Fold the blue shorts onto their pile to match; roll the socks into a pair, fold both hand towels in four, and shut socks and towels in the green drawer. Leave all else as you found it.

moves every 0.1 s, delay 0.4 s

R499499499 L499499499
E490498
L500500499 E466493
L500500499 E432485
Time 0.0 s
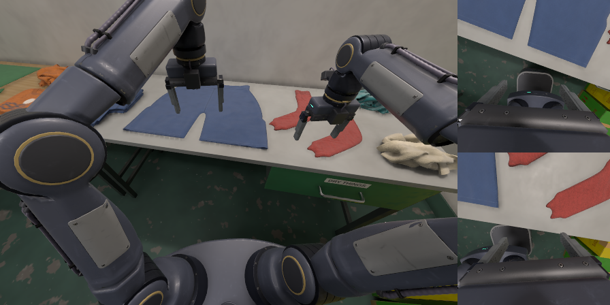C550 R566588343500600500600500507110e574534265 L477568350500600500600500507110e442536285 E496550

E399478
E378473
E373473
E386475
E414482
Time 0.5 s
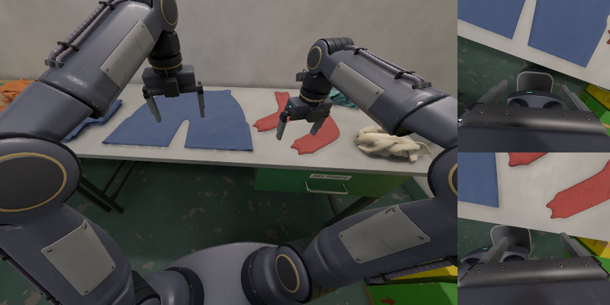C547 R539589355500600500596500529110e565535281 L451568342500600500596500529110e432536271 E483547

hold
hold
hold
hold
hold
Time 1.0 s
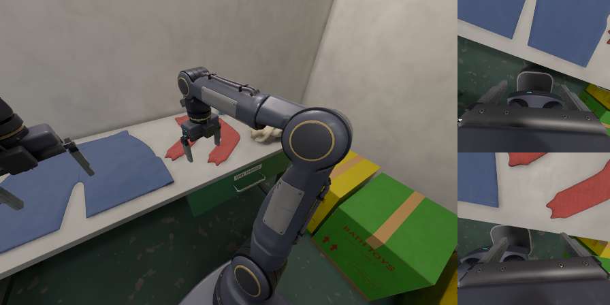C540 R470591357500600500567500574110e530537308 L401571301500600500567500574110e422539230 E452540

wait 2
E504499
E520498
E547497
E579495
E610494
E635492
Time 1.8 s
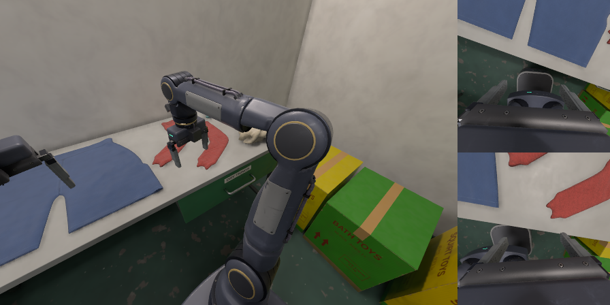C540 R469591357500600500566500575110e530537308 L401571300500600500566500575110e422539230 E451540

E652491
E660491
E659491
E649491
E632492
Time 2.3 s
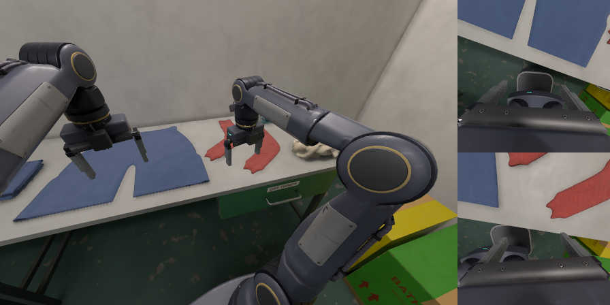C538 R531592355500600500594500535110e562538283 L444571337500600500594500535110e430539265 E479538

E605494
E572496
hold
hold
hold
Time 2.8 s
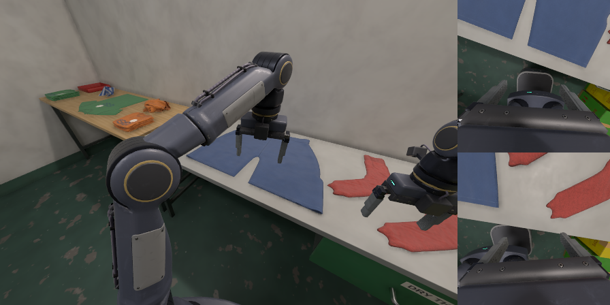C535 R613593287500600500589500454110e579539217 L541572340500600500589500454110e478540303 E527535

hold
hold
hold
hold
hold
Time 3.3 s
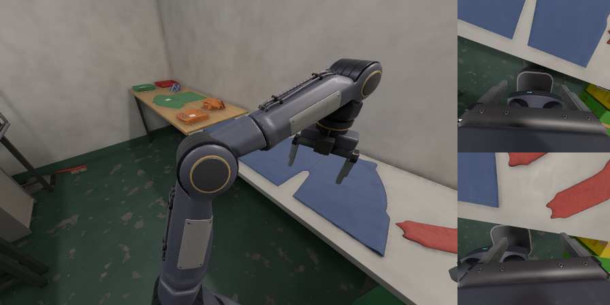C535 R620593271500600500581500442110e577539206 L556572333500600500581500442110e488540305 E535535

R499500499
Re500497500 Le498497500
hold
Re500493500 L499500500e497492500
Re500491500 Le496490500
Re500488500 Le495487500
R499500500e501489501 Le496488500
Re501488501 Le496487500
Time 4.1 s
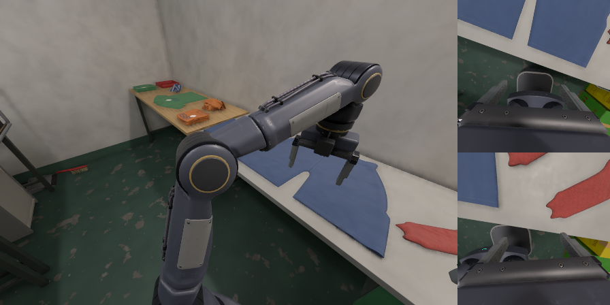C535 R620595271500600499581500442110e577539206 L556574333500600500581500442110e487540305 E535535

Re501486501 Le495485500
Re501484501 L499500499e495483501
Re501483501 Le496482501
Re501482502 Le496482501
Re501481502 Le496481501
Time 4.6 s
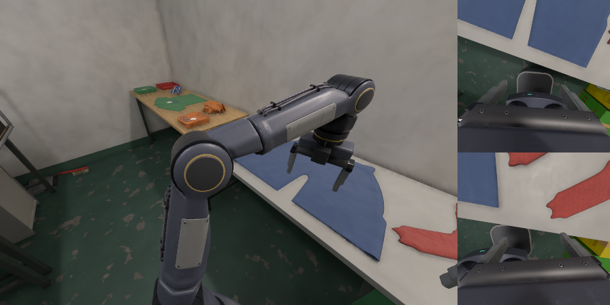C535 R620601271500600500581500442110e577539206 L556581333500600500581500442110e485540305 E535535

R499500500e502480503 Le497480501
Re503480503 Le498479501
Re503479504 Le498479501
Re503479504 Le499479501
Re504479505 Le499479501
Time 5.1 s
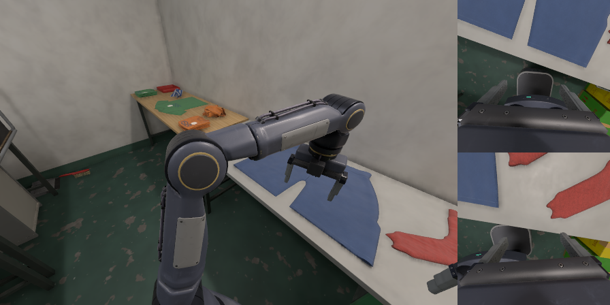C535 R620611271500600500581500442110e577539207 L556591333500600500581500442110e483540305 E535535

Re504479505 Le500479502
Re504480506 Le500480502
Re505480506 Le501480502
Re505480506 Le502480502
Re506480507 Le502480502
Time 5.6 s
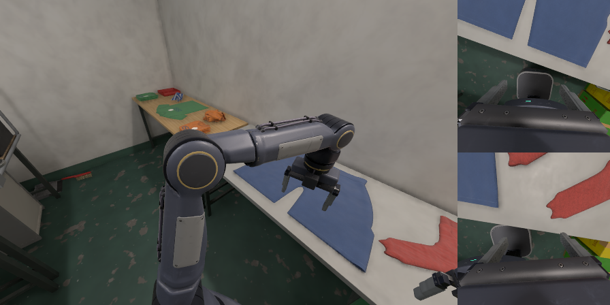C535 R620623271500600499581500442110e579539209 L556602333500600500581500442110e482540306 E535535

Re506480508 Le503480502
Re506481508 Le503480502
Re507481508 Le503480503
Re507481509 Le504481503
Re507482509 Le505481503
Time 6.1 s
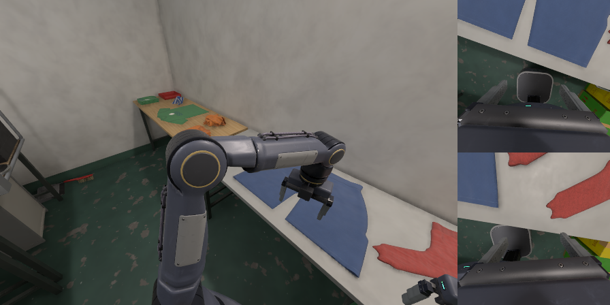C535 R620635271500600500582500442110e582541212 L556614333500600500581500442110e483541307 E535535

Re508482509 Le505482503
Re508483510 Le505482504
Re508483510 Le505482504
Re509483510 Le506482503
R500498499e509483511 Le507482504
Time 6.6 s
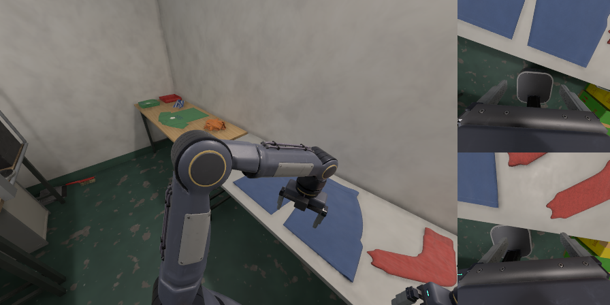C535 R619646271500600500581500442110e586542217 L556626333500600500581500442110e485542308 E535535

Re509485511 Le506483504
Re507488509 L499498500e506487503
Re506491507 Le505489502
Re505492506 Le504491502
Re505493506 Le503492502
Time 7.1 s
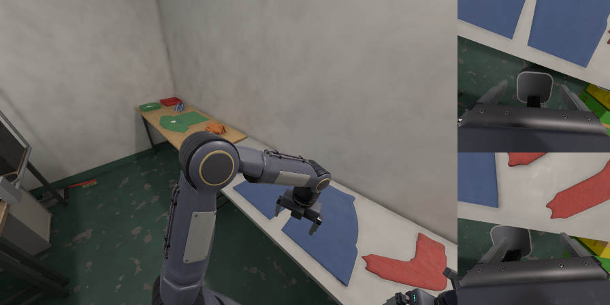C535 R620656271500600500582500442110e590543222 L556635333500600500581500442110e489543310 E535535

Re504494505 Le503494502
hold
Re502497503 Le502496501
R499498500
R499498500
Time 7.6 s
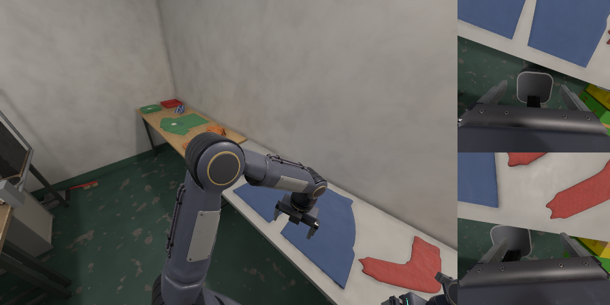C535 R620662271500600500582500442110e593545225 L556641333500600500581500442110e491544311 E535535

hold
hold
hold
B502504499
B506511496
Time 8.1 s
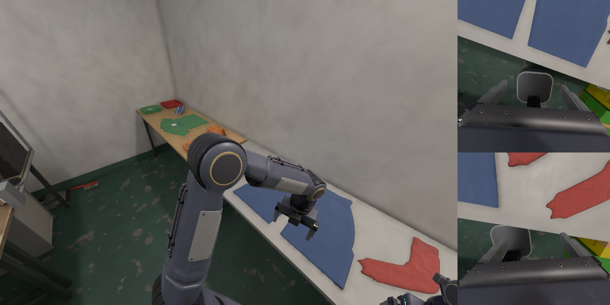C535 R620663271500600500582500442110e593545226 L556642333500600500581500442110e491544311 E535535

B510519492
B515527489
B519535487
B522542484
B526548482
B529553480
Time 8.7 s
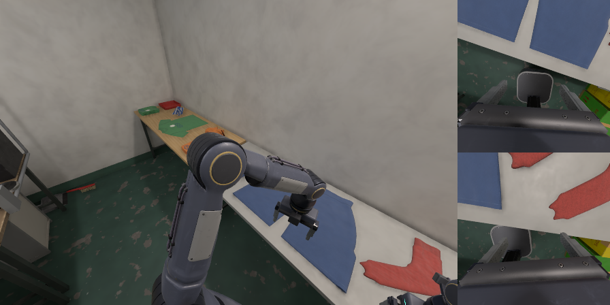C535 R619663271500600500582500442110e593545227 L555642334500600500581500442110e491544312 E535535

B531557478
B533561476
B534562476
B535563476
B534562476
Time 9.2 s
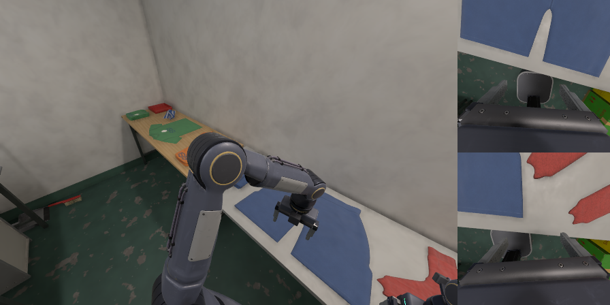C535 R620663271500600500582500442110e593545226 L555642333500600500581500442110e491544312 E535535

B533560477
L499499498 B532559478
B529554479
B527550481
B524543483
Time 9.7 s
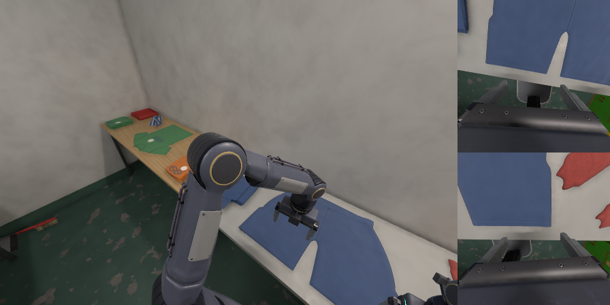C535 R620663271500600500581500442110e595545223 L556642333500600500581500442110e492544308 E535535

B521538486
B516530488
B511522492
B507514495
hold
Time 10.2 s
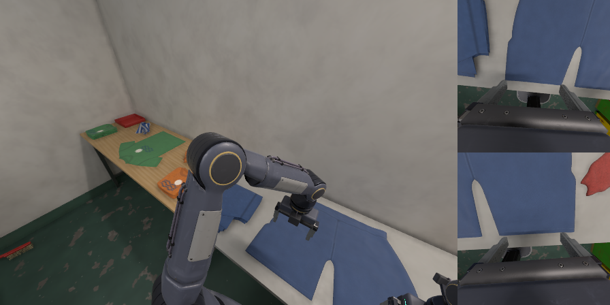C535 R620663271500600500582500442110e594545224 L555642333500600500581500442110e492544309 E535535

hold
hold
hold
hold
hold
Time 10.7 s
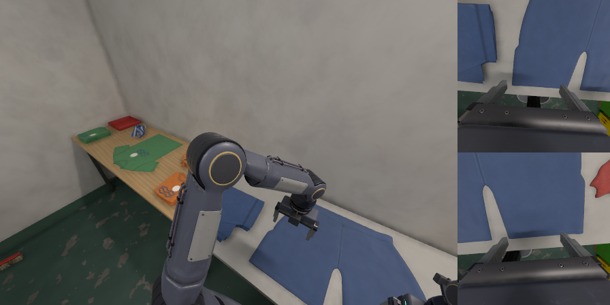C535 R620663271500600500582500442110e593545226 L555642333500600500581500442110e491544311 E535535

hold
hold
E491505
E467521
E436540
E411556
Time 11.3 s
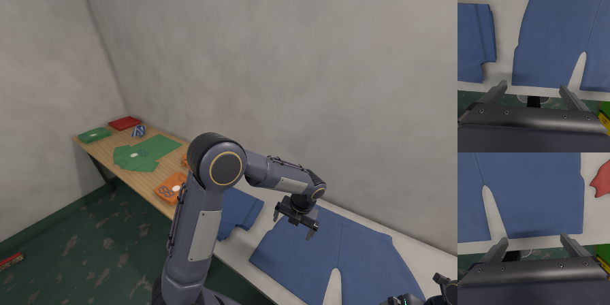C535 R620663271500600500582500442110e593545226 L555642333500600500581500442110e491544311 E535535

E405560
E424548
hold
hold
hold
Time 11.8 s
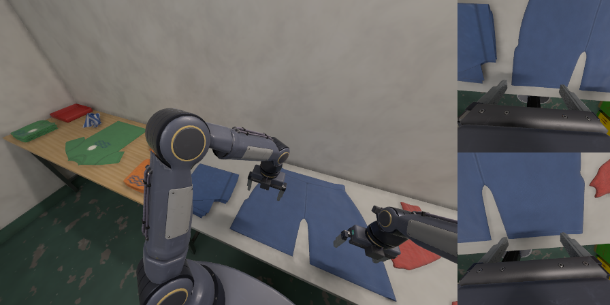C546 R601659309500600500595500470110e590542258 L521638348500600500595500470110e466540308 E517546

hold
hold
hold
hold
R491499500500497500500 L494500504
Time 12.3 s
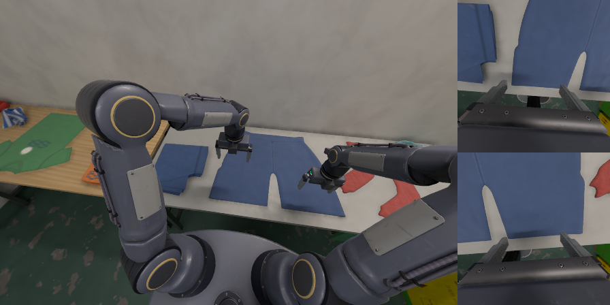C552 R588657326500600500599500486110e585540274 L502637352500600500599500486110e455539303 E508552

R482499500500493500494 L488501511501501500494
R471500501500488500500 L480502518
R463500501500485500490 L475503522502501499490
R460499501500484500500 L474503523502502499500
R459499501500483500495 L474502523502502500495
R459500502500483500500 L474503522502502500500
R460500502500483500496 L475504521502501500496
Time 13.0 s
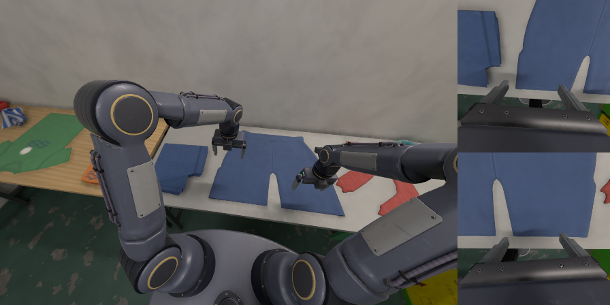C552 R575657327500600499600500504100e582540276 L494638360501600502599500484100e452540305 E508552

R460500502500484500500 L476504520502501500500
R460500503500484500496 L477503519502502500496
R460500503501484501500 L477503519502502500500
R459500503501483501496 L476504518502501499496
R459500503500483500500 L477504517502501499500
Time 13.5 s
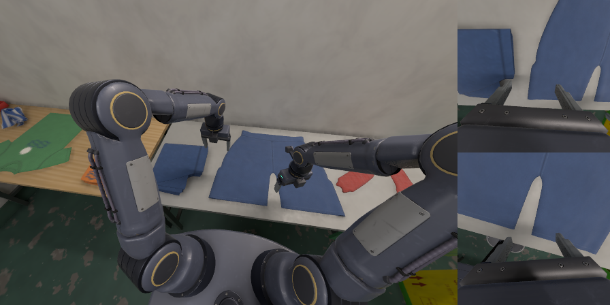C552 R554658328501600499594500534087e577540281 L481640372501600505598500481087e447542309 E508552

R460500504500484500495 L478504516502502500495
R459500505500483501500 L478504515502502500500
R459501504500483501494 L478504514502501500493
R459503504500484500500 L479504514502502500500
R460505504500484500494 L480505513502502500493
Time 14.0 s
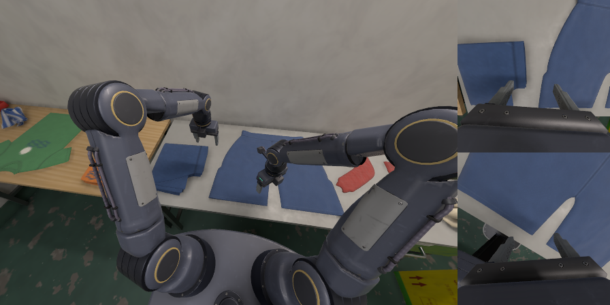C552 R534658330500600500581500559078e569542290 L470642381502600507598500478078e443545313 E508552

R459507505500483500500 L480505512503502499500
R460509505501484500494 L481505511503502499493
R459512504501484501500 L481504511502502500500
R459514504500484501494 L481505511502502500493
R459515505500483500500 L482505510502502500500
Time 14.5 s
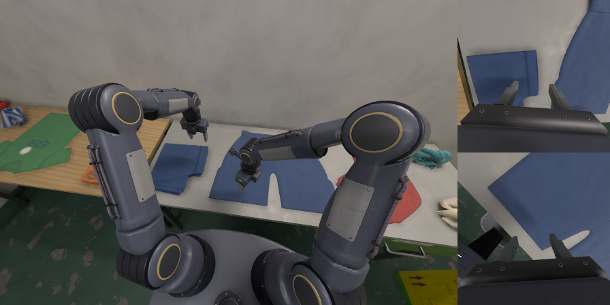C552 R513660333500600499560500580066e558547300 L459645388503599511597500475064e439548316 E508552

R460516505500484500494 L483505510502502499493
R460516504501484501500 L484505508502502499500
R462517504501485501497 L484506507502502500497
R470513503500488500500 L487504505502501500500
R479509502500491500500 L491502503502501500500
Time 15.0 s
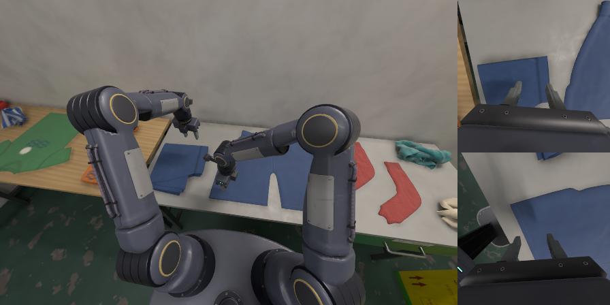C552 R489669337500600499530500595048e543556310 L448648395505599514596499471043e434552319 E508552

R489504501 L496500501
hold
hold
hold
hold
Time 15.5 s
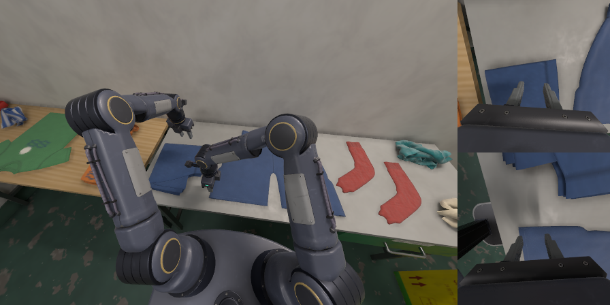C552 R477674338500600500514500599045e533565315 L443650398505598517595500469040e431554320 E508552

hold
R501499499500499500500
R501499498 L502498498
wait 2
R501499499
hold
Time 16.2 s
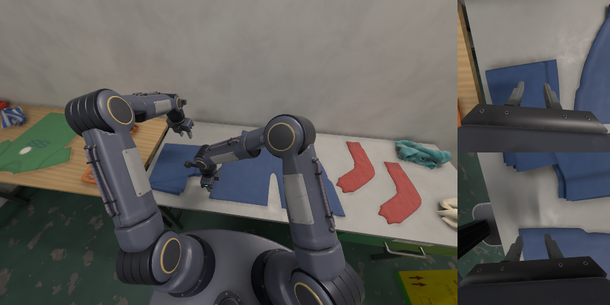C552 R477674338500600500514500599045e533565315 L443650397505598517595500469040e431554320 E508552

R501502499
R502507498
R502513497
R502519496
R502520496501501500500e497512507
R503517496e498510506
R502511497e498506503
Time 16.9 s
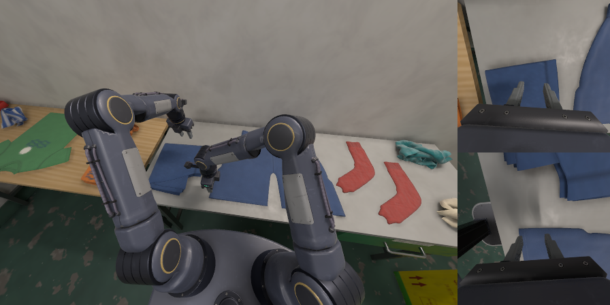C552 R477676338500600500514500599045e532566316 L444650397505598517595500469040e431554320 E508552

Re499503501
hold
hold
hold
hold
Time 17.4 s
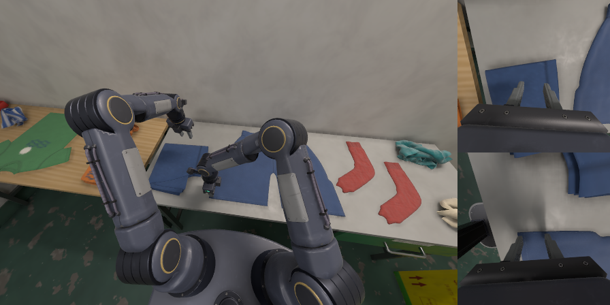C552 R478685336500600500514500599045e530570318 L444650397505598517595500469040e431554319 E508552

R501501499
R501502499
R501502499
R501502499
R501502499
R501503499
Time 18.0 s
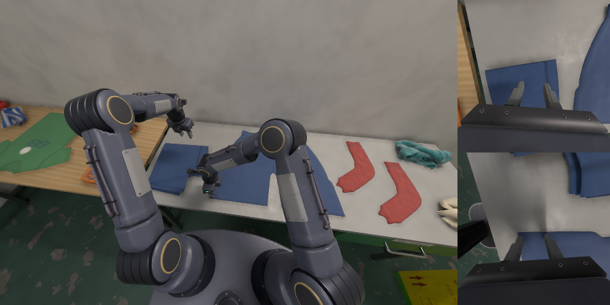C552 R478685336500600500514500599045e530570318 L444650397505598517595500469040e431553319 E508552

hold
R500502499
R500502499
R500502499
hold
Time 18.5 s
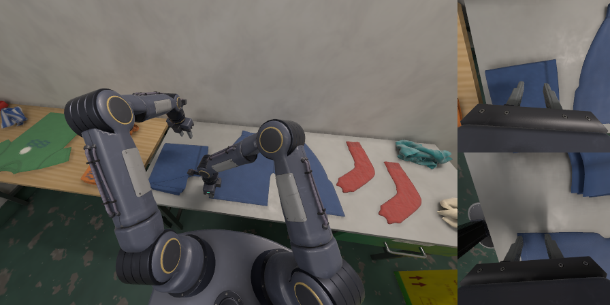C552 R478687336500600500514500599045e530571318 L444650397505598517595500469040e431553319 E508552

hold
R501501499
hold
R501501499
R501502499
R501502499500500501494
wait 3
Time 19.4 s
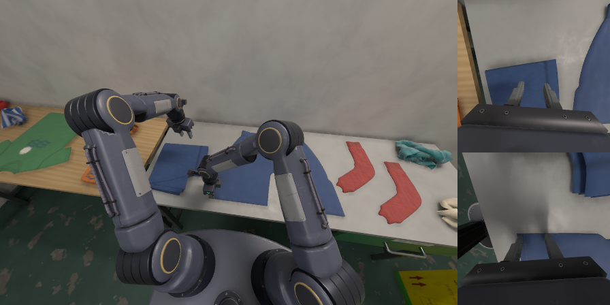C552 R478687337500600500514500599045e529572319 L444650397505598517595500469040e431553320 E508552

hold
hold
R501502499500500500494
hold
hold
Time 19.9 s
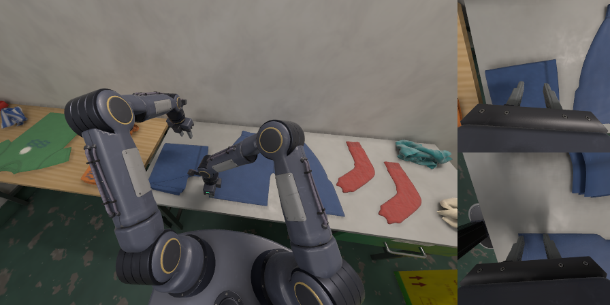C552 R478687337499600500514500599039e530572319 L444650397505598517595500469040e431554320 E508552

hold
R501502499501500500494
hold
hold
hold
R501502499500500500494
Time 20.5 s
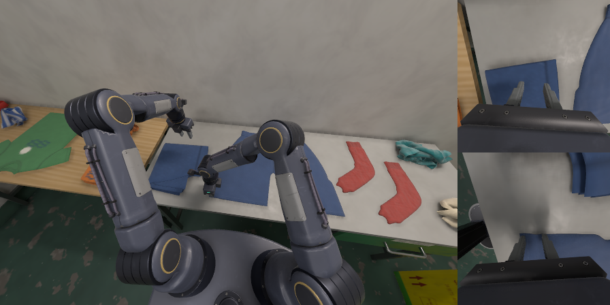C552 R478687337500600500515500599028e530572319 L444650397505598517595500469040e431553320 E508552

hold
hold
hold
R501502499500500500494
hold
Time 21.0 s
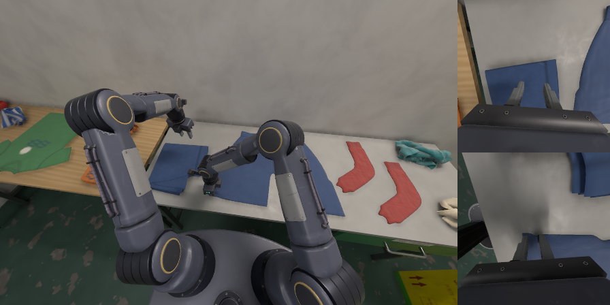C552 R478687337500600500515500599022e530572319 L444650397505598517595500469040e431553320 E508552

hold
hold
R501502499501500500494
hold
R501502499500499500496
hold
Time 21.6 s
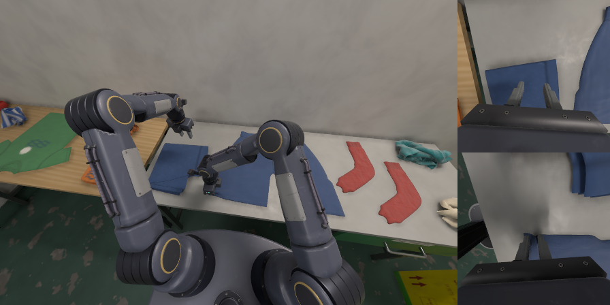C552 R478687337500600500515500599012e530572319 L444650397505598517595500469040e431553320 E508552

R501502498500500500495
R501502498501500500495
hold
R500502498500500500500
hold
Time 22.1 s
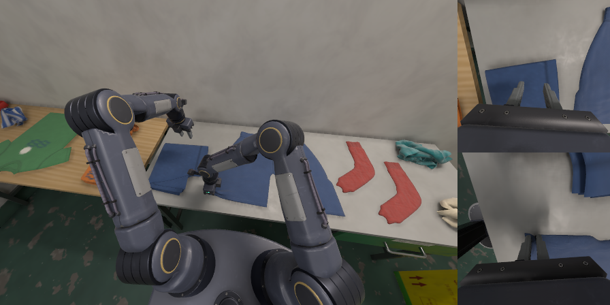C552 R478687337500600500514500599004e530572319 L443650397505598517595500469040e431553320 E508552

hold
R502495498
R504489498
R507482498500500501500
R510477497
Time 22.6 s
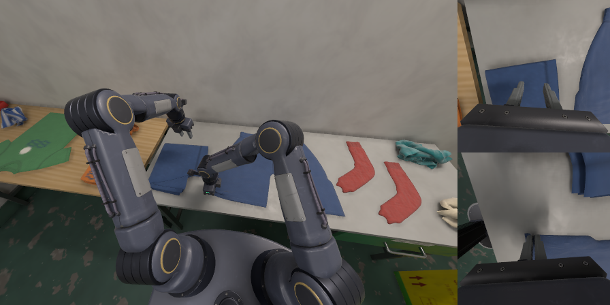C552 R478687337500600500514500599004e529572319 L443650397505598517595500469040e431553320 E508552

R513474498500500502500
R514475498500500502500
R516476498500500503500
R517477498500500503500
R519479498500500503500
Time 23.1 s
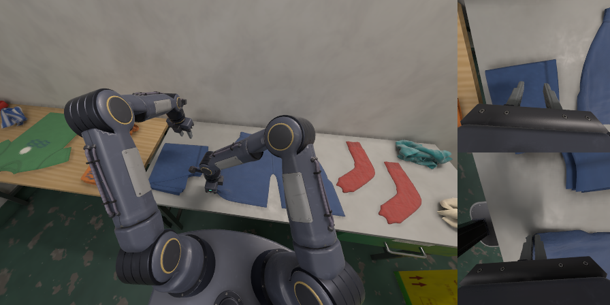C552 R482678336499600500514500599004e536565316 L444650397505598517595500469040e431553319 E508552

R520480498500500503500
R521481498500500504500
R522483497500500504500
R523484497501500504500
R524485497501500504500
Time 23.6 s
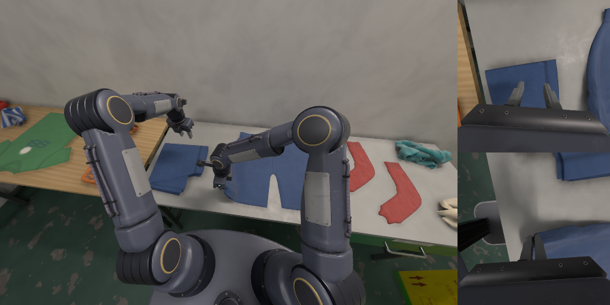C552 R492666336493600501514500599004e549556311 L443650397505598517595500469040e431553319 E508552

R525487497500500504500
R524488496500500504500
R520491496500500503500
R515494497500500502500
R508497499
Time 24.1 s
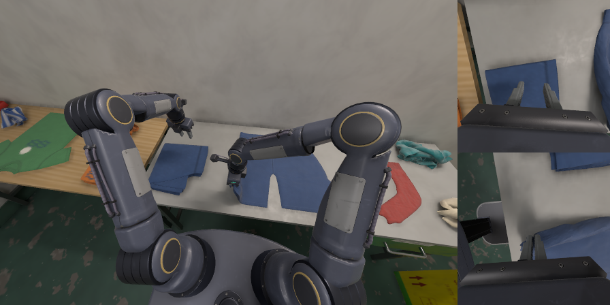C552 R503659335486599502514500599004e564551304 L443650397505598517595500469040e431553320 E508552

hold
hold
hold
hold
hold
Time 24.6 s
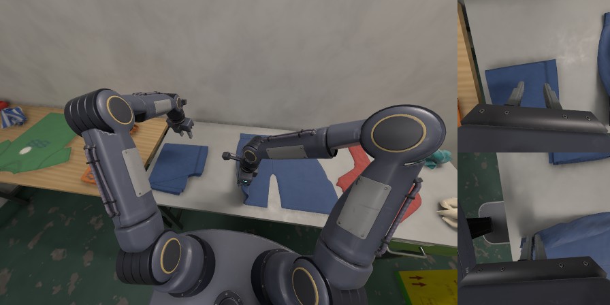C552 R509656334482598502514501599004e571549300 L443650397505598517595500469040e431553319 E508552

R500499498
R499499498501499500500 B501501498
R499499497 B502502495
R498500496500498500500 B503504492
R498500495 B504505490
R497499494500497500500 B505507487
R496499493500496500500 B506508484
R496499493500496500500 B506509481
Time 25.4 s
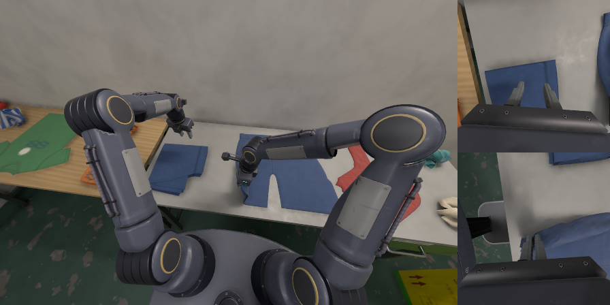C552 R508656333482598502513500599004e570549300 L443650397505598517595500469040e431553320 E508552

R496499492500496500500 B507509480
R496499491500496500500 B508510478
R495500490500495500500 B509511477
R495500490500495500500 B509511477
R495499490500495500500 B509511476
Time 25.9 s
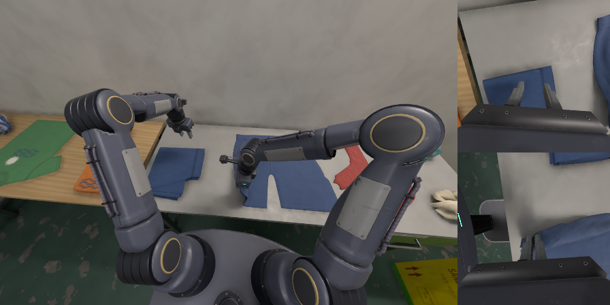C552 R507656331482598501507500600004e570549299 L443650397505598517595500469040e431554320 E508552

R496499490500495501500 B509511477
R497499490500495501500 B508510477
R497499491500496500500 B507509479
R498499491500496500500 B507509480
R498500492500497500500 B507509483
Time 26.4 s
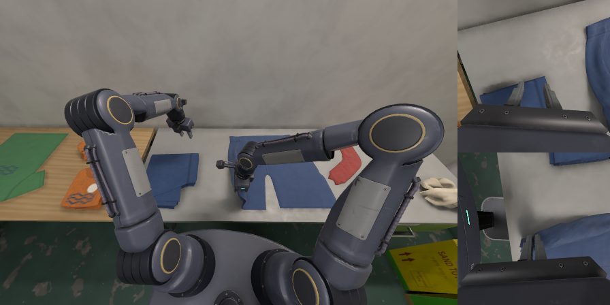C552 R504656326482598499498500600004e569548299 L443650397505598517595500469040e431553321 E508552

R498500494500497500500 B506508485
R498500494 B504506488
R499499494500498500500 B503504490
B502503493
R501499498
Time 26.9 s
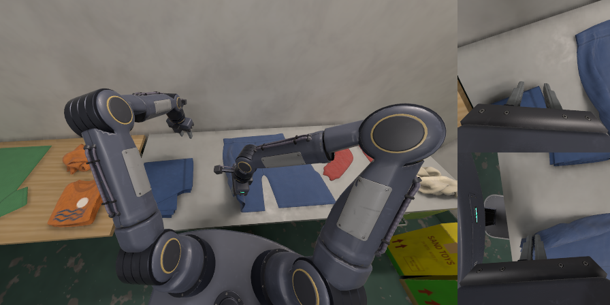C552 R502656322482598498491500600004e569548299 L443650397505598517595500469040e431553320 E508552

hold
hold
hold
hold
hold
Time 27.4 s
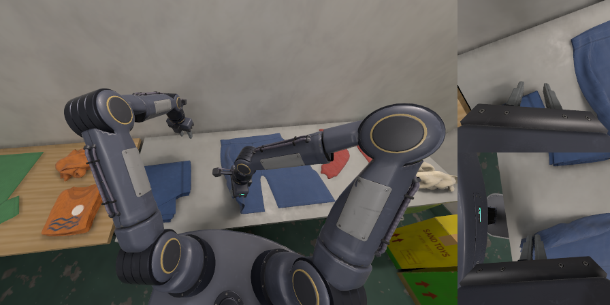C552 R502656320482598498489500599004e568548299 L443650397505598517595500469040e431553319 E508552

L508503503501498500500
L516507508502497500500
L526511515503495500500
L532515519504493499500
L536517521504492499500
L536516521504493500500
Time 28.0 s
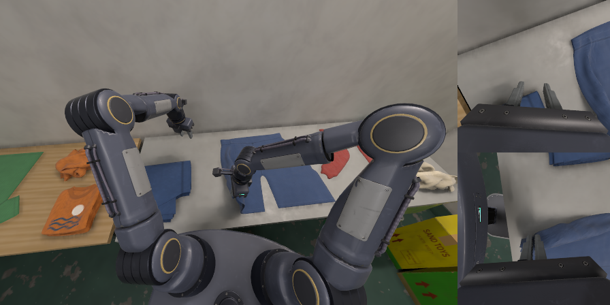C552 R502656321482598498489500599004e568548299 L446651398505598518596500471040e433554321 E508552

L537516521504493500500
L536516520504492499500
L536517521505492499500
L535517521505492499500
L535517520504493499500
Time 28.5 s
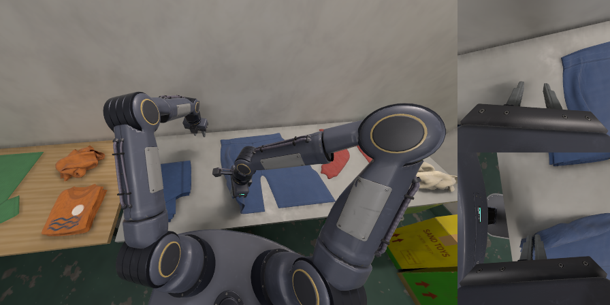C552 R502656320482598498489500599004e568548299 L462659409503597524598501482040e446562330 E508552

L535516520504493499500
L528512516504494500500
L520509511503496500500
L511504505502498500500
L503501501
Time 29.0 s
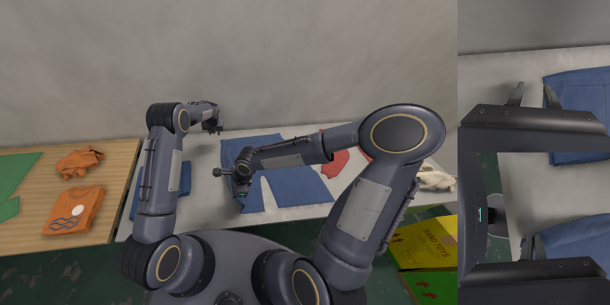C552 R502656320482598498489500599004e568548299 L483670421501595532600500498040e462575337 E508552

hold
hold
hold
hold
L499499500
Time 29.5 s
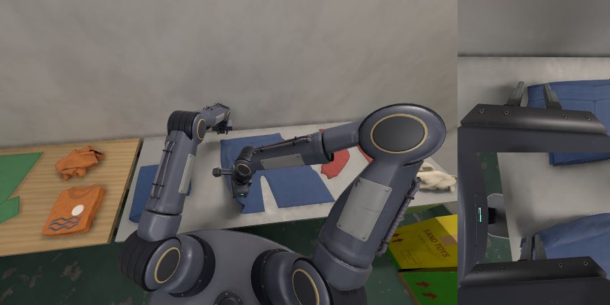C552 R502656320482598498489500599004e568548299 L488672425499594534600500502040e467580338 E508552

hold
L499499499
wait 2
L501503497499499500500
L503507495497499500500
L504512493495499500500
L505515491494499499500
L506518489494498499500
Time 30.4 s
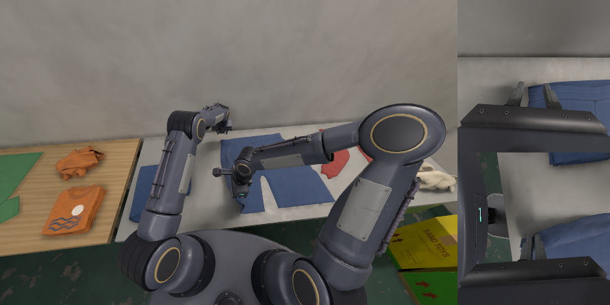C552 R502656320482598498489500599004e568548299 L488672425499594534600500502040e467580339 E508552

L506517490494498499500
L505513492495499500500
L503509494496499500500
L502504496
hold
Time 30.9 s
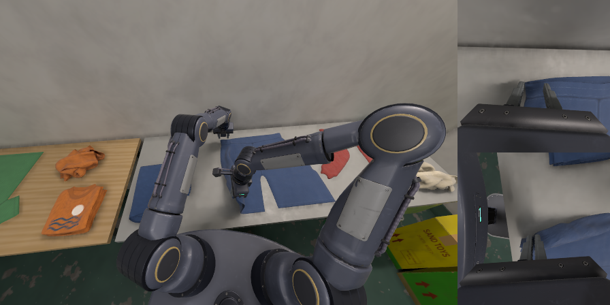C552 R502656320482598498489500599004e568548299 L491681420499597524600500505040e469587341 E508552

hold
L500499499
L500501499
L500502500
L500502500
L500502499
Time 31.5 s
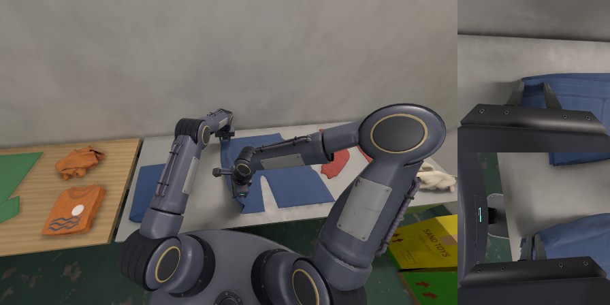C552 R502656320482598498489500599004e568548299 L492684419499598520600500506040e469589341 E508552

L500502499
L499503500
L499503500
L500503500
L500502500
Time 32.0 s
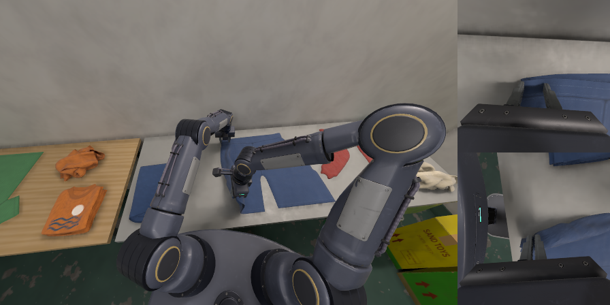C552 R502656320482598498489500599004e568548299 L492685419499598520600500506040e470591342 E508552

L500502499
L499503499
hold
hold
L500503499500500500494
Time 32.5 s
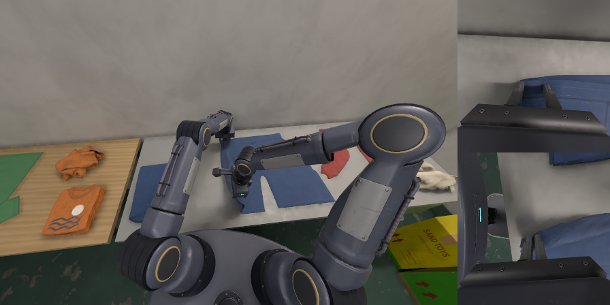C552 R502656321482598498489500599004e568548299 L492687420499598521600500506040e470592342 E508552

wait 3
L499502498500500501494
hold
L499503498500500500494
hold
L498503498500500500494
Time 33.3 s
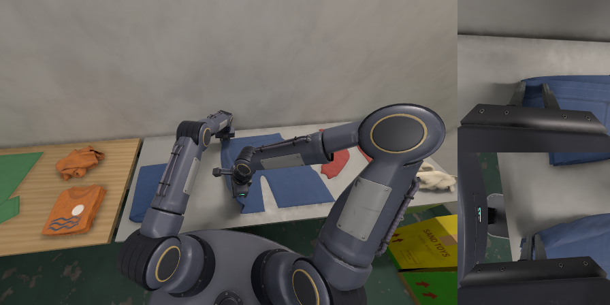C552 R502656321482598498489500599004e568548299 L492687420499598521600500506029e470592342 E508552

hold
L498503498499500501493
hold
L499503498500500501497
hold
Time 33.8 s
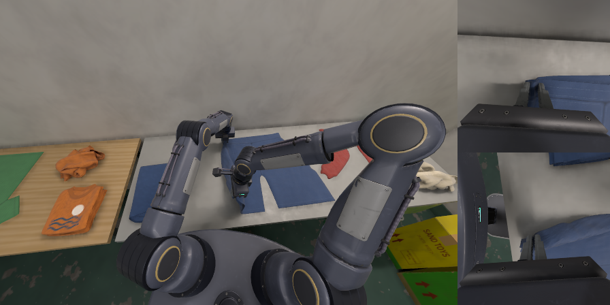C552 R502656321482598498489500599004e568548299 L492687420500598521600499506017e469592342 E508552

L499503498500500500495
L499503498499500500495
hold
hold
hold
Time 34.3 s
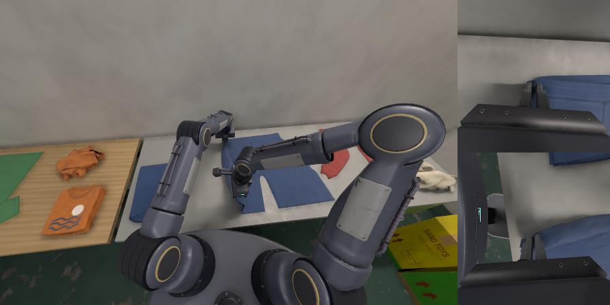C552 R502656321482598498489500599004e568548299 L492687420499598521600500506008e470592342 E508552

hold
R503495499 L500497499501500500500
R506491500500500501500 L501491499502500501500
R511486501500500502500 L504481501503500501500
R514484501500500502500 L507473502503500501500
R515485500500500503500 L509470502504500501500
R514488500500500503500 L511472503505500501500
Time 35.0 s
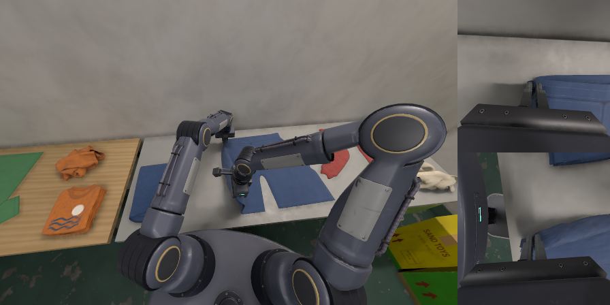C552 R503654321482598498489500599004e570547298 L492685420499598522600500506007e470591342 E508552

R514491501500500503500 L514473505506500500500
R513493501500500502500 L515476505506500500500
R510495500499500502500 L513481504505500500500
R506497500 L510487502504500500500
R503499499 L505493501
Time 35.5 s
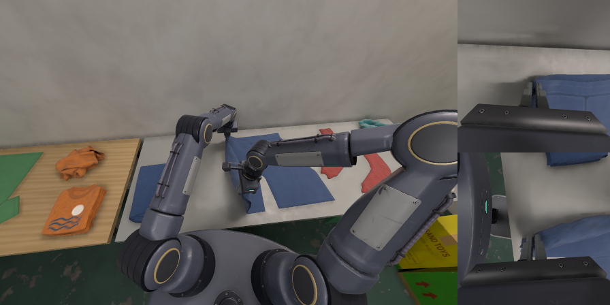C552 R510648321477597498489500599004e579545290 L497673422498596528600501506007e473583338 E508552

hold
hold
hold
hold
hold
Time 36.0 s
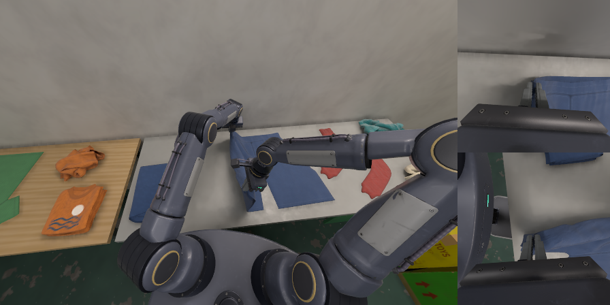C552 R514646322475597497489500599004e582545287 L502666424498594534600500506007e476580336 E508552

R499500499
hold
hold
R499499499
hold
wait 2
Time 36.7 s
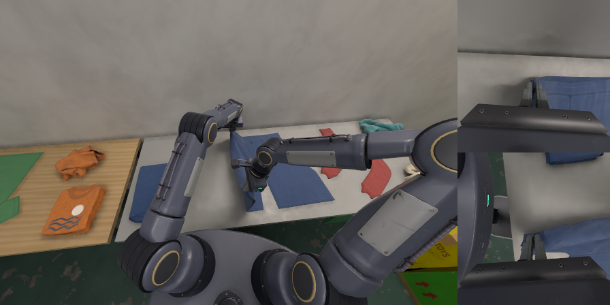C552 R513646322475597497489500599004e582545288 L502666424498594534600500506007e476580336 E508552

B500498500
B502491501
B504481503
R502500500500500501500 B507468505
L502499499 B509457506
B511448507
R501499498 B512442509
B513437510
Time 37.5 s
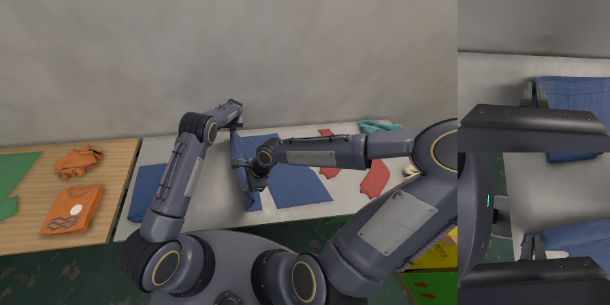C552 R514647322475597497489500599004e583545288 L503666424498594534600500506005e477580336 E508552

B514435510
B514435509
B514436509
B512442508
B511447508
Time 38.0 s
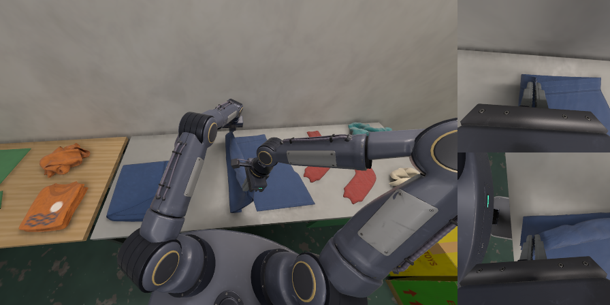C552 R513647322474597497489500599004e585545288 L502666424498594534600500506005e479580337 E508552

B509456507
B507467505
B505477503
B503489501
hold
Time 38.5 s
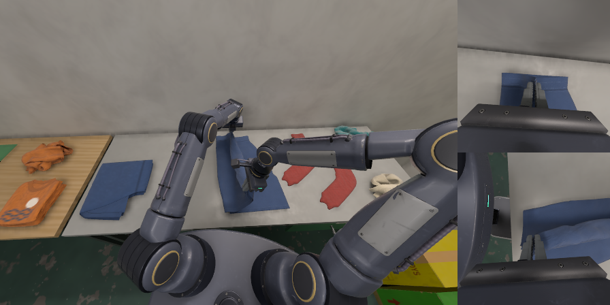C552 R513647322474596497489500599004e583545288 L501666423497594534600500506005e477580336 E508552

hold
hold
hold
hold
hold
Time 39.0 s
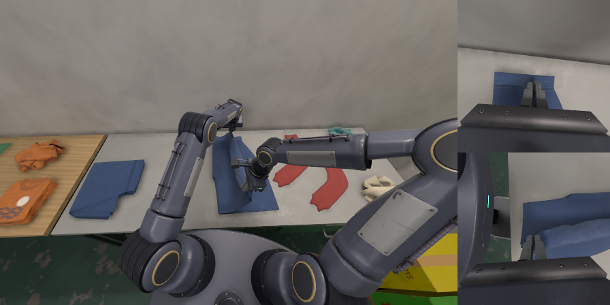C552 R513646322474597497489500599004e582545288 L502666423498594534600500506005e476580336 E508552

hold
hold
hold
hold
hold
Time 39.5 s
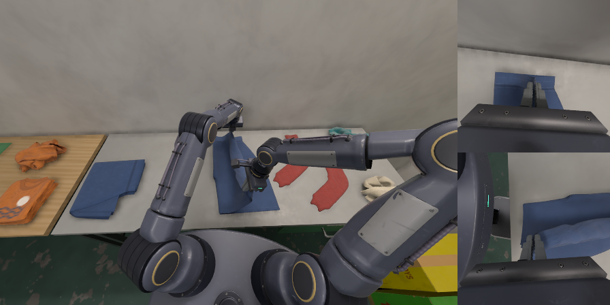C552 R513647322474597497489500599004e582545288 L502666424498594534600500506005e476580336 E508552

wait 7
R504500499500500501500 L501500499
R510502499500500502500 L502501499
R516504500500501503500 L504502499501501500500
R520505500500501504500 L506503500
R521506499500501505500 L506505500
R521507499499501505500 L506505500501500500500
R521509500499501505500 L505504500
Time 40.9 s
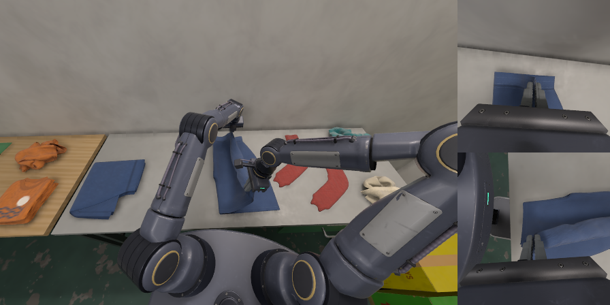C552 R517648322472596497489500599004e585546286 L503667424498594535600500506005e476581336 E508552

R520510500500501505500 L505504500501501500500
R519511500500501505500 L505506500501501500500
R519512499499501505500 L506507499501501500500
R518513500499501505500 L505506500502501500500
R516514500500501506500 L505506500
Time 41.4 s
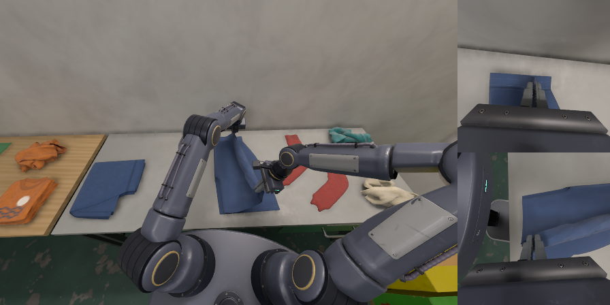C552 R528652322463593497491500600004e594549281 L506669424498593536600500505005e478583337 E508552

R515515500500501506500 L505507500
R514516499500501506500 L505508500501500500500
R513518499500501505500 L505507500
R512519499499501505500 L505508500501500500500
R510519499499501505500 L504507500
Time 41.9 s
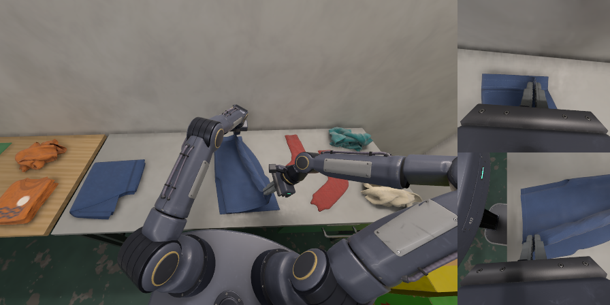C552 R538660323452588497493500600004e604557280 L510674424498593538600500503005e480587337 E508552

R509520499500501505500 L503507500502500500500
R508521499500501505500 L503507500
R507521499500501505500 L503508500
R506521500500501505500 L503507501501500499500
R505520499500501504500 L502507500
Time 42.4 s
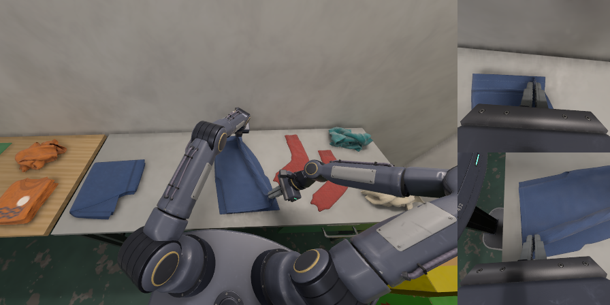C552 R544671323443582497495500600004e614568280 L512679425498592540600500504005e483590337 E508552

R504517499500501503500 L502505499501500500500
R502513499499500503500 L501504500
hold
R499502499500500500500
hold
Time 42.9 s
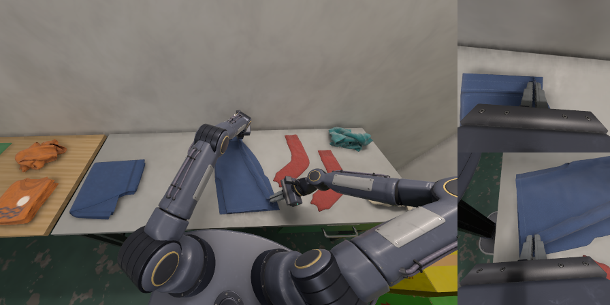C552 R547681323437577498497499600004e621581281 L514682425498591540600500504005e484594337 E508552

hold
R500499499500500500505 L499500499500500500510
L499500499500500500503
hold
hold
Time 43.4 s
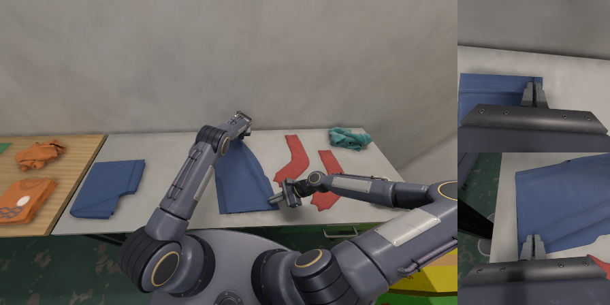C552 R547682323436577498497500600004e622584281 L514683425498591541600500504005e484595338 E508552

hold
hold
R499499500500500500518 L499499499500500500513
hold
R499498499500500500512 L499499499500500500519
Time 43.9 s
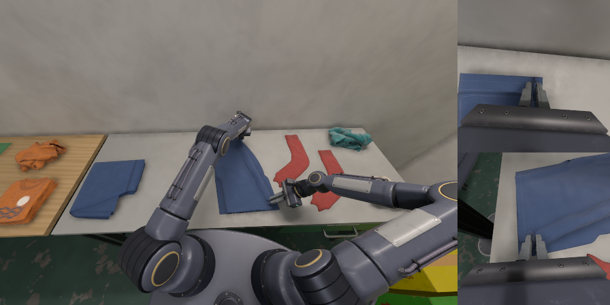C552 R547682323435576498497500600009e622584281 L514683425498591540600500504007e484595338 E508552

hold
R499498499
hold
hold
hold
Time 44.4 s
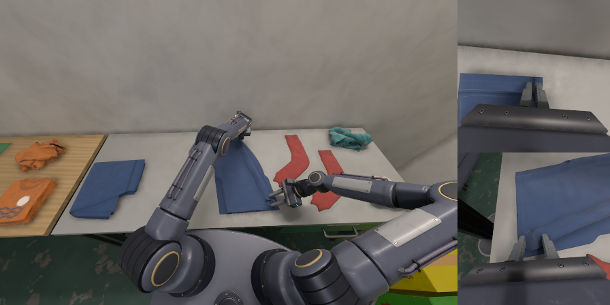C552 R547682323435576498497500600034e622584280 L514683425498592540600500504026e484595338 E508552

hold
hold
hold
R498499500 L498499499
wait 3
R504497499 L507499499
R510493499500500499500 L516498499501501499500
R517484499500500497500 L522494498
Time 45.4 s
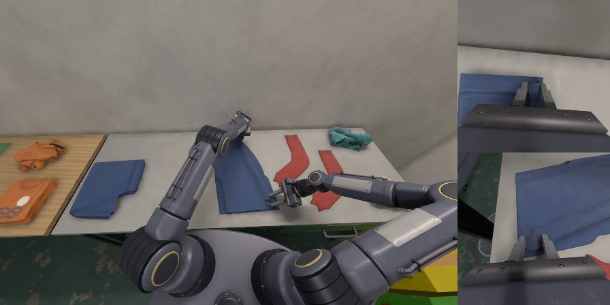C552 R547682323435576498497500600034e622584281 L514683425498591540600500504026e484595338 E508552

R520476500501500495500 L522487496
R518472499501500492500 L515476491
R513473499500500491500 L507467486
R510477501499503490500 L498465479498501500500
R511482502499506490500 L494471473495503500503
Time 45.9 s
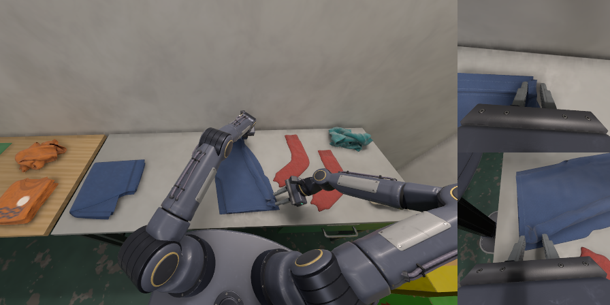C552 R554675323439580498497499600034e621577275 L523680424499591541600500503026e488597336 E508552

R511486504499508491500 L488476469493504500500
R509490504499508493500 L481481468493504501505
R507492506499507494500 L477484468494504501500
R507493506500507494500 L475486469494504500500
R506494506500507494500 L473488469494503500500
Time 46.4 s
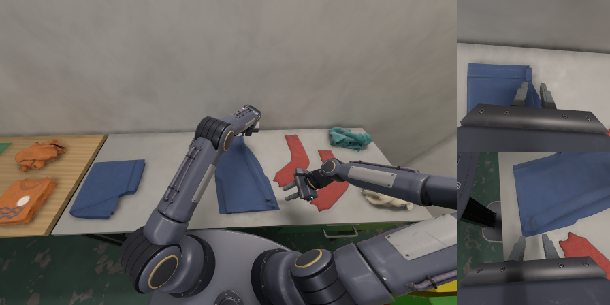C552 R561665325454589502506501600034e612561271 L520664412500594535600500499031e486577331 E508552

R505494505500506494500 L472490470494503500500
R506495506499506494500 L472491470494503500500
R506496506499507494500 L471492470495503501503
R506497506499507494500 L470494469495503501500
R506496505499506494500 L471496469494503500504
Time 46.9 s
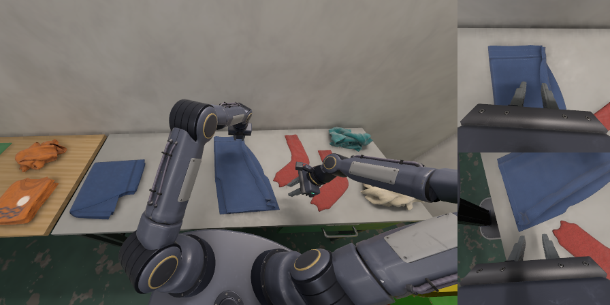C552 R564662328463593506517501599034e607554270 L509658398502597526600500493031e474560324 E508552

R506496505499507494500 L472497469494504500500
R506496504499507494500 L472498469495505501500
R507497504498508494500 L472499468496506501500
R508497504498508494500 L473500468496508501500
R507496504498508495500 L472500468496508501500
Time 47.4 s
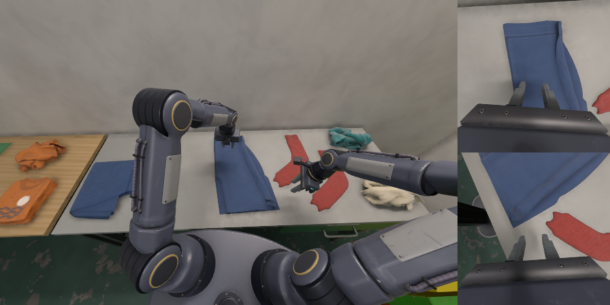C552 R568660331474596507529501596034e602550272 L494656382503599516599499487035e462550318 E508552

R507496503497508495500 L471500468496508501500
R507497503497508494500 L472500469497508501500
R507497504497508494500 L471500469497509502500
R507498503497508494500 L472499470497508502500
R507498502497508494500 L472499469496508501500
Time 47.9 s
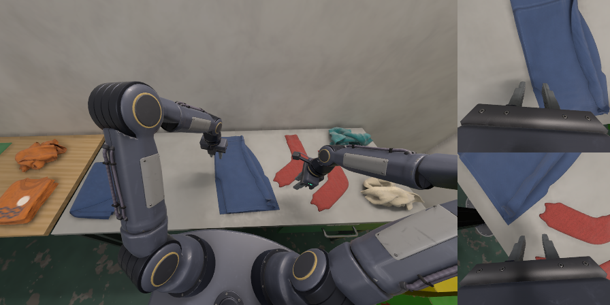C552 R573659334486599506544501590034e598548274 L478656364503600509596500472035e450543311 E508552

R506498502498508495500 L471500469496508501500
R506498502498508495500 L472500470497508501500
R505499501498507496500 L477500476498506501500
R504499501498505497500 L484500482498504501500
R502499501499502498500 L491500490
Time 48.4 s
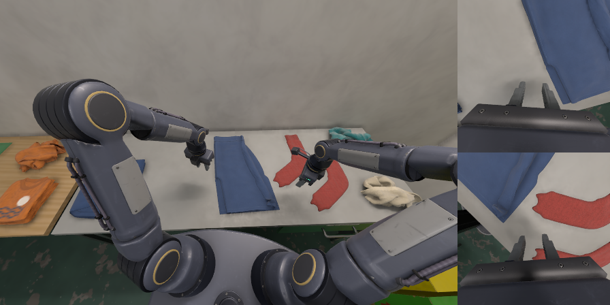C552 R577658336496600502557500582034e595547277 L463656348501600503590500457035e439539302 E508552

hold
hold
hold
hold
hold
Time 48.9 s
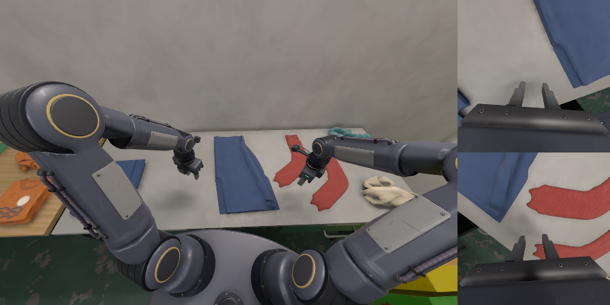C552 R578658336501600500562500579034e593547279 L457656342501600501588500453035e434537297 E508552

L501499500
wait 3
R495500502500497501505
R489500506501493502515
R482501510501488504500
R477501513502485505517
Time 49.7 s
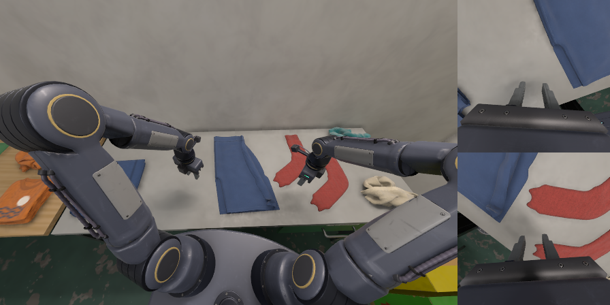C552 R578658336500600500561500579034e593547279 L458656342501600501588500453035e435537297 E508552

R475503514502483505500
R474504514502483505510
R473506513502483505500
R473507513502483505509
R472507513502483505500
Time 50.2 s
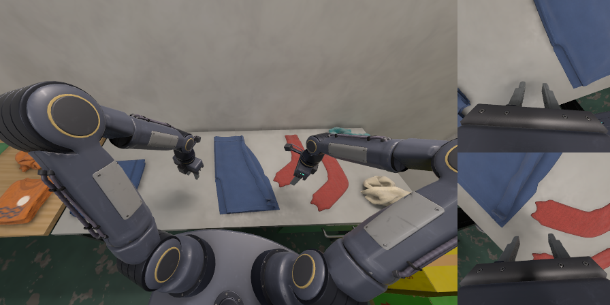C552 R567659343493600501540502592066e595550284 L458656342500600501588500453035e435537297 E508552

R472507512502484505510
R471508511502484505500
R471509511501483505508e502522522
R470511511501483506500
R469513510500484507509 L500500499
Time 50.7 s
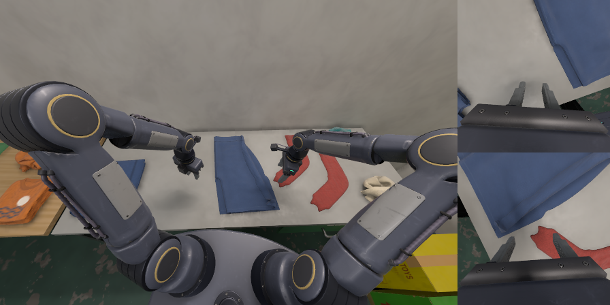C552 R553663350483599501510501599089e595558294 L458656342501600501588500453035e435537297 E508552

R468516509499485508500
R468518509499485508504
R474515506499488506500
R480512504500491505500
R489506502500495503500
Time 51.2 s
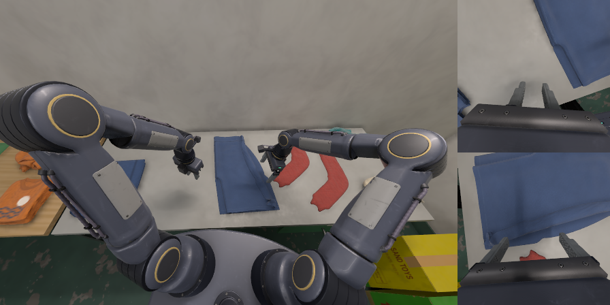C552 R538669355473596494483501598106e595571306 L458656342501600501588500453035e435537297 E508552

hold
hold
hold
hold
hold
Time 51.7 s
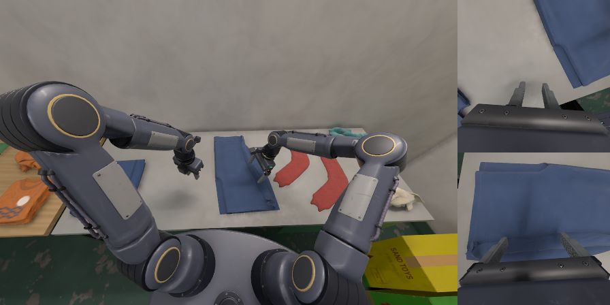C552 R530675358467594489469500595110e593580313 L458656342501600501588500453035e435537297 E508552

R501499499
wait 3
R500504499
R500508499
R500514499
R500516500
R500515500
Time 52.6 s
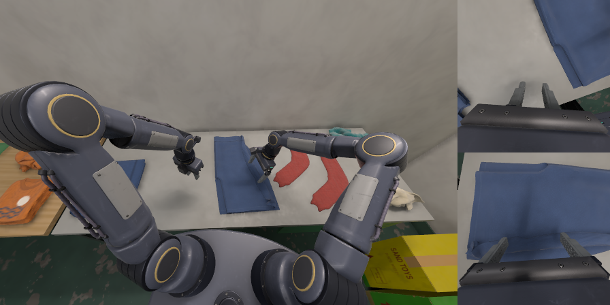C552 R530675358467594489469500595110e593580313 L458656342501600501588500453035e435537297 E508552

R500510499
R500505499
R500501499
hold
hold
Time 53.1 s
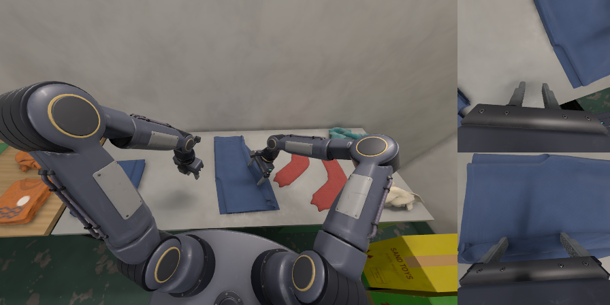C552 R530683358467594489469500595110e593584315 L458656342501600501588500453035e435537297 E508552

hold
hold
R499499499
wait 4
R500500499
hold
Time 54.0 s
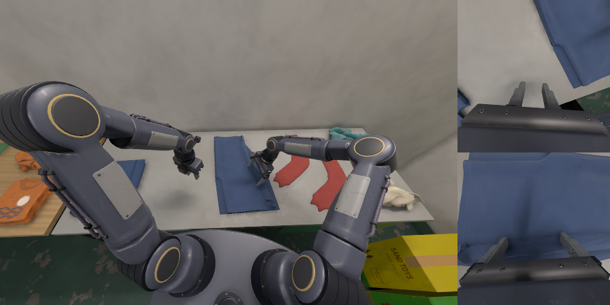C552 R530683358467594489469500595110e593584315 L458656342501600501588500453035e435537297 E508552

R499501499
hold
hold
R500500499
hold
R500501499
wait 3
R500500499
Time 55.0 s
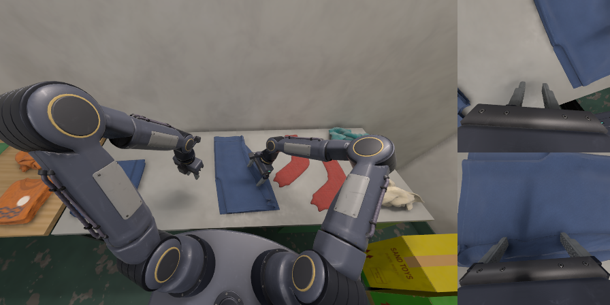C552 R530684357467594489469500595110e593585316 L458656342501600501588500453035e435537297 E508552

R502500500
R506500501
R509500502
R510500502
R510500502
R510500503
R510501503
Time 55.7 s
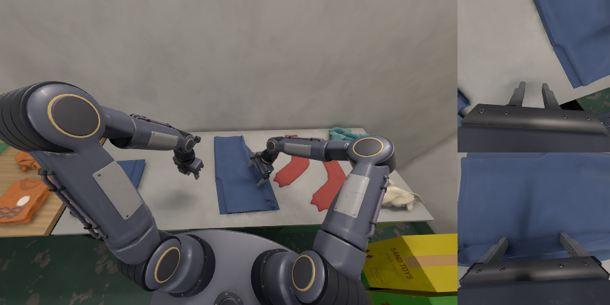C552 R531684358467594489469500595110e594585315 L458656342501600501588500453035e435537297 E508552

R510501502
R510500502
R511500503
R511501503
R511502503
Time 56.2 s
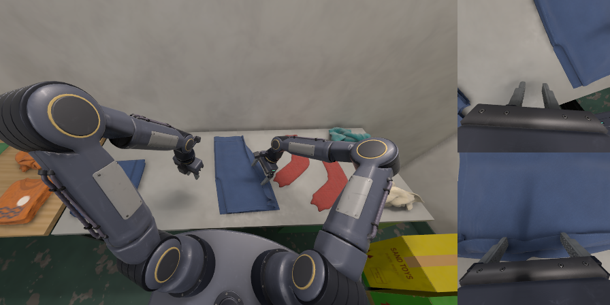C552 R537685360467594489469500595110e596587314 L458656342501600501588500453035e435537297 E508552

R510503502
R509502502501500499500
R510501502
R509500502
R507500501
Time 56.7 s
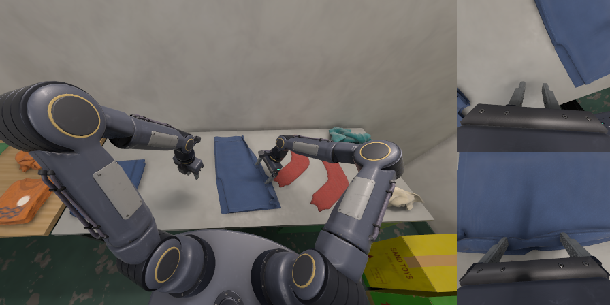C552 R542686362467594489469500595110e598588313 L458656342501600501588500453035e435537297 E508552

R503500501
hold
hold
hold
R500497499 L504500496500504500500
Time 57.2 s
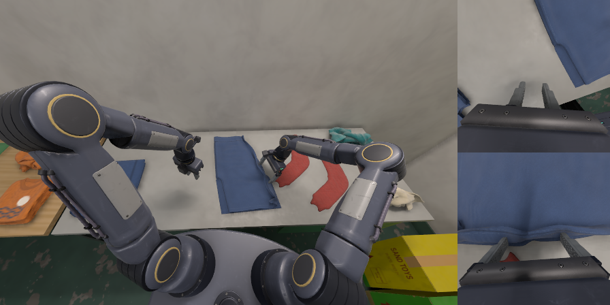C552 R546686363468594490469500595110e600588312 L458656342501600501588500453035e435537297 E508552

R500495499 L510500493500508500500
R501493499 L516502490500512500500
R501491499 L521503487500515500500
R502490499 L524505486500517500500
R502490499 L524507486500517500497
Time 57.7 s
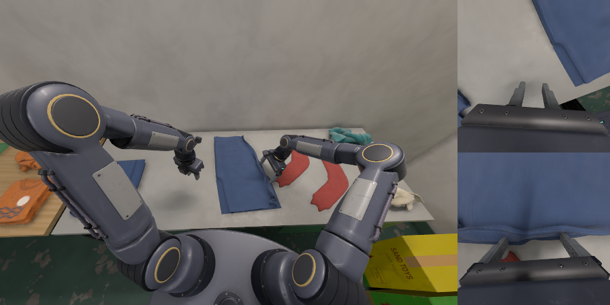C552 R547685363468594490469500595110e600588312 L460656340500600500585500447035e435537297 E508552

R502490499 L524509486500516500500
R502490499 L525510485500516500500
R503490499 L525511485500516500500
R503489499 L525512486500517500500
R503489498500501500500 L525512485500517500500
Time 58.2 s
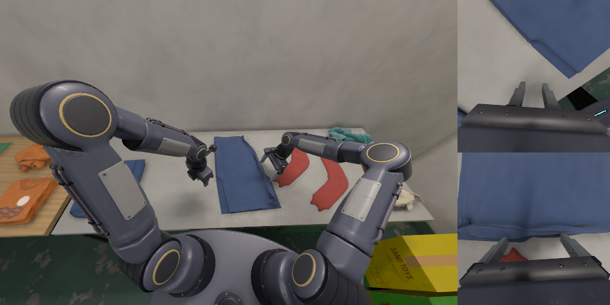C552 R547681363468594490469500595110e600585310 L472660334500600500567500426035e440538300 E508552

R503490495500502500500 L525513485500516500500
R504490487500503500500 L526517485500516500500
R505490479500504501500 L527520485500516500500
R506489470499505501500 L528523485500516499500
R507489465499505500500 L528524486500516499500
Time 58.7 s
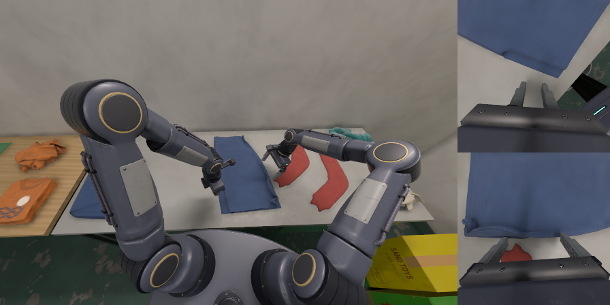C552 R549676362468594490471500596110e601581308 L485667327500600500541500409032e451540306 E508552

R506491469500504500500 L522521488500513500500
R504494476 L516516491500510500500
R502497486500501500500 L508508495
hold
R499499499
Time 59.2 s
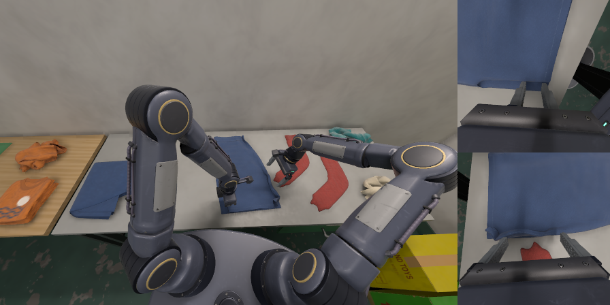C552 R553670347466594493479500598110e606572297 L500679319499600500513500401032e469547313 E508552

hold
L499500499
hold
L498504499
L496511498
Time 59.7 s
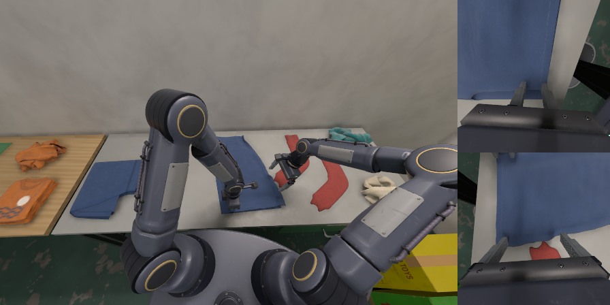C552 R553670345466594493479500598110e606570294 L501680319500600500510500401032e472549314 E508552

L496513497500501499500
L498507498
hold
hold
hold
L499501499
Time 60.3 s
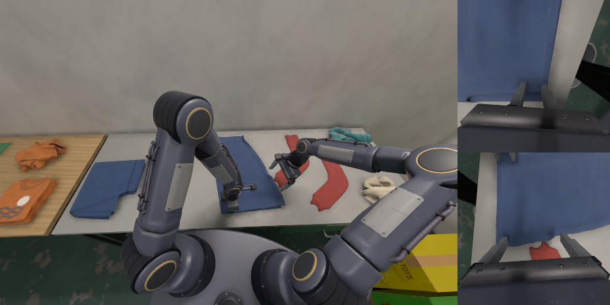C552 R553670345466594493479500598110e606570294 L500685318500600500510500400032e476551315 E508552

hold
L499502499
hold
L500502500
hold
L499502499
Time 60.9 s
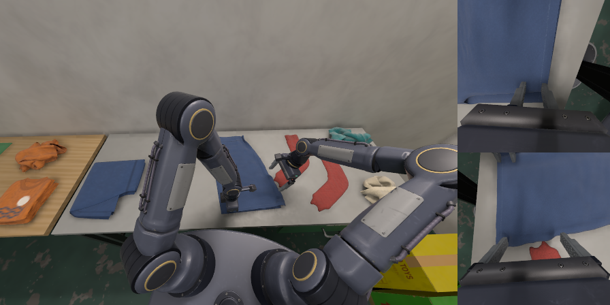C552 R553670345466594493479500598110e606570294 L500685318501600500510500400032e476552315 E508552

hold
L499502499
L499502499501500500493
hold
L499501499
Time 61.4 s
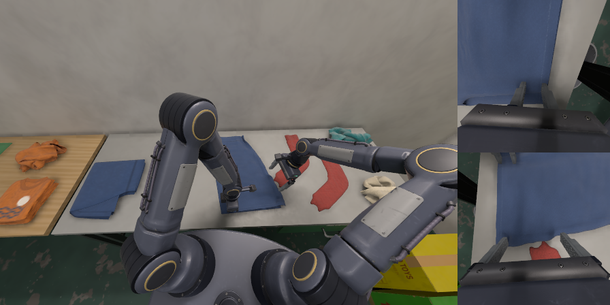C552 R553670345466594493479500598110e606570294 L500686318501600500510500400032e478552315 E508552

L499501499500500500504
hold
hold
L499502499500500500493
hold
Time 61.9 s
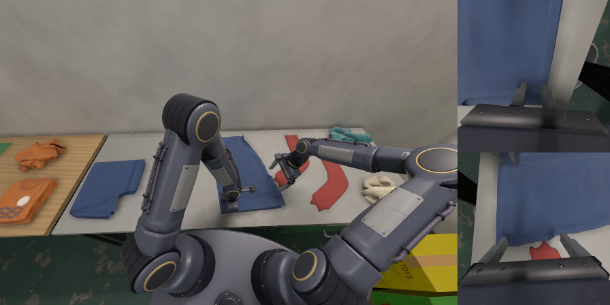C552 R553670345466594493479500598110e606570294 L500687318500600500510500400026e479553315 E508552

L499501499
hold
hold
L499501500
L499501500500500500493
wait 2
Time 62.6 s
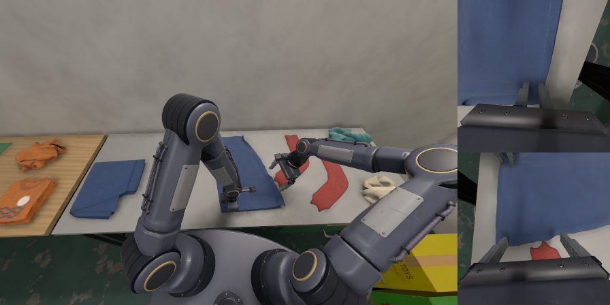C552 R553670345466594493479500598110e606570294 L500687318500600500510500400019e479553315 E508552

hold
L499501499500500500494
hold
hold
hold
L499502499500500500495
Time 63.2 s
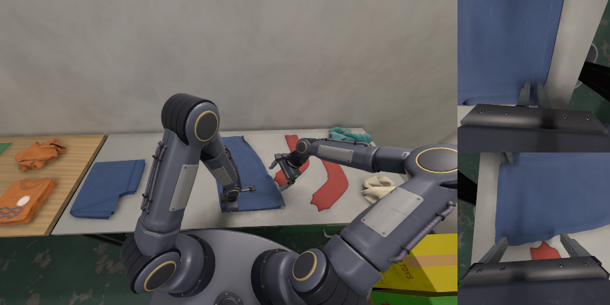C552 R553670345466594493479500598110e606570294 L500687319500600500510500400010e478553315 E508552

hold
L499501499500500500495
L499501499500500500495
hold
hold
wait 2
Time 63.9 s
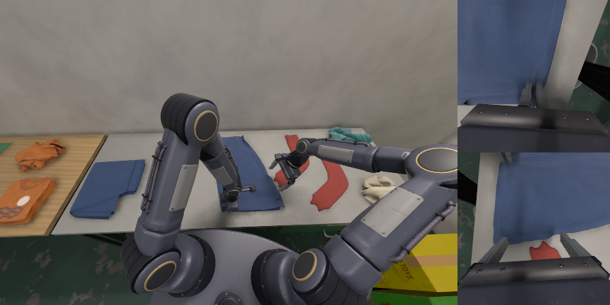C552 R553670345466594493479500598110e606570294 L500686318500600500510500400009e478553315 E508552

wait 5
L499498499
L499497499
L498495499
L498492499
L497491498500499501500
L496491498
L493494498
L490497498
L488499497
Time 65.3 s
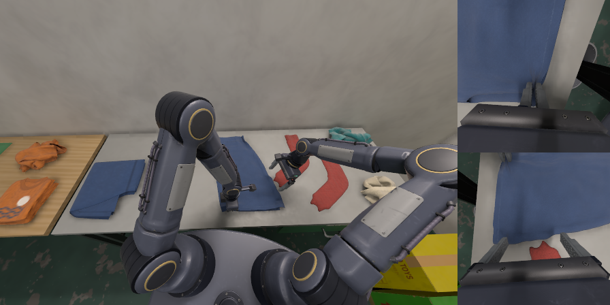C552 R553670345466594493479500598110e606570294 L500683318500600500510500401007e475550314 E508552

L489499496
L490501497
L491503497
L494506497
L496508498
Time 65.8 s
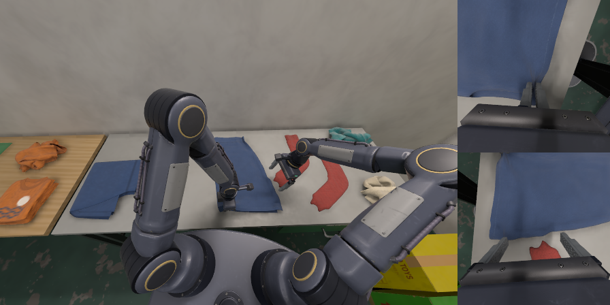C552 R553670345466594493479500598110e606570294 L495681317500600500511500401007e472548313 E508552

L498508499
L499506499
hold
L499502499
hold
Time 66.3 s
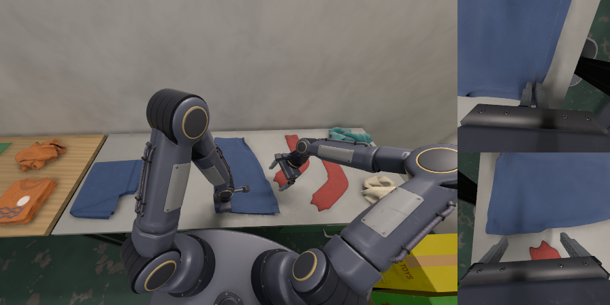C552 R553670345466594493479500598110e606570294 L493684317500600500510500401007e475550314 E508552

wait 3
L499501499500500500504
hold
L499501499500500500506
hold
R499499499 L499500499500500500508
hold
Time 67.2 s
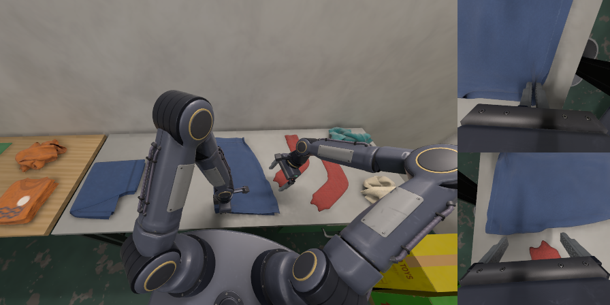C552 R553670345466594493479500598110e606570294 L493685317500600500510500401007e476550314 E508552

L499500499500500500527
hold
hold
hold
hold
hold
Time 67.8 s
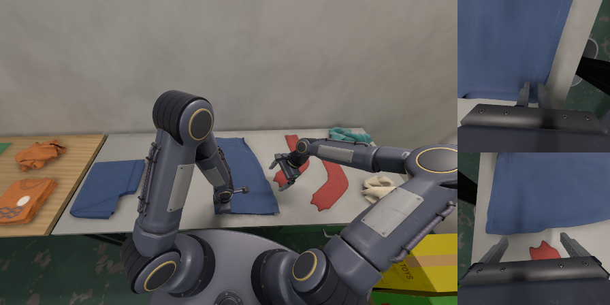C552 R553670345466594493479500598110e606570294 L493685316500600500510500401036e476550314 E508552

R497500502500501498491 L500491500
R495500505501503495471 L499481502500500500504
R490500509501505492500 L497473510500501500500
R486499513502506489460 L493470518500503500509
R485500515502506490500 L489477528500505499500
R487500514501505492472 L485485536500505499505
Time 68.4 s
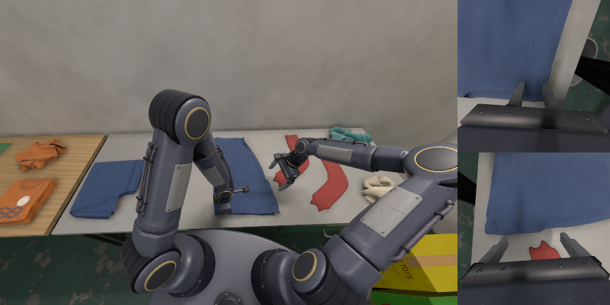C552 R552670346471595494482500598109e604569296 L492680317500600500510500401036e471548313 E508552

R488500513501505493500 L485491541500505500500
R487500512501505493496 L486495542500505500500
R486501512501504493500 L488499542
R485504512500503493496 L490502543
R485508512500504493500 L492506544
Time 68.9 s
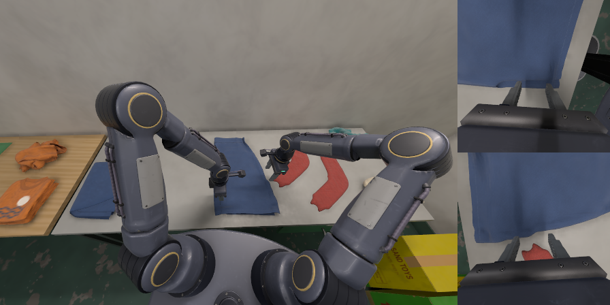C552 R546671353484599498491500600059e592565304 L487671333500600500503500400050e450546314 E508552

R486510511500504494500 L493510542
R489508508501503495500 L495510532
R491506505501502496500 L497508523
R495503502 L499504512
hold
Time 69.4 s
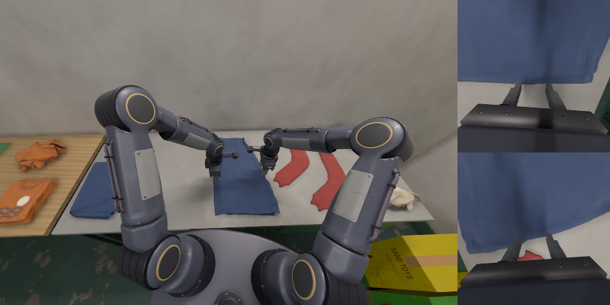C552 R539674360497600499499501600051e580567312 L483673355501600499500499400050e444554323 E508552

hold
hold
hold
R500508499 L500508499
R499516499 L500516499501500501500
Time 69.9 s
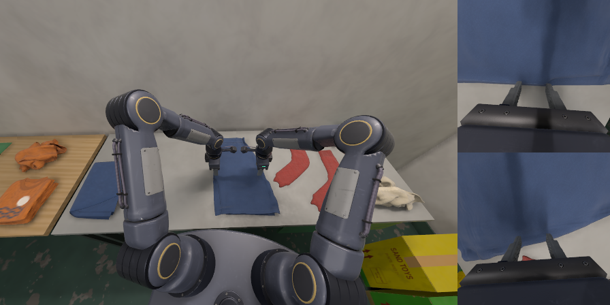C552 R536676362500600500500500600051e576568315 L482676362500600500500500400050e444558326 E508552

R499521499 L500521500
R498519499 L500519500
R499512499 L499511499
L500503499
hold
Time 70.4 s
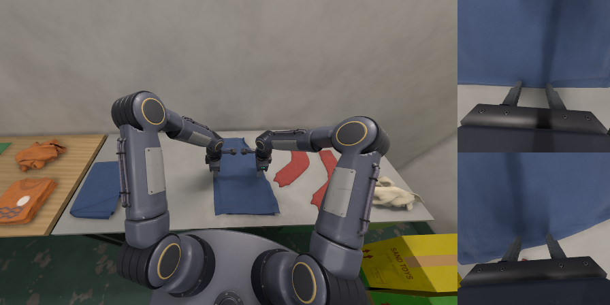C552 R536681362500600500500500600051e575571317 L482681362500600500500500400050e447561329 E508552

hold
hold
R500501499 L500500499
R500502499 L500502499
R500502499
R499502499 L500502500
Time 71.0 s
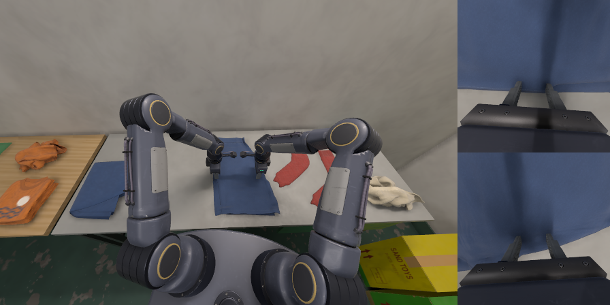C552 R536684362500600500500500600051e574573318 L482684362500600500500500400050e448562330 E508552

R499502499 L500502499
R500503499 L499503499
L499503499
R500502499500500500497
R500502499 L500502499
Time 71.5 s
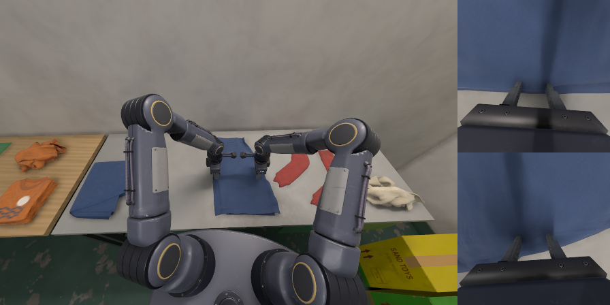C552 R535686361500600500500500600051e574573319 L482686362500600500500500400050e448563331 E508552

R500503499
R500503499500500500496
R500502499500500500495 L500502499500500500493
hold
hold
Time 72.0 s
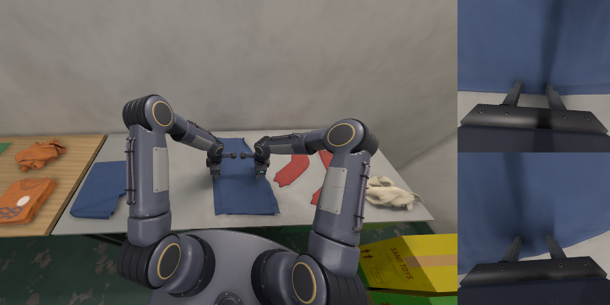C552 R535687362500600500500500600048e574574320 L482686362500600500500500400050e448564332 E508552

L499501499500500500504
hold
L500502499
R501502499500500500493 L500502499501500500494
hold
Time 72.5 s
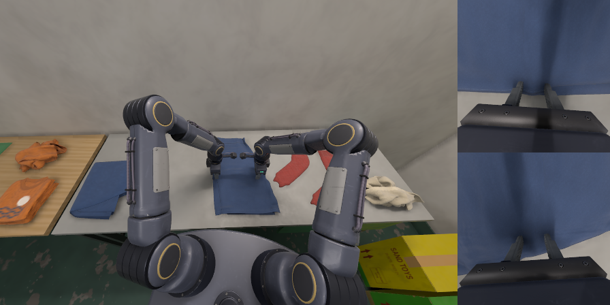C552 R535687362500600500500500600044e574574320 L482686362499600500500500400043e448564332 E508552

hold
R500502499
R500501499500500500493 L499501499500500500493
hold
R500502499500500500493 L500502499500500499494
L500502499
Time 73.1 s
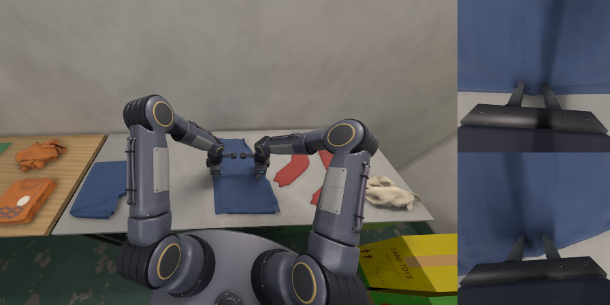C552 R536687362500600500500500600037e574574320 L482687362499600500500500400038e448564332 E508552

R500502499500500500493 L500502499500500500493
hold
R501502498500500500493 L500501500501500500493
hold
R501503498500500499494 L499502499500500500495
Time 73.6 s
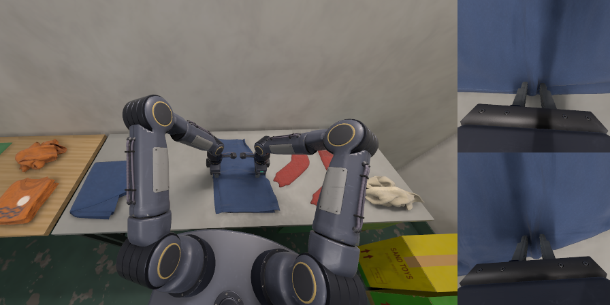C552 R535687362500600500500500600018e574574320 L482687362500600500500500400019e448564332 E508552

hold
R500502499499500500494 L500502499500500500495
R500502499499500500494 L500502499500500500495
R501503498499500500495 L499502499500500500495
R501502498500500500495
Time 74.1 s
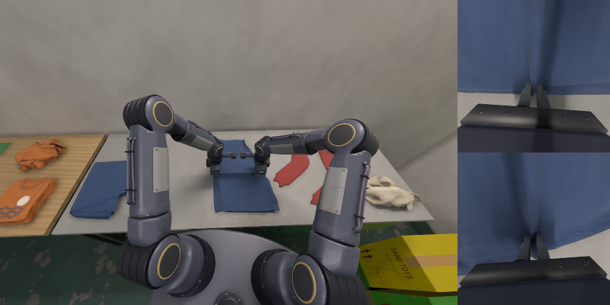C552 R535687362500600501500499600012e574574320 L482687362500600500500500400011e448564332 E508552

R501502498500500500495
hold
hold
hold
hold
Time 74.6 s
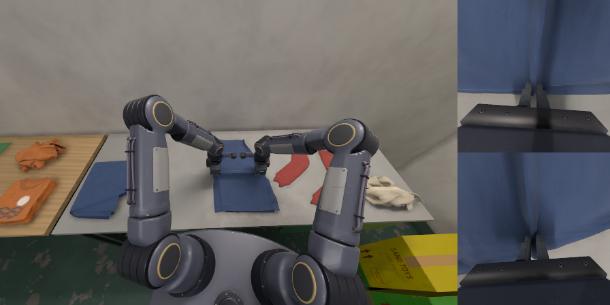C552 R535686362500600500500500600010e574574319 L482687362500600500500500400010e448564332 E508552

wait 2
L500501499
R501497498 L500496499
R501491498 L499490499
R500482498 L499481499
R500476498 L499475498
R500471499 L500472499
R500472499 L500472499
R500472500 L500472499
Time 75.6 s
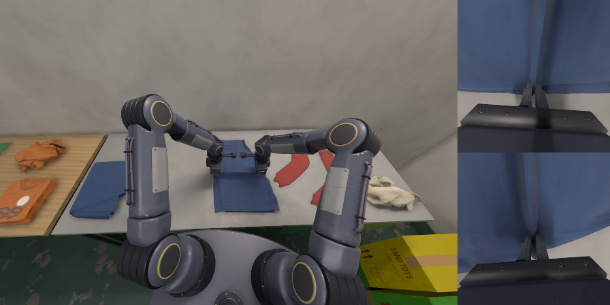C552 R536683361500600500500500600008e575572317 L482683362500600500500500400006e447562329 E508552

R501472500499500499500 L499472499
R500472499 L499473499
R500473499 L500473499
R500478499 L500478499501500500500
R501484499 L500484499
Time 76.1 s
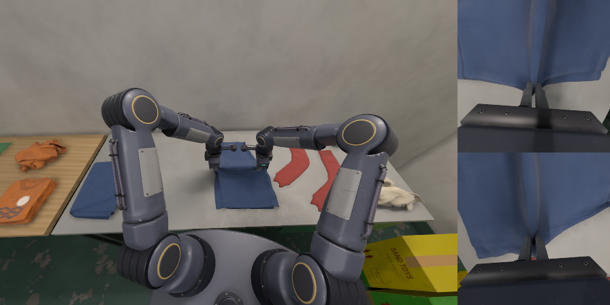C552 R536669362500600499500501600008e576564312 L482668362500600500500500400006e443554323 E508552

L499492499
R500497499 L500497499
hold
hold
hold
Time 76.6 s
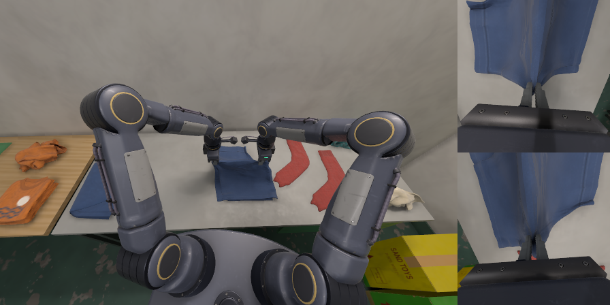C552 R536659362500600499500501600008e576560308 L482658362500600501500501400006e440549317 E508552

R500492499 L499492499
R500484499 L499484498
R500474499501500500500 L500474498500500500500
R500468499 L500468498
R499464499 L501465498499500500500
R499464498 L501465498
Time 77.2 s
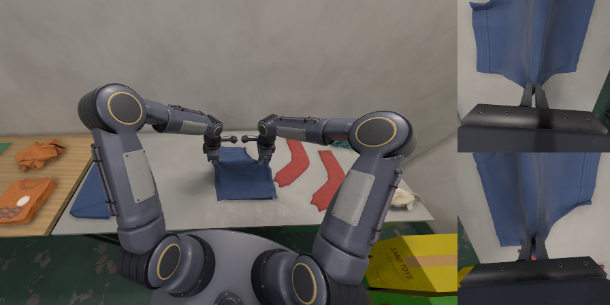C552 R536657361500600499500501600008e576558307 L481657362500600501500501400006e440548316 E508552

R500464498 L501465499
R500464498501501501500 L501464499
R500465497501502501500 L502464499500502500500
R501465497500503500500 L502465500500503500500
R502464496500503500500 L501465502500503500500
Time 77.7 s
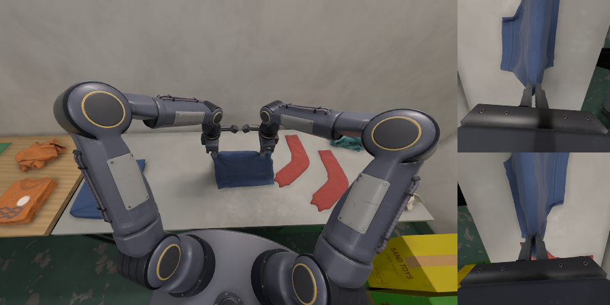C552 R536638361501600500500500600008e577552300 L482638361500600500500500400006e437543308 E508552

R502465496500504500500 L502466503500504500500
R502471494500507500500 L504471505500507501500
R503479493500510501500 L505479508500510502500
R504487493500512501500 L506487512500512502500
R504491493500514502500 L507491515501513503500
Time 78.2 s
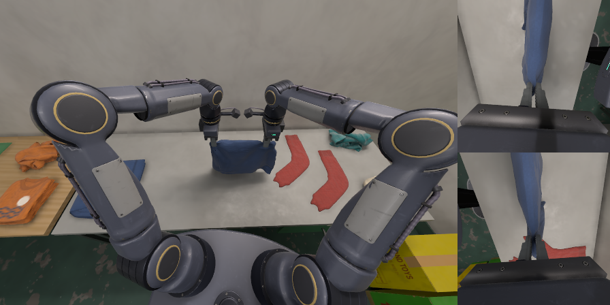C552 R536620360500600501505499600008e576546294 L483620362500600500495500400006e436540303 E508552

R503494492500514502500e505497492 L509494518501514503500
R503495492500514502500 L510495519501514503500
R502496492500514501500 L510496520501514503500
R501496492501514501500 L510497520502514503500
R500497493501514502500 L510498518502513502500
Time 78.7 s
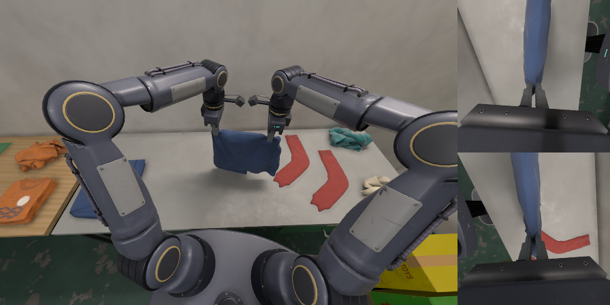C552 R538613357497600501526500596008e577543288 L486613369496600501474500403006e440542308 E508552

R500498494501514502500 L511499517502514502500
R500499495501514501500 L512499517502514503500
R499499495501514501500 L513499516503513503500
R498499495501514502500 L513499516503513503500
R498499495501514502500 L514499516503514503500
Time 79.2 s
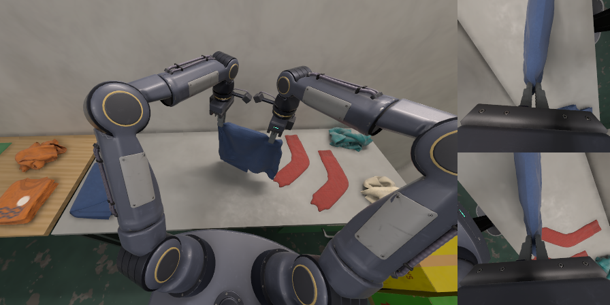C552 R538612354495600503550500587008e578541283 L492612380492600504450500413006e447548317 E508552

R498499496501513501500 L515499515503514503500
R498498497501513501500 L515499515503513503500
R497499497501514501500 L515499514503513503500
R497499498501514501500 L515499513503514502500
R496499499501514501500 L515499512503514502500
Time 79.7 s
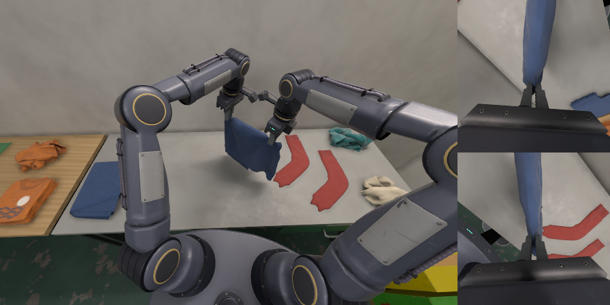C552 R538612352494600506568500573008e577539280 L499612388489599510432500427006e455553322 E508552

R496499499501514501500 L515499512504514502500
R495499499501514501500 L516499511504513501500
R494498499501514500500 L516499510503514501500
R493498499501514500500 L516499509503514501500
R493499499501514501500 L516500509503514501500
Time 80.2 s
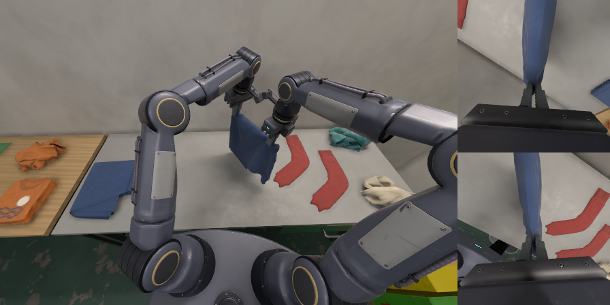C552 R536612352494599509584500554007e576538278 L507612396488598518416500446006e463558326 E508552

R492499499501514501500 L516499509504514501500
R491499500501513500500 L516499508504513501500
R493499500501511500500 L513498506503510501500
R495499499501508501500 L509499504502508501500
R497499499 L505499501
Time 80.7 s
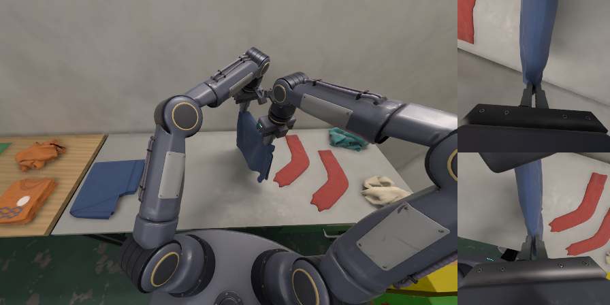C552 R533612352496599512595500531007e574537278 L516612401492596525405500469006e469562328 E508552

R498499499500502500500
L499499499
hold
hold
hold
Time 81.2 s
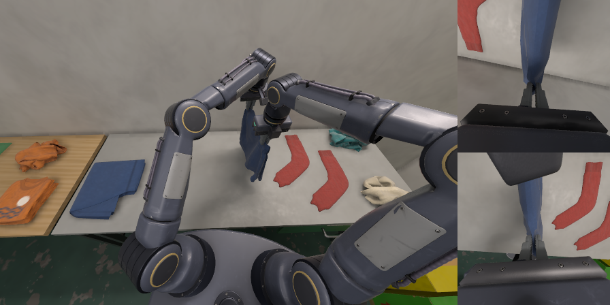C552 R530612352497599514598501517007e572537278 L521612404494595530402500483006e472564328 E508552

hold
L499499498
hold
hold
hold
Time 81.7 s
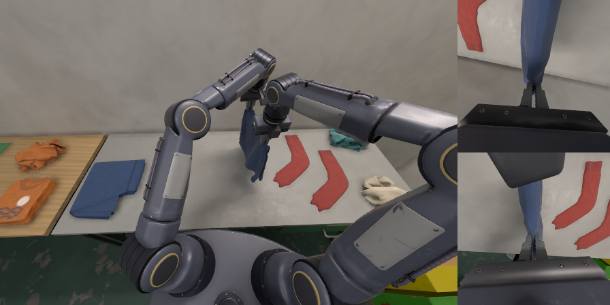C552 R530612352497599514599500517007e572537278 L521612404494595530402500482006e472564328 E508552

hold
B499502500
B496509500
B492520499
R497498498 B487531499
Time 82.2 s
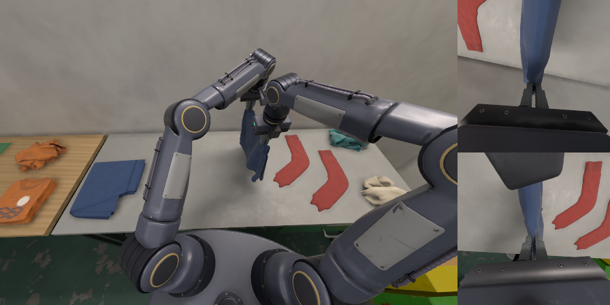C552 R530612352497599514599500517007e572537278 L521612404494595530402500482006e472564328 E508552

B483540499
B480547499
B478554498
B475559498
B474562498
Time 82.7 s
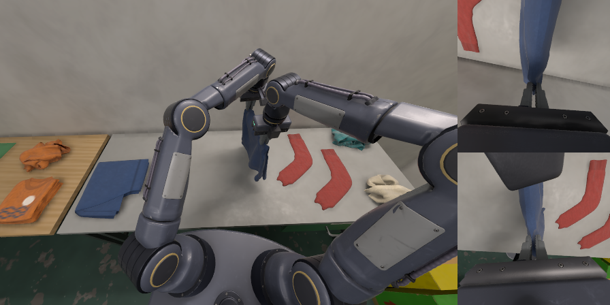C552 R530612352497599514599500517007e571537278 L520612404494595530402500482006e471564328 E508552

B473563498
B474563498
B475559498
B477556498
L500499499 B479549499
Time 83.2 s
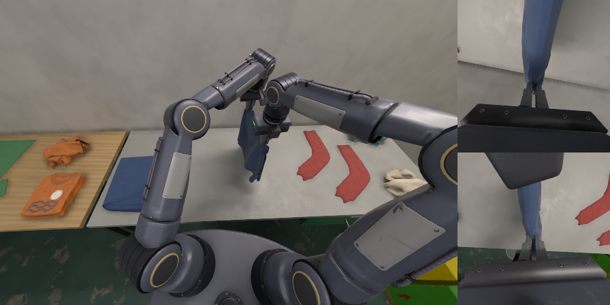C552 R530612352497599514599500517007e572537278 L521612404494595530402500482006e472564328 E508552

B483542499
B487532499
B491521499
B495511500
B497507500
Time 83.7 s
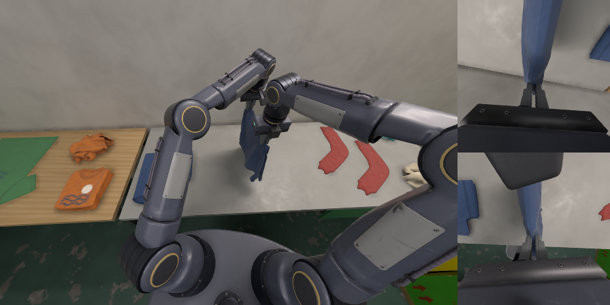C552 R531612352498599514599500517007e573537279 L521612404495595530402500482006e473564328 E508552

B496512500
B493523499
B490535498
B487545498
B484554497
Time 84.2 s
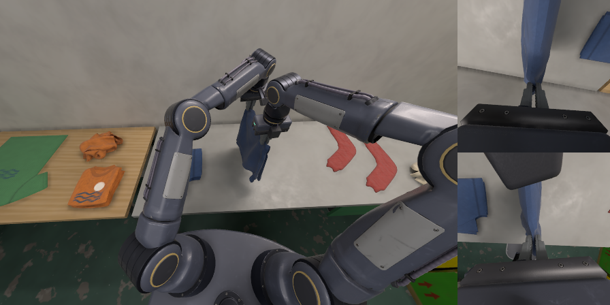C552 R530612352497599514599501517007e571537278 L521612404494595530402499482006e471564328 E508552

B482559497
B481563497
B481563497
B482563497
B483559498
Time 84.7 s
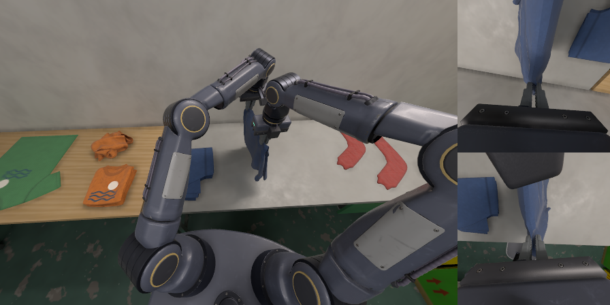C552 R530612352497599514599500517007e568537278 L520612404494595530402500482006e468564327 E508552

B484553498
B486546498
B490535498
B493525499
B496513499
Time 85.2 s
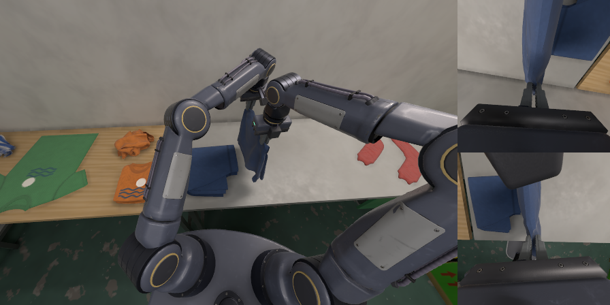C552 R531612352497599514599500517007e572537278 L521612404495595530402500482006e472564328 E508552

hold
hold
hold
hold
hold
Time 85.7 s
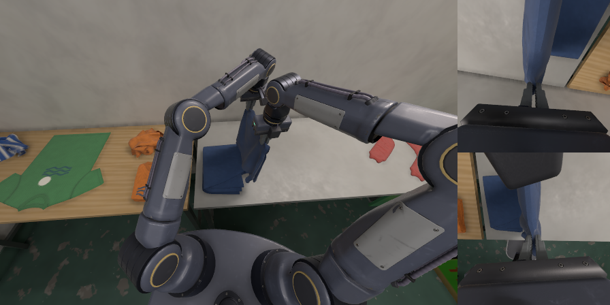C552 R531612352498599514599500517007e573537278 L521612404495595530402500482006e473564328 E508552

hold
R500499499
hold
hold
hold
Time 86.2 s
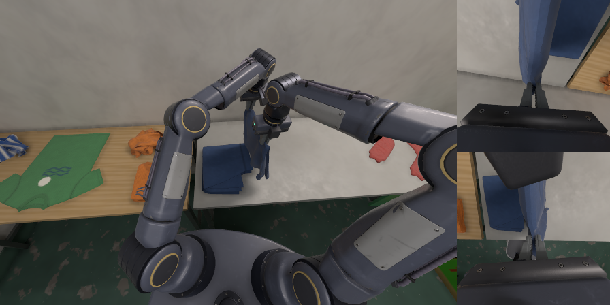C552 R530612352497599514599500517007e572537278 L521612404494595530402500482006e472564328 E508552

hold
hold
hold
hold
hold
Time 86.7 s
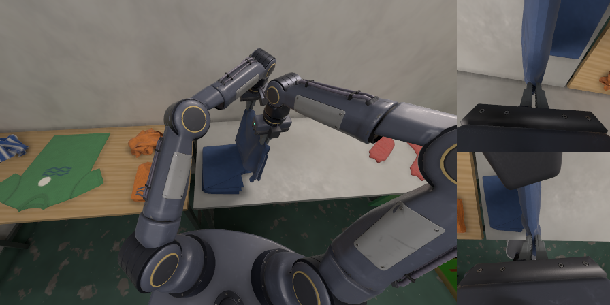C552 R531612352497599514599500517007e572537278 L521612404494595530402500482006e472564328 E508552

hold
hold
hold
hold
hold
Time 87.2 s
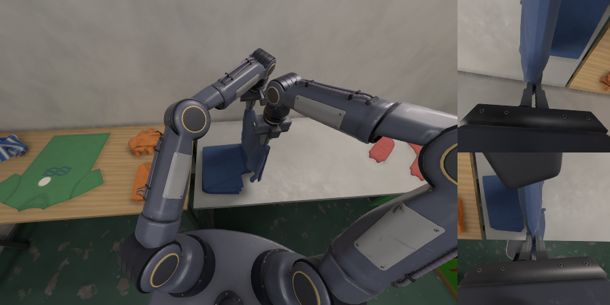C552 R531612352497599514599500517007e572537278 L521612404494595530402500482006e472564328 E508552

hold
hold
hold
hold
hold
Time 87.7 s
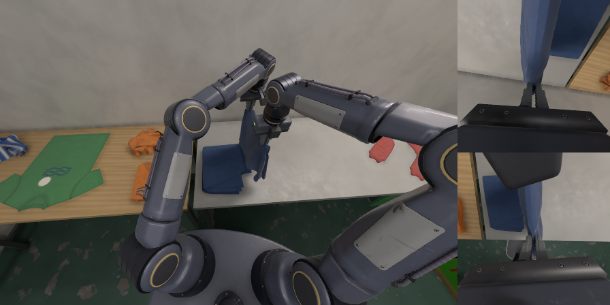C552 R531612352497599514599500517007e572537278 L521612404494595530402500482006e472564328 E508552

hold
hold
hold
hold
hold
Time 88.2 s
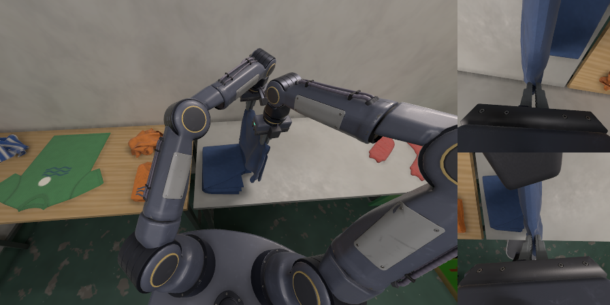C552 R531612352497599514599500517007e572537278 L521612404494595530402500482006e472564328 E508552

hold
hold
hold
hold
hold
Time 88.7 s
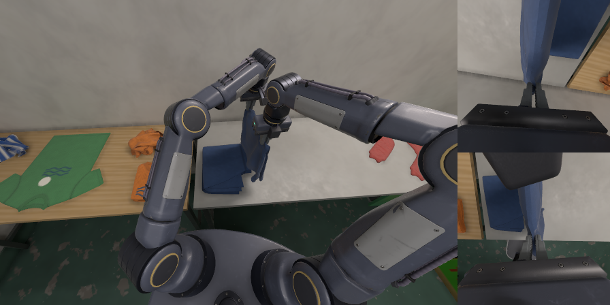C552 R531612352497599514599500517007e572537278 L521612404494595530402500482006e472564328 E508552

hold
hold
hold
hold
hold
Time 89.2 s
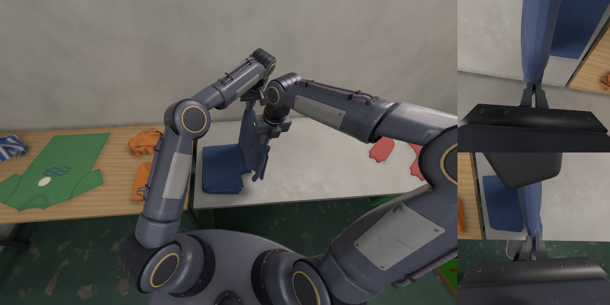C552 R531612352497599514599500517007e572537278 L521612404494595530402500482006e472564328 E508552

hold
hold
hold
hold
hold
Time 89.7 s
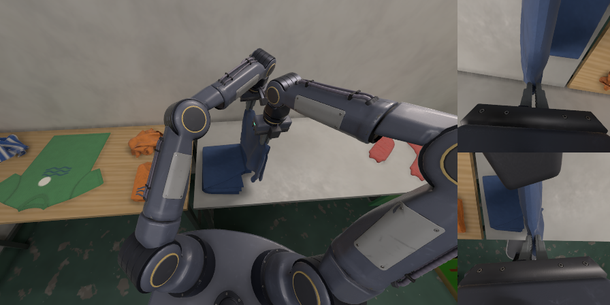C552 R531612352497599514599500517007e572537278 L521612404494595530402500482006e472564328 E508552

hold
hold
hold
hold
hold
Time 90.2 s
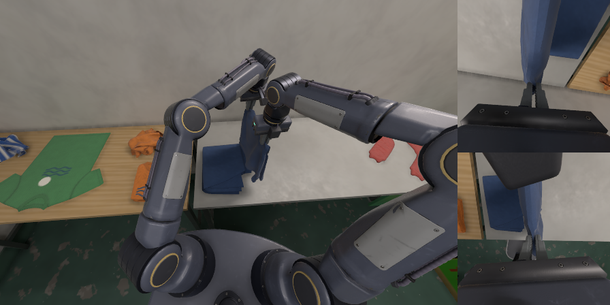C552 R531612352497599514599500517007e572537278 L521612404494595530402500482006e472564328 E508552

R499502501500501500500 L502502502500501500500
R499506504500502500500 L504506505500502500500
R498512507500503500500 L505512507501503500500
R497516506 L503516507501503500500
R494519502500502499500 L497519504501502500500
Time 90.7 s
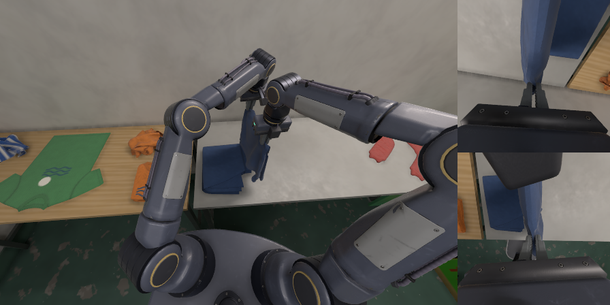C552 R530612352497599514599500517007e572537279 L521612404494595530402500482006e472565328 E508552

R491519499 L491518500
R486516497 L485516497500500499500
R483514496500500500500 L482514496
R481512497499500500500 L481512496499500500500
R480512497 L481512496499500500500
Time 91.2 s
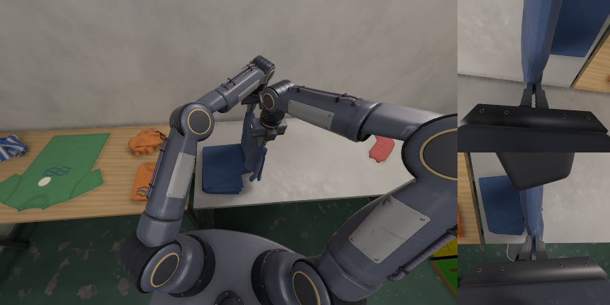C552 R528621355499599513599500513007e570539284 L521621407496595531401500487006e471567330 E508552

R480512496499500499500 L481512497498500498500
R481512496499500498500 L481512497498500497500
R482512496500500497500 L481511496499500497500
R483512497500501497500 L482512496499500497500
R482512496500501497500 L482512496499500497500
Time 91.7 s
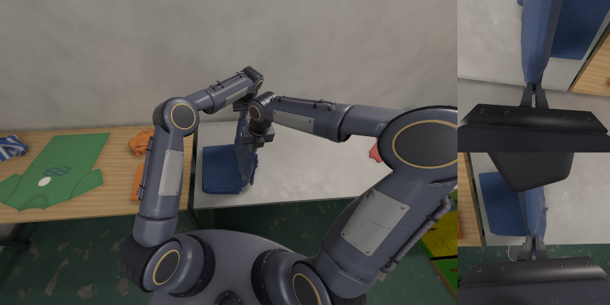C552 R520628354499599512599500513007e565541290 L513628406497596529401500487006e461564331 E508552

R482513497499500496500 L482513497498501496500
R483513497499500496500 L483512497498501495500
R483514496500500495500 L483513497499500495500
R483513496500500495500 L483514497499500495500
R484513497500500495500 L483514497499500495500
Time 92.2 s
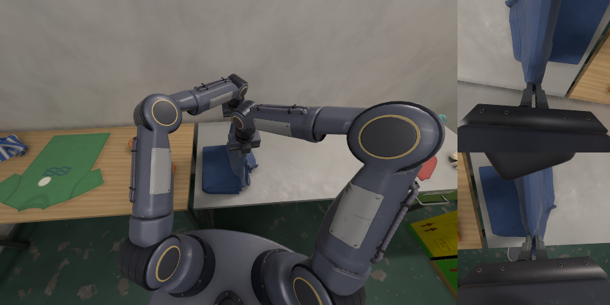C552 R509636352505599511599493513007e556543296 L502636405503597526401507487006e451563331 E508552

R484514497499501495500 L484514497499500495500
R484515497499501496500 L485514496499500496500
R484515497500500495500 L484514497499500495500
R485515497500500495500 L485515497499501495500
R485515496500500495500 L485515497499501495500
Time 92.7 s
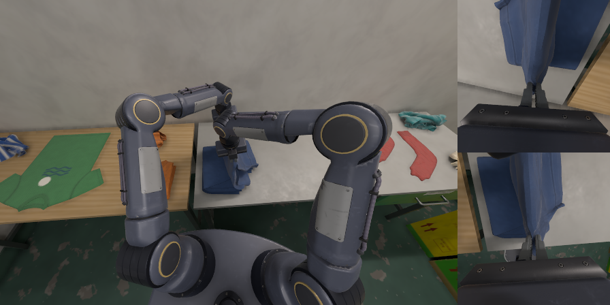C552 R501643351514599510598485513007e545547301 L494643404512596524402516487006e440564330 E508552

R486515497500501496500 L486515497499500495500
R486515497500501495500 L486515497499500495490
R486516497499500495500 L486515497499500495500
R486516497499500495500 L486516497499501495500
R487516497500500496500 L487516497499501495500
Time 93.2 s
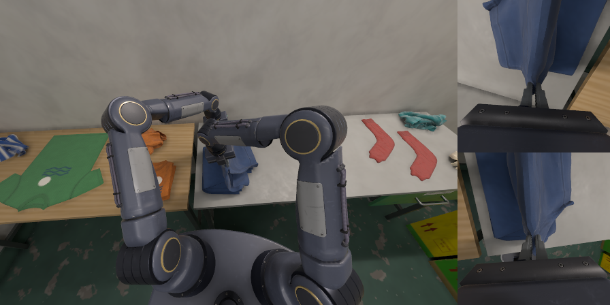C552 R492652350523597509596476513007e533553305 L486652403521595521404524487006e431567330 E508552

R487515497500500495500 L487515497499500495500
R487515497500500495500 L486515497500500495500
R487516497501501495500 L486515497500501495500
R486516497501501495500 L487516497500501495500
R486516497500500495500 L487517497499500494500
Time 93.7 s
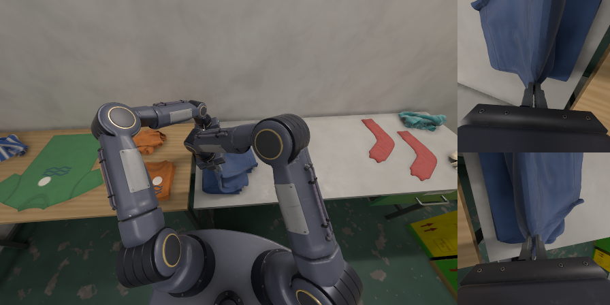C552 R486660349531595508594469513007e521561308 L479660402529594519406532488003e422572331 E508552

R487516497500500495500 L487516497499500494500
R488517497500500495500 L487516497499501495500
R488516497500501495500 L488515497500501495500
R490513497500501496500 L490513498500501496500
R493509497500500497500 L493510498500500497500
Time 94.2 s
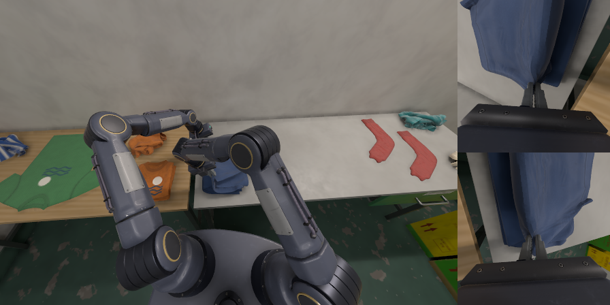C552 R478669348540592507591460512007e509572309 L471669401538591518410541488003e413580330 E508552

R497504498
L499501499
hold
hold
L501500499500500500510
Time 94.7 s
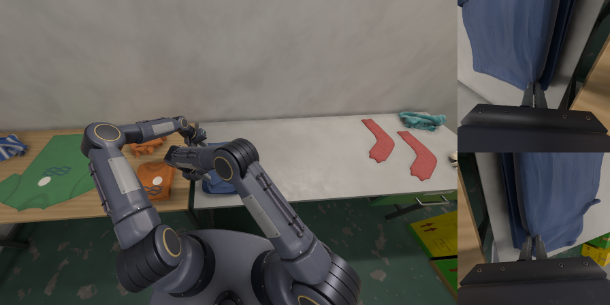C552 R473676348546588507588453512007e501581308 L466676400545588517413547488003e407586329 E508552

L501500499500500500504
R501499499499501500508 L501499499500500500512
hold
R501499499500500500500
hold
hold
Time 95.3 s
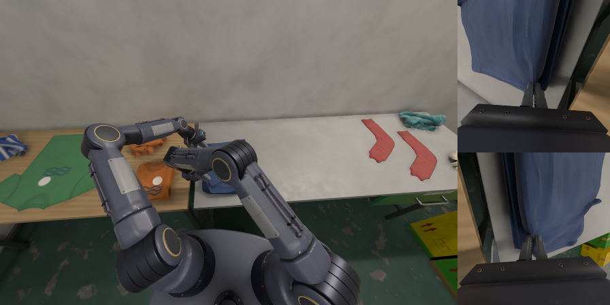C552 R473676348546588507588453512007e501581308 L466676400545588516413547488007e407587330 E508552

hold
hold
hold
hold
hold
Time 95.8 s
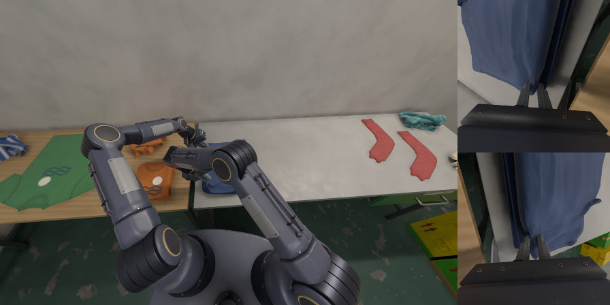C552 R473675348546588506588453512015e501581308 L466676400545588516413547488015e407587329 E508552

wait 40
R501499499500500500510 L501499499500500500510
L501498499
hold
hold
hold
hold
R501499499500500500505 L500499499500500500505
hold
hold
hold
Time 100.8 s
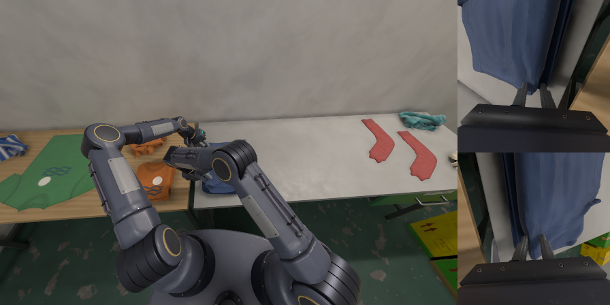C552 R473675348546588506588453512025e501581308 L466675400545588516413547488025e407586329 E508552

hold
L502498499
R502499499 L503498499
Re503502503
hold
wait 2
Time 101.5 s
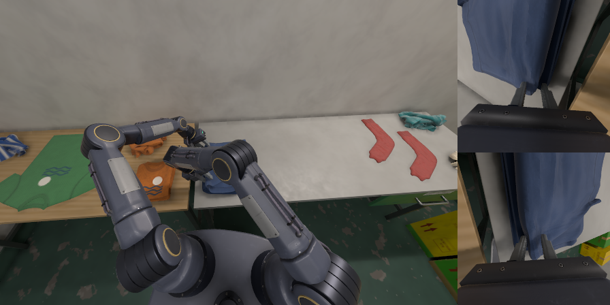C552 R473675348547588506588453512030e502581309 L466675400545588516413547488030e407586329 E508552

R491497498501500500500 L493497498501500500500
R483493497 L484493497
R485480496 L479480497
R494468498 L480468497500500501500
R500462499500500503500 L484462498499498502500
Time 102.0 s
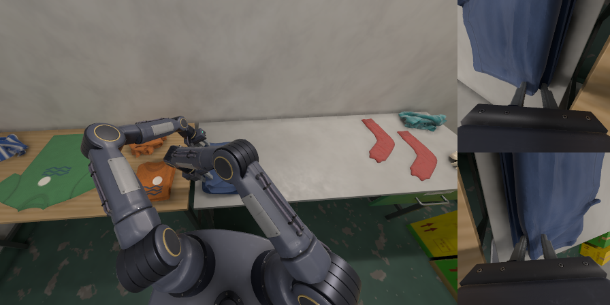C552 R471674347546588507588453511030e501581309 L464674400545588517413547488030e406586329 E508552

R503465499500500505503 L488465497497495504503
R510471499499501508500 L490470497495491506500
R517478499499501510504 L491478495494487508504
R526482499499501511500 L492483493493486510500
R533483499499502511500 L493484491492485510500
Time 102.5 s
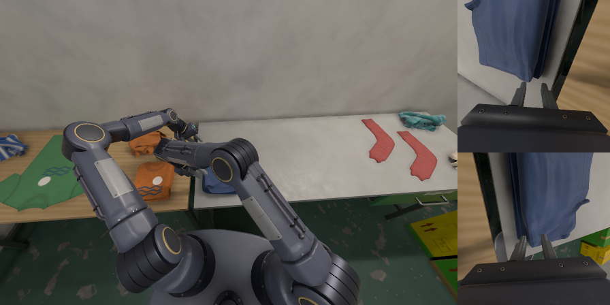C552 R468660347543590507589456512030e503574306 L456660399542589517412545484030e404577322 E508552

R539485499498502511500 L494485490493486510500
R540487499498501511504e553476500 L495488489493487510503
R542488499499501511500 L495489488493486509500
R544490500499502511500 L495490488493486509500
R542491500498502511500 L495491487492486509500
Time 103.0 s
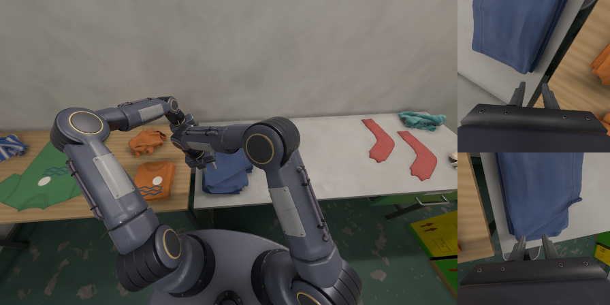C552 R482651347526597504596474510034e524557306 L451651396523596513413527458034e412564320 E508552

R540492500498501511500 L496492487493486509503
R537494501499499509500 L496493487494485507500
R534496501500498505503 L496493487496484505500
R533497501500496502500 L497493488498483502500
R534496502500495501500 L497493487499482501500
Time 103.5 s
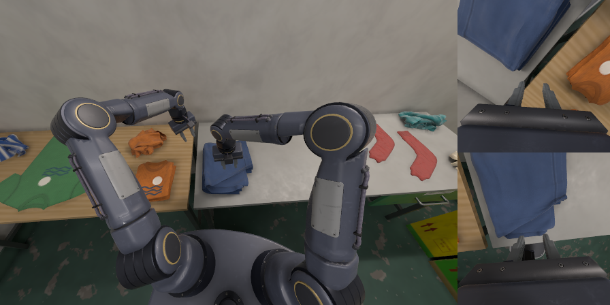C552 R503646347505600501600495508038e552548302 L448646390505600504425506435040e420558319 E508552

R533496502500495500500 L498494487500482500500
R533497502500495499500 L498494486500481500500
R532498501500494499500 L497495486500481500500
R532497501500494500500 L498495486500482500500
R531497501500494500500 L498496485500482500500
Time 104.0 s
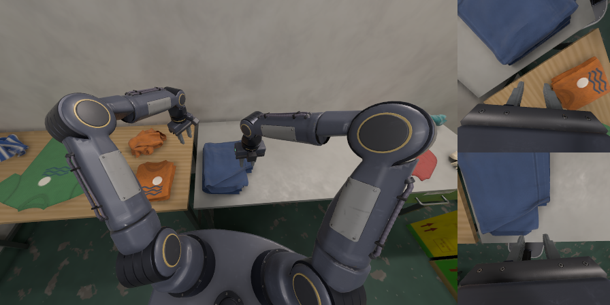C552 R523644349500600501599500516041e565545297 L446643383500600501452500412040e421553315 E508552

R530498501500495500500 L498496484500481500500
R528499501500495500500 L497496484500481500500
R526499501500494499500 L498497485500482500500
R525499501500494499500 L499498485500482499500
R524499501500494500500 L498499484500481500500
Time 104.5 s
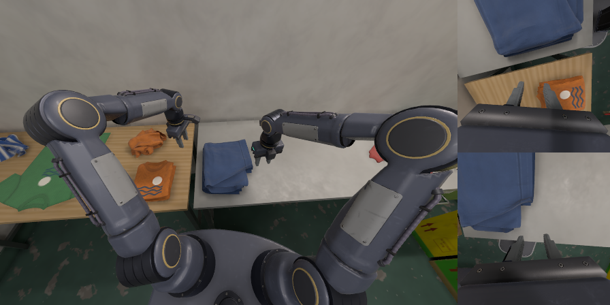C552 R539643350500600501597500526041e574544292 L444641376499600500485500401040e422548309 E508552

R523499501500494500500 L498499484500481500500
R521499501500494500500 L498499484500482500500
R520499501500494500500e511503497 L498499484500482500500
R519499500500494500500e511503497 L498500483500482500500
R519499500500494500500 L498500483500481500500
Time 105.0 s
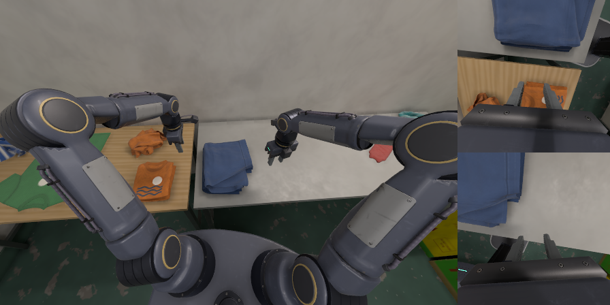C552 R550643351500600500593500536041e579545289 L443640369500600501516501401040e422544303 E508552

R516500500500494500500 L498499483500482500500
R513500500501495499500 L499499486500485500500
R509499500501497499500 L500499490500489500500
R505499499500498500500 L500499494
hold
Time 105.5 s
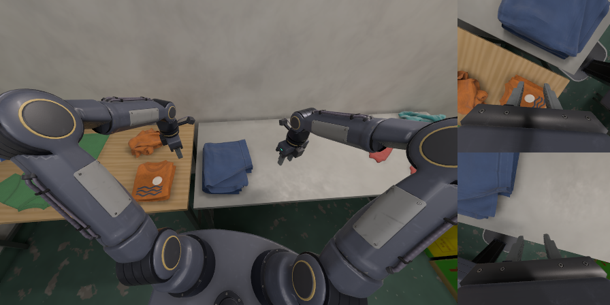C552 R560643352499600500589501546041e584546287 L442641361499600501547501412040e423540296 E508552

hold
hold
hold
L499500499
R499499499
L499500499
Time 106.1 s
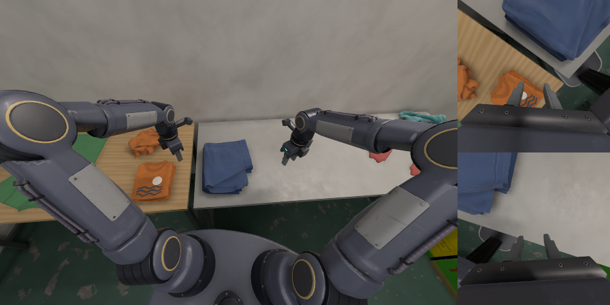C552 R562643352500600500587500549041e585546287 L442641358499600501556501417040e423539294 E508552

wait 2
R500500499
B500499500
B501495501
B503487502
B505476504
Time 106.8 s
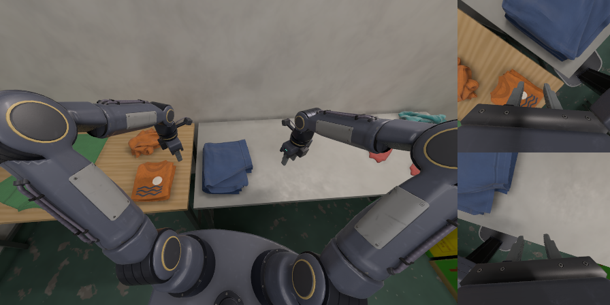C552 R562643352500600500587500549041e585546287 L442641358499600500556501417040e423539294 E508552

B506466506
B508457508
B510450509
B512444510
B513438512
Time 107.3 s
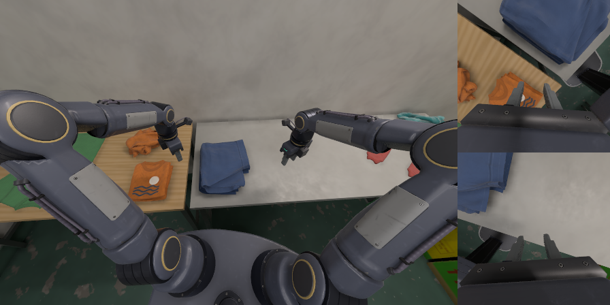C552 R563643352500600500587500549041e583546286 L442641358500600500556501417040e421540295 E508552

B513434512
B513432512
B514432512
B514431513
R501500500 B513435512
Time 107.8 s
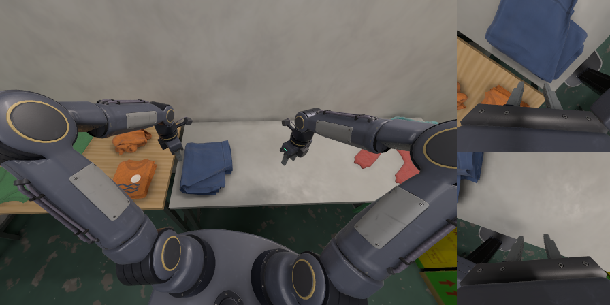C552 R562643352500600500587500549041e585546287 L442641358500600500556501417040e423540294 E508552

B513437512
B512443511
B510449509
B508457507
B507464506
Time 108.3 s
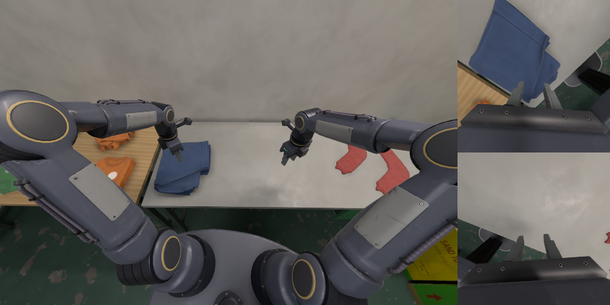C552 R562643352500600500587500549041e582546286 L441641358499600501556501417040e419539295 E508552

B505474505
B503485503
B501494501
B501495501
B501491501
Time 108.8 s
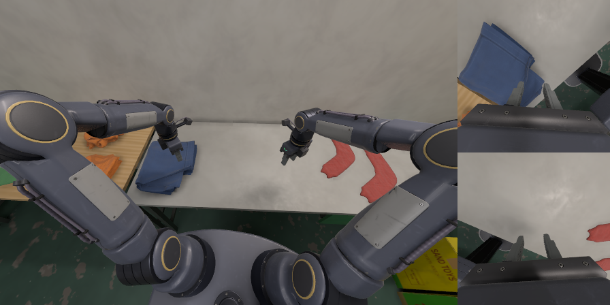C552 R562643352500600500587500549041e583546286 L441641358499600501556501417040e421539294 E508552

B502483502
B503476503
B504470504
B504464505
B504459506
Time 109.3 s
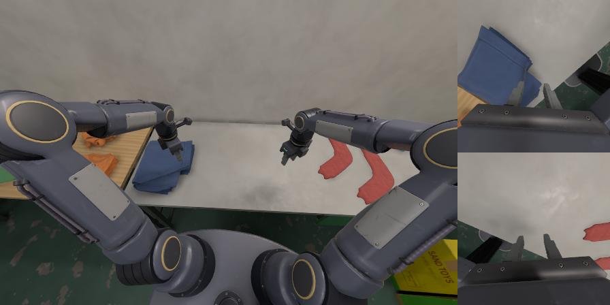C552 R563643352500600500587500549041e586546287 L442641358500600500556501417040e424539294 E508552

B505453507
B506448507
B507443508
B507439508
B508435509
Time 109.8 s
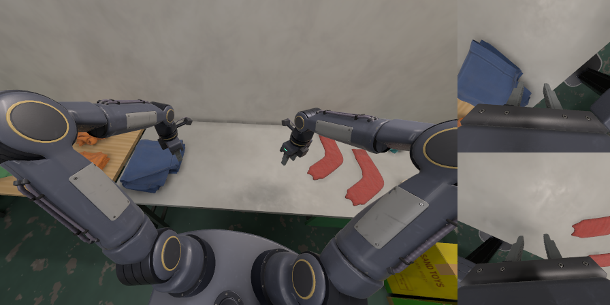C552 R562643352500600500587500549041e583546287 L442641358500600501556501417040e421540295 E508552

B508432509
B508430509
B509426510
B509426510
B509426510
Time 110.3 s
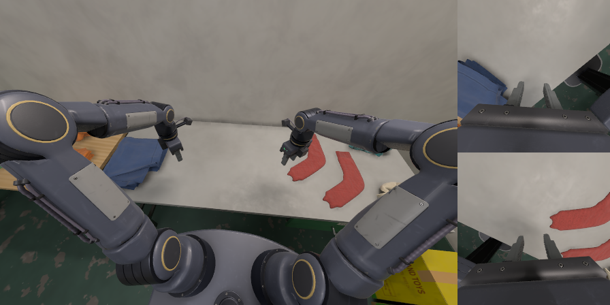C552 R562643352500600500587500549041e585546287 L442641358499600501556501417040e423540294 E508552

B509427510
B509426510
B508427510
B508428510
B508433509
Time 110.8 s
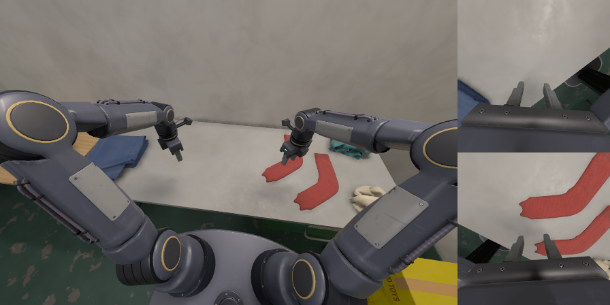C552 R562643352500600500587500549041e581546287 L442641358499600501556501417040e419539295 E508552

B508434509
B508437508
B507442508
B506448507
B505452507
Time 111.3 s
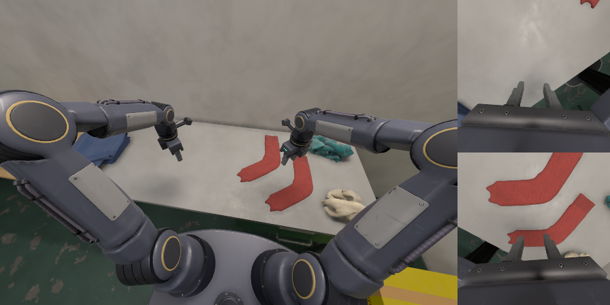C552 R562643352500600500587500549041e585546287 L442641358499600501556501417040e423539294 E508552

B505457506
B504463505
B504469504
B503477503
B502483502
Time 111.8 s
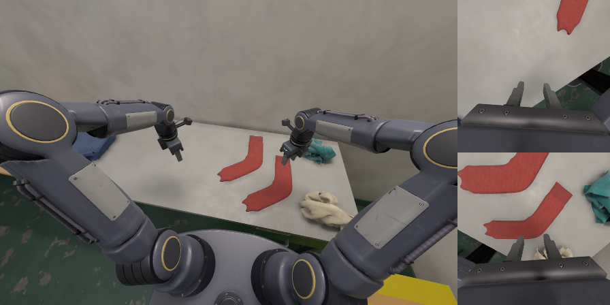C552 R562643352500600500587500549041e585546287 L441641358499600501556501417040e422539295 E508552

B501490501
hold
hold
R498499500 L500500499
R494500506501503500500 L505503500
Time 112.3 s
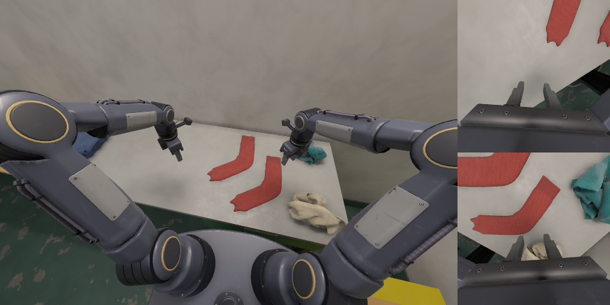C552 R562643352500600500587500549041e584546287 L441641358499600501556501417040e422539294 E508552

R489502515503506501503 L512507501500501500503
R482505525505509502500 L518513502500502500500
R476507532507511502504 L523517503500503500505
R474509536507512502500 L526519503500503500500
R475510536507513502500 L526519503500503500500
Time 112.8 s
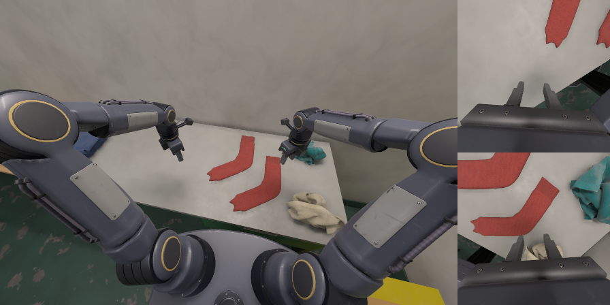C552 R559644356499600503590500544041e584547289 L445643359499600500555501416041e423540296 E508552

R477512535508513502500 L524518502500503499500
R476513535508513502505 L524519502500503499504
R478513535508513502500 L523519502500503500500
R478515536508514502500 L523519502500503500500
R479517536508512502500 L522520502500503500500
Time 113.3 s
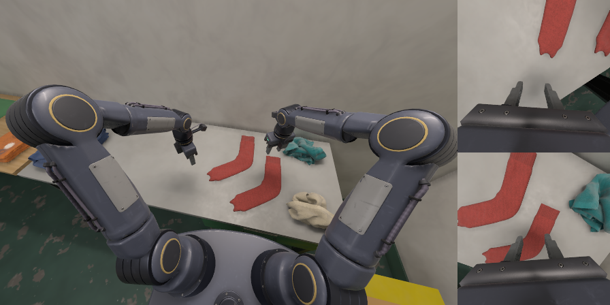C552 R546649375498599516597499523050e576553302 L458653360500600500550500414049e428544306 E508552

R481517534507510501500 L521519502500503499500
R483519533506509500500 L520519502501503499500
R483521533506508499500 L519519502501502500500
R484523532506508500500 L518519501500502500500
R485525531506508500500 L518518501500502500500
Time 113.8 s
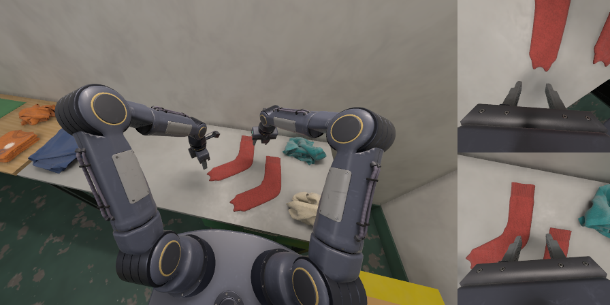C552 R536657392500596527600500502050e564561314 L468663362500600499546499411049e435550316 E508552

R487527531505508500500 L517518501500502500500
R487526529505507499500 L515517501500502500500
R490523523505506499500 L512515500500502500500
R493516516504504500500 L509510500
R498508508 L505505499501501500500
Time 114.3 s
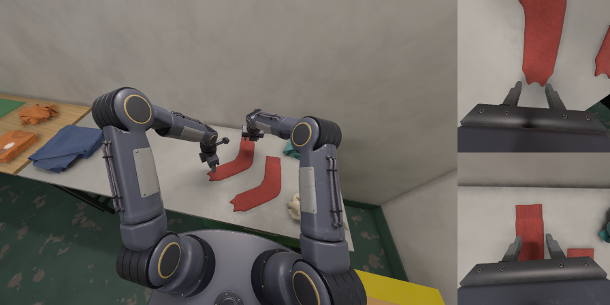C552 R527672412506593536599500486050e550577325 L479674363500600500542500409049e442556324 E508552

R500502502
hold
hold
R503509494 L502510497
R506517491500501500500 L504520495
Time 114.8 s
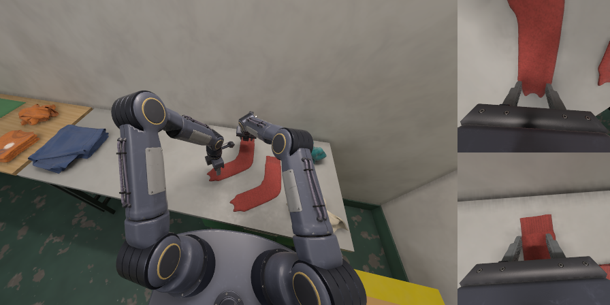C552 R525678418508591540598500481050e544588328 L482678363500600500540500408049e446559327 E508552

R506515493 L504516496
L502505498
hold
R500498498
hold
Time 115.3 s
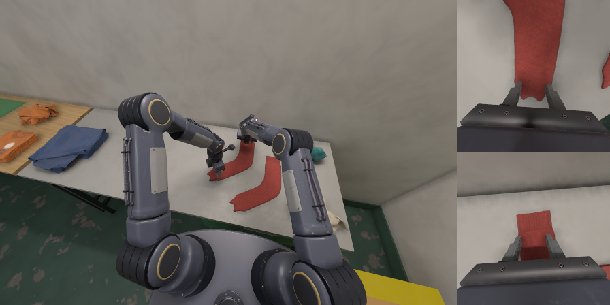C552 R526683416508591540598500480050e544589328 L483684362500600500540500408049e449562330 E508552

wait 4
R501499499
hold
hold
hold
L500500499
R500500500 L500501499
R500502500 L500502499
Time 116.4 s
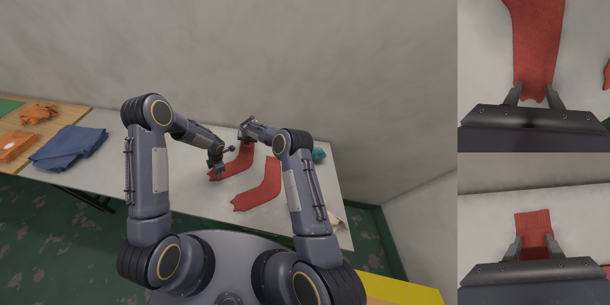C552 R526683415508591540598500480050e544589329 L483684362500600500540500408049e449562330 E508552

R501502500 L501502499
R501501500 L501502499
R501501500 L500502499
R500502500 L500502499
R500502500 L500502499
R501502500
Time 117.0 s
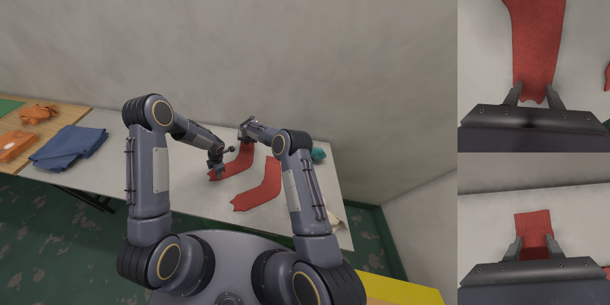C552 R526684416508591540598500480050e544590329 L483685362500600500540500408049e449563330 E508552

R501502500 L500501499
L500502499
R500501500 L500502499
R501501500500500500494 L501502499500500500495
L501502499
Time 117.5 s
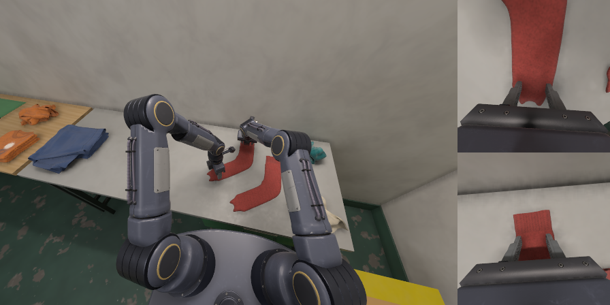C552 R527686417508591540598500480050e544591329 L483686362500600500540500408049e449563331 E508552

R500499499501500500493 L500502499500500500494
R500500499501500500504 L500501499
R500501500
R501502500 L500502499
R501502500500500500493 L500502499500500500493
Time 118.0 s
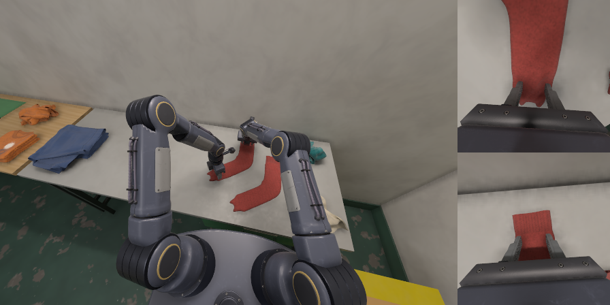C552 R527686417508591540598500480043e544592329 L483687362500600500540500408043e450564331 E508552

R501502500 L500501499
hold
R500502499500500500504
hold
L500502498
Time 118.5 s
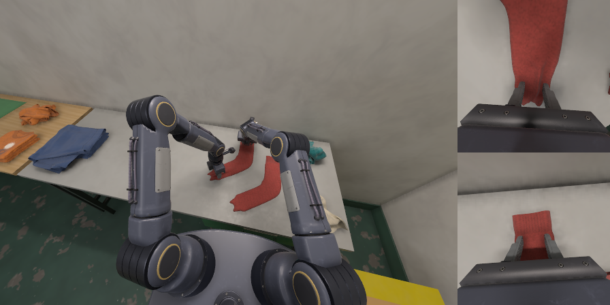C552 R527687418508591540598500480044e544593330 L483688362500600500540500408037e450564332 E508552

R500503499499500500493 L500502498499500500494
L500501498
R500502498
hold
R500503498
hold
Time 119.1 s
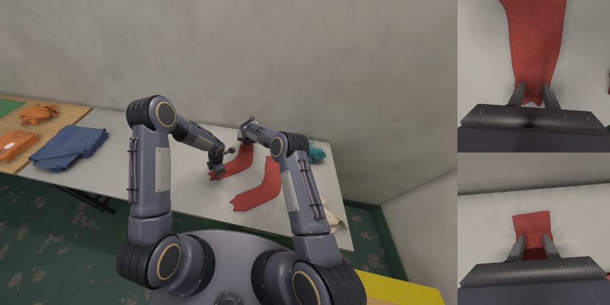C552 R527687418508591540598500480037e544594330 L483687362500600500540500408037e450564332 E508552

R500503498500500500494 L500502499500500500494
hold
hold
L500501498
R500503498500500501493 L500501498500500500493
hold
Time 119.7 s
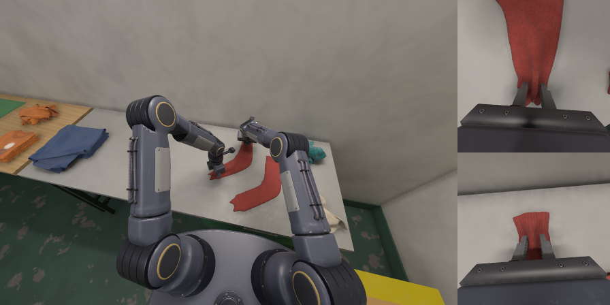C552 R527687418508591540598500480025e544593330 L483687362500600500540500408025e450564332 E508552

R501503498499500500500
L500502499
R500502498500500500494 L500502499500500500494
R500503498500500500500
L500501498
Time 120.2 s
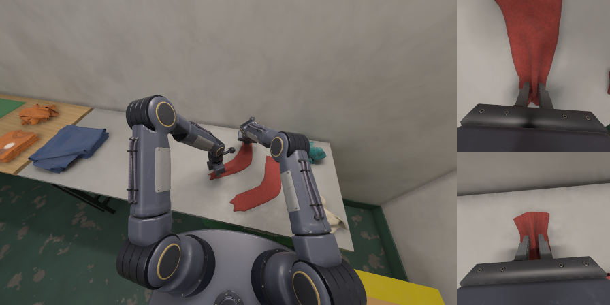C552 R527687418508591540598500480018e544593330 L483687362500600500540500409018e450564332 E508552

hold
R500503498499500500496 L500501498500500500496
hold
L500502499499500500497
hold
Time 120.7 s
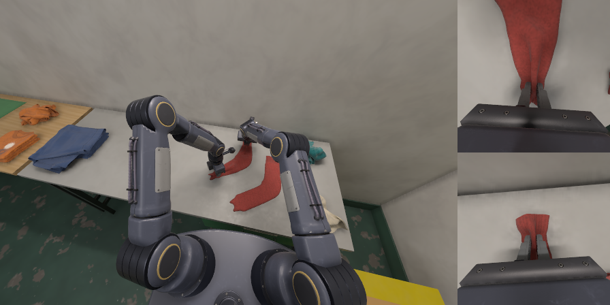C552 R527687418508591540598500480012e544593330 L483687362500600500540500409012e450564332 E508552

R500502498500500500495
hold
R500503499
L500501499500500500490
R501503498
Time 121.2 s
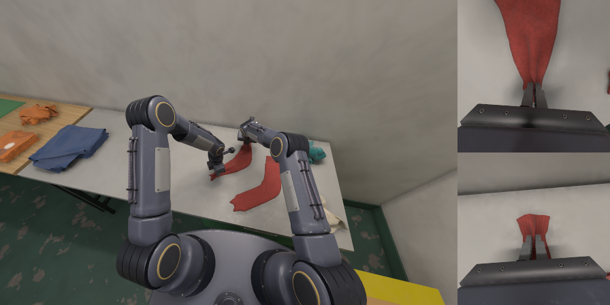C552 R527687418508591540598500480003e544593330 L483687362500600500540499409004e449565332 E508552

hold
hold
R500502498 L500502498
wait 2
R500498498 L499497499500500501500
R501493498 L499492499
R500485498 L500485499
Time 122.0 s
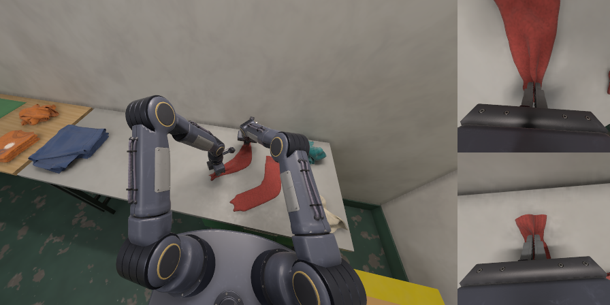C552 R527687418508591540598500480003e544593330 L483687362501600500540500409003e449564332 E508552

R500479499 L501480498
R500478499 L500479498
R501478499 L500478499
R500478499 L501478499
R500478499 L501478499
R500478499 L500479499
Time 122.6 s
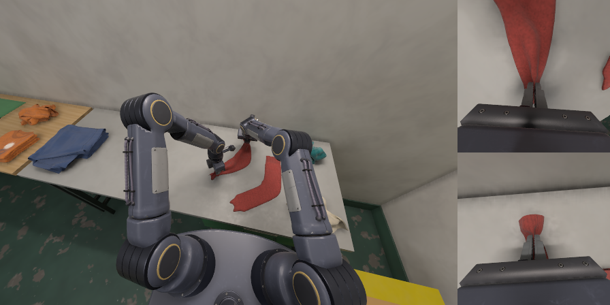C552 R527681417508591540598500480003e545588328 L483681362500600500540500408003e448560328 E508552

R500478499 L500479499
R500482499 L500483499
R500487499 L500487499
R501494499 L500493499
hold
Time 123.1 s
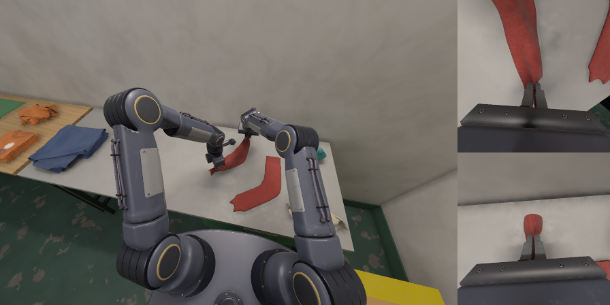C552 R527669418508591540598500480003e546582326 L483670362500600500540500409003e445554323 E508552

hold
R500499499
hold
hold
L501500499
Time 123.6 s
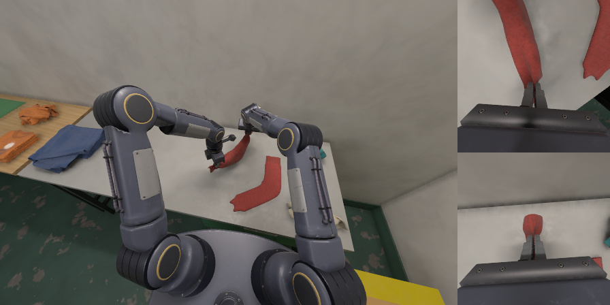C552 R527665418508591540598500480003e546580326 L483665362500600500540500408003e444552321 E508552

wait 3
R503496496 L503497496
R506493493 L506493493
R510489489 L509489489
R512487486 L511487486
R513487485 L512488484
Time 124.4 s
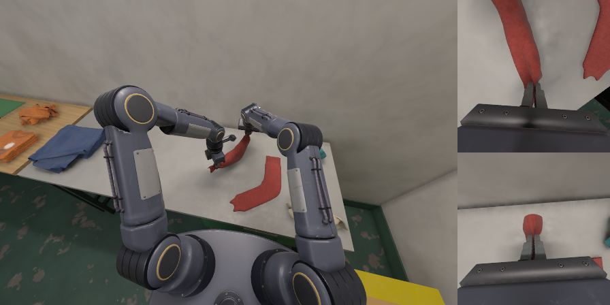C552 R527665417508591540598500480003e546580325 L483665361500600500540500409003e444552321 E508552

R514488484 L513489484
R515492483 L514492483
R515496483 L515496483
R515498483 L515499483
R515498482 L515500483
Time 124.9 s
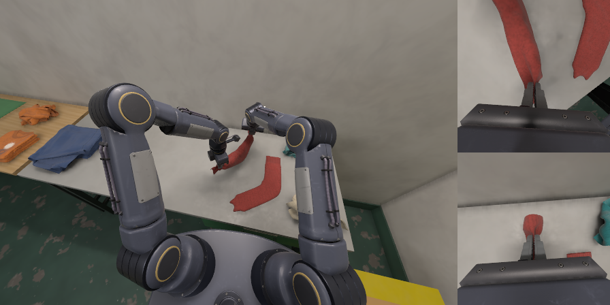C552 R533659411508591540598500480003e551570321 L489660355500600500540500409003e446548317 E508552

R515499481 L515499483
R515500482 L514500482
R516500482 L514500483500501500500
R516499483499501500500 L515500483
R516499482 L515499483
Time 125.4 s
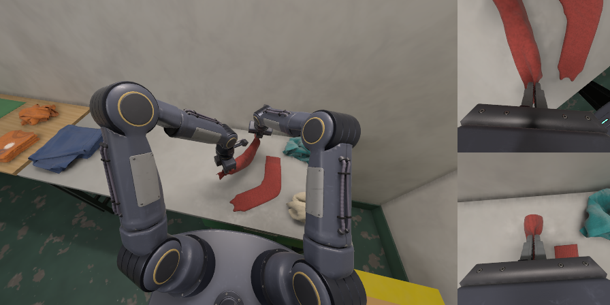C552 R541658402508591540598500481003e556562315 L497659347500600500540500408003e450546314 E508552

R515499482 L514499483
R515499482 L514500483
R515500482 L514500482
R515500482 L514500483
R515499482500501500500 L515500483
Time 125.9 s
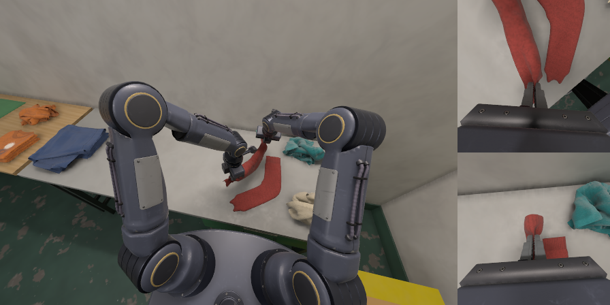C552 R548658394508592539598500480003e561556310 L504659339500600500539500408003e455545312 E508552

R515500483 L514500483500501500500
R515500483 L514500483
R515500482e512494490 L515500483
R515499482 L515500483
R516499482 L514500483
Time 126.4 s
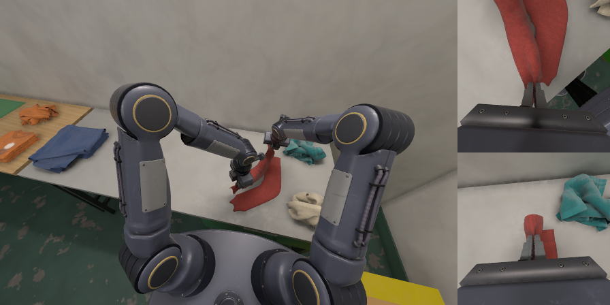C552 R557658384508592539598500479003e565551304 L512659329499600500539500408003e461544311 E508552

R515500482500501500500 L513500483
R515500482 L514500483
R514500483 L514500483500501500500
R514501483 L513501484
R513504484500501500500 L512504485
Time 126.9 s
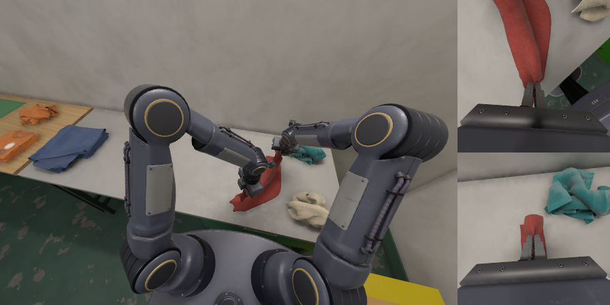C552 R565659375508592539598500479003e570548299 L520660321499600500539500408003e468544308 E508552

R508511490 L507511491500501499500
R502518496 L502518496
R496520502 L496520502
R492518505 L491519505
R488515508 L488516508
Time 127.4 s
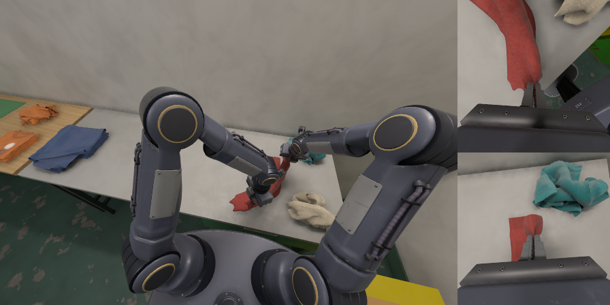C552 R572661368509592539597500477003e572546296 L526662314499600500537500407003e475545307 E508552

R486514509 L486515509
R486515509 L486514509
R487516509501500500500 L487515509
R487516508 L487517509
R488516508 L488517508
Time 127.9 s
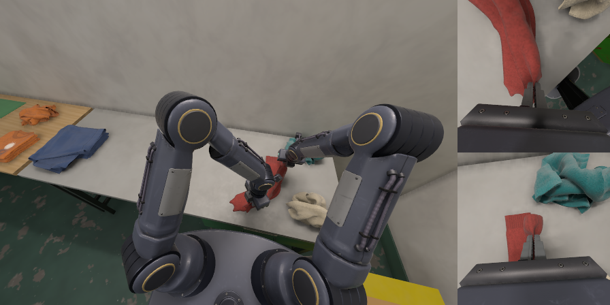C552 R568670370509592539597500477003e566551304 L523671316500600500537500407003e477549311 E508552

R489517508 L489517507501500500500
R490518507 L489517507
R492514505 L492514505
R495510502 L495511502
R498505500 L498506501
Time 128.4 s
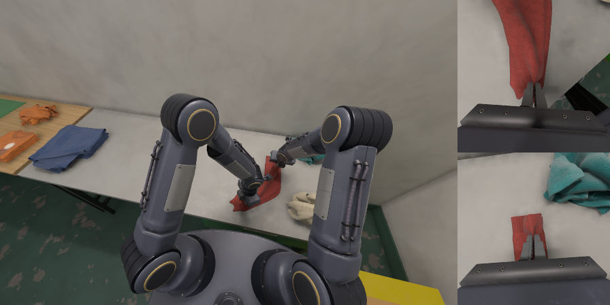C552 R562680375509592539597500478003e558558312 L516681322500600500537500407003e479553315 E508552

hold
hold
hold
hold
hold
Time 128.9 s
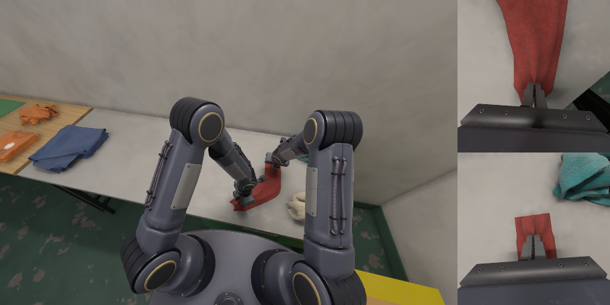C552 R559685377509591540597500478003e554562316 L514686323500600500537500407003e481556317 E508552

hold
R499500499 L500500499
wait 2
R500500500 L499500499
R500500499500500500510 L499501499500500500510
R500500499500500500504 L499501499500500500504
R500500499500500500522 L500500499500500500522
hold
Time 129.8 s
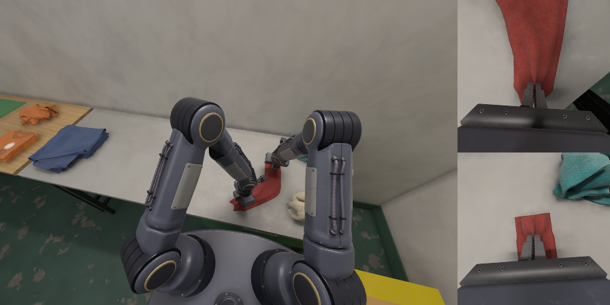C552 R559685377509591539597500477003e554562316 L514686323500600500537500407003e481556317 E508552

R499500499
hold
L499500500
hold
hold
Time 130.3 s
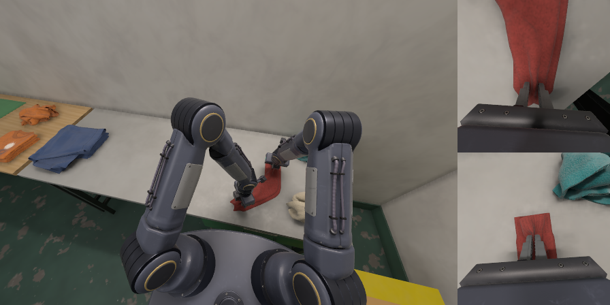C552 R559686377509592539597500478009e554563316 L514686323500600500537500407025e481556318 E508552

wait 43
R500499499500500500530 L500499499500500500530
hold
hold
L499500499
hold
hold
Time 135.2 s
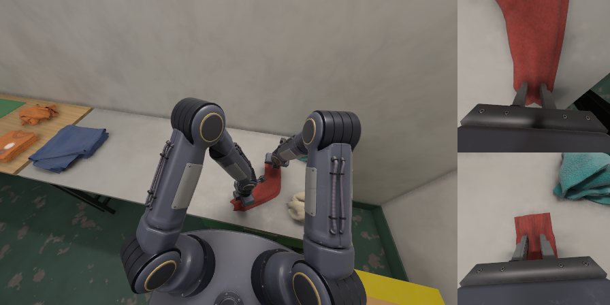C552 R559686377509592539597500477033e554563316 L514686323500600500537500407026e481557318 E508552

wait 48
R499500499
hold
hold
R499499500
hold
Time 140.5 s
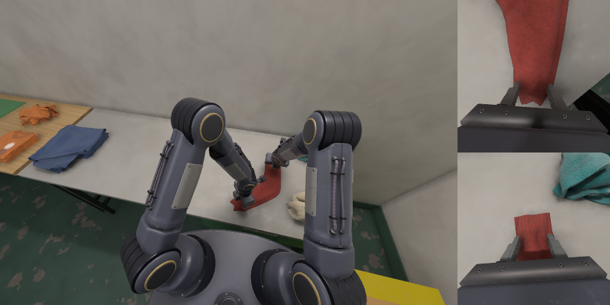C552 R559686377509592539597500478055e554563316 L514686323500600500537500407055e481557318 E508552

R499499499
R499493498 L500493499
R499485498 L500485499
R500473496499500500500 L499475499501499500500
R500465493498500500500 L498469500501498500500
R505462487494500501500 L490469500500495500500
R511466481490500502500 L477476501499492500500
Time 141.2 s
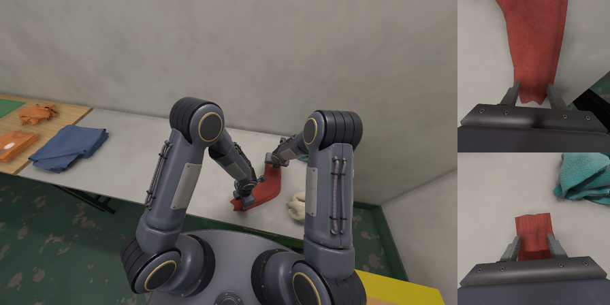C552 R559682377509592539597500478055e555561315 L514682323500600500537500407055e479555317 E508552

R519471479488499502500 L466483503499492500500
R521479478489499502500e537495479 L461489504500493500500
R523485478491499502500e530497482 L458493504500493500500
R524489478492500502500 L458495503500494500500
R521492481494500502500 L463497503500496500500
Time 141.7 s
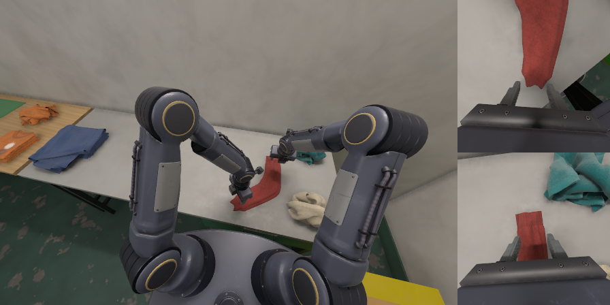C552 R564666370507596528598499478055e572551302 L505670324500600500546500411055e465545312 E508552

R515496486495500501500 L472499502500497501500
R509498491 L483499501
L493499500500499500500
R501499499
hold
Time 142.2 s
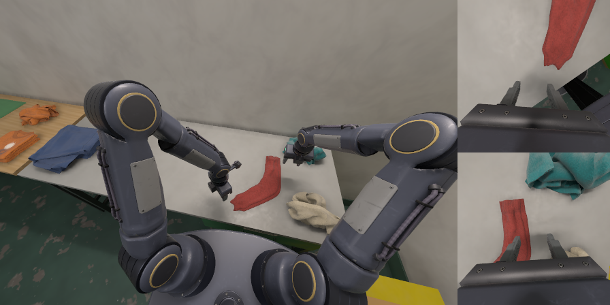C552 R575661360503599515598500479055e583550294 L486668327500600500554500416055e451542309 E508552

hold
hold
R499499500
R497499502500499500500 L499500501 B499500498
R495499506 L498500503500499500500 B496500495
R494499510500498500500 L496500505500498500500 B494500491
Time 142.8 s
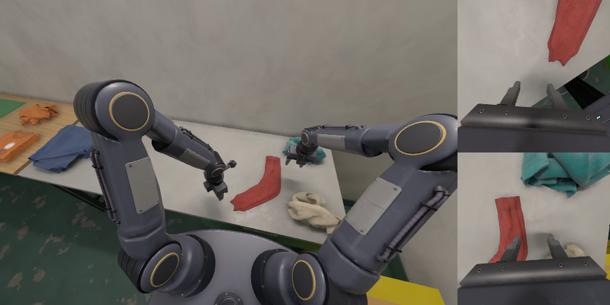C552 R576660359504599514598500479055e583550294 L484668327500600500555500416055e450541308 E508552

R492499513500498500500 L495499505500498500500 B492501489
R491499516500497500500 L494499507501497500500 B490502486
R488500519500497500500 L492499509501497500500 B488502484
R487499521500496500500 L491499510500496500500 B486502481
R485499524501496500500 L491500511500496500500 B485502479
R485499524501496500500 L491500511500496500500 B484503478
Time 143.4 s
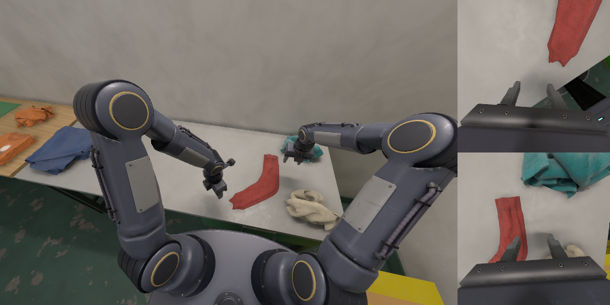C552 R573660365503599514598500481055e582552297 L483668329500600500557500418055e448542308 E508552

R484499525500496500500 L490499511500496500500 B484503478
R483499525500495500500 L489499512500495500500 B484503478
R483499523500496500500 L490499511500496500500 B485502479
R484500522500496500500 L490500511500496500500 B486502480
R484500521501496500500 L491500510500496500500 B486502480
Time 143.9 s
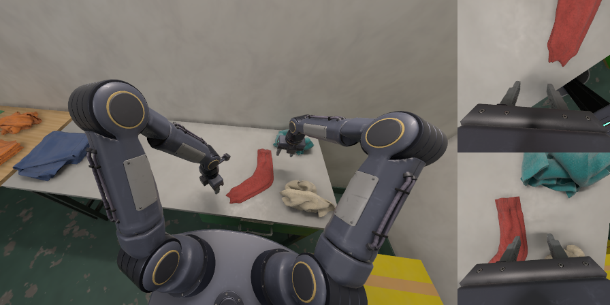C552 R566661377502599514599500488055e578558305 L478668335500600500562500422055e445543309 E508552

R486499518501496500500 L491500508500496500500 B487502482
R487499515 L493499507501497500500 B489502485
R490499512500498500500 L494499505501498500500 B491502488
R492500510500498500500 L495500504 B493501490
R495500506 L497500502500499500500 B495500493
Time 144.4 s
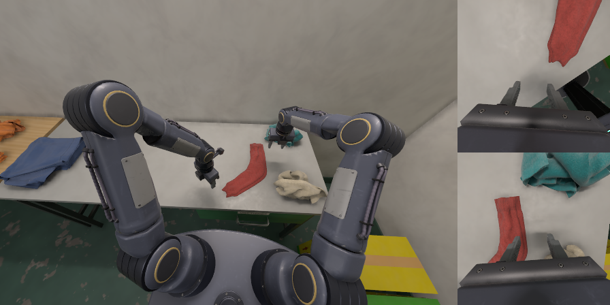C552 R558661389501599514600500496055e573565313 L474668341500600500568500427055e442544311 E508552

L499499501
hold
R500499499
hold
hold
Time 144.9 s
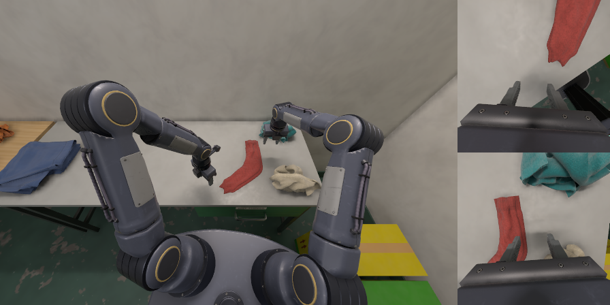C552 R553660395500599514600500499055e571569317 L471668344500600500571500429055e441544311 E508552

hold
R493499493501503500500 L495497498500498500500
R486499485501506500497 L489494497500496500500
R476498477501509500500 L481491495500493500500
R471499471502512500500 L477489494500491500500
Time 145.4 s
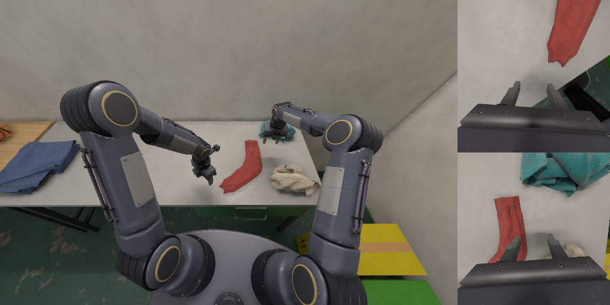C552 R553660395500599514600500499055e571569317 L471668344500600500571500429055e441544311 E508552

R468499469502514499500 L476489494500490500500
R467499468502514499500 L475489493500490500500
R466500468502514500500 L476489493500489500500
R467499468502514500500 L477489494500489500500
R467499470502515500500 L478490494500490500500
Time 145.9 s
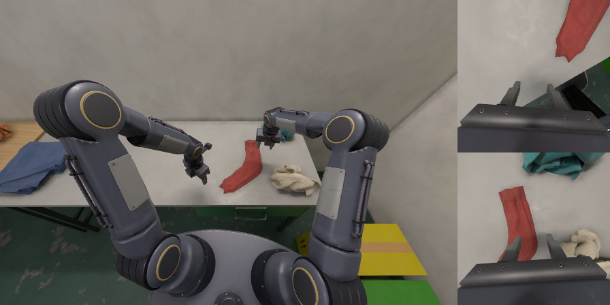C552 R541660383504599517598499481052e563559312 L462664342500600500579500439055e435541305 E508552

R467500470502515500497 L478491493500490501500
R467502470502515499500 L480492493500490500500
R468505471503515498500 L481492494500490500500
R469510472503515497500 L481492494500491500500
R470515473503514497500 L482493493500492501500
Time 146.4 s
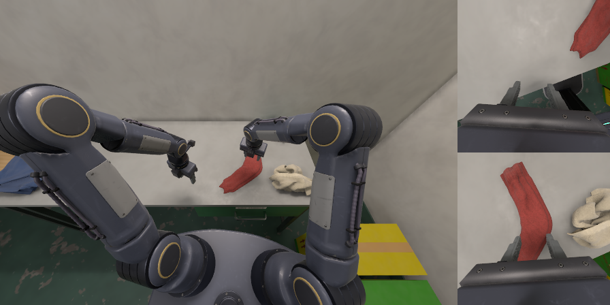C552 R522661365510598519589500454052e548551305 L448658339500600500590500457055e429538295 E508552

R470520474503514497497 L484494493500492500500
R471523474503514498496e457513493 L485494494500492500500
R473524476503514498500e459516493 L486495494500493500500
R475525477503513498500e459518492 L488495494500493501500
R479521482503510498500e466517493 L491496495500494501500
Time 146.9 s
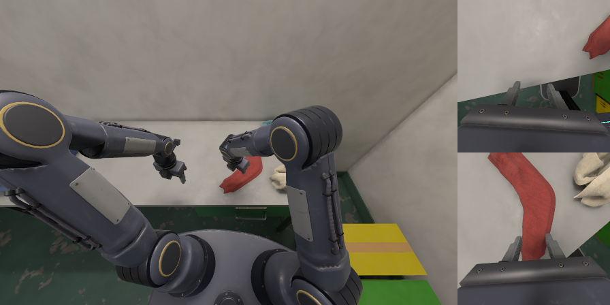C552 R507667353519596520575499434046e525551300 L440655336500600500596500471055e426536288 E508552

R485516486502507498500 L494497496500495500500
R493508493501504499500
L499499499
hold
L501499499
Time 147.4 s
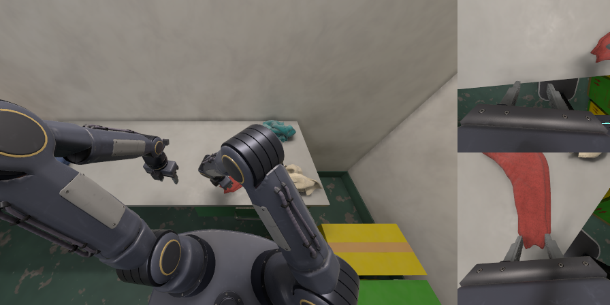C552 R495679343528594520560500420045e506559296 L434653334500600500598500482055e425535283 E508552

R500500499
R501507500500500501500
R502514501
R503511500
R501504499
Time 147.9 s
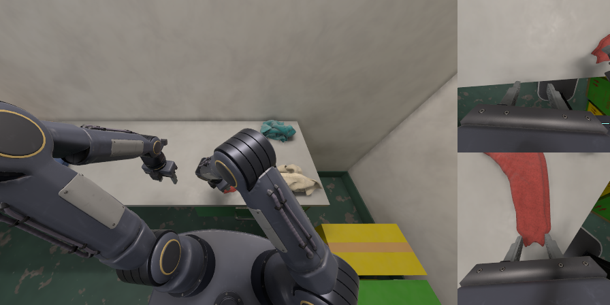C552 R494680343528594520559500419045e505560296 L433653334500600500598500483055e424535283 E508552

hold
hold
R501500499
hold
R502501500
R502502500
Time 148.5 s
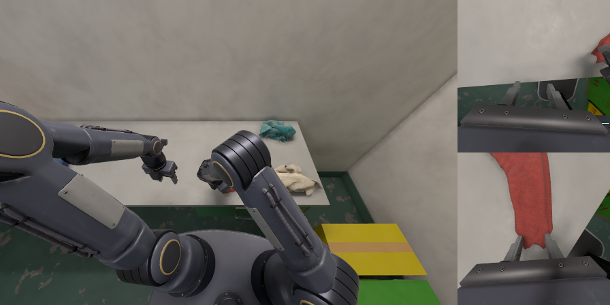C552 R494684343527594520559500419045e504562297 L433653334500600500598500483055e424535283 E508552

hold
R501501500
R501502500
hold
R501502499
R502502499
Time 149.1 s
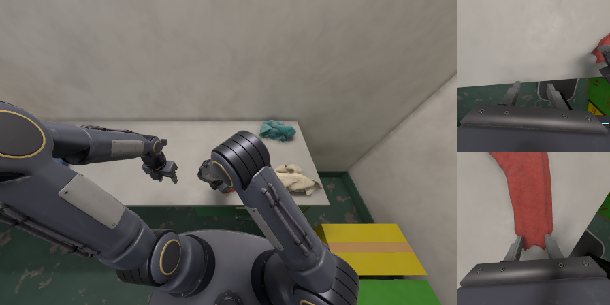C552 R495685343527594520559500419045e503563298 L433653334500600500598500483055e424535283 E508552

R502502499
R501501500
R501501500
R501502499
R502502499500500500493
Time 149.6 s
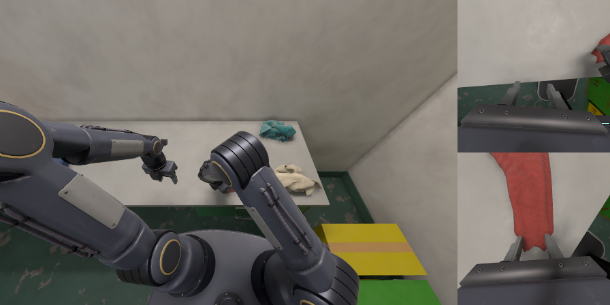C552 R495686343527594520559500419045e503564298 L433653334500600500598500483055e424535283 E508552

R502502500
hold
R501501499500500500504
hold
R500501499501500501500
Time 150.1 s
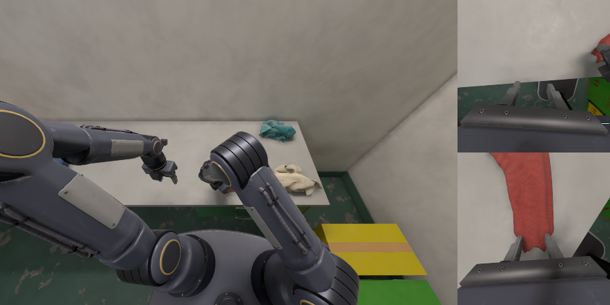C552 R495687344528594520559500419045e503565299 L433653334500600500598500483055e424535283 E508552

R500502499501500501495
hold
R501501499
hold
hold
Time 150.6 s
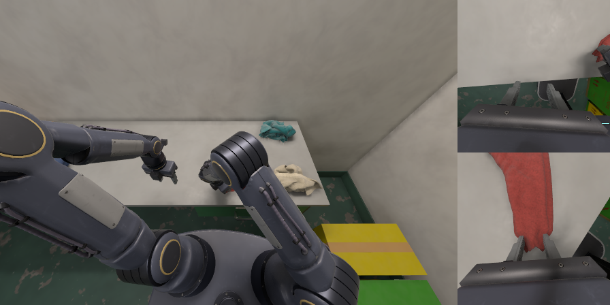C552 R495687344527594520559500419039e503565299 L433653334500600500598500483055e424535283 E508552

R500501499
R500501499500500500494
hold
hold
hold
R500502500501500501494
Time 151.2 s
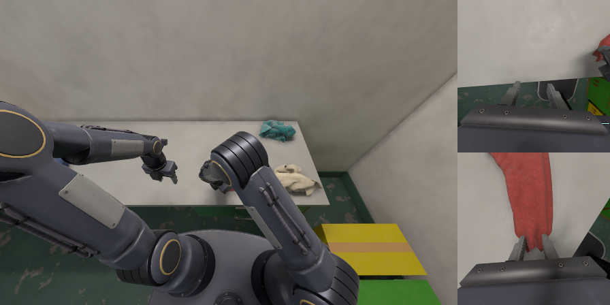C552 R495687344528594520559500419028e503564299 L433653334500600500598500483055e424535283 E508552

hold
R501501499500500500494
R501501499500500500500
R500501499500500501495
hold
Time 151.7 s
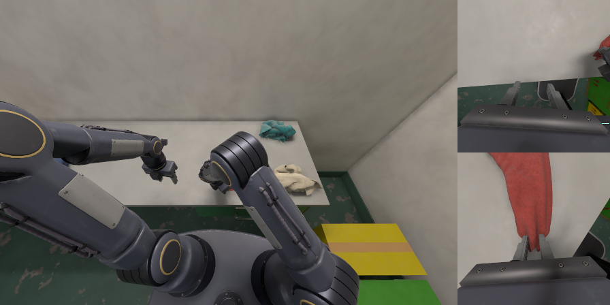C552 R495687344527594520559500419016e503565299 L433653334500600500598500483055e424535283 E508552

R501502499501500500496
hold
R501501499500500500500
hold
hold
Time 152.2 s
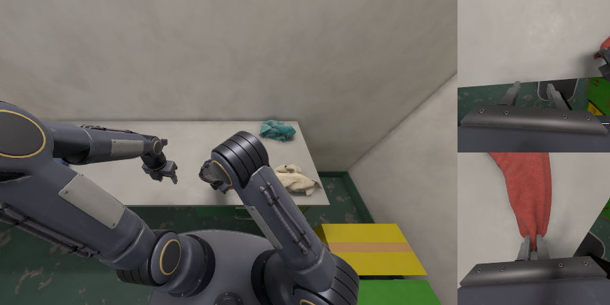C552 R495687344527594520559500419007e503564299 L433653334500600500598500483055e424535283 E508552

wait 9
R501502499
hold
R501501499
hold
hold
hold
hold
hold
hold
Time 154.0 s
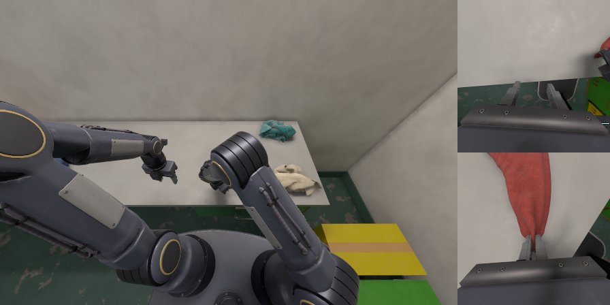C552 R495687344527594520559500419007e503564299 L433653334500600500598500483055e424535283 E508552

hold
hold
hold
R501502499
hold
R501501499
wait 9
R501502499
hold
R501501499
hold
hold
hold
hold
hold
hold
R501502499
hold
R501501499
hold
hold
hold
hold
hold
hold
R502496500499500502500
R503492500498500504500
R504486501496500506500
R505481502494500508500
R506481502492500509500
R506483503492500511500
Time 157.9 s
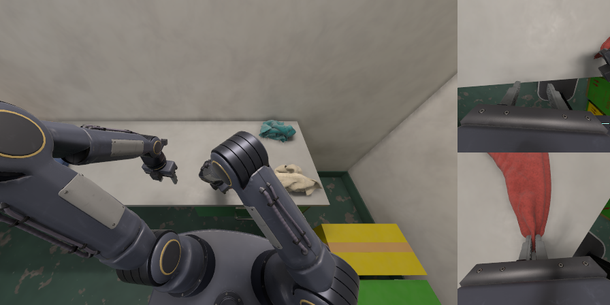C552 R496686344526595519559501419007e506563299 L433653334500600500598500483055e424535283 E508552

R506485504492500512500
R507487504492500511500
R507489504491500512500
R508491504491500512500
R508494504492500512500
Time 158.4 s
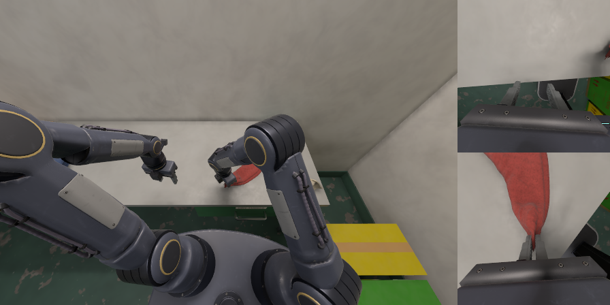C552 R498677345510599507559500419007e526556306 L433653334500600500598500483055e424535283 E508552

R508496505492500512500
R509498505492500511500
R510499505491500511500
R510499505491500512500
R510499506492500512500
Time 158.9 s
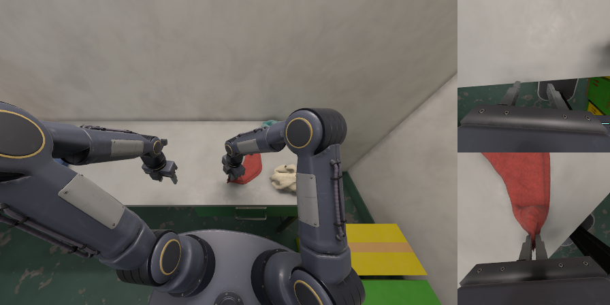C552 R502673348486599491559500419007e547559313 L433653334500600500598500483055e424535283 E508552

R510499506492500512500
R510499506492500512500
R510500506492500512500
R509502505492500511500
R509504506491500511500
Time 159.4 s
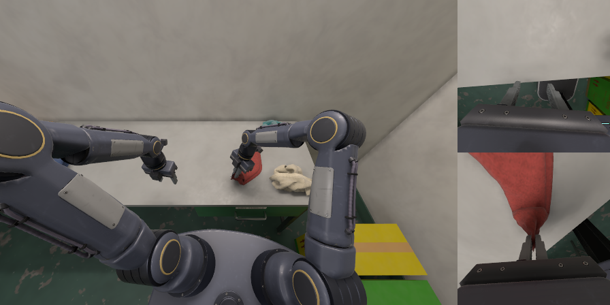C552 R507672352466591476559500419007e563568319 L433653334500600500598500483055e424535283 E508552

R509507506491500511500
R510509505492500512500
R509511505492500512500
R508513505492500511500
R508515504492500510500
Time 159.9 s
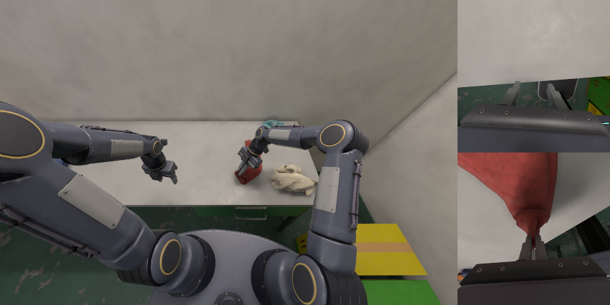C552 R512674356449577462559500419007e574582323 L433653334500600500598500483055e424535283 E508552

R506512503494500508500
R504509502496500506500
R502506500
hold
hold
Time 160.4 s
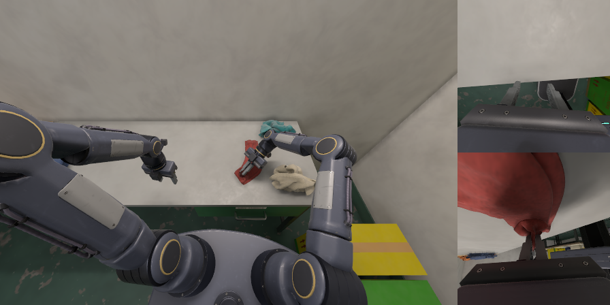C552 R515680358436561453559500419007e578600327 L433653334500600500598500483055e424535283 E508552

R501500499
R502500500500500500508
R502500501
R503500501500500500513
hold
R502500500
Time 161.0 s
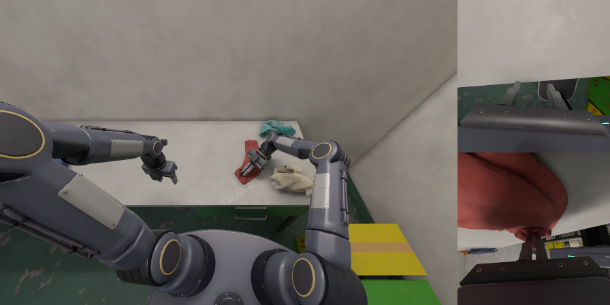C552 R516682359433557452559500419007e578603327 L433653334500600500598500483055e424535283 E508552

hold
hold
hold
R505499502
R510498506501500499504
R517495511502500498500
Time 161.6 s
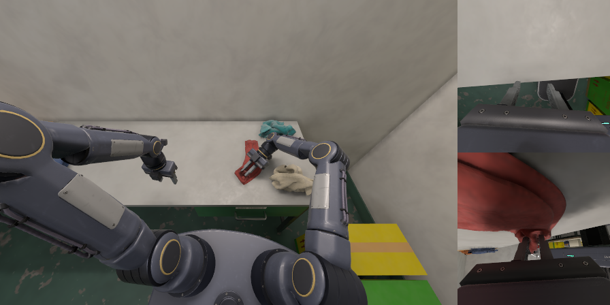C552 R517682359433557452559500419020e578604327 L433653334500600500598500483055e424535283 E508552

R520492514503500496509
R520487514504500495500
R517483512505499493508
R514480509507497491500
R511478506508494490509
R509476504509492490500
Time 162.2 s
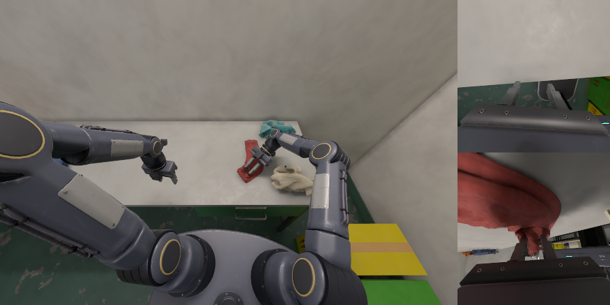C552 R525679365436562454559500419029e579602327 L433653334500600500598500483055e424535283 E508552

R507476502509491490504e493474495
R505479501507493492500
R503484500505495494500
R502491499
R500497499501499499500
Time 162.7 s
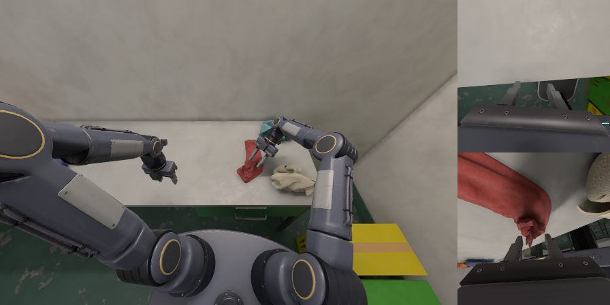C552 R531669369451576458566501425050e576588325 L433653334500600500598500483055e424535283 E508552

hold
R500500499
hold
hold
hold
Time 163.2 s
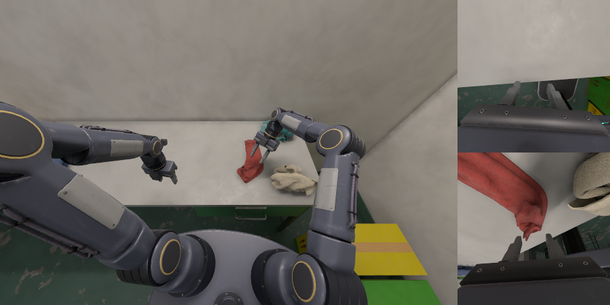C552 R532664369460582460570500429050e574583323 L433653334500600500598500483055e424535283 E508552

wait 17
R496499497502501497506
R491499493504502494518
R486498490507503491500
R483498488509505489527
R483498488510506488500
R483498488511506487512
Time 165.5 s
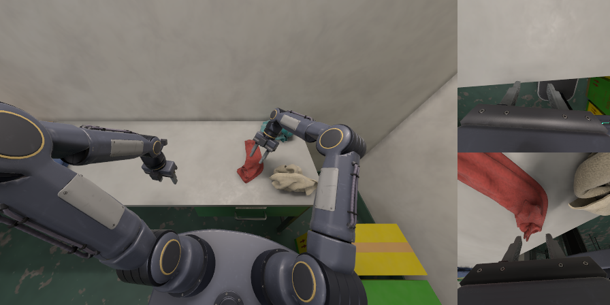C552 R530664368462585463569499428052e573580322 L433653334500600500598500483055e424535283 E508552

R485499489510505487500
R487499490510505488511
R488499492510506488500
R489499493510506488508
R491500494510504487500
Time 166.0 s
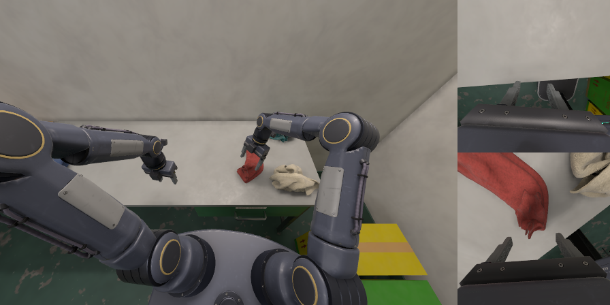C552 R521664362482597483561498421098e565564316 L433653334500600500598500483055e424535283 E508552

R493501494510503486500
R494503494510502486500
R495505495509501486500
R496508496509500486500
R496511496509500486500
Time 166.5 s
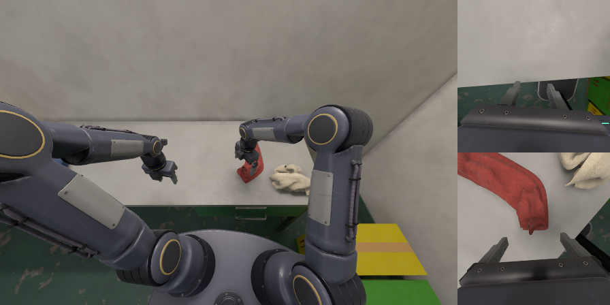C552 R516664360505600503554500416110e548554309 L433653334500600500598500483055e424535283 E508552

R497513496510500486500
R498515497510500485500
R498517498509500485500
R499517498509500486500e457521493
R501514499507500489500
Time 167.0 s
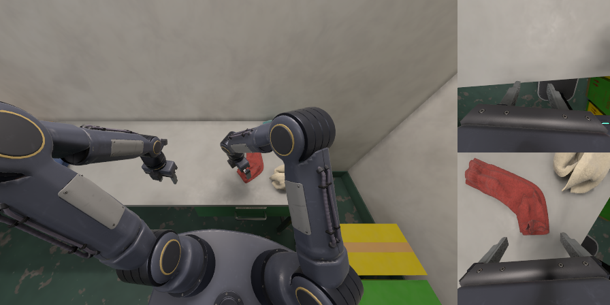C552 R514669358528595517554500416110e527554304 L433653334500600500598500483055e424535283 E508552

R502510499505499492500
R501506499503499496500
hold
hold
R502502500
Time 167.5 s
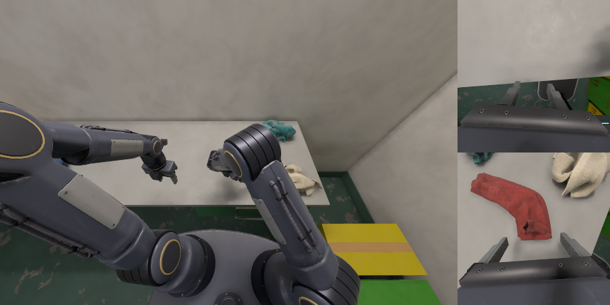C552 R513677358548582530554499416110e507563301 L433653334500600500598500483055e424535283 E508552

R503505500
R504509501
R505512502501501500500
R505513502
R505512502
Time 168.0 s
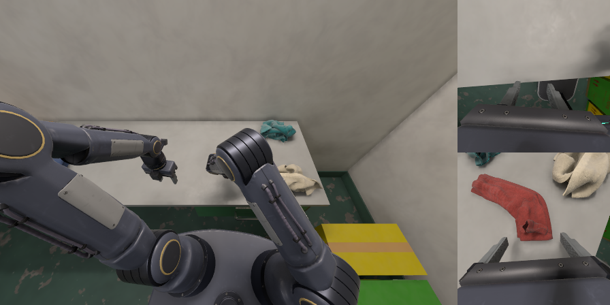C552 R514679358548582531554499416110e505565301 L433653334500600500598500483055e424535283 E508552

R505509502
R504508501
hold
hold
R501499499
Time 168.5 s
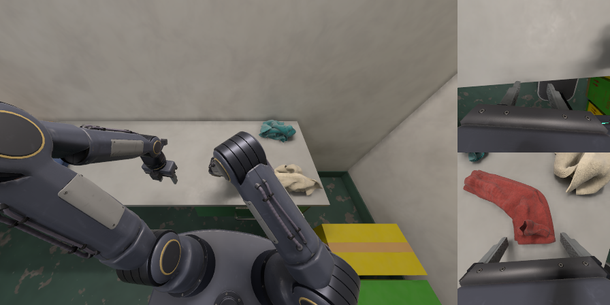C552 R516685360549582531553500415110e503570304 L433653334500600500598500483055e424535283 E508552

hold
hold
hold
R500499499500500500491
hold
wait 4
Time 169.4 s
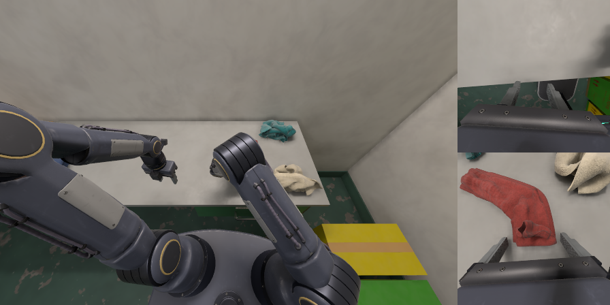C552 R516686360549582531553500415110e503571304 L433653334500600500598500483055e424535283 E508552

R501499499500500500490
hold
hold
R501500499
R501500499500500500491
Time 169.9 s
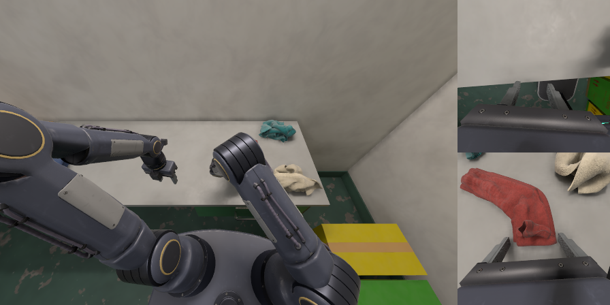C552 R516686360549582531553500415091e503571304 L433653334500600500598500483055e424535283 E508552

hold
hold
hold
R501499499500500500490
hold
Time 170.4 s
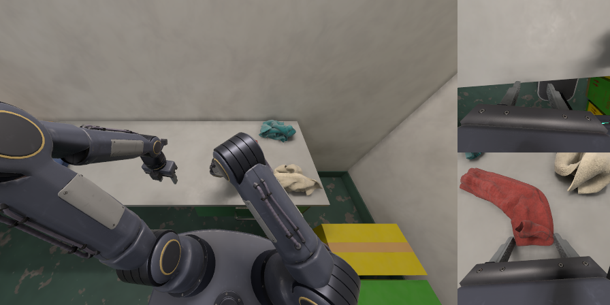C552 R516686360549582531553500415082e503571304 L433653334500600500598500483055e424535283 E508552

hold
hold
R500499499501500501490
hold
R501499499500500500500
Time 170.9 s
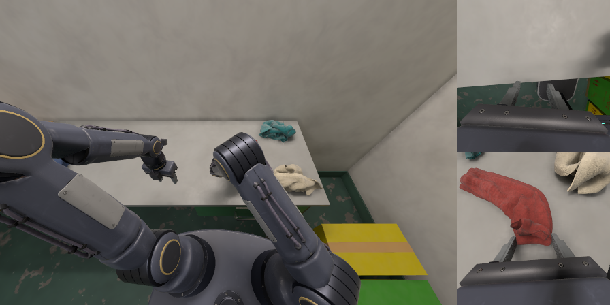C552 R517686360549582530553500415072e503571304 L433653334500600500598500483055e424535283 E508552

hold
hold
R500500499500500500490
hold
hold
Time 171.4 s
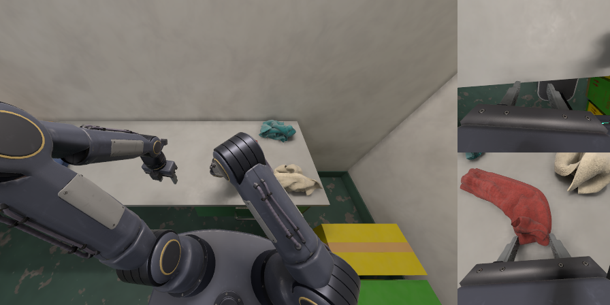C552 R516686360549582531553500415062e503570304 L433653334500600500598500483055e424535283 E508552

R501499499
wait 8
R500499499499500502490
R499497498498500505490
R498494497496500507490
R497491496495500508500
R496489496495500508500
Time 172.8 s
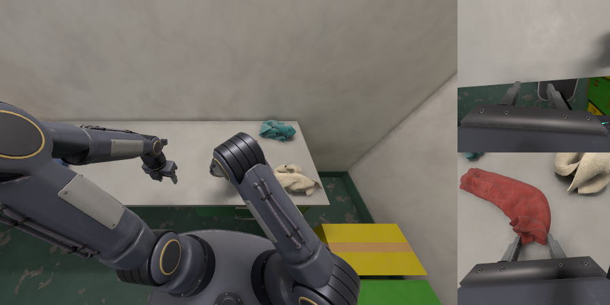C552 R516686360549582531553500415052e504570304 L433653334500600500598500483055e424535283 E508552

R496488496495500508500
R495488496494500509500
R495489496494500510500
R496491496494500510500
R496491495493500511503
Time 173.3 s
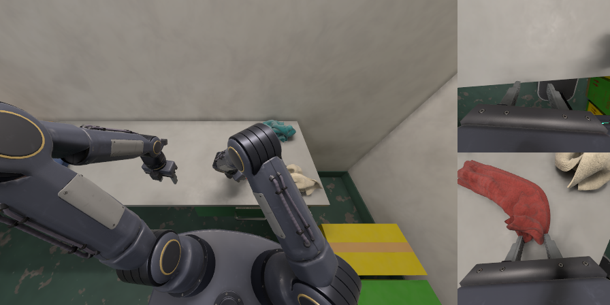C552 R514682358536590523554500416042e515563307 L433653334500600500598500483055e424535283 E508552

R496492495493500511500
R496491496493500511500
R496492496493500511500
R496492496493500511500
R496493496493500511500
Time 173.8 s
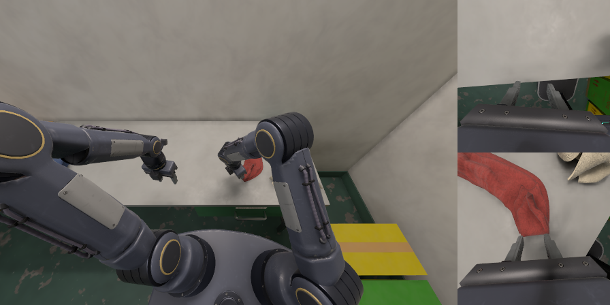C552 R511677356518598512554500416045e531558310 L433653334500600500598500483055e424535283 E508552

R496493496493500511500
R497494497495500509500
R498496498496500507500
hold
hold
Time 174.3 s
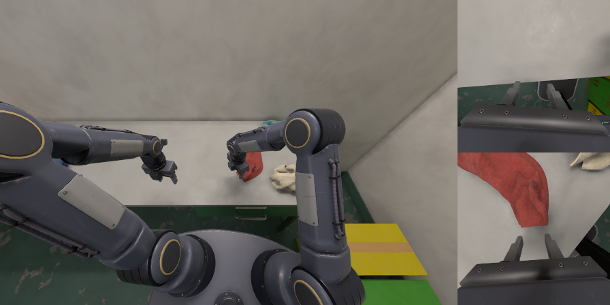C552 R509673355501600501554500416045e546559313 L433653334500600500598500483055e424535283 E508552

hold
hold
hold
hold
R501500498
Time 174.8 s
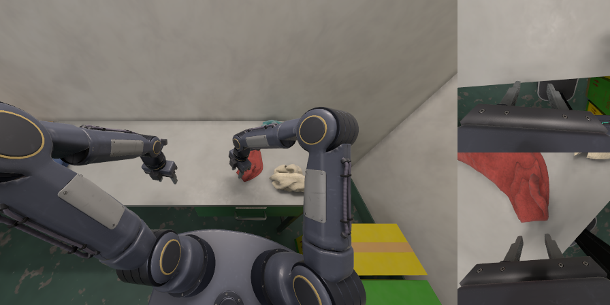C552 R508672354493600496554500416045e550560314 L433653334500600500598500483055e424535283 E508552

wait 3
R502499500500497500500
R504498502501493500500
R507497503501488499500
R509496504501485499500
R509497504501484499500
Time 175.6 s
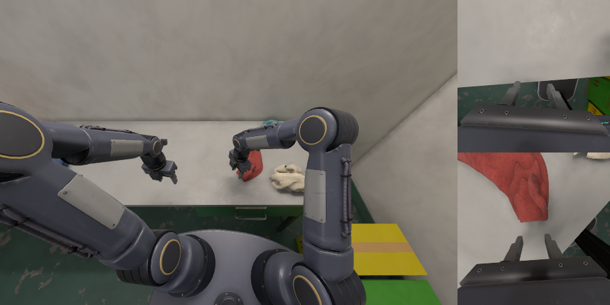C552 R508672354493600496556500417045e550560314 L433653334500600500598500483055e424535283 E508552

R508497504502484499500
R507497504502483499500e510503503
R508498504502483499497
R507499503501484499497
R506499502501484499500
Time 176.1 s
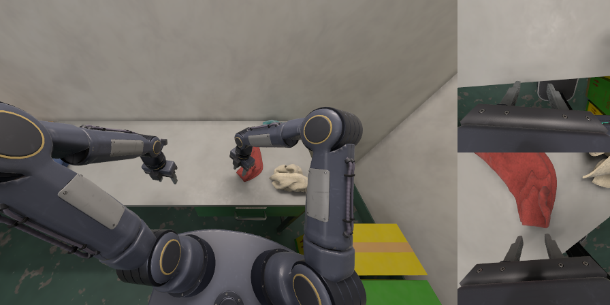C552 R512671357495600496575501433045e553560314 L433653334500600500598500483055e424535283 E508552

R505498502501484499497
R505499502502484499500
R504499501502484499500
R503499501502483499500
R502499500501483499500
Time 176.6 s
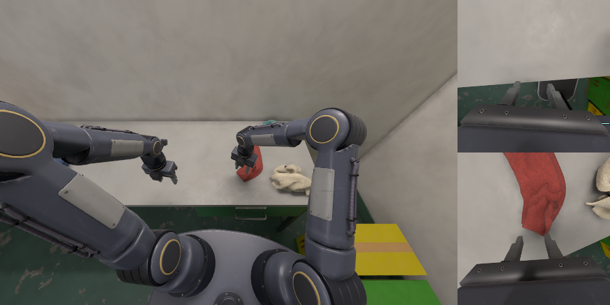C552 R515671359498600498592501461042e557562315 L433653334500600500598500483055e424535283 E508552

R501500500501484499500
R501501499501484498500
R501502499501484497500
R501503499501484497500
R501504500501484497500
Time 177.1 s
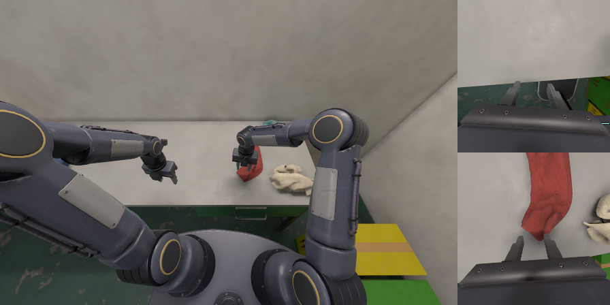C552 R516671360501600500600499491042e559563316 L433653334500600500598500483055e424535283 E508552

R501506499501484496500
R501507499501484496500
R501508499501484497500
R501508499501484497500
R500509499501484497500e499508505
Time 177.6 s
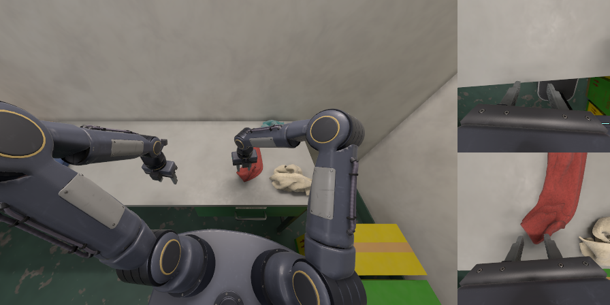C552 R517673360506600502598494518042e557564317 L433653334500600500598500483055e424535283 E508552

R499509499501485497500
R500508498500487497500
R500505499500491498500
R500502499501495499500
hold
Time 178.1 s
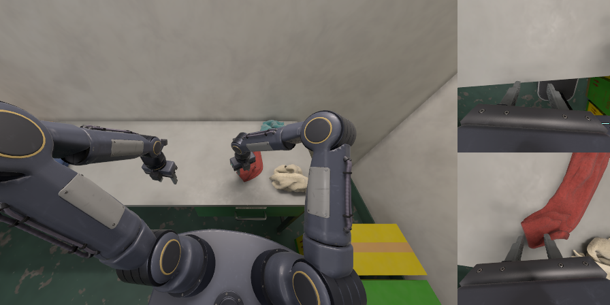C552 R516678360511599506587487547042e556567319 L433653334500600500598500483055e424535283 E508552

hold
R501500499
hold
R501502499
R501505498
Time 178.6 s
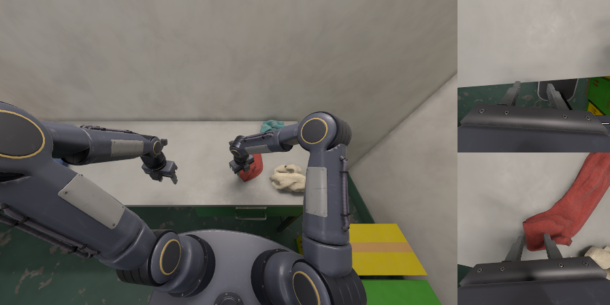C552 R516679360512599508584486553042e555568320 L433653334500600500598500483055e424535283 E508552

R501509498
R501511498
R501510498
R501507498
hold
hold
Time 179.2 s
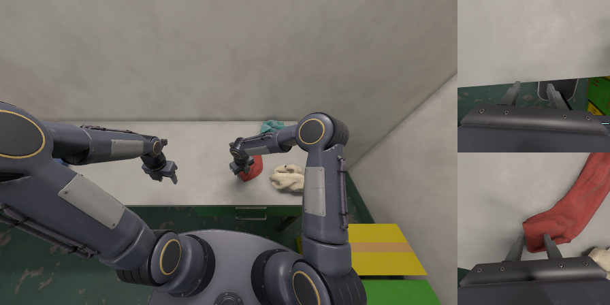C552 R516683359512599507584486553042e554570321 L433653334500600500598500483055e424535283 E508552

R500500499
hold
hold
hold
R501500499
R501501499
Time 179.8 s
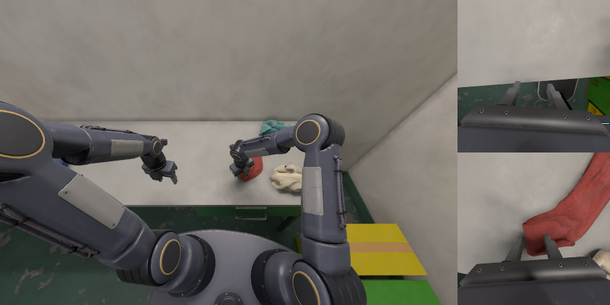C552 R516685359512599508584486553042e553571321 L433653334500600500598500483055e424535283 E508552

R501502499
R501502500
R501501500
R501501499
R501501499
R501502499
hold
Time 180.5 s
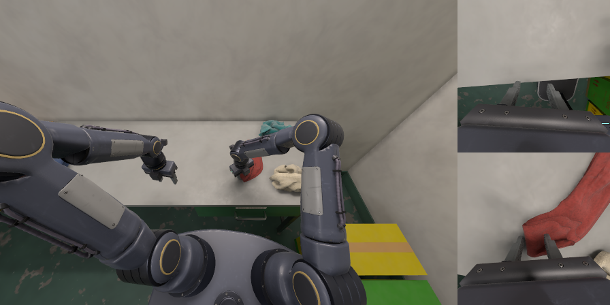C552 R517686359512599508584486553042e553571322 L433653334500600500598500483055e424535283 E508552

R501501499
R501501499499500500495
hold
hold
hold
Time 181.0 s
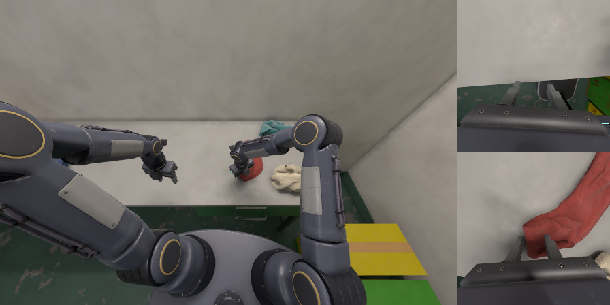C552 R517687359512599508584486553042e553572322 L433653334500600500598500483055e424535283 E508552

R501501499
hold
hold
hold
R500502499
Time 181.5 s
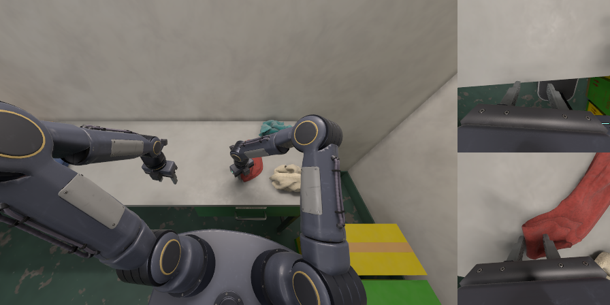C552 R517687359512599507584486553037e553572322 L433653334500600500598500483055e424535283 E508552

hold
R500501499
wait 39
R500502499500500501493
hold
hold
R500501499
R500501498
hold
R500502498500500501494
R500501498
R500501498500500500493
hold
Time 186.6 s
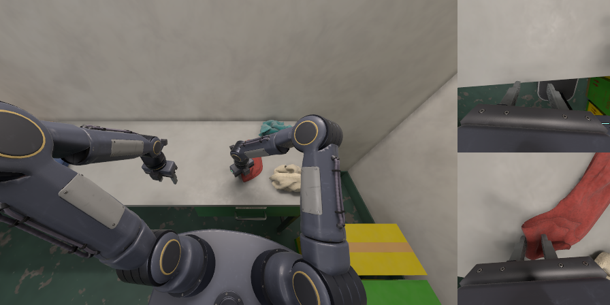C552 R517687359512599507584486553025e553572322 L433653334500600500598500483055e424535283 E508552

R500502498499500500494
hold
R500502498500500501494
hold
hold
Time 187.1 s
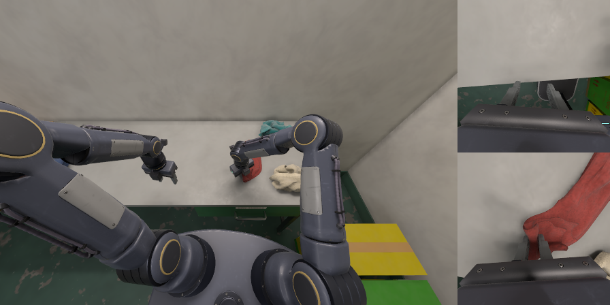C552 R517687359512599507584486552013e553572322 L433653334500600500598500483055e424535283 E508552

R501501499
hold
hold
hold
hold
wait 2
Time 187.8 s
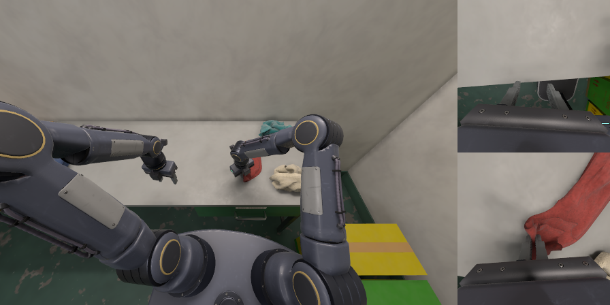C552 R517687359512599507584486552007e553572322 L433653334500600500598500483055e424535283 E508552

hold
hold
hold
R500501498
hold
hold
R501501499
hold
hold
hold
hold
hold
hold
hold
hold
R501502499
hold
R501501499
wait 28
R500496498499500502500
R499492498497500504500
R496487496495500507500
R493483495494500510500
R490482493494500511500
R487485491493500511500
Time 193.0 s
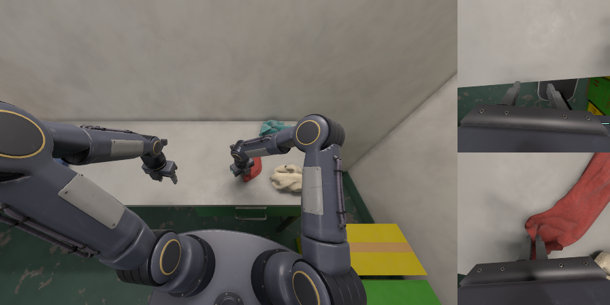C552 R516685359508600505584491553007e555571322 L433653334500600500598500483055e424535283 E508552

R484488489493500511500
R483490488494500510500
R482492487494500510500
R481494487494500510500
R482496488494500510500
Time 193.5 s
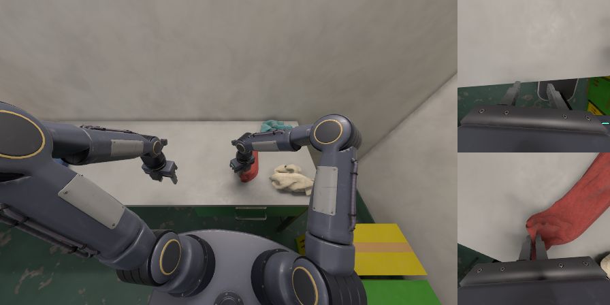C552 R509677355489599493584513552007e565572320 L433653334500600500598500483055e424535283 E508552

R482497488494500510500
R485497489495500508500
R489498492497500506500
R495499495498500503500
hold
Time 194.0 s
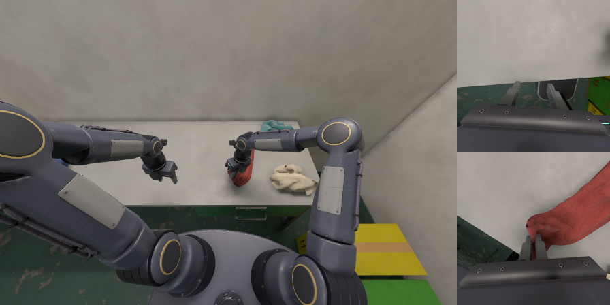C552 R501675349473595483580532550007e570576322 L433653334500600500598500483055e424535283 E508552

hold
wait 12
R501499500499498502500
R503499501497496504500
R506500503496494506500
R507500505495492507500
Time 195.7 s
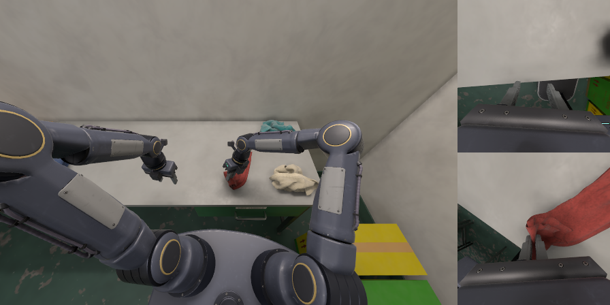C552 R498674347468593480578538549007e571578322 L433653334500600500598500483055e424535283 E508552

R506499505494491508500
R506499505493491508500
R507500505494491508500
R507500505494491508500
R507501505493491507500
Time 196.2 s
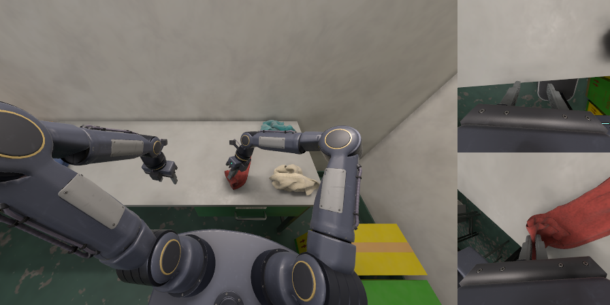C552 R500674350461586467566551555007e576586324 L433653334500600500598500483055e424535283 E508552

R507502505492491507500
R507504506492492507500
R507505507492492507500
R506506506492491507500
R505507505492491506500
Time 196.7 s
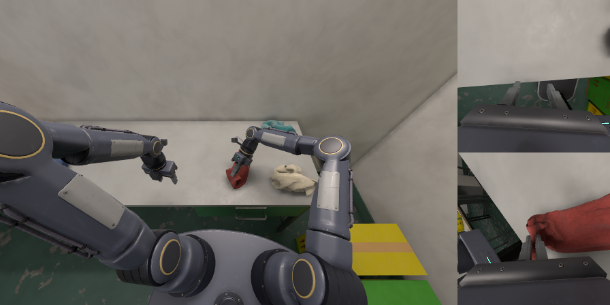C552 R504675353457576451551565557007e577599327 L433653334500600500598500483055e424535283 E508552

R505508504492492506500
R505508504492492505500
R504508503493493504500
R503506502495494503500
R502503500
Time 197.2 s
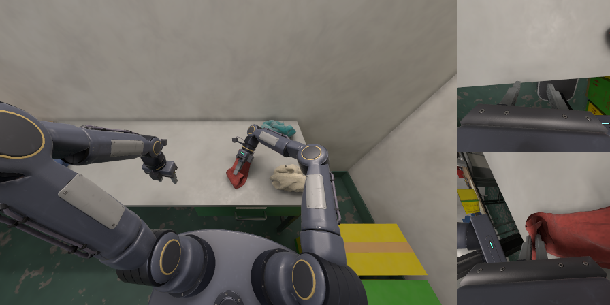C552 R507679357457560433532580551007e568614331 L433653334500600500598500483055e424535283 E508552

hold
R501499499500500500500
hold
hold
hold
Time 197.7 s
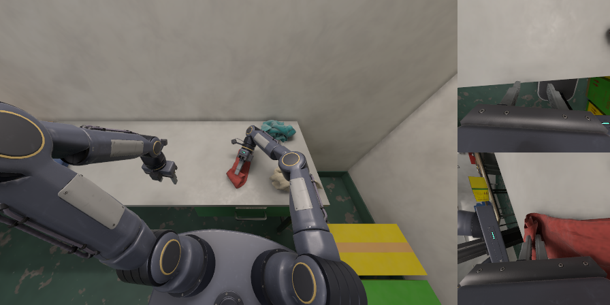C552 R508681358460555426525584548007e558622332 L433653334500600500598500483055e424535283 E508552

hold
hold
R500499498500500500505
R500498498500500500511
R501497499
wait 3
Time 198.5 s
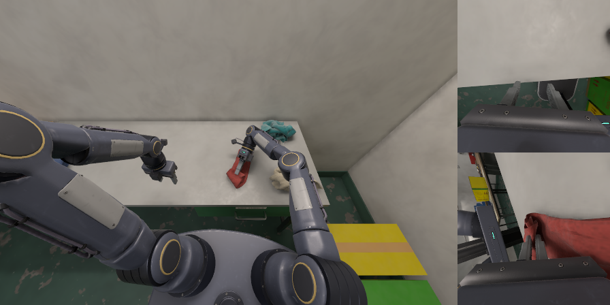C552 R508681357460554426526584548007e558623332 L433653334500600500598500483055e424535283 E508552

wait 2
R503498503
R505497507500500500503
R506496509501500499500e483503500
R505496508502500499500e481495501
R504495505e481488501
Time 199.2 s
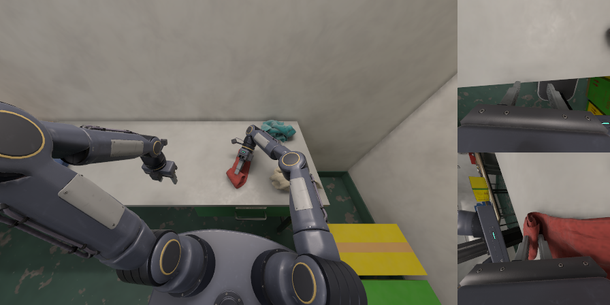C552 R508680358460554426526584548018e557623332 L433653334500600500598500483055e424535283 E508552

R502496502e486493500
R501498500501500500500e493498501
hold
hold
hold
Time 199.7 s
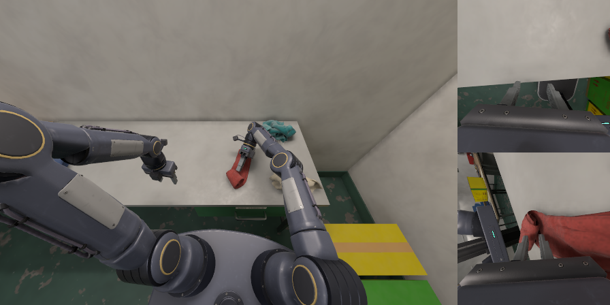C552 R510678362461556427526583549021e549620332 L433653334500600500598500483055e424535282 E508552

hold
hold
hold
R501499498
hold
R501498498
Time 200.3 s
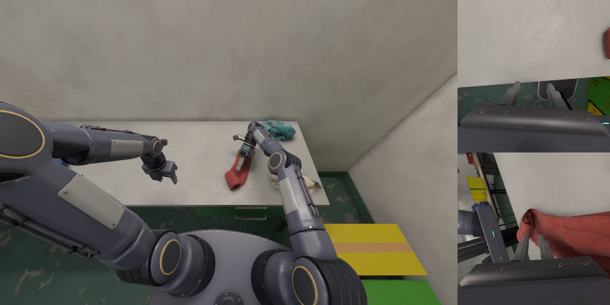C552 R510679362461556427526583550021e548620332 L433653334500600500598500483055e424535283 E508552

hold
hold
R500499499500500500532 L499499499
R499496498502502499500 L494498500
R498492497505503497519 L488497501
R498487496509506494500 L481495502
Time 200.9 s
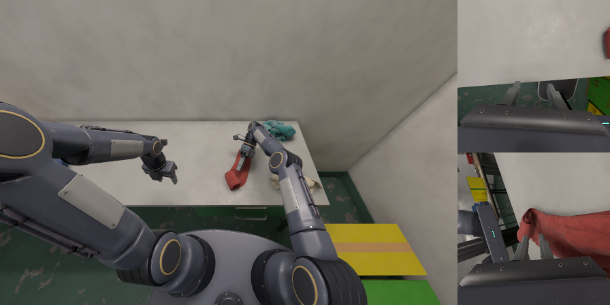C552 R510678362461556427526583550021e549619332 L433653334500600500598500483055e424535283 E508552

R497486494511507493493 L477494503
R497486494512508492500 L476494504
R496490494512508492481 L478495504499500501500
R495494494511509491500 L481496503
R495497493510509491506 L484496502
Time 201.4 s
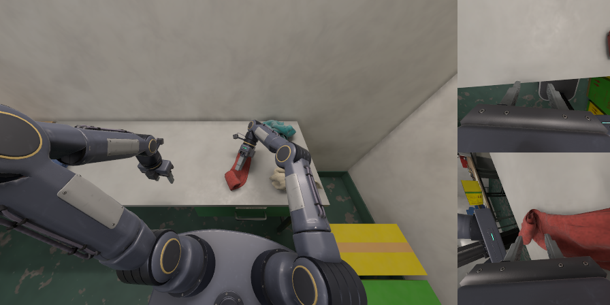C552 R509674361460567437536575556053e556600331 L426652335500600500598500483055e423535281 E508552

R495497493510508490500 L486497501
R495497493510508490503 L487497501
R494497493510508490500 L487497501
R495498493510509490503 L488497501
R494498493510509490500 L488497501
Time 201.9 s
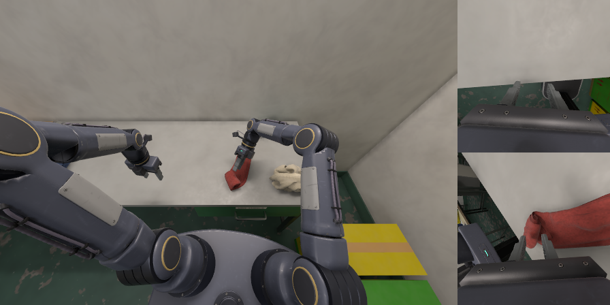C552 R506671358465584458556555562037e558579325 L416650337500600499598500483055e422536282 E508552

R495499493510509491503 L488497501
R495499493510508490500 L488497501
R496499494509508490500 L487497501
R496501495508508489500 L486496501
R497503495508508488500 L485496502
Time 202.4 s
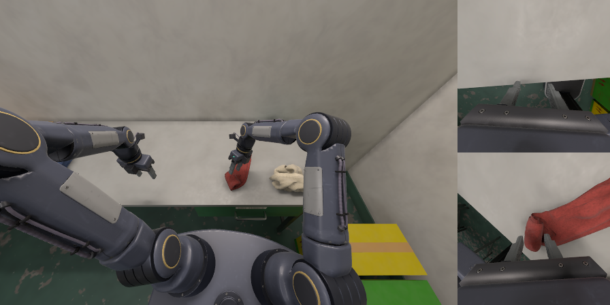C552 R503671355475594477572534560046e552565318 L409649338500600499598500483055e421536283 E508552

R497504495508507487500 L485496502
R498505495507507487500 L485496502
R498507495507507487500 L484496503
R499507496507507488500 L484496502
R499506496506505490500 L487496501
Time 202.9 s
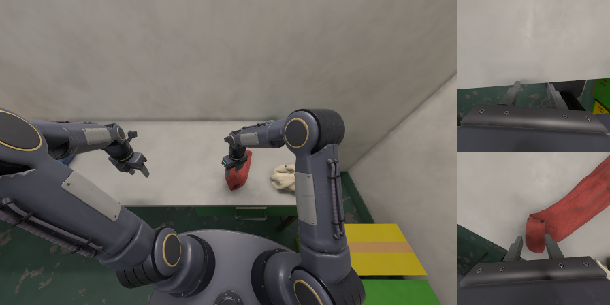C552 R501672353494600496586507551046e536557310 L401647340500600499598500483055e420537284 E508552

R500504497504504492500 L491497501
R501503498 L496498500
R501500499501501499500
hold
R500499499
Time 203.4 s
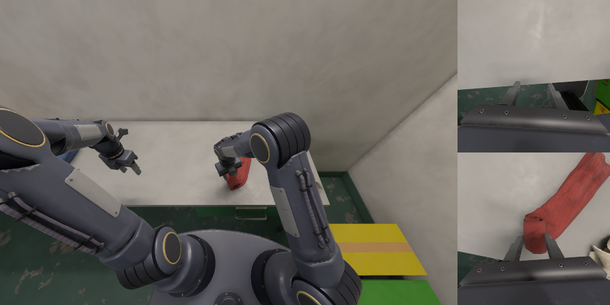C552 R500675351515599506590484541046e519558304 L394646341500600499598500483055e419538286 E508552

R500500499
R501503499
R501506499500501500500
R501509499
R501511499500502500500
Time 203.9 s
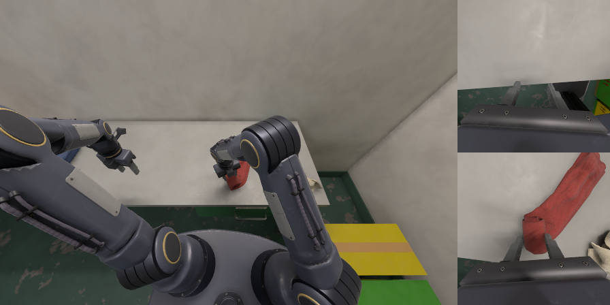C552 R500676351516599507590483540046e517558303 L393646341500600499598500483055e419538286 E508552

R501513498500502500500
R501513498500502500500
R501510499501502500500
R501507499
R500504499
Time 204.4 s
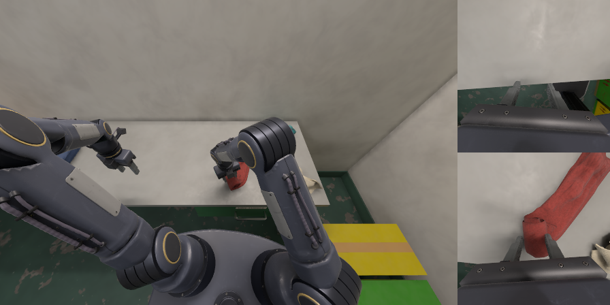C552 R500680351516599506591483538046e515561305 L393646341500600499598500483055e419538286 E508552

hold
R501499499
hold
hold
R500500499
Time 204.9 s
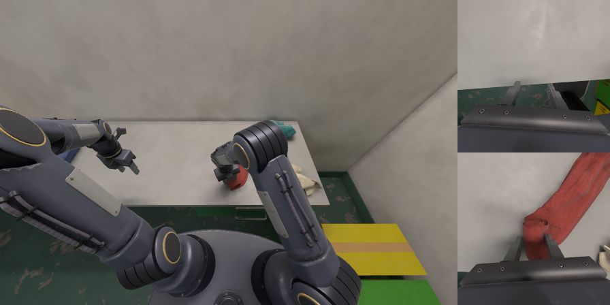C552 R500684351516598507592482536046e514564306 L393646341500600499598500483055e419538286 E508552

R501501499
R501501499
R501501499
R501502499
hold
R501501499
hold
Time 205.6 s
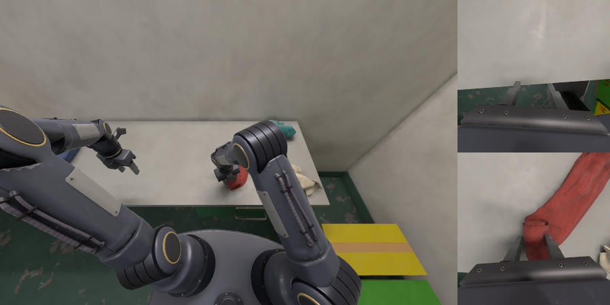C552 R501685351516598507592482536046e514564306 L393646341500600499598500483055e419538286 E508552

R501501499
hold
hold
hold
R501501499
R501501499500500500494
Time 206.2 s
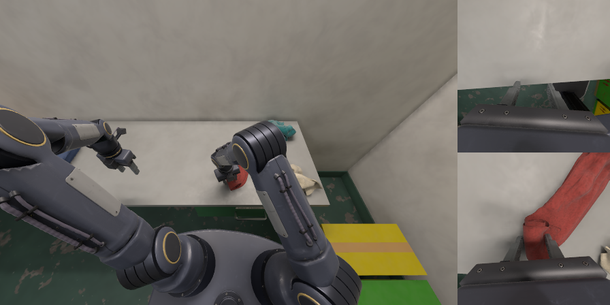C552 R501686351516598507592482536046e514564307 L393646341500600499598500483055e419538286 E508552

hold
R500501499
hold
R501500499500500501490
R501500499
R501501499500500501496
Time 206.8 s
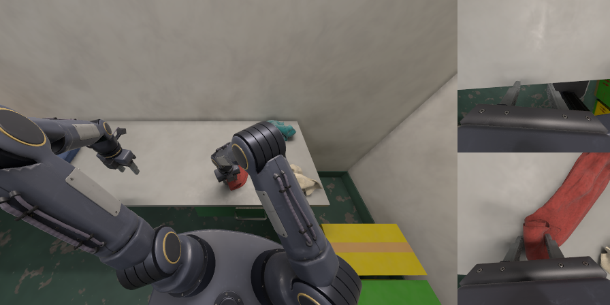C552 R501686351517598507592482536040e513565307 L393646341500600499598500483055e419538286 E508552

R500502499
R500501499499500500493
hold
R500502498500500500494
hold
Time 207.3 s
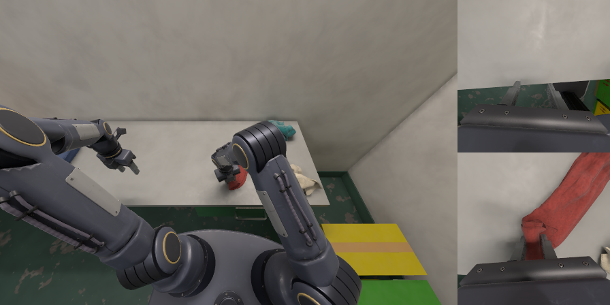C552 R501686351516598507592482536024e514565307 L393646341500600499598500483055e419538286 E508552

R501501498500500501492
hold
R501502499500500501494
hold
R500501498500500500494
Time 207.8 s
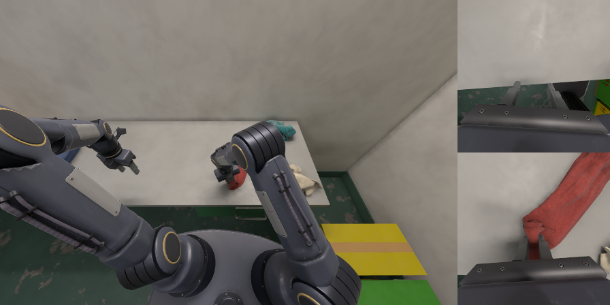C552 R501686351517598507592482536013e514565307 L393646341500600499598500483055e419538286 E508552

R500501498500500500494
R501501499500500500495
hold
hold
hold
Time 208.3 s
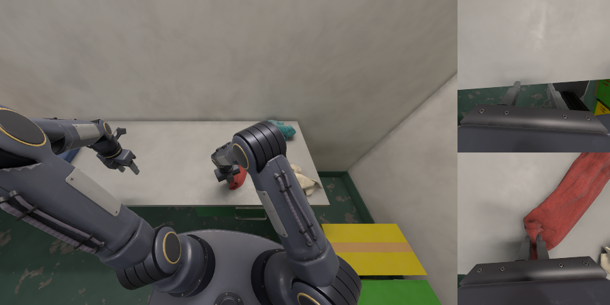C552 R501686351516598507592482536010e514564307 L393646341500600499598500483055e419538286 E508552

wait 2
R500496499499500503500
R499492498497500506500
R498486498496501510500
R497481499495501512500
R493479500495500513500
R488481501495500513500
R483484502496500512500
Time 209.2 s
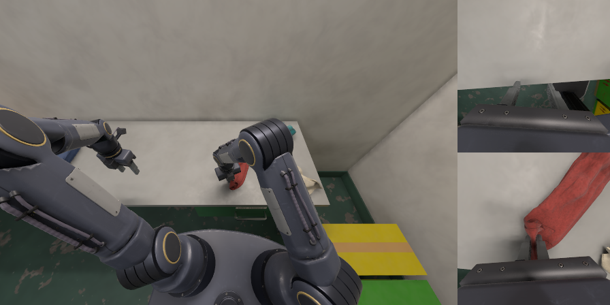C552 R500683351509600503593491536010e520562308 L393646341500600499598500483055e419538285 E508552

R480487502496500511500
R479491501496500509500
R478493502497501509500
R477494502497501508500
R477495503498501506500
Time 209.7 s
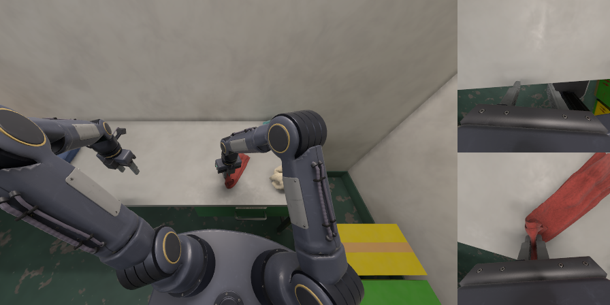C552 R493674352487599495593514535010e534559311 L393646341500600499598500483055e419538285 E508552

R477496504498502506500
R477497504499502506500
R478497504499502506500
R478498504498502505500
R478498504498502505500
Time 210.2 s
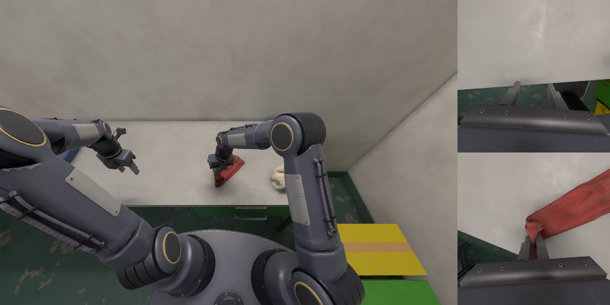C552 R481671354475596490591527532010e535563315 L393646341500600499598500483055e419538285 E508552

R478498504499502505500
R478498504499502505500
R478499504499502504500
R478499505499501504500
R479499504499501504500
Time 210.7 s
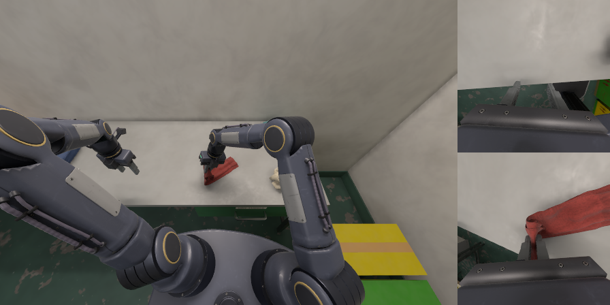C552 R467670357466593489589536528010e532568317 L393646341500600499598500483055e419538285 E508552

R484499503499501504500
R489499502500501503500
R494499501
hold
hold
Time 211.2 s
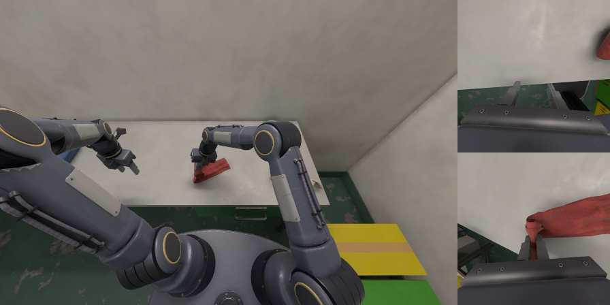C552 R457670359460591488587542525010e527574319 L393646341500600499598500483055e419538285 E508552

R501499499
hold
hold
hold
R501499500
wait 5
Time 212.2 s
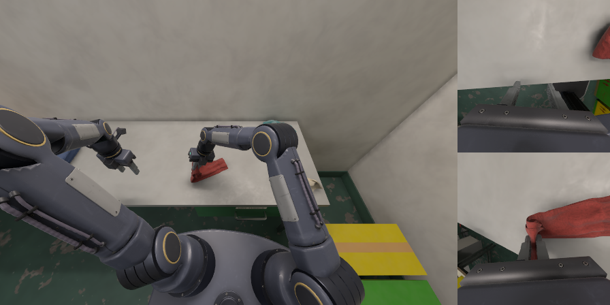C552 R456670360459590488587543525010e527575320 L393646341500600499598500483055e419538285 E508552

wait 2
R502499500499500502500
R505499501498499505500
R508499503497497509500
R510500504496496511500
R510501505496496512500
R509501504496496511500
R509502504496496511500
R509502505496496512500
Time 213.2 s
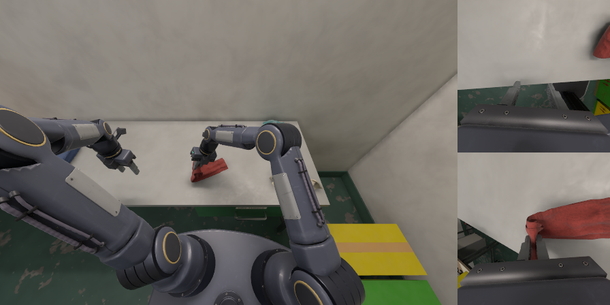C552 R458670361452586484582551526010e534579324 L393646341500600499598500483055e419538285 E508552

R510503505496496512500
R510503505496496511500
R510505504495496511500
R509507504495496511500
R509508504495496511500
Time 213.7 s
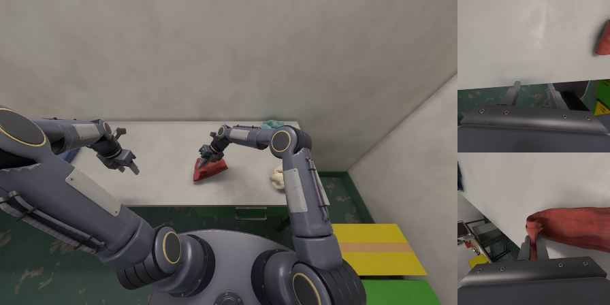C552 R463672364436572473566570527010e546590329 L393646341500600499598500483055e419538285 E508552

R509507503496496510500
R508508503496497510500
R507509502496497509500
R505508501496498507500
R504506500497498505500
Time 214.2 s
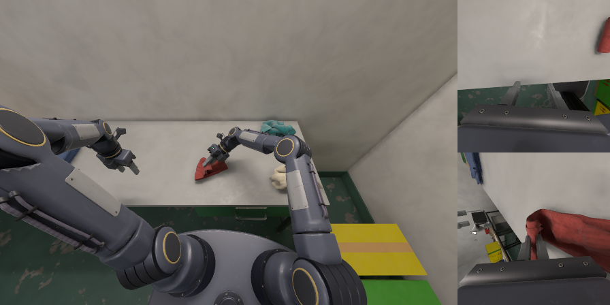C552 R467676367426556463550583525010e550605332 L393646341500600499598500483055e419538285 E508552

hold
hold
hold
hold
hold
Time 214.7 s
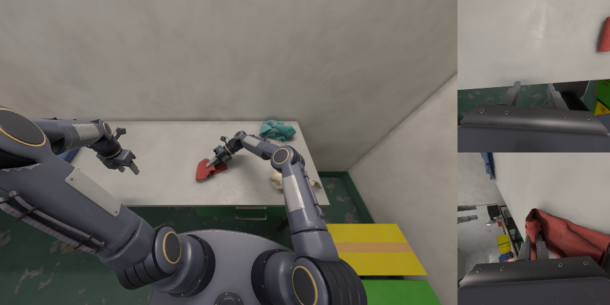C552 R470680368422546457540589522010e549617332 L393646341500600499598500483055e419538285 E508552

hold
hold
hold
R501498499500500500510
R500498499500500500512
R500497499
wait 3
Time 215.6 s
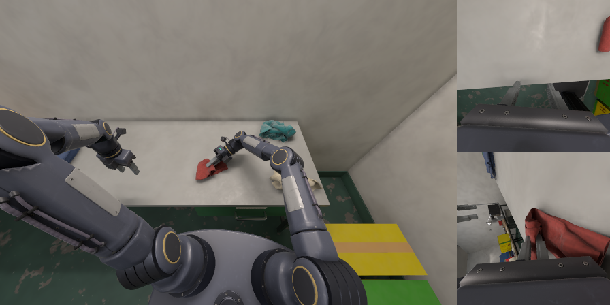C552 R470679368422546457540589522010e549617332 L393646341500600499598500483055e419538285 E508552

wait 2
R506498502
R512497505500500500503
R517494507501501499500
R517491507503501497505
R512487504505501491500
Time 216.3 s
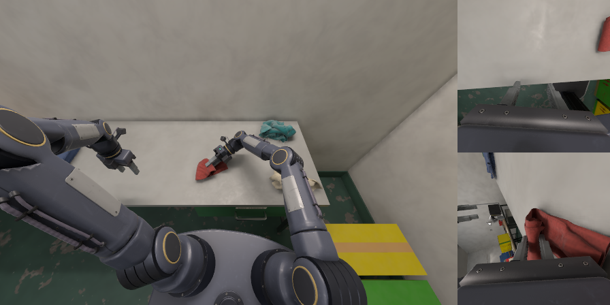C552 R470679369422546457540589522022e550617332 L393646341500600499598500483055e419538285 E508552

R506485501507501487503
R502484500509502485500
R503487499509502484504
R502491499508502484500
R501494499508501484504
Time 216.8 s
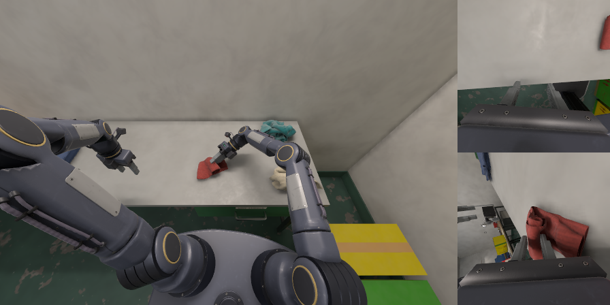C552 R476674372427557461550582526030e553606332 L393646341500600499598500483055e419538285 E508552

R497496497508501484500
R494496496508501484504
R491497495507502484500
R490498495507502484505
R489498495508501484500
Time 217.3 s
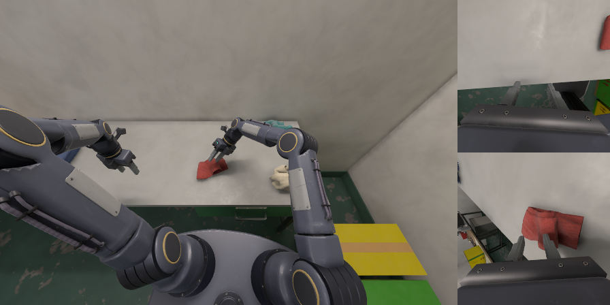C552 R476670371449582475574557536042e547587328 L393646341500600499598500483055e419538285 E508552

R488499494508501484503
R489499494508501484500
R491500495508501484500
R491501495507501484500
R492503494507501484500
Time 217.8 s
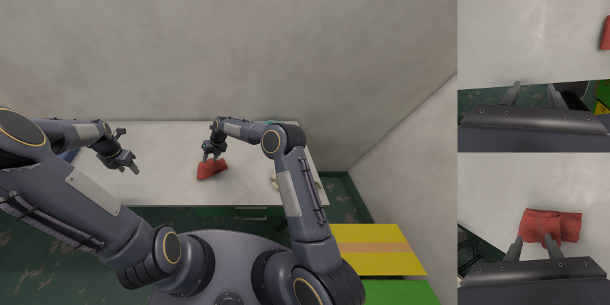C552 R470669369475596488588528540050e530577322 L393646341500600499598500483055e419538285 E508552

R492505493508500484500
R492507493507500485500
R493506494506500487500
R496504496505500490500
hold
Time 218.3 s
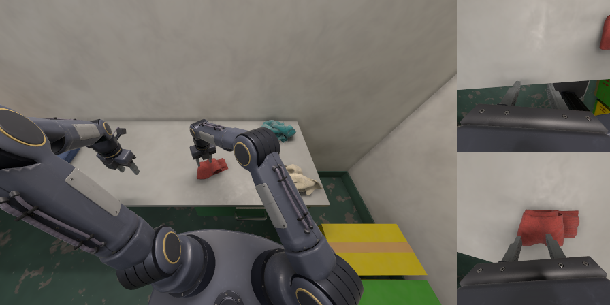C552 R466671367504600502591496540050e511577314 L393646341500600499598500483055e419538285 E508552

R500500498
hold
hold
R505499501500500500503
R509499503500499501508
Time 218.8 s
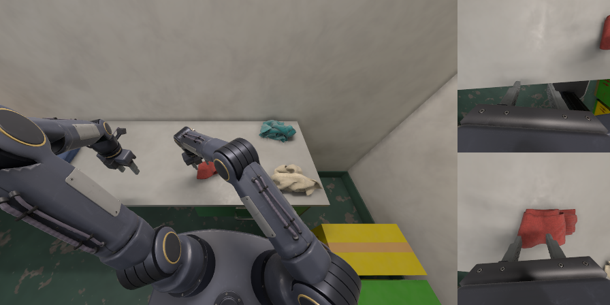C552 R464673366515599507590483540050e502580309 L394646341500600499598500483055e419538285 E508552

R514500505499499502500
R518500505499498502514
R519500506499498502500
R519500507499498503510
R519501507498497503500
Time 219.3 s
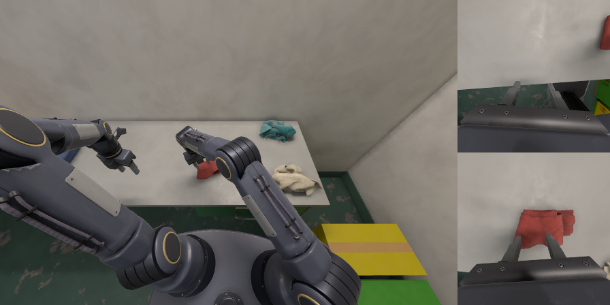C552 R467673367514599507590484541058e505579311 L394646341500600499598500483055e419538285 E508552

R517502506498497504505
R513508504498497503500
R507514502499498502500
R502518500
R501519499500500501500
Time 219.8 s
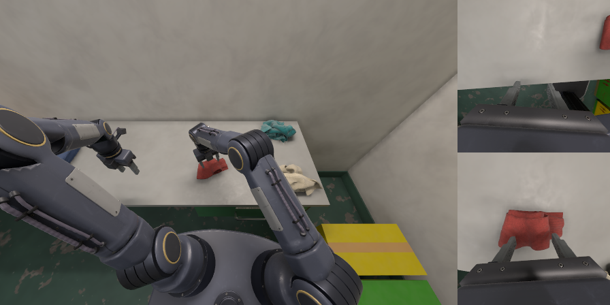C552 R476674371509600504589490545080e513576314 L393646341500600499598500483055e419538285 E508552

R501516499
R501511498
R500505499
R501501499
hold
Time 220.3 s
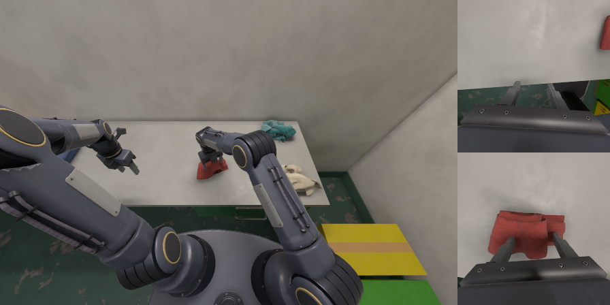C552 R478683372506600503588493547080e514581317 L393646341500600499598500483055e419538285 E508552

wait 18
R501499499500500500497
hold
R500499499500500500496
hold
R501499499
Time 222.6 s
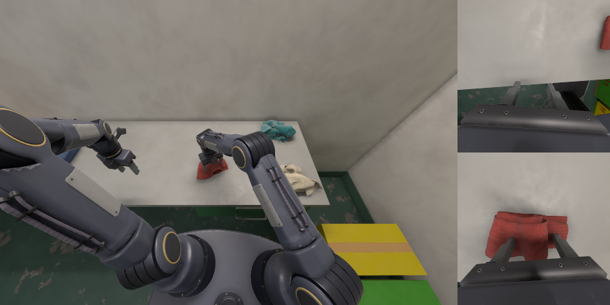C552 R478684372506600503588493547080e514582318 L393646341500600499598500483055e419538285 E508552

hold
R501499499500500500496
hold
hold
R501499499
R501498499500500500494
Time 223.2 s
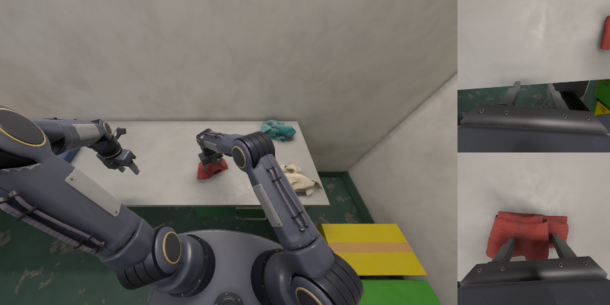C552 R478684372506600503588493547072e514582318 L393646341500600499598500483055e419538285 E508552

hold
R501499499501500500490
R501499499501500500490
R500499499500500500490
hold
R501499499
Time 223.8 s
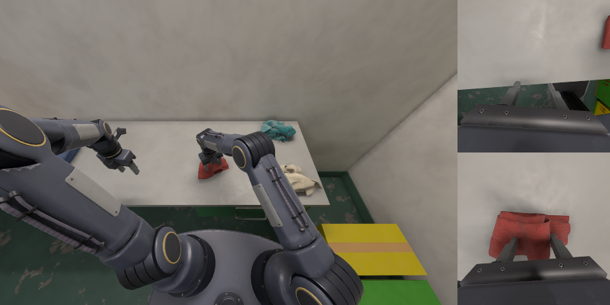C552 R478684372506600503588493547056e514582318 L393646341500600499598500483055e419538285 E508552

hold
R501499499500500500490
R501499499500500500490
R501499499500500500490
R501499499501500500490
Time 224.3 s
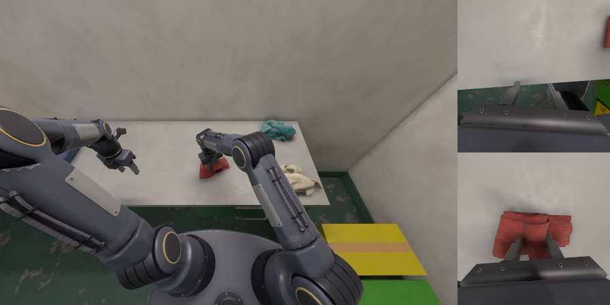C552 R478684372506600503588493547046e514582318 L393646341500600499598500483055e419538285 E508552

R500499499501500500490
hold
R501499499500500500490
R501500499500500500490
R501499499500500500490
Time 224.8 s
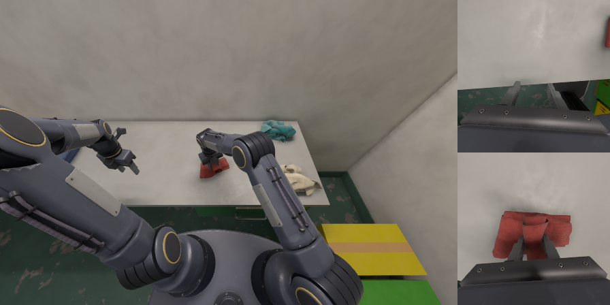C552 R478684372506600504588493547026e514582317 L393646341500600499598500483055e419538285 E508552

R501499499
R501499499500500501492
R501500499500500500492
R501499499500500500492
hold
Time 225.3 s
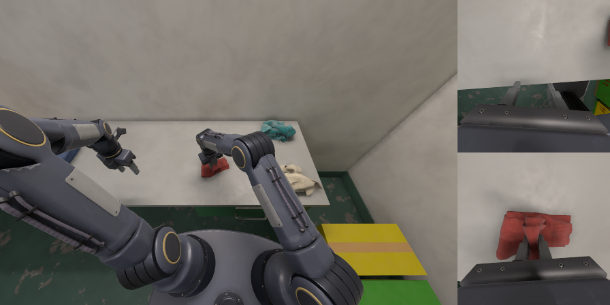C552 R478683372507600503588493547016e514582317 L393646341500600499598500483055e419538285 E508552

hold
R501500499500500500494
R501500499500500500494
R501499499500500500494
hold
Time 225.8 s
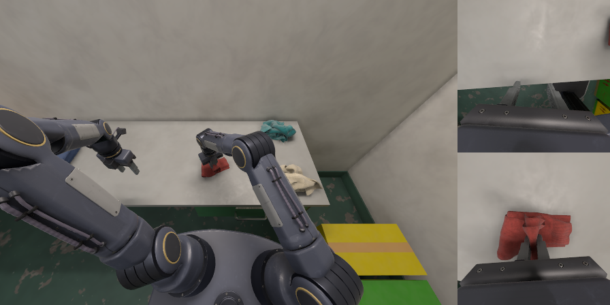C552 R478684372506600503588493547011e514582317 L393646341500600499598500483055e419538285 E508552

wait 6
R499495499500500502500
R497491498499500503500
R494486495498500505500
R491484493496500507500
R487485491495500509500
R484488490495500510500
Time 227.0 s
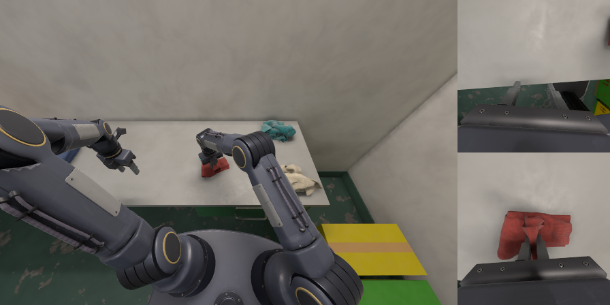C552 R477682372505600503588494547010e515581317 L393646341500600499598500483055e419538285 E508552

R482492489495500510500
R481494489495500509500
R480496488495500509500
R479497487495500509500
R481499488496500509500
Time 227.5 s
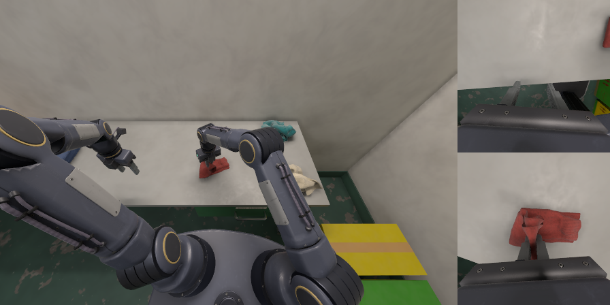C552 R470675367489599495588512546010e520578319 L393646341500600499598500483055e419538285 E508552

R481499489496500509500
R485499490497500507500
R489499492497500505500
R495500495
hold
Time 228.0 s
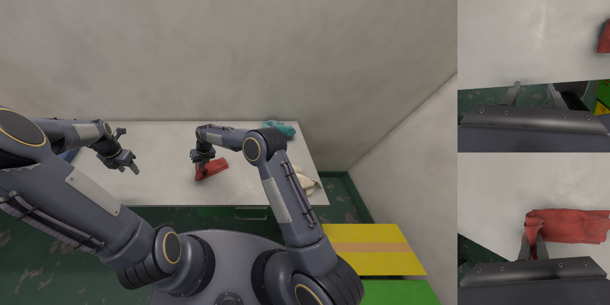C552 R460675362475596487585528545010e522580320 L393646341500600499598500483055e419538285 E508552

R501499499500500501500
hold
hold
R500499499
R499499500499500503500
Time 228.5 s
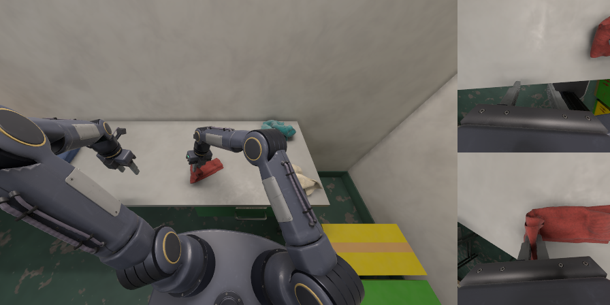C552 R456675360470594484583534544010e522581321 L393646341500600499598500483055e419538285 E508552

R499500500498500506500
R499501500496500509500
R498501500494500511500
R497502500493500512500
R497503500494500513500
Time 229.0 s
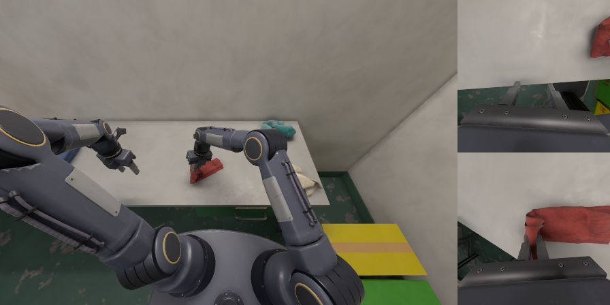C552 R455675360466592483582538543010e524582322 L393646341500600499598500483055e419538285 E508552

R497503500494501513500
R498502500494501513500
R499503500493500513500
R499504500493500513500
R499505500494500512500
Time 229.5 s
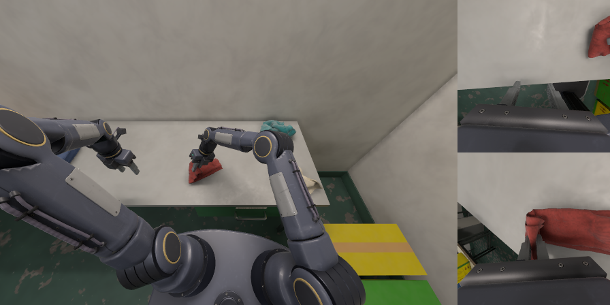C552 R453676361448581473572559538010e533591328 L393646341500600499598500483055e419538285 E508552

R498505500494500512500
R499506499494500512500
R499506499494500513500
R500505499495500511500
R500504499496500507500
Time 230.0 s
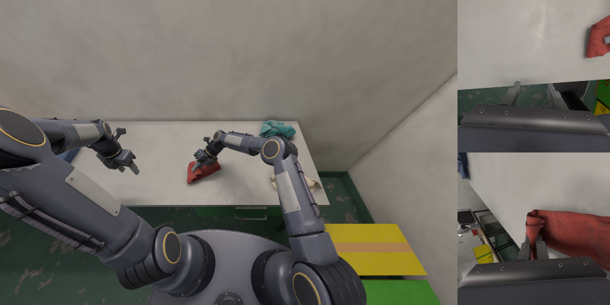C552 R452679361433566466558575530010e540604331 L393646341500600499598500483055e419538285 E508552

hold
hold
R501499499500500501500
hold
hold
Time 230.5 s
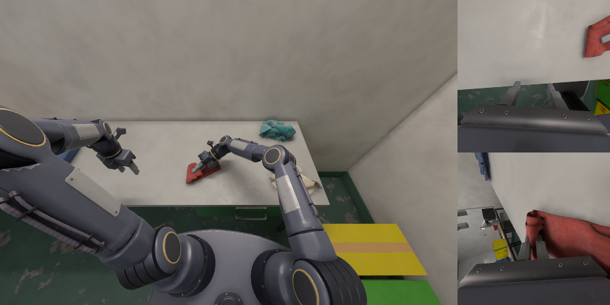C552 R452682361423550460544587523010e542615332 L393646341500600499598500483055e419538285 E508552

hold
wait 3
R500498498500500500510
R499497498500500500511
R499496498
R499496498500500500517
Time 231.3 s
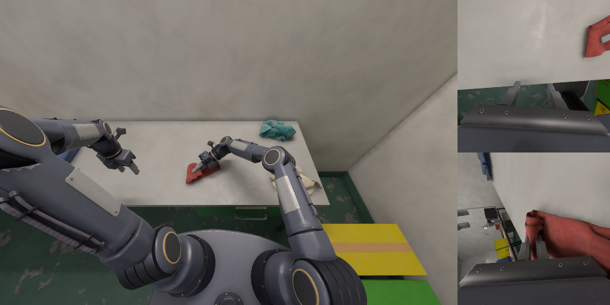C552 R452682361423549460544587523010e542615332 L393646341500600499598500483055e419538285 E508552

R499496498
R499496498500500500505
R500496498
R500496498
R500497499
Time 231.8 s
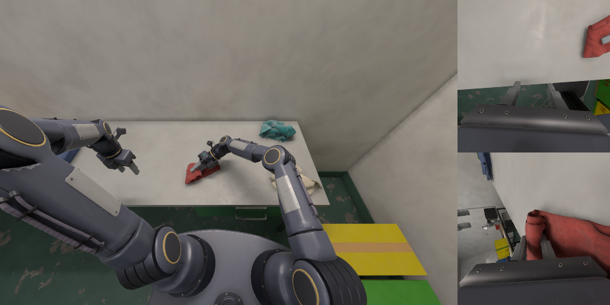C552 R451680361423550460544587523032e542614332 L393646341500600499598500483055e419538285 E508552

hold
hold
hold
R506499501
R512498504
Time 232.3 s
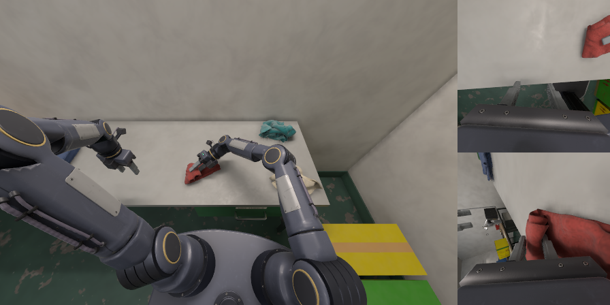C552 R450679361423550460544587523032e542613332 L393646341500600499598500483055e419538285 E508552

R519497508501500501500
R523495510501500500507
R524492510503500496500
R521488510505500491515
R518483508506500487500
R515481506507500485522
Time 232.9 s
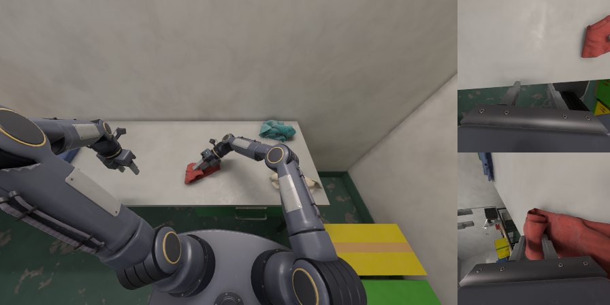C552 R457678364423550461544587523032e546613332 L393646341500600499598500483055e419538285 E508552

R510485504508500485500
R505490501508500485507
R500493498507500485500
R497494497508500485508
R495495496508500485500
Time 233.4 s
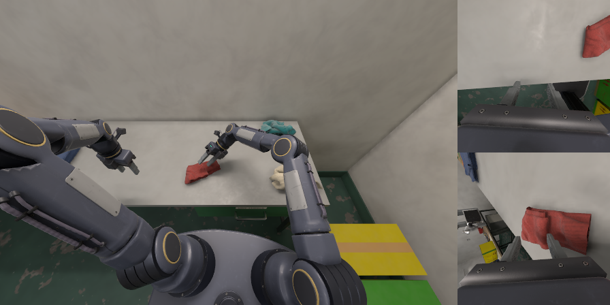C552 R466671369436570468562572532054e546596331 L393646341500600499598500483055e419538285 E508552

R494495495508500485507
R492496495508500484500
R492498495508500485505
R493499495508500485500
R495500495508500485500
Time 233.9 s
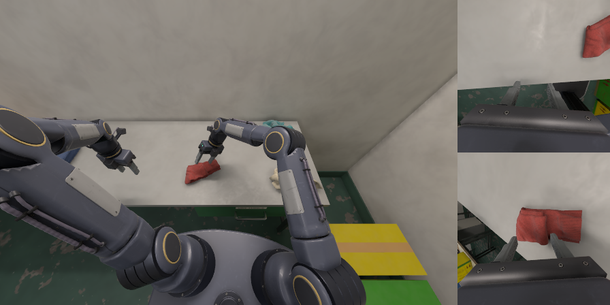C552 R464669367458588479578547541076e534583325 L393646341500600499598500483055e419538285 E508552

R495502496508500485500
R495504496508500485503
R494505496508501485500
R495506496508500486500
R496505496506500488500
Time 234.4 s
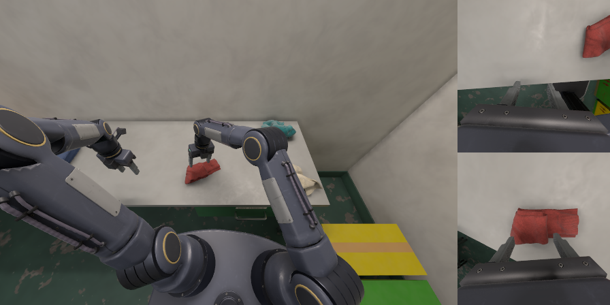C552 R460669366484598492588517545081e518578318 L393646341500600499598500483055e419538285 E508552

R498504497504500491500
R499502498503500495500
R500500499
hold
hold
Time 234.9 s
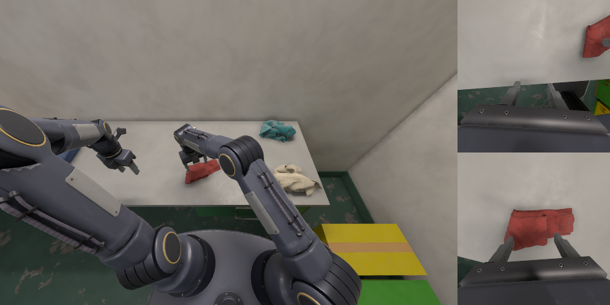C552 R458672364508600504589491545084e504581311 L394646341500600499598500483055e419538285 E508552

R503502498499501501500
R506506498498501502496
R506512498498501503500
R504516499
R503519498499501501500
R502519499
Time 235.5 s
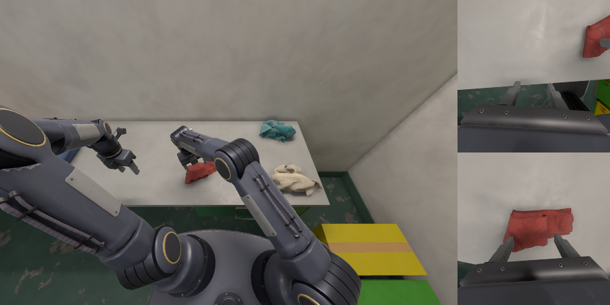C552 R458673364509600504589490545084e504582311 L394646341500600499598500483055e419538285 E508552

R501515499
R500511499
R501505499
hold
hold
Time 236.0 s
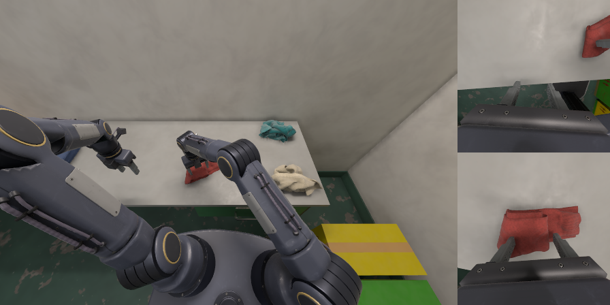C552 R459682364506600502590493544080e504586313 L393646341500600499598500483055e419538285 E508552

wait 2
R501500499501500500497
R501500499501500500496
hold
R501500499500500499496
hold
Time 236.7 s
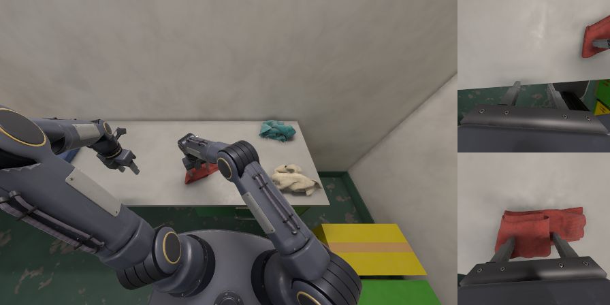C552 R459684364506600502590494544080e504587314 L393646341500600499598500483055e419538286 E508552

R501500499501500500497
hold
R501500499501500499497
hold
R501500499500500500497
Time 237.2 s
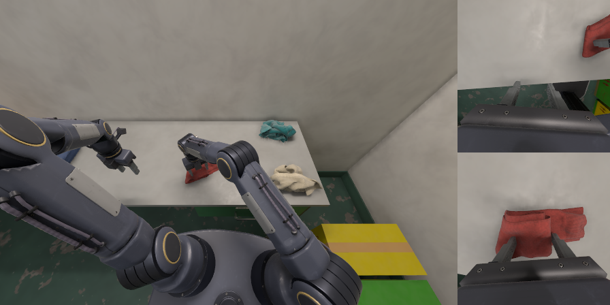C552 R459684364506600503590494544071e504587313 L394646341500600499598500483055e419538285 E508552

R502499499500500500500
R502499499501500500490
R501500499501500499490
R501500499500500499492
hold
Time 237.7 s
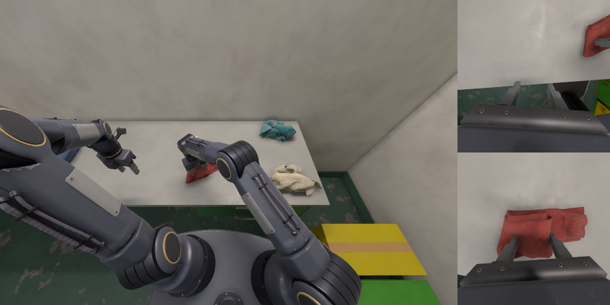C552 R459684364506600503590494544065e504586313 L394646341500600499598500483055e419538286 E508552

hold
R501500499501500500490
R501499499501500500490
R501499499500500500490
R501499499500500500490
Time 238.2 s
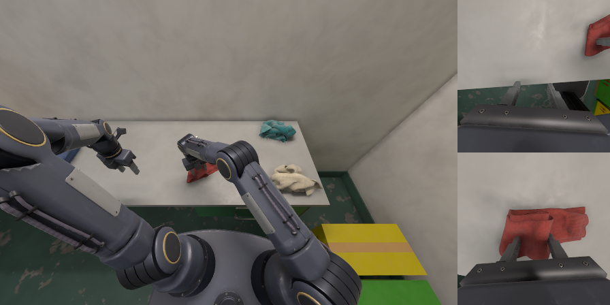C552 R459684364506600503590493544047e504587313 L394646341500600499598500483055e419538285 E508552

R501500499500500500490
R501499499500500500492
hold
hold
R500500499500500500490
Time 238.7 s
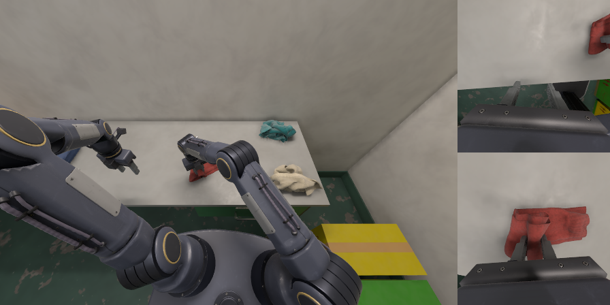C552 R459684364506600504590493544024e504586313 L394646341500600499598500483055e419538285 E508552

R500499499500500500490
R501499499500500500493
R501499499501500500493
R501499499501500500494
R500499499500500500494
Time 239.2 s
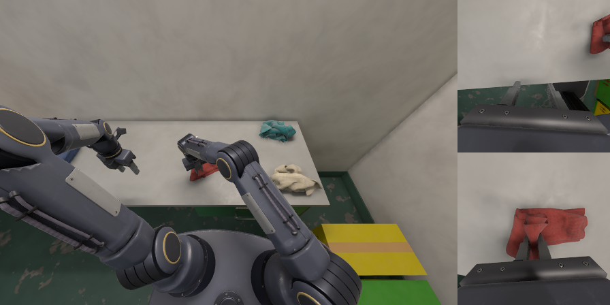C552 R459684364507600503590493544014e504587313 L393646341500600499598500483055e419538285 E508552

R501500499500500500494
hold
hold
hold
hold
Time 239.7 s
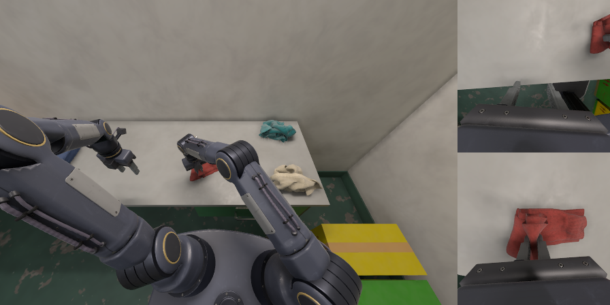C552 R459684364507600504590492544012e503586313 L393646341500600499598500483055e419538285 E508552

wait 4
R500498499499500501500 L497499500
R500496499499500502500 L492500501
R500494499499500502500 L487502501
R499493498499500502500 L483502501501500500500
R498493498499500503500 L480502502
R497494498499500503500 L481502502
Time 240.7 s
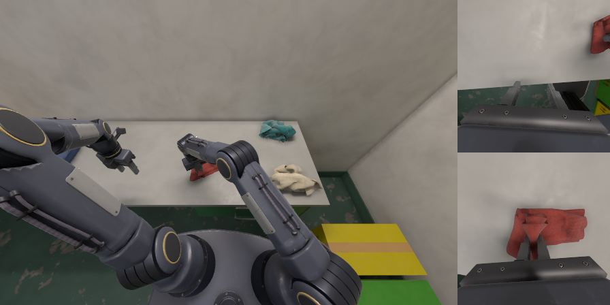C552 R459683364505600503590494544012e504586313 L391646342500600499598500483055e419538286 E508552

R496494498498500503500 L482503502
R495494497498500503500 L482502502
R494494497 L481502503
R493493497500501501500 L481502503
R489494496 L481503503
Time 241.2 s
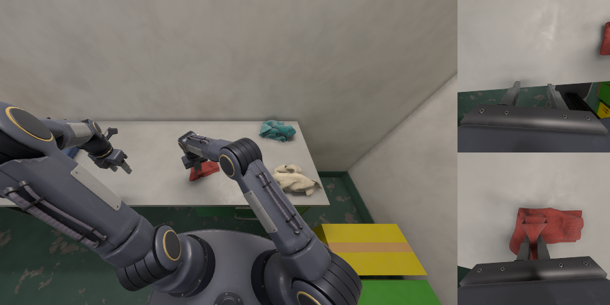C552 R458680363501600501590499544012e506584314 L382648343500600500598500483055e416541290 E508552

R485494496500502500500 L482503502
R483496495 L482503502
R482497495500502500500 L482503503
R482498497500503501500 L481503503500499500500
R483498498500503501500 L482503503500498500500
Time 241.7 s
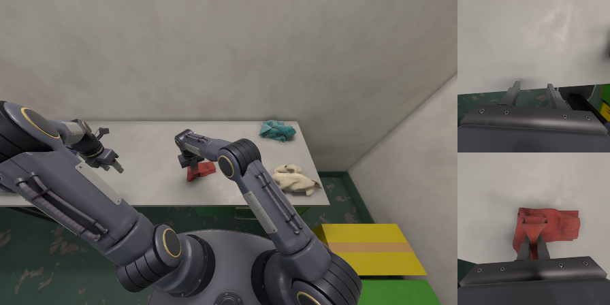C552 R451677362500600500591500542012e504585313 L371650345500600500598500483055e412545295 E508552

R483499498500503500500 L482503503501497500500
R483500497500503500500 L481503503501497500500
R482500498500504500500 L482502502500497500500
R481500499500504501500 L485502502500497500500
R483501498500504501500 L489501501500497500500
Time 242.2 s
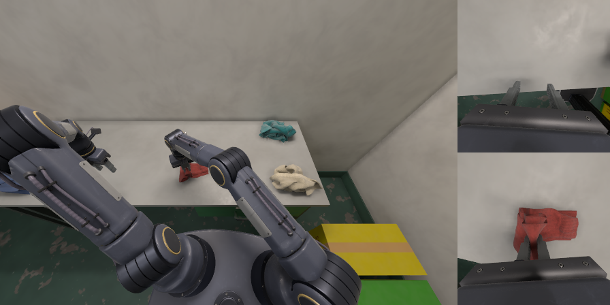C552 R443677361500600500592500538012e498593310 L361652347500600500599500485055e408550300 E508552

R489500497 L494500500500497500500
R496499497 L497499500
hold
hold
R502499498500501500500
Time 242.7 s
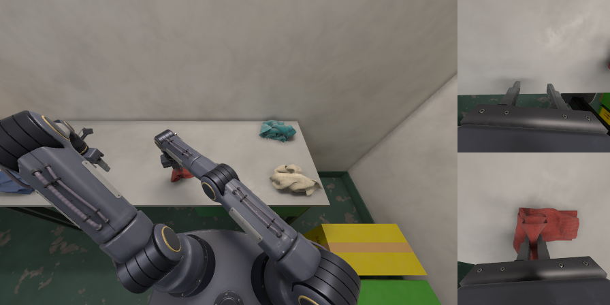C552 R434677361500600500595501532012e491611307 L354653349501600500600499491055e405555302 E508552

hold
hold
hold
hold
hold
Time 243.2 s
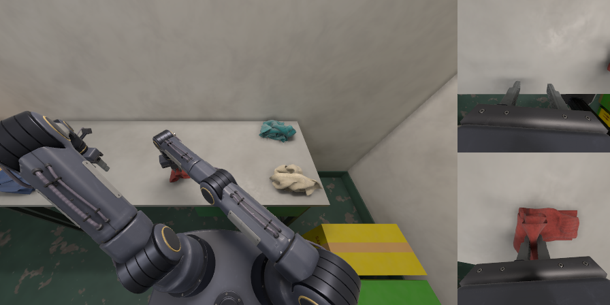C552 R433677361499600500595501532012e491613307 L354653349501600500600499491055e404555303 E508552

L501498499
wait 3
Re500496500 L502499498
R503499498e502490502 B500501500
R504499498 L503499499 B500502500
R504499498 L504499500 B500503500
R505499498 L505499499 B500504501
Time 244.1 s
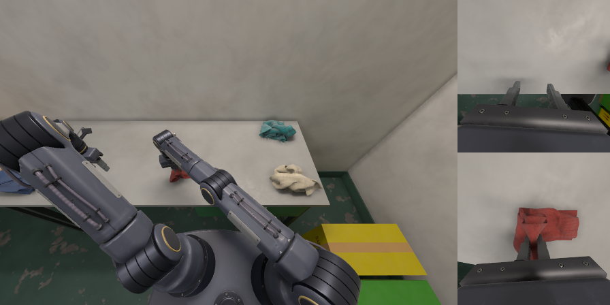C552 R433678361500600500595501532012e491613307 L354653349501600500600499491055e404555303 E508552

R507498499 L506498499 B500504501
R508499498 L507498499 B500505501
R509499498 L508499499 B500506501
R509498498 L508499499 B500508501
R510499498500501500500 L510499499 B500508501
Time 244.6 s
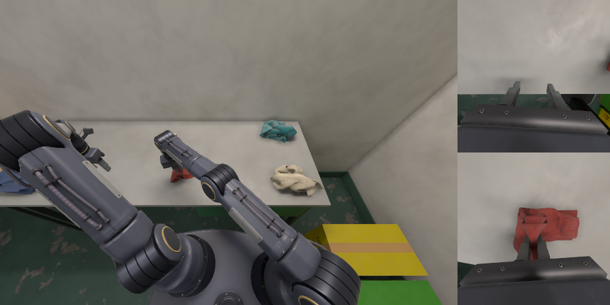C552 R435678361500600500595501532012e492605308 L356653349501600500600499491055e405554302 E508552

R511499498 L511499499 B500509501
R512499498 L512499499 B500510501
R513498498 L513498499 B499511502
R513499498 L513499499500501500500 B499511502
R515499498 L514498498 B500512502
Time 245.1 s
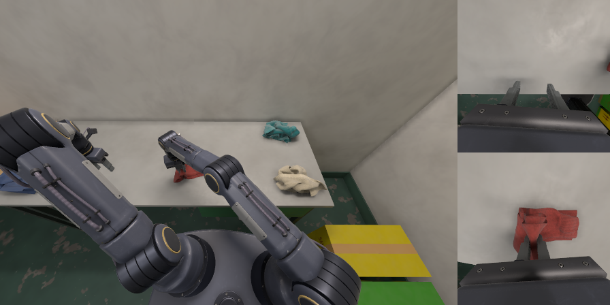C552 R439678360500600500595500531012e496596310 L360653349501600500600499491055e407552302 E508552

R516499498500501500500 L515499499 B500513501
R515499498 L515500500 B500513502
R516499498 L516499499 B500514502
R517498498 L517498498 B500514502
R518499498500501500500 L517499499500501500500 B500515502
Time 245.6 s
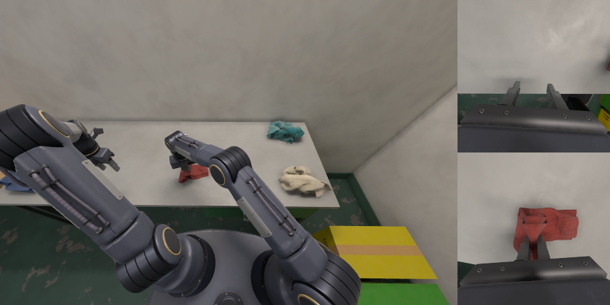C552 R446678360500600500595501531012e500588311 L367653349501600500600500490055e410550300 E508552

R518499497 L518499499 B499516502
R519499498 L518498499 B499516502
R518499498500501500500 L518499498 B500516502
R520499497 L520498499500501500500 B500517503
R519499498 L520499500 B500517503
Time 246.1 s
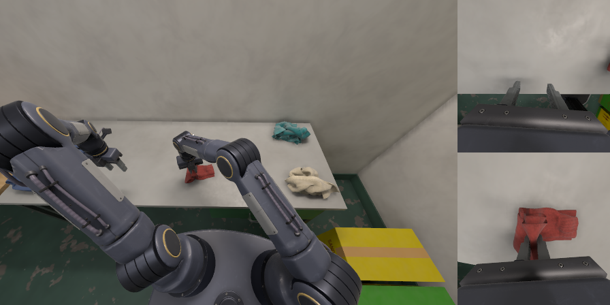C552 R456678359500600500595500530012e506581312 L376653349500600500599500489055e413547298 E508552

R520499497 L520499498 B500518503
R520499497500501500500 L519499498 B500517502
R521499498 L520499499 B499517502
R521499497 L521499499500501500500 B499518502
R520499497 L520499498 B500518503
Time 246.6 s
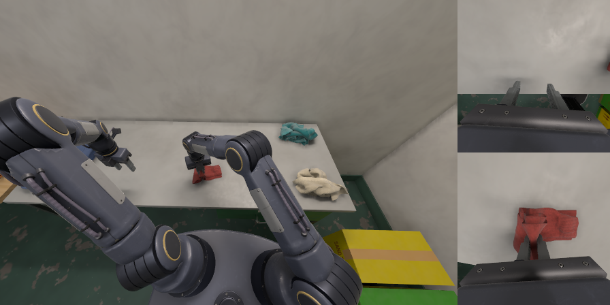C552 R465678358500600500596500529012e511575312 L385653349500600500599500488055e416544297 E508552

R520500497500501500500 L520499499 B500518503
R521499498 L521499499 B500518503
R520499497 L520499498 B499518502
R521498497500501501500 L521499498501501500500 B500518502
R520499497 L520499499 B500517502
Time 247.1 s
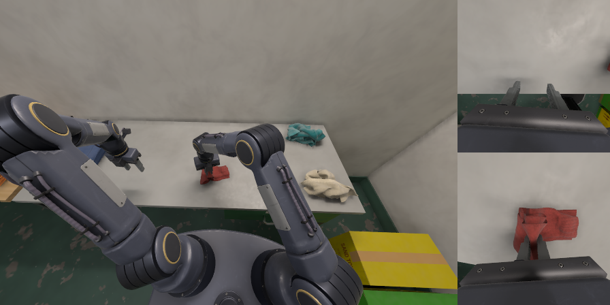C552 R475678358500600500596500528012e517570313 L395653349500600500599500488055e419542295 E508552

R520499497500501500500 L520499499 B500517503
R519500497 L519499498 B499517503
R518499497501501500500 L518499498 B499517502
R518499497 L519499498500501500500 B500516502
R518499498 L519499499 B500516502
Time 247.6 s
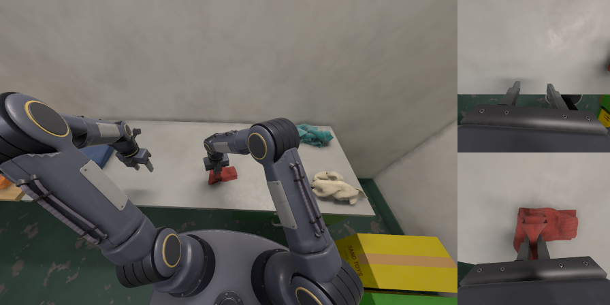C552 R486678356499600500596501527012e525566312 L406653348500600500599500487055e422540293 E508552

R519500498 L518499499 B500515502
R518499497500501500500 L517499498 B500515502
R516498497 L516498498 B500514502
R515499497 L516499498500501500500 B500514502
R515500497 L515499498 B499513502
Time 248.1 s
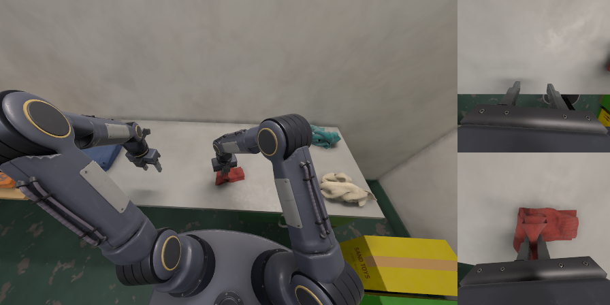C552 R495678355499600500596500527012e529562312 L415653348500600500599500486055e423539293 E508552

R514499497500501500500 L514499499 B500512502
R513499497 L513499498 B500512502
R513499498 L513499499 B500511502
R512500498 L511499499 B499510501
R511499498 L511499498 B500509501
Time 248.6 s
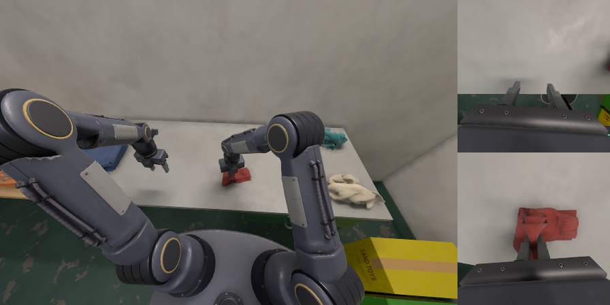C552 R503677354500600500597500526012e534560312 L423653348500600500599500485055e426538293 E508552

R510499498 L511499498500501500500 B500509501
R508499499 L509499499 B500508501
R508500498 L508499498 B500507501
R508499498 L507499498 B500506501
R507499498500501501500 L506499499 B500505501
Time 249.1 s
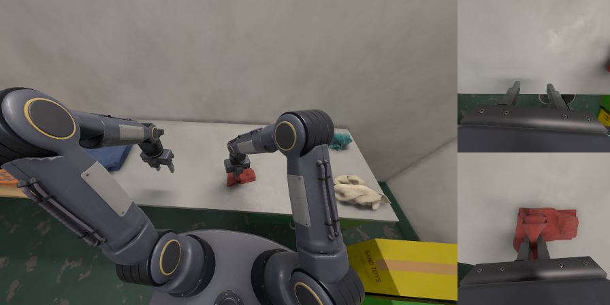C552 R508678354500600500597500526012e537559312 L428653348500600500599500485055e426538293 E508552

R505499498 L505499499 B500504501
R503499498 L504499498
R502499499 L503499498 B500502500
R503500499 L503499499
hold
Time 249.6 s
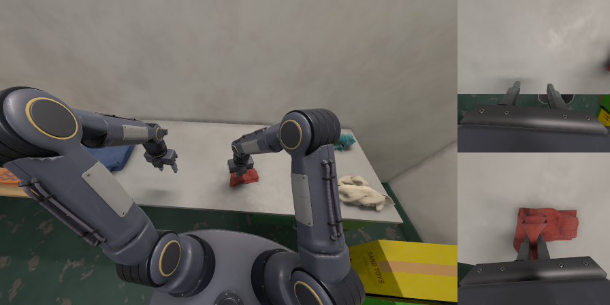C552 R511678353499600500597501525012e540558311 L431653347500600500599500484055e427538293 E508552

hold
hold
R500502499
R500506499
R500511499
R500513499500501499500
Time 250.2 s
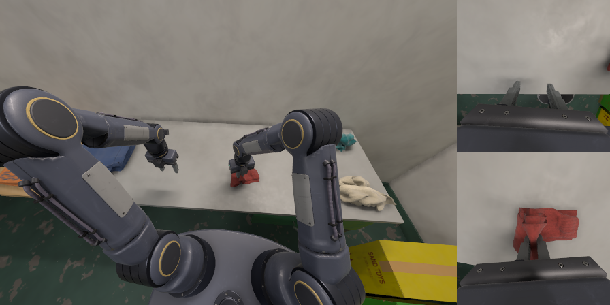C552 R512678353499600500597501525012e540558312 L432653347500600500599500484055e427537293 E508552

R499512500
R499508500
R500504499
hold
hold
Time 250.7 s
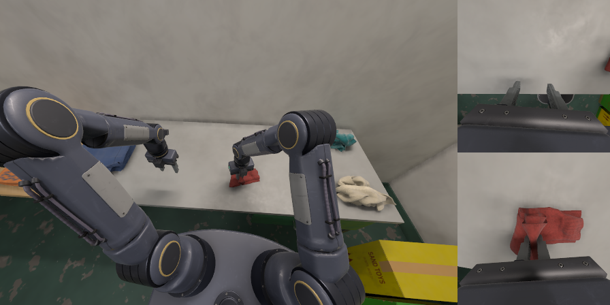C552 R512683353500600500597500524012e537561314 L432653347500600500599500484055e427537293 E508552

hold
R501500499500500500510
hold
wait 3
R500500499500500500497
hold
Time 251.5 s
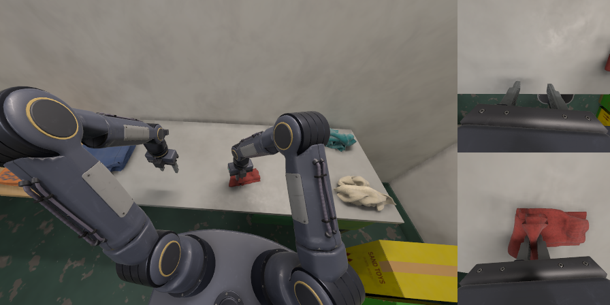C552 R511684354500600500597500525012e537562314 L432653347500600500599500484055e427537293 E508552

hold
R501500499500500500509
hold
hold
hold
R501500499500500500510
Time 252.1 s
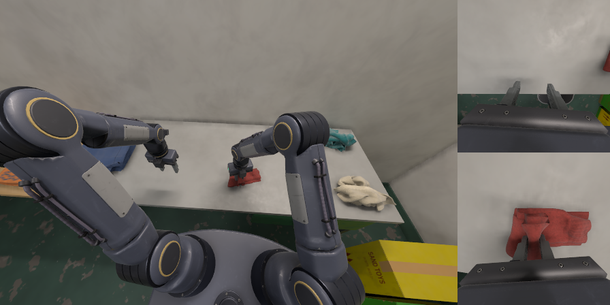C552 R511684353500600500597500524020e537562314 L432653347500600500599500484055e427537293 E508552

hold
hold
hold
hold
hold
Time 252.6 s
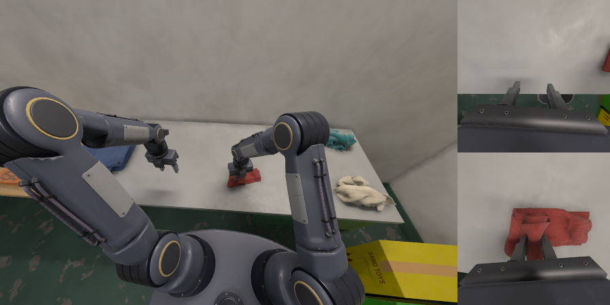C552 R511684353500600500597500524032e537562315 L432653347500600500599500484055e427537293 E508552

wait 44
R500499499500500500509
hold
hold
R501500499
R501500499500500500510
hold
hold
hold
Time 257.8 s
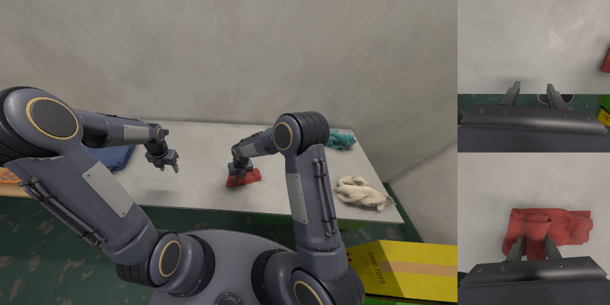C552 R511684353500600500597500524041e537562314 L432653347500600500599500484055e427537293 E508552

R500500499500500501510
hold
R501499499
hold
R501499499500500500510
hold
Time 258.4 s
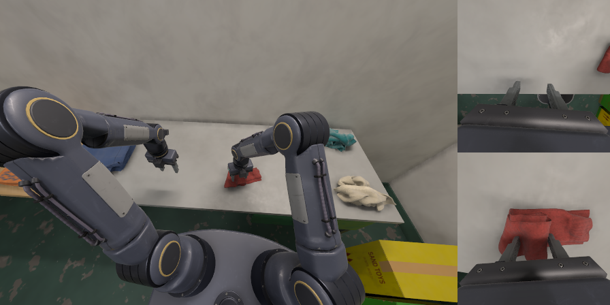C552 R511684353500600500597501524061e537562315 L432653347500600500599500484055e427537293 E508552

hold
R500500499
R500500499501500500509
hold
hold
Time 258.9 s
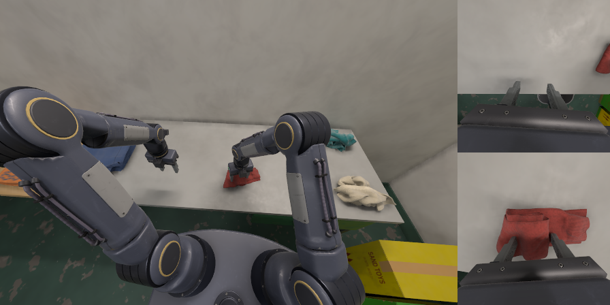C552 R511684353499600499597501524071e538562315 L432653347500600500599500484055e427537293 E508552

hold
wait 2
R501494499
R501487499
R500478499500501499500
R500474499
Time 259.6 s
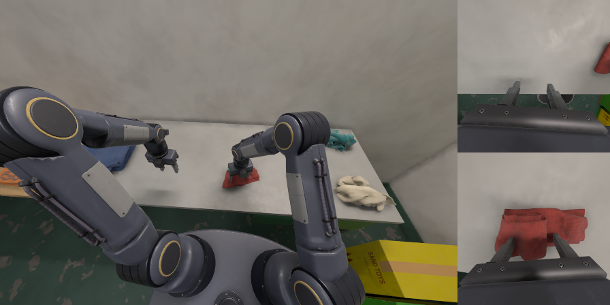C552 R511684353499600500597500524079e537562314 L432653347500600500599500484055e427537293 E508552

R500476499
R501483499
R501491500
R501497499
R500499499
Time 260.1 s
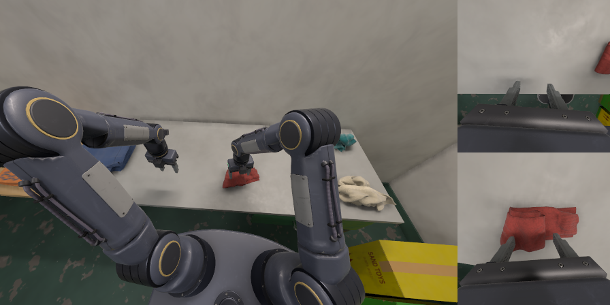C552 R511674353500600500597499523080e539556310 L432653347500600500599500484055e427537293 E508552

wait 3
R503502500499501502493
R505506501499503504478
R506512501499505506500
R505515500499506506500
R504518500499504505500
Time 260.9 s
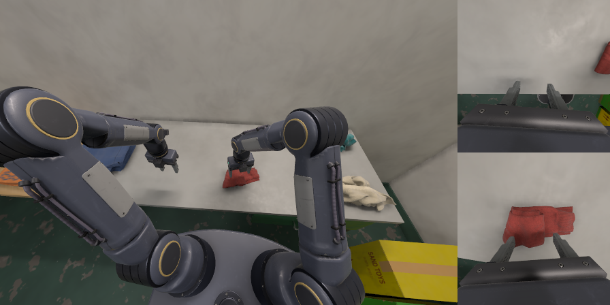C552 R511672354500600500597500523080e540555309 L432653347500600500599500484055e427537293 E508552

R501517499
R501515499
R500511499
hold
R501501499
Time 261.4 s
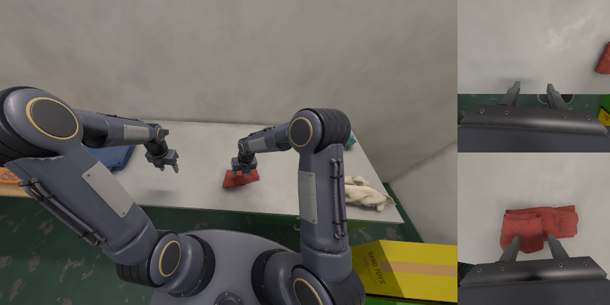C552 R513681354491600498598509516058e545560314 L432653347500600500599500484055e427537293 E508552

hold
hold
R500499499500500500493
R500499499500500500486
hold
R501499499500501500479
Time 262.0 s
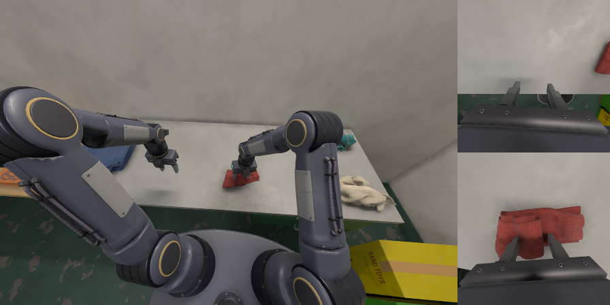C552 R513684354491600498598509516058e544562316 L432653347500600500599500484055e427537293 E508552

hold
R501500499500500500492
hold
R501499499501500500492
hold
R500499499500500500493
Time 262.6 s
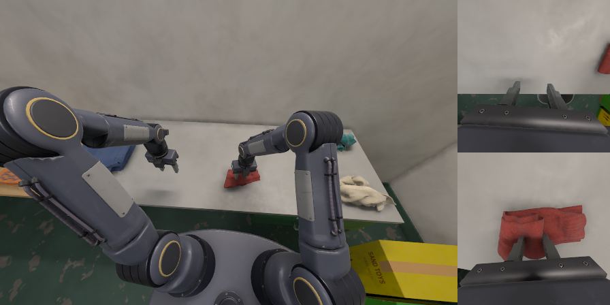C552 R513684354491600498598509516029e544562316 L432653347500600500599500484055e427537293 E508552

hold
R500500500500500500494
hold
R501500499500500500495
R501500499500500500495
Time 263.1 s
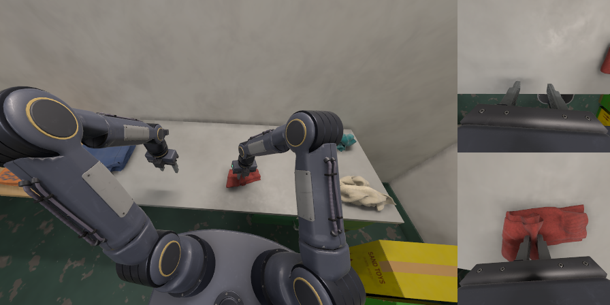C552 R513684354491600498598509515010e544562316 L432653347500600500599500484055e427537293 E508552

hold
hold
R500496499501500498500
R499492499501500497500
R496489499502500495500
R494487500502501493500
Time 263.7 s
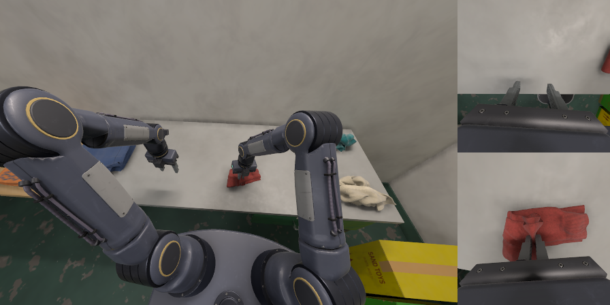C552 R513684354492600498598508515008e544562316 L432653347500600500599500484055e427537293 E508552

R490488499
R488490498500500498500
R486493498
R485494498
R488496498
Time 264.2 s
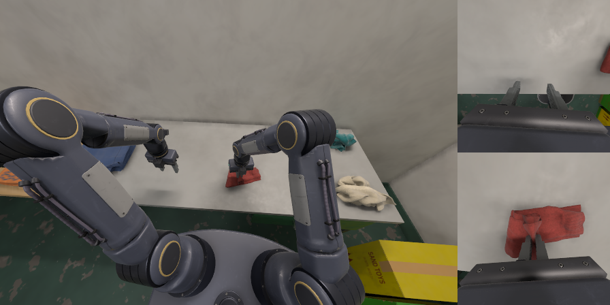C552 R510679354500600501599500515008e536559312 L432653347500600500599500484055e427537293 E508552

R491498497
hold
hold
hold
hold
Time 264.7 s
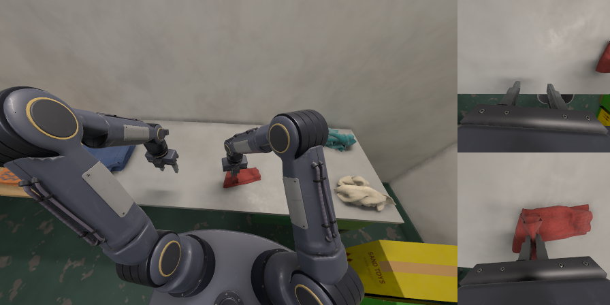C552 R504676354501600500599499515008e532558310 L432653347500600500599500484055e427537293 E508552

R496499499 L499499499
R492499499500501501500 L496499499
R486500499500502501500 L492500499
R483500499500503500500 L490500499
R480500499500503500500 L489500499
R480501499500503501500 L488499499
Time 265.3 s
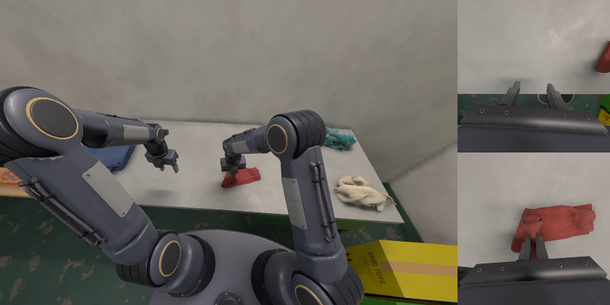C552 R501676354500600500599500514008e531559310 L431653347500600500599500484055e427538293 E508552

R481502499500503501500 L487499499
R482502499500503500500 L487499500
R481502499500503500500 L486499500
R480502499 L486499500
R482503499500502501500 L485499500
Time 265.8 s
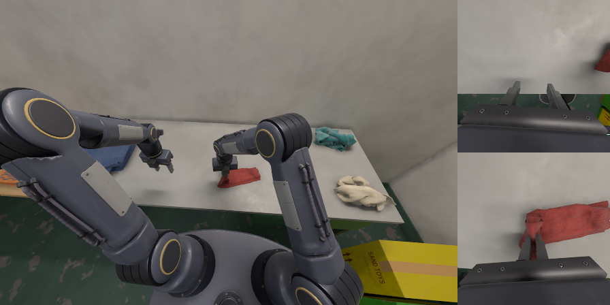C552 R491677354500600500600500508008e525562310 L424653347500600500599500484055e426538293 E508552

R482504499500503501500 L484499500
R482505500 L484499500
R482506500501502500500 L484499500
R483508499501503500500 L484499500500497501500
R484509499500502500500 L485499500500494500500
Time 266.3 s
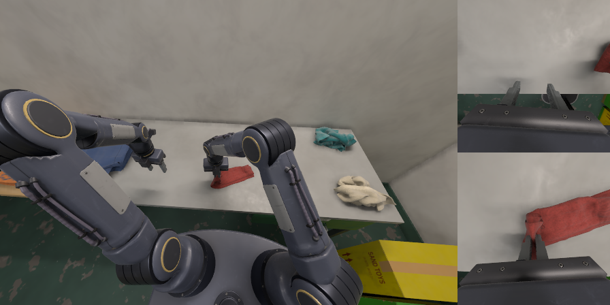C552 R480679354499600500600501504008e518566310 L416653348500600500599500484055e424539293 E508552

R488508500 L488499500500494500500
R491506500500501500500 L491499500500495500500
hold
R499501499
R501501499500500501500
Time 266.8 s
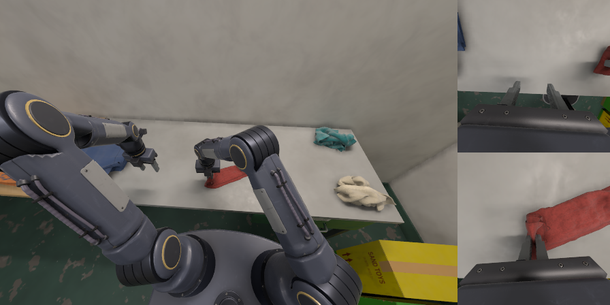C552 R473683354500600500600500501008e511571310 L408653349500600500600500491055e422540294 E508552

hold
hold
R501498500500498502500 L500499499
R502496500500495504500
R502495501500491506500
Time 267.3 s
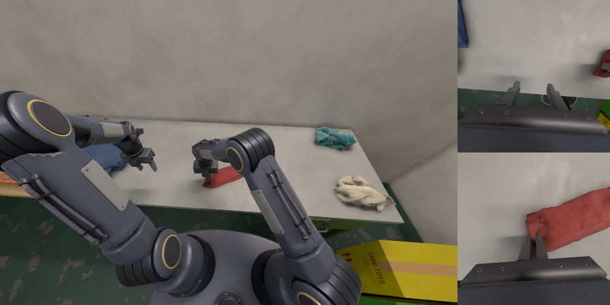C552 R471684354500600500600500500008e510573311 L407653349500600500600500493055e422540294 E508552

R503496501500489507500
R504498501499488507500
R505501502499488506500
R504503501499490504500
R503503500500492503500
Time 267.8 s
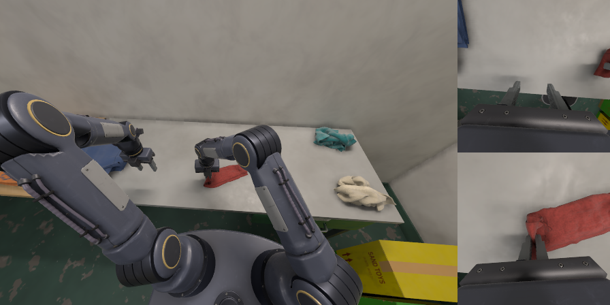C552 R472682355493600499599507512008e516571313 L407653349500600500600500493055e422540294 E508552

R502502499
R502501499
hold
hold
R501500499500499500510
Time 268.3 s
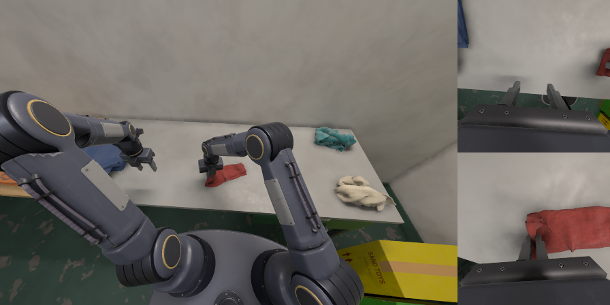C552 R473683356486599496595514527008e523572317 L407653349500600500600500493055e422540294 E508552

R501500499500499500516
hold
R501500499500500500519
hold
R501499499500500500508
hold
R501499499500500500508
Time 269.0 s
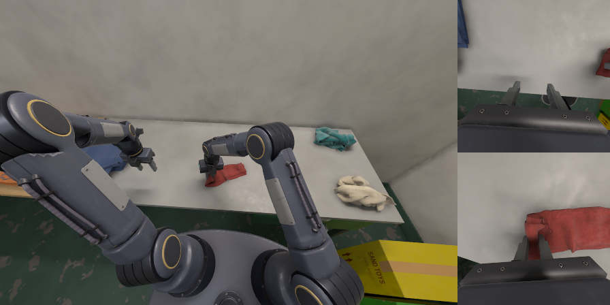C552 R473684356486599496595515528032e523572317 L407653349500600500600500493055e422540294 E508552

hold
R501499499500500500507
hold
hold
hold
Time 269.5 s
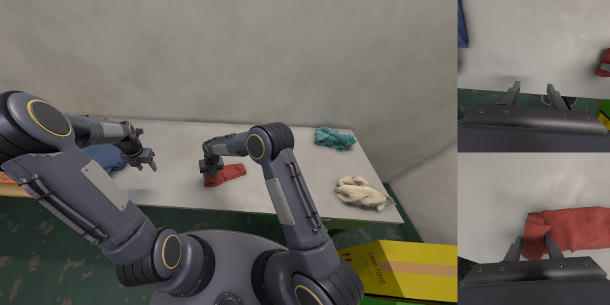C552 R474684356486599496595514528048e523572317 L407653349500600500600500493055e422540294 E508552

R500497499
R500490499 L502499499
R501480499 L503499499
R502467499500500499500 L505500498
R504459498 L509500498500500501500
R513460497501503498500 L518499499500498501500
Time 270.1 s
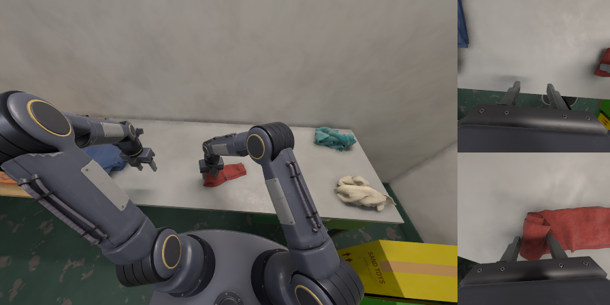C552 R473682356486599496595514527055e523572316 L407653349500600500600500493055e422540294 E508552

R525466494501505496503 L526499501500496500497
R535475492501505496500 L529499503500496500500
R541481492501504497500 L530499505500497500500
R545486492500504497500 L530499505500497500500
R545488491500504497500 L530499505500497500500
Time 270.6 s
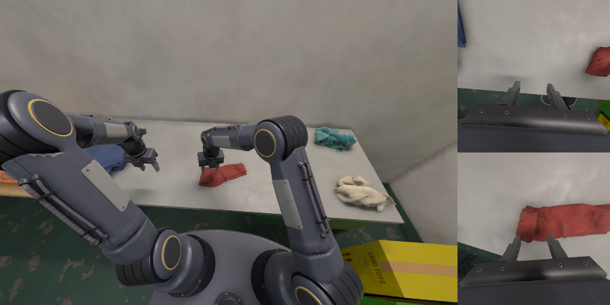C552 R479664355489599497596511524055e528559309 L414653349500600500600500496055e424539294 E508552

R545490490500504497500 L530499505501497500500
R545492490500503497500 L530499506
R546493490501503497500 L531499506500498500500
R546493491501503497503 L531499506500497500500
R545494491500503497500 L532499505500497500497
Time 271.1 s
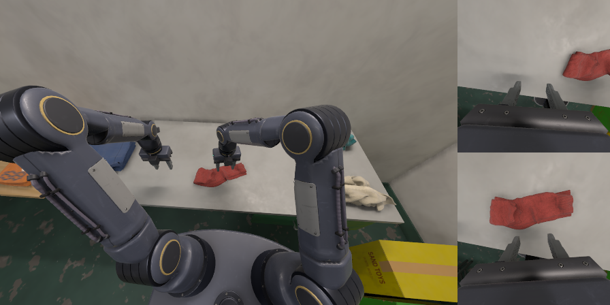C552 R501656350494600499598506517058e540548302 L429653352499600500600501501052e428539297 E508552

R545494490500504497500 L534500505500497499496
R545495490500504498500 L536500505500497499500
R545496490500504499500 L537500505500496500500
R544497490500504499500 L538502504500496500500
R544496489500504500500 L539503504501496500500
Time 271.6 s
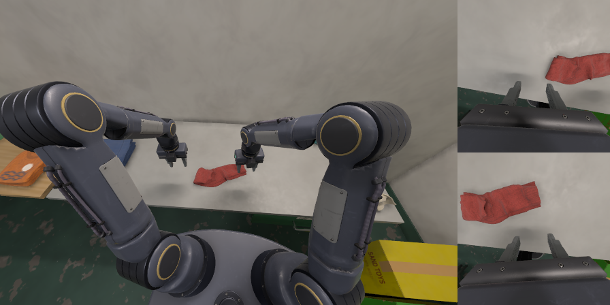C552 R524653346499600500599501511061e552542294 L446654356499600500600501506052e435539301 E508552

R544496489500504500500 L540504504501496500500
R544497490500504500500 L540504504500496500496
R544498490500504499500 L542506505500496499500
R545498490500504499500 L543507505500496499500
R542497490500504500500 L543508505500496500500
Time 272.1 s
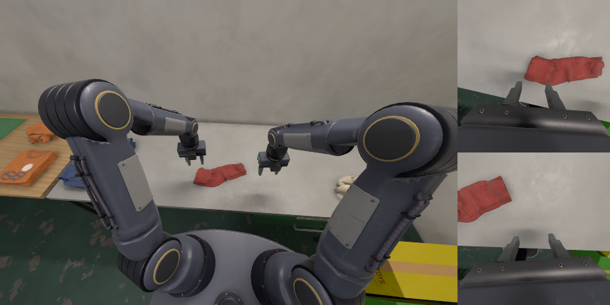C552 R545652341500600500600500504061e564538286 L464655358499600500599501513048e445541307 E508552

R540497490500505500500 L543509505500495500500
R536498490500504500500 L543511506501495500500
R531499491500503499500 L541514506501495500497
R528499492 L539519506500495499500
R524499493 L536524506500495499500
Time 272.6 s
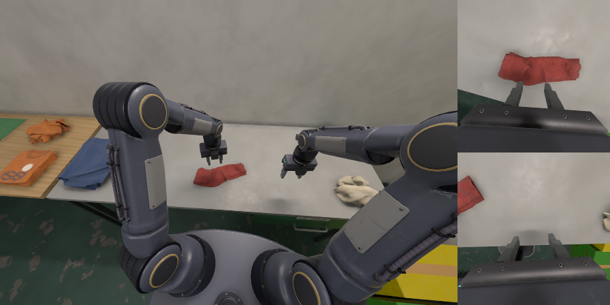C552 R570650336500600500600500496061e573537279 L488659361499600499598501521044e460546313 E508552

R519499494500500500500 L533528506501495499500
R516499495 L530529506501496500500
R512499496 L523525504500497500500
R507499497 L516519503500498499500
R502499497 L508509501
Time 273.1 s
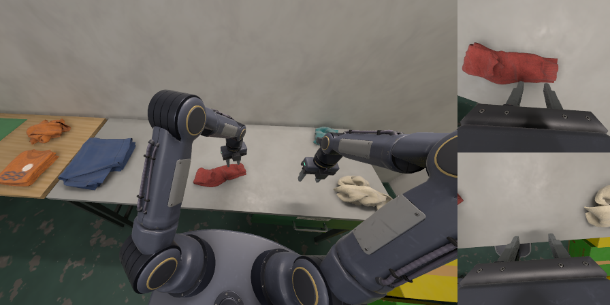C552 R584650332500600500600500493061e577537275 L509670365499600500595501530041e476556320 E508552

R500499498
L499499500500499500500
hold
hold
L499499499
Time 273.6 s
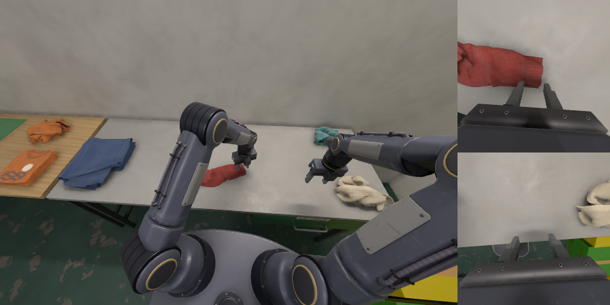C552 R588650331500600500600500493061e578537274 L516679366500600500594500533041e483564323 E508552

hold
R498500499 L498499499
R497500499 L497499499
hold
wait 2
L499498498501503500500
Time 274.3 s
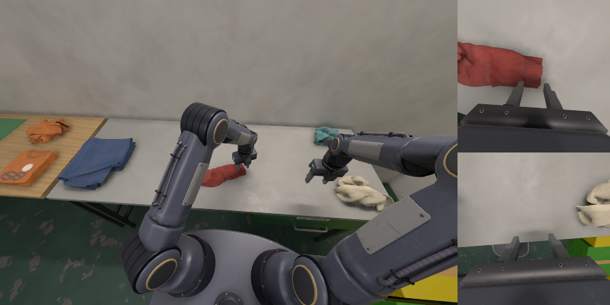C552 R588651331500600500600500493061e578538275 L516679366499600500594501534041e483564323 E508552

L499496497501507500496
L499494495500510500500
L498494494500513500493
L498494493500514500500
L498493493500514499497
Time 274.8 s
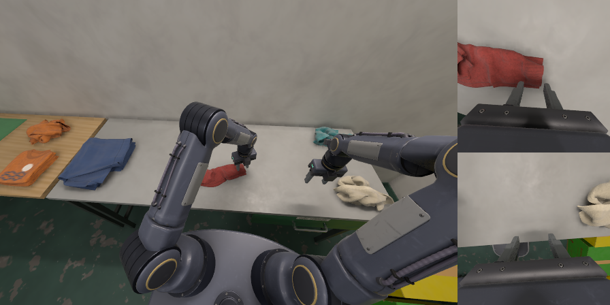C552 R588651331500600500600500493061e578538274 L516678366499600500595500530041e483563323 E508552

L498493493500514499500
L498493493500514500500
L499494494500512500500
L499496495500508500500
L499498497500504500500
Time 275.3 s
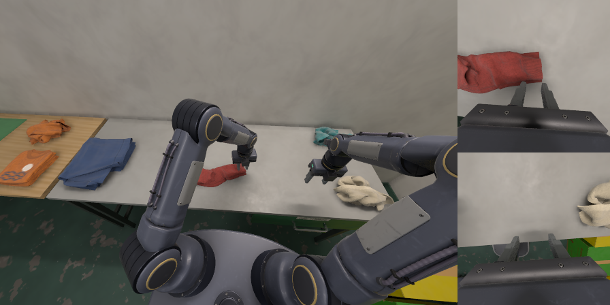C552 R588651331500600500600500493061e578538274 L515675363500600500600500503031e479560322 E508552

hold
hold
hold
B500504500
B499514500
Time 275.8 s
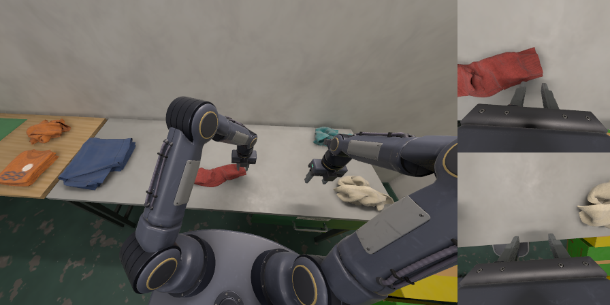C552 R588651331500600500600500493061e578538275 L515673361500600500600500493031e477558321 E508552

B497528500
B496541501
B495551501
B495559501
B495561501
B495560501
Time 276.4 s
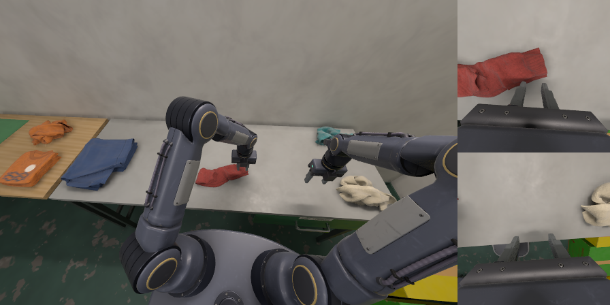C552 R587651331500600500600500493061e574537275 L514674361500600500600500493031e473558321 E508552

B495554501
B496545501
R501499499 B497532501
B498517500
hold
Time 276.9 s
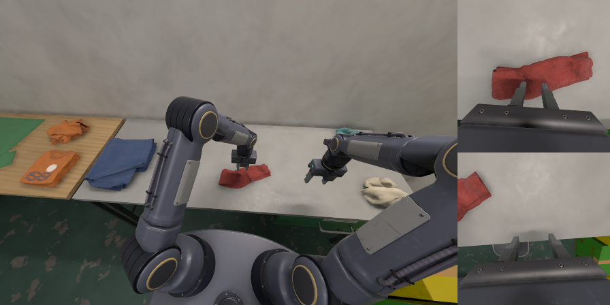C552 R588650331501600500600500493061e576538275 L515673361500600500600500493031e475558321 E508552

hold
hold
hold
hold
R499500502501497500500 L498499499500503500500
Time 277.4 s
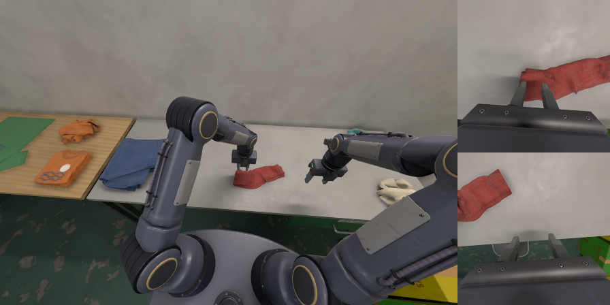C552 R588650331500600500600500493061e578538275 L515673361500600500600500493031e477558321 E508552

R500501506502493500497 L498498498500506500500
R500503510502488501500 L497497497500510500500
R499503513503485502500 L496496497500512500500
R499504514504484502500 L496497497500514500500
R499505513504483501500 L496497496500514500500
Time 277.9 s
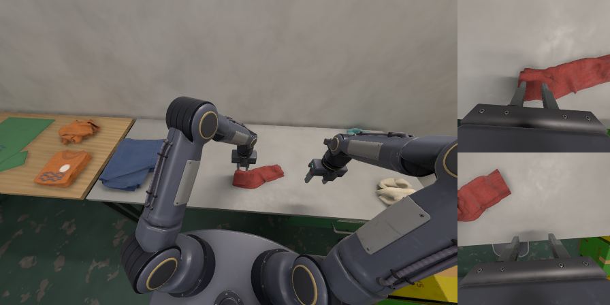C552 R588651332500600501600500498061e579538275 L515673361500600500599500489031e477558321 E508552

R499505513504483501500 L497497496500514500500
R498504513504484501496 L497497497500513500500
R498505513504483501500 L498498497500514500500
R498505513504483501500 L498498497500514500500
R498506512503483502500 L498498497500514500500
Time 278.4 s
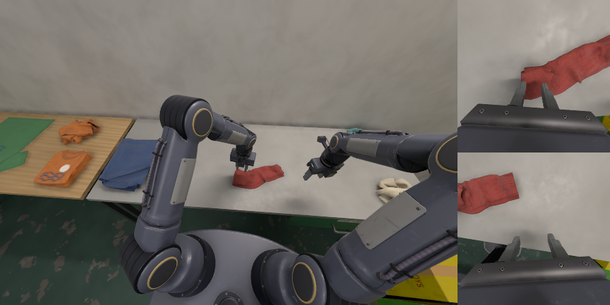C552 R588653340496600507596502527058e582541279 L513672360500600500594500465031e473557322 E508552

R498506512503484502500 L498498496500514500500
R498506511504484502500 L498499497500514500500
R497506511504483501497 L499499497500514500500
R497506511504483501500 L499499497500514500500
R496507510504484502500 L499499497500513500500
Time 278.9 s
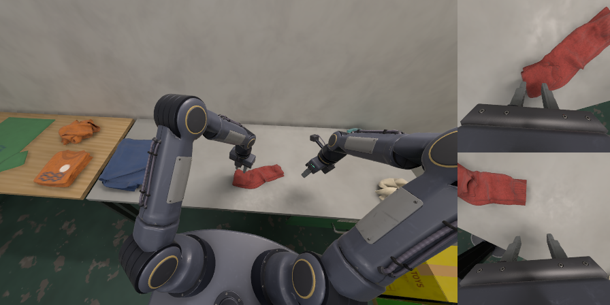C552 R587656346491599510585502553054e586545283 L513671359500600500583500444031e470556322 E508552

R496507510503483503496 L499499497500513500500
R495507509502483503500 L500499496500513500500
R494507509501484504500 L500500497500513500500
R493507509501484505500 L502500497500512499500
R492508509501483505500 L503501497500512499500
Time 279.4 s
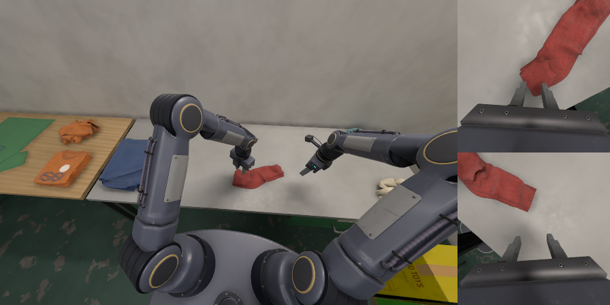C552 R586661353483598513563501578050e592550287 L513671357500600500565500424031e468557323 E508552

R491508508501484504500 L503501496500512500500
R489508507501484504497 L504502496500512500500
R488509507501484505500 L505502496501512500500
R487509508501483505500 L506502497501512500500
R486510508501483505500 L507502496500513500500
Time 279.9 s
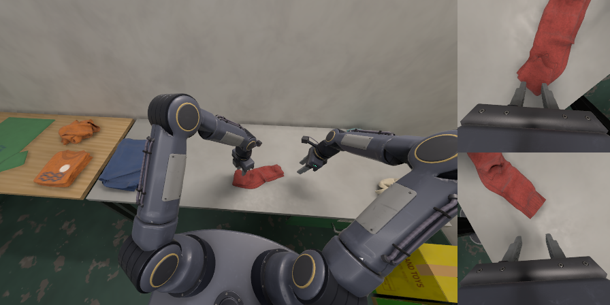C552 R582665358472596508537503593050e597559292 L514671356500600500546500411031e467558324 E508552

R486510507501484504500 L508503497500513500500
R485510506501484504500 L508503497500512500500
R484509506502484505500 L509503496500512500500
R484510506501484505500 L509503496500512500500
R484511506501484504500 L509504496500512500500
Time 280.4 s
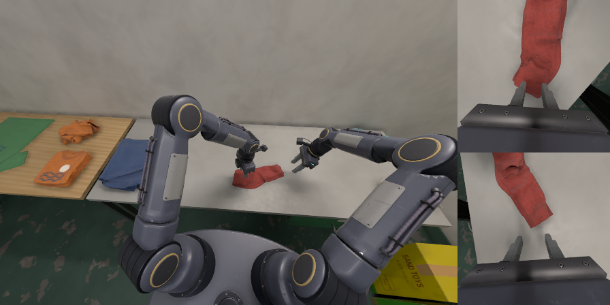C552 R577670362463593500509504599047e601569299 L517673354500600500527500404031e469560326 E508552

R484511506501484504500 L509504497500512500500
R487508505501487504500 L508503497500510500500
R490506503501490503500 L506502498500507499500
R494503500 L503501498
L500500499500501500500
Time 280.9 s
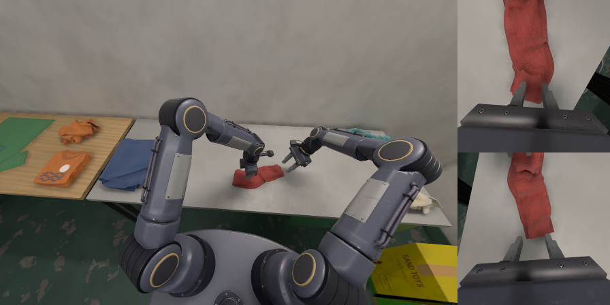C552 R568676366457590489477501597047e600580307 L523675353500600500502500400031e471563327 E508552

R499499499500500500500
L499499499
hold
hold
R499500499 L502501499
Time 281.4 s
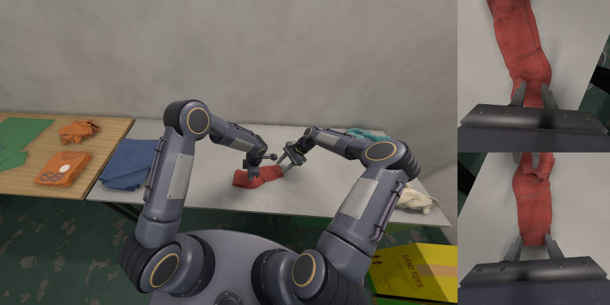C552 R566678366456588485468500595047e600583310 L525676352500600500496500400031e472564328 E508552

R499502500 L506504499
R500505500 L511507499
R500507500 L514508500
R500507500 L515508500
R500507501 L515508500
R500506501 L512507500
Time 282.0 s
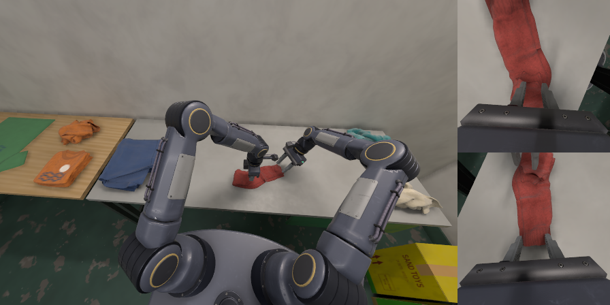C552 R566680367455588485468500595047e600584310 L527678352500600500496500400031e475566328 E508552

R499504500 L509505499
L504502500
R499500499
R499499499500500500497
hold
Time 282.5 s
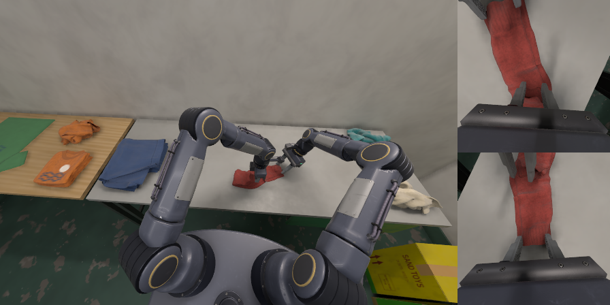C552 R566683367455588485468500595047e599587311 L535682353500600500496500400031e481571329 E508552

R499499499
L499499499
hold
hold
hold
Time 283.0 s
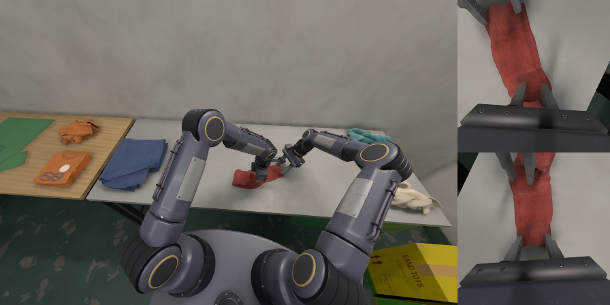C552 R566684367455588485468500595044e599587311 L535682353500600500496500400031e481571329 E508552

R498501499
hold
R498502499
R498502498
R497502498
R498501499
R498502499
R498502499
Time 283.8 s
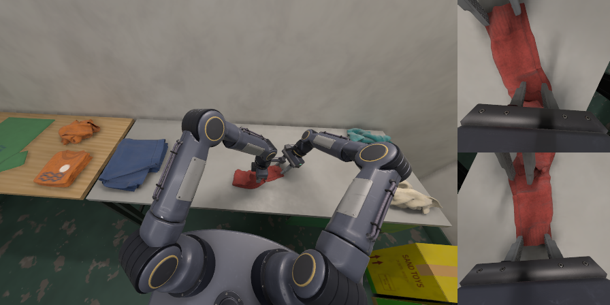C552 R566685367455588485468500595044e599588312 L535682353500600500496500400031e481571329 E508552

R497502498
hold
R498502499
R498502499
hold
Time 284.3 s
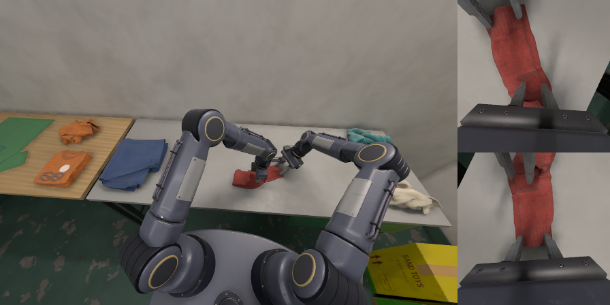C552 R565686367455588485468500595044e599588312 L535682353500600500496500400031e481571329 E508552

R498501499500500500495
hold
hold
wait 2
R499502499
R499502499500500500495
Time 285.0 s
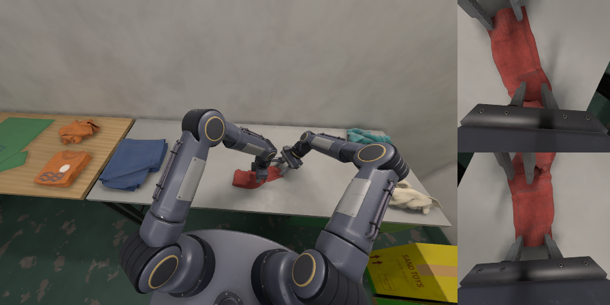C552 R565686367455588485468500595039e599589312 L535682353500600500496500400031e481571329 E508552

hold
hold
hold
R499501498500500499494
hold
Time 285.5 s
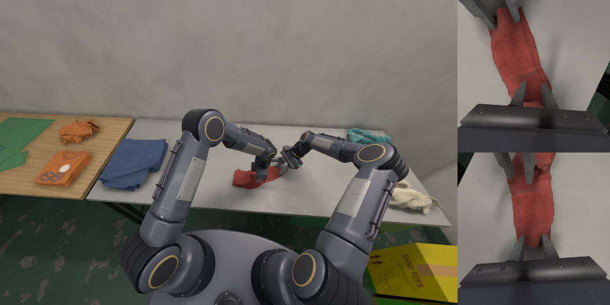C552 R565686367455588485468500595034e599589312 L535682353500600500496500400031e481571329 E508552

hold
R499502499
R499502499500500500494
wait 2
R499501499
R499501499500500500494
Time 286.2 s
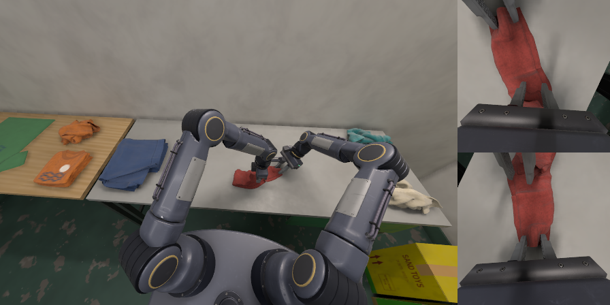C552 R564686367456588485468500595023e599589312 L535682353500600500496500400031e481571329 E508552

hold
hold
R499502498
R499502498500500500494
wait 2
R499501499
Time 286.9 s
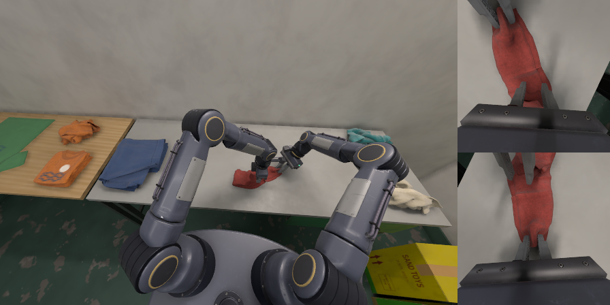C552 R564686367455588485468500595017e599589312 L535682353500600500496500400031e481571329 E508552

R499501499500500499496
hold
R499502499
hold
hold
hold
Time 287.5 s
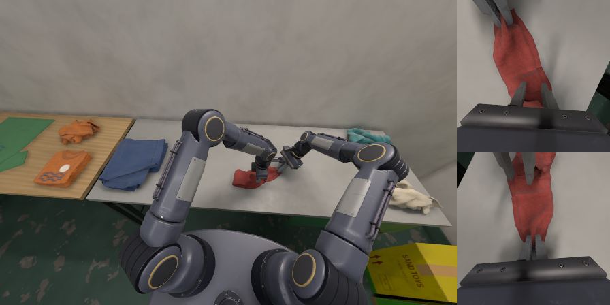C552 R564686367455588485468500595007e599589312 L535682353500600500496500400031e481571329 E508552

R499501499
hold
hold
hold
hold
R499502499
hold
hold
hold
R499501499
hold
hold
hold
R499502499
hold
hold
hold
R499501499
hold
hold
hold
R499502499
hold
hold
hold
R499501499
hold
hold
hold
R499502499
hold
hold
hold
R500501499
hold
R499502499
hold
hold
hold
hold
R499501499
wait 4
R499502499
hold
hold
hold
R499501499
hold
hold
R499499499 L499503499
R499497499 L499507500501500500500
R499496499501499500500 L499509500
R499495499 L500508500
L499505499
hold
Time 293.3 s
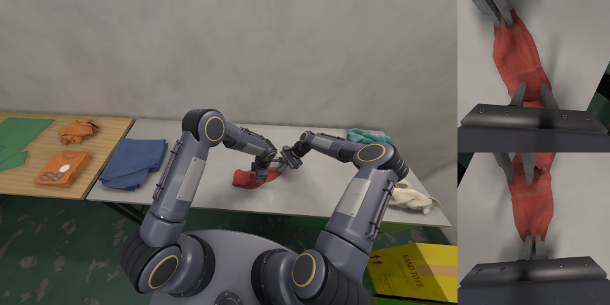C552 R564686367456588485468500595007e599588312 L535683353500600500496500400031e482572330 E508552

R499499499 L499500499500500500497
L499499500500500500508
hold
hold
hold
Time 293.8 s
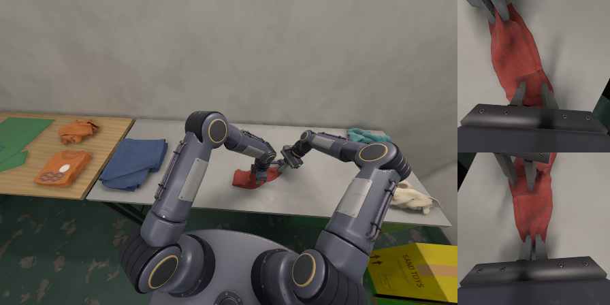C552 R564685367456588485468500595007e599587312 L535686353500600500496500400031e483573330 E508552

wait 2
R502499500
R505499500
R508499500
R510499500
R512499501
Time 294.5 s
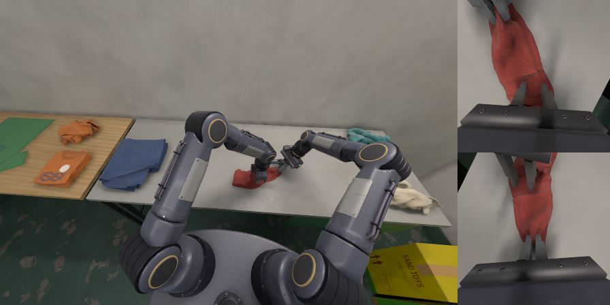C552 R565685367456588485467500595007e599588312 L535686353500600500496500400029e483573330 E508552

R512498501
R511498501
R511498501
R512499501
R512499501
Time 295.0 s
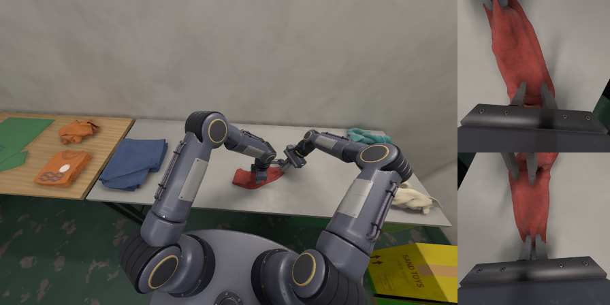C552 R571685368455588485468500595007e601589311 L535686353500600500496500400029e483573330 E508552

R512499501
R511499501
R512498501
R511498501500501500500
R509499500
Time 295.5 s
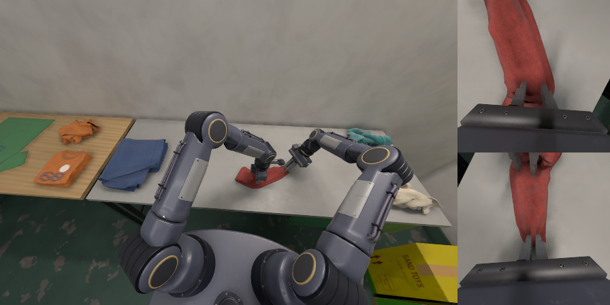C552 R576685368455588485468500595007e602591310 L535686353500600500496500400029e483573330 E508552

R506499500
hold
hold
hold
hold
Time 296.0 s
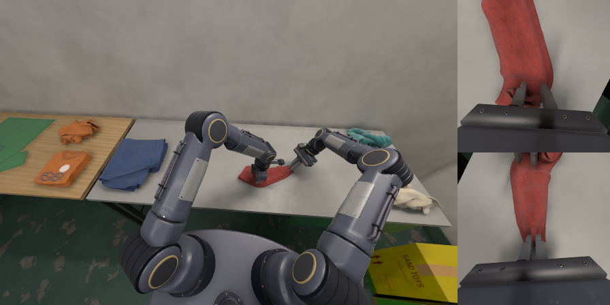C552 R582684369455588485468500595007e603592310 L535686353500600500496500400029e482573330 E508552

hold
L502491499
L505481498500501499500
L503468497
L497460496500499500507
R499499499 L490458495500496500500
L482463493500492500516
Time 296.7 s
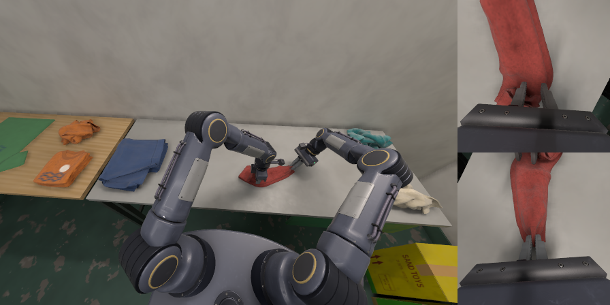C552 R583684369455588485468500595007e603592310 L536682353500600500496500400029e482571329 E508552

L472470493499489500500
L464476493499487500523
L460482493500487500500
L458484493500488500507
L457487494500489500500
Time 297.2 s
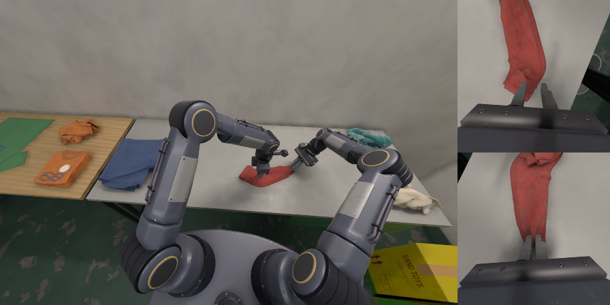C552 R583684369455588485468500595007e603593310 L529663350501600500506500400042e472558323 E508552

L457489495500490500506
L456490494499490500500
L455491495499490500506
L455493495500490501500
L455493495500490501507
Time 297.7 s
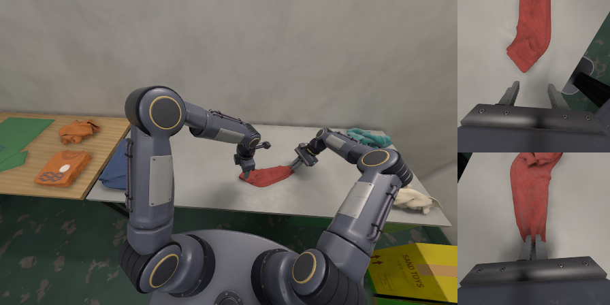C552 R583684369455588485468500595007e604593310 L508656348501600501527500404066e456547315 E508552

L456494496500490500500
L455495497500489500505
L455495497500489500500
L455496496500489500504
L454496497500489501500
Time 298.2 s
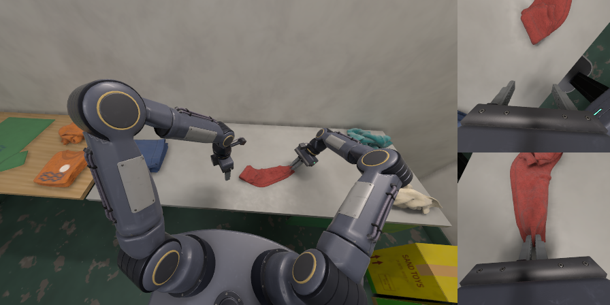C552 R583684369455588485468500595007e604593310 L485652346501600500544500410079e441541306 E508552

L456497497500489501503
L455497498500488500500
L454497498500489500504
L454497498500489500500
L455497498500489500504
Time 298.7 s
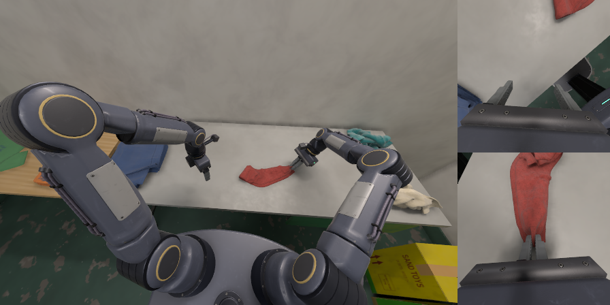C552 R583684369455588485468500595007e604593310 L464650345500600500560500420091e431537296 E508552

L456498499500489500500
L457499499500489501500
L464499499500491501500
L473499499500494500500
L487500499500497500500
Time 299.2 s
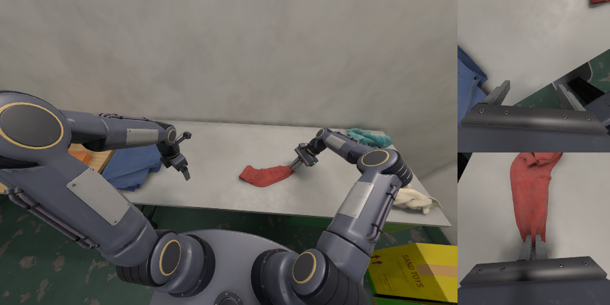C552 R583684369455588485468500595007e604593310 L440649344501600501575499434098e424537288 E508552

L495500499
hold
hold
hold
hold
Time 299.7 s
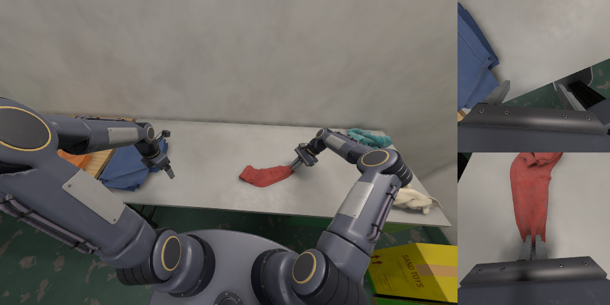C552 R583684369455588485468500595007e604593310 L426649344501600500582500443098e422537286 E508552

L502500499
hold
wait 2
R500499498
R502499496 L501500498 B502501501
R504499493 L503500496 B504502502
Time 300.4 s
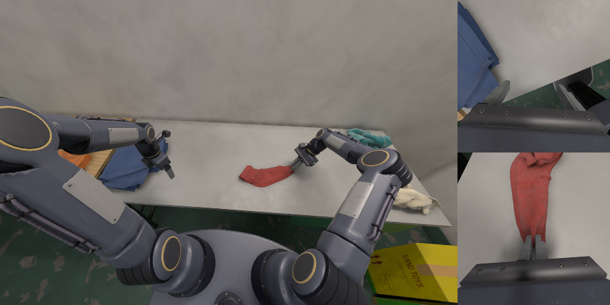C552 R583684369455588485468500595007e604593310 L427649344501600500582500443098e422537286 E508552

R505500491 L505499494500501500500 B507503503
R507500488500501500500 L507499493 B508504504
R509499485 L508499491500501500500 B510506506
R510499483500501500500 L508500490500501500500 B511507506
R509499482500501500500 L508500489500502500500 B513507507
R511499481499502500500 L510500489 B513507507
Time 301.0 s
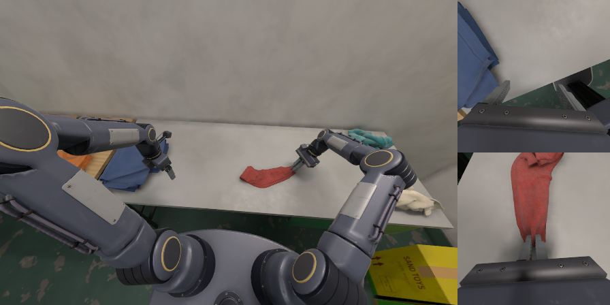C552 R585684367455588486468500595007e606591309 L428649342500600500582500443098e422536286 E508552

R512499480 L511499487500501500500 B514508508
R512499480500501500500 L511499487500501500500 B514508507
R510499480500501500500 L509499488500502500500 B514507507
R510499480500502500500 L510500488 B513507507
R509500482 L509500489 B512507507
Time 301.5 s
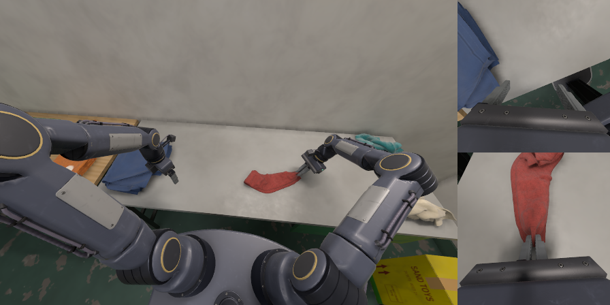C552 R591684357455588486471500596007e610587301 L434649337500600500580500441098e423535282 E508552

R509499484500501500500 L507499490500501499500 B511507506
R507499486500501500500 L506499492 B509505505
R506499489 L505500493500501500500 B508504504
R504499492 L504500494 B506503503
R502499494 L503499496
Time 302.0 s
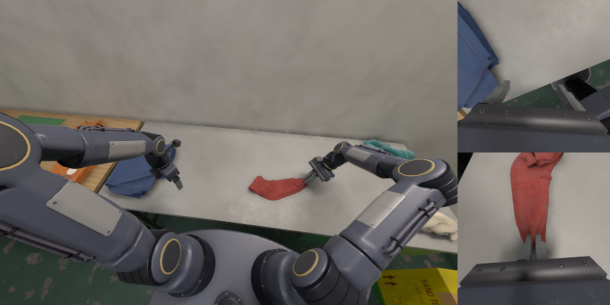C552 R596684348454588487473500596007e614583295 L438649332500600500579500439098e423534279 E508552

R500499497
hold
hold
hold
R498495499500500499500
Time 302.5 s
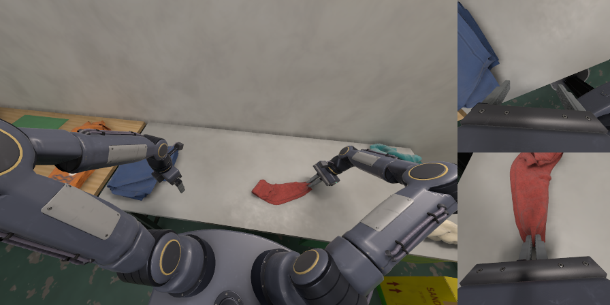C552 R598684344454588488474500597007e616582291 L441649329500600500579500438098e423534277 E508552

R495489499501500498500
R492483499501501496500
R490479499501501495500
R489478498502501495500
R488478497502501495500
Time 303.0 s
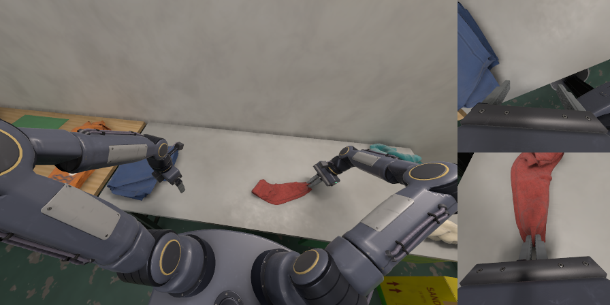C552 R598683344455588488474500597007e615580291 L441649329500600500579500438098e423534277 E508552

R487478497501502495500
R486478497501502495500
R486479497501503495500
R486480496501504495500
R485480496501504495500
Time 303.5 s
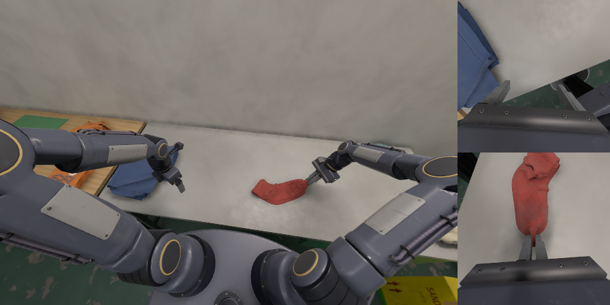C552 R593673343463592491476500597007e609567288 L441649329500600500579500438098e423534277 E508552

R485481495501504494500
R484482495501504494500
R483483494501504494500
R482485495501505494500
R481486495501507493500
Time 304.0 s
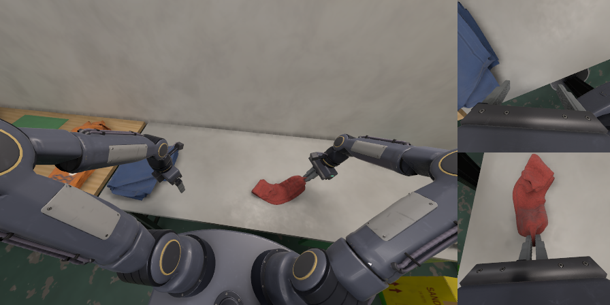C552 R584661342473596495483500599007e602556283 L441649329500600500579500438098e423534277 E508552

R480488495500508492500
R480489494500508491500
R479489495500508491500
R479490495500508491500
R478493497500509490500
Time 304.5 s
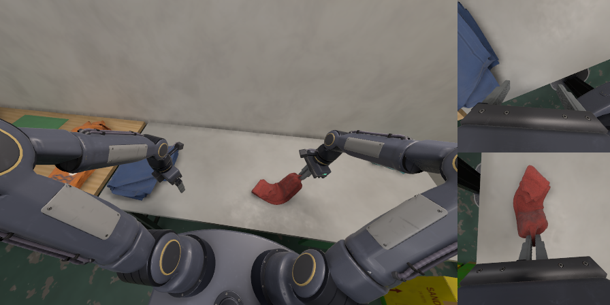C552 R575654339485599499494500600007e593547279 L441649329500600500579500438098e423534277 E508552

R477495499500510490500
R477498500499510491500
R478499501498510491500
R478500502497510491500
R477501503498510491500
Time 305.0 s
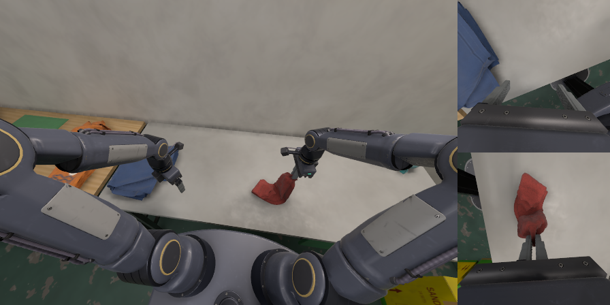C552 R564650338502600500510500600007e583542280 L441649329500600500579500438098e423534277 E508552

R477502503498510492500
R477502503498511492500
R477502504497511491500
R478503504497510491500
R479506506497509492500
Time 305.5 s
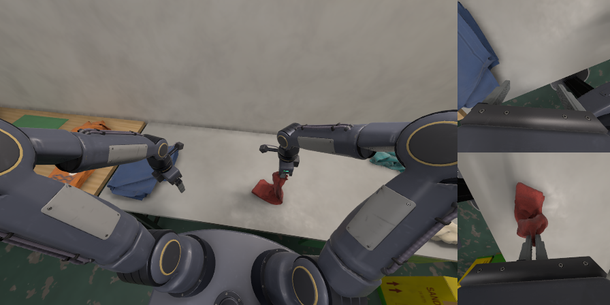C552 R552650339518598494527501596007e572543290 L441649329500600500579500438098e423534277 E508552

R482508508497508493500
R483510509497507494500
R484512510496507494500
R486513511496506494500
R487514512497506494500
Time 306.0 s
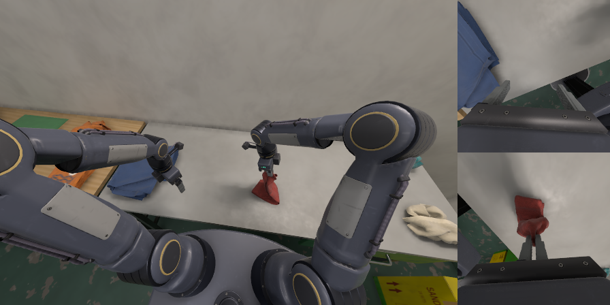C552 R541653343531594484544500590007e559548302 L441649329500600500579500438098e423534277 E508552

R487514511497507493500
R487515510497507493500
R488516509497505494500
R489517509497503495500
R489517509496503495500
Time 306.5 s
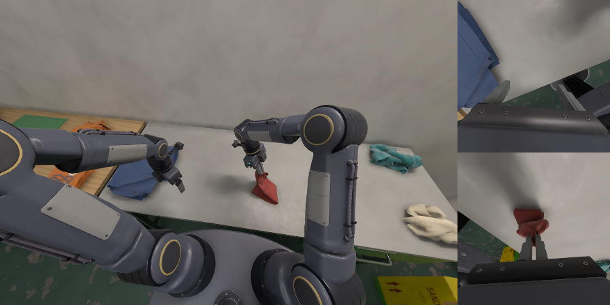C552 R533660349539588474555500583007e546560314 L441649329500600500579500438098e423534277 E508552

R489518509496503495500
R490519508497502496500
R491519508497502496500
R492519507497503495500
R493520507497503495500
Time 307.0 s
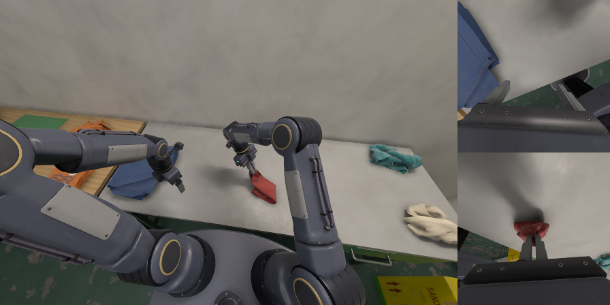C552 R527669354546581465561500579007e535575322 L441649329500600500579500438098e423534277 E508552

R495517506497502496500
R497511504498501498500
R499506501
hold
hold
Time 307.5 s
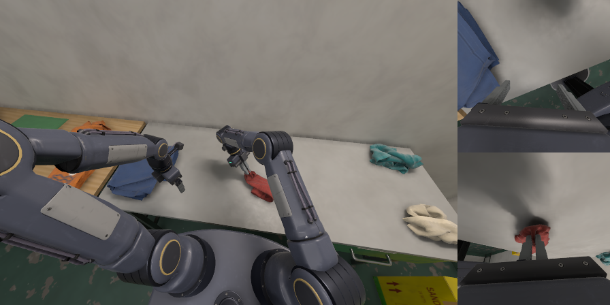C552 R523679358550576458564500577007e527593327 L441649329500600500579500438098e424534277 E508552

hold
hold
hold
R502499499
hold
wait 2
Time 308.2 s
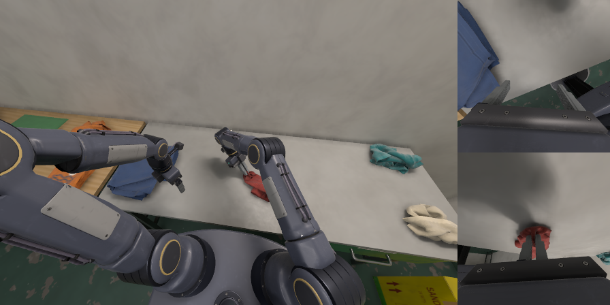C552 R522681359551575457565500576007e526596327 L441649329500600500579500438098e423534277 E508552

R499498498500499500500
R497496497500498500500
R494493496500496500500
R492493496500494499500
R490496495499494499500
R490501496498495498500
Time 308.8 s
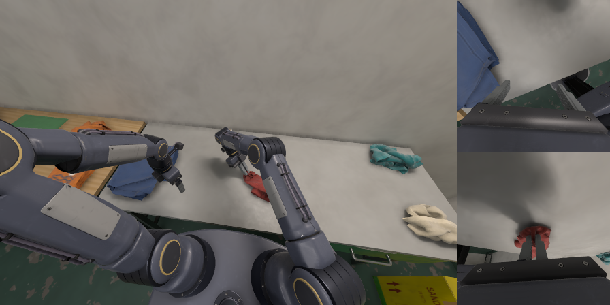C552 R522680359552574458564500577007e526595327 L441649329500600500579500438098e423534277 E508552

R492505497498497498500
R494508497499498497500
R496508498499498498500
R498506499
R500503499
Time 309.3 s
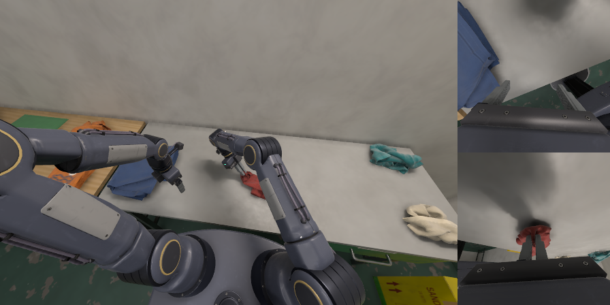C552 R517680357557572461556500583007e521596325 L441649329500600500579500438098e424534277 E508552

hold
hold
hold
R499500500500500500507
R499500501500500500512
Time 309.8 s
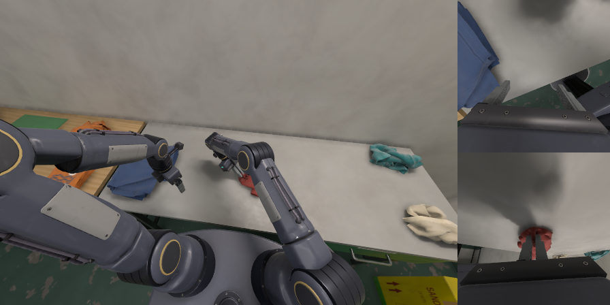C552 R515683357559571461555500584007e519600325 L441649329500600500579500438098e424534277 E508552

R499500500
R499500500501500501518
R499500500
R499500501501500501505
R499500500
R499500500
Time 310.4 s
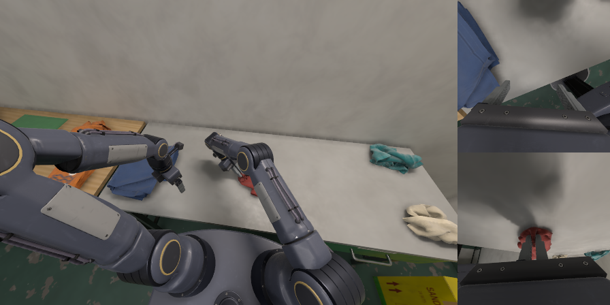C552 R515683358559571461555500584025e518601325 L441649329500600500579500438098e424534277 E508552

R499500500
hold
hold
hold
R496499501502500503500
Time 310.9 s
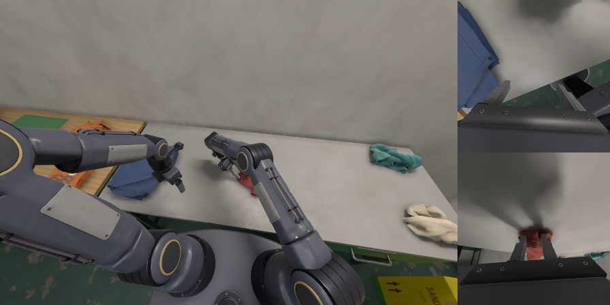C552 R514683358558572462555500584030e518601325 L441649329500600500579500438098e424534277 E508552

R492497504505500507503
R490494506507501510500
R492491506508501512507
R495485503509503514500
R498478501510504514508
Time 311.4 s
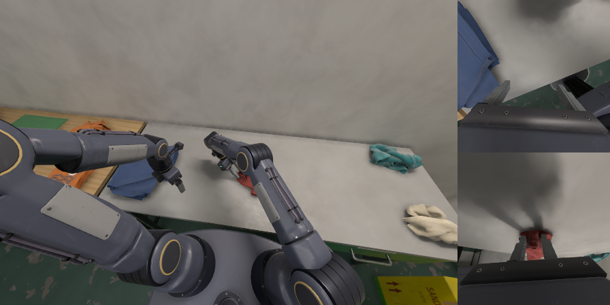C552 R511683360554577465555500584030e519599325 L441649329500600500579500438098e424534277 E508552

R500474500510505514500
R501475499509506513504
R506476497509509511500
R513479493508511508504
R520479488508512507500
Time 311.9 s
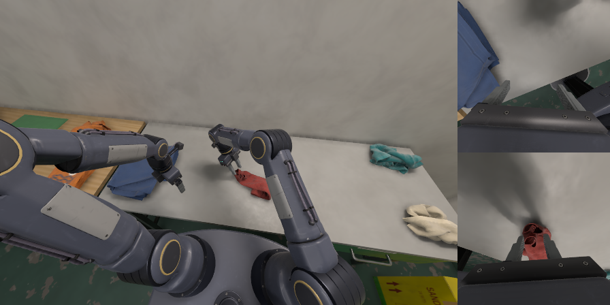C552 R509673361531592477560500580044e530579323 L441649329500600500579500438098e423534277 E508552

R526482485507512506504
R530484483507512506500
R531485482507511506503
R531487481506510505500
R531489481506510505504
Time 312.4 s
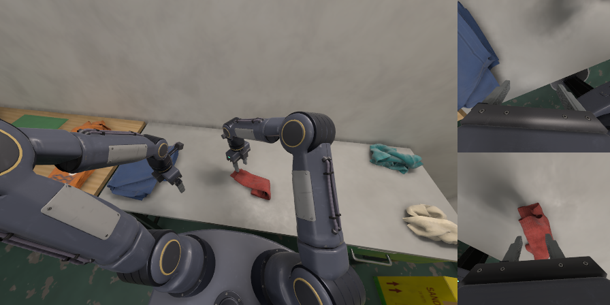C552 R516664357516598486574498568052e545561314 L441649329501600500579500438098e423534277 E508552

R532490482506510505500
R534491482506510505503
R534492482504509504500
R534494482503509502500
R534495482501508501500
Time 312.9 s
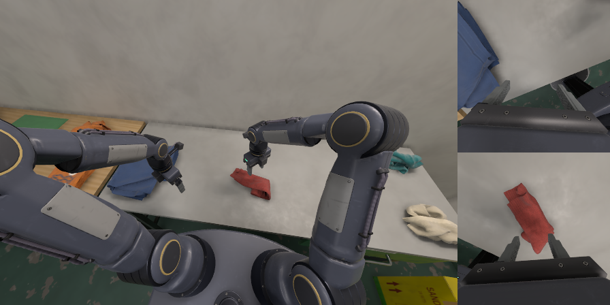C552 R534657347503600497586499550062e561547300 L441649329500600500579500438098e423534277 E508552

R535495481500508500505
R536495481500508500500
R536495481500507500500
R536496482500507500500
R535496483500507500505
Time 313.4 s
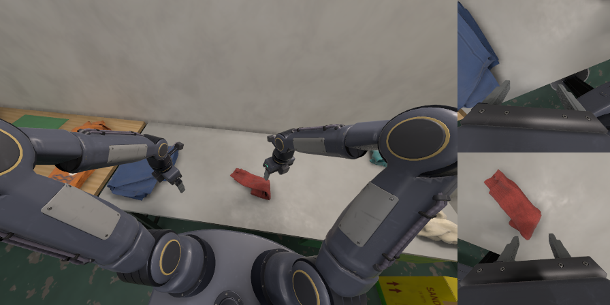C552 R550655339499600501593500538067e572541287 L441649329500600500579500438098e423534277 E508552

R535496483500507500500
R535497482500507500500
R536497482499508499500
R536497482499508499504
R536498483500507500500
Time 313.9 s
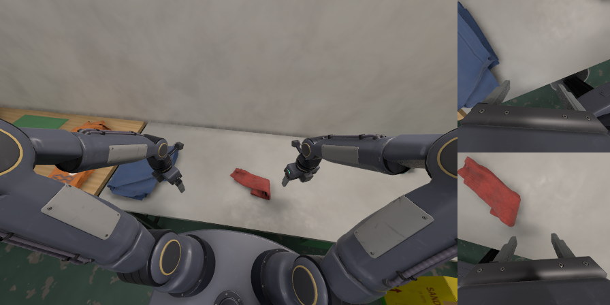C552 R569653330499600501597501525072e579538275 L441649329500600500579500438098e423534277 E508552

R536498483500507500503
R537498484500507500500
R535499485500506500500
R528500487500505499500
R520499490500504499500
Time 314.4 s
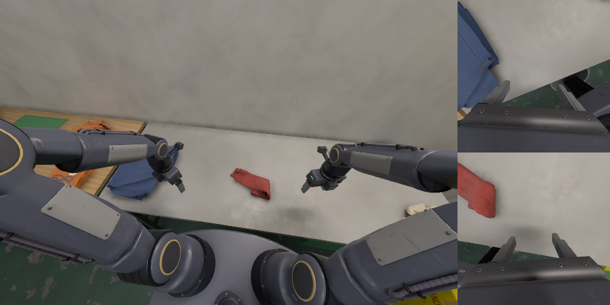C552 R590651320499600500599501510079e583537266 L441649329500600500579500438098e423534278 E508552

R510499495
R504499497500501500500
hold
hold
hold
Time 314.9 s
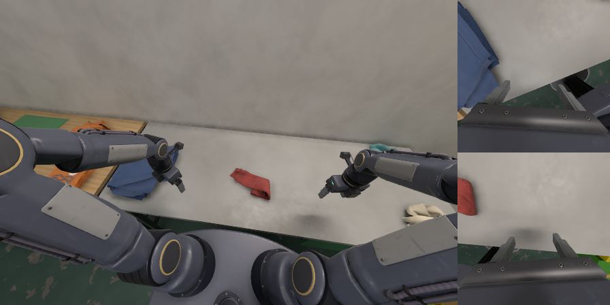C552 R601651316500600501600500503079e584537263 L441649329500600500579500438098e423534278 E508552

hold
R499500500
hold
hold
R499499499
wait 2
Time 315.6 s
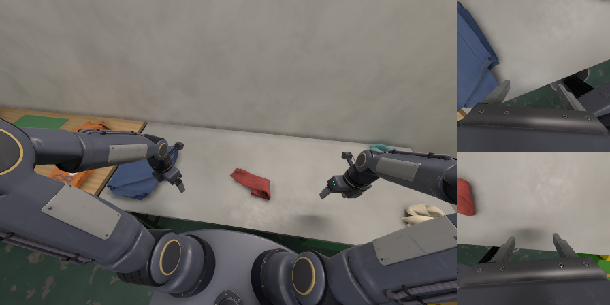C552 R601651316500600500600500503079e584537263 L441649329500600500579500438098e423534278 E508552

R492500502500502500504
R482500506500503500510
R471501511500505500500
R464503514500507500517
R461505515500508500500
R461506514500507500506
R461507514500507500500
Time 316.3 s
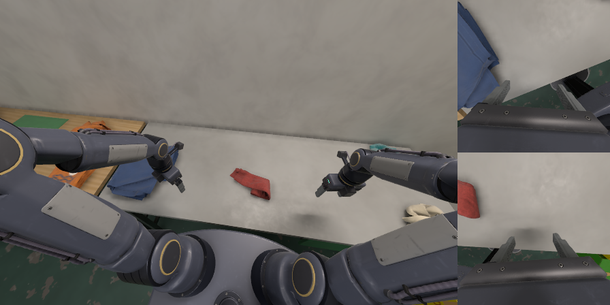C552 R594652319500600500600500499087e583537265 L441649329500600500579500438098e423534278 E508552

R461508515500508500507
R460509515500508500500
R461509515500508501500
R462510515500508501500
R463511514501508500500
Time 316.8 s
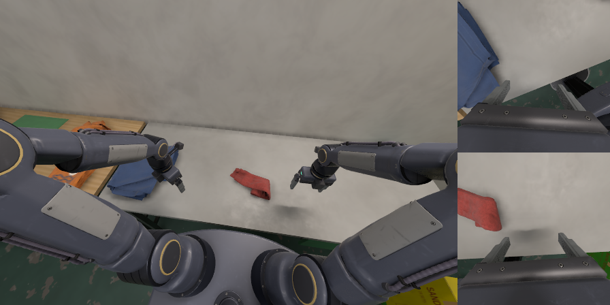C552 R573655327500600500599500485109e578538276 L441649329500600500579500438098e423534278 E508552

R462514514501508500500
R463516514500508500500
R464518513500507501500
R466518512501507501500
R472516510501506500500
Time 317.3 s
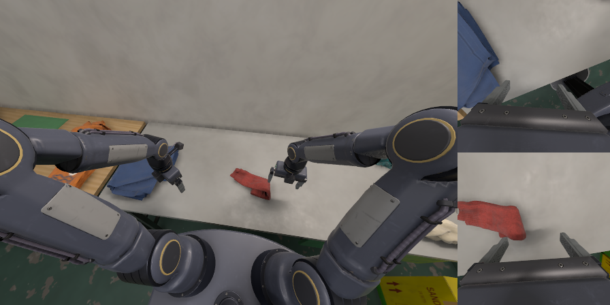C552 R551663336500600500595500469109e568541289 L441649329500600500579500438098e423534277 E508552

R481511507500504500500
R490505504
R497502500500501501500
R500500499
R501499499
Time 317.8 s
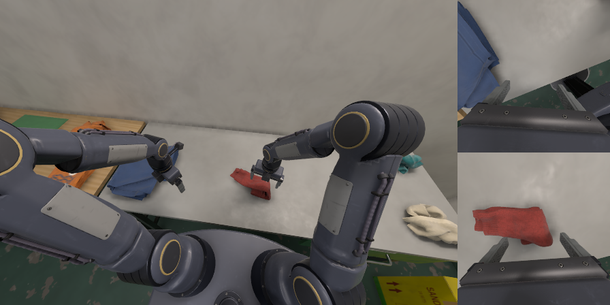C552 R538670341501600500592499460109e556547301 L441649329500600500579500438098e423534277 E508552

hold
hold
R501499499
hold
hold
hold
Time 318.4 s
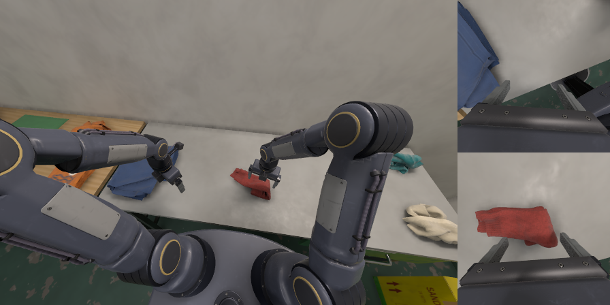C552 R537671342500600500591500459109e556547301 L441649329500600500579500438098e423534277 E508552

R503503499
R504507499501499501500
R506512499501498502500
R506516499501497502500
R505518499501497502500
R504518499501498502500
R502518499501498502500
R501518499501499501500
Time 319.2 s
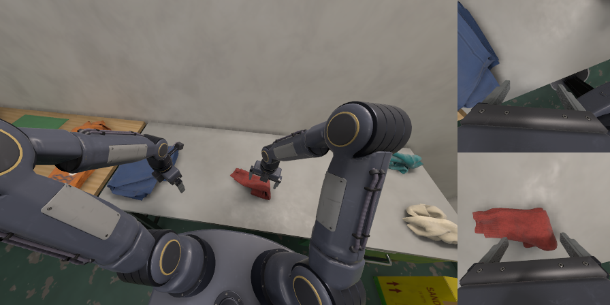C552 R539675342498600501592502461109e557550304 L441649329500600500579500438098e423534277 E508552

R501515499
R501511499
R500505499
hold
hold
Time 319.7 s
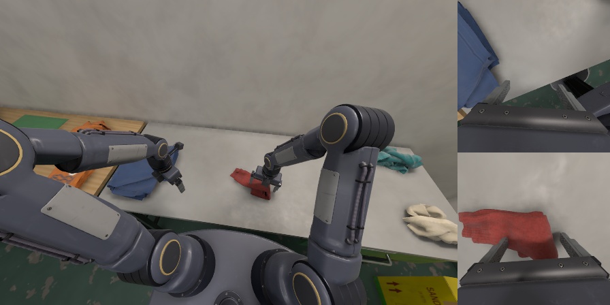C552 R540685341495600502593505464109e558556310 L441649329500600500579500438098e423534277 E508552

hold
R501499500500500500492
hold
hold
hold
hold
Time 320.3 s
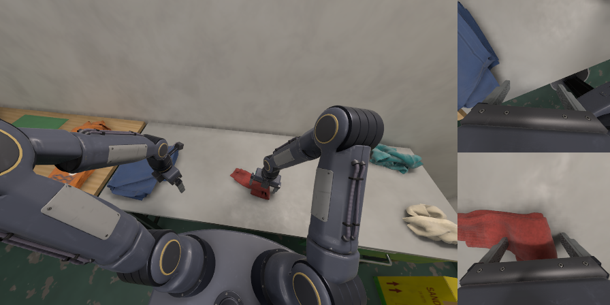C552 R540686342495600502593505464109e558557311 L441649329500600500579500438098e423534277 E508552

hold
R500500499500500500491
hold
hold
hold
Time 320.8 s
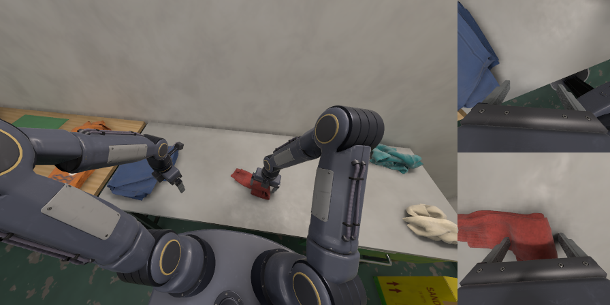C552 R540686342495600502593505464094e558557311 L441649329500600500579500438098e423534277 E508552

R500499499500500500490
hold
hold
hold
R501500499501500500490
hold
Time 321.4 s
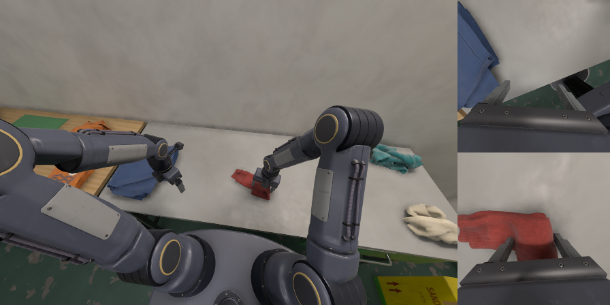C552 R540686342495600502593505464082e557557311 L441649329500600500579500438098e423534277 E508552

R500499499500500500500
R500499499
hold
R501500499500500500490
R500500499500500500490
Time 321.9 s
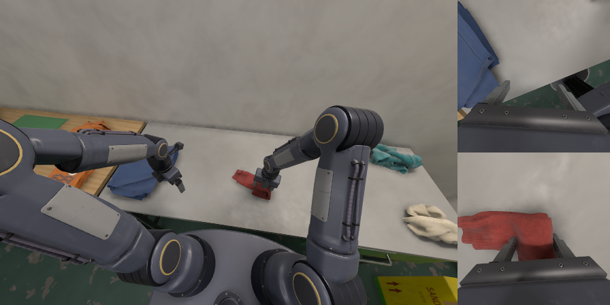C552 R540687342495600502593505464072e557557311 L441649329500600500579500438098e423534277 E508552

hold
R500499499
R501499499500500500492
hold
hold
hold
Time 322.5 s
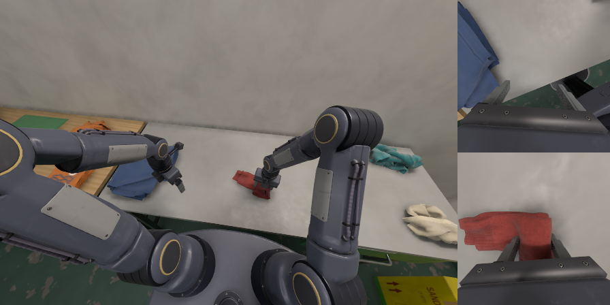C552 R540687342496600502593505464062e557557311 L441649329500600500579500438098e423534277 E508552

hold
hold
R500500499500500500490
R500500499500500500490
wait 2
R500499499501500500490
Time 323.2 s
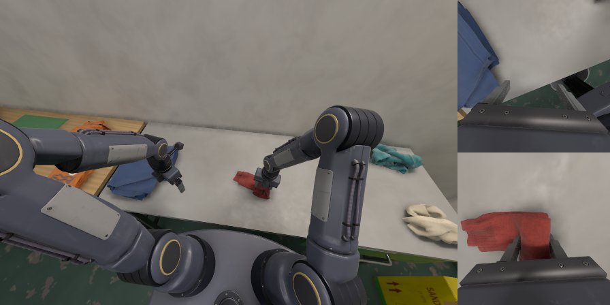C552 R540686342495600502593505464047e557557311 L441649329500600500579500438098e423534277 E508552

R500499499501500500490
R500499499500500500500
R500500499500500500492
hold
hold
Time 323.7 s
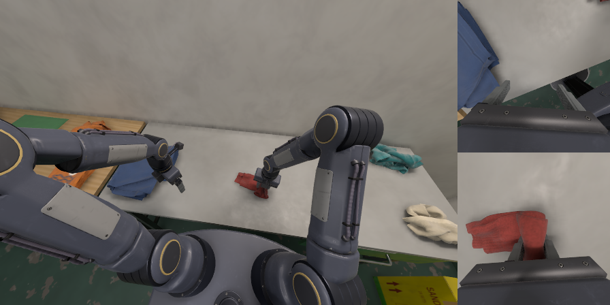C552 R540686342496600502593505464035e557556311 L441649329500600500579500438098e423534277 E508552

R501500499500500500490
hold
hold
R500500499500500500490
hold
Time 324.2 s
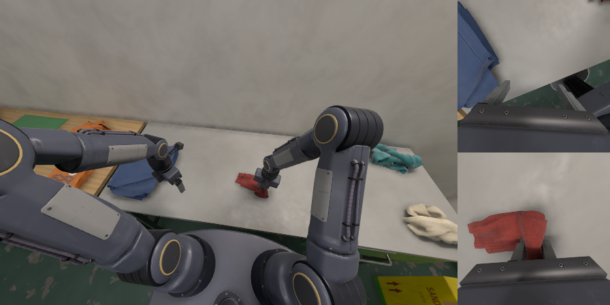C552 R540686342496600502593505464020e557556311 L441649329500600500579500438098e423534277 E508552

R500500499500500500491
R500500499500500500491
R500500499500500500492
hold
hold
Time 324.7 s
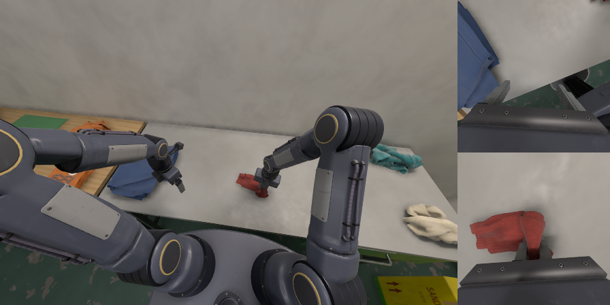C552 R540686342495600502593505464016e557556311 L441649329500600500579500438098e423534277 E508552

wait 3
R501496499
R500491500
R499486500e507493493
R498483499e508491490
R498481499e505490489
R497481500e502490489
R496481501e501490490
R494481502e500491490
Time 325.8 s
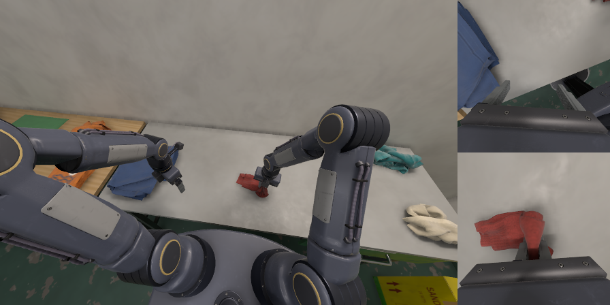C552 R540682342495600502593505464016e560553308 L441649329500600500579500438098e423534277 E508552

R492482502499500500500e499493491
R491483503e498494493
R492487502e497496496
R494491502e497497497
R497495501
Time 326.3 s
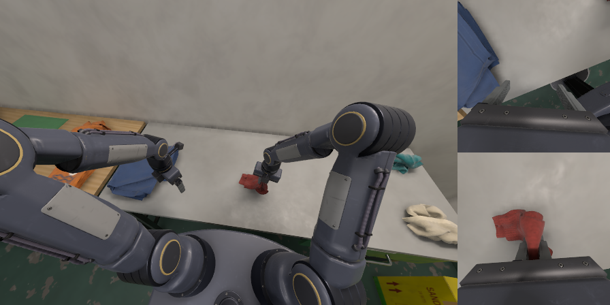C552 R537672343495600502593505464016e560548302 L441649329500600500579500438098e423534277 E508552

R499498500
hold
hold
hold
hold
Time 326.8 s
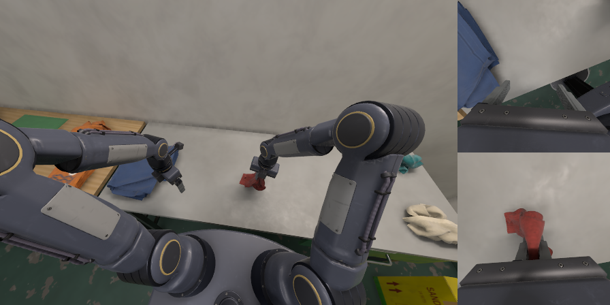C552 R534668344495600501593505464016e559547300 L441649329500600500579500438098e423534277 E508552

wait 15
R502493499
R503485500501500501500
R504476500501499502500
R506471500500498502500
R509469501500497501500
R513472501501497501500
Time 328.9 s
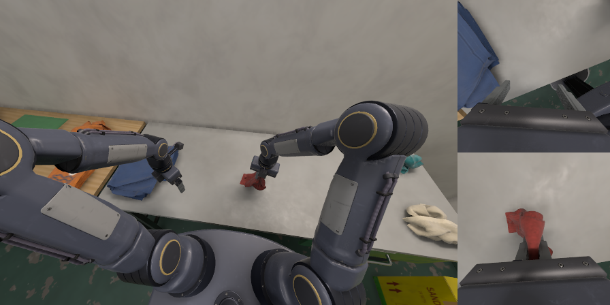C552 R535664344494600502593506464016e560545298 L441649329500600500579500438098e423534277 E508552

R521480500502497503500
R527490498501498504500
R531497497501498504500
R532499496501498503500
R533499496501498503500
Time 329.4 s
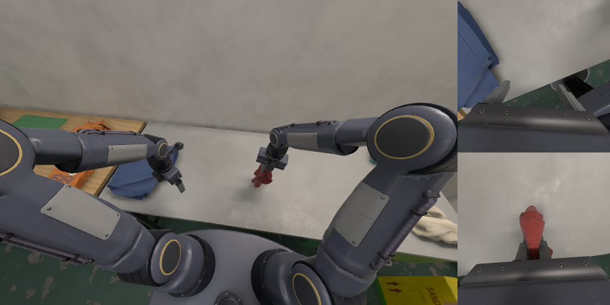C552 R540651345491600503595510469016e568541288 L441649329500600500579500438098e423534277 E508552

R532498496
R531499496501499502500
R532499495501499502500
R532499495501498502500
R532499496501499502500
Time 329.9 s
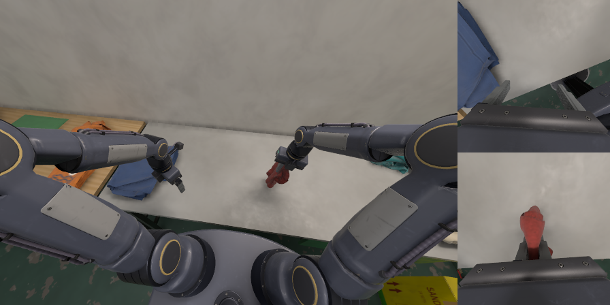C552 R558650343485599504595516472016e578541283 L441649329500600500579500438098e423534277 E508552

R532499496501499502500
R532499495501499502500
R531499495501499502500
R532499496500499503500
R532499496500498503500
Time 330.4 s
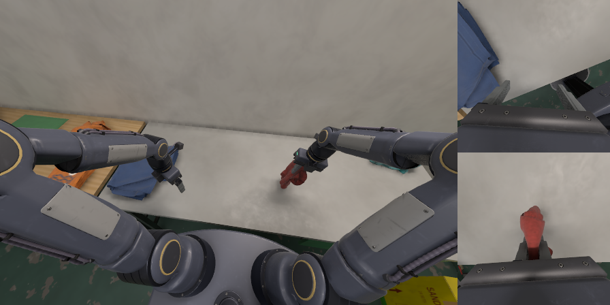C552 R575650341481598505595520474016e585542278 L441649329500600500579500438098e423534277 E508552

R532499495501498502500
R531499495501499502500
R532499496501499502500
R531500496501498502500
R532500496501498502500
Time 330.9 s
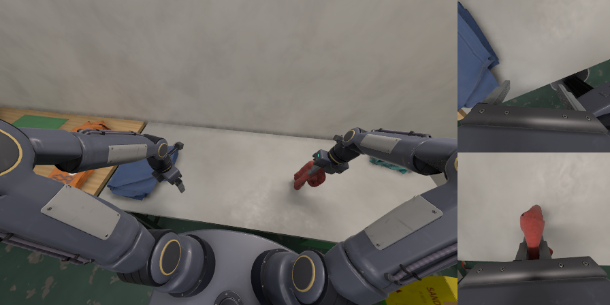C552 R590650339477597506594524477016e590544276 L441649329500600500579500438098e423534277 E508552

R531500496
R532500496500499501500
R532500497500498502500
R531500497
R531500497501498501500
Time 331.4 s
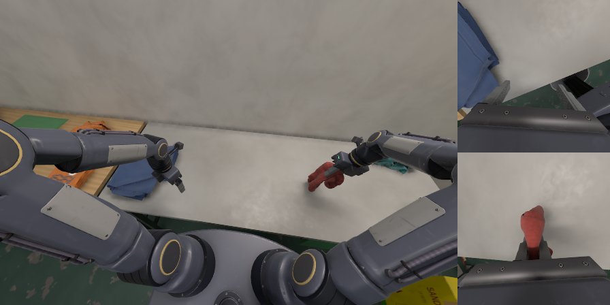C552 R609650337473596506594528479016e596547276 L441649329500600500579500438098e423534277 E508552

R532500496501498501500
R532501496501498502500
R531502497500498502500
R531501497
R531501496501498501500
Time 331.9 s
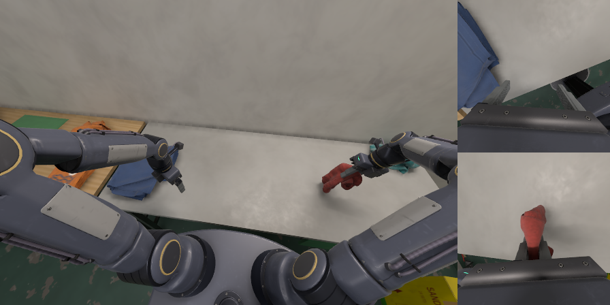C552 R625650336471595506594530482016e603554278 L441649329500600500579500438098e423534277 E508552

R531502495501498502500
R530503495501498502500
R530506496500499502500
R529509495500499502500
R524515496501499503500
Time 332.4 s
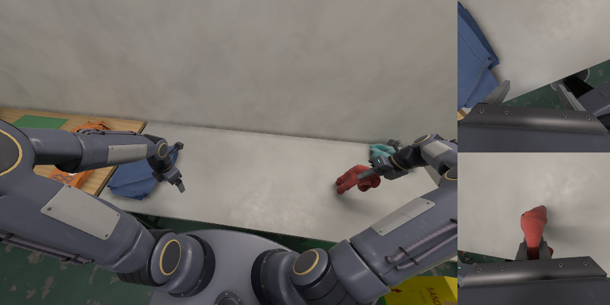C552 R641652334467594505593533485016e610563281 L441649329500600500579500438098e423534277 E508552

R516520497501500504500
R501524499501500506500
R488526501502500507500
R479524502502500508500
R476523503502500510500
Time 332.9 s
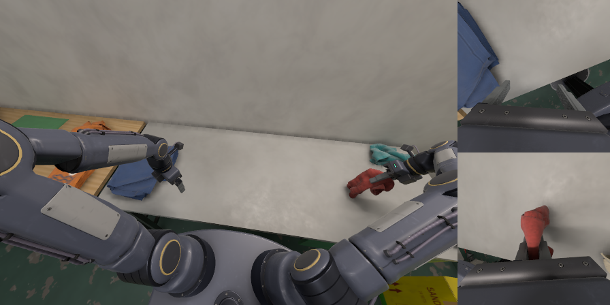C552 R655660333461592506591539486016e618578284 L441649329500600500579500438098e423534277 E508552

R474522503502499513500
R473521503502499515500
R473518503502500516500
R473516503503500517500
R474515502503500517500
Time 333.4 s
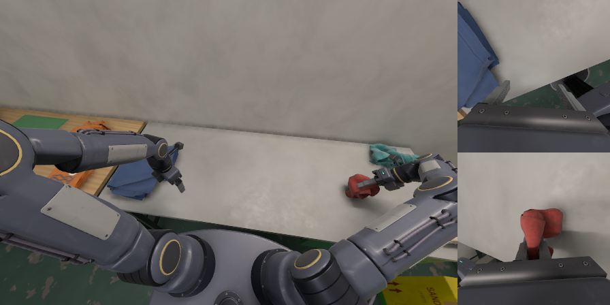C552 R644673334445583508582555488016e622587285 L441649329500600500579500438098e423534277 E508552

R476513502503500517500
R480509502502500514500
R486505501502500510500
R492501500501500505500
hold
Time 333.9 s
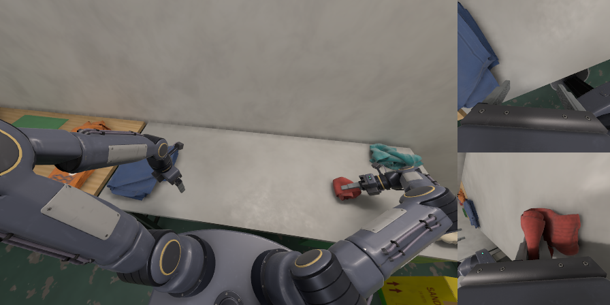C552 R631681336424563511563577491016e625602286 L441649329500600500579500438098e423534277 E508552

R498499500500500501500
hold
hold
hold
hold
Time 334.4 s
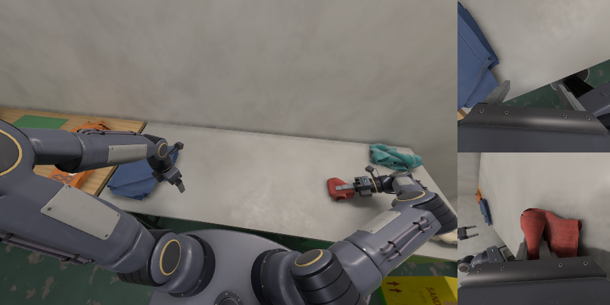C552 R629682337420558512558581492016e625607286 L441649329500600500579500438098e423534277 E508552

R498499499
R497499499
hold
hold
hold
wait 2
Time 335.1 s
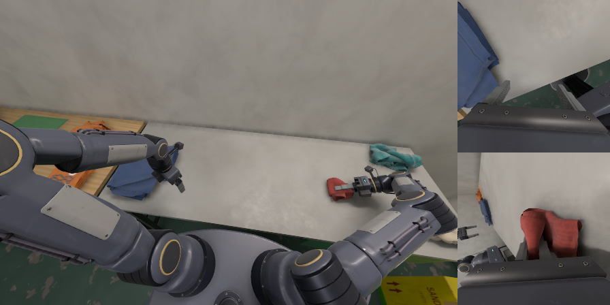C552 R628682337420558512558581492016e625606286 L441649329500600500579500438098e423534277 E508552

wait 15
R497498500500500498500
R496498500499500495500
R494498500499500492500
R493499500498500490500
R494499501498500489500
R494500501498500489500
R494500500499500489500
R495501500499500488500
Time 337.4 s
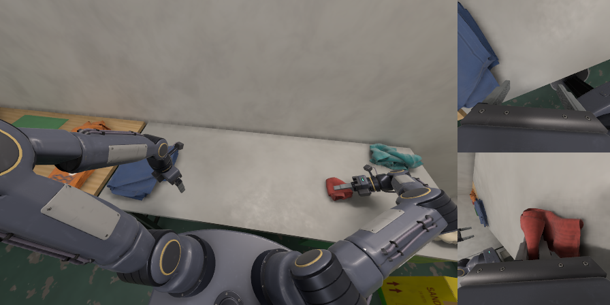C552 R627682337425565511565576491016e624597286 L441649329500600500579500438098e423534277 E508552

R496501500498500488500
R497501500498500489500
R498501499499500490500
R498501499499500493500
R499500499499500496500
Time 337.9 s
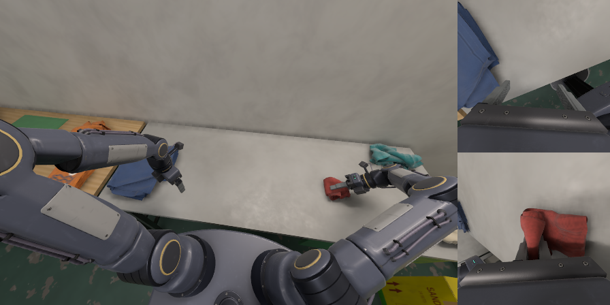C552 R624683338442581509580559488016e620585287 L441649329500600500579500438098e423534277 E508552

hold
hold
hold
R499498500500500499510
R500498500500500499517
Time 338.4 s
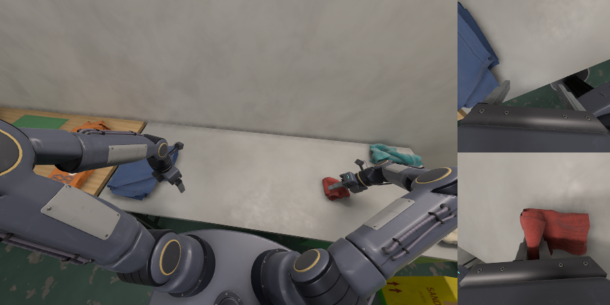C552 R624684338450586507586550487015e617580288 L441649329500600500579500438098e423534277 E508552

R500497499
R501497499500500500526
R501497499
R500497499500500500515
R500497499
R500497499500499500509
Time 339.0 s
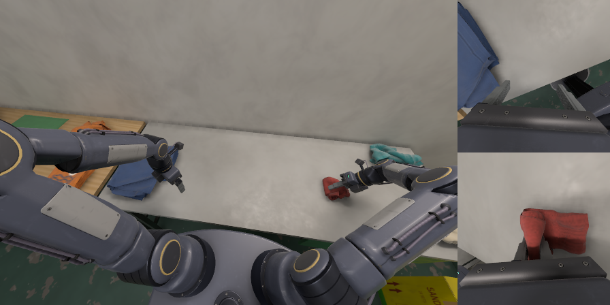C552 R624683338451587507586550487041e617579287 L441649329500600500579500438098e423534277 E508552

R501497499
R501497499501500500508
R501497499
R500497499500500499509
R500497500
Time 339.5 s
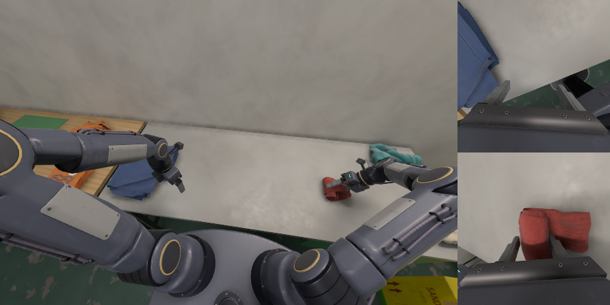C552 R624682338450587507586550488065e617579287 L441649329500600500579500438098e423534277 E508552

R500497499500500500500
hold
R500499499
hold
hold
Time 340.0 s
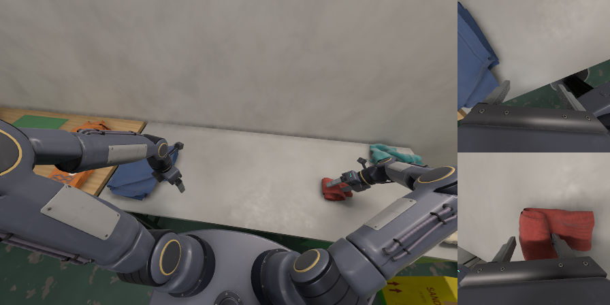C552 R625681337451587507586550488075e617578287 L441649329500600500579500438098e423534277 E508552

R500498499
R503493499
R507486498500500499503
R512478497500500498500
R515473497500500498505
R517471497499500496500
R518472496499500493500
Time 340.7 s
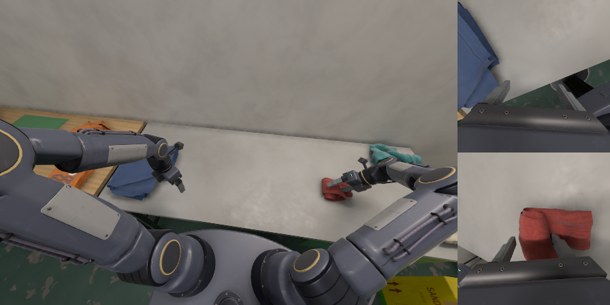C552 R626679337451587507586550488075e617577286 L441649329500600500579500438098e423534277 E508552

R516476492499500489500
R517478487498500485500
R517479483497500483500
R516481480497500483500
R514482475498500483500
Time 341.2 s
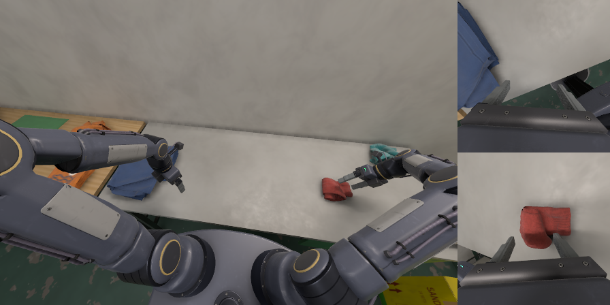C552 R636665335461592506591540487080e613569283 L441649329500600500579500438098e423534277 E508552

R513485473498500483500
R510488476498500486500
R507492482498500490500
R503496490499500495500
hold
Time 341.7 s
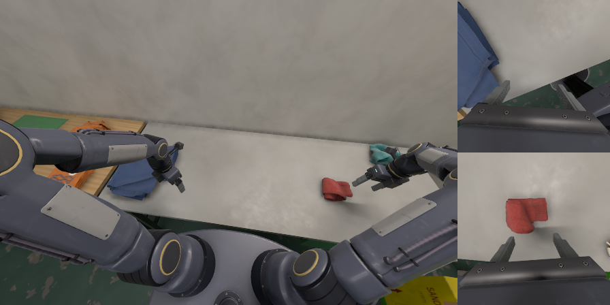C552 R644655324491600502599510486080e604554276 L441649329500600500579500438098e423534277 E508552

hold
R499499499
R498499499
R491497498 L500499498500499500500
R483496497 L501498498500497500496
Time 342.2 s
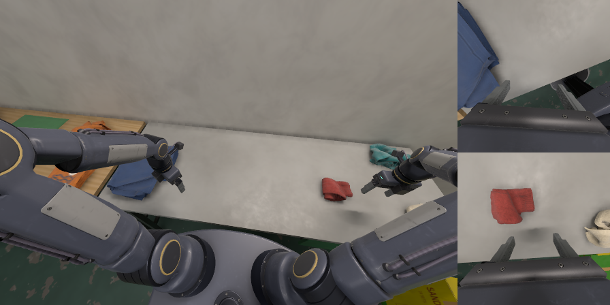C552 R646653320500600500599500486080e601550273 L441649329500600500579500438098e423534277 E508552

R472494496 L502497498500495500500
R465493495 L503497498500493500492
R460492495 L504497498500493500500
R460492495 L504497498500493500488
R461492495 L504497498500493500500
R461492495 L504497498500493500493
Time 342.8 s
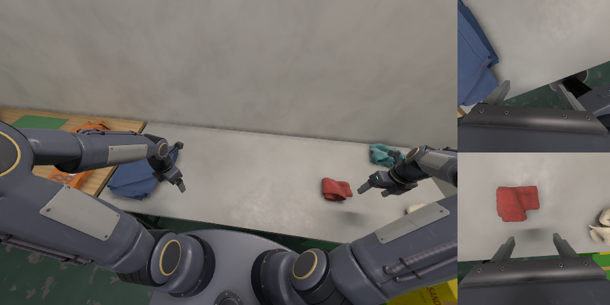C552 R637652319500600500599500486080e596545270 L442648329500600500582500442098e423534277 E508552

R460492495 L504496498500493500500
R462493495 L504496498500493500500
R468494496 L503497498500494500500
R478495497 L502498499500496500500
R488497498 L501499499
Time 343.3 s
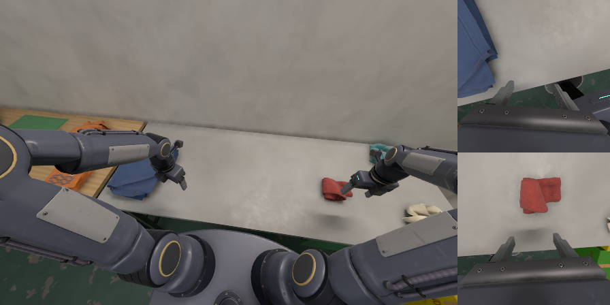C552 R615648316500600500599500486080e588538263 L444646328500600500589500454082e423534276 E508552

L500499499500499500497
R500499499500500500500 L500500499500500500497
hold
hold
hold
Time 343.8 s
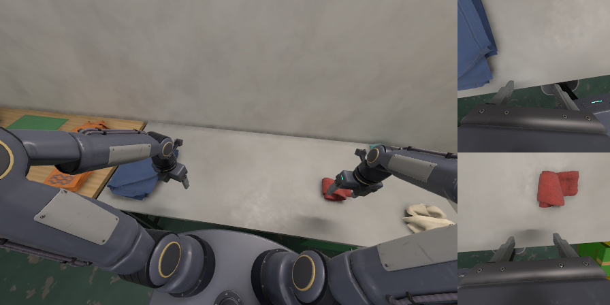C552 R605646315500600500599500486080e585536259 L445646328500600500592500461082e423534275 E508552

hold
hold
hold
L499499499
R500500499 L498499498
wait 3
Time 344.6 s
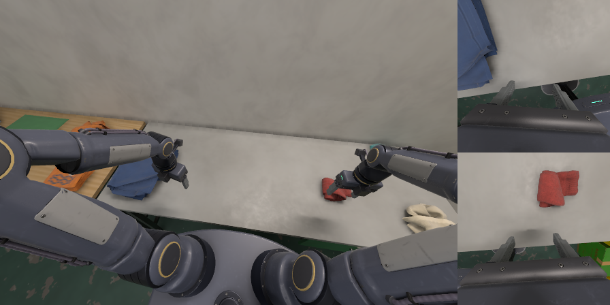C552 R605646315500600500599500486080e585536259 L445646328500600500592500460079e423534276 E508552

B500498500
B499490499
B498479498
L503499499501500500500 B496468498
L503499499 B495458497
B494449496
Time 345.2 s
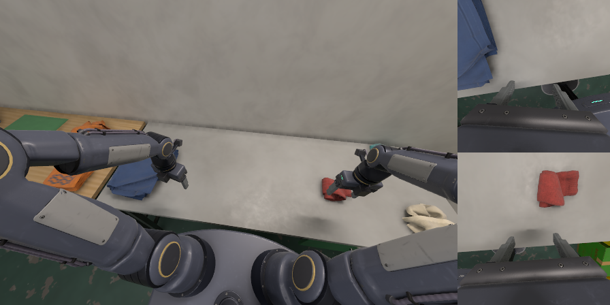C552 R606646315500600500599500486080e585536259 L446646328500600500592500460079e423534275 E508552

B494442495
B494437496
L500499499 B493433495
B492431495
B492432495
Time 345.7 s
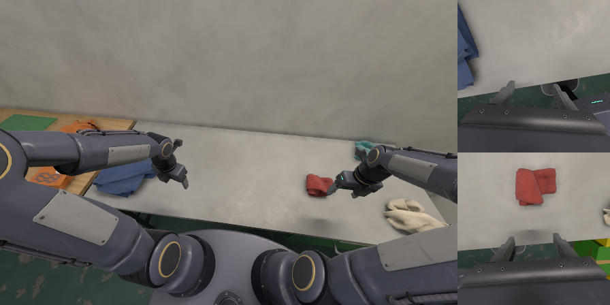C552 R605646315500600500599500486080e582536260 L445646328500600500592500460079e420534276 E508552

B493434495
B493438495
B494445496
B495451496
B496461497
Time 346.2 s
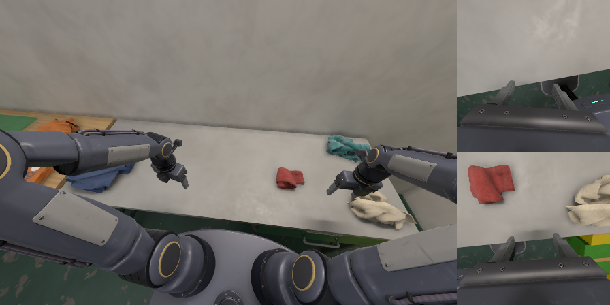C552 R605646315500600500599500486080e585536259 L445646328500600500592500460079e423534275 E508552

B497472498
B498483499
B499492499
B500492499
B500482499
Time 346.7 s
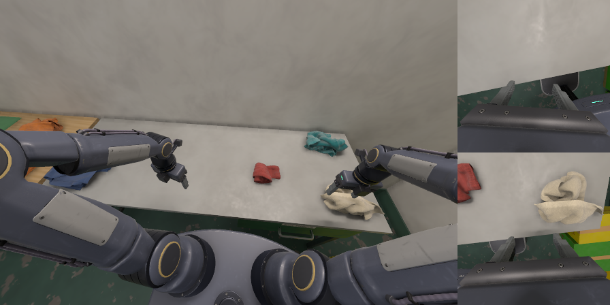C552 R605646315500600500599500486080e583536259 L445646328500600500592500460079e421534275 E508552

B500468499
B500456498
B500448497
B500440496
B499436496
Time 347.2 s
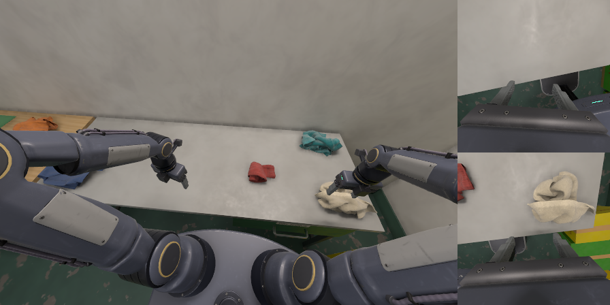C552 R606645315501600500599499486080e586536259 L446646328500600500592500460079e425534275 E508552

R501500499 B499435496
B500435496
B500438496
B500443497
B500453498
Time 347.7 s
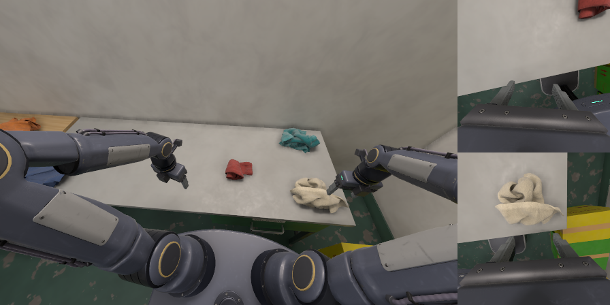C552 R605646315500600500599500486080e585536259 L445646328500600500592500460079e423534275 E508552

B500463498
B500474498
B500487499
hold
hold
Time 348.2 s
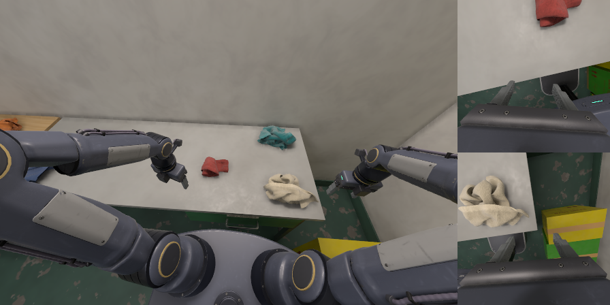C552 R605646315500600500599500486080e584536259 L445646328500600500592500460079e422534275 E508552

hold
hold
hold
hold
hold
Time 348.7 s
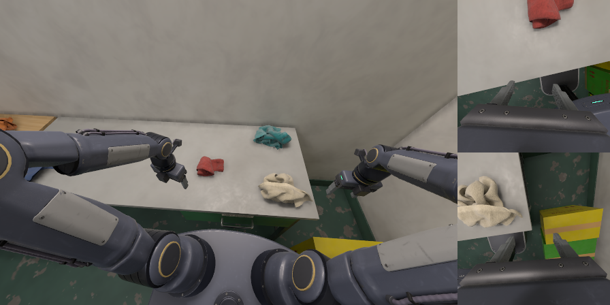C552 R605646315500600500599500486080e585536259 L445646328500600500592500460079e424534275 E508552

R498500500500497500497 L509500501500504500500
R497502501500494500500 L519500503500508500493
R495504503500491500500 L531500506500512500500
R494506503500489500500 L539501508500515500488
R493507504500488500494 L542502508500517500500
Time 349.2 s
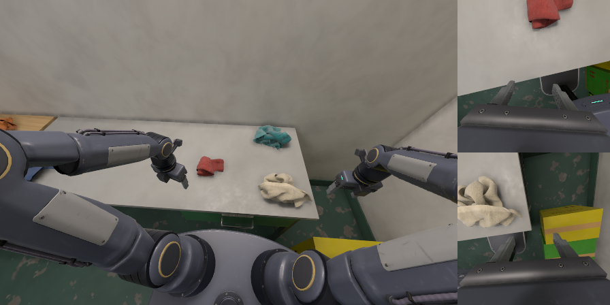C552 R605646315500600500599500489080e585536259 L448646329500600500590500457079e424534276 E508552

R494507504500488500490 L543503508500518500494
R494507503500488500500 L542504508500517499500
R493508503500488500496 L541504508500517499495
R493508503500488500500 L540505507501517499500
R493508504501487500497 L540505507501517500495
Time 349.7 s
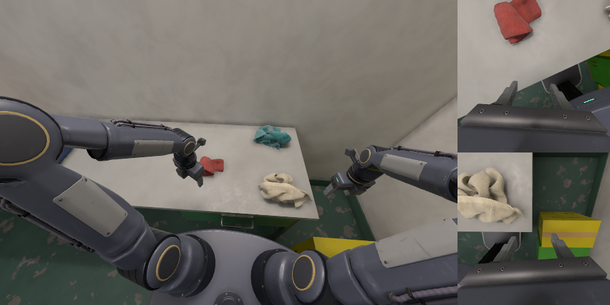C552 R602649318500600500600500507067e586537262 L466647332499600500576501435061e429535288 E508552

R494509503501487500500 L540506507500518500500
R494510503500488500496 L540506506500518500496
R494510504500489500500 L538507506500517499500
R494510504500489500496 L537508506500517499497
R494511503500489500500 L537511505500517500500
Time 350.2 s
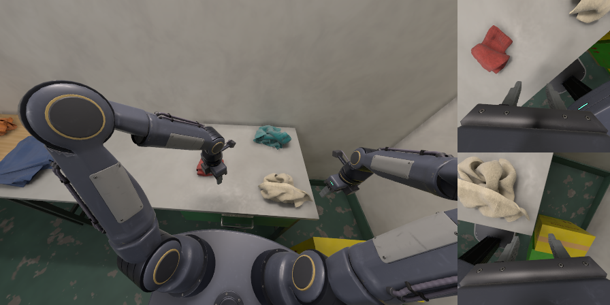C552 R599654320500600500595500530060e587539266 L488650337499600500552500415051e441539303 E508552

R494512503500489500497 L537513505500517500497
R494512503500489500500 L537516505501518499500
R494512503500490500496 L535517505501517499497
R493513503500490500500 L535519504500517500500
R493514503500489500496 L535520504500517500497
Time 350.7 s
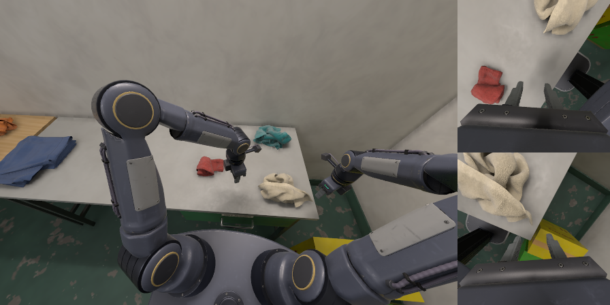C552 R596660322500600500587500549049e589542272 L508655340499600500523500403041e455546314 E508552

R494515503501489499500 L535522504500517499500
R494514503501490499500 L533522504501517499500
R495512502500491500500 L527518503501514500500
R496508502500493500500 L520513501500510500500
R498504500 L509507501500505499500
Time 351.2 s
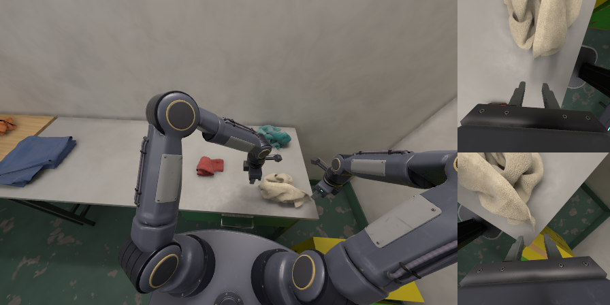C552 R593669324500600500575500566041e591545278 L529667343500600500488500401035e469558324 E508552

L501502500
hold
hold
hold
hold
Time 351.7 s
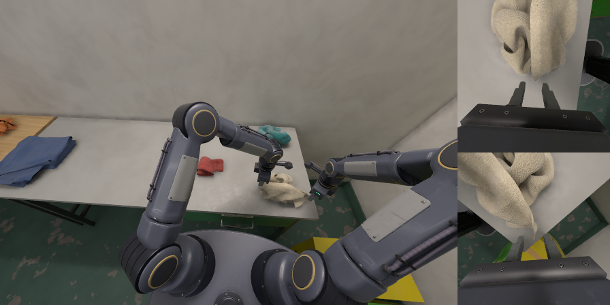C552 R592672325500600500569500572041e592548282 L536672344500600500476500403035e477565327 E508552

L499499500
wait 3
R499503499500500500497 L499502498500500500497
R500507498500500500495 L499506497500500500496
R501511498 L500511497
R501514498 L500514497
R500515499 L500515497
R499515499 L500516498
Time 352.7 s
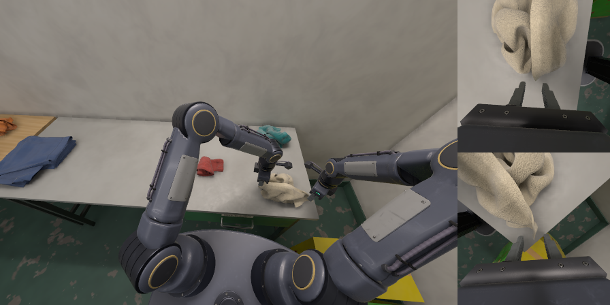C552 R592673325500600500570500572041e592548283 L536673343500600500476500403035e477565327 E508552

R499515499500500500500 L499516499
R499515499 L499515500
R499513499 L499513499
R499508500 L499509499
R499504499
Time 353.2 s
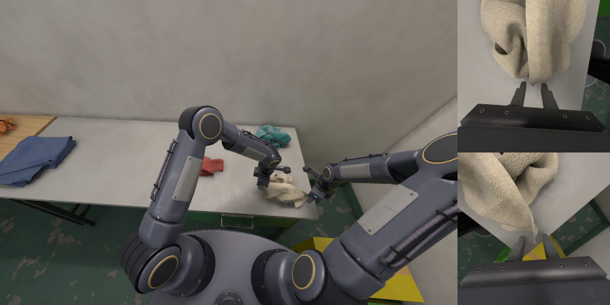C552 R592681324500600500570500572036e594553289 L537681343500600500476500403031e481570329 E508552

hold
hold
hold
R499499500500500500494 L499499500500501500494
R499499501500500500488 L500499500500501500489
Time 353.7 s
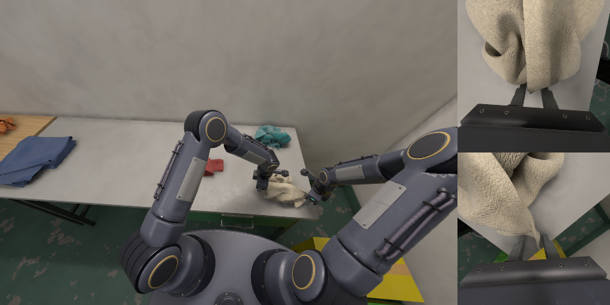C552 R592686324500600500570500572036e594556292 L537686343500600500476500403031e482572329 E508552

R500499501 L500500500500500500500
R500499500500500500482 L500500500500500500485
R499499500 L500499500
R499499500500500500494 L500499500500500500495
R499499500 L500499500
R499499500500500500495 L501499500500500500497
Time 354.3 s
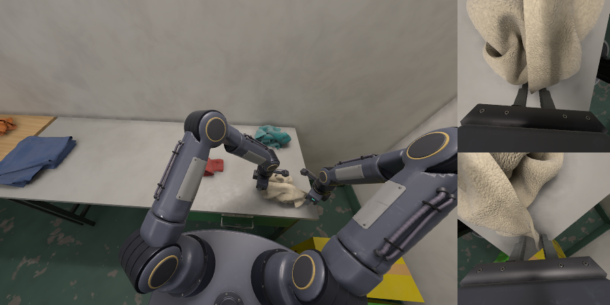C552 R593686325500600500570500572019e595556292 L537686343500600500475500403015e482572330 E508552

R499499501
R500499501500500499495 L500500500500500500495
hold
R499499500 L500499500
R499499500 L500499500
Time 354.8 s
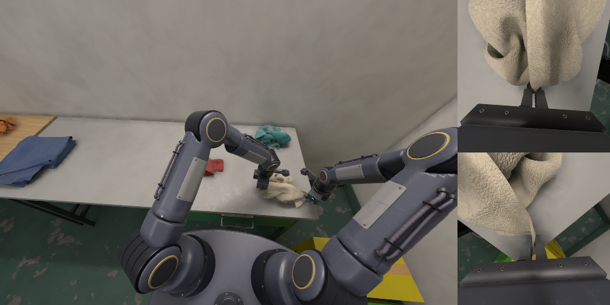C552 R593686325500600500570501572005e595556292 L537686343500600500475500403005e483573330 E508552

hold
hold
hold
hold
hold
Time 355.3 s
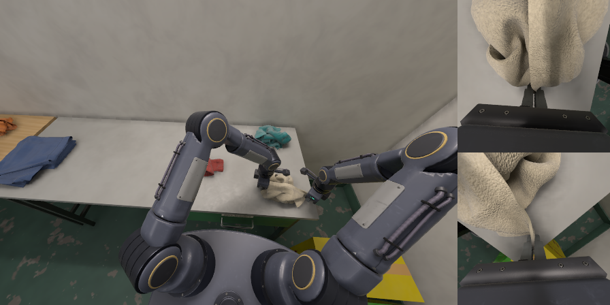C552 R593686326500600500570500572003e594556292 L538686344499600500475500403003e483573330 E508552

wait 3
R499493499501497500500 L498493499
R499486499501495500500 L497487498
R499478499500492500500 L496479497
R499474500500490500500 L496474497501500499500
R500470501500488500500 L495470497
R500471502500488501500 L495471497500499500500
R500470504500487500500 L496470498500498500500
R501472504500487500500 L496472498500498500500
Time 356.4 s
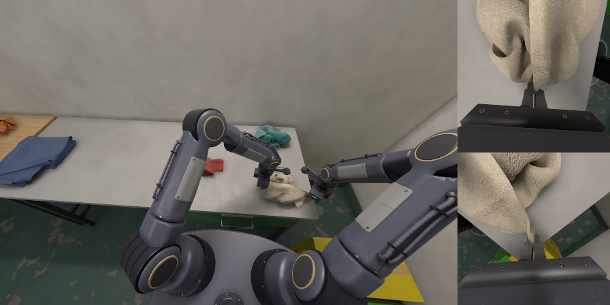C552 R593678326500600500562500579003e594552286 L537678343500600500475500403003e480568328 E508552

R501471505500486500500 L495471498500497500500
R501471506500487500500 L495471498
R501471506500487500500 L496471498500498500500
R501471505500487500500 L496471498500497500500
R501471504501488500500 L495472498500497500500
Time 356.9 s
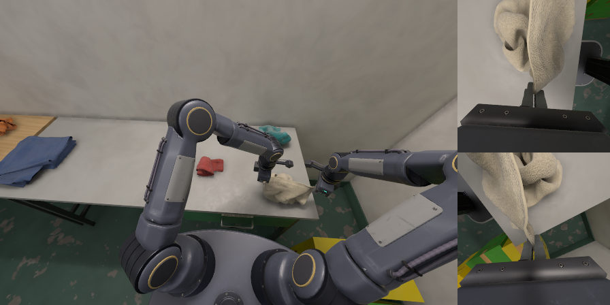C552 R594663328500600500542500591003e593546276 L535663342500600501479501402003e473559323 E508552

R500471504502490499500 L495471498501497500500
R499471504502491499500 L495471499502498500500
R498470504503492499500 L496470499503498500500e488489491
R498470504503493500500 L495471498503497499500e488489490
R497471503503493500500 L495471498503497499500
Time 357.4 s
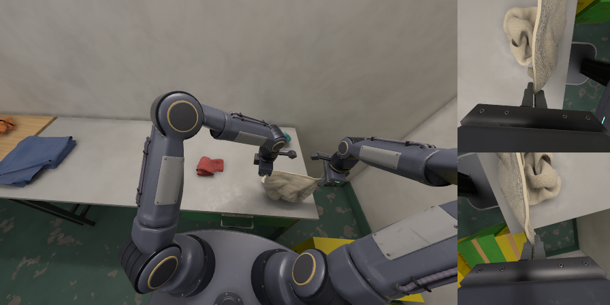C552 R595648331500600501521499598003e591542268 L533648342500600501483501401003e468552318 E508552

R496470503503493499500 L495471498503498500500
R496472503503493499500 L495472498503498500500
R496476502502494499500 L496476499502498500500
R497483501502496500500 L497483499502498499500
R498491500501498500500 L498491499
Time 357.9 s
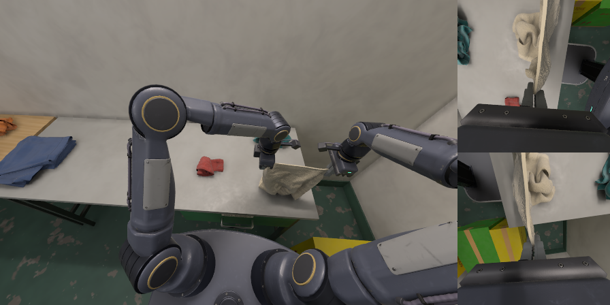C552 R594633333500600506508494599003e587538260 L531633341501600506487506401003e462545312 E508552

L498497499
hold
hold
hold
hold
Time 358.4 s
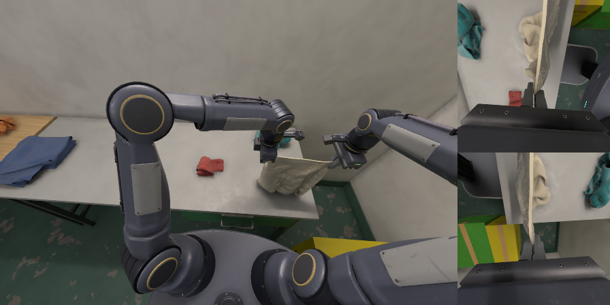C552 R593626334501600509502491600003e586537257 L530626341501600509489509401003e460543309 E508552

hold
hold
hold
hold
hold
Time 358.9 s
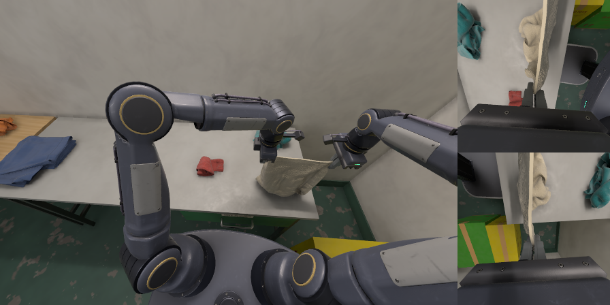C552 R593626334501600509502491600003e586537257 L530626341501600509489509401003e460543309 E508552

hold
R499490500502499500500 L499491499502500500500
R498480500504499500500 L498481500504500500500
R496469499506500499500 L496469499506500499500
R493462500507500499500 L495462499507500499500
R492458500508500499500 L494459500508499499500
R492458500509500499500 L493458501508499500500
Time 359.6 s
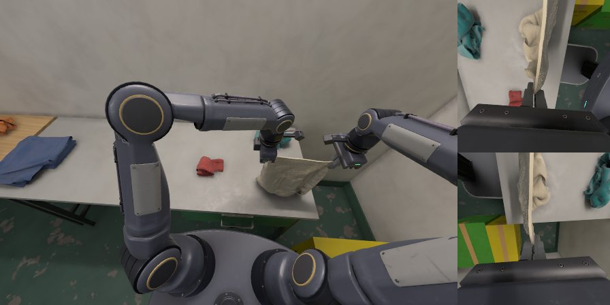C552 R593622334500599511501489599003e584536255 L530622341501599512489512401003e459541307 E508552

R491460500508500499500 L492460500508500500500
R491459500508500499500 L492459500508500499500
R490459500509500499500 L491459500509500499500
R490459500509500499500 L490460501509500499500
R489459500509500499500 L489460501509501499500
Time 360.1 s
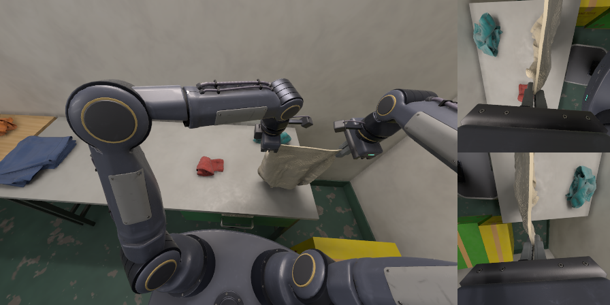C552 R590604335502597524501476597003e578533243 L528604342502597523490523403003e453536299 E508552

R488459499509500499500 L488459501509501499500
R486461499509501499500 L487460501510501499500
R485460499510501499500 L486460500510500499500
R483460499510501499500 L484461501510500499500
R482461499510500499500 L482462501509501499500
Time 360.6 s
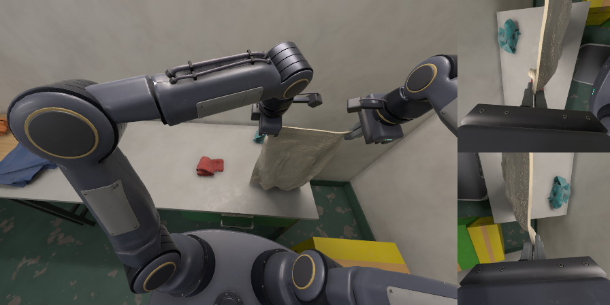C552 R585582335504592539501461592003e574533234 L523582343504592538490538408003e447533291 E508552

R479464499510500499500e494501491 L479463501509501499500
R476465499510501499500e494500492 L476465501510501499500
R473467500509501499500 L474467501510501499500
R472469500509501499500 L472470502509501499500
R476477500507501499500 L476477502507500499500
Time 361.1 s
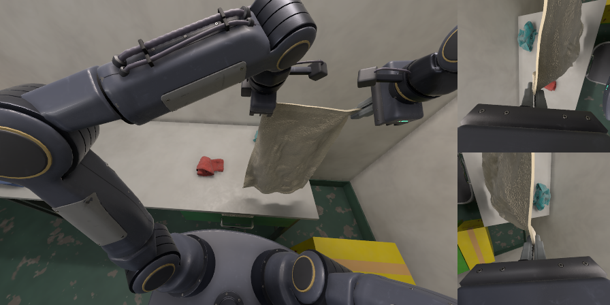C552 R577562336506584554501446584003e571534228 L515562344507585553490553416003e440531283 E508552

R482483500505500500500 L482483501506500499500
R490491500503500500500 L491491501
L497497500
hold
hold
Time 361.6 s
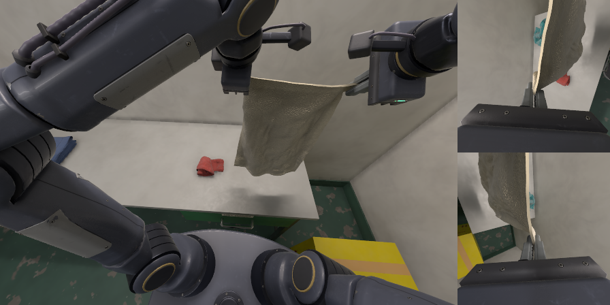C552 R564546336509575565501434575003e571534227 L502547345509575566490566426003e431532276 E508552

hold
hold
hold
hold
L500499499
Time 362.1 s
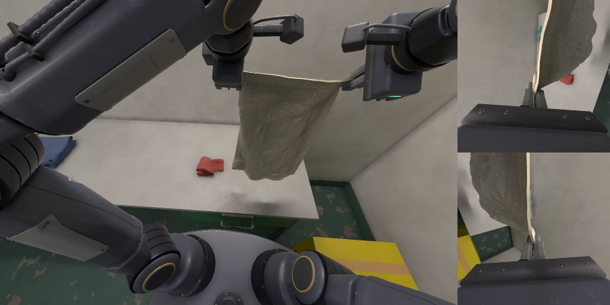C552 R563546336509574566502433575003e571534227 L501546345509574566490567426003e430532275 E508552

hold
hold
hold
hold
hold
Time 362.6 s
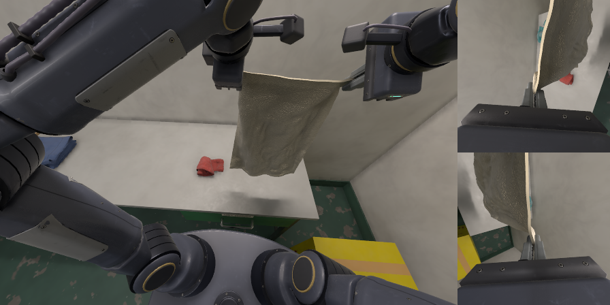C552 R563546336509574566502433575003e571534227 L501546345509574566490567426003e430532275 E508552

hold
hold
hold
hold
hold
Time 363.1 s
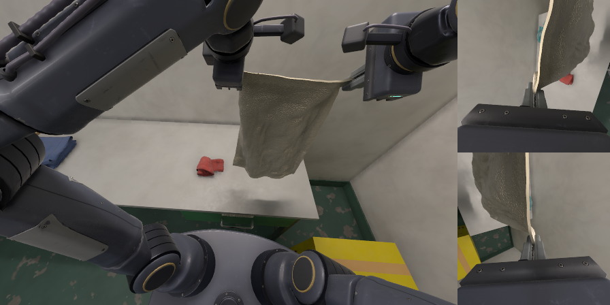C552 R563546336509574566502433575003e571534227 L501546345509574566490567426003e430532275 E508552

hold
hold
hold
hold
hold
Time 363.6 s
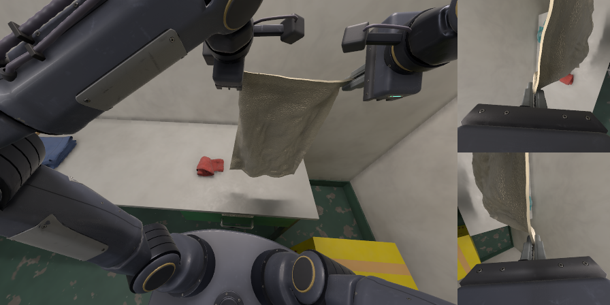C552 R563546336509574566502433575003e571534227 L501546345509574566490567426003e430532275 E508552

hold
hold
hold
hold
hold
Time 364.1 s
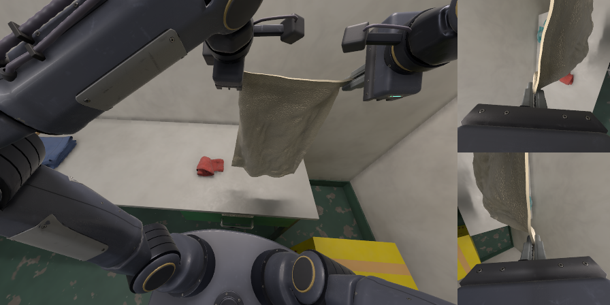C552 R563546336509574566502433575003e571534227 L501546345509574566490567426003e430532275 E508552

hold
hold
hold
hold
hold
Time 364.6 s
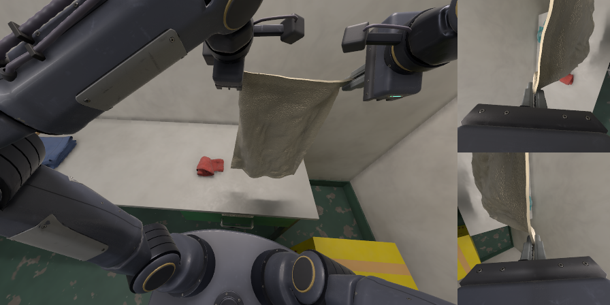C552 R563546336509574566502433575003e571534227 L501546345509574566490567426003e430532275 E508552

hold
hold
hold
hold
hold
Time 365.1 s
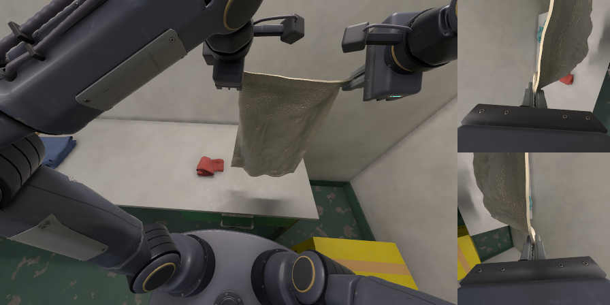C552 R563546336509574566502433575003e571534227 L501546345509574566490567426003e430532275 E508552

hold
hold
hold
hold
hold
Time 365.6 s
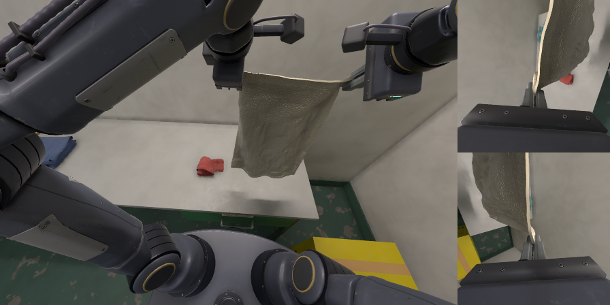C552 R563546336509574566502433575003e571534227 L501546345509574566490567426003e430532275 E508552

hold
hold
hold
hold
hold
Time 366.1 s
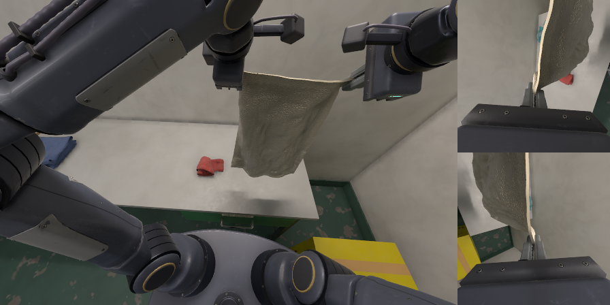C552 R563546336509574566502433575003e571534227 L501546345509574566490567426003e430532275 E508552

B500503500
B500508500
B499515501
B498521502
B498527502
B498533502
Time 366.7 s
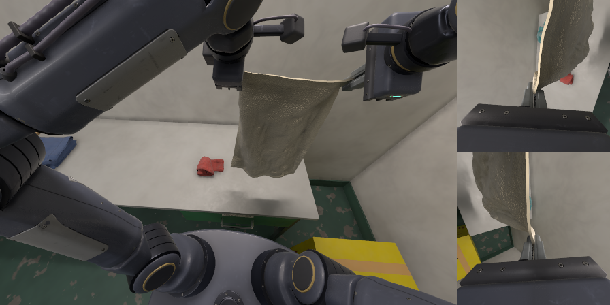C552 R563546336509574566502433575003e570534227 L501546345509574566490567426003e429532276 E508552

B498539502
B498545503
B497549504
B497554504
B497559504
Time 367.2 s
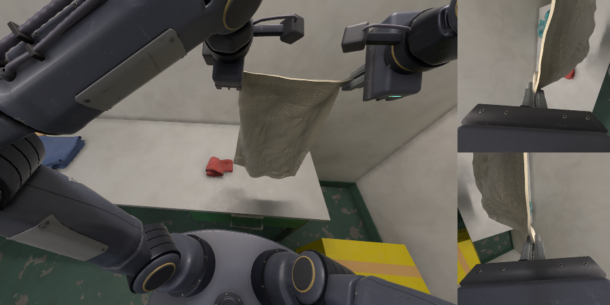C552 R563546336509574566502433575003e570534227 L501546345509574566490567426003e429532275 E508552

B496563504
B496567504
B496570504
B496571505
B495573505
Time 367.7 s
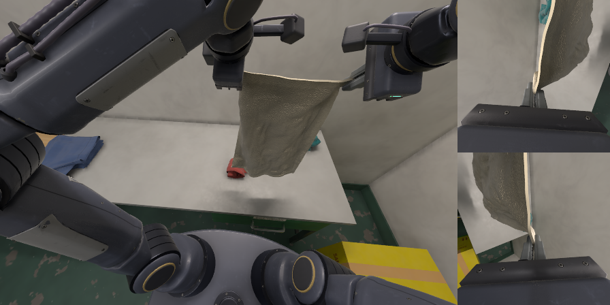C552 R563546336509574566502434575003e574534226 L501546345509575566490567426003e433532275 E508552

B495574505
B495576505
B496576505
B496577505
B496574505
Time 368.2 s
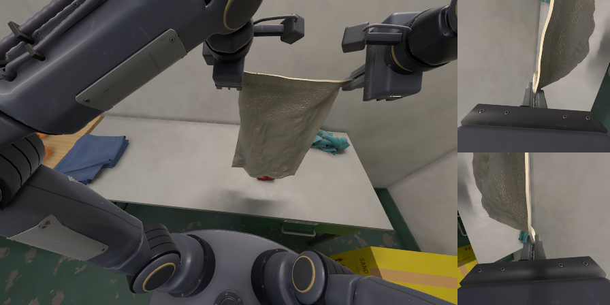C552 R563546336509574566502433575003e571534227 L501546345509574566490567426003e430532275 E508552

B495572505
B495571505
B496569505
B496565504
B496562504
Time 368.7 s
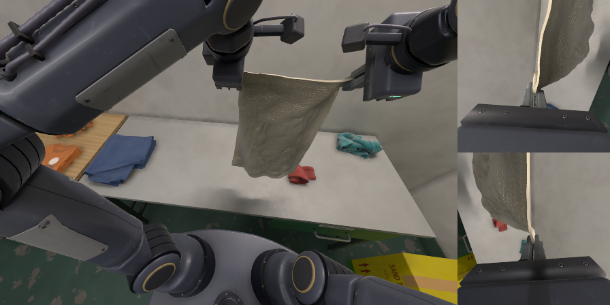C552 R563546336509574566502433575003e571534227 L501546345509574566490567426003e430532275 E508552

B497557504
B497553504
B497550503
B497544503
B498538503
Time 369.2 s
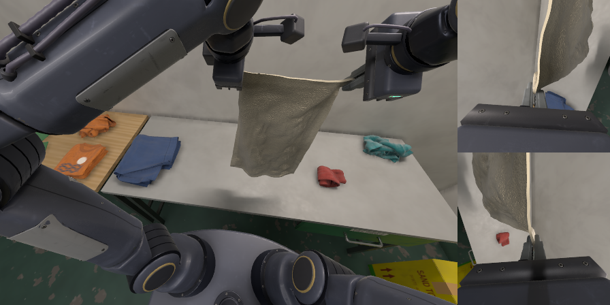C552 R563546336509574566502433575003e574534227 L501546345509574566490567426003e433532275 E508552

B498532502
B499527501
B499519501
B499514501
B499507501
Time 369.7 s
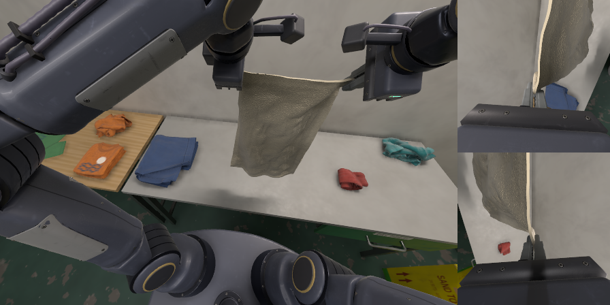C552 R563546336509574566502433575003e571534227 L501546345509574566490567426003e430532275 E508552

hold
hold
hold
hold
hold
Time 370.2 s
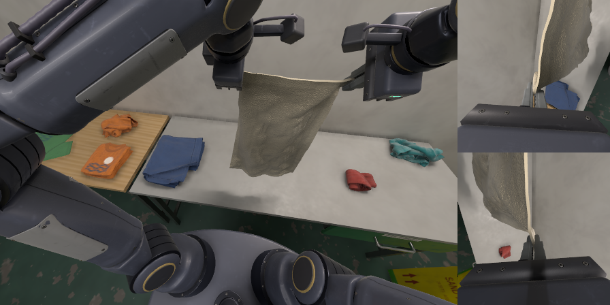C552 R563546336509574566502433575003e572534227 L501546345509574566490567426003e431532275 E508552

R497506498499500500500 L497506499499500500500
R494513498498500500500 L494513499498500500500
R490521497497501500500 L489521498497501500500
R487526497496501501500 L487526497496501500500
R486529496495501501500 L485529497495501501500
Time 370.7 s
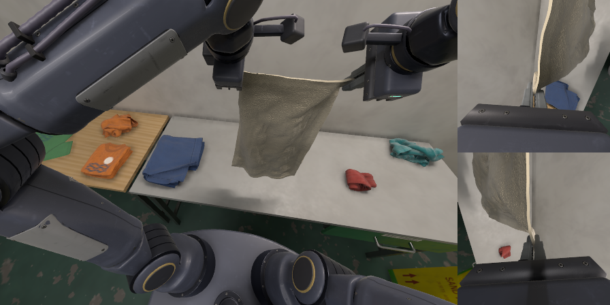C552 R563547336509575566502434575003e571534227 L501547345509575566490566426003e430532275 E508552

R485530496495500501500 L485530497495501501500
R485529496494500500500 L484529498494500501500
R484529496494500501500 L484529497494500501500
R484529497494500501500 L484528497494500501500
R484528497494500501500 L484528496494500501500
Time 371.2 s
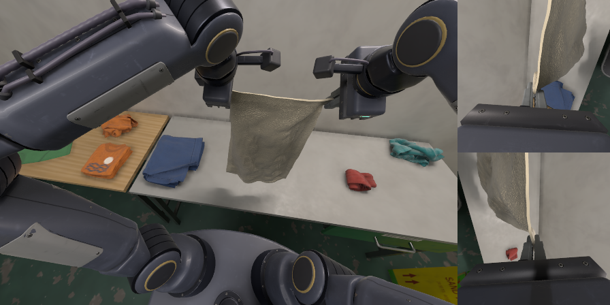C552 R557560335509580560504440580003e571534227 L495560344509580560488561421003e424533270 E508552

R487522497495500501500 L486521496495500500500
R490516497496500501500 L490516497496500500500
R495507497 L495507498
R498502498 L498502499
R500499499499500500500 L500499499499500500500
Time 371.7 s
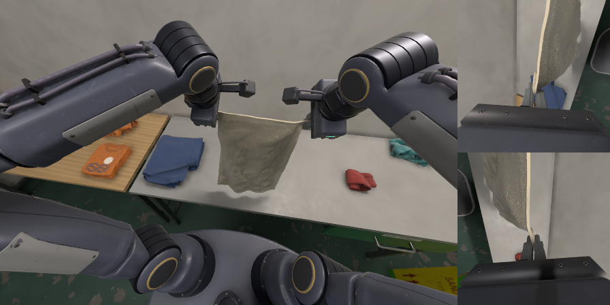C552 R549575334508585551505448585003e574533231 L487575343508585552487552416003e420534265 E508552

hold
hold
R500500499
hold
hold
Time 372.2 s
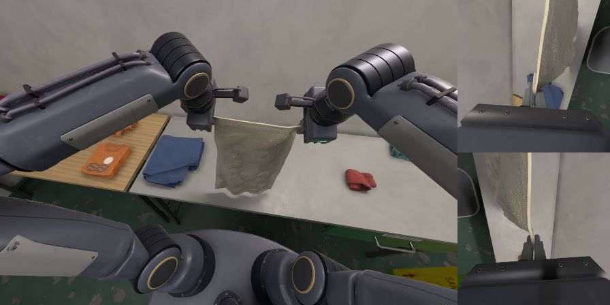C552 R547577333508587549505450587003e574533233 L485577343508587549486550415003e420534265 E508552

hold
hold
hold
hold
hold
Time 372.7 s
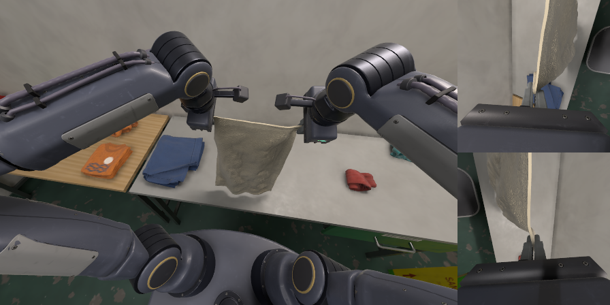C552 R547577333508587549505450587003e574533233 L485577343508587549486550415003e420534265 E508552

hold
hold
hold
hold
hold
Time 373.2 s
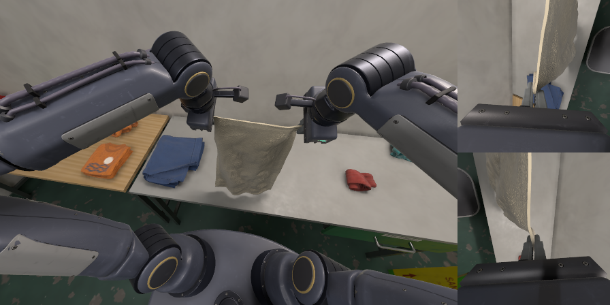C552 R547577333508587549505450587003e574533233 L485577343508587549486550415003e420534265 E508552

hold
hold
hold
hold
hold
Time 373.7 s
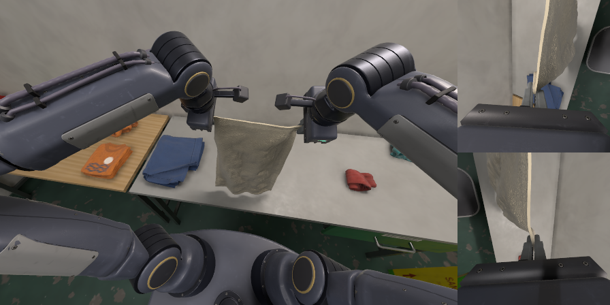C552 R547577333508587549505450587003e574533233 L485577343508587549486550415003e420534265 E508552

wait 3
R501505500 L500505500
R501512502499500500500 L500512502499500501500
R502519506498500500500 L501519506498500501500
R502523509497500501500 L501523509497499501500
R502524512497500501500 L502525512497500500500
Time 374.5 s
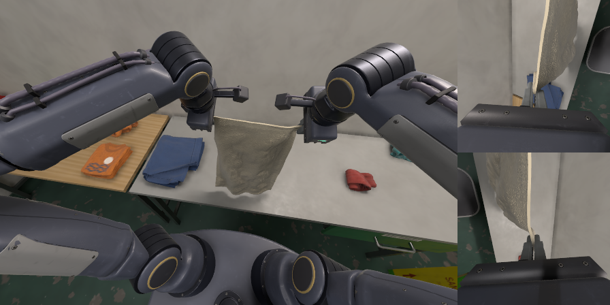C552 R548579333508587549505450587003e574533233 L485579343508587549486550414003e420534265 E508552

R502524514497500501500 L502524514497500500500
R503521516497500500500 L502521516497500500500
R503520518498500500500 L503519518497500501500
R503518520498500500500 L503518519497500501500
R503518520498500501500 L503518520
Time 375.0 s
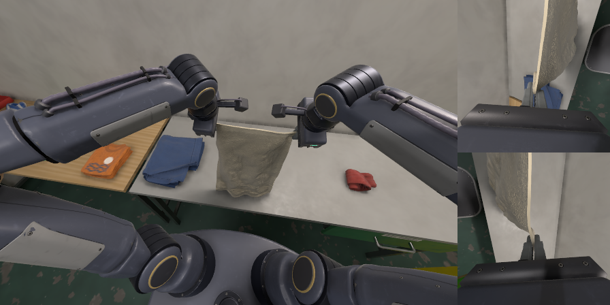C552 R548589339507589545505454589003e578533241 L486590349507589545486546412003e424533270 E508552

R503517520498500501500 L503518520498500500500
R503516520498500500500 L503517520498500500500
R503516520498500500500 L503516520498500500500
R503516521498500500500e510511529 L503516521
R503516521e509511529 L503516520499500500500
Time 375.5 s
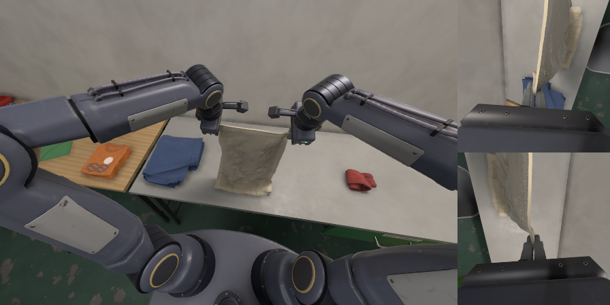C552 R550600350506591542506458591003e583535257 L488600359506591541485542410003e430533280 E508552

R504515521499500500500 L503515521498500500500
R504516521498500500500 L503515521
R503516521 L503516521498500500500
R503516521498500500500 L502516522
R503515521498500501500 L502516521498500500500
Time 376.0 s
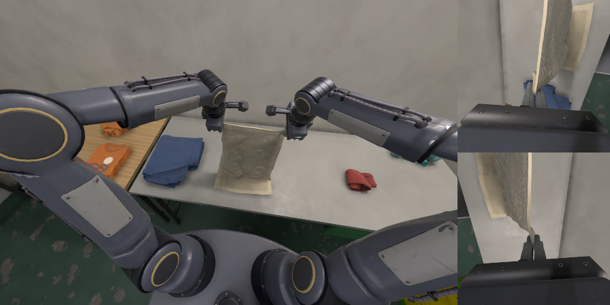C552 R552609361506592539506461592003e588541272 L490609371506592538485539409003e436535292 E508552

R503516521498500501500 L503516521498500500500
R503516521498500500500 L503516521498500500500
R503516521498500500500 L503516521498500501500
R503515520498500500500 L503516520498500501500
R504516521498500501500 L503516521498500500500
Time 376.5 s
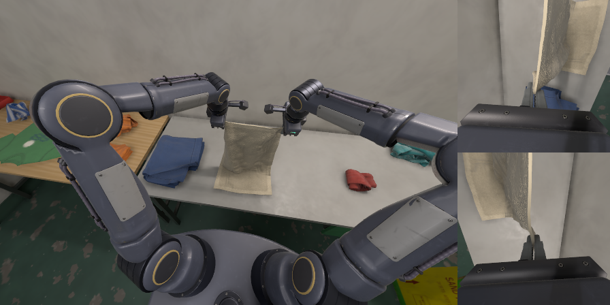C552 R554619374505594535506465594003e589547285 L492619384505594534485535407003e441539303 E508552

R503516521498500501500 L503515521498500500500
R503516520498500500500 L503515521498500500500
R503516520498500500500 L503516521498500500500
R503516521498500500500 L503516521498500500500
R504516521498500500500 L503516520498500500500
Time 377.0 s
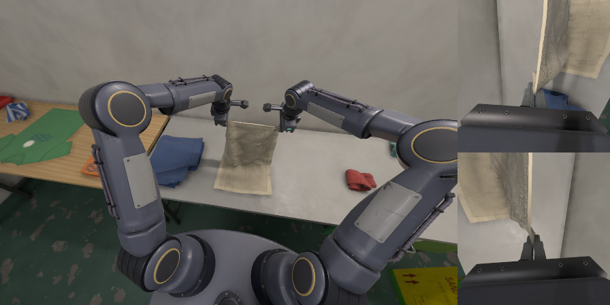C552 R556627384505595531506469595003e588555297 L493627394505595531485531406003e447547315 E508552

R504516522498500500500 L503517521498500501500
R503515520498500500500 L502516520498500501500
R502512516 L502512516498500500500
R502508511499500500500 L501508511
R501503505 L501504505
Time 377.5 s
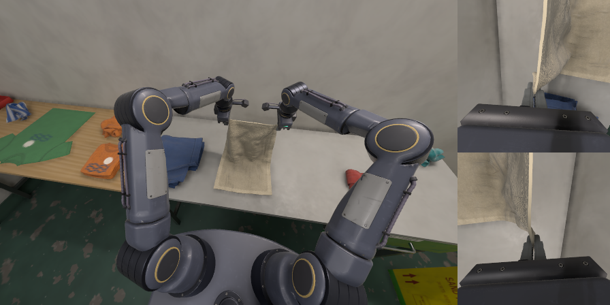C552 R558636396504596527506473596003e585565308 L495636406504596527485528405003e452557326 E508552

R500501501 L500501501
hold
hold
hold
hold
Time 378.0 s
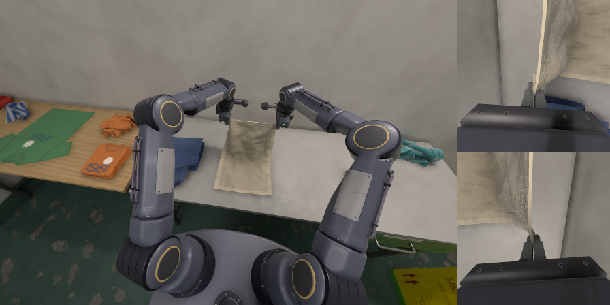C552 R559640402504597526506474596003e583571313 L496640411504597526485526405003e455563331 E508552

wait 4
R498502496507499499500e509496492 L497503494506499500500
R495506492512499499500 L495506489512498499500
R496504491510499499500 L496503489510498498500
R498501496504499500500
hold
hold
hold
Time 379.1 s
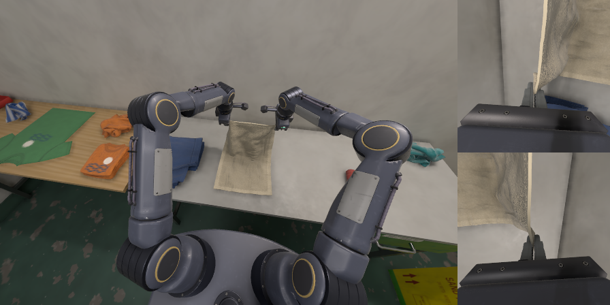C552 R557641400505593536505464593003e586567309 L495642409504593536487536408003e452557326 E508552

B494500500
B481500500
L499498497 B465500500
B452500500
B446500500
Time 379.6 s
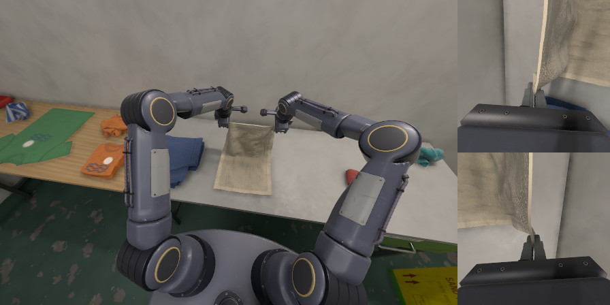C552 R557642400505593537505463593003e586567308 L495642408505593537487537408003e452557325 E508552

B446500500
B454500499
B468500499
B484500500
hold
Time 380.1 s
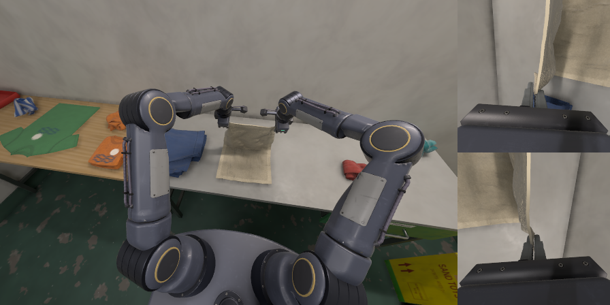C552 R557641400505593537505463593003e587567309 L494641408505593537487537408003e452556326 E508552

hold
hold
R499497496
hold
hold
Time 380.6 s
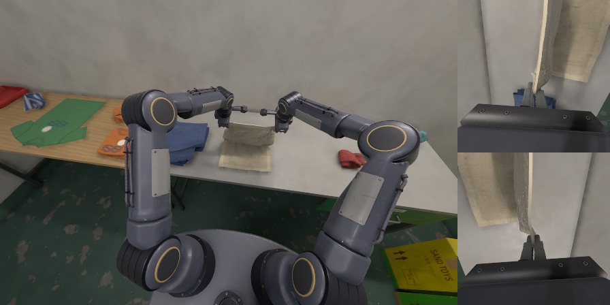C552 R558642400505593537505463593003e586567310 L495642409505593537487537408003e453557326 E508552

hold
hold
hold
hold
R499501496502500500500 L499501495502500500500
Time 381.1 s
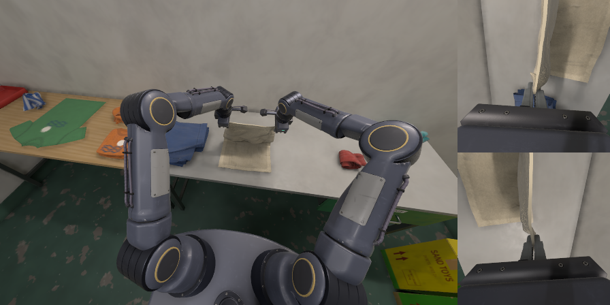C552 R557642400505593537505463593003e586567309 L494642409505593537487537408003e452557326 E508552

R498504492504500499500 L498504491504500499500
R497507487507499499500 L496507486507499499500
R496509485508499499500 L495509483508499499500
R497511483509499499500 L496511482509500499500
R497511484509499498500 L496512482509500499500
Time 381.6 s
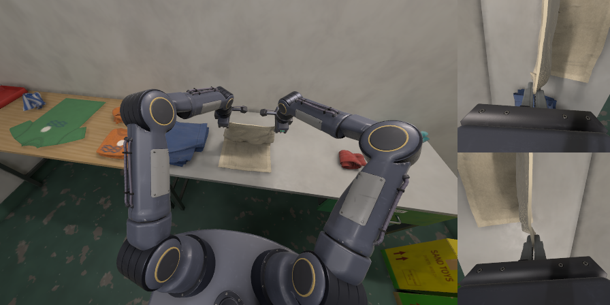C552 R557643398505592539505461592003e587565307 L494643407505592539487539409003e452555324 E508552

R497512484509499498500 L496512483510499499500
R497513484509499499500 L497513483509499499500
R497514484509499499500 L498514482508500499500
R497514485507500499500 L497516482507500499500
R498514485507500499500 L497516483506499499500
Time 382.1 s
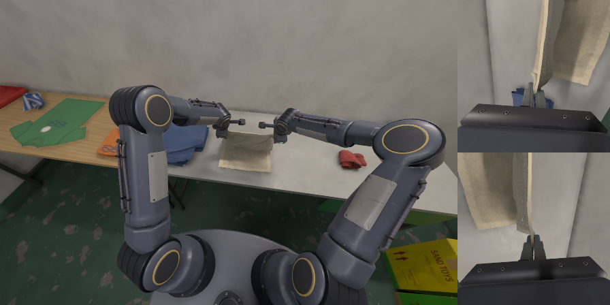C552 R555649391507585553502447585003e587559302 L492649399506584553489554416003e457548317 E508552

R498515486507500499500 L497514485506499499500e585524471
R498515486507499499500 L497513487507499499500e578534473
R498515487506499499500 L496513488508499500500e565540478
R498516488507500500500 L496514488508499500500e554542482
R498518489507500500500 L496517488508499499500e545544485
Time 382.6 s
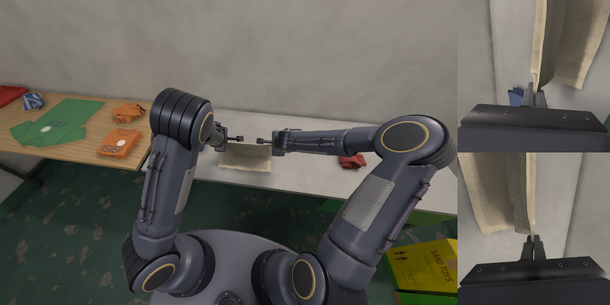C552 R554656384508577563500437578003e585557301 L491657391508578562491562422003e490551304 E508552

R498519489507499499500 L497519489507499499500e537545488
R498519490506499499500 L497519490506500499500e530543490
R498518491506500499500 L497519490506500499500e525541492
R498519492506500499500 L497520490506500499500e521541493
R498516493505500499500 L498517493505500500500e516535493
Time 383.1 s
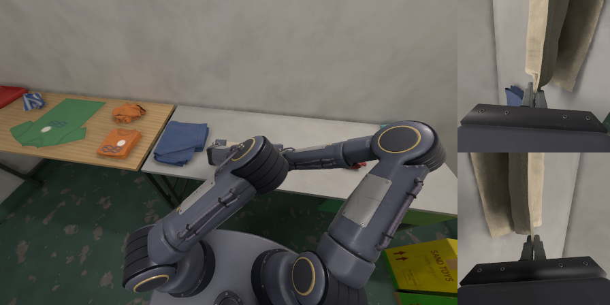C552 R553666377508569572498428569003e591566306 L490666384507569572493573432003e517572294 E508552

R498512495504500500500 L499512495503500500500e510526494
R499506497 L499506497e505514497
Le501505500
L499500499501500500500
hold
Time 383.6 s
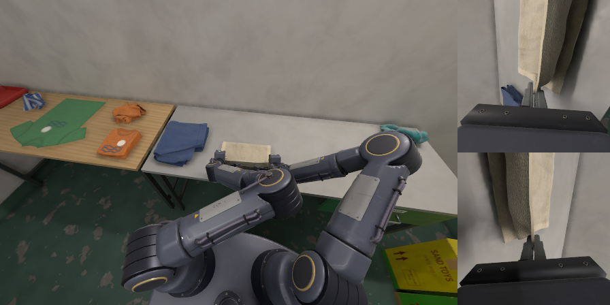C552 R552675374508563578498422563003e595578311 L489675381508562578493578438003e527591290 E508552

hold
hold
hold
hold
L498499500
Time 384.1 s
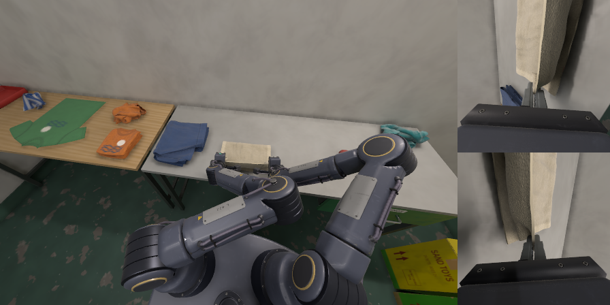C552 R553676373508562578498422562003e595579311 L489676380508561579493579439003e528592289 E508552

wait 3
R499496504502501500500 L500496503501500499500
R500492509503501501500 L500492509502500499500
R501487514504502502500 L501488515504500499500
R502484518505502502500 L502485518505501499500
R502483520505503502500 L503484520505501499500
R502482521506503503500 L503483521505500499500
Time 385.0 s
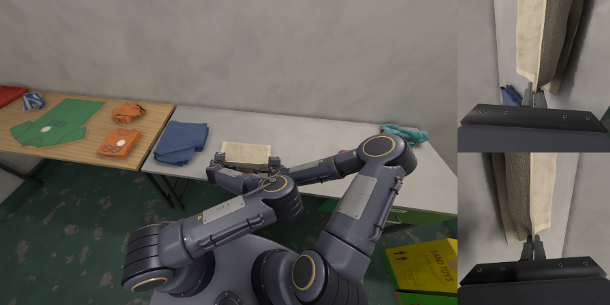C552 R552675375508561579498421561003e595579311 L489675381508561579494579439003e527592290 E508552

R502483519505502502500 L502483520504500500500
R502483519504501501500 L503482520504500500500
R501481519504501500500 L502481520504500499500
R502481518 L502482519503500499500
R502481517502500500500 L502481518502501500500
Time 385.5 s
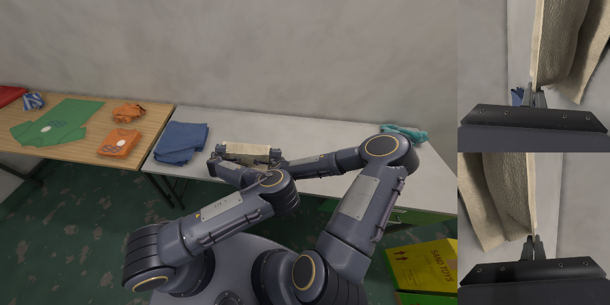C552 R554666385510554584505416554003e595577310 L491666393510554583494584446003e525589294 E508552

R502480518503500500500 L502481518502501500500
R502481518 L502481518503500499500
R502483519502500500500 L502483520503500499500
R502485520503501500500 L503486521503500500500
R502488522503501500500 L502489522502500500500e494500512
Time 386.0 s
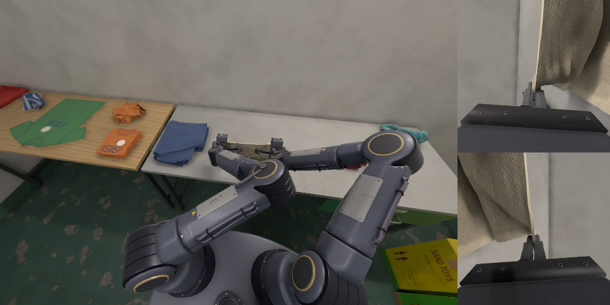C552 R556657396510550586505413550003e593573309 L493657403511550586494586450003e521584298 E508552

R503492523502500499500 L503492523502500499500
R504495524502500499500 L503494524502500499500
R503497524502500500500 L504497524502500500500
R503496524502500500500 L503497524502500500500
R503497524502500500500 L503497524
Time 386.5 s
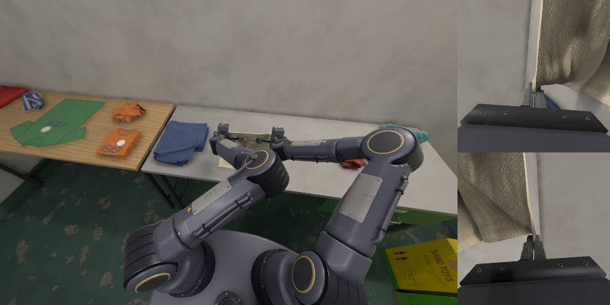C552 R557651407511547588505412547003e591573310 L494651415511547588495588453003e518582303 E508552

R503498524502500500500 L503499524502500499500
R502505518 L502505519
R501512512 L501513512
R500517502 L499517501
R498518492500500500500 L498518491500500500500
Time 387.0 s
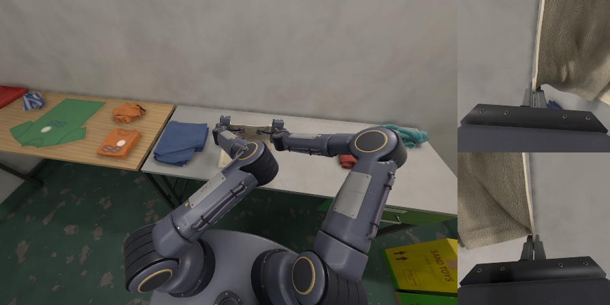C552 R560650420511544589505410544003e588578315 L497650428511545589495589455003e513584312 E508552

R497514482499500500500 L497514482499500501500
R496511477498500500500 L496511477498500501500
R496507475 L495508475498500500500e510503488
R495507475499500500500 L495507474e510503487
R496507476498500500500 L495507475499500500500e509504488
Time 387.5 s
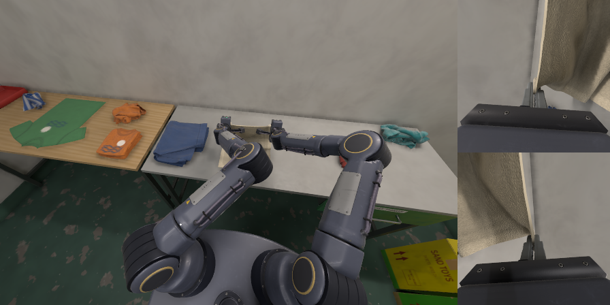C552 R559658420511545589505411545003e588583317 L496658428511545589495589455003e515592312 E508552

R496508476 L495508476498500500500e508503489
R495509476498499500500 L495509476497500500500
R495511476497500501500 L495511475497500500500
R496512477496500501500 L495512476497500500500
R496513477496500500500 L495513477496500501500
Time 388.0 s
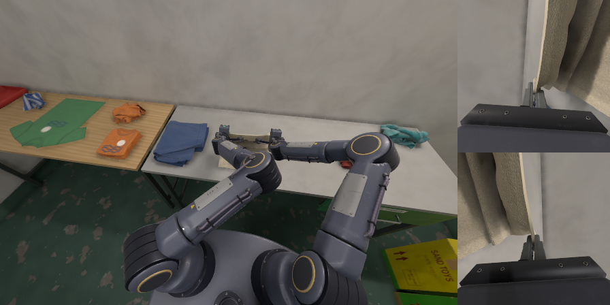C552 R558662409511548587505412547003e592582314 L494662416511548587495588453003e520593306 E508552

R496512477496500500500 L495513477496500501500
R495513477496500500500 L495513476496499500500
R495513476496500501500 L495513476496500500500
R496513477496500501500 L496513477496500501500
R496513477496500500500 L495513477496500501500e504503493
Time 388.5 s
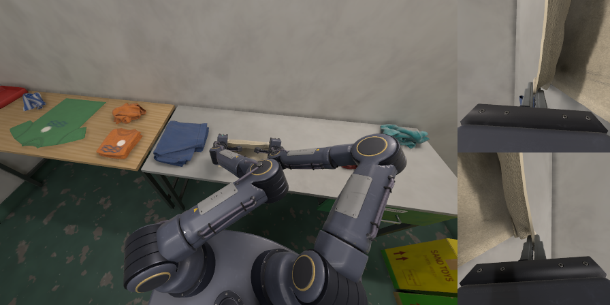C552 R556669396510553584506415553003e594582313 L492669403510554584494584447003e523593301 E508552

R497512477496500500500 L495512478496500500500e504503494
R497510481496500500500 L496510481496500500500e502501496
R497507487497500500500 L497507486
R498504492 L498504492
hold
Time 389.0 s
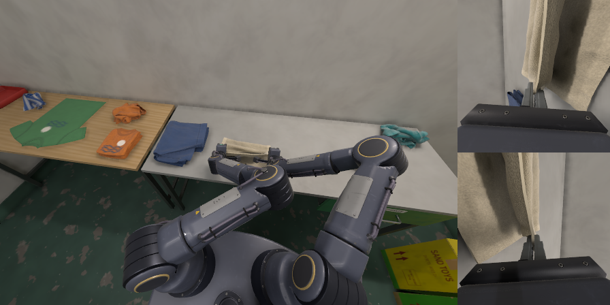C552 R554675385509559580506419558003e595583313 L490675392509559580493581442003e525594297 E508552

L499499499499500500500
L499499500
hold
hold
hold
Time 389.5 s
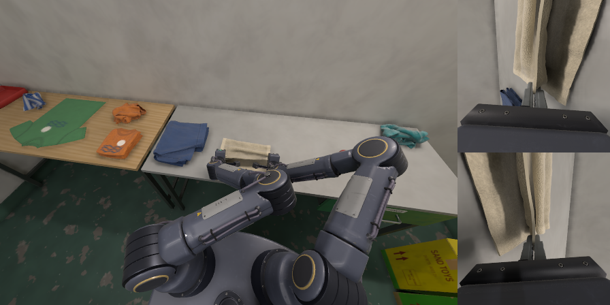C552 R553678380509561579507421561003e595584313 L489678388509561579493579439003e526595295 E508552

R499500497 L499500497
R498501495499500500500 L498501494499500500500
R498502492 L498502492
R498502490499500501500 L498503490
R498502489498500501500 L497503489499500500500
R498502489 L497503489498500500500
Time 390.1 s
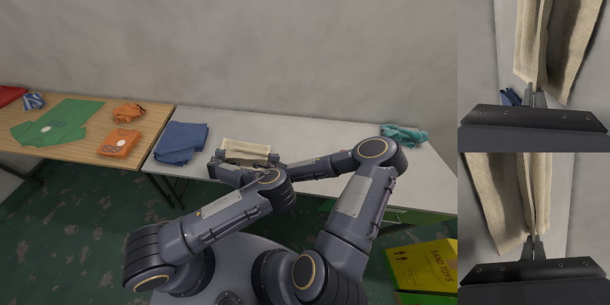C552 R553678380509562578507421561003e595584313 L489678387509562578493579439003e526594295 E508552

R498503490 L497504490
R498504489499500500500 L497504490
R498504489 L497504490499501500500
R498503490499500500500 L498503490
R498503492 L497503491499500500500
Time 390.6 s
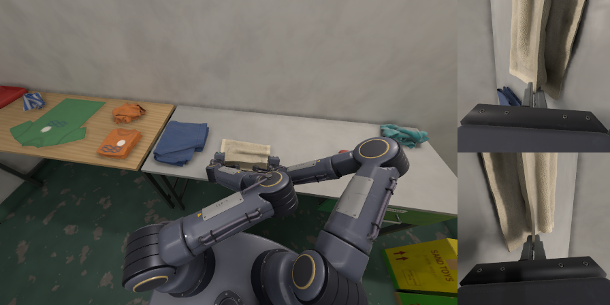C552 R552680375509563577507422563003e596584313 L488680382509563577493578437003e527595293 E508552

R499502494499500500500 L498502494
L499501497499500500500
L499500498
hold
hold
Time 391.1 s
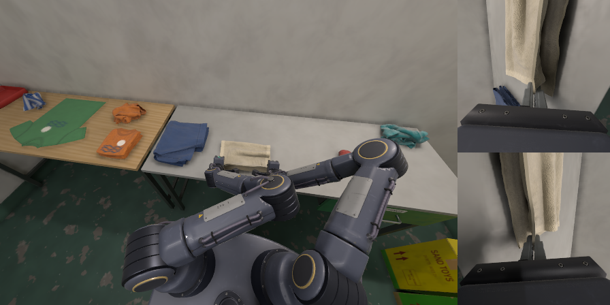C552 R552682371508564576507423564003e597586313 L487682378509564576493577436003e528596292 E508552

R499495502 L499495501
R500490505501499500500 L499490503501499500500
R500483509 L499484506502498500500
R501480511502499499500 L500480508502498500500e498489497
R500478513502499499500 L500478509502499500500e497487498
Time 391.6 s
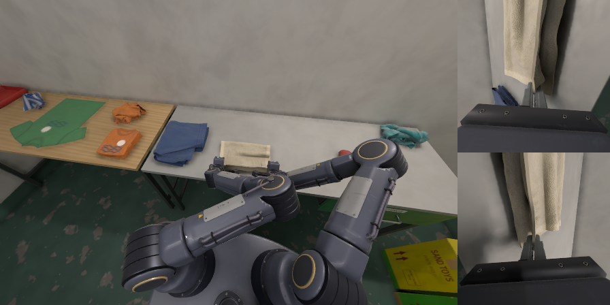C552 R552682370508564576507424564003e597585313 L488682377509565576493576436003e528595292 E508552

R500478513502498500500 L500478510503499499500e496486500
R500477513503498500500 L500478510503498499500
R500478513503499500500 L501479510502498500500
R500479513502499500500 L501479511502499500500
R501478514502499499500 L500478512502499500500
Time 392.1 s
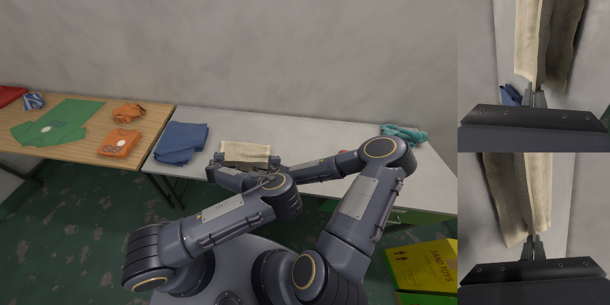C552 R552673376508562578506422562003e596577310 L488673382507562578494579438003e526589290 E508552

R500478513 L500478512502499499500
R500478513502500500500 L500478512502500500500
R500478513502500500500 L500479513502500500500
R500479513502500500500 L500479513502500500500
R500479513502500500500 L500479513502500499500
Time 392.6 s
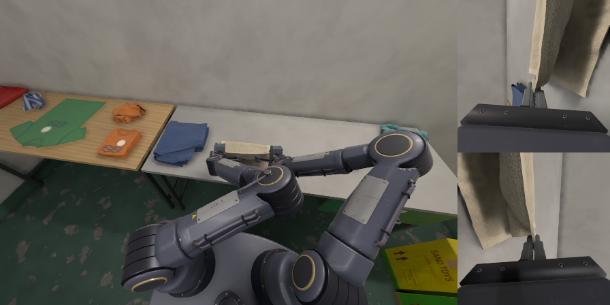C552 R553661384506559581504419558003e594570306 L489661388505558581496581442003e523580291 E508552

R500478514502500500500 L499479514502500499500
R500479514502500499500 L499479514502500500500
R500479514502500499500 L499479515502500500500
R500480514502500500500 L500479515502500499500
R500480515502500500500 L500481515502500499500
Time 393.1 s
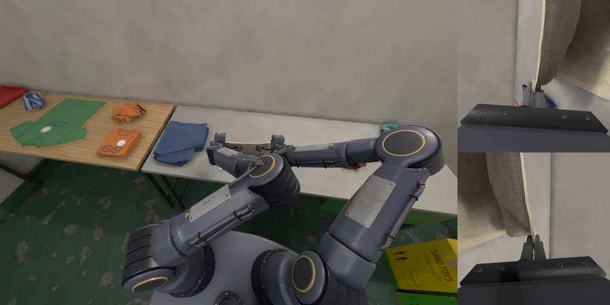C552 R553650392506556583504417556003e592565303 L489650396506556583497583445003e518571293 E508552

R501480516502500500500 L500481515502500500500
R501480516502500500500 L500481516502500500500
R500480516502500500500 L500480516502500500500e490493506
R500482516502500499500 L500481516502500500500e490494507
R501483518502500499500 L500483518502500500500
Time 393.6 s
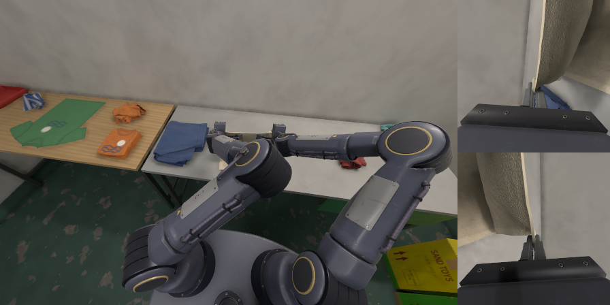C552 R554641399506553584504416553003e589561302 L490641403506553584497585447003e511564295 E508552

R501488519502500500500 L500488519503500499500
R500499517502500500500 L501500518
R500512514502500500500 L501512514502500500500
R501520509502500500500 L500520508
R500521504 L500521504502500500500
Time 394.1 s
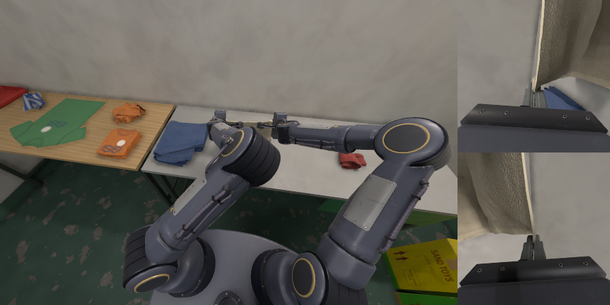C552 R555632409507551586503414551003e585559303 L490632413506551586496586449003e505560299 E508552

R499517500 L499518501
R500513499 L499513499
R499507499 L499507498
hold
L499499499
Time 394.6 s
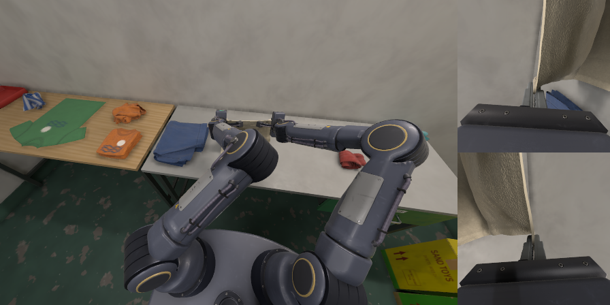C552 R555640414506549587504413549003e587567309 L491640418506548587496588452003e511572304 E508552

hold
hold
hold
hold
hold
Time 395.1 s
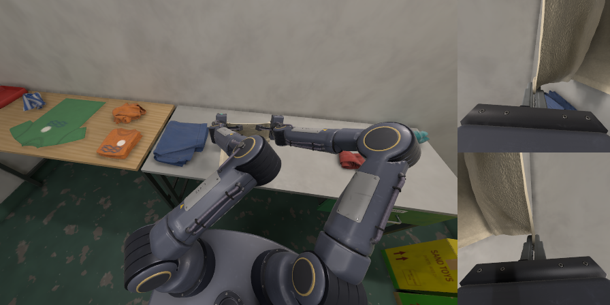C552 R555642414506549587504413549003e587569310 L491643418506548587497588452003e512574305 E508552

R500499499501500500500
hold
hold
R499499499
hold
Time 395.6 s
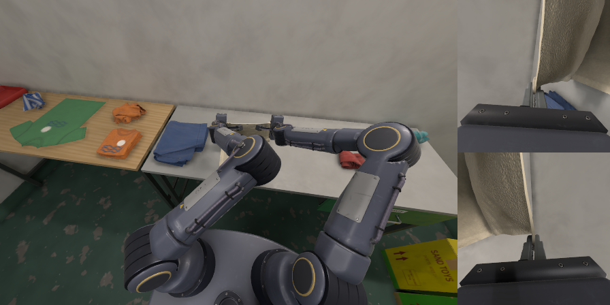C552 R555642414506549587504413549003e587569310 L491643418506548587497588452003e512574305 E508552

hold
hold
R499501495 L499501496
R499504491 L499504492499500500500
R500507486499500500500 L498507486
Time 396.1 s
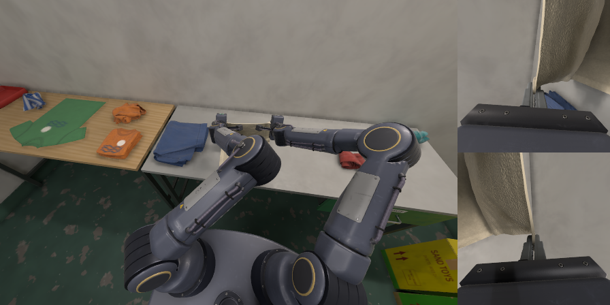C552 R555643414506549587504413549003e588569310 L491643418506548587497588452003e512574305 E508552

R499509484 L498509483498500500500
R499510482499499499500 L498510482
R499511482499499499500 L498510483498500500500
R499511482498500500500 L498511482
R498511483 L499511482498500499500
R499512483499500500500 L498512483
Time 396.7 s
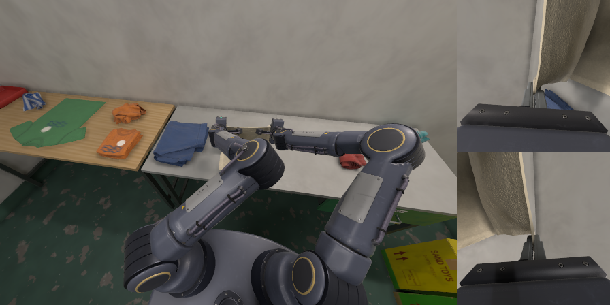C552 R555646408506550587504413550003e590569308 L490646413506550586496587450003e515575301 E508552

R499513483499500500500 L497513484498500500500
R498513483498500500500 L498513483498500500500
R498512484498500500500 L498513483498500500500e507508494
R499513484498500500500 L498513484498500500500e508510494
R499514484498500500500 L498514484498500500500
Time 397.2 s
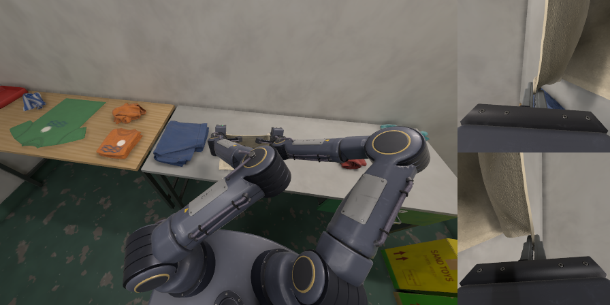C552 R554653399506552585503415552003e593571308 L490653403506553584497585447003e518577298 E508552

R498514484498500500500 L498514485498500500500
R498514485498500500500 L498514484498500500500
R499514485498500500500 L498514485498500500500
R499515485498500500500 L498514485498500500500
R498515485498500500500 L498515485498500500500
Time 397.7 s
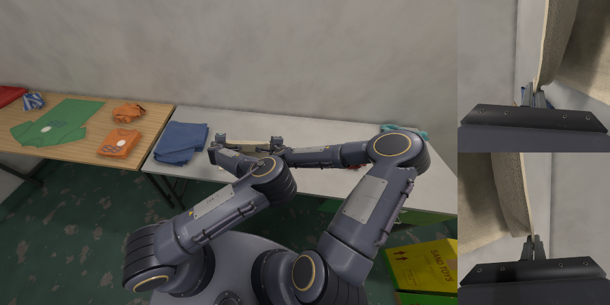C552 R554661391506556583504417556003e595573308 L489661395506556583496583444003e522582294 E508552

R498514485498500500500 L498515484498500500500
R498515485498500500500 L498515484497500500500
R499515485498500500500 L498514485497500500500
R499515485497500500500 L498515486497500500500
R499515485497499500500 L498516486
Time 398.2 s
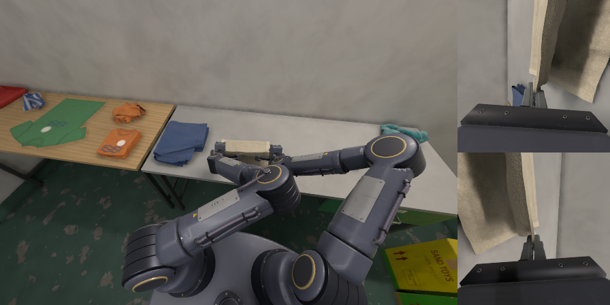C552 R553668384506558581504419558003e597578309 L489668388506559581496581441003e525587292 E508552

R499515486497500500500 L498515485498500500500
R499514486498500500500 L498514486497500500500
R498512488498500500500 L498512488
R498509492 L498509492e503507498
R499504495 L499505495499500500500e502506498
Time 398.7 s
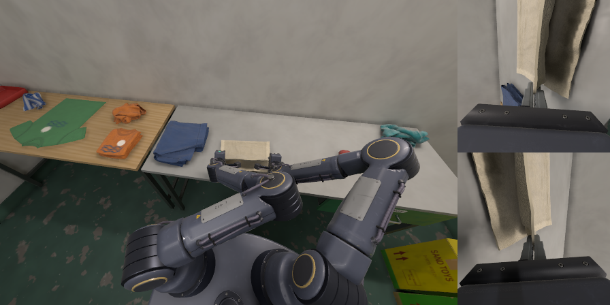C552 R553677376505562578504422562003e598583310 L488677380505562578496578438003e528592290 E508552

hold
L499499499
hold
R499500500499500500510 L499499499500500500510
R499500499499500500507 L499500498500500500507
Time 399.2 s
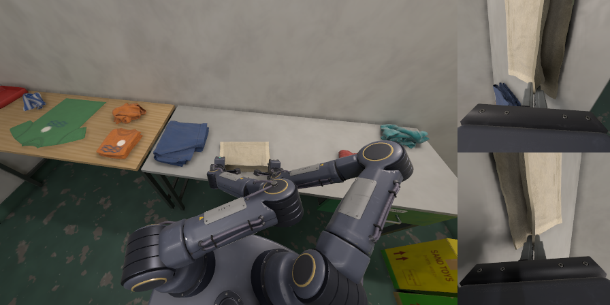C552 R553681372505563577504423563003e599586311 L488681377505564576496577436003e529595288 E508552

R499501497500500500513 L499501497499500500513
R499501496 L499502496
R499501496500500500517 L499501496500500499508
R499500496 L499500496
L499500497
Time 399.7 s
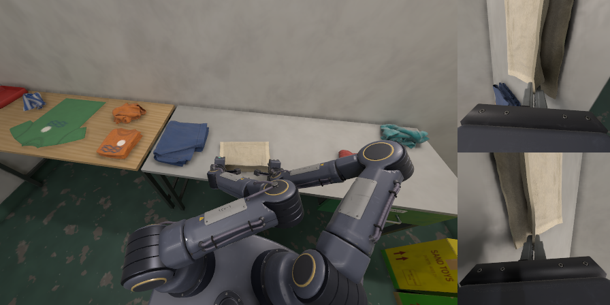C552 R553682372505564577504423564003e599586311 L488681376505565576495576435013e529595288 E508552

R499499498
L499499499
hold
R499499499
hold
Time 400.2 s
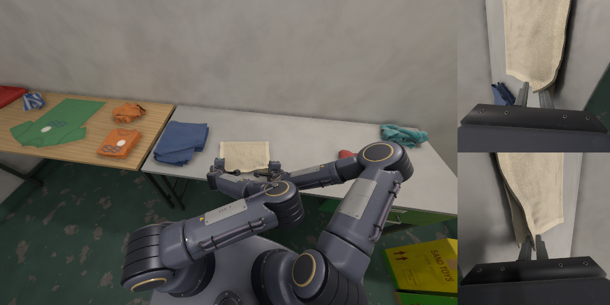C552 R553682371505564577504423564020e600586311 L488682375505565576496576436021e529596288 E508552

hold
R499499495 L499499495
R498499490 L499499491
R498498485500500499500 L499499485
R498496482501500499503 L498498482501500501503
R498492482 L498493482
R498488484500500500505 L498488485500500500504
R498484488 L498484489
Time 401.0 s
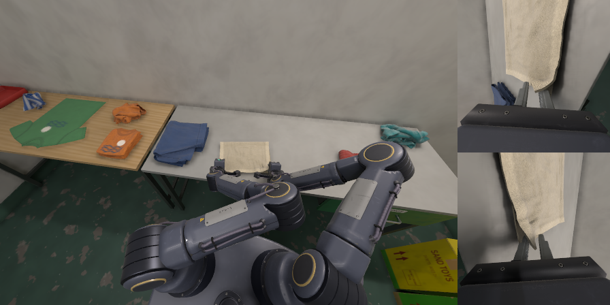C552 R552682367505564577504423564020e600586311 L488681372505564576496576436021e530595285 E508552

R498481492 L499482492500500500503
R498480496 L499480495
R499480498 L499480497
R499479499 L499479500
R499478500500500500503 L499479500e492478496
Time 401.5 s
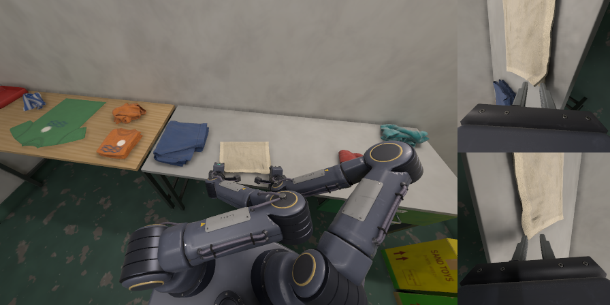C552 R552676360505563577504423563025e601580307 L487676365505564577496577436026e530590278 E508552

R498479500 L499479500e492478495
R499479501500500500504 L499479501500500500503e490478495
R499479502 L499479502
R499479502 L499480502500500500504
R499479503 L499479502
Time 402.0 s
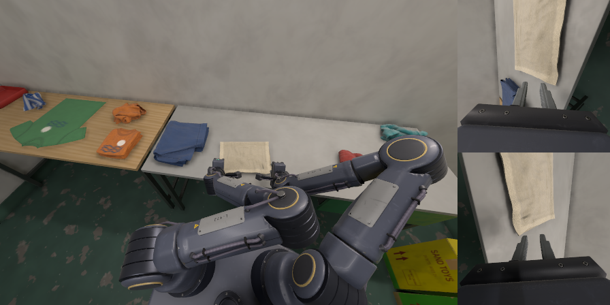C552 R552665360505564577504423564025e599569302 L487665365505564577495577436026e526578275 E508552

R499480503 L500480503
R499483503 L500484503
R499487503 L499488503
L499494501
R499498500
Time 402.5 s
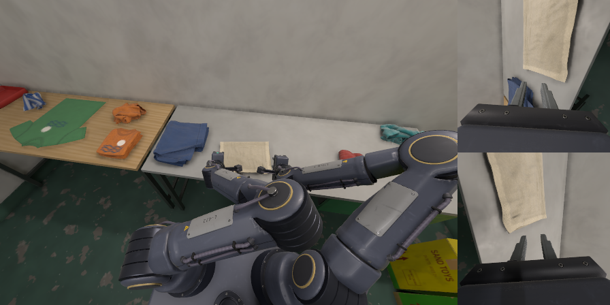C552 R552655361505564577504423564029e596559294 L487655366505564576495577436030e519565273 E508552

hold
hold
R500499499
R502500498500501500500
R505502497498503500500
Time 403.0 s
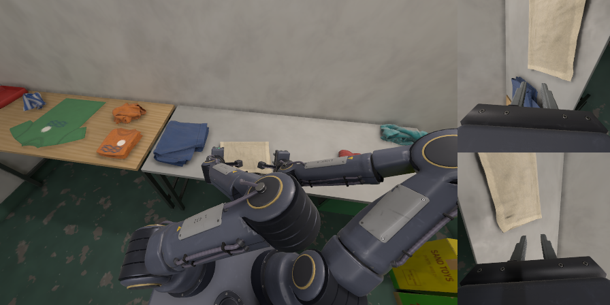C552 R552651363505564577504423564029e595556292 L488651367505564576495577436030e517561273 E508552

R508504497496506501500
R512504496495509502500
R515504494493512502500e491491498
R517504493492515503500e487488498
R517503492492517505500e486488497
R518503490492519506500e487488495
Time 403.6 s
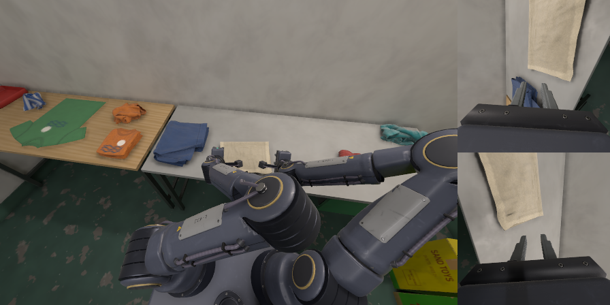C552 R555652362509567574509425566029e595555291 L488651367505564576495577436030e517561273 E508552

R517500489492521507500e486487493
R514498489493523509500e486487492
R511495490494524511500e486487491
R507493491496524513500e487487490
R502490492497525514500e487487489
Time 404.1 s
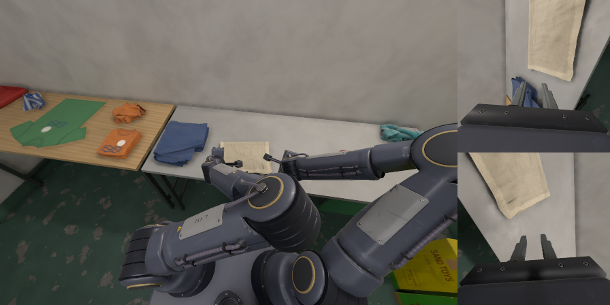C552 R565655357524579557539439569029e588549289 L487651367505564576495577436030e517562273 E508552

R498488494498524515500e488488489
R495486497500524516500e488489488
R492484500501522516500e490490488
R490483502502520516500e491491488
R488482504503518516500e493492489
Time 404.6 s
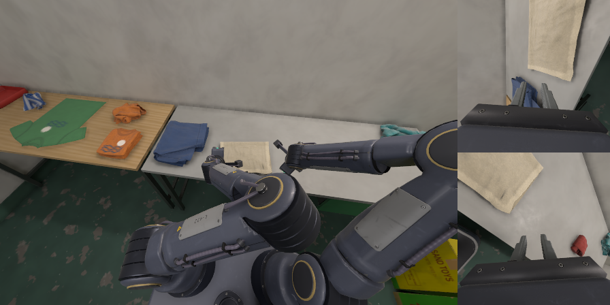C552 R568651354526588541574455550029e581542283 L488651367505564577495577436030e517562273 E508552

R488482506504517515500e494493489
R489482507504515514500e495494490
R490484506504512512500e496496491
R492485506503510511500e497496493
R493488505503507508500e498497495
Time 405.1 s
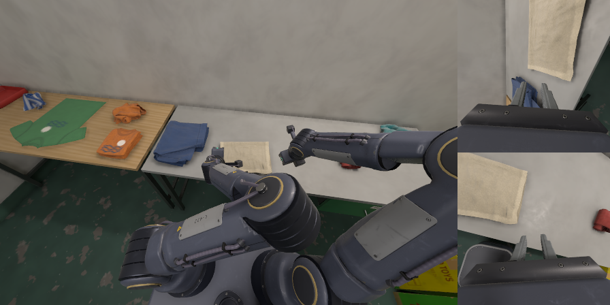C552 R564642355512592537598482512029e576538277 L488651367505564577495577436030e517562273 E508552

R495492503502505505500e498498497
R497496501
R499498500500501501500
R499499499
hold
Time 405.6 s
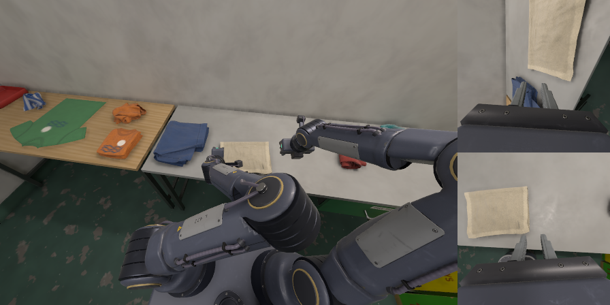C552 R560636359503591540600499495029e575536273 L488651367505564576495577436030e517562273 E508552

hold
hold
L498501500499499498500
L496505501498496496500
L494509501496493493500
L493514501494490490500e484488524
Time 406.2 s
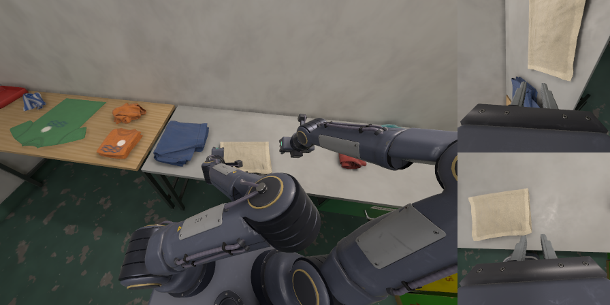C552 R560635359502591540600500494029e575536273 L488651367505564576495577436030e517562273 E508552

L491518501492488488500e476483531
L491519500491485486500e470482535
L492518500490483484500e464481537
L493516501489481481500e456480538
L494513503489479479500e448481537
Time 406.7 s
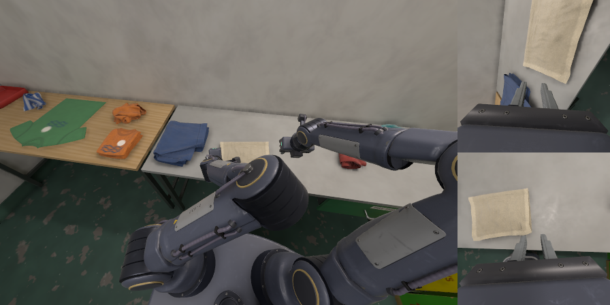C552 R560635359502591540600500494029e575536273 L484658368504571570519568430030e510557283 E508552

L495507505489478478500e442482533
L497501504489478478500e437483528
L503496499487482481500e436484519
L508491495485486485500
L508482496486488488500
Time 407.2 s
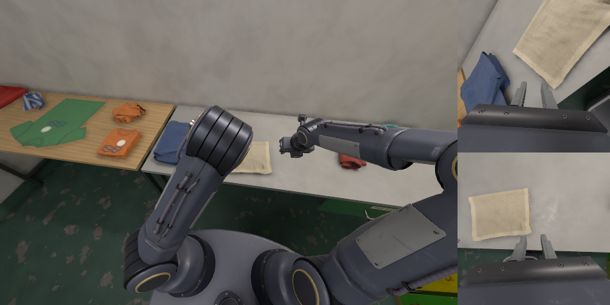C552 R560635359502591540600500494029e575536273 L482665369507581558560543433030e487547301 E508552

L504474498489489490500e444490497
L499468501491490492500e446492492
L493464504494490494500e453493489
L490464504496491496500e461495486
L487466503498492498500e468496486
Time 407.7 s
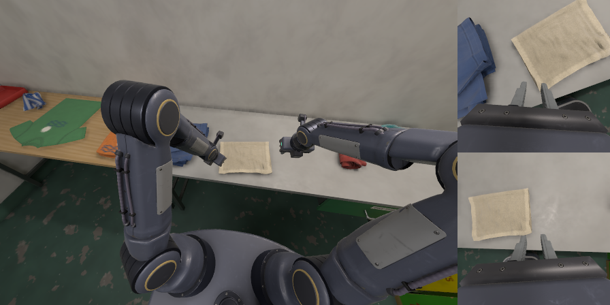C552 R560635359502591540600500494029e575536273 L484656369516590540586507449030e457540305 E508552

L487470503499493499500e476497486
L489475502499494499500e483497489
L491481501499495500500e488499492
L494489500500497500500
hold
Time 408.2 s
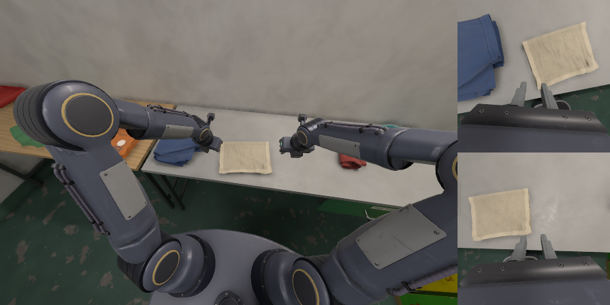C552 R560635359502591540600500494029e575536273 L479640371516591538592500461030e437537298 E508552

hold
hold
hold
hold
L501499498
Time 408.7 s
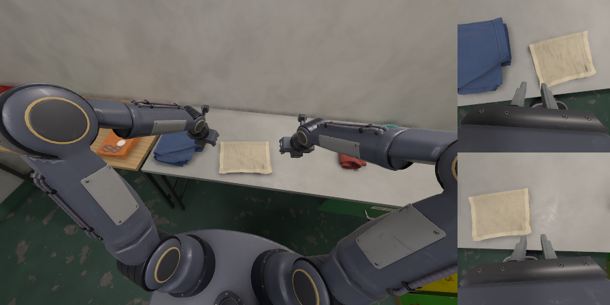C552 R560635359502591540600500494029e575536273 L477635372514591538594500466030e434536295 E508552

hold
hold
L500500499
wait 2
B501498500
B502493499
B504487498
B506481497
B508475496
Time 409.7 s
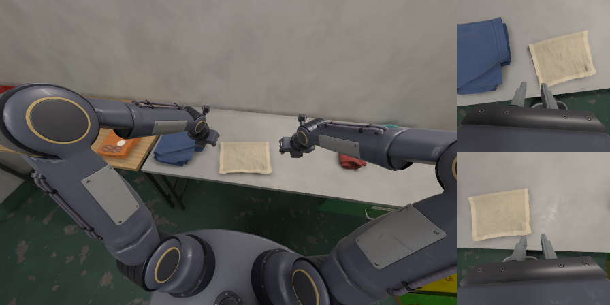C552 R560635359502591540600500494029e575536273 L477635372514591538594500466030e434536295 E508552

B509470496
B511466495
B513460494
B514455494
B515450493
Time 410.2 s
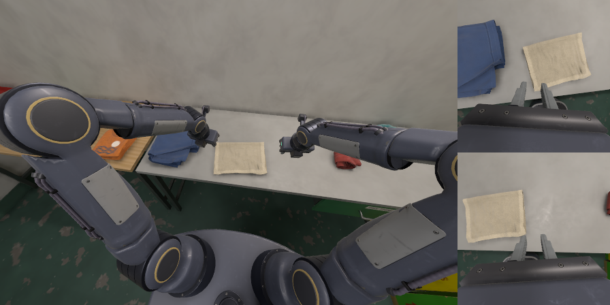C552 R560635359502591540600500494029e577536273 L477635372514591538594500466030e436536296 E508552

B517446492
B518444492
B519439491
B520438491
B521433490
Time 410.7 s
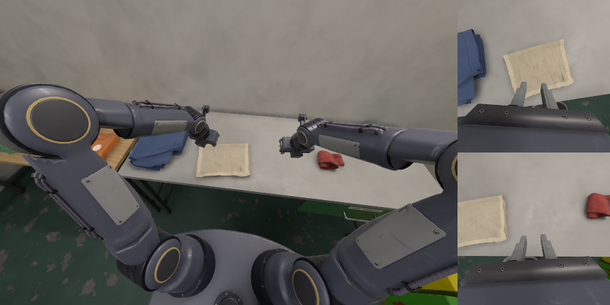C552 R560635359502591540600500494029e578536273 L477635372514591538594500466030e437536296 E508552

B522431490
B521430490
B522428490
B523427489
B523428489
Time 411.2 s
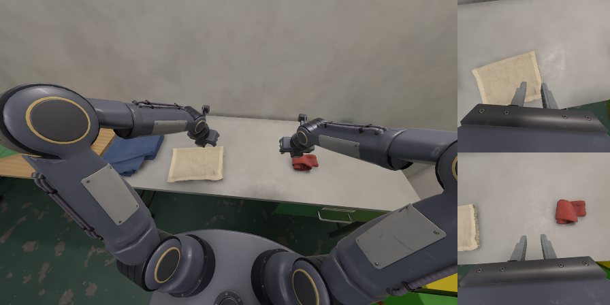C552 R560635359502592540600500494029e575536273 L477635372514591538594500466030e434536295 E508552

B522428490
B522428490
B522429490
B522429489
B521433490
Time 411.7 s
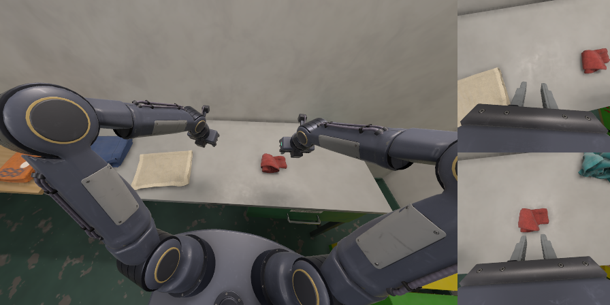C552 R560635359502592540600500494029e579536273 L477635371514591538594500466030e438536296 E508552

B521434490
B520438491
B519439491
B517444492
B516448493
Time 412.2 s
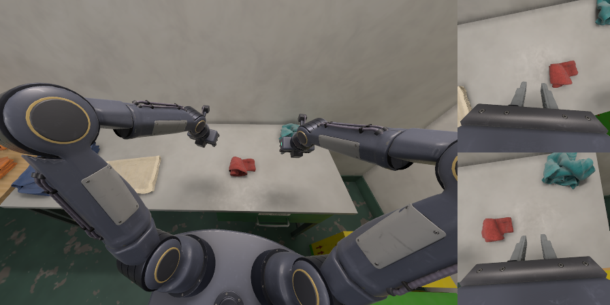C552 R560635359502591540600500494029e574536273 L477635371514591538594500466030e433536295 E508552

B515453493
B514457494
B512462495
B511466495
B509471495
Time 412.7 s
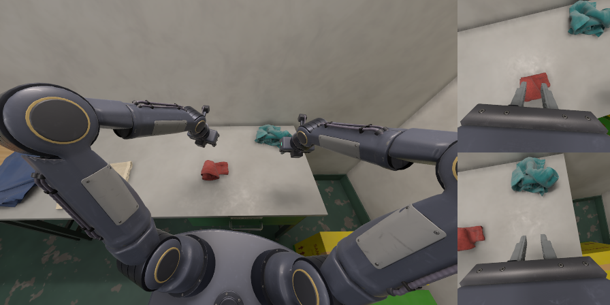C552 R560635359502591540600500494029e575536273 L477635371514591538594500466030e434536295 E508552

B507477496
B505483498
B504488499
B502494499
hold
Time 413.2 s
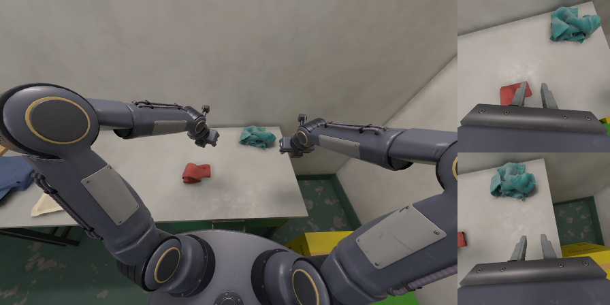C552 R560635358502591540600500494029e574536273 L477635371514591538594500466030e433536295 E508552

hold
hold
hold
hold
hold
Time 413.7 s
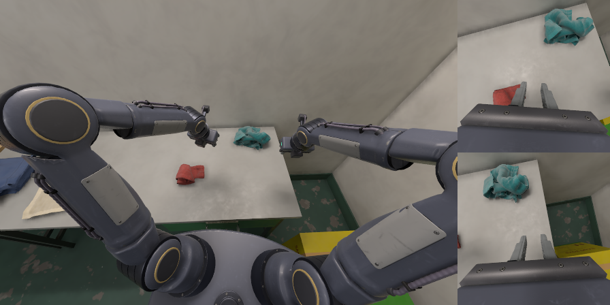C552 R560635359502591540600500494029e575536273 L477635371514591538594500466030e434536295 E508552

R500501499500499500500
R500504500500498499500
R501507500500497499500e506505507
R501510501500496498500e511507509
R501512502500494498500e514509511
R500514503500493499500e515510512
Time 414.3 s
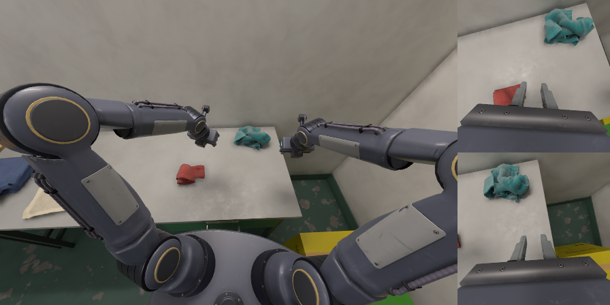C552 R560636359502592540600500496029e575536274 L477635372514591538594500466030e434536295 E508552

R500515503500493500500e518513512
R500514504501492500500e522515511
R500513505503491501500e525517509
R500510506504492502500e527518506
R500508507505492502500e529520504
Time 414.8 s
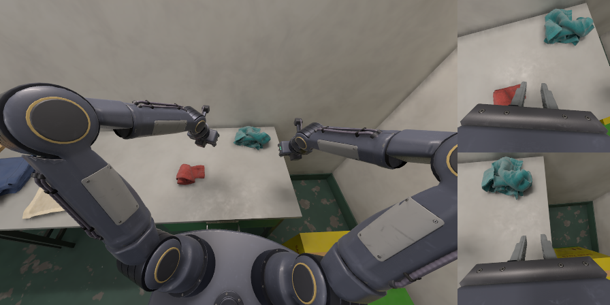C552 R560644361499592540600498508029e582541279 L477635371514591538594500466030e434536295 E508552

R501503509507493503500e530521501
R502499509508494504500e531522497
R504495509509495504500e530522493
R506492510510496503500e528521491
R508489510510497503500e525520489
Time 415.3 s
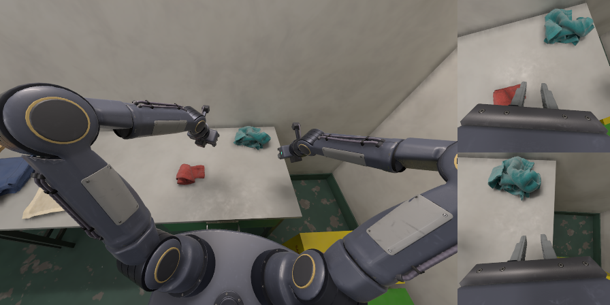C552 R561648365489587548598500522029e597551281 L477635371514591538594500466030e434536295 E508552

R509486509510498503500e523518487
R510486508509499502500e520516487
R510486506508499502500e516514488
R509488504507500501500e512511490
R506491503505500501500e508507493
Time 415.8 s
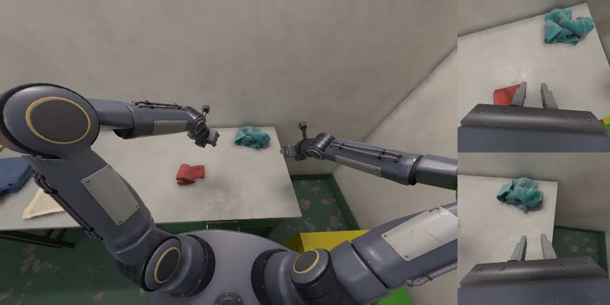C552 R564644370482578560596501527029e611561276 L477635371514591538594500466030e434536295 E508552

R503494501503500500500e505505497
Re502503499
hold
hold
hold
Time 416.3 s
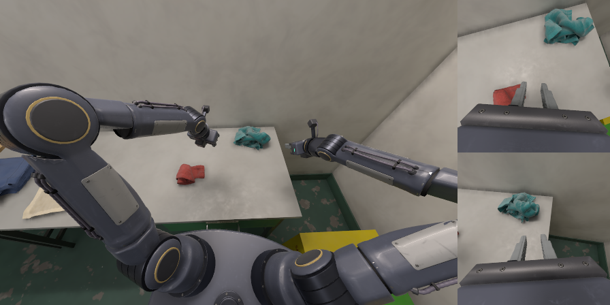C552 R568639373480571567596500528029e617566271 L477635372514591538594500466030e434536295 E508552

hold
L500500500501502501500
L500501501501507504500
L501502502502512507500
L501503504503516510500
L502503506503520513500
L503504508504524515500
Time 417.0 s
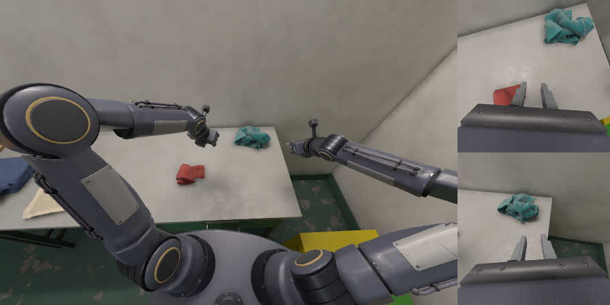C552 R568638373480571568596500528029e617566271 L477635372514591539593501464030e434537296 E508552

L504504509504529517500
L505505511505532520500
L506505513505536523500
L508505515505539525500
L509505516505540526500
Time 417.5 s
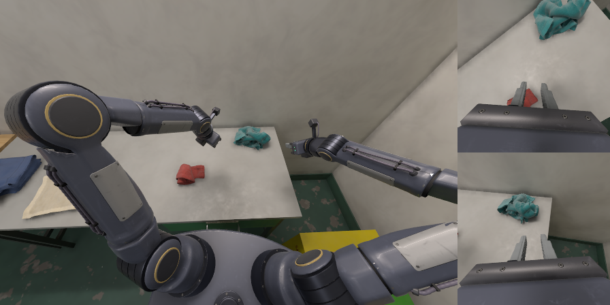C552 R568638372480571568596500528029e617566271 L478638375508591540572523434030e437538301 E508552

L510505517505542528500
L512504519505544530500
L514502520505544531500
L516502520505544532500e516512518
L518502521505544534500e516514518
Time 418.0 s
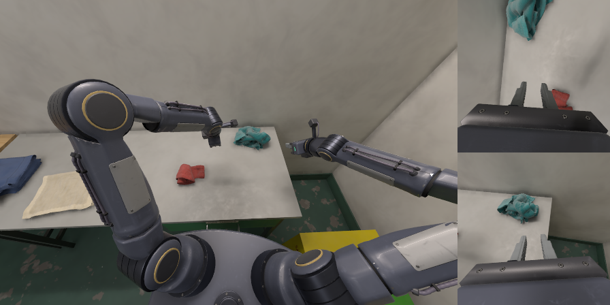C552 R568638372480571568596500528029e617566271 L483641384496588547489546412030e443543309 E508552

L520501521505542534500e516515517
L522500520505542535500e517515516
L523499518505540534500e516514515
L524499517506537534500e516514514
L524498516506534533500e516515512
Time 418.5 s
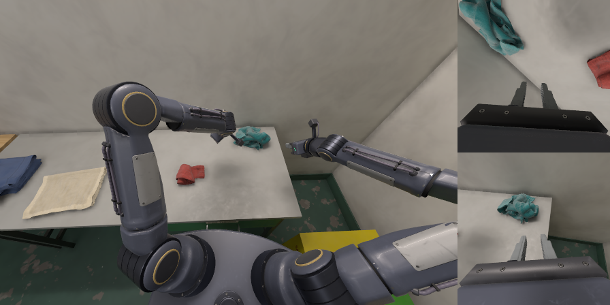C552 R568638372480571568596500528029e617566270 L492642395489579561411519458030e452549318 E508552

L524498514506532532500e515514511
L523497512506529529500e513513510
L522497510506525527500e512513509
L521498509506522525500e511513508
L518498507505518522500e510511507
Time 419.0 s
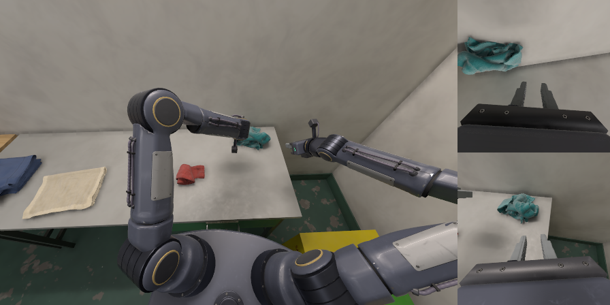C552 R568638372480571568596500528029e616566270 L504642404489566574407466516030e460556325 E508552

L515497505505515518500e508509505
L512498503504512514500e506507504
L510499502503509511500e505506503
L506498502502506507500e503504502
L502499500501503504500e502502501
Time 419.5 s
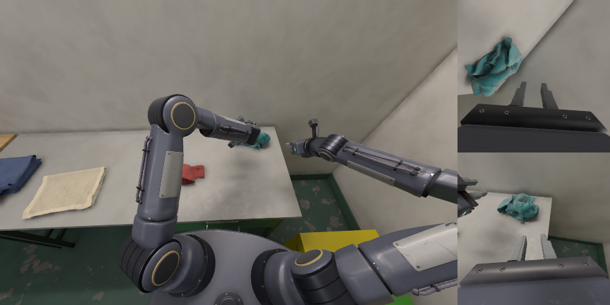C552 R568638372480571568596500528029e616566270 L516641409494553584448426543030e465562328 E508552

hold
L499499499
hold
hold
hold
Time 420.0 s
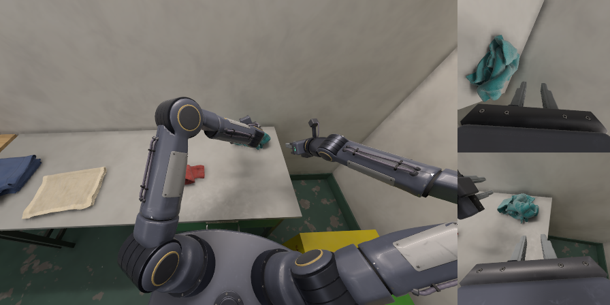C552 R568638372480571568596500528029e616566270 L519641410496550586462419545030e467563329 E508552

hold
L498499499
hold
L498499499
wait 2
R499500499 L499500499
R499505499e500507501 L499505499e499506501
R499512499e500514501 L499512499e499514501
R498519500e500520501 L498519499e499520501
R499524500e500523503 L498524499e501524501
R499526499e501525503 L499526499e501525502
R499522499e501523501 L500522500e501523501
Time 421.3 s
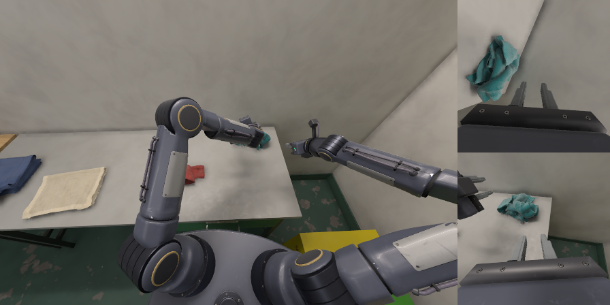C552 R568639372480571568596500528029e616567271 L519641410496550586462419545030e467565329 E508552

R499521499e500522501 L499520500e500522501
R499520499e500522501 L498520499e500522500
R498520499e500522501 L499521499e500522500
R499520499e500522501 L499520499e500522500
R499520499e500522501 L499520499e500522500
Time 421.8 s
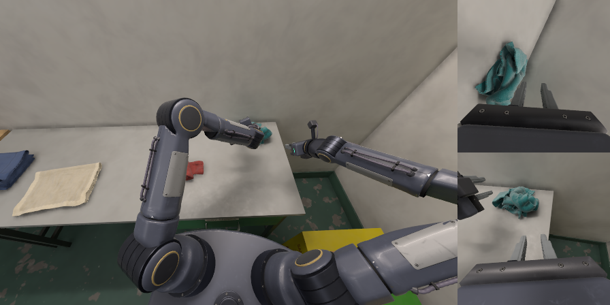C552 R568640372480571568596500528029e617566271 L519642410496550586462419545030e467564330 E508552

R499520499e501522500 L499519499e500521500
R499517499e500522500 L499517499e499521500
R499510499e500517498 L499511499e498516499
R499503499e500509499
Re500503501 L499500499
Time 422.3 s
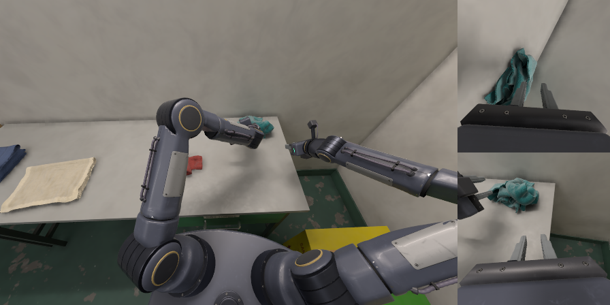C552 R568640372480571568596500528029e617566271 L519642410496550586462419545030e467564330 E508552

hold
hold
hold
L499500502
L499500504500500500496
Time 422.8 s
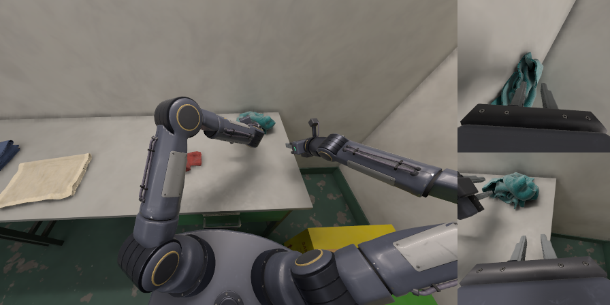C552 R568638372480571568596500528029e616566270 L519640410496550586462419545030e467563329 E508552

L498500507
L498500510500500500493
L498500511
L498501511
L498501510
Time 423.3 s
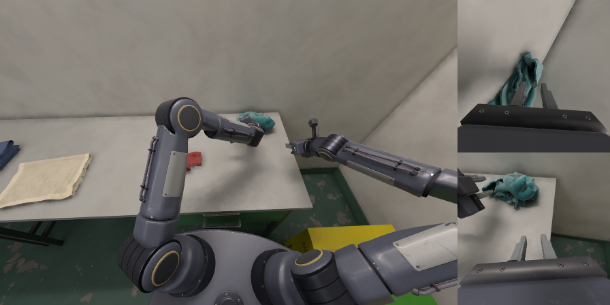C552 R568638372480571568596500528029e616566270 L519641412496550586462419545026e467564330 E508552

L498502510
L498502510
L497502510
L497502510
L497502510
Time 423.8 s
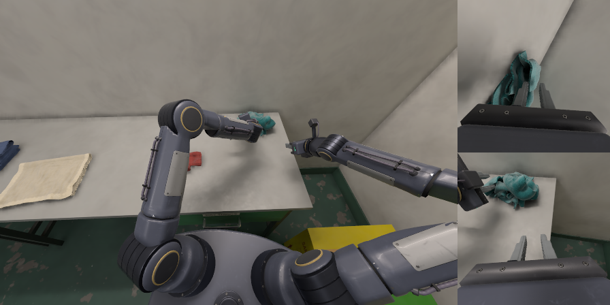C552 R568638372480571568596500528029e616566270 L518642418496550586462419545023e467567332 E508552

L498502509
L498500506
L498500502
hold
hold
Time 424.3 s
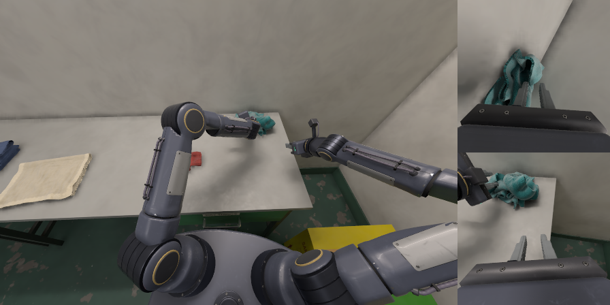C552 R568638372480571568596500528029e616566270 L518643424496550586462419545023e468570333 E508552

hold
L499499499500500500495
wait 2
L500499499
L500499499501500499496
hold
L499499499500500500495
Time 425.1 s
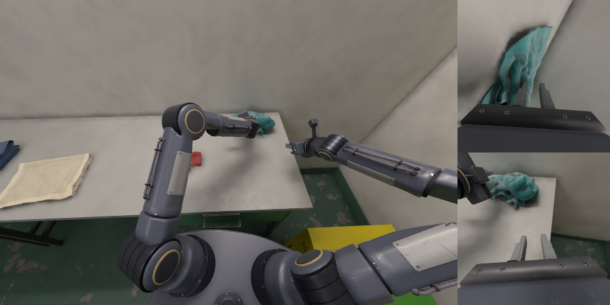C552 R568638372480571568596500528029e616566270 L517643425496550586462419545018e468570334 E508552

hold
L499499499500500500493
hold
hold
L499499499
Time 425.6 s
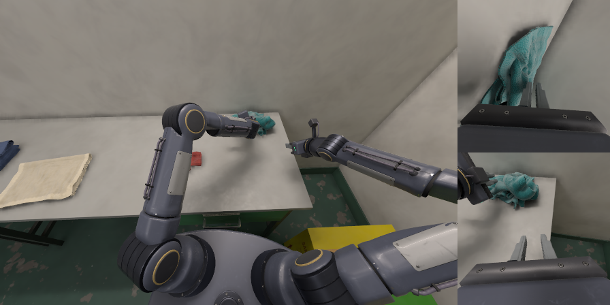C552 R568638372480571568596500528029e616566270 L518643424496550587462419545007e468570334 E508552

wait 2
L497495496500498497510
L495491494500496493500
L493486491499494489500
L491483490498493487516
L490482489498492486500e482488495
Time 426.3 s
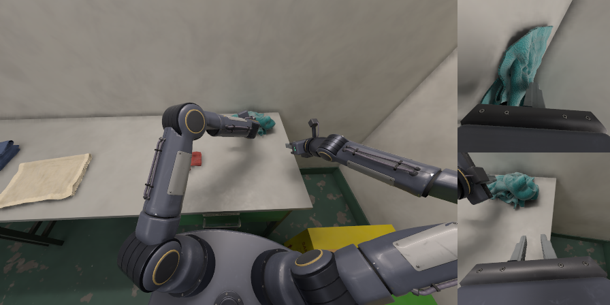C552 R568638372480571568596500528029e616566270 L517642424496550586459420544000e468570333 E508552

L489484489498491485512
L489488490498491485500
L489490491498491486500
L488493491498490486500
L487494491497490486504
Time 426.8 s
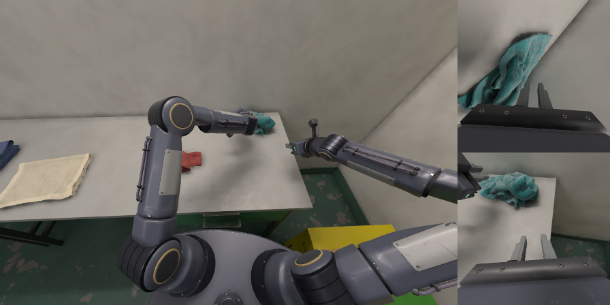C552 R568638372480571568596500528029e616566270 L513635419497553585438433540021e460563331 E508552

L487494491497491486500
L487494492496491487500
L487495492496490487500
L487495492497490486503
L486496492497490486500
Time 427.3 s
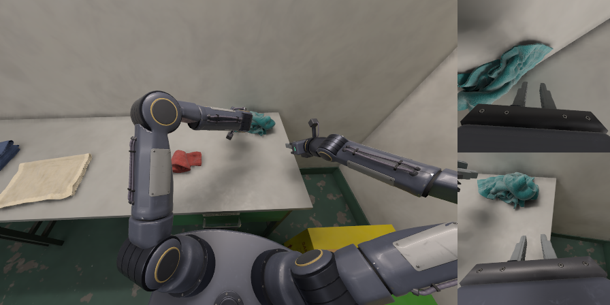C552 R568638372480571568596500528029e616566270 L507631415497558581417454530025e453559328 E508552

L486496492497491486500
L486497493496491487500e483497496
L485497493496490487504e483498496
L485497494497490487500
L485498493497490486500
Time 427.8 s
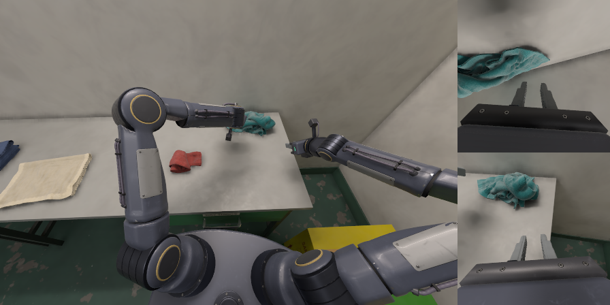C552 R568638372480571568596500528029e616566270 L501629411498564577404478516028e446555324 E508552

L485498494497491486500
L485499495497491487503
L487499496497492489500
L491500496498495492500
L495499498499497496500
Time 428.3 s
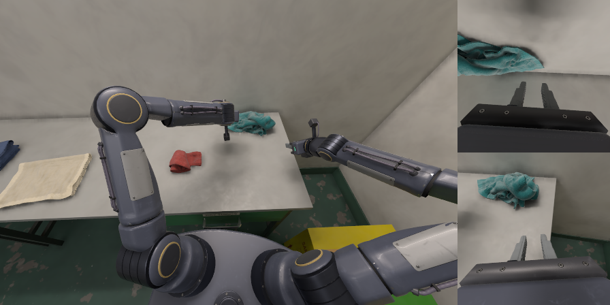C552 R568638372480571568596500528029e617566270 L493628408501569573400503499032e437553321 E508552

hold
hold
hold
L502500505498498500500
L504502512496495500503
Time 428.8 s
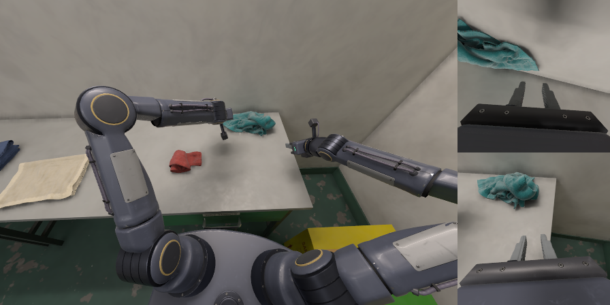C552 R568638372480571568596500528029e617566271 L489628407504571571402515490035e434552319 E508552

L507506519493491501500
L507509523491488502504
L506513524490486502500
L503515523491486502500
L502517521491486501500
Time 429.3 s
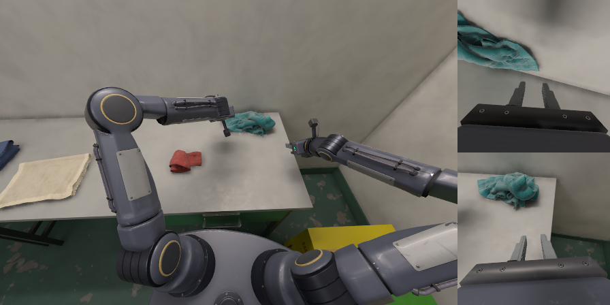C552 R568638372480571568596500528029e617566271 L491630413496576565403513480039e438556324 E508552

L501518519491487501503
L498519517491487502500
L497520515492488502500
L495523514495493501500
L492525513
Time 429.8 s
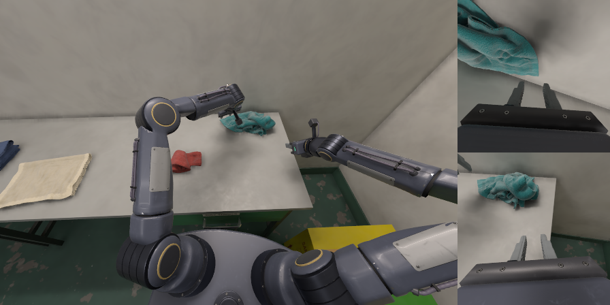C552 R568638372480571568596500528029e616566270 L493638424481585549410505457042e454572336 E508552

L491522510
L493516506
L496508503
hold
hold
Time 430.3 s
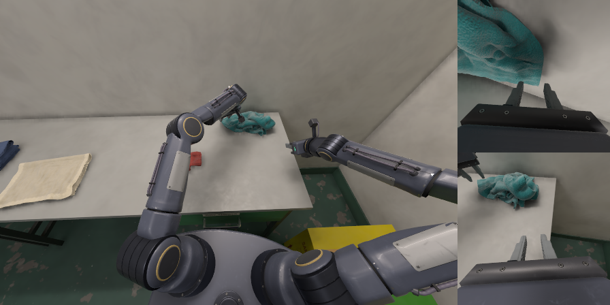C552 R568638372480571568596500528029e616566270 L491651431475588539415499447042e464588342 E508552

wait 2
L499499499
L498500499
L498502500
L498503500
L499503500
L498502500
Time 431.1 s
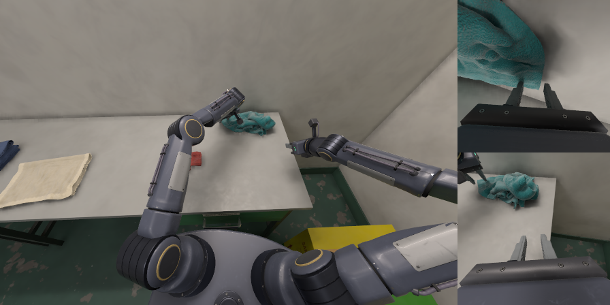C552 R568638372480571568596500528029e616566270 L490653432475588540415500447042e463589343 E508552

L498502501
L498502501
L499502500
L498502500
L498502500
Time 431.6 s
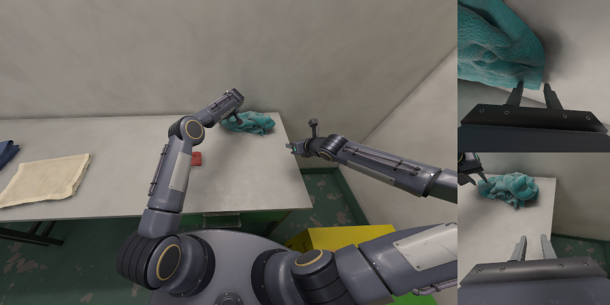C552 R568638372480571568596500528029e616566270 L489655433475588540415500447042e464590343 E508552

L498502501
L498503501500500499494
L498503500
L498503500500500500500
hold
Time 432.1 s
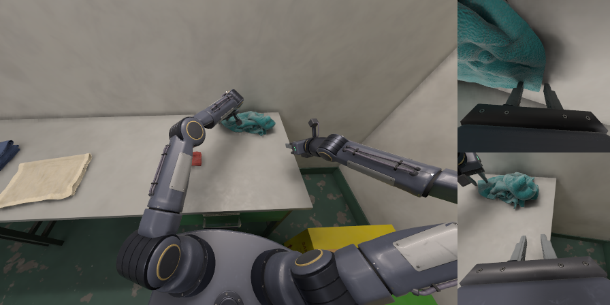C552 R568638372480571568596500528029e616566270 L489656433475588540415500447042e464592343 E508552

L499503499500500501493
hold
L498503498
L498503498499500500500
L498503498499500500494
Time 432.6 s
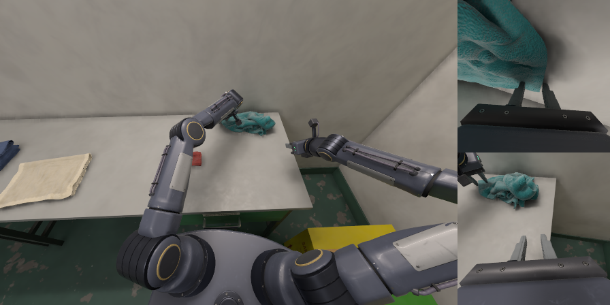C552 R568638372480571568596500528029e616566271 L489656434475588541415501447029e464592344 E508552

hold
L498504498499500501494
hold
L498504498499500500494
hold
L498503498499500500496
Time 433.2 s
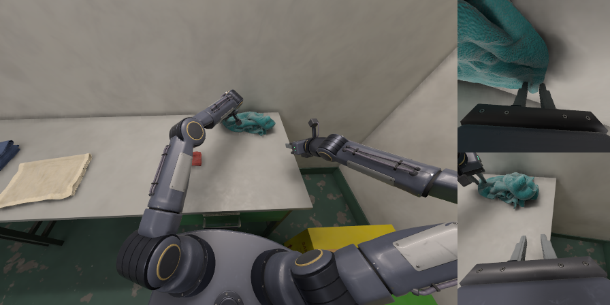C552 R568638372480571568596500528029e616566271 L489656434476588541415501447018e464592344 E508552

hold
L498504498
hold
hold
hold
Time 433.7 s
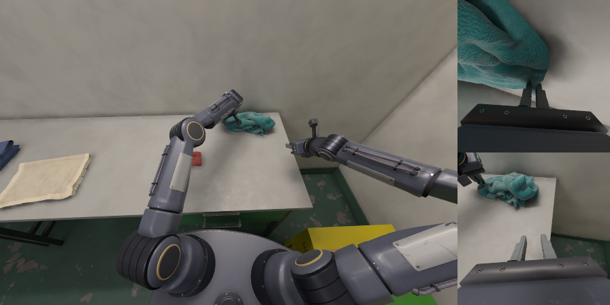C552 R568638372480571568596500528029e616566270 L489656434475588540415500447007e464592344 E508552

hold
hold
hold
hold
hold
hold
hold
hold
hold
L498503498
hold
L498504498
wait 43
L499501498
L498502498
hold
hold
hold
hold
hold
L498503498500500500506
hold
hold
hold
hold
hold
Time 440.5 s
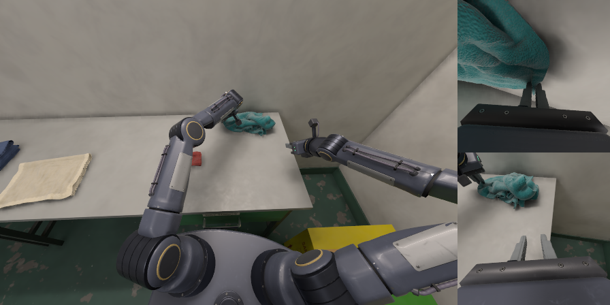C552 R568638372480571568596500528029e616566270 L489656434476588541415501447007e464592343 E508552

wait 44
L499503499499500501493
L499503499499500501493
L499503499499500500493
hold
hold
hold
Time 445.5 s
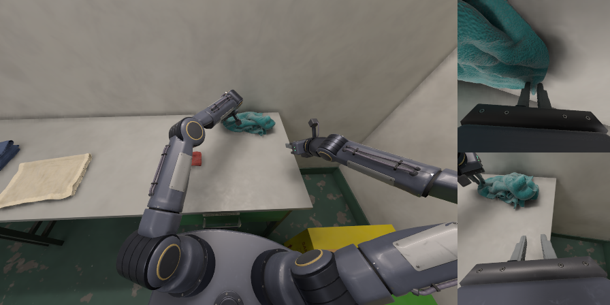C552 R568638372480571568596500528029e616566271 L489656434475588540415500447013e464592344 E508552

hold
L499503499500500500494
hold
L498504498
hold
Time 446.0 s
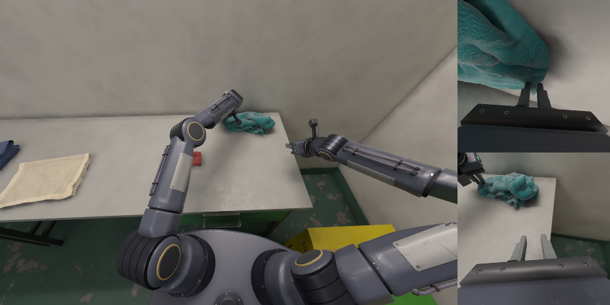C552 R568638372480571568596500528029e616566271 L489656434475588540415500447006e464593344 E508552

L498503498499500500490
hold
L499504499
hold
hold
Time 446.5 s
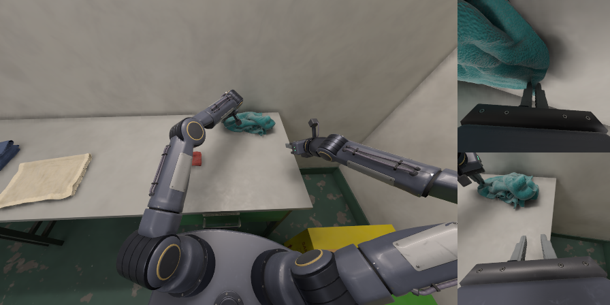C552 R568638372480571568596500528029e616566271 L489656434475588541415501447005e464592344 E508552

hold
hold
R494501502
R487503505
R480506510500499500500
R476508513500498500500 L499503498
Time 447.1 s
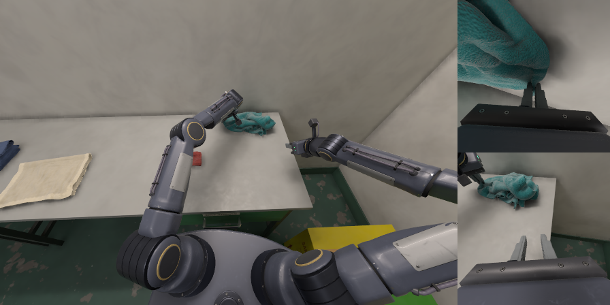C552 R568638373480571568596500528029e616566271 L489656434475588540415500447005e464593344 E508552

R475510515
R477510516501499500500e496517528 L499502498
R477511517501498500500 L499501498
R480512518
R481513519500498500500 L499500498
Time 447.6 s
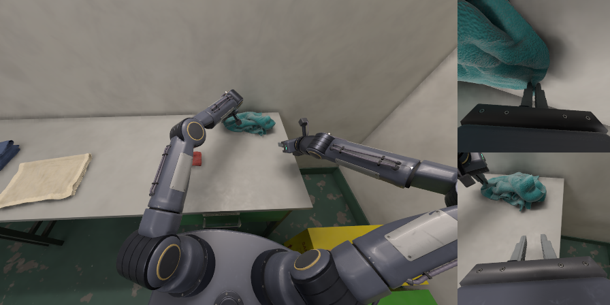C552 R559642378479571567595500530029e614569281 L489656434475588540415500447005e464592344 E508552

R483514520 L499499499
R486514522 L499497499
R488514522 L499496498
R492512518 L499495498
R494509513 L499496499
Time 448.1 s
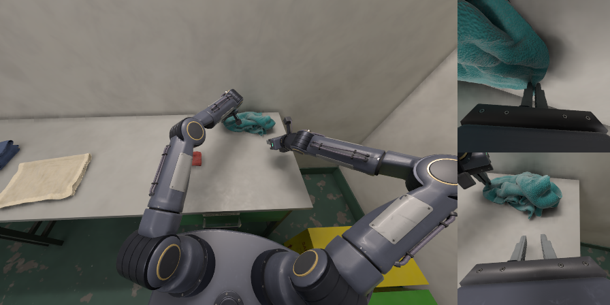C552 R548649388477571567595500533029e611578295 L489656434475588540415500447004e464592343 E508552

hold
R499500501
hold
R500499499500499500500 L499499498
hold
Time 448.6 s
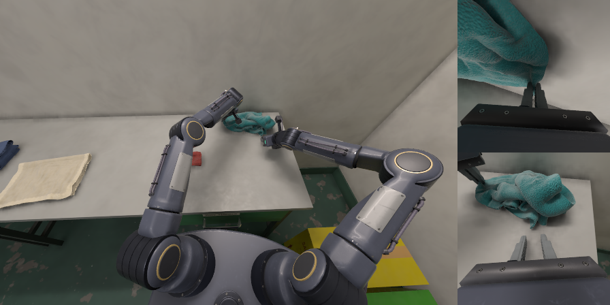C552 R545655397477571567595500533029e607584303 L489654434475588540415500447004e464591343 E508552

hold
R498500501
R498500503
R497501506
R497501507
R496501508
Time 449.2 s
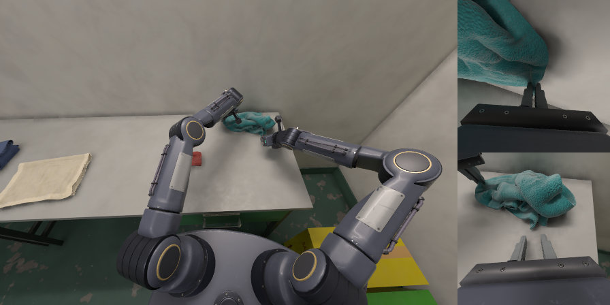C552 R545655397476571567594500533029e607584303 L489654434475588540415500447004e464591343 E508552

R496500508501501500500
R496500508
R496500508e496507507
R496500508e496508507
R496499508
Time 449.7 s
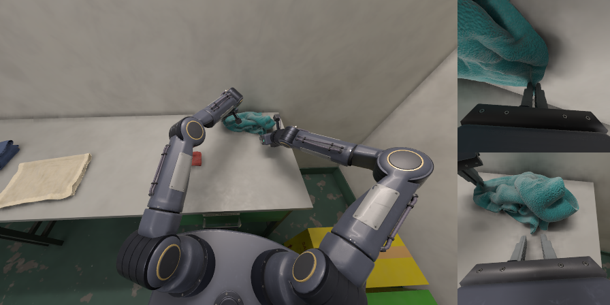C552 R543655401476570567594500533029e605586306 L489654434475588540415500447004e464591343 E508552

R496498509
R496499508
R497500506
R498499504
R499499502
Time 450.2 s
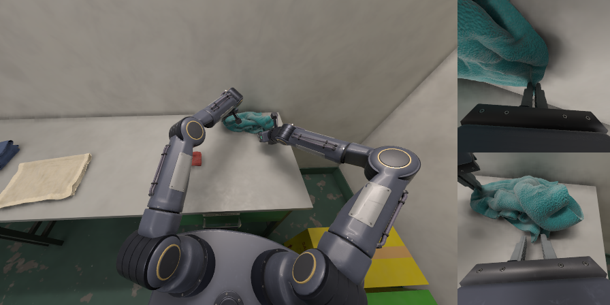C552 R542656405477570567595500533029e603589309 L489654434475588540415500447004e464591343 E508552

hold
hold
hold
hold
hold
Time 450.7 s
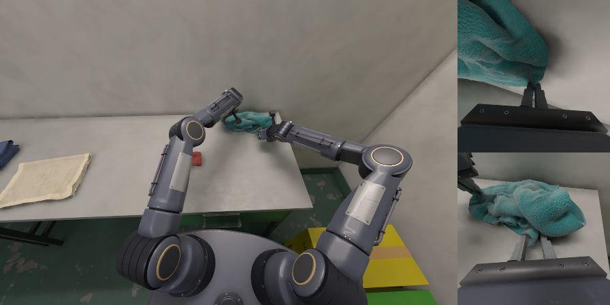C552 R541656408477570567595500533029e601590311 L489654434475588540415500447004e464591343 E508552

hold
hold
R498499499500500500471
R497499498
hold
hold
R499499499 L500499499
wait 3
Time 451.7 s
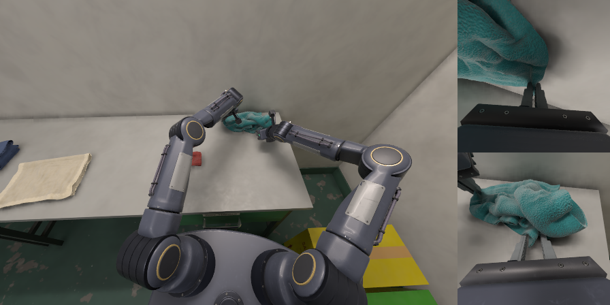C552 R540656408477570567595500533015e601589311 L489654434475588540415500447004e464591343 E508552

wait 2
R500496496500498497500 L499495498502497499500
R501493493499495494500 L499491496503494498500
R502488490499492490500 L499485494504492496500
R502486488499491487500 L500482493505490495500
R503483487500490486500 L499480491505488494500
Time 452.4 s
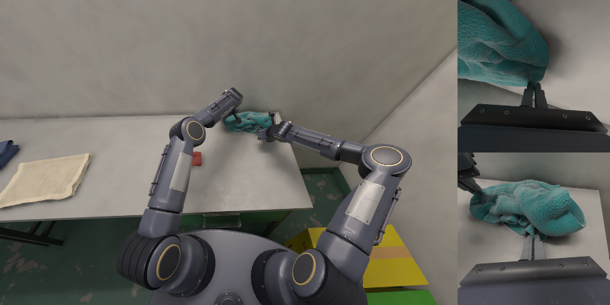C552 R540655407477571567594498534003e601589311 L489653434475588540417502445004e464591343 E508552

R503483488499490486500 L500480490505487494500
R504483490499490486500 L499480490506488494500
R504483492499489486500 L499480489506488495500
R504482495499489486500e497492498 L498480488506487494500
R504482497499490486500e496494500 L499481487505488494500
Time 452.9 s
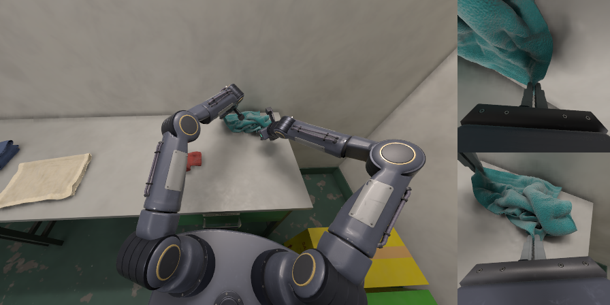C552 R542648402483576563585480548003e600580308 L489645430475587543428513432004e461581340 E508552

R505480499500490486500 L498481485505488494500
R505480499500489486500 L497481482505488495500
R505480500499489486500 L497481479506487495500
R505480501499490486500 L496481478506487494500
R506480501500490486500 L495482477505488494500
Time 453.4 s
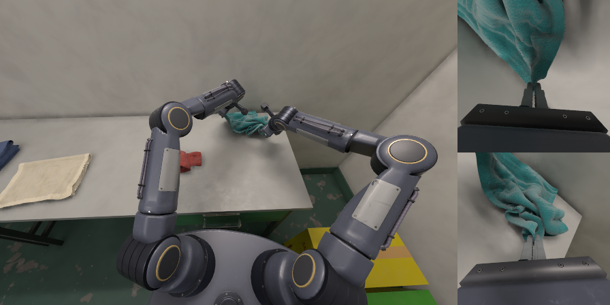C552 R544639400491580559567461563003e598575306 L488636424474585546446527420004e457571335 E508552

R506480501500490486500 L494483476505489495500e489482486
R506480501500491487500 L495483475505489495500
R505480501499491487500 L495483476505488495500
R506480501499491487500 L494483476505488495500
R507480501500490487500 L494483476505489495500
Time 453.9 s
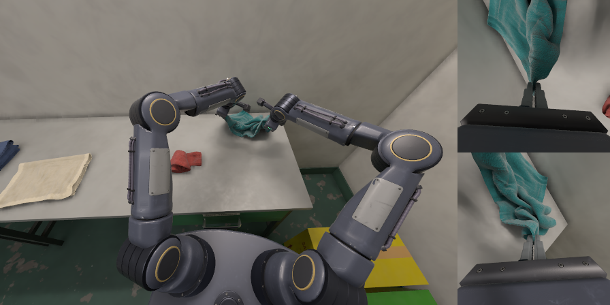C552 R548628401502582557540447575003e594570306 L486625412472582549469541414004e452558327 E508552

R507479501500490487500 L493482477505489494500
R507478501499490487500e495496501 L493481478505488494500
R507476501499490486500e495496501 L493480479505488494500
R507476501500490486500 L494480481505489495500
R507475500500492488500 L493478483504490496500
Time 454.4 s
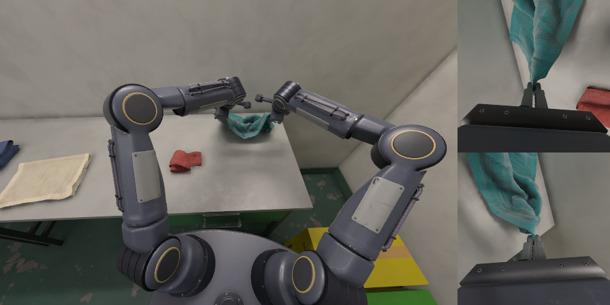C552 R551618402511582557513442581003e591565305 L483617400470581551491551414004e447549318 E508552

R507475499499495492500 L493477485503493497500
R507475497499498496500 L493475487
R507473495499500498500 L494474487500500499500
R507472494 L494474488
R506473492499501500500 L493474488499501499500
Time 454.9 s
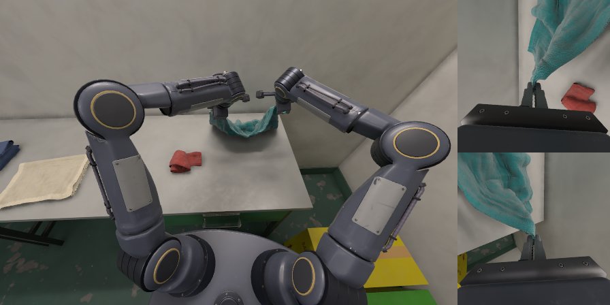C552 R555606402519580557491443582003e588562304 L479606391467579552509557418004e444542309 E508552

R507473490499502500500e499495495 L493474489
R507473489499502500500 L493473490499501500500
R507474488 L494474491499501500500
R506474487499501500500 L494475491499501500500
R506475486499502500500 L494474492500501500500
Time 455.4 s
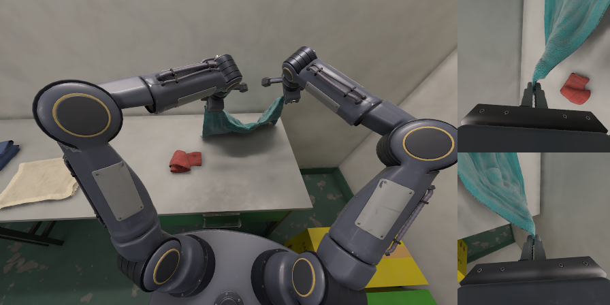C552 R558593399521580556492445583003e587558300 L477594386469580551508556417004e439538301 E508552

R507474486 L493474493500501500500
R506474486499501499500 L494474494500501499500
R506475485499501499500 L494475494499501500500
R506475485499501500500 L493474496499501500500
R507477485499501500500 L494475496499501500500
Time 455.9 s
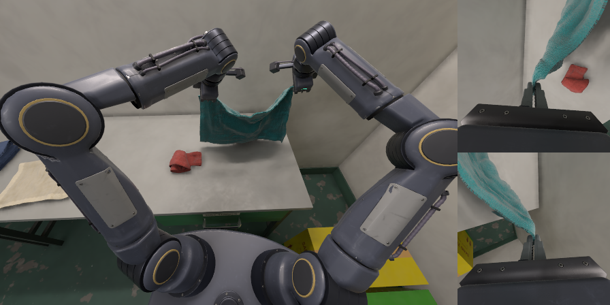C552 R562580393522581554495446584003e587553295 L473580382470581551506555417004e437536296 E508552

R506480488499501500500 L495479497500501500500
R504485490e499499499 L497485498500501500500
R501492495 L498493499
L499497499
hold
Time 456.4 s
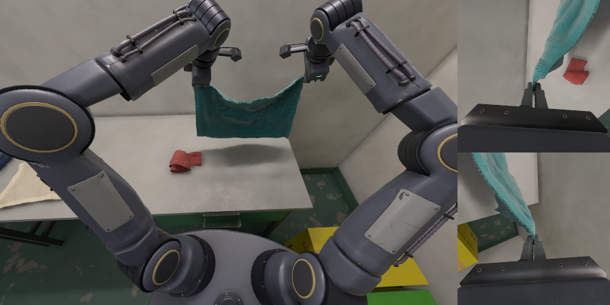C552 R566567386523582552496447585003e585549291 L470567381471582550504553416004e436535294 E508552

hold
hold
hold
hold
L501500499
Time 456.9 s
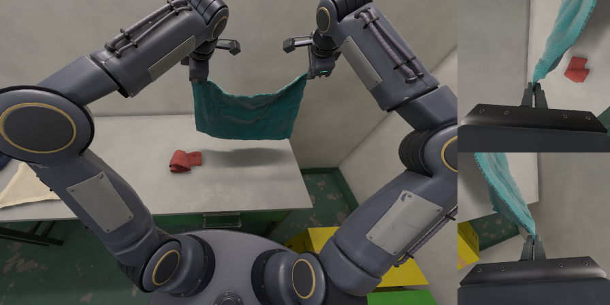C552 R566565385523582552496447585003e585549291 L470566380472582550503553415004e436535294 E508552

hold
hold
hold
L499499499
hold
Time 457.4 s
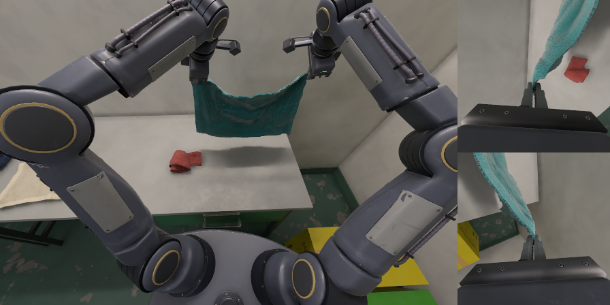C552 R566565385523582552496447585003e585549291 L470566381471582550503553415004e436535294 E508552

hold
L500499499
hold
hold
hold
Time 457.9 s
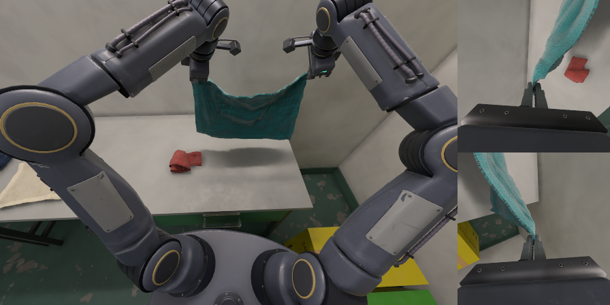C552 R566565385523582552496447585003e585549291 L470566381472582550503553415004e436535294 E508552

hold
hold
hold
hold
hold
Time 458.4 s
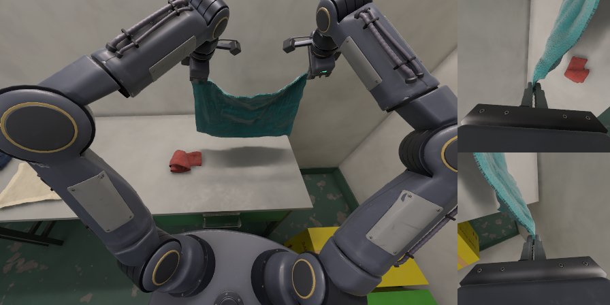C552 R566565385523582552496447585003e585549291 L470566381472582550503553415004e436536294 E508552

hold
hold
hold
hold
hold
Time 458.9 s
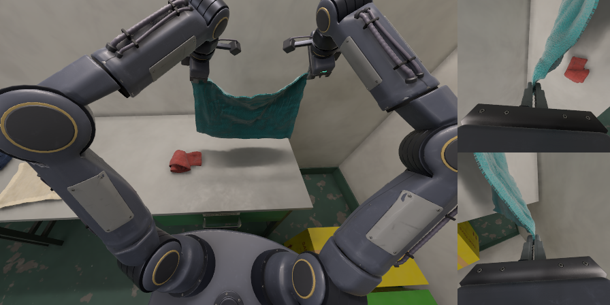C552 R566565385523582552496447585003e585549291 L470566381472582550503553415004e436536294 E508552

hold
hold
hold
hold
hold
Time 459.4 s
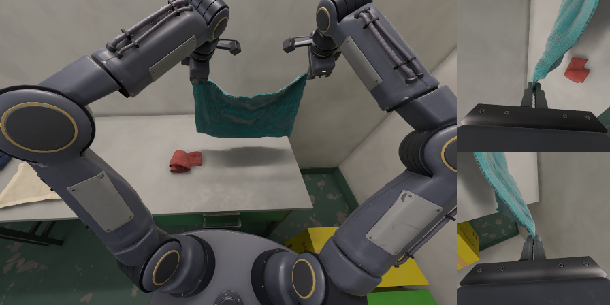C552 R566565385523582552496447585003e585549291 L470566381472582550503553415004e436536294 E508552

hold
hold
hold
hold
hold
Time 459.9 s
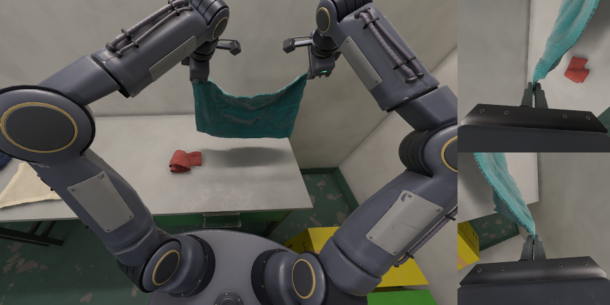C552 R566565385523582552496447585003e585549291 L470566381472582550503553415004e436536294 E508552

hold
hold
hold
hold
hold
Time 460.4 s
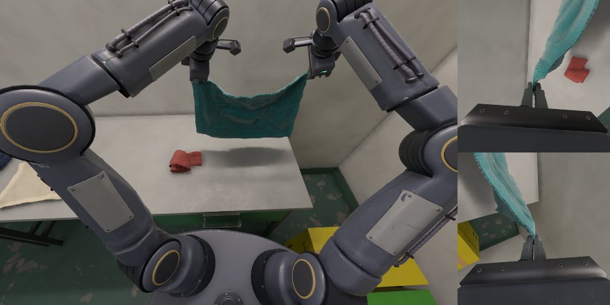C552 R566565385523582552496447585003e585549291 L470566381472582550503553415004e436536294 E508552

hold
hold
hold
hold
hold
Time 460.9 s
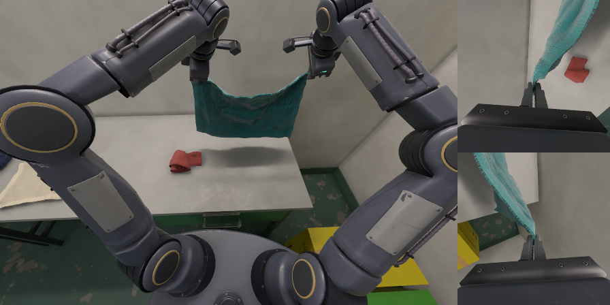C552 R566565385523582552496447585003e585549291 L470566381472582550503553415004e436536294 E508552

hold
hold
hold
hold
B499500500
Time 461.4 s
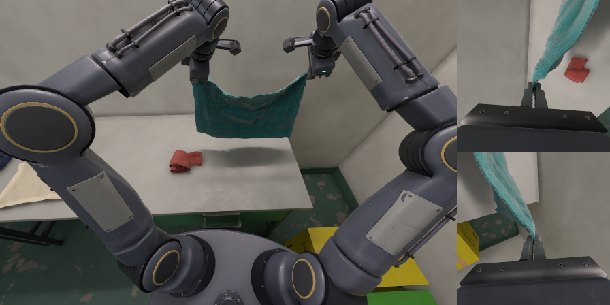C552 R566565385523582552496447585003e585549291 L470566381472582550503553415004e436536294 E508552

B492500500
R500499498 B479500500
B464500500
B452500500
B444500499
B439500499
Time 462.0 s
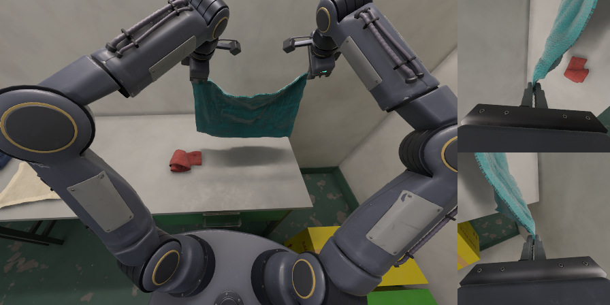C552 R566566385523582552496448585003e585549291 L470566380471582550504553415004e436535294 E508552

B439500499
B444500500
B453500500
B465500500
B478500500
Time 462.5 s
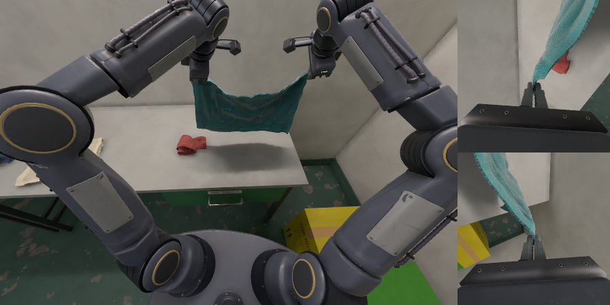C552 R566565385523582552496447585003e586549294 L470565381472582550503553416004e436535297 E508552

hold
hold
hold
hold
hold
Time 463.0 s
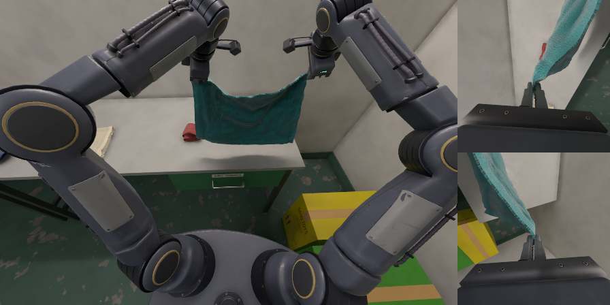C552 R566565386523582552496447585003e585549292 L470566381472582550503553416004e436536295 E508552

hold
hold
hold
hold
R501501496 L500501496
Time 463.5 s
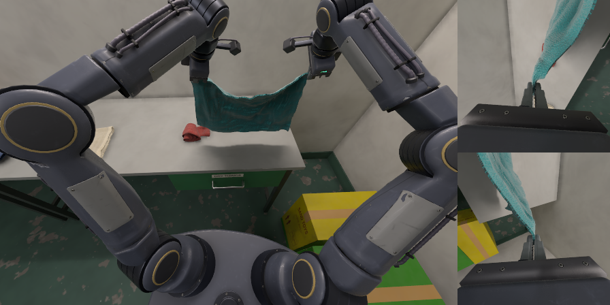C552 R566565385523582552496447585003e585549291 L470566381472582550503553415004e436535294 E508552

R503503494 L501504494
R506505492 L503507492
R507507490501500500500 L504510490501500500500
R508508489 L504511489
R508507488 L504510489
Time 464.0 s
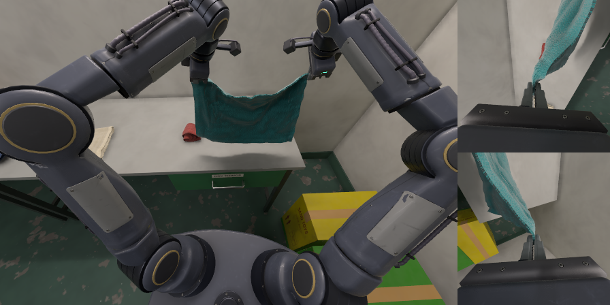C552 R567566384524582552496447585003e586548289 L471567379472582550504553416004e436535293 E508552

R507508489 L504511490
R508508489501500500500 L504511489501500499500
R508507489 L504510489
R508507489 L504510489
R507508489 L504511490
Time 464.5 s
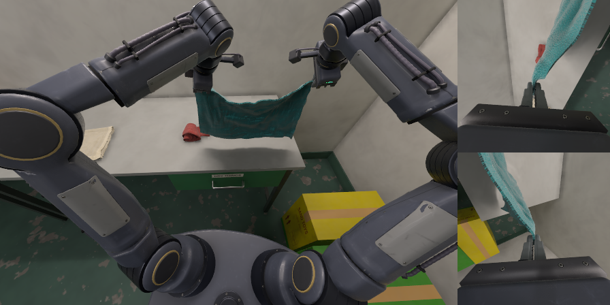C552 R571571379524581553496446584003e591547282 L473573375471581551503554416004e434534290 E508552

R507508490500500500500 L504511490501500500500
R508508489501500500500 L504511489
R508508489 L503510489
R506506491 L503509491
R503503494 L502506494
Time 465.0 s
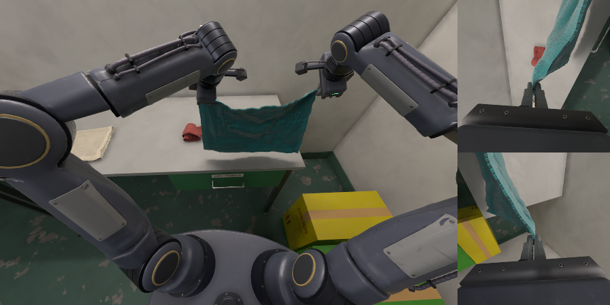C552 R575575374524581554496445584003e594545273 L475579370472581552503555417004e433534287 E508552

R502502496 L500503496
hold
hold
hold
hold
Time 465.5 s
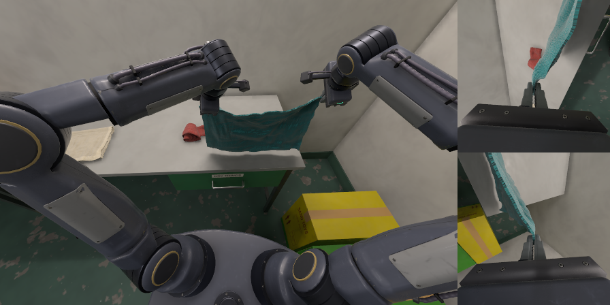C552 R578578371523580555496445583003e594543267 L477583366472580553503555417004e432534286 E508552

hold
R499499499501500500500
hold
hold
hold
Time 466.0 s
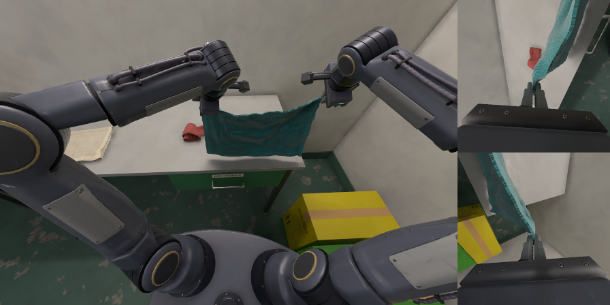C552 R578578371523580555497445583003e594543267 L476583366472580552503555417004e432534286 E508552

hold
hold
hold
hold
hold
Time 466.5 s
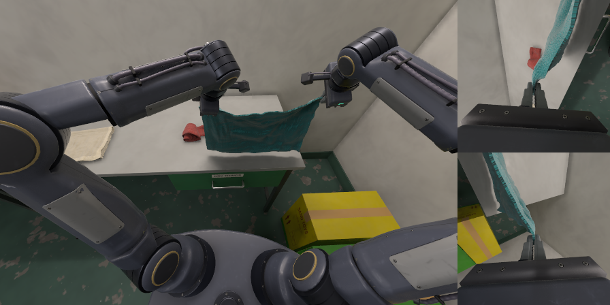C552 R578578371523580555497444583003e594543267 L476583366472580552503555417004e432534286 E508552

hold
hold
hold
hold
hold
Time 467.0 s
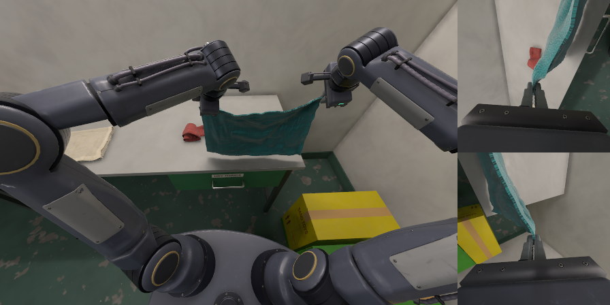C552 R578578371523580555497444583003e594543267 L476583366472580552503555417004e432534286 E508552

hold
hold
hold
hold
hold
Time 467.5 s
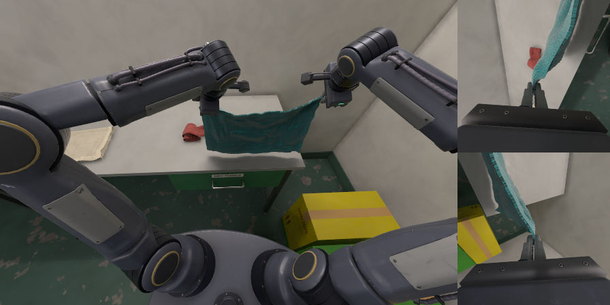C552 R578578371523580555497444583003e594543267 L476583366472580552503555417004e432534286 E508552

hold
hold
hold
hold
hold
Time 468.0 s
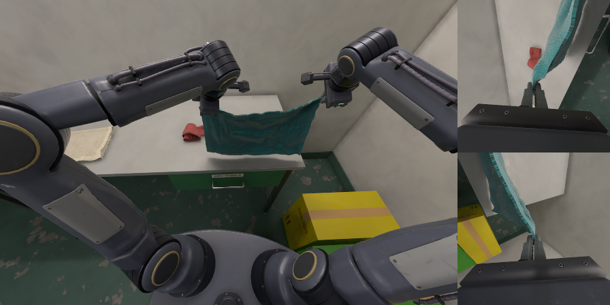C552 R578578371523580555497444583003e594543267 L476583366472580552503555417004e432534286 E508552

L500500499501500500500
R499502499 L498502500
R498506500 L496506500
R497512501501500499500e504503502 L493511501502499500500
R497515503502500499500 L492514503
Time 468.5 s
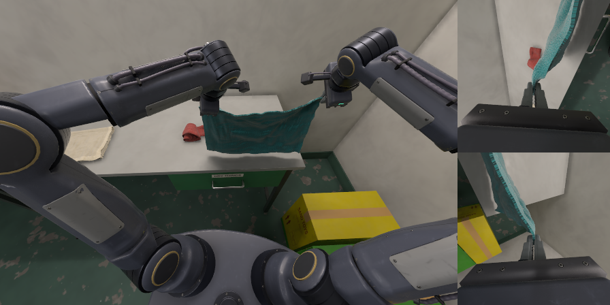C552 R578578371523580555497444583003e594543267 L476583366472580553503556417004e432534286 E508552

R498516504503500500500 L495515505502500500500
R499516506 L498516507502500500500
R499515508502500500500 L499515508503500500500
R499515510502500500500 L499514510
R499514512503500500500 L498514511502500500500
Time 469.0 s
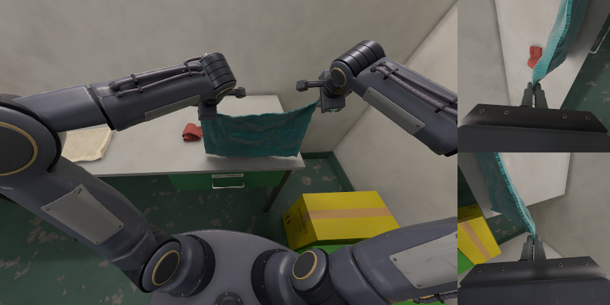C552 R577585372524578557496442581003e596544268 L474589368471579555503558418004e431534286 E508552

R499512512 L499513511502500500500
R499512512502500500500 L499513512503500499500
R499512511502500500500 L499513512503500499500
R499513512503499500500 L499513512503500500500
R499513512503499500500 L499513511
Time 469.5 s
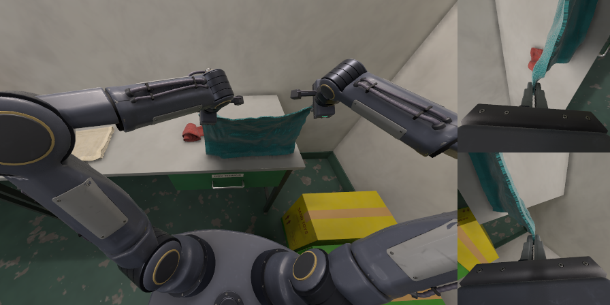C552 R577593378524577560497439579003e597547273 L473597374471577557503560420004e433535290 E508552

R499513512503500501500 L499513511502500500500
R499513512502500501500e505511513 L498512512503500499500
R499512512502499500500 L499511513503501499500
R500512512503499500500 L499511513503501500500
R499511512503500500500 L499511512503500500500
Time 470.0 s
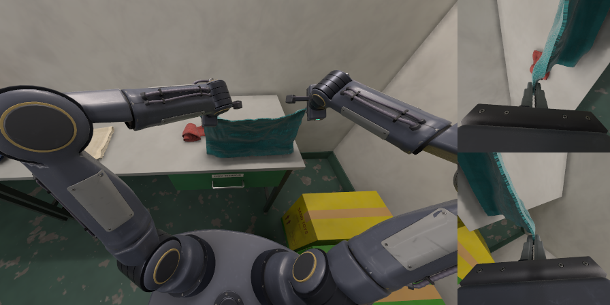C552 R576601386523574563497436577003e598550278 L473605381472575560504564423004e435536295 E508552

R499512513503500500500 L499512512503500499500
R499512513 L498512513
R499512513502499501500 L499512513502500500500
R499512513502499501500 L499511513502501500500
R499512513503500501500 L499511513503501499500
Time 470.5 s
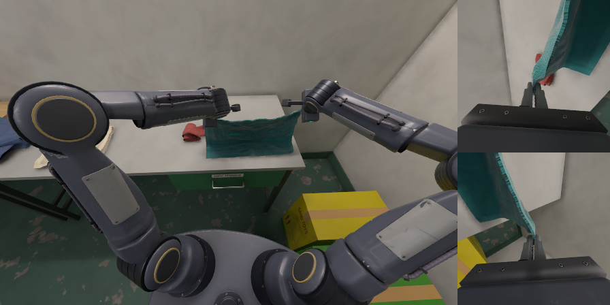C552 R576608393522572566497433574003e600555285 L473611388473572564504567426004e437538300 E508552

R499511513503500500500 L498511513
R499511512 L499511513502500500500
R499511513502499500500 L499511513502500500500
R499511512 L499510512503500500500
R499509510502500501500e502512511 L499508510
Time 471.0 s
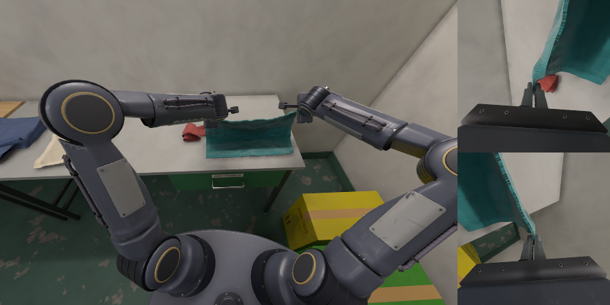C552 R576614399521570568497431572003e600560291 L472617395474571566503569428004e439541306 E508552

R499505507 L500505507502501499500
R500502503501500500500 L500503503
L499501500
hold
R500499499
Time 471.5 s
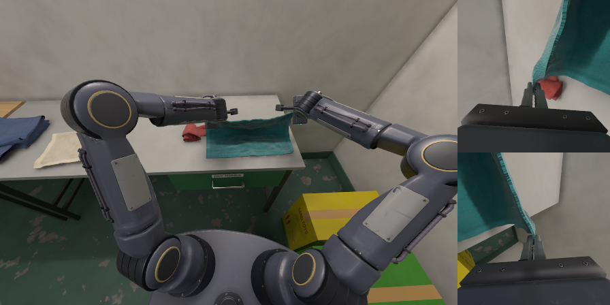C552 R576620405520569570498429570003e600565296 L472623401474569568503571430004e441544310 E508552

hold
hold
hold
hold
hold
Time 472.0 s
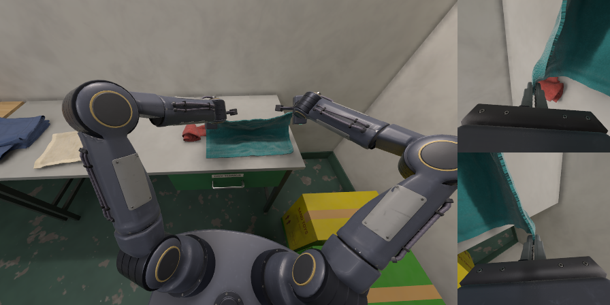C552 R576620406520568570497429570003e600565296 L472623401475568568503571430004e441544311 E508552

hold
R499502499 L500502497
R499506498501499500500 L500505495501499500500
R499511496 L500508493
R500513495501499501500 L500510491501499500500
R499513494501498501500 L500512490501499500500
R500512492 L500511489
R500511490501499500500 L500510488501500500500
R500510489502500500500 L500510487502500500500
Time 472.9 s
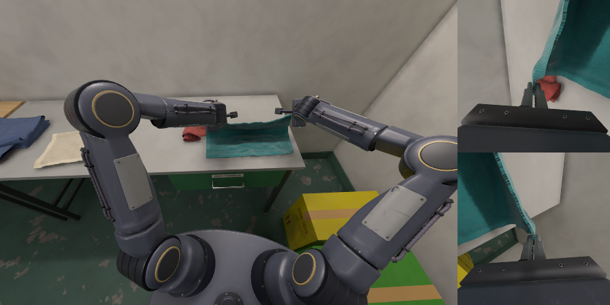C552 R575625404519568571497428569003e601565296 L472627398474568569504572430004e442544311 E508552

R500510488502500501500 L500510487
R501509487 L500509487502500499500
R500509487501499500500 L500508487
R500509486501499500500e507503495 L500509487501501500500e498501502
R500510487 L500509487501501500500
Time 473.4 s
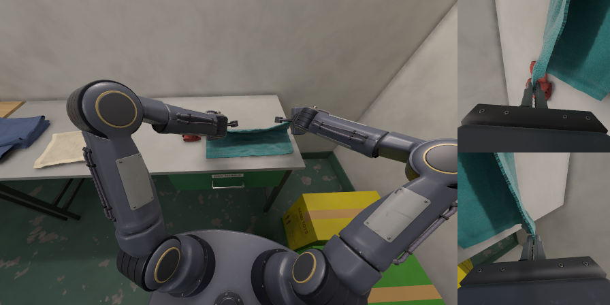C552 R576631399517566573496427568003e603565293 L473633392474567570504573432004e443544311 E508552

R500510488501500501500 L500509488
R500510488502500501500 L500509488502500499500
R500510488 L500509489
R500510488502499500500 L500509489502500500500
R500510488 L500509489502501500500
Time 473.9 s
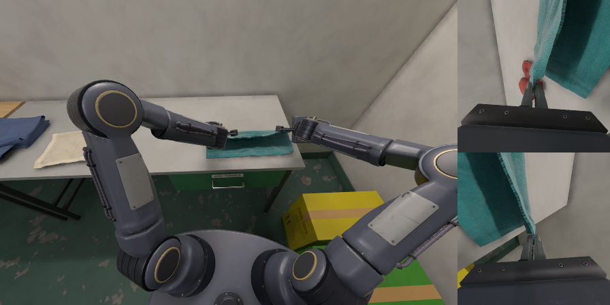C552 R576636393516566574496426567003e606566290 L473638387475566571504574433004e443544311 E508552

R500511488 L500509489
R500511488501500500500 L500509489
R500511488501499501500 L500510489501500500500
R500511489501499501500 L500510490
R500511489 L499511489501501499500
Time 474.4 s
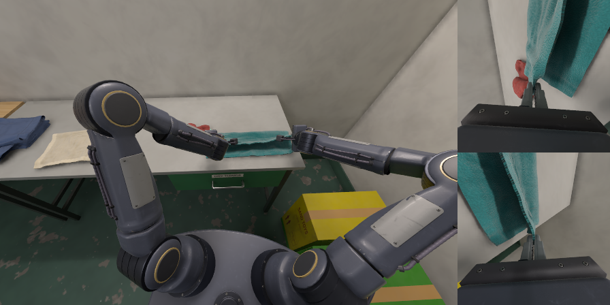C552 R576643387515564575496424565003e609567288 L473643381476564573504576435004e444545313 E508552

R500511489 L499510490
R500509491500499501500 L499508491
R500507494 L500506493
R500503497
L500501498500501499500
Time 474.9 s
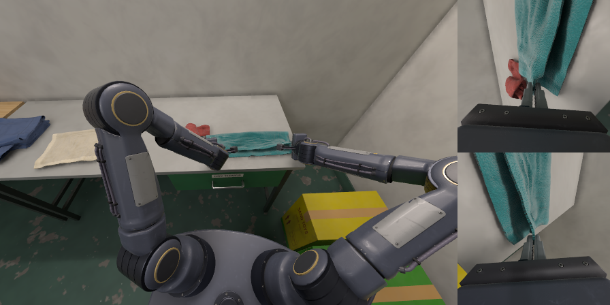C552 R576649381514563576496424564003e612570287 L473649376477563574504576436004e446547315 E508552

hold
R499499499
hold
hold
hold
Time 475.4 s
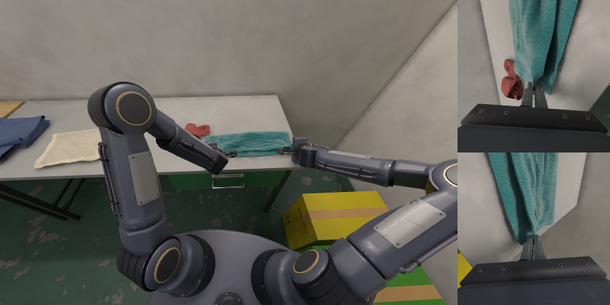C552 R576650380513564576497424565003e613571286 L473651374478564574504576435004e446547316 E508552

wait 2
R500499498501500500500 L499499499501500500500
R500499496 L499499498
R500499495 L499499496
R501499494501500499500 L499500494
R501499493 L499500494501499500500
R500500493 L499500494
R500500493 L499501494
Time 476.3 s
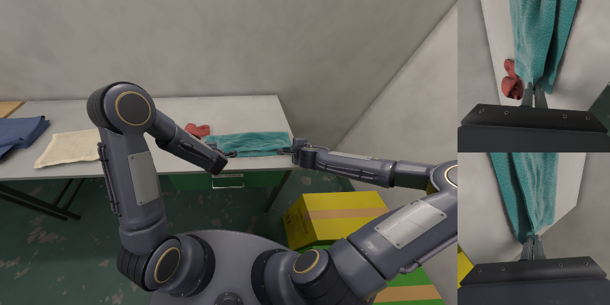C552 R577650379513563576497423564003e614571285 L473650373478563574504577436004e446547316 E508552

R501501494 L499501494
R501501495 L499501495
R500500496 L499501496
hold
R499499499
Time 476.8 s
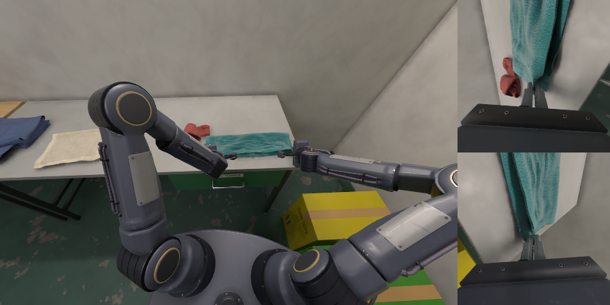C552 R577651376513563577496423564003e615571283 L473651371478563574504577436004e447547316 E508552

hold
hold
R499499499500500500515 L500499499500500500514
hold
hold
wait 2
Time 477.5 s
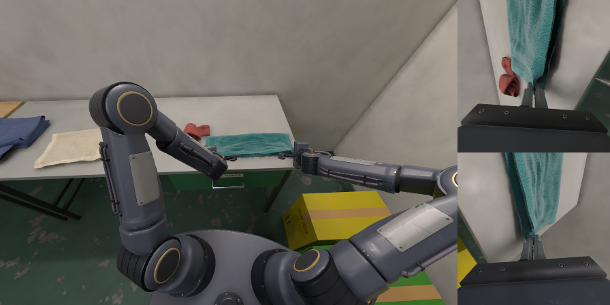C552 R577651375513563577496423564003e615571283 L473652370478563574504577436004e447547316 E508552

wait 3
R500499496 L499499496
R500498492 L499498493
R501495488 L500496488
R501493486500500500503 L500494486501500499503
R501491486 L500491485
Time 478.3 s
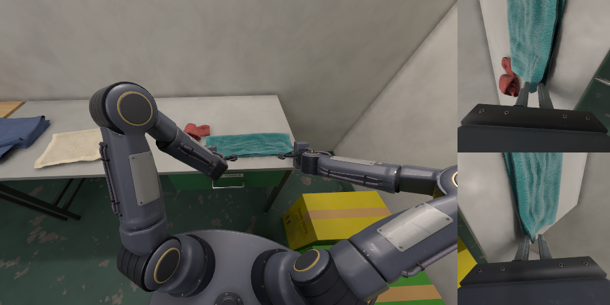C552 R577651375513563577496423564018e615571283 L473651370478563574504577436018e447547316 E508552

R500490487500500500505e500491487 L500489487500500500504
R500488489 L500488489
R500486490500500500507 L500487491500500500503
R500484493 L500486493
R499484495 L500484494
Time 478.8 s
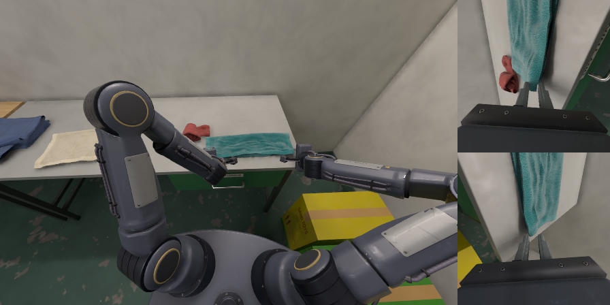C552 R578648369513563577496423564018e615567277 L473648363478563575504577437022e446544312 E508552

R499484497 L499484497
R499483498500500500503 L499484499
R499482500 L499483500
R499483501 L500483500500500500503
R499483501 L500483501
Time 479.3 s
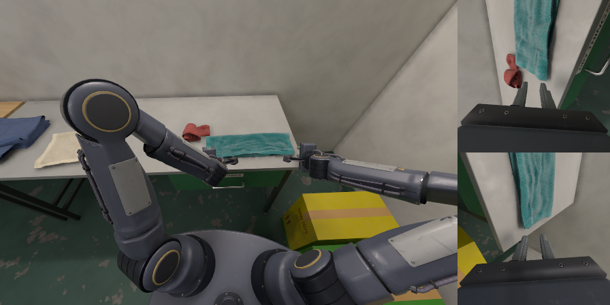C552 R578640365513563577496423564025e611559271 L473640360478563575504577437025e443540305 E508552

R499484502 L500484502500500500504
R500483503 L499484503
R500484503501500499503 L499484503
R499487503 L499487503
R499490503500500500500 L499491503
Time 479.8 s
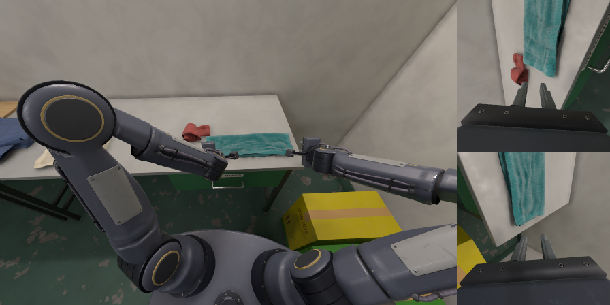C552 R578633366513563577496423564028e605551266 L473633361478563575504577436025e438536297 E508552

L499495502
hold
hold
hold
R499499499
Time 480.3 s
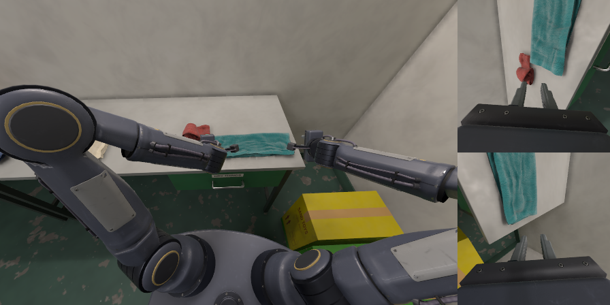C552 R578626368513563577496423564031e602548264 L473627363478563574504577436029e436535293 E508552

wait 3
B498500501
B491502503
B480504505
B469506508
B460507511
B451509514
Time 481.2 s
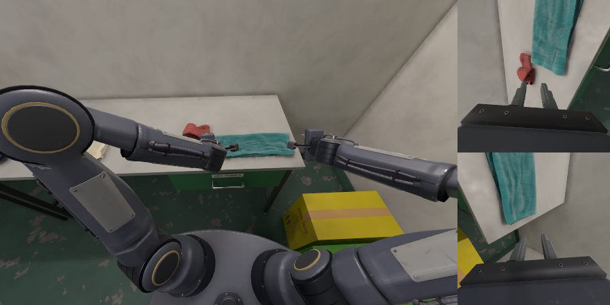C552 R578626368513563577496423564031e602548263 L473627363478563574504577436029e435535292 E508552

B444510516
B438512518
B434512519
B434512519
B431512520
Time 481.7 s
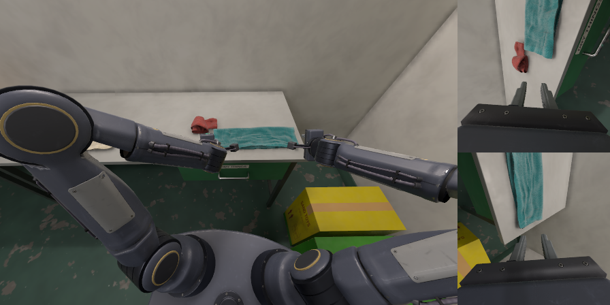C552 R578626367513563577496423564031e602548264 L473626362478563575504577436029e436535292 E508552

B432512519
L499499498 B436512518
B440511517
B445510516
B451509514
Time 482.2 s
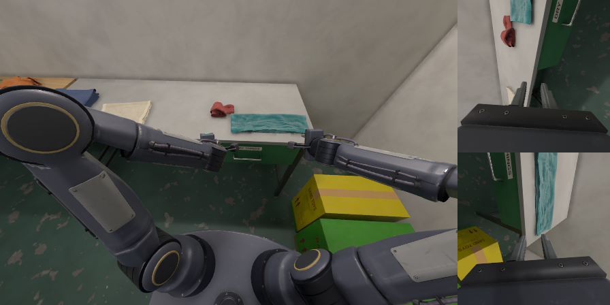C552 R578626368513563577496423564031e602548265 L473626363478563575504577436029e436535294 E508552

B460508512
B470506509
B480504506
hold
hold
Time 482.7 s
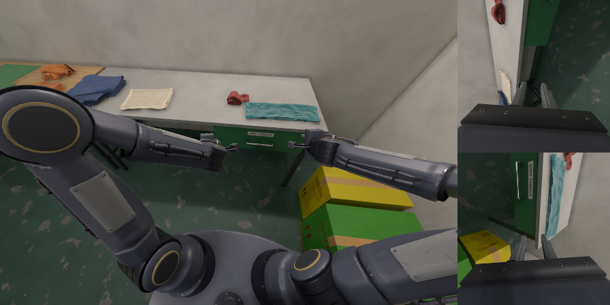C552 R578626368513563577496423563031e603548266 L473626363478563575504577436029e436535294 E508552

hold
hold
hold
R495505503
R491513509499501501500
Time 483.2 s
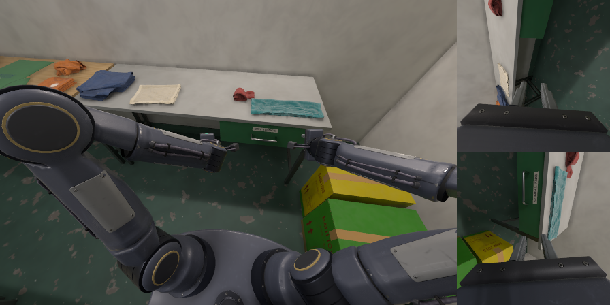C552 R578626368513563577496423564031e602548264 L473627363478563574504577436029e436535293 E508552

R486522515499501502500
R483527519499501502500
R481530523499501502500
R482529524498501502500
R482528524498501502500
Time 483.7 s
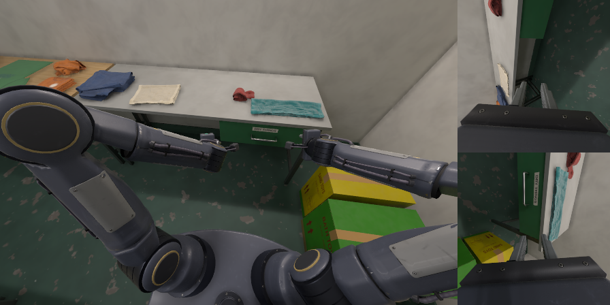C552 R575630371513564576497424564031e606554272 L473626363478563575504577436029e436535293 E508552

R483528524499501502500
R485528525499501502500
R485528527499502502497e494533533
R486527527499502502500
R486528528498501503500
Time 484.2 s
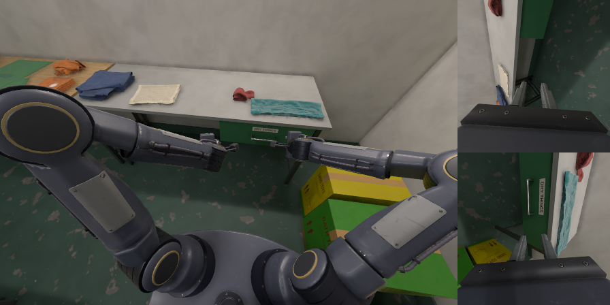C552 R566646383512566574501425567031e607570294 L473626363478563575504577436029e436535293 E508552

R488526528499501503500
R489527529499501502500
R489527529499501502500
R489526530499501502500
R491525531e481530520
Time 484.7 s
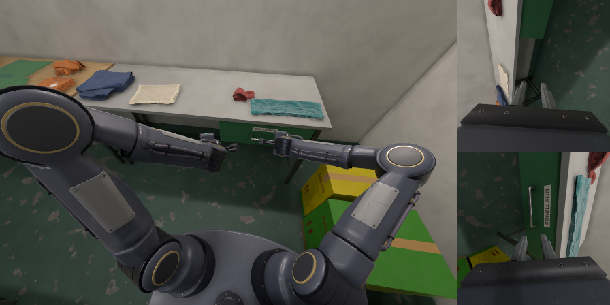C552 R558663400511569571507428569028e602586309 L473627363478563575504577436029e436535293 E508552

R493524531e480529518
R495519526e482523514
R496511519e486517510
R499505510
hold
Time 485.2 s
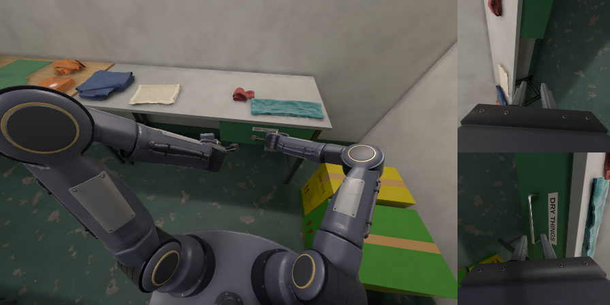C552 R553677416510571570510429570028e592600321 L473626362478563575504577436029e436535293 E508552

R500499499
hold
hold
R500501500
R501503500
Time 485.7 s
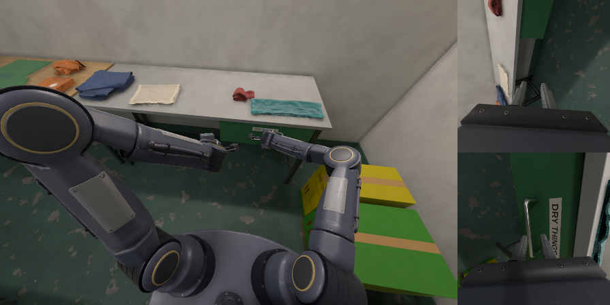C552 R553681421510570570510429570028e588605323 L473626362478563575504577436029e436535293 E508552

R501505500
R501505501
R501505501
R501504501
R501505501499500501500
R501505501
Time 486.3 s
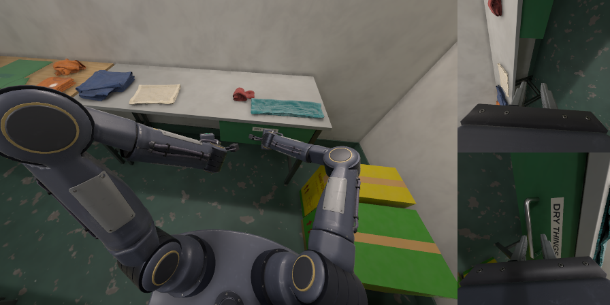C552 R553683422510570570510429570028e588606323 L473626362478563575504577436029e436535293 E508552

R501504501500500500500
R500504502
R500504502
R500504502
R501504502
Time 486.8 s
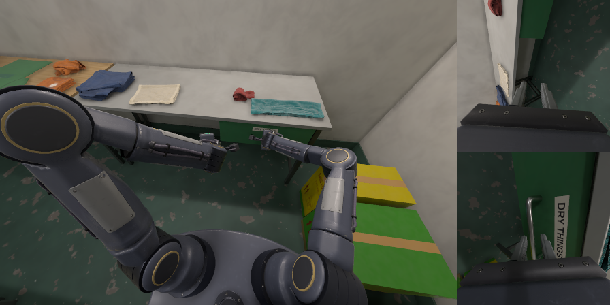C552 R554686423510571570510430570028e587608324 L473626362478563575504577436029e436535293 E508552

R501504502
R501504503
R500503503
R500503503
R500503503
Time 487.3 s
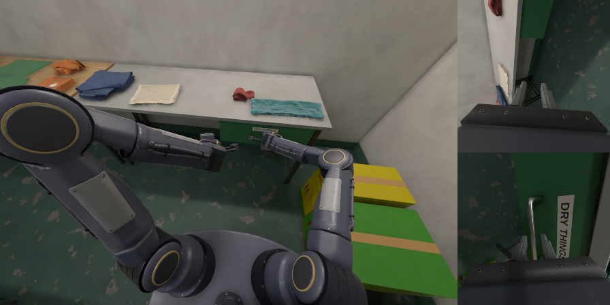C552 R554688425510571570510430570028e586611325 L473626362478563575504577436029e436535293 E508552

R500503504
R500503504
R501503504
R500503503
R500502503
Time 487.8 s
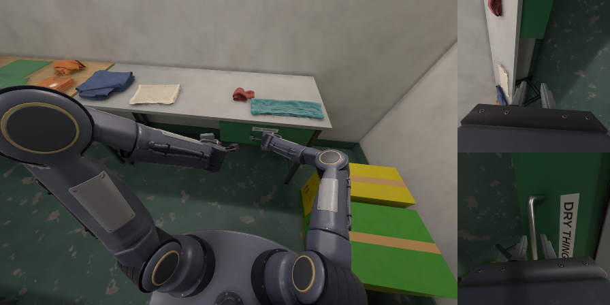C552 R554691427510571570510430570028e584613326 L473626362478563575504577436029e436535293 E508552

R500501502
hold
hold
hold
R500501501
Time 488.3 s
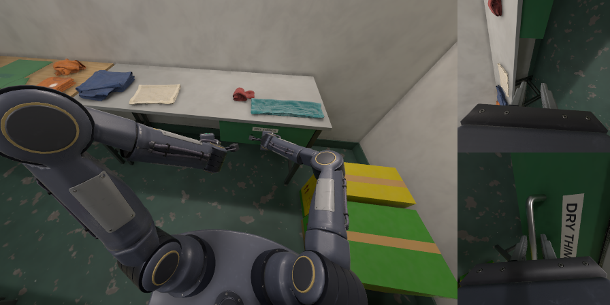C552 R554692429510571570510430570028e582615326 L473626362478563575504577436029e436535293 E508552

R501503502
hold
R500500500
hold
hold
R500499499500500500472
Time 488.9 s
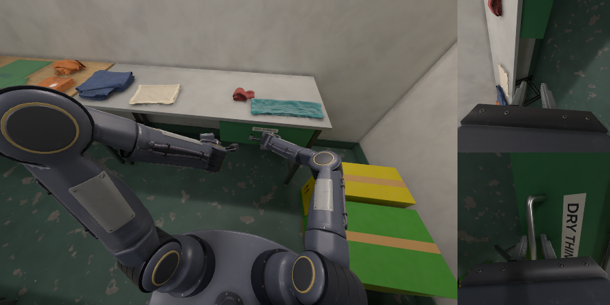C552 R555693430510571570510430570028e581616327 L473627362478563575504577436029e436535293 E508552

hold
hold
hold
hold
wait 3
R500498498
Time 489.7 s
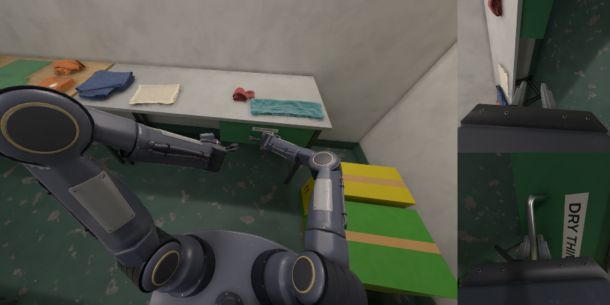C552 R554694430510571570510430570014e581616327 L473626362478563575504577436029e436535293 E508552

R499498495
R499498491
R498498485
R497498479
R496499476
R496499477
R496499477
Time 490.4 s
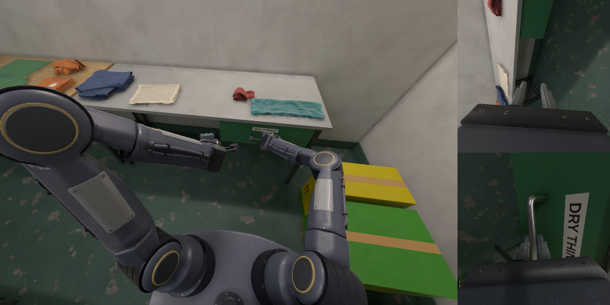C552 R554694428510571570510429570014e582615325 L473627362478563574504577436029e436535292 E508552

R497499477
R497499477
R497499478
R497499477
R497499477
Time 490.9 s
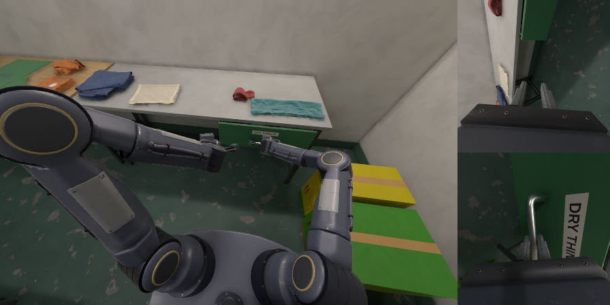C552 R553694419510570571510429569014e587612323 L473627362478563575504577436029e436535292 E508552

R497499477
R497499477
R497499477
R497499477
R497499477
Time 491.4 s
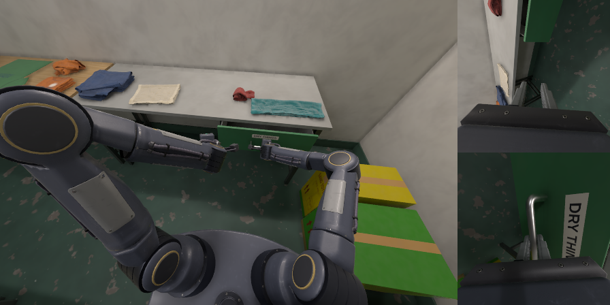C552 R552694411510570571510429569014e591610321 L473627362478563575504577436029e436535292 E508552

R497499477
R497499477
R497499476
R497499476
R497500476
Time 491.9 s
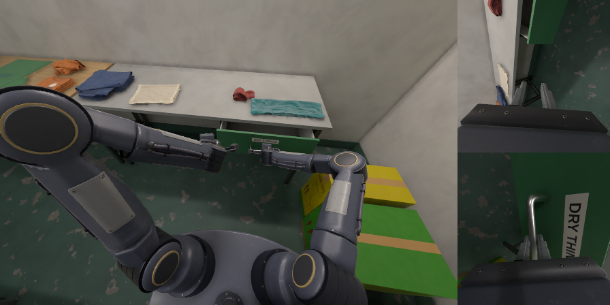C552 R551694404510570571510429569014e594608319 L473627362478563575504577436029e436535292 E508552

R497500477
R497500476
R497500476
R497500476
R497500476
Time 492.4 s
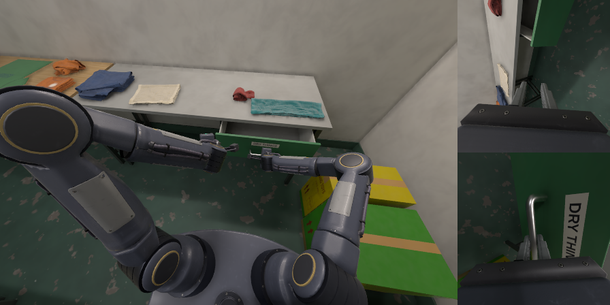C552 R550694396510570571510428569014e597608318 L473627362478563575504577436029e436535292 E508552

R497500478
R498500481
R498500485
hold
R499500490
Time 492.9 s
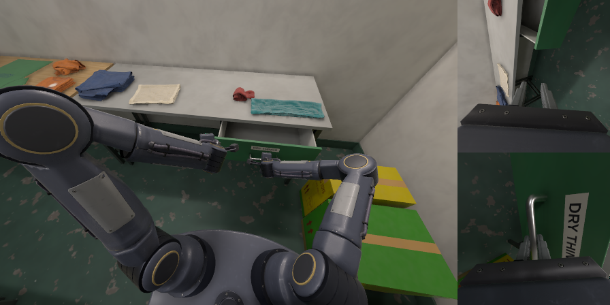C552 R549693389510570571510428569014e599607316 L473627362478563575504577436029e436535292 E508552

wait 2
R499500489
R499500488
R498500486
R498500485
R498500485
R498500485
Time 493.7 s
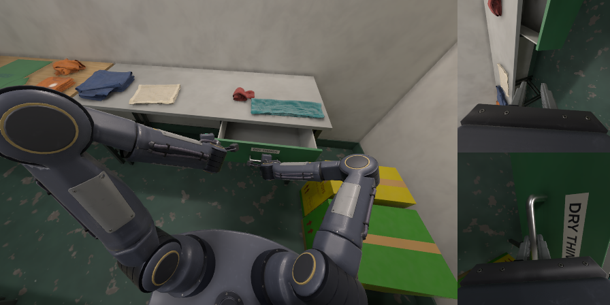C552 R548693387510570571510428569014e600607316 L473627362478563575504577436029e436535292 E508552

R498500485
R498500485
R498500485
R498499485
R498499485
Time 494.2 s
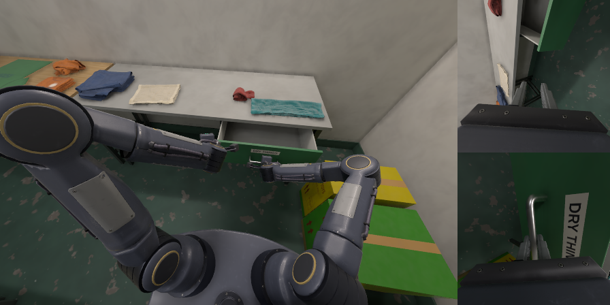C552 R548693384510570571510428569014e600607315 L473627362478563575504577436029e436535292 E508552

R498499485
R498499484
R498499484
R498499485
R498499485
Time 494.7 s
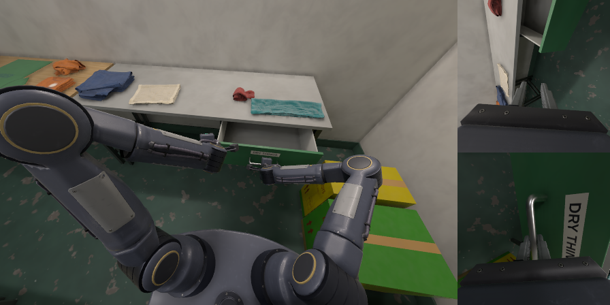C552 R547693381510570571510428569014e601607315 L473627362478563575504577436029e436535292 E508552

R498499485
R498499485
R498499485
R498499484
R498499484
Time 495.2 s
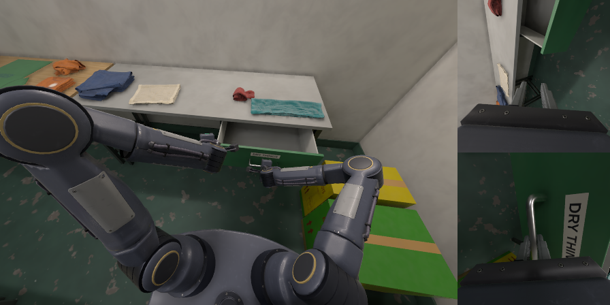C552 R547693378510570571510428569014e601607314 L473627362478563575504577436029e436535292 E508552

R498499485
R498499485
R498499485
R498499484
R498499484
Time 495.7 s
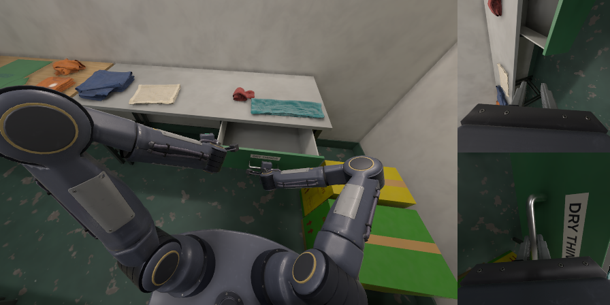C552 R547693375510570571510428569014e602607314 L473627362478563575504577436029e436535292 E508552

R498499485
R498499485
R498499484
R498499484
R498499485
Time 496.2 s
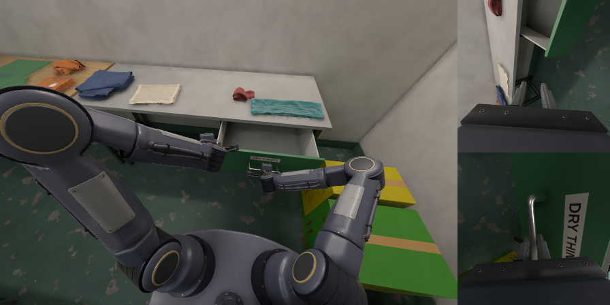C552 R546693371510570571510428569014e602607314 L473627362478563575504577436029e436535292 E508552

R498499485
R498498484
R498498484
R498498485
R498498485
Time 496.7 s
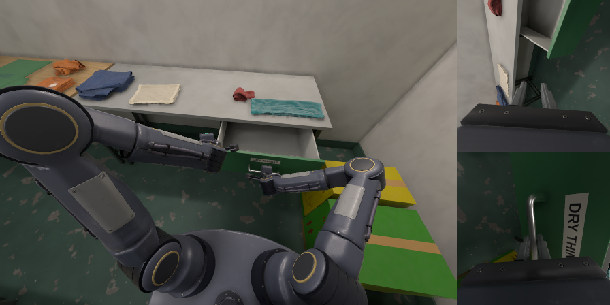C552 R546693368510570571510428569014e603607314 L473627362478563575504577436029e436535292 E508552

R498498484
R498498484
R498498484
R498498485
R498498485
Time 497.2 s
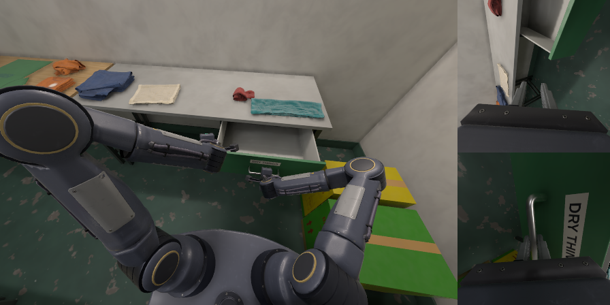C552 R545693365510570571510429569014e603608313 L473627362478563575504577436029e436535292 E508552

R498498485
R498498484
R498498484
R498498484
R498498484
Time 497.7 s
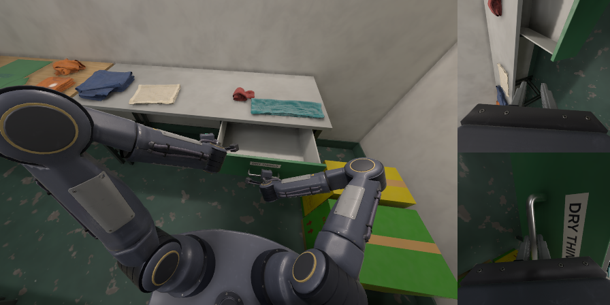C552 R545693362510570571510429569014e603608313 L473627362478563575504577436029e436535292 E508552

R498498485
R498498485
R498498484
R498498484
R498498485
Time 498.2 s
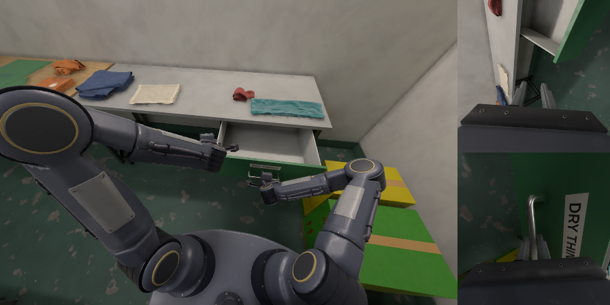C552 R544693359510570571510429569014e603609313 L473627362478563575504577436029e436535292 E508552

R498498485
R498498484
R498498484
R498497484
R498497484
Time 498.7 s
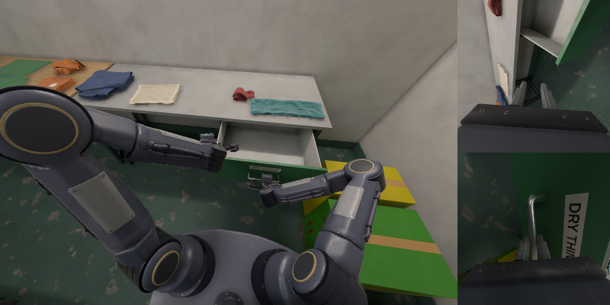C552 R544693356510570571510428569014e603609313 L473627362478563575504577436029e436535292 E508552

R498497484
R498497484
R498497485
R498497485
R498497485
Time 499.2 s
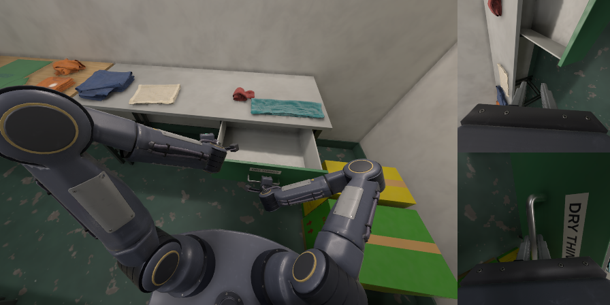C552 R543693353510570571510429569014e603610313 L473627362478563574504577436029e436535292 E508552

R498497484
R498497484
R498497484
R498497485
R498497484
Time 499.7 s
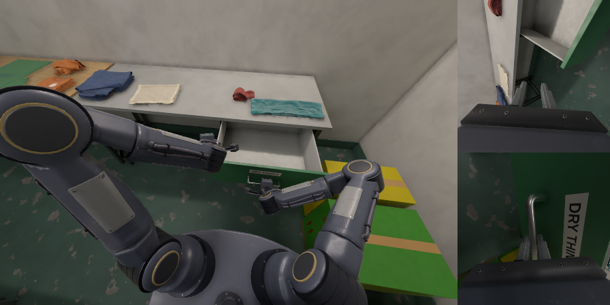C552 R543693350510570571510429569014e603611313 L473627362478563575504577436029e436535292 E508552

R498497484
R498497484
R498497485
R498497485
R498497485
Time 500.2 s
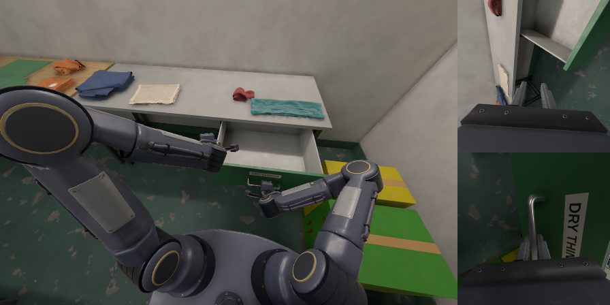C552 R543693346510570571510429569014e603612314 L473627362478563575504577436029e436535292 E508552

R498497484
R498497484
R498497484
R498497484
R498497484
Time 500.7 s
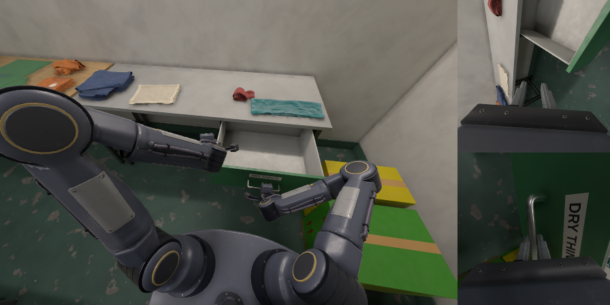C552 R542693343510570571510429569014e603613314 L473627362478563575504577436029e436535292 E508552

R498497484
R498496485
R498496485
R498496485
R498496484
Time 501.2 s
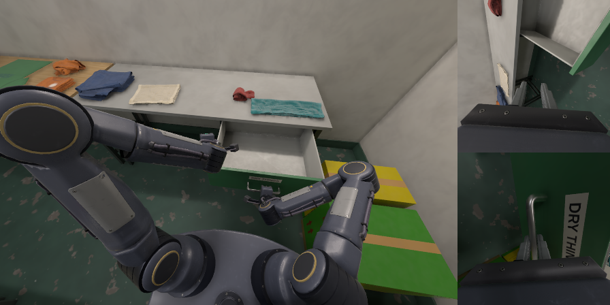C552 R542693340510570571510429569014e602614314 L473627362478563575504577436029e436535292 E508552

R498496484
R498496484
R498496485
R499496486
R499496488
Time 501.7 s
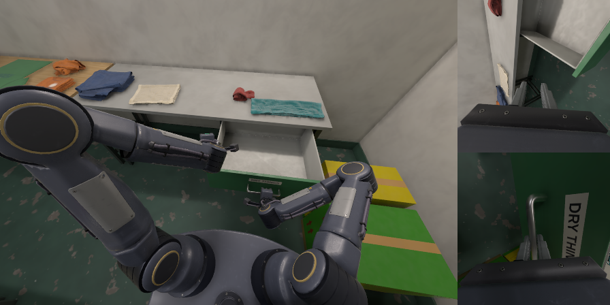C552 R541693337510570571510429569014e602616315 L473627362478563575504577436029e436535292 E508552

R499496489
hold
hold
R499496491499500500510e486480511
R499496492499500500506
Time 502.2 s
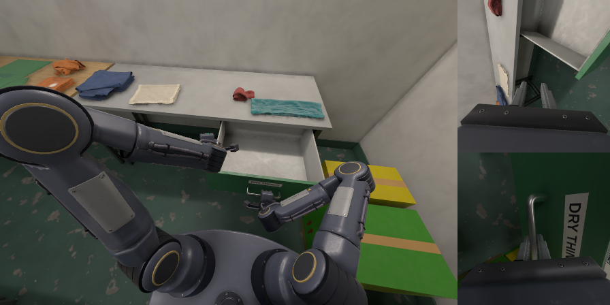C552 R541693335510570571510429569014e601616315 L473627362478563575504577436029e436535292 E508552

R500497494
R500497495499500500514
R500497496
hold
R500500501
hold
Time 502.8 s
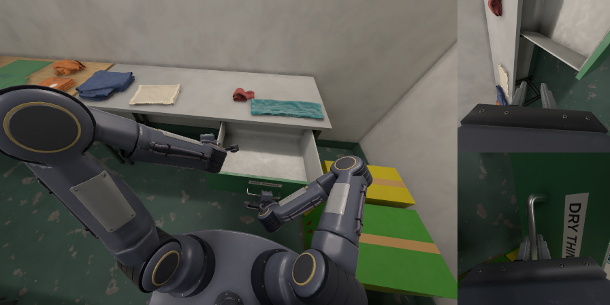C552 R541694335510571570510429570020e597612318 L473627362478563575504577436029e436535293 E508552

hold
hold
hold
hold
R499498498499500501500 L502500501498503501505
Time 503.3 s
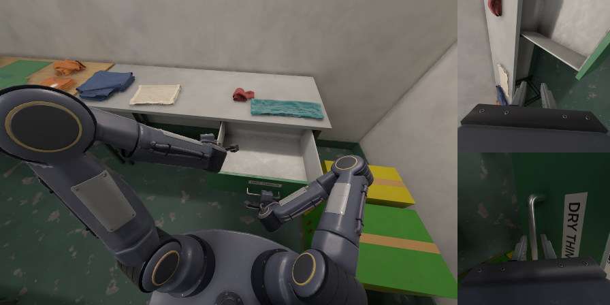C552 R541693335510571570510429570028e597611318 L473627363478563575504577436029e436535294 E508552

R499496496497500501500 L504502503497506502515
R499493494496500501500 L506504506495510503500
R498491493495500501500 L508506507493513504513
R499489494494500501500 L509506508491515504500
R499487495493500501503 L509506508491515505500
R499485496492500501500 L509506507492514505500
R499483496492500501504 L510506507492515505500
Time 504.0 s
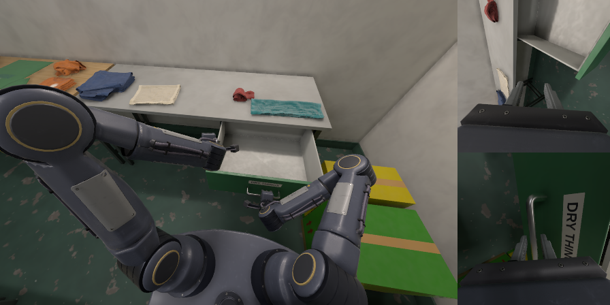C552 R541691333509575566511434574028e598607318 L476629365485568572492572431050e435536294 E508552

R499482496492500501500 L509506507492515504500
R499481497492500501500 L508505507492515504500
R500480497492500501500 L508506506492515504500
R500479497492500501504e505470481 L509506506492514505500
R500479498492502502500 L509506506492514505500
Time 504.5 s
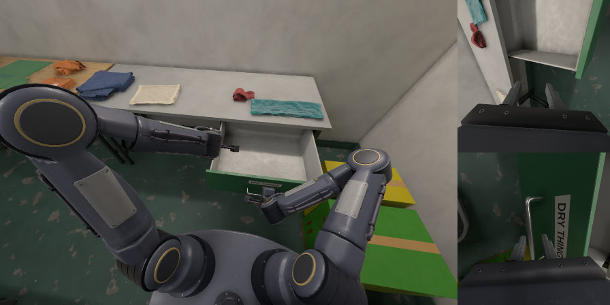C552 R540683331507583555512445583032e600593313 L481633370497577563467559426050e434537297 E508552

R499480498493504502503 L508505506492515505500
R497479499494509503500 L507505506492514504500
R495478501495513504500 L508506507492514504500
R493477503496516505500 L508506507492514504500
R490477505496517504505 L507506506493513505500
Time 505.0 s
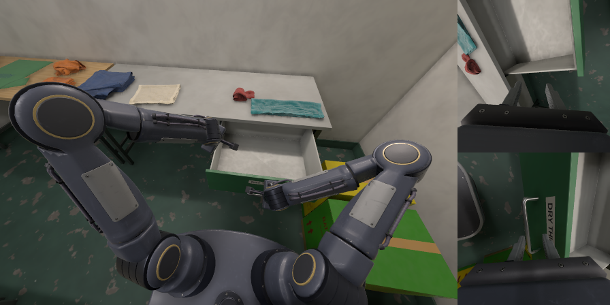C552 R540672330506590542516457589039e602576304 L485635373505586550443544430050e433540303 E508552

R487476506496517504500 L507505506493513505500
R485477506496516504503 L507505506493513504500
R485479506496516504500 L506505505493513504500
R483481506496516504503e490499507 L506505505492513504500
R483484505496516504500e490501509 L506504504492513504500
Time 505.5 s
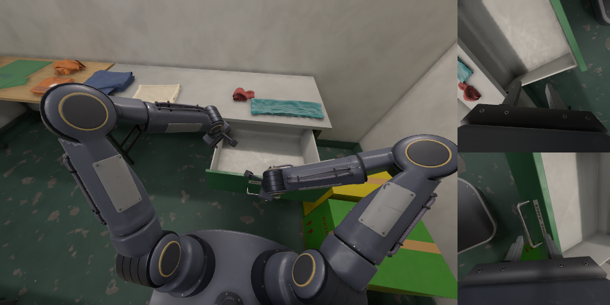C552 R536660332510594532543467584044e598567301 L490639377508593536424529441050e432546312 E508552

R482486505496516505500 L506504504493513504500
R483489504496516505500 L505503504494511504500
R483492503495516504500 L505504504495510503500
R483493503496516504500 L505503504496508502500
R482493503496516504500 L504503503496507502500
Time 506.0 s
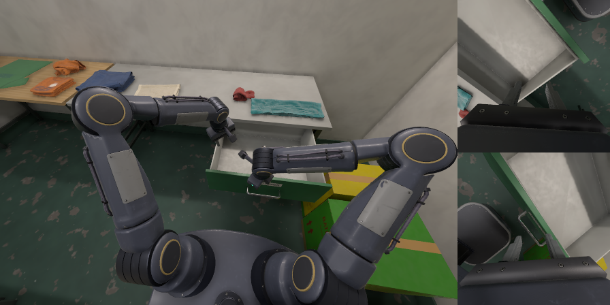C552 R528652335511597523566476571050e592565304 L492641380508597522412517456050e433554321 E508552

R481494503496516504500e488505511 L504503503496507503500
R480495503496516504500e488506512 L504502503496508503500
R479495503496516504500e487505511 L503502503496508502500
R478495503496517505500e486504510 L503502502496507502500
R477496502496517505500e486505509 L503502502496507502500
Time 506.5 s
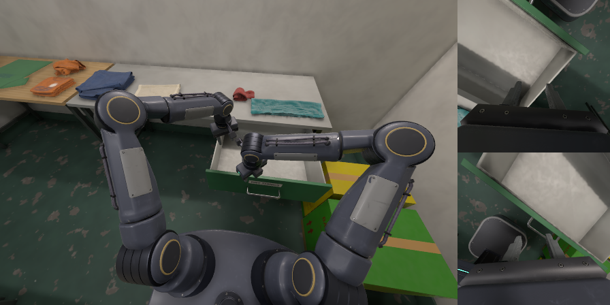C552 R519647337508599512586487550050e585566310 L495643382505599512405509470050e437560327 E508552

R478497502496515504500e486505509 L503501502496507502500
R482498501497512503500 L502501501497506502500
R486499501498509502500 L501500501498505502500
R493500500499505502500
R498500500500502501500
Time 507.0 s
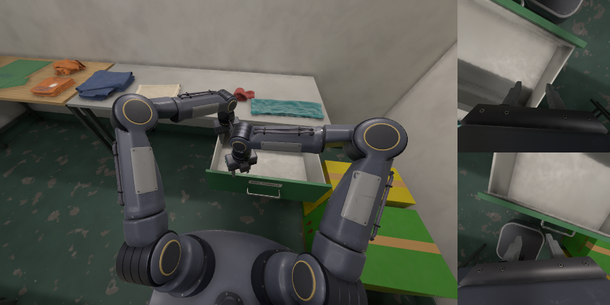C552 R506645339502600502598498520050e578569315 L497645384502600503401502484050e440565331 E508552

R500499499 L500500499
hold
L500499499
R500495499e501498501 L500495499e501498502
R500487499e501490501 L500487499e501491502
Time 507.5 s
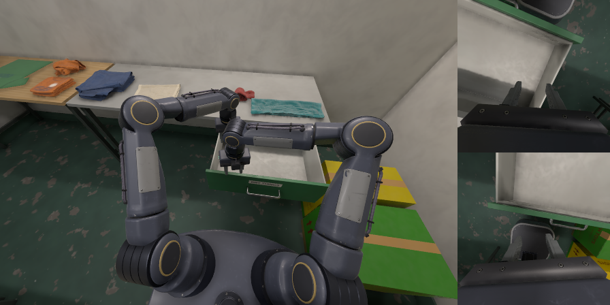C552 R503645340500600500599500511050e575569316 L497645384500600501401500489050e442566332 E508552

R501479499e500482500 L500479499e501483501
R501474499e500478499 L500474499e501480500
R500474500e500478499 L500474499e501480500
R500480499e499481501 L500480499e501482502
R500480499e500480501 L500479499499500500500e501481502
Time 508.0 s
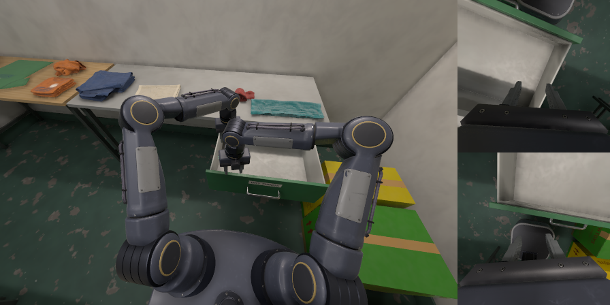C552 R503645340500600500599500512050e575568316 L497645384500600501401500488050e442565332 E508552

R500479499e500480501 L500478498e501480501
R500478499e500480501 L500478499500500500500e501480501
R500480499e500481502 L500481499e501480501
R500486499e500484503 L500486499e501483503
Re499492502
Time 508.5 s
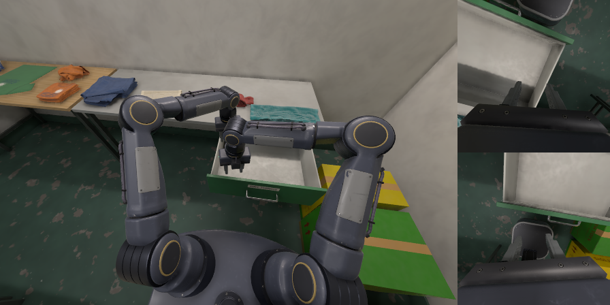C552 R503644340500600500599500512050e576567315 L497644384500600500401500488050e442565332 E508552

hold
hold
hold
hold
hold
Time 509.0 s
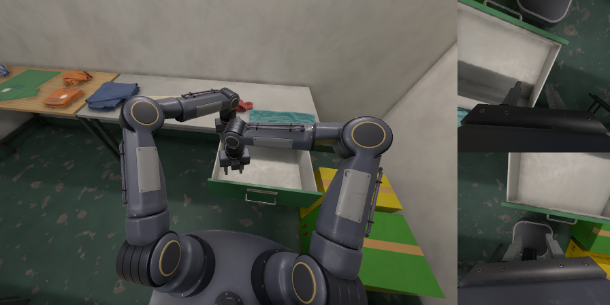C552 R503646340500600500599500512050e575570316 L497646384500600500401500488050e442567333 E508552

B502503500
B505507499
B508512498
B511517498
B514522498
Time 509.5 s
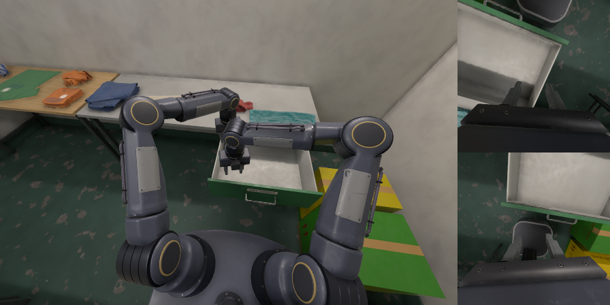C552 R502645340500600500599500512050e575569316 L497645384500600500401500488050e441566333 E508552

B517527497
B520531496
B523536496
B525539496
B528544495
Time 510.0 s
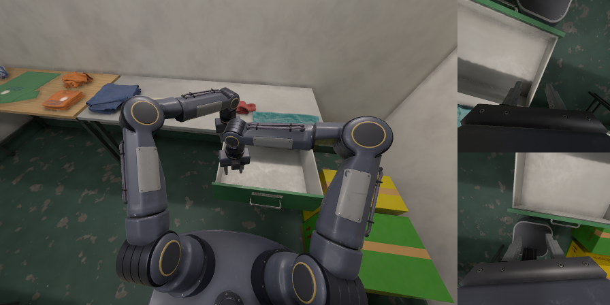C552 R502645340500600500599500512050e576569315 L497645385500600500401500488050e443566331 E508552

B530547494
B532551494
B535554494
B536556494
B537557494
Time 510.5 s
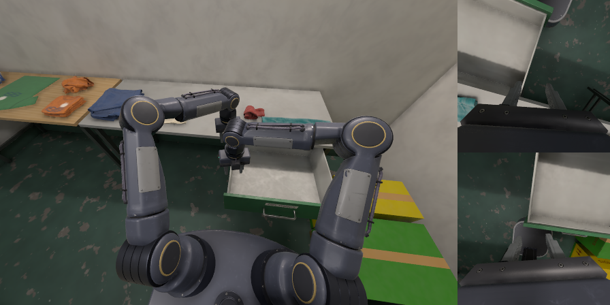C552 R502645340500600500599500512050e577569314 L497645385500600500401500488050e443566331 E508552

B539561493
B540562493
B541565492
B540563493
B541563493
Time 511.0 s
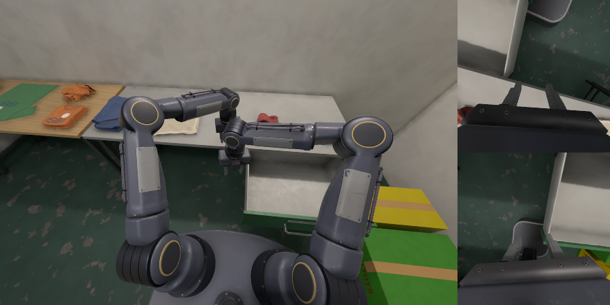C552 R502645340500600500599500512050e578569314 L497645385500600500401500488050e444566330 E508552

B542564493
B541563492
B540563492
B539561493
B538560494
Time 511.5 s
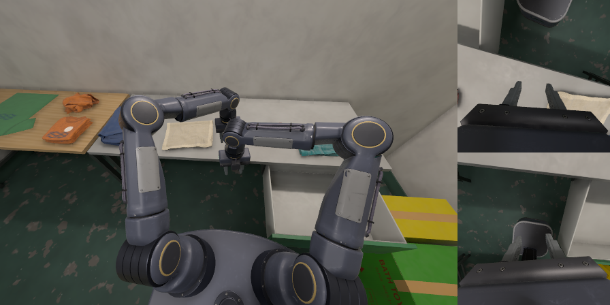C552 R503645340500600500599500512050e578569313 L497645384500600500401500488050e444566330 E508552

B538559493
B536557493
B534553494
B533551494
B531548494
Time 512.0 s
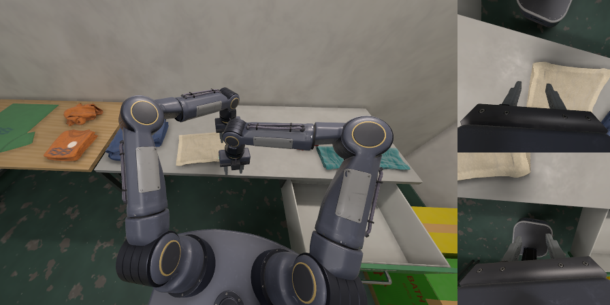C552 R503645340500600500599500512050e575569316 L497645384500600500401500488050e441566333 E508552

B528544495
B526541496
B523535496
B520532496
B517527497
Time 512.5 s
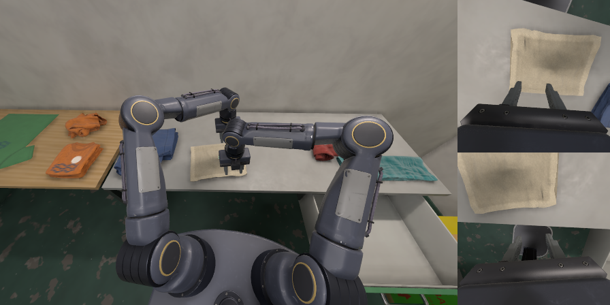C552 R503645340500600500599500512050e577569314 L497645384500600500401500488050e444566330 E508552

B514522498
B512518498
B508513498
B505508499
hold
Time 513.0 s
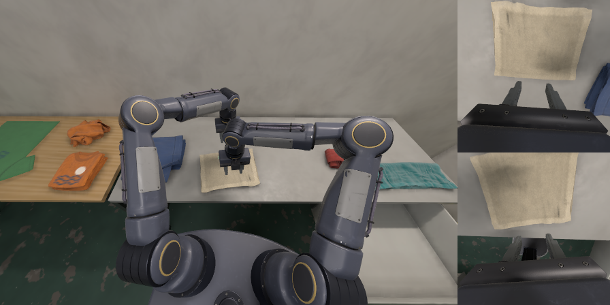C552 R503645340500600500599500512050e576569316 L497645384500600500401500488050e442566332 E508552

hold
hold
hold
hold
R501505499 L501505499
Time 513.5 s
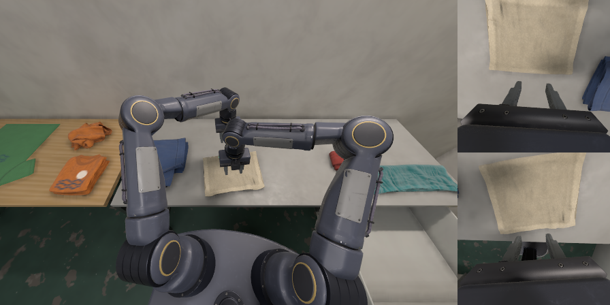C552 R503645340500600500599500512050e576569316 L497645384500600500401500488050e442566332 E508552

R501512498 L501512498
R502520498 L502520497
R502525498 L502525497
R503528498 L504528497
R503528498e500517509 L503528498
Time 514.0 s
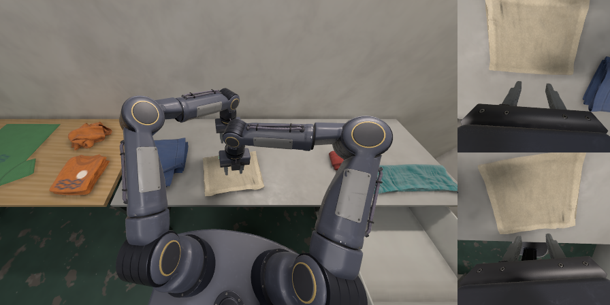C552 R503649340500600500599500512050e575570316 L497649384500600500401500488050e442567333 E508552

R503528498 L503527498
R503528498 L503527497
R503528498 L504528497
R502526498 L503526498
R502522498 L502522497
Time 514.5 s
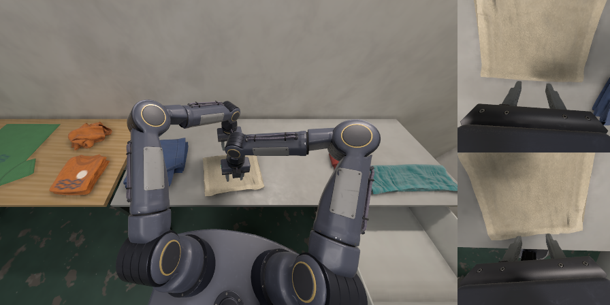C552 R504662339500600500599500512050e575577320 L499662383500600500401500488050e444573337 E508552

R502516498 L502516498
R501508498 L501508499
hold
hold
hold
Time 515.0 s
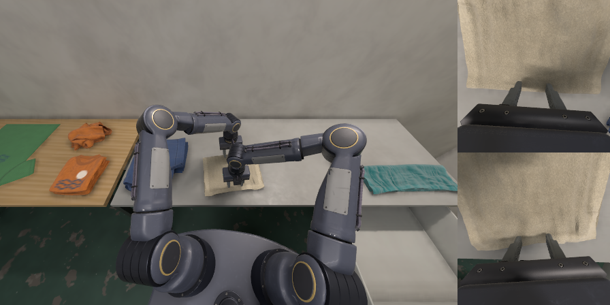C552 R505675338500600500599500512050e574582323 L500675383500600500401500488050e446579340 E508552

hold
R500501500 L500501499
R500502500 L500502499
R500503499 L500503499
R500502499 L500503499
R500503499 L500503499
R500503499 L500503499
R500502499 L500502499
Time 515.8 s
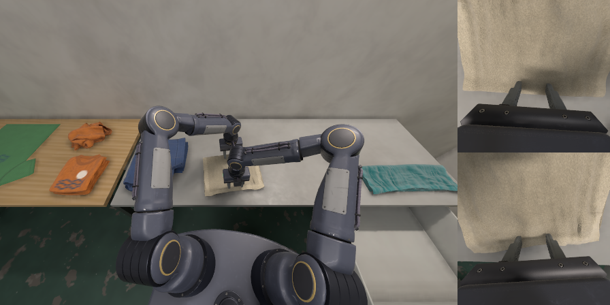C552 R505676339500600500599500512050e574583323 L500677383500600500401500488050e446580340 E508552

R500502499 L500502499
R500502499 L500503499
R500503499 L500504499
R500503499
R500502499500500499494 L500503499500500500493
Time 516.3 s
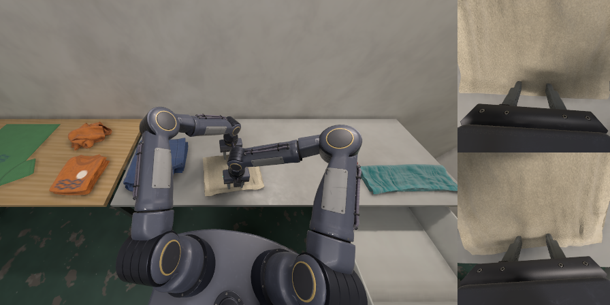C552 R505678338500600500599500512050e574584324 L500678383500600500401500488050e447581341 E508552

R500502499
R500502499500500500500
L500502499500500500504
hold
hold
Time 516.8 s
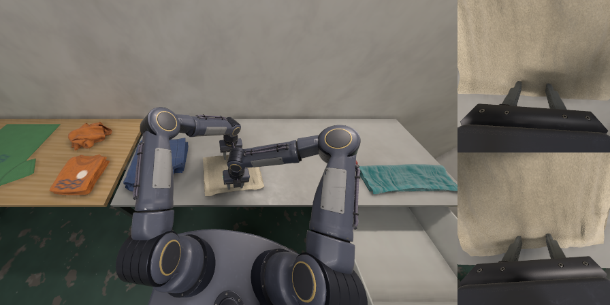C552 R505679339500600500599500511049e573584324 L500679383500600500401500488050e447581341 E508552

R501502499500500500494 L500503498500500500495
hold
L500502499500501500494
R501501499
hold
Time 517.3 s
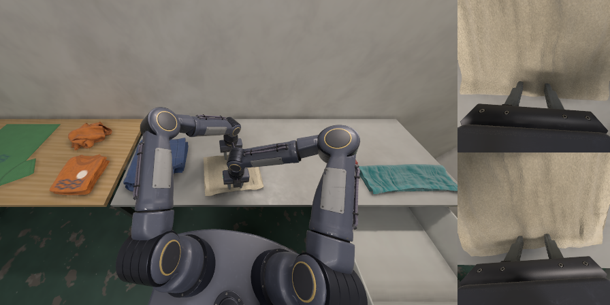C552 R505679339500600500599500511038e573584324 L500679383500600500401500488044e447581341 E508552

R501502499
R501502499500500500494 L499503498500500500494
hold
L499502498
hold
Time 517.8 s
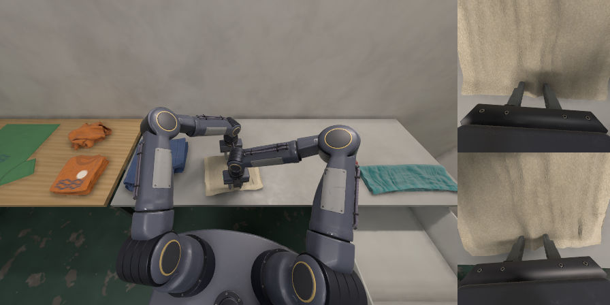C552 R505679339500600500599500511038e573584324 L501679383500600500401500489033e447581341 E508552

hold
R501502499
hold
L500503499
R500502499500500499494 L500503499499500500494
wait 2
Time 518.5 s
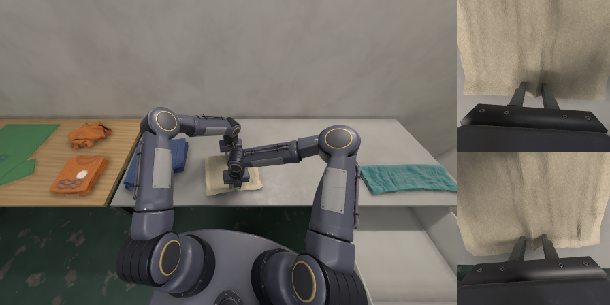C552 R505679339500600500599500511033e573584324 L500679383500600501401500489033e447581341 E508552

hold
hold
hold
R501502499500500500494 L499502498500500500494
hold
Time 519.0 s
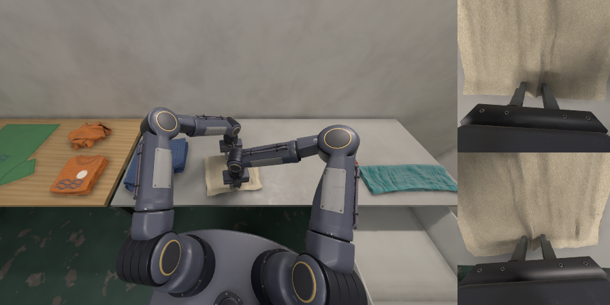C552 R505679339500600500599500511027e573584324 L500679383500600500401500489031e447581341 E508552

hold
L500503499
hold
R500502499
R500502499500500500493 L500503498500500500494
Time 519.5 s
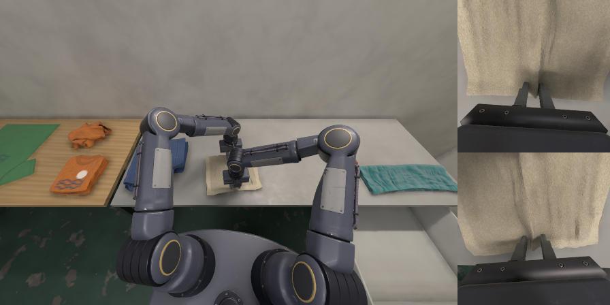C552 R505679339500600500599500511027e573584324 L500679383500600500401501489021e446581341 E508552

hold
hold
hold
L499502499
hold
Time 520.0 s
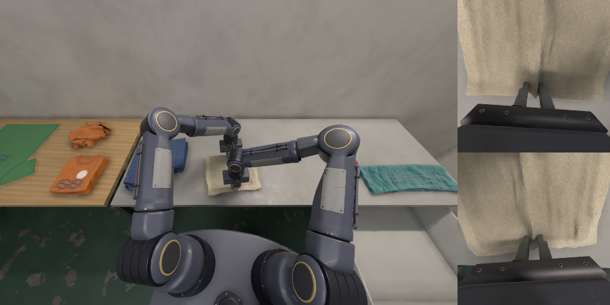C552 R505679339500600500599500511016e573584324 L500679383500600500401500489021e447581341 E508552

R501501499500500500492 L500503499500500500492
R501502499500500500492 L500503499500500500492
R500502499500500500492 L500502498500500500494
L500503498500500500494
L500503498500500500495
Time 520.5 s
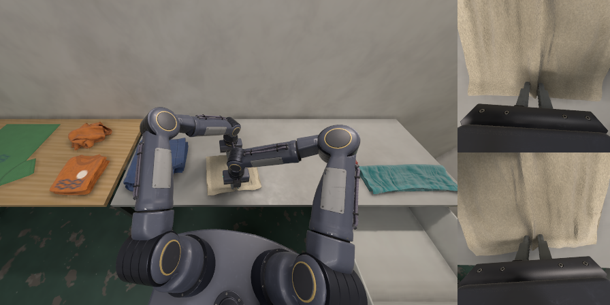C552 R505679339500600500599500511016e573584324 L500679383500600500401500489012e447581341 E508552

L500502498499500500495
hold
R501502499500499500494
R501502499500500500495 L500503498
hold
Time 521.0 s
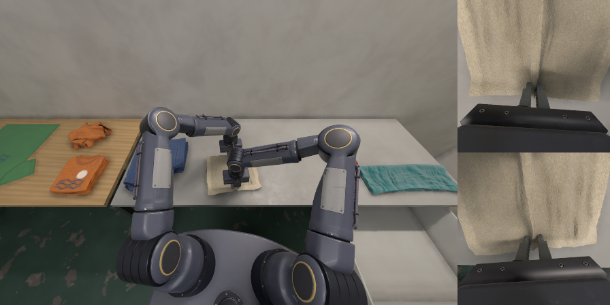C552 R505679339500600500599500511011e573584324 L500679383500600500401500488009e447581341 E508552

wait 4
R501498499 L500499498
R501494499 L500494498
R501488499 L501488498
R500483498 L501482499
R500480498 L500479499
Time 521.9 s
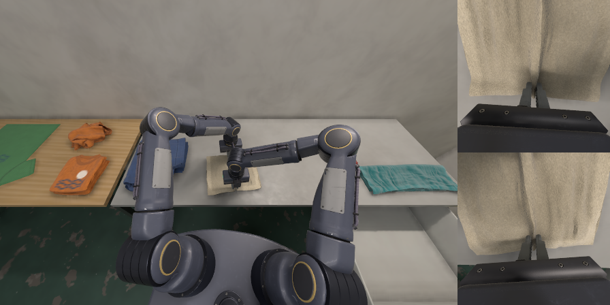C552 R505678339500600500599500511009e573583324 L500679383500600500401500488009e446581341 E508552

R500480499 L500480499
R500479500 L500480499
R500480499e503494496 L500480499
R500480499 L500479500
R500481499499500500500 L500481499500501501500
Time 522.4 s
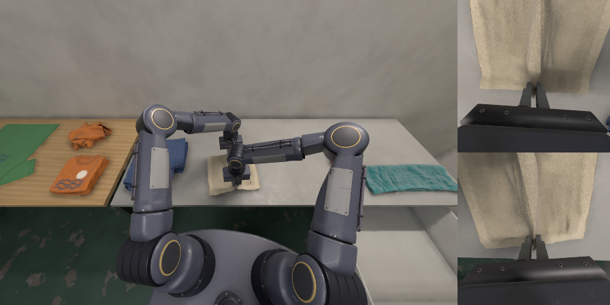C552 R506670338500600500599500511009e575578321 L500670382501600500401501488008e445576338 E508552

R500481499 L500481499
R500480499 L500480499
R500481498 L500480499
R500481499 L500480499
R500480499 L500480499
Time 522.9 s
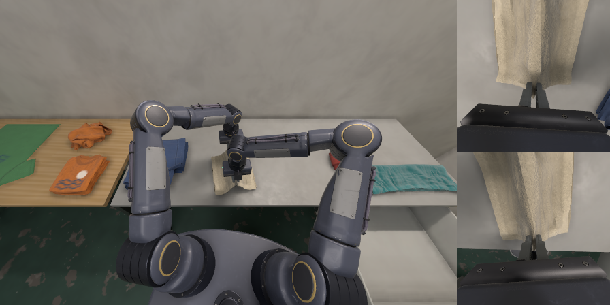C552 R506660338500600500599500511009e576573318 L500660382500600500401500489008e445571336 E508552

R500480499e502495496 L500480499
R500480499 L500480499
R501481499500500499500 L500481499
R500480499 L500480500
R500481499 L500481499
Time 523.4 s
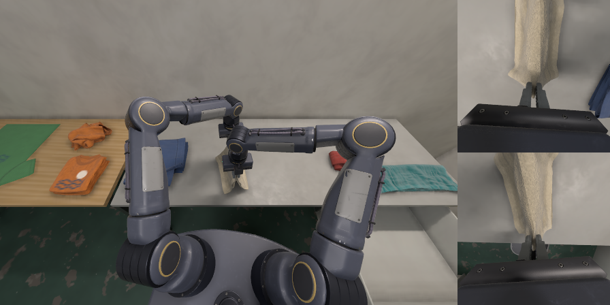C552 R505649338500600500599500511009e577569315 L500650382500600500401500489008e444567333 E508552

R500485499 L501485499
R500489499 L501488499
R500494499 L500493499
hold
hold
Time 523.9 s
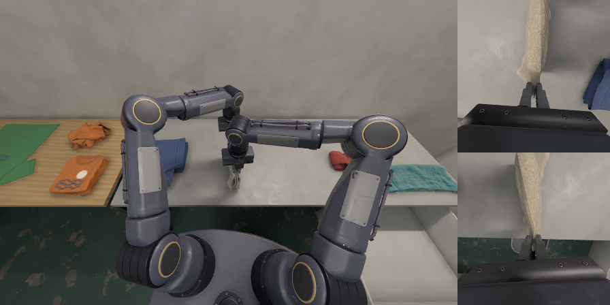C552 R506640338501600500599499511009e577564312 L501640383500600500401500489008e444564331 E508552

hold
hold
hold
hold
hold
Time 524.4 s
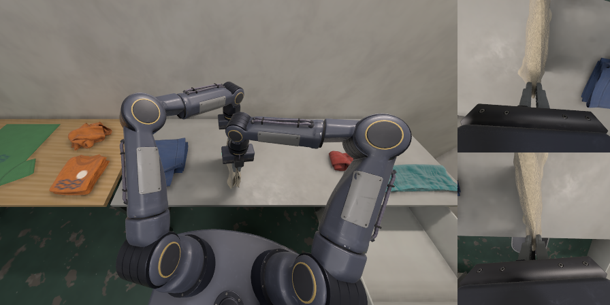C552 R506639338501600499599499511009e577564311 L501639383500600500401500489008e444563331 E508552

hold
hold
hold
hold
hold
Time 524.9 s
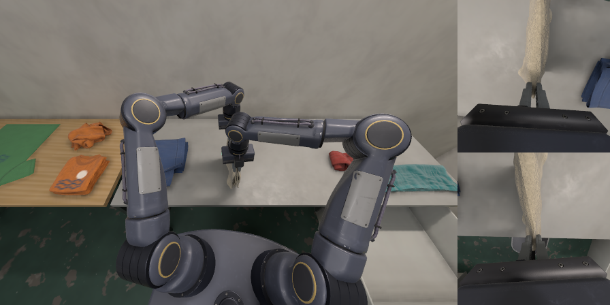C552 R506639338501600499599499511009e577564312 L501639382500600500401500489008e444563331 E508552

hold
hold
hold
hold
hold
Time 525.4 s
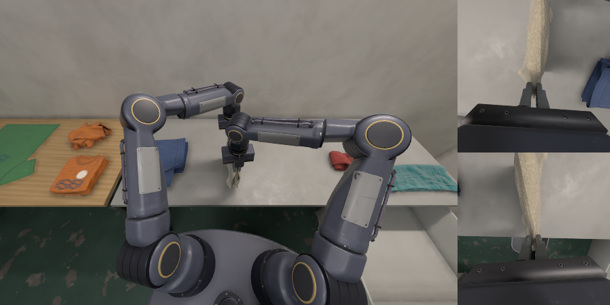C552 R506639338501600499599499511009e577564312 L501639383500600500401500489008e444563331 E508552

hold
hold
hold
hold
hold
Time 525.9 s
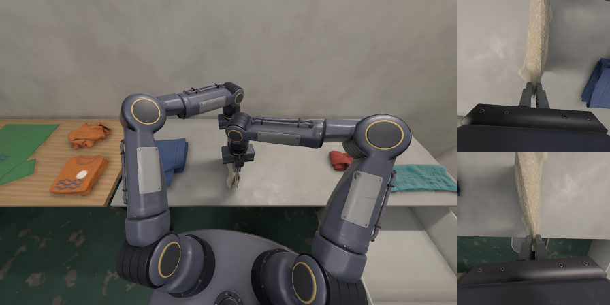C552 R506639338501600499599499511009e577564312 L501639383500600500401500489008e444563331 E508552

hold
hold
hold
hold
hold
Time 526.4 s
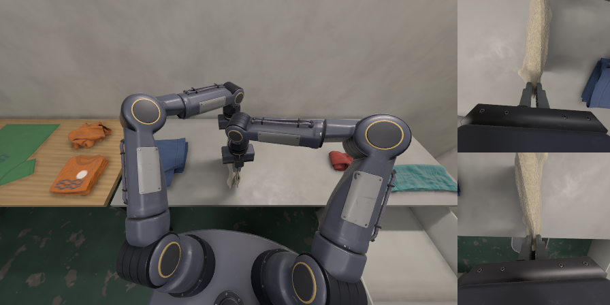C552 R506639338501600499599499511009e577564312 L501639383500600500401500489008e444563331 E508552

hold
hold
R504499499500497500500 L499499499501497500500
R507499500500494500500 L497499499501494500500
R511499501500490501500e512506499 L496498499500490500500
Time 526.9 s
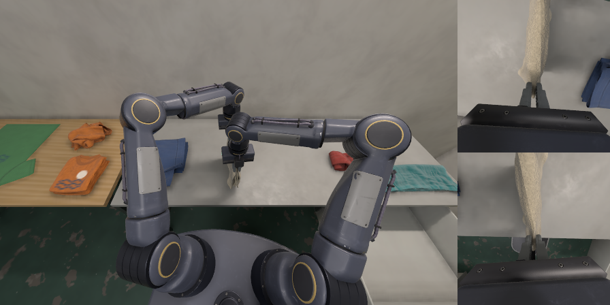C552 R506639338501600499599499511009e577564312 L501639383500600500401500489008e444563331 E508552

R514499502500487500500e514507498 L495498498500488500500
R516499502500486500500e514506497 L495498498500486500500
R514499503501486500500e513504497 L494498497500486500500
R514499504501486500500 L494498497500486500500
R515499504500486500500 L495498497500486500500
R515499504500486500500 L496499497500486500500
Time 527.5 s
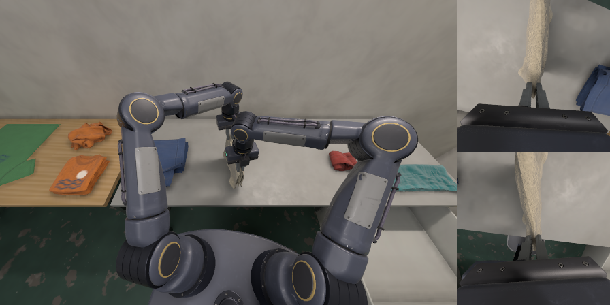C552 R511638339500600499596500526008e583566310 L499638382500600500403500474008e443561329 E508552

R515499505500486500500 L496498496500486500500
R514499506500486500500 L496498495500486500500
R514499506500486500500 L496498494501486500500
R514499507500486500500e510508499 L496499493500486500500
R513498507500486500500e509509500 L497498493500486500500
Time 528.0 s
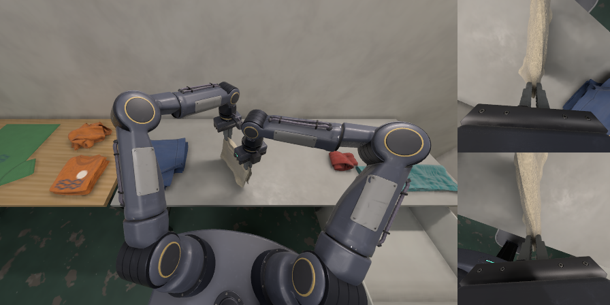C552 R519638342500600500585500552008e589568308 L496638381500600500414500449008e442559327 E508552

R513499507500486499500e508508500 L497499494500486500500
R513499508500486499500 L498499493500486501500
R512499508500486500500 L498498492500486500500
R511498508500486500500 L499498492500486500500
R511498509500486500500 L499499491500486500500
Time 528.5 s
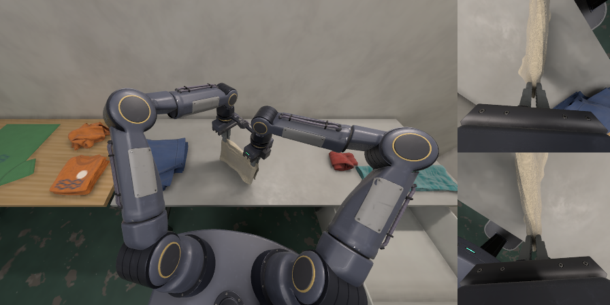C552 R526638347500600500570500572008e594571307 L494638378500600500430500429008e441556325 E508552

R511499510500486500500 L499499491500486500500
R510499510501486500500 L499498491500486500500
R510498510501486499500 L500498491500485500500
R509498509500486499500e503509503 L500498491500486500500
R509499510500486500500 L501498491500486500500
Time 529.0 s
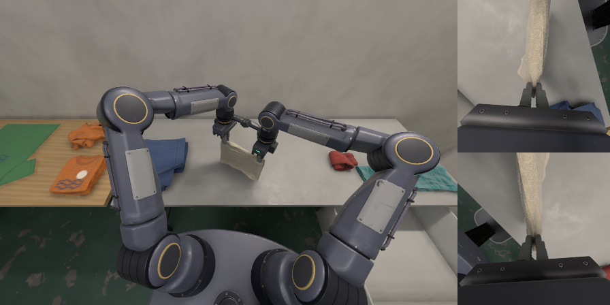C552 R532638352499600499550501587008e597574307 L494637374500600500450500414008e441553322 E508552

R509499511500486500500 L502499490500486500500
R508499510501486500500 L502499490500487500500
R505499508500489500500 L501498492500489500500
R504499505500492499500 L501498494500492500500
R502499503 L500499496500495500500
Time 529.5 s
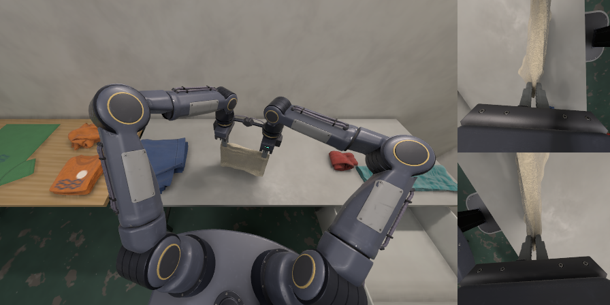C552 R538637358500600500527500596008e598577308 L494637370500600500473500404008e442550318 E508552

R501499501501498500500 L500500498
R500499499
hold
L499499499
hold
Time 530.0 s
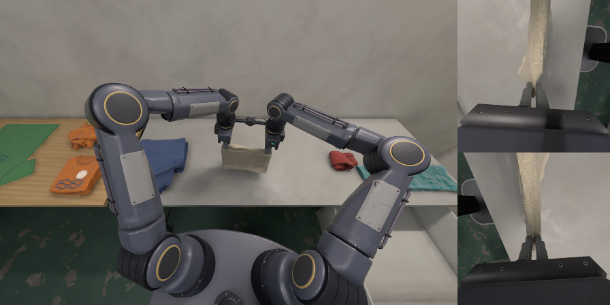C552 R539637361500600500515500599008e598578309 L495637367500600500485500401008e442548317 E508552

R499499499
hold
hold
R500499499
hold
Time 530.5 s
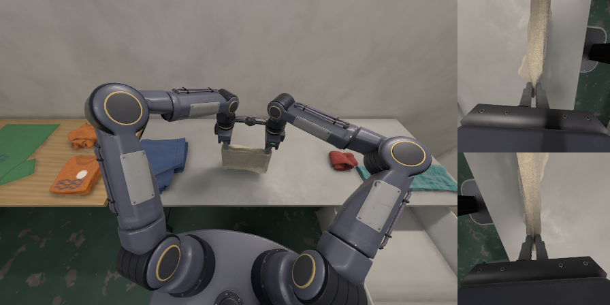C552 R539637361499600500515500599008e598578308 L495637367500600500485500401008e442549317 E508552

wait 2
B499496500
B497491501
B496484502
B494478503
B492471504
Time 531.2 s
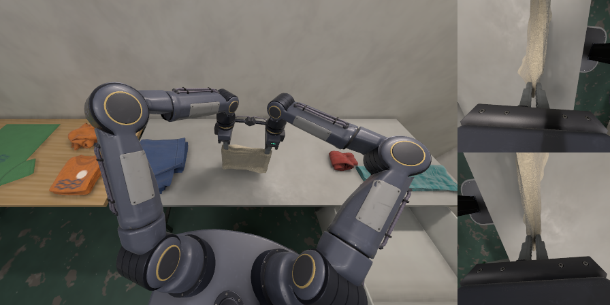C552 R539637361500600500515500599008e599578308 L495637367500600500485500401008e443548317 E508552

B491466504
B490460505
B488455505
B486451506
B485446506
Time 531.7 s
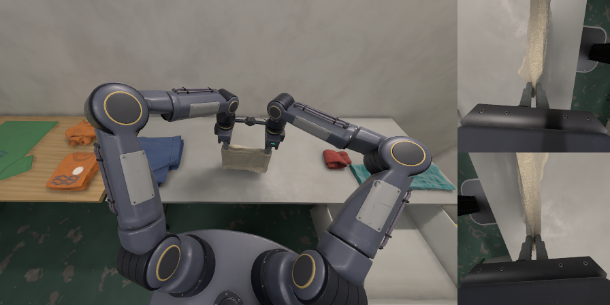C552 R539637361500600500515500599008e597578309 L495637367500600500485500401008e441548318 E508552

B485443507
B484439508
B482434508
B482432508
B482431508
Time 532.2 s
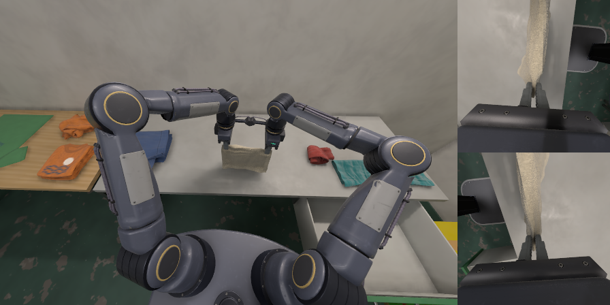C552 R539637361500600500515500599008e595578309 L495637367500600500485500401008e440548318 E508552

B481428509
B480427509
B480426509
B481428509
B481427509
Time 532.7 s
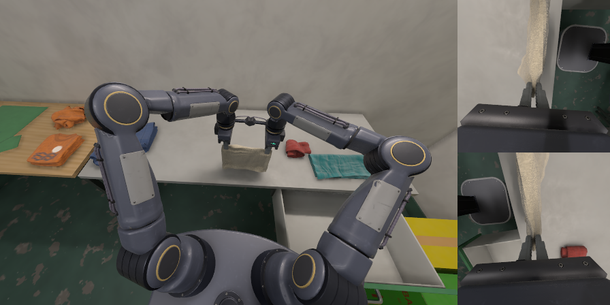C552 R539637361500600500515500599008e595578309 L495637367500600500485500401008e439549319 E508552

B481429509
B481431508
B482434508
B483438507
B484440507
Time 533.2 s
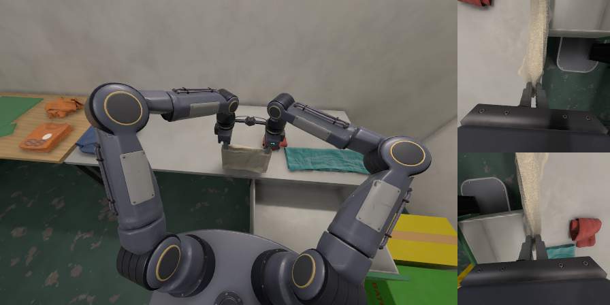C552 R539637361499600500515500599008e595578310 L495637367500600500485500401008e439549319 E508552

B485444507
B487449507
B488454506
B489460505
B490465504
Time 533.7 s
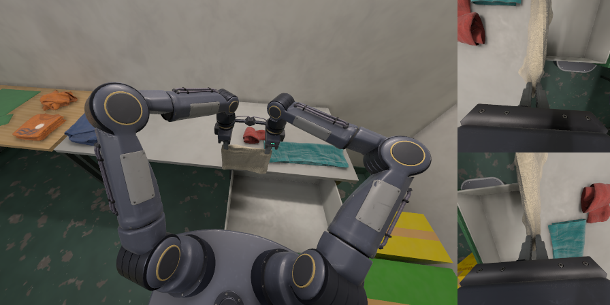C552 R539637361499600500515500599008e595578309 L495637368500600500485500401008e440549318 E508552

B492470503
B494476503
B495482502
B497489501
B498495501
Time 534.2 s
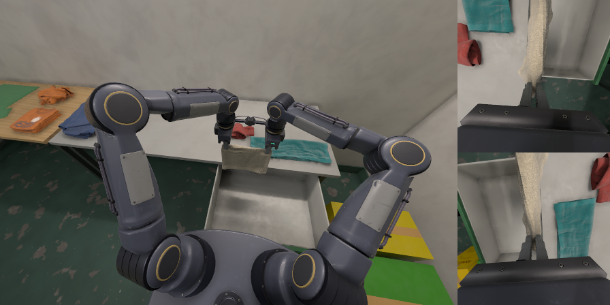C552 R539637361499600500515500599008e596578309 L495637368500600500485500401008e441549318 E508552

hold
hold
hold
hold
hold
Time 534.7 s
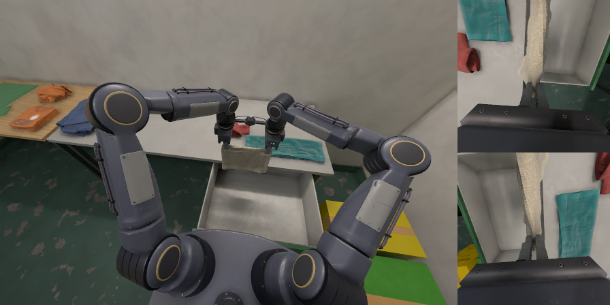C552 R539637361499600500515500599008e598578308 L495637367500600500485500401008e442549317 E508552

hold
hold
hold
hold
hold
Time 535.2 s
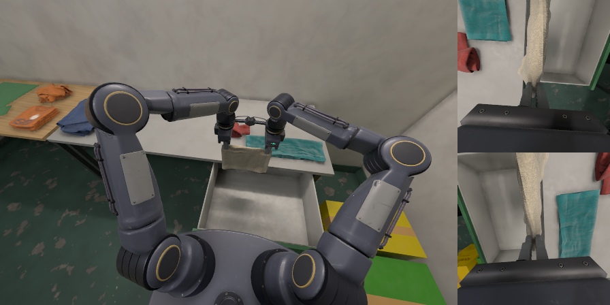C552 R539637361500600500515500599008e598578308 L495637367500600500485500401008e442548317 E508552

hold
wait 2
Le493506506
Le486512511
Le483516514
Le483517514
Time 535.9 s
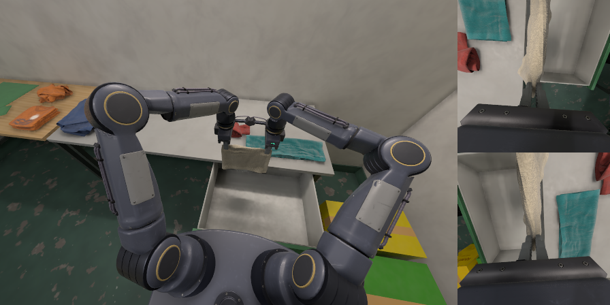C552 R539637361500600500515500599008e598578308 L495637367500600500485500401008e442548317 E508552

Le484518514
Le485520514
Le485523515
Le486524515
Le487525515
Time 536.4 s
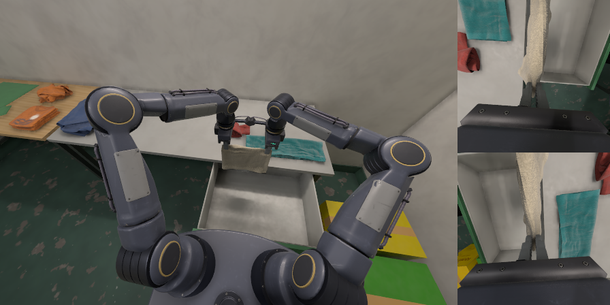C552 R539637361499600500515500599008e598578308 L495637367500600500485500401008e434556323 E508552

Le489526514
Le492522511
hold
hold
hold
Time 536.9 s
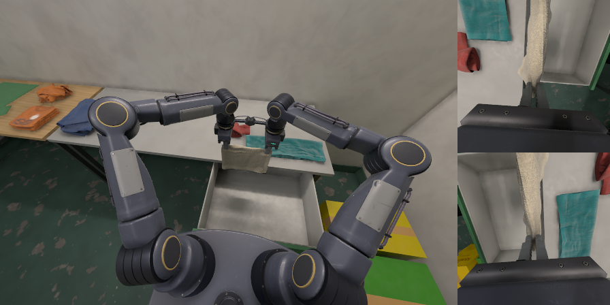C552 R539637361500600500515500599008e598578308 L495637367500600500485500401008e427568330 E508552

R501504498 L501504497
R503509496501500499500 L503509496501500501500
R506515494501500498500 L505515494
R507519493501499498500 L507520493502499501500
R507522493501499498500 L507522493502499501500
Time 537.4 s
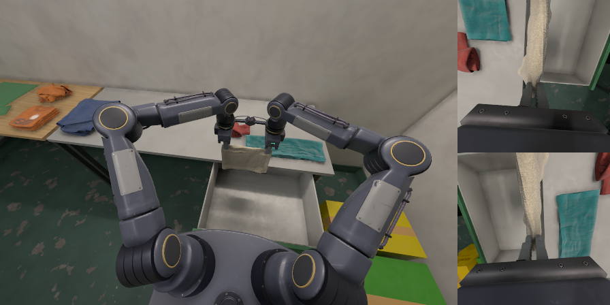C552 R539637361500600500515500599008e598578308 L495637367500600500485500401008e426571332 E508552

R507523493502500498500 L507522493502499501500
R506523493502500498500e507510500 L506522494502499501500e506511508
R506522494502500498500 L505523495502500502500
R505523496501500498500 L504523495502500502500
R505524496501500498500 L504524495503500501500
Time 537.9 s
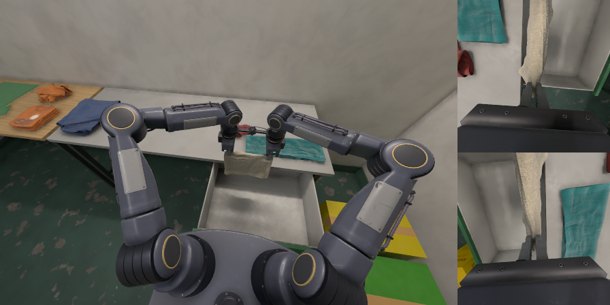C552 R543648358503600502515497599008e601580307 L499648364498600503485502401008e429573334 E508552

R503523497502499498500 L503523497503499501500
R502524497502499497500e501512505 L502524498
R501523499502500498500 L500523499503500501500
R501523500503500498500 L500524500504500501500e504512506
R501524501504500498500 L500524500504500500500
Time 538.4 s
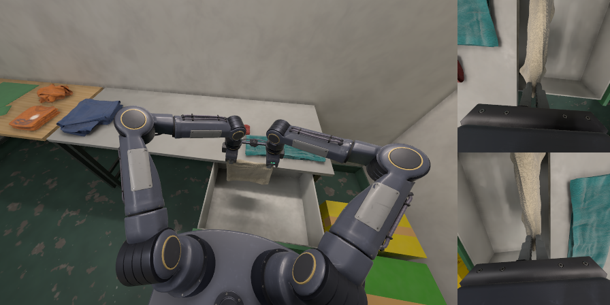C552 R545662356507600505514494599008e603585308 L501662362495600507485506401008e432578337 E508552

R500524501505500499500 L499524501504499500500
R500524501505500499500 L499523501505499500500
R500524501504500499500e500516505 L500524500505500500500
R500524501504500499500 L500524501505500500500
R501524501504500498500 L500524501505500500500
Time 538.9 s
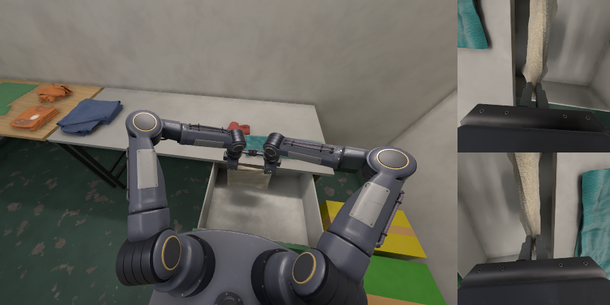C552 R546674356509599510515489598008e603591310 L502674363494599512486511402008e435584340 E508552

R501524500505499498500 L499524501505500500500e505515505
R500524500505500499500 L499524500504500500500e504516505
R500523498504500499500 L499523498504500500500e504516505
R499523495503500499500 L499523496504500500500e505513504
R499521490503500499500 L498521491503500499500
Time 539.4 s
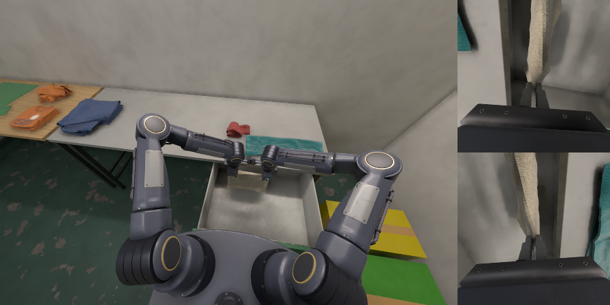C552 R546687357511598517514481597008e602598313 L502687363494598520486519403008e438590343 E508552

R499518486503500500500 L498517486503500499500
R498513481503500500500 L497513481
R497510478 L496510478502500500500
R496510478502500499500e502510500 L496510478502500500500
R497512479502500499500e501514501 L496512478502500500500e504511502
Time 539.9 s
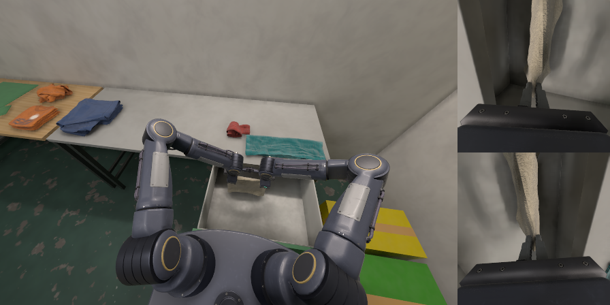C552 R545699353512597523514476596008e602605314 L501698360495597525486524404008e440596345 E508552

R497514480502500499500 L497514480502500500500e502513503
R498514481502500499500 L497515481503500500500
R498512484502500500500 L497512485
R499509489 L498509489502500500500
R499504494 L498504495
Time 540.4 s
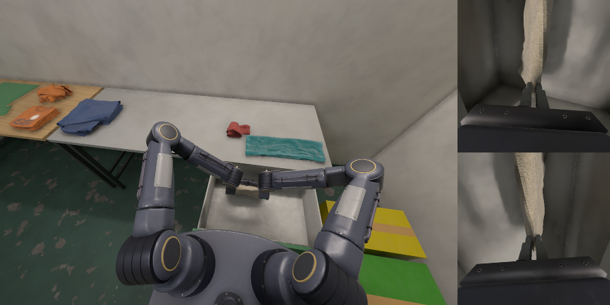C552 R544705343513596526514473595008e603610314 L500705349496596528486527405008e442601346 E508552

R500501498 L499501498
R500500500501500499500
R500499500
hold
hold
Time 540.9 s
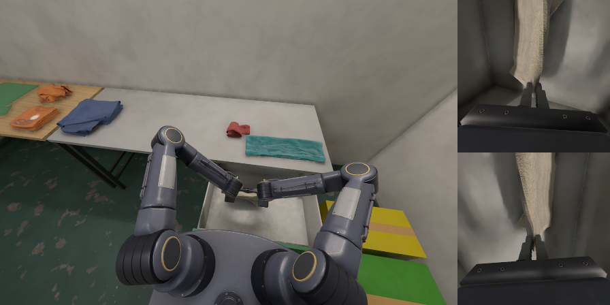C552 R543710338512595527514471595008e603614314 L499710345496595530486529405008e444604346 E508552

R500495500 L499495501
R501490502 L499490502501500500500
R501484505501500499500 L500484504502500500500
R501481507502500499500 L500480507
R502479510e503487497 L501479510502500500500
R502480511502501500500 L501480513503500500500
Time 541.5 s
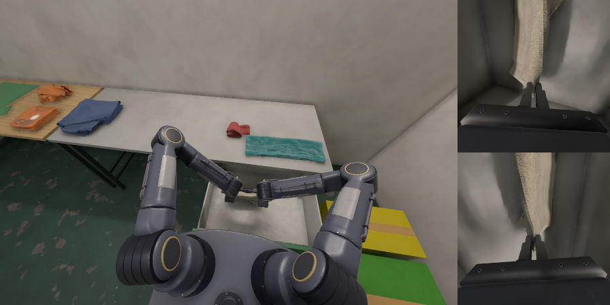C552 R543708339513595528514471595008e603613314 L499708345496595530486529405008e443603346 E508552

R503482515503501499500 L501482515504500500500
R503483517505500499500 L502483517505500499500
R504486519505500499500 L502486519505500499500e496494498
R503489520505500499500 L502489520505500500500
R503491522505500499500 L502492522506499500500
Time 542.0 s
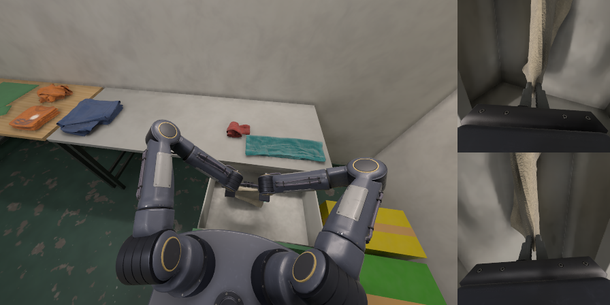C552 R544698344513594531514468594008e603605313 L499698351496594534486533407008e442594345 E508552

R504494522506500499500 L503494523506500499500
R504498523508500499500e498504502 L503497524507500499500
R504501523508500498500e498509503 L502500523508500499500
R503502518507500498500 L502503518508500499500
R502502513505500499500 L501503513506500499500
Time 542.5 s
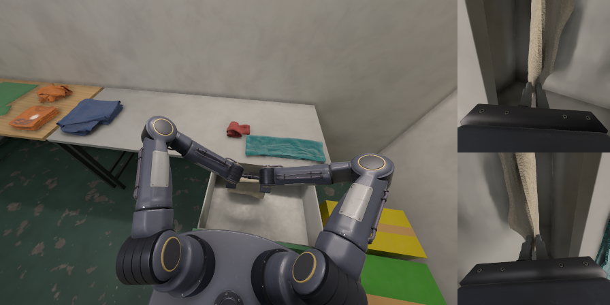C552 R546693355514591539514459590007e603601313 L501693362497591541487541410008e441592344 E508552

L500501507
hold
R500500499
hold
hold
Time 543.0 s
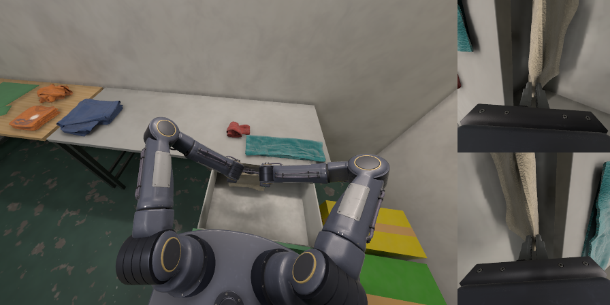C552 R547694364516587547513451586007e602604314 L503694370499587550487550414007e442594344 E508552

hold
hold
hold
hold
hold
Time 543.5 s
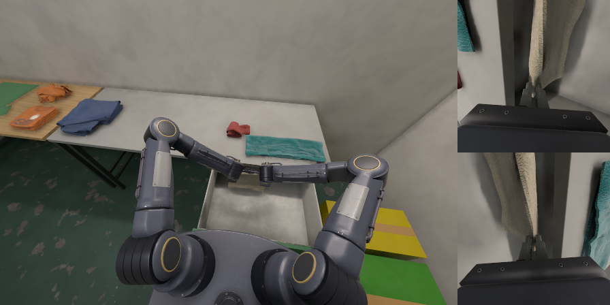C552 R547694364516587547513451586007e602604314 L503694371499587550487550414007e442594344 E508552

hold
hold
hold
hold
hold
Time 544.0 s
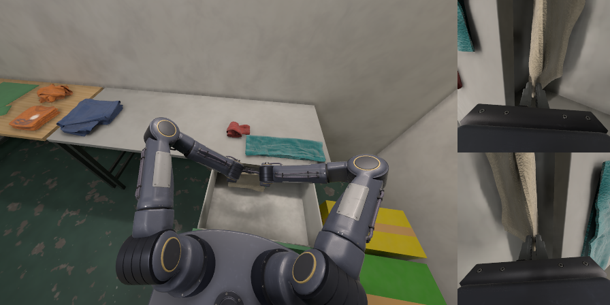C552 R547694364516587547513451586007e602604314 L503694371499587550487550414007e442594344 E508552

hold
hold
hold
hold
hold
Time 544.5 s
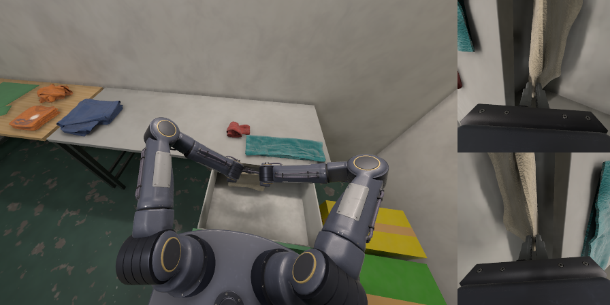C552 R547694364516587547513451586007e602604314 L503694371499587550487550414007e442594344 E508552

hold
hold
hold
hold
hold
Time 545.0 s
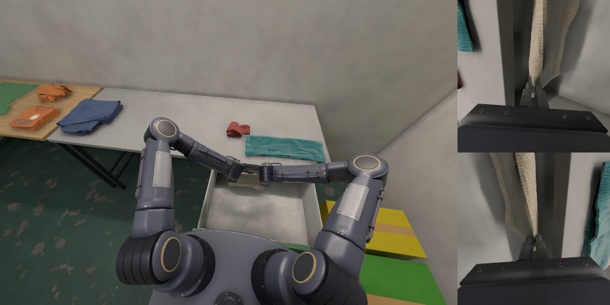C552 R547694364516587547513451586007e602604314 L503694371499587550487550414007e442594344 E508552

hold
hold
hold
hold
hold
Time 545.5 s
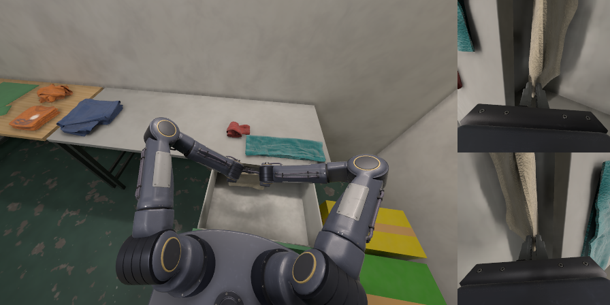C552 R547694364516587547513451586007e602604314 L503694371499587550487550414007e442594344 E508552

hold
hold
hold
hold
hold
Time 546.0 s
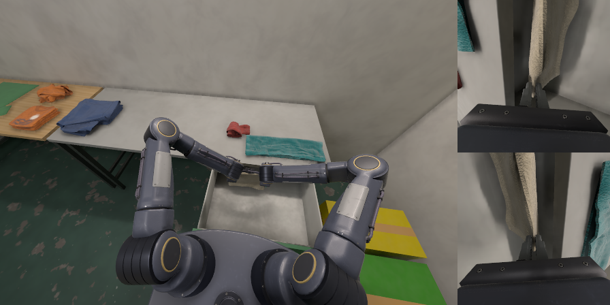C552 R547694364516587547513451586007e602604314 L503694371499587550487550414007e442594344 E508552

hold
hold
hold
hold
hold
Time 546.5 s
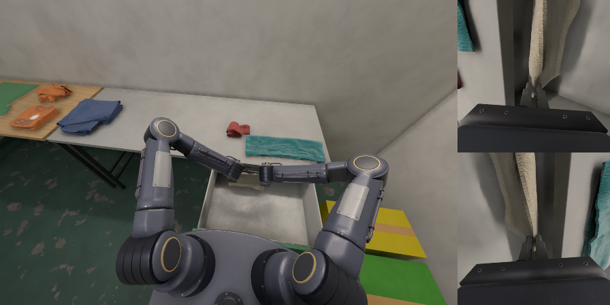C552 R547694364516587547513451586007e602604314 L503694371499587550487550414007e442594344 E508552

R499498494498500500500 L498498494498500501500
R498496487495500501500 L498496487495500501500
R497493480491500502500 L497494480491500501500e493494498
R496493475488500502500 L496493475488500501500
R495493474487500502500 L496493473486501502500
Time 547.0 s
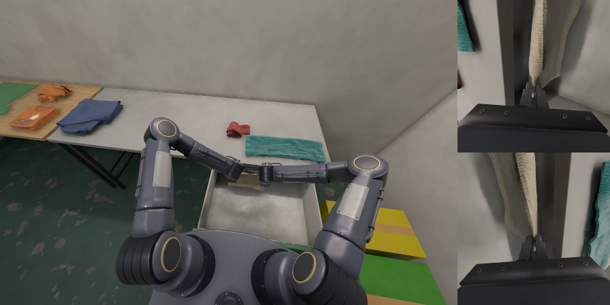C552 R547694364516587547513451586007e602604314 L503694370499587550487549414007e442593344 E508552

R495495474486500503500e503494496 L497495473485501502500
R495496474486500503500e505499496 L497496474485500502500
R495497474486500502500 L496497474485500502500
R496497475486500502500 L496497475486500502500
R496498476486500502500 L496498476486500502500
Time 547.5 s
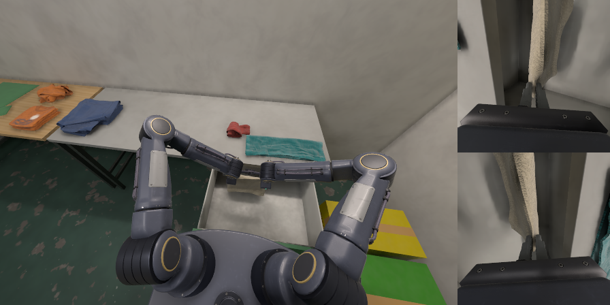C552 R545691351512595527514471595007e604599312 L501691358497595530485529405007e439589343 E508552

R496498476485500502500 L496498476485500502500
R496498477485500502500 L496499477485500502500e494511502
R496499477485500502500 L497499476485500502500e494512502
R496499476486500502500 L496499476485500502500e496512502
R496499475486500502500 L496498476486499502500e497512502
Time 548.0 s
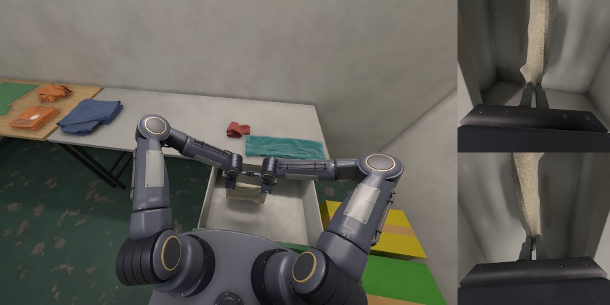C552 R543690339508600502515496599007e604599311 L499690345493600504485503401007e437590343 E508552

R496499476486500502500 L496499476486499502500
R497501476485500502500e502514501 L496501475485500502500
R497501476485500502500 L496501476485500502500
R496502476485500502500 L497502476485500503500
R496502477486500502500 L496502477486500503500
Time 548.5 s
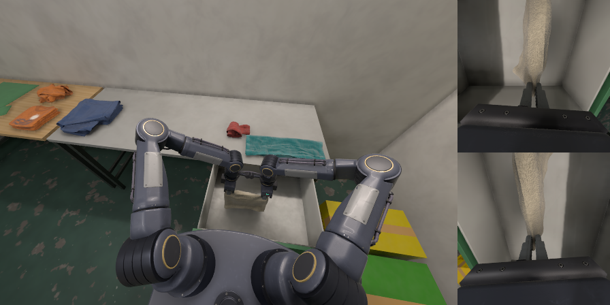C552 R541690326504597477514522596007e605602312 L497690333490597479486478404007e434595344 E508552

R496503477486500502500 L496503477485500502500
R497504477485501502500 L496503478485500502500
R497506478485501502500e499523501 L496506478485501502500
R497507480486500502500 L497507479486500502500
R497506483489500502500 L497507483489500502500
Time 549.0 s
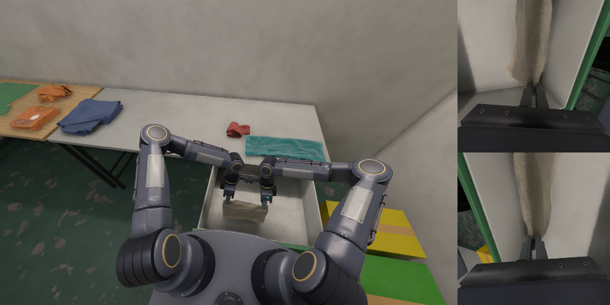C552 R539691316500589455513544589007e604609313 L495691322486589457487455411007e434603345 E508552

R498504488492500501500 L498505488492500501500
R499503493 L499503493495500501500
hold
hold
hold
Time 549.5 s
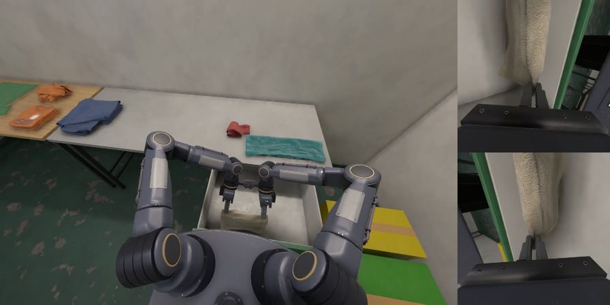C552 R537694305497575434512565575007e604618313 L494694312483575437489435425007e435612346 E508552

hold
L499499499
hold
R500499499499500500500
hold
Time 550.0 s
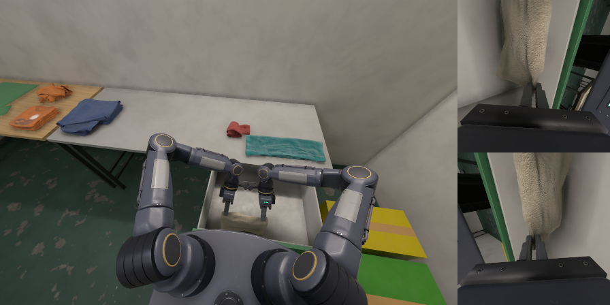C552 R537694305497575434512566574007e604618313 L494694311483574435489433426007e435613346 E508552

hold
hold
hold
hold
hold
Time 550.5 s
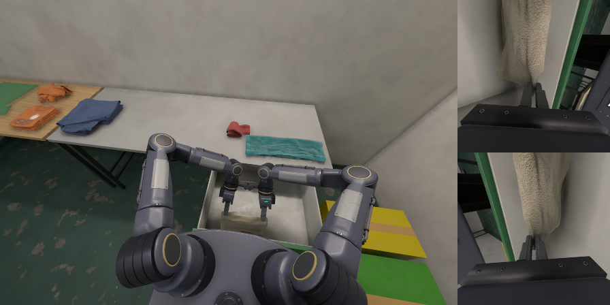C552 R537694305497575433512566574007e604618313 L494694311483574435489433426007e435613346 E508552

hold
hold
hold
hold
hold
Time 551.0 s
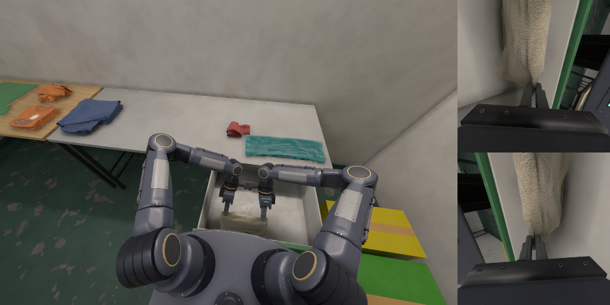C552 R537694305497575433512566574007e604618313 L494694311483574435489433426007e435613346 E508552

R500501499 L500501499
R500508500 L500508500
R501514504 L501514505500500499500e502512500
R504516523504499500500 L504515524504500498500e502511500
R507513544509499499500 L506513543509500498500
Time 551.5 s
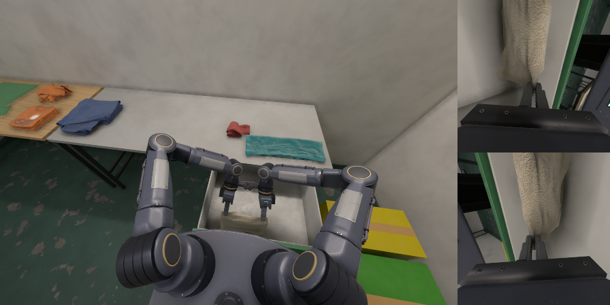C552 R537694305497575433512566574007e604618313 L494694311483574435489433426007e435613346 E508552

R508511554512500498500e491498507 L508511553512500498500
R508510553514500498500e492498506 L508510553514500498500
R507512547514500498500e493498505 L507511547515500498500
R505512539514500498500e493498505 L505512539514500498500
R503508523509500498500 L503508523509500499500
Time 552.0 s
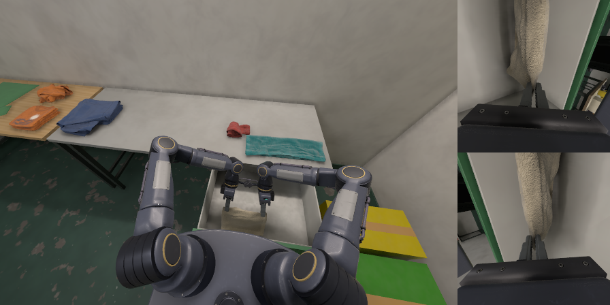C552 R540702320498581441512558580007e600620316 L496702327485581444488442420007e438616346 E508552

L501503508
R500500500
R500499499501500500500 L499499499501500500500
hold
hold
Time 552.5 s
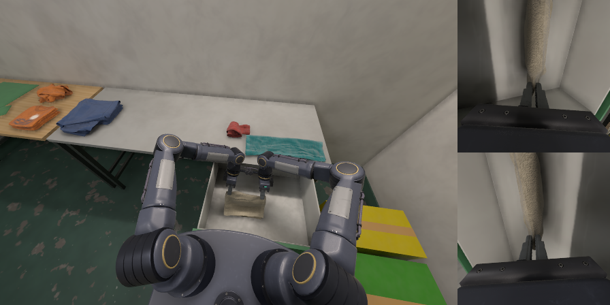C552 R542706337501590456514543589006e597619318 L499706343487590459486457411007e442615346 E508552

L500499499501500500500
R500500500501500500500 L500500500
R500502502503500499500 L500502502503500499500
R501503503504500499500 L501503504504500499500
R501504504504500499500 L500503505505500499500
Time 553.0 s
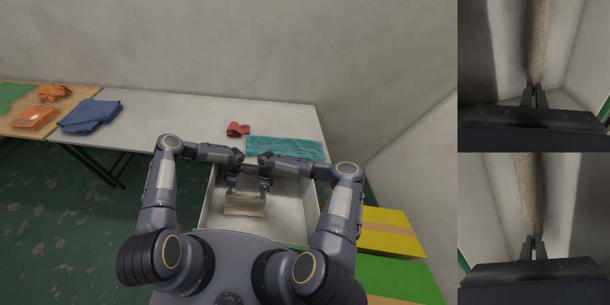C552 R542706337500590457514543589006e597619318 L499706343487590459486458410007e441614346 E508552

R501504504504500500500 L501504505505500499500
R500504504505500500500 L500504504505500499500
R500504504505500499500 L500504504505500500500
R500504504505500499500 L500504504505500500500
R501503505504500499500 L501504504504500499500
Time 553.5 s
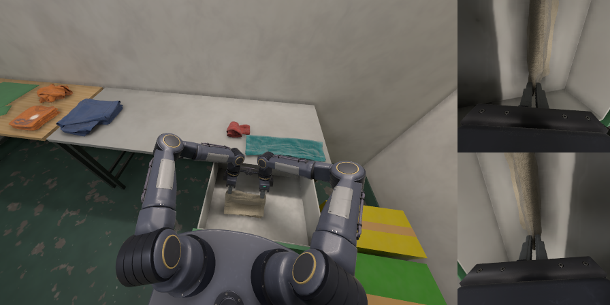C552 R543708339501593462514537592006e597619318 L499708345488593465486463408007e441614346 E508552

R501503505504500499500 L501504505505500499500
R501504504505500499500 L500504504505500499500
R501505504505500499500 L501504504505500499500
R501504504505500499500 L500504504505500500500
R500504504505500499500 L500505504505500500500
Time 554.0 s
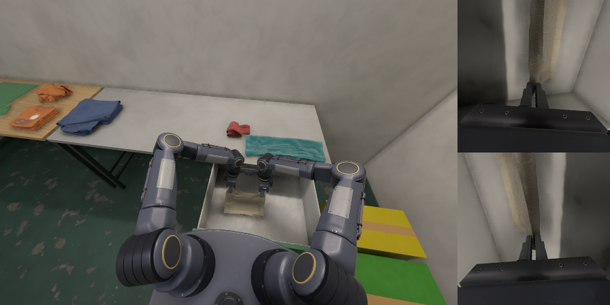C552 R543711341502595469514530594006e597618318 L499711348489595472486471405007e442613346 E508552

R500504503505500500500 L500504504505500499500
R501505503505500499500 L501504504505500499500
R501505503504500499500 L500504504505500499500
R500504503504500499500e501504499 L501505503504500499500
R500504503505500499500 L500505503504500499500
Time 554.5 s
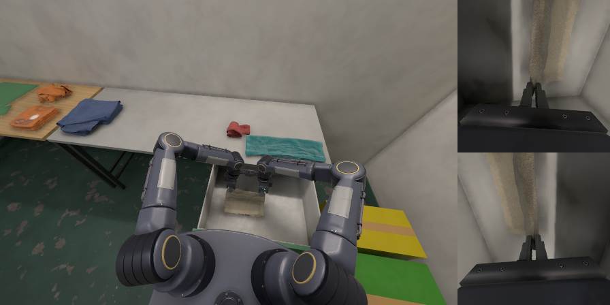C552 R543714344503598478515521597006e598618317 L500713351490598481485480403007e442612347 E508552

R500505503505500499500 L500505503505500500500
R501505503505500499500 L500504503505500500500
R500505503504500500500e500500500 L500504503505500499500e500504500
R500505503504500500500e501503499 L500505503505500499500
R500505503505500499500 L500505503505500499500
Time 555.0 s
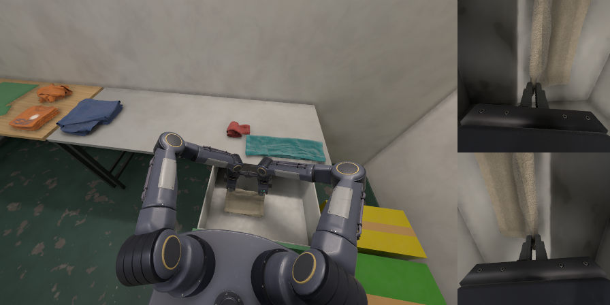C552 R544716346505599485515514598006e598619317 L500716352491599487485486402007e443612347 E508552

R501505503505500499500 L501505503505500499500
R501505503504500499500 L500505503504500499500
R501505503504500499500 L500505502504500500500
R501504503505500499500 L500505503505500500500
R501504503505500499500 L500504503505500499500
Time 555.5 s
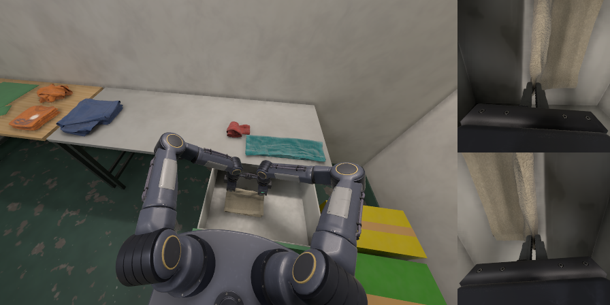C552 R544719348506600493515506599006e598620317 L501719354493600496485495401007e443613347 E508552

R500505503505500499500 L500504503505500499500
R500505502504500499500 L500505503505500499500
R500504503504500499500 L500505503505500500500
R501504503505500499500 L500504503505500500500
R501505503505500499500 L500504503505500499500
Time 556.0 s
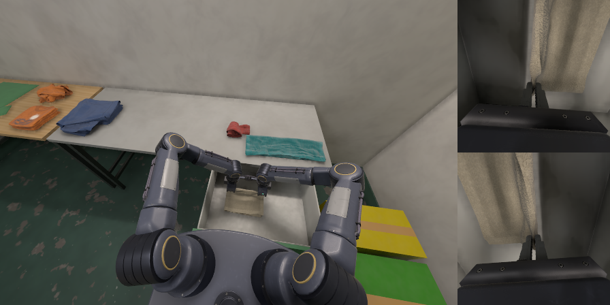C552 R544722350507600502515497599006e598620317 L501722356494600504485503401006e445613347 E508552

R501505502504500499500 L500504503504500499500
R500503502504500500500 L500503502503500499500
R500501501502500500500 L500501501502500500500
hold
hold
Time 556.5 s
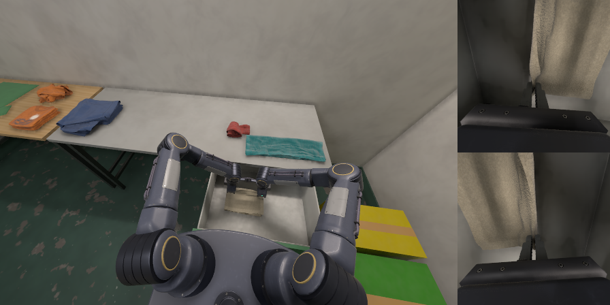C552 R545725351509599508515491598006e597621318 L501725358495599511485510402006e446614347 E508552

hold
R500496500501500500516 L500496500501500500516
R500493500500500500517 L500493501500500500517
R500492501 L500492501
R500492501500500500512 L499492501500500500515
R500491500 L500492500
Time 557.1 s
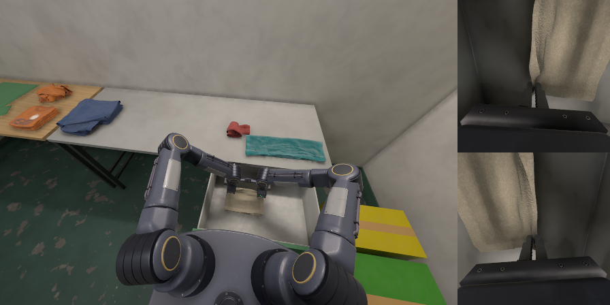C552 R545725352508599510515489598006e597621318 L501725358495599512485511402006e447613347 E508552

R499491499e502497499 L500492499
R499492499e502497499 L500492499
R500492499e500497500 L500491499
R500491499e500497500 L500491499
R500491499 L500492499
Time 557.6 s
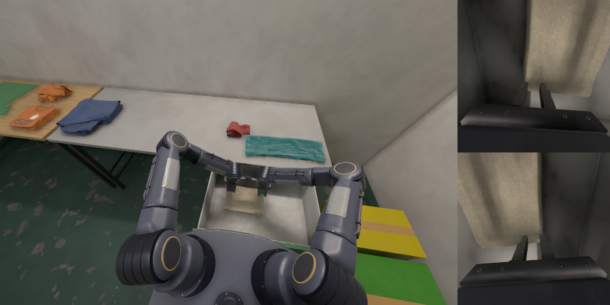C552 R545721352508599510515489598024e598618317 L501721359495599512485511402024e446611347 E508552

R499492499 L500493499
R499492499 L500491499
R499492498 L499491499
R500492498 L499492498
hold
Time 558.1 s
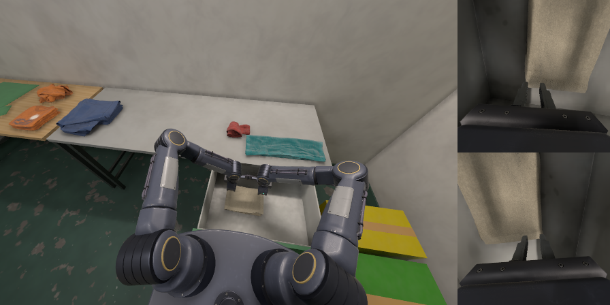C552 R545717352508599510515489598024e599616317 L501717359495599512485511402024e445607347 E508552

L500498499
hold
hold
R499491497 L500492497
R499482494500500500504 L500483494500500500504e496491499
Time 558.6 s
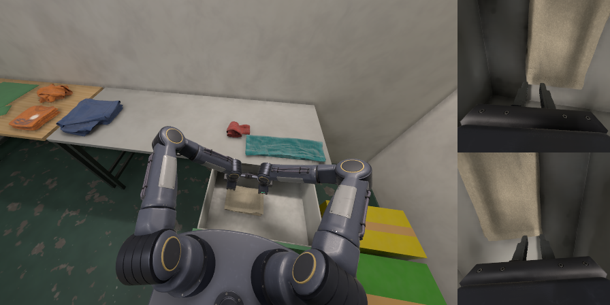C552 R545714352508599510515489598024e599614317 L501714358495599512485511402024e444605346 E508552

R499471491e505482497 L501472490e493482497
R498466489500500499506e506479494 L501465489501500500507e493477496
R498461490e506475493 L501461489
R499460492500500500503e505472492 L500460491500500500509
R500460493e507474490 L500461493
R502460494500500500503 L499460494500500500505
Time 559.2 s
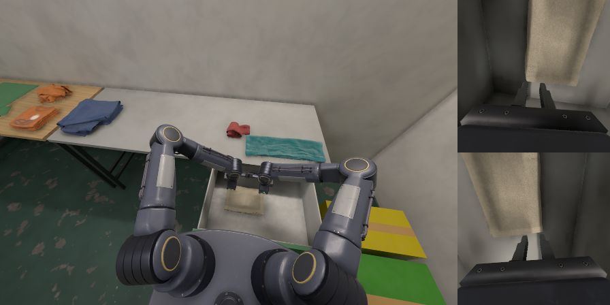C552 R544706349508599510515489598030e601607315 L501706356495599512485511402024e442598345 E508552

R504460494 L499460494
R506460494500500500503 L499460495500500500507
R508460494e506474483 L499461496
R509463495500501500500e506478483 L499463497500499500505
R509470497500506500500e506482485 L500467500500495498500
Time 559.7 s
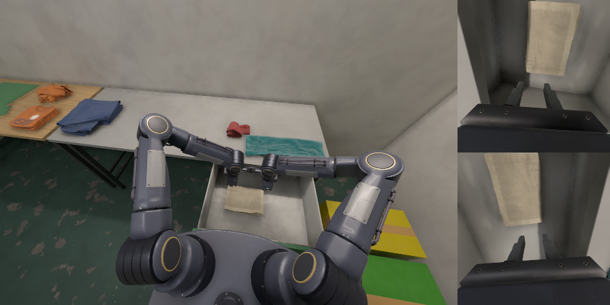C552 R545685345509599510515489598036e604592309 L501685352495599513485512402042e438583341 E508552

R510477498500512501503e505486487 L500473502501490496504
R510483498500516501500e506490488 L500478506502487495500
R511486498500517501500e504491489 L500480509503486495505
R512488499500517501500 L500481513503486495500
R512488499500517502503 L499482515503486495504
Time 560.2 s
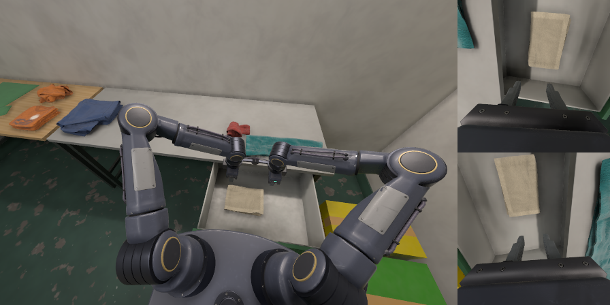C552 R549667343509599510521489597042e608580301 L501666351496599513490512401058e433572335 E508552

R512489499500517502500 L499483517502486494500
R513490499500517501500 L499484518502486494504e493498497
R514491500500517501500 L499485521503486494500
R513491500500517501503e505495490 L500487523503486495504
R513492500500517501500e504496491 L500489523503486495500
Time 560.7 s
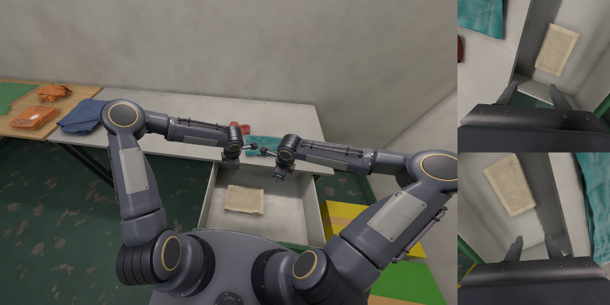C552 R556659343508599507552490585045e610575294 L501655358502598517519517403067e430567331 E508552

R513492500500518501500e503495491 L500491523503486495504
R512492500501517501500e503495491 L499492523503486494500
R512492500501517501500 L500494522503486494504
R512493500500517502500 L500497522503486495500
R511493500500517502500 L501499522503486495505
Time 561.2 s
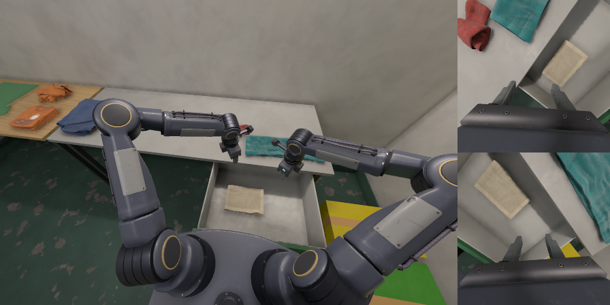C552 R563655343508600504574491566048e611571289 L501649369506597523543518411079e428566330 E508552

R511493500500517501500 L501499524503485495500
R510493501500517501500 L501499524503486494504
R510494501500517501500 L501499524503486494500e504509507
R510493502500518501500 L500499526503486494504
R510493502500517502500e501499496 L501500527503486495500
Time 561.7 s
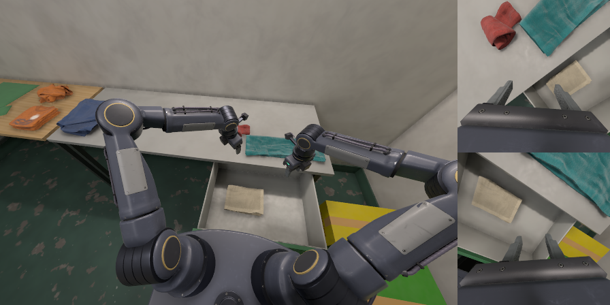C552 R569652344506600503591493540048e612568284 L502648382509595529566517426088e430568331 E508552

R509494502500517502500e502500496 L502501528502486495504
R510494502501517501500e501499497 L502501528503486495500
R509494503501517501500 L502501529503486494504
R510494503500517501500 L502502530503486494500
R509496503500517501500 L501503531503486495504
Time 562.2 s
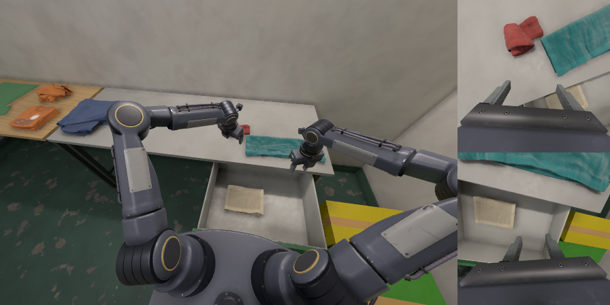C552 R575648345504600501600496506048e612566281 L503648397510593537585511449100e434572335 E508552

R509496503500517501500 L502504532503486495500
R508496504500517502500 L502504531503487495500
R506496503500514501500 L502504525503489495500
R505497502500509500500 L500503518502492497500
R502498500500505500500 L500501509501496498500
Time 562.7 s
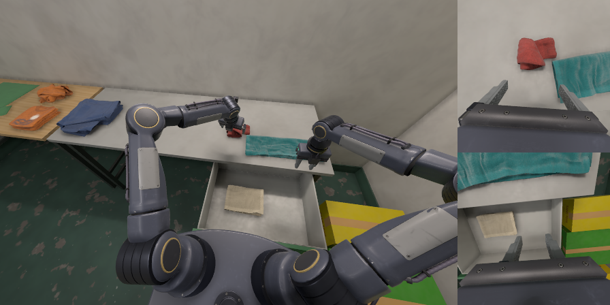C552 R580647347502600500597498478048e612564279 L504649412508590543595505471108e441578339 E508552

hold
R499499499501500500500
hold
hold
L500502503
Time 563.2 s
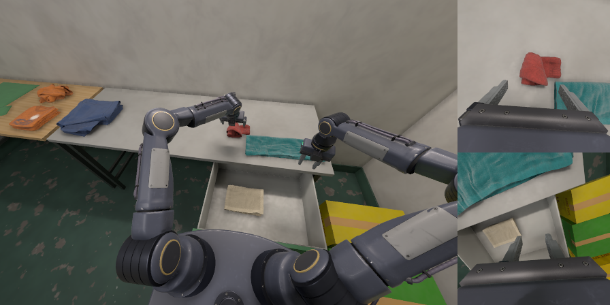C552 R582645348500600500592499460048e611564279 L505651422507588546599500485108e446582341 E508552

L500506507e505513505
L501512511
L501515514
L502516515
L501517513501500501500
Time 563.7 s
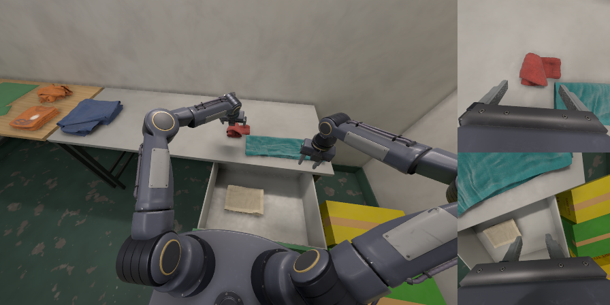C552 R582645348500600501592500460048e611564279 L505652424507588546599500485108e447584342 E508552

L501519511
L501520510
L500520509
L500521508
L500521507
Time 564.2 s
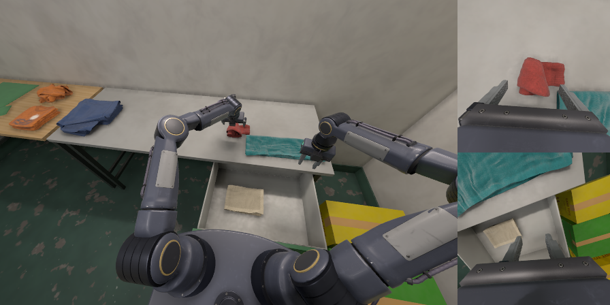C552 R582645348500600501592500460048e611563279 L506662431507588547599501485108e453594345 E508552

L501521506
L500517504
L500512501
L499506500
hold
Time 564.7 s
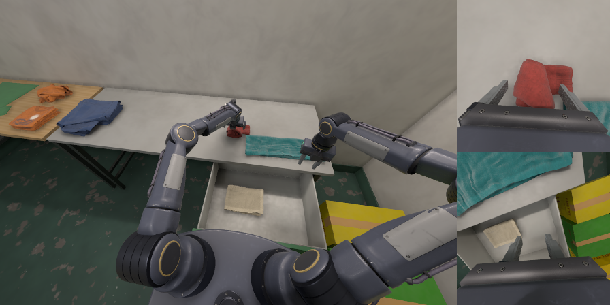C552 R582645348500600501592500460048e611563279 L506672436506588547599501485108e458604346 E508552

hold
hold
hold
L500499500500500500495
L500499502500500499488
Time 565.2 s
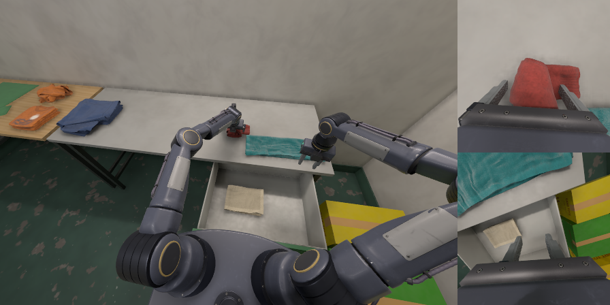C552 R582645348500600500592500460048e611563279 L507677437507588547599501485108e460606346 E508552

L501500503
L500500503
L500499501499500500500
hold
L499499499500500500500
hold
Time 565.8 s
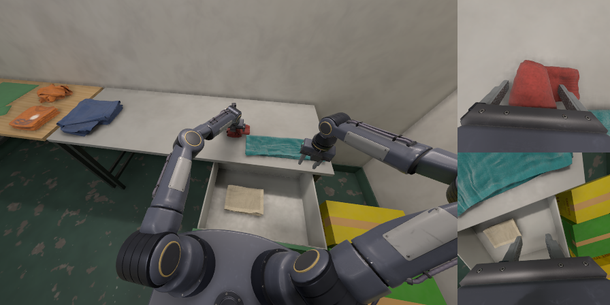C552 R582645348500600500592500460048e611563279 L507677439507588547599500485096e462608346 E508552

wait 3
L499499498500500500491
hold
L499499499
hold
hold
L499499498500500500491
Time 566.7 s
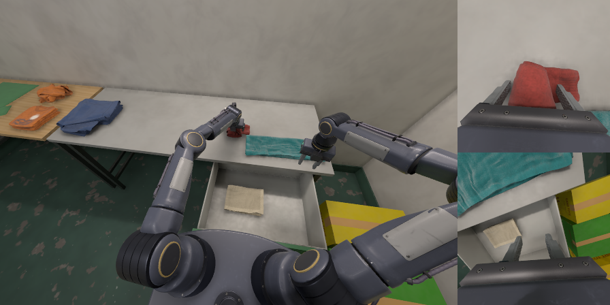C552 R582645348500600500592500460048e611563279 L507677439507589546599500485094e463609346 E508552

hold
L499499499
L499499499501500500492
hold
hold
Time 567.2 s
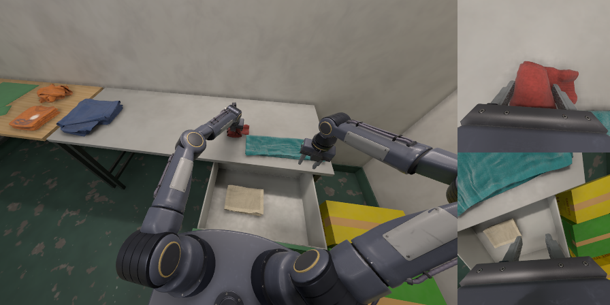C552 R582645348500600500592500460048e611563279 L507677439507589546599500485078e463609346 E508552

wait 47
L499499499500500500490
hold
hold
hold
L500499498500500499492
hold
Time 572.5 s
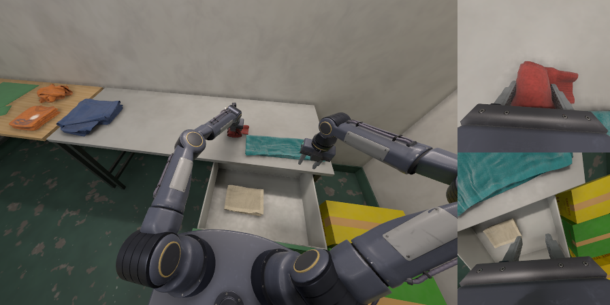C552 R582645348500600500592500460048e611563279 L507677439507588546599500485069e463609346 E508552

L499499499500500500500
L499499499500500500492
hold
L499499499500500500497
hold
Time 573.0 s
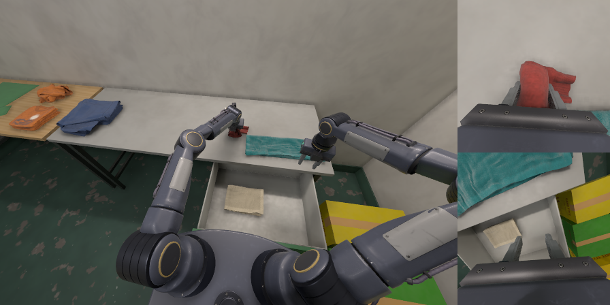C552 R582645348500600500592500460048e611563279 L507677439507588546599500485052e462609346 E508552

hold
L499499498500500500494
hold
L499499499500500500497
L499500499
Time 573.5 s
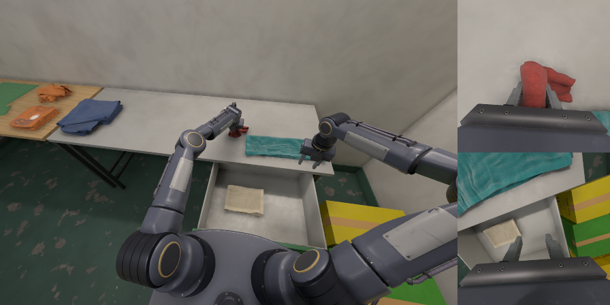C552 R582645348500600500592500460048e611563279 L507677439507588546599500485041e463609346 E508552

hold
hold
L499499499500500500492
hold
hold
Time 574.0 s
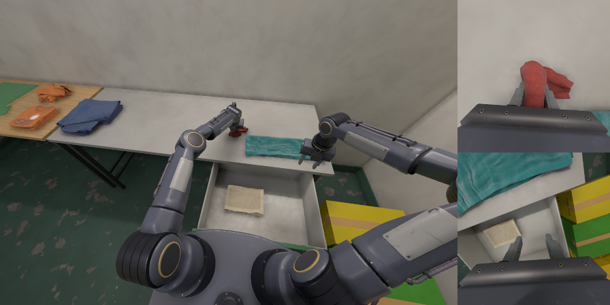C552 R582645348500600500592500460048e611563279 L507677439507588546599500485033e463609346 E508552

L499499499500500500490
L499499499500500500490
L499500498500500500490
L499500498501500500490
L499500499501500500491
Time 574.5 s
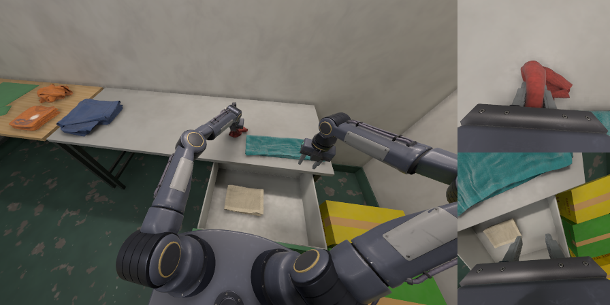C552 R582645348500600500592500460048e611564279 L507677439507589546599500485021e463609346 E508552

L499500499500500499491
L499501499499500499491
hold
L499500498500500500500
hold
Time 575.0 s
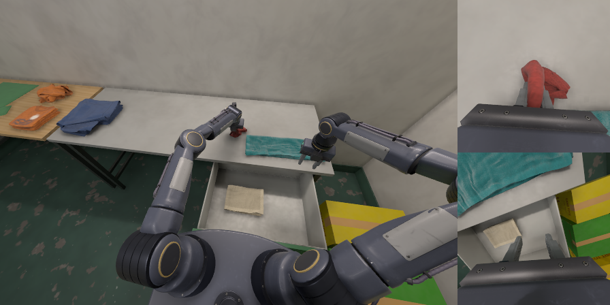C552 R582645348500600500592500460048e611564279 L507677439507588547599500485018e462609346 E508552

hold
hold
L499496498
L499490497
L498482495
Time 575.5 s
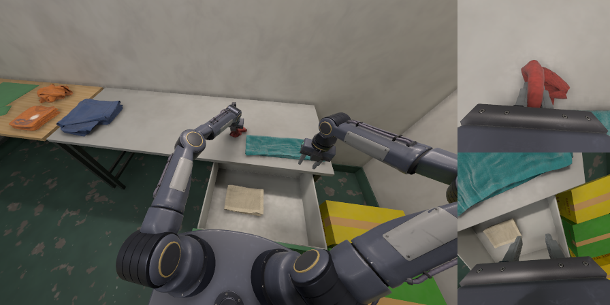C552 R582645348500600500592500460048e611564279 L507677439507588546599499485018e462609346 E508552

L498476494e491486500
L497475492500500501500e490485499
L497475490
L496476489
L496477487
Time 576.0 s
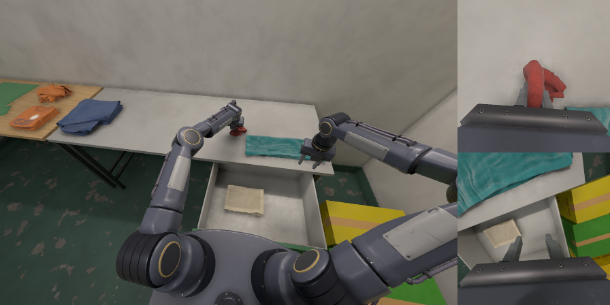C552 R582645348500600500592500460048e611563279 L507671437507588546599500485018e460604346 E508552

L495478486
L494479485
L493480484
L494481484
L495485486
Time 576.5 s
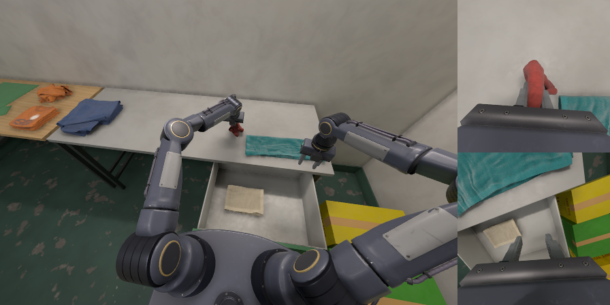C552 R582645348500600500592500460048e611564279 L505658431506588546599501485018e453593344 E508552

L496490489
L497494494
hold
hold
hold
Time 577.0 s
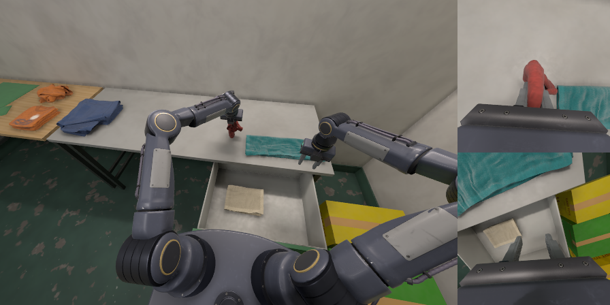C552 R582645348500600500592500460048e611564279 L503650424506588546599501485018e446583342 E508552

hold
hold
hold
hold
hold
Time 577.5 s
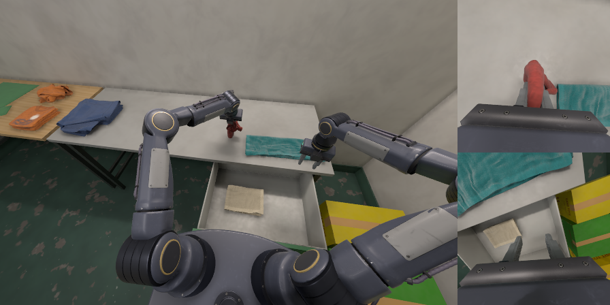C552 R582645348500600500592500460048e611564279 L503650424506588546599501485018e446583341 E508552

hold
hold
hold
hold
hold
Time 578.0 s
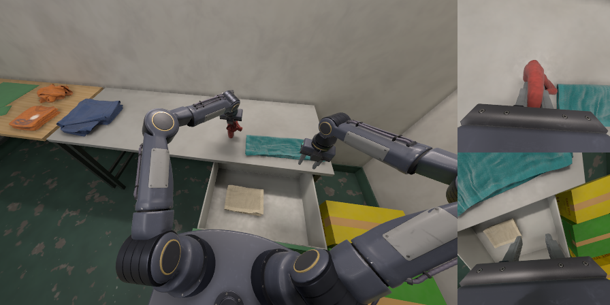C552 R582645348500600500592500460048e611564279 L503650424506588546599501485018e446583341 E508552

hold
hold
hold
hold
hold
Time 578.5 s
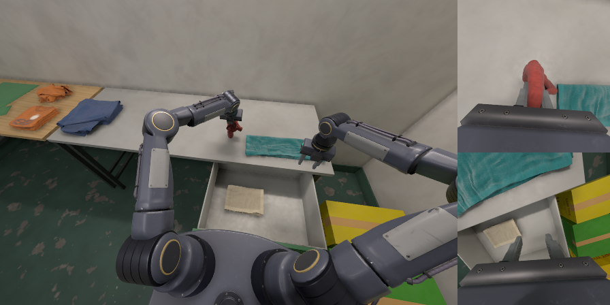C552 R582645348500600500592500460048e611564279 L503650424506588546599501485018e446583341 E508552

hold
hold
hold
hold
hold
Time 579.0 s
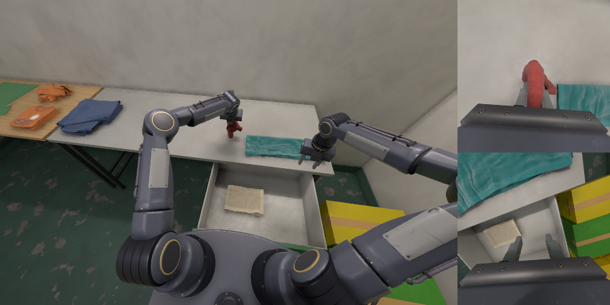C552 R582645348500600500592500460048e611564279 L503650424506588546599501485018e446583341 E508552

hold
hold
L496498494500503499500
L492497489500508499500e480497497
L486495483500513500500e470495494
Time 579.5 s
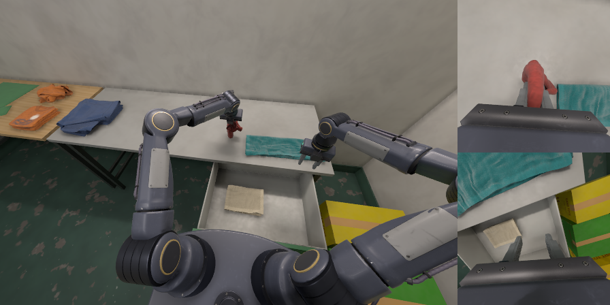C552 R582645348500600500592500460048e611564279 L503650424506588546599501485018e446583341 E508552

L483494478500516500500e465493491
L483493476500517499500
L483493476500518499500
L484495476500518500500
L484496476500518500500
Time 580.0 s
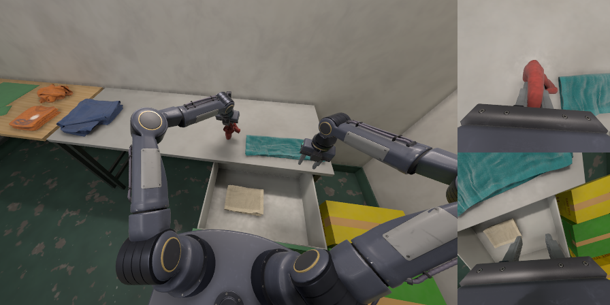C552 R582645348500600500592500460048e611564279 L498649418514588545595500469018e434580338 E508552

L484496476500518500500
L483496476500519500500
L485497477500519500500e472509489
L485498477500519500500
L485499477500518500500
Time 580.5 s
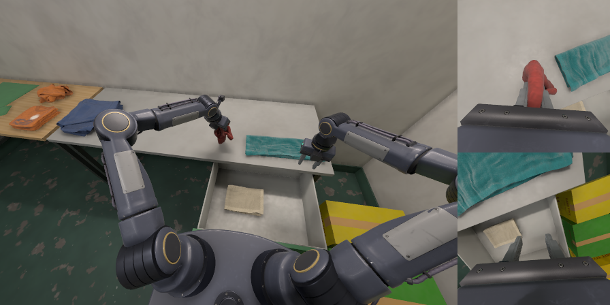C552 R582645348500600500592500460048e612564279 L489646406528588538581500441017e417577331 E508552

L485499477500518500500
L485500477500518500500
L486500478500518500500
L486500478500519500500
L486500478499519500500
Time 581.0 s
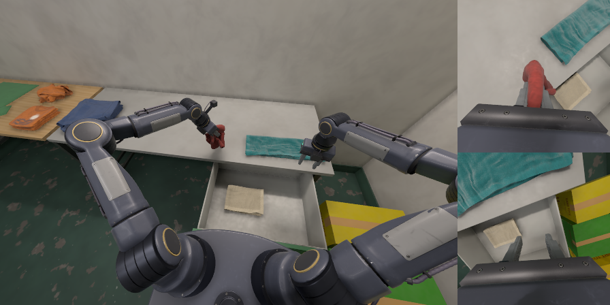C552 R582645349500600500592500460048e612564279 L480645393540588526555500416017e403580324 E508552

L486500478499518500500e485514492
L487499478500518500500e486514492
L486500478500519500500
L486500478500519500500
L487500478500518500500
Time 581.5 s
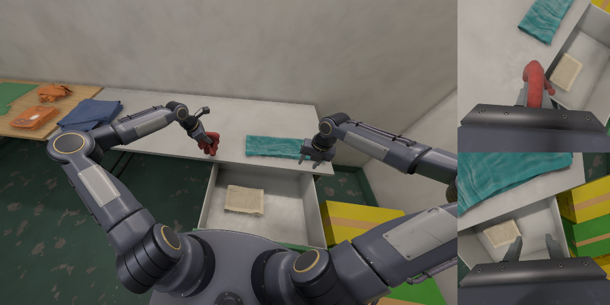C552 R582645349500600500592500460048e612564279 L474645383546588513528500404017e394585318 E508552

L488499478500518500500
L487499478500519500500
L487500478500519500500
L487501478500519500500
L487501479500518500500e494508496
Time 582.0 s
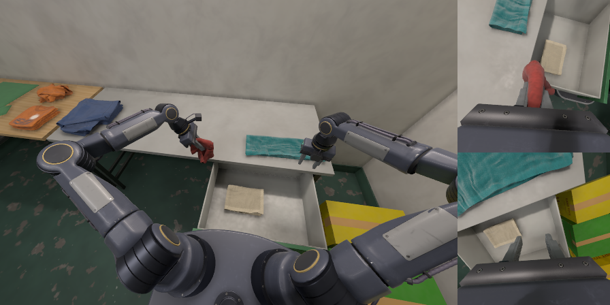C552 R583645349501600500592500460048e612564279 L467645372548588498496500400017e388589314 E508552

L486502479500518500500e494509496
L485503479500518501500e495507496
L486504478500519501500
L488504480500517500500
L492503487500511500500
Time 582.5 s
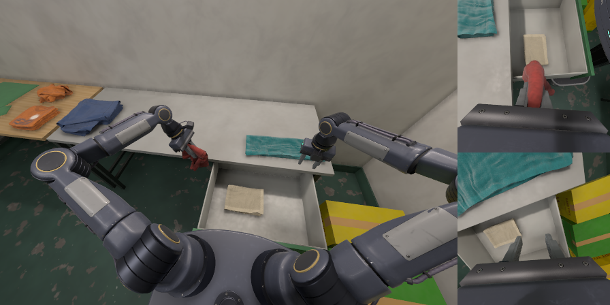C552 R583645349501600500592500460048e612564279 L460646361545588483464500407017e384593310 E508552

hold
L500499499500502500500
L500499499
hold
hold
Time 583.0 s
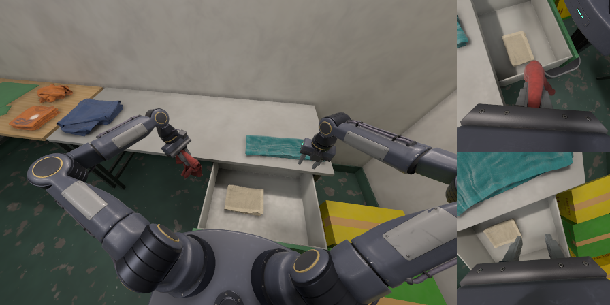C552 R583645349501600500592500460048e612564279 L454648354539588473444500417017e382594308 E508552

L497501494501506500500
L492504486501513500500
L489506481500517500500
L489506479500518500500
L491507480500519500500e497508499
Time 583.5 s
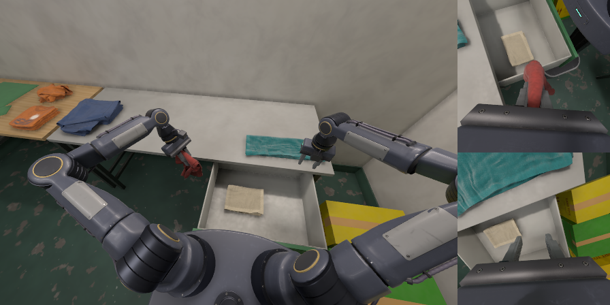C552 R583645349501600500592500460048e612564279 L453649352538588472439501421017e382594308 E508552

L492508480500519500500e498508500
L493509481500519500500e499507501
L495509481500518501500e500506502
L496511481500518501500
L497513480500519500500
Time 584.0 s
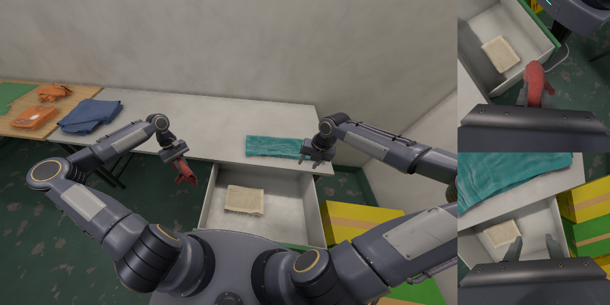C552 R583645349501600500592500460048e612564279 L449652343528588462419501442017e380597307 E508552

L497515481500519500500
L497517482500518500500
L498519483500518500500
L498520483500518500500e501514505
L498520484500518500500e502515506
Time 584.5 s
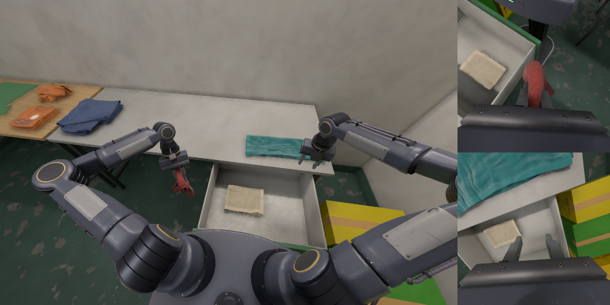C552 R583645349501600500592500460048e612564279 L446659334514588455404500471017e380601308 E508552

L499519486500518500500
L504519488501516501500
L510520489501513502500
L519519490501508502500
Re500501501 L529516491500504503500e521517526
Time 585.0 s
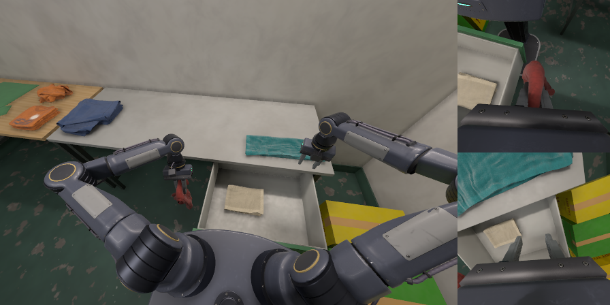C552 R583645349501600500592500460048e612564279 L445671325498588453400500506017e381607310 E508552

L536512491501501504500e527517530
Re502504501 L539510490501500504500
L538507491501500505500
L538505491501501507500
L535508491502501509500
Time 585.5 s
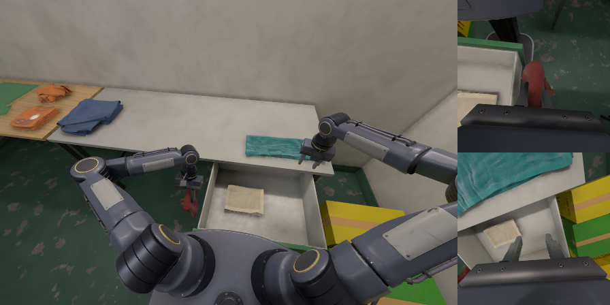C552 R583645349501600500592500460048e612564279 L457679321489588454401495515017e391615322 E508552

L531515489502500511500
R500500499 L522524490502500512500e545516521
L513531492502500511500e538520514
L505532494501500509500e527518508
L501525495501500507500e517515504
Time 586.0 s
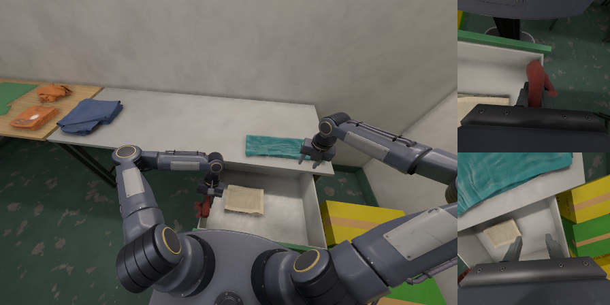C552 R582645349501600501592500460048e612564279 L477685315474586457403479515016e413618338 E508552

L500515497501500504500
hold
L499500500
hold
hold
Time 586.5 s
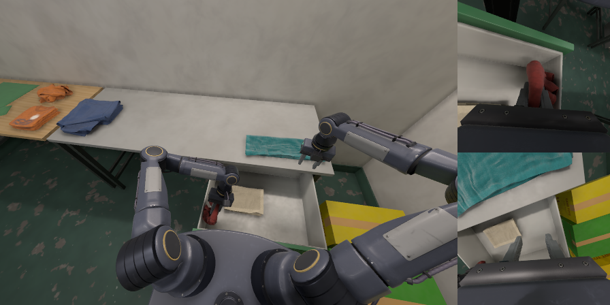C552 R583645349500600501592500460048e612564279 L479698313464583458407466514016e426627342 E508552

hold
hold
hold
hold
hold
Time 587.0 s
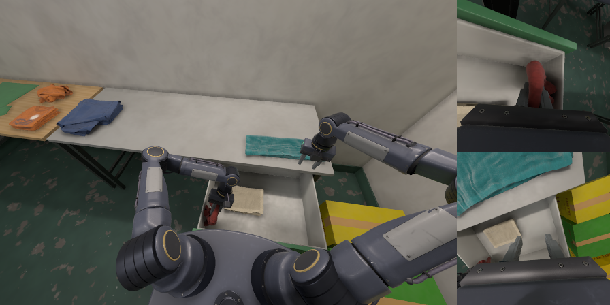C552 R583645349500600500592500460048e612564279 L479698313464583458407467514016e426627342 E508552

hold
hold
hold
hold
hold
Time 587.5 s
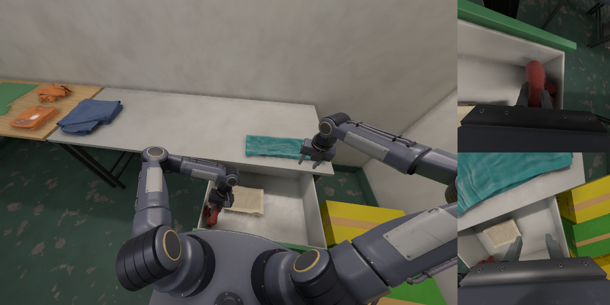C552 R583645349500600500592500460048e612564279 L479698313464583458407467514016e426627342 E508552

hold
hold
hold
hold
hold
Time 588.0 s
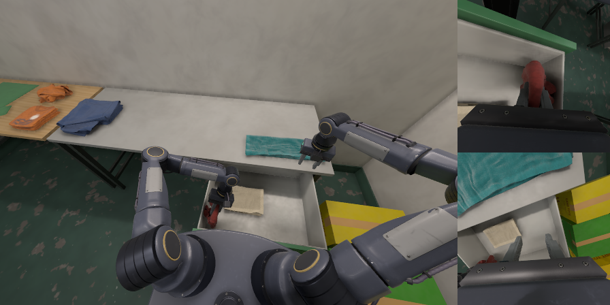C552 R583645349500600500592500460048e612564279 L479698313464583458407467514016e426627342 E508552

hold
hold
hold
hold
hold
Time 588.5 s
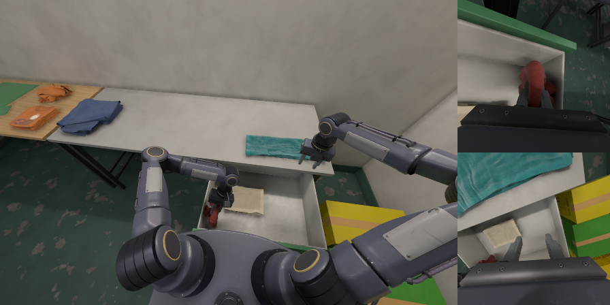C552 R583645349500600500592500460048e612564279 L479698313464583458407467514016e426627342 E508552

hold
hold
hold
hold
hold
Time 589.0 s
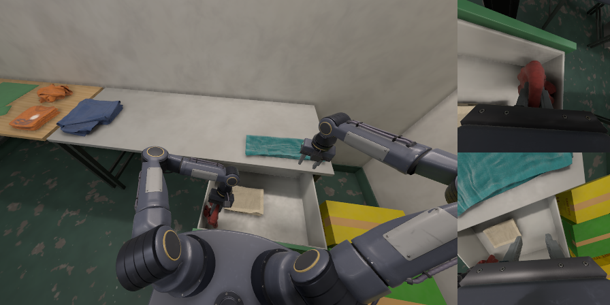C552 R583645349500600500592500460048e612564279 L479698313464583458407467514016e426627342 E508552

hold
hold
hold
hold
hold
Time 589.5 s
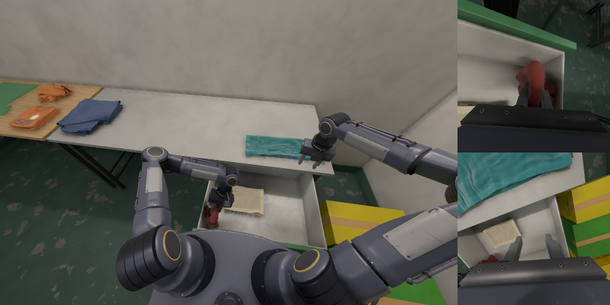C552 R583645349500600500592500460048e612564279 L479698313464583458407467514016e426627342 E508552

hold
hold
hold
hold
hold
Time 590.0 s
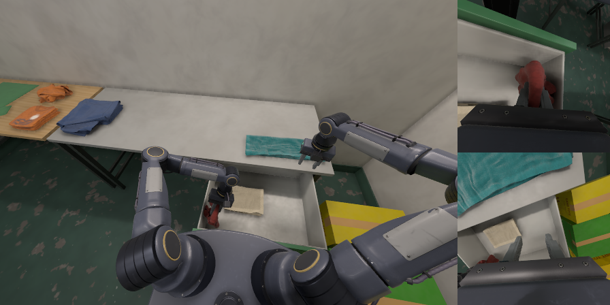C552 R583645349500600500592500460048e612564279 L479698313464583458407467514016e426627342 E508552

hold
hold
hold
hold
hold
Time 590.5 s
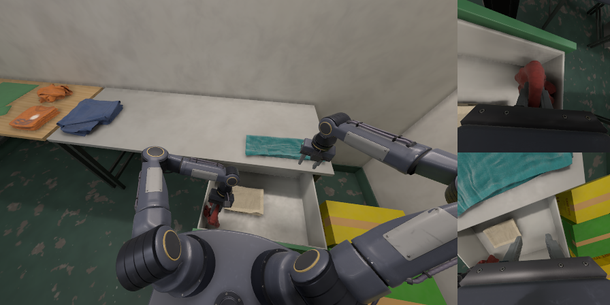C552 R583645349500600500592500460048e612564279 L479698313464583458407467514016e426627342 E508552

hold
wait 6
L498506497500501503500
L497513495500501505500
L497521492501500508500
L499525492502500510500
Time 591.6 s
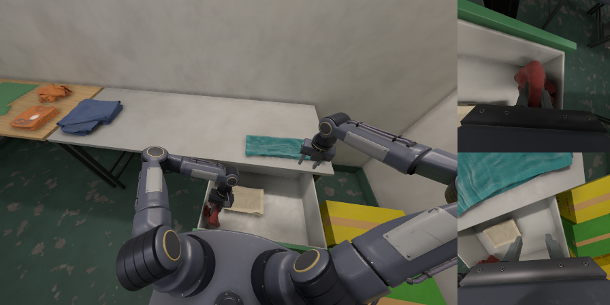C552 R583645349500600500592500460048e612564279 L479698313464583458407467514016e426627342 E508552

L510521492501501509500e532517503
L522514493501501507500e540510504
L529511493501500505500e545501505
L531511494501500503500e541502502
L530512495e536505499
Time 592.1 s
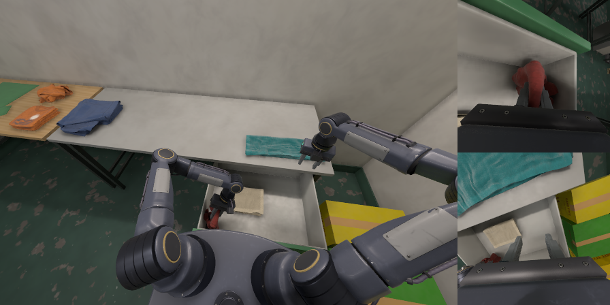C552 R583645349501600500592500460048e612564279 L480708310453578459412454514016e436633343 E508552

L529513494e536501498
L527518495500500498500e530503497
L524521496500500496500e521509495
L515520497499500496500
L509517498500500496500e506506497
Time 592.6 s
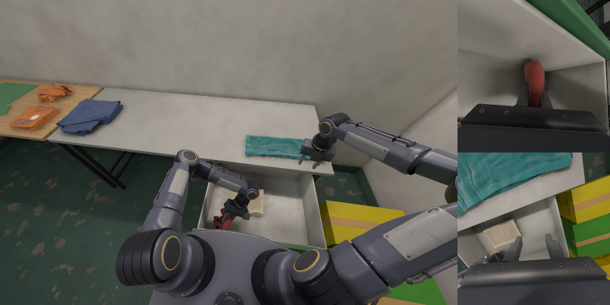C552 R582645349500600500592500460048e612564279 L495715307449576460415450513016e457635344 E508552

L503510499500500497500e502501499
Le501499500
hold
hold
hold
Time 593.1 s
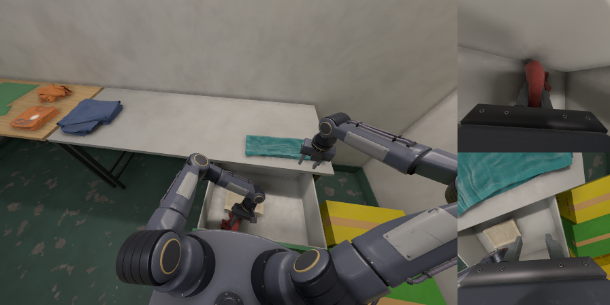C552 R582645349500600501592500460048e612564279 L503724306454579459411455514016e464638342 E508552

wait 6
L498499500
L496499500
L494500501
L493500501
L493499501
L493499500
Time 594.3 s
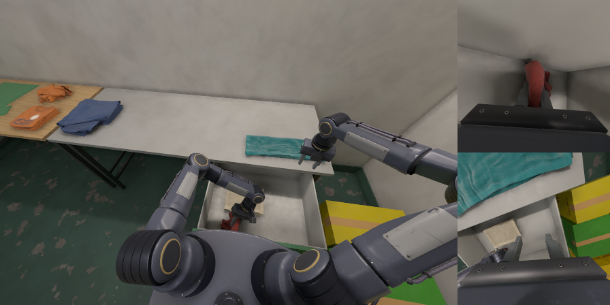C552 R582645349500600500592500460048e612564279 L502724306454579459411456514016e463638342 E508552

L494499500500500501500
L494500500
L493500501
L493500501
L493499501500501501500
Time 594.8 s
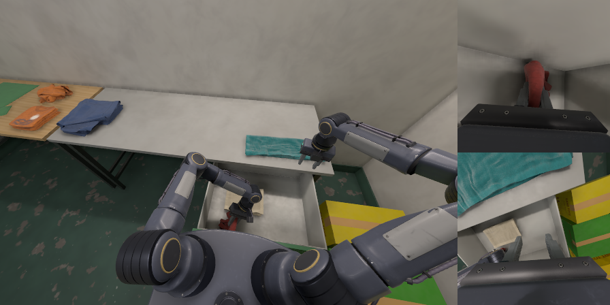C552 R582645349500600500592500460048e612564279 L499724306454579459412455513016e461637343 E508552

L493499500
L493499500
L493500501501500501500
L494500501
L494500501
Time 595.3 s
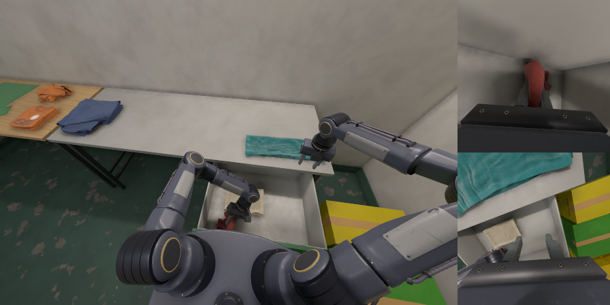C552 R582645349500600500592500460048e612564279 L496724307453578459412455514016e459636343 E508552

L493500501
L493500500
L493499500500500501500
L494499500
L494500501
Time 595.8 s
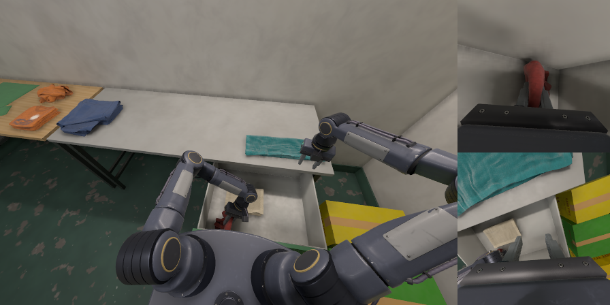C552 R582645349500600500592500460048e612564279 L493725308453579460412454513016e457636344 E508552

L494500501
L493500501e493502500
L493500500
L493500500
L494499501
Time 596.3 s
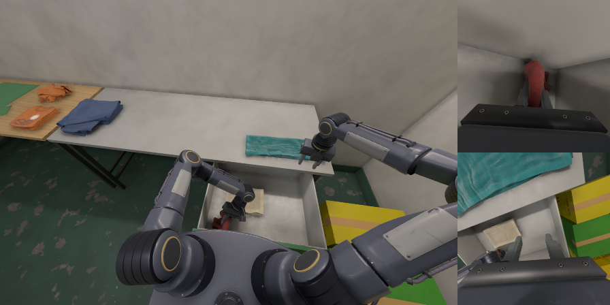C552 R582645349500600500592500460048e612564279 L490725308452578460413453513016e455635344 E508552

L494500501
L494500500
L493500500
L493500500
L493500500
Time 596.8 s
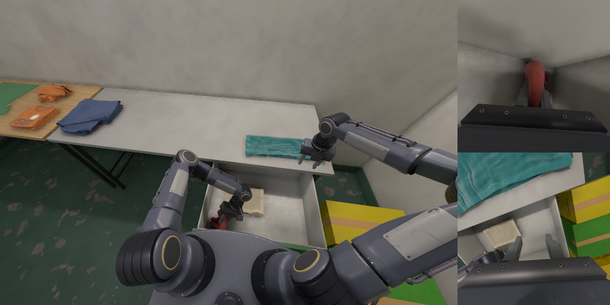C552 R582645349500600501592500460048e612564279 L487725309452578460412453513016e452635344 E508552

L494500501
L494500501
L493500501
L493500500
L493500500
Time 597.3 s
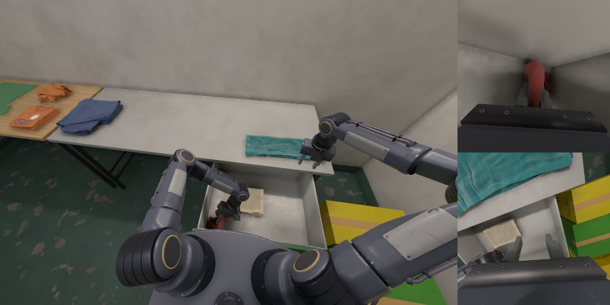C552 R582645349500600500592500460048e612564279 L484725309452578460412453513016e449634344 E508552

L494500500
L494500501
L494500501
L493500500
L493500500
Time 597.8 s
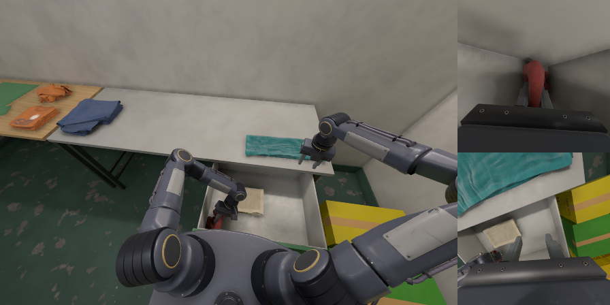C552 R582645349500600500592500460048e612564279 L481725310452578460412453513016e447633344 E508552

L494500500
L496500500e495502499
L498500500
hold
hold
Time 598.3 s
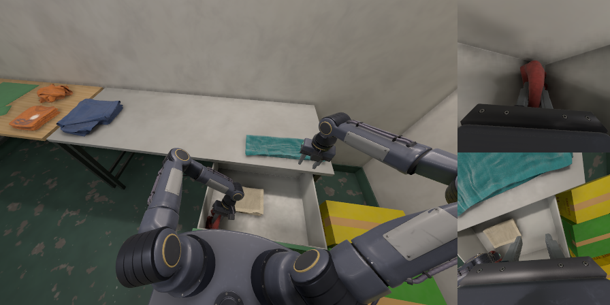C552 R582645349500600500592500460048e612564279 L478726310452578460412453513016e444633345 E508552

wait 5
L500499499500500499510
L501499499500500498519
L501499499500500498500
L501500499499500498528
L501500499499500498500
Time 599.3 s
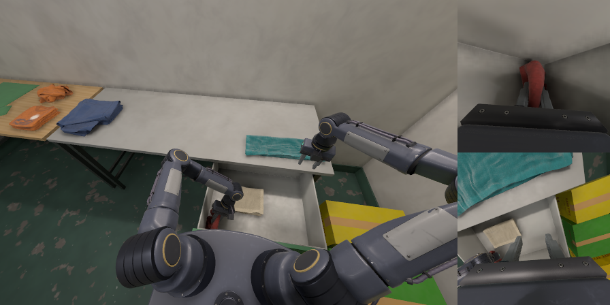C552 R582645349500600500592500460048e612564279 L478726310452578460412454513016e443633344 E508552

L502499499500500498507
L502499499500500498500
L502499499500500498507
L501499499500500498500
L502499499500500497507
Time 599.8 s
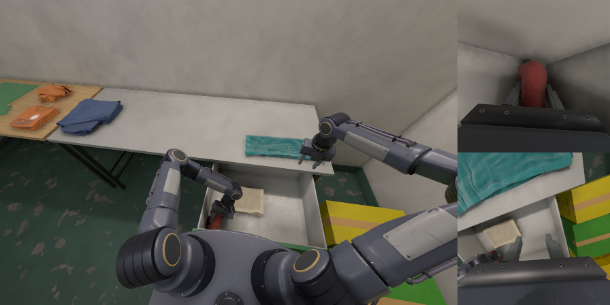C552 R582645349500600500592500460048e612564279 L479726310456580459411457513051e442633344 E508552

L502499499
L502499499499500498507
L502499499499500497500
L501499500
L501499500
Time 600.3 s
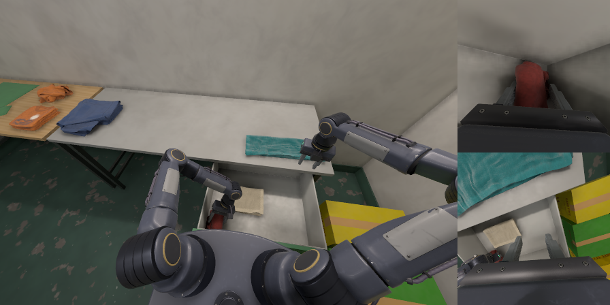C552 R582645349500600500592500460048e612564279 L480725310459581459409461513065e440633344 E508552

hold
hold
hold
hold
hold
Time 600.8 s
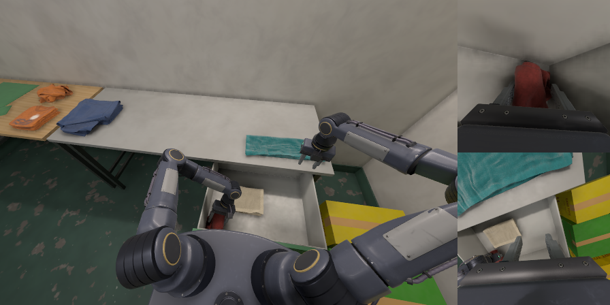C552 R582645349500600500592500460048e612564279 L481725310461582458408464514072e440633344 E508552

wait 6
L500496499
L501491500500500499504
L503486501
L505482501
L506481501500500499500e498490502
L506482503500500498500e496492501
L506482503500500497500e497491501
L506482504e498491501
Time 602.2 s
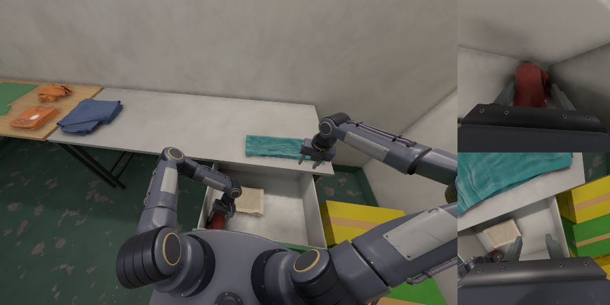C552 R583645349500600500592500460048e612564279 L482721310462582458408464514073e440629345 E508552

L506482505500500498500
L506483505500500497497
L506482505500500497500
L506482505501499497500
L506482506502498496500
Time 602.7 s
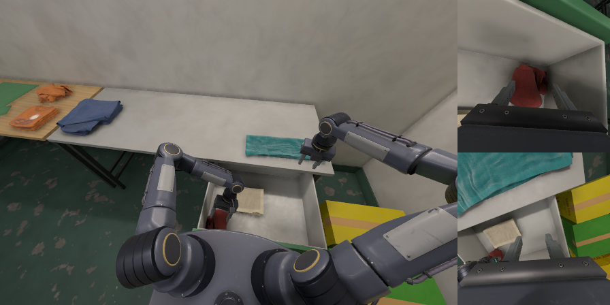C552 R582645349500600501592500460048e612564279 L485711312465584458406467514076e438624345 E508552

L505483506503498496500
L505483506503499496497
L506482506503499496495e493491499
L506482506502498496500
L505483506502498496500
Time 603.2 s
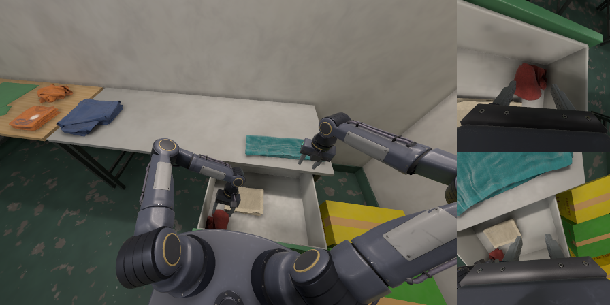C552 R582645349500600500592500460048e612564279 L489701316471587460404474511073e435617346 E508552

L505482506503499496500
L504483506503499497497
L503486505502499497500
L502490503501499498500
L501494501
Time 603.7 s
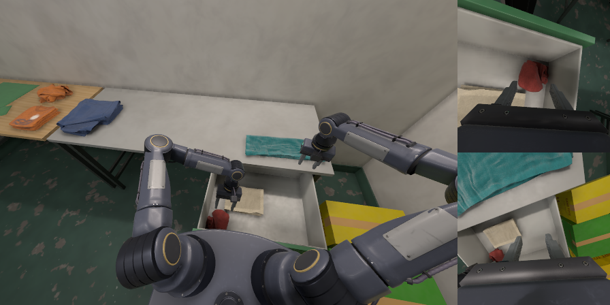C552 R583645349500600500592500460048e612564279 L492693319478590463402480508068e432611345 E508552

hold
hold
hold
L497492503501499499500
R498499499500499500500 L494482506501498499496
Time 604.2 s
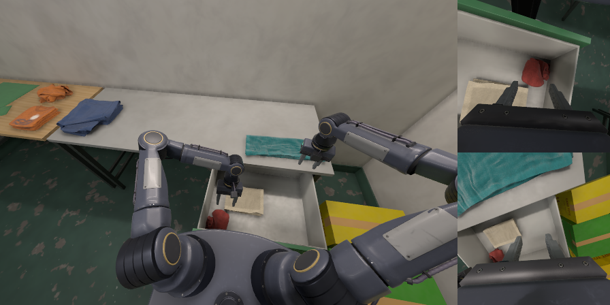C552 R582645349500600500592500460048e612564279 L493688321482592465402483506065e430608345 E508552

R496499500500498500500 L490471511502497499500e482482493
R493500501500498500500 L488465516502497498494e480480491
R490500501500498500500 L486463520502497498500e478478489
R487500502500498500500 L486464523503496498497e480477488
R483501503500498500500 L486467526503496498500e481480488
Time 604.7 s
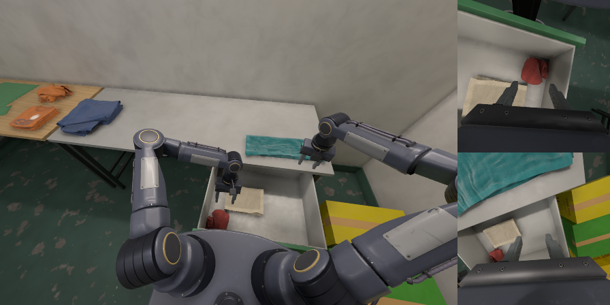C552 R582645349500600500592500462048e612564279 L491681324484593466401484503063e426603343 E508552

R480500504500497500500 L486470529503496498500e484484489
R476501505501495500500 L485475534503495498500
R473501505501494500500 L486482537502495498497
R468501506500493500500 L486486541502496498500
R463502508500493500500 L487489543503497498500
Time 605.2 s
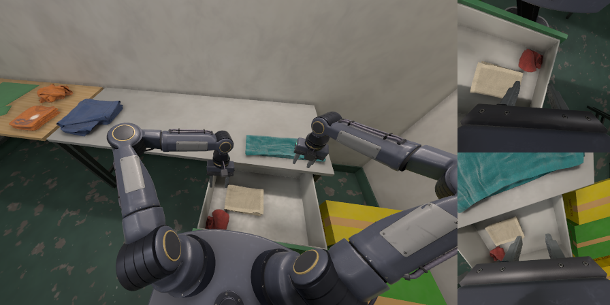C552 R573646351500600500594500466048e610565284 L484661339491595471401489495056e415592337 E508552

R459502509501493500500e486509527 L488490543503497498500e502503502
R458502509501493500500e484511528 L490492542503497498500e505506505
R456502509500492500500 L492493541503497499500e508506506
R456503510500493500500 L493494538503497499497
R456503510501493501500 L494496534502497499500
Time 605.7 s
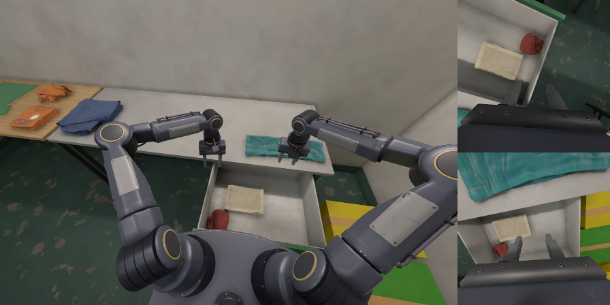C552 R555647355500600501598500478048e605568295 L477655361497596474401493487053e413590335 E508552

R455503509501493501500 L496497531502497498500
R456502509501492500500e472512526 L498498527502497498500
R456502509501492500500e470513525 L498499525502498499500
R456502510501492500500e468513523 L499500523502498500500
R457502510501492500500 L499500521
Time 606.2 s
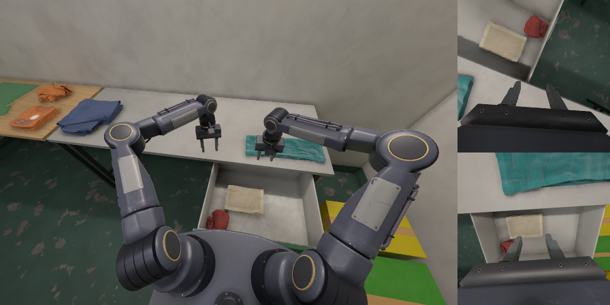C552 R534649360500600501600500490048e592572309 L474653379500597476402496482050e418592338 E508552

R456502509500492500500 L499499520502499499500
R456503509500492501500 L500499519502499499500
R455503509501492501500e462514516 L500499517501498499500
R457502510501492500500e462516514 L501499515501498499500
R456502510501491500500 L500499513
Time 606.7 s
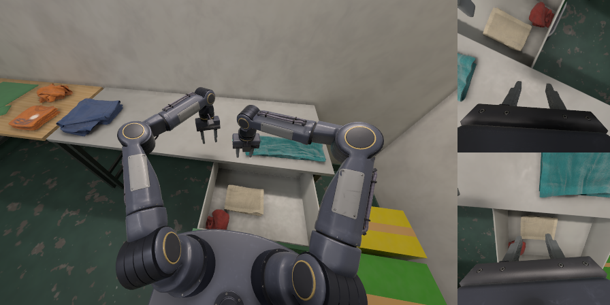C552 R508650366500600502600500506048e575578321 L473653393503598479402498479050e425594341 E508552

R457502509501492500500 L500500510502499500500
R466502506501494500500 L501500506
R475501504501495501500 L501499503501499500500
R488500502
hold
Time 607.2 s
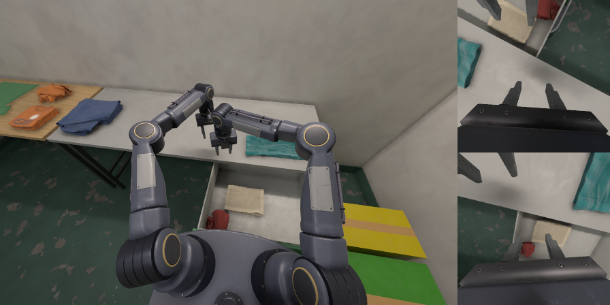C552 R485652372500600502598500521048e553585327 L474653400504598481403500476050e432596343 E508552

hold
hold
hold
hold
L502499498
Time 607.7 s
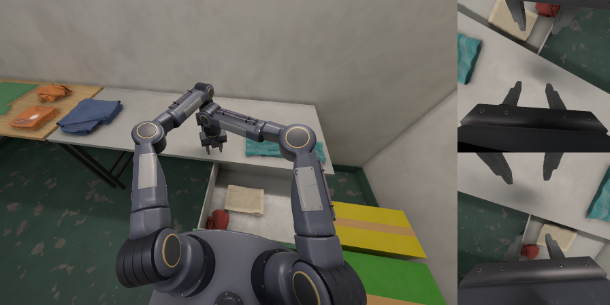C552 R481653373499600503597500524048e547586328 L474653401505598481403500476050e432597343 E508552

R502499499
L502499498
hold
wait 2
B502498496
B509491484
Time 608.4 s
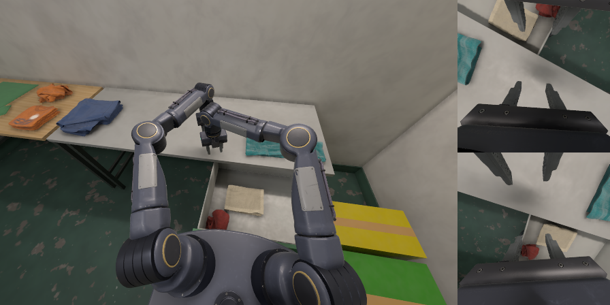C552 R481653373499600503597500524048e547586328 L474653400505598481403500476050e432596343 E508552

B518480468
L504500500500500500500 B526470452
B532463441
R500499499500500500500 B536458433
B537456430
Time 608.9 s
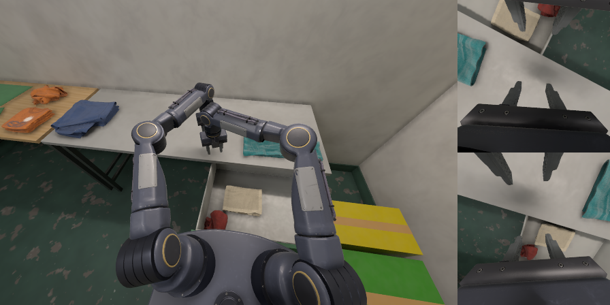C552 R482652373499600503597500524048e549586329 L475653401505598482403501476050e435597344 E508552

B536457432
B532462438
B527469449
B519479464
B510489481
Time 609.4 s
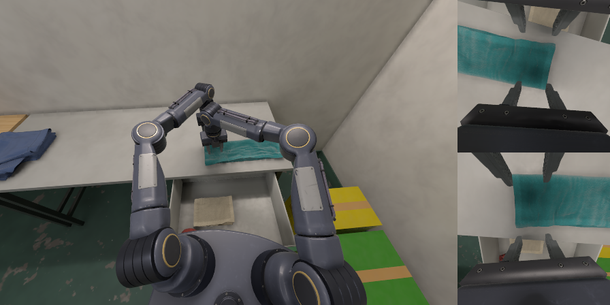C552 R481653373499600503597500524048e542586327 L474653400505598481403500476050e427596339 E508552

R498499498
hold
L499499499
hold
hold
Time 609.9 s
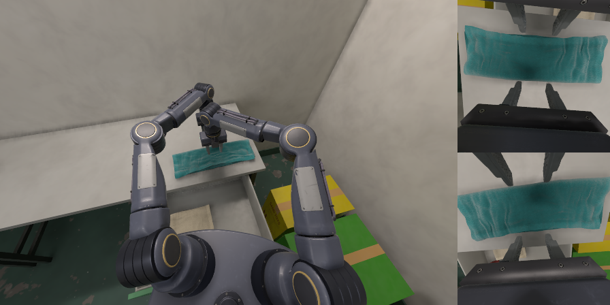C552 R481653372499600503597501524048e546586327 L474653400505598482403500476050e431596342 E508552

hold
hold
R501504499 L501504499
R501511499 L501510499
R501518500501500500500 L500518499
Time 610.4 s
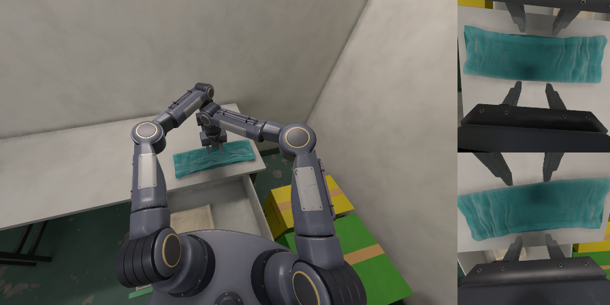C552 R481653373499600503597500524048e547586328 L474653400505598482403500476050e432596343 E508552

R501522500 L501523499499500500500
R501525500502500501500 L501525499
R501526500 L501525499
R501525500502500500500 L500525499
R501523500e501515503 L500523499
R501520499501499500500 L500519499
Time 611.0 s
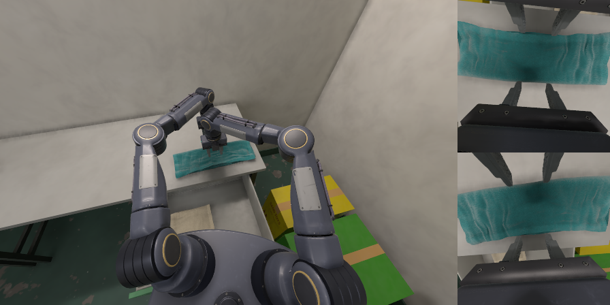C552 R481661373499600504597500524048e547590329 L474661401505598481403500476050e432601344 E508552

R501514500 L501513499499500500500
R501507499 L501507499
R501501499 L501502499500500500500
hold
hold
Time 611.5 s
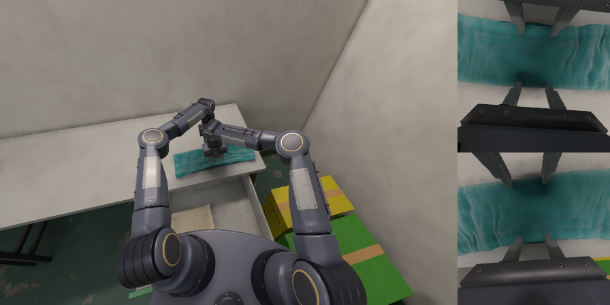C552 R481674374499600506597500525048e547596330 L474674401505598480403500476050e433607345 E508552

hold
R501500499 L501500498
R501502499 L501501498
R501503499 L501502498
R500503500 L501503498
R500503500 L501503498
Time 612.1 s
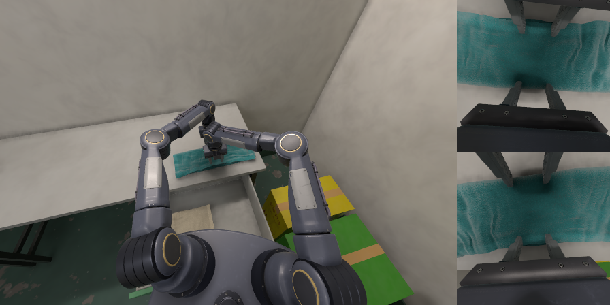C552 R481675374499600506597500525048e547596330 L474675401505598480403500475050e433607345 E508552

R500503499 L501503498
R501502499 L501503498
R501502499 L501503498
R501503499 L500502498
R501503499 L500503498
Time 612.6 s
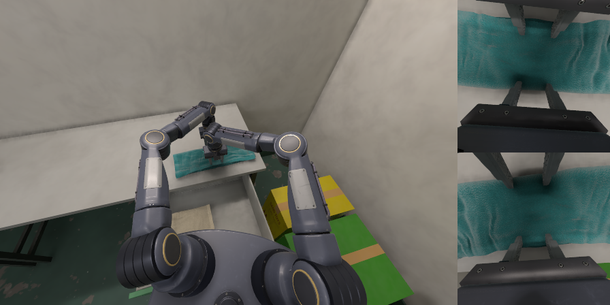C552 R481677374499600506597500525048e547597331 L474677400505598480403500475050e433608345 E508552

R501503499 L501503498
R501503499501500501496 L501503498500500500493
R501503499 L501503498
R501503499500500500500
L500502498500500500504
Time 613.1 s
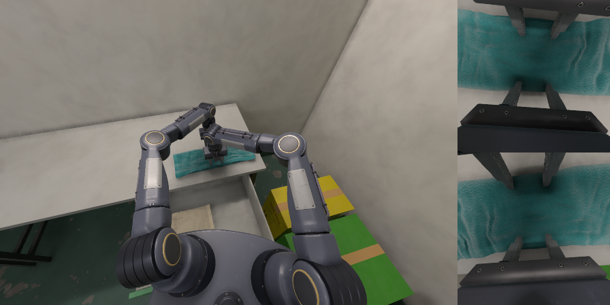C552 R481678374499600506597500525048e547598331 L475678400505598480403500476050e433609345 E508552

R500502499
L500503498
R501502499500500500494 L500503498500500501494
L500502498
hold
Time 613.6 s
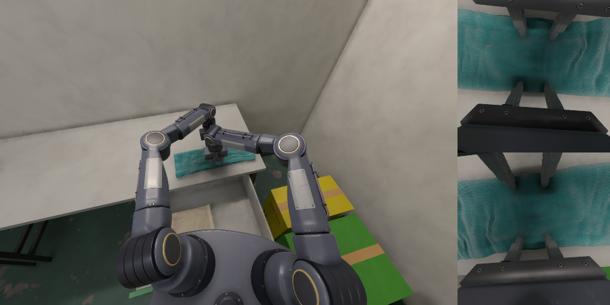C552 R481679374498600507597500525044e547598331 L475679400505598480403500476044e432609345 E508552

hold
hold
hold
R501502499500500500494 L500503499500500500494
hold
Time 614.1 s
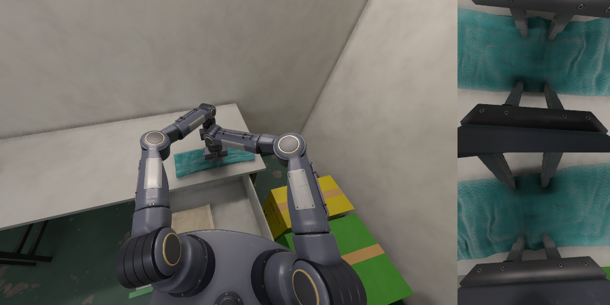C552 R481679374498600507597500525039e547598331 L475679400505598480403500476038e432609345 E508552

L500502499
hold
R500503499500500500494 L500503499500500500494
hold
R500502499500500500493 L500502498500500500494
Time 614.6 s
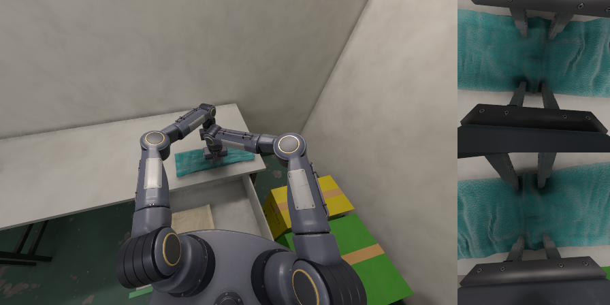C552 R481679374498600507597500525033e547598331 L475679400505598480403500476033e432609345 E508552

hold
R501502499500500500494 L500502499500500500494
hold
R501502499500500500492 L500503498500500501492
R501502499500500500492 L500503498500499501492
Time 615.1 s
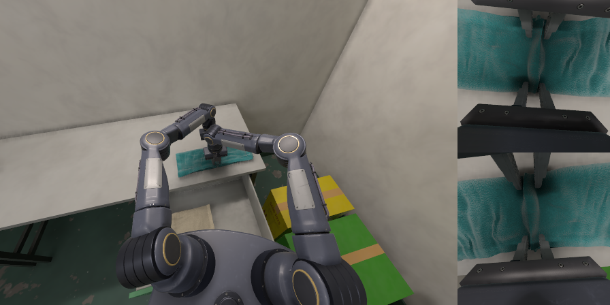C552 R481679374498600507597500525021e546598331 L475679400505598480403500476022e432609345 E508552

R500503499500500500494 L500502499500500500495
R500503499500500500494 L500502499499500500495
L500503499
R501502499
hold
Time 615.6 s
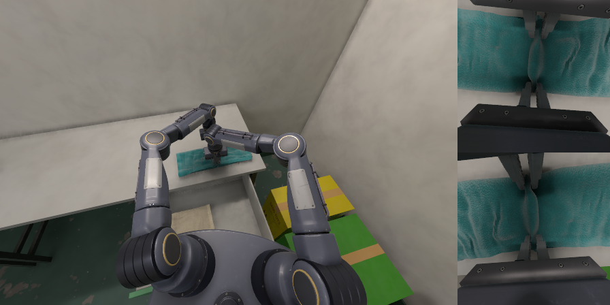C552 R481679375498600507597500525009e547598331 L475679400505598480403500476008e432609345 E508552

hold
R500497498 L500498499
R500491498 L500492498
R500483498 L500483498
R500477498 L500476498501500500500
R501474498 L501473498
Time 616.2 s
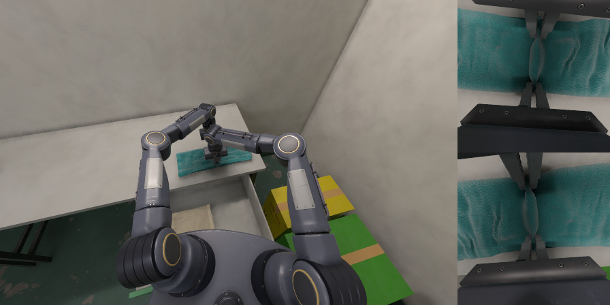C552 R481678374498600507597500525008e547598331 L475678400505598479403500475008e433609345 E508552

R501474498 L501474497
R501474498 L501474497
R500475497e501492498 L501474497
R500474497 L500474497
R501475498 L500475497
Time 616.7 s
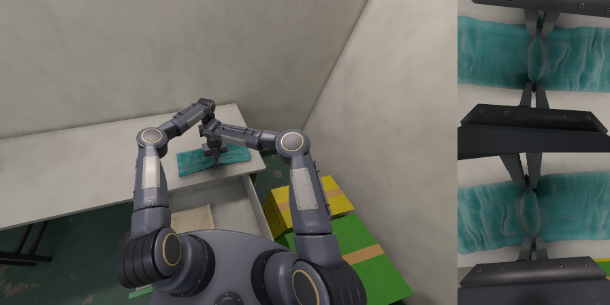C552 R481667374498600507597500525008e548591329 L475668399505598480403500475008e431602344 E508552

R501474497500501500500 L501474497e502493499
R501475496 L501474497
R500475496 L500475496
R500475496 L500475495
R500474496 L500474495
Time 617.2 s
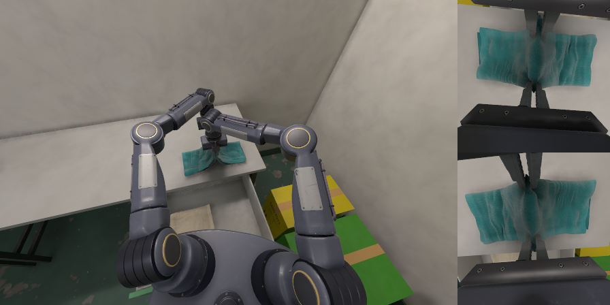C552 R481655373498600507597500525008e548585328 L474656398505598480403500475008e431595343 E508552

R500475495 L501475494
R500476494e500493497 L500475494
R500475493 L500475494
R501475493 L500475493
R500475493 L501476492
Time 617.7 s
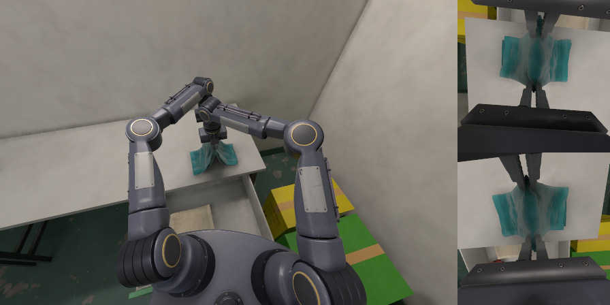C552 R481642371498600507597500524008e548578325 L474642397505598480403500475008e431589341 E508552

R501475492 L501475491
R501476491500499500500 L501476491
R502480489500497500500 L501480489500498500500e499486493
R504484489500495500500 L503484488500495500500e497486493
R510489491500492500500 L506489488500491500500
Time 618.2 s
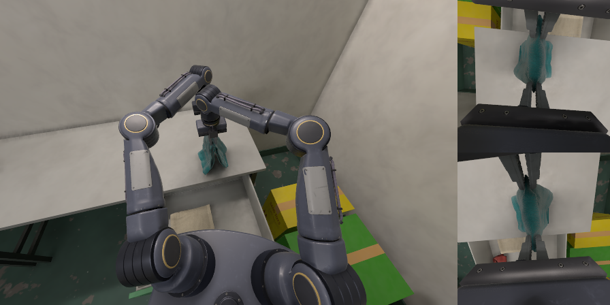C552 R481628368498600507597500524008e548573322 L474629394505598480403500475008e431582339 E508552

R516493493500488500500 L508493490500488500500
R521496494500486500500e522501499 L510496490500487500500
R524496496500487500500 L511496490500487500500
R526497496500487500500 L512496490500487500500
R525497496500488500500 L511496491500487500500
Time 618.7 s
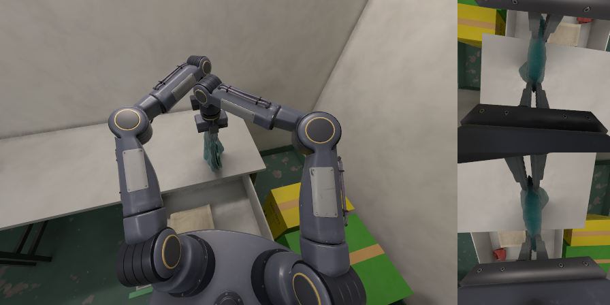C552 R484621364497600506593500536008e553569320 L476622388507598481407500464008e429576335 E508552

R524498496500487500500 L512498490500486500500
R523498497500486500500 L512499489500486500500
R522499497500486499500 L512499488500486499500
R522500497500486499500e519504498 L511499488500486499500
R521499497500486500500e519506498 L511499488500486500500
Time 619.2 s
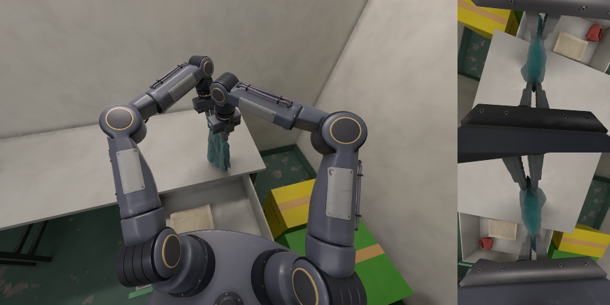C552 R495620362496600506584500554008e566567318 L481620384511598483416500445008e427572333 E508552

R521500497500486500500 L512499489500486500500
R520499497500486500500 L513500488500486500500
R520499497500486500500 L512499487500486500500
R519499498500486500500 L512499487500486500500
R520500498500486500500 L513499487500486499500
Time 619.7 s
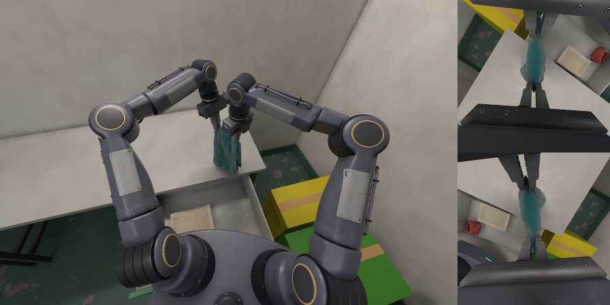C552 R508620361495600505566500575008e576569315 L488620378516598487434500425007e424569330 E508552

R519500498500486500500 L513499488500486500500e500496497
R518499498500486500500 L513499488500486500500
R518499498500486500500 L514499487500486500500
R518499498500486500500e513507497 L514499486500486500500
R518499498500486500500 L514499486500486500500
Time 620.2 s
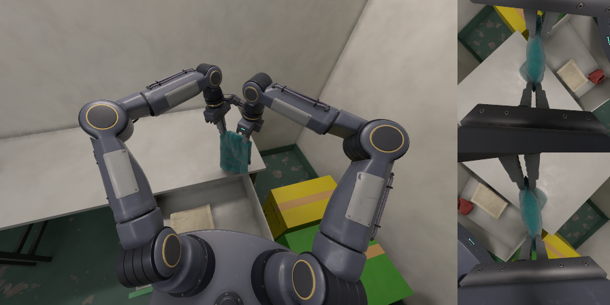C552 R517620361494600503548500588008e584569312 L493620373519598491453501412007e424565326 E508552

R517500499500487500500 L513499488500487499500
R513499499500489500500 L511499489500489499500
R510499499500492499500 L508499492500492500500
R505499499500495499500 L504499495
L501500498500498500500
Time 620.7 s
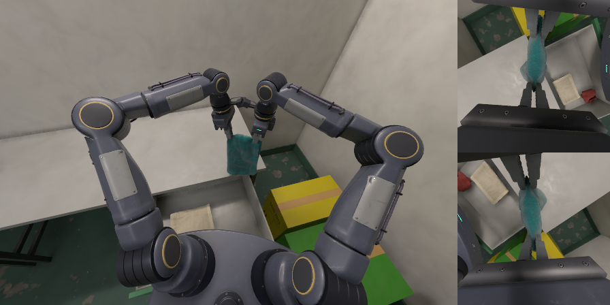C552 R526619360493600501524500597008e591572310 L501620367520598496476501403007e425560323 E508552

hold
L499499499
hold
hold
hold
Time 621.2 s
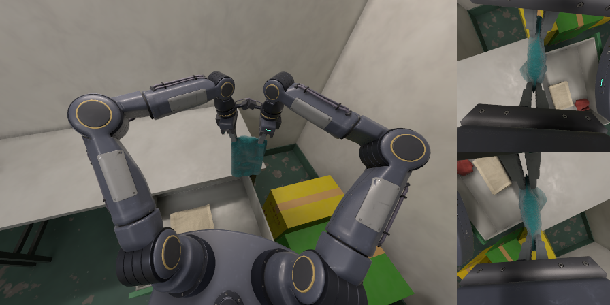C552 R530619360493600501514500599008e592572309 L503620364521598498486501401007e426559323 E508552

hold
hold
hold
hold
hold
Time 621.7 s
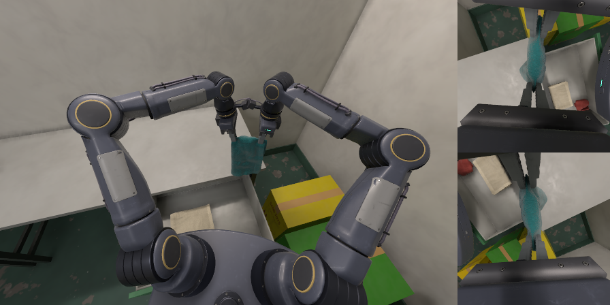C552 R530619360494600501514500599008e592572309 L503620364521598498486501401007e426559322 E508552

hold
hold
hold
hold
hold
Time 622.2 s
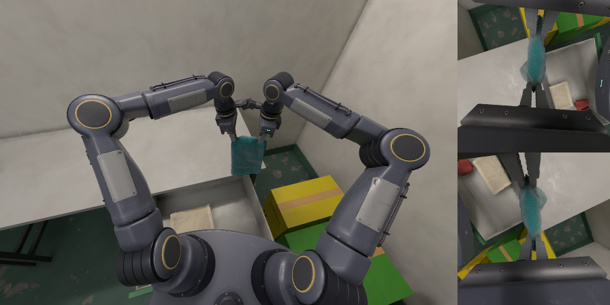C552 R530619360494600501514500599008e592572309 L503620364521598498486501401007e426559322 E508552

hold
hold
hold
hold
hold
B499500501
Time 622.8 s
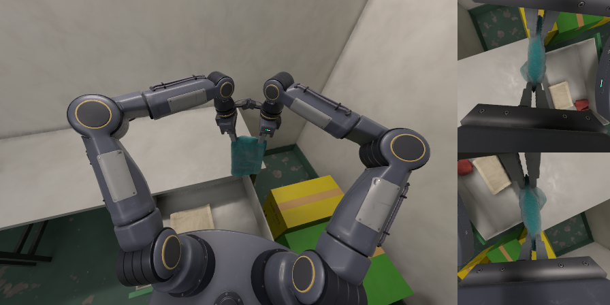C552 R530619360494600501514500599008e592572309 L503620364521598498486501401007e426559322 E508552

B495498510
B487494525
B477490542
B470487555
B465485565
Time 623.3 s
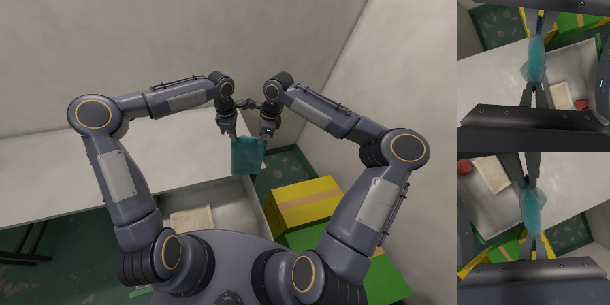C552 R530620360493600500515501599008e593572308 L503620364521598497486500401007e426559323 E508552

B464483569
B465483568
B467485563
B472488554
B479491540
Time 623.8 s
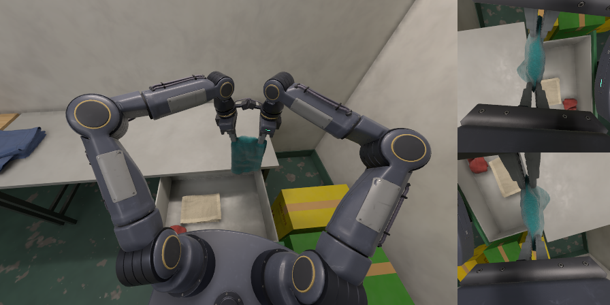C552 R530619360494600501514500599008e592572309 L503620364521598498486501401007e426559322 E508552

B488495523
hold
hold
hold
hold
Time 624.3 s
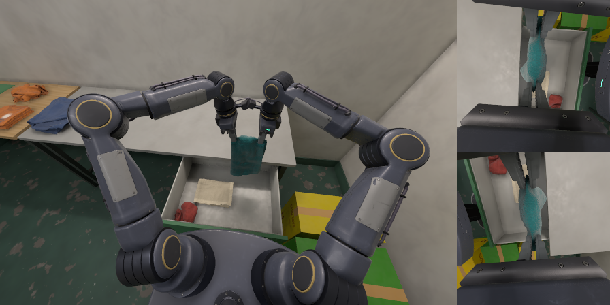C552 R530619361494600501514500599008e592572310 L503620365521598498486501401007e426559323 E508552

hold
hold
hold
hold
hold
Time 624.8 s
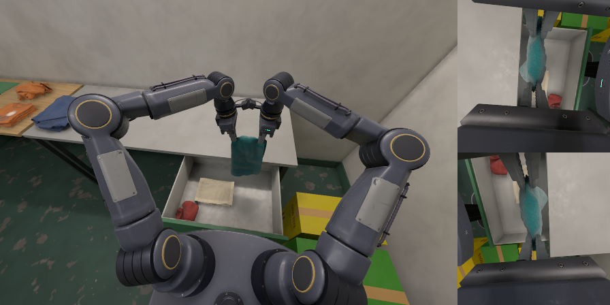C552 R530619360494600501514500599008e592572309 L503620364521598498486501401007e426559323 E508552

hold
hold
hold
hold
hold
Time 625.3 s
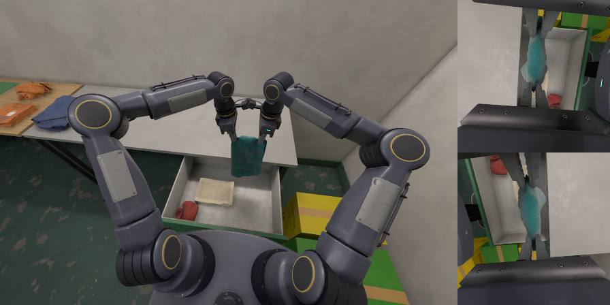C552 R530619360494600501514500599008e592572309 L503620364521598498486501401007e426559322 E508552

hold
hold
hold
hold
hold
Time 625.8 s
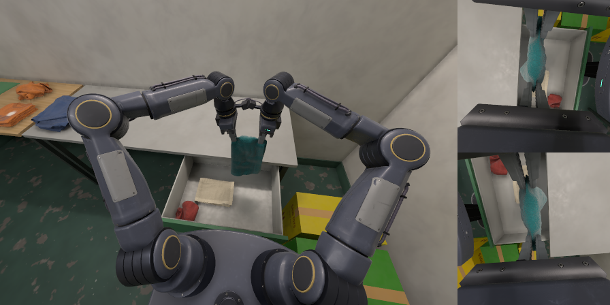C552 R530619360494600501514500599008e592572309 L503620364521598498486501401007e426559322 E508552

hold
hold
hold
hold
hold
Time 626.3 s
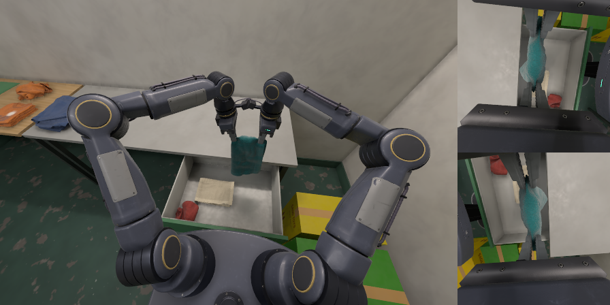C552 R530619360494600501514500599008e592572309 L503620364521598498486501401007e426559322 E508552

hold
hold
hold
hold
hold
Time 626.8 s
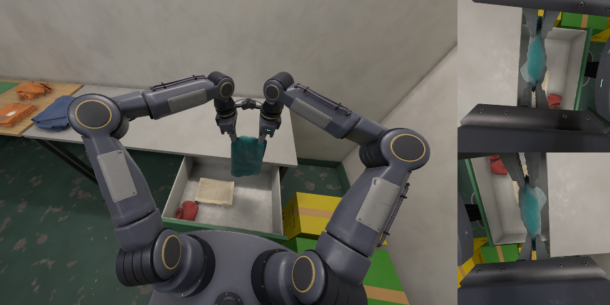C552 R530619360494600501514500599008e592572309 L503620364521598498486501401007e426559322 E508552

hold
hold
hold
hold
hold
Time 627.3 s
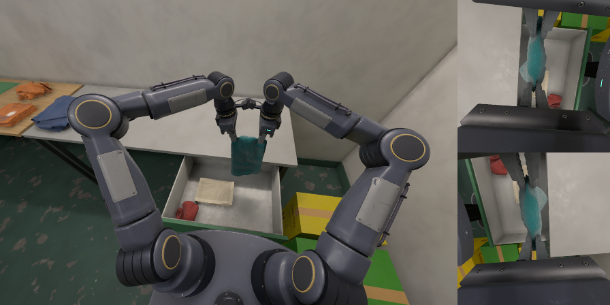C552 R530619360494600501514500599008e592572309 L503620364521598498486501401007e426559322 E508552

hold
hold
hold
hold
hold
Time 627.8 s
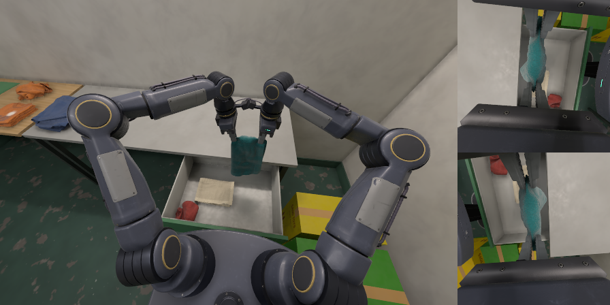C552 R530619360494600501514500599008e592572309 L503620364521598498486501401007e426559322 E508552

hold
hold
hold
hold
hold
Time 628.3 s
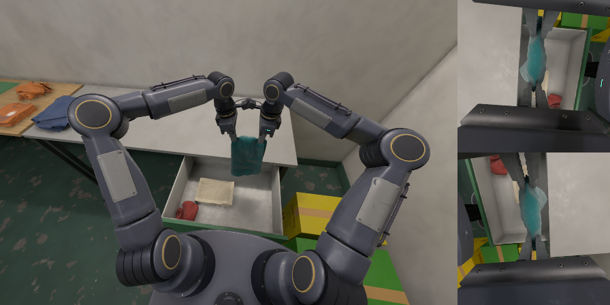C552 R530619360494600501514500599008e592572309 L503620364521598498486501401007e426559322 E508552

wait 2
R501500499 L501500499
R505504500501499499500 L505504500501500499500
R511509501501499497500 L510509501501500497500
R517517502502500495500 L516516502501499495500
R519522502503500493500 L519521503502499494500
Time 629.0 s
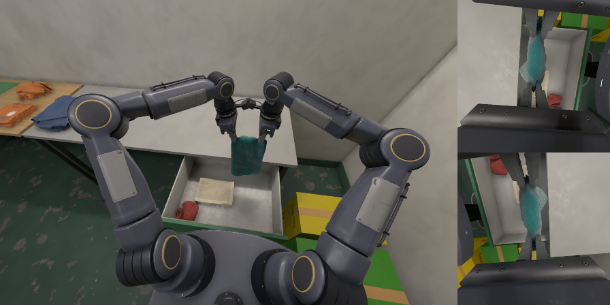C552 R530620360494600501514500599008e592572309 L503620364521598498486501401007e426559323 E508552

R515527503503499494500 L516526502503500495500
R508530502503499495500e504511504 L509529502503500496500
R502532502503499497500e504514506 L502531502503499498500
R500532502503500499500e504515506 L500532502503499499500
R500532501503500500500 L500532501
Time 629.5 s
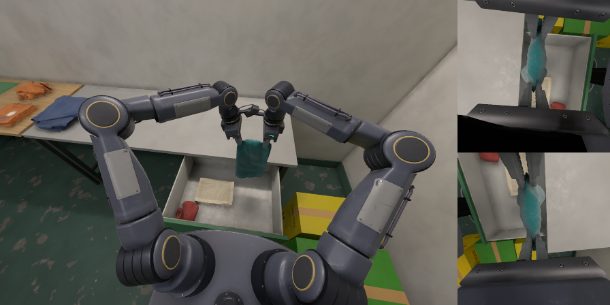C552 R538631362503600504514495599008e595573308 L512631366529596501486505401007e427563327 E508552

R500532500503500500500 L500531501502500499500
R500532500 L500531501503500499500
R501532501503500499500e503516506 L499532500503500500500e501514509
R500531502 L500532501503500500500
R500532502503499500500 L500533502503500500500
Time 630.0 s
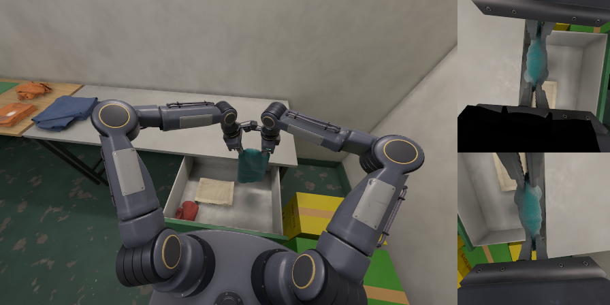C552 R538649363505599509514490599008e597580310 L512648367530595505486509401007e427568330 E508552

R500532504504499500500 L500532504504499499500
R501531506505500499500e500518506 L501531506504499499500
R502529511505500499500 L501528511504500499500
R502527515504500500500 L502526516505500500500
R502520515504500500500 L502520515504500500500
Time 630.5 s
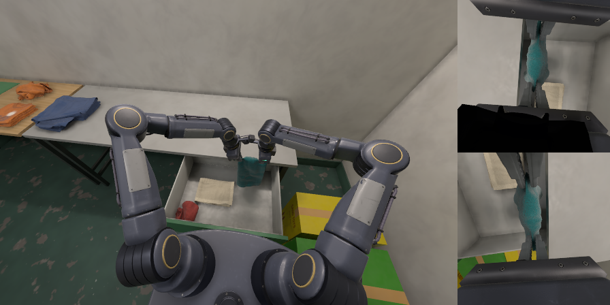C552 R538666365505599514513486598007e598588313 L512666369531595510487514402007e429575335 E508552

R502514511 L501515511503500500500
R501507505502500499500 L500507506
hold
hold
R500498500501500500500 L500498499501500499500
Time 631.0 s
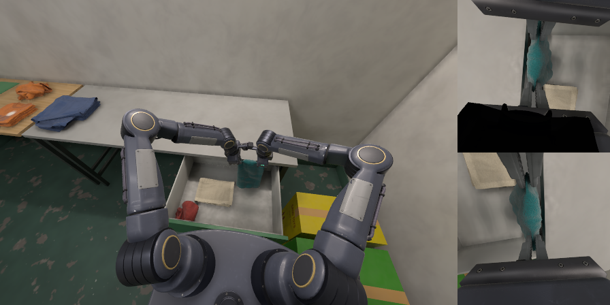C552 R539677372506598519513480597007e596596316 L513677375531594515487520403007e433582339 E508552

R500499500 L500499499
L500499499501500500500
hold
hold
hold
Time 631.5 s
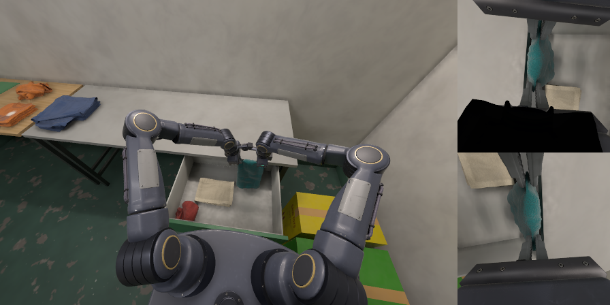C552 R539677372506598520513479597007e596596317 L513677375532594516487521403007e433582339 E508552

hold
R499499499 L499499500
hold
R499499500
hold
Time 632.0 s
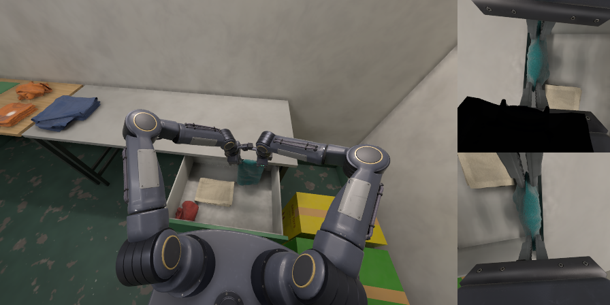C552 R539678372506598520513479597007e596596317 L513677375531594516487521403007e433582339 E508552

hold
hold
hold
hold
hold
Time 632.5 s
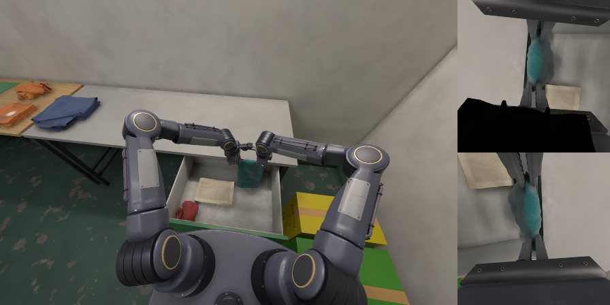C552 R539678372506598520513479597007e596596317 L513677376531594516487521403007e433582339 E508552

hold
hold
hold
hold
hold
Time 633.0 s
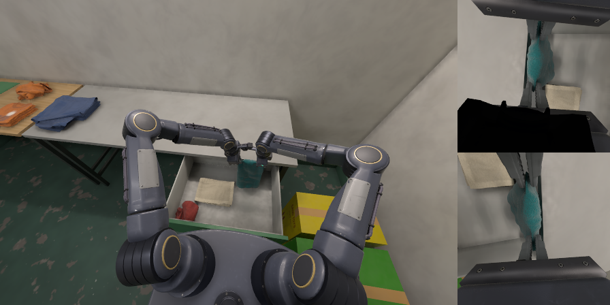C552 R539677372506598520513479597007e596596317 L513677376531594516487521403007e433582339 E508552

hold
hold
hold
hold
hold
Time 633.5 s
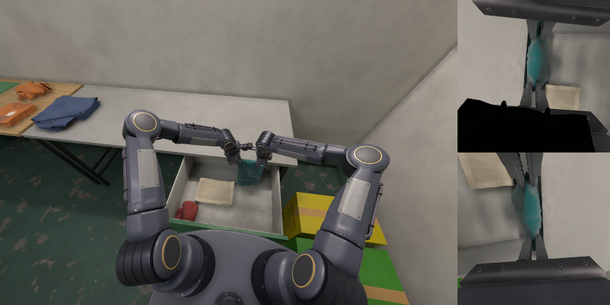C552 R539677372506598520513479597007e596596317 L513677376531594516487521403007e433582339 E508552

hold
hold
hold
hold
hold
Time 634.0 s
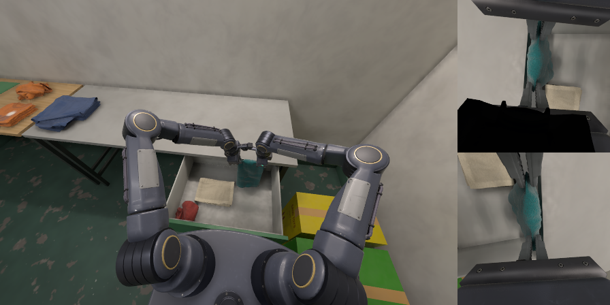C552 R539677372506598520513479597007e596596317 L513677376531594516487521403007e433582339 E508552

hold
hold
hold
hold
hold
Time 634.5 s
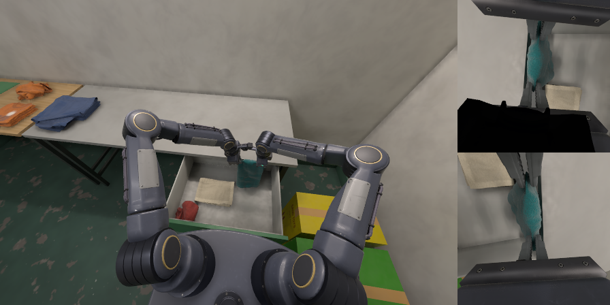C552 R539677372506598520513479597007e596596317 L513677376531594516487521403007e433582339 E508552

hold
hold
hold
hold
hold
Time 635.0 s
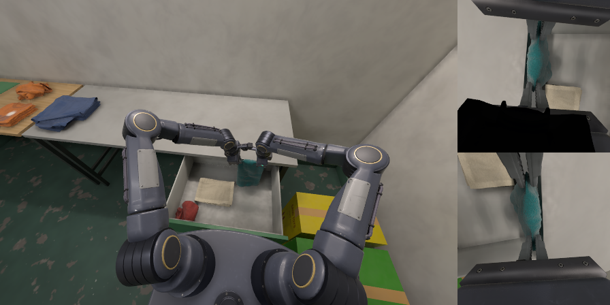C552 R539677372506598520513479597007e596596317 L513677376531594516487521403007e433582339 E508552

hold
hold
hold
hold
hold
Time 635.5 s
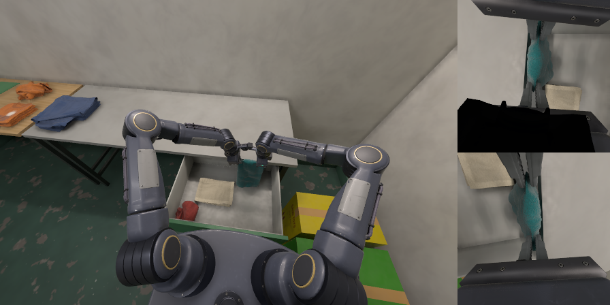C552 R539677372506598520513479597007e596596317 L513677376531594516487521403007e433582339 E508552

hold
hold
R500505496 L500506497
R499512490 L499512491
R497514474500500500500e506507497 L497514474499500500500e499500500
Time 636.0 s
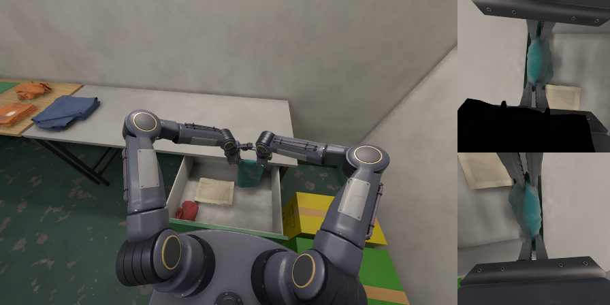C552 R539677372506598520513479597007e596596317 L513677376531594516487521403007e433582339 E508552

R495513458499501500500e509505495 L494513458
R493514448498500500500e510502494 L493514448498500500500
R493517448498500500500e505504497 L493516448498500500500
R494520456498500501500e503509499 L494519456498500500500
R495520466498500501500e501511501 L495520466498500500500
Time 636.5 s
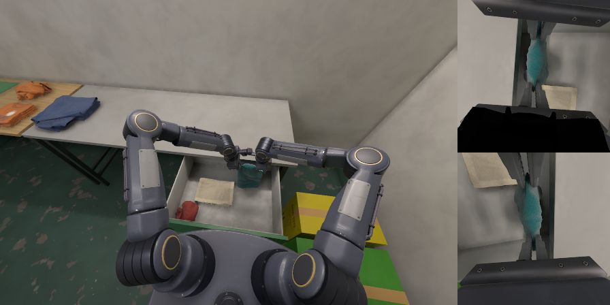C552 R537684360506598519514480597007e598598316 L511684363532594515487520403007e433581339 E508552

R497515478498500500500e500510502 L497516477498500500500
R498510486498500500500 L498510486498500500500
R499504493 L499504493
hold
hold
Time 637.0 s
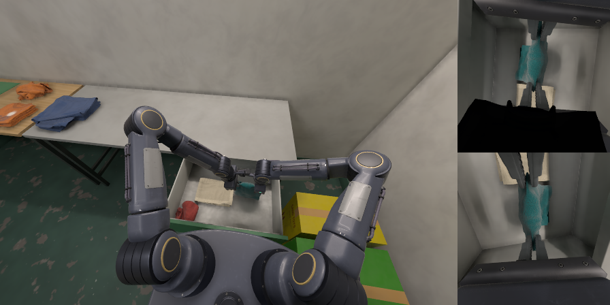C552 R535692342505599516514484598007e600601315 L509692346532594511487516402007e438579339 E508552

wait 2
R500500499 L500500499
R500501497 L499501497500500501500
R499502495499500500500 L499502495499500501500
R499502495 L499502494
R499502495499500500500 L499503494
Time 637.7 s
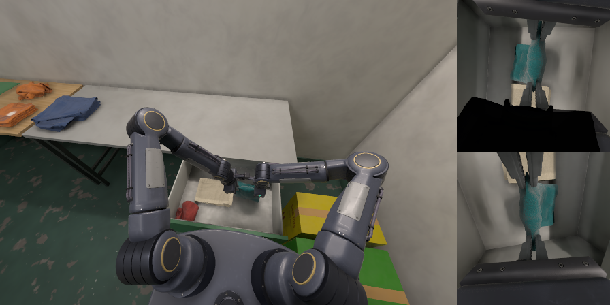C552 R535694340505599515514485598007e600602315 L509694344531594510486515402007e438580340 E508552

R499503494 L499503494499500500500
R500503494499500500500 L499503494
R500503494 L499502494
R499502494499500500500 L499503493
R499502494 L499503494499500500500
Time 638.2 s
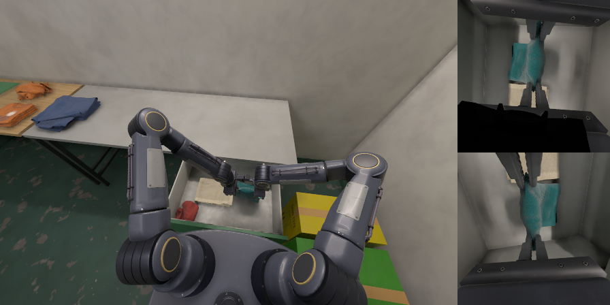C552 R534695338505599513514486598007e600603315 L508695342531595509486513402007e438581340 E508552

R499503494499500500500 L499503494
R499503494499500500500 L499503494499500500500
R499503494499500500500 L499503494
R499503494499500500500 L499503494499500501500
R499503495 L499503494
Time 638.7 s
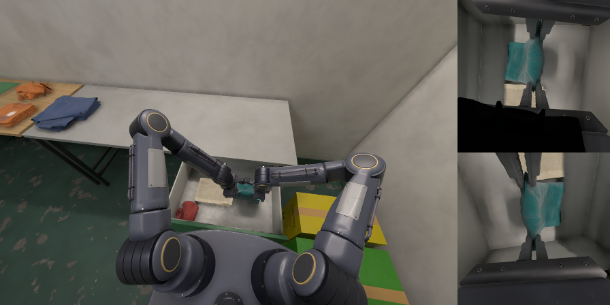C552 R534697336505599512514488598007e600604316 L508697339531595508486512402007e439583341 E508552

R500503495499500500500 L499503494499500500500
R499503495 L499503494
R499503494499500500500 L499503495499500500500
R499503495 L499503495
R499503495499500500500 L499504495
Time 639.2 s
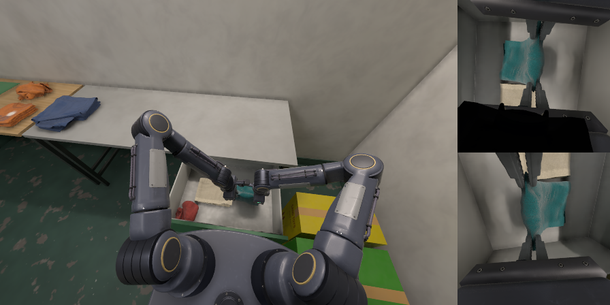C552 R534699333505599510514489598007e600605316 L508699337530595506486511402007e439584341 E508552

R499503494 L499504494499500500500
R499503494499500500500e500507500 L499504494
R500504495 L499503494
R500504495499500500500 L499503495
R499503495 L499504495499500500500
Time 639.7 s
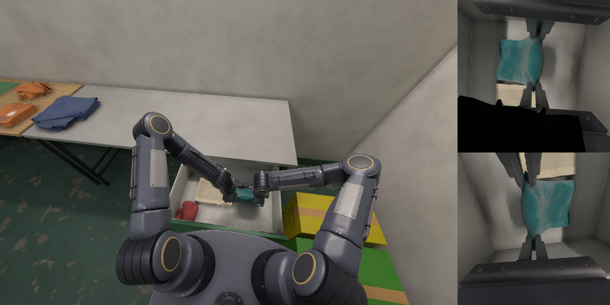C552 R534701330505599509514490599007e600607316 L507701334530595505486509401007e439587342 E508552

R499503495 L499504495
R499504495499500500500 L499504495
R499504495 L499504494499500501500
R499504496499500500500 L499504495
R499504495 L500504495499500500500
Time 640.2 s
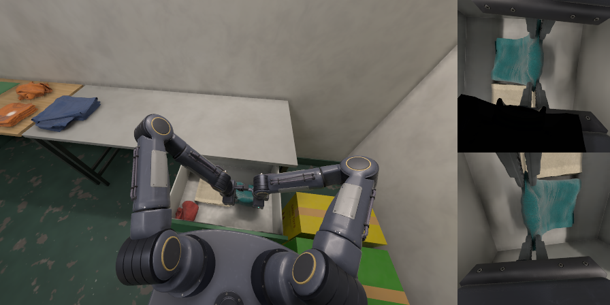C552 R533703328505600508514491599007e600609316 L507703332530595504486509401007e438589343 E508552

R499504495 L499504495
R499504495499500500500 L499504495
R500504495 L499504495499500500500
R500504496 L500504495
R499504495499500500500 L499504495
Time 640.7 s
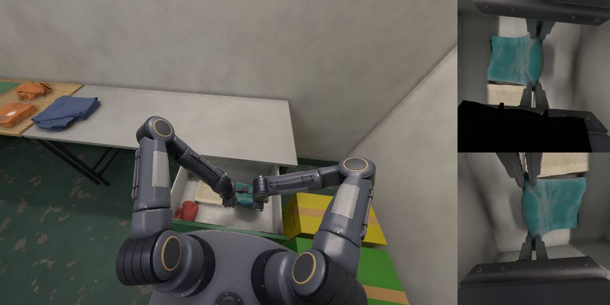C552 R533706326505600507514492599007e599611317 L506706330529596503486507401007e438592344 E508552

R499504495 L499504495499500500500
R499504496499500500500 L499504495
R500504496 L499504495
R500504496 L499504495499500500500
R499504495499500500500 L499504496
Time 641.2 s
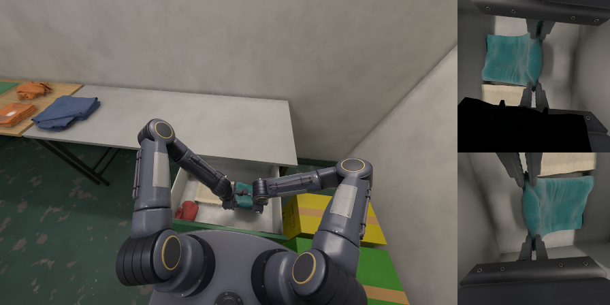C552 R533708324505600506514494599007e599613317 L506708328530596502486506401007e438595344 E508552

R499504495 L499505496
R499504495499500500500 L499505495499500501500
R500504496499500501500 L500504495
R500505496e501508498 L500504496499500500500
R500505496499500500500e500508499 L499505496
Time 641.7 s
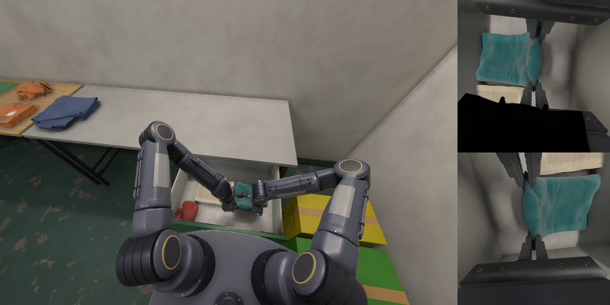C552 R532710323505600505514495599007e598615317 L506710326529596501486505401007e437599345 E508552

R499504496 L499505495499500500500
R499504496499500500500 L499504495
R500504495 L499504496499500500500
R500504495498500500500 L499504496
R499505495 L499505496499500500500
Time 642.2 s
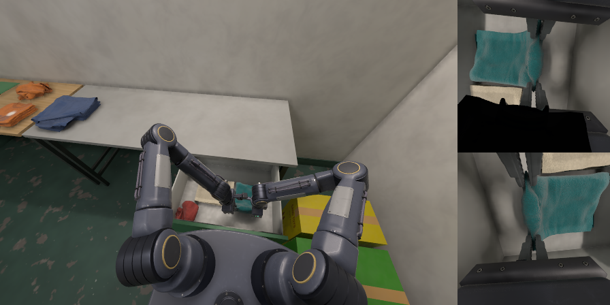C552 R532713321504600504514496599007e599618317 L506713324529596500486504401007e438602345 E508552

R499505496 L499505495
R499504496 L499504495498500501500
R499504496499500500500 L499504496
R500504496 L500504497
R500505496498500500500 L499505496499500500500
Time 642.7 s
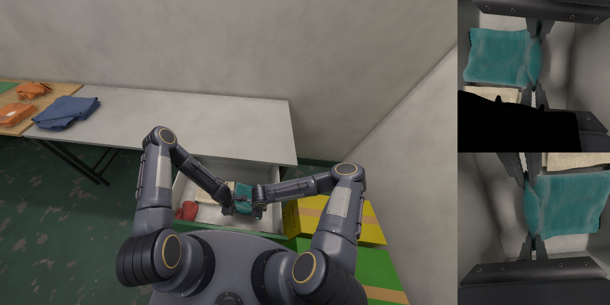C552 R532716319504600502514498599007e598620317 L505716322529596499486503401007e437605346 E508552

R499505496 L499504495
R499505496 L499505495499500500500
R499504496499500501500 L500505495499500500500
R500504496 L499505496499500500500
R500504496499500500500 L499504496498500500500
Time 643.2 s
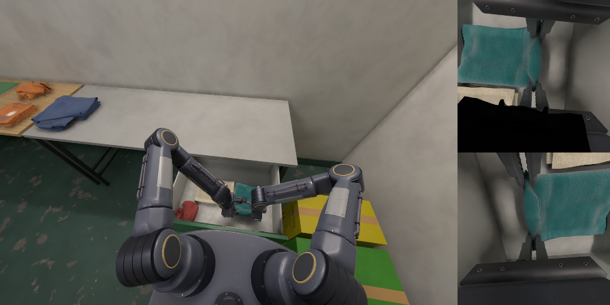C552 R532719317504600500514500599007e598622317 L505719320528596496486501401007e438607346 E508552

R499505496498500500500 L499504496
R499505496 L500505496
R500505496 L499505496499500500500
R500504496499500500500 L499505496
R499504496e500508498 L499505496499499500500
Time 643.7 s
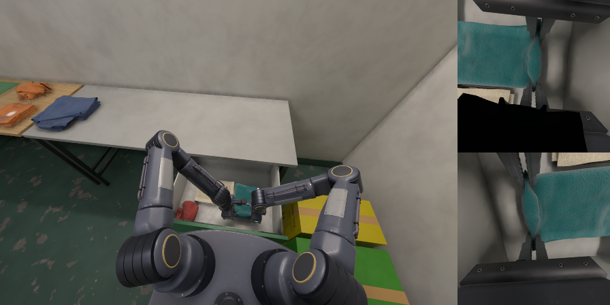C552 R531721315503600498514502599007e598624317 L505721319528596494486498401007e438610346 E508552

R499505496499500500500e500506499 L499505496498499501500
R500505497499500500500e500505499 L499504497
hold
hold
R499499498499500500506 L500499499500500500506
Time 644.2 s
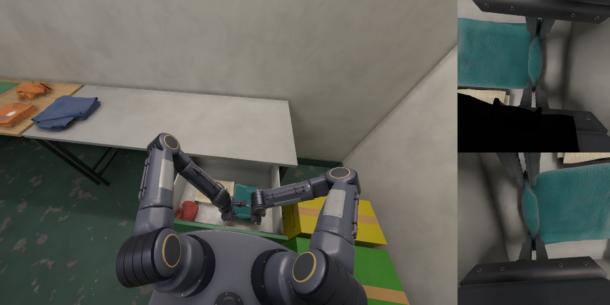C552 R531724314503600497514503599007e597627317 L505724317528596493487497401007e438613346 E508552

R499498497498500500500 L500498497498501500500
R499497496496500501514 L500497495496501500515
R499495494494500501500 L500495494494500500500
R499494493493500501518 L500494493493500500503
R499492493493499501500 L500493494494500500500
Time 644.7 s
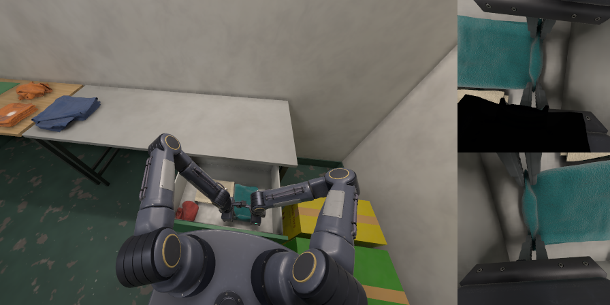C552 R531724313503600494514505599007e597627317 L505724317528596491486494401020e439613346 E508552

R499492494494499501500 L500492495495500501500
R499491496 L500491496e513484499
R499491498 L500491498499500500500
R500491500 L499491499
R500491500 L500491500
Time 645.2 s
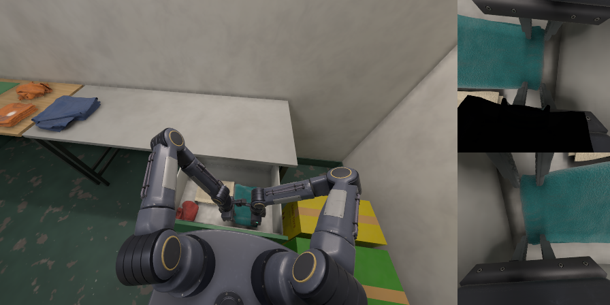C552 R531721310501599483513516598025e598625317 L505721314527594481486484402025e445605347 E508552

R500491500501501500500 L500491500501500500500
R499492501 L500491500
R500491502501500500500 L500491501502500500500
R500492502 L500492501
R500493502501500500500 L500494501
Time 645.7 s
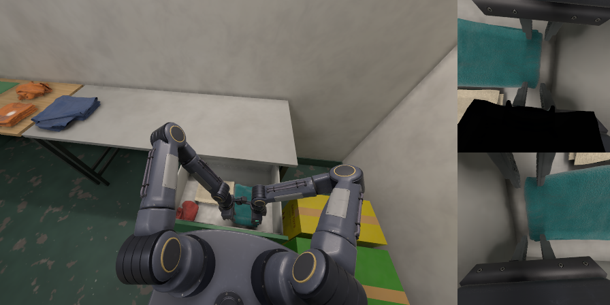C552 R531716310501599484513516598025e599621317 L505716314527594481486484402025e446599346 E508552

R500495501 L500495501
R500497500501500499500
hold
hold
hold
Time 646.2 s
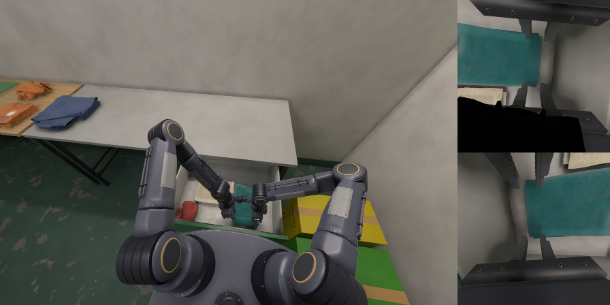C552 R531713311501599485513515598025e599618317 L505713315527595483486486402025e446595345 E508552

hold
R500492503501500500500e503498498 L500493502502500499500
R501484506503500500500 L501485505503500499500
R502475510504500500500 L501477508504500499500
R502468513505500500500 L501471511505500500500
R502465514506500499500 L501467513507500500500
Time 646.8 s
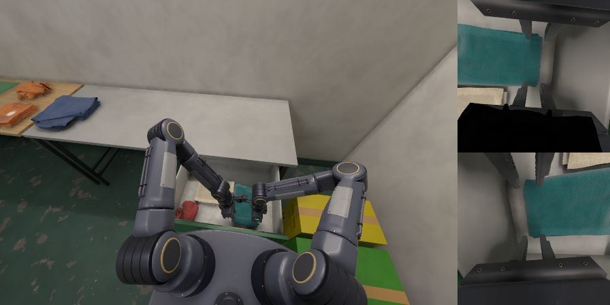C552 R531711313502599487513513598025e599618317 L505711316528595484486488402025e445594345 E508552

R502466513507500499500e504475495 L502466513507500499500
R501471511509500499500 L500464513506500499500
R500478507510500499500 L498465513505499501500e487470484
R500482505510500499500 L494465512504500502500
R500483505511500499500 L489466513504500502500
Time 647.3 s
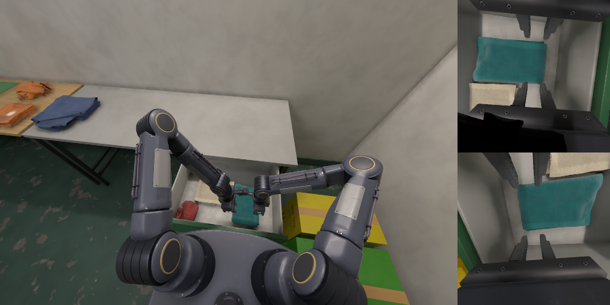C552 R532696319503600496514504599025e601605315 L506697322529596493486497401025e443579340 E508552

R500485505511500499500 L483468513503500502500
R500486504510500499500 L480470513502500502500
R500488504510500499500 L476472512502500502500
R500490503509500499500 L474475512503500502500
R500491503509500499500 L471476512503500502500
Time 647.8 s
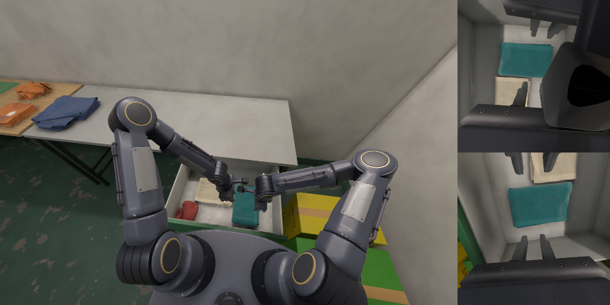C552 R532686322504599515514485598025e601596314 L501679329526597501486504401025e433564330 E508552

R499492502508500499503 L471479511502499502503
R499492502508500499500e496500503 L470480510502499502500
R500493502508500499500 L468481510502500502500
R500494501508500500500 L466483510502500502500
R499495502508500500500 L465484510502500502500e479493472
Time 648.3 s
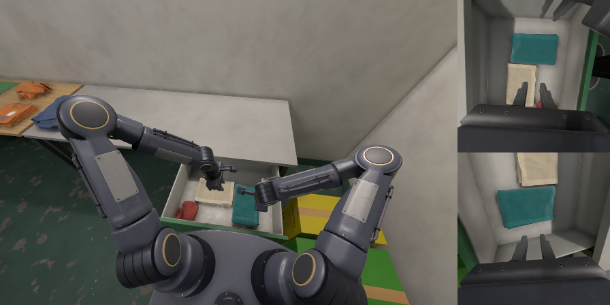C552 R532680325506595532513467594025e599592314 L486665337522597505487508401025e418556316 E508552

R499495502507500499500 L465486509502500502500
R499495501507500499500 L464487509502500501500
R500496501507500499500 L464488508502500501500
R500497501507500499500 L464488507502500502500
R500498501506500499500 L465490507502500502500
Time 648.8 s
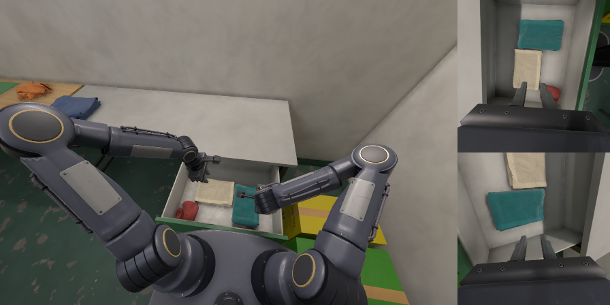C552 R532678326507590544513456589028e597593316 L470657342519598508487511402028e408551302 E508552

R499498500506500500500 L465491507
R499498500505500500500 L470493505501500501500
R500498500504500500500 L478495503
R500499500 L489497501501500501500
hold
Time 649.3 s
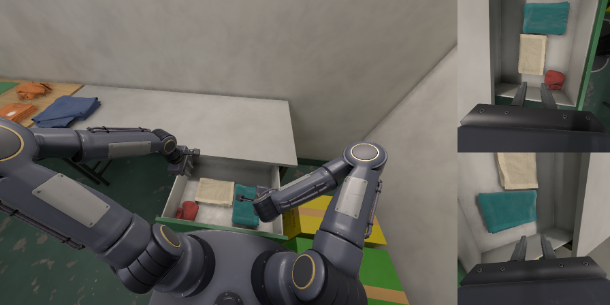C552 R532677327508584554512446583028e594594318 L451652346517598511486513402028e404547289 E508552

hold
hold
hold
hold
R501500499 L501500499
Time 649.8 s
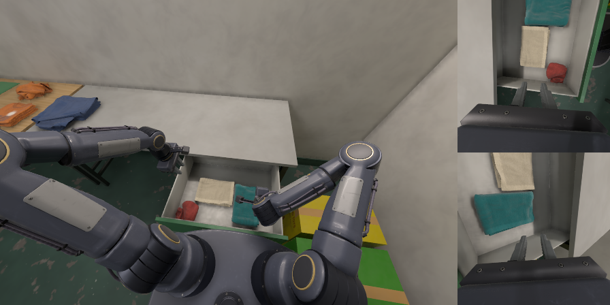C552 R532676327508582557512443581028e593595319 L445650347516598512486514402028e403546285 E508552

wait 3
B498502500
B491507500
L500499498 B480514501
B469520501
B460526501
B453532501
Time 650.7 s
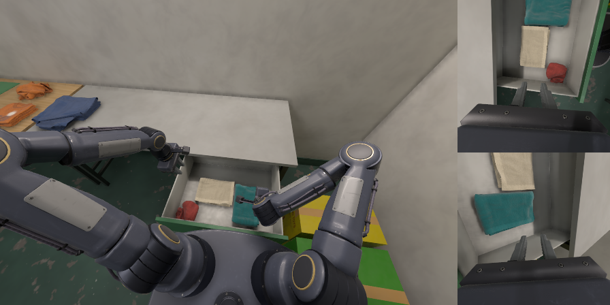C552 R531677326508582556512443581028e593595319 L445651347516598512486514402028e404546285 E508552

B448536502
B447537502
B445537502
B447536502
B450533502
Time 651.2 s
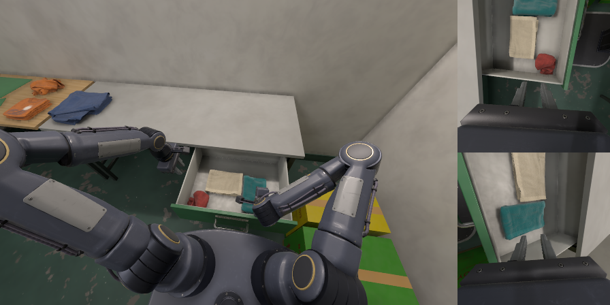C552 R532676327508582557512443581028e595595321 L445650347516598512486514402028e406546288 E508552

B458528502
B466523501
B476517501
B486510500
hold
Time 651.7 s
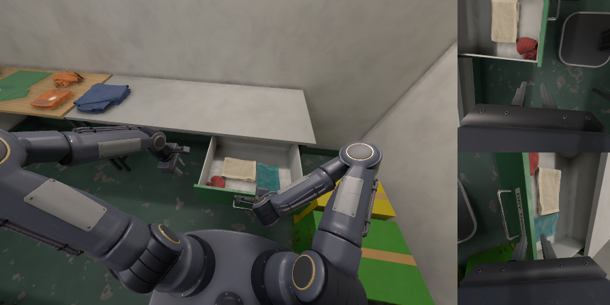C552 R532676327508582557512443581028e595595321 L445650347516598512486515402028e405546288 E508552

hold
hold
hold
hold
hold
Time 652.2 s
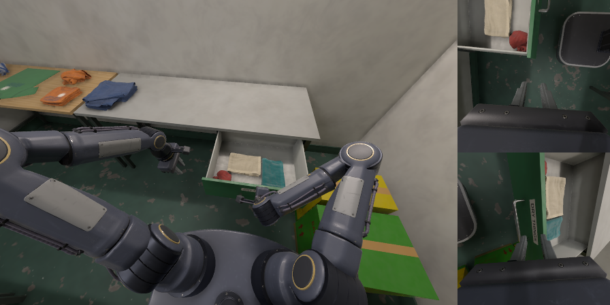C552 R532677327508582557512443581028e593595319 L445650347516598512486514402028e403546285 E508552

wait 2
R500504499e500504500 L500504499e500505501
R500512499e500512500 L500512499e500513501
R500520499e500520500 L501519499e499520501
R501524499e500525500 L501524499e499524502
R501523500e500524500 L500524499e499524502
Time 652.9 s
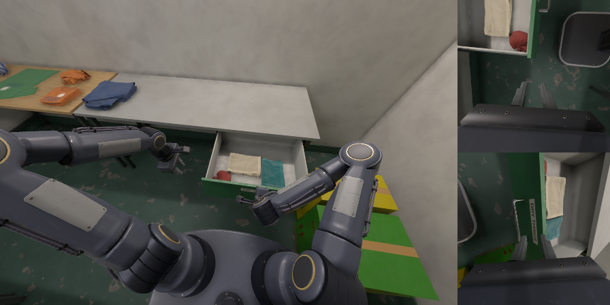C552 R532677327508582557512443581028e593595319 L445650347516598512486515402028e404547286 E508552

R500519500e501520499 L500520499e500521500
R500513499e501514499 L500512499e501516498
hold
hold
hold
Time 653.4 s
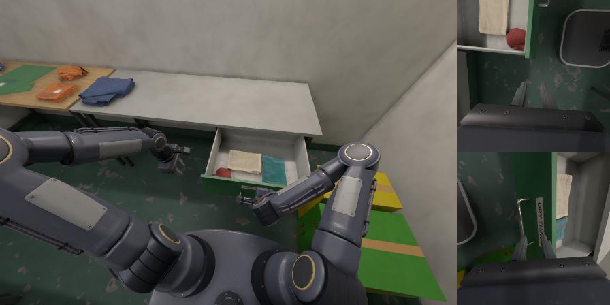C552 R532677327508582557512443581028e593596319 L445651347516598512486514402028e403547286 E508552

hold
hold
R500504499
R500509500501500500500
R500515500502500500500
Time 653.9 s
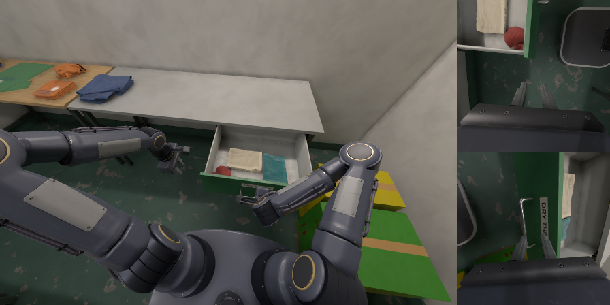C552 R532677327508582557512443581028e593595319 L445650347516598512486514402028e403546286 E508552

R500519500
R500522501502500499500
R500522502502500499500
R500522502502500499500
R501521502502500500500
R501520505503500500500e499522502
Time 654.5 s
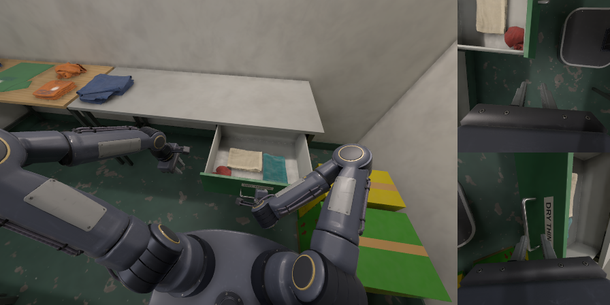C552 R532685327508581558512441580028e591603322 L445650347516598512486514402028e403546286 E508552

R502519508
R503518511502500500500
R503516513502500500500
R502512511
R501507508501500500500
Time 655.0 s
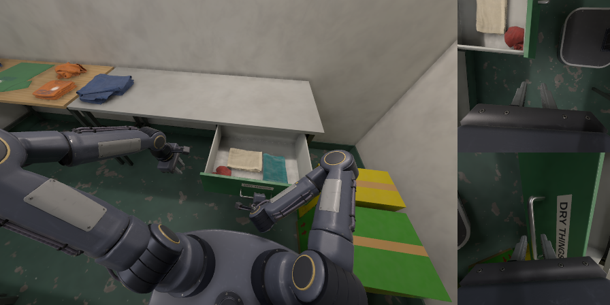C552 R532696330509578562511438577028e589613323 L445650347516598512486514402028e404546285 E508552

R501504504
hold
hold
hold
R500499500500500500472
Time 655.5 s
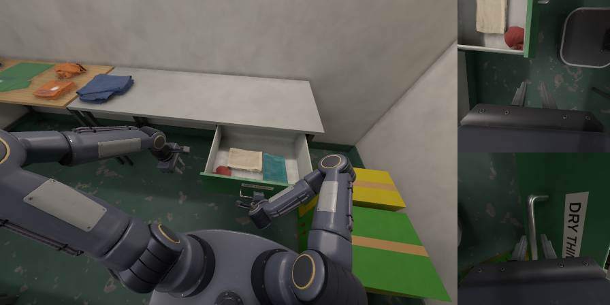C552 R533702335509577563511436576028e589616323 L445650347516598512486514402028e404546285 E508552

hold
hold
hold
hold
hold
hold
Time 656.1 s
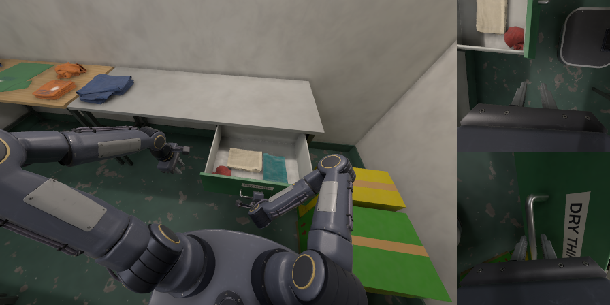C552 R533702336509577563511436576015e589616323 L445650347516598512486514402028e404546285 E508552

hold
R501499502
R502499507
R503499514
R504498523
R505498531
R506498532
R506498531
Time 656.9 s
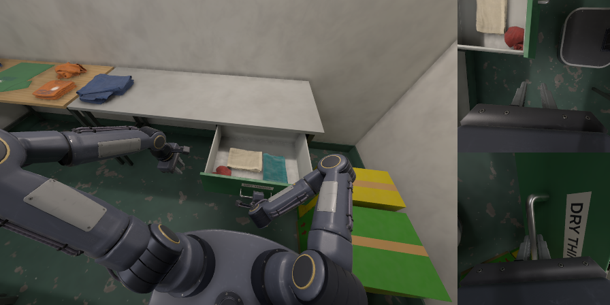C552 R533702336509578562511437577014e590615324 L445650347516598512486515402028e404546286 E508552

R506498532
R506498533
R506498532
R506498532
R506497532
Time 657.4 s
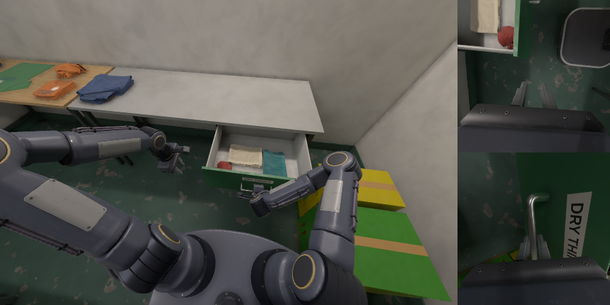C552 R535702347509578561511438578014e591609323 L445650347516598512486515402028e404547286 E508552

R506497532
R506497532
R506497532
R506497532
R506497532
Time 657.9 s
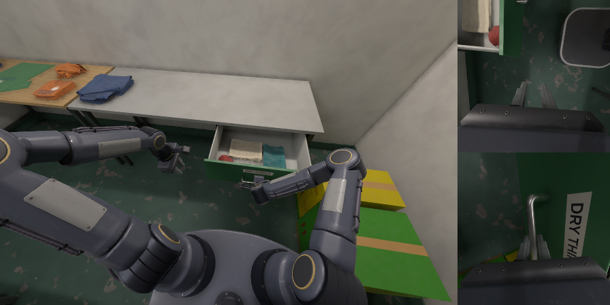C552 R537702360509579561511438578014e591606322 L445650347516598512486515402028e403546286 E508552

R506497532
R506497531
R506497531
R506497532
R506497532
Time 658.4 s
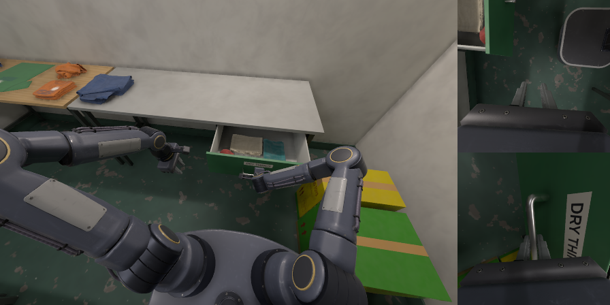C552 R538702371509578561511438578014e590604323 L445650347516598512486515402028e403546286 E508552

R506497531
R506496531
R506496531
R506496531
R506496531
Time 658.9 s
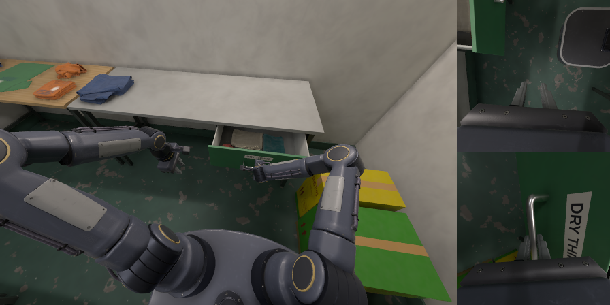C552 R540702385509578561511438578014e587603324 L445650347516598512486515402028e403547286 E508552

R506496531
R506496531502501500500
R506496531
R506496530
R506496530
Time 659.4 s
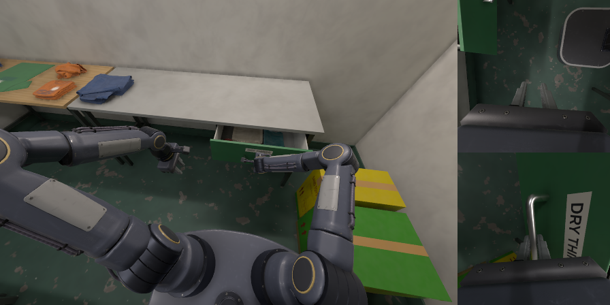C552 R542702397509578561511438578014e584604326 L445650347516598512486515402028e403546286 E508552

R506496530
R506496530
R506495530
R506495531
R506495528
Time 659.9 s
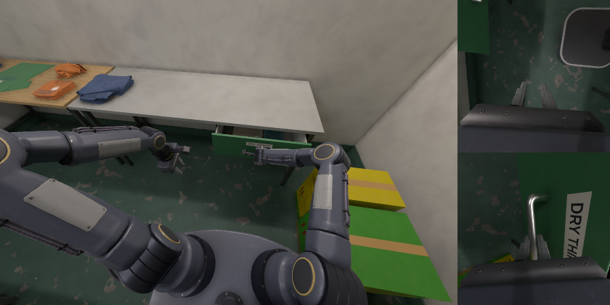C552 R544702408509579561511439578014e579606328 L445650347516598512486515402028e403546286 E508552

R505495523
R504495517
hold
R503495509
hold
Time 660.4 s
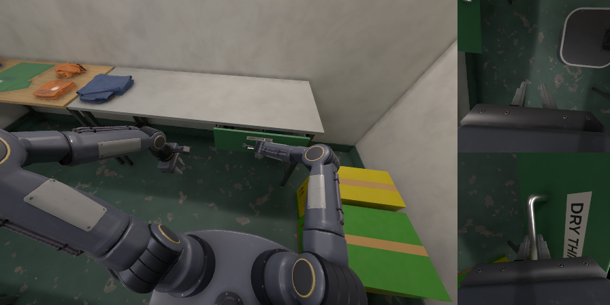C552 R546702420509579561511439578014e574611330 L445650347516598512486515402028e404546286 E508552

hold
hold
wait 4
R503495508502500500500
R503495510
R504495512
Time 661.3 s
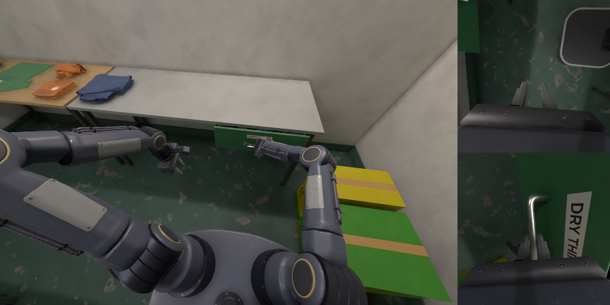C552 R546702421509579561511438578014e573611330 L445650347516598512486514402028e404546286 E508552

R504495513
R504495513
R504495512
R504495512
R504495513
R504495513
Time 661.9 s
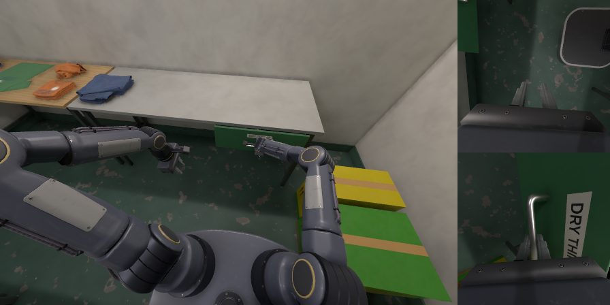C552 R546702423509579561511439578014e572613330 L445650347516598512486515402028e404546286 E508552

R504495512
R503495511
R503495511
R503495510
R503495510
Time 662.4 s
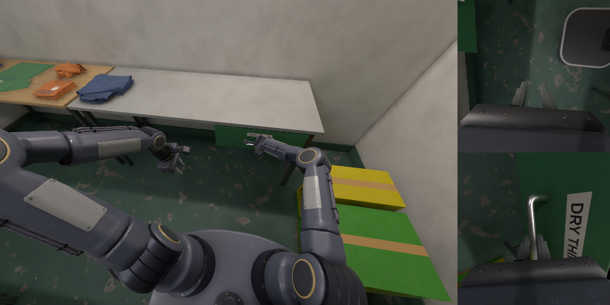C552 R547702426509579560511439578014e571615330 L445650347516598512486514402028e404546286 E508552

R503494511
R503494511
R503494510
R503494510
R503494510
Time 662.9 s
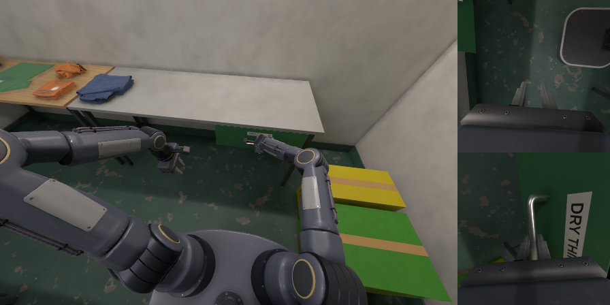C552 R547702428509579560511439578014e570617331 L445650347516598512486514402028e404546286 E508552

R503494511
R503494511
R504494512
R500500499500500500500
hold
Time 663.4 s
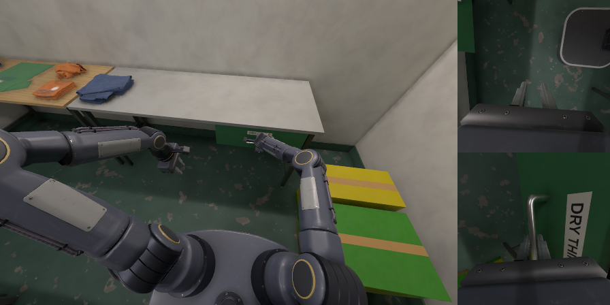C552 R547702429509579560511439578014e569618331 L445650347516598512486515402028e404546286 E508552

hold
R500500500
hold
hold
R500499499
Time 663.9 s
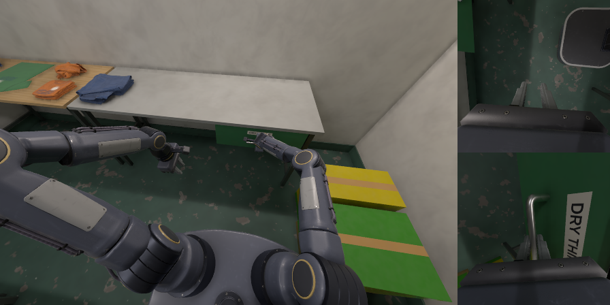C552 R547703429509579560511439579014e569618330 L445650347516598512486514402028e403546285 E508552

hold
hold
hold
R500499499500500500515
hold
hold
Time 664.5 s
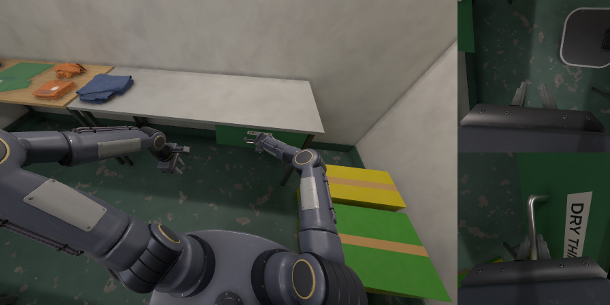C552 R547702429509579560511439579014e569618330 L445650347516598512486514402028e404546285 E508552

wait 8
R501498499
hold
hold
hold
R499493495
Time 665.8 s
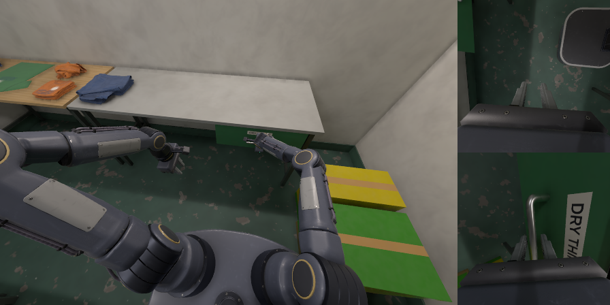C552 R547702429509579560511439579029e569618330 L445650347516598512486514402028e404546285 E508552

R498486489 L500499499500500500503
R498477482
R498473475500500500509 L500499499500500500509
R497472471498500501500
R498474468497500501515e518468490 L501499499500500500511
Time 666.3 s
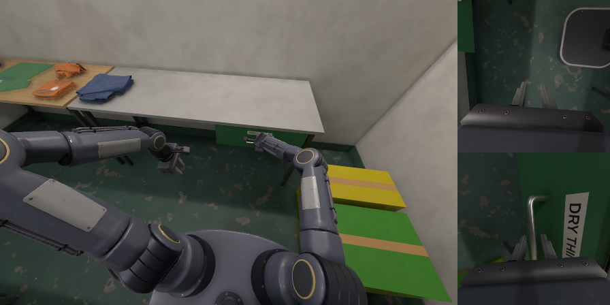C552 R547699426509579560511439579029e571614330 L445650347516598512486514402028e404546285 E508552

R499474467496500501500
R501476466496500500514 L501499499500500500507
R502477467496500500500 L500499499
R504478466497500501507 L500499499501500500506
R506478465497500501500
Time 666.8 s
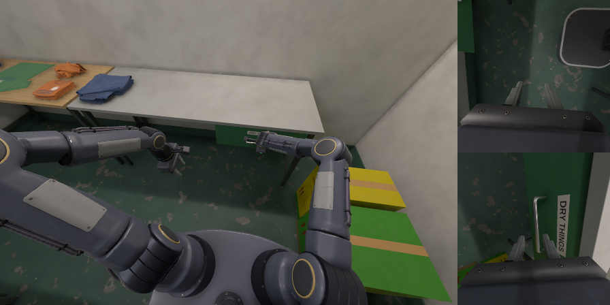C552 R546686412508581558512442580044e579595325 L445650347517598512486514402044e403546285 E508552

R507480465496500500506e515476482 L500499499500500500507
R507480464496500500500e515477481
R508482464496500501506 L500499499500500500506
R510484464497500501500
R511485464497500501506 L501500499500500501506
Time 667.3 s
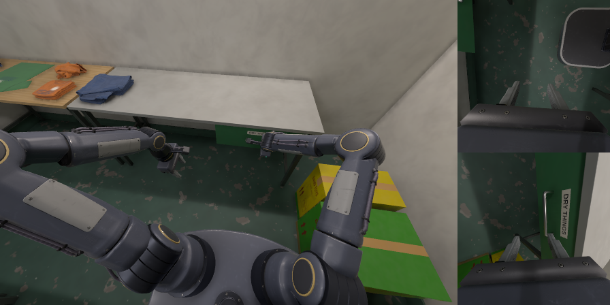C552 R548674393508585552512447584064e586579317 L445650347517598512486514402064e403546285 E508552

R512486463497500500500
R512488463497500500506 L500499499500500500506
R512489463497500501500
R514490462497500501505e511483472 L500499499500500500505
R515492462497500500500e510484472
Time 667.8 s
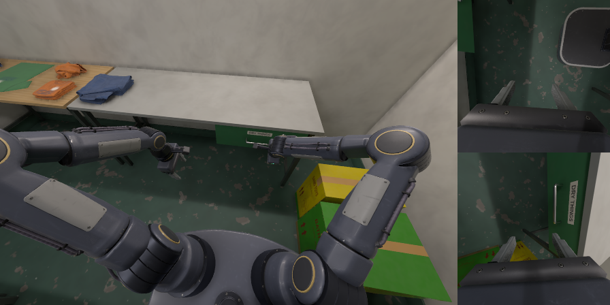C552 R554666374507588548513452587081e593567305 L445651347516598512486514402082e403546286 E508552

R514494463497500500503e507485473 L500499499500500500503
R511495470497500500500 L500499499
R509497478
R505499488
hold
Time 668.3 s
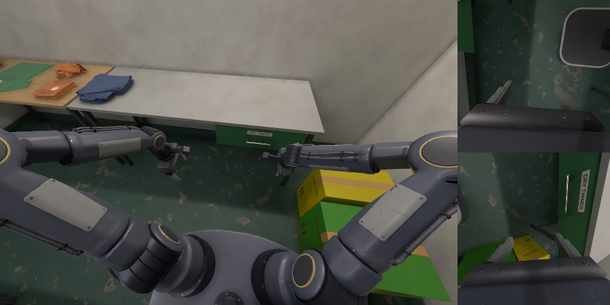C552 R560662357506590544513456589090e598557290 L445650347516598512486514402090e403546286 E508552

hold
hold
hold
hold
hold
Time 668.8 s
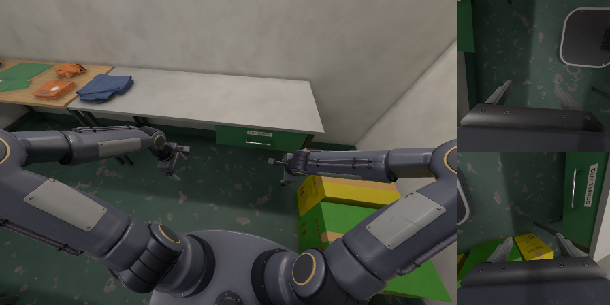C552 R562661351507590542513457589090e598554286 L445650347516598512486514402090e403546286 E508552

hold
hold
hold
hold
hold
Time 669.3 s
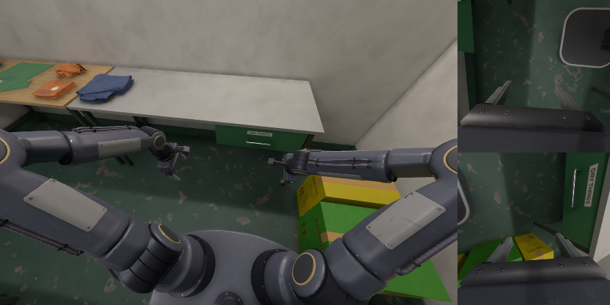C552 R562661351507590542513457589090e598554286 L445650347516598512486514402090e403546286 E508552

hold
hold
hold
hold
hold
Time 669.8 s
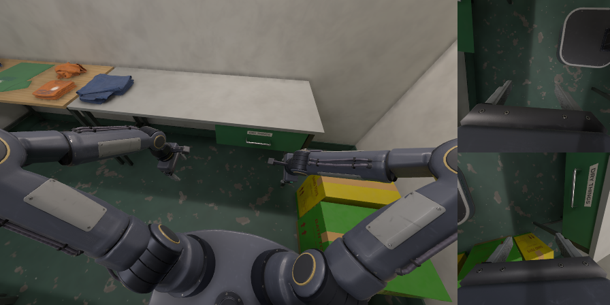C552 R562661351507590542513457589090e598554286 L445650347516598512486514402090e403546286 E508552

done
